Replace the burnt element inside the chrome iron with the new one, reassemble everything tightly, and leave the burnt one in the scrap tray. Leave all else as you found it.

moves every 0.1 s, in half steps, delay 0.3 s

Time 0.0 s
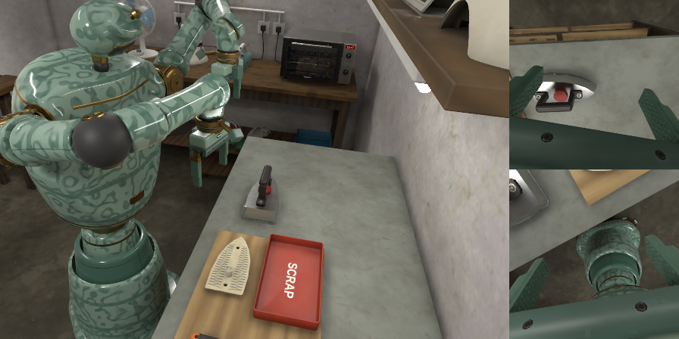C532 R479626448499600500455499411110e441570386 L484604517501600500545500589110e463545586

hold
R500498496500502500500
R503496481499514498500
R508490456497534497500 L498498501
R513482424495554498500
R515476395494574496500
R510470372493594492500
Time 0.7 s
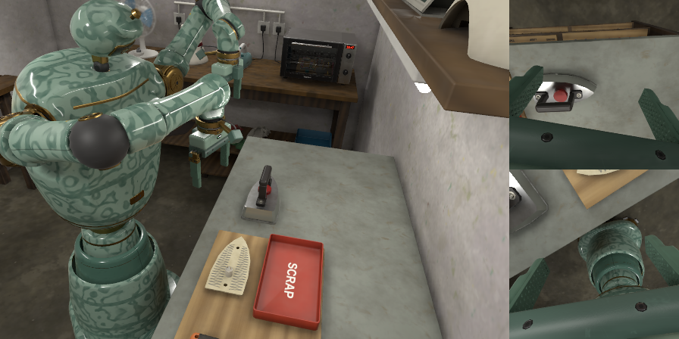C532 R479625445500600499448499414110e440570385 L485604517500600500545500589110e463545586

R500466352494610491500
R484462334496622491500
R466464326498632490500
R447466327500638489500
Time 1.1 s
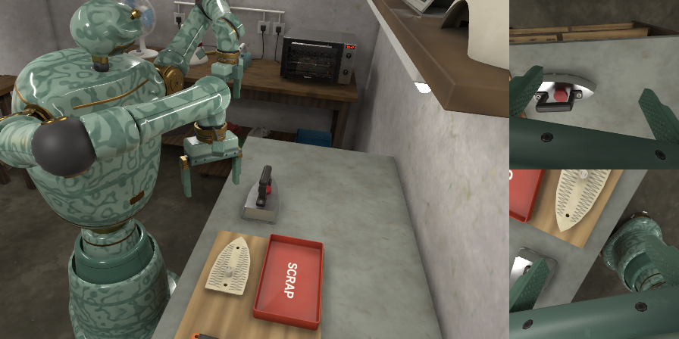C532 R482620420502600494408499461110e431568375 L484604517500600500545500589110e463545587

R431472336501638491500
R420478346503636492500
R412484363505632491500
R410492385507620495500e400518475
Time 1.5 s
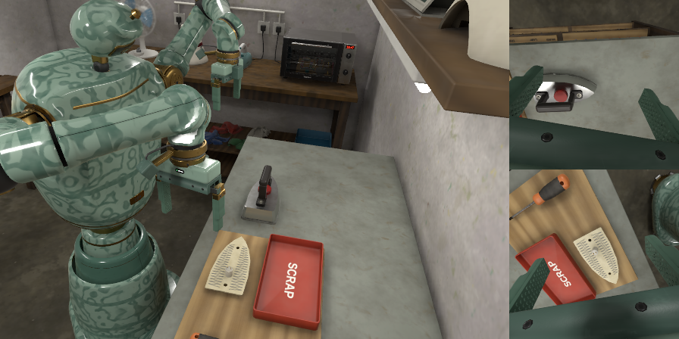C532 R474612383502600491417506556110e411567360 L484604517500600500545500589110e463545587

R412500408507606497500e414516484
R423504429507588497500e427518490
R438506447506570500500 L500500500
R456504466504548500500
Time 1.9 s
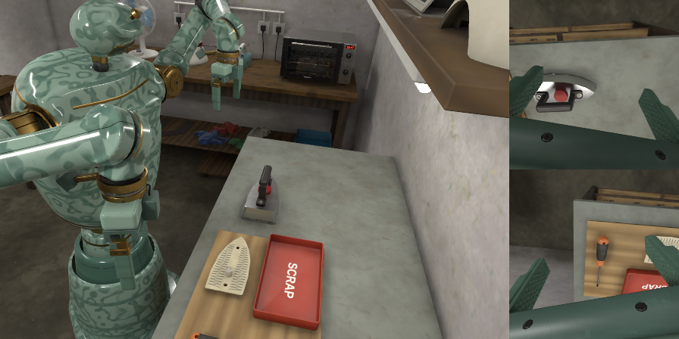C532 R456610355500600496498504600110e388571351 L484604517500600500545500589110e463545587

R476502484503526501500
R491500495
hold
hold
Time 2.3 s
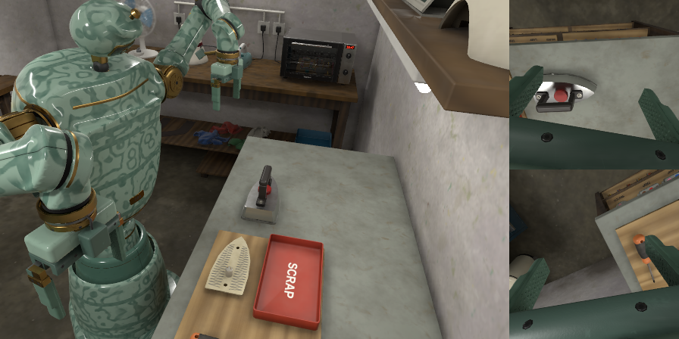C532 R444611345500600500544500590110e375576350 L484604517500600500545500589110e463545586

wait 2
L497498499498498501500
L495498493494496502500
L495498487487494505500e497506508
L492494480481490507500e494508511
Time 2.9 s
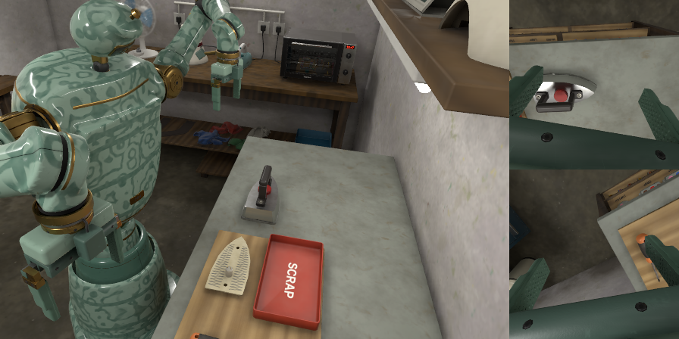C532 R444611345500600500545500589110e374576350 L484604517501600500545500589110e463545586

L489490472476486510500e495514515
L487486462469482514500e494518517
L486478454462476519500e494522522
L486466448457472521500e492528524
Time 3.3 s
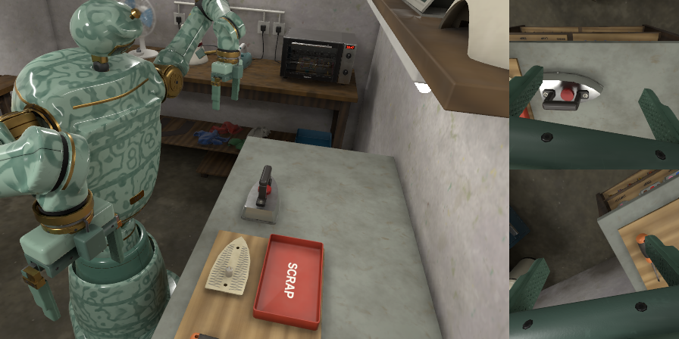C532 R444611345500600500545500589110e374576350 L483603514497600491540509591110e462546588

L489454444450470526500e493532526
L492442441446466532500e496538527
L499424438443462540500e499540526
L507408441438458546500e499546526
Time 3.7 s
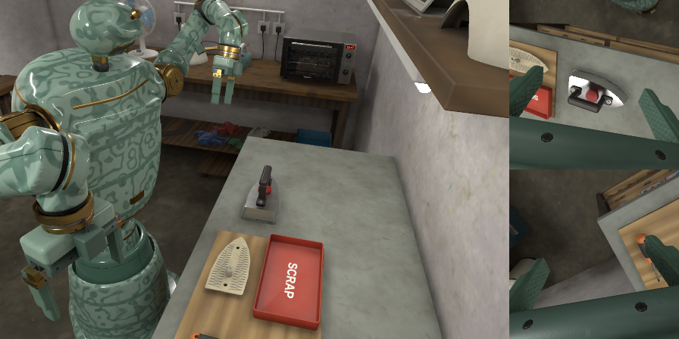C532 R444611345500600500545500589110e374576350 L480599504489592463521538590110e461551592

L519392450435456553500e500550528
L530378462432456561500e503554525
L547370477429456571500e508556520
L565368496430458579500e512558519
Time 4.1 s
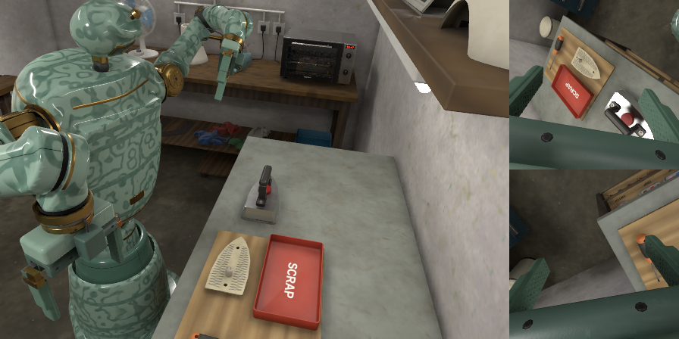C532 R444611345500600500545500589110e374576350 L480583491482563425482573566110e460559598

L583374515429462588500e516558513
L599392532432466595500
L614414543435470603500
L623442551437474607500
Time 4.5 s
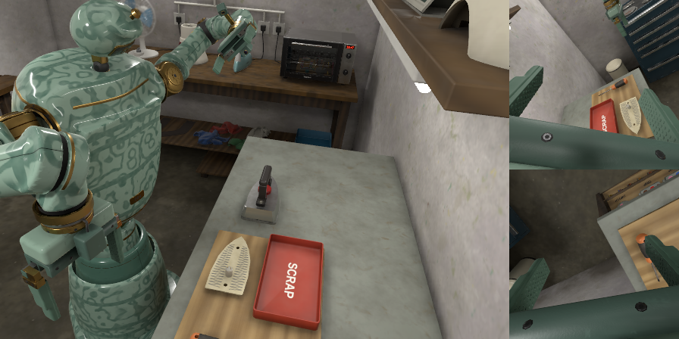C532 R444611345500600500545500589110e374576350 L490555486493509401429569512110e461570602

L624478548441480611500
L620514539446486614500
L611546525453490615500
Re501500502 L593572507459496615500e544544476
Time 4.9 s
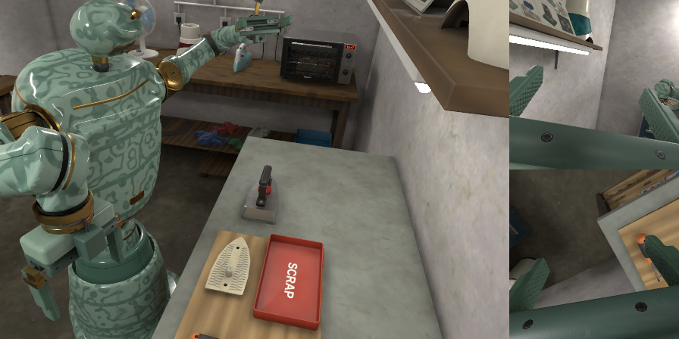C532 R444611345500600500545500589110e374576350 L514536495526467409404497474110e466581603

Re501500502 L568594488467500614500e545536472
L538604472477502610500e543526472
L511610461484504607500e541516469
L486602458492506600500e538512470
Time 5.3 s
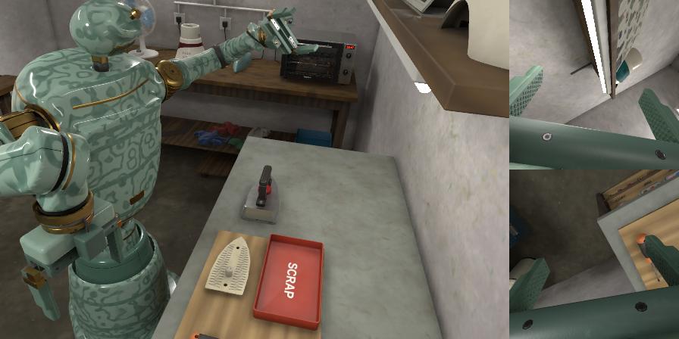C532 R444611345500600500545500589110e374576350 L538545501560475424446417485110e474591600

L465594460496508594500e532504472
L449582464500508588500e527498476
L439566470504508582500e525494477
L432552480506506575500e522492479
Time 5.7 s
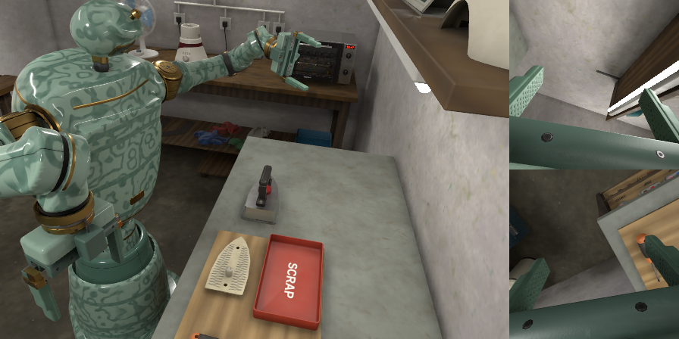C532 R444611345500600500545500589110e374576350 L542568494562515423523403499110e483595594

L430540487507504568500e517490483
L431528493509504561500e515488483
L435518498510504554500e512486487
L439514503511504549500e509488490
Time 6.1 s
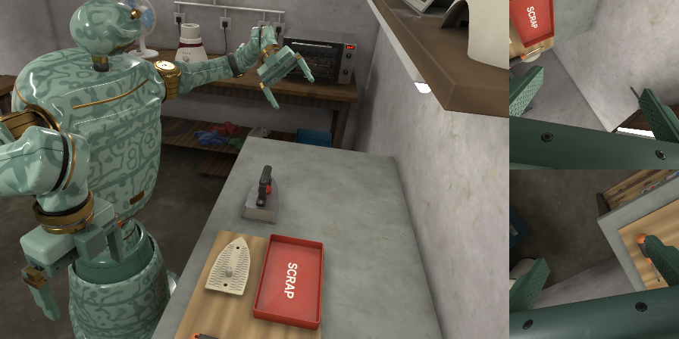C532 R444611345500600500545500589110e374576350 L530583487537548420575434496110e488594589

L446508504512504541500e509490490
L453504506511502534500e507486491
L459502505509502529500
L468500506507502523500
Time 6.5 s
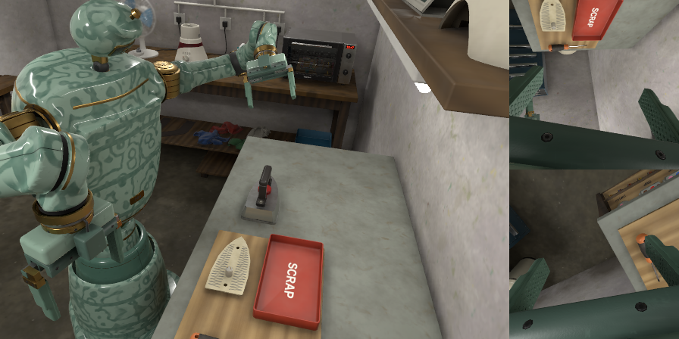C532 R444611345500600500545500589110e374576350 L516588486511564424596472491110e490592586

L476500505507502517500
L484500504504500511500
L490498502502500506500
hold
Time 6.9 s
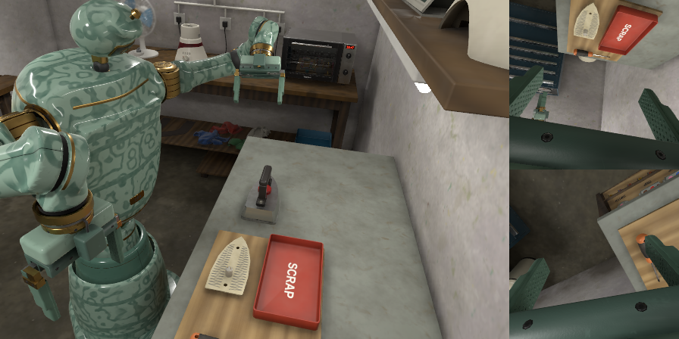C532 R444611345500600500545500589110e374576350 L507589487495569428599495488110e492590585

hold
hold
B502504506
B507512519
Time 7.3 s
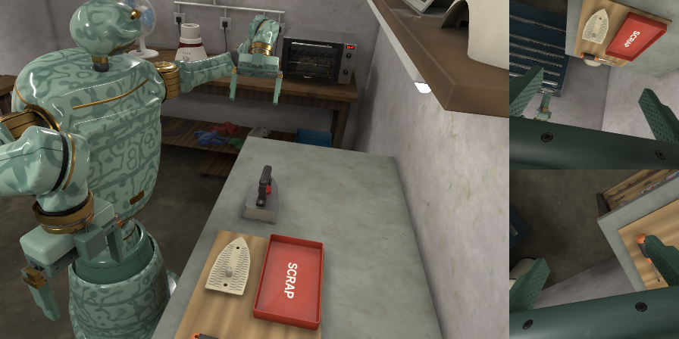C532 R444611345500600500545500589110e374576350 L505589488491571430599500488110e492589584

B512522534
B516530547
B518536556
L500500504 B519538558
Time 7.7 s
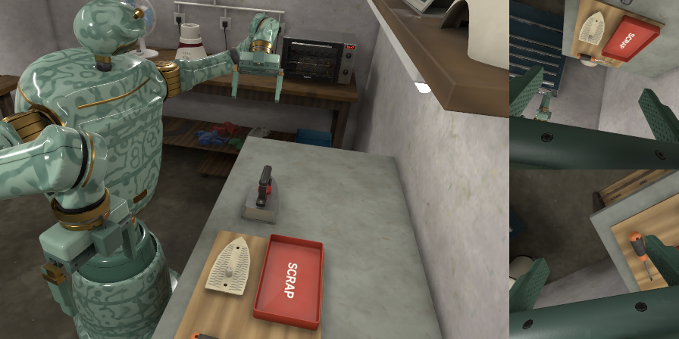C532 R452611348500600500542500591110e380576351 L507588494494571430600500492110e492589588

B518536554
B515530546
B511520532
B506510517
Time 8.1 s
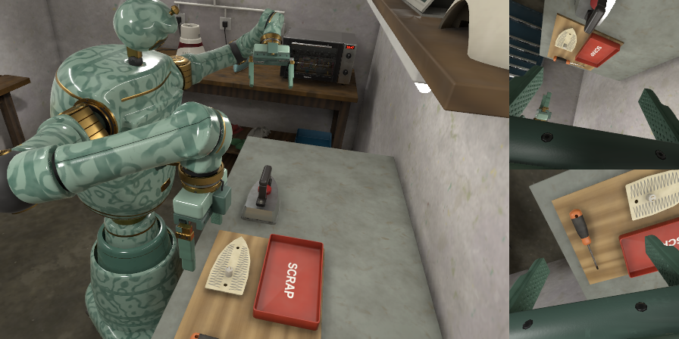C532 R485611370500600500528500596110e415576362 L518589521504571429600500506110e488589614

hold
hold
hold
hold
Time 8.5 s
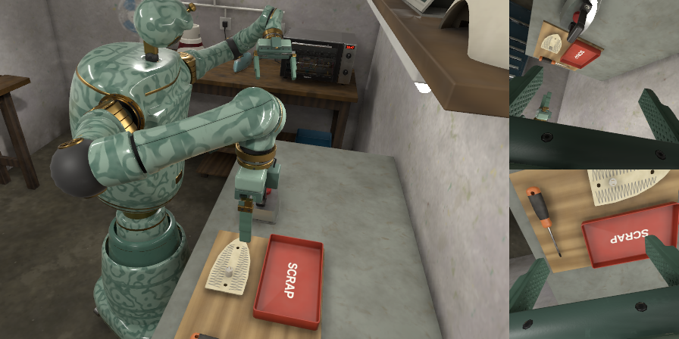C532 R505611387499600500518500598110e437576372 L523589542512570430599500517110e483589631

hold
hold
R497516486500500500460
R498536473500500500460
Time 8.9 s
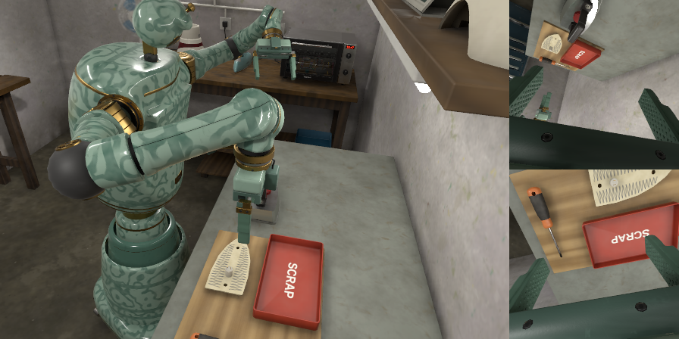C532 R505611387500600500518500598110e437576372 L523589541512571430599500516110e483589630

R498558458500500500460
R498572445500500500475
R496576439
R496578439499500498500
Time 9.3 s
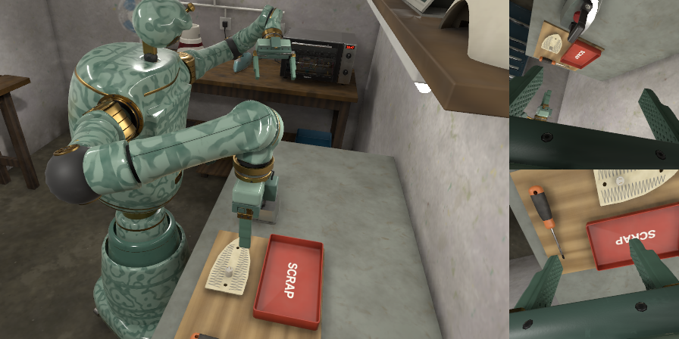C532 R505617383500600500518500598070e436578371 L523589541512571430599500516110e483589630

R496578439
R497578439
R498578441
R497574443
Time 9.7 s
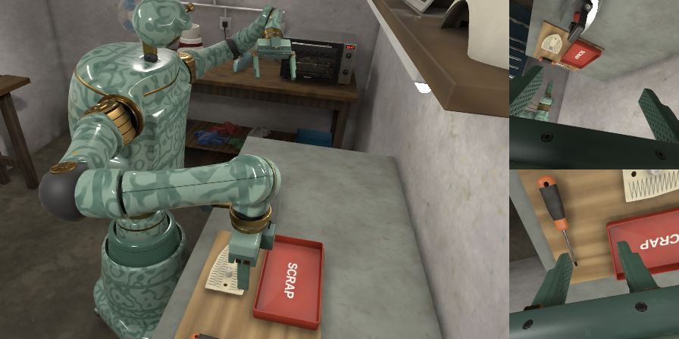C532 R504634370500600500518500598052e432585369 L523589541512571430599500516110e483589630

R497558454
R498540468
R498520484
hold
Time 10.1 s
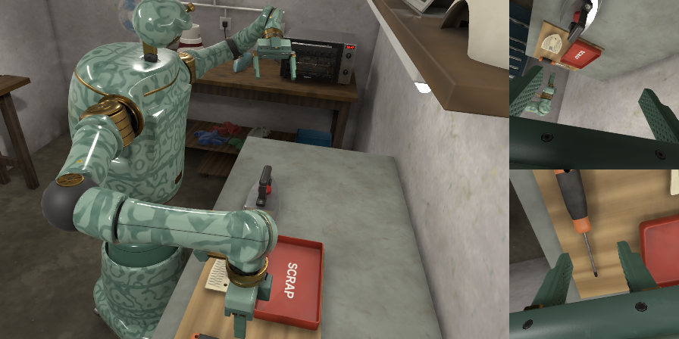C532 R504650357499600501518500598052e432590369 L523589541512571430599500516110e483589630

hold
hold
hold
hold
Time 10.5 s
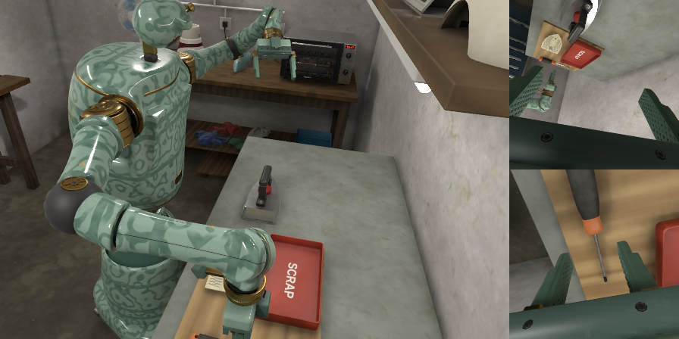C532 R503654354500600500518500598052e433592369 L523589541512571430599500516110e483589630

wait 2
R493518503500502500500
R487538505500504500500
R488550503499504498500
R490552502499504498500
R494548502500502500500
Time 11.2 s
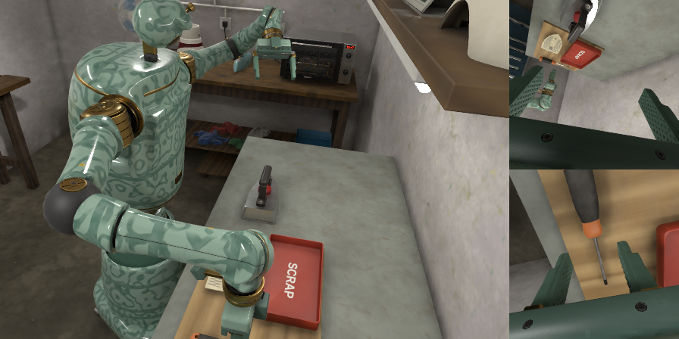C532 R503657354500600500519500598052e432592369 L523589541512571430599500516110e483589630

R498538501
R500522500
R498510501
hold
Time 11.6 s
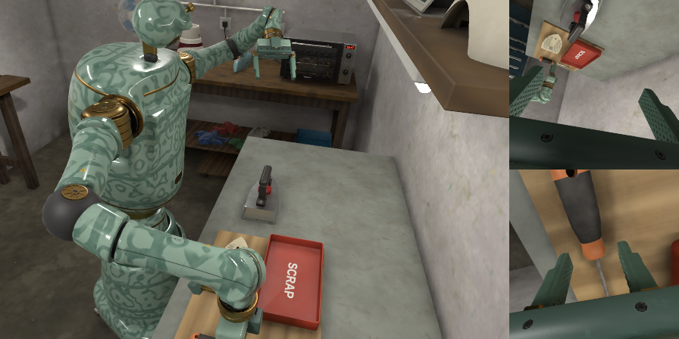C532 R501668355500600500521500598052e431595369 L523589541512571430599500516110e483589630

hold
R500498500500500500460
R500498500500500500460
R500498500500500500465
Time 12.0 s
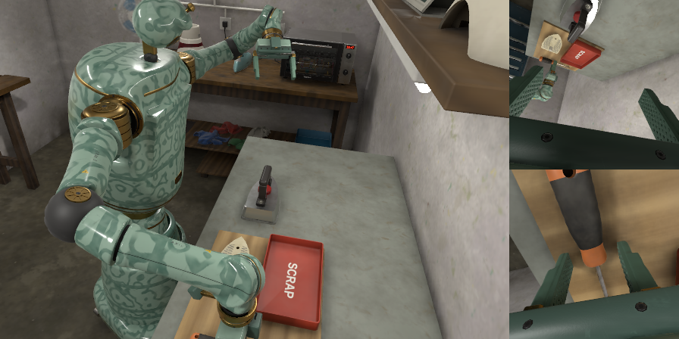C532 R501670355500600500521500598052e432596369 L523589541512571430599500516110e483589630

hold
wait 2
R498492501 L495498483500500500460
R498484501 L491498465500500500460
R500476500 L489498455500500500463
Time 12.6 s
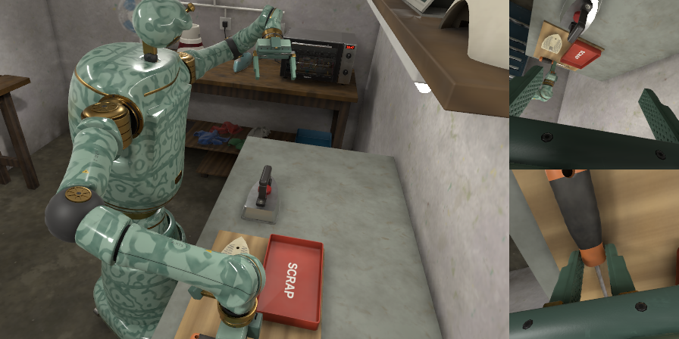C532 R501670355500600500521500598026e432596369 L523589541512571430599500516110e483589630

R500468504 L490498452
R501448519501504502500 L490498452
R504432537502510506500e504476500 L487498451
R506438564503520512500 L487498451
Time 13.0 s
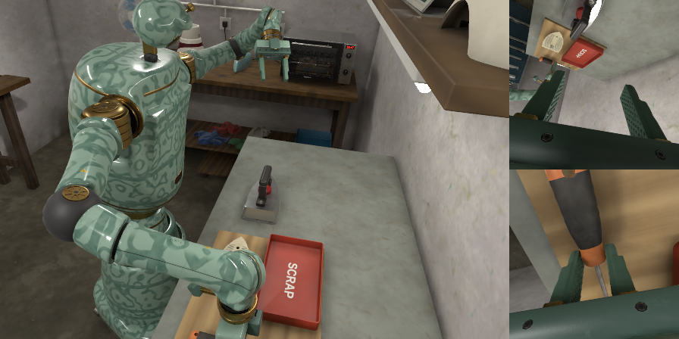C532 R501668355500600500521500598026e431596369 L521589535511571430599500516065e487588627

R509452589507526517500 L489498451
R511460599509528518500 L490498452
R512458603509528518500 L489498451
R512458601509528518500 L487498451
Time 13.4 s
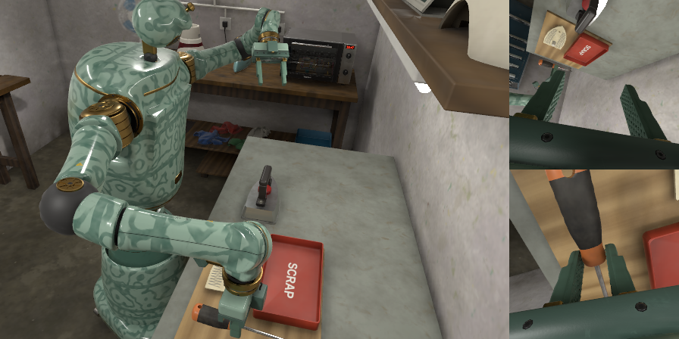C532 R502655363496600501529500596026e432592369 L519589524511571430599500516065e494587621

R512460603510528515500 L487498451
R512460603512530515500 L487498451
R512460603512530515500e541484516 L488498453
R512460603512528515500 L490498452
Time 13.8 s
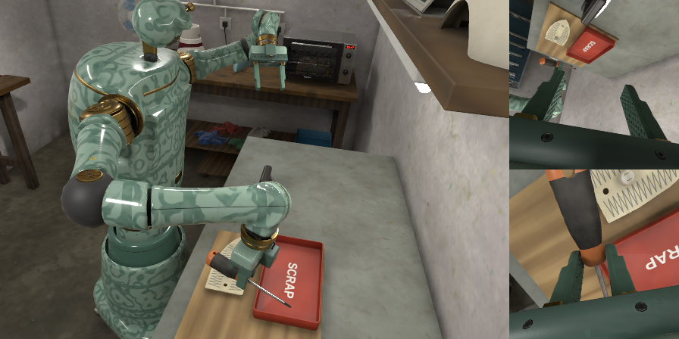C532 R504646384484598508549500587026e441589371 L517589513511571430599500516065e501585614

R512458603514528514500 L490496452499498498500
R513458604516530513500 L489496455
R513458604516530513500 L490498463
R513460604517528511500 L495498481
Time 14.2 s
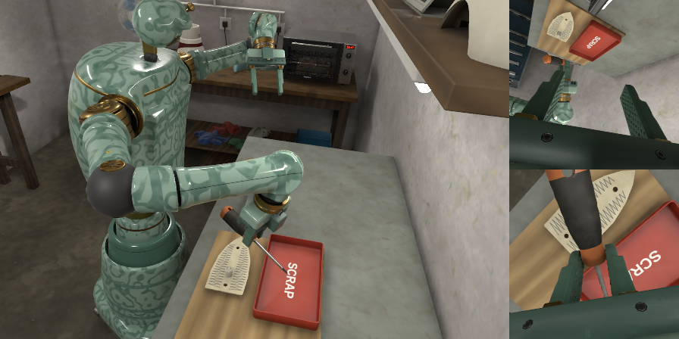C532 R507638406477595520566500575026e450586374 L515588502511571430599501516065e507582605

R516458606517528511500 L498498494
R518458605519530510500
R517458603518530508500
R515456604518530508500 L498500501
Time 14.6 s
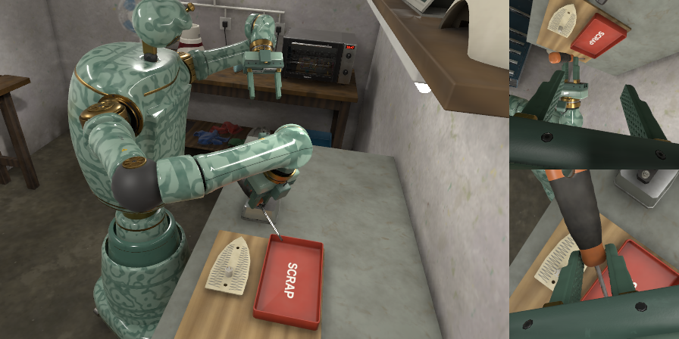C532 R510629428475590535581500559026e458586379 L513588494512571430599500517065e510580598

R517456603520528507500
R518456605519528505500
R518458600519528505500
R514466580517524504500
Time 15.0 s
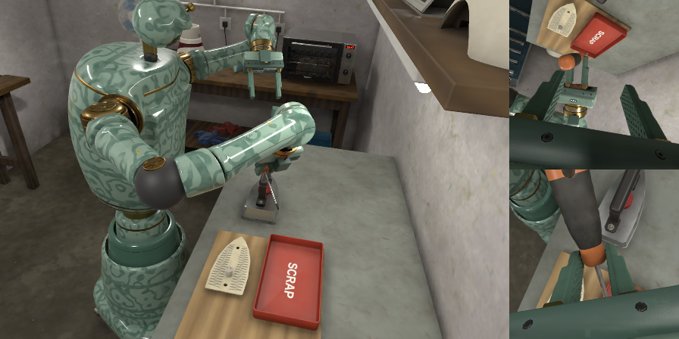C532 R513620451478584550592500539026e466589384 L513588494512571430599500517065e510580598

R509476557513518501500
R505486530
hold
hold
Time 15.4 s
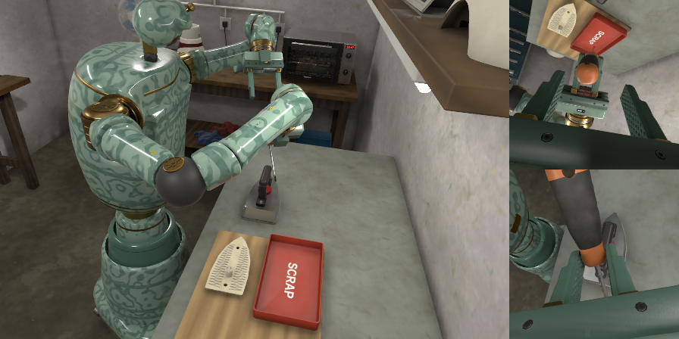C532 R517612471486576563598500521026e473591389 L513588494512571430599500517065e510580598

hold
hold
hold
L498498501
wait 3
L501510487502498499500
L506522472504494500500
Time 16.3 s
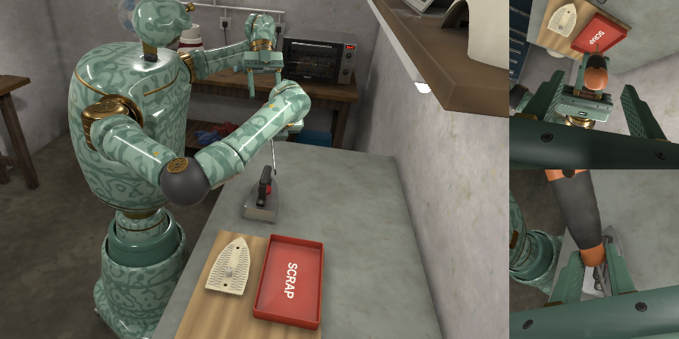C532 R517610475489574566599499517026e474592390 L513588494512571430599500517065e510580598

L508530465503494501500
L508532465
L506536465500498500500
L506538465
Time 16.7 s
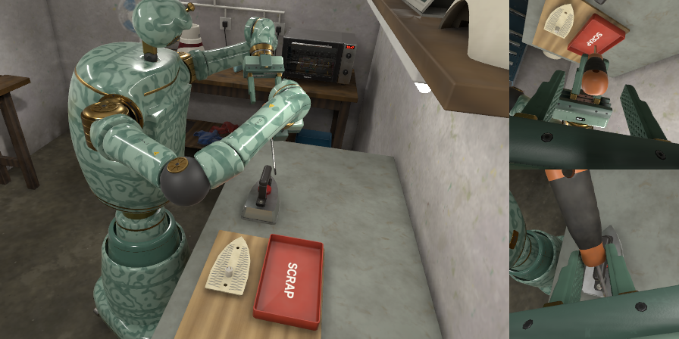C532 R517610475489574566599499517026e474592390 L514591490514572432598500520065e511579595

L505532468
L502526473
L500516485
L500506496
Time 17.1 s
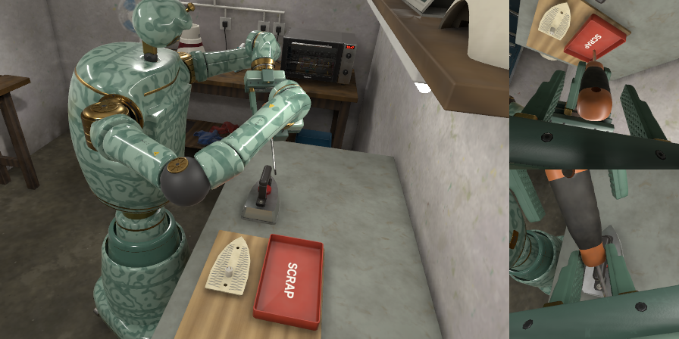C532 R517610475489574566599499517026e474592390 L516599483514572432598500521065e514583588

L500500500
hold
L498498501500500500460
L497498499500500500460
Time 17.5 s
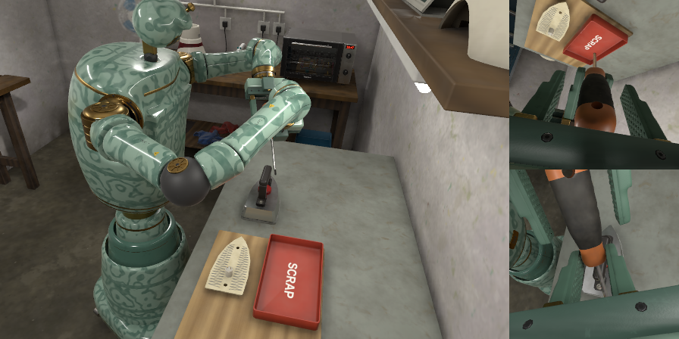C532 R517610475489574566599499517026e474592390 L517602480514572432598500521065e515585585

L498498501500500500460
L498500501500500500467
hold
hold
R498498501500502500526
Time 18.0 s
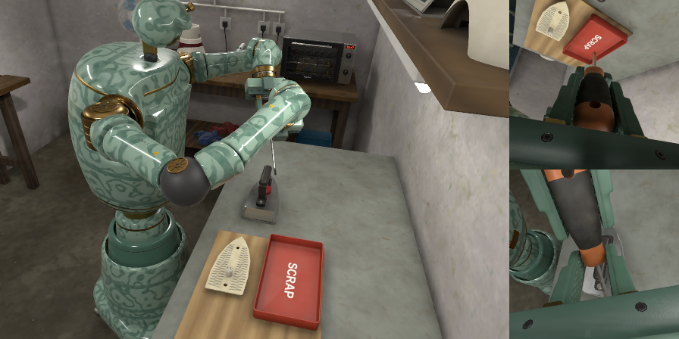C532 R517610475489574566598500517026e474592390 L517602480515572432598500521032e516585585

hold
hold
hold
R500494494
R502482484
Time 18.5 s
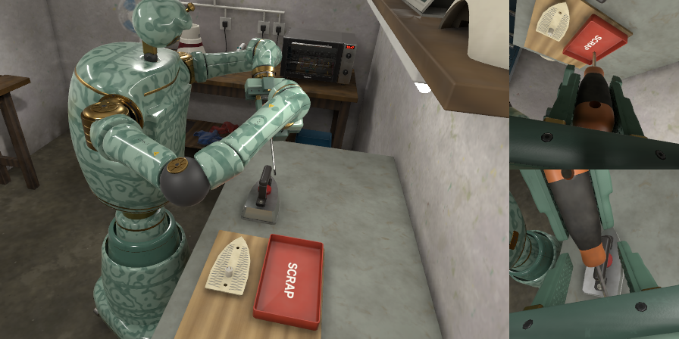C532 R517610475489574566599500517052e474592390 L517602480514572432598500521032e516585585

R502468473
R503458464
R504448451500496500500 L497498499503510501500
R505438436498492501500 L497498497509526501500
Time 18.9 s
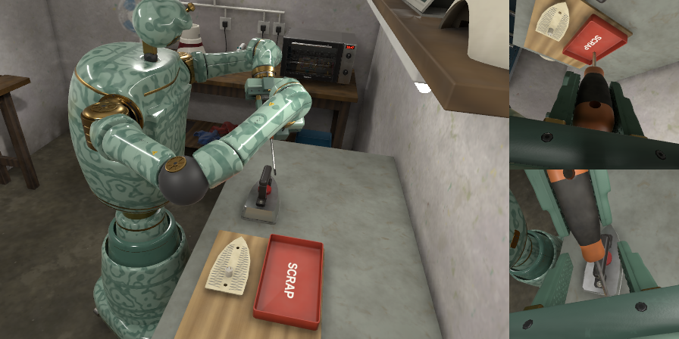C532 R518608472489574566599500517052e473591390 L517602480515572432598500521032e516585585

R500444423493478498500 L499498496517544500500
R488460415488458496500 L499500496523560499500
R479482420484442493500 L499500498526570496500
R476506432484432491500 L499498498527572492500
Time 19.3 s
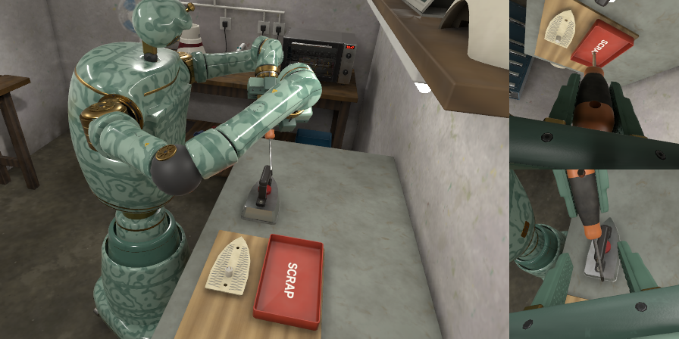C532 R519596460486575565598500521052e471585388 L517602479505576435600500508032e516585584

R473524442483428489500 L502498499527572487500
R472532446482428488500 L504496500524574484500
R473534448485430484500 L506496500521572483500
R476534449487428484500 L509496501520572479500
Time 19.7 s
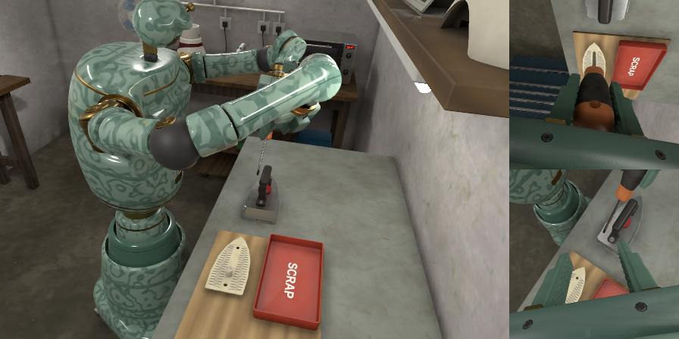C532 R515594444465582546579499561052e471573391 L517602479479587456590500457032e518583571

R480532448489428483500 L511496500516572474500
R480530450493430481500 L514496499512572471500
R481532452496430480500 L516496496509572473500
R483532451498428479500 L515494494506572472500e488488468
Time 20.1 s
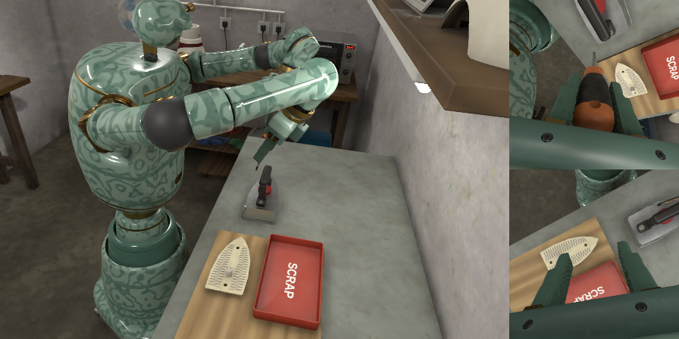C532 R510602432458589517536500593052e468564393 L519602479475596485553500415032e516576554

R484530453501430480500 L512494493502564473500e491484482
R485528456503430481500 L510496494498550479500e496490495
R485530456506430483500 L507496497497532488500e499496503
R485530456507430484500
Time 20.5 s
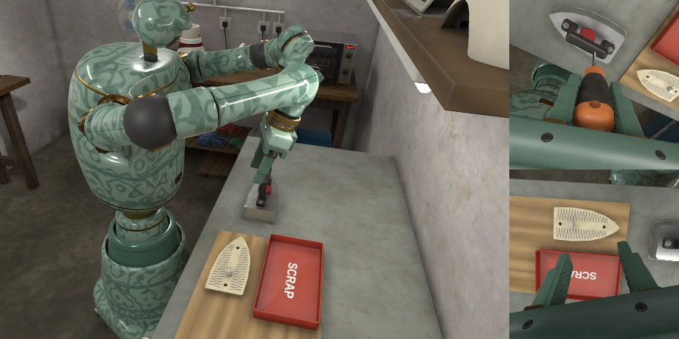C532 R506609421469595495483499599052e462562389 L523601478492600500501500400032e513572544

R484530459509432486500
R485530461512430487500
R485530461515430488500
R483528462515432490500
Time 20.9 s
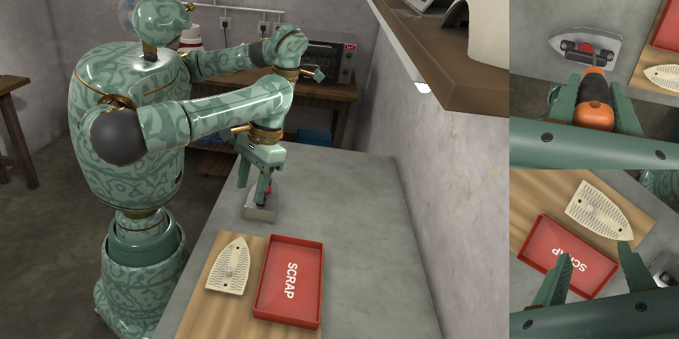C532 R503616412486598488435500576052e451565381 L524601477500600500482500402032e512571544

R483524468514442492500
R487518477509456496500
R493510488506474498500
R497504497502490499500
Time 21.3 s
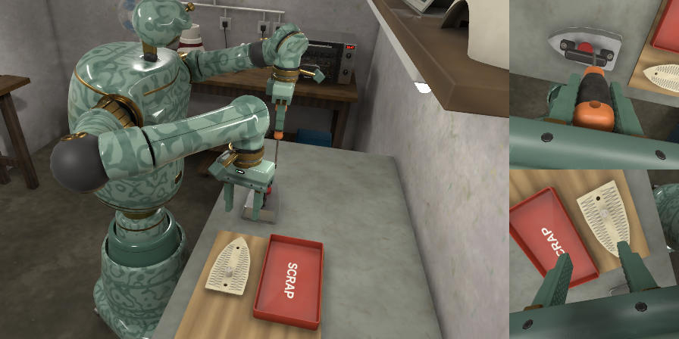C532 R500622403499600496406500534052e438573373 L524601477500600500482500402032e512571544

hold
hold
R500498500
L489502489500506500500
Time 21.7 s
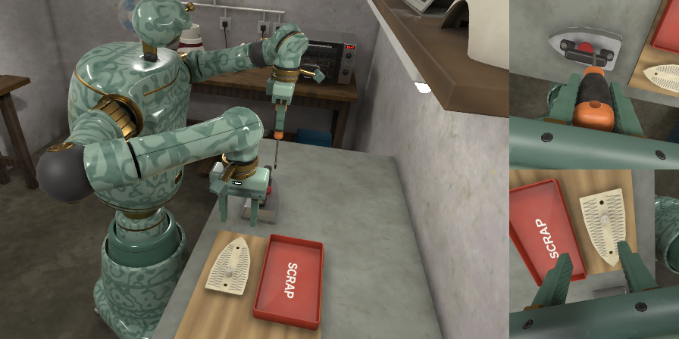C532 R499625401500600500402500518052e433577371 L524601477500600500482500402032e512571544

L472504468500518500500
L460514453500526500500
L458528452499532498500
L469546465499534498500e498532473
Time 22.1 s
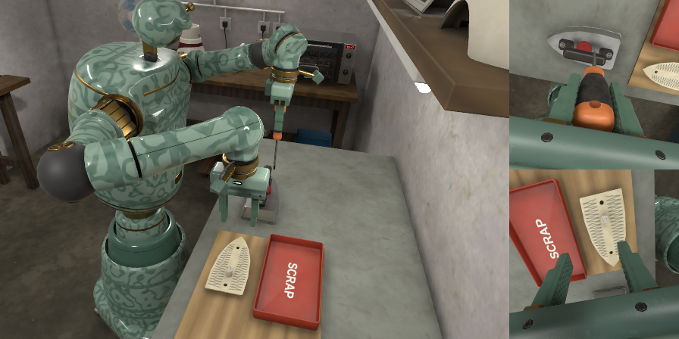C532 R499624401500600500402500518052e433577371 L523601475499600500479500402032e512571543

L485562482500532500500e506542487
L494566496501528502500
L498558501498524501500
L498538501498516501500
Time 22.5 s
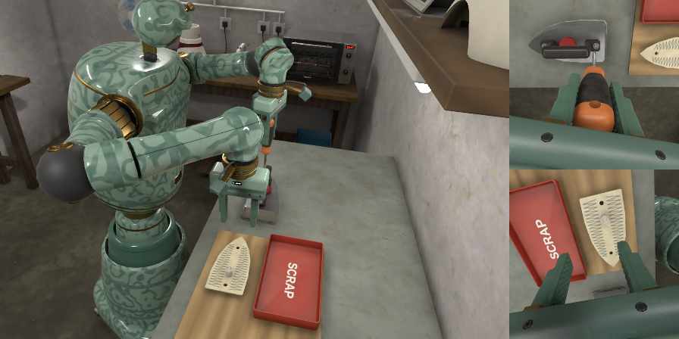C532 R499624401500600500402500518052e433577371 L515609466501600500456501410032e510576535

L498516501500506500500
hold
hold
L498504501
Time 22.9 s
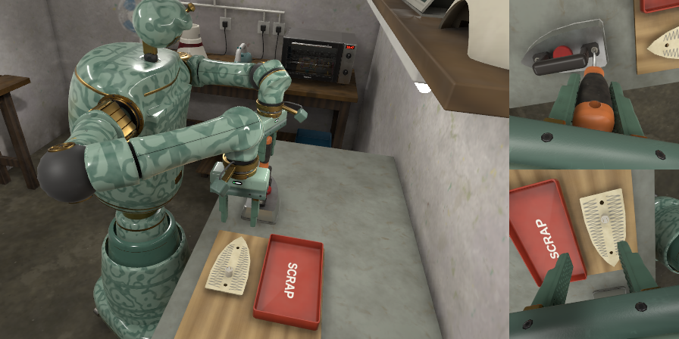C532 R499624401500600500402500518052e433577371 L515620466500600500443500418032e512587535

L498510501
L498512501
L500510500
L501510502
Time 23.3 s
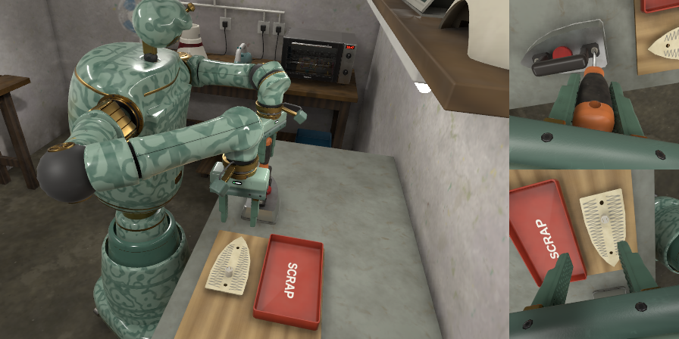C532 R499624401500600500402500518052e433577371 L515621466500600500443500418032e512587535

L498508501500492500500
L500508500499452498500
L500510500500406500500
L500508500500386500500
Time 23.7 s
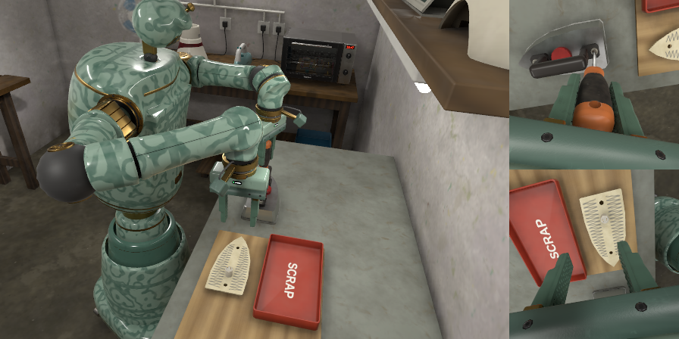C532 R499624401500600500402500518052e433577371 L515623466500600500444500417032e513589535

L500508500500380500500e498464505
L500508500500380500500
L500508500499380498500
L501508497499380498500
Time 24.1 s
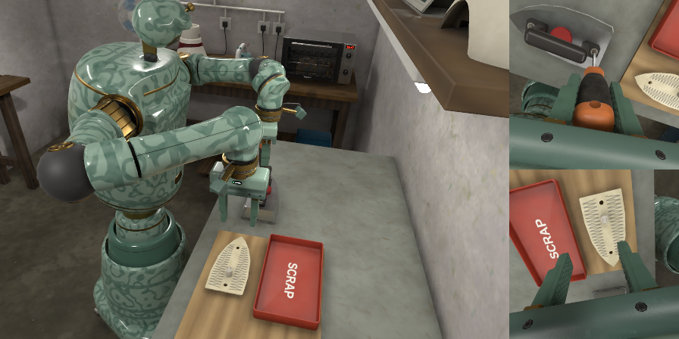C532 R499624401500600500402500518052e433577371 L515623466500600500508500400032e513583536

L501508497499380498500
L501508497499380498500
L504508499499390498500
L504508499499432498500
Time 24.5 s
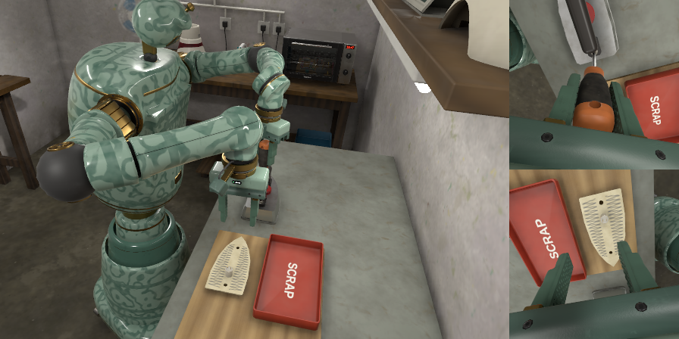C532 R499624401500600500402500518052e433577371 L515623466500600500583500444032e511573537

L502508499499474498500
hold
hold
L500508500499454498500
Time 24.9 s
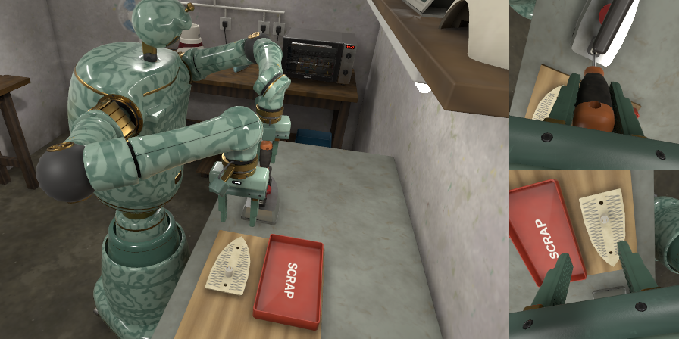C532 R499624401500600500402500518052e433577371 L515623465499600501600501505032e508566537

L497508503499408496500
L496508501500390496500e486474497
L498508501502388499500e493492494
L500508500500388500500e498498494
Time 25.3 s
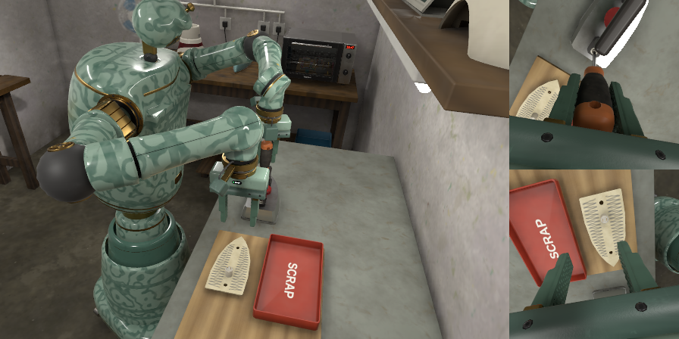C532 R499624401500600500402500518052e433577371 L515623465499600500596501529032e507564537

L500508500500388500500e501502502
L500508500500390500500e503506501
L500508500500388500500e502504499
L500508500500388500500e497496497
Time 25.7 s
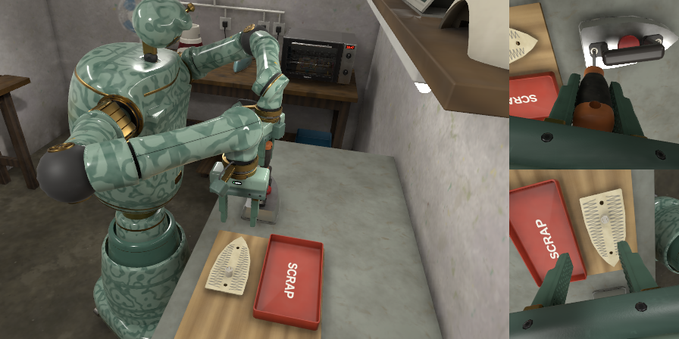C532 R499624401500600500402500518052e433577371 L514623465500600500543500590032e505560536

L500508500499388498500e487482494
L500508500499388498500e476468488
L500508500499396498500e474468489
L500508500499436498500
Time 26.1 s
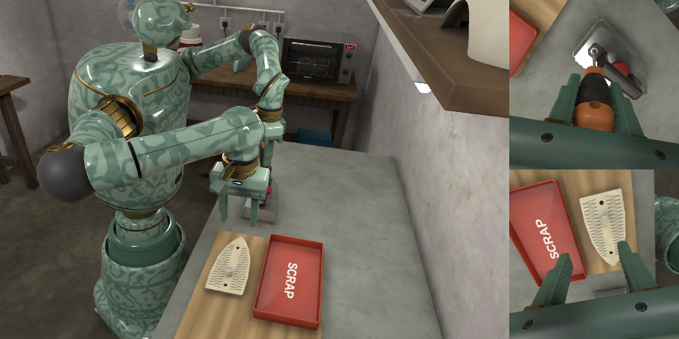C532 R499624401500600500402500518052e433577371 L515623465500600500461500592032e504559536

L500508500500478500500
hold
hold
L498494501
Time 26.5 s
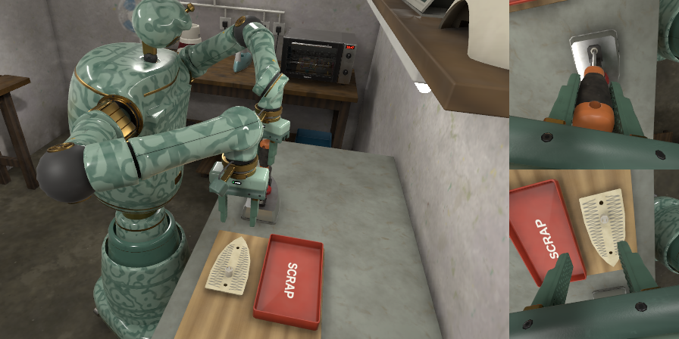C532 R499624401500600500402500518052e433577371 L514623465500600500416500555032e500553534

L497484499500508500500
L497482499500548500500
L498492501500592500500
L498498501500612500500
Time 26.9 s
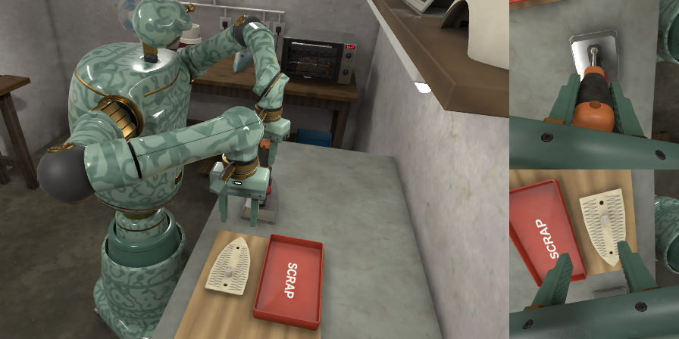C532 R499624401500600500402500518052e433577371 L514623465500600500416500555032e499553534

L500500500501614502500
L498500501501614502500
L498500501501616502500
L498500501500614500500
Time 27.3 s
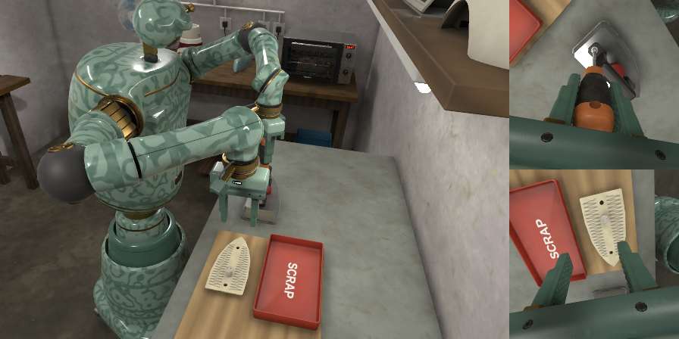C532 R499624401500600500402500518052e433577371 L514621465500600500469500595032e504558536

L498500501500614500500
L498500501501614502500
L498498501501616502500
L498498501500616500500
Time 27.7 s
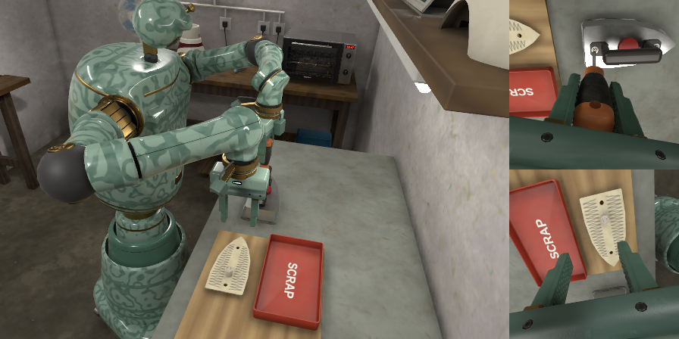C532 R499624401500600500402500518052e433577371 L514621465500600500553500585032e509568537

L498500501500614500500
L498500501500614500500
L498500501500616500500e504548488
L498500501500616500500
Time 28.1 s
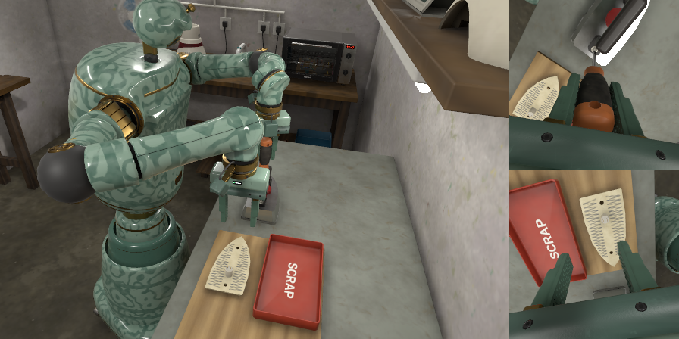C532 R499624401500600500402500518052e433577371 L514621465500600500599500513032e512577537

L501500502502614499500e498530490
L501498502502614499500e498510494
L498498501501614502500e499502498
L498500501501614502500e500500500
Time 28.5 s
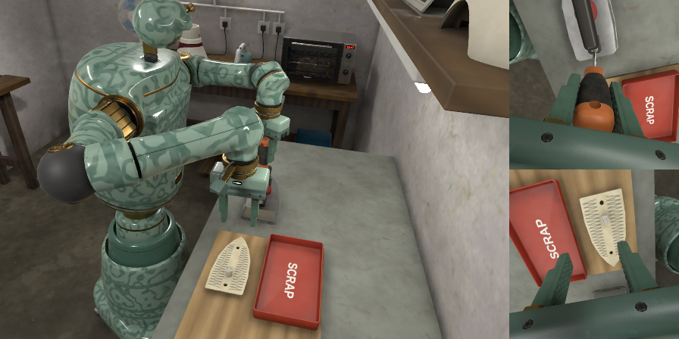C532 R499624401500600500402500518052e433577371 L514621466500600500573500432032e513587535

L501500502500614500500e501500502
L501498502500616500500e501500502
L500500500500608500500e500502500
L500510500498566501500
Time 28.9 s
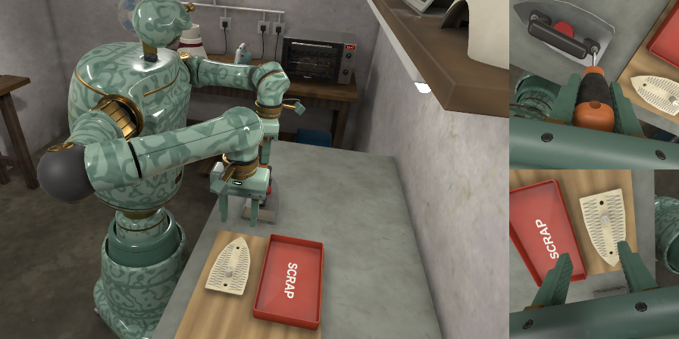C532 R499624401500600500402500518052e433577371 L515621466500600501496501400032e512589534

L498520501498516501500
L498516501500454500500
L498506501500408500500
L498506501500388500500
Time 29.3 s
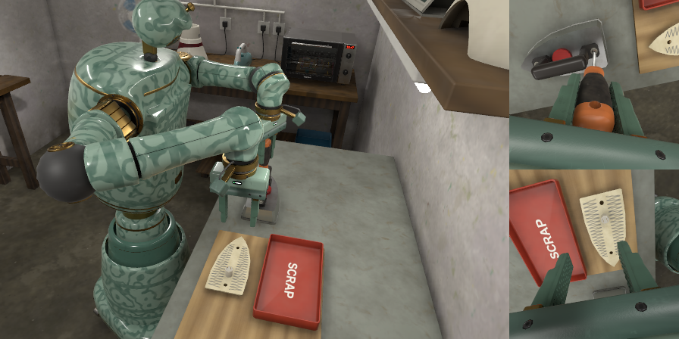C532 R499624401500600500402500518052e433577371 L515623466500600500438500421032e512590534

L500506500501382502500e499464503
L500506500501382502500
L498506501500382500500
L496506500500382500500
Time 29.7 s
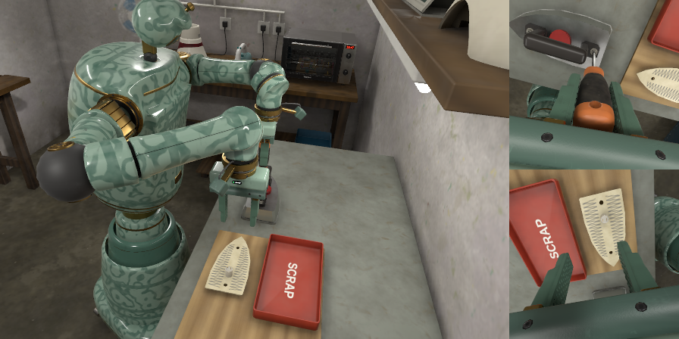C532 R499624401500600500402500518052e433577371 L515623466501600499500499400032e513585536

L497506499500382500500
L497506499500382500500
L497506499500384500500
L497506499500382500500
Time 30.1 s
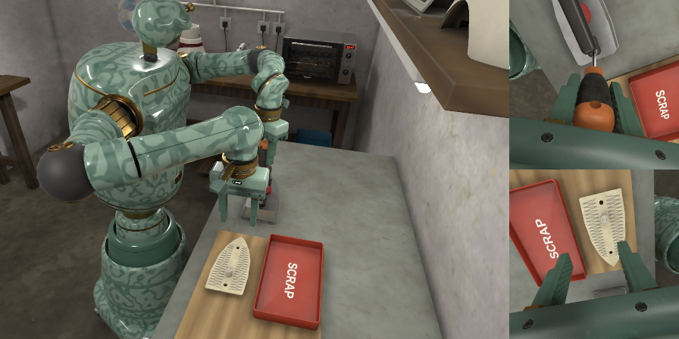C532 R499624401500600500402500518052e433577371 L514623466501600500577499437032e511575538

L497506499500382500500
L497506499500382500500
L500506500500382500500e487478494
L500506500500382500500e497496497
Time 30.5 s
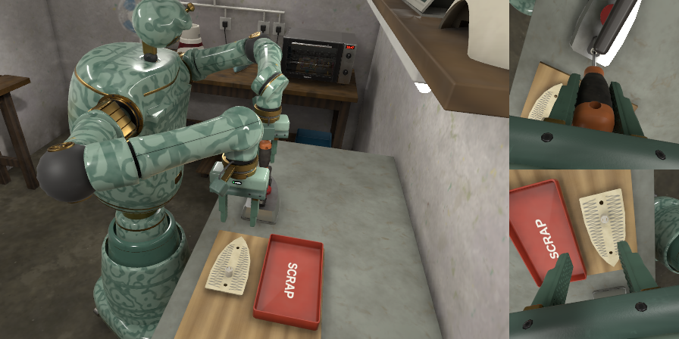C532 R499624401500600500402500518052e433577371 L514623465501600500598500518032e508566537

L497506499500382500500e501504497
L497506499500382500500e500502500
L497506499498384501500e501502497
L497506499498382501500e500500500
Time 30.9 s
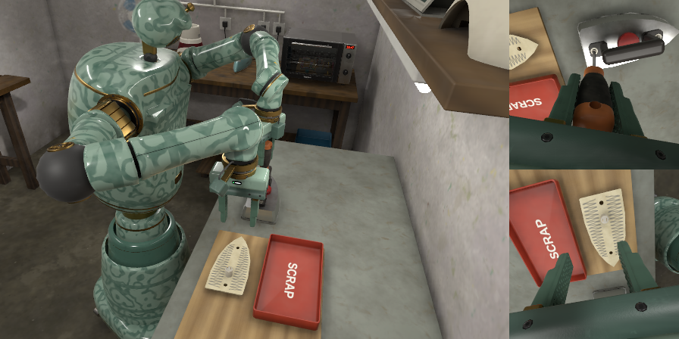C532 R499624401500600500402500518052e433577371 L514623465500600500548499587032e505560536

L497506499498382501500e495492498
L498506501498384501500
L498506501497390499500
L499506498500430500500
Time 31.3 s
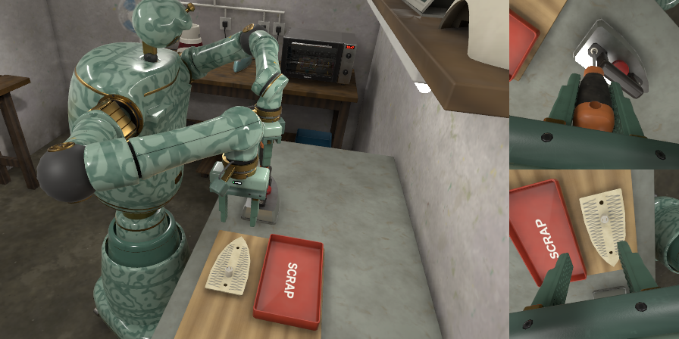C532 R499624401500600500402500518052e433577371 L514623465501600501464500593032e504559536

L499506498500474500500
hold
L500506500498498501500
L500504500
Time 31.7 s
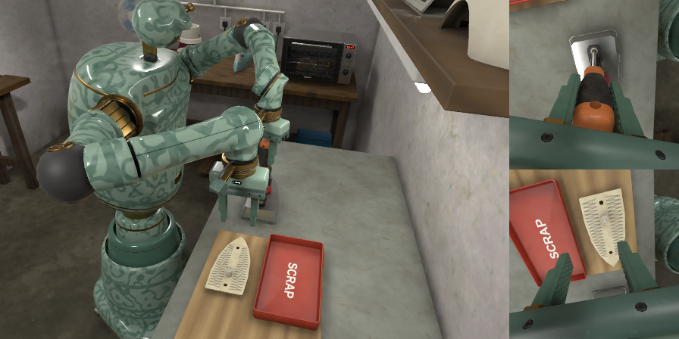C532 R499624401500600500402500518052e433577371 L514623465500600501416500555032e500554534

L500494500
L498484501498506501500
R498498501 L498482501498548501500
L498492501500592500500
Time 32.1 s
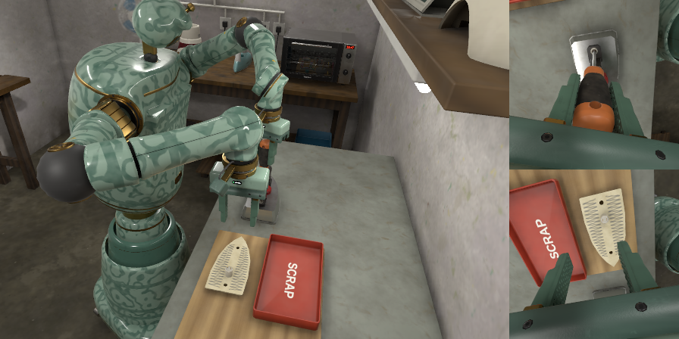C532 R499624401500600500402500518052e433577371 L514623465500600501416500554032e500554534

L500498500501610502500
L500500500501614502500
L498500501500614500500
L498500501500616500500
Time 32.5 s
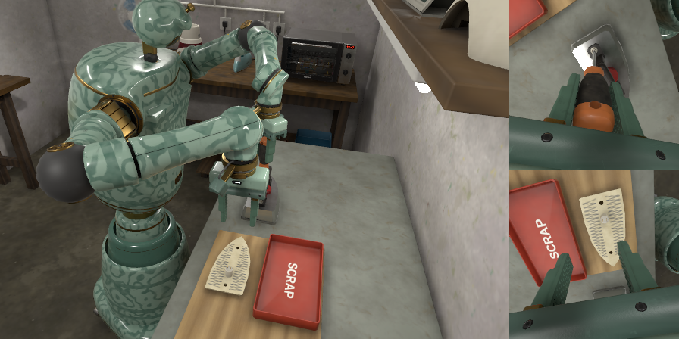C532 R499624401500600500402500518052e433577371 L514621465500600500449500586032e503556536

L500498500500616500500
L500500500501616502500
L498500501501616502500
L498500501500616500500
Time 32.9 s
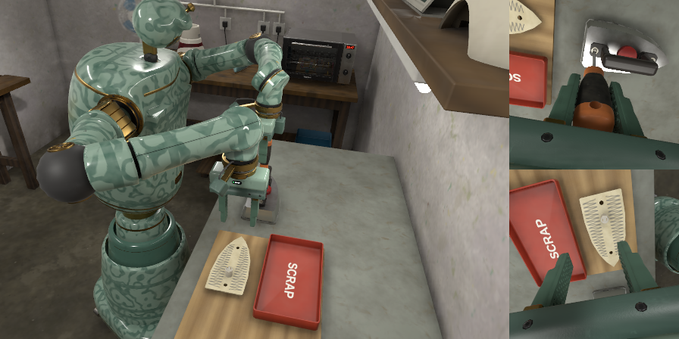C532 R499624401500600500402500518052e433577371 L514621465500600500534500594032e508566537

L498498501500614500500
L498500501500614500500e507548491
L498500501500616500500
L498500501500614500500
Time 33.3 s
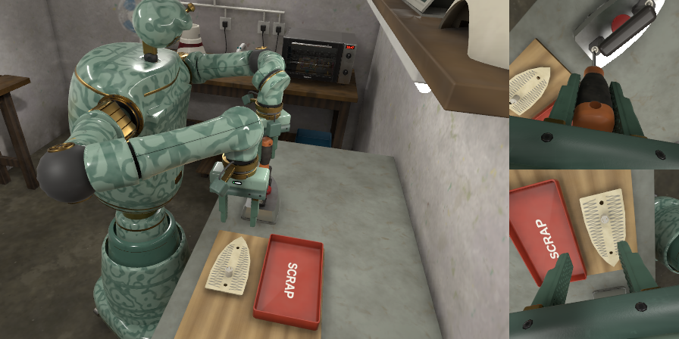C532 R499624401500600500402500518052e433577371 L515621465500600500594500534032e511576537

L498498501500614500500
L500498500500614500500e499520492
L500500500500616500500e499504498
L499500503500616500500e500500500
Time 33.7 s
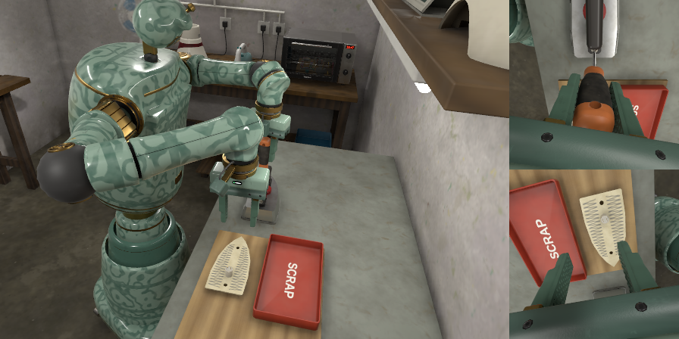C532 R499624401500600500402500518052e433577371 L514621465500600500587500450032e512585535

L499498503500614500500e500500500
L501498502500614500500e500500500
L500498500500614500500e500502500
L498500501500608500500
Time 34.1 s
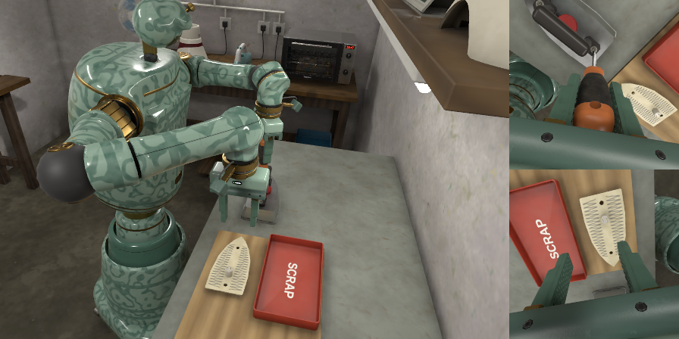C532 R499624401500600500402500518052e433577371 L515621466500600500517500401032e512588534

L498512501500566500500
L498520501500516500500
L498514501500456500500
L500506500500408500500e503476507
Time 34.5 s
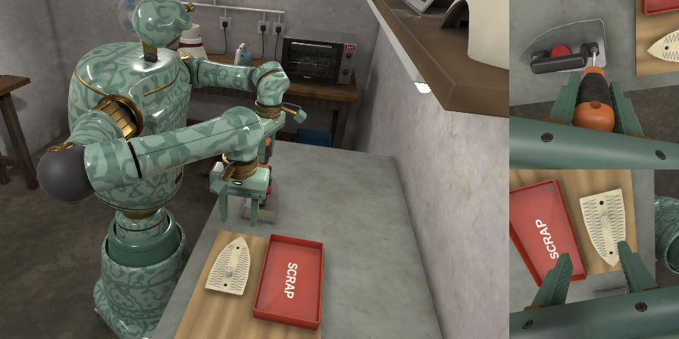C532 R499624401500600500402500518052e433577371 L515621466500600500441500419032e512590534

L500506500500386500500
L500506500500382500500
L500506500500382500500
L498506501500382500500
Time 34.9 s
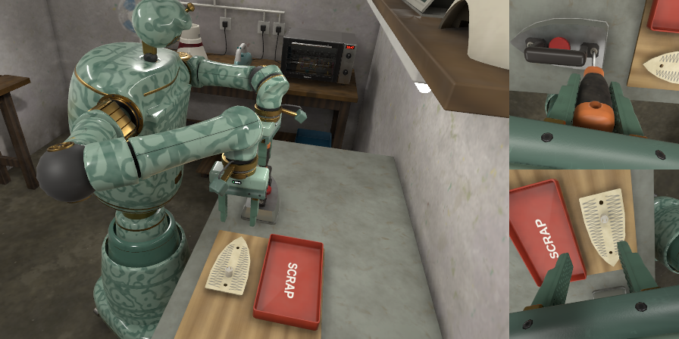C532 R499624401500600500402500518052e433577371 L515623466500600500479500402032e513589535

L498506501500382500500
L498506501500382500500
L498506501500384500500
L500506500500382500500
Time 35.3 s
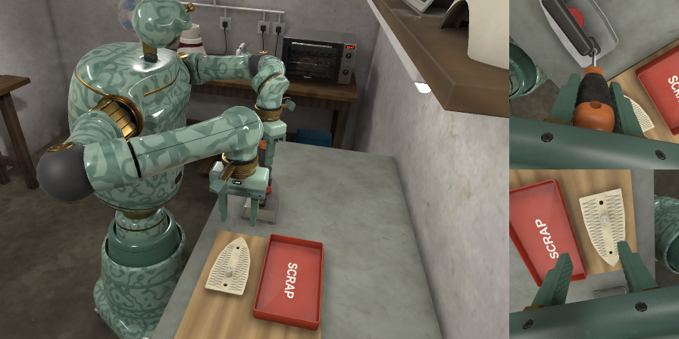C532 R499624401500600500402500518052e433577371 L515623466501600500561500421032e512579537

L500506500500382500500
L497506499502382499500
L497506499502382499500
L498506501500382500500e484472493
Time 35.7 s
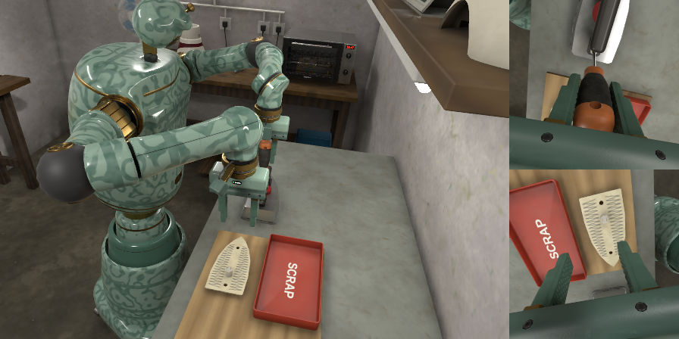C532 R499624401500600500402500518052e433577371 L514623466500600500600500497032e510569538

L498506501500382500500e492488497
L498506501500382500500e498498501
L497506499500382500500e499500496
L497506499500382500500e500502500
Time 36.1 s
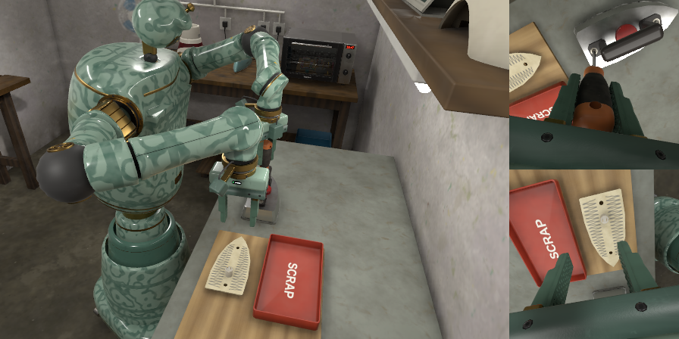C532 R499624401500600500402500518052e433577371 L514623465501600500567499574032e505561536

L497506499498382501500e500500500
L498506501498382501500
L497506499498382501500
L497506499500390500500
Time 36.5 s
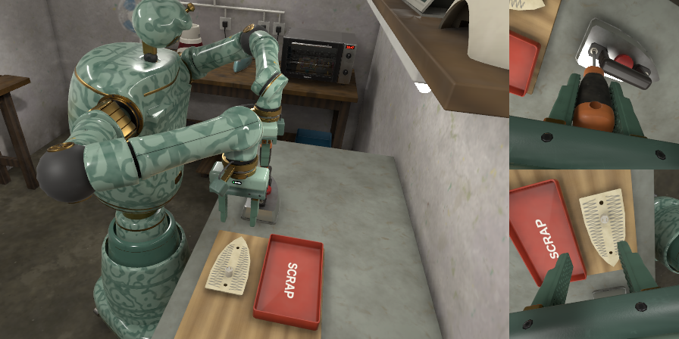C532 R499624401500600500402500518052e433577371 L514623465501600501486499599032e504560536

L497506499500430500500
L500506500500474500500
hold
hold
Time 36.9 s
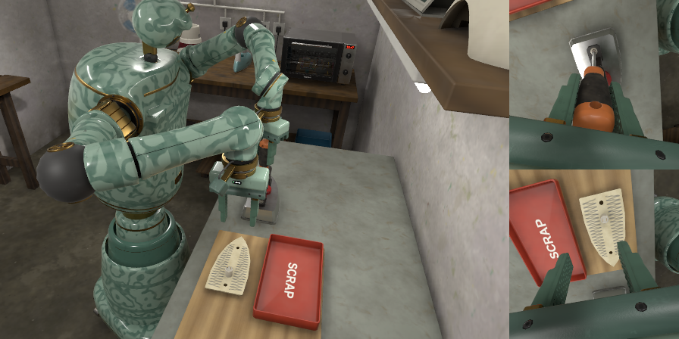C532 R499624401500600500402500518052e433577371 L514623465500600501419500558032e500554534

L498494501
L498484501500506500500
L498484501498546501500
L498492501498590501500
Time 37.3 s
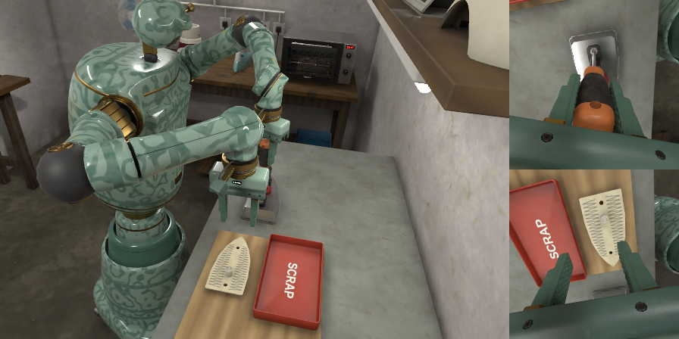C532 R499624401500600500402500518052e433577371 L514623465500600501416500555032e499553534

L500498500501610502500
L500500500503614501500
L498500501501616502500
L499498503501616502500
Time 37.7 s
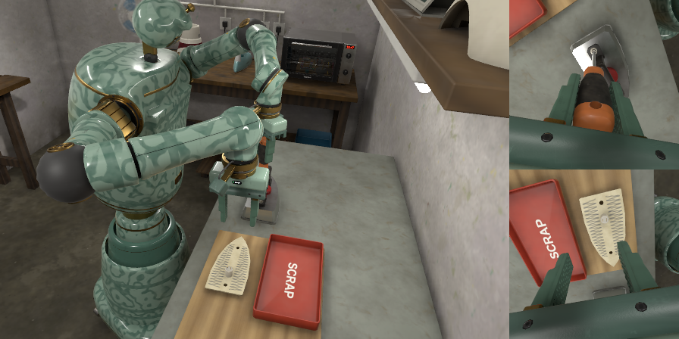C532 R499624401500600500402500518052e433577371 L514621465500600500449500586032e502555536

L501498502500614500500
L500500500500614500500
L498500501501616502500
L498500501501616502500
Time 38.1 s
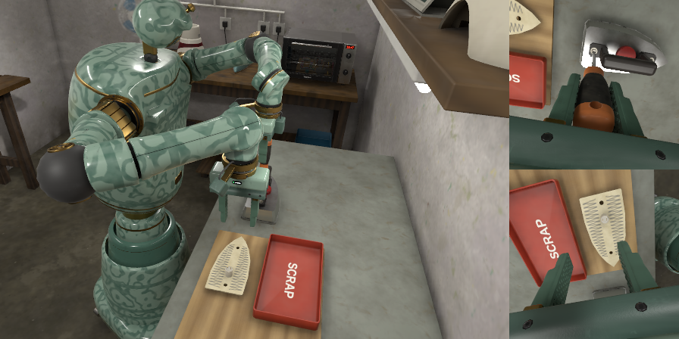C532 R499624401500600500402500518052e433577371 L514621465500600500534500594032e508565537

L500500500500614500500
L500500500500614500500
L498498501501616502500e505548491
L498498501501616502500
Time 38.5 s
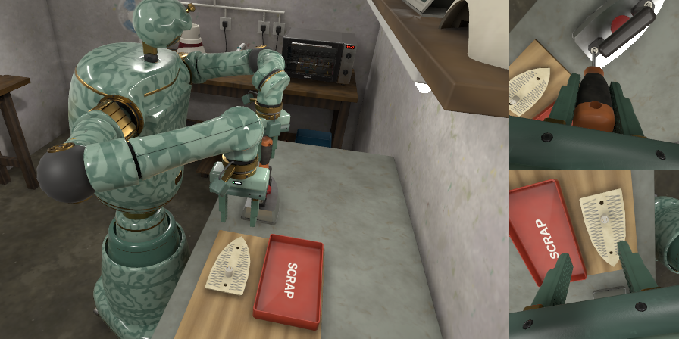C532 R499624401500600500402500518052e433577371 L514621466500600500594500535032e511575537

L500500500500614500500
L500500500500614500500
L498500501500616500500e500514494
L498500501500614500500e501496502
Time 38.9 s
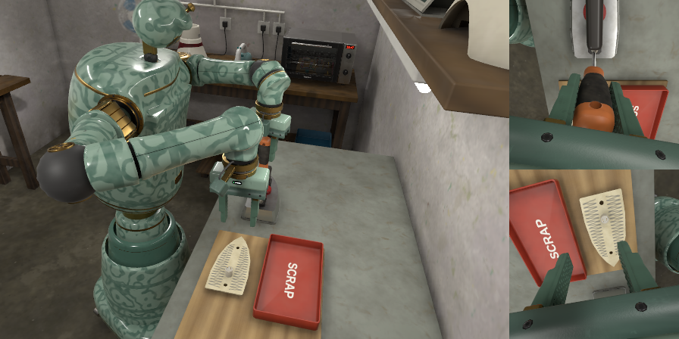C532 R499624401500600500402500518052e433577371 L515621466500600500587500450032e512585535

L501498502500614500500e501492502
L501498502500614500500e500498500
L498498501501616502500e499500498
L498500501501608502500
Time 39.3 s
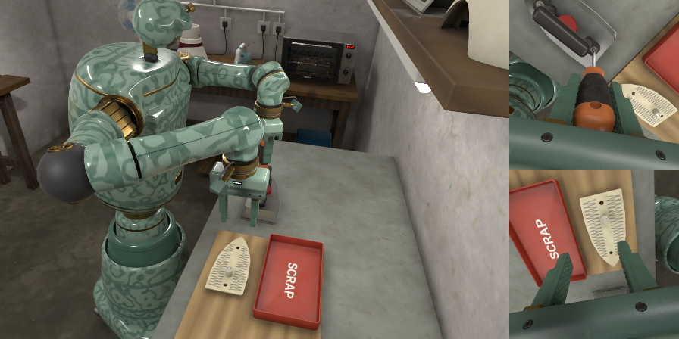C532 R499624401500600500402500518052e433577371 L515621466500600500517500401032e512588534

L500510500498566501500
L498520501498514501500
L498516501500456500500
L500506500502408499500
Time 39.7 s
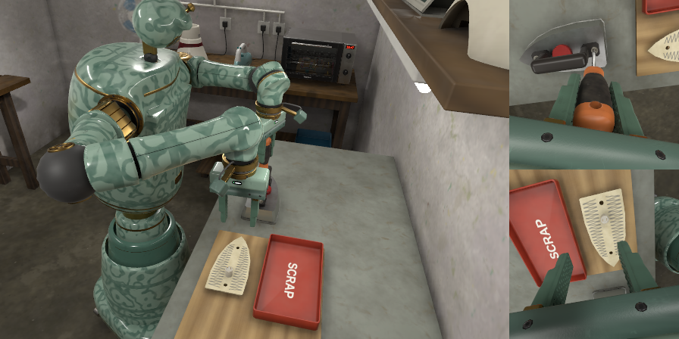C532 R499624401500600500402500518052e433577371 L515621466500600500441500419032e512589534

L500506500502386499500
L501506502500382500500
L499506503500384500500
L498506501500382500500
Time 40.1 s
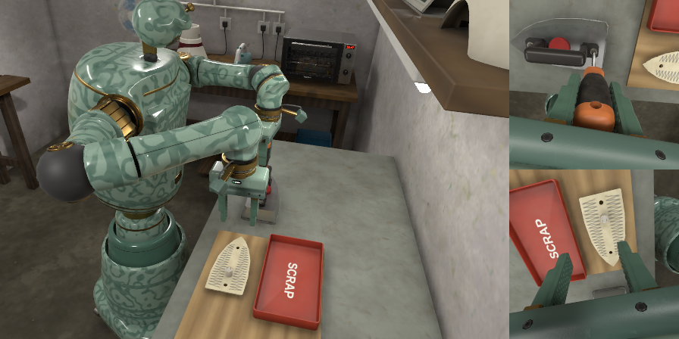C532 R499624401500600500402500518052e433577371 L515623466500600500479500402032e513589535

L498506501502382499500
L498506501502382499500
L498506501500382500500
L498506501500382500500
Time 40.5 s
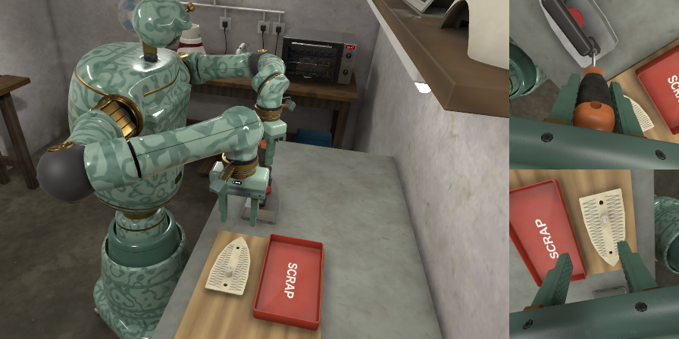C532 R499624401500600500402500518052e433577371 L515623466501600500561499421032e512578537

L498506501500382500500
L498506501500382500500
L497506499500382500500
L497506499502382499500e484476491
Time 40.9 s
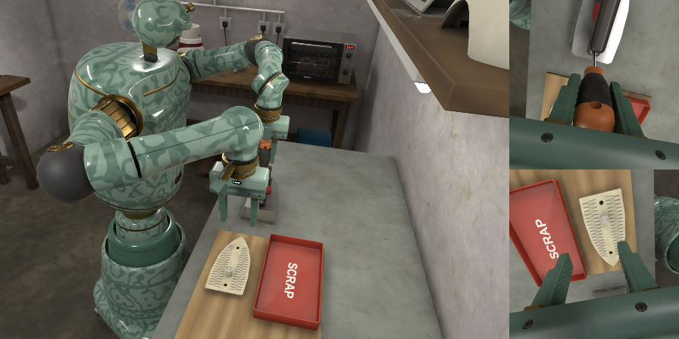C532 R499624401500600500402500518052e433577371 L514623466500600500600500496032e509568538

L497506499500382500500e495494493
L498506501500382500500e499500498
L498506501500382500500e501504497
L497506499500382500500e501504497
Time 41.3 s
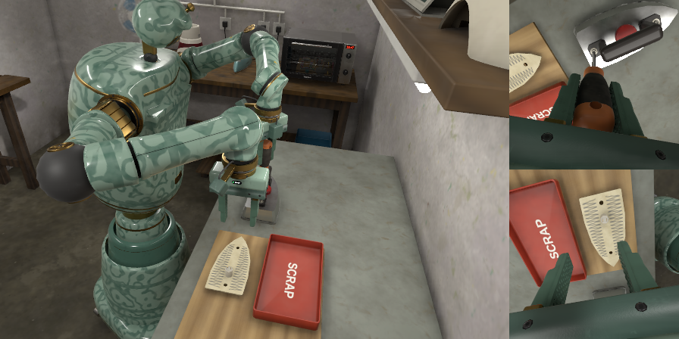C532 R499624401500600500402500518052e433577371 L514623465501600500567499575032e505560536

L497506499500382500500e493492494
L497506499498382501500
L497506499498382501500
L497506499500390500500
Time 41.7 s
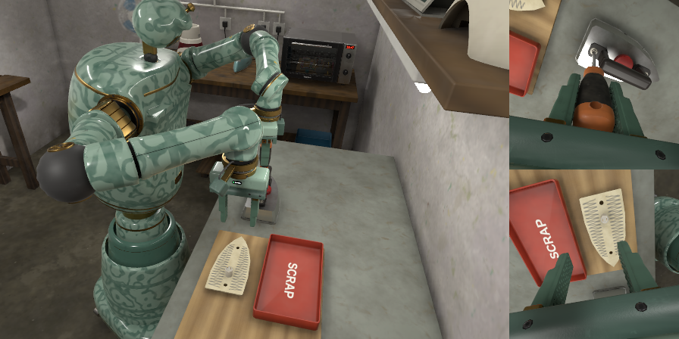C532 R499624401500600500402500518052e433577371 L514623465501600501485500599032e505560536

L499506498500430500500
L500506500500474500500
hold
hold
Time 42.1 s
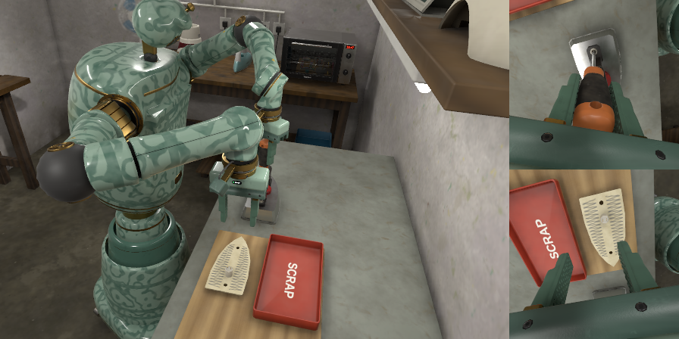C532 R499624401500600500402500518052e433577371 L514623465500600500419500558032e500553534

L498494501
L498484501500508500500
L498482501500548500500
L498492501501590502500
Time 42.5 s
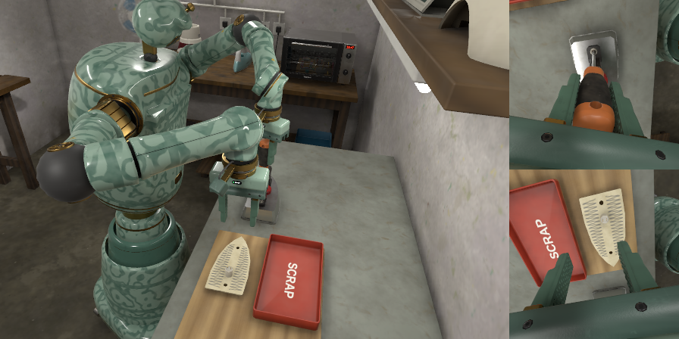C532 R499624401500600500402500518052e433577371 L514623465500600500416500554032e499552534

L501500502501610502500
L501500502501614502500
L498498501501616502500
L498498501500616500500
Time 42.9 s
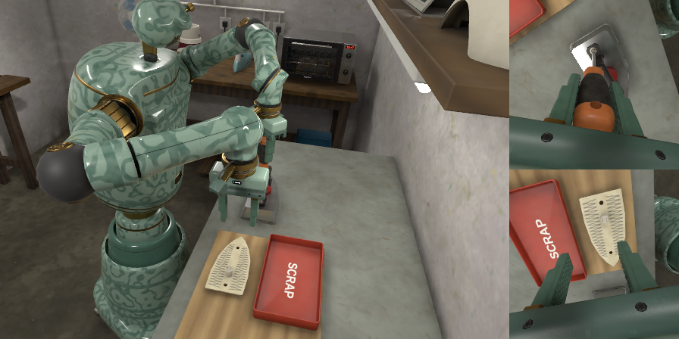C532 R499624401500600500402500518052e433577371 L514621465500600501449500586032e501555535

L501500502498614501500
L501500502501614502500
L500500500501614502500
L498500501500616500500
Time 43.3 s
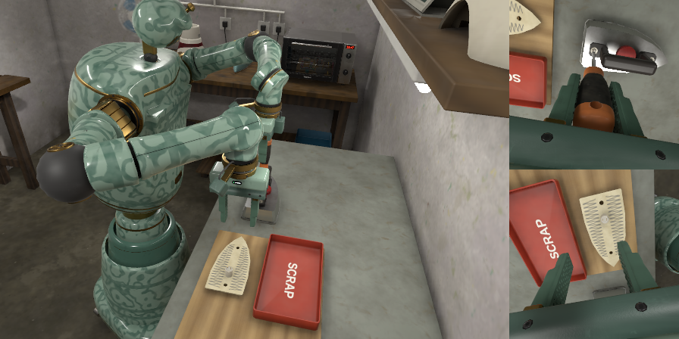C532 R499624401500600500402500518052e433577371 L514620465501600500534500594032e507564537

L498500501500616500500
L501498502500614500500
L500498500501614502500
L500500500501616502500
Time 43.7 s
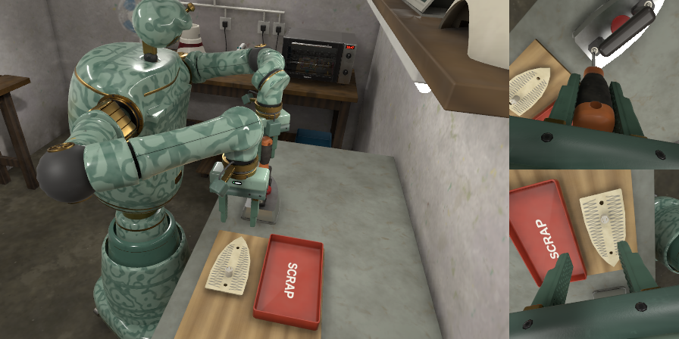C532 R499624401500600500402500518052e433577371 L514621466500600500594500534032e511574537

L500500500500616500500e502550488
L500500500500614500500
L499500498500614500500e498516490
L499498498500616500500e499498498
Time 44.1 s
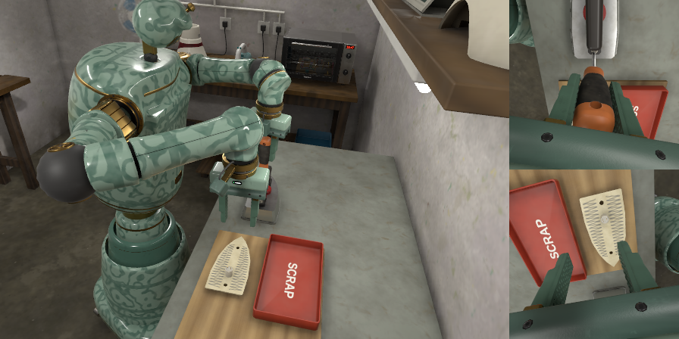C532 R499624401500600500402500518052e433577371 L515621466499600500586501450032e512583536

L500498500500614500500e500498500
L498498501500614500500e500500500
L498498501500616500500e500498500
L498500501500608500500e501498502
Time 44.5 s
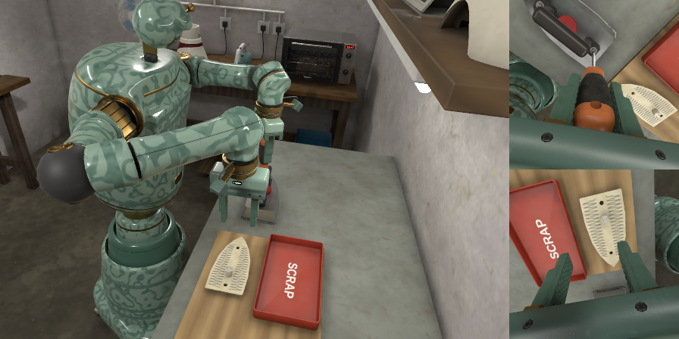C532 R499624401500600500402500518052e433577371 L515621465500600500517500401032e512588534

L498512501498566501500
L500520500498516501500
L500514500500456500500
L501506502502408499500
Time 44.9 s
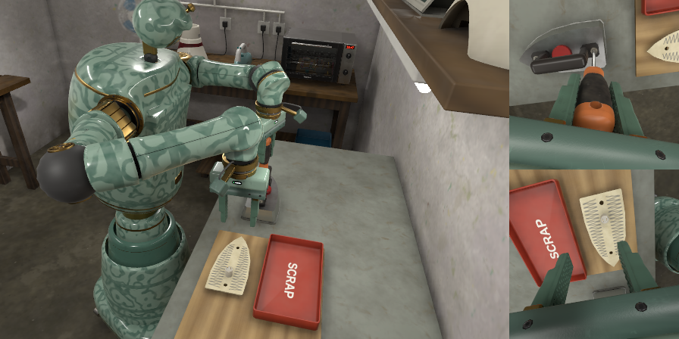C532 R499624401500600500402500518052e433577371 L515621465501600500441501419032e512588534

L501506502500386500500
L501506502500382500500e499466509
L498506501502382499500
L498506501502382499500
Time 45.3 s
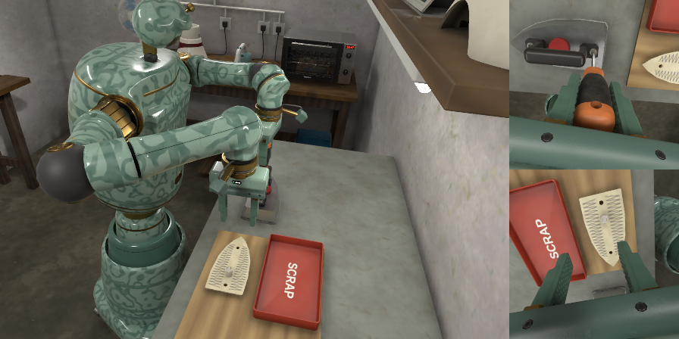C532 R499624401500600500402500518052e433577371 L515623465500600500479500402032e513587535

L498506501500382500500
L499506503500384500500
L498506501500384500500
L496506501500382500500
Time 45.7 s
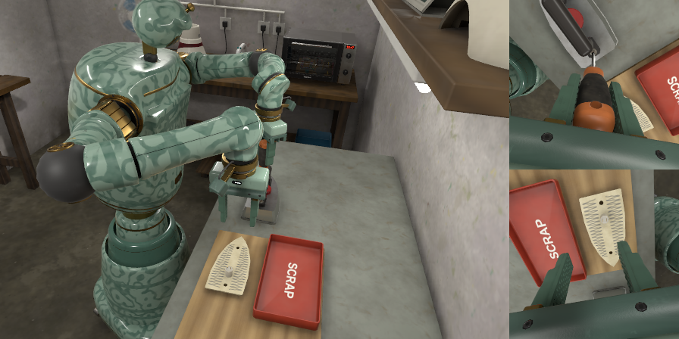C532 R499624401500600500402500518052e433577371 L515623466501600500562500421032e512577537

L496506501500380500500
L497506499500382500500
L497506499502384499500
L497506499500382500500e484474493
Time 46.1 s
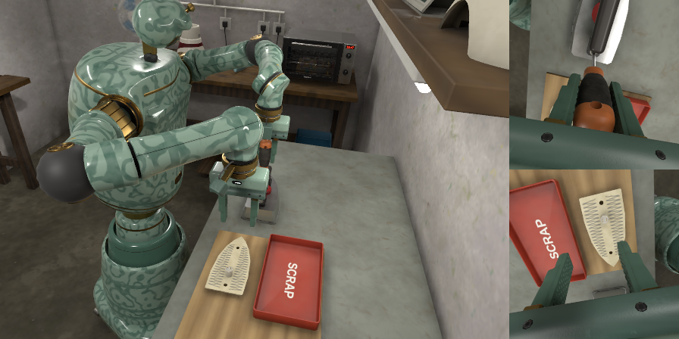C532 R499624401500600500402500518052e433577371 L515623466500600500600500497032e509567538

L497506499499382498500e497496499
L497506499499382498500e502504499
L497506499500384500500e502504499
L497506499500382500500e502504499
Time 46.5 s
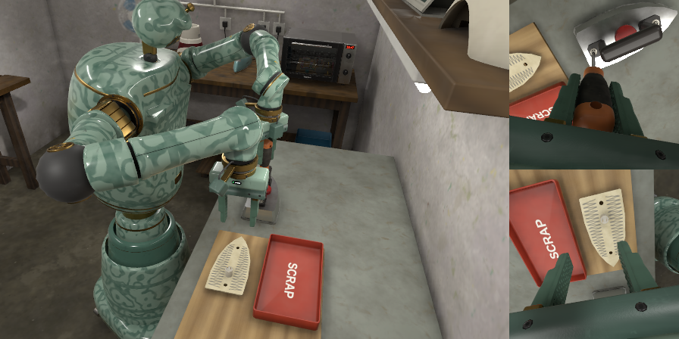C532 R499624401500600500402500518052e433577371 L514623466500600500566500575032e505559536

L497506499499384498500e499500498
L497506499499384498500
L499506498500384500500
L499506498500390500500
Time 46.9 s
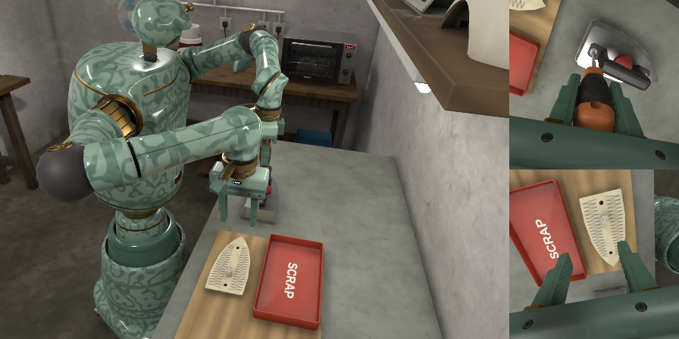C532 R499624401500600500402500518052e433577371 L514623465500600500485500599032e505559536

L499506498499430498500
L497506499499474498500
hold
L500506500
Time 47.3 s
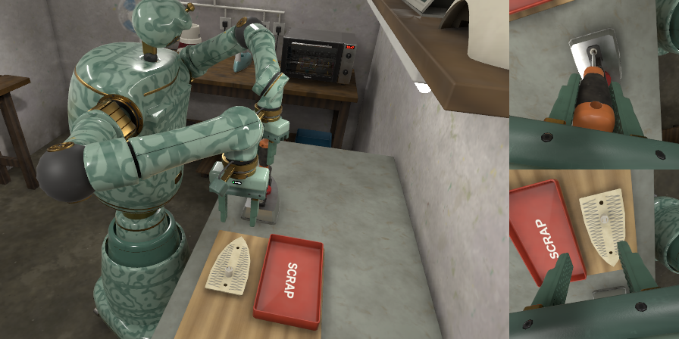C532 R499624401500600500402500518052e433577371 L514623465500600500419500558032e500554534

L500504500
L500494500
L498484501500506500500
L498484501500548500500
L498492501501592502500
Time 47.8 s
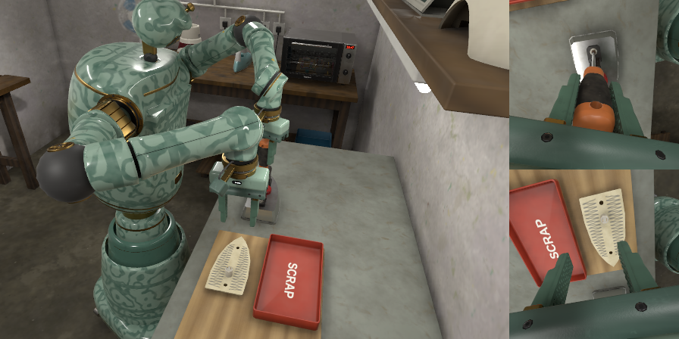C532 R499624401500600500402500518052e433577371 L514623465500600500416500554032e499553534

L499498503501612502500
L501500502501614502500
L499500503501614502500
L499500503501614502500
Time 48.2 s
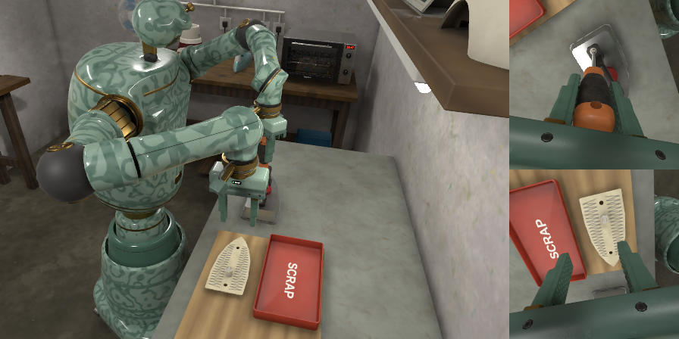C532 R499624401500600500402500518052e433577371 L514620465500600500449500586032e502555535

L499500503500616500500
L501500502498614501500
L500498500501616502500
L500498500503614501500
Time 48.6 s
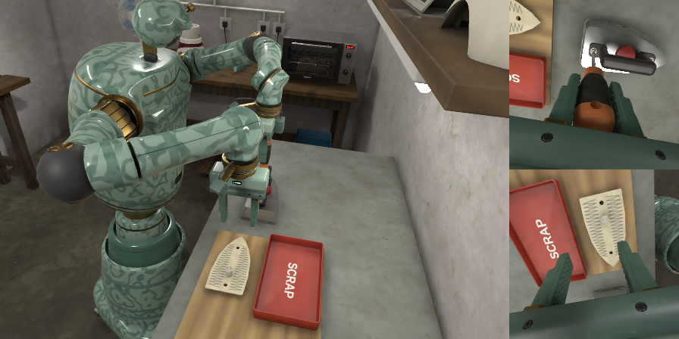C532 R499624401500600500402500518052e433577371 L514621466500600500533500594032e508565537

L500500500500614500500
L500500500500616500500e509552496
L501500502501616502500
L500500500501614502500
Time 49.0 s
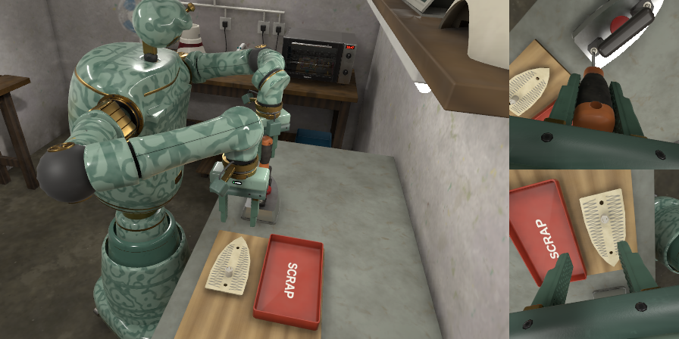C532 R499624401500600500402500518052e433577371 L514620466500600500594500535032e511574537

L499498498500614500500
L500498500500616500500e499526492
L500500500500614500500e499510496
L500500500500614500500e500500500
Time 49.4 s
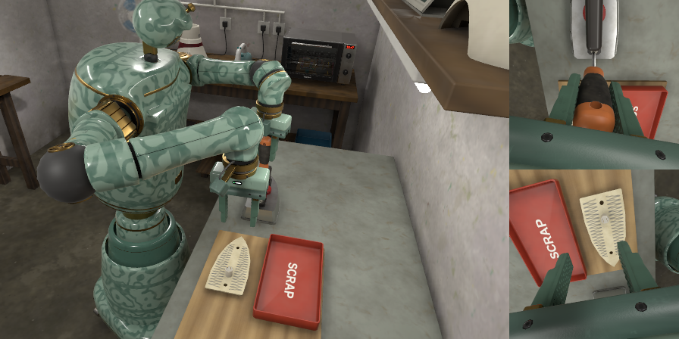C532 R499624401500600500402500518052e433577371 L515621466500600500587500450032e512585535

L497498499500616500500e499500498
L497498499500616500500e499500498
L500498500500614500500e500498500
L498502501501606502500
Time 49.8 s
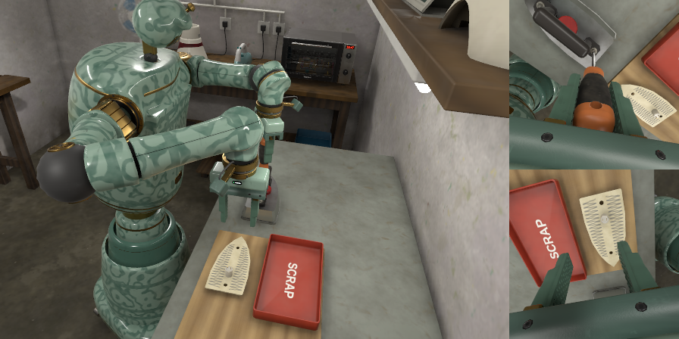C532 R499624401500600500402500518052e433577371 L515621466500600500517500401032e512588534

L498510501501566502500
L500520500498516501500
L500514500499456498500
L499506503499408498500
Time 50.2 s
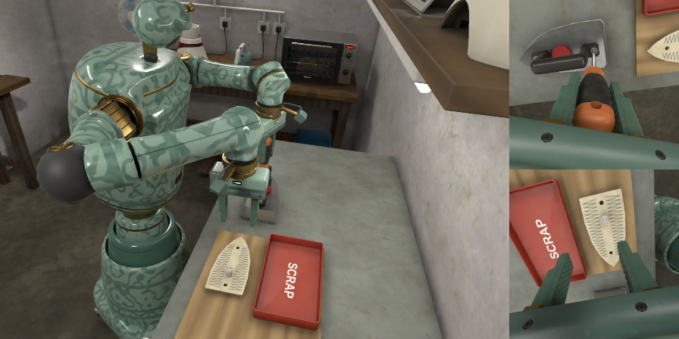C532 R499624401500600500402500518052e433577371 L515621465500600500441500419032e512589533

L501506502500386500500e503466512
L501506502501382502500
L499506503502382499500
L498506501502382499500
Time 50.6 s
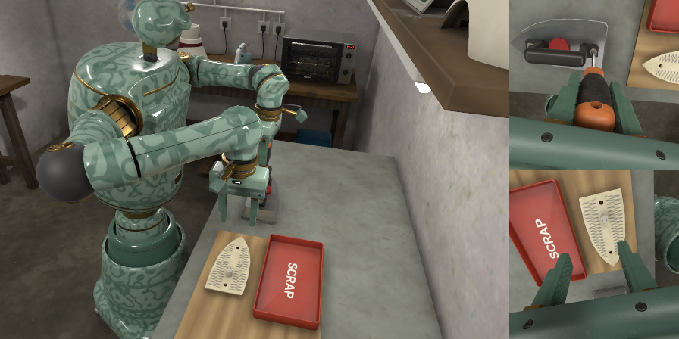C532 R499624401500600500402500518052e433577371 L515623466501600499478499402032e513588535

L498506501500382500500
L498506501500382500500
L498506501500382500500
L498506501500382500500
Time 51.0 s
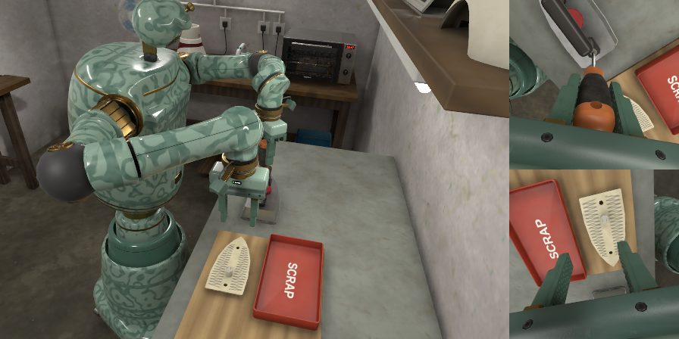C532 R499624401500600500402500518052e433577371 L515623466500600500561500421032e512579537

L498506501500382500500
L498506501500382500500
L496506501500382500500
L496506500501382497500
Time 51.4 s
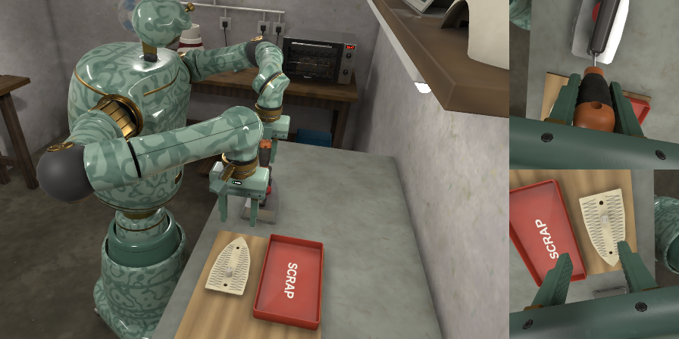C532 R499624401500600500402500518052e433577371 L515623466500600500600500496032e509569538

L497506499502382499500e488484492
L497506499500382500500e501504497
L497506499499382498500e504508499
L497506499499382498500e501502502
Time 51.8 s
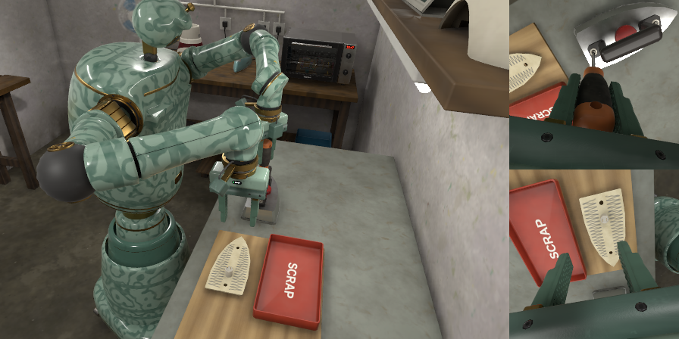C532 R499624401500600500402500518052e433577371 L514623466501600500567499574032e505559537

L497506499500382500500e496496495
L499506498500382500500
L499506498499382498500
L500506500499390498500
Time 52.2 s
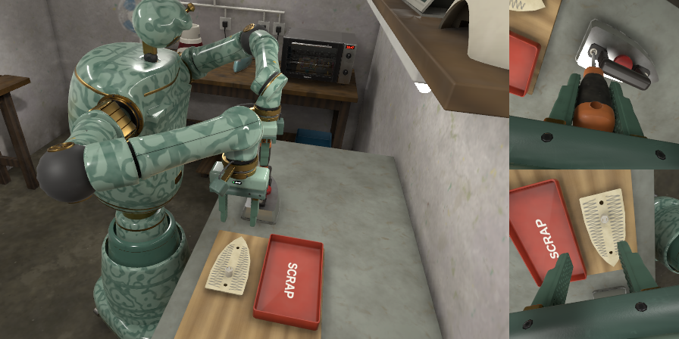C532 R499624401500600500402500518052e433577371 L514623465501600500485500599032e504559536

L500506500499430498500
L500506500500474500500
hold
hold
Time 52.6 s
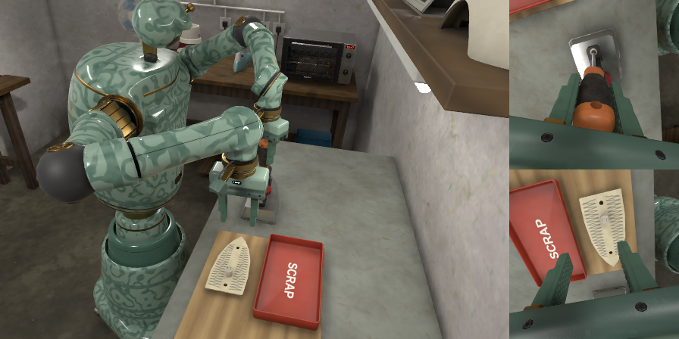C532 R499624401500600500402500518052e433577371 L514623465500600500419500558032e500553534

L498490501
L500474500500506500500
L500458500500538500500
L498450501500576500500
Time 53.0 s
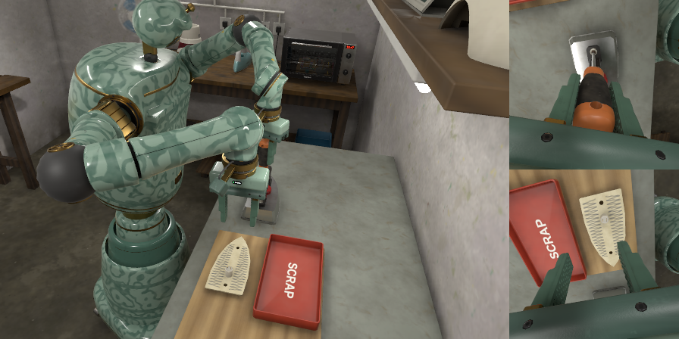C532 R499624401500600500402500518052e433577371 L514623465500600500416500554032e499552533

L498448501501596502500e522524513
L499446503501604502500e525530509
L501448504501606502500
L501452508501608502500
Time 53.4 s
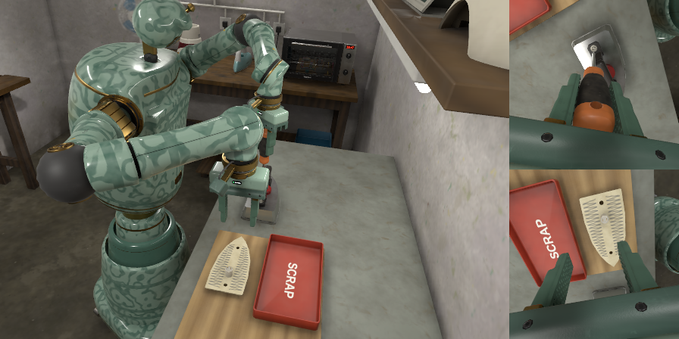C532 R499624401500600500402500518052e433577371 L514613465501600500443500582032e500552535

L504462520501608502500
L506476532500606500500
L510488543500608500500
L512494551501608502500
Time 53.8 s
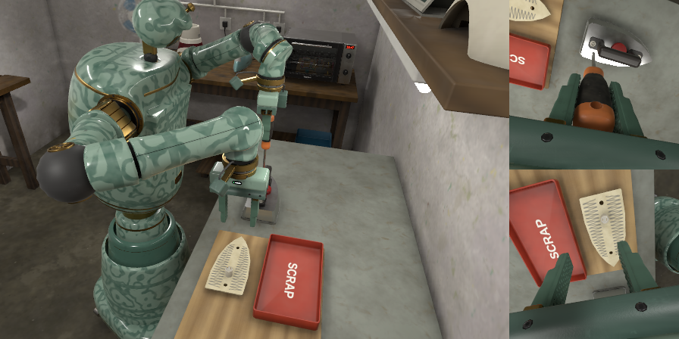C532 R499624401500600500402500518052e433577371 L514603466500600500521500598032e504557537

L513498555501608502500
L513500555503608501500
L513500555503608501500e517520543
L510500554501606502500e512508551
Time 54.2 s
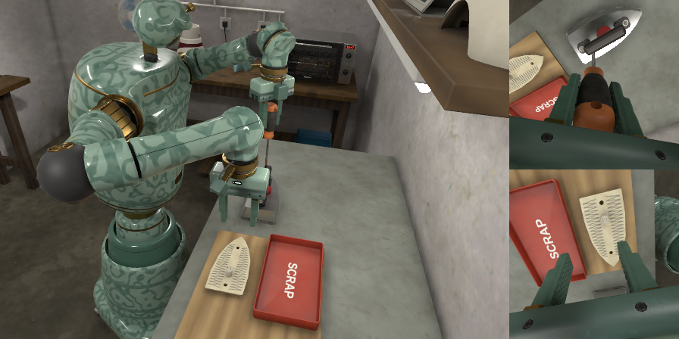C532 R499624401500600500402500518052e433577371 L517600476500600499586500551032e510564545

L510500554501608502500e506496554
L512504551500608500500e505498550
L509514539500608500500e505508541
L505526528501610502500e508524527
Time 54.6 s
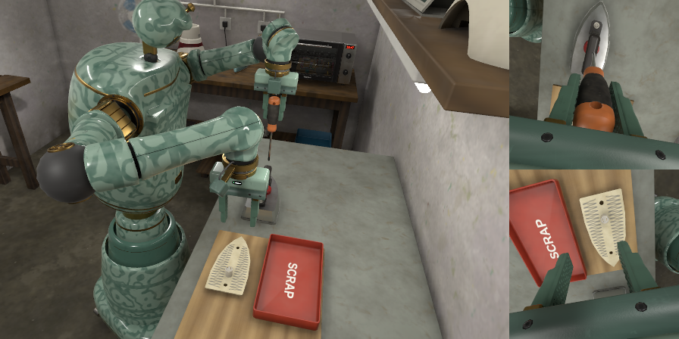C532 R499624401500600500402500518052e433577371 L520600488500600500596500472032e514569555

L503538514503608501500e510532513
L500548504500608500500e512546504
L498554501500608500500e512554504
L498554501500606500500e510550503
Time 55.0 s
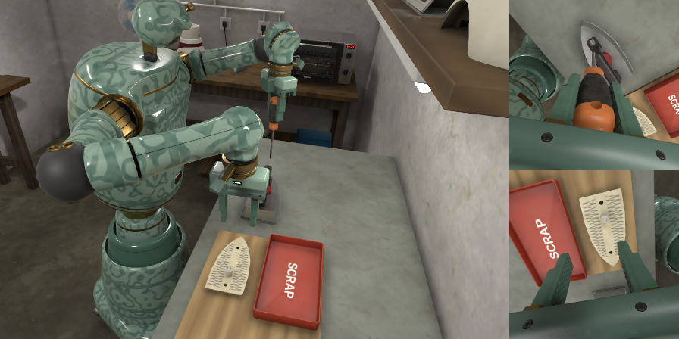C532 R499624401500600500402500518052e433577371 L521605496500600500545500410032e515572564

L500546500500592500500e507544502
L500536500500574500500e504536500
L498520501500544500500e502522499
Le500506500
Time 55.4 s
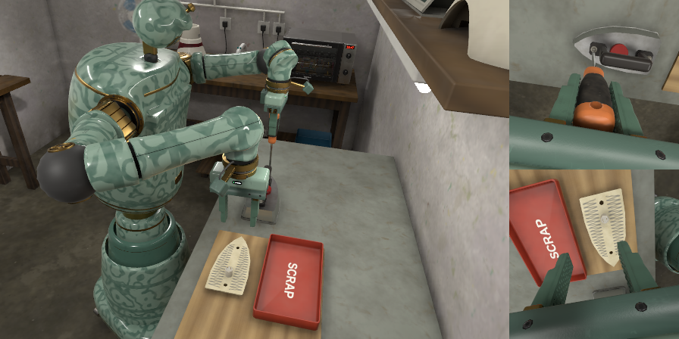C532 R499624401500600500402500518052e433577371 L522617496500600500467500406032e518582565

hold
hold
L496506500
L494512500499500503500
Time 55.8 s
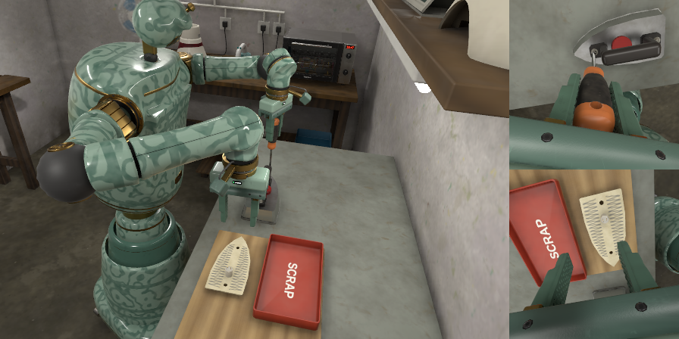C532 R499624401500600500402500518052e433577371 L522620496501600500443501418032e518587565

L496514500
L498512501
L498510501
L498508501500492500500
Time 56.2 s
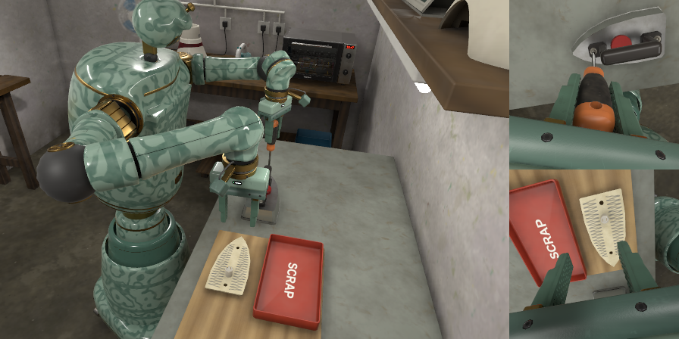C532 R499624401500600500402500518052e433577371 L521622496500600500443500418032e519589565

L500508500500452500500
L501510502500406500500
L501510502500384500500
L499508503502382499500e495460509
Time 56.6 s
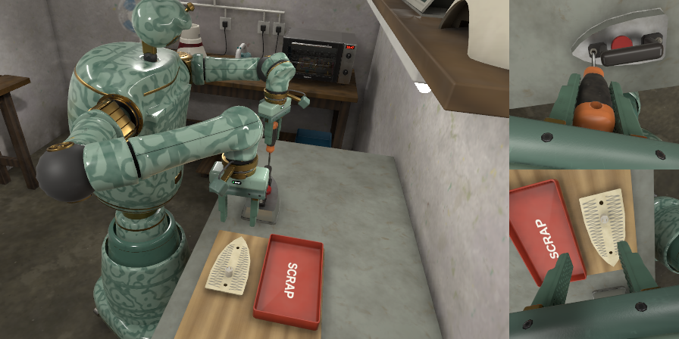C532 R499624401500600500402500518052e433577371 L521623496500600500449500414032e519590565

L499508503503380501500
L498508501501380502500
L496508501501380502500
L496508501500380500500
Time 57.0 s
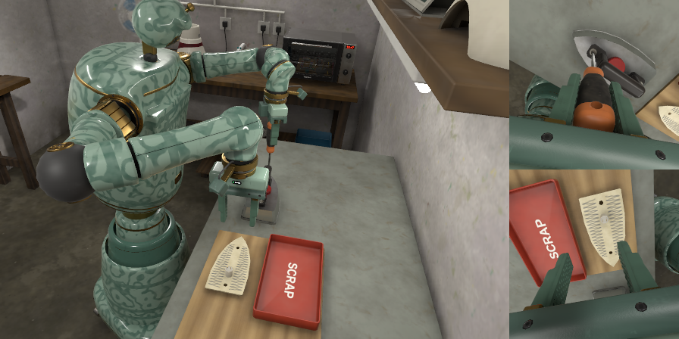C532 R499624401500600500402500518052e433577371 L521624497501600500530499405032e518581568

L496508501503382501500
L498508501503388501500
L498508501501430502500
L499508503501474502500
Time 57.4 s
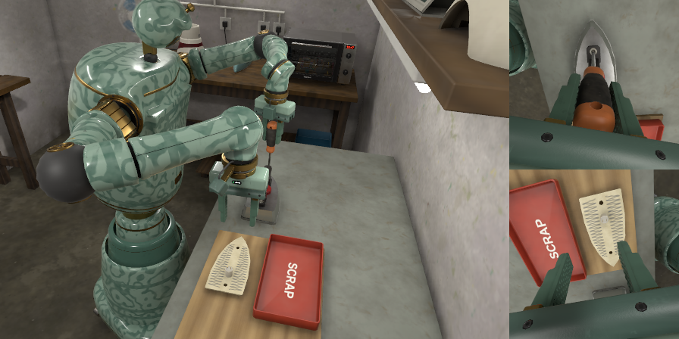C532 R499624401500600500402500518052e433577371 L521624497500600499593499464032e515570569

hold
hold
L498508501502454499500
L498508501502406499500
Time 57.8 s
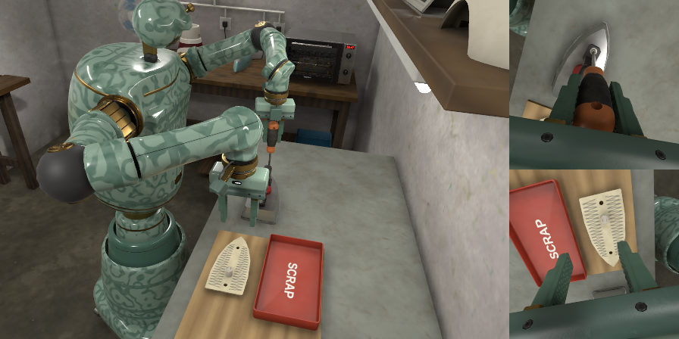C532 R499624401500600500402500518052e433577371 L521624497500600499600500505032e512563568

L498508501502390499500
L498508501500388500500
L498508501500388500500
L496506501500388500500
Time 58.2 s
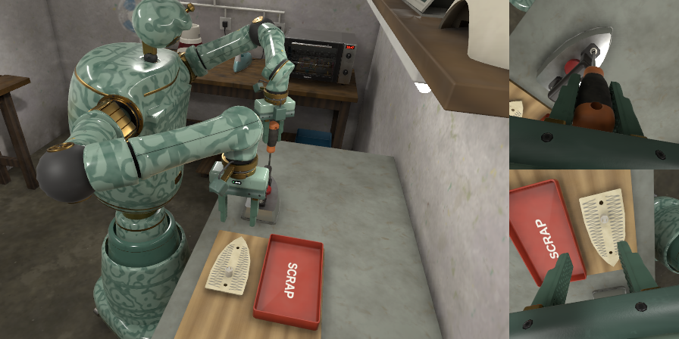C532 R499624401500600500402500518052e433577371 L520623497500600500588500548032e510559567

L496506500503388501500e486478486
L497506499501388502500e499498492
L497506499501388502500e503504497
L496506500500388500500e499500498
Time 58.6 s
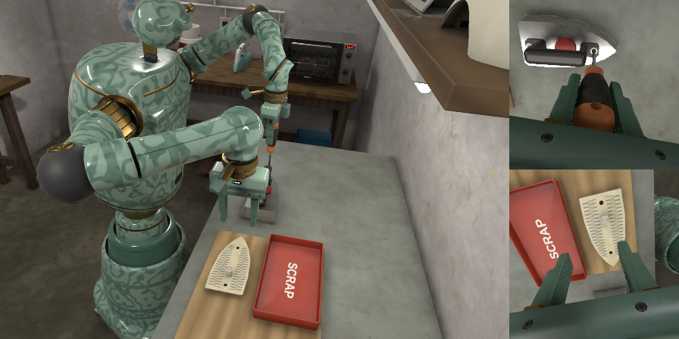C532 R499624401500600500402500518052e433577371 L520624497501600499523500597032e505550565

L496506500500388500500
L497506499498396501500
L497506499498434501500
hold
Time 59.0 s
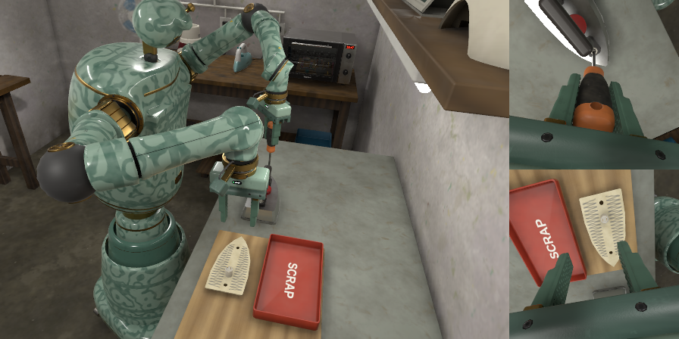C532 R499624401500600500402500518052e433577371 L520623496501600500443500582032e504548563

hold
hold
L499494498
L499484498501506502500
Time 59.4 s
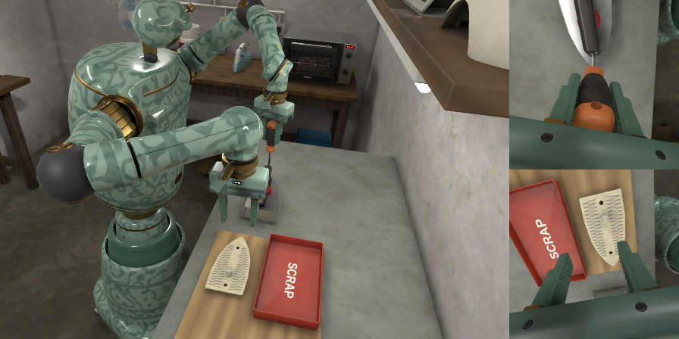C532 R499624401500600500402500518052e433577371 L520624496500600500416500554032e500544561

L500484500501548502500
L498492501498592501500
L499498503498610501500
L501500502500614500500
L500500500501614502500
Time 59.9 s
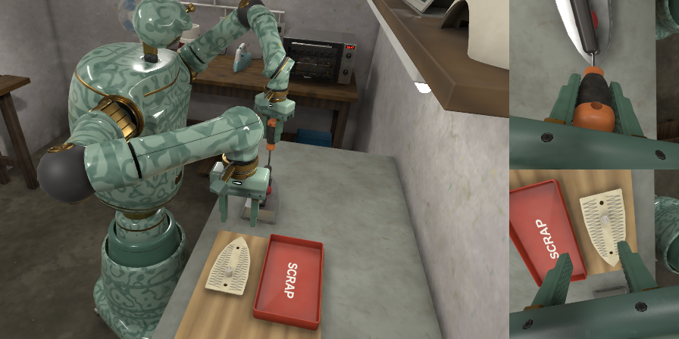C532 R499624401500600500402500518052e433577371 L520621496500600501425499567032e501545562

L500500500501614502500
L501500502498616501500
L501500502498616501500
L498498501501614502500
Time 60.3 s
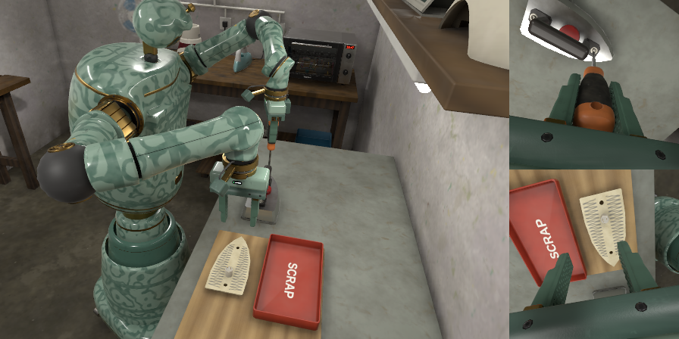C532 R499624401500600500402500518052e433577371 L520621496500600500501500600032e508555566

L500498500500616500500
L500500500500614500500
L500500500500616500500
L499500498500616500500
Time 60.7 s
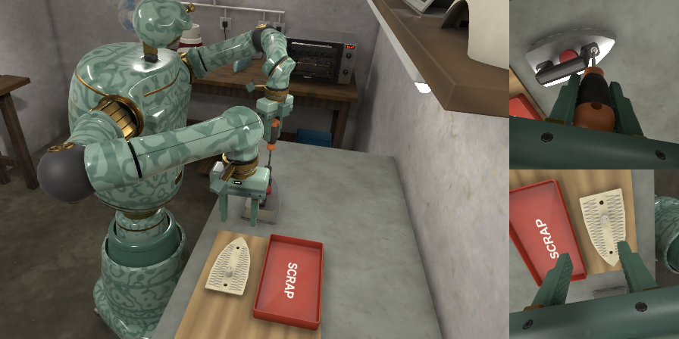C532 R499624401500600500402500518052e433577371 L520621497499600500578501563032e513566568

L499500498500614500500
L498500501500614500500e511554489
L498500501501614502500
L500500500501616502500
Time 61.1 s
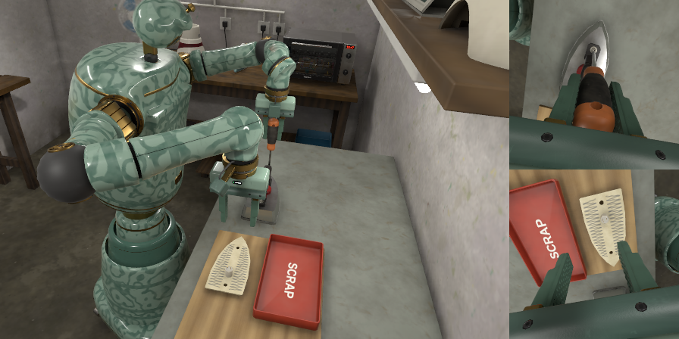C532 R499624401500600500402500518052e433577371 L521621496500600500598500480032e517576568

L499498498498614501500e503532490
L497498499498614501500e501514497
L498500501500616500500e500504500
L498500501500614500500e500502500
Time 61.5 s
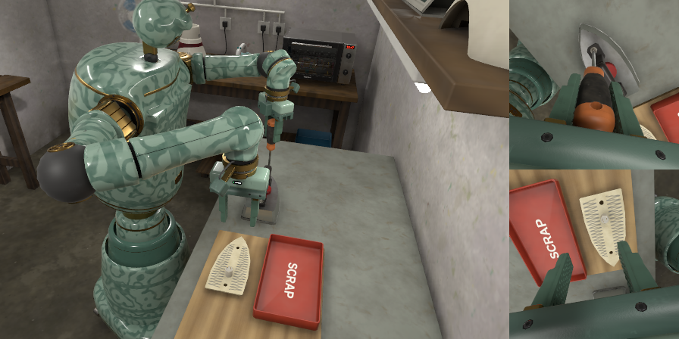C532 R499624401500600500402500518052e433577371 L521621496499600500547501412032e518586565

L497500499498606501500e500502500
L498510501498566501500
L498520501500516500500
L500516500500454500500
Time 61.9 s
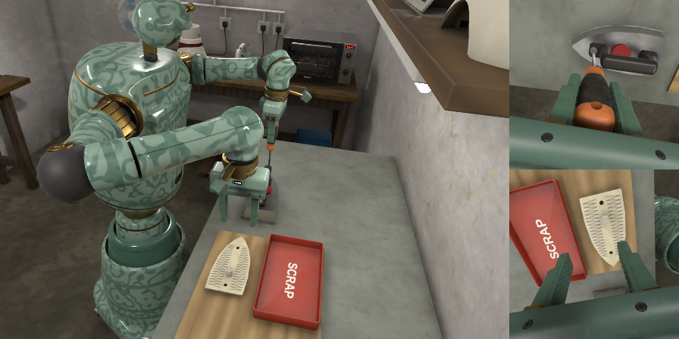C532 R499624401500600500402500518052e433577371 L521621496500600500463500407032e519589565

L500506500500408500500
L501506502500388500500
L499506503503384501500
L499506503503382501500
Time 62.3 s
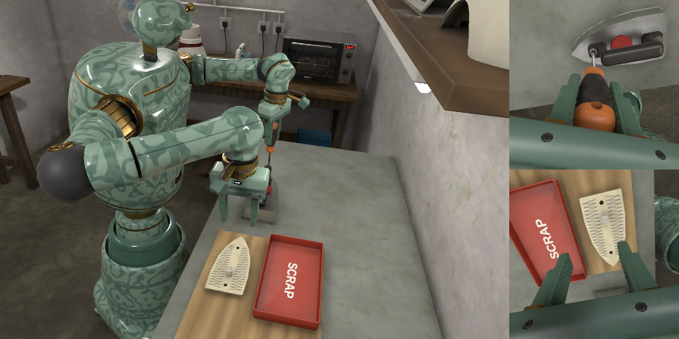C532 R499624401500600500402500518052e433577371 L521623496500600500450500413032e519589565

L498506501501382502500e493466505
L498506501501382502500
L496506501501382502500
L496506501500382500500
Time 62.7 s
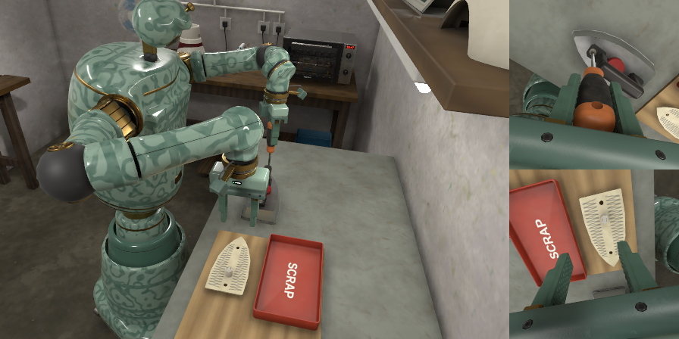C532 R499624401500600500402500518052e433577371 L521623496500600500532499405032e517578568

L498506501500382500500
L498506501500382500500
L498506501500382500500
L498506501500382500500
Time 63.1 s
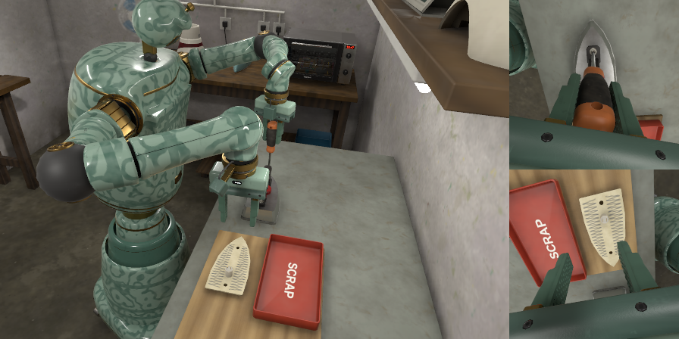C532 R499624401500600500402500518052e433577371 L521623497500600500593500464032e514569569

L498506501503382501500
L496506501503382501500
L496506501500382500500
L496506500500382500500e478468483
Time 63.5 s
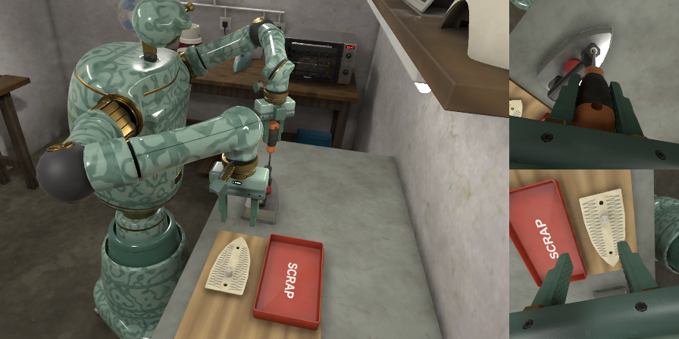C532 R499624401500600500402500518052e433577371 L521623496500600499587500549032e510558567

L496506500501382502500e491488488
L497506499501382502500e498498494
L497506499499382503500e494492491
L496506500498382501500
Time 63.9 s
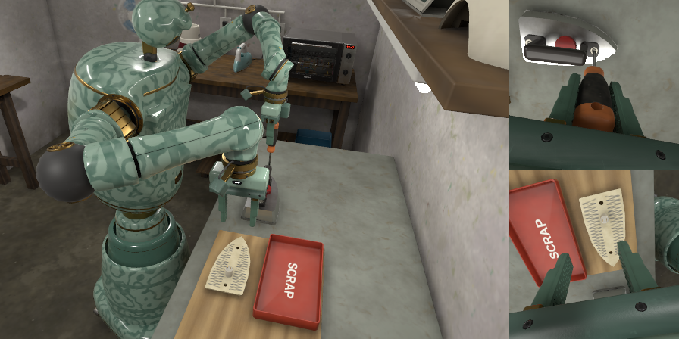C532 R499624401500600500402500518052e433577371 L520623496501600500518500598032e505549564

L497506499498390501500
L497506499500430500500
hold
hold
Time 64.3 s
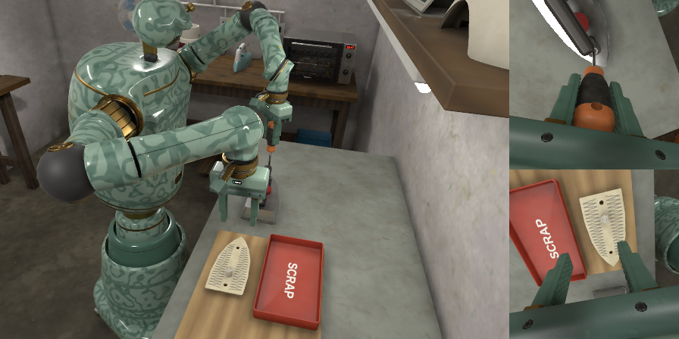C532 R499624401500600500402500518052e433577371 L520623496500600500436500577032e502545562

L500506500499498503500
hold
hold
L498494501
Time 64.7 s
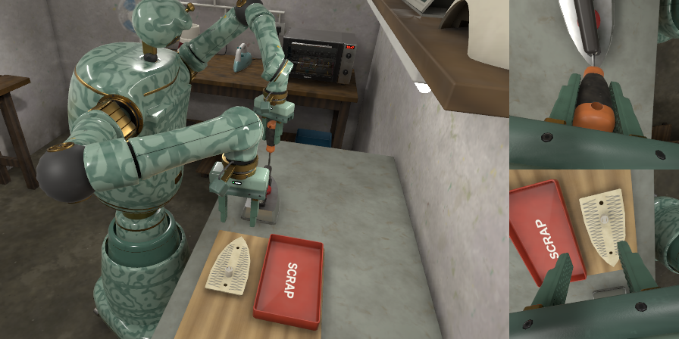C532 R499624401500600500402500518052e433577371 L520623496500600500416500555032e499542559

L498484501498506501500
L498482501498548501500
L498492501498592501500
L500500500500610500500
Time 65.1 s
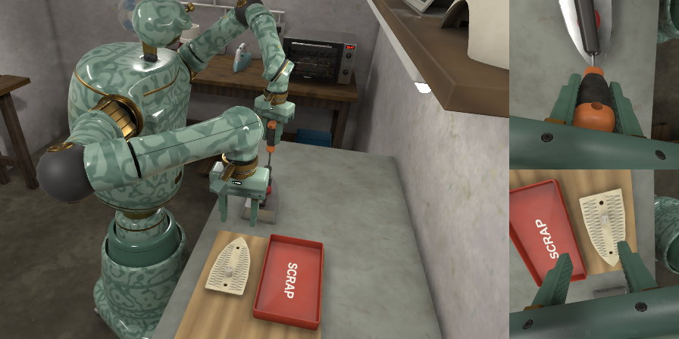C532 R499624401500600500402500518052e433577371 L520623496500600501416500554032e499542559

L501500502501614502500
L500498500501616502500
L500500500498614501500
L498500501498614501500
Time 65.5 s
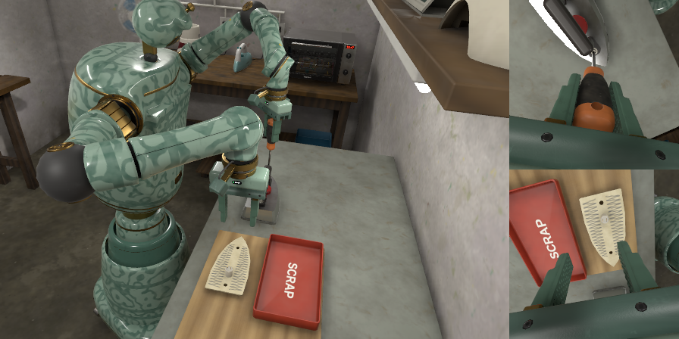C532 R499624401500600500402500518052e433577371 L520621496500600500459500591032e504548564

L499500503500614500500
L501500502500616500500
L500500500501616502500
L500500500500614500500
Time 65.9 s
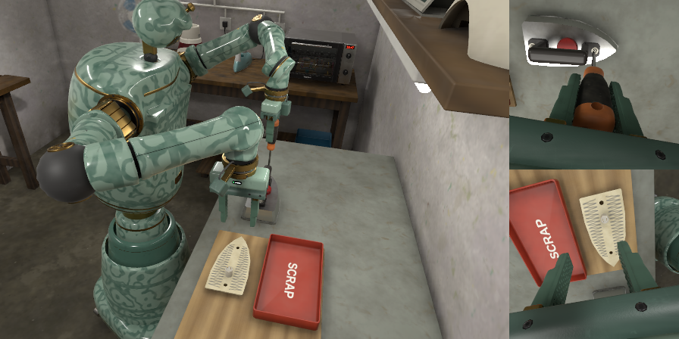C532 R499624401500600500402500518052e433577371 L520621496500600499543501590032e510559567

L500500500500614500500
L498498501500616500500
L498498501500616500500
L500500500500616500500e512554491
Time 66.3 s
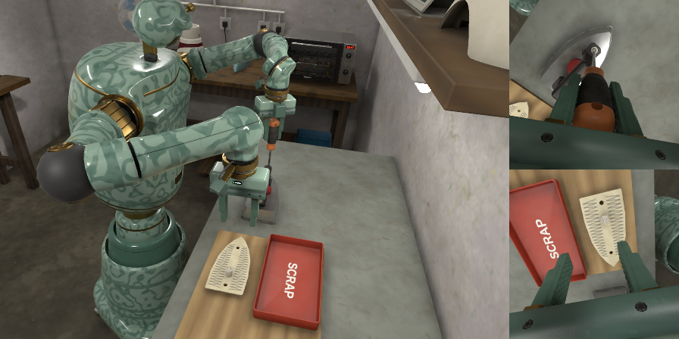C532 R499624401500600500402500518052e433577371 L521621496500600500597500524032e515569568

L499500498501614502500
L500500500501614502500
L498500501498614501500
L497500499498614501500e503526497
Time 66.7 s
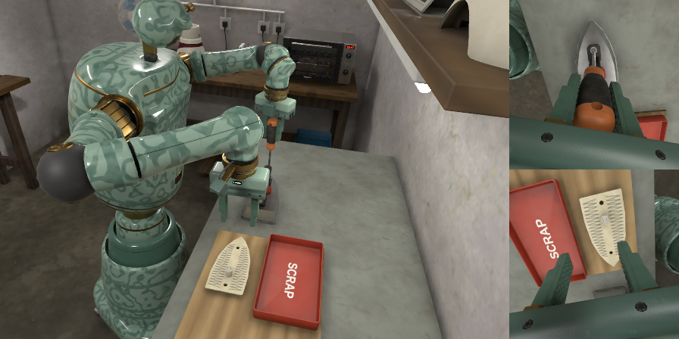C532 R499624401500600500402500518052e433577371 L521621497500600500580500440032e517580567

L498498501500616500500e501506497
L500498500500616500500e500498500
L500500500498606501500e500498504
L498510501498564501500
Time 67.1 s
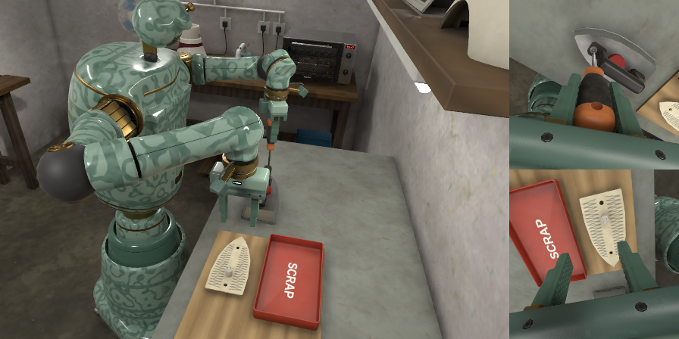C532 R499624401500600500402500518052e433577371 L521621496499600500506500400032e519588565

L498520501500516500500
L498516501502456499500
L500506500502408499500
L501506502500386500500
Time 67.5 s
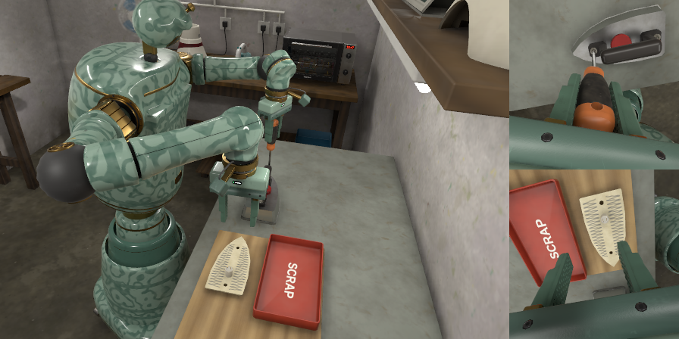C532 R499624401500600500402500518052e433577371 L521622496500600500439499421032e519589565

L501506502500384500500
L499506503503382501500
L498506501503382501500e493464503
L496506501503382501500
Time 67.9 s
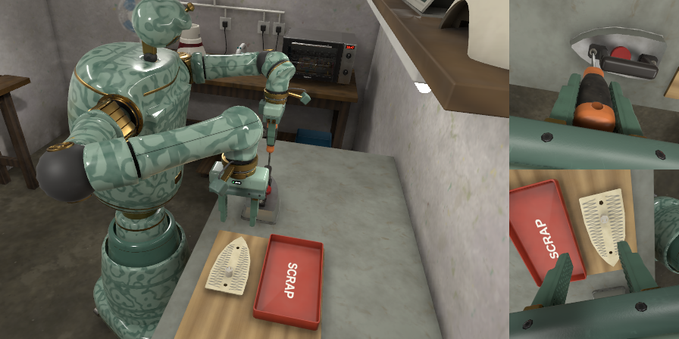C532 R499624401500600500402500518052e433577371 L521623496500600499489499401031e518583567

L496506501500382500500
L496506501500382500500
L497506499501382502500
L497506499501382502500
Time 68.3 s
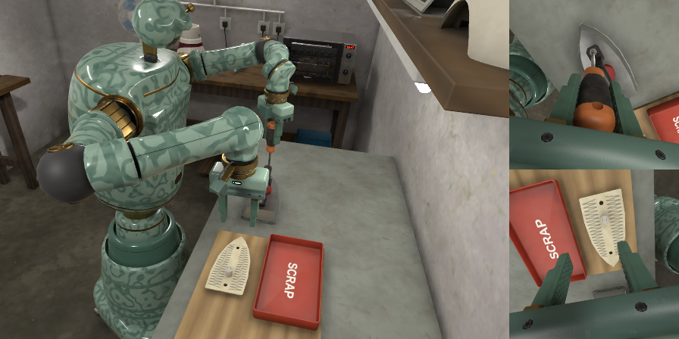C532 R499624401500600500402500518052e433577371 L521623497500600500570500428031e516573568

L497506499500384500500
L496506501500382500500
L498506501500382500500
L498506501501382502500
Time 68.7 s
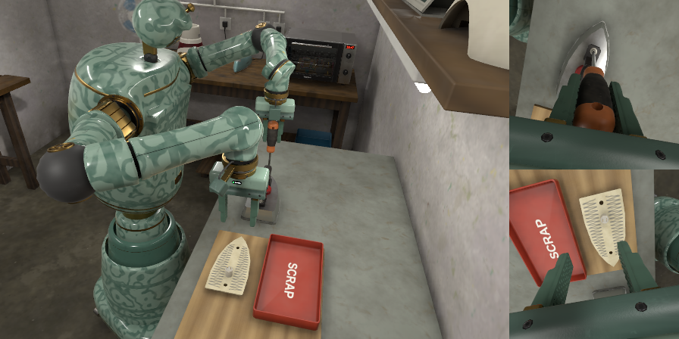C532 R499624401500600500402500518052e433577371 L521623496500600500600500507031e512563568

L497506499503382501500
L496506500502380499500e482472486
L496506500500380500500e493490494
L497506499498382501500e500500496
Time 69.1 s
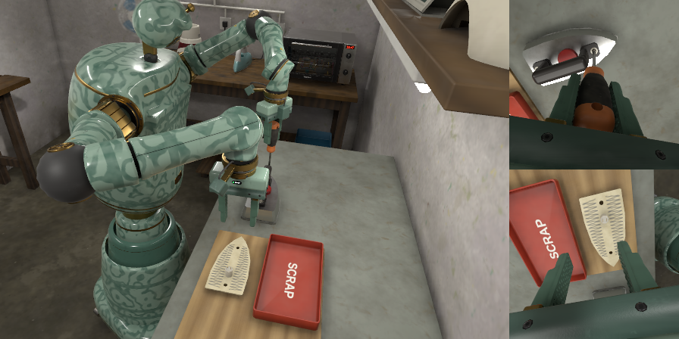C532 R499624401500600500402500518052e433577371 L520623496500600499559500581031e507553566

L497506499498384501500e500500496
L497506499498384501500
L497506499498390501500
L499506498498430501500
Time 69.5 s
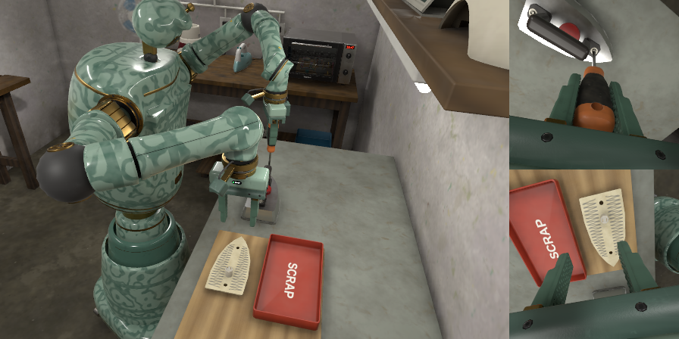C532 R499624401500600500402500518052e433577371 L520623496501600500474500597031e504548563

hold
hold
L498506501498498501500
L497504499
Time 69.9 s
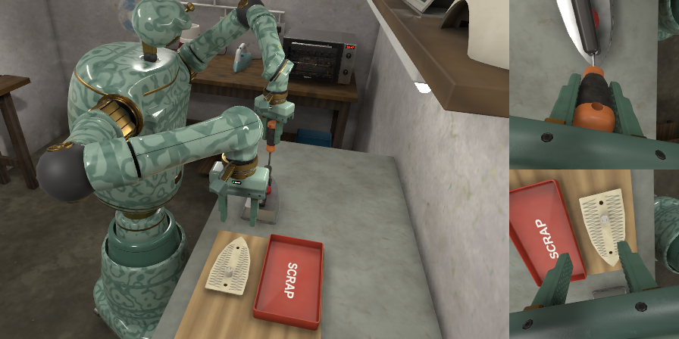C532 R499624401500600500402500518052e433577371 L520623496500600501417500556031e500543560

L500494500
L500484500498506501500
L500484500498548501500
L498492501500592500500
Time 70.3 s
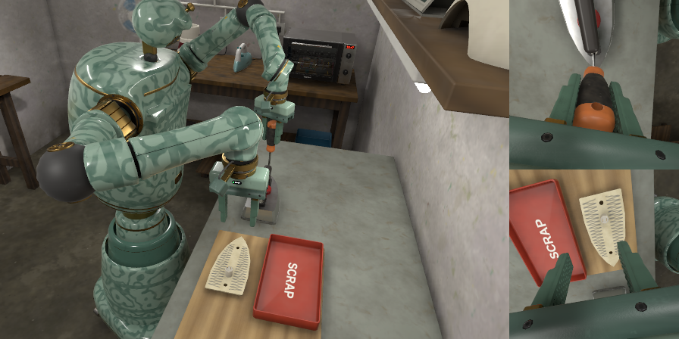C532 R499624401500600500402500518052e433577371 L520623496500600500416500554031e500543560

L500498500501612502500
L500500500501614502500
L498500501499614503500
L498500501498614501500
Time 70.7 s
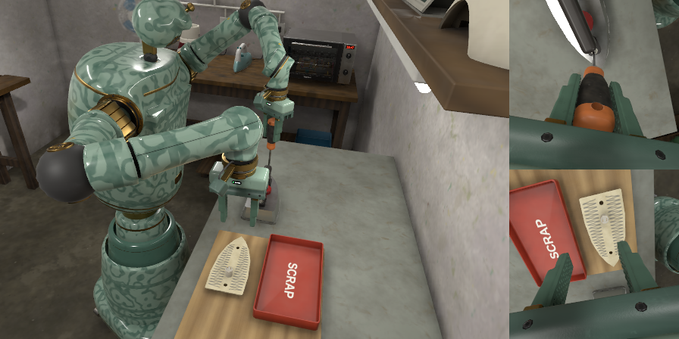C532 R499624401500600500402500518052e433577371 L520621496500600500440500580031e503546563

L498500501500616500500
L498500501500616500500
L498498501500614500500
L500498500500614500500
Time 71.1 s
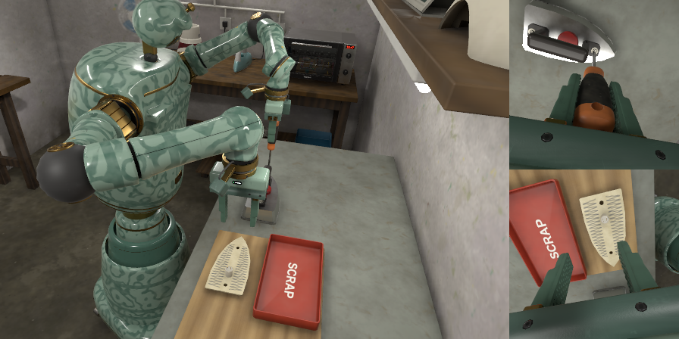C532 R499624401500600500402500518052e433577371 L520621496500600499523501597031e510557567

L500500500501616502500
L498500501501616502500
L498500501500614500500
L498500501498614501500e513554495
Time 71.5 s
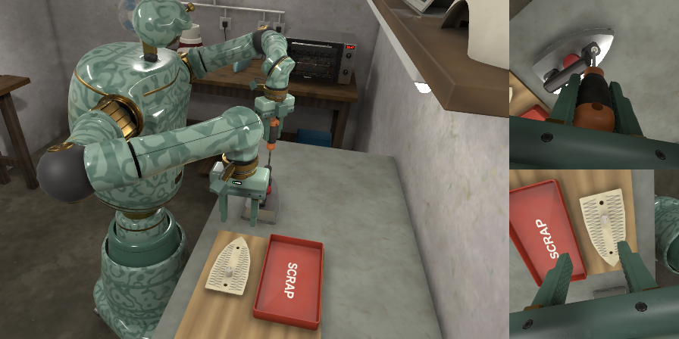C532 R499624401500600500402500518052e433577371 L520621496500600500590500545031e514567568

L498500501498614501500
L500500500500614500500
L500498500500614500500e506546489
L500498500500616500500e505536490
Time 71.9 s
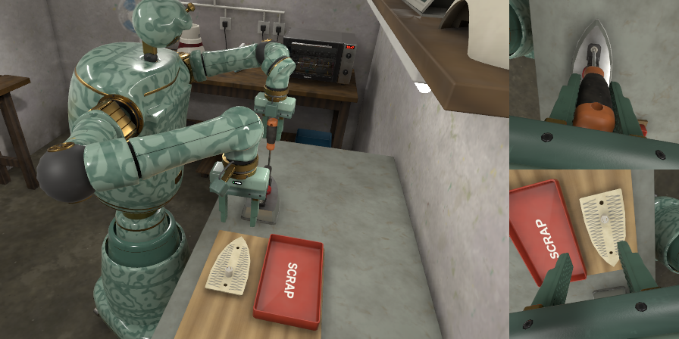C532 R499624401500600500402500518052e433577371 L520621496500600500592500460031e517578568

L500500500500614500500e501514497
L498500501500614500500e499502498
L498498501500616500500e500502500
L498500501498608501500e501504502
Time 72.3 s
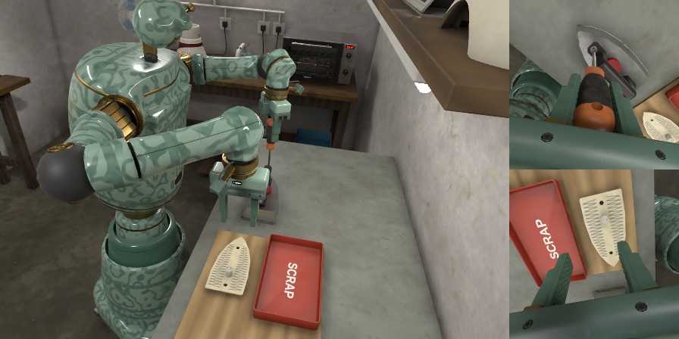C532 R499624401500600500402500518052e433577371 L521621497500600500528500404031e519588565

L500512500498566501500
L500520500500514500500
L498514501502456499500
L498506501502408499500
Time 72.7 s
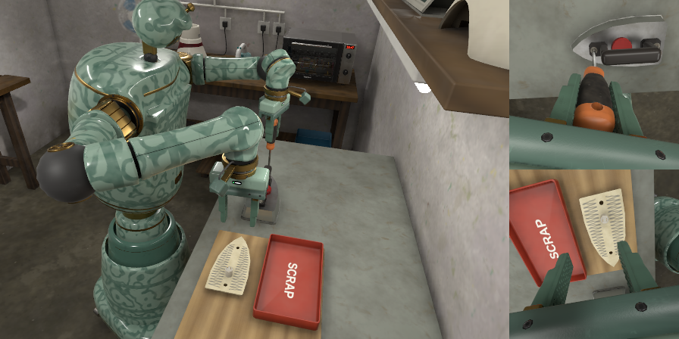C532 R499624401500600500402500518052e433577371 L521621497500600500446500416031e519589565

L499506503500386500500
L499506503500384500500
L498506501503384501500
L498506501503382501500e494468500
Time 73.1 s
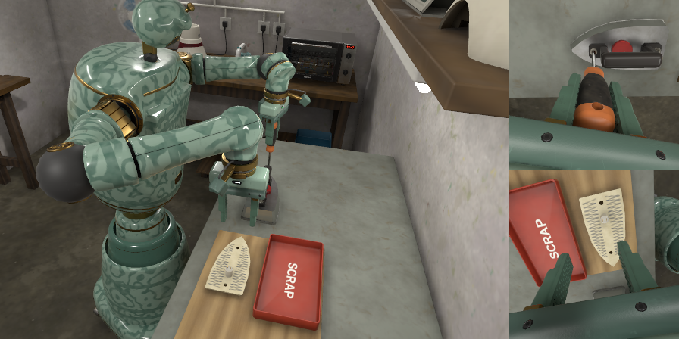C532 R499624401500600500402500518052e433577371 L521623496500600500469500405031e518586566

L498506501503382501500
L498506501500382500500
L496506500500382500500
L497506499500382500500
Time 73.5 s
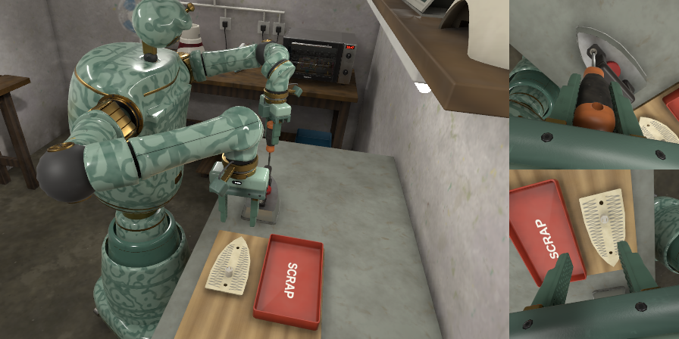C532 R499624401500600500402500518052e433577371 L521623497500600500552500415031e517577568

L497506499501382502500
L498506501500382500500
L498506501500382500500
L497506499500382500500
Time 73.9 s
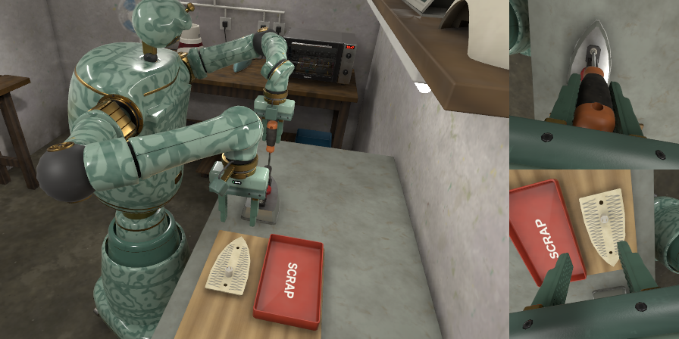C532 R499624401500600500402500518052e433577371 L520623496501600500599499486031e514566568

L497506499500382500500
L497506499500382500500
L497506499500382500500e480470487
L497506499500382500500e490486491
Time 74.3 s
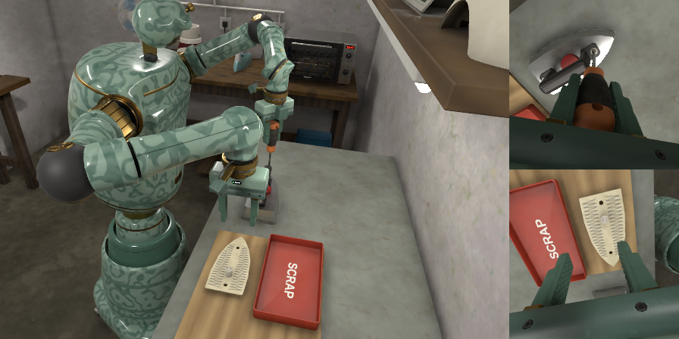C532 R499624401500600500402500518052e433577371 L520623496500600500574500567031e509556566

L498506501498382501500e499498498
L498506501498382501500
L498506501498382501500
L499506498500390500500
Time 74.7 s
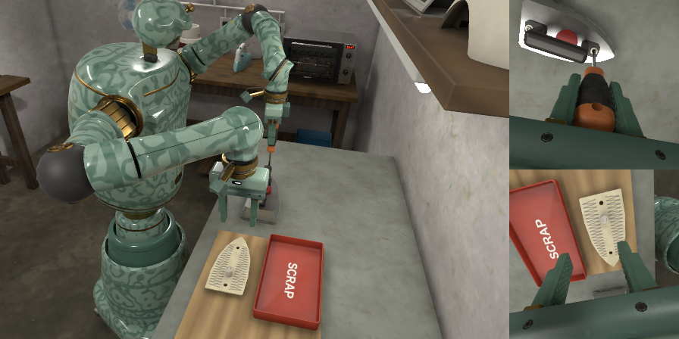C532 R499624401500600500402500518052e433577371 L520623496501600501496499600031e504549563

L499506498500432500500
L500506500498472501500
hold
hold
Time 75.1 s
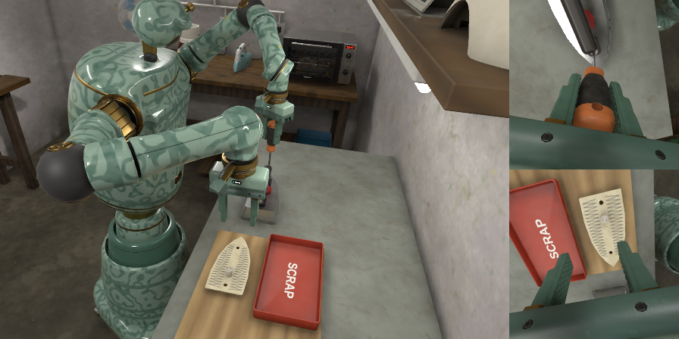C532 R499624401500600500402500518052e433577371 L520623496500600500423500563031e499543560

L497494499
L497484499500508500500
L498484501498548501500
L498492501498590501500
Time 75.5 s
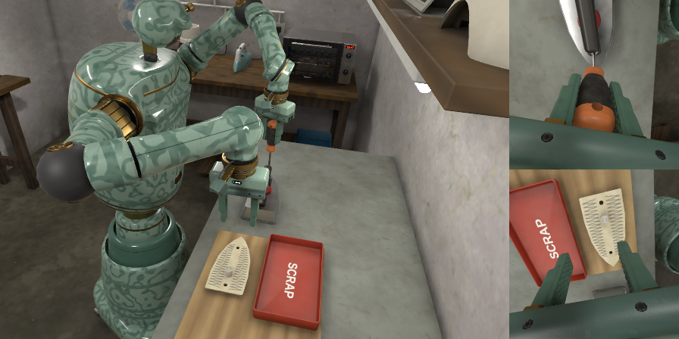C532 R499624401500600500402500518052e433577371 L520623496500600500416500554031e498542559

L500498500501610502500
L500500500501614502500
L500500500500616500500
L498500501500616500500
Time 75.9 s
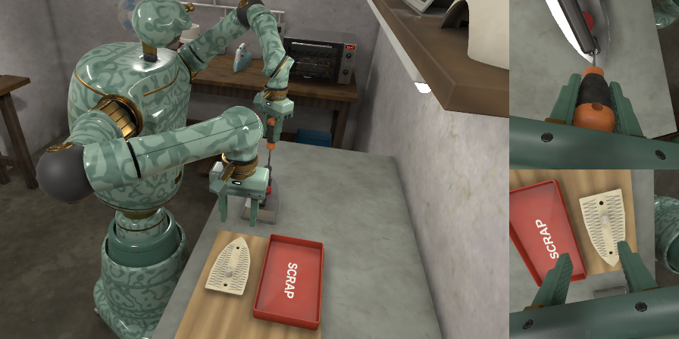C532 R499624401500600500402500518052e433577371 L520621496500600499440500580031e501545562

L498500501499616503500
L498500501499614503500
L498498501500614500500
L498498501500614500500
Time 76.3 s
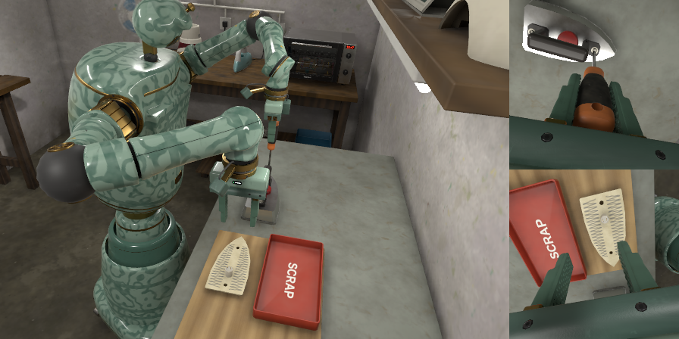C532 R499624401500600500402500518052e433577371 L520621496500600500524500597031e509555566

L498500501500614500500
L498500501500614500500
L498500501500614500500
L498500501501616502500e515556494
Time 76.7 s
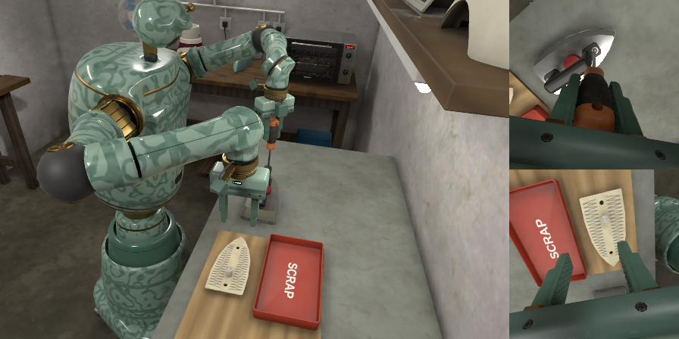C532 R499624401500600500402500518052e433577371 L520621496500600500590500545031e513566568

L501500502501614502500
L501500502498616501500
L500498500498616501500
L498498501500614500500
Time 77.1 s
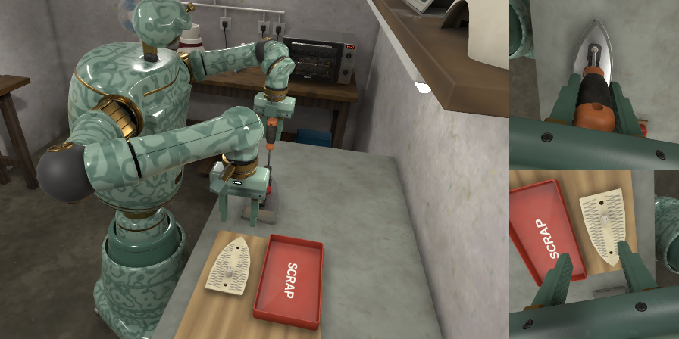C532 R499624401500600500402500518052e433577371 L520621496500600500592500460031e517577567

L498500501500614500500e502524493
L500500500500616500500e500508496
L500500500500614500500e500500500
L500500500498606501500e501502502
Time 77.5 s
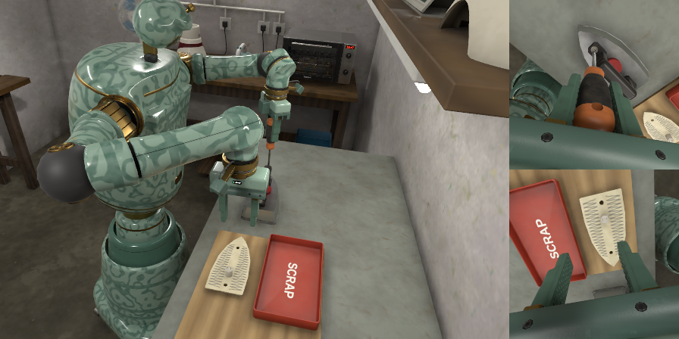C532 R499624401500600500402500518052e433577371 L520621497499600500528500404031e518587566

L500510500498568501500e500506506
L499520503500516500500
L499514503500454500500
L498506501500408500500
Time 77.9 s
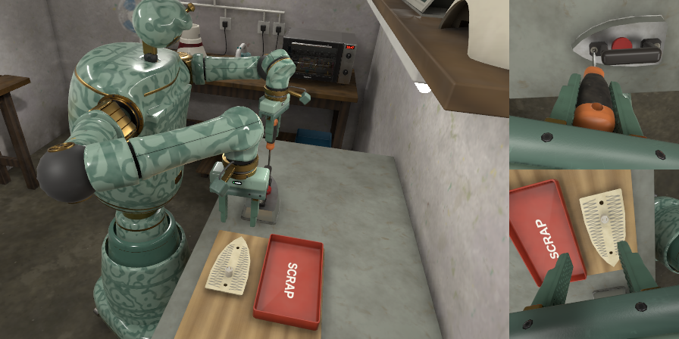C532 R499624401500600500402500518052e433577371 L521621497500600500446500416031e519588565

L498506501502388499500
L498506501503382501500
L498506501503382501500e493460503
L498506501502382499500
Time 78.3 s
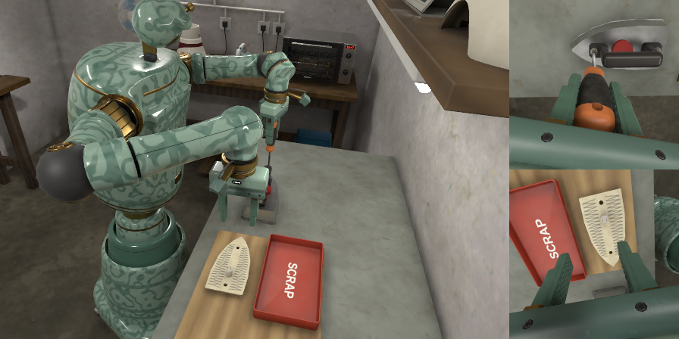C532 R499624401500600500402500518052e433577371 L521623497500600499468499405031e518585567

L496506501502382499500e491464499
L498506501501382502500
L497506499501382502500
L496506500501384502500
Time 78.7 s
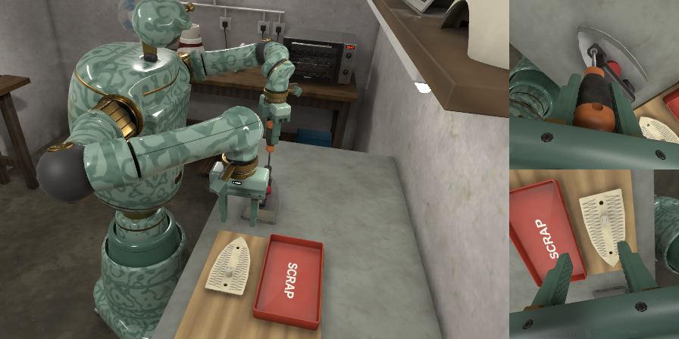C532 R499624401500600500402500518052e433577371 L520623497500600500553499415031e516575568

L496506500502384499500
L497506499501382502500
L497506499501380502500
L497506499500382500500
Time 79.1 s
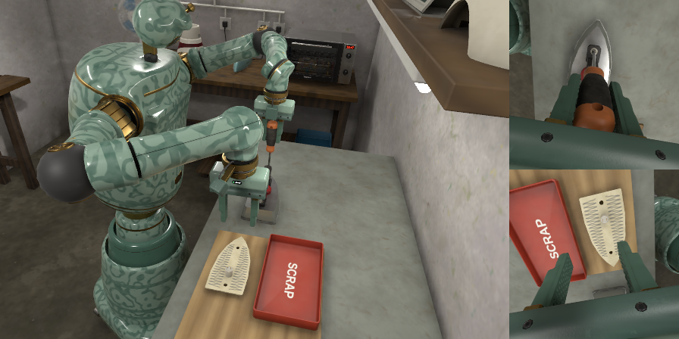C532 R499624401500600500402500518052e433577371 L520623497500600499599500486031e513565568

L497506499500384500500
L497506499501382502500
L497506499500382500500e482472486
L497506499500382500500e496494495
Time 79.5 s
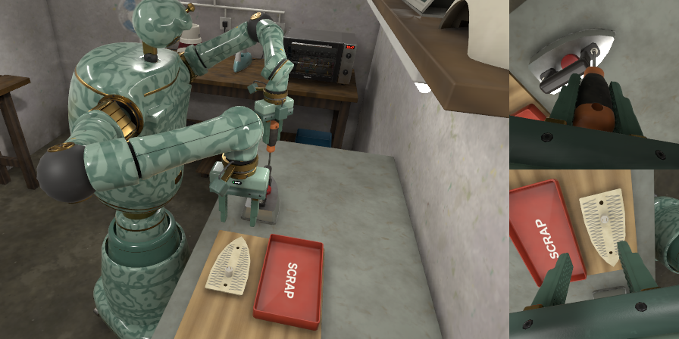C532 R499624401500600500402500518052e433577371 L520623496501600500574500567031e508555566

L498506501498382501500e500500500
L498506501498382501500e498498501
L498506501498384501500
L498506501498392501500
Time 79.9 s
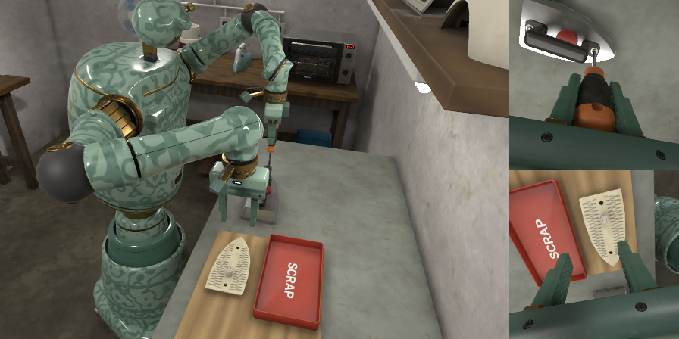C532 R499624401500600500402500518052e433577371 L520623496501600501496499600031e504548563

L497506499500430500500
hold
L499506498499494503500
hold
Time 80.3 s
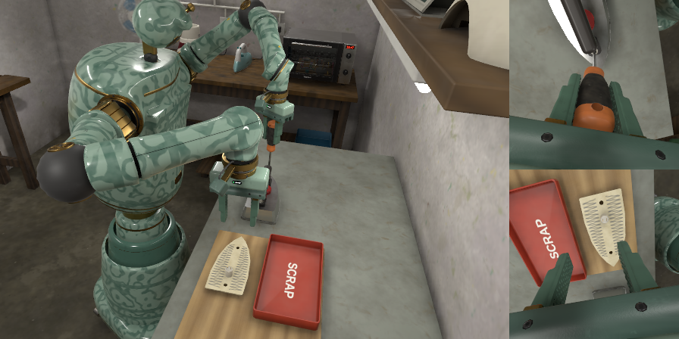C532 R499624401500600500402500518052e433577371 L520623496500600500423500564031e501544561

L498504501498498501500
L498494501
L500484500498506501500
L499484498499548503500
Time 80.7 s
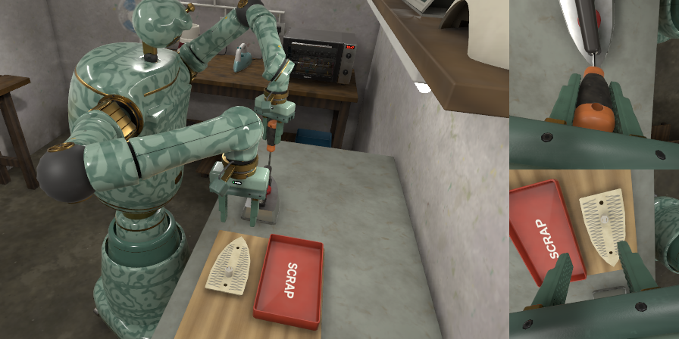C532 R499624401500600500402500518052e433577371 L520623496500600501416500554031e500543560

L497492499501592502500
L498498501500610500500
L500500500498614501500
L498500501499616503500
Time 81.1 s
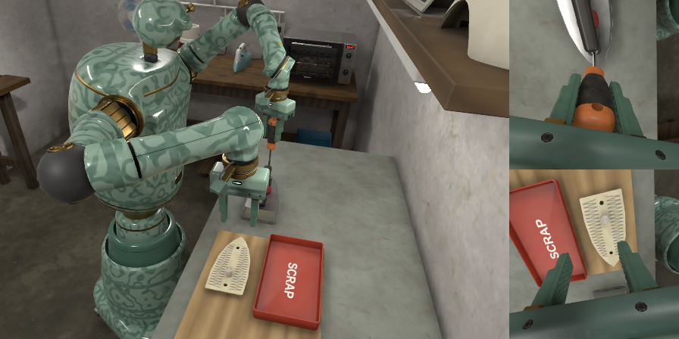C532 R499624401500600500402500518052e433577371 L520621496500600500425500567031e501544562

L498500501500616500500
L500500500500614500500
L498498501501614502500
L498498501500614500500
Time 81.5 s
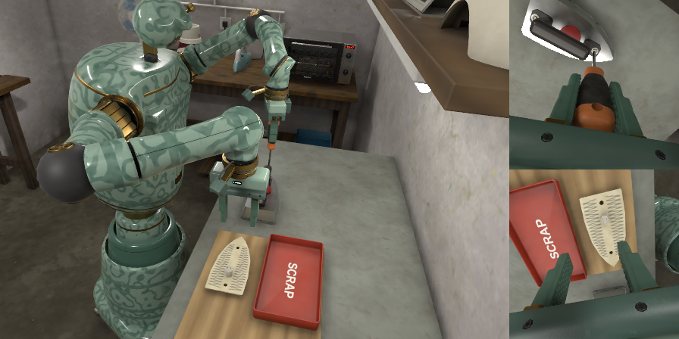C532 R499624401500600500402500518052e433577371 L520621496499600500502500600031e508555566

L498500501498616501500
L498500501501614502500
L498500501500614500500
L498500501500616500500
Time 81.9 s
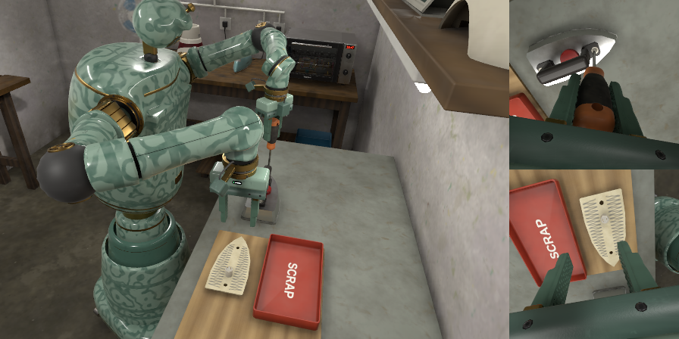C532 R499624401500600500402500518052e433577371 L520621496500600500578500563031e513565568

L499500503500616500500
L498498501498614501500e511550489
L498498501498614501500
L500500500500614500500
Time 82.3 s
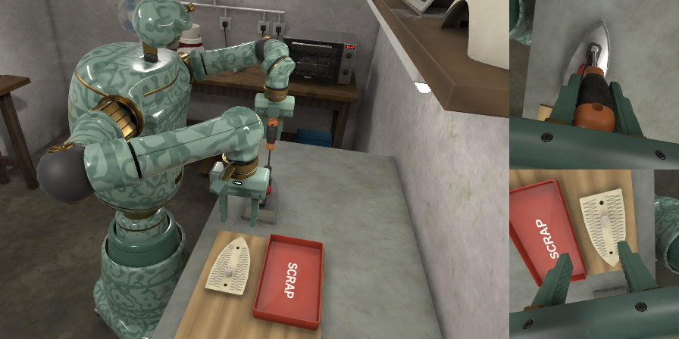C532 R499624401500600500402500518052e433577371 L520621496500600500598500480031e516575568

L500500500500616500500
L500500500500616500500e502518493
L500500500500614500500e500502500
L498498501500614500500e500498500
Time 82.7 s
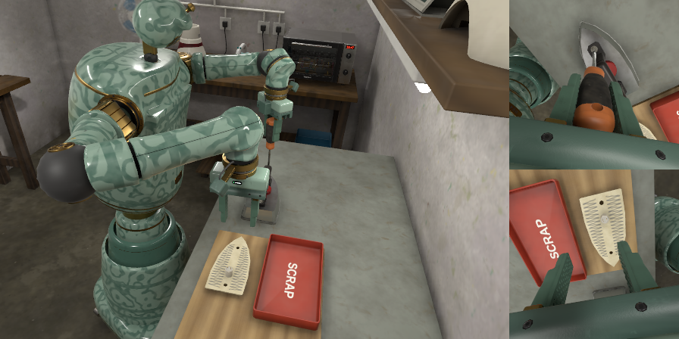C532 R499624401500600500402500518052e433577371 L520621497500600500548500412031e518585566

L498500501500608500500e500502500
L500510500500566500500
L498520501500514500500
L498516501500456500500
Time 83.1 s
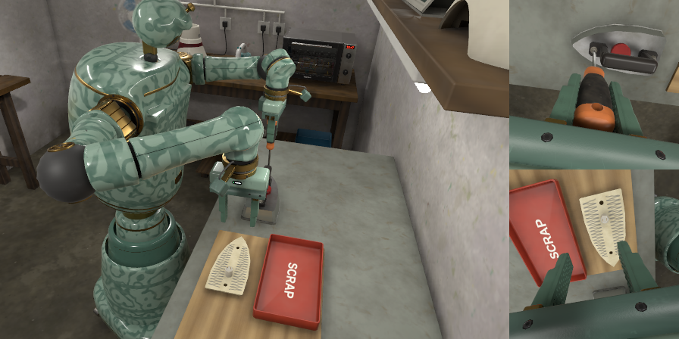C532 R499624401500600500402500518052e433577371 L520621497500600500463500407031e519588565

L498506501500408500500
L498506501500388500500
L498506501500384500500
L500506500500382500500
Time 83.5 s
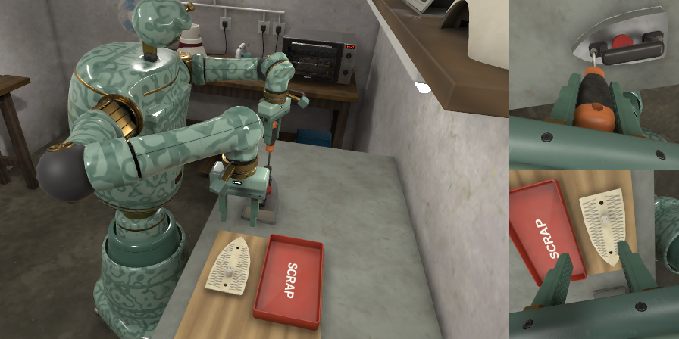C532 R499624401500600500402500518052e433577371 L520623497500600500450500413031e519588566

L498506501501382502500e493468505
L498506501500382500500
L497506499500382500500
L497506499500380500500
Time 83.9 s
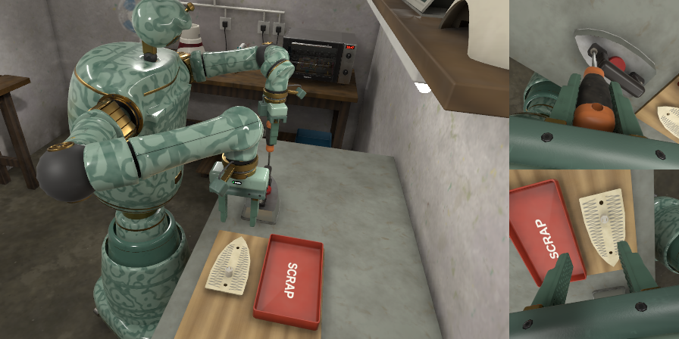C532 R499624401500600500402500518052e433577371 L520623497500600500532500405031e517578568

L497506499500382500500
L497506499500382500500
L497506499501382502500
L498506501500382500500
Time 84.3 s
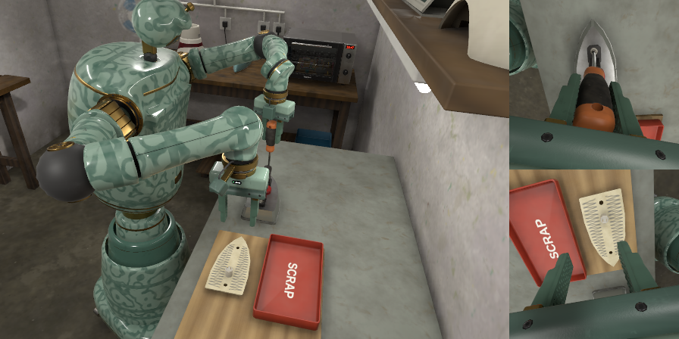C532 R499624401500600500402500518052e433577371 L520623496501600500594499465031e514568568

L497506499500382500500
L498506501498380501500
L498506501500382500500
L497506499500384500500e481472484
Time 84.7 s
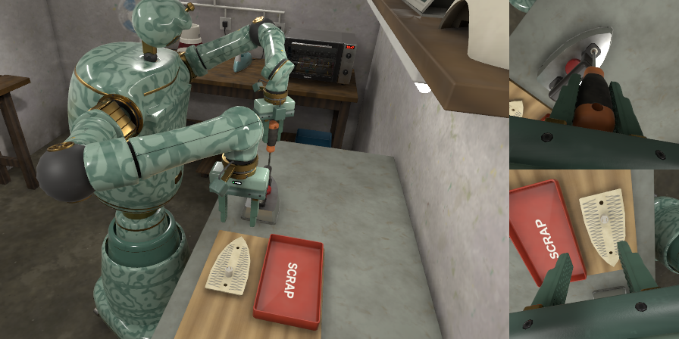C532 R499624401500600500402500518052e433577371 L520623496500600500587499548031e510558566

L497506499500384500500e492490497
L497506499498382501500e498498501
L500506500498382501500e499498498
L500506500498382501500e491488493
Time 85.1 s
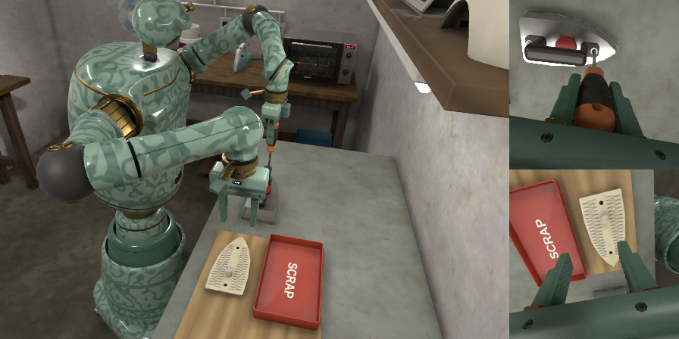C532 R499624401500600500402500518052e433577371 L520623496500600501518499598031e504549563

L498506501498390501500
L497506499500432500500
L497506499500474500500
hold
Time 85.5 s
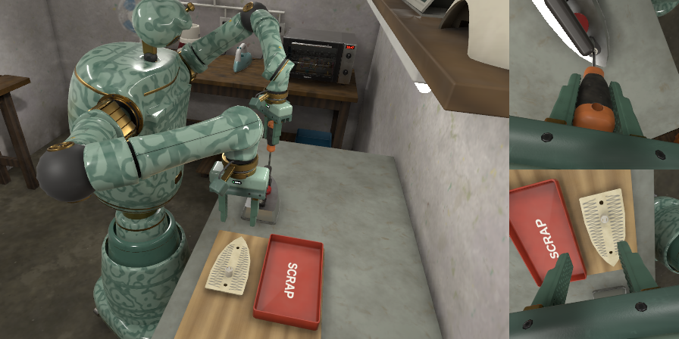C532 R499624401500600500402500518052e433577371 L520623496500600500436500577031e503547562

hold
L500490500
L499472498498504501500
L499446498498530501500
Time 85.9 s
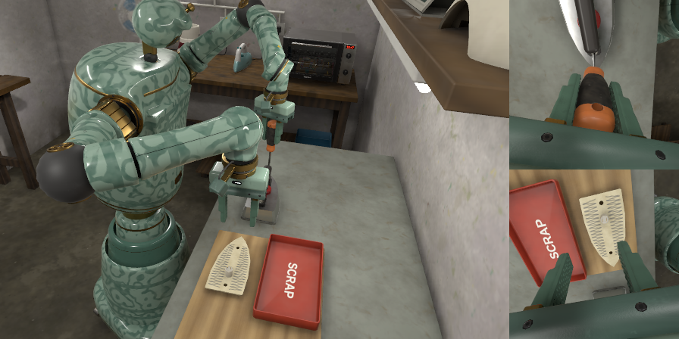C532 R499624401500600500402500518052e433577371 L520623496500600501416500554031e500544560

L499430503500562500500
L499420509500584500500
R500500504 L504422520501598502500
R505504524 L509446550501602502500
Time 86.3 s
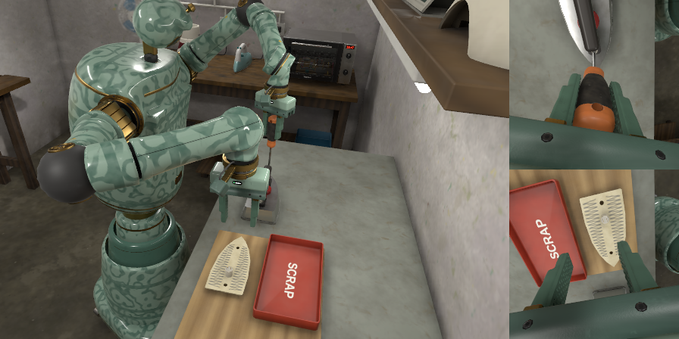C532 R499624401500600500402500518052e433577371 L520617496500600500422500562031e499543562

R512508547 L514474578501602502500
R518510574e545478517 L516492595501600502500
R522514594 L515500599501598502500
R522516601 L515500599501598502500
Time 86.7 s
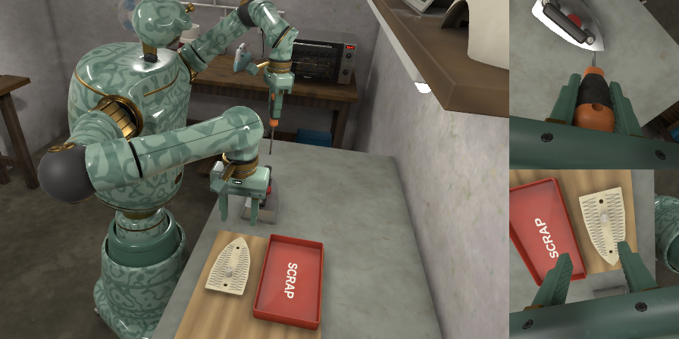C532 R499625402500600500402500518052e434577371 L521602501500600500481500598031e501545571

R523516603 L515500597501598502500
R523516603 L515502597500596500500
R523516603 L515502597500596500500
R523516603 L515500599503596501500
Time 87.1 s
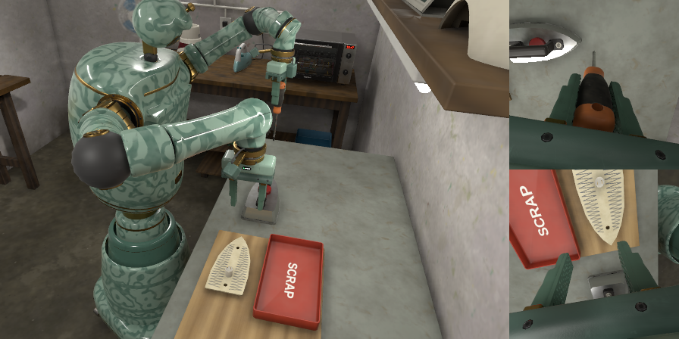C532 R504628421500600499402500518052e447573376 L524601522500600499553501585031e504556591

R523516603503502501500 L516500595503594501500e470528561
R525516602 L511502577501578502500e468512549
R525516602502500499500 L507500557500558500500e471500535
R522516601 L504500531500530500500
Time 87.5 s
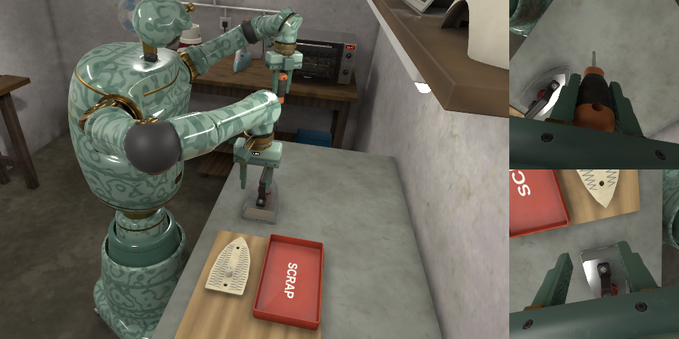C532 R509631443500600499402500518052e464571387 L528601544500600499596500527031e501567607

R524518600
R526518599 L500498500502502499500
R524516598
R518510579
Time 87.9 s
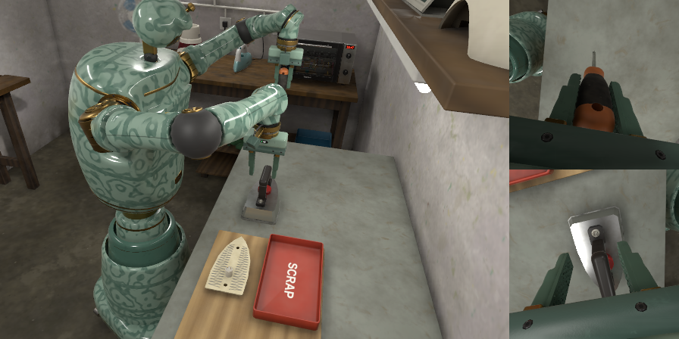C532 R514635466499600499402499519052e480572402 L530601556500600499599500483031e495569615

R514508557
R507504528
R501500508
R500498500
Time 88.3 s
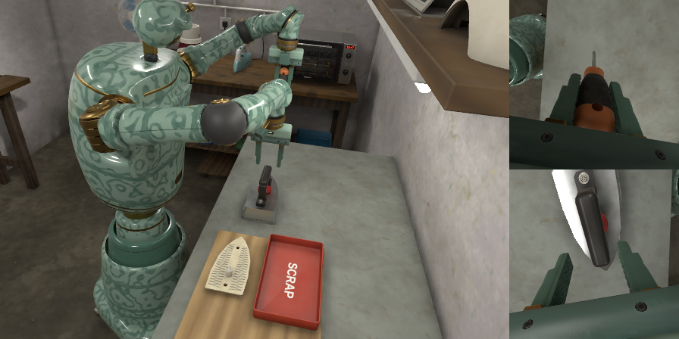C532 R518639486499600500402499519052e490574420 L530601557500600500598500482031e495569615

hold
hold
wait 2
R499500498
hold
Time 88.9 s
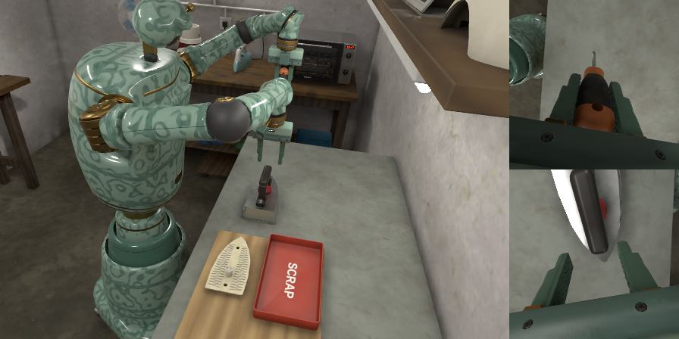C532 R519639490500600500402500518052e491575423 L530601556500600500598500482031e495569615

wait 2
R491508482
R484520465
R483532462
R487540466 L497498499
R493544481
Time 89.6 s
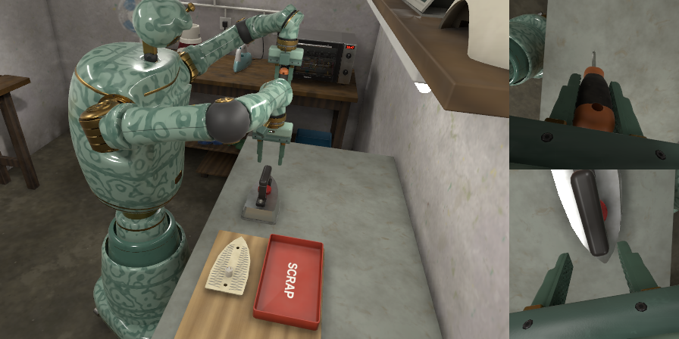C532 R519640488500600500402500519052e491575422 L530601557500600500598500482031e495569615

R496538495
R498524501
R498510501
R500502500
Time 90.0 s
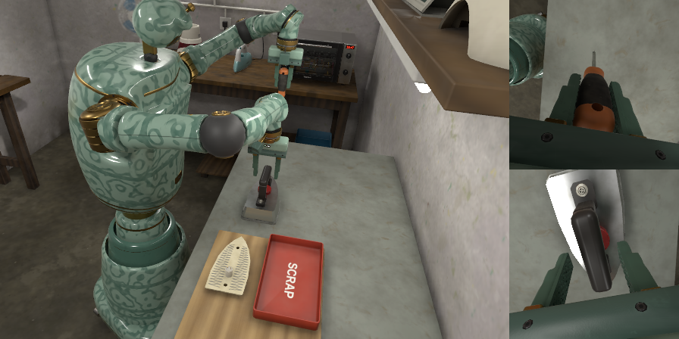C532 R516649481500600500402500519052e489580415 L530601556500600500598500482031e495569615

hold
R500498500500500500460
R498498501500500500460
R498498501500500500460
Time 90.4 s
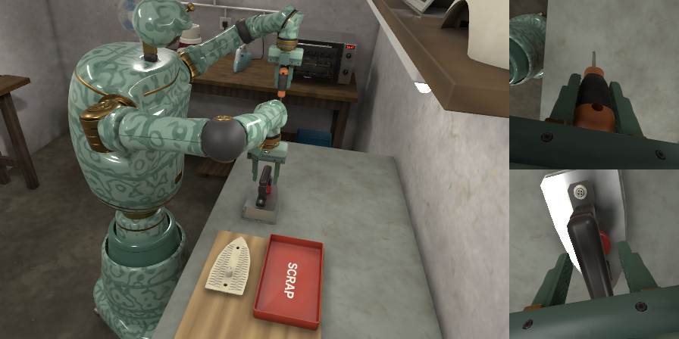C532 R516652481500600500402500518052e490582415 L530601556500600500598500482031e495569615

hold
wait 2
R499494498
R499486498
R498480501
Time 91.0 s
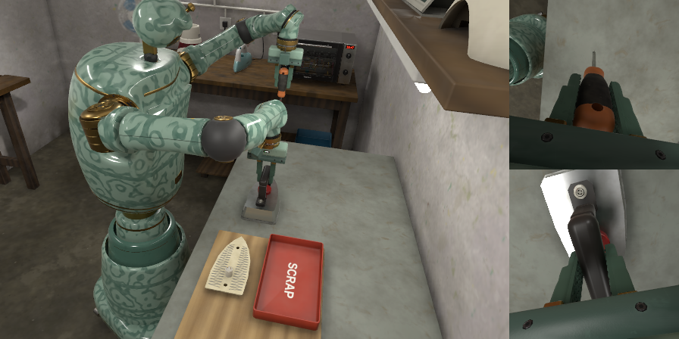C532 R516652481500600500402500518025e490582415 L530601556500600500598500482031e495569615

R498480501
R498484501
hold
hold
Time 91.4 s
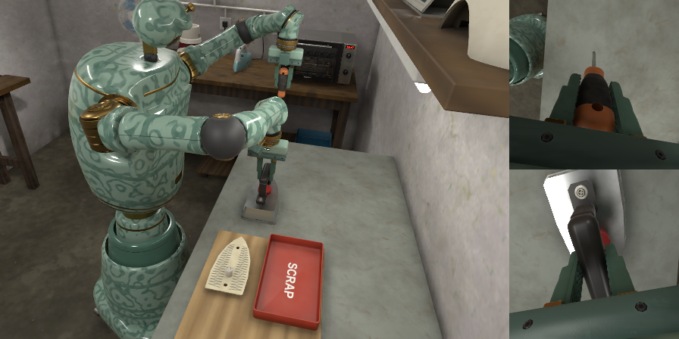C532 R516649481500600500402500519025e489581415 L530601556500600500598500482031e495569615

hold
R495484504
R487470511
R467472530
R447482546
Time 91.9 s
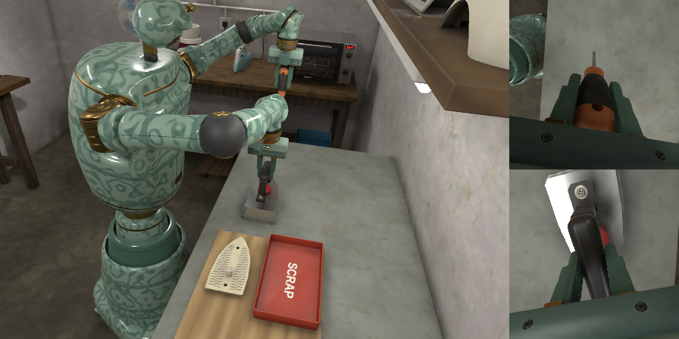C532 R516648481500600500402499519025e489580415 L530601556500600500598500482031e495569615

R438490556
R440494556
R451496545
R467496530
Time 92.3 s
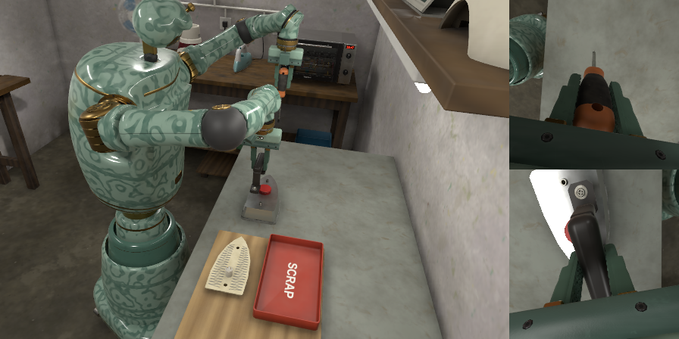C532 R510643487500600500402500519025e490577418 L530601556500600500598500482031e495569615

R484498513
R493500505
hold
R500498500
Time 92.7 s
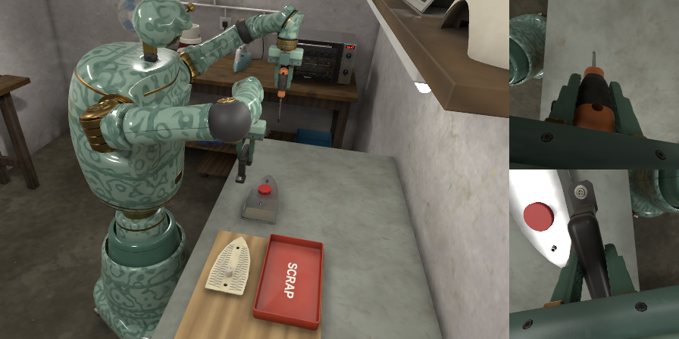C532 R500642497500600500402500519025e492576425 L530601556500600500598500482031e495569615

R499500496
R493510488
R487524477
R479542463
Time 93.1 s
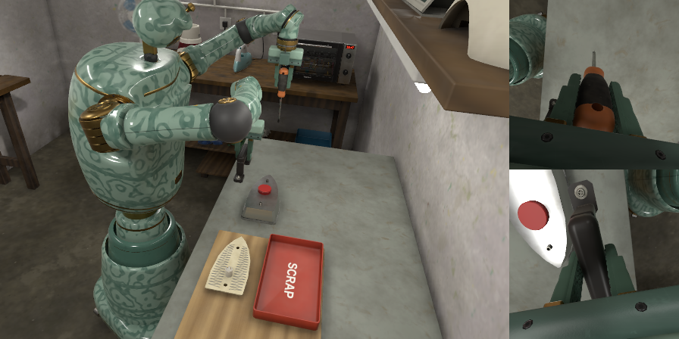C532 R499642497500600500402500519025e492576426 L530601556500600500598500482031e495569615

R473556453
R475558458
R482552471
R490544485
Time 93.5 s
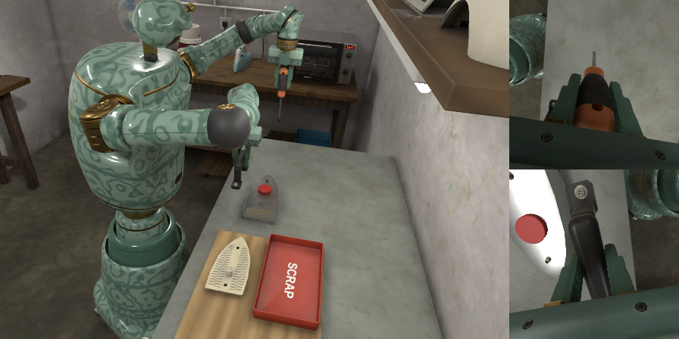C532 R496648493500600500402500519025e492580421 L530601556500600500598500482031e495569615

R495534493
R497520499
R498508501
R498502501
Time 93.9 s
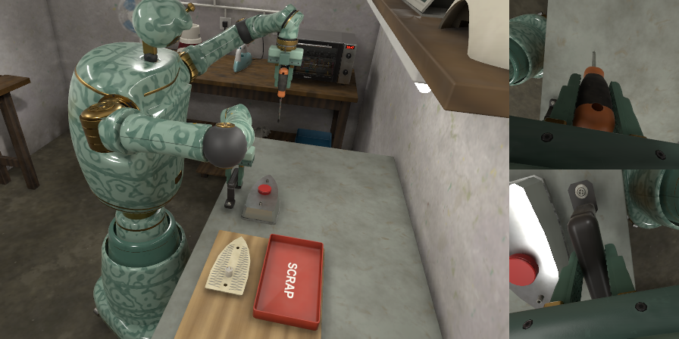C532 R493660486500600500402500519025e490586415 L530601556500600500598500482031e495569615

R500502500
R500504500
R500506500
hold
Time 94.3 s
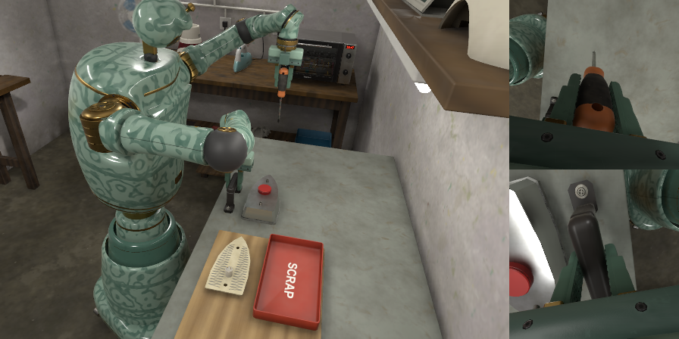C532 R492663486500600500402500519025e491588416 L530601556500600500598500482031e495569615

hold
L500500500
hold
R497506499500500500527
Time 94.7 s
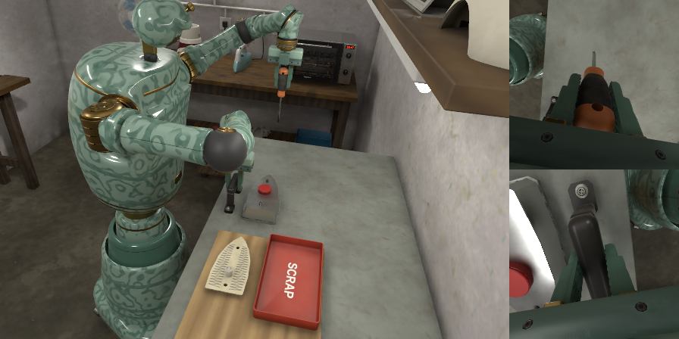C532 R493663486500600500402500518025e491589416 L530601556500600500598500482031e495569615

hold
hold
hold
hold
R500488500
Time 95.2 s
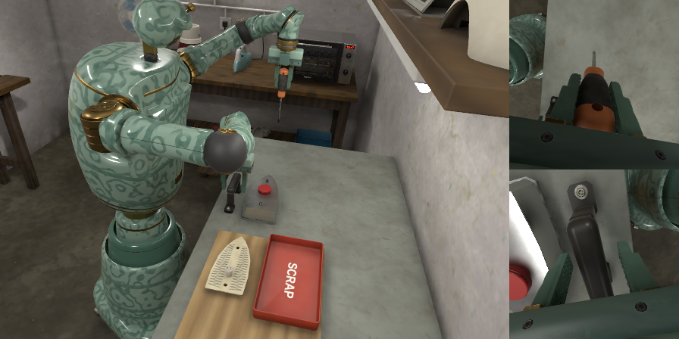C532 R492664486500600500402500518052e491589415 L530601556500600500598500482031e495569615

R500476500
R498466501
R500460500500504500512
R508456499500520500500
R519458499500536500500
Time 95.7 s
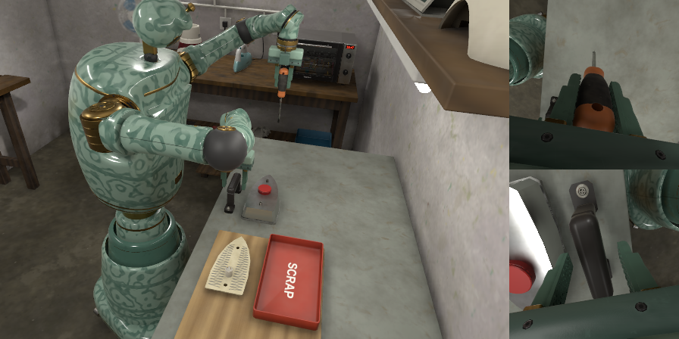C532 R492661486500600500402500518052e490588415 L530601556500600500598500482031e495569615

R528472495500552500500
R533486496500564500500
R535494495500568500500
R536496494500568500500
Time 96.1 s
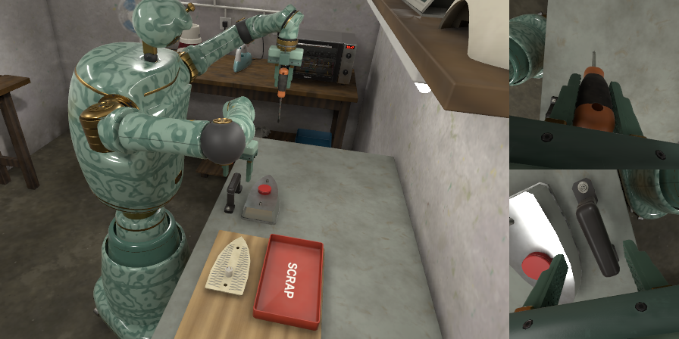C532 R495652485500600500407500537064e490583414 L530601556500600500598500482031e495569615

R536496494500566500500
R535494495500568500500
R535494497500568500500
R536494494500568500500
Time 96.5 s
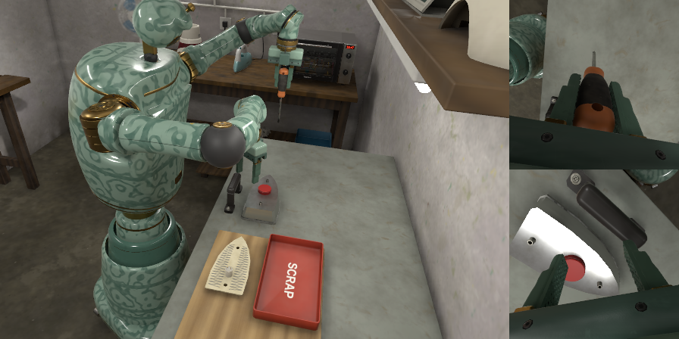C532 R503651484500600500437500578064e489585414 L530601556500600500598500482031e495569615

R536494494500566500500
R533494496500562500500
R525496497499550498500
R516496498499536498500
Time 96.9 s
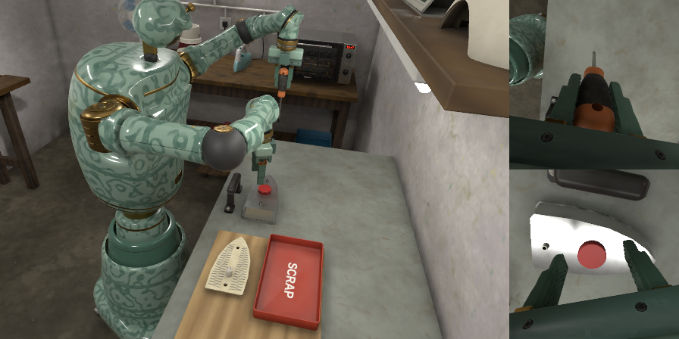C532 R512650483500600500485500599064e490587414 L530601556500600500598500482031e495569615

R508498499
R503498501500504500500
hold
hold
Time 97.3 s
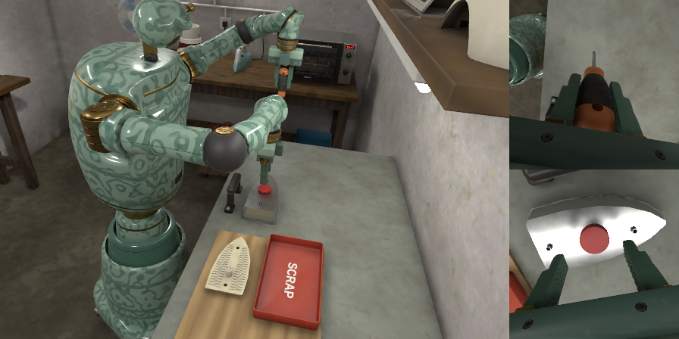C532 R517649483500600500518500598064e491588415 L530601556500600500598500482031e495569615

R499514498
R499528498502500499500
R501538497
R499540498
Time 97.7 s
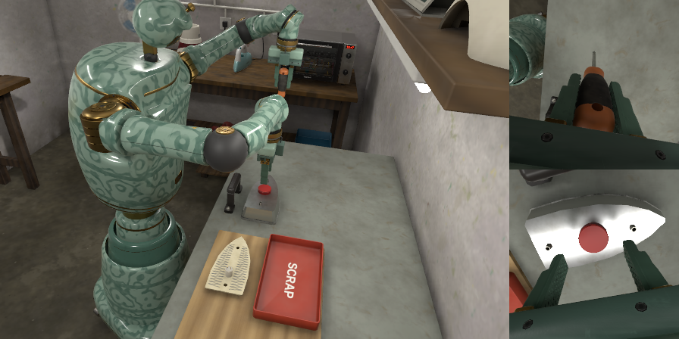C532 R517649483500600500519500598064e491588416 L530601556500600500598500482031e495569615

R500536500
R500530500
R500518500
R497508499
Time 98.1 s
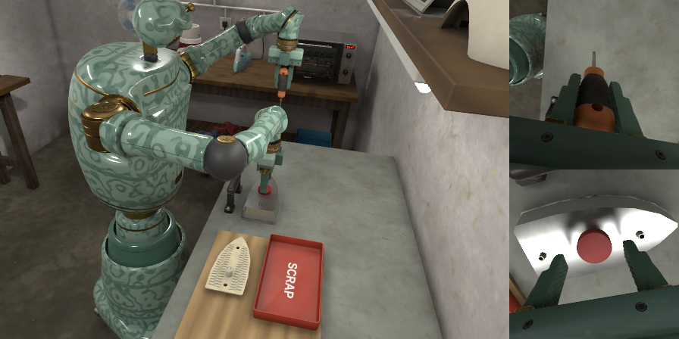C532 R517658483500600501519499598064e491593415 L530601556500600500598500482031e495569615

hold
hold
R500498500499500498460
R500498500499500498460
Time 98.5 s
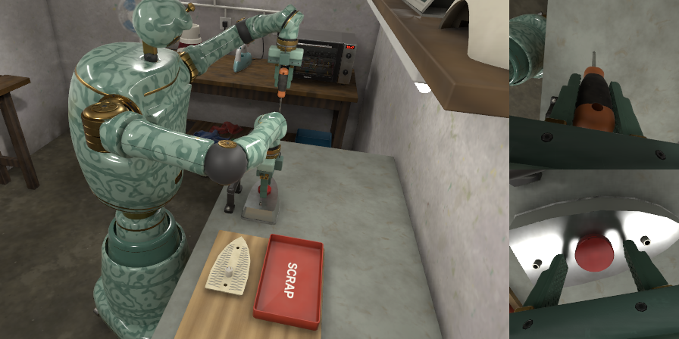C532 R517661482500600501519499598064e491596415 L530601556500600500598500482031e495569615

R498500501500500500460
R498500501500500500460
hold
hold
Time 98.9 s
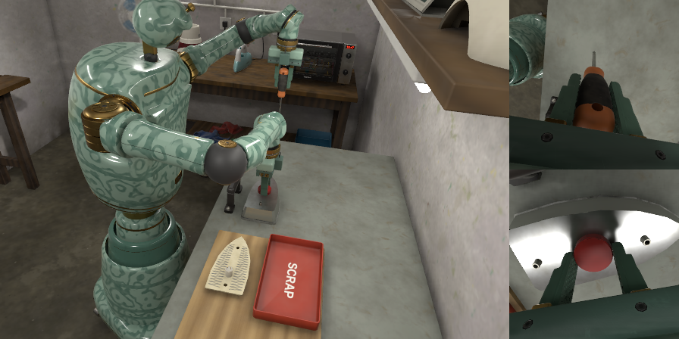C532 R517661483501600500519499598041e491596415 L530601556500600500598500482031e495569615

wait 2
R498490501
R498480501
R497470499
R497464499
R500458500
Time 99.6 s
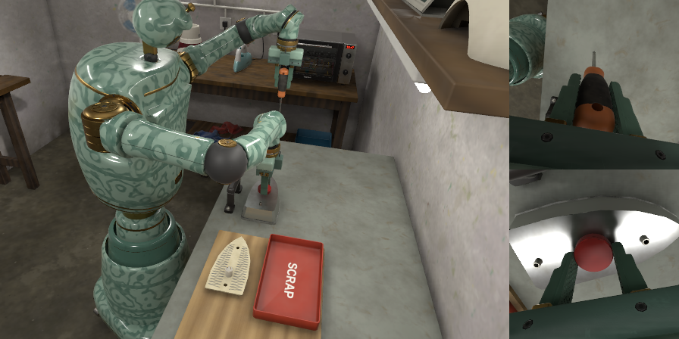C532 R517660483501600500519499598041e491595415 L530601556500600500598500482031e495569615

R498458501
R498460501
R498464501
R500476500
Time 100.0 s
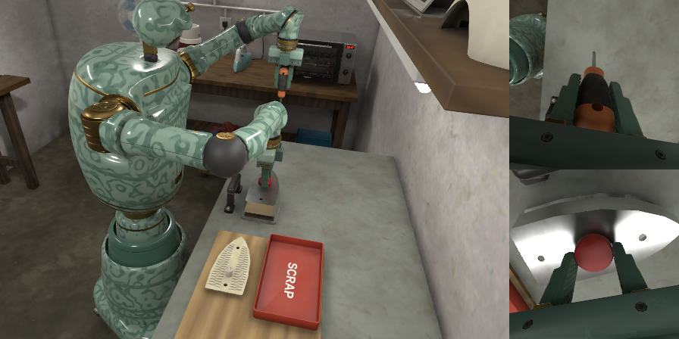C532 R517652482501600500519499598041e491591415 L530601556500600500598500482031e495569615

hold
hold
R498498501
hold
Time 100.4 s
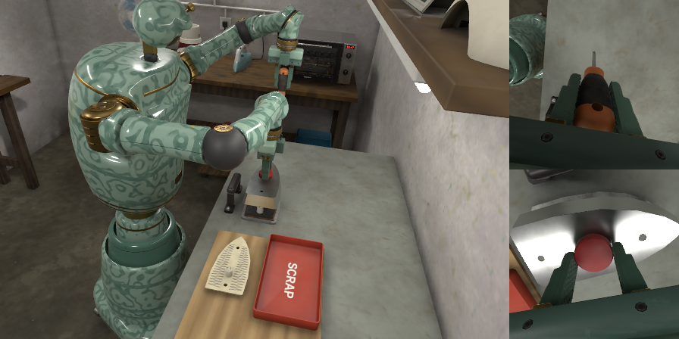C532 R517646482501600500519499598041e490587415 L530601556500600500598500482031e495569615

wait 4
R502476499
R514458497
R544460487498500501500
R574474480
R591486475
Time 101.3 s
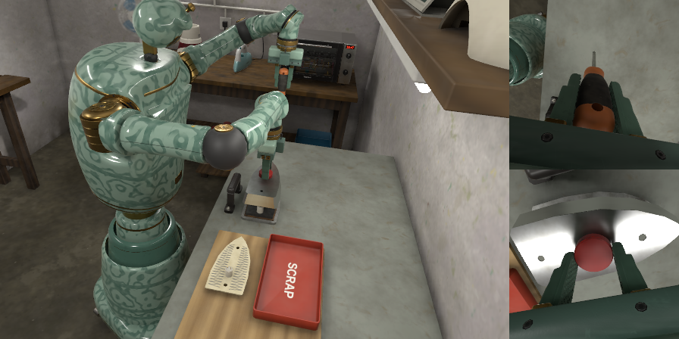C532 R517645483501600500519499598041e490586415 L530601556500600500598500482031e495569615

R593498474497500499500
R584514478
R570530481
R548542485
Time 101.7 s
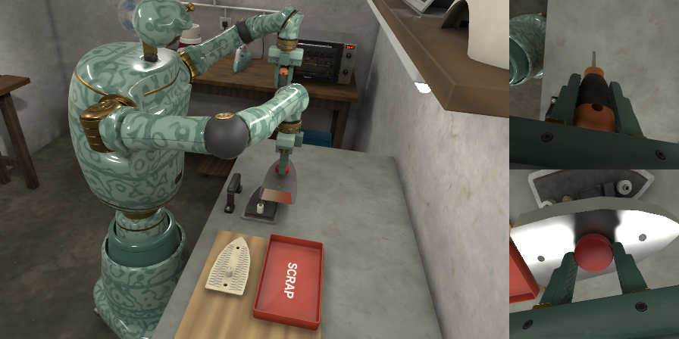C532 R532639479499600500519501598041e491582419 L530601556500600500598500482031e495569615

R531550490
R516552496497500499500
R506554498
R500550500
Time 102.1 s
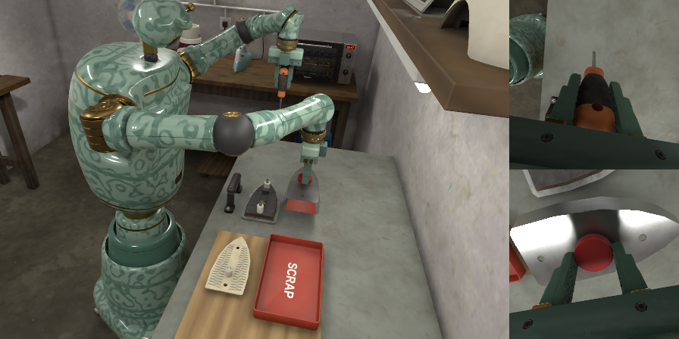C532 R547645475499600499518501598041e494585427 L530601556500600500598500482031e495569615

R498540501
R498528501
R497520499
R500514500
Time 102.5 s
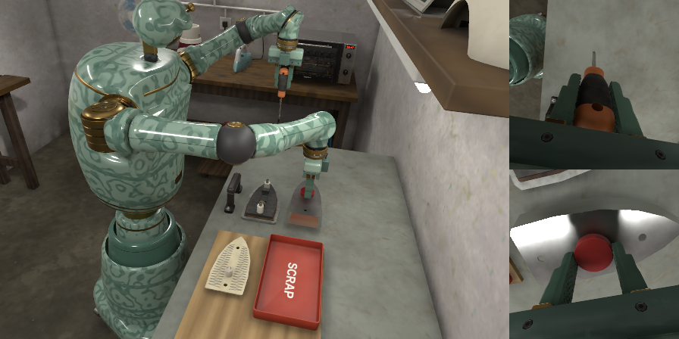C532 R549657475499600498518503598041e495592429 L530601556500600500598500482031e495569615

R500514500
hold
R497502499
hold
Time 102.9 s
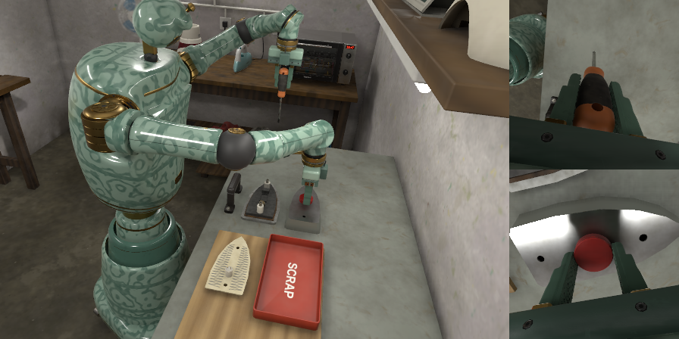C532 R549663475500600498518502598041e495595429 L530601556500600500598500482031e495569615

hold
R500500500500500500523
hold
hold
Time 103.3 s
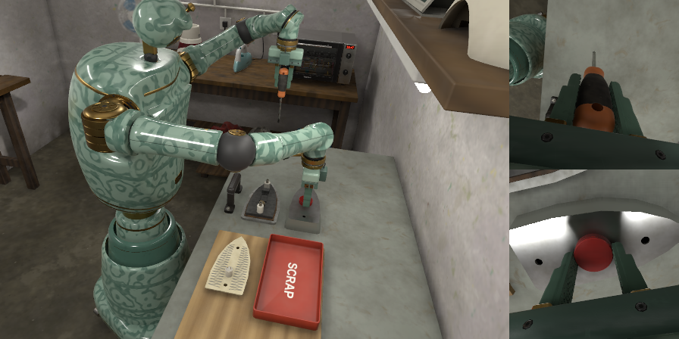C532 R549664474500600498518502598041e495596429 L530601556500600500598500482031e495569615

R498498501
R498496501
R498488501
R498476501
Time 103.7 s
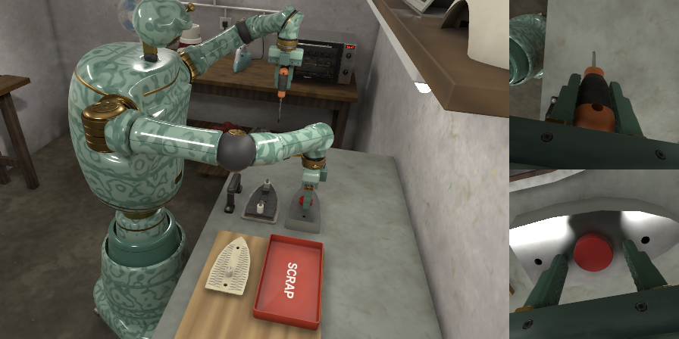C532 R549664474500600498518502598064e495596429 L530601556500600500598500482031e495569615

R497466499
R496460501500498500480
R487458510502482499500
R475464518502464499500
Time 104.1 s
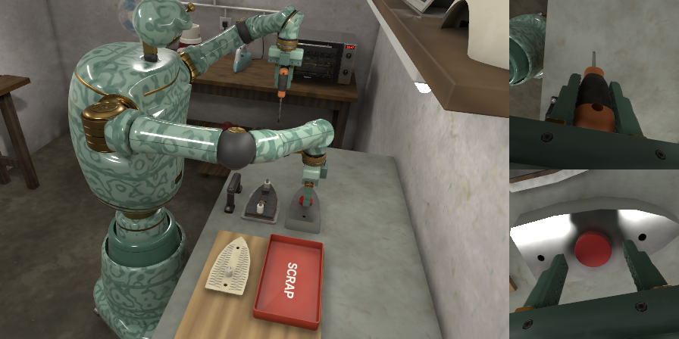C532 R549661475500600498518502598064e495595429 L530601556500600500598500482031e495569615

R465480527500448500500
R457496532500436500500
R456504535500432500500
R456506535500432500500
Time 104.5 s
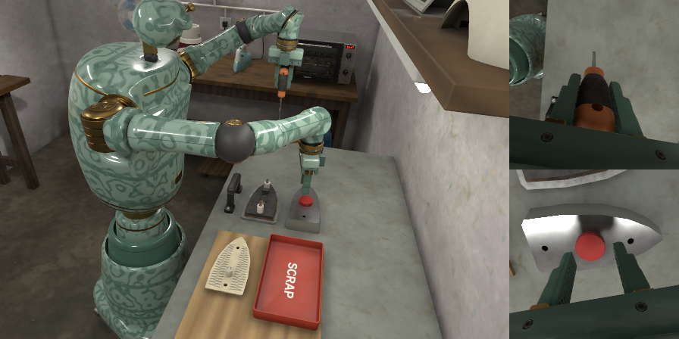C532 R546653477501600498500502600044e495589427 L530601556500600500598500482031e495569615

R456506535500432500500
R455504533501434502500
R455504533501434502500e501502504
R456504535500434500500
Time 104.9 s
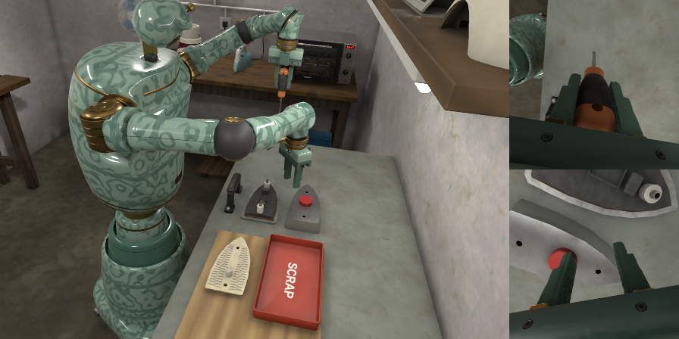C532 R536654485501600499450502587044e494587426 L530601556500600500598500482031e495569615

R456506535500434500500
R457504532501436502500
R466502524501450502500
R477502518500466500500
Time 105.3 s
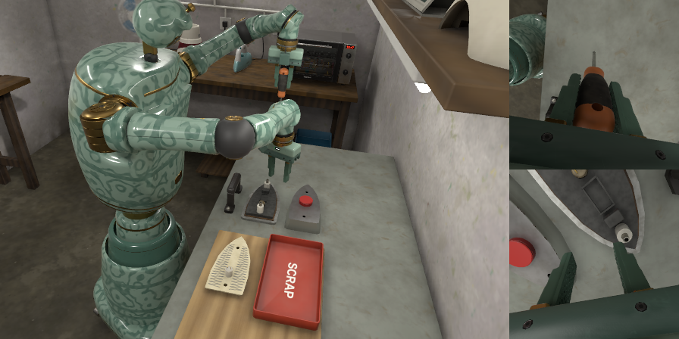C532 R526655492501600500414501551044e494587427 L530601556500600500598500482031e495569615

R487502510500482500500
hold
hold
hold
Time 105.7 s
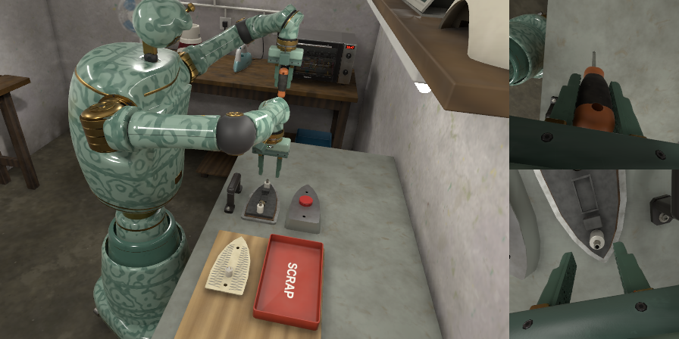C532 R520656497501600500402501519044e495586430 L530601556500600500598500482031e495569615

hold
R498512501
R497524503
R499534503
R500536500
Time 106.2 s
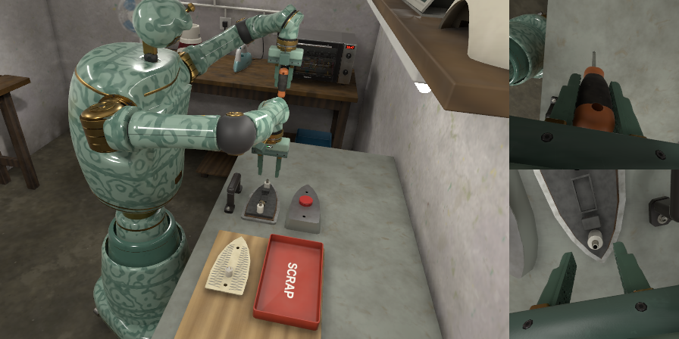C532 R520656497501600500402500519044e495586430 L530601556500600500598500482031e495569615

R498534501
R497526499
R499516498
R500508500
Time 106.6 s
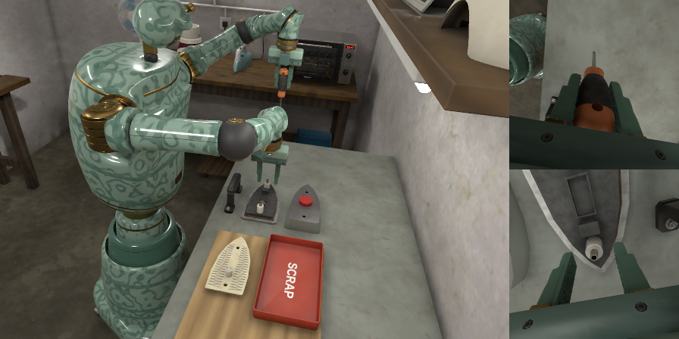C532 R519664497500600500402500519044e495590431 L530601556500600500598500482031e495569615

hold
R498500501498500501500
R500498500498500501460
R500498500500500500460
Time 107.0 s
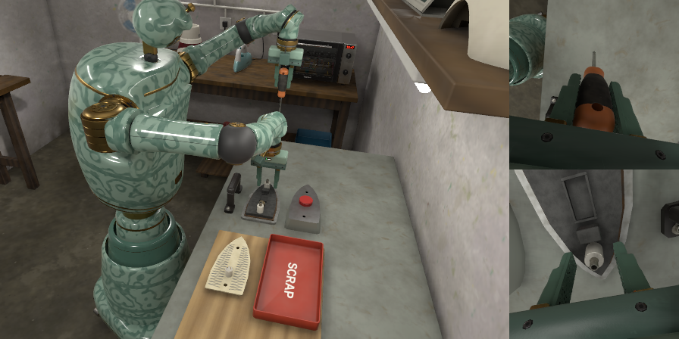C532 R519667497500600501402500519044e496593431 L530601556500600500598500482031e495569615

R498498501502500499461
hold
hold
hold
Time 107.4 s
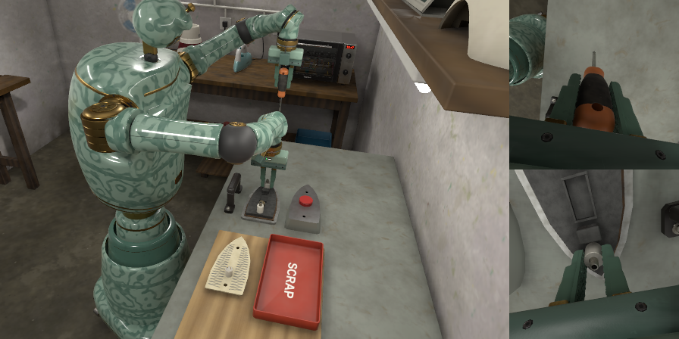C532 R519667497500600500402500519019e496593431 L530601556500600500598500482031e495569615

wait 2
R499490498
R499480498
R498470501
R498466501
R498464501
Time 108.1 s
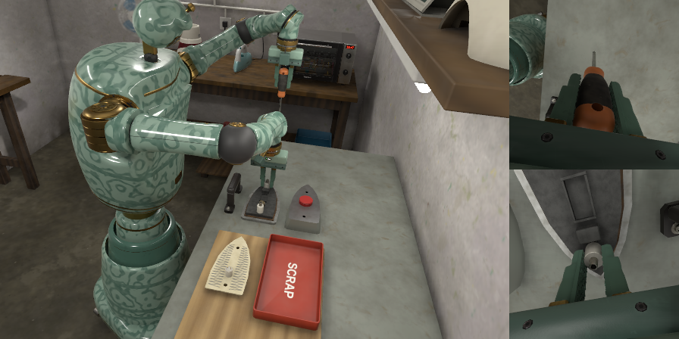C532 R519667497500600500402500519019e496592431 L530601556500600500598500482031e495569615

R500466500
R500478500
hold
hold
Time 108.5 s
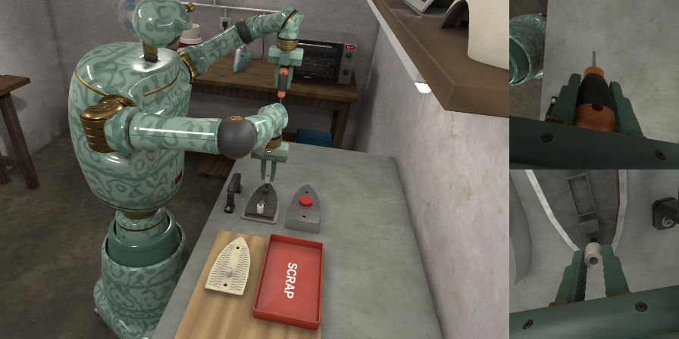C532 R519660497500600500402500519019e495588430 L530601556500600500598500482031e495569615

R497500499
R497496499
R498482490
R499470477
R498476447
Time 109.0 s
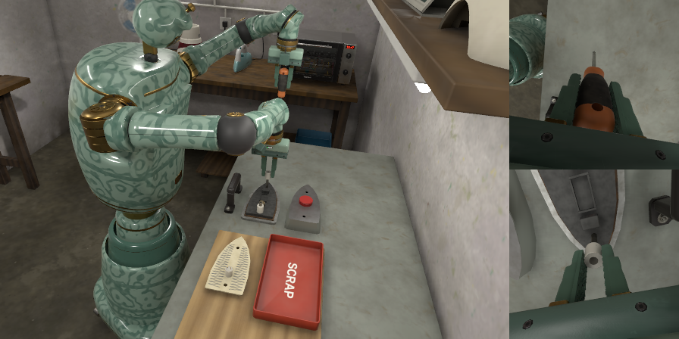C532 R519657497500600500402500519019e495586430 L530601556500600500598500482031e495569615

R499488416
R499496404
R498498402
R498498402
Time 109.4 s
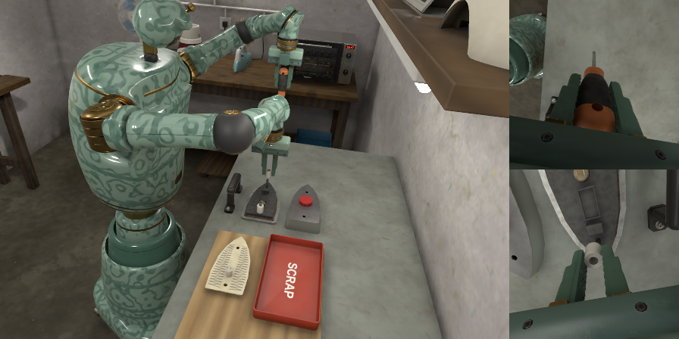C532 R519653491501600500402500519019e493583424 L530601557500600500598500482031e495569615

R498500402
R499512406
R499522416
R499534436
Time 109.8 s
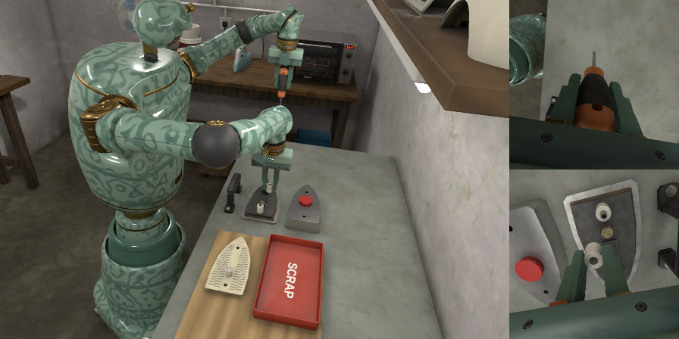C532 R520652470500600501402500519019e485582407 L530601556500600500598500482031e495569615

R498542458
R499550477
R502552488
R500548494
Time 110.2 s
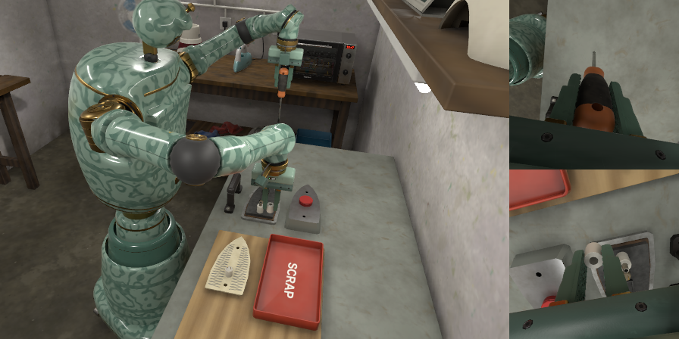C532 R520657452500600501402500519019e477584395 L530601556500600500598500482031e495569615

R497540499
R500528500
R500518500
R498508501
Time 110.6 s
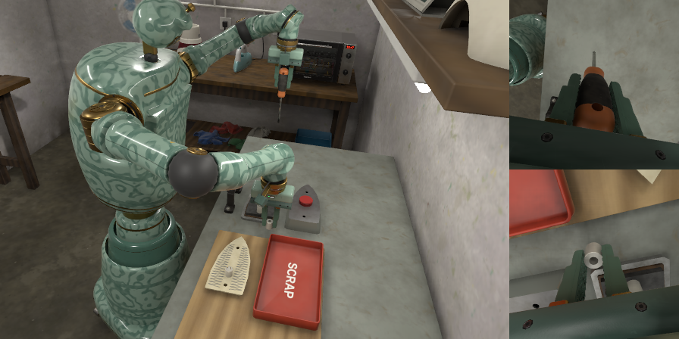C532 R520668448500600500402500519019e477590394 L530601556500600500598500482031e495569615

R498504501
hold
hold
R498504501500500500525
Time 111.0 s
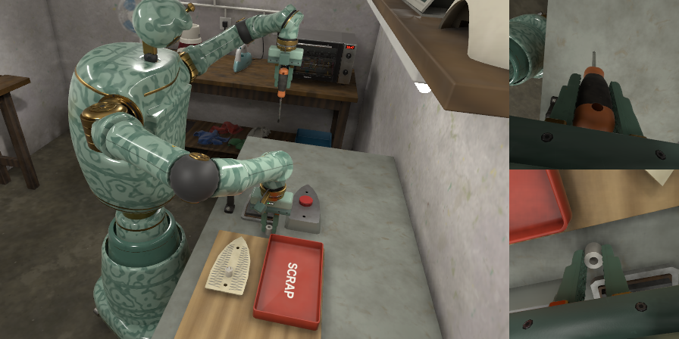C532 R520672448500600500402500519019e478592394 L530601556500600500598500482031e495569615

hold
hold
hold
R498492501
R500482500
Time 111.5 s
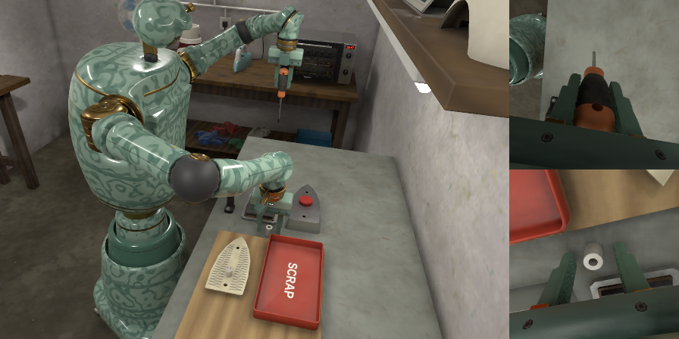C532 R520673448500600500402500519044e478593394 L530601556500600500598500482031e495569615

R500470500
R498462501
R497450508
R492436518
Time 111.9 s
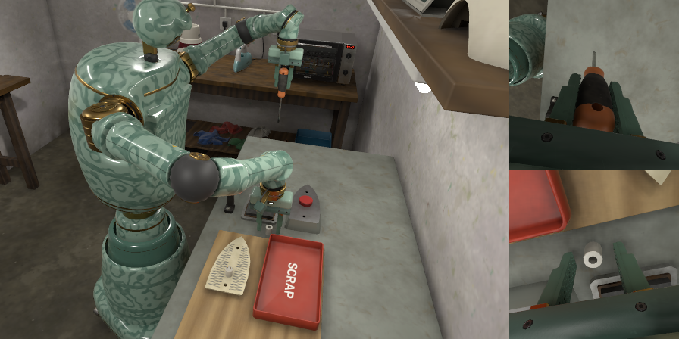C532 R520671448500600500402500519044e478592394 L530601556500600500598500482031e495569615

R484442541
R475464568
R477484573
R480496559
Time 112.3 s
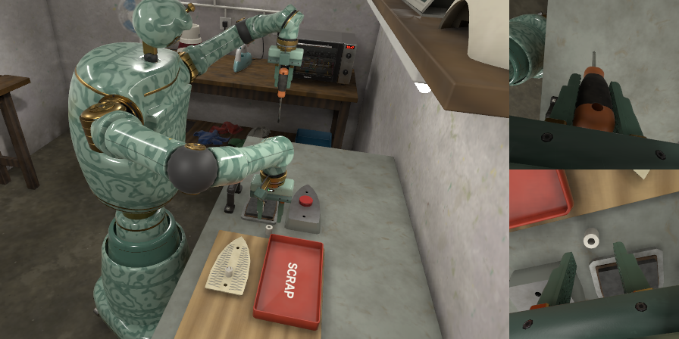C532 R519661450500600500402500519044e477586394 L530601556500600500598500482031e495569615

R486500536
hold
R499500503
hold
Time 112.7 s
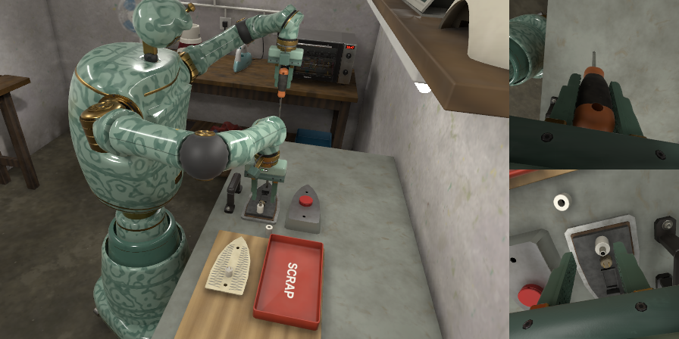C532 R515656464500600500402500519044e482584401 L530601556500600500598500482031e495569615

hold
hold
R498512501
R497524503
R497534503
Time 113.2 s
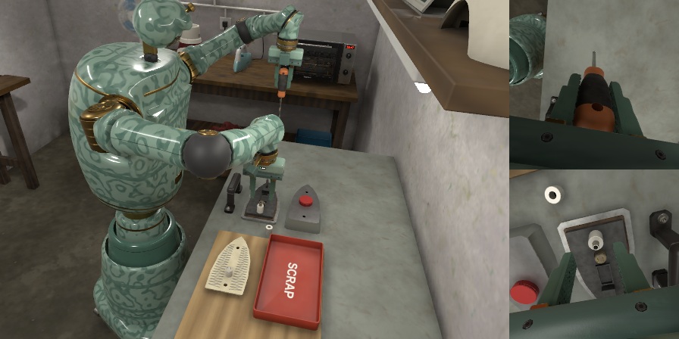C532 R514656466500600500402500519044e483584402 L530601556500600500598500482031e495569615

R496538501
R498534501
R498526501
R500516500
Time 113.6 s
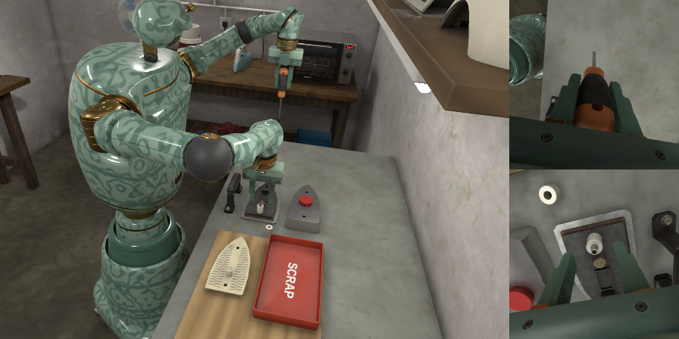C532 R514661466500600500402500519044e484587403 L530601556500600500598500482031e495569615

R499508498
hold
hold
R498498501500500500460
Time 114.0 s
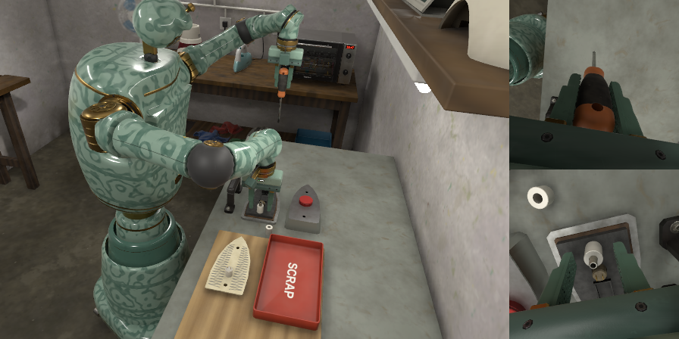C532 R513667466500600500402500519044e484590403 L530601556500600500598500482031e495569615

R498498501500500500460
R500498500500500500461
hold
hold
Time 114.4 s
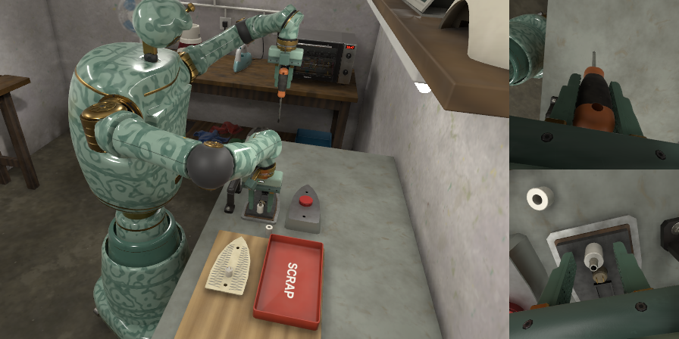C532 R513667466500600500402500519039e484591403 L530601556500600500598500482031e495569615

R498500501
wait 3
R500490500
R500480500
R498470501
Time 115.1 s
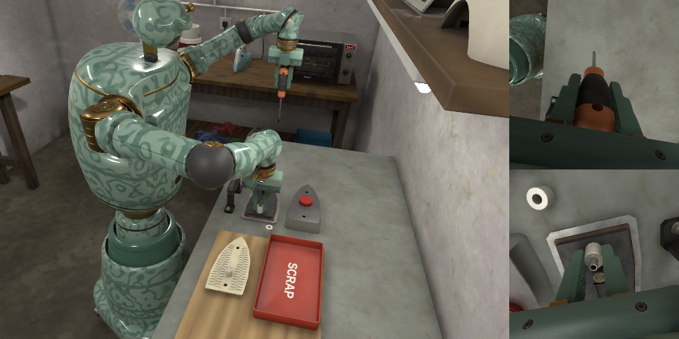C532 R513667466500600500402500519019e484591403 L530601556500600500598500482031e495569615

R498466501
R498464501
R498466501
R500478500
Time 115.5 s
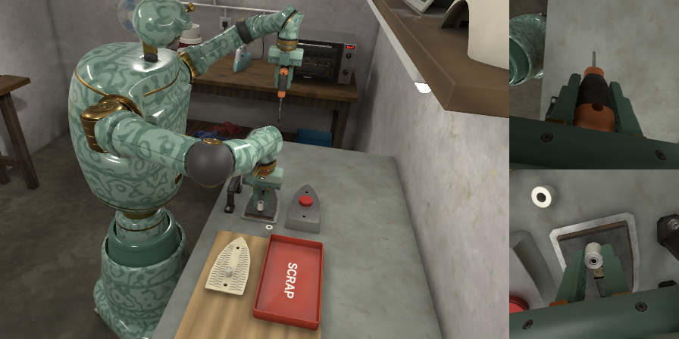C532 R513663466500600500402500519019e484588403 L530601556500600500598500482031e495569615

hold
hold
hold
R490482491
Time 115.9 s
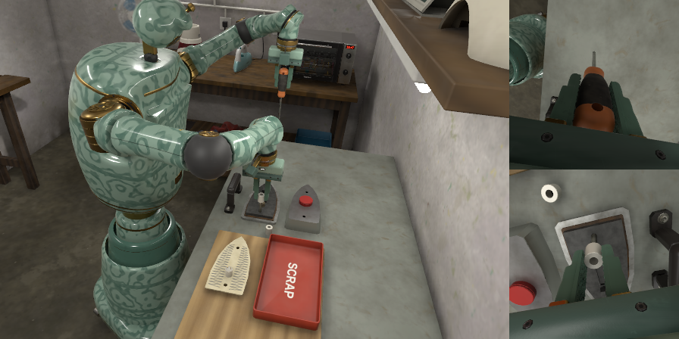C532 R513657466500600500402500519019e483585402 L530601556500600500598500482031e495569615

R480466476
R461476451
R448502432
R456526442
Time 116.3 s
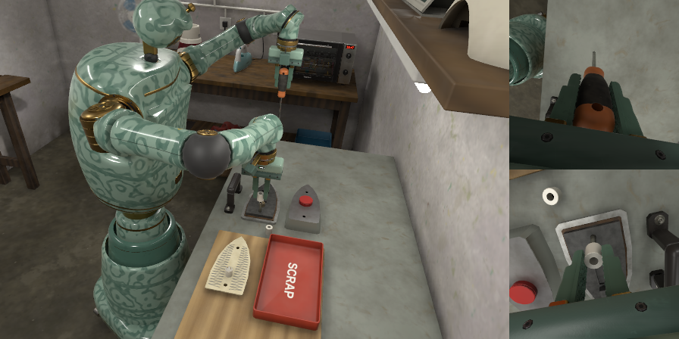C532 R512654465500600500402500519019e482584402 L530601556500600500598500482031e495569615

R473546463
R487556484
R495560493
R499554498
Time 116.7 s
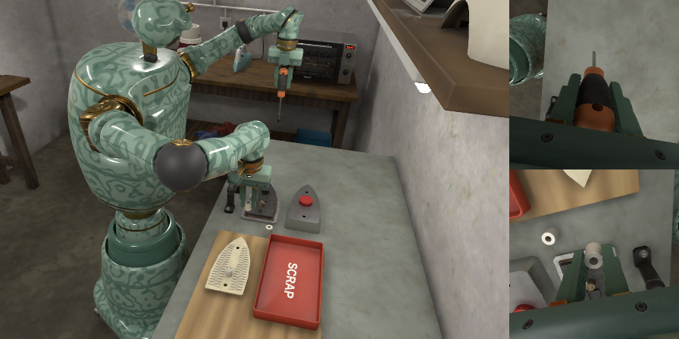C532 R504656453501600501402500519019e473583390 L530601556500600500598500482031e495569615

R500546500
R498532501
R498520501
R499508498
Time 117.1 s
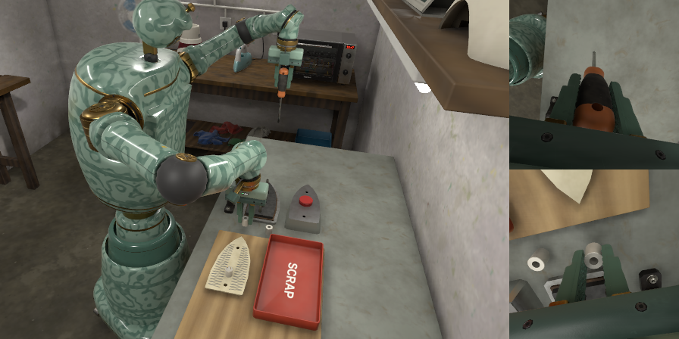C532 R503669451500600500402500519019e473590389 L530601556500600500598500482031e495569615

hold
hold
hold
R499506498500500500525
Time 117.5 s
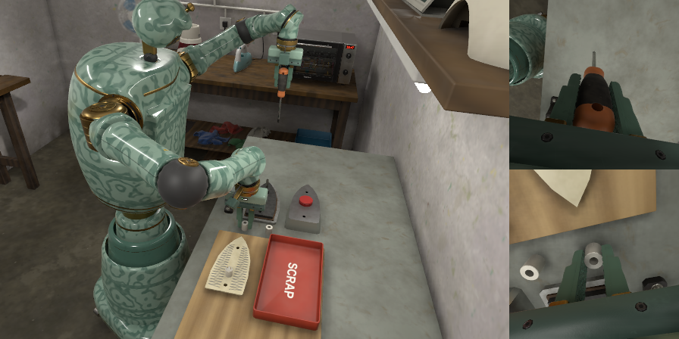C532 R503672452500600500402500519019e473593390 L530601556500600500598500482031e495569615

hold
R500502500
hold
R498496501
R498486501
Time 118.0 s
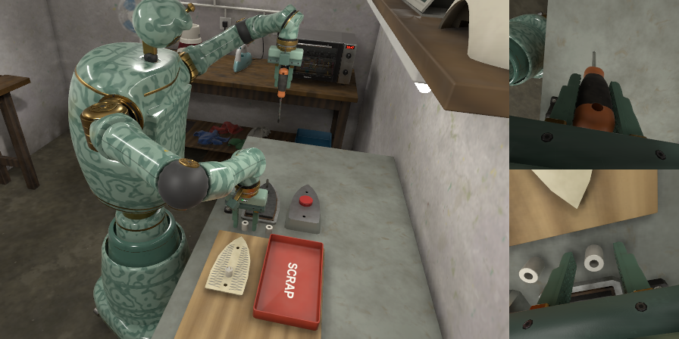C532 R503673451500600500402500519044e473593390 L530601556500600500598500482031e495569615

R498476501
R498466501
R501456502
R505442513
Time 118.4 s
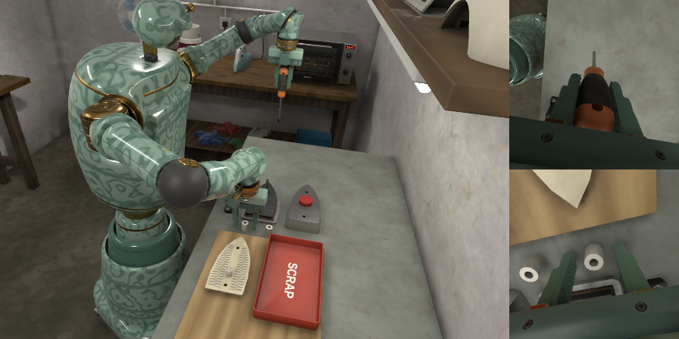C532 R503672451500600500402500519044e473593389 L530601556500600500598500482031e495569615

R512434530
R523452558
R534478581
R538492590
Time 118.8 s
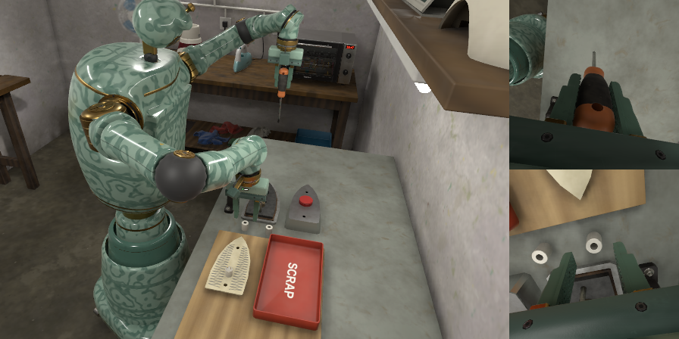C532 R503662453500600500402500519044e473587389 L530601556500600500598500482031e495569615

R538498590
R538500592
R536500587
R530500570
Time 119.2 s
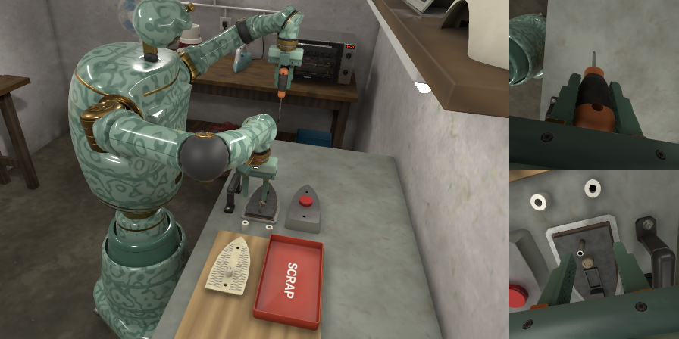C532 R510656468500600500402500519044e483584403 L530601556500600500598500482031e495569615

R519500548
R510500524
R503500507
hold
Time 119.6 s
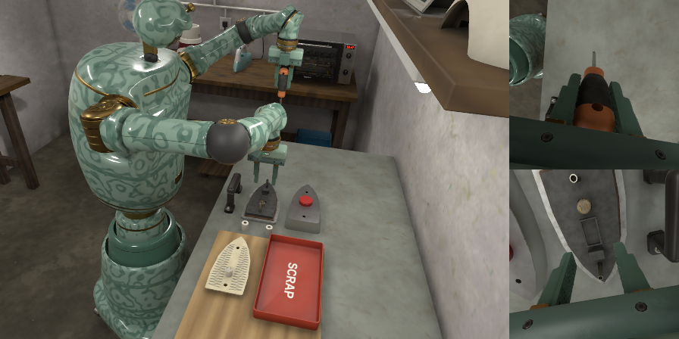C532 R517656486499600500402499519044e492585420 L530601556500600500598500482031e495569615

hold
hold
R495510481
R491524465
R489538461500502500500
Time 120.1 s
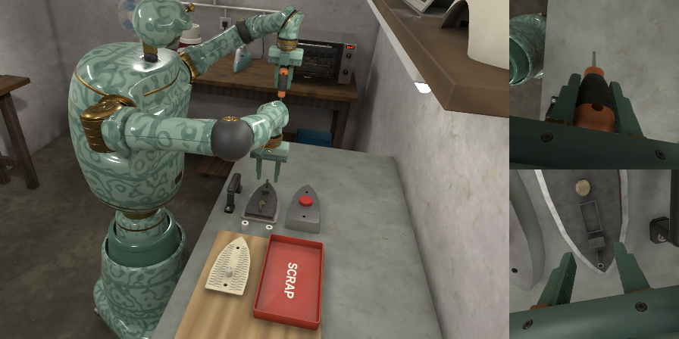C532 R518656490500600500402500519044e493586423 L530601556500600500598500482031e495569615

R489544466
R493544481
R497540493
R500524500
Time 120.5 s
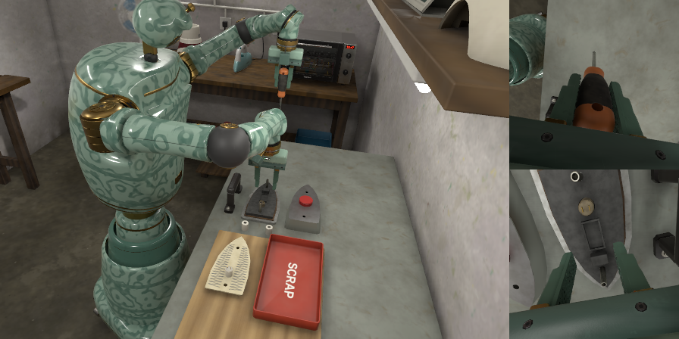C532 R517661484500600500402500519044e492588418 L530601556500600500598500482031e495569615

R500510500
hold
hold
R498500501500500500460
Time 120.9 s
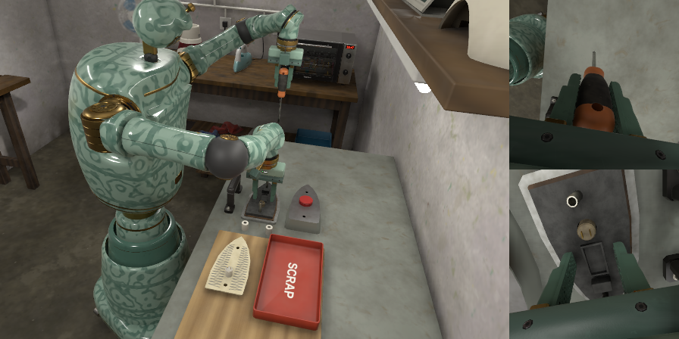C532 R516669481500600500402500520044e491593416 L530601556500600500598500482031e495569615

R498500501500500500460
R500500500500500500461
hold
hold
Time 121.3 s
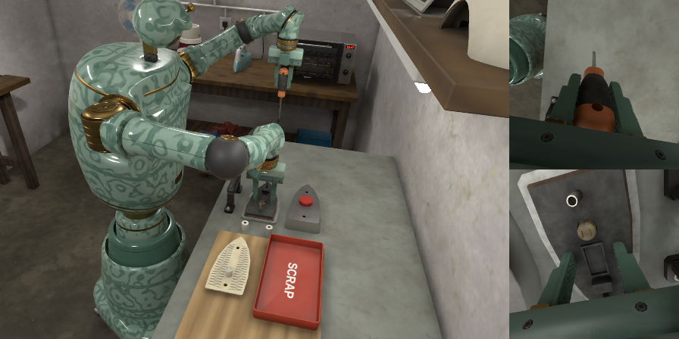C532 R516669481500600500402500520039e491593416 L530601556500600500598500482031e495569615

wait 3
R499480498
R499462498
R498464501
hold
hold
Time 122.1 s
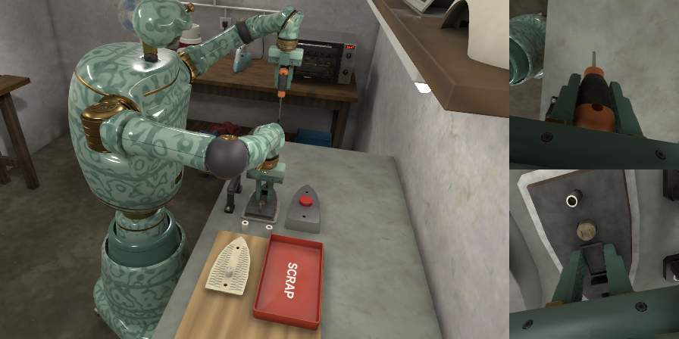C532 R516669481499600500402499519023e491593416 L530601556500600500598500482031e495569615

hold
R498482501
R498470501
R498462501
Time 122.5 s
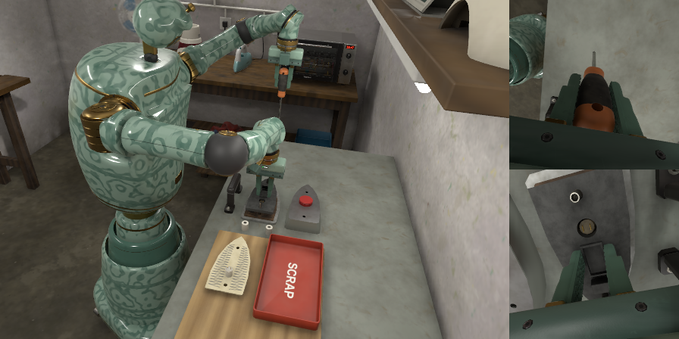C532 R516665481500600500402500520023e491591416 L530601556500600500598500482031e495569615

R499450496
R495438481500506500500
R490436459500516500500
R486458430499526498500
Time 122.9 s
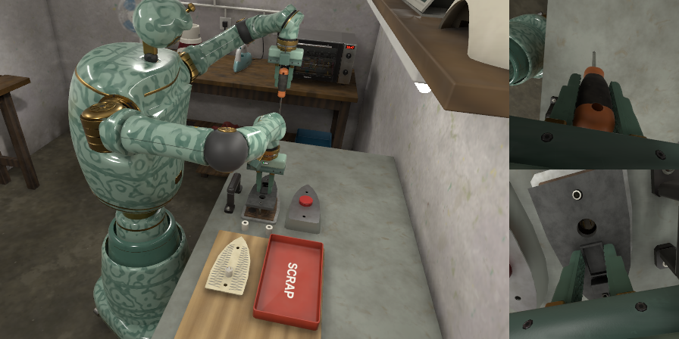C532 R516660481500600500402500520023e491588416 L530601556500600500598500482031e495569615

R481482409500534500500
R479496398500538500500
R479496398500538500500
R478494399500538500500
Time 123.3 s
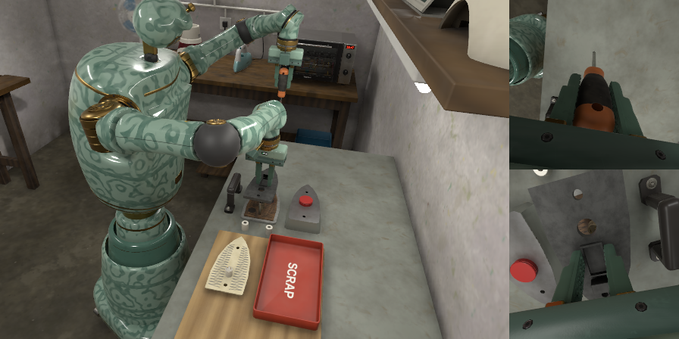C532 R515649473500600500405500530023e486581407 L530601556500600500598500482031e495569615

R478494399500538500500
R478496399501538502500
R479496398499538503500
R479496398498536501500
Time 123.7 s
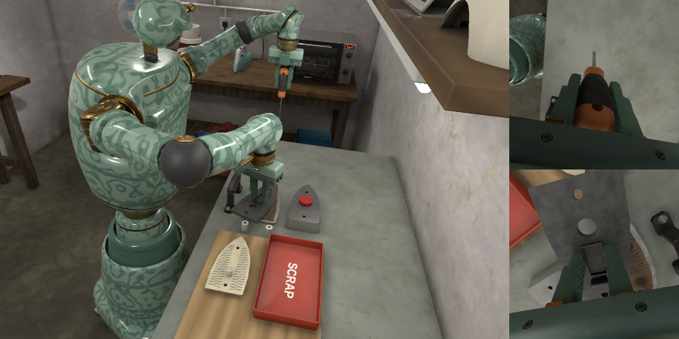C532 R511649450501600500417500556023e472582390 L530601556500600500598500482031e495569615

R479496398499536498500
R479496398500538500500
R479496398500538500500
R479496398498538501500
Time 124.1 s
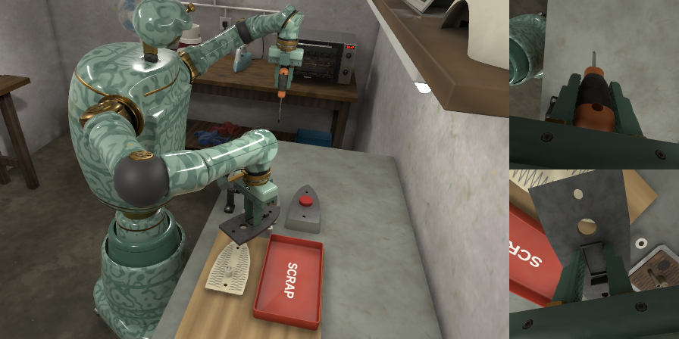C532 R507649428500600500436500577023e456584378 L530601556500600500598500482031e495569615

R479494398498538501500
R479494398500538500500
R479496398500538500500
R479496397500538500500
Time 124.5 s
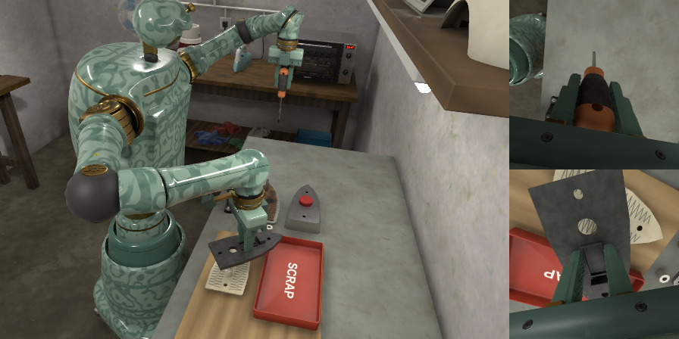C532 R503650406500600500461500592023e440587371 L530601556500600500598500482031e495569615

R479496398498538501500
R480504400498538501500
R481514409500534500500
R486528426499526498500
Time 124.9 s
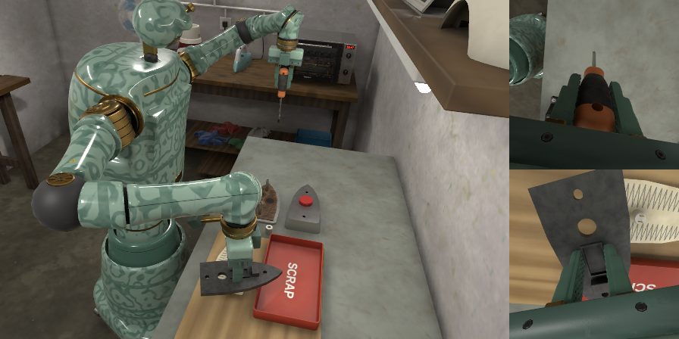C532 R499650384500600501488499599023e428590368 L530601556500600500598500482031e495569615

R492538452497518499500
R493546472498510501500
R497548486498506501500
R497546493e513502499
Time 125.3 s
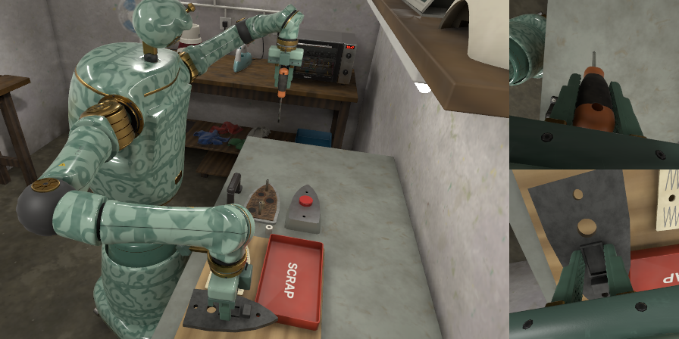C532 R495654365500600501513499599023e423592368 L530601556500600500598500482031e495569615

R497538499
R500524500
R499514503
R498504501
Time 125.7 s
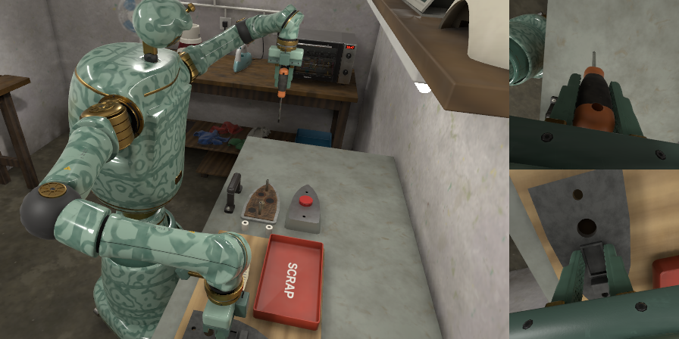C532 R494665361500600500519500598023e424594368 L530601556500600500598500482031e495569615

hold
hold
hold
R498502501500500500520
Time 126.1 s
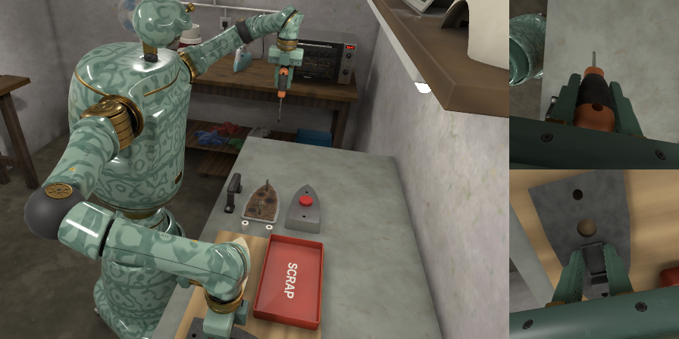C532 R495670361500600500519500598023e425594368 L530601556500600500598500482031e495569615

hold
hold
hold
R498496501
R498486501
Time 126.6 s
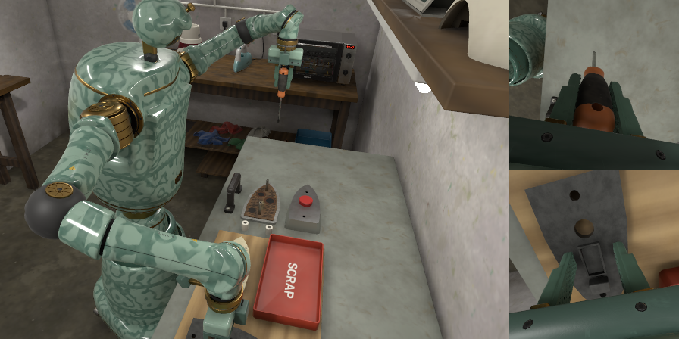C532 R494670361500600500519500598043e425594368 L530601556500600500598500482031e495569615

R500472500
R498462501
R501458514500494500500
R508456542500484500500
R513466570500472500500
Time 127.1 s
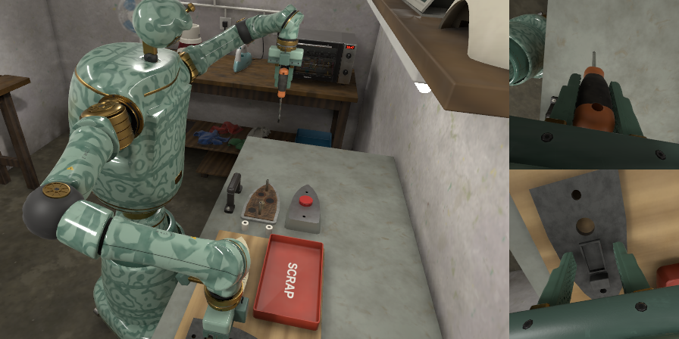C532 R494667361500600500519500598043e424594368 L530601556500600500598500482031e495569615

R516482590500464500500
R520496600501462502500
R519500602501460502500e536488503
R519498602502460499500e543486507
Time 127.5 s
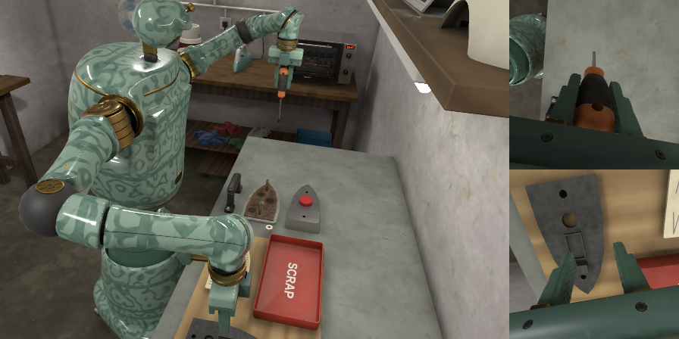C532 R496658369500600500507500600043e424592368 L530601556500600500598500482031e495569615

R519496602502460499500
R519498604500458500500
R519498602500460500500
R519498602502460499500
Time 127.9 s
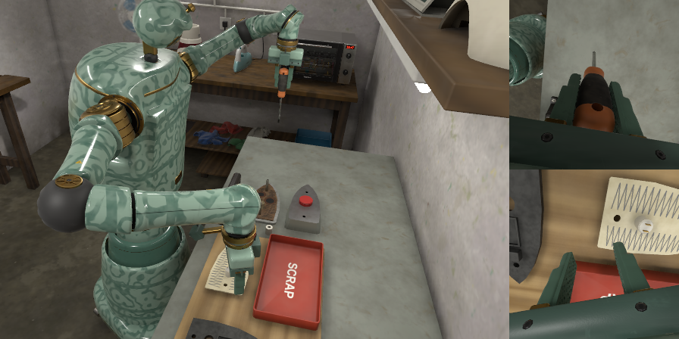C532 R500658391500600500477500597043e432590369 L530601556500600500598500482031e495569615

R519498602502460499500
R519498602500460500500
R519496602500460500500e576488539
R517496603502460499500e577488549
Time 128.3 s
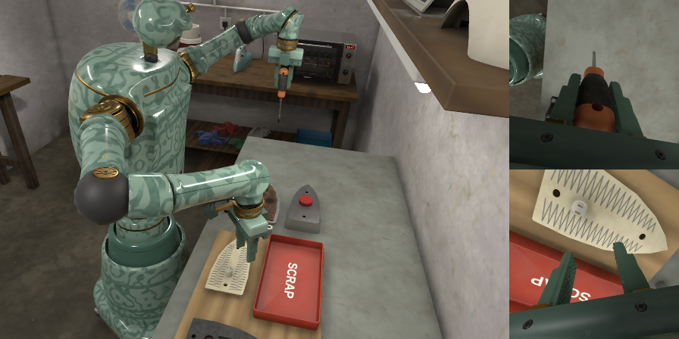C532 R504658414500600500448500586043e446588373 L530601556500600500598500482031e495569615

R516498601502460499500e575492554
R518498600502460499500e573494560
R519498602500460500500
R519496602500460500500
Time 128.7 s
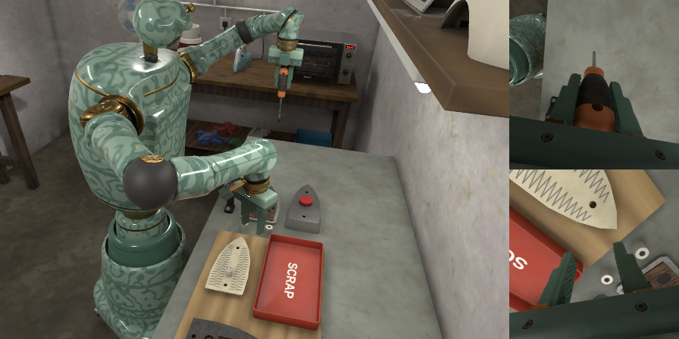C532 R508657436500600499425500566043e463586382 L530601556500600500598500482031e495569615

R519496602502460499500
R515496588502464499500
R511498567502474499500
R508498542502484499500
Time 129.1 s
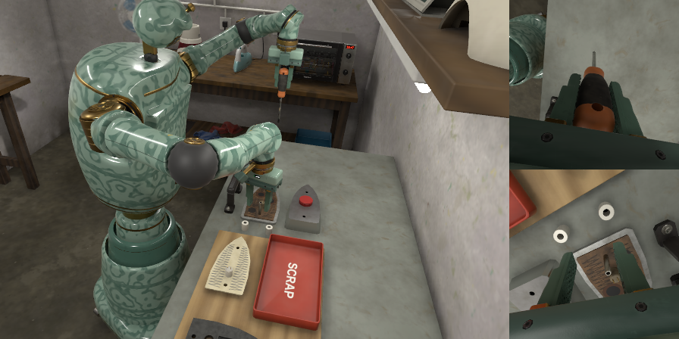C532 R512657459500600499408500540043e479585397 L530601556500600500598500482031e495569615

hold
hold
R499500498
hold
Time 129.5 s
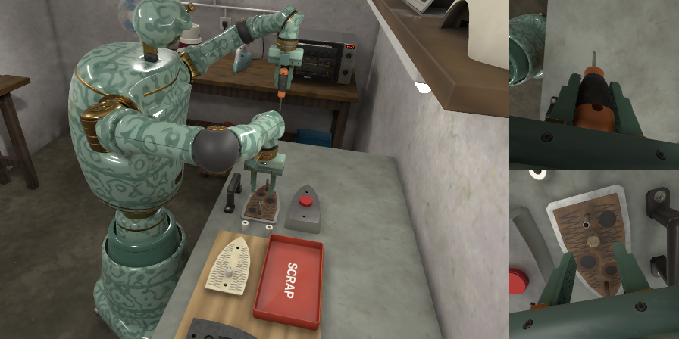C532 R515657474500600500402500520043e487584409 L530601556500600500598500482031e495569615

hold
R500514500
R500530500
R500540500
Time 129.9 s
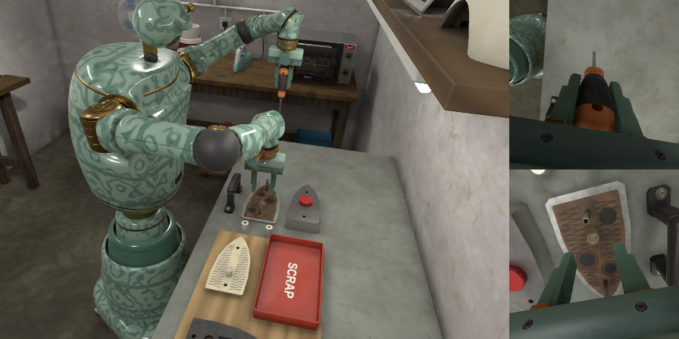C532 R515657474500600500402500519043e487585409 L530601556500600500598500482031e495569615

R499542498499498498500
R499538498
R500530500500500500500
R500518500
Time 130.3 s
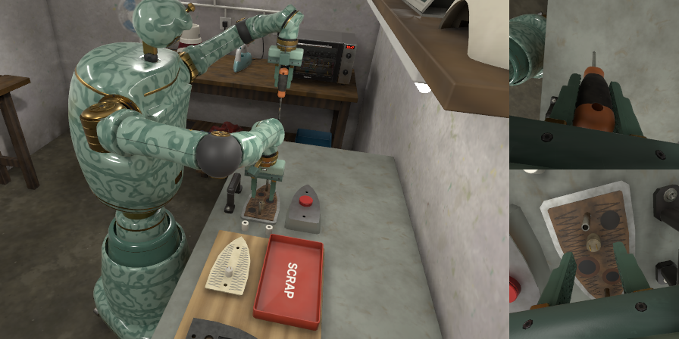C532 R515664474500600500402500519043e488588409 L530601556500600500598500482031e495569615

R500508500
R498502501
hold
hold
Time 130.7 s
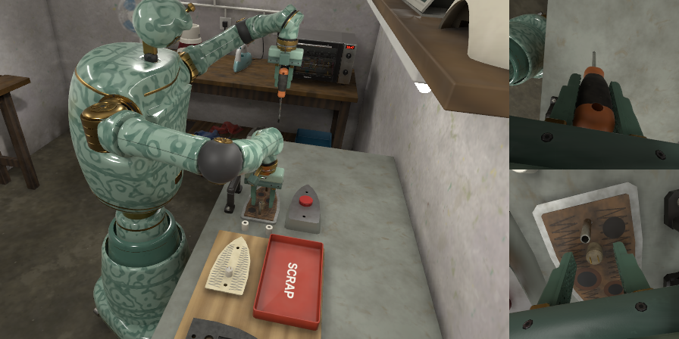C532 R515669474500600500402500519043e488592410 L530601556500600500598500482031e495569615

R499500498500500500460
R499500498500500500460
R498498501500500500474
R498498501
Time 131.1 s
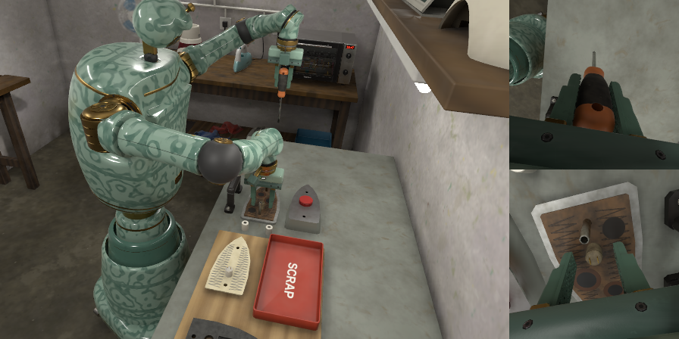C532 R515670474500600500402500519041e488592410 L530601556500600500598500482031e495569615

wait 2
R500490500
R500480500
R498472501
R498466501
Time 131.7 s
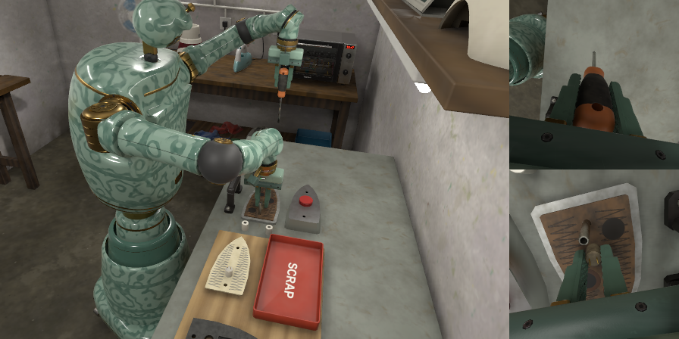C532 R515670474500600500402500519017e488592410 L530601556500600500598500482031e495569615

R500464500
R498464501
R498464501
R498466501
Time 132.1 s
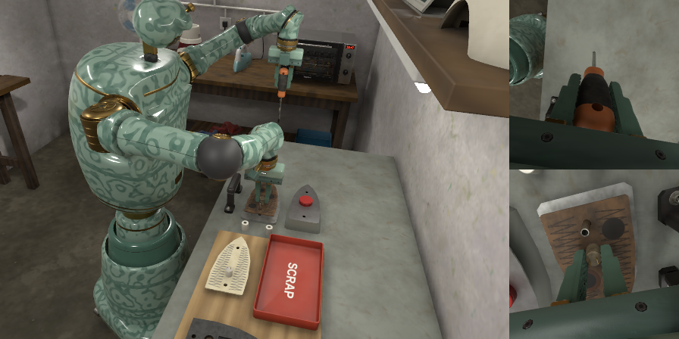C532 R515664474500600500402500519017e488589410 L530601556500600500598500482031e495569615

R498478501
hold
hold
hold
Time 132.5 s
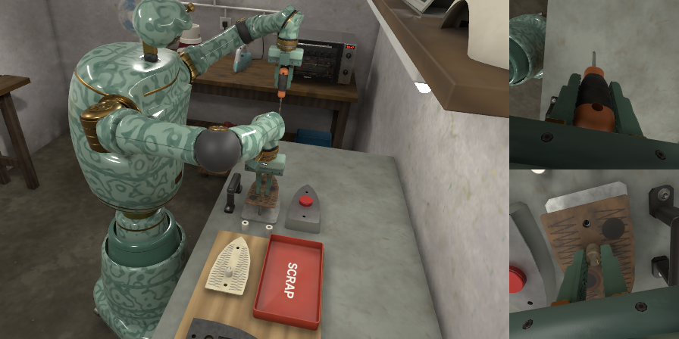C532 R515657474500600500402500519017e487584409 L530601556500600500598500482031e495569615

R502482488
R504468473
R508476443
R513490413
R517496401
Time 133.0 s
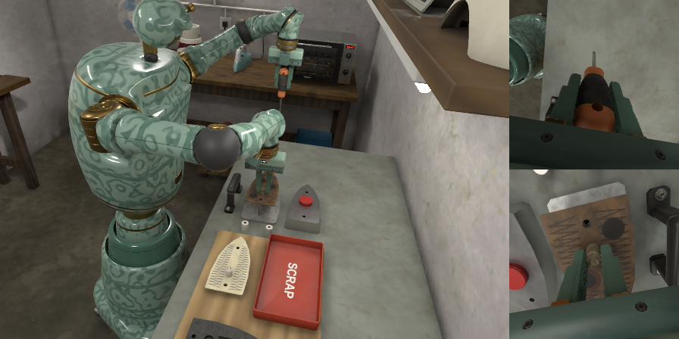C532 R515655473500600500402500519017e487583408 L530601556500600500598500482031e495569615

R516498399
R515500402
R517498401
R517498401
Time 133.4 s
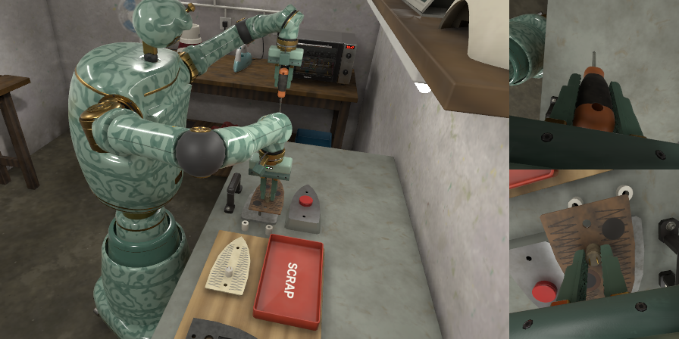C532 R518652457500600501402500519017e479581397 L530601556500600500598500482031e495569615

R517498401
R516498399497500499500
R517498401
R517498401499498498500
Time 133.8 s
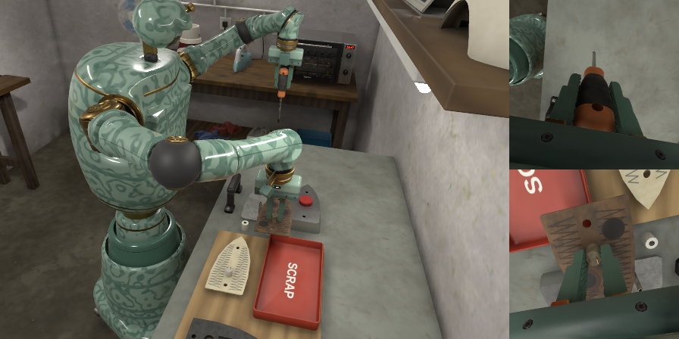C532 R522652435500600501402499519017e469581388 L530601556500600500598500482031e495569615

R517498401
R515500402
R514504409
R511518435
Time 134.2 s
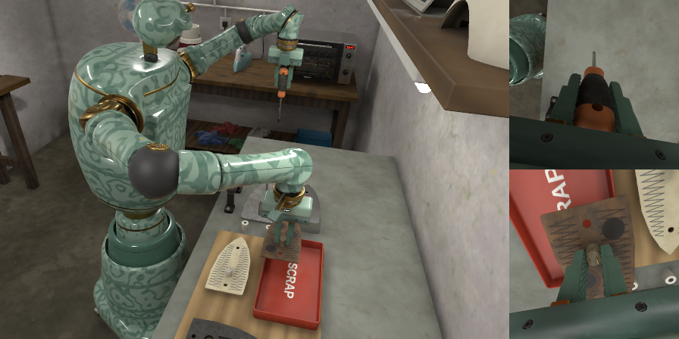C532 R526652413500600500402500518017e462582382 L530601556500600500598500482031e495569615

R507528469
R503520490
hold
R498500501
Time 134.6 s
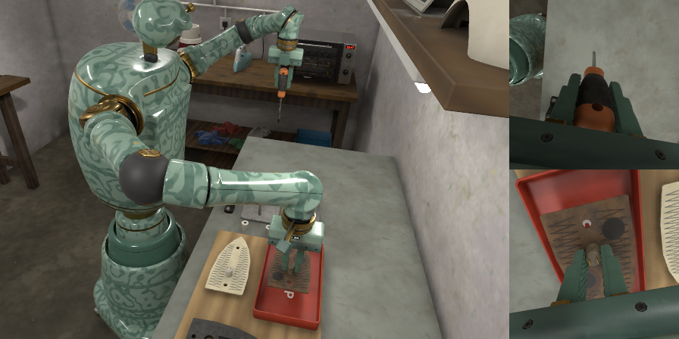C532 R530654395500600501402500518017e460584380 L530601556500600500598500482031e495569615

hold
hold
hold
R499510503
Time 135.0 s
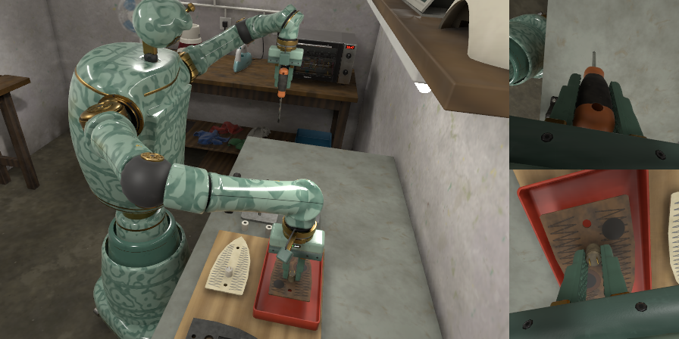C532 R530657393500600500402500518017e460585380 L530601556500600500598500482031e495569615

R500524504500502500500
R501534504
R501536502
R498532501
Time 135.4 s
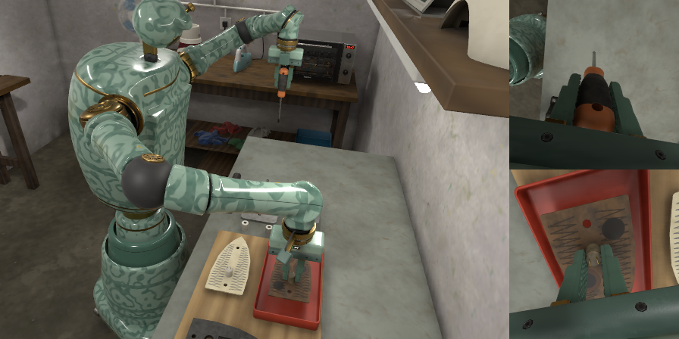C532 R530659394500600500402500518017e460586380 L530601556500600500598500482031e495569615

R500526500
R500520500
R498516501
hold
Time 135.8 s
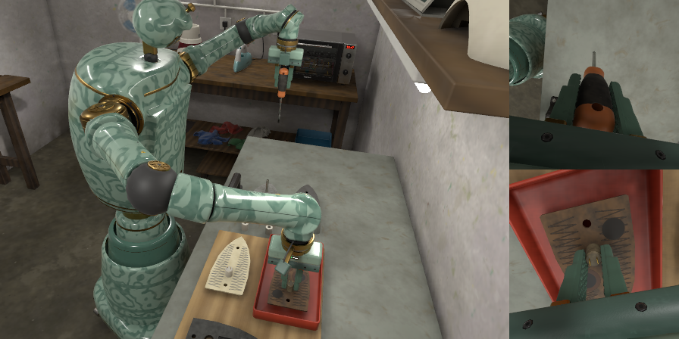C532 R530666394500600500402500519017e462590381 L530601556500600500598500482031e495569615

hold
hold
R500504500500500500525
hold
hold
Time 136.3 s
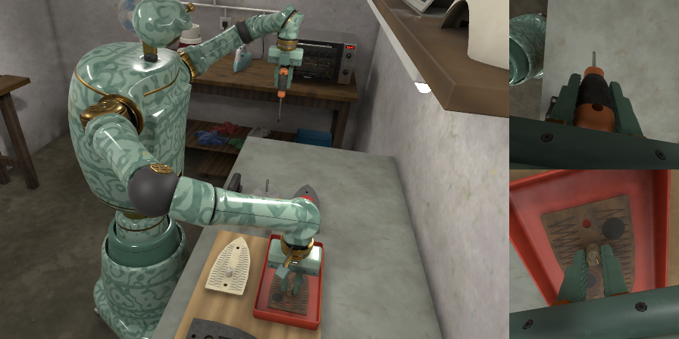C532 R530669394500600500402500519017e462591381 L530601556500600500598500482031e495569615

hold
R497492499
R497482499
R498470501
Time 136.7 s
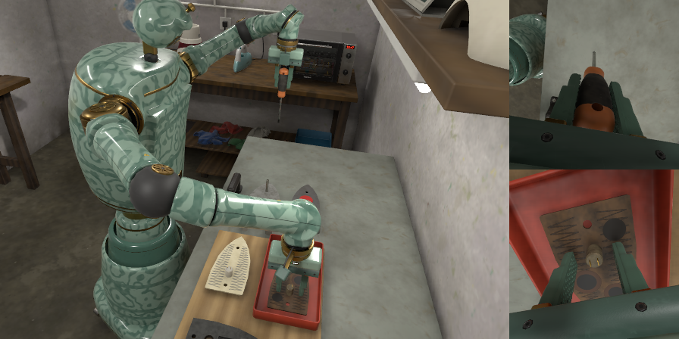C532 R531670394500600500402500519042e463592381 L530601556500600500598500482031e495569615

R498460501
R483456507
R458456512
R428464520e439472470
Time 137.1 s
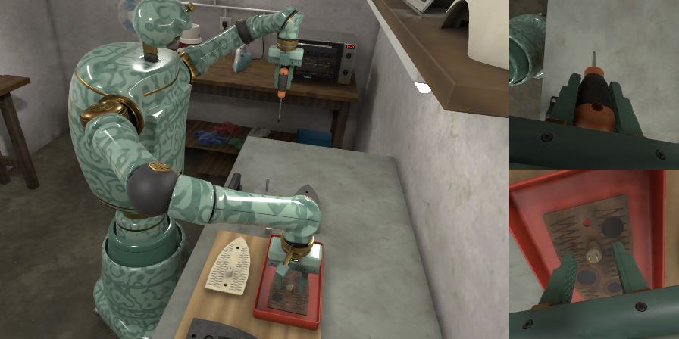C532 R530666394500600500402500519042e462590381 L530601556500600500598500482031e495569615

R408478528e427484466
R397490532
R394494531
R408494528501498502500
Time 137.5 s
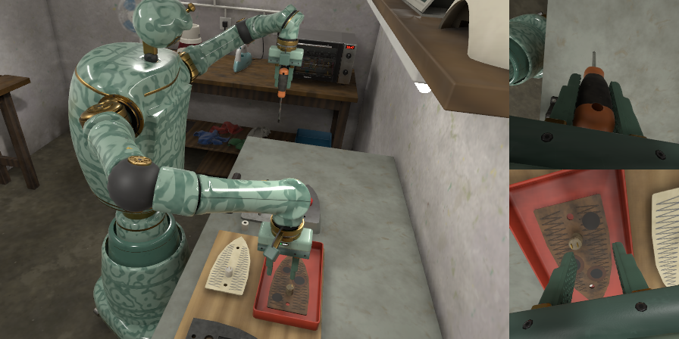C532 R522657396500600500402500519042e454585376 L530601556500600500598500482031e495569615

R427496522
R452498515
R479500506
hold
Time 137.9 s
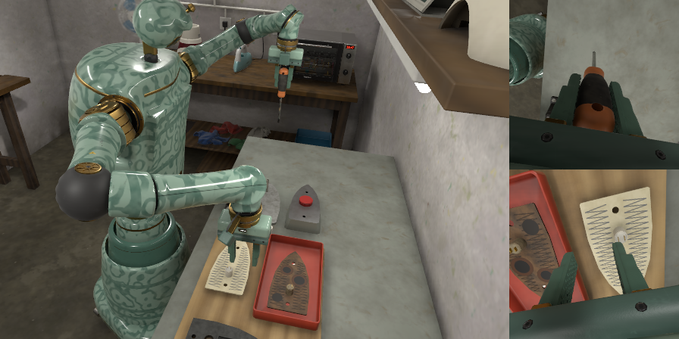C532 R501655402501600500402501518042e437586370 L530601556500600500598500482031e495569615

hold
hold
R496514501
R496530501500502500500
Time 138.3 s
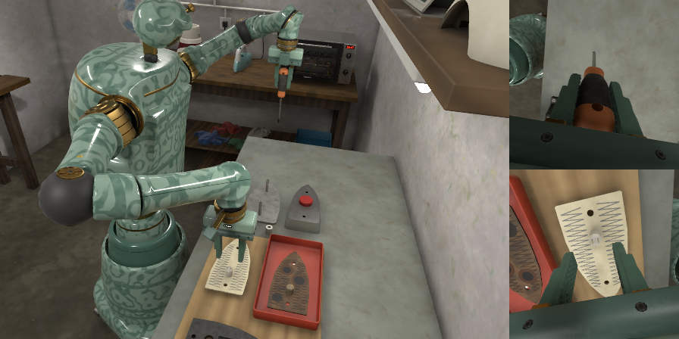C532 R494655404500600500402500518042e432587369 L530601556500600500598500482031e495569615

R496540501
R498542501
R498536501
R498530501
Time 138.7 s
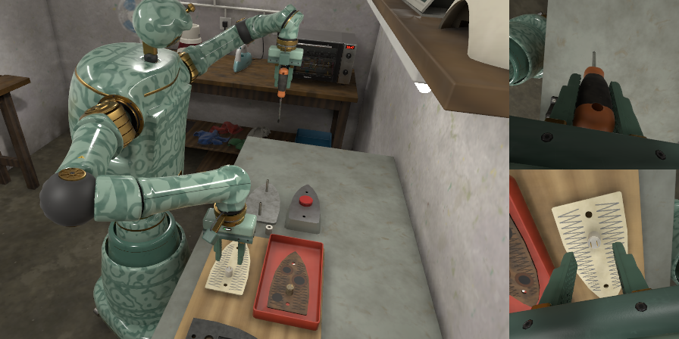C532 R494658404500600500402500518042e432588369 L530601556500600500598500482031e495569615

R500518500
R499508498
hold
R498500501
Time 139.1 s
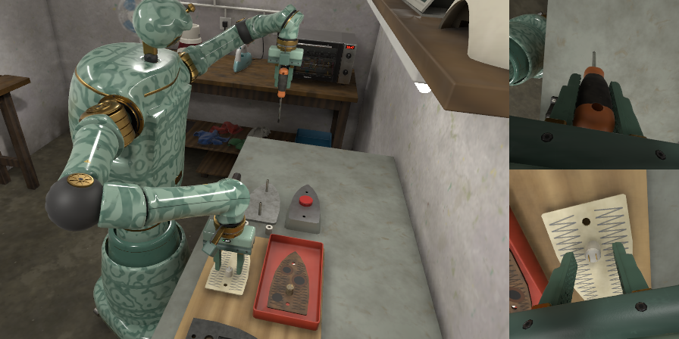C532 R494666404500600500402500519042e434590369 L530601556500600500598500482031e495569615

R498500501500500500460
R500500500500500500460
R500498500500500500467
hold
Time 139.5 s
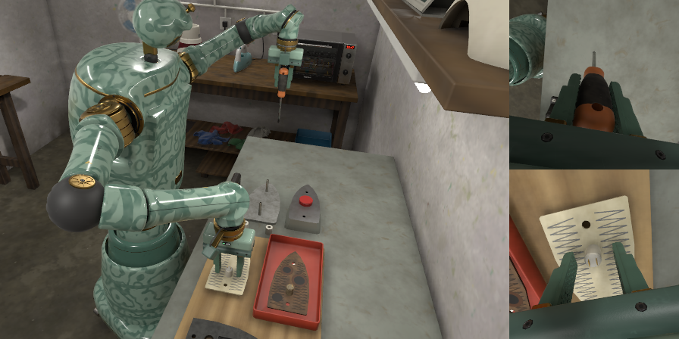C532 R494668404500600500402500519042e434591369 L530601556500600500598500482031e495569615

hold
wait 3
R498492501
R498484501
R498476501
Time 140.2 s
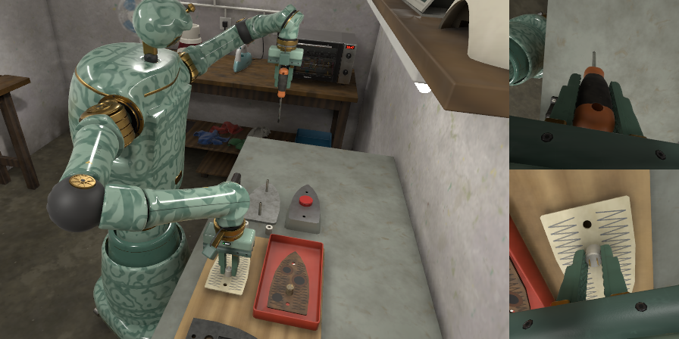C532 R494668404500600500402500519017e434591369 L530601556500600500598500482031e495569615

R501466502
R501444508
R500428522e501474502
R501430547e519466505
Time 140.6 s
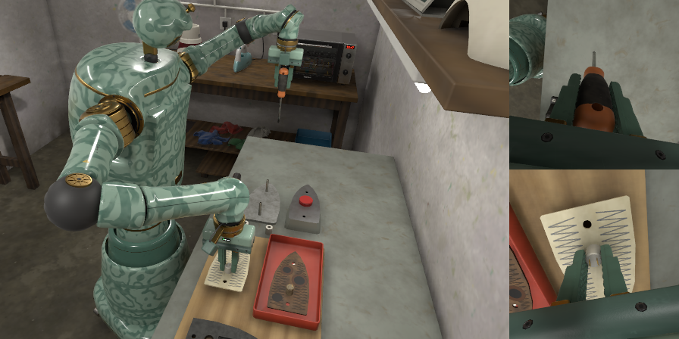C532 R494664404500600500402500519017e433590369 L530601556500600500598500482031e495569615

R503444574
R505468590
R506486598
R504494604
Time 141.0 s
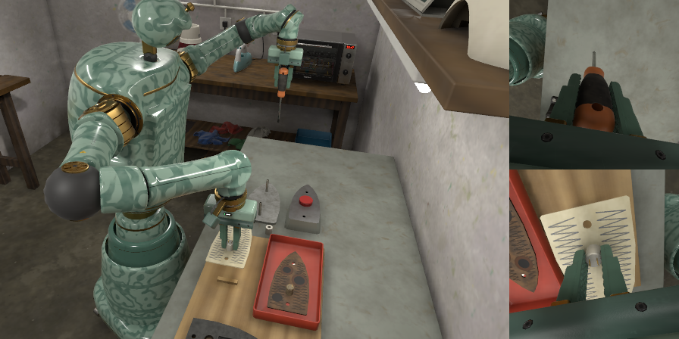C532 R494650412500600499402500519017e434585370 L530601556500600500598500482031e495569615

R505494601
R506494603
R506494603e581484552
R505496601
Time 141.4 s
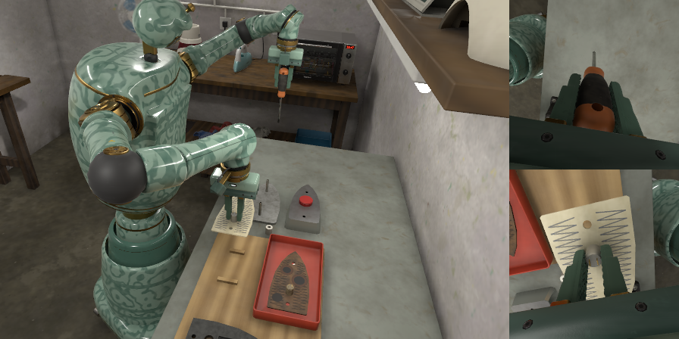C532 R495646433500600499402500519017e450580375 L530601556500600500598500482031e495569615

R506496603
R506496603503500501500
R506494603
R506494603
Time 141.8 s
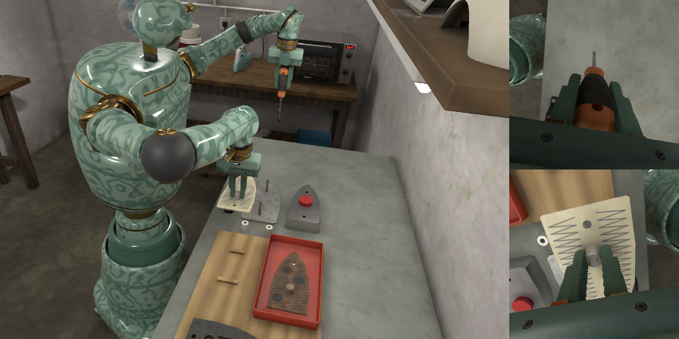C532 R497645455500600499402500519017e468577387 L530601556500600500598500482031e495569615

R506494603
R505494601
R506496597
R505496580
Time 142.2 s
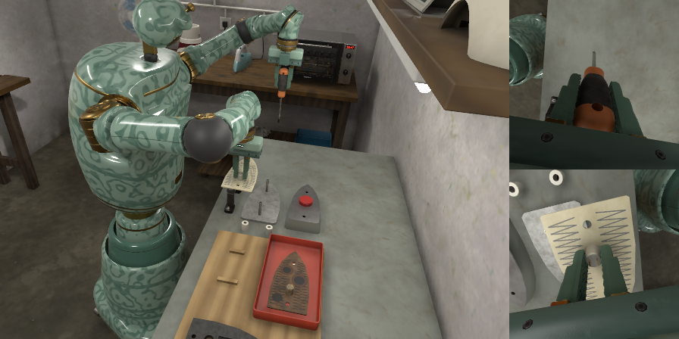C532 R498644477500600499402500519017e483576405 L530601556500600500598500482031e495569615

R503496557
R501498530
hold
hold
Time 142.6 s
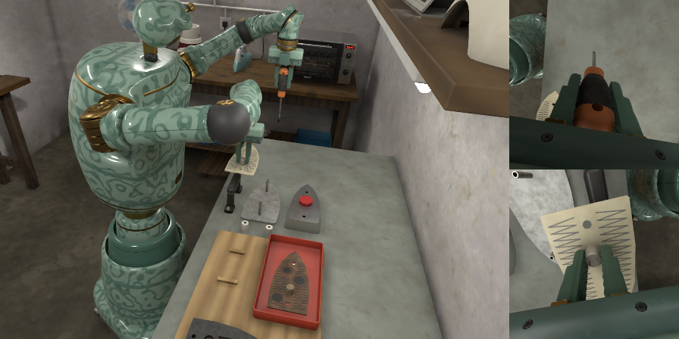C532 R499643495500600499402500519017e491577423 L530601557500600500598500482031e495569615

hold
R513506480499500498500
R527512455
R540518433500500496500
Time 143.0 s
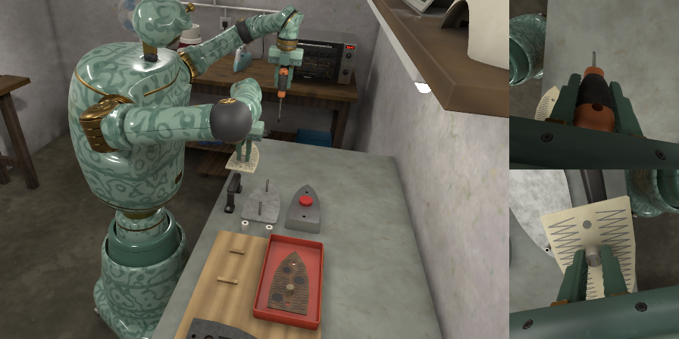C532 R499643497500600500402500519017e492577426 L530601556500600500598500482031e495569615

R548524419500500494500
R547530422499500492500
R541532430498500490500
R527534455496500491500
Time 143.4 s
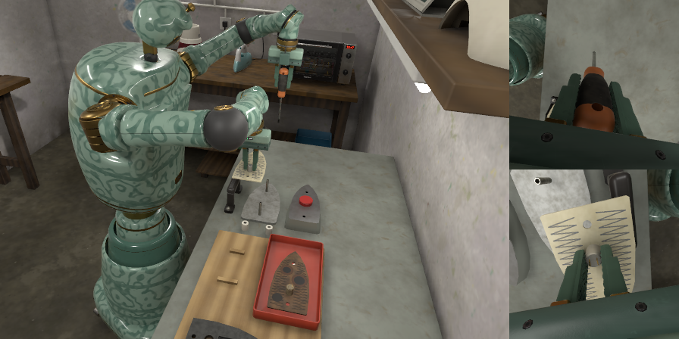C532 R506647487502600500402502518017e490578419 L530601556500600500598500482031e495569615

R513534480496500489500
R503524497496500484500
R498514501497500482500
R496508500499500487500
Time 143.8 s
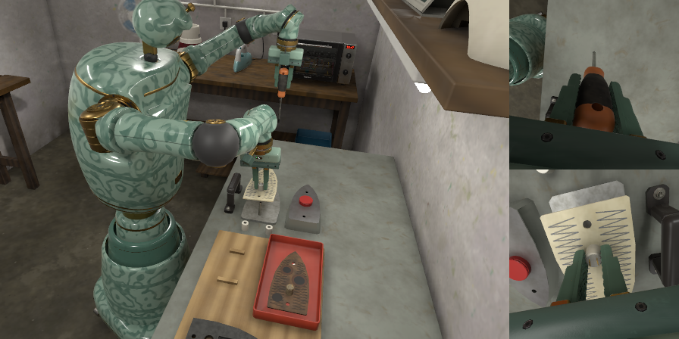C532 R514655474508600498402509518017e486581409 L530601556500600500598500482031e495569615

R497506499
R502504499
R506502500
R508502499
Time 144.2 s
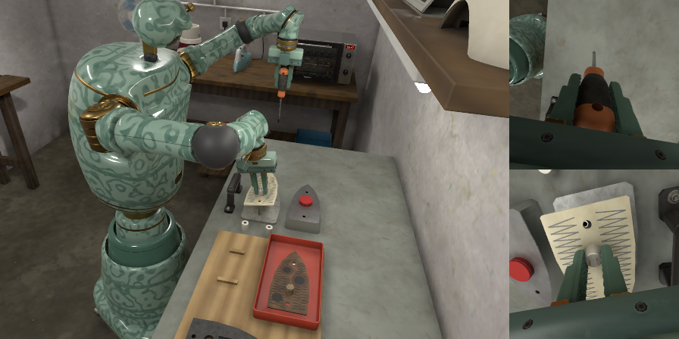C532 R514658474519598497404519518017e486582408 L530601556500600500598500482031e495569615

R508500499
R506498500502500510500
R504498500504500520500
R502500499505500524500
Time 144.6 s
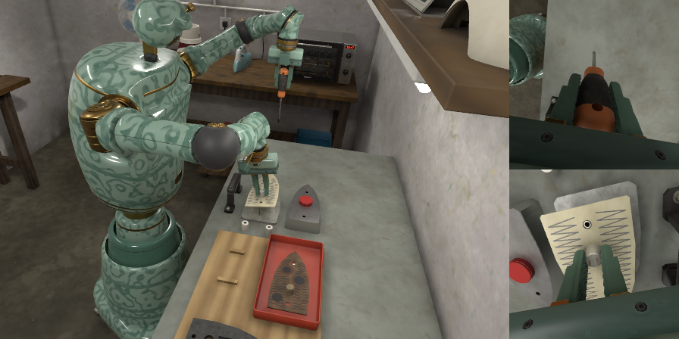C532 R515659474518598497403519518017e487583409 L530601556500600500598500482031e495569615

R502502499505500519500
R500500500503500512500
hold
hold
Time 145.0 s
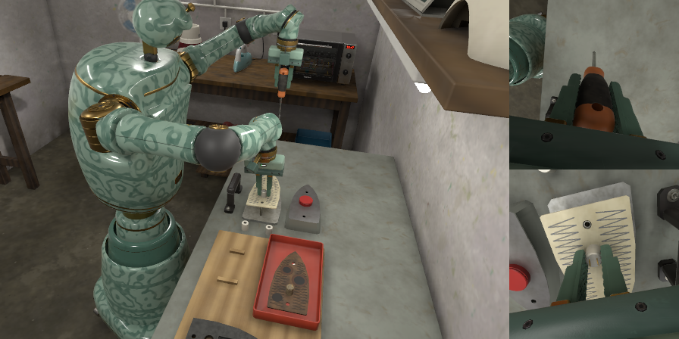C532 R516659474504600500402504518017e487584409 L530601556500600500598500482031e495569615

hold
R500512500
R500524500
R500528500
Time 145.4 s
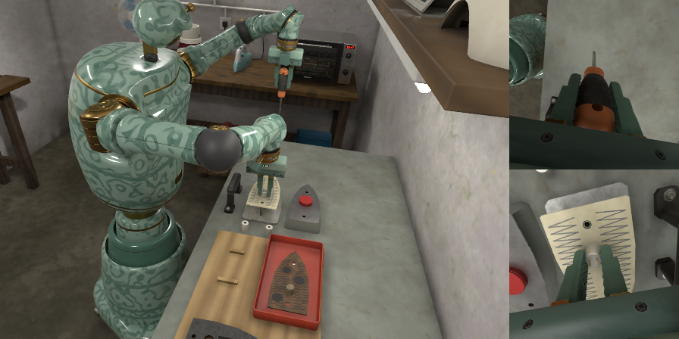C532 R516659474500600500402500518017e488585410 L530601556500600500598500482031e495569615

R500528500
R500528500
R500526500
R498520501
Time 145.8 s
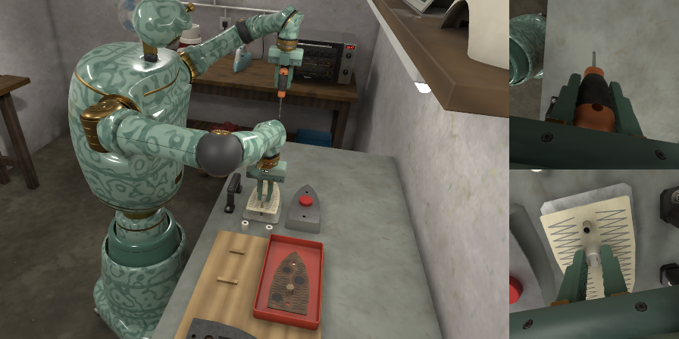C532 R516664474500600500402500518017e488587410 L530601556500600500598500482031e495569615

R498514501
hold
hold
hold
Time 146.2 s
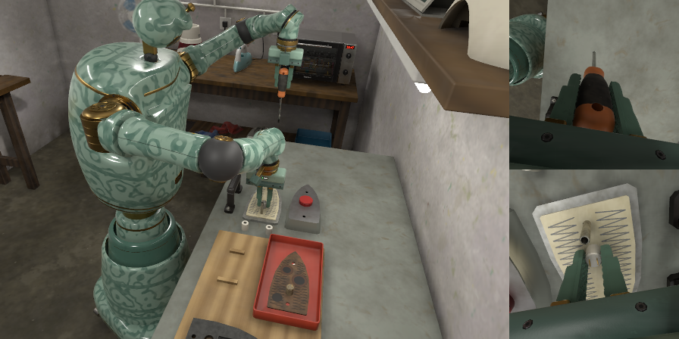C532 R516670474500600500402500518017e489591411 L530601556500600500598500482031e495569615

R500500500500502500525
hold
hold
hold
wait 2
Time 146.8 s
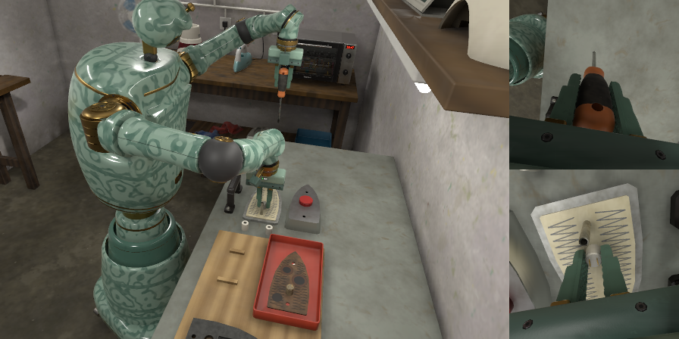C532 R516670474500600500402500519017e489592411 L530601556500600500598500482031e495569615

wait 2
R497494499
R497482499
R498470501
R499462503
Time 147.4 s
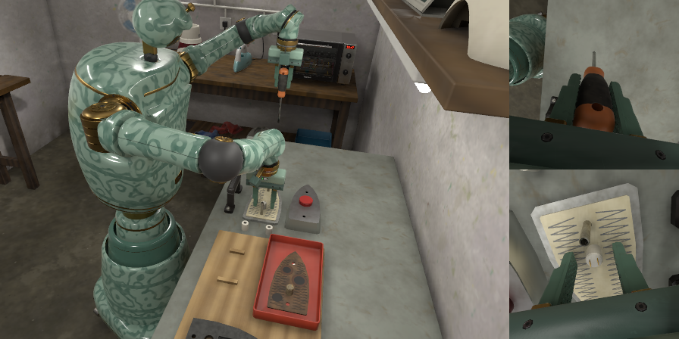C532 R516670474500600500402500519042e489592411 L530601556500600500598500482031e495569615

R499446496
R498424490500502500500
R495418470500512500503
R490428442500524500500
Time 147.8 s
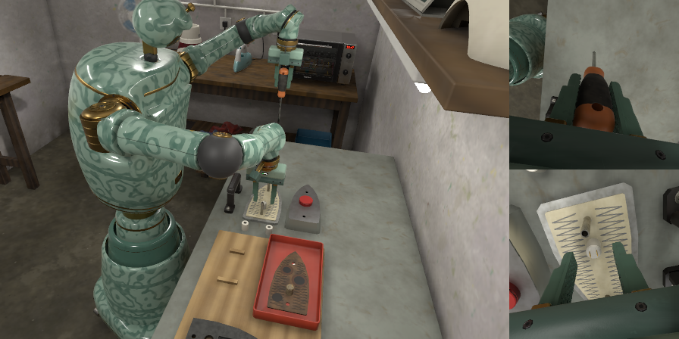C532 R516665474500600500402500519042e488588410 L530601556500600500598500482031e495569615

R489452416500532500500
R487478400501538502500
R484494394501542502500
R486498394500542500500
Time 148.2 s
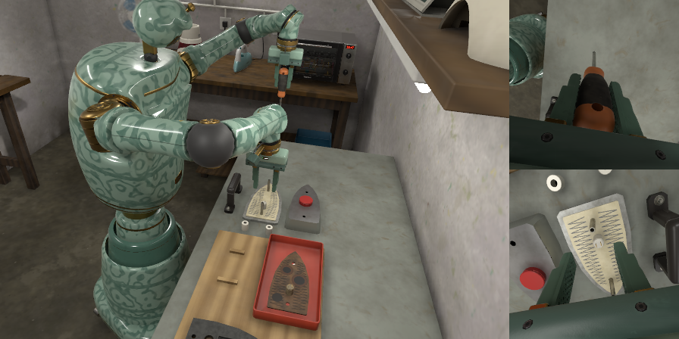C532 R516649467501600500404501528045e483579403 L530601557500600500598500482031e495569615

R485500392500542500500
R484500393498542501500
R486500394498542501500
R486500394500542500500
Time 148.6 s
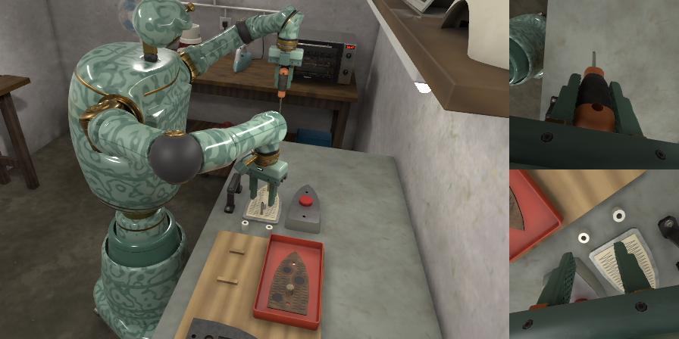C532 R513645445501600501417500555045e469579387 L530601556500600500598500482031e495569615

R485500392500542500500
R486500394498542501500
R485500392498542501500
R487500391498542501500
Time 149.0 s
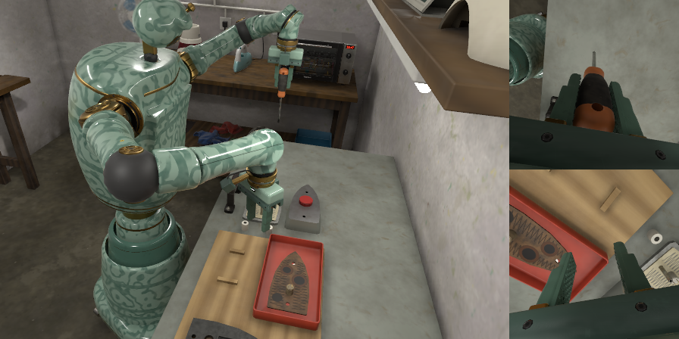C532 R510646421501600501439500579045e453582376 L530601556500600500598500482031e495569615

R487500391498542501500
R486500394500542500500
R486500394500542500500e467506492
R485500392498542501500e476500494
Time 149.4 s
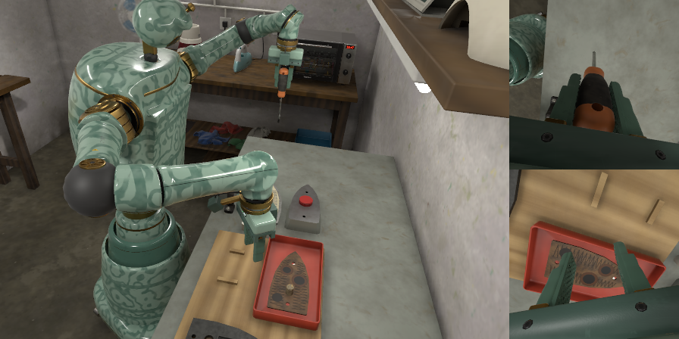C532 R507646398500600501466500594045e440585371 L530601556500600500598500482031e495569615

R488510397498540501500
R489530407498536501500
R492546430498526501500
R494550464497514499500
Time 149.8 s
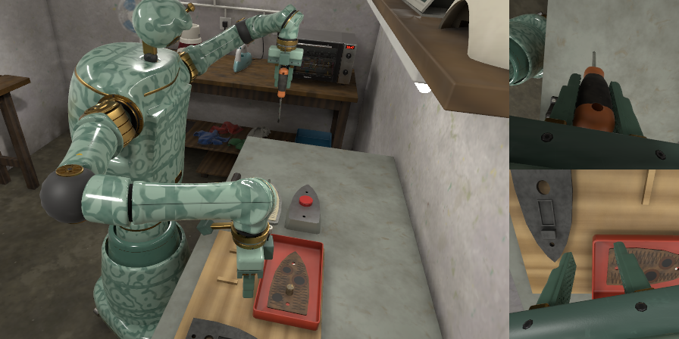C532 R505646374500600501498499600045e432586369 L530601556500600500598500482031e495569615

R497538488
R499518498
hold
R501500502500500500500
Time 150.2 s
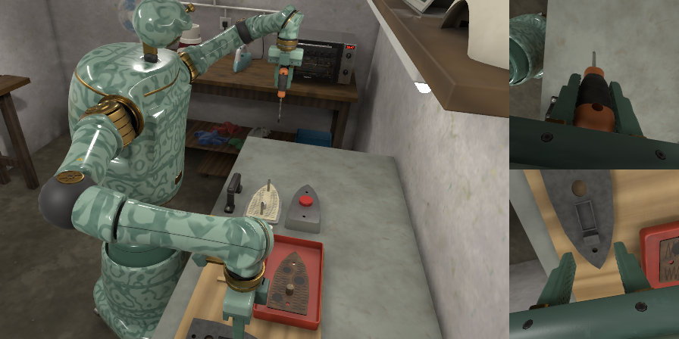C532 R503655359500600501518499598045e432589369 L530601556500600500598500482031e495569615

hold
R490504502
R472516505
R462528506
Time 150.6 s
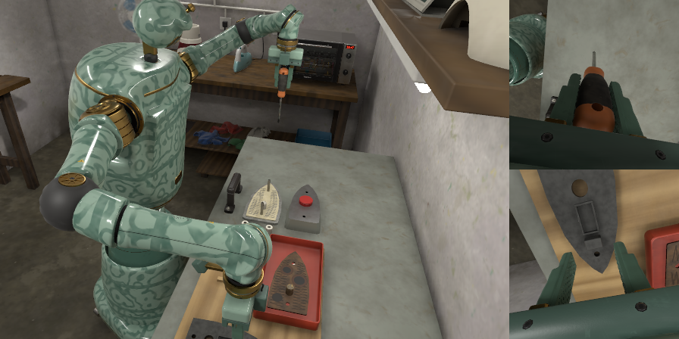C532 R503657359500600500519500598045e432590369 L530601556500600500598500482031e495569615

R461540505
R472544505
R486544503
R496532500
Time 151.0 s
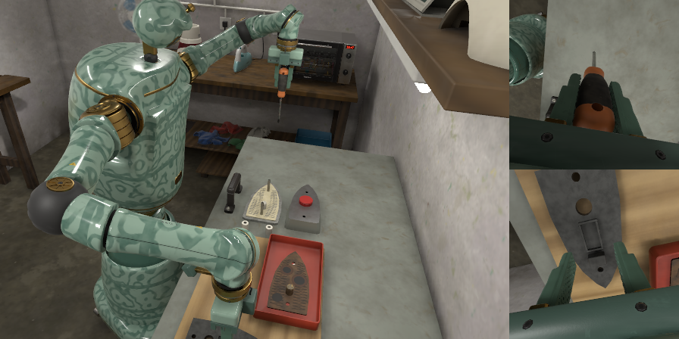C532 R497662360500600500519500598045e427592368 L530601556500600500598500482031e495569615

R500516500
hold
hold
hold
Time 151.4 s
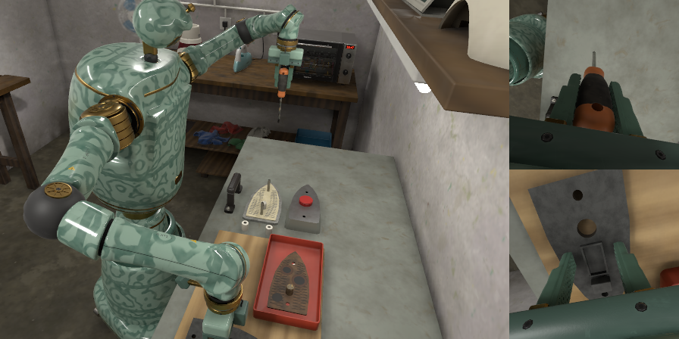C532 R494670360500600500518500598045e425594368 L530601556500600500598500482031e495569615

R500504500500500500460
R500504500500500500460
R500504500500500500462
hold
hold
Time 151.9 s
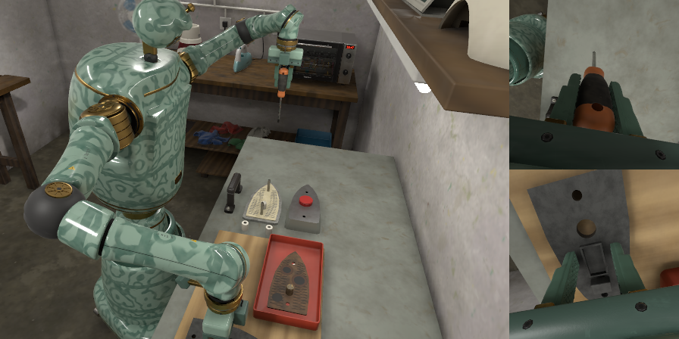C532 R494670360500600500518500598024e425594368 L530601556500600500598500482031e495569615

hold
R500496500
R498488501
R500476500
R501462504
R501446523500494500500
R501432547502486499500
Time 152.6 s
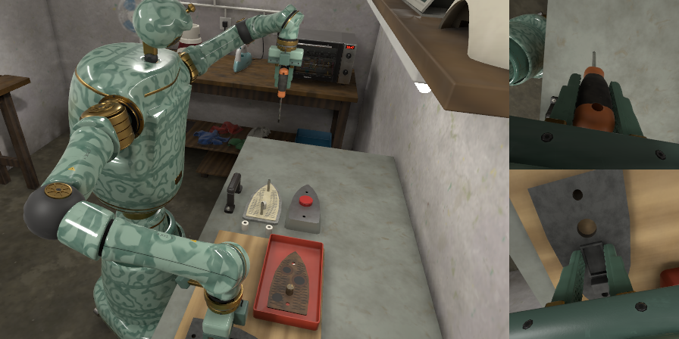C532 R494670360500600500518500598023e425594368 L530601556500600500598500482031e495569615

R503444574502476499500
R506468597500468500500
R507482607500466500500e520486501
R506482607500466500500e527484502
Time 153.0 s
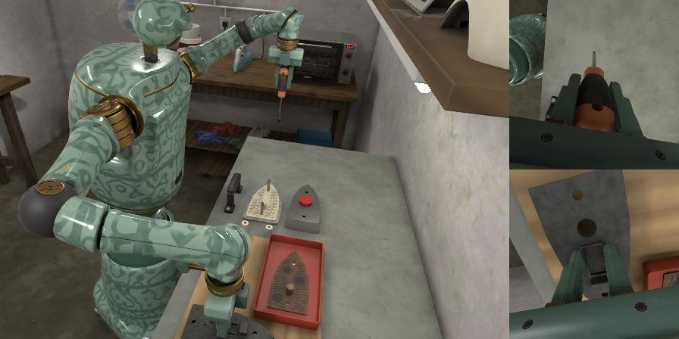C532 R495660365500600500514500599023e423593368 L530601556500600500598500482031e495569615

R504480608500466500500e536484505
R504482608500464500500e543486507
R506482607502464499500e549484509
R506484607502466499500e560480515
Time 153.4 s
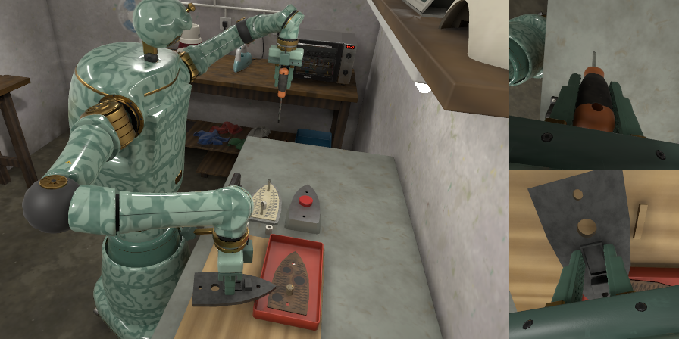C532 R496655387500600500489500599023e426590368 L530601556500600500598500482031e495569615

R506482609500466500500
R504482608500464500500
R504482608500464500500
R504482608500466500500
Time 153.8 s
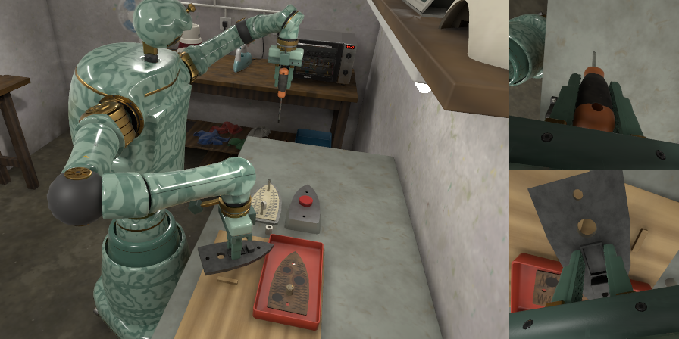C532 R497653409500600500464500593023e437587370 L530601556500600500598500482031e495569615

R506482607502466499500
R504482608502464499500
R504484608500464500500e584482561
R504484608500466500500e582478571
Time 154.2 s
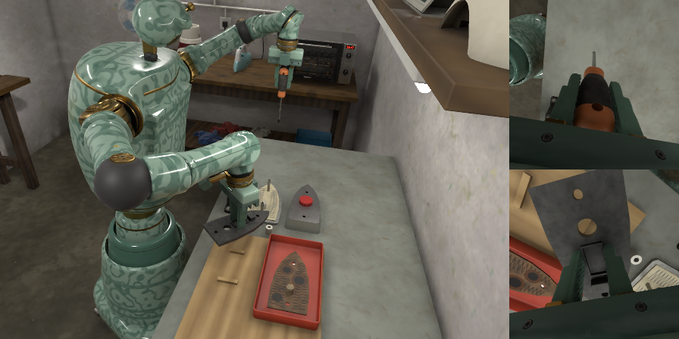C532 R498650432500600499441500581023e453583377 L530601556500600500598500482031e495569615

R506482607502466499500e576484578
R506480607502466499500e569482583
R504482608500466500500
R506482609500464500500
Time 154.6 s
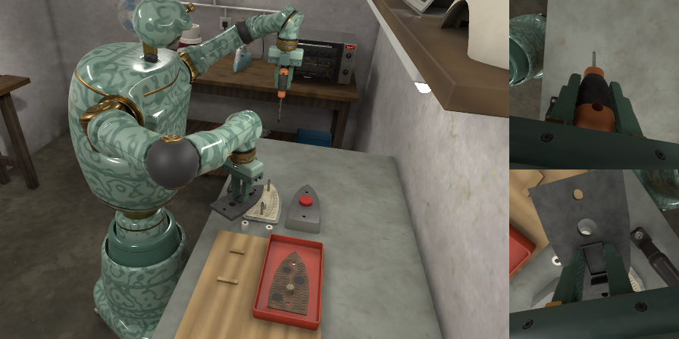C532 R499648455500600499422500562023e471580390 L530601556500600500598500482031e495569615

R506482607502464499500
R504482604502468499500
R502486583502474499500
R503488561501480497500
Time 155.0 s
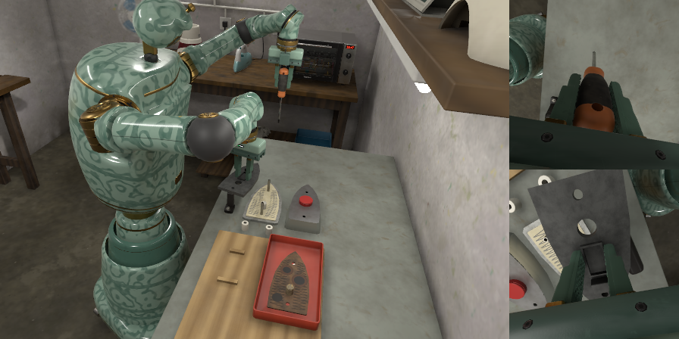C532 R500645478499600499408500540023e486576409 L530601556500600500598500482031e495569615

R500490532
R497492510502496499500
R500494500
R500494500500500500500
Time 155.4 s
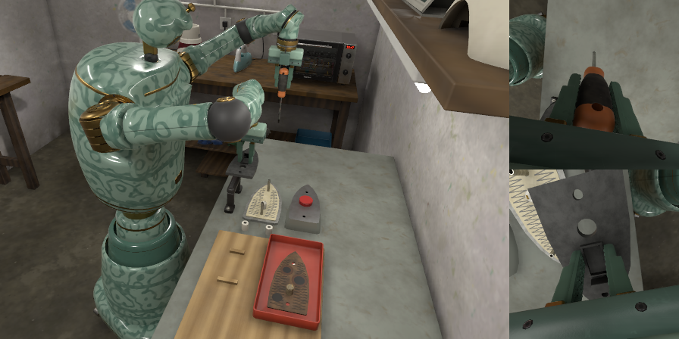C532 R501644496500600500402500520023e492575426 L530601556500600500598500482031e495569615

hold
R501496497
R515500483501500502500
R531508469
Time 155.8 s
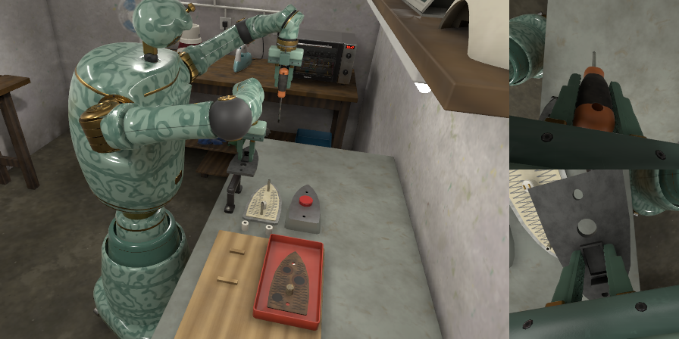C532 R501643498500600500402500519023e492575427 L530601556500600500598500482031e495569615

R550516452500500504500
R563520443500502504500
R562524444500502506500
R552528452502500506500
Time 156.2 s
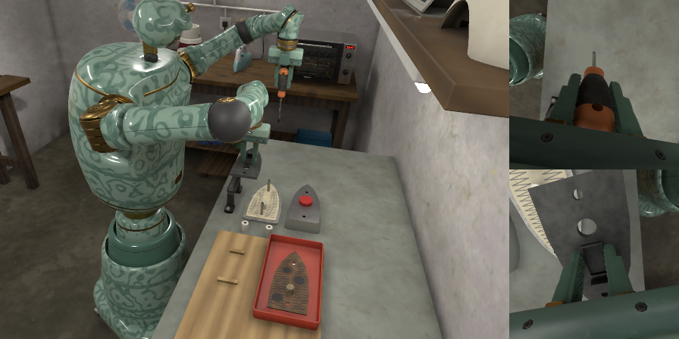C532 R504645494499600501402499519023e492576424 L530601556500600500598500482031e495569615

R531530469503500507500
R511530485502500510500
R501520497501500514500
R501508502502500516500
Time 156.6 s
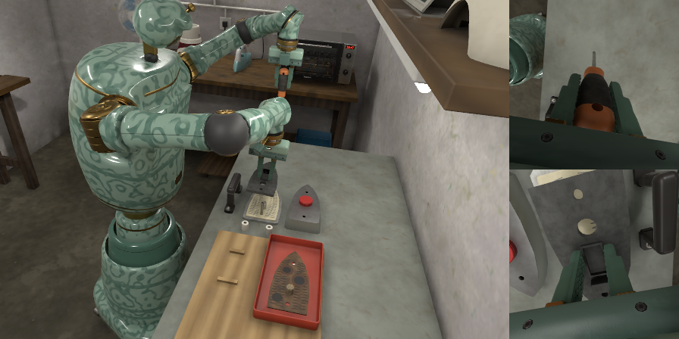C532 R517652483494600501402494519023e491581418 L530601556500600500598500482031e495569615

R498502501503500512500
R497502499
R494500500
R493496503
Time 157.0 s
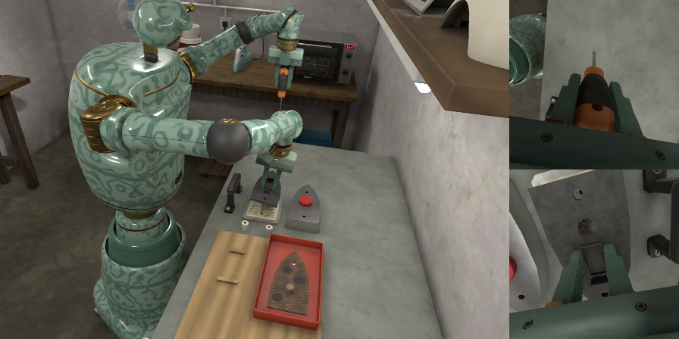C532 R519657481483599503403483519023e492585419 L530601556500600500598500482031e495569615

R490496502
R488496503499500498500
R490496502498500490500
R493494503496500480500
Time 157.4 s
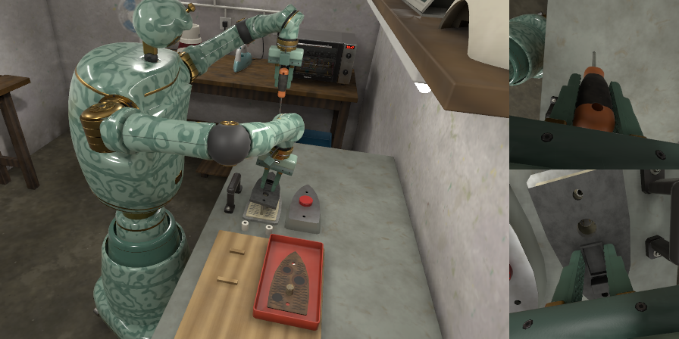C532 R518658481481598504404481519023e492586419 L530601556500600500598500482031e495569615

R496494501495500476500
R496496501496500480500
R498496501497500488500
hold
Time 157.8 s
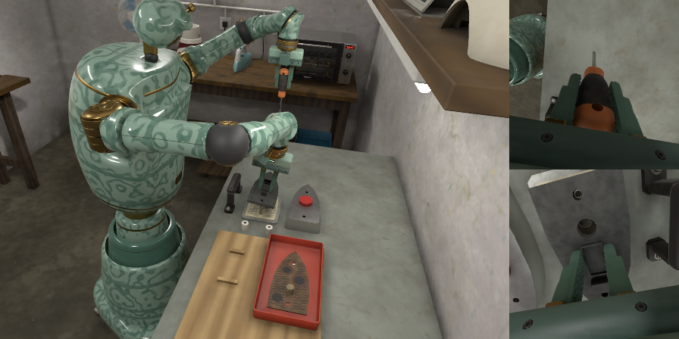C532 R517659481490599502402490519023e491585417 L530601556500600500598500482031e495569615

hold
R498504501
R498516501
R499522498
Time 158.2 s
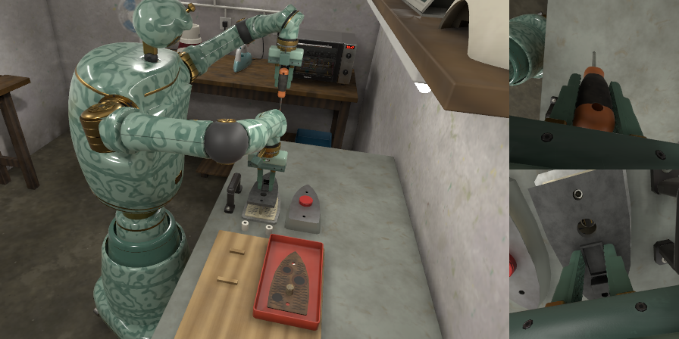C532 R517659482500600500402500519023e491584417 L530601556500600500598500482031e495569615

R499522498
R498520501
R498520501
R498514501
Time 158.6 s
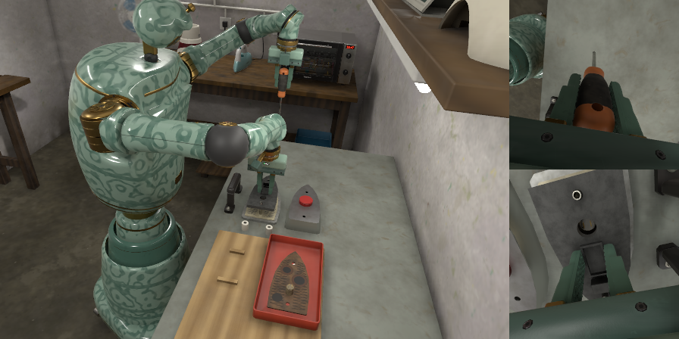C532 R517663482500600500402500519023e491586417 L530601556500600500598500482031e495569615

R497508499
hold
hold
R498494501
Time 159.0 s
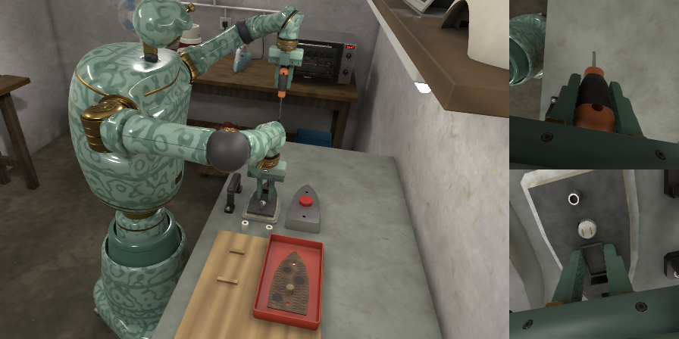C532 R517668482500600500402500519023e492590418 L530601556500600500598500482031e495569615

hold
R498498501500500500521
hold
hold
hold
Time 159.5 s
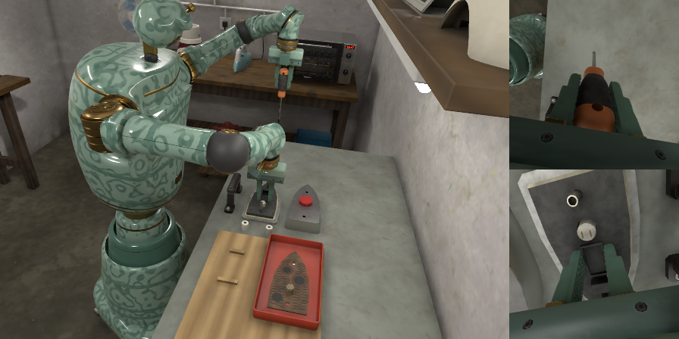C532 R517669481500600500402500519023e492590418 L530601556500600500598500482031e495569615

hold
R498490501
R498476501
R499464498
R499458498
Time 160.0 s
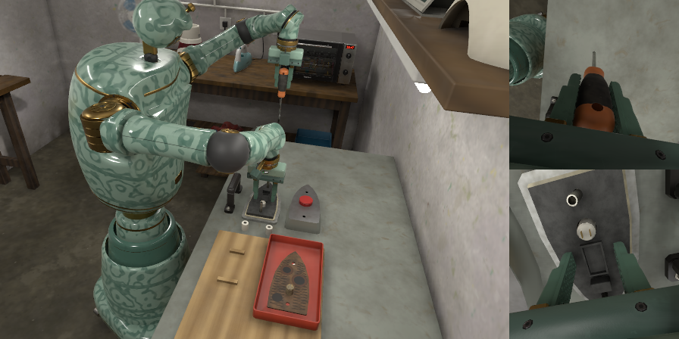C532 R517669482500600500402500519044e492590418 L530601556500600500598500482031e495569615

R500442489
R500430472
R501446444
R504470417
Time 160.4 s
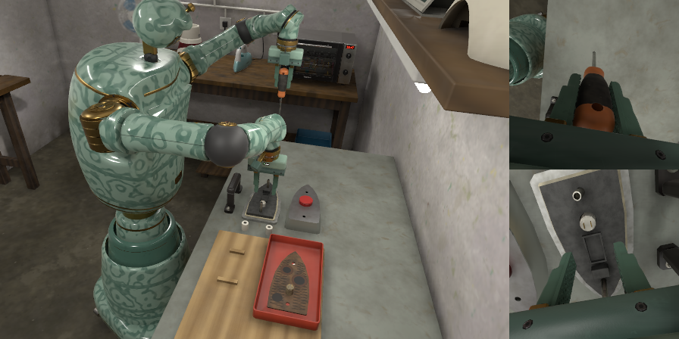C532 R517661481500600500402500519044e491586417 L530601556500600500598500482031e495569615

R506488405
R507498403
R505518410
R504536423
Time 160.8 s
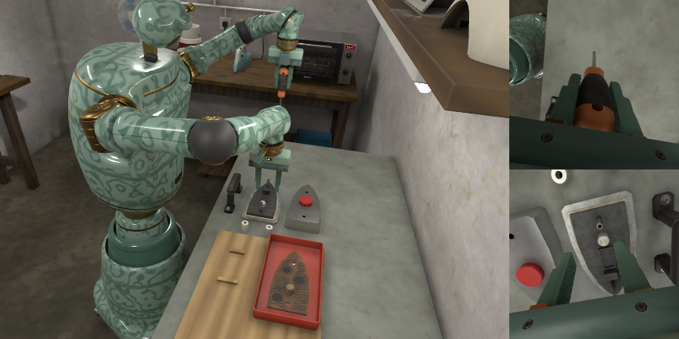C532 R518651467500600500402500519044e485579407 L530601556500600500598500482031e495569615

R503546452
R501542480
R500524496
R500506500
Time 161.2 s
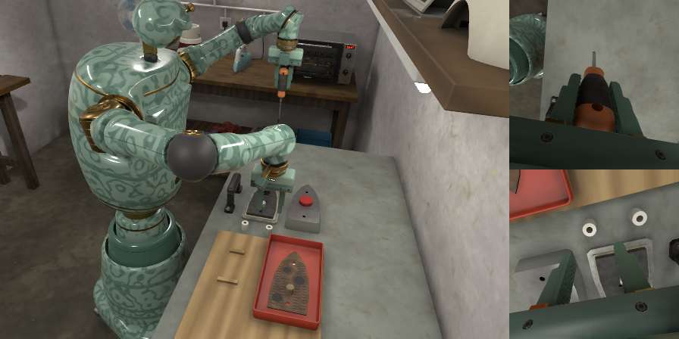C532 R519656449499600500402499519044e477581395 L530601556500600500598500482031e495569615

hold
hold
R500512500
R500526500499500498500
R500534500
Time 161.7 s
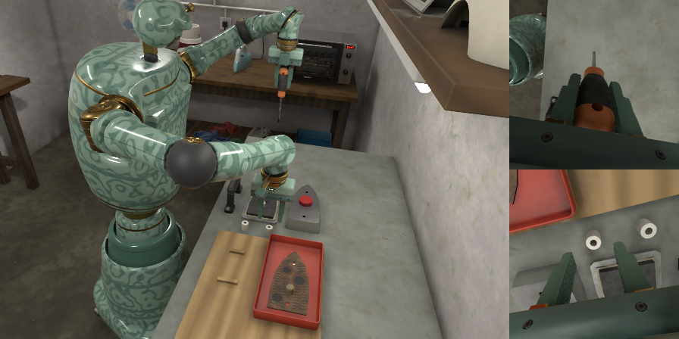C532 R520661448499600500402499519044e476584394 L530601556500600500598500482031e495569615

R498536501
R498534501
R500526500
R498516501
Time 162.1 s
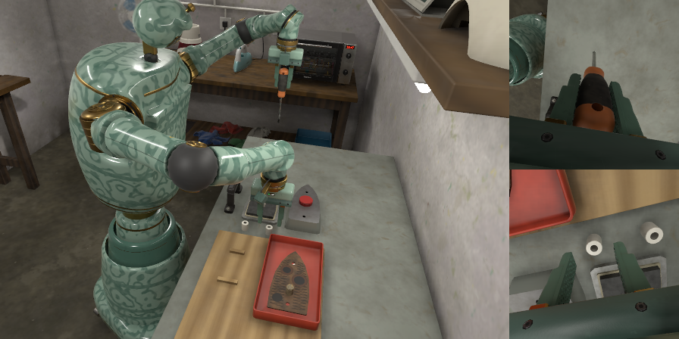C532 R520666448500600500402500519044e477587394 L530601556500600500598500482031e495569615

R498506501
R499502498
R499500498
R500498500500500500460
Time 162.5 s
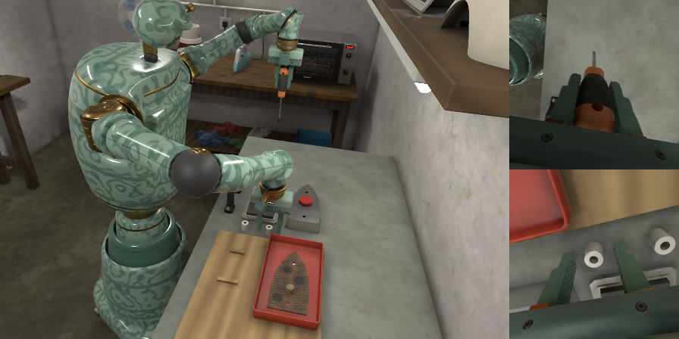C532 R520672448500600500402500519044e478590395 L530601556500600500598500482031e495569615

R498498501500500500460
R498498501500500500473
hold
hold
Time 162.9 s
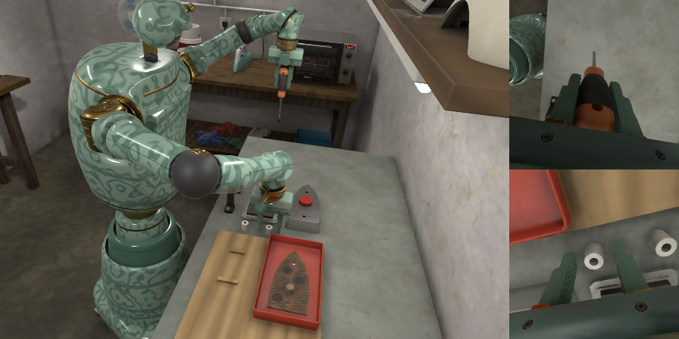C532 R520672448500600500402500519027e478590395 L530601556500600500598500482031e495569615

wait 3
R500490500
R500482500
R498472501
R498462501
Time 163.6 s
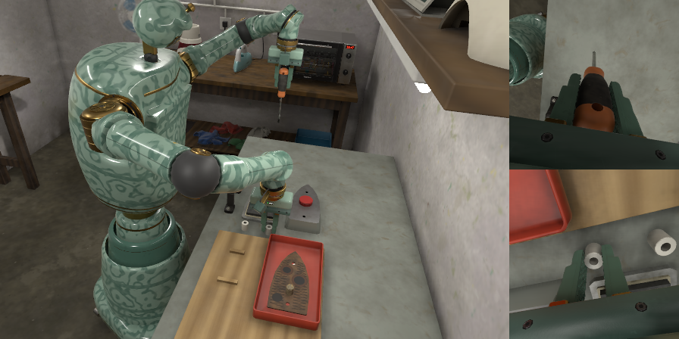C532 R520672448500600500402500519019e478590395 L530601556500600500598500482031e495569615

R498442505
R498422516
R498422544
R499436569
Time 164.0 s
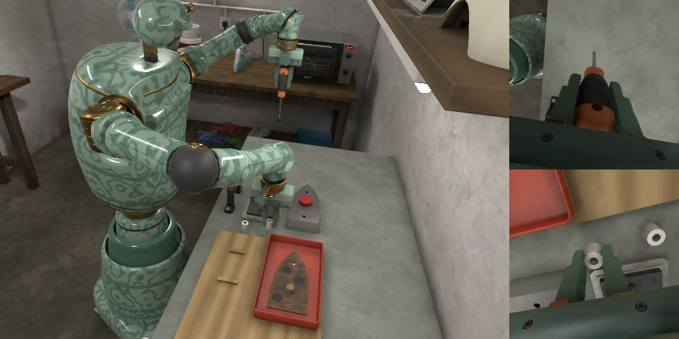C532 R520665448500600500402500519019e477587394 L530601556500600500598500482031e495569615

R501462590
R500486599
R500498603
R500498603
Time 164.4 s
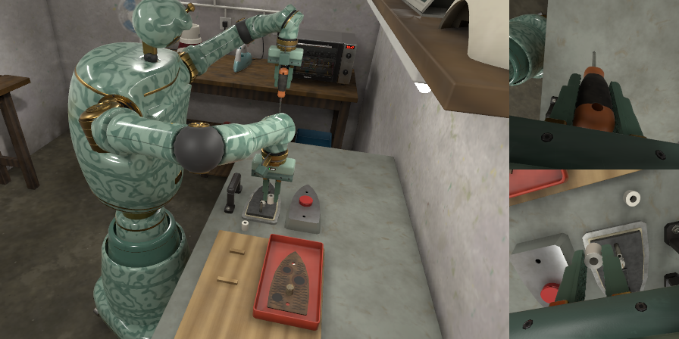C532 R520650459500600499402500519019e480579399 L530601556500600500598500482031e495569615

R502498603
R500500599
R498504578
R501506551
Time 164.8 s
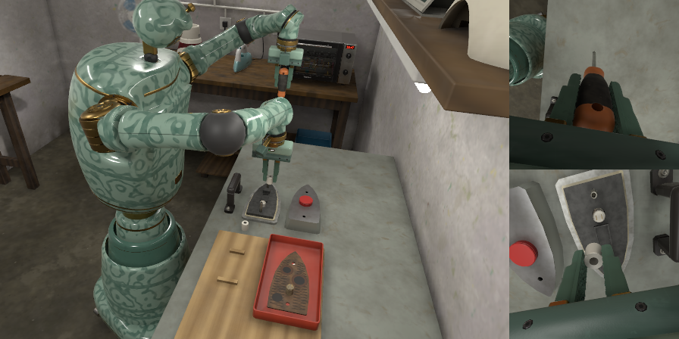C532 R520649482500600499402500519019e489578415 L530601556500600500598500482031e495569615

R501504523
R498500507
hold
hold
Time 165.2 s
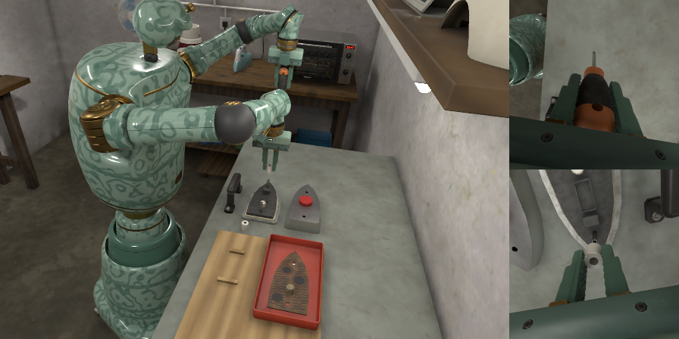C532 R520650497500600499402500519019e494580430 L530601556500600500598500482031e495569615

hold
hold
R499500498
R501500497
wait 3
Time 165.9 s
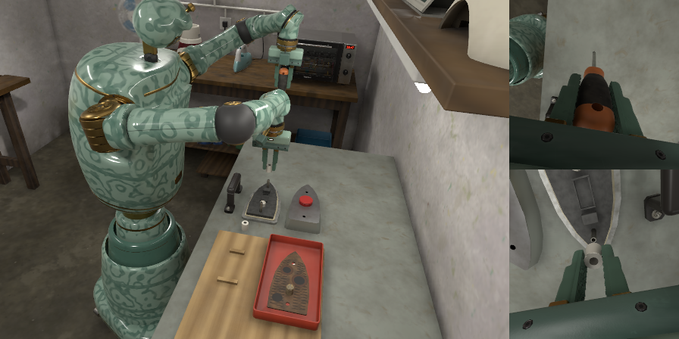C532 R520650497500600500402500519019e494580431 L530601556500600500598500482031e495569615

R494512502500500496500
R491524504498500490500
R493528503497500486500
R497528503497500486500
R498520501497500482500
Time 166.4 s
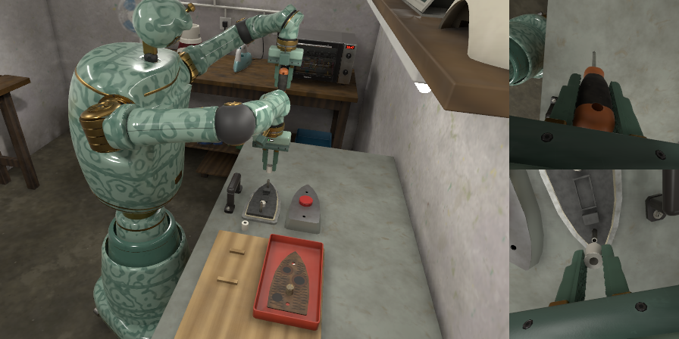C532 R520651497502600500402502519019e494581430 L530601556500600500598500482031e495569615

R498510501496500480500
R497506499497500488500
R498506501
R502504499
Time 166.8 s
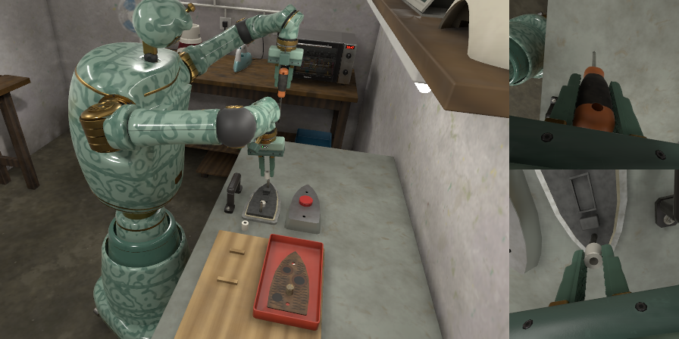C532 R519657497513599498403513519019e495582431 L530601556500600500598500482031e495569615

R506502498
R507502497
R506500498
R504498499502500510500
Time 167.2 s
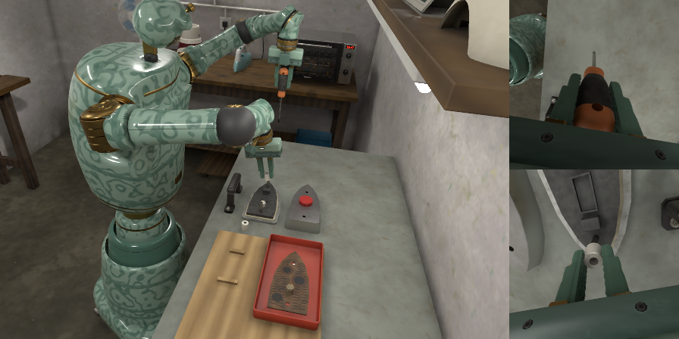C532 R519659497518598496404519519019e495582432 L530601556500600500598500482031e495569615

R504498500504500520500
R503500501505500524500
R502502499505500519500
R502502499504500511500
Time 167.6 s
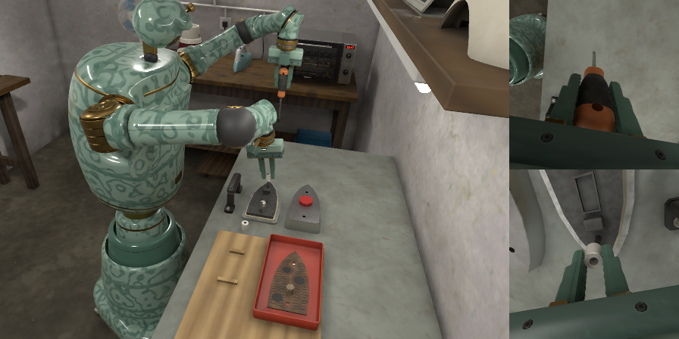C532 R520659497515599497403515519019e495583431 L530601556500600500598500482031e495569615

R500500500
hold
hold
R500512500
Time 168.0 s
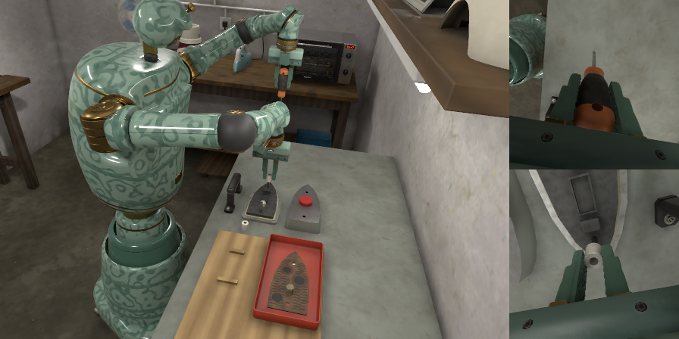C532 R521659497500600500402500520019e495586431 L530601556500600500598500482031e495569615

R500524500
R500530500
R499528498
R499522498
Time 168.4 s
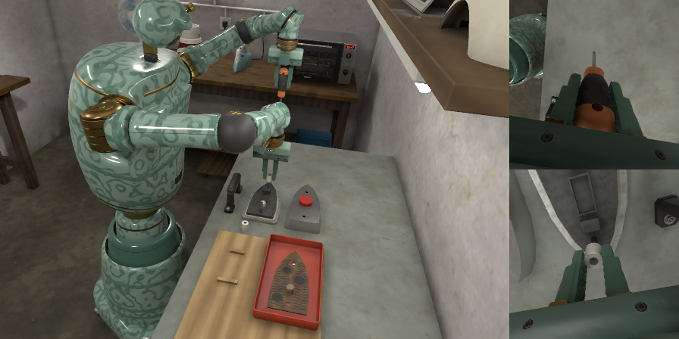C532 R521660497500600500402500519019e495586431 L530601556500600500598500482031e495569615

R498514501
R498506501
hold
hold
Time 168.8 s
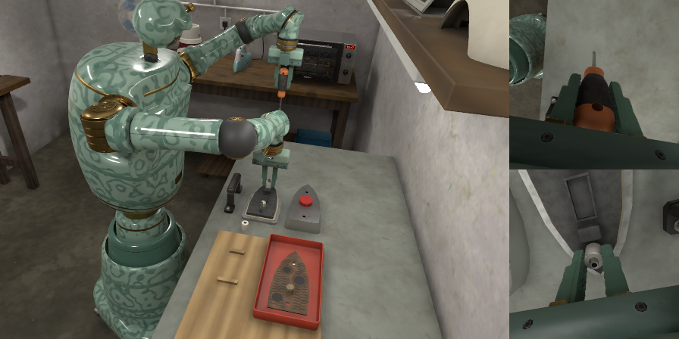C532 R521666497500600500402500519019e496590432 L530601556500600500598500482031e495569615

R500500500500500500525
hold
hold
hold
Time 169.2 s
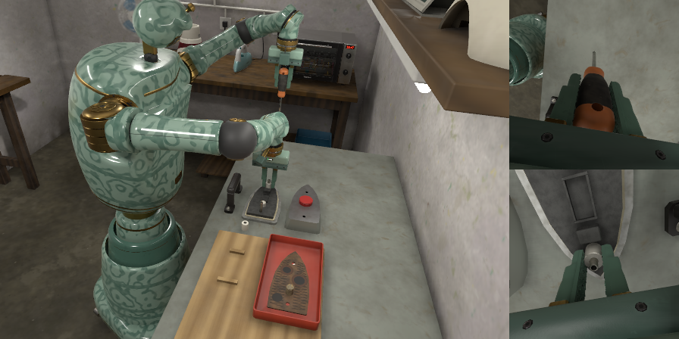C532 R520667497500600500402500519019e496590432 L530601556500600500598500482031e495569615

R497492499
R497482499
R500470500
R500462500
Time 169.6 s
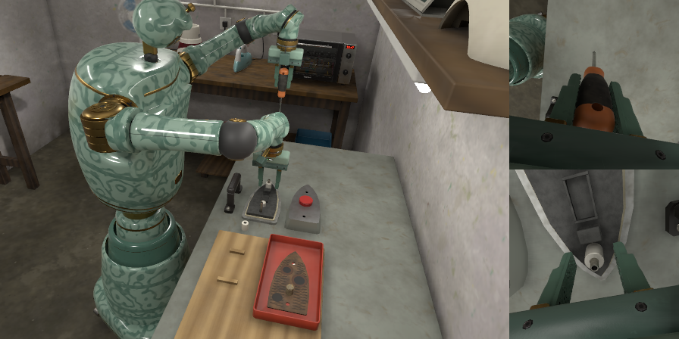C532 R521667497500600500402500519044e496591432 L530601556500600500598500482031e495569615

R495448493
R490428480
R479430457
R467456427
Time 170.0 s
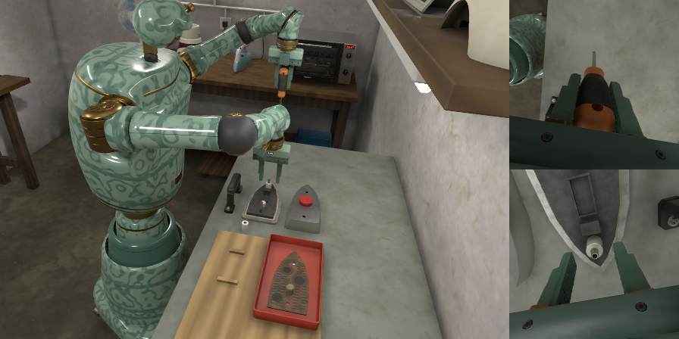C532 R521660497500600500402500520044e495587431 L530601556500600500598500482031e495569615

R462480408
R459494400
R458500398498502501500
R457502396
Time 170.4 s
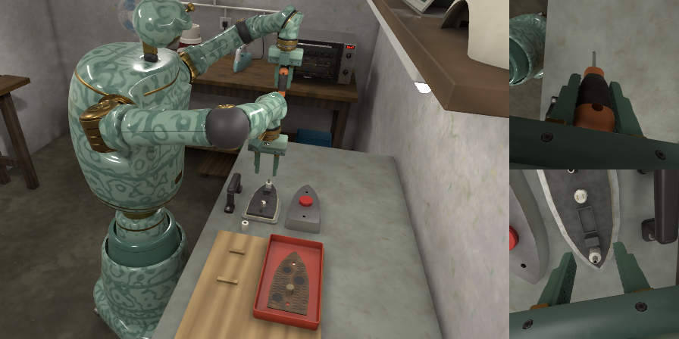C532 R516648485501600501402500519044e491578421 L530601556500600500598500482031e495569615

R459516402
R464540413
R473556436
R485556467
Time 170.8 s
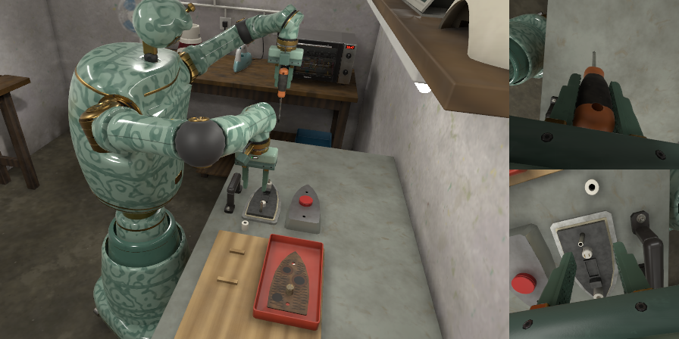C532 R507648463501600500402501520044e480576400 L530601556500600500598500482031e495569615

R494540490
R497518499
hold
hold
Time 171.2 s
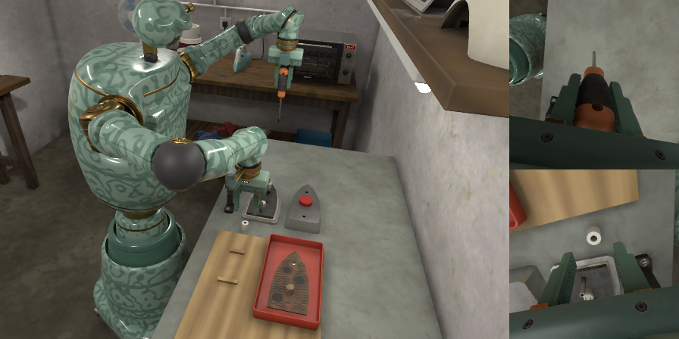C532 R502660452500600500402500520044e472582389 L530601556500600500598500482031e495569615

R500512500500502500500
R500526500
R500534500
R500536500
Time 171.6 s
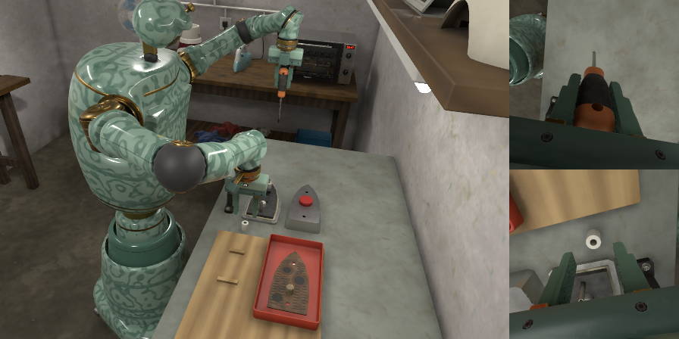C532 R502661452500600500402500520044e472583389 L530601556500600500598500482031e495569615

R500534500
R498528501
R497516499
R499506498
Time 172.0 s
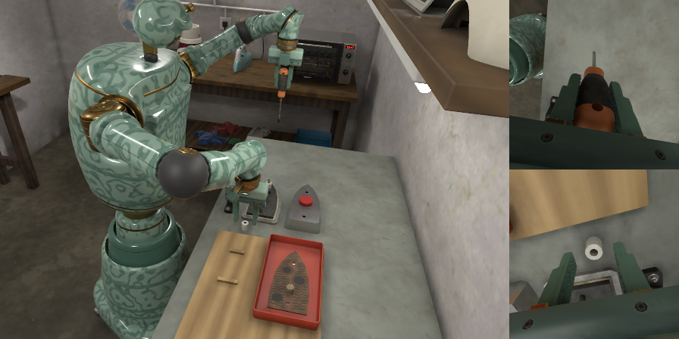C532 R503669452500600500402500521044e473587390 L530601556500600500598500482031e495569615

R500502500
hold
hold
R498498501500500500460
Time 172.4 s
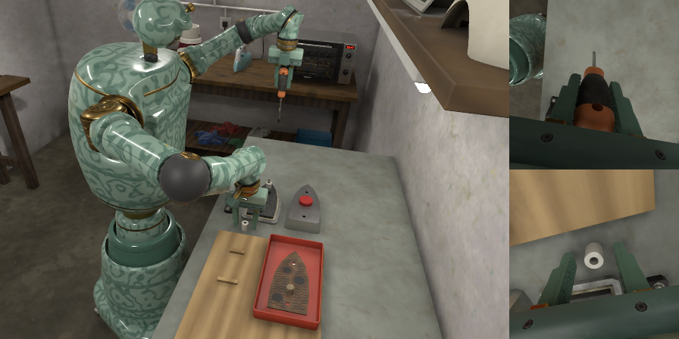C532 R503672451500600500402500521044e474590390 L530601556500600500598500482031e495569615

R498498501500500500460
R500498500500500500471
hold
hold
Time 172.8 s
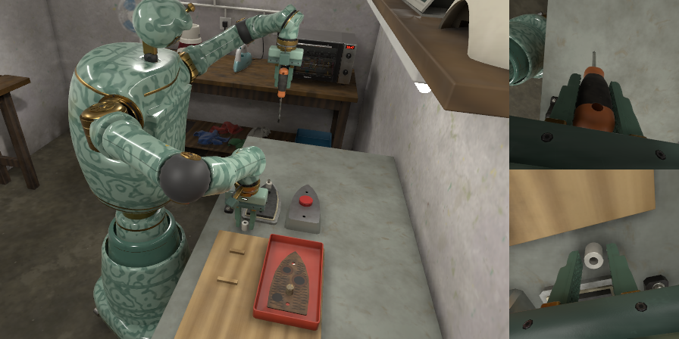C532 R503672452500600500402500521019e474590390 L530601556500600500598500482031e495569615

hold
R498490501
R498480501
R498472501
R500464500
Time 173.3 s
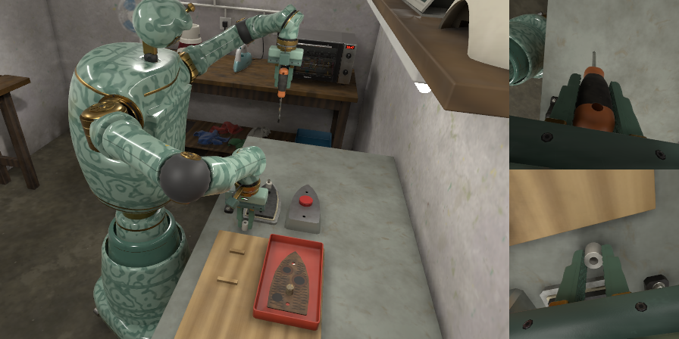C532 R503672452500600500402500521019e474590390 L530601556500600500598500482031e495569615

R505440507
R514420518
R531426541
R548446561
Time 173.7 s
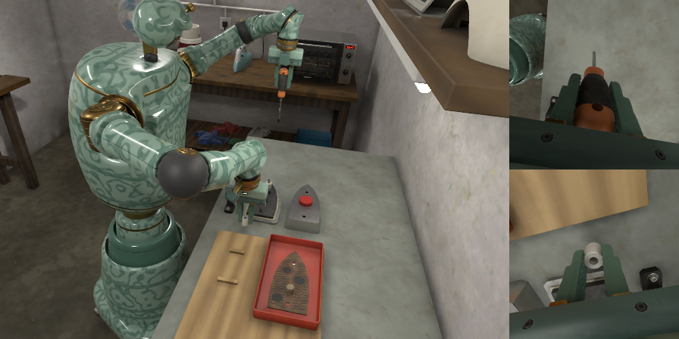C532 R503666452500600500402500521019e473587390 L530601556500600500598500482031e495569615

R545470560
R535488546
R518496525
hold
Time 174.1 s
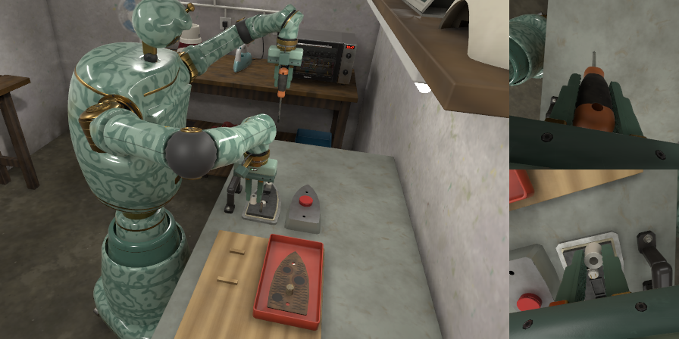C532 R509652460500600500402500521019e478579397 L530601556500600500598500482031e495569615

hold
hold
R504514499502502506500
R506528498503502512500
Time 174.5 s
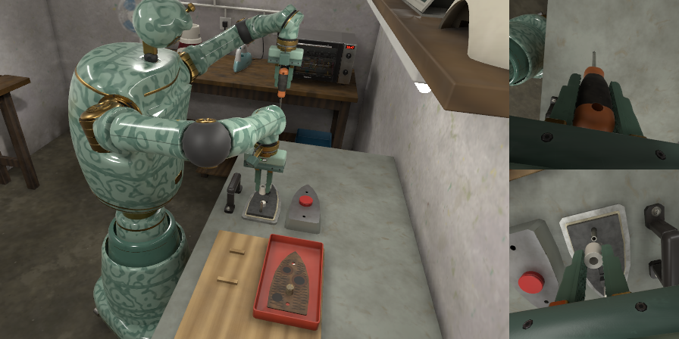C532 R514650466500600500402500521019e482578403 L530601556500600500598500482031e495569615

R504532499503500514500
R502528499503500514500
R500518500504500516500
R500512500505500517500
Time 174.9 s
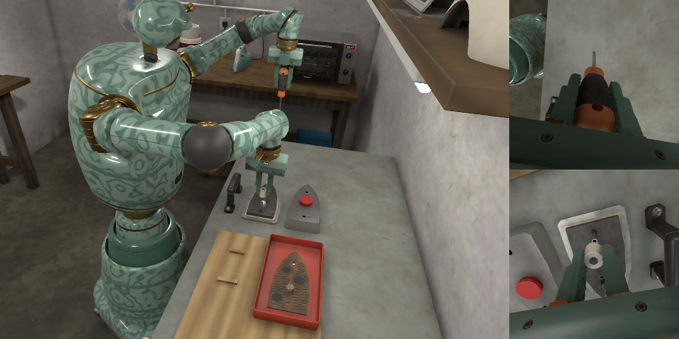C532 R515653466495600501403495522019e483581404 L530601556500600500598500482031e495569615

R500508500503500512500
R500508500
R496504500
R492502501
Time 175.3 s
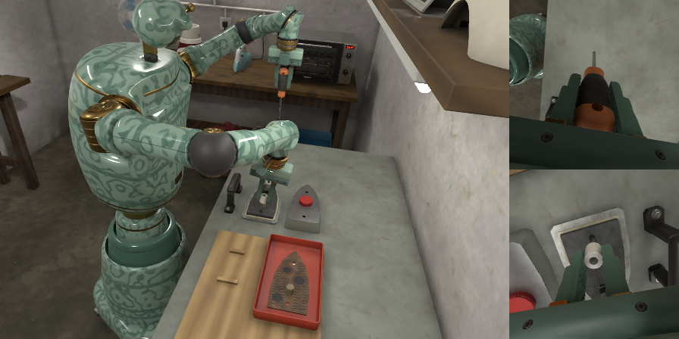C532 R515658466483598504404483522019e485585406 L530601556500600500598500482031e495569615

R492504501
R492504501499500498500
R494500502497500488500
R494498500496500480500
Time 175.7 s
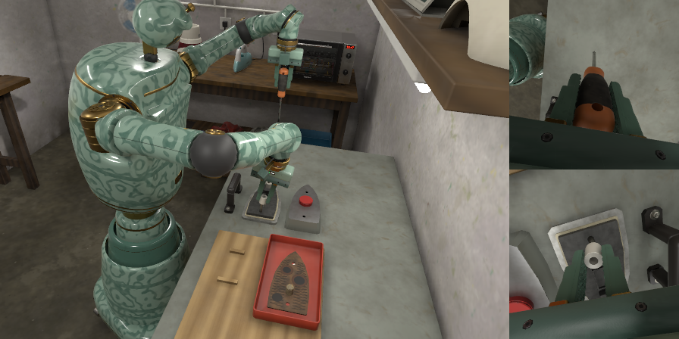C532 R515659466481598504404481521019e485586406 L530601556500600500598500482031e495569615

R494498500496500478500
R496502500495500481500
R496502501497500488500
hold
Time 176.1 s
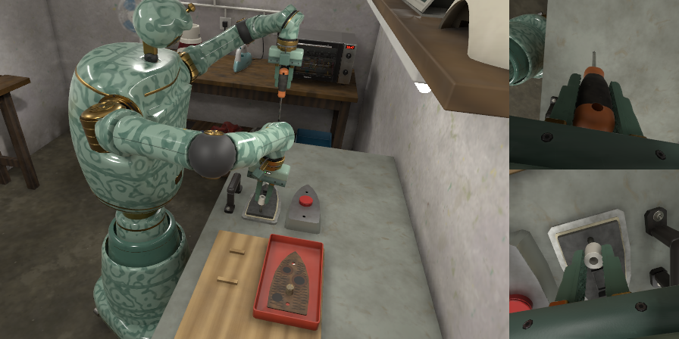C532 R514659466490599502403490522019e484585404 L530601556500600500598500482031e495569615

hold
R497512499
R500524500
R500530500498500501500
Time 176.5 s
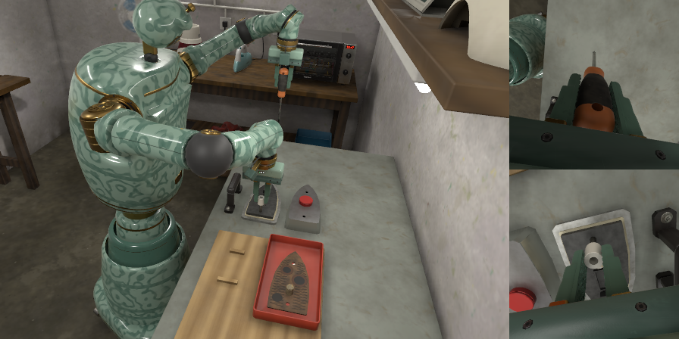C532 R514660466500600501402500522019e484584403 L530601556500600500598500482031e495569615

R500528500
R500520500
R497512499
R497506499
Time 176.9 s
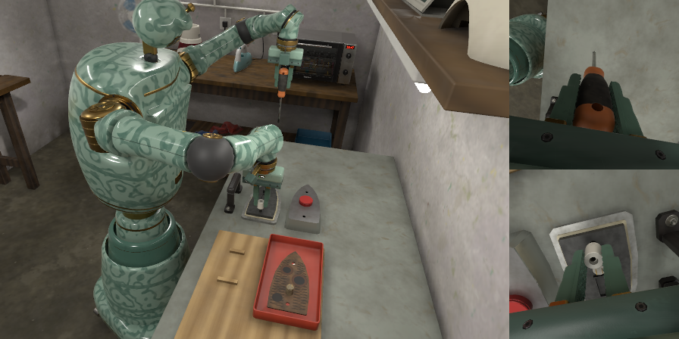C532 R514664466500600500402500522019e484587404 L530601556500600500598500482031e495569615

hold
hold
R500502500500500500525
hold
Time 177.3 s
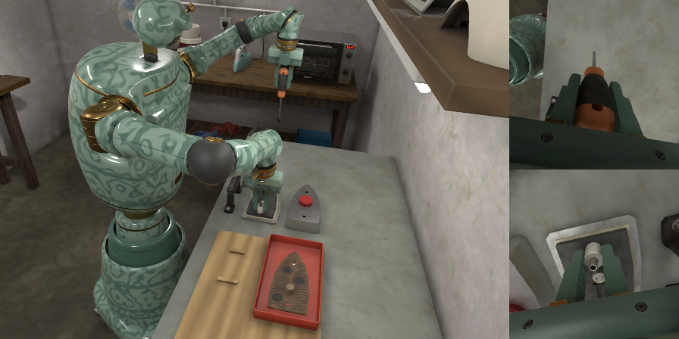C532 R514667466500600500402500522019e485589404 L530601556500600500598500482031e495569615

hold
hold
R498492501
R498482501
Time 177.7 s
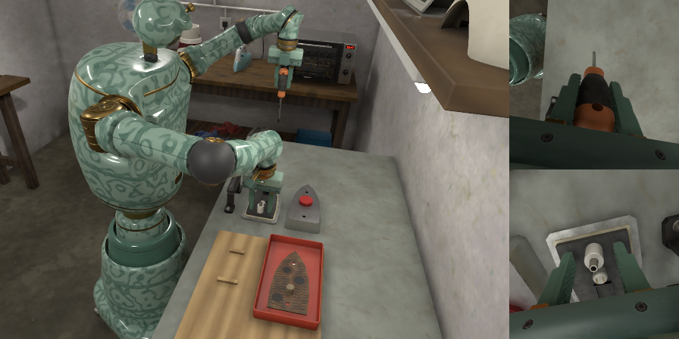C532 R514668466500600500402500522044e485589404 L530601556500600500598500482031e495569615

R497470499e498478501
R497462499e495472498
R500458504500510500520e496474500
R502454510500528500500
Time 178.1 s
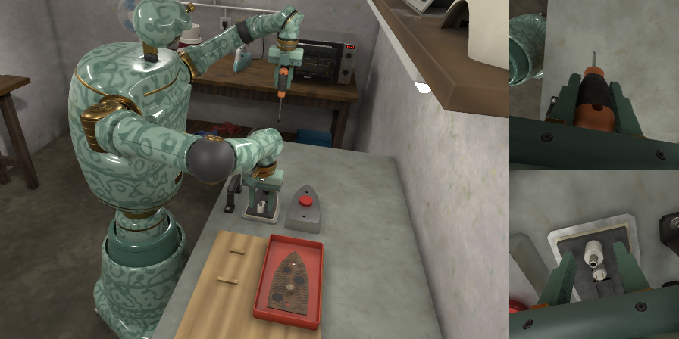C532 R514665467500600500402500522044e485588404 L530601556500600500598500482031e495569615

R502460516501544502500
R505476524501558502500
R506486526500566500500
R505490524500568500500
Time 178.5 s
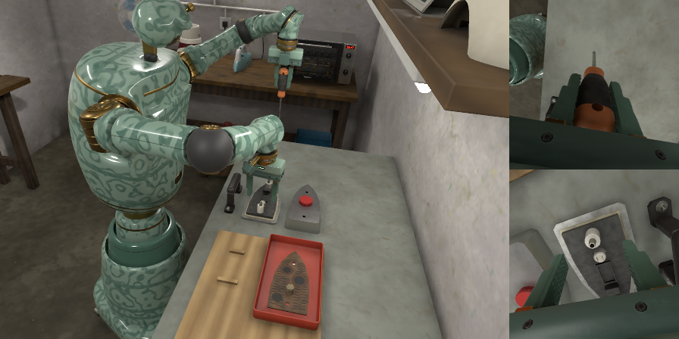C532 R514656468500600500406500535064e484582404 L530601556500600500598500482031e495569615

R505490524502568499500
R505490524500568500500
R504490526500568500500
R504490526500568500500
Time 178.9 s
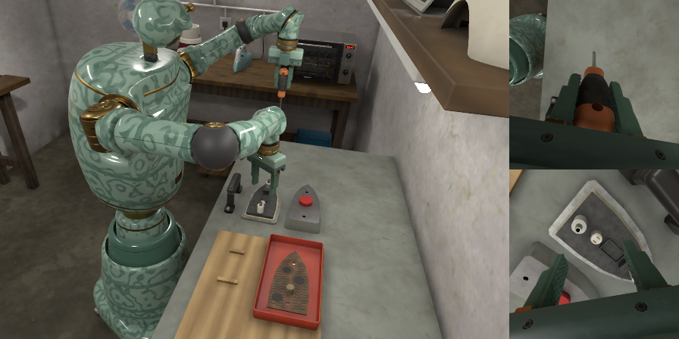C532 R515653473500600500435500576064e486582408 L530601556500600500598500482031e495569615

R506490526500566500500
R505490524500568500500
R504490520500560500500
R501492514502542499500
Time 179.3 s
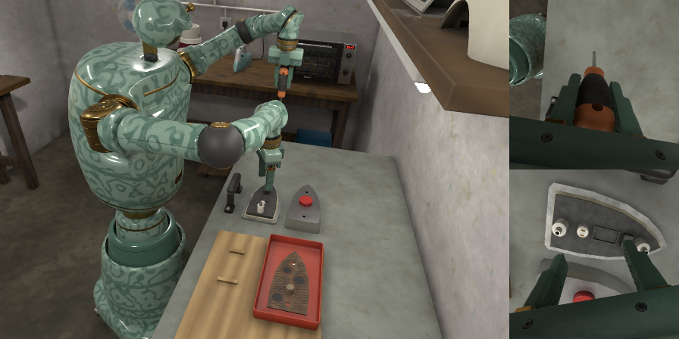C532 R517651479500600500481500598064e489584412 L530601556500600500598500482031e495569615

R500496511502526499500
R500498504
hold
hold
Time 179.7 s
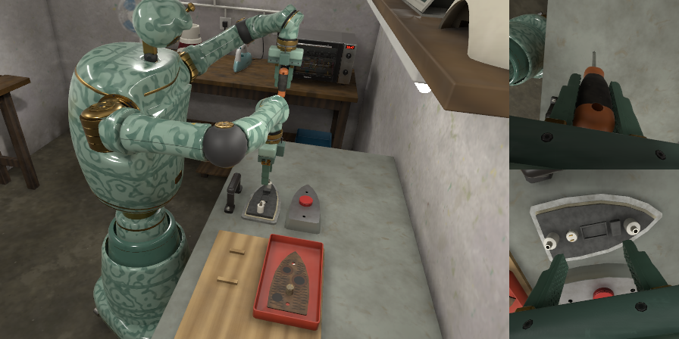C532 R517649483500600500520500598064e490586416 L530601556500600500598500482031e495569615

R520500492
R544502487500498500500
R568506482
R587508475500498500500
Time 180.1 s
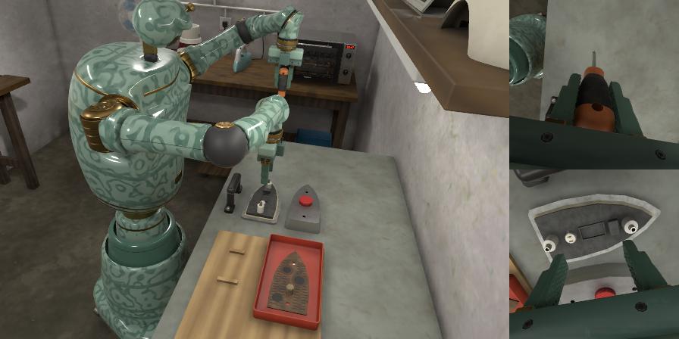C532 R518649483500600500522500598064e491586416 L530601556500600500598500482031e495569615

R594506472499496498500
R590506473499496498500
R573504478
R552502484499498498500
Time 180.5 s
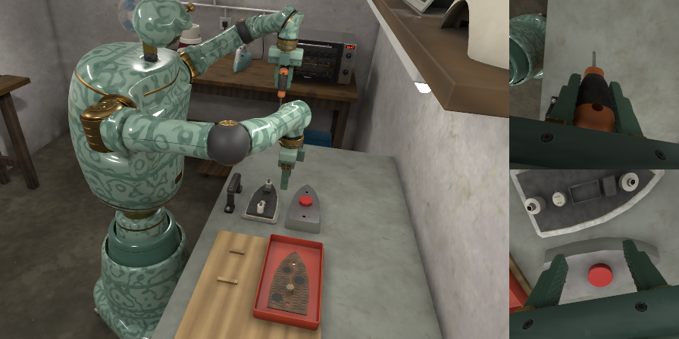C532 R534651478499600501521500598064e492586419 L530601556500600500598500482031e495569615

R527500492
hold
hold
hold
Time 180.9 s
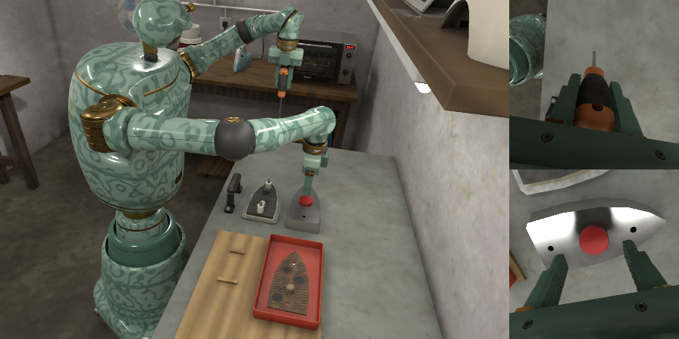C532 R549652474499600500519500598064e494588427 L530601556500600500598500482031e495569615

R500514500
R500528500
R500538500
R499538498
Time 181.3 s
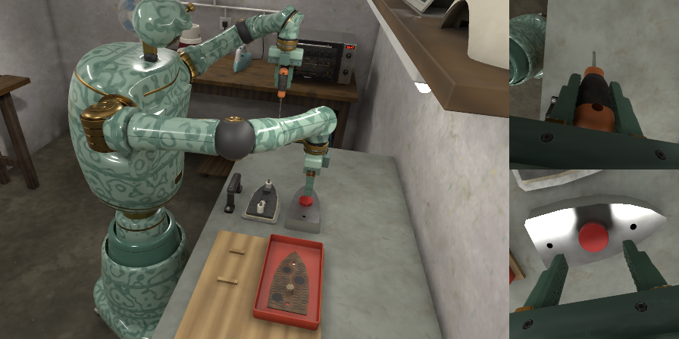C532 R549652474500600500518500598064e494588427 L530601556500600500598500482031e495569615

R497536499
R500528500
R500518500
R500508500
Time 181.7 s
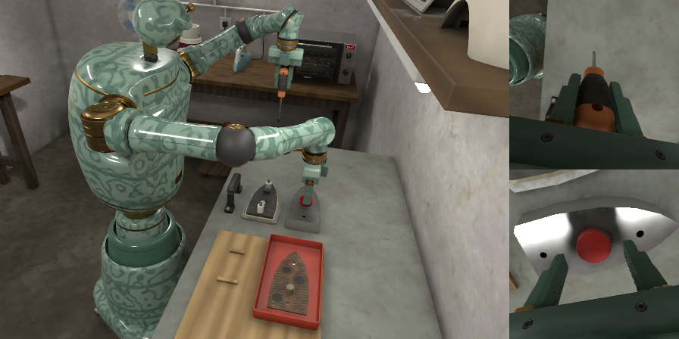C532 R549660474500600500518500598064e495592428 L530601556500600500598500482031e495569615

hold
hold
R498498501499498498460
R498498501499498498460
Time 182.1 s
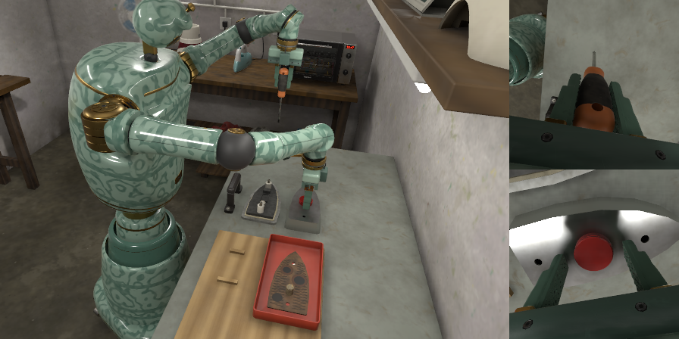C532 R549664474500600500518500598064e495595428 L530601556500600500598500482031e495569615

R499498498500500500460
R499498498500500500490
R498498501500500500490
R498498501500500500490
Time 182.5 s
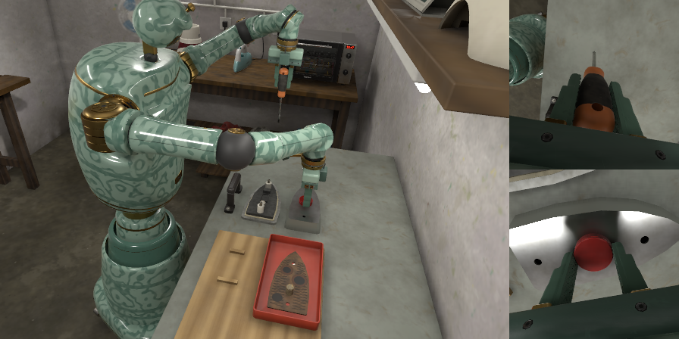C532 R549664474500600500518500598041e495595428 L530601556500600500598500482031e495569615

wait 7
R498498501
hold
hold
R498492501
R498484501
R500476500
R500466500
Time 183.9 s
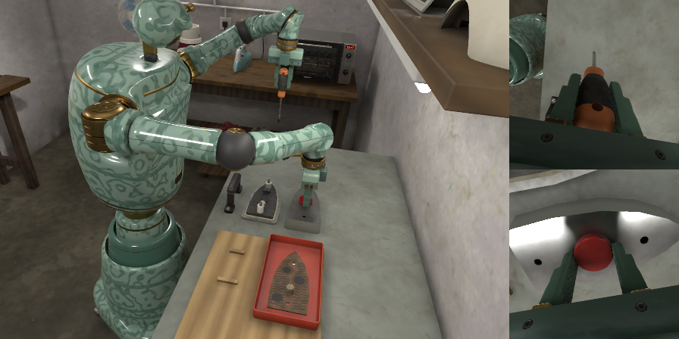C532 R549664474500600500518500598041e495595428 L530601556500600500598500482031e495569615

R498442501
R492416501
R477406507
R456414513500502500500
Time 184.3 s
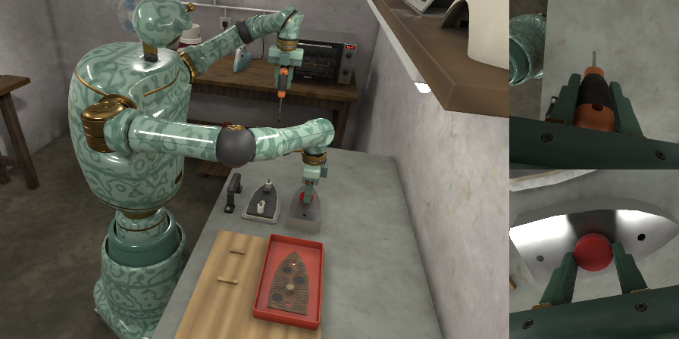C532 R549659475500600500518500598041e495592428 L530601556500600500598500482031e495569615

R430440519
R411466524501502502500
R401488526
R403504527501502502500
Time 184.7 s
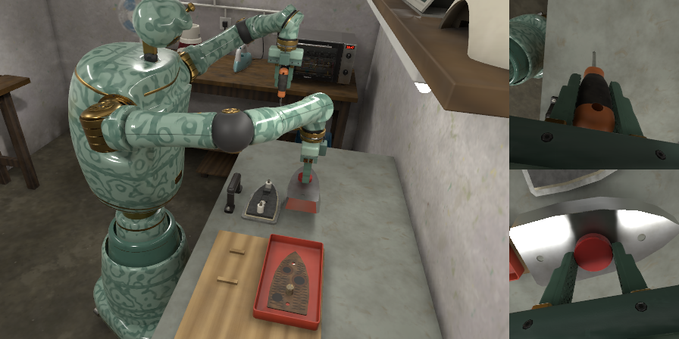C532 R544641476501600500518500598041e493581425 L530601556500600500598500482031e495569615

R424522521
R451540513499502503500
R474552506
R491556504
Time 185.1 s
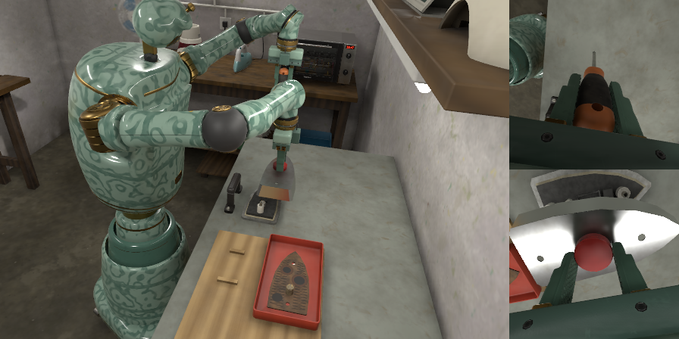C532 R525637481501600500520500598041e490578417 L530601556500600500598500482031e495569615

R496552501
R498542501
R497524499
hold
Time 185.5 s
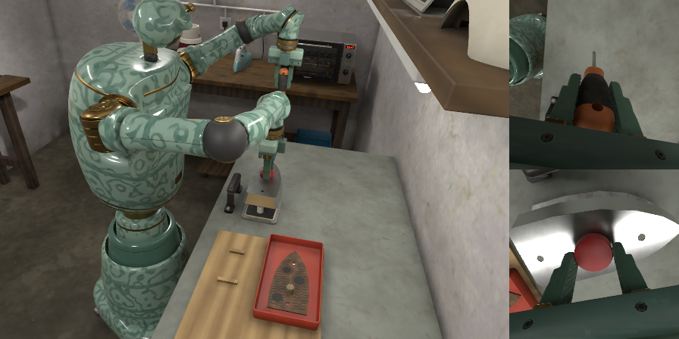C532 R518648483500600499521501598041e490584416 L530601556500600500598500482031e495569615

hold
hold
R500502500
R500508500
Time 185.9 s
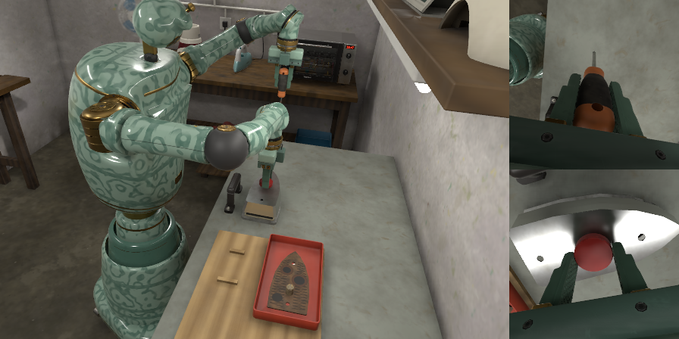C532 R518654483500600500521500598041e491588416 L530601556500600500598500482031e495569615

R498510501
R498508501
R498508501
R500510500
R500506500
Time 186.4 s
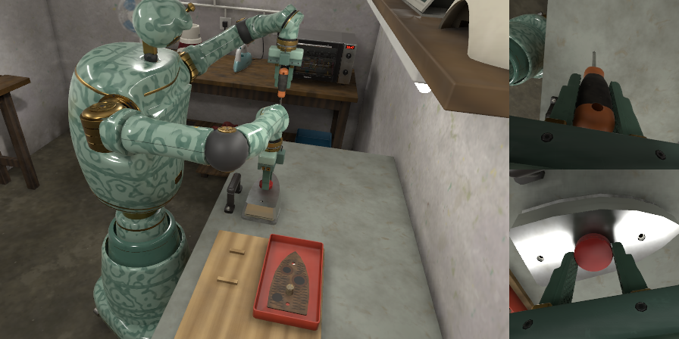C532 R518656483500600500521500598041e491589417 L530601556500600500598500482031e495569615

hold
hold
R498500501
R498502501
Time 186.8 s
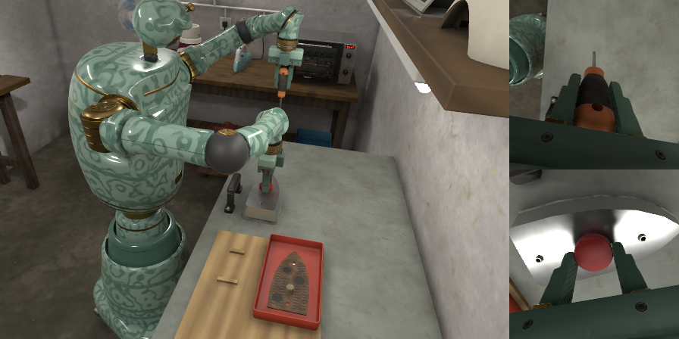C532 R518658483500600500521500598041e491590417 L530601556500600500598500482031e495569615

R500502500
R499502498
R497504499
R498508501
R500506500
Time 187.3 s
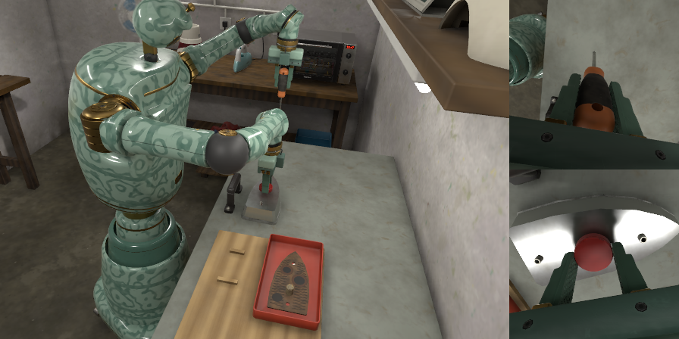C532 R518659483500600500521500598041e491591417 L530601556500600500598500482031e495569615

hold
hold
hold
R498500501
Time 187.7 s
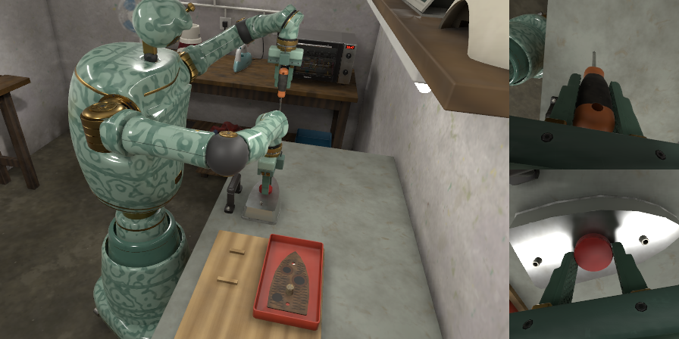C532 R518660483500600500521500598041e491591417 L530601556500600500598500482031e495569615

R500502500500500500523
R500502500
hold
hold
hold
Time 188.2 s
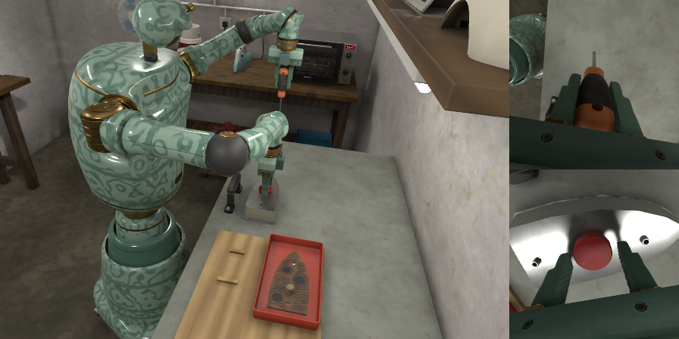C532 R518661483500600500521500598064e491592417 L530601556500600500598500482031e495569615

R498488501
R498476501
R498466501
R496460501500498500488
R489458504500482500500
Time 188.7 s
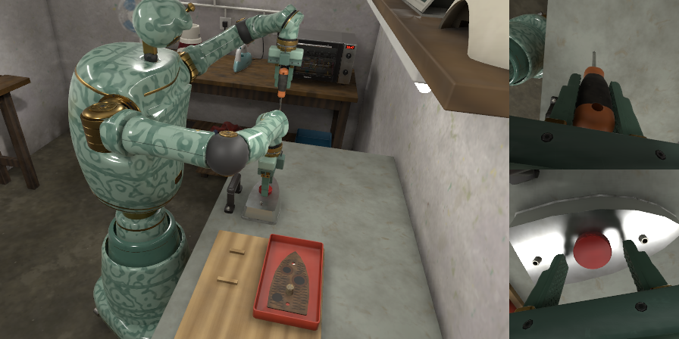C532 R518659483500600500521500598064e491591417 L530601556500600500598500482031e495569615

R480462510500462500500
R472476515500446500500
R465494520500436500500
R463502521500432500500
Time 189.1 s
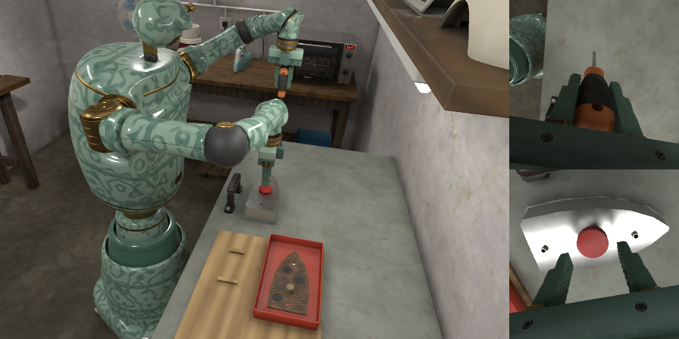C532 R517651483500600500511500599052e491586417 L530601556500600500598500482031e495569615

R463502521500430500500
R465502520500432500500
R464502518500432500500
R462502519500432500500
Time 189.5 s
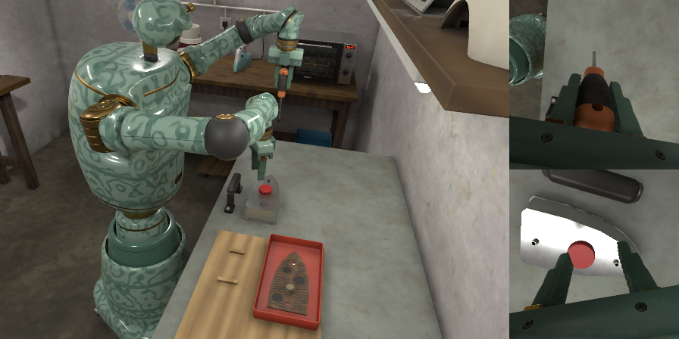C532 R510650488500600500463500593052e491582418 L530601556500600500598500482031e495569615

R462502519500432500500
R465500520500432500500
R467500519500436500500
R472502515500450500500
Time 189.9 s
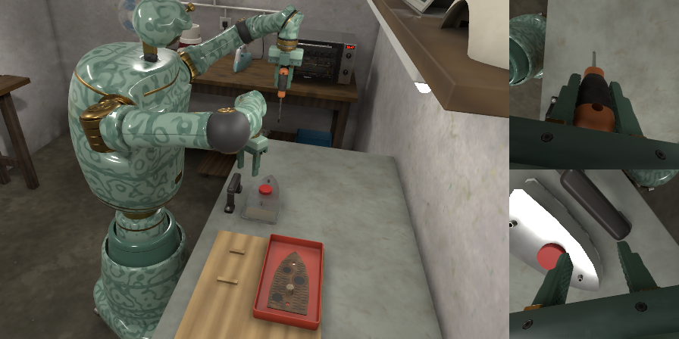C532 R502650492500600500421500562052e492580421 L530601556500600500598500482031e495569615

R480502510500466500500
R489500504500482500500
R496498501
hold
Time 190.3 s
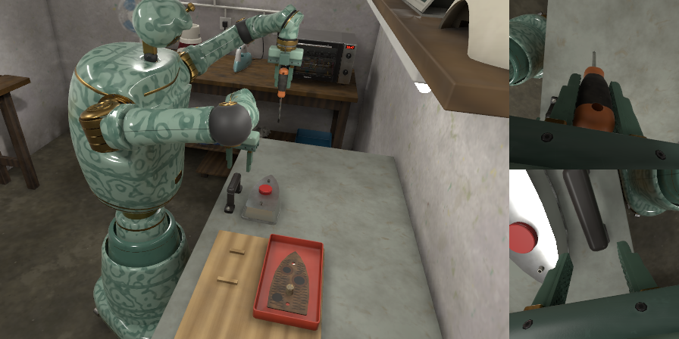C532 R495651495500600500403500523052e492578425 L530601556500600500598500482031e495569615

hold
R495508481
R490520459
R490532452
R490540459
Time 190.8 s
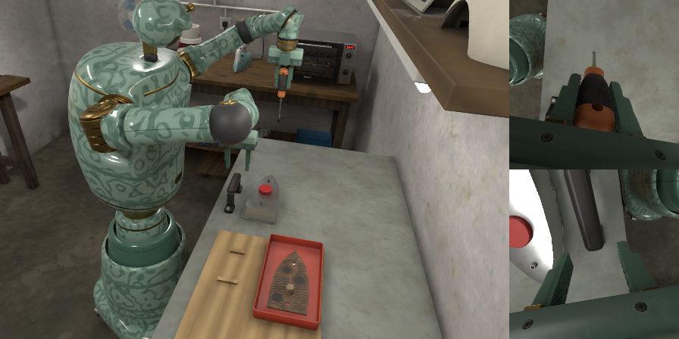C532 R495651496500600500402500518052e492578425 L530601556500600500598500482031e495569615

R492544475
R499540492
R500526500
hold
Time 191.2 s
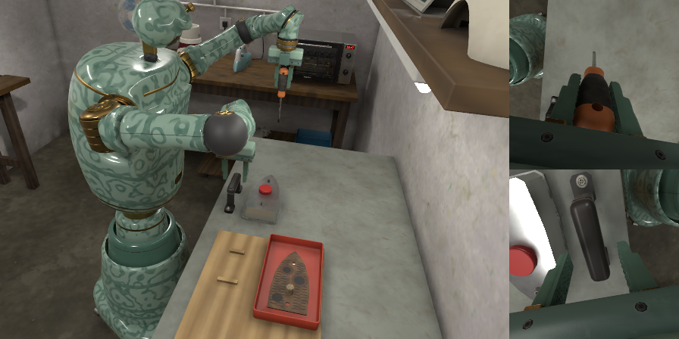C532 R493657487500600501402500519052e490581417 L530601556500600500598500482031e495569615

hold
R500500500500500500460
R500500500498500501460
R498500501498500501460
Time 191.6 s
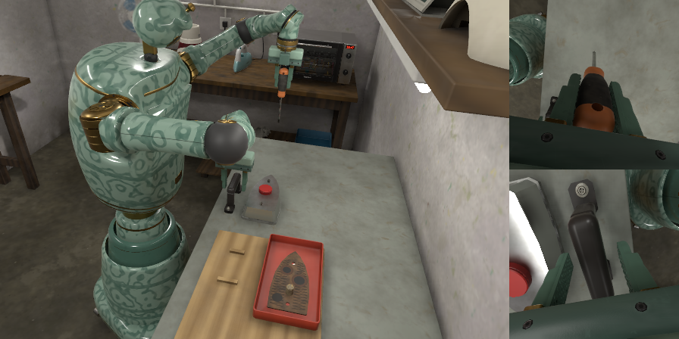C532 R493663486500600500402500519052e491585417 L530601556500600500598500482031e495569615

R498498501500500500475
hold
hold
R500494500
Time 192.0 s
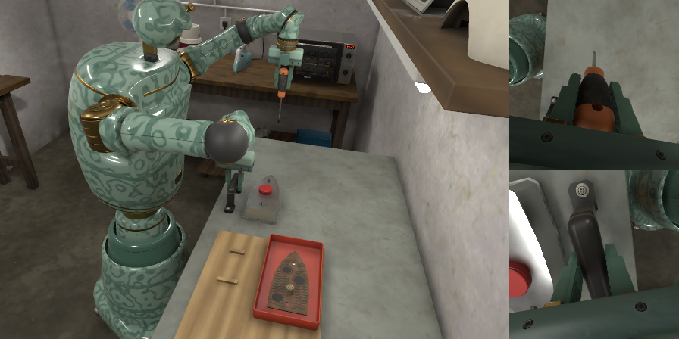C532 R493663486500600500402500519025e491584417 L530601556500600500598500482031e495569615

R500488500
R499484498
R497484499
R498488501
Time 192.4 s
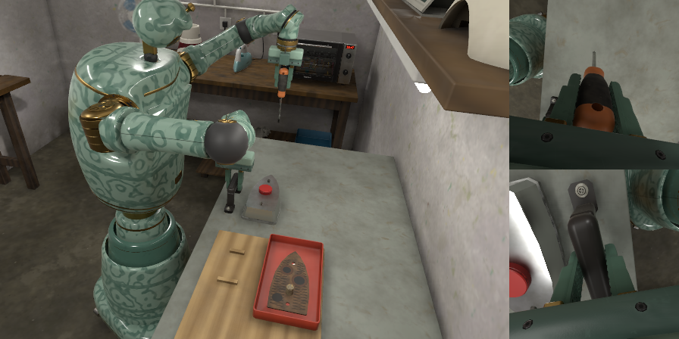C532 R493663486500600500402500518025e491584417 L530601556500600500598500482031e495569615

hold
hold
hold
R498484501
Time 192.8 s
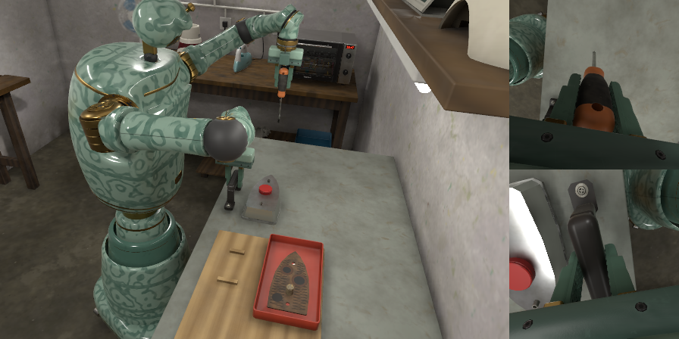C532 R493660486500600500402500519025e490583417 L530601556500600500598500482031e495569615

R501466502
R506450510
R514442525500502500500
R524444540500504500500
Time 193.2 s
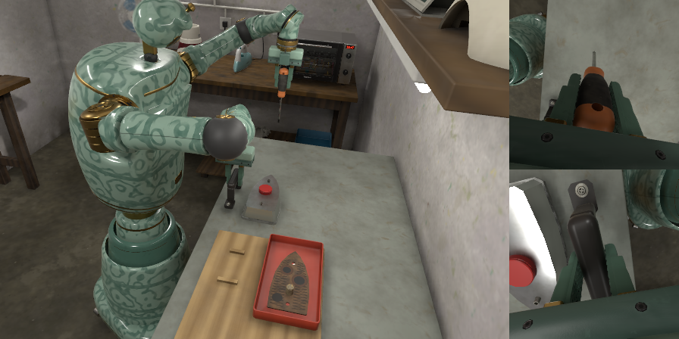C532 R493658486500600500402500518025e490582417 L530601556500600500598500482031e495569615

R532450550500504500500
R528462543500504500500
R518474529
R508488514
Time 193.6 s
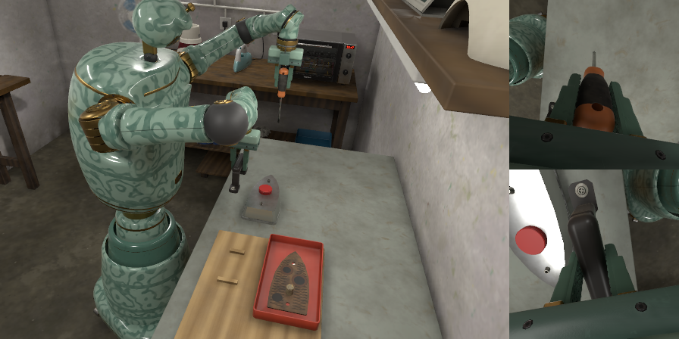C532 R497646492500600500402500520025e490575421 L530601556500600500598500482031e495569615

R501496504
hold
hold
R512502491
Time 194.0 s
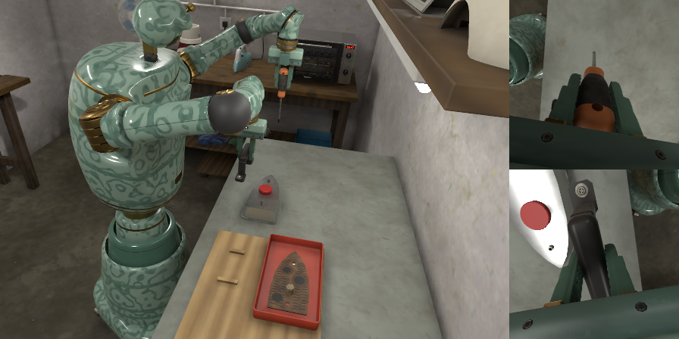C532 R501642498500600500402500522025e492572427 L530601556500600500598500482031e495569615

R527508481
R541512473
R546514469
R539512474
R531508479
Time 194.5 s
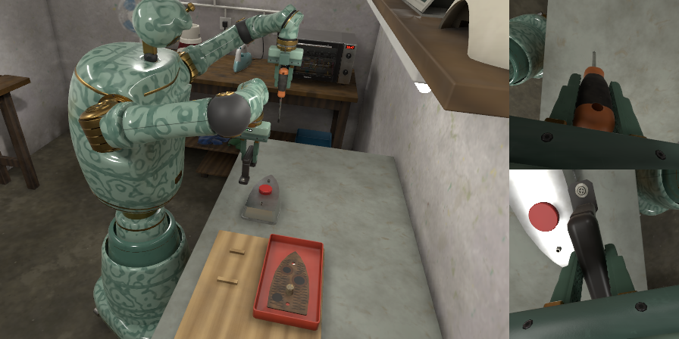C532 R505643495500600500402500522025e491573426 L530601556500600500598500482031e495569615

R516502487
hold
R498498501
hold
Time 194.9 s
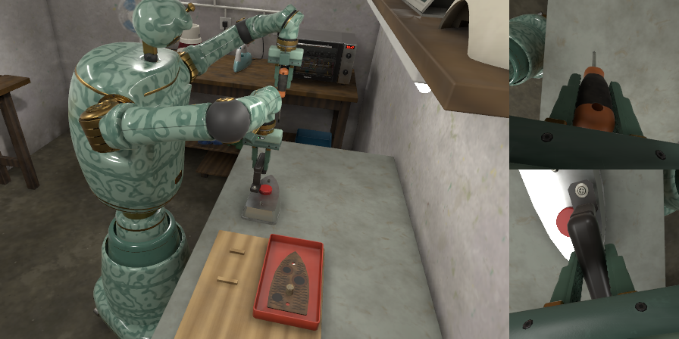C532 R513646490499600500402499522025e491575423 L530601556500600500598500482031e495569615

hold
hold
R508498477502498499500
R518498459
R517508457
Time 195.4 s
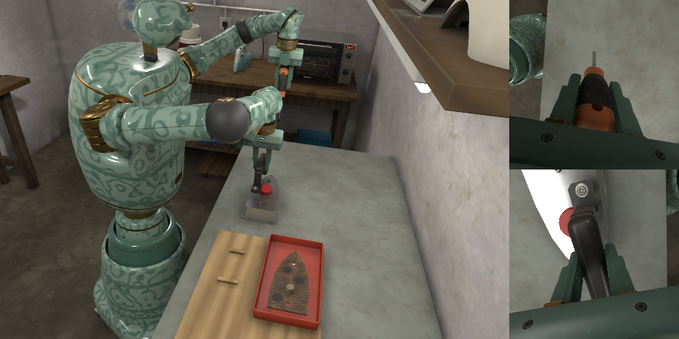C532 R513646490500600500402500522025e491575423 L530601556500600500598500482031e495569615

R514518469
R507516484
R502510495499500496500
R496506500497500488500
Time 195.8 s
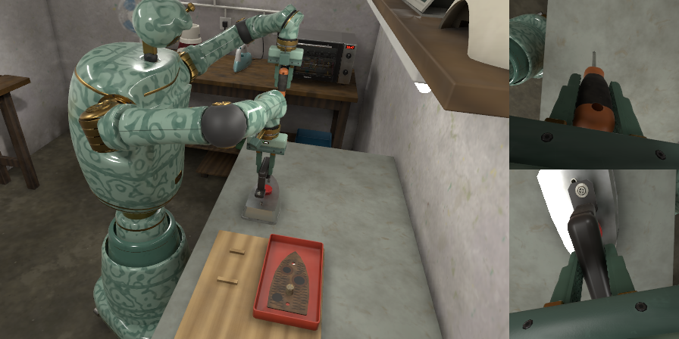C532 R516647483500600501402500521025e489576417 L530601556500600500598500482031e495569615

R492502501496500480500
R496502501499500486500
R502502499500500496500
R504502499
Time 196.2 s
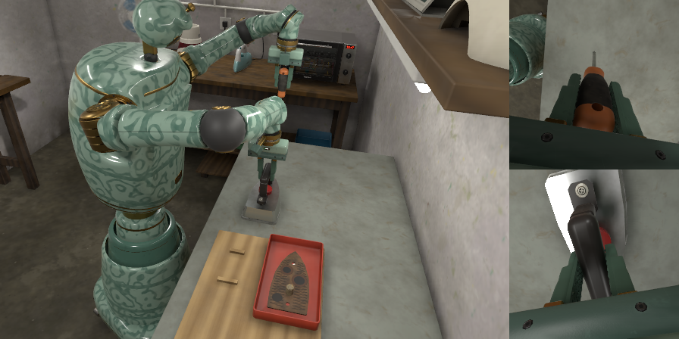C532 R517650481504600499402504521025e489577416 L530601556500600500598500482031e495569615

R504502499
R506502498504500509500
R506502500505500519500
R504502500505500519500
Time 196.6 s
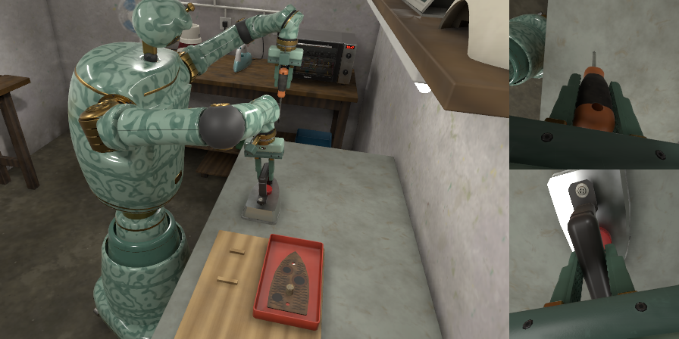C532 R517650481510600498403510521025e489575416 L530601556500600500598500482031e495569615

R500500500506500515500
R498500501505500513500
R498500501504500511500
R496500501501500508500
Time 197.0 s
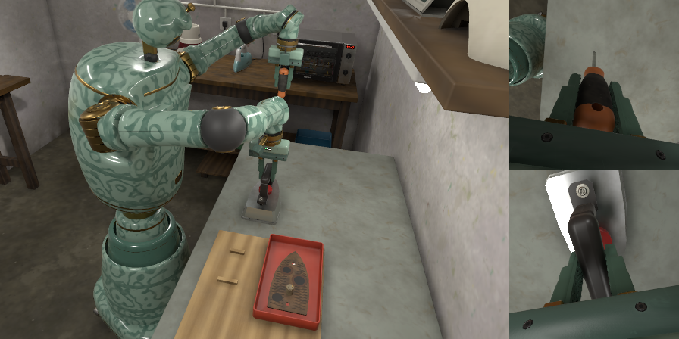C532 R518650481499600500402499521025e489577417 L530601556500600500598500482031e495569615

R493500503
R490500502498500494500
R490500502497498488500
R492500501498498490500
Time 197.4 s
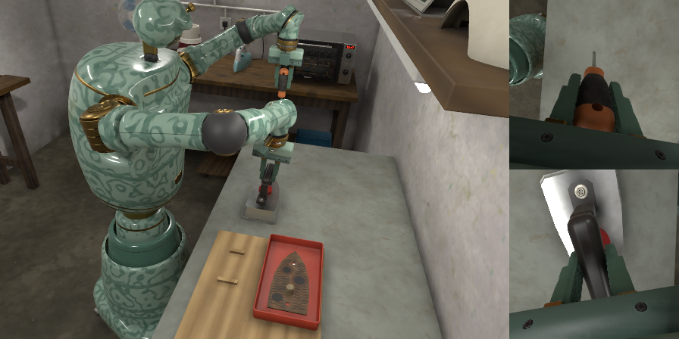C532 R518650481491600503403491521025e490579417 L530601556500600500598500482031e495569615

R496498501498498494500
R498498501499500496500
R498498501499500498500
hold
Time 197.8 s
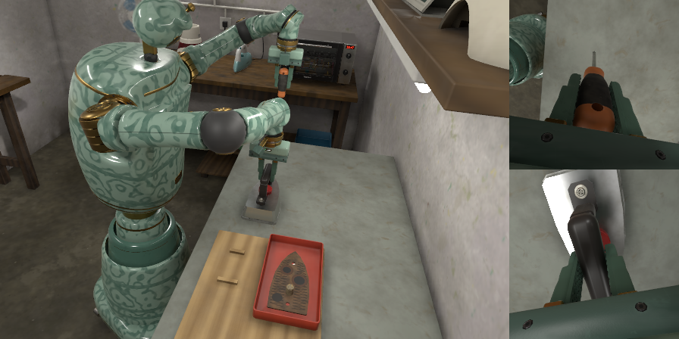C532 R517650481499600501402499521025e489578416 L530601556500600500598500482031e495569615

hold
R497498499
R499498496
R498498501
R500500506
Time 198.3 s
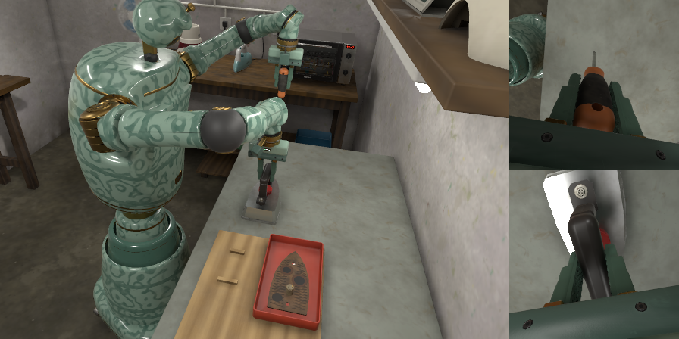C532 R517650481500600500402500521025e489577416 L530601556500600500598500482031e495569615

R500500504
R498500501
R497502499
R499504498
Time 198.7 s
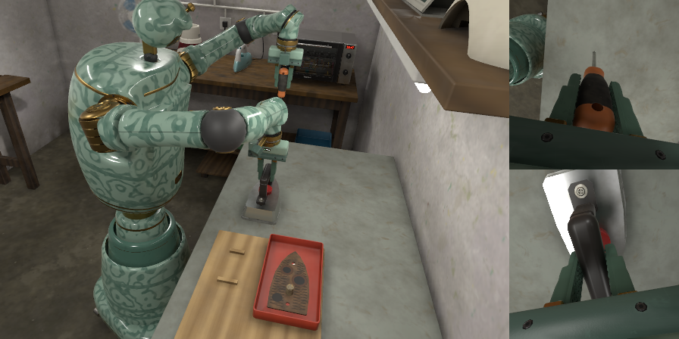C532 R517650482500600500402500521025e489577417 L530601556500600500598500482031e495569615

R500506500
R498504501
R498502501
hold
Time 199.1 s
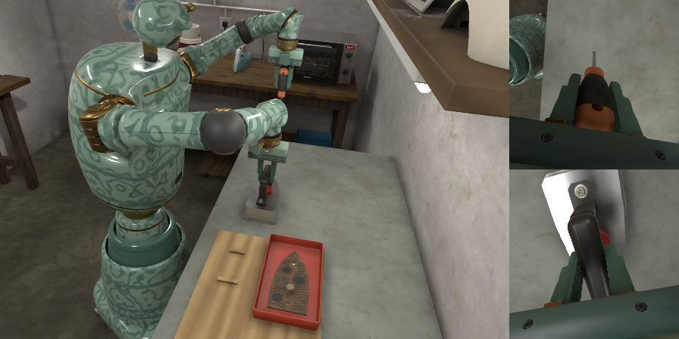C532 R517652481500600500402500521025e489578416 L530601556500600500598500482031e495569615

hold
R500502500500500500527
hold
R498500501502500499500
hold
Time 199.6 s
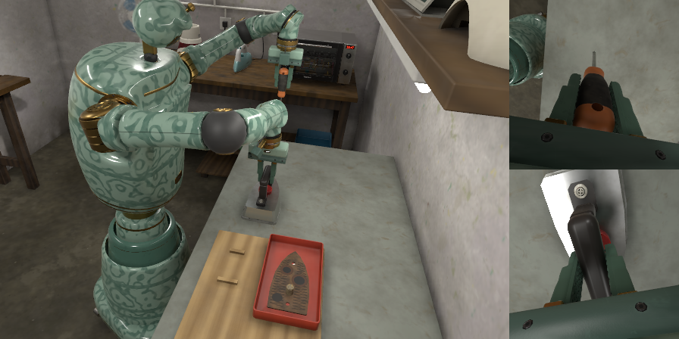C532 R517652482500600500402500521025e490578417 L530601556500600500598500482031e495569615

R497492499
R499480498
R500466500
R498456501
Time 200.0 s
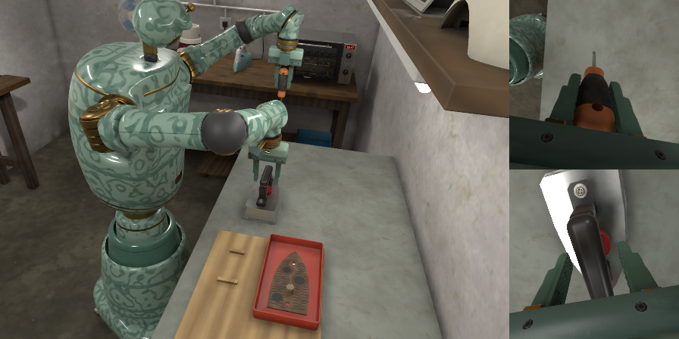C532 R517652482500600500402500521052e490579417 L530601556500600500598500482031e495569615

R494450485 L495498487500492500500
R488448459 L489498466500478500500
R484454431500498500500 L480498437500460500500
R477468408 L472498412500444500500
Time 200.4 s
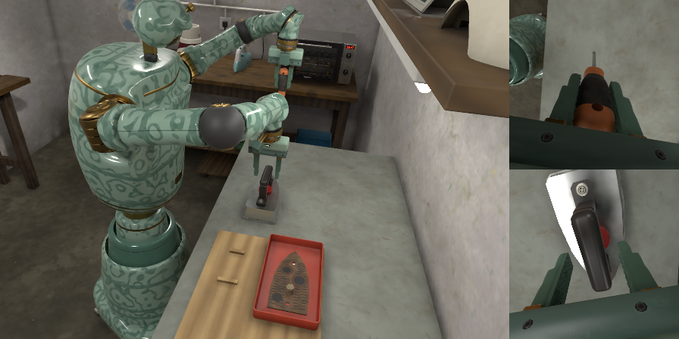C532 R517646481500600500402500521052e488575416 L530601556500600500598500482031e495569615

R475478398 L468498401499438498500
R474482396 L469498398499434498500
R474480396 L469500398500432500500
R476482395498498501500 L469500398500432500500
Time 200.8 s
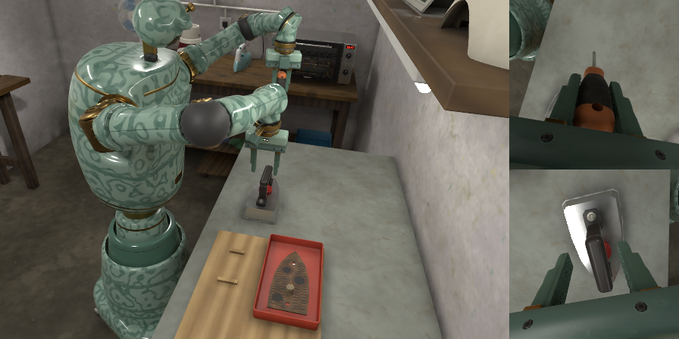C532 R514636468501600501402501520052e480569404 L527601544499600500599500511031e498563607

R476482395 L468498397499432498500
R474480394 L468498397499434498500
R474480394498498501500 L466498397497434499500
R476480395 L468498397497432499500
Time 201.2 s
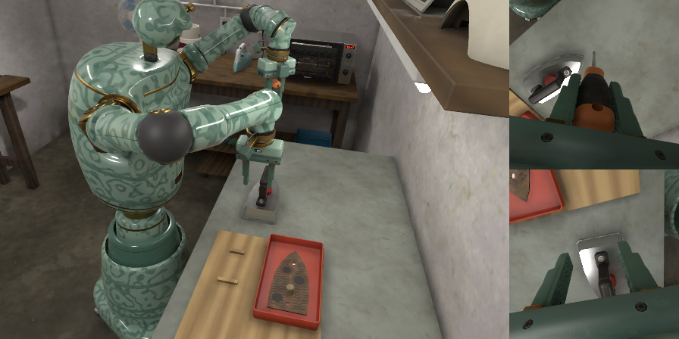C532 R509632445501600501402501519052e464569388 L520601522500600501582500558031e501552590

R477482397 L474498411499440498500e491482416
R476482395 L477498432497454499500e499500438
R479484407498498501500 L486500458498472501500e502506463
R483486429 L493500483
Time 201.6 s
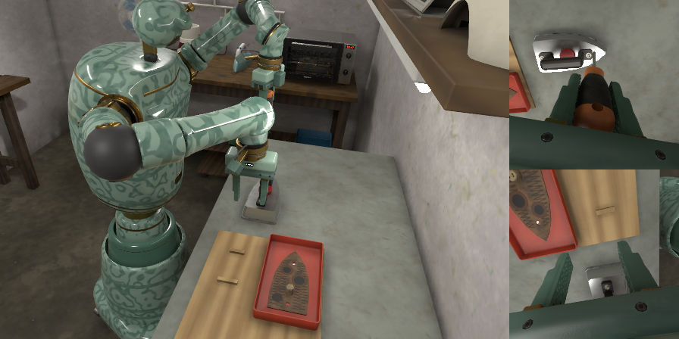C532 R504628422500600501402500518052e447571377 L513601499500600501543500590031e499542569

R489490455
hold
hold
L500498500
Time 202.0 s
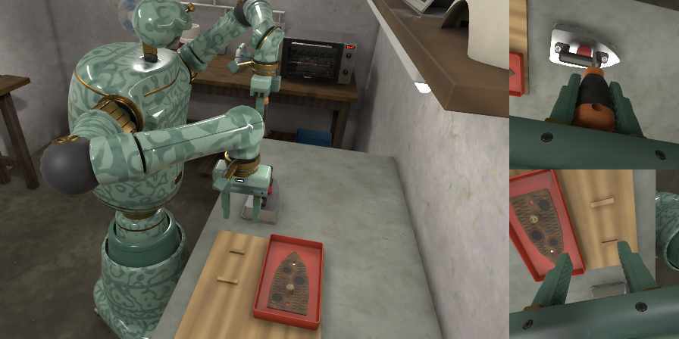C532 R500625403500600501402500517052e434574372 L510601489499600500521500598031e499542559

hold
L510500509500504500500
L531502524500514500500
L545512534500526500500
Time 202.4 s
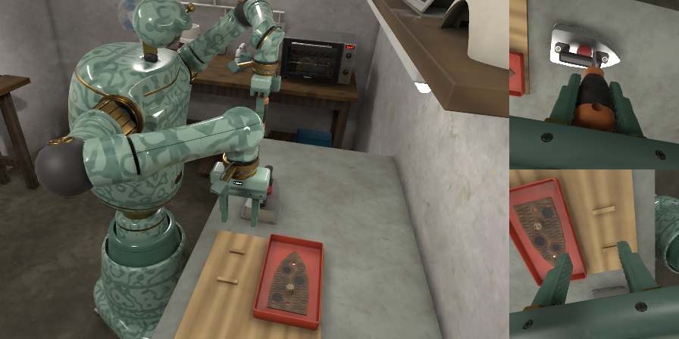C532 R499624401500600500402500517052e433575371 L510601489499600500521500598031e499543560

L545530532500532500500
L531546524500534500500
L513560512500532500500
L503562503499528498500
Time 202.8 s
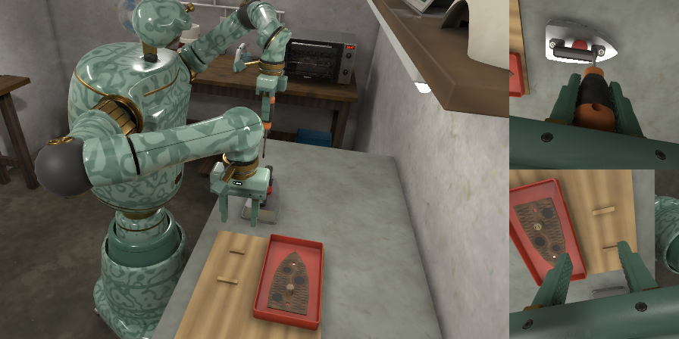C532 R499624401500600500402500518052e433575371 L516603493499600500532500595031e502546563

L498554501499522498500
L498536501500514500500
L498514501
hold
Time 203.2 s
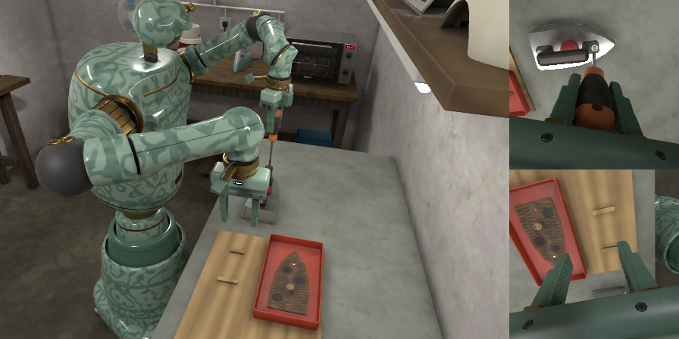C532 R499624401500600500402500518052e433575371 L521615496500600500553500585031e509556567

hold
hold
L501506502
L501512502
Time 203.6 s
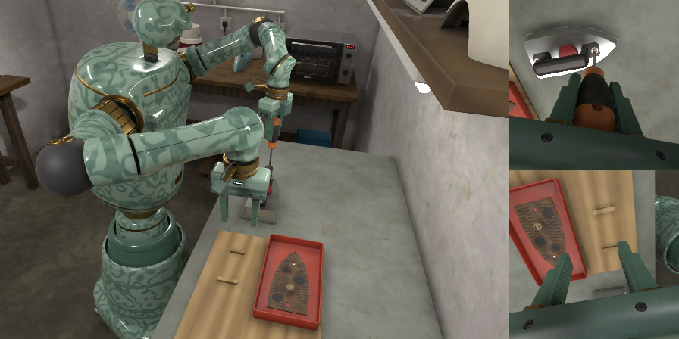C532 R499624401500600500402500518052e433575371 L521620496500600500558500581031e510559567

L501512502
L500512500
L498510501
L498508501500508500500
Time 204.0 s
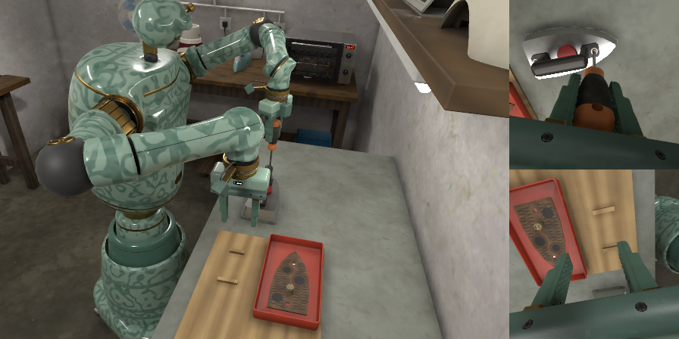C532 R499624401500600500402500518052e433575371 L521622496500600500558500581031e511560567

L498506501500546500500
L499508503501588502500
L501508502501608502500
L501506502499612503500
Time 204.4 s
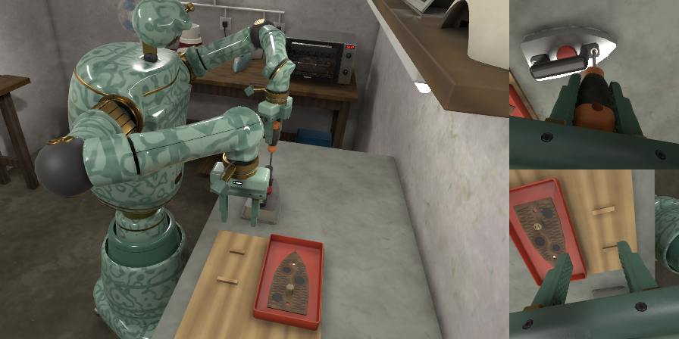C532 R499624401500600500402500517052e433575371 L521623496501600500564500577031e511561567

L501506502499610503500
L501508502501610502500
L501506502501612502500
L501506502501612502500e512558497
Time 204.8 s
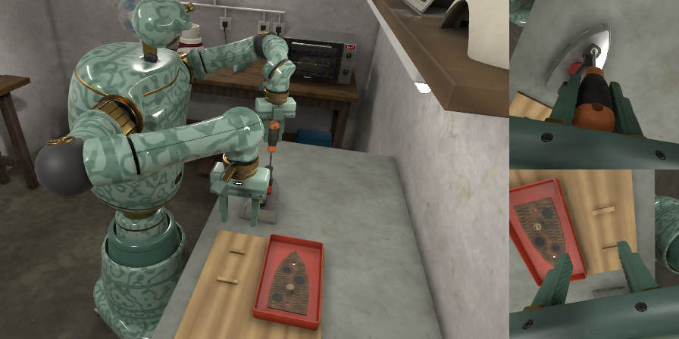C532 R499624401500600500402500518052e433575371 L521623496500600500600500509031e515570568

L501506502500612500500
L501506502498610501500
L501506502498610501500
L500506500500612500500
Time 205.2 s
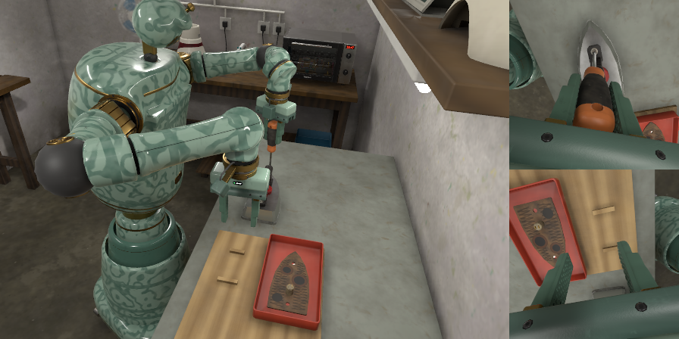C532 R499624401500600500402500518052e433575371 L521623497500600500573500432031e517580567

L500506500500612500500e503534490
L502506499500612500500e501520497
L502506499499612503500e501510502
L500506500498610501500e501508502
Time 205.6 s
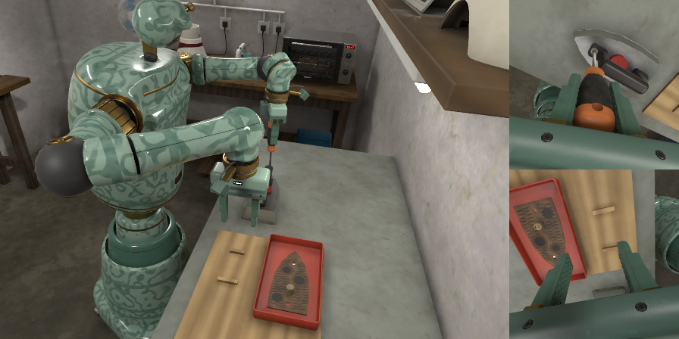C532 R499624401500600500402500518052e433575371 L522623497500600500499500400031e519589566

L500506500500610500500e501508502
L500506500500612500500e500508500
L500506500498612501500e501508502
L500506500498612501500e501508502
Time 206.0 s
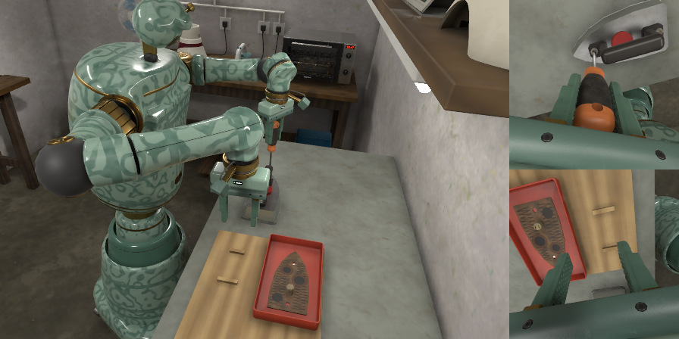C532 R499624401500600500402500517052e433575371 L522623497500600500426500433031e519590565

L500506500501610502500e500512500
L498506501501610502500
L498506501498612501500
L498506501498604501500
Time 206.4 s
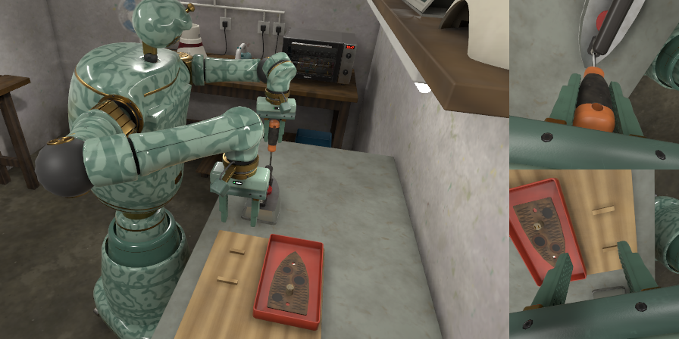C532 R499624401500600500402500517052e433575371 L522623497500600500401500511031e519591565

L498506501498564501500
L500506500498524501500
hold
hold
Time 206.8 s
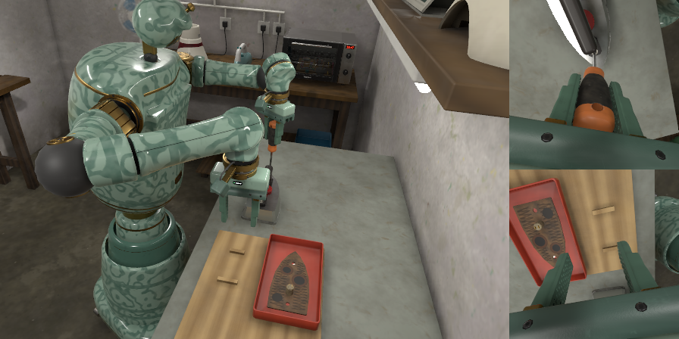C532 R499624401500600500402500518052e433575371 L521623497501600500436500577031e519596563

L500494500
L500482500500492500500
L501482502500450500500
R497498499 L499492503500408500500
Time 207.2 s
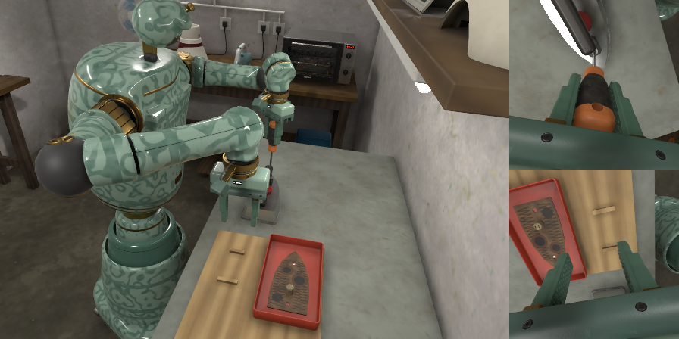C532 R499624401500600500402500517052e433575371 L522623497501600500439500580031e519597563

L499498503500390500500
L500498500499386498500
L500498500499384498500e496460512
L498498501499386498500
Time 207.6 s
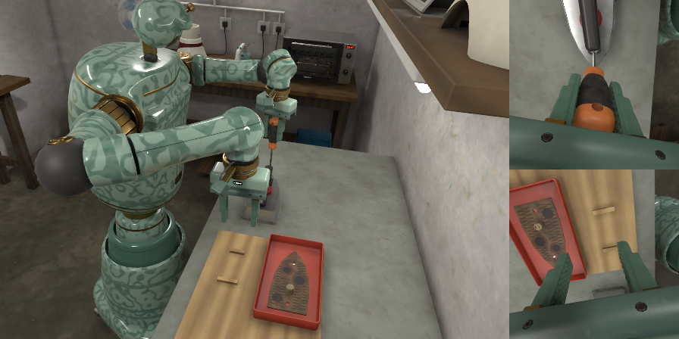C532 R499624400500600500402500517052e433575371 L522621497500600500410500544031e519591564

L499498503500386500500
L499498503500386500500
L499498503499386498500
L498498501499384498500
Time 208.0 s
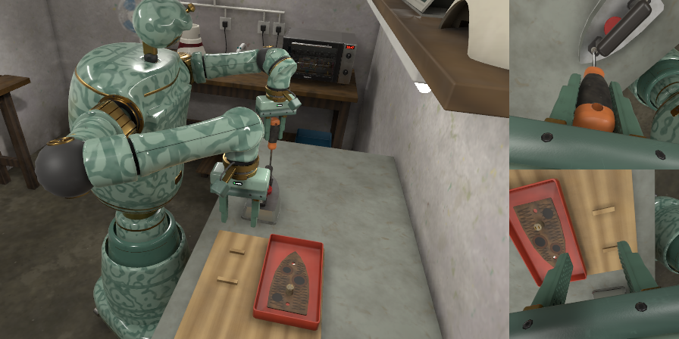C532 R499624400500600500402500518052e433575371 L522621497500600500409500459031e518582567

L498498501500384500500
L498498501500386500500
L498498501502386499500
L498498501502386499500
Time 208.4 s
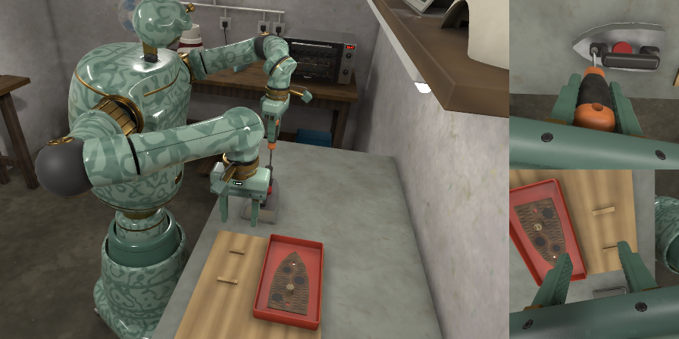C532 R499624400500600500402500518052e433575371 L522621497500600500474500404031e515571569

L500498500499384498500
L498498501499384498500e474450489
L498498501500386500500
L498496501500386500500
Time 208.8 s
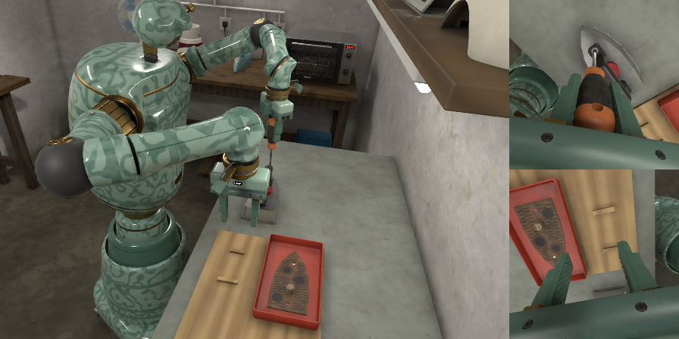C532 R499624400500600500402500518052e433575371 L521621497500600500557500418031e511561568

L500498500500386500500
L499498498499386498500e487482490
L497498499501386497500e499500498
L498500501500392500500e504506500
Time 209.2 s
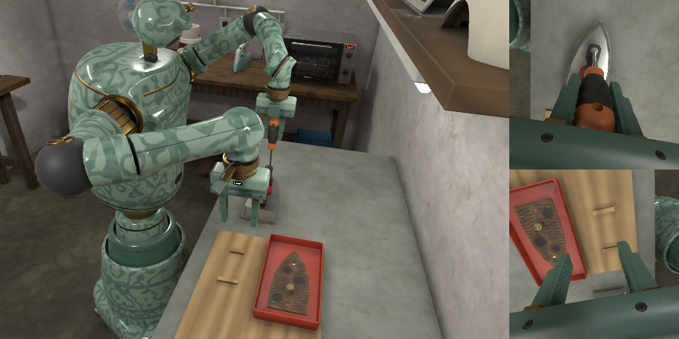C532 R499624400500600500402500518052e433575371 L521621497500600500600500492031e505550565

L498510501500434500500
L498520501500486500500
L498516501500544500500
L499506503501592502500
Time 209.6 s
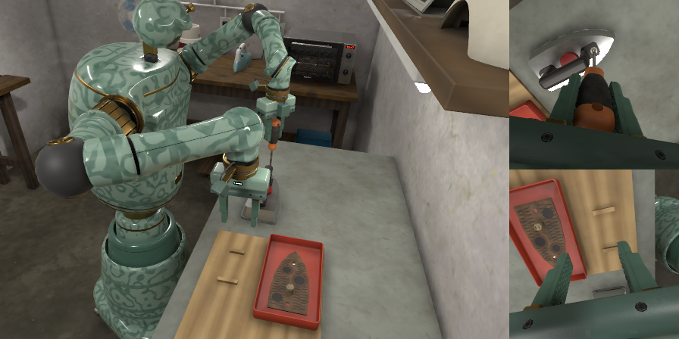C532 R499624400500600500402500517052e433575371 L521621496500600500575500566031e504548564

L501506502499612503500
L501506502499618503500
L499506503501618502500
L499506503501616502500
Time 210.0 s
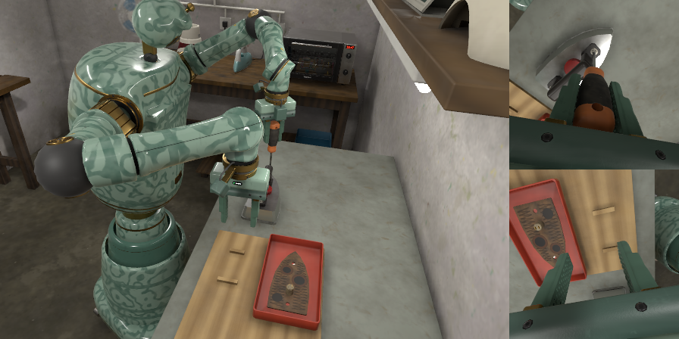C532 R499624400500600500402500518052e433575371 L521623496500600500596500529031e507553565

L501506502501618502500
L501506502499618503500
L501506502499616503500
L501506502500618500500
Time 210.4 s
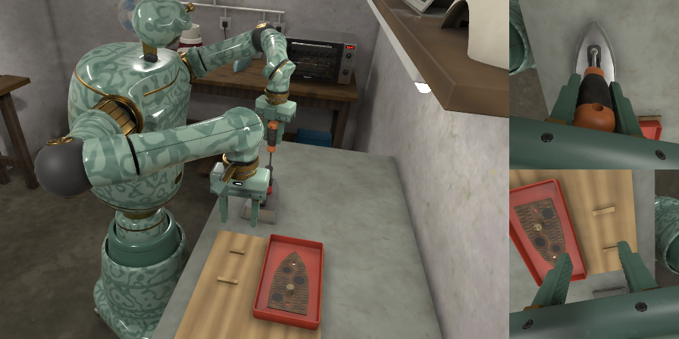C532 R499624400500600500402500518052e433575371 L521623496500600500584500445031e513564568

L501506502500618500500e511542500
L501506502501618502500
L501506502501618502500
L500506500500616500500
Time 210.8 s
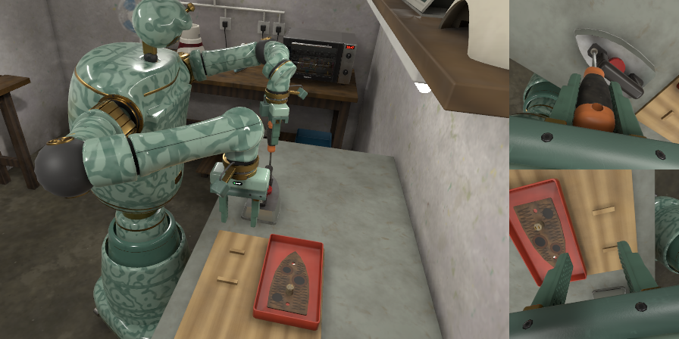C532 R499624400500600500402500518052e433575371 L521623497500600500511500401031e516575568

L498506501498618501500
L501506502498618501500
L500506500499618503500
L500506500500618500500e500522496
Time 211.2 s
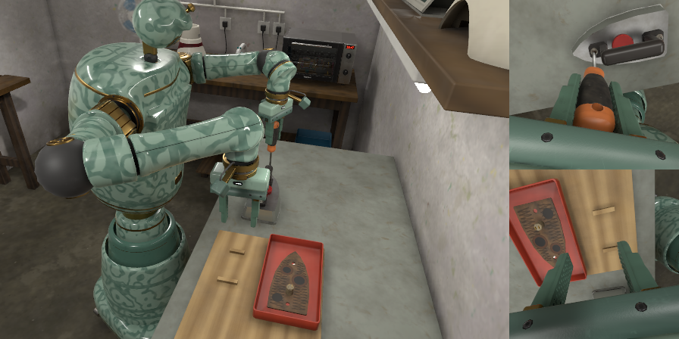C532 R499624400500600500402500518052e433575371 L522623496500600500431500427031e518584567

L498506501498618501500e500512500
L498506501498618501500
L500506500501616502500
L500506500501610502500
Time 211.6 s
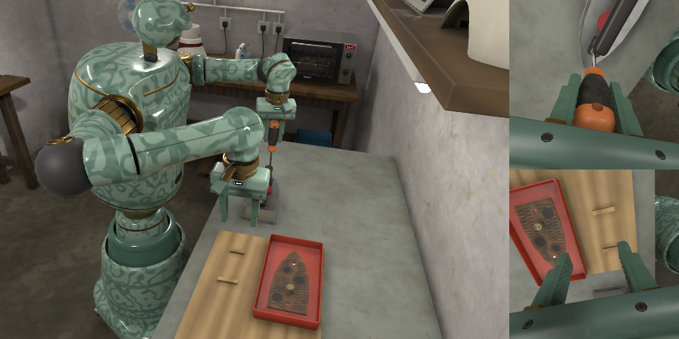C532 R499624400500600500402500517052e433575371 L522623497500600500400500507031e519591565

L498506501498570501500
hold
hold
hold
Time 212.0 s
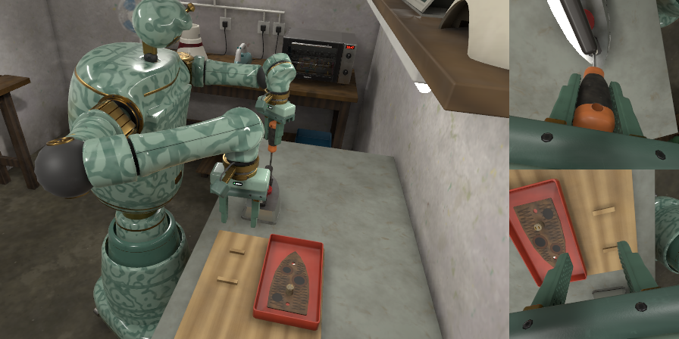C532 R499624400500600500402500518052e433575371 L522623496501600501436500577031e519596563

L500492500
L501482502499494503500
L501484502498454501500
L498494501500408500500
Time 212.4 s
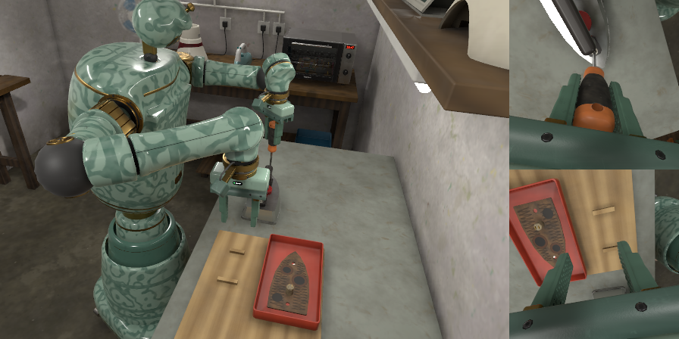C532 R499624400500600500402500518052e433575371 L521623497501600500439500579031e519597563

L498496501501388497500
L501496502499386498500
L501498502499386498500
L499498503500384500500
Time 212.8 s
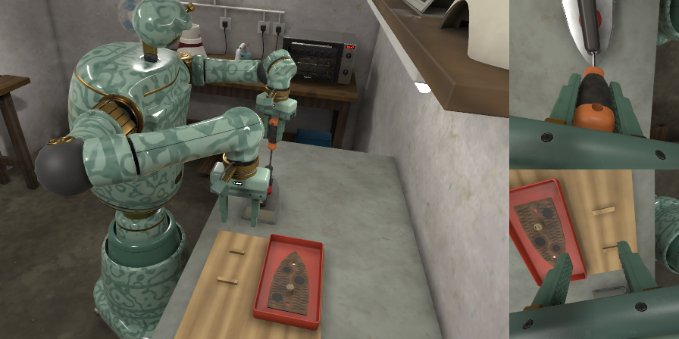C532 R499624400500600500402500518052e433575371 L522621497500600500410500543031e519591564

L498498501500384500500
L498498501499386498500
L500498500499386498500
L500498500500386500500
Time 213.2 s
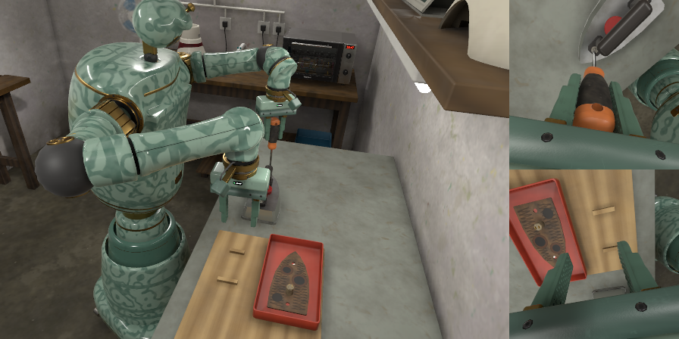C532 R499624400500600500402500518052e433575371 L522621497500600500409500458031e518580567

L498498501500386500500
L498498501500386500500
L498498501500384500500
L498498501502384499500
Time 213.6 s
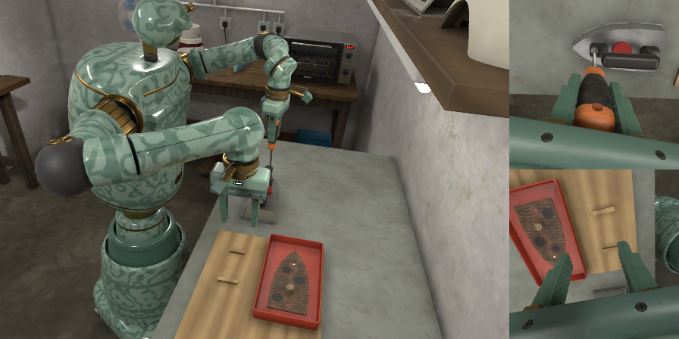C532 R499624400500600500402500518052e433575371 L522621497500600500473500404031e515570568

L498498501502386499500
L498498501499386498500
L498498501499386498500e471450486
L498496501500386500500
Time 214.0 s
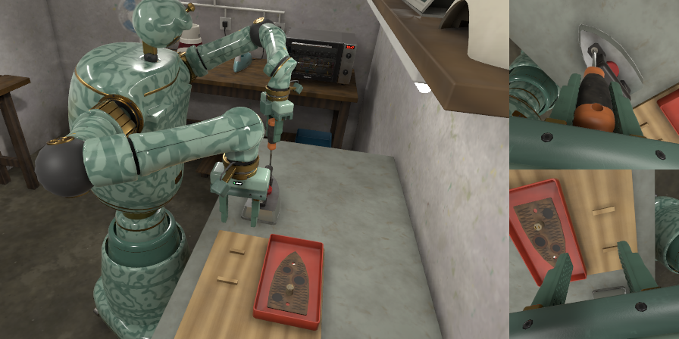C532 R499624400500600500402500518052e433575371 L521621497500600500557500418031e511560568

L500496500500386500500e480470487
L500498500502384499500e494492496
L500500500502386499500e499500498
L500502500499394498500e499500498
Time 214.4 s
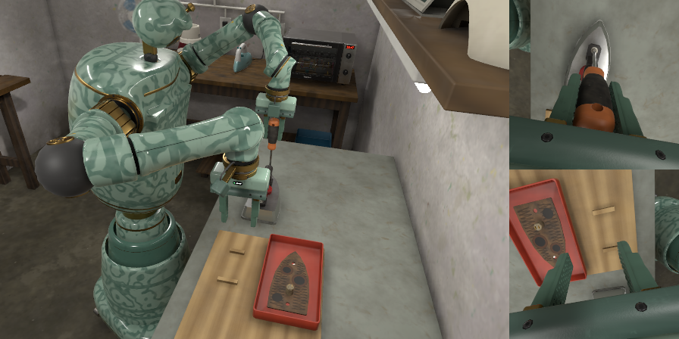C532 R499624400500600500402500518052e433575371 L521621496500600500600500491031e505550565

L498510501499434498500
L498518501500486500500
L498514501500546500500
L499506503500592500500
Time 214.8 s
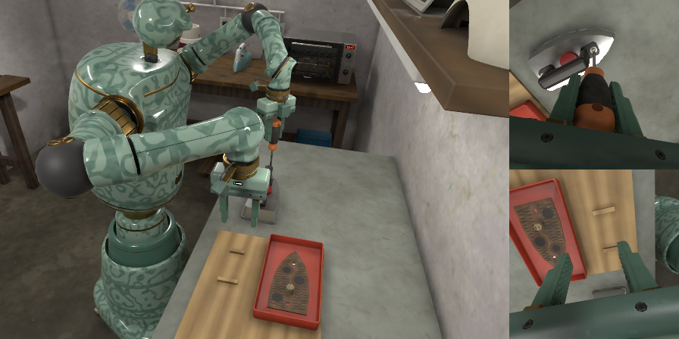C532 R499624400500600500402500518052e433575371 L521622496500600500575500566031e504548564

L499506503501612502500
L501506502501618502500
L501506502501620502500
L501506504501618502500
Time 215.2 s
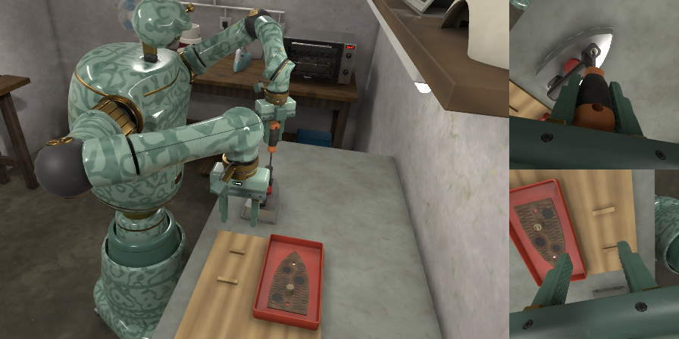C532 R499624400500600500402500518052e433575371 L521623496501600500596500530031e507553565

L501506502501616502500
L501506502500618500500
L501506502500618500500
L501506502499618503500
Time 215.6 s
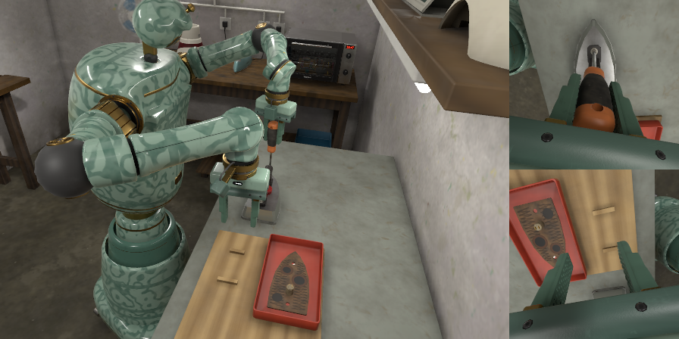C532 R499624400500600500402500518052e433575371 L521623496500600500584500445031e513564568

L501506502501618502500e511542500
L501506502500618500500
L501506502500618500500
L501506502500616500500
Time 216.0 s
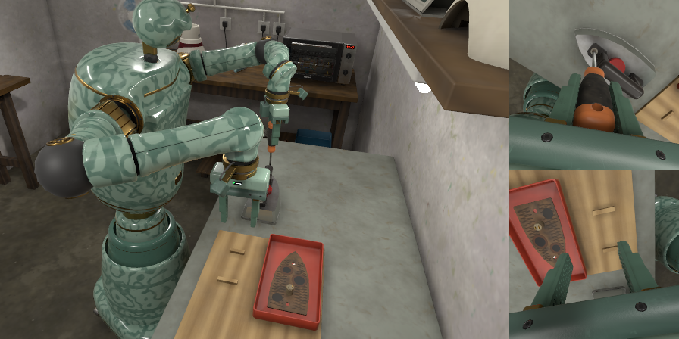C532 R499624400500600500402500518052e433575371 L522623497500600500511500401031e516575568

L501506502498616501500
L500506500498618501500
L500506500500618500500
L500506500500618500500e501524497
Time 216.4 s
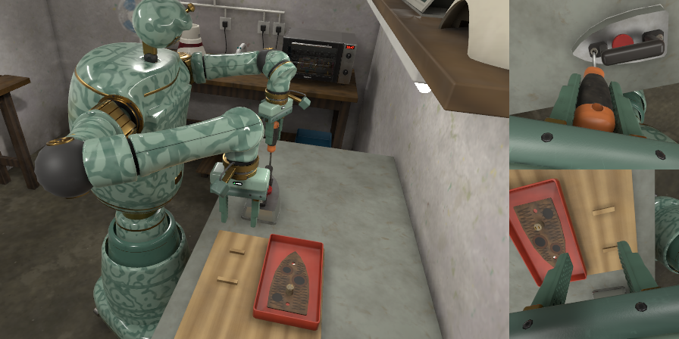C532 R499624400500600500402500518052e433575371 L522623497500600500431500427031e518583567

L500506500498618501500
L498506501498618501500
L500506500499618503500
L500506500499610503500
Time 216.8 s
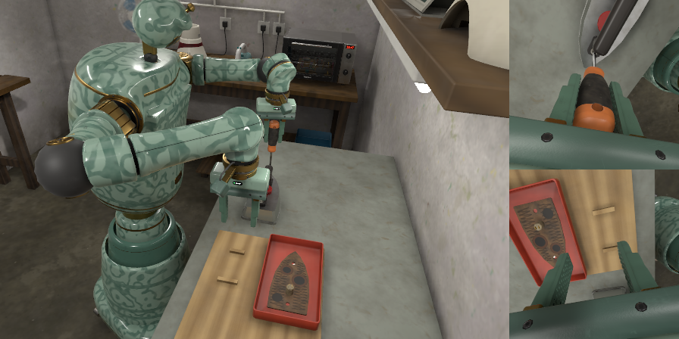C532 R499624400500600500402500517052e433575371 L522624497500600500400500506031e519590565

L498504501498568501500
L498504501498526501500
hold
hold
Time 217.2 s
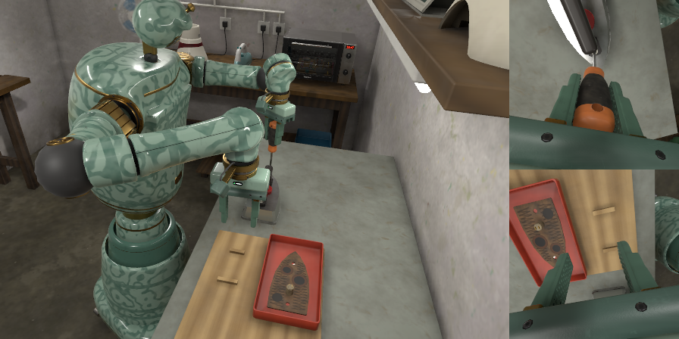C532 R499624400500600500402500518052e433575371 L522624497500600501435500576031e519597563

L500492500
L501482502498494501500
L501484502500452500500
L499492503500408500500
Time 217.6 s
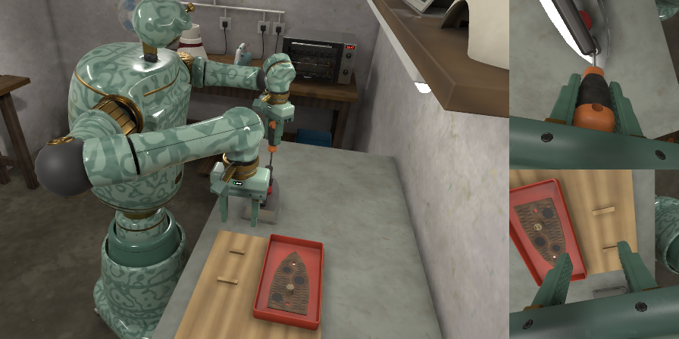C532 R499624400500600500402500517052e433575371 L522624497500600500439500579031e519598562

L498498501499390498500
L498498501499386498500
L499498503500384500500
L499498503500384500500e495458509
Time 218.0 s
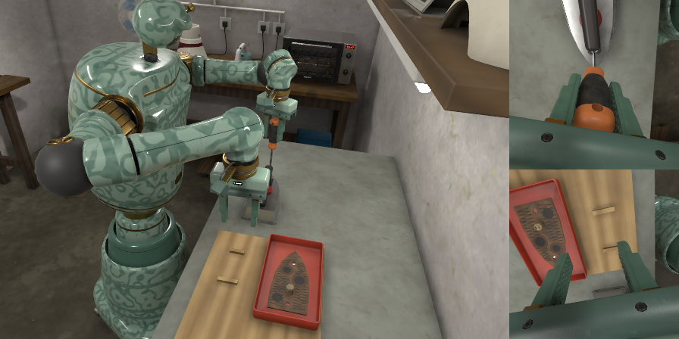C532 R499624400500600500402500518052e433575371 L522621497500600500410500544031e519592564

L500498500499386498500
L500498500499386498500
L498498501500386500500
L498498501500384500500
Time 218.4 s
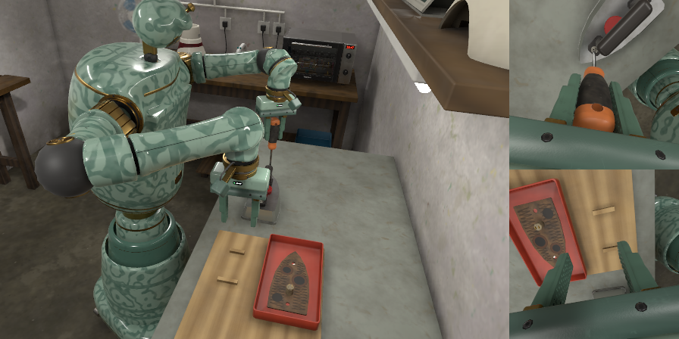C532 R499624400500600500402500518052e433575371 L522621497500600500409500459031e518582567

L498498501500386500500
L498498501500386500500
L498498501502386499500
L498498501502386499500
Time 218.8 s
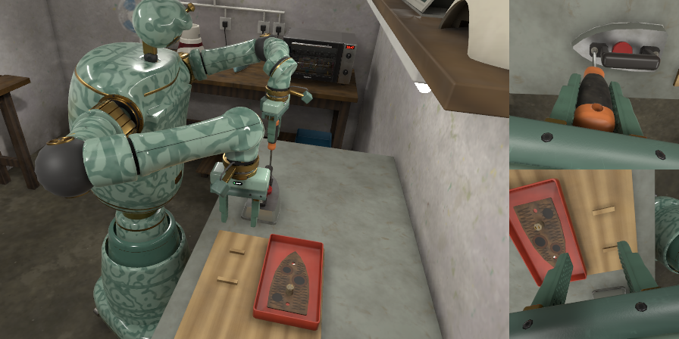C532 R499624400500600500402500518052e433575371 L522621497500600500474500403031e516572568

L499498498499386498500
L498498501499384498500
L498498501500384500500e471446486
L498498501500386500500
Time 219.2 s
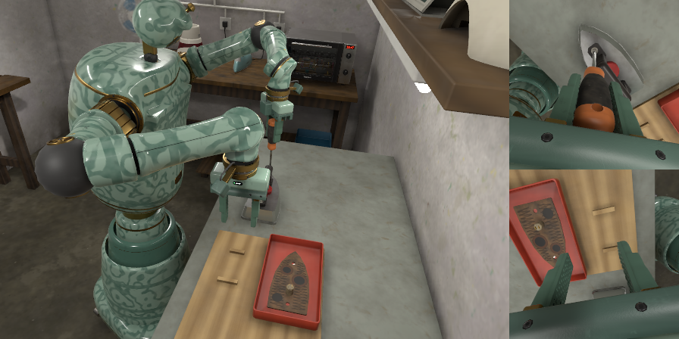C532 R499624400500600500402500518052e433575371 L522621497500600500557500418031e512562568

L500496500502386499500
L500498500502384499500e487482490
L499498498499386498500e497498499
L498502501499394498500e501502502
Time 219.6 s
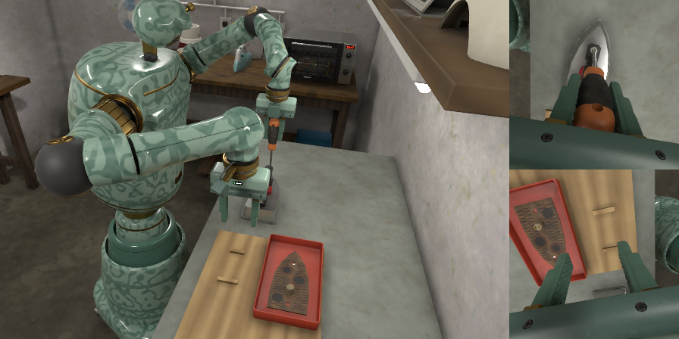C532 R499624400500600500402500518052e433575371 L521621496500600500600500491031e506551565

L498510501500434500500e510514503
L498518501500486500500e516522507
L498516501500544500500e521532509
L498506501500592500500e525540514
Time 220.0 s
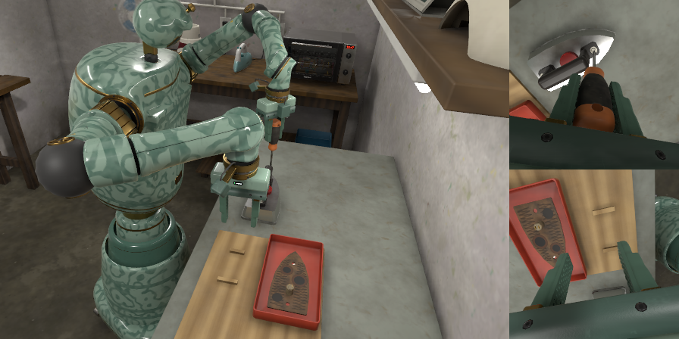C532 R499624400500600500402500517052e433575371 L521622496500600500576500565031e504549564

L499506503501614502500
L501506502501618502500
L501506502501616502500
L501506504501616502500
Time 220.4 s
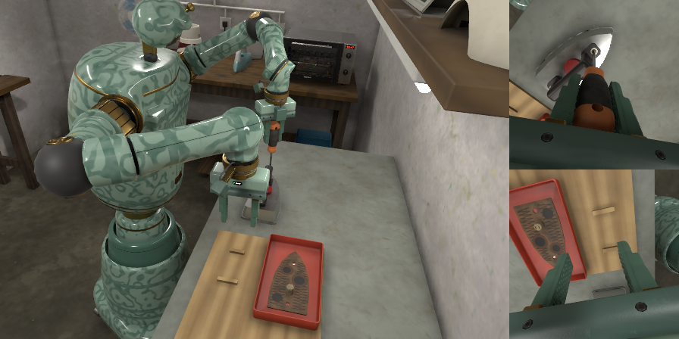C532 R499624400500600500402500518052e433575371 L521624496501600500596499529031e508555566

L501506504499618503500
L501506502501618502500
L501506502500618500500
L501506502500618500500
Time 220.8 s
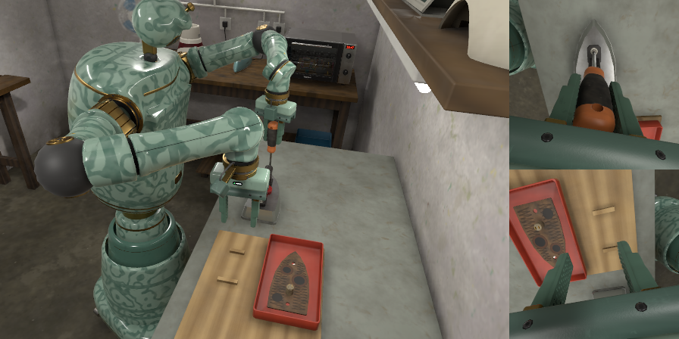C532 R499624400500600500402500518052e433575371 L521624496500600500584500446031e513566568

L501506502500618500500e510542498
L501506502500618500500
L501506502500618500500
L501506502500618500500
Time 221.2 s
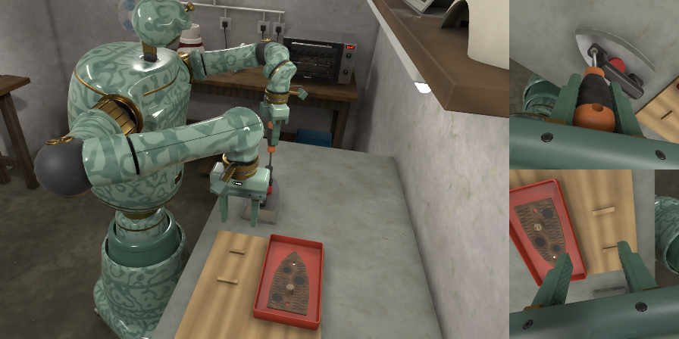C532 R499624400500600500402500518052e433575371 L522624497500600500512500401031e517576568

L501506502500618500500
L500506500500618500500
L500506500500616500500e502536495
L500506500498616501500e501516502
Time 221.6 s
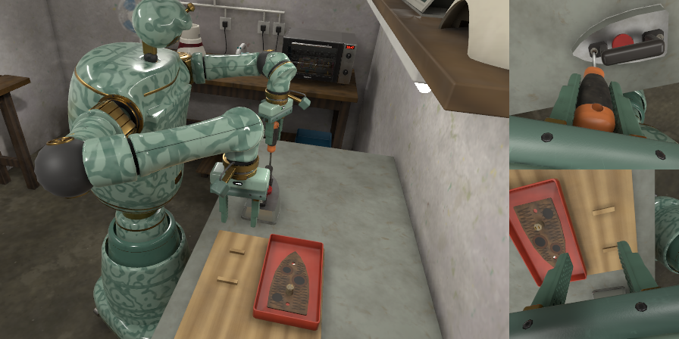C532 R499624400500600500402500517052e433575371 L522624497500600500431500428031e518585567

L500506500498618501500e500514500
L500506500500618500500
L500506500501618502500
L500506500499610503500
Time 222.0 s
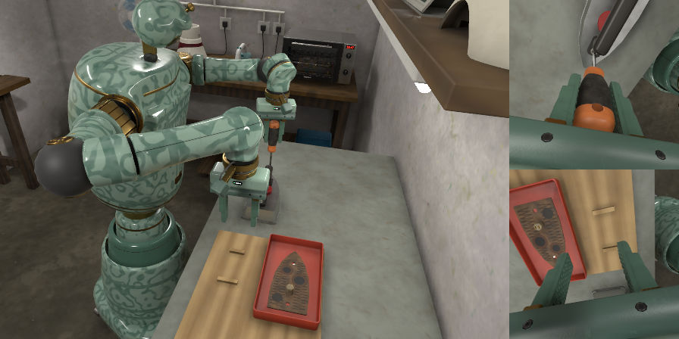C532 R499624401500600500402500517052e433575371 L522624497500600500400500506031e519591565

L498506501498570501500
hold
hold
L500506500
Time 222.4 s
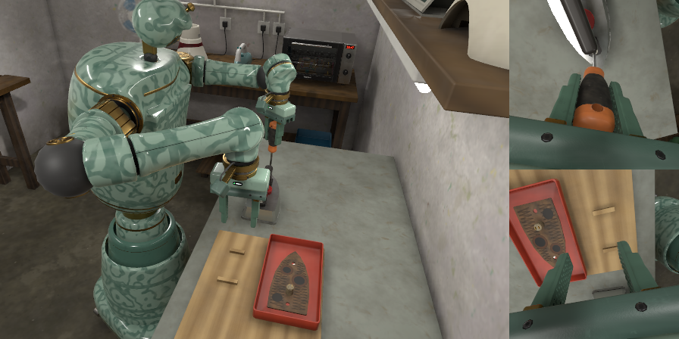C532 R499624400500600500402500518052e433575371 L522624497500600501435500576031e519596563

L500504500
L500492500
L500482500498494501500
L501484502500454500500
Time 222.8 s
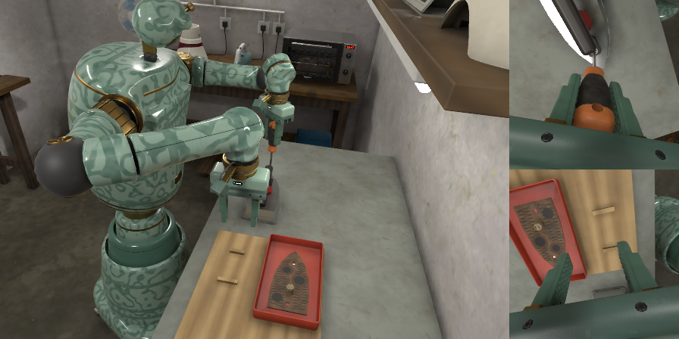C532 R499624400500600500402500517052e433575371 L522624497500600500439500579031e519597563

L499494503500408500500
L498496501499390498500e499462513
L498498501499386498500
L499498503500386500500
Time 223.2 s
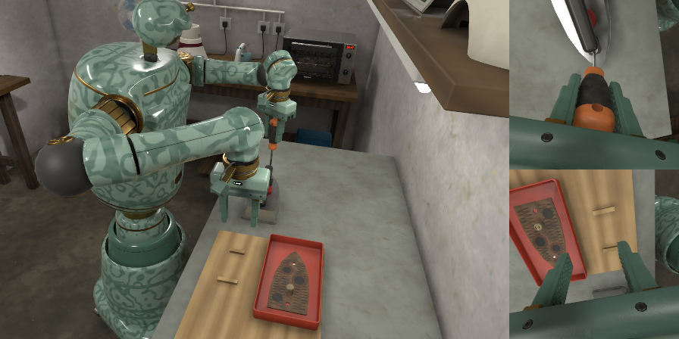C532 R499624400500600500402500518052e433575371 L522622497500600500421500562031e519594564

L499498503500384500500
L500498500499386498500
L498498501499386498500
L498498501500386500500
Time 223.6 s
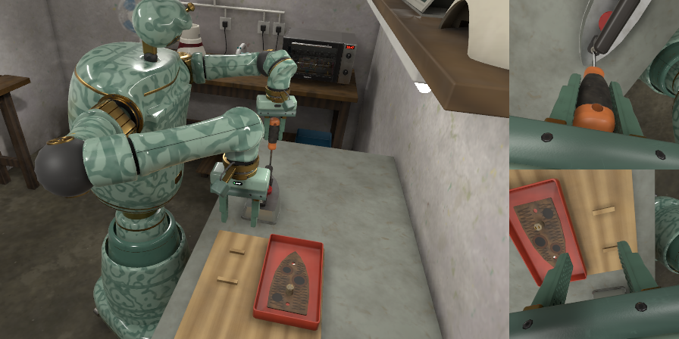C532 R499624400500600500402500518052e433575371 L522622497500600500402500479031e518585567

L498498501500386500500
L500498500500384500500
L498498501502386499500
L498498501502386499500
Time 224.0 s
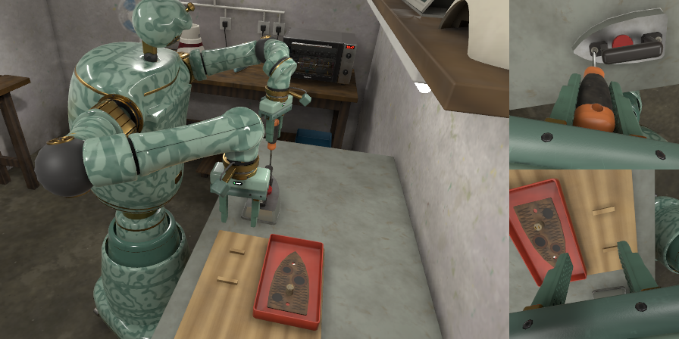C532 R499624400500600500402500518052e433575371 L522622497500600500453500412031e516574569

L497498499499386498500
L500498500499384498500
L498496501500386500500
L498496501500384500500e472450483
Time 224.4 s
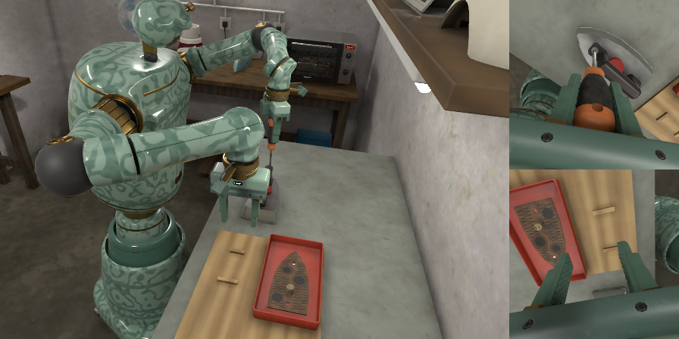C532 R499624400500600500402500518052e433575371 L521622497500600500538500408031e512563568

L500498500502386499500
L500498500499386498500e476464488
L500498500499386498500e489484494
L498498501500384500500e497496493
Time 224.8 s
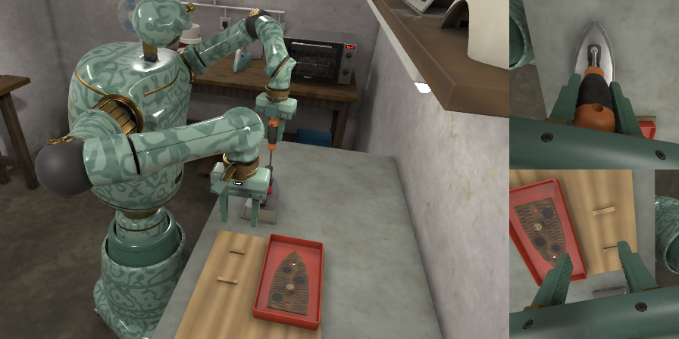C532 R499624400500600500402500518052e433575371 L521621497500600500595500470031e507553566

L498500501500394500500e503504497
L497512499500434500500
L498520501500484500500e513518499
L498516501500542500500e521532509
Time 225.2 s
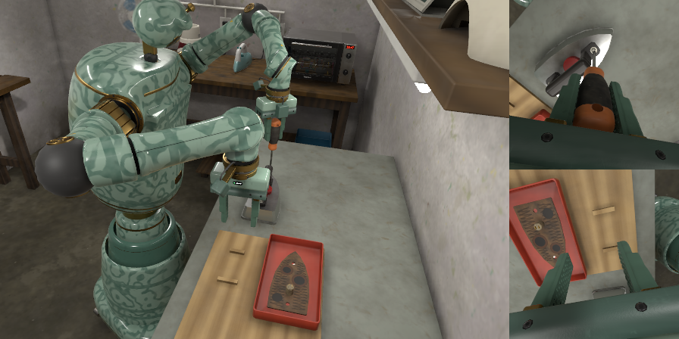C532 R499624400500600500402500517052e433575371 L521621496500600500585500553031e504548564

L499506503500588500500e525540514
L499506503501608502500
L501506502501612502500
L501506502501612502500
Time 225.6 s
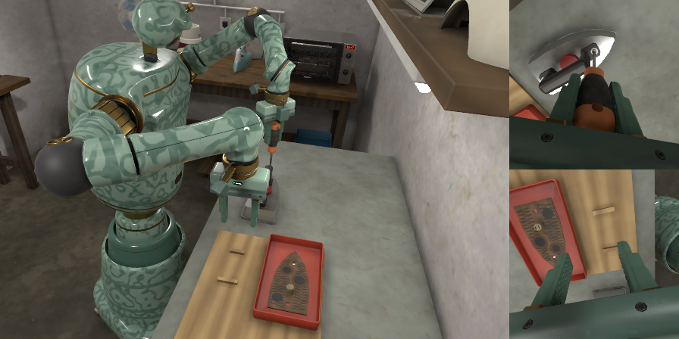C532 R499624400500600500402500518052e433575371 L521624496500600500587500550031e506552564

L501506502499612503500
L501506504498612501500
L499506503500614500500
L501506502500614500500
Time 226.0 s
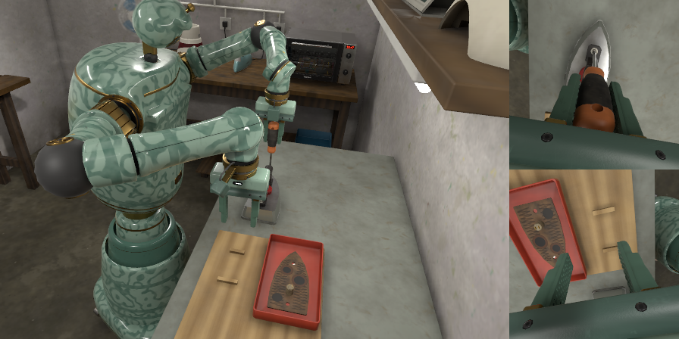C532 R499624400500600500402500518052e433575371 L521624496500600500595500470031e512562567

L501506502500612500500
L501506502500612500500e511542500
L501506502500612500500
L501506502500612500500
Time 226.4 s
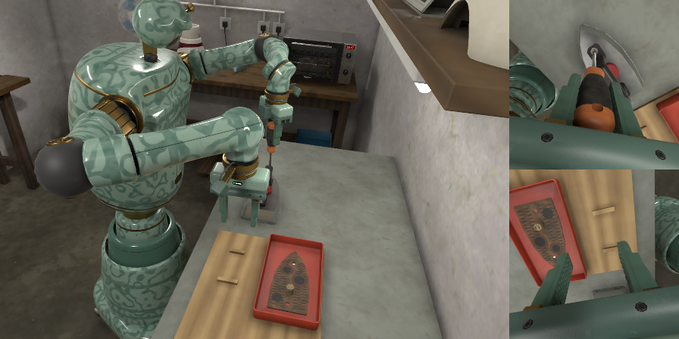C532 R499624400500600500402500518052e433575371 L521624497500600500541500409031e516572568

L503506501500614500500
L500506500500612500500
L500506500498612501500
L500506500498614501500
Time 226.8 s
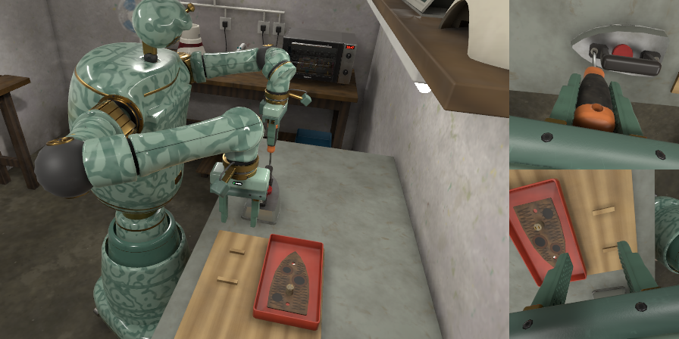C532 R499624400500600500402500518052e433575371 L521624497500600500461500408031e518581568

L500506500498614501500e502536493
L500506500498612501500e501520497
L500506500498612501500e500516500
L500506500501612502500
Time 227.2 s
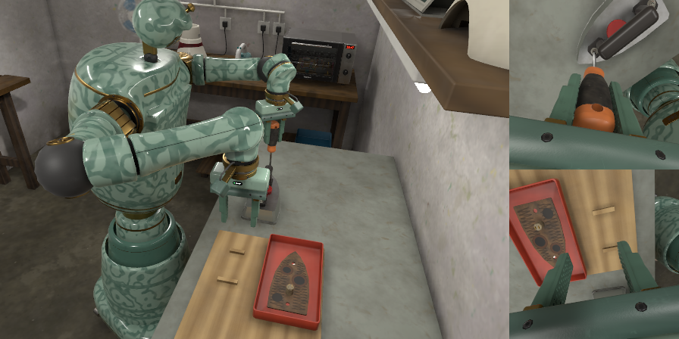C532 R499624400500600500402500517052e433575371 L522624497500600500405500468031e519590566

L500506500501606502500
L500506500498566501500
L501506502498524501500
hold
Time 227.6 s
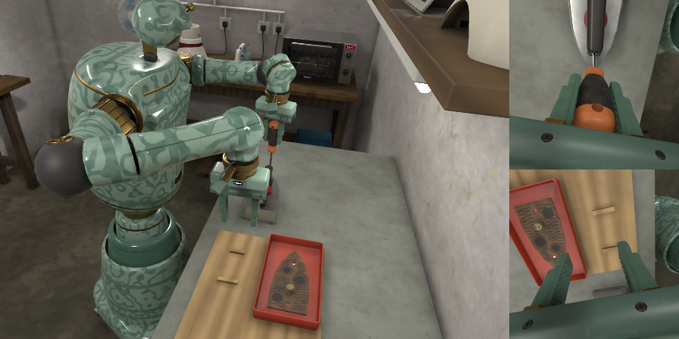C532 R499624400500600500402500518052e433575371 L522624497500600501412500548031e519593564

hold
L500494500
L500484500500494500500
L498484501500452500500
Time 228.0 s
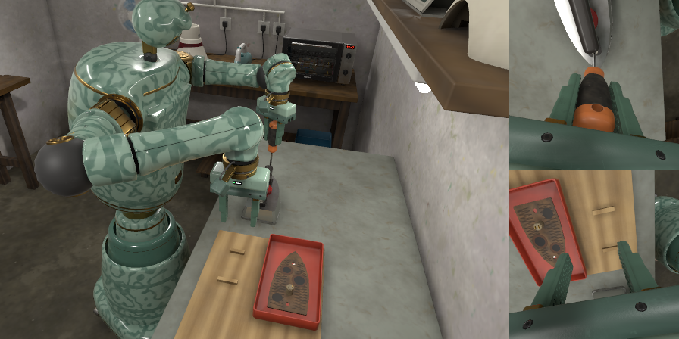C532 R499624401500600500402500517052e433575371 L522624497500600500423500564031e519596564

L498492501499408498500
L501496502499390498500
L501498502500386500500
L499498503500386500500
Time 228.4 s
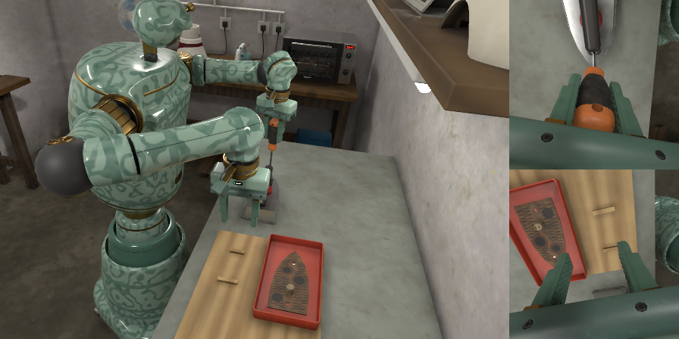C532 R499624400500600500402500518052e433575371 L522622497500600500409500542031e519592564

L499498503499386498500
L498498501499384498500
L498498501500386500500
L498498501500386500500
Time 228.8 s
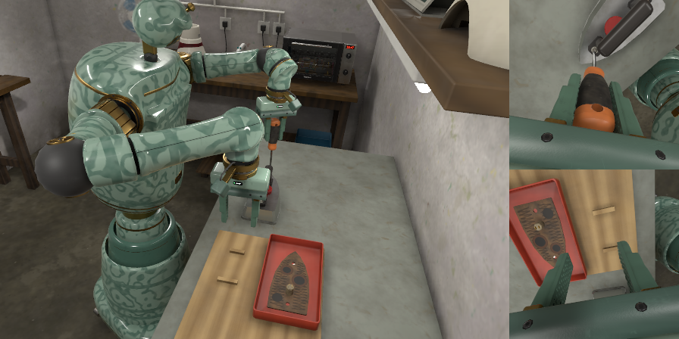C532 R499624400500600500402500518052e433575371 L522622497500600500409500458031e518582567

L498498501501386497500
L498498501501386497500
L498496501500384500500
L498498501500384500500
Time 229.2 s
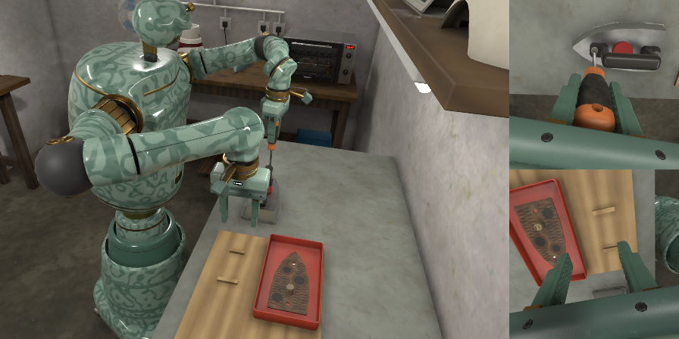C532 R499624400500600500402500518052e433575371 L522622497500600500473500404031e515571569

L497498499500384500500
L497498499499386498500
L497498499499386498500e470448484
L498498501500386500500
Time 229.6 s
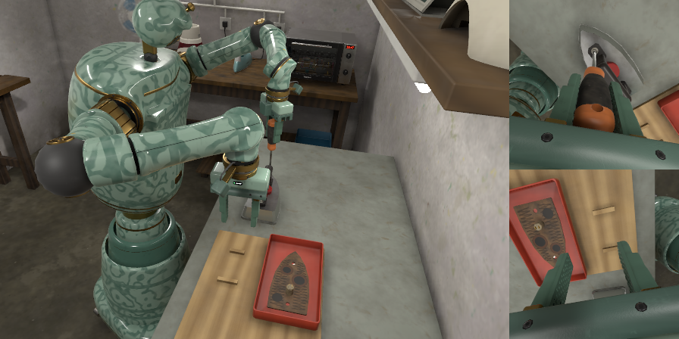C532 R499624400500600500402500518052e433575371 L521622497500600500558500418031e511561568

L500496500500386500500e477466485
L500496500500384500500e491486493
L498498501500386500500e499498496
L498500501500386500500e499500498
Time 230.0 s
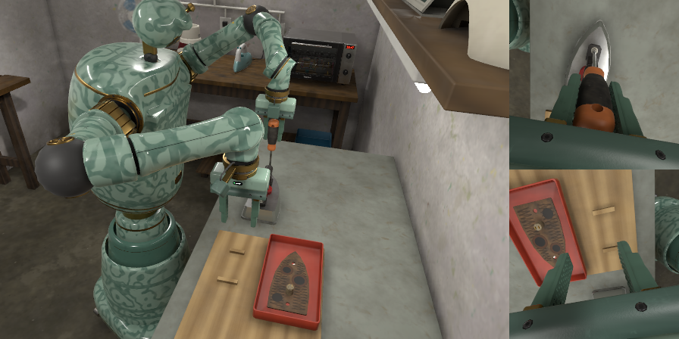C532 R499624400500600500402500517052e433575371 L521622496500600500600500491031e505550565

L499502498500394500500e501502497
L499510498500434500500e506508498
L498520501500484500500e512516502
L497516503500546500500
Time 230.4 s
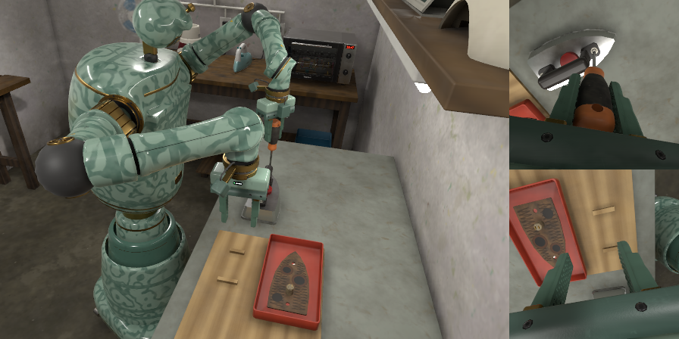C532 R499624400500600500402500518052e433575371 L521622496500600500571500570031e504548564

L499506503500594500500
L499506503501614502500
L501506502501610502500
L499506503500572500500
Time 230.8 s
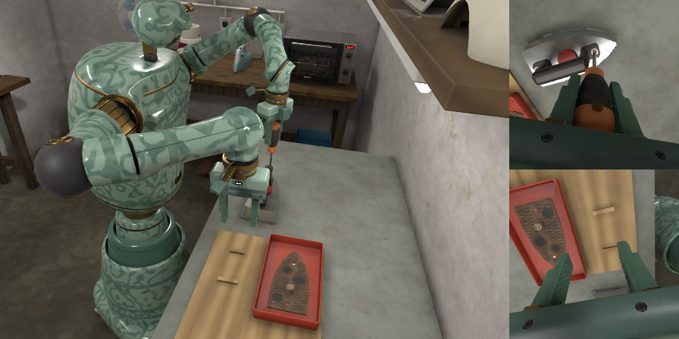C532 R499624400500600500402500518052e433575371 L521624496500600500575500566031e506551564

hold
L501506502500506500500
hold
L500506500500510500500
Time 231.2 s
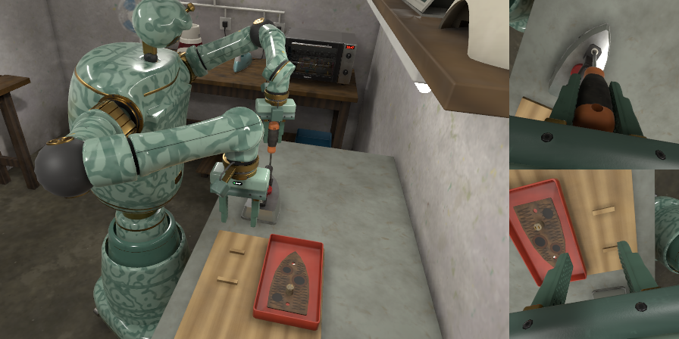C532 R499624400500600500402500518052e433575371 L521624496500600500599500511031e511560567

L499506503500550500500
L499508503500594500500
L501508504501616502500
L501508504501612502500
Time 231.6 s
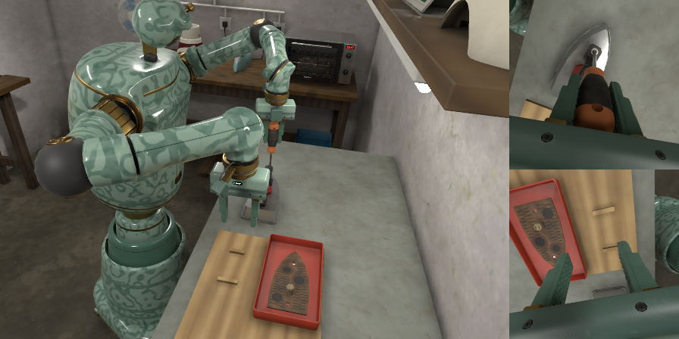C532 R499624400500600500402500518052e433575371 L521624496500600500600500502031e511561567

L501508504500570500500
L501508502500528500500
hold
hold
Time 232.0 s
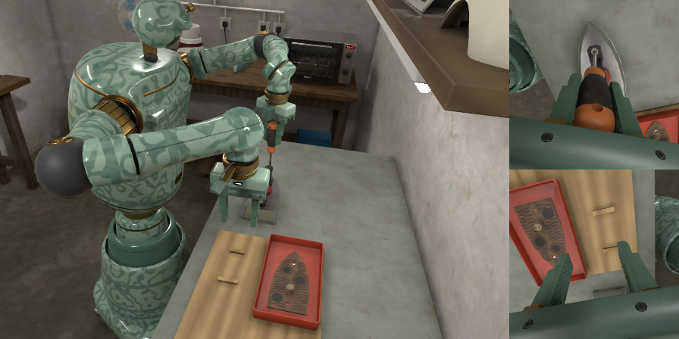C532 R499624400500600500402500518052e433575371 L521624497500600500574500432031e515570569

L501508502500542500500
L501508502500574500500
L501508502500556500500
L501508502500524500500
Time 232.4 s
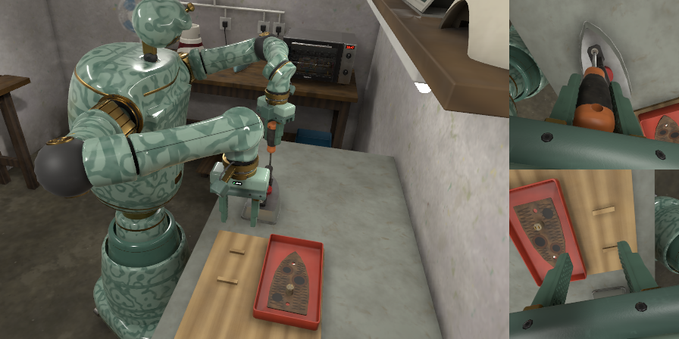C532 R499624400500600500402500518052e433575371 L521624497500600500568500426031e515571569

hold
hold
L500492500
L501474502502500499500
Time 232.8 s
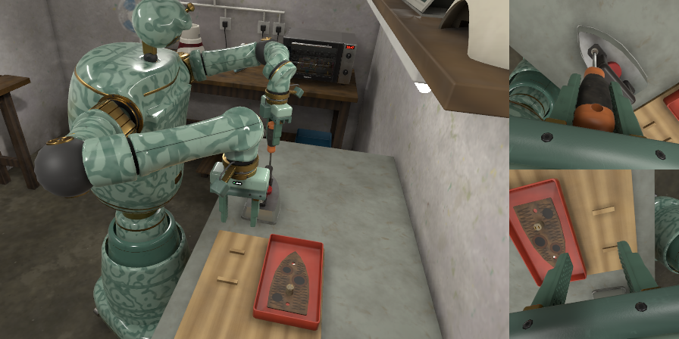C532 R499624400500600500402500518052e433575371 L521624497500600500542500409031e516576569

L500450500502482499500
L496436500499460498500
L498432501499446498500
L499430498500440500500
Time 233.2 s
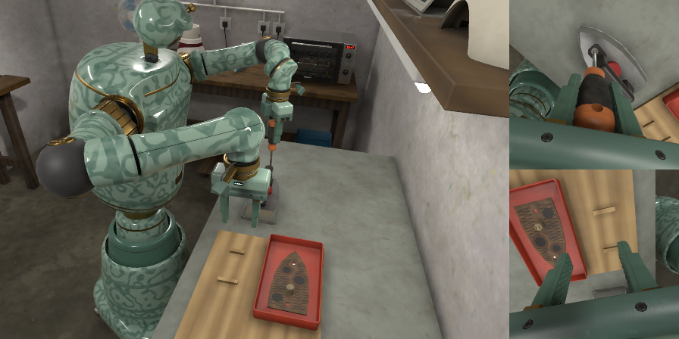C532 R499624400500600500402500518052e433575371 L522621497500600500544500410031e516574569

L495436483500432500500
L491444465500426500500
L486466448500430500500
L483488436499436498500
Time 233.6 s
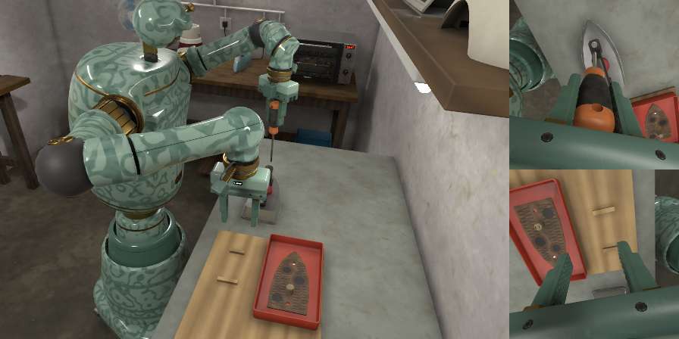C532 R499624401500600500402500518052e433575371 L521606496500600500577500436031e511560568

L484498431499440498500
L484498431499442498500e487502434
L481500430499440498500e497522432
L483508434499438498500e499528436
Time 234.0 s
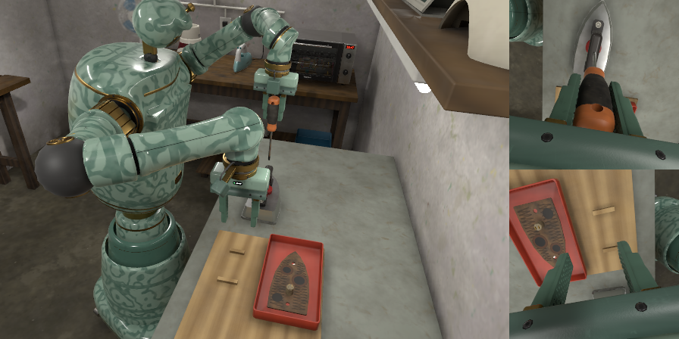C532 R499624400500600500402500518052e433575371 L518600484500600500598500482031e504549556

L485528446497432499500e506536450
L489548461497426499500e514542469
L495562481498430501500e516538487
L498566494500438500500
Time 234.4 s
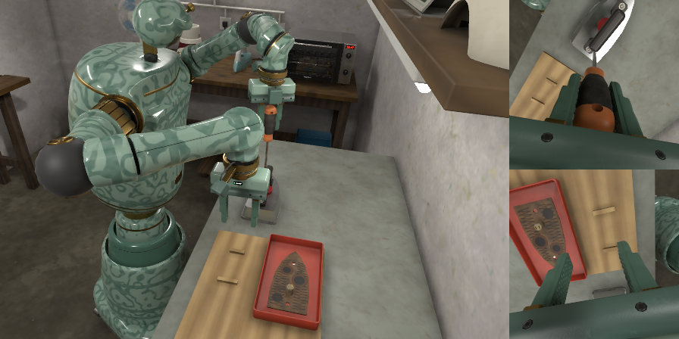C532 R499624400500600500402500517052e433575371 L515601469500600501596499529031e502552541

L498560501500450500500
L499546503499462498500
L499526503500478500500
L498506501500492500500
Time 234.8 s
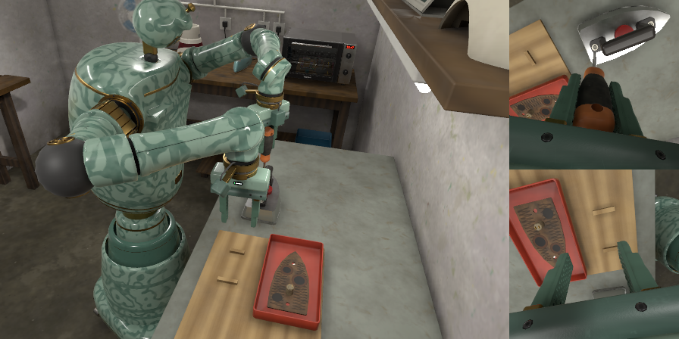C532 R499624400500600500402500517052e433575371 L514615465500600500570500572031e505559536

hold
L498498501
L501500502
L501506502
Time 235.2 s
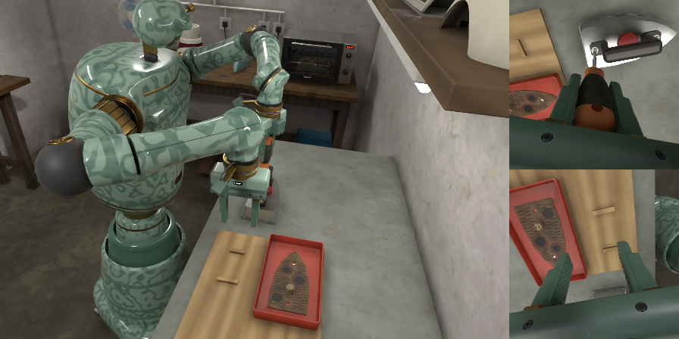C532 R499624400500600500402500518052e433575371 L514620465500600500559500581031e505560536

L501512502498500501500
L499514503
L499510503
L501508502
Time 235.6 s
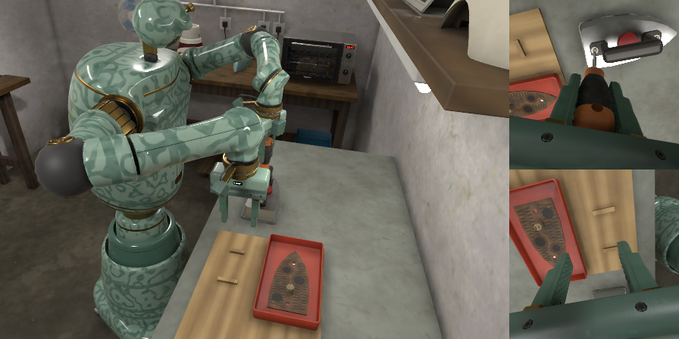C532 R499624400500600500402500518052e433575371 L514621465500600500559500581031e505561536

L498508501500506500500
L498508501500546500500
L499508503501588502500
L501508502501606502500
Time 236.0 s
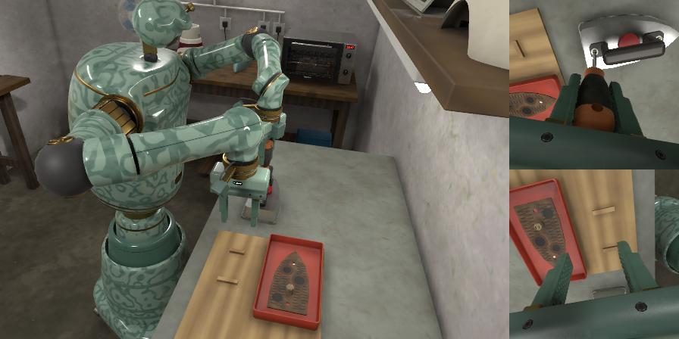C532 R499624400500600500402500518052e433575371 L514623466500600500559500581031e506562537

L501508502501612502500
L501508502501612502500
L501508502501612502500
L501508502500612500500
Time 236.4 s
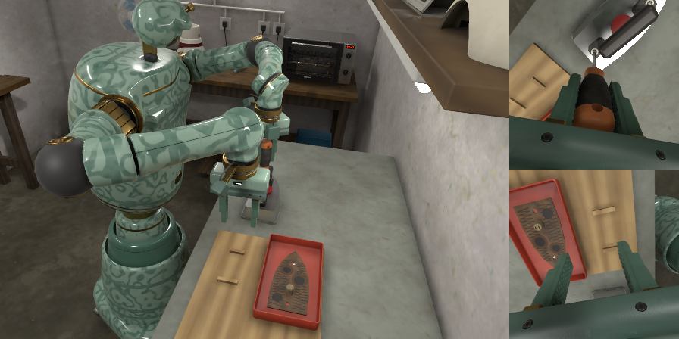C532 R499624400500600500402500518052e433575371 L514623466500600500595500530031e509568538

L501508502500612500500
L501508502500610500500
L503508501500612500500
L503508501500612500500
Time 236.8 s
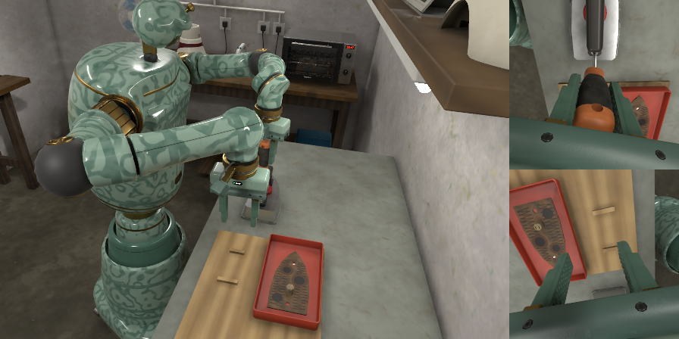C532 R499624400500600500402500518052e433575371 L515623466500600500586500449031e512577538

L503508501500612500500e500554489
L502508499500612500500e498546490
L502508499500610500500e500524494
L502508499500612500500e500512500
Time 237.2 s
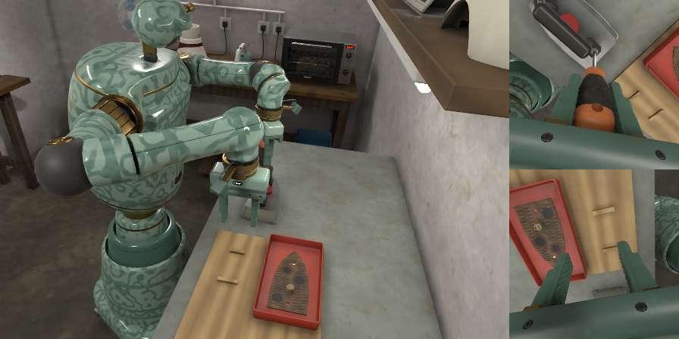C532 R499624400500600500402500518052e433575371 L515623466500600500520500402031e513586536

L502508499500612500500e500508500
L502508499500612500500e500506500
L500508500500610500500e500506500
L500508500500612500500e500506500
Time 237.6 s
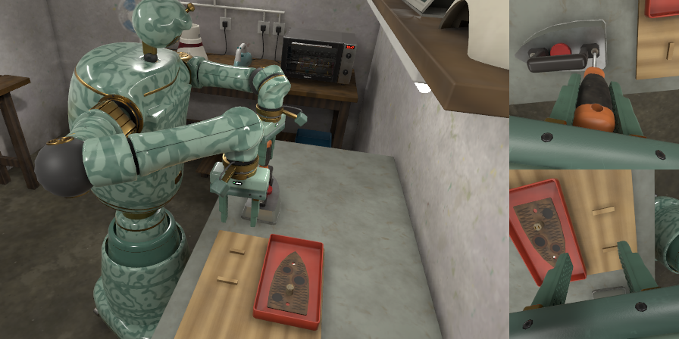C532 R499624401500600500402500517052e433575371 L515623466500600500441500419031e513591535

L499508498500612500500e500506500
L499508498500612500500e499516498
L499508498501612502500
L498508501501612502500
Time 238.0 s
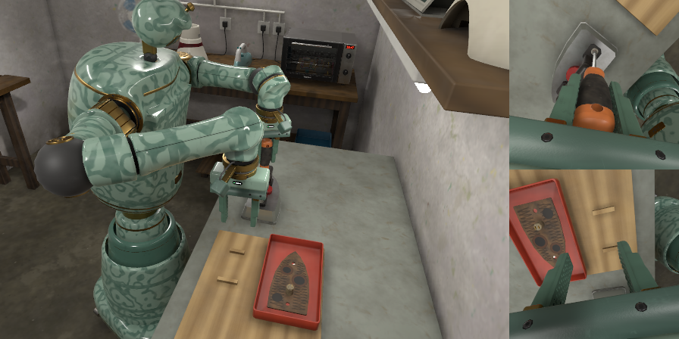C532 R499624400500600500402500518052e433575371 L515623466500600500401500490031e513591535

L498508501498604501500
L498508501498564501500
L500508500499524503500
hold
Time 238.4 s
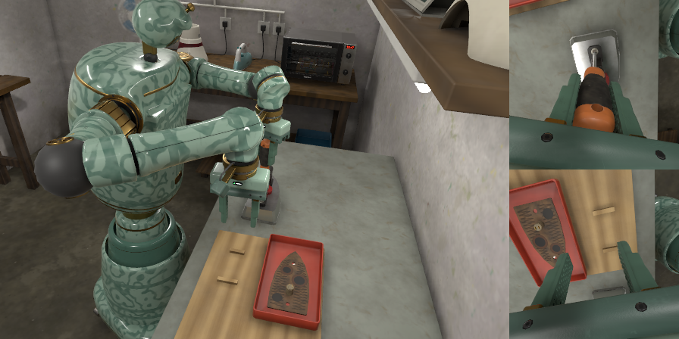C532 R499624400500600500402500518052e433575371 L515623466500600500425500566031e512595533

hold
L498494501
L500484500500492500500
L500484500500452500500
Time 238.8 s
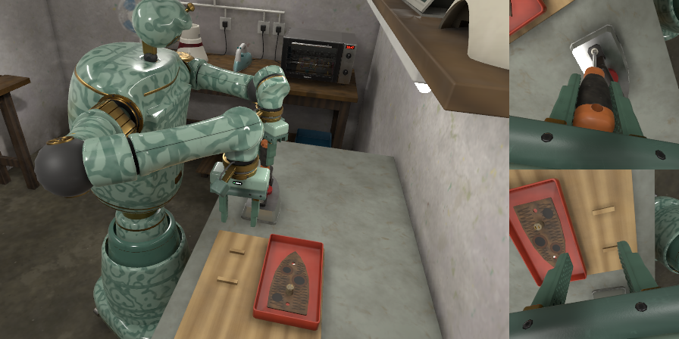C532 R499624400500600500402500517052e433575371 L515623466500600500439500579031e511597532

L499492503500408500500
L501496502500388500500e505466513
L501498502499386498500
L501500502499386498500
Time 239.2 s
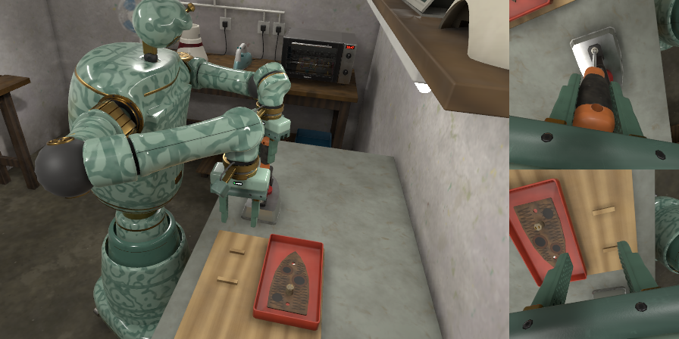C532 R499624400500600500402500518052e433575371 L515621466500600500421500561031e512594532

L499498503500386500500
L499498503500386500500
L499498503500384500500
L499498503500386500500
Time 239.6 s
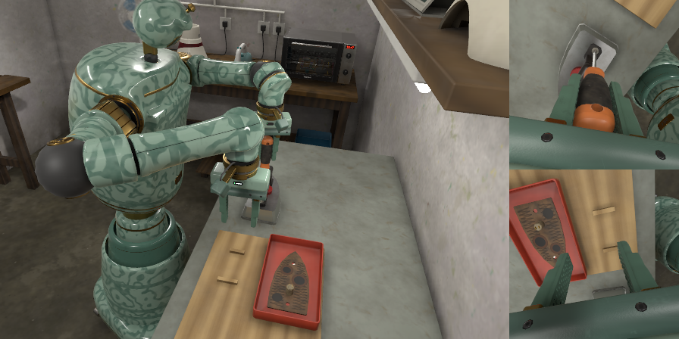C532 R499624400500600500402500518052e433575371 L515621466500600500402500479031e513586536

L499498503502386499500
L497498503502384499500
L496498501499384498500
L498498501499384498500
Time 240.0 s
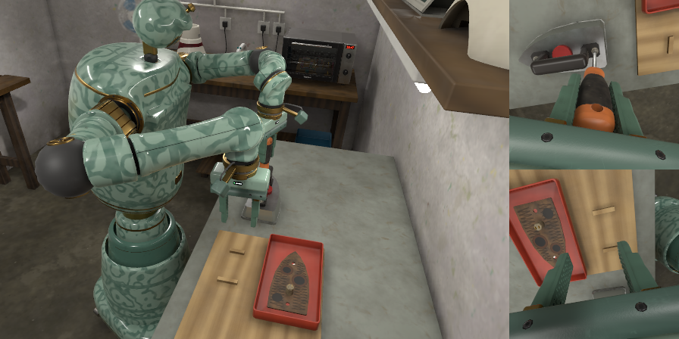C532 R499624400500600500402500518052e433575371 L515621466499600500453500412031e512576538

L498498501500384500500
L497498499500386500500e476454492
L497498499500386500500e481466495
L497496499500386500500e493488498
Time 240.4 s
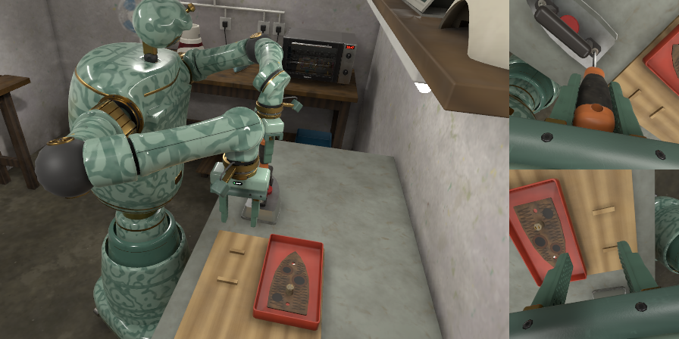C532 R499624400500600500402500518052e433575371 L515621466500600500538500408031e509566538

L497498499500384500500e497496497
L497500499502386499500e498500494
L499498498502386499500e499502496
L499498498500384500500e499500498
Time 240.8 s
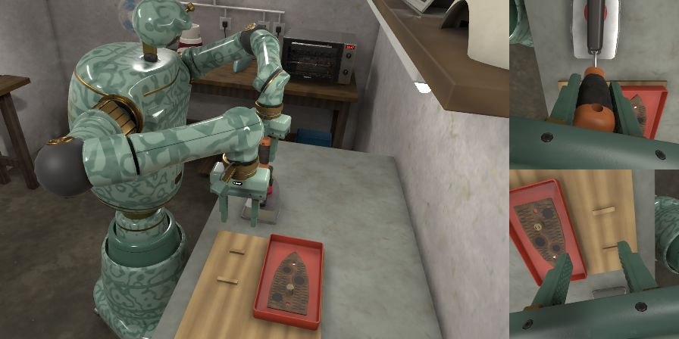C532 R499624400500600500402500518052e433575371 L515621466500600499595500470031e505559537

L498500501499392498500e503504503
L498510501499432498500
L498520501500486500500
L498516501500546500500
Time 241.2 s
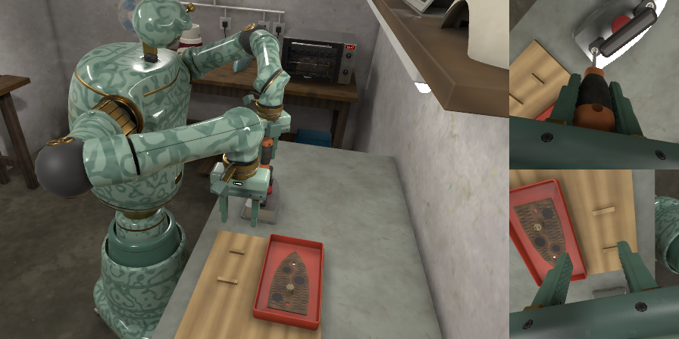C532 R499624400500600500402500517052e433575371 L515621465500600500585500553031e505559537

L499508503501592502500
L499508503499612503500
L501508504499618503500
L501508502501618502500
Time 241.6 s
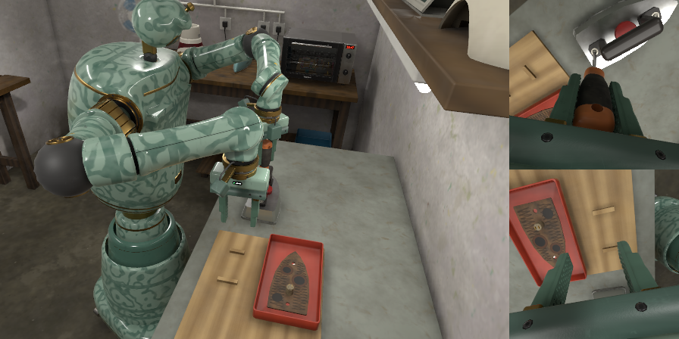C532 R499624400500600500402500518052e433575371 L514623466501600500587499548031e506562537

L501508502501616502500
L501508502500618500500
L501508504498618501500
L501508504501618502500
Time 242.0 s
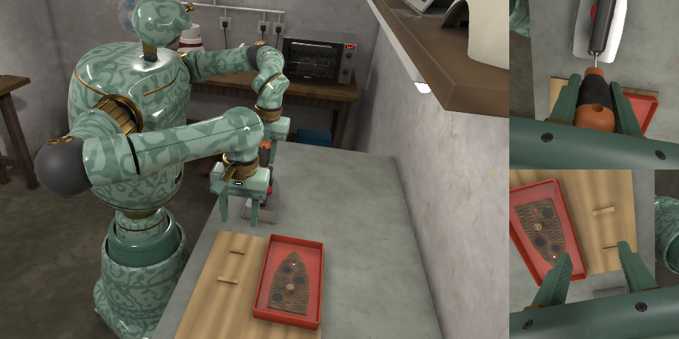C532 R499624400500600500402500518052e433575371 L515623466500600500594500465031e511572538

L503508501500618500500
L503508501500618500500
L503506501500618500500
L500506500500618500500
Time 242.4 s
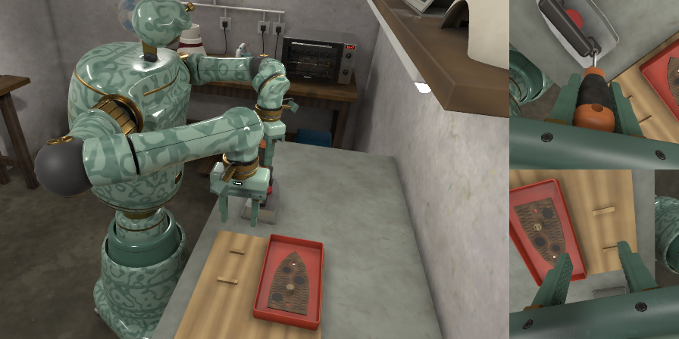C532 R499624400500600500402500518052e433575371 L515623466500600500533500406031e513582537

L502506499500618500500e499530492
L502506499500618500500e499512498
L500506500498618501500e501508502
L500506500500618500500e500506500
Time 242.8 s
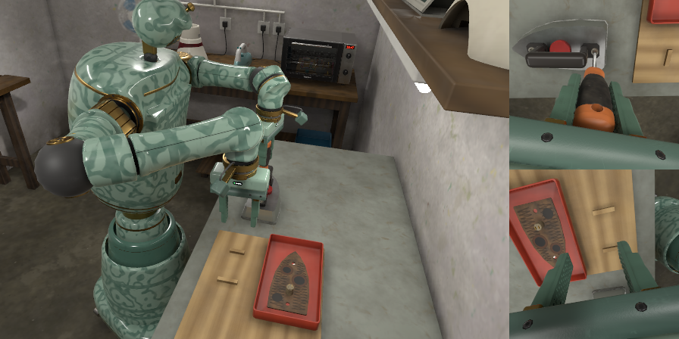C532 R499624400500600500402500518052e433575371 L515623466500600500448500414031e513590535

L499506498500616500500e499508498
L499506498500616500500e499512496
L499506498500618500500
L497506499501620502500
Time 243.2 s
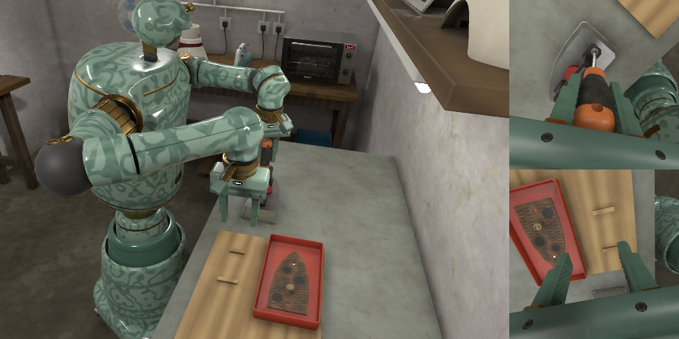C532 R499624401500600500402500518052e433575371 L515624466500600500401500485031e513591535

L498506501499610503500
L498506501498568501500
L498506501498524501500
L500506500
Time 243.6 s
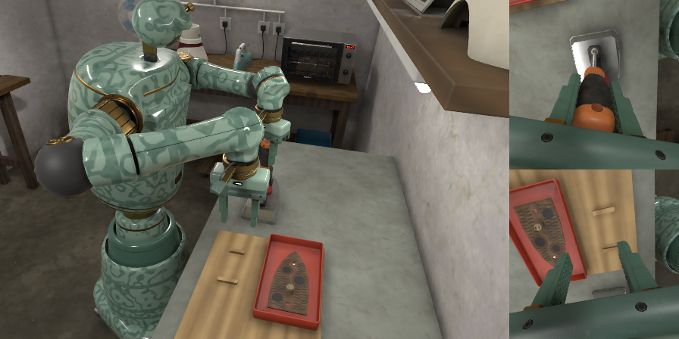C532 R499624400500600500402500518052e433575371 L515624466500600501425500566031e512595532

R500500500
L500504500
L500494500
L500484500498494501500
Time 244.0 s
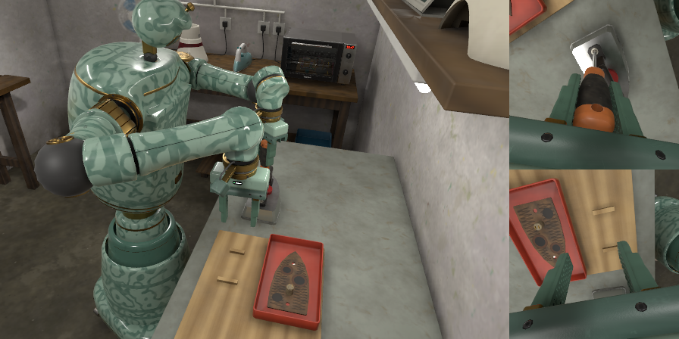C532 R499624400500600500402500518052e433575371 L515624466500600500439500579031e511598532

L501484502500454500500
L501492504500408500500
L501496504500388500500
L501498504500386500500e505464517
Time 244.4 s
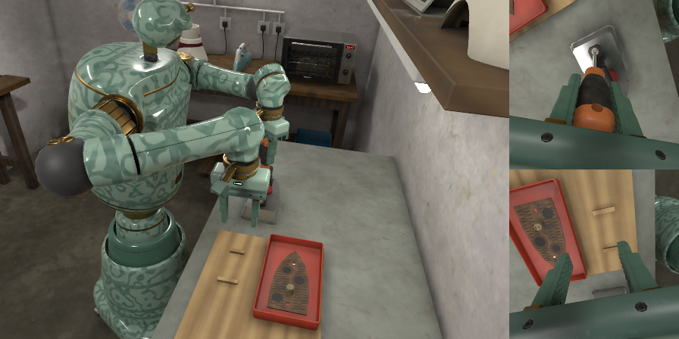C532 R499624400500600500402500518052e433575371 L515622466500600500434500575031e512596532

L500498504499386498500
L499498503499386498500
L499498503500384500500
L499498503500384500500
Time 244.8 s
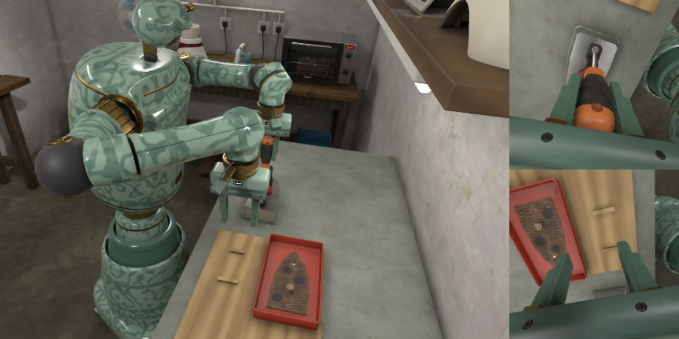C532 R499624400500600500402500518052e433575371 L516622466500600500400500501031e513588535

L497498503500386500500
L497498503500386500500
L496498501500386500500
L496498501502386499500
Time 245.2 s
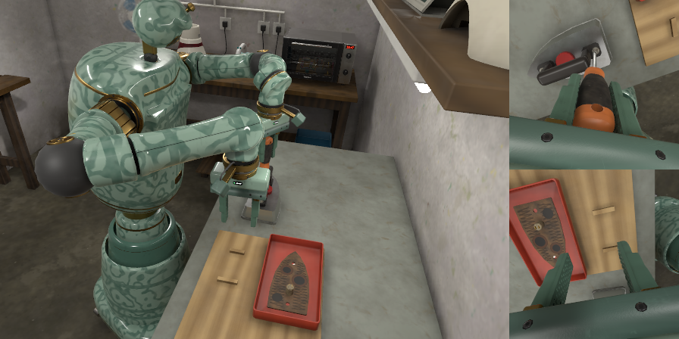C532 R499624400500600500402500518052e433575371 L515621467500600500435500424031e512578538

L496498501502384499500
L497498499499386498500
L497498499499386498500
L497498499500386500500
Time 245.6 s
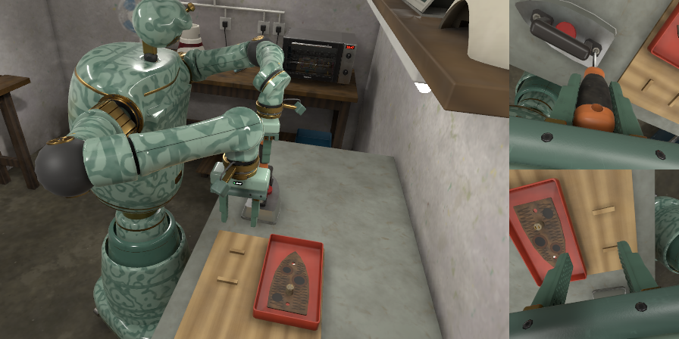C532 R499624400500600500402500518052e433575371 L515621467500600500517500401031e510568539

L497498499500386500500e487480494
L497498497500386500500e496496495
L497498499500386500500e501504497
L499498498500384500500e501504497
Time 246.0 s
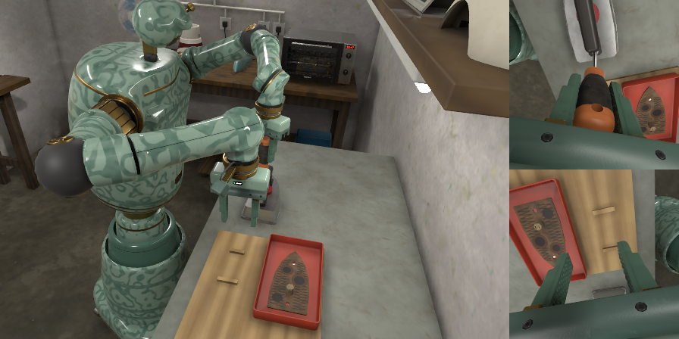C532 R499624400500600500402500518052e433575371 L514621466500600500586500450031e505559538

L499500498500384500500e501504497
L499500498500392500500e503506497
L499510498500434500500e507514502
L498520501500484500500e510518503
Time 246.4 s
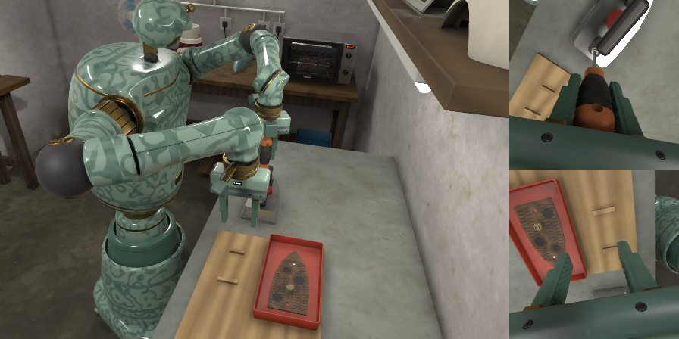C532 R499624401500600500402500517052e433575371 L514621466500600500594500534031e505559537

L499516503500546500500
L496508501500592500500
L499508503501614502500
L500508504499618503500
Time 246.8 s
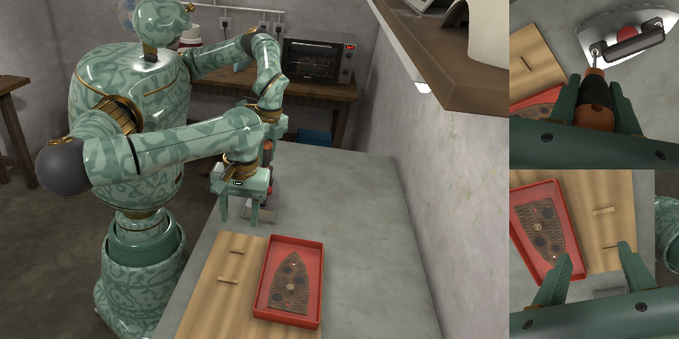C532 R499624401500600500402500517052e433575371 L514624466500600500577500564031e506562537

L500508504499618503500
L500508504501618502500
L501506504501616502500
L501506504501618502500
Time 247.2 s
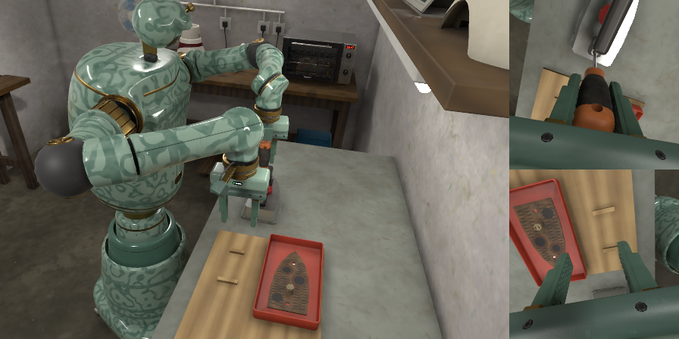C532 R499624400500600500402500518052e433575371 L514624466500600500599500486031e510570538

L501506504501618502500
L501506504501618502500
L503506501501620502500
L503506501501618502500
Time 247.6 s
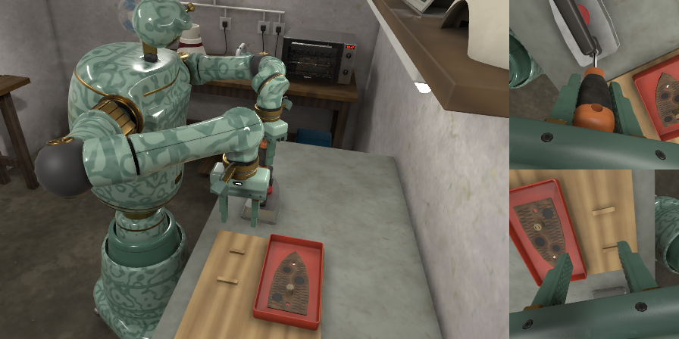C532 R499624400500600500402500518052e433575371 L515624466500600499553499415031e513580538

L501506502500616500500e499536492
L501506502500618500500e499526496
L500506500500618500500e499510496
L502506499502618499500e499504496
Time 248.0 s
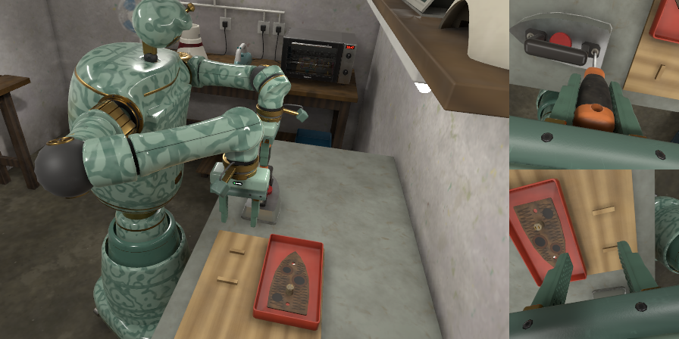C532 R499624400500600500402500518052e433575371 L515624467500600499469499405031e513589536

L499506498502618499500e499502496
L499506498502618499500e499500498
L500506500500618500500
L500506500500618500500
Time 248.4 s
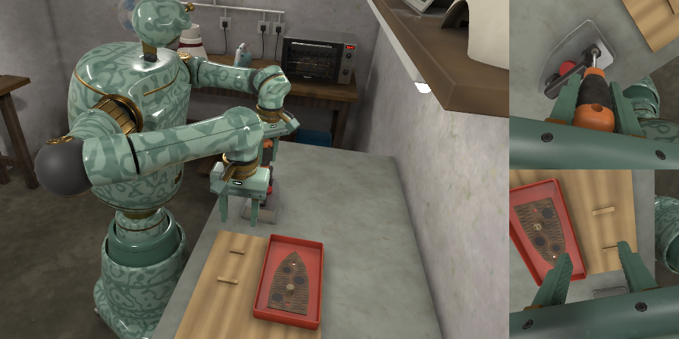C532 R499624401500600500402500518052e433575371 L516624466500600499407499463031e513592535

L497506499500618500500
L497506499500610500500
L497506499500570500500
L500506500
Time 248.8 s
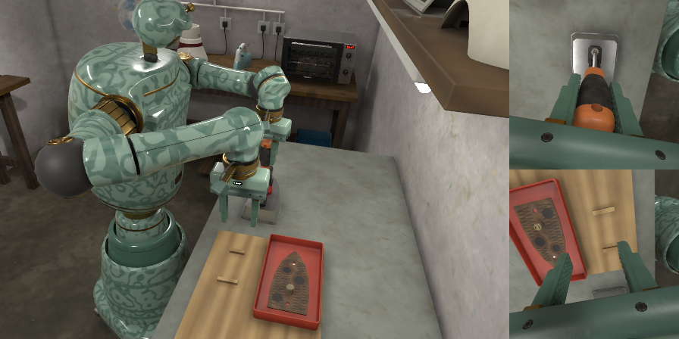C532 R499624400500600500402500518052e433575371 L515624466500600500412500548031e512595534

L500506500498506501500
hold
L500504500
L500494500
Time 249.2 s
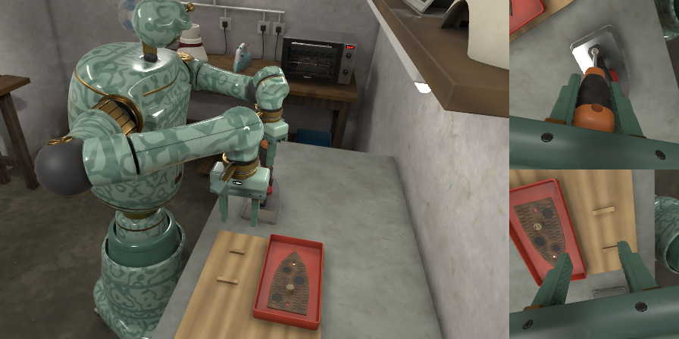C532 R499624401500600500402500517052e433575371 L515624466500600500439500579031e511599531

L500484500500494500500
L500484500500452500500
L499492503500408500500
L501498504500390500500
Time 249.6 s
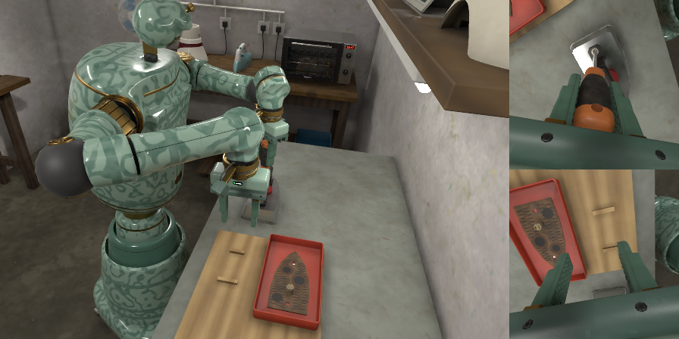C532 R499624400500600500402500518052e433575371 L515623466500600500439500579031e511598532

L501498504500386500500
L501498504500386500500
L499498503499386498500
L499498503499384498500
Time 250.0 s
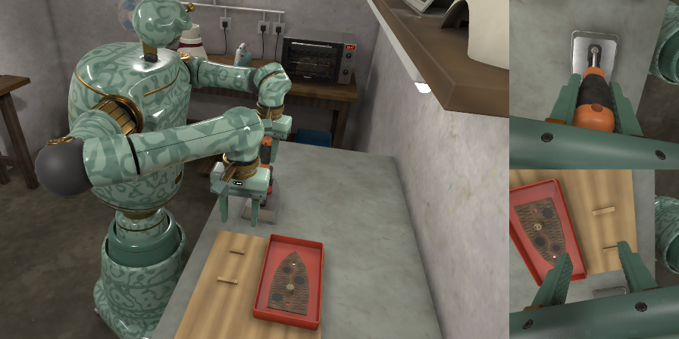C532 R499624401500600500402500518052e433575371 L516622466500600500403500523031e512591534

L499498503500384500500
L497498503500386500500
L497498503500386500500
L497498503500386500500
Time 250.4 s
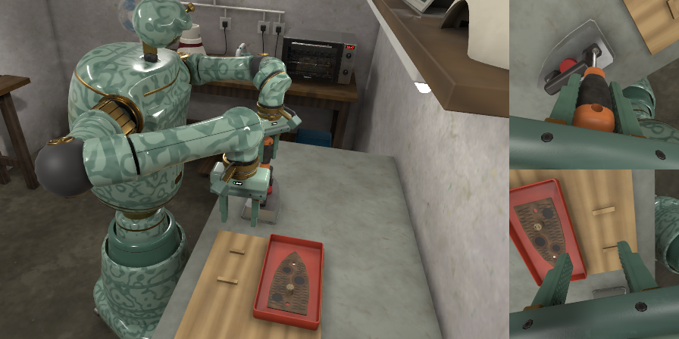C532 R499624400500600500402500518052e433575371 L516622466500600500420500440031e513581537

L498498501502386499500
L498498501502386499500
L497498499500384500500
L496498500499384498500
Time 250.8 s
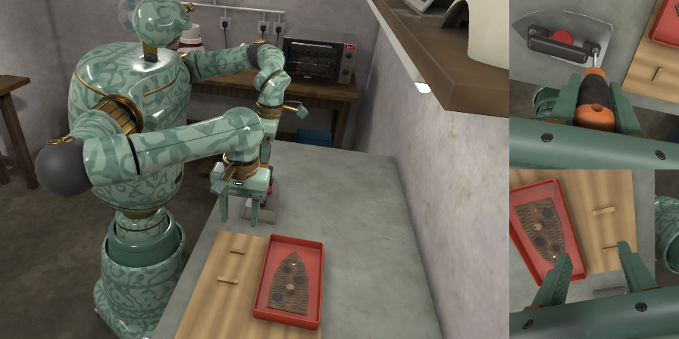C532 R499624401500600500402500518052e433575371 L515622467500600500495500400031e511571539

L496498500499386498500
L497498499500386500500e488480496
L497498499500384500500e499500498
L497498499500384500500e501504497
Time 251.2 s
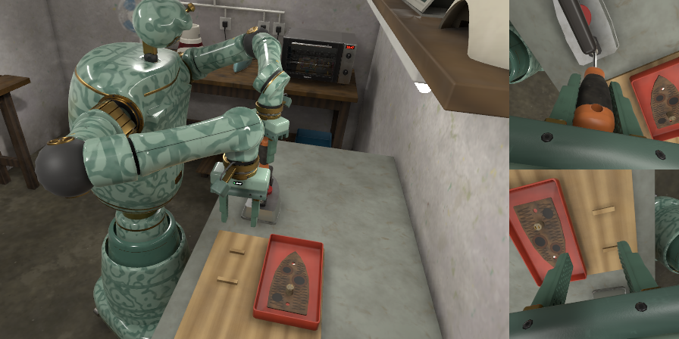C532 R499624401500600500402500518052e433575371 L515622466500600500574500432031e506562538

L499498498500386500500e500502500
L499498498500386500500e499500496
L497500499500392500500e502504499
L497510499500434500500e508516499
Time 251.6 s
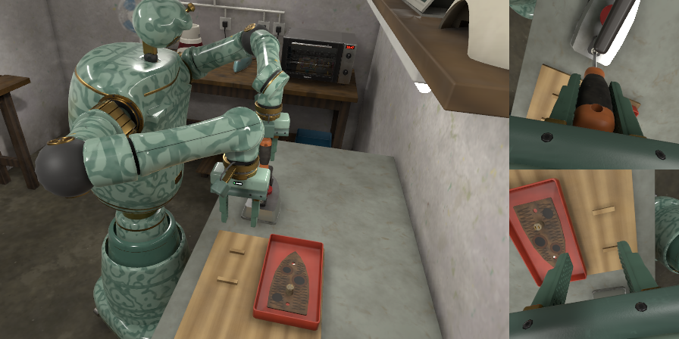C532 R499624401500600500402500518052e433575371 L514622466500600500599500513031e505559537

L500520500500486500500e510520498
L499516503500544500500e517532506
L497508503500592500500e523544510
L500508504501614502500e522548506
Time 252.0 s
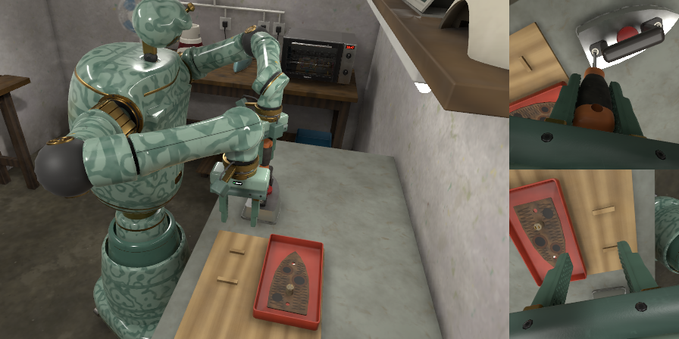C532 R499624401500600500402500518052e433575371 L514623465500600500574500567031e506561537

L501508504501618502500
L501508504501618502500
L501508504500618500500
L501508504500618500500
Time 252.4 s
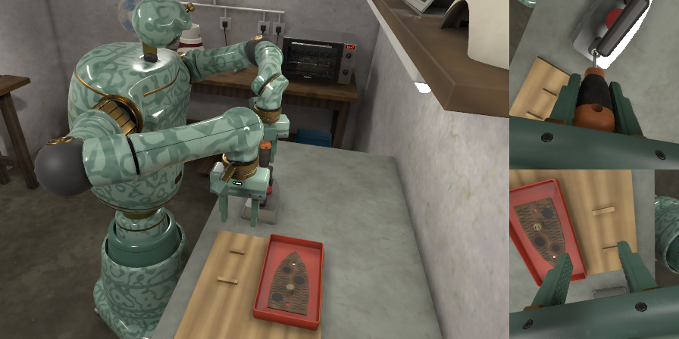C532 R499624401500600500402500518052e433575371 L514624466500600500600500508031e509568538

L501508502501618502500
L503508501501618502500
L503508501501618502500
L501508502500618500500
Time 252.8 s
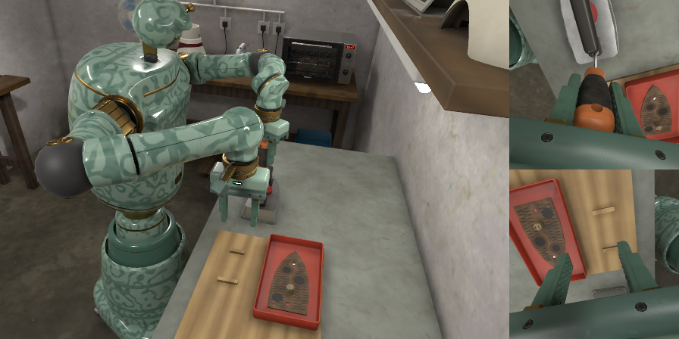C532 R499624401500600500402500518052e433575371 L515624466500600500570500428031e512578538

L501506502500616500500
L503506501500618500500
L502506499501618502500e498522494
L502506499500618500500e499508498
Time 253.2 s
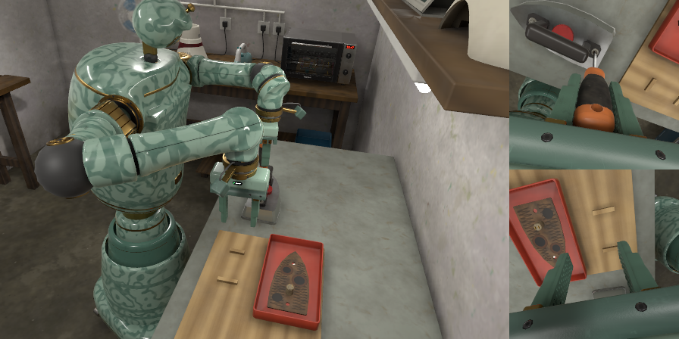C532 R499624400500600500402500518052e433575371 L515624466500600500490500401031e513587536

L500506500500618500500e499504498
L499506498500618500500e499506498
L499506498500618500500e499504496
L497506499500618500500
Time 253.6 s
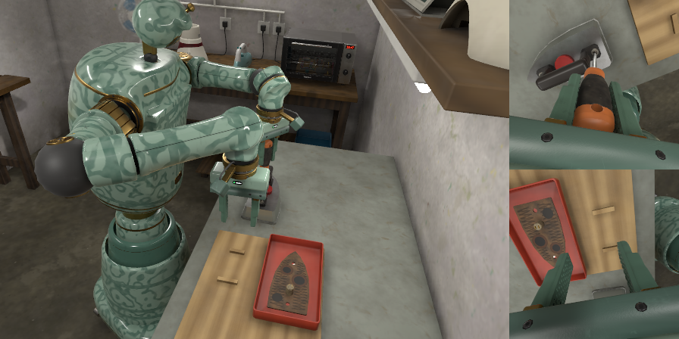C532 R499624401500600500402500517052e433575371 L516624466500600499417499444031e513592535

L497506499500618500500
L497506499500618500500
L497506499501610502500
L498506501501570502500
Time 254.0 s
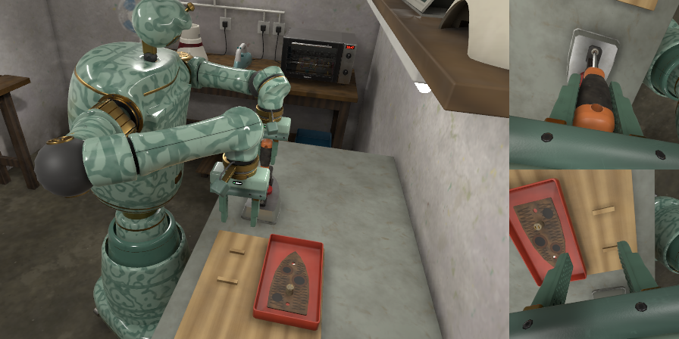C532 R499624401500600500402500518052e433575371 L515624466500600500404500528031e513593534

hold
L498506501498506501500
hold
hold
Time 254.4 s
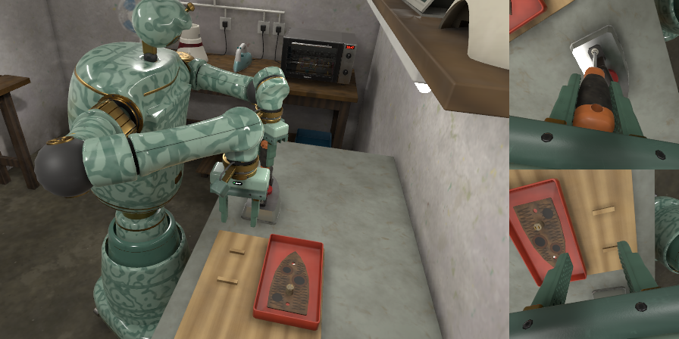C532 R499624400500600500402500518052e433575371 L515624466500600500439500579031e511599531

L500494500
L500484500501492502500
L501484502500452500500
L499492503499408498500
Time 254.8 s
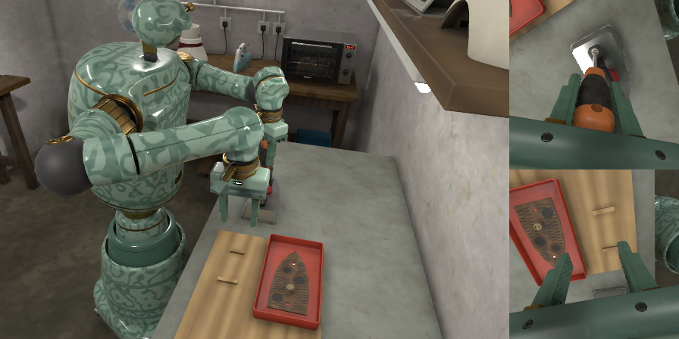C532 R499624401500600500402500517052e433575371 L515624466500600500439500580031e511599531

L501496504499388498500
L501498504500386500500
L501498502500386500500
L499498503500386500500
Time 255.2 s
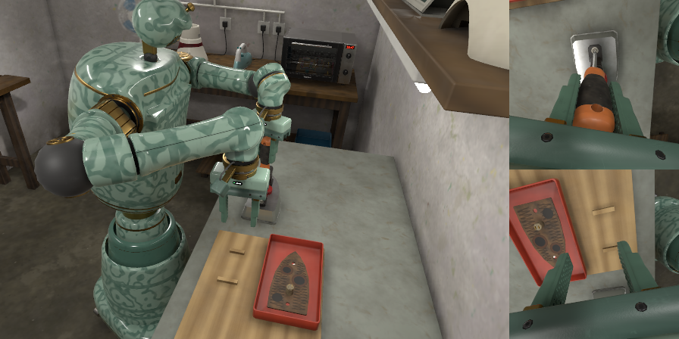C532 R499624401500600500402500518052e433575371 L515622466500600500410500543031e512593533

L499498503500386500500
L499498503499384498500
L499498503499384498500
L497498503500386500500
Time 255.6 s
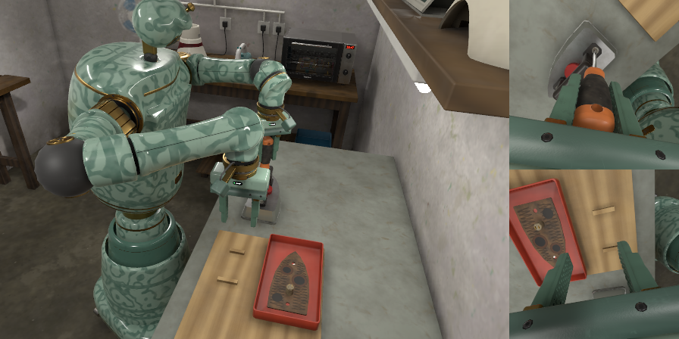C532 R499624400500600500402500518052e433575371 L516622466500600500409500459031e513583536

L496498501500386500500
L498498501500386500500
L498498501500384500500
L496498501502386499500
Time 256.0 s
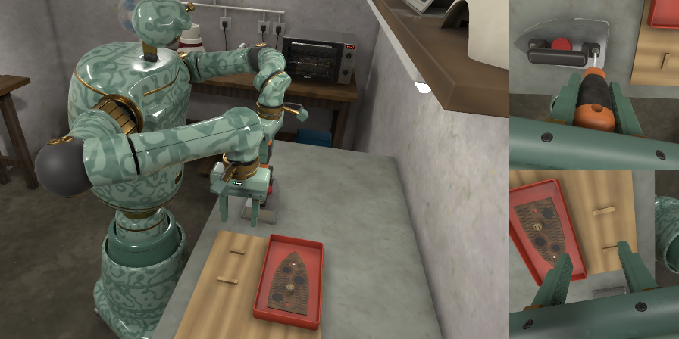C532 R499624400500600500402500518052e433575371 L515622467500600500473500404031e511573538

L496498500502384499500
L497498499499384498500
L497498499499386498500e488480496
L497498499500386500500e496496495
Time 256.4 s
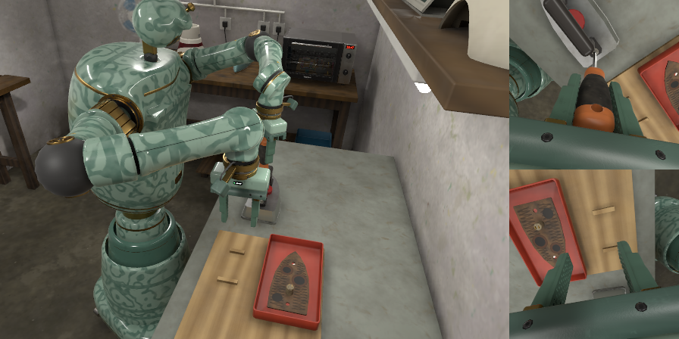C532 R499624401500600500402500518052e433575371 L515622466500600500557500418031e508564538

L499498498500384500500e501504497
L499498498500386500500e502504499
L497498499500384500500e501504497
L499500498500392500500e501504497
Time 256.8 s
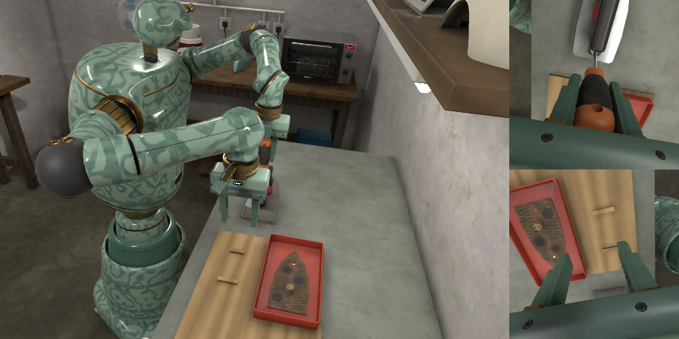C532 R499624401500600500402500517052e433575371 L515622466500600500600500491031e505559537

L499512498500434500500e507514502
L498520501500486500500e514526503
L499516503500544500500e518534508
L499508503500588500500e519538505
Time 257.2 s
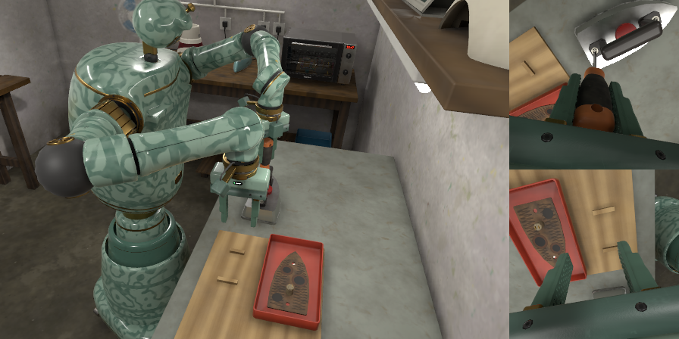C532 R499624400500600500402500517052e433575371 L515622465500600500575500566031e505560537

L499508503500608500500
L500508504501612502500
L501508504499612503500
L501508504501612502500
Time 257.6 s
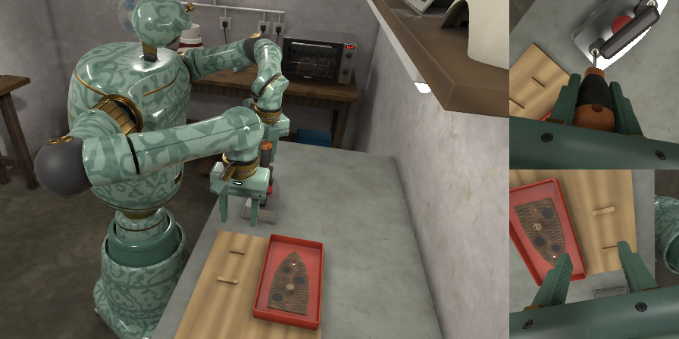C532 R499624401500600500402500518052e433575371 L514624466500600500595500531031e508566537

L501508504500612500500
L501508502500614500500
L503508501500612500500
L503508501500612500500
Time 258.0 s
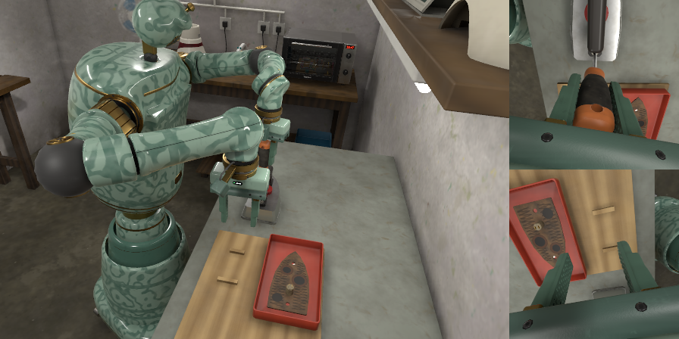C532 R499624401500600500402500518052e433575371 L514624466500600500587500451031e512575538

L503508501500614500500
L503506501500612500500
L503506501500612500500
L503506501500614500500e500532494
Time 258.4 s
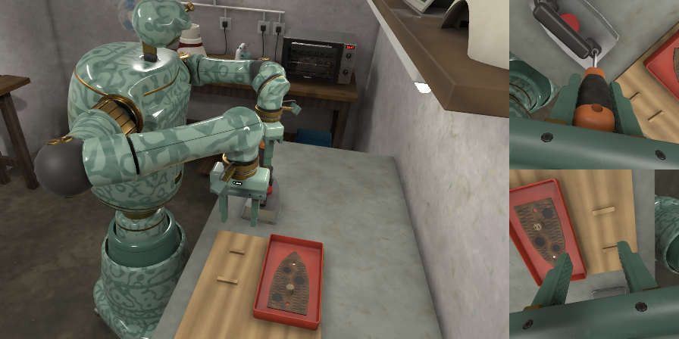C532 R499624400500600500402500518052e433575371 L515624466500600500522500402031e513584537

L502506499500614500500e499516498
L500506500500612500500e500506500
L500506500500612500500e500504500
L500506500500614500500e500504500
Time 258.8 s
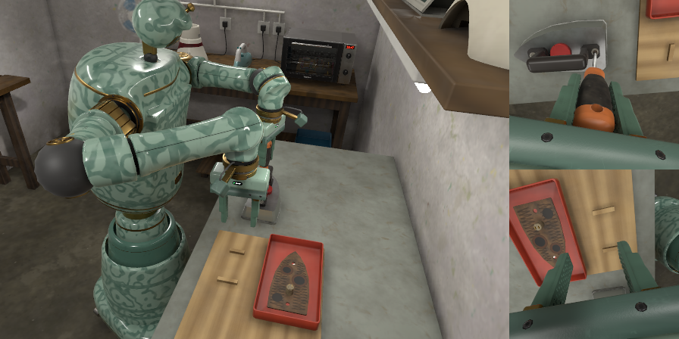C532 R499624400500600500402500518052e433575371 L515624466500600500442500419031e513592535

L499506498500612500500e499504498
L499506498500612500500
L497506499500612500500
L497506499500606500500
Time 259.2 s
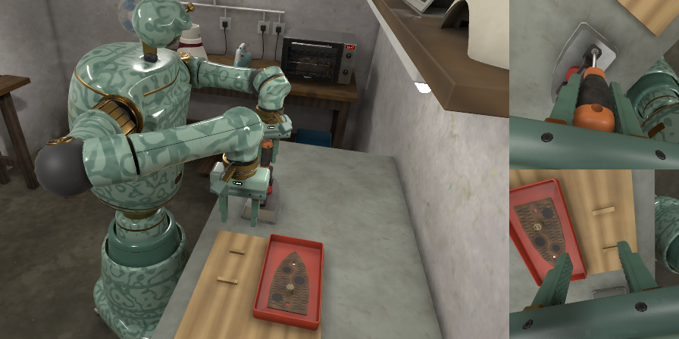C532 R499624401500600500402500517052e433575371 L516624466500600499401500488031e513592535

L498506501500566500500
L500506500498524501500
hold
L500506500
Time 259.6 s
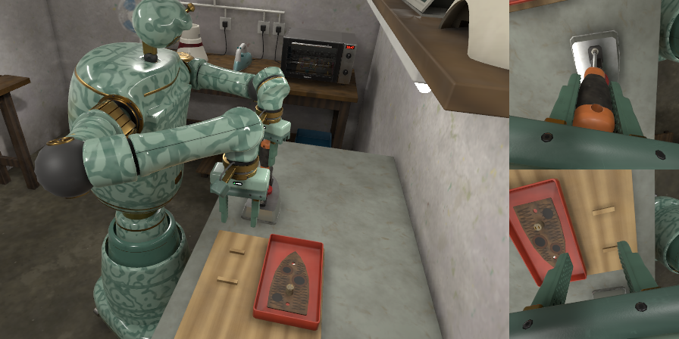C532 R499624400500600500402500518052e433575371 L515624466500600500420500560031e512596533

L500504500500502500500
L500494500
L500484500500494500500
L499484503500452500500
L499492503500408500500
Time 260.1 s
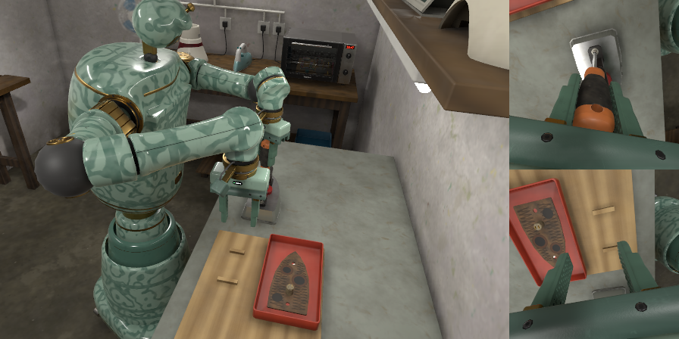C532 R499624401500600500402500517052e433575371 L515624466500600500423500564031e512597532

L501498502500388500500
L501498504500386500500
L499498503499386498500
L499498503499386498500
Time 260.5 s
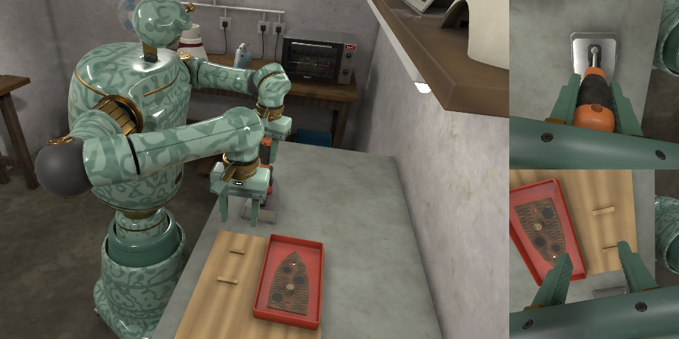C532 R499624401500600500402500518052e433575371 L515622466500600500406500533031e512591534

L499498503500386500500
L499498503500384500500
L497498503500384500500
L496498501500386500500
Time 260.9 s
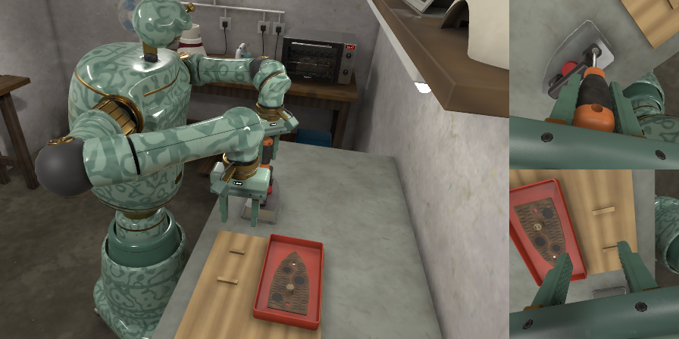C532 R499624400500600500402500518052e433575371 L516622466500600500414500449031e513582537

L496498501500386500500
L498498501502384499500
L498498501500384500500
L497498499500386500500
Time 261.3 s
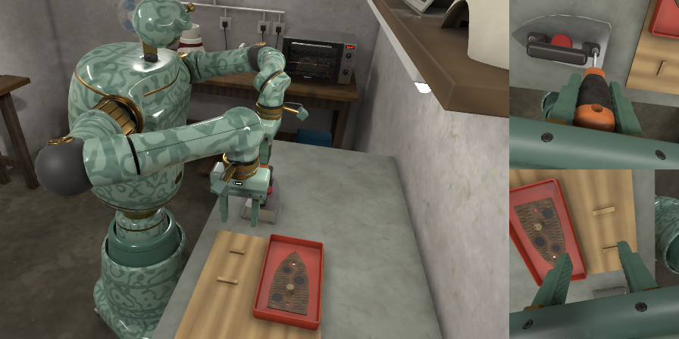C532 R499624401500600500402500518052e433575371 L515622467500600499484499401031e511572539

L497498499500386500500
L497498499500386500500e484474493
L497498499502386499500e492490497
L497498499502384499500e499502498
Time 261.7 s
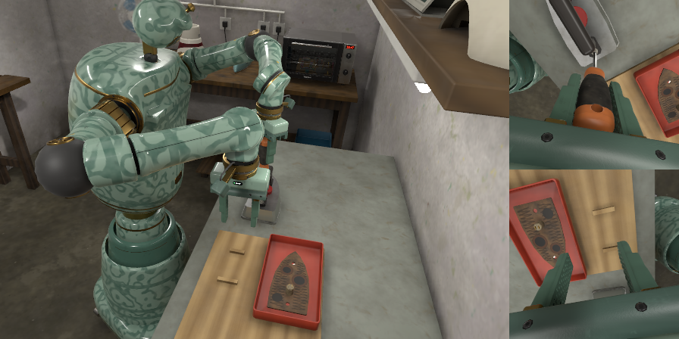C532 R499624401500600500402500518052e433575371 L515622466500600500566500425031e507563538

L497498499499384498500e501502497
L499498498499384498500e502504499
L499498498500384500500e499500496
L499500498500394500500e497498499
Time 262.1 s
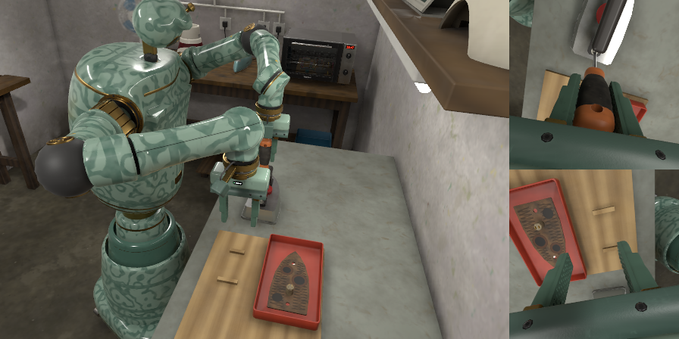C532 R499624400500600500402500518052e433575371 L514622466500600500600500502031e505559537

L500510500500434500500
L498520501500484500500
L498516501500546500500
L497508503500594500500
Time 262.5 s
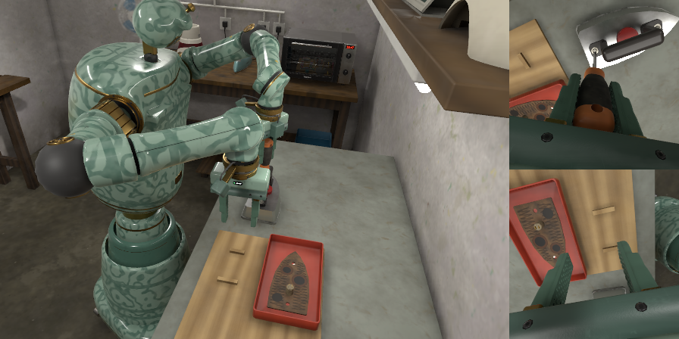C532 R499624400500600500402500517052e433575371 L515622465500600500565500576031e505559536

L499508503499614503500
L500508504499610503500
L499508503501570502500
L501508502500526500500
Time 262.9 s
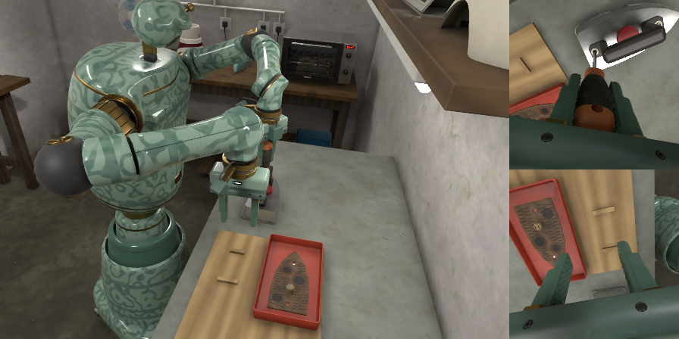C532 R499624401500600500402500518052e433575371 L514624465501600500582499558031e507564537

hold
hold
L501508502500552500500
L501508502501600502500
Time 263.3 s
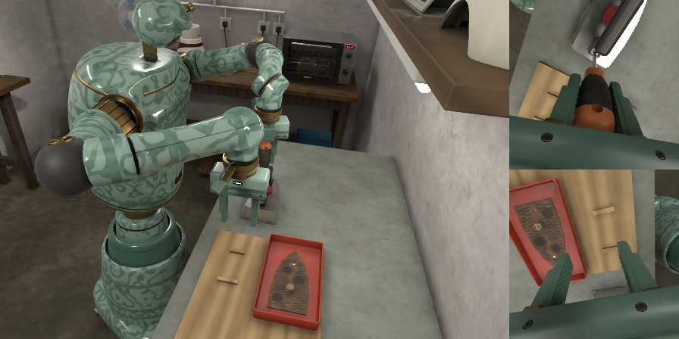C532 R499624401500600500402500518052e433575371 L514624466500600500600500510031e510570538

L501508504501618502500
L501508504500612500500
L501508502500570500500
L501508502500528500500
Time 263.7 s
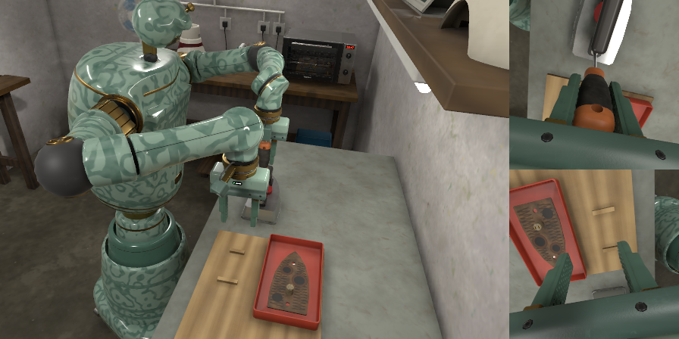C532 R499624400500600500402500518052e433575371 L514624466500600500597500474031e511574538

hold
hold
L501508502500544500500
L501508502500580500500
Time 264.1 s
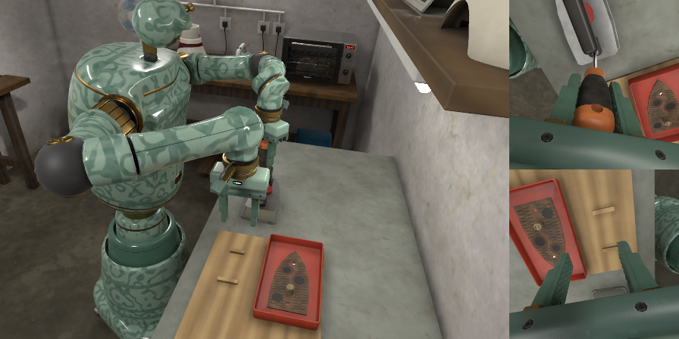C532 R499624401500600500402500517052e433575371 L515624466500600499570500429031e513580538

L501508502500560500500
hold
L501508502502508499500
hold
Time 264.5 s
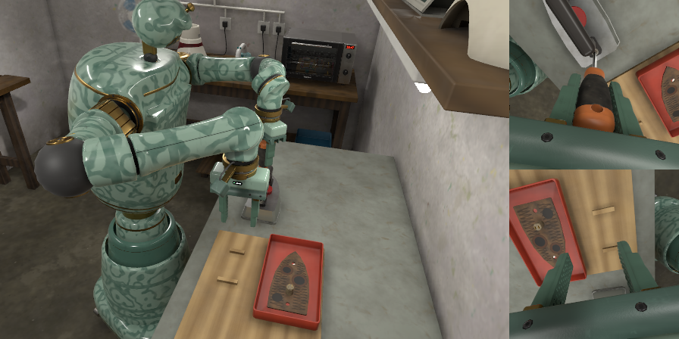C532 R499624401500600500402500518052e433575371 L515624466500600499547499412031e513583538

hold
R506488510496520501500 L501504502
R512474521491544504500 L501496502
R519462531484568508500 L501488502
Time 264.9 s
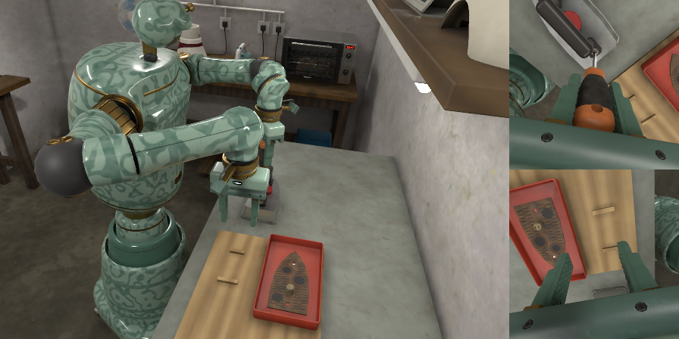C532 R499624401500600500402500518052e433575371 L515624466500600499539499408031e513584538

R520452539481584512500 L501476502498498501500
R519448544482590515500e571442549 L500452500491470499500
R516450547486590518500 L499442498482438498500
R517450549489590521500 L501440497468420502500e510470552
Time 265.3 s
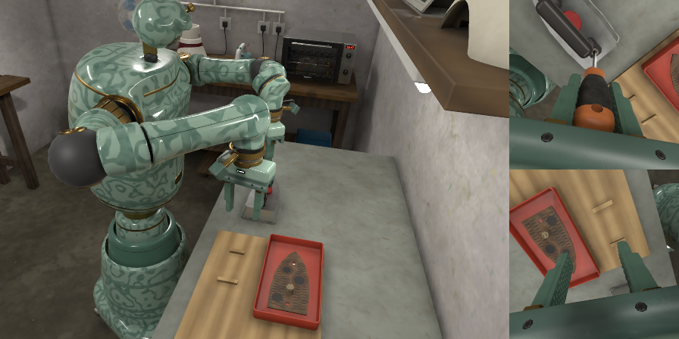C532 R501620404496600494411499546052e439570374 L515624466499600500539500408031e513583537

R520450550492590523500 L504442499453414506500
R520448552496590523500 L504450511441414514500
R519448555501590523500 L504458526435418521500
R520448557505590524500 L505472539437430525500
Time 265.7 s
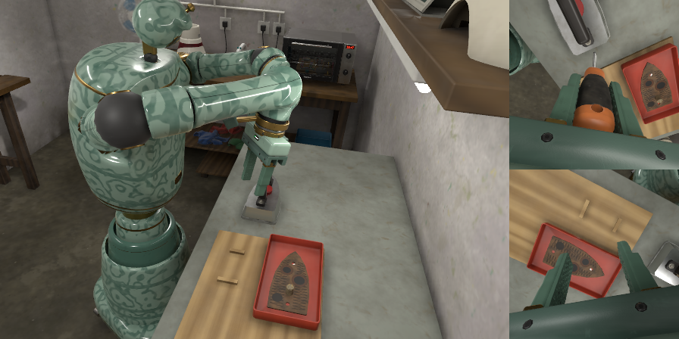C532 R506608414476597491461499592052e454559386 L515612466503599486571488431031e514576544

R522448556510590524500 L505486545444442526500
R526448556513590523500 L503496546457456528500
R529450557516588519500 L501498540471468524500
R529458562519586516500 L501500523484482515500
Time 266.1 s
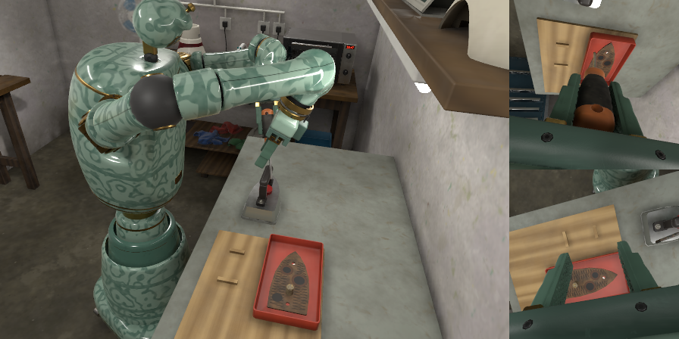C532 R510597426459590513530500596052e465556395 L516604471511584446598482493031e517580568

R527466564521582511500
R524490568520570507500
R516516573517554504500 L498498501502500499500
R504536571511534500500
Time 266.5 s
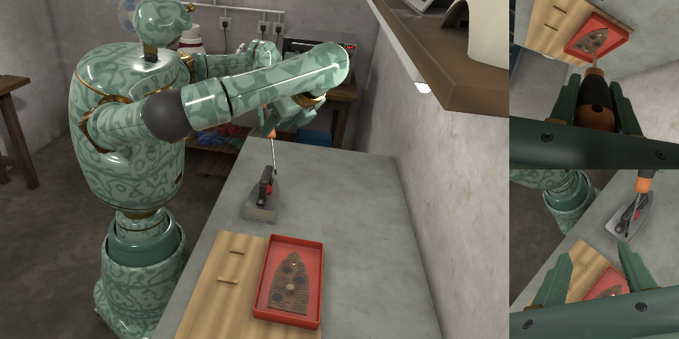C532 R517587440467581548582501557052e468563394 L517603479514570430598500520031e516589585

R497548563506516500500
R493548552
R492542540
R494526524
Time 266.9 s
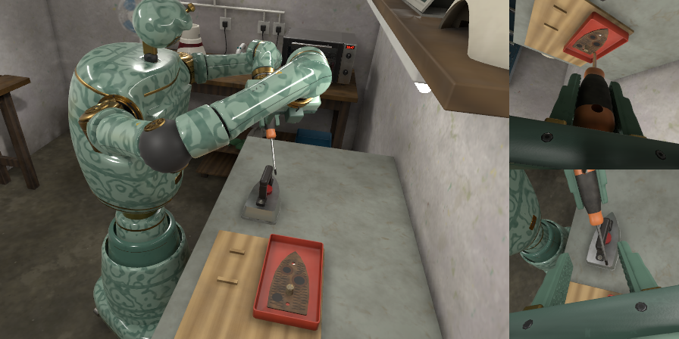C532 R520589455487575565598501519052e467574388 L517603479515571431598500521031e516588585

hold
hold
hold
R497516514
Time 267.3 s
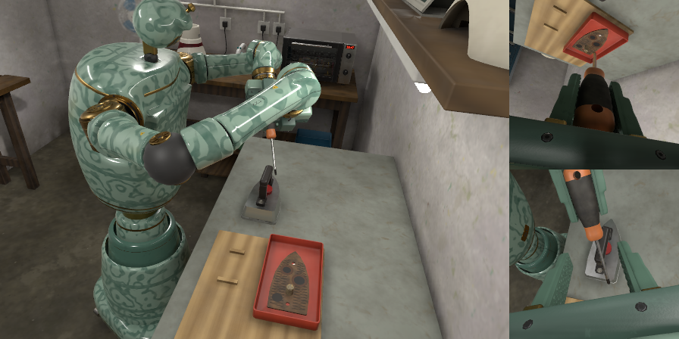C532 R519598464488574566599501517052e469579388 L517603479515571431598500521031e516588585

R496532529
R497540536
R495540536
R493536533
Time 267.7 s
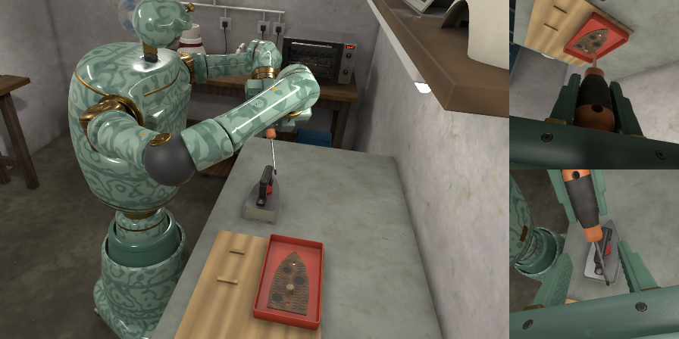C532 R519599465488574567599500517052e469579388 L517603479515571431598500521031e516588585

R493528526
R496518517
R498508507
hold
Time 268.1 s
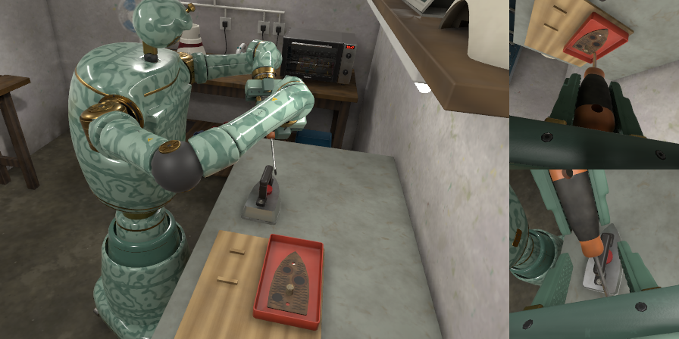C532 R518608472488574567598500517052e471583389 L517603479515571431598500521031e516588585

hold
R498498501499500498460
R500498500499500498460
R500498500500500500465
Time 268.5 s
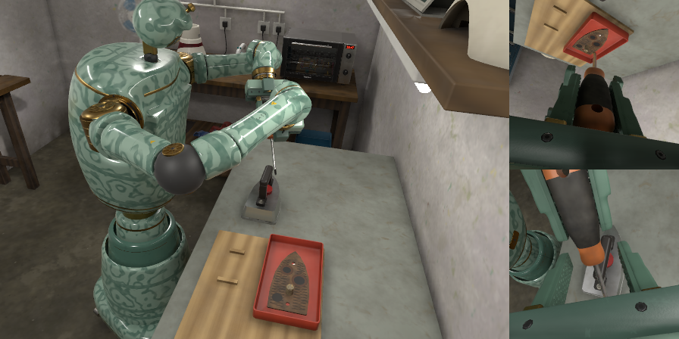C532 R518611475488574567598500517052e472585389 L517603479515571431598500521031e516588585

hold
hold
R500498500500502500500
hold
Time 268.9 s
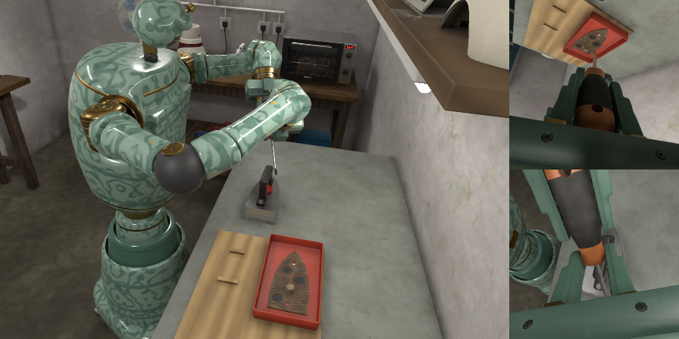C532 R517611475489574566598499518025e472585389 L517603479515571431598500521031e516588585

hold
L497500499500498500534
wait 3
L499496503
L497484514
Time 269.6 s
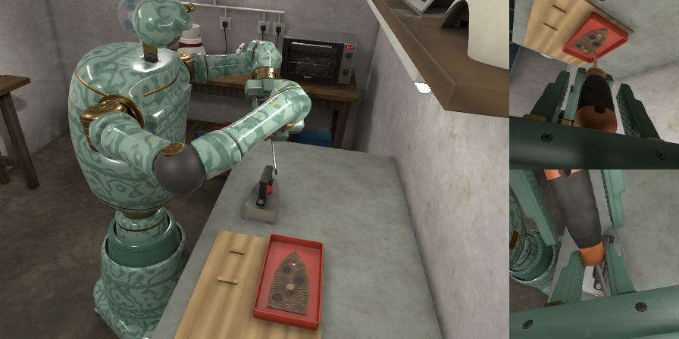C532 R518611475489574566599500517025e472585389 L517603479515571431598500521066e516588585

L492470529
L489452547
L487440561
L487438570
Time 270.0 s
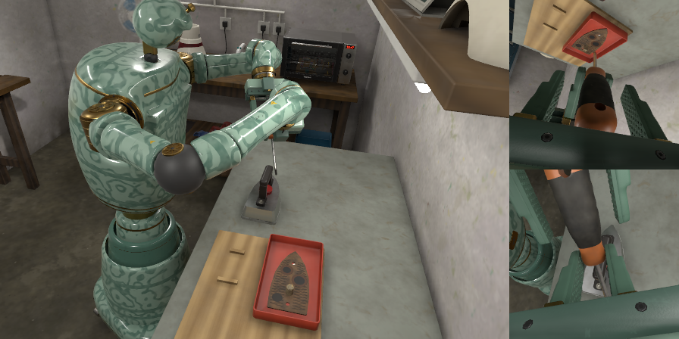C532 R518611474489574566599500517025e472585389 L517602480515571431598500522065e516587586

R497500497500498500500 L489446575501500502540
R493510477496492500500 L490458584501500502540
R489520451490486497500 L493472591500502500540
R485530422486480497500 L494486595500502500512
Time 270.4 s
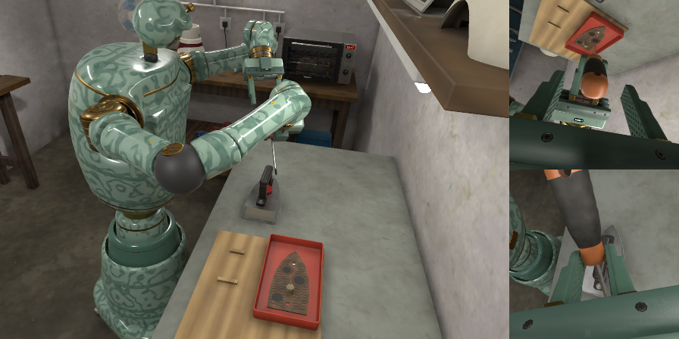C532 R518611475489574566599500517025e472585389 L514590493516571431598500522065e511581596

R481538402483474496500 L495496597
R480542394481470495500 L497498596
R480542394480468493500 L496500589
R480540394482470492500 L496502572
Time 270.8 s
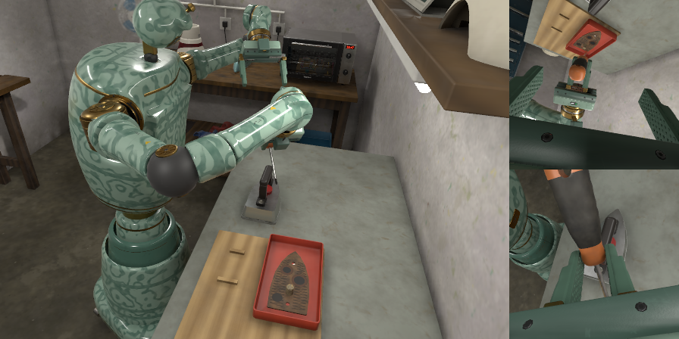C532 R516615465484578561596499526025e469585386 L513584512515570430598500521110e501581613

R481542391481470490500 L498500550
R480542390481470490500 L499500524
R482542389481468490500e465490482
R483542391482468488500e466488483
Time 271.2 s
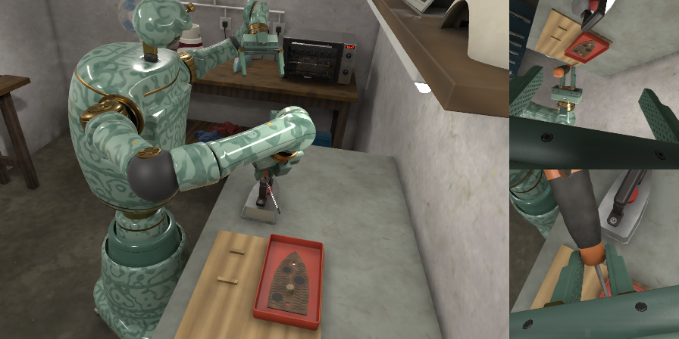C532 R512624442476586546588499547025e462584381 L512584531515570430598500521110e488585627

R484542393484470487500
R484540393484470487500
R485540392483470485500 L498500501
R486540394485470484500
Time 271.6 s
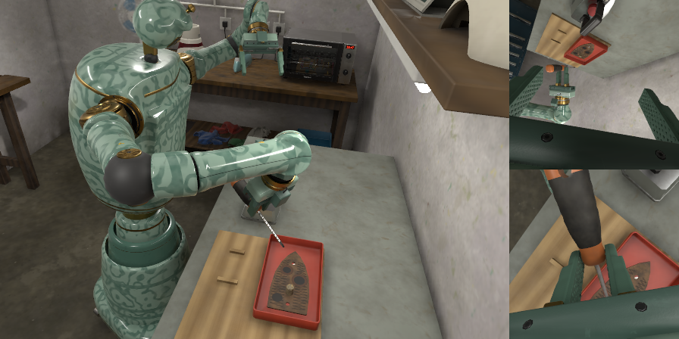C532 R508633418475592529575499567025e454582377 L512584534515571431598500521110e485586628

R485540392487470484500
R486540394489470483500
R486540394489470483500
R487540396489470483500
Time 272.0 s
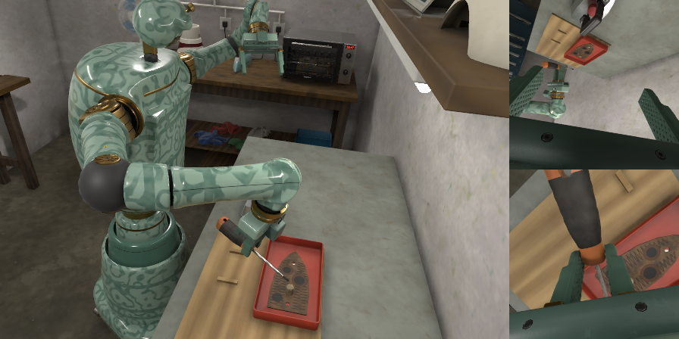C532 R505642395480597515558499582025e445584373 L512584534515571431598500521110e485586628

R488540397491470482500
R488540404492472484500
R489542418494476485500
R494544451496486491500
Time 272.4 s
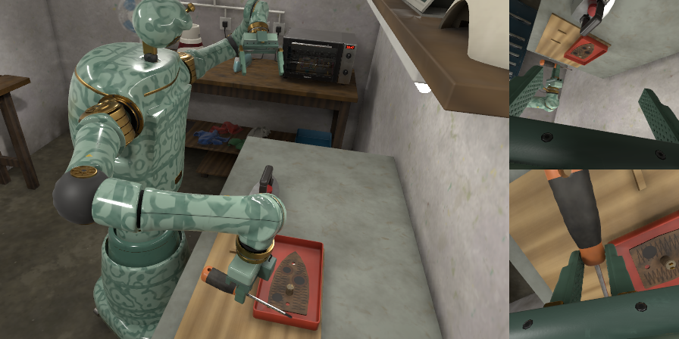C532 R503651372490599505538499593025e436588370 L512584534515571431598500521110e485586628

R496542480
R500524496497498499500
hold
R500498500499500498500
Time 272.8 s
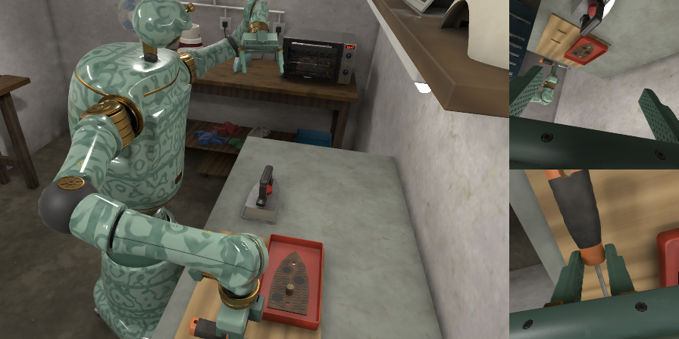C532 R501661356500600501522499598025e431592369 L512584534515571431598500521110e485586628

hold
hold
R500510500
R500520500
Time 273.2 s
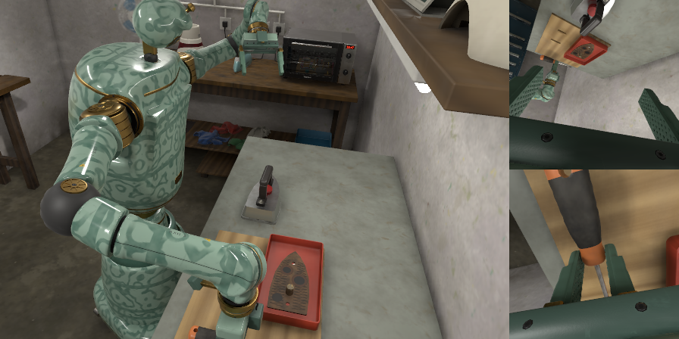C532 R501664355500600500521500598025e431593369 L512584534515571431598500521110e485586628

R500522500
R502520499
R500516500
R500510500
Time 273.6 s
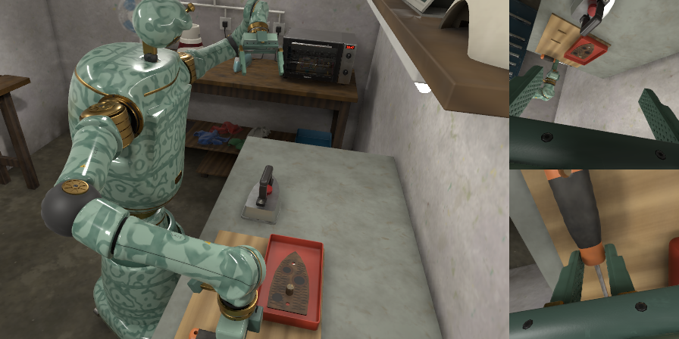C532 R501667355500600500521500598025e432593369 L512584534515571431598500521110e485586628

R498504501
hold
hold
R498502501500500500527
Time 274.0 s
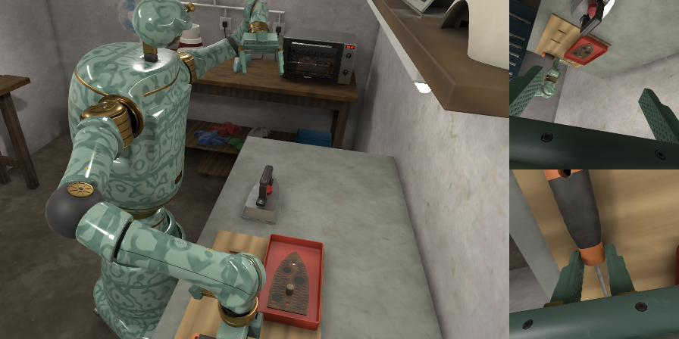C532 R501670355500600500521500598025e433594369 L512584534515571431598500521110e485586628

hold
hold
R500498500
R500488500
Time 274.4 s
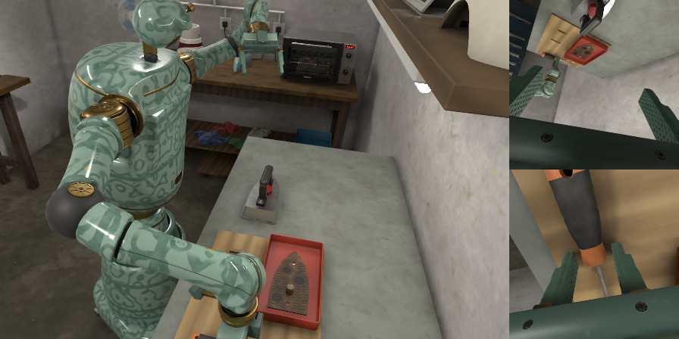C532 R501671355500600500521500598052e433594369 L512584534515571431598500521110e485586628

R500470500e496486500
R498446501e493478498
R498422501
R498410501500500500540
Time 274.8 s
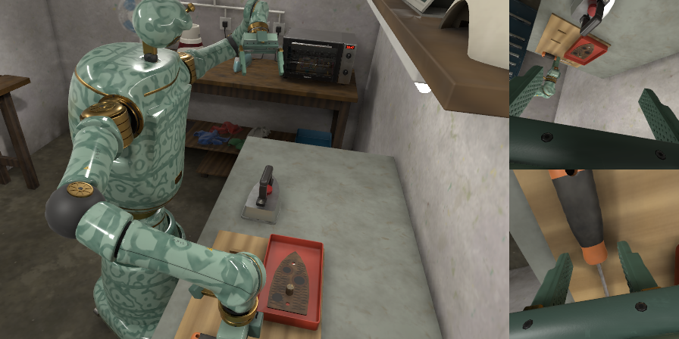C532 R501669355500600500521500598052e433594369 L512584534515571431598500521110e485586628

R498406501501500502540
R498406501501500502540
R500406500
R500418500
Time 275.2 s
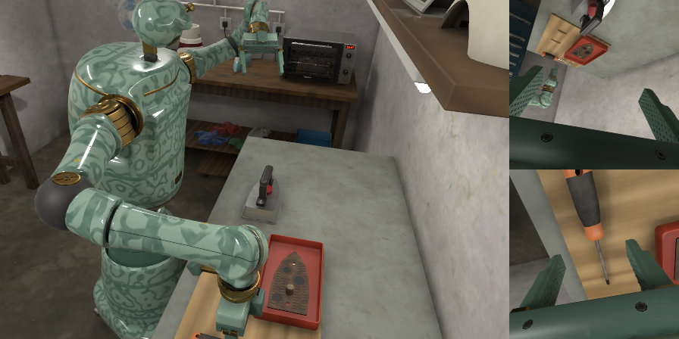C532 R501652355501600500521500598085e430589368 L512584534515571431598500521110e485586628

R498438501
R498464501
R500486500
hold
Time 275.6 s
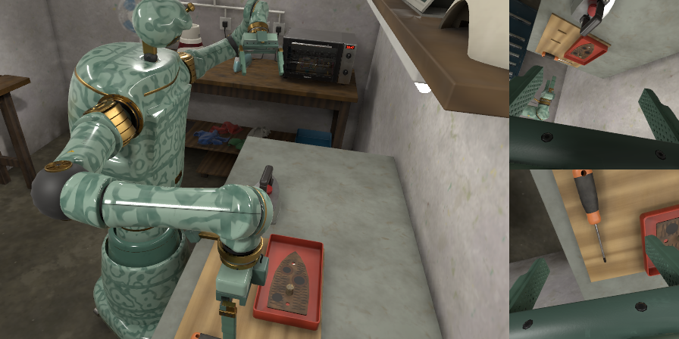C532 R501633355501600500521500598110e430585369 L512584534515571431598500521110e485586628

R498500501
hold
hold
hold
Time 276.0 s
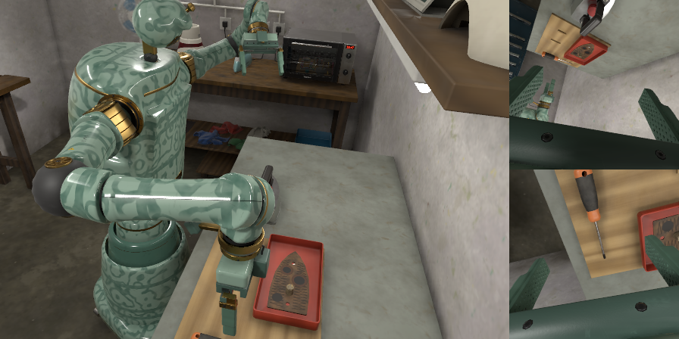C532 R501630355500600500521500598110e430583369 L512584534515571431598500521110e485586628

hold
hold
hold
hold
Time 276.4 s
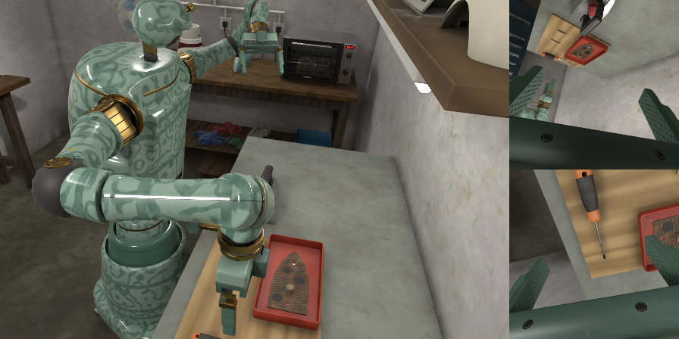C532 R501630355500600500521500598110e430583369 L512584534515571431598500521110e485586628

hold
hold
hold
hold
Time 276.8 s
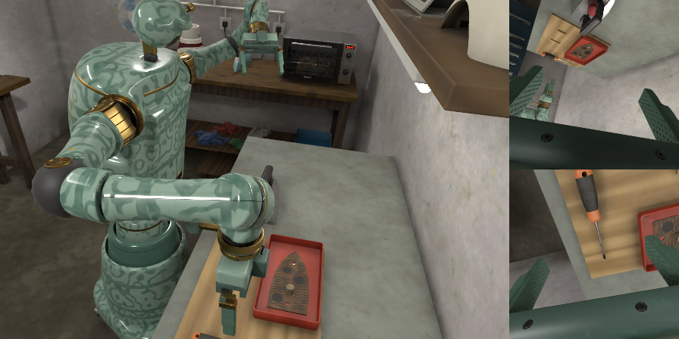C532 R501630355500600500521500598110e430583369 L512584534515571431598500521110e485586628

done
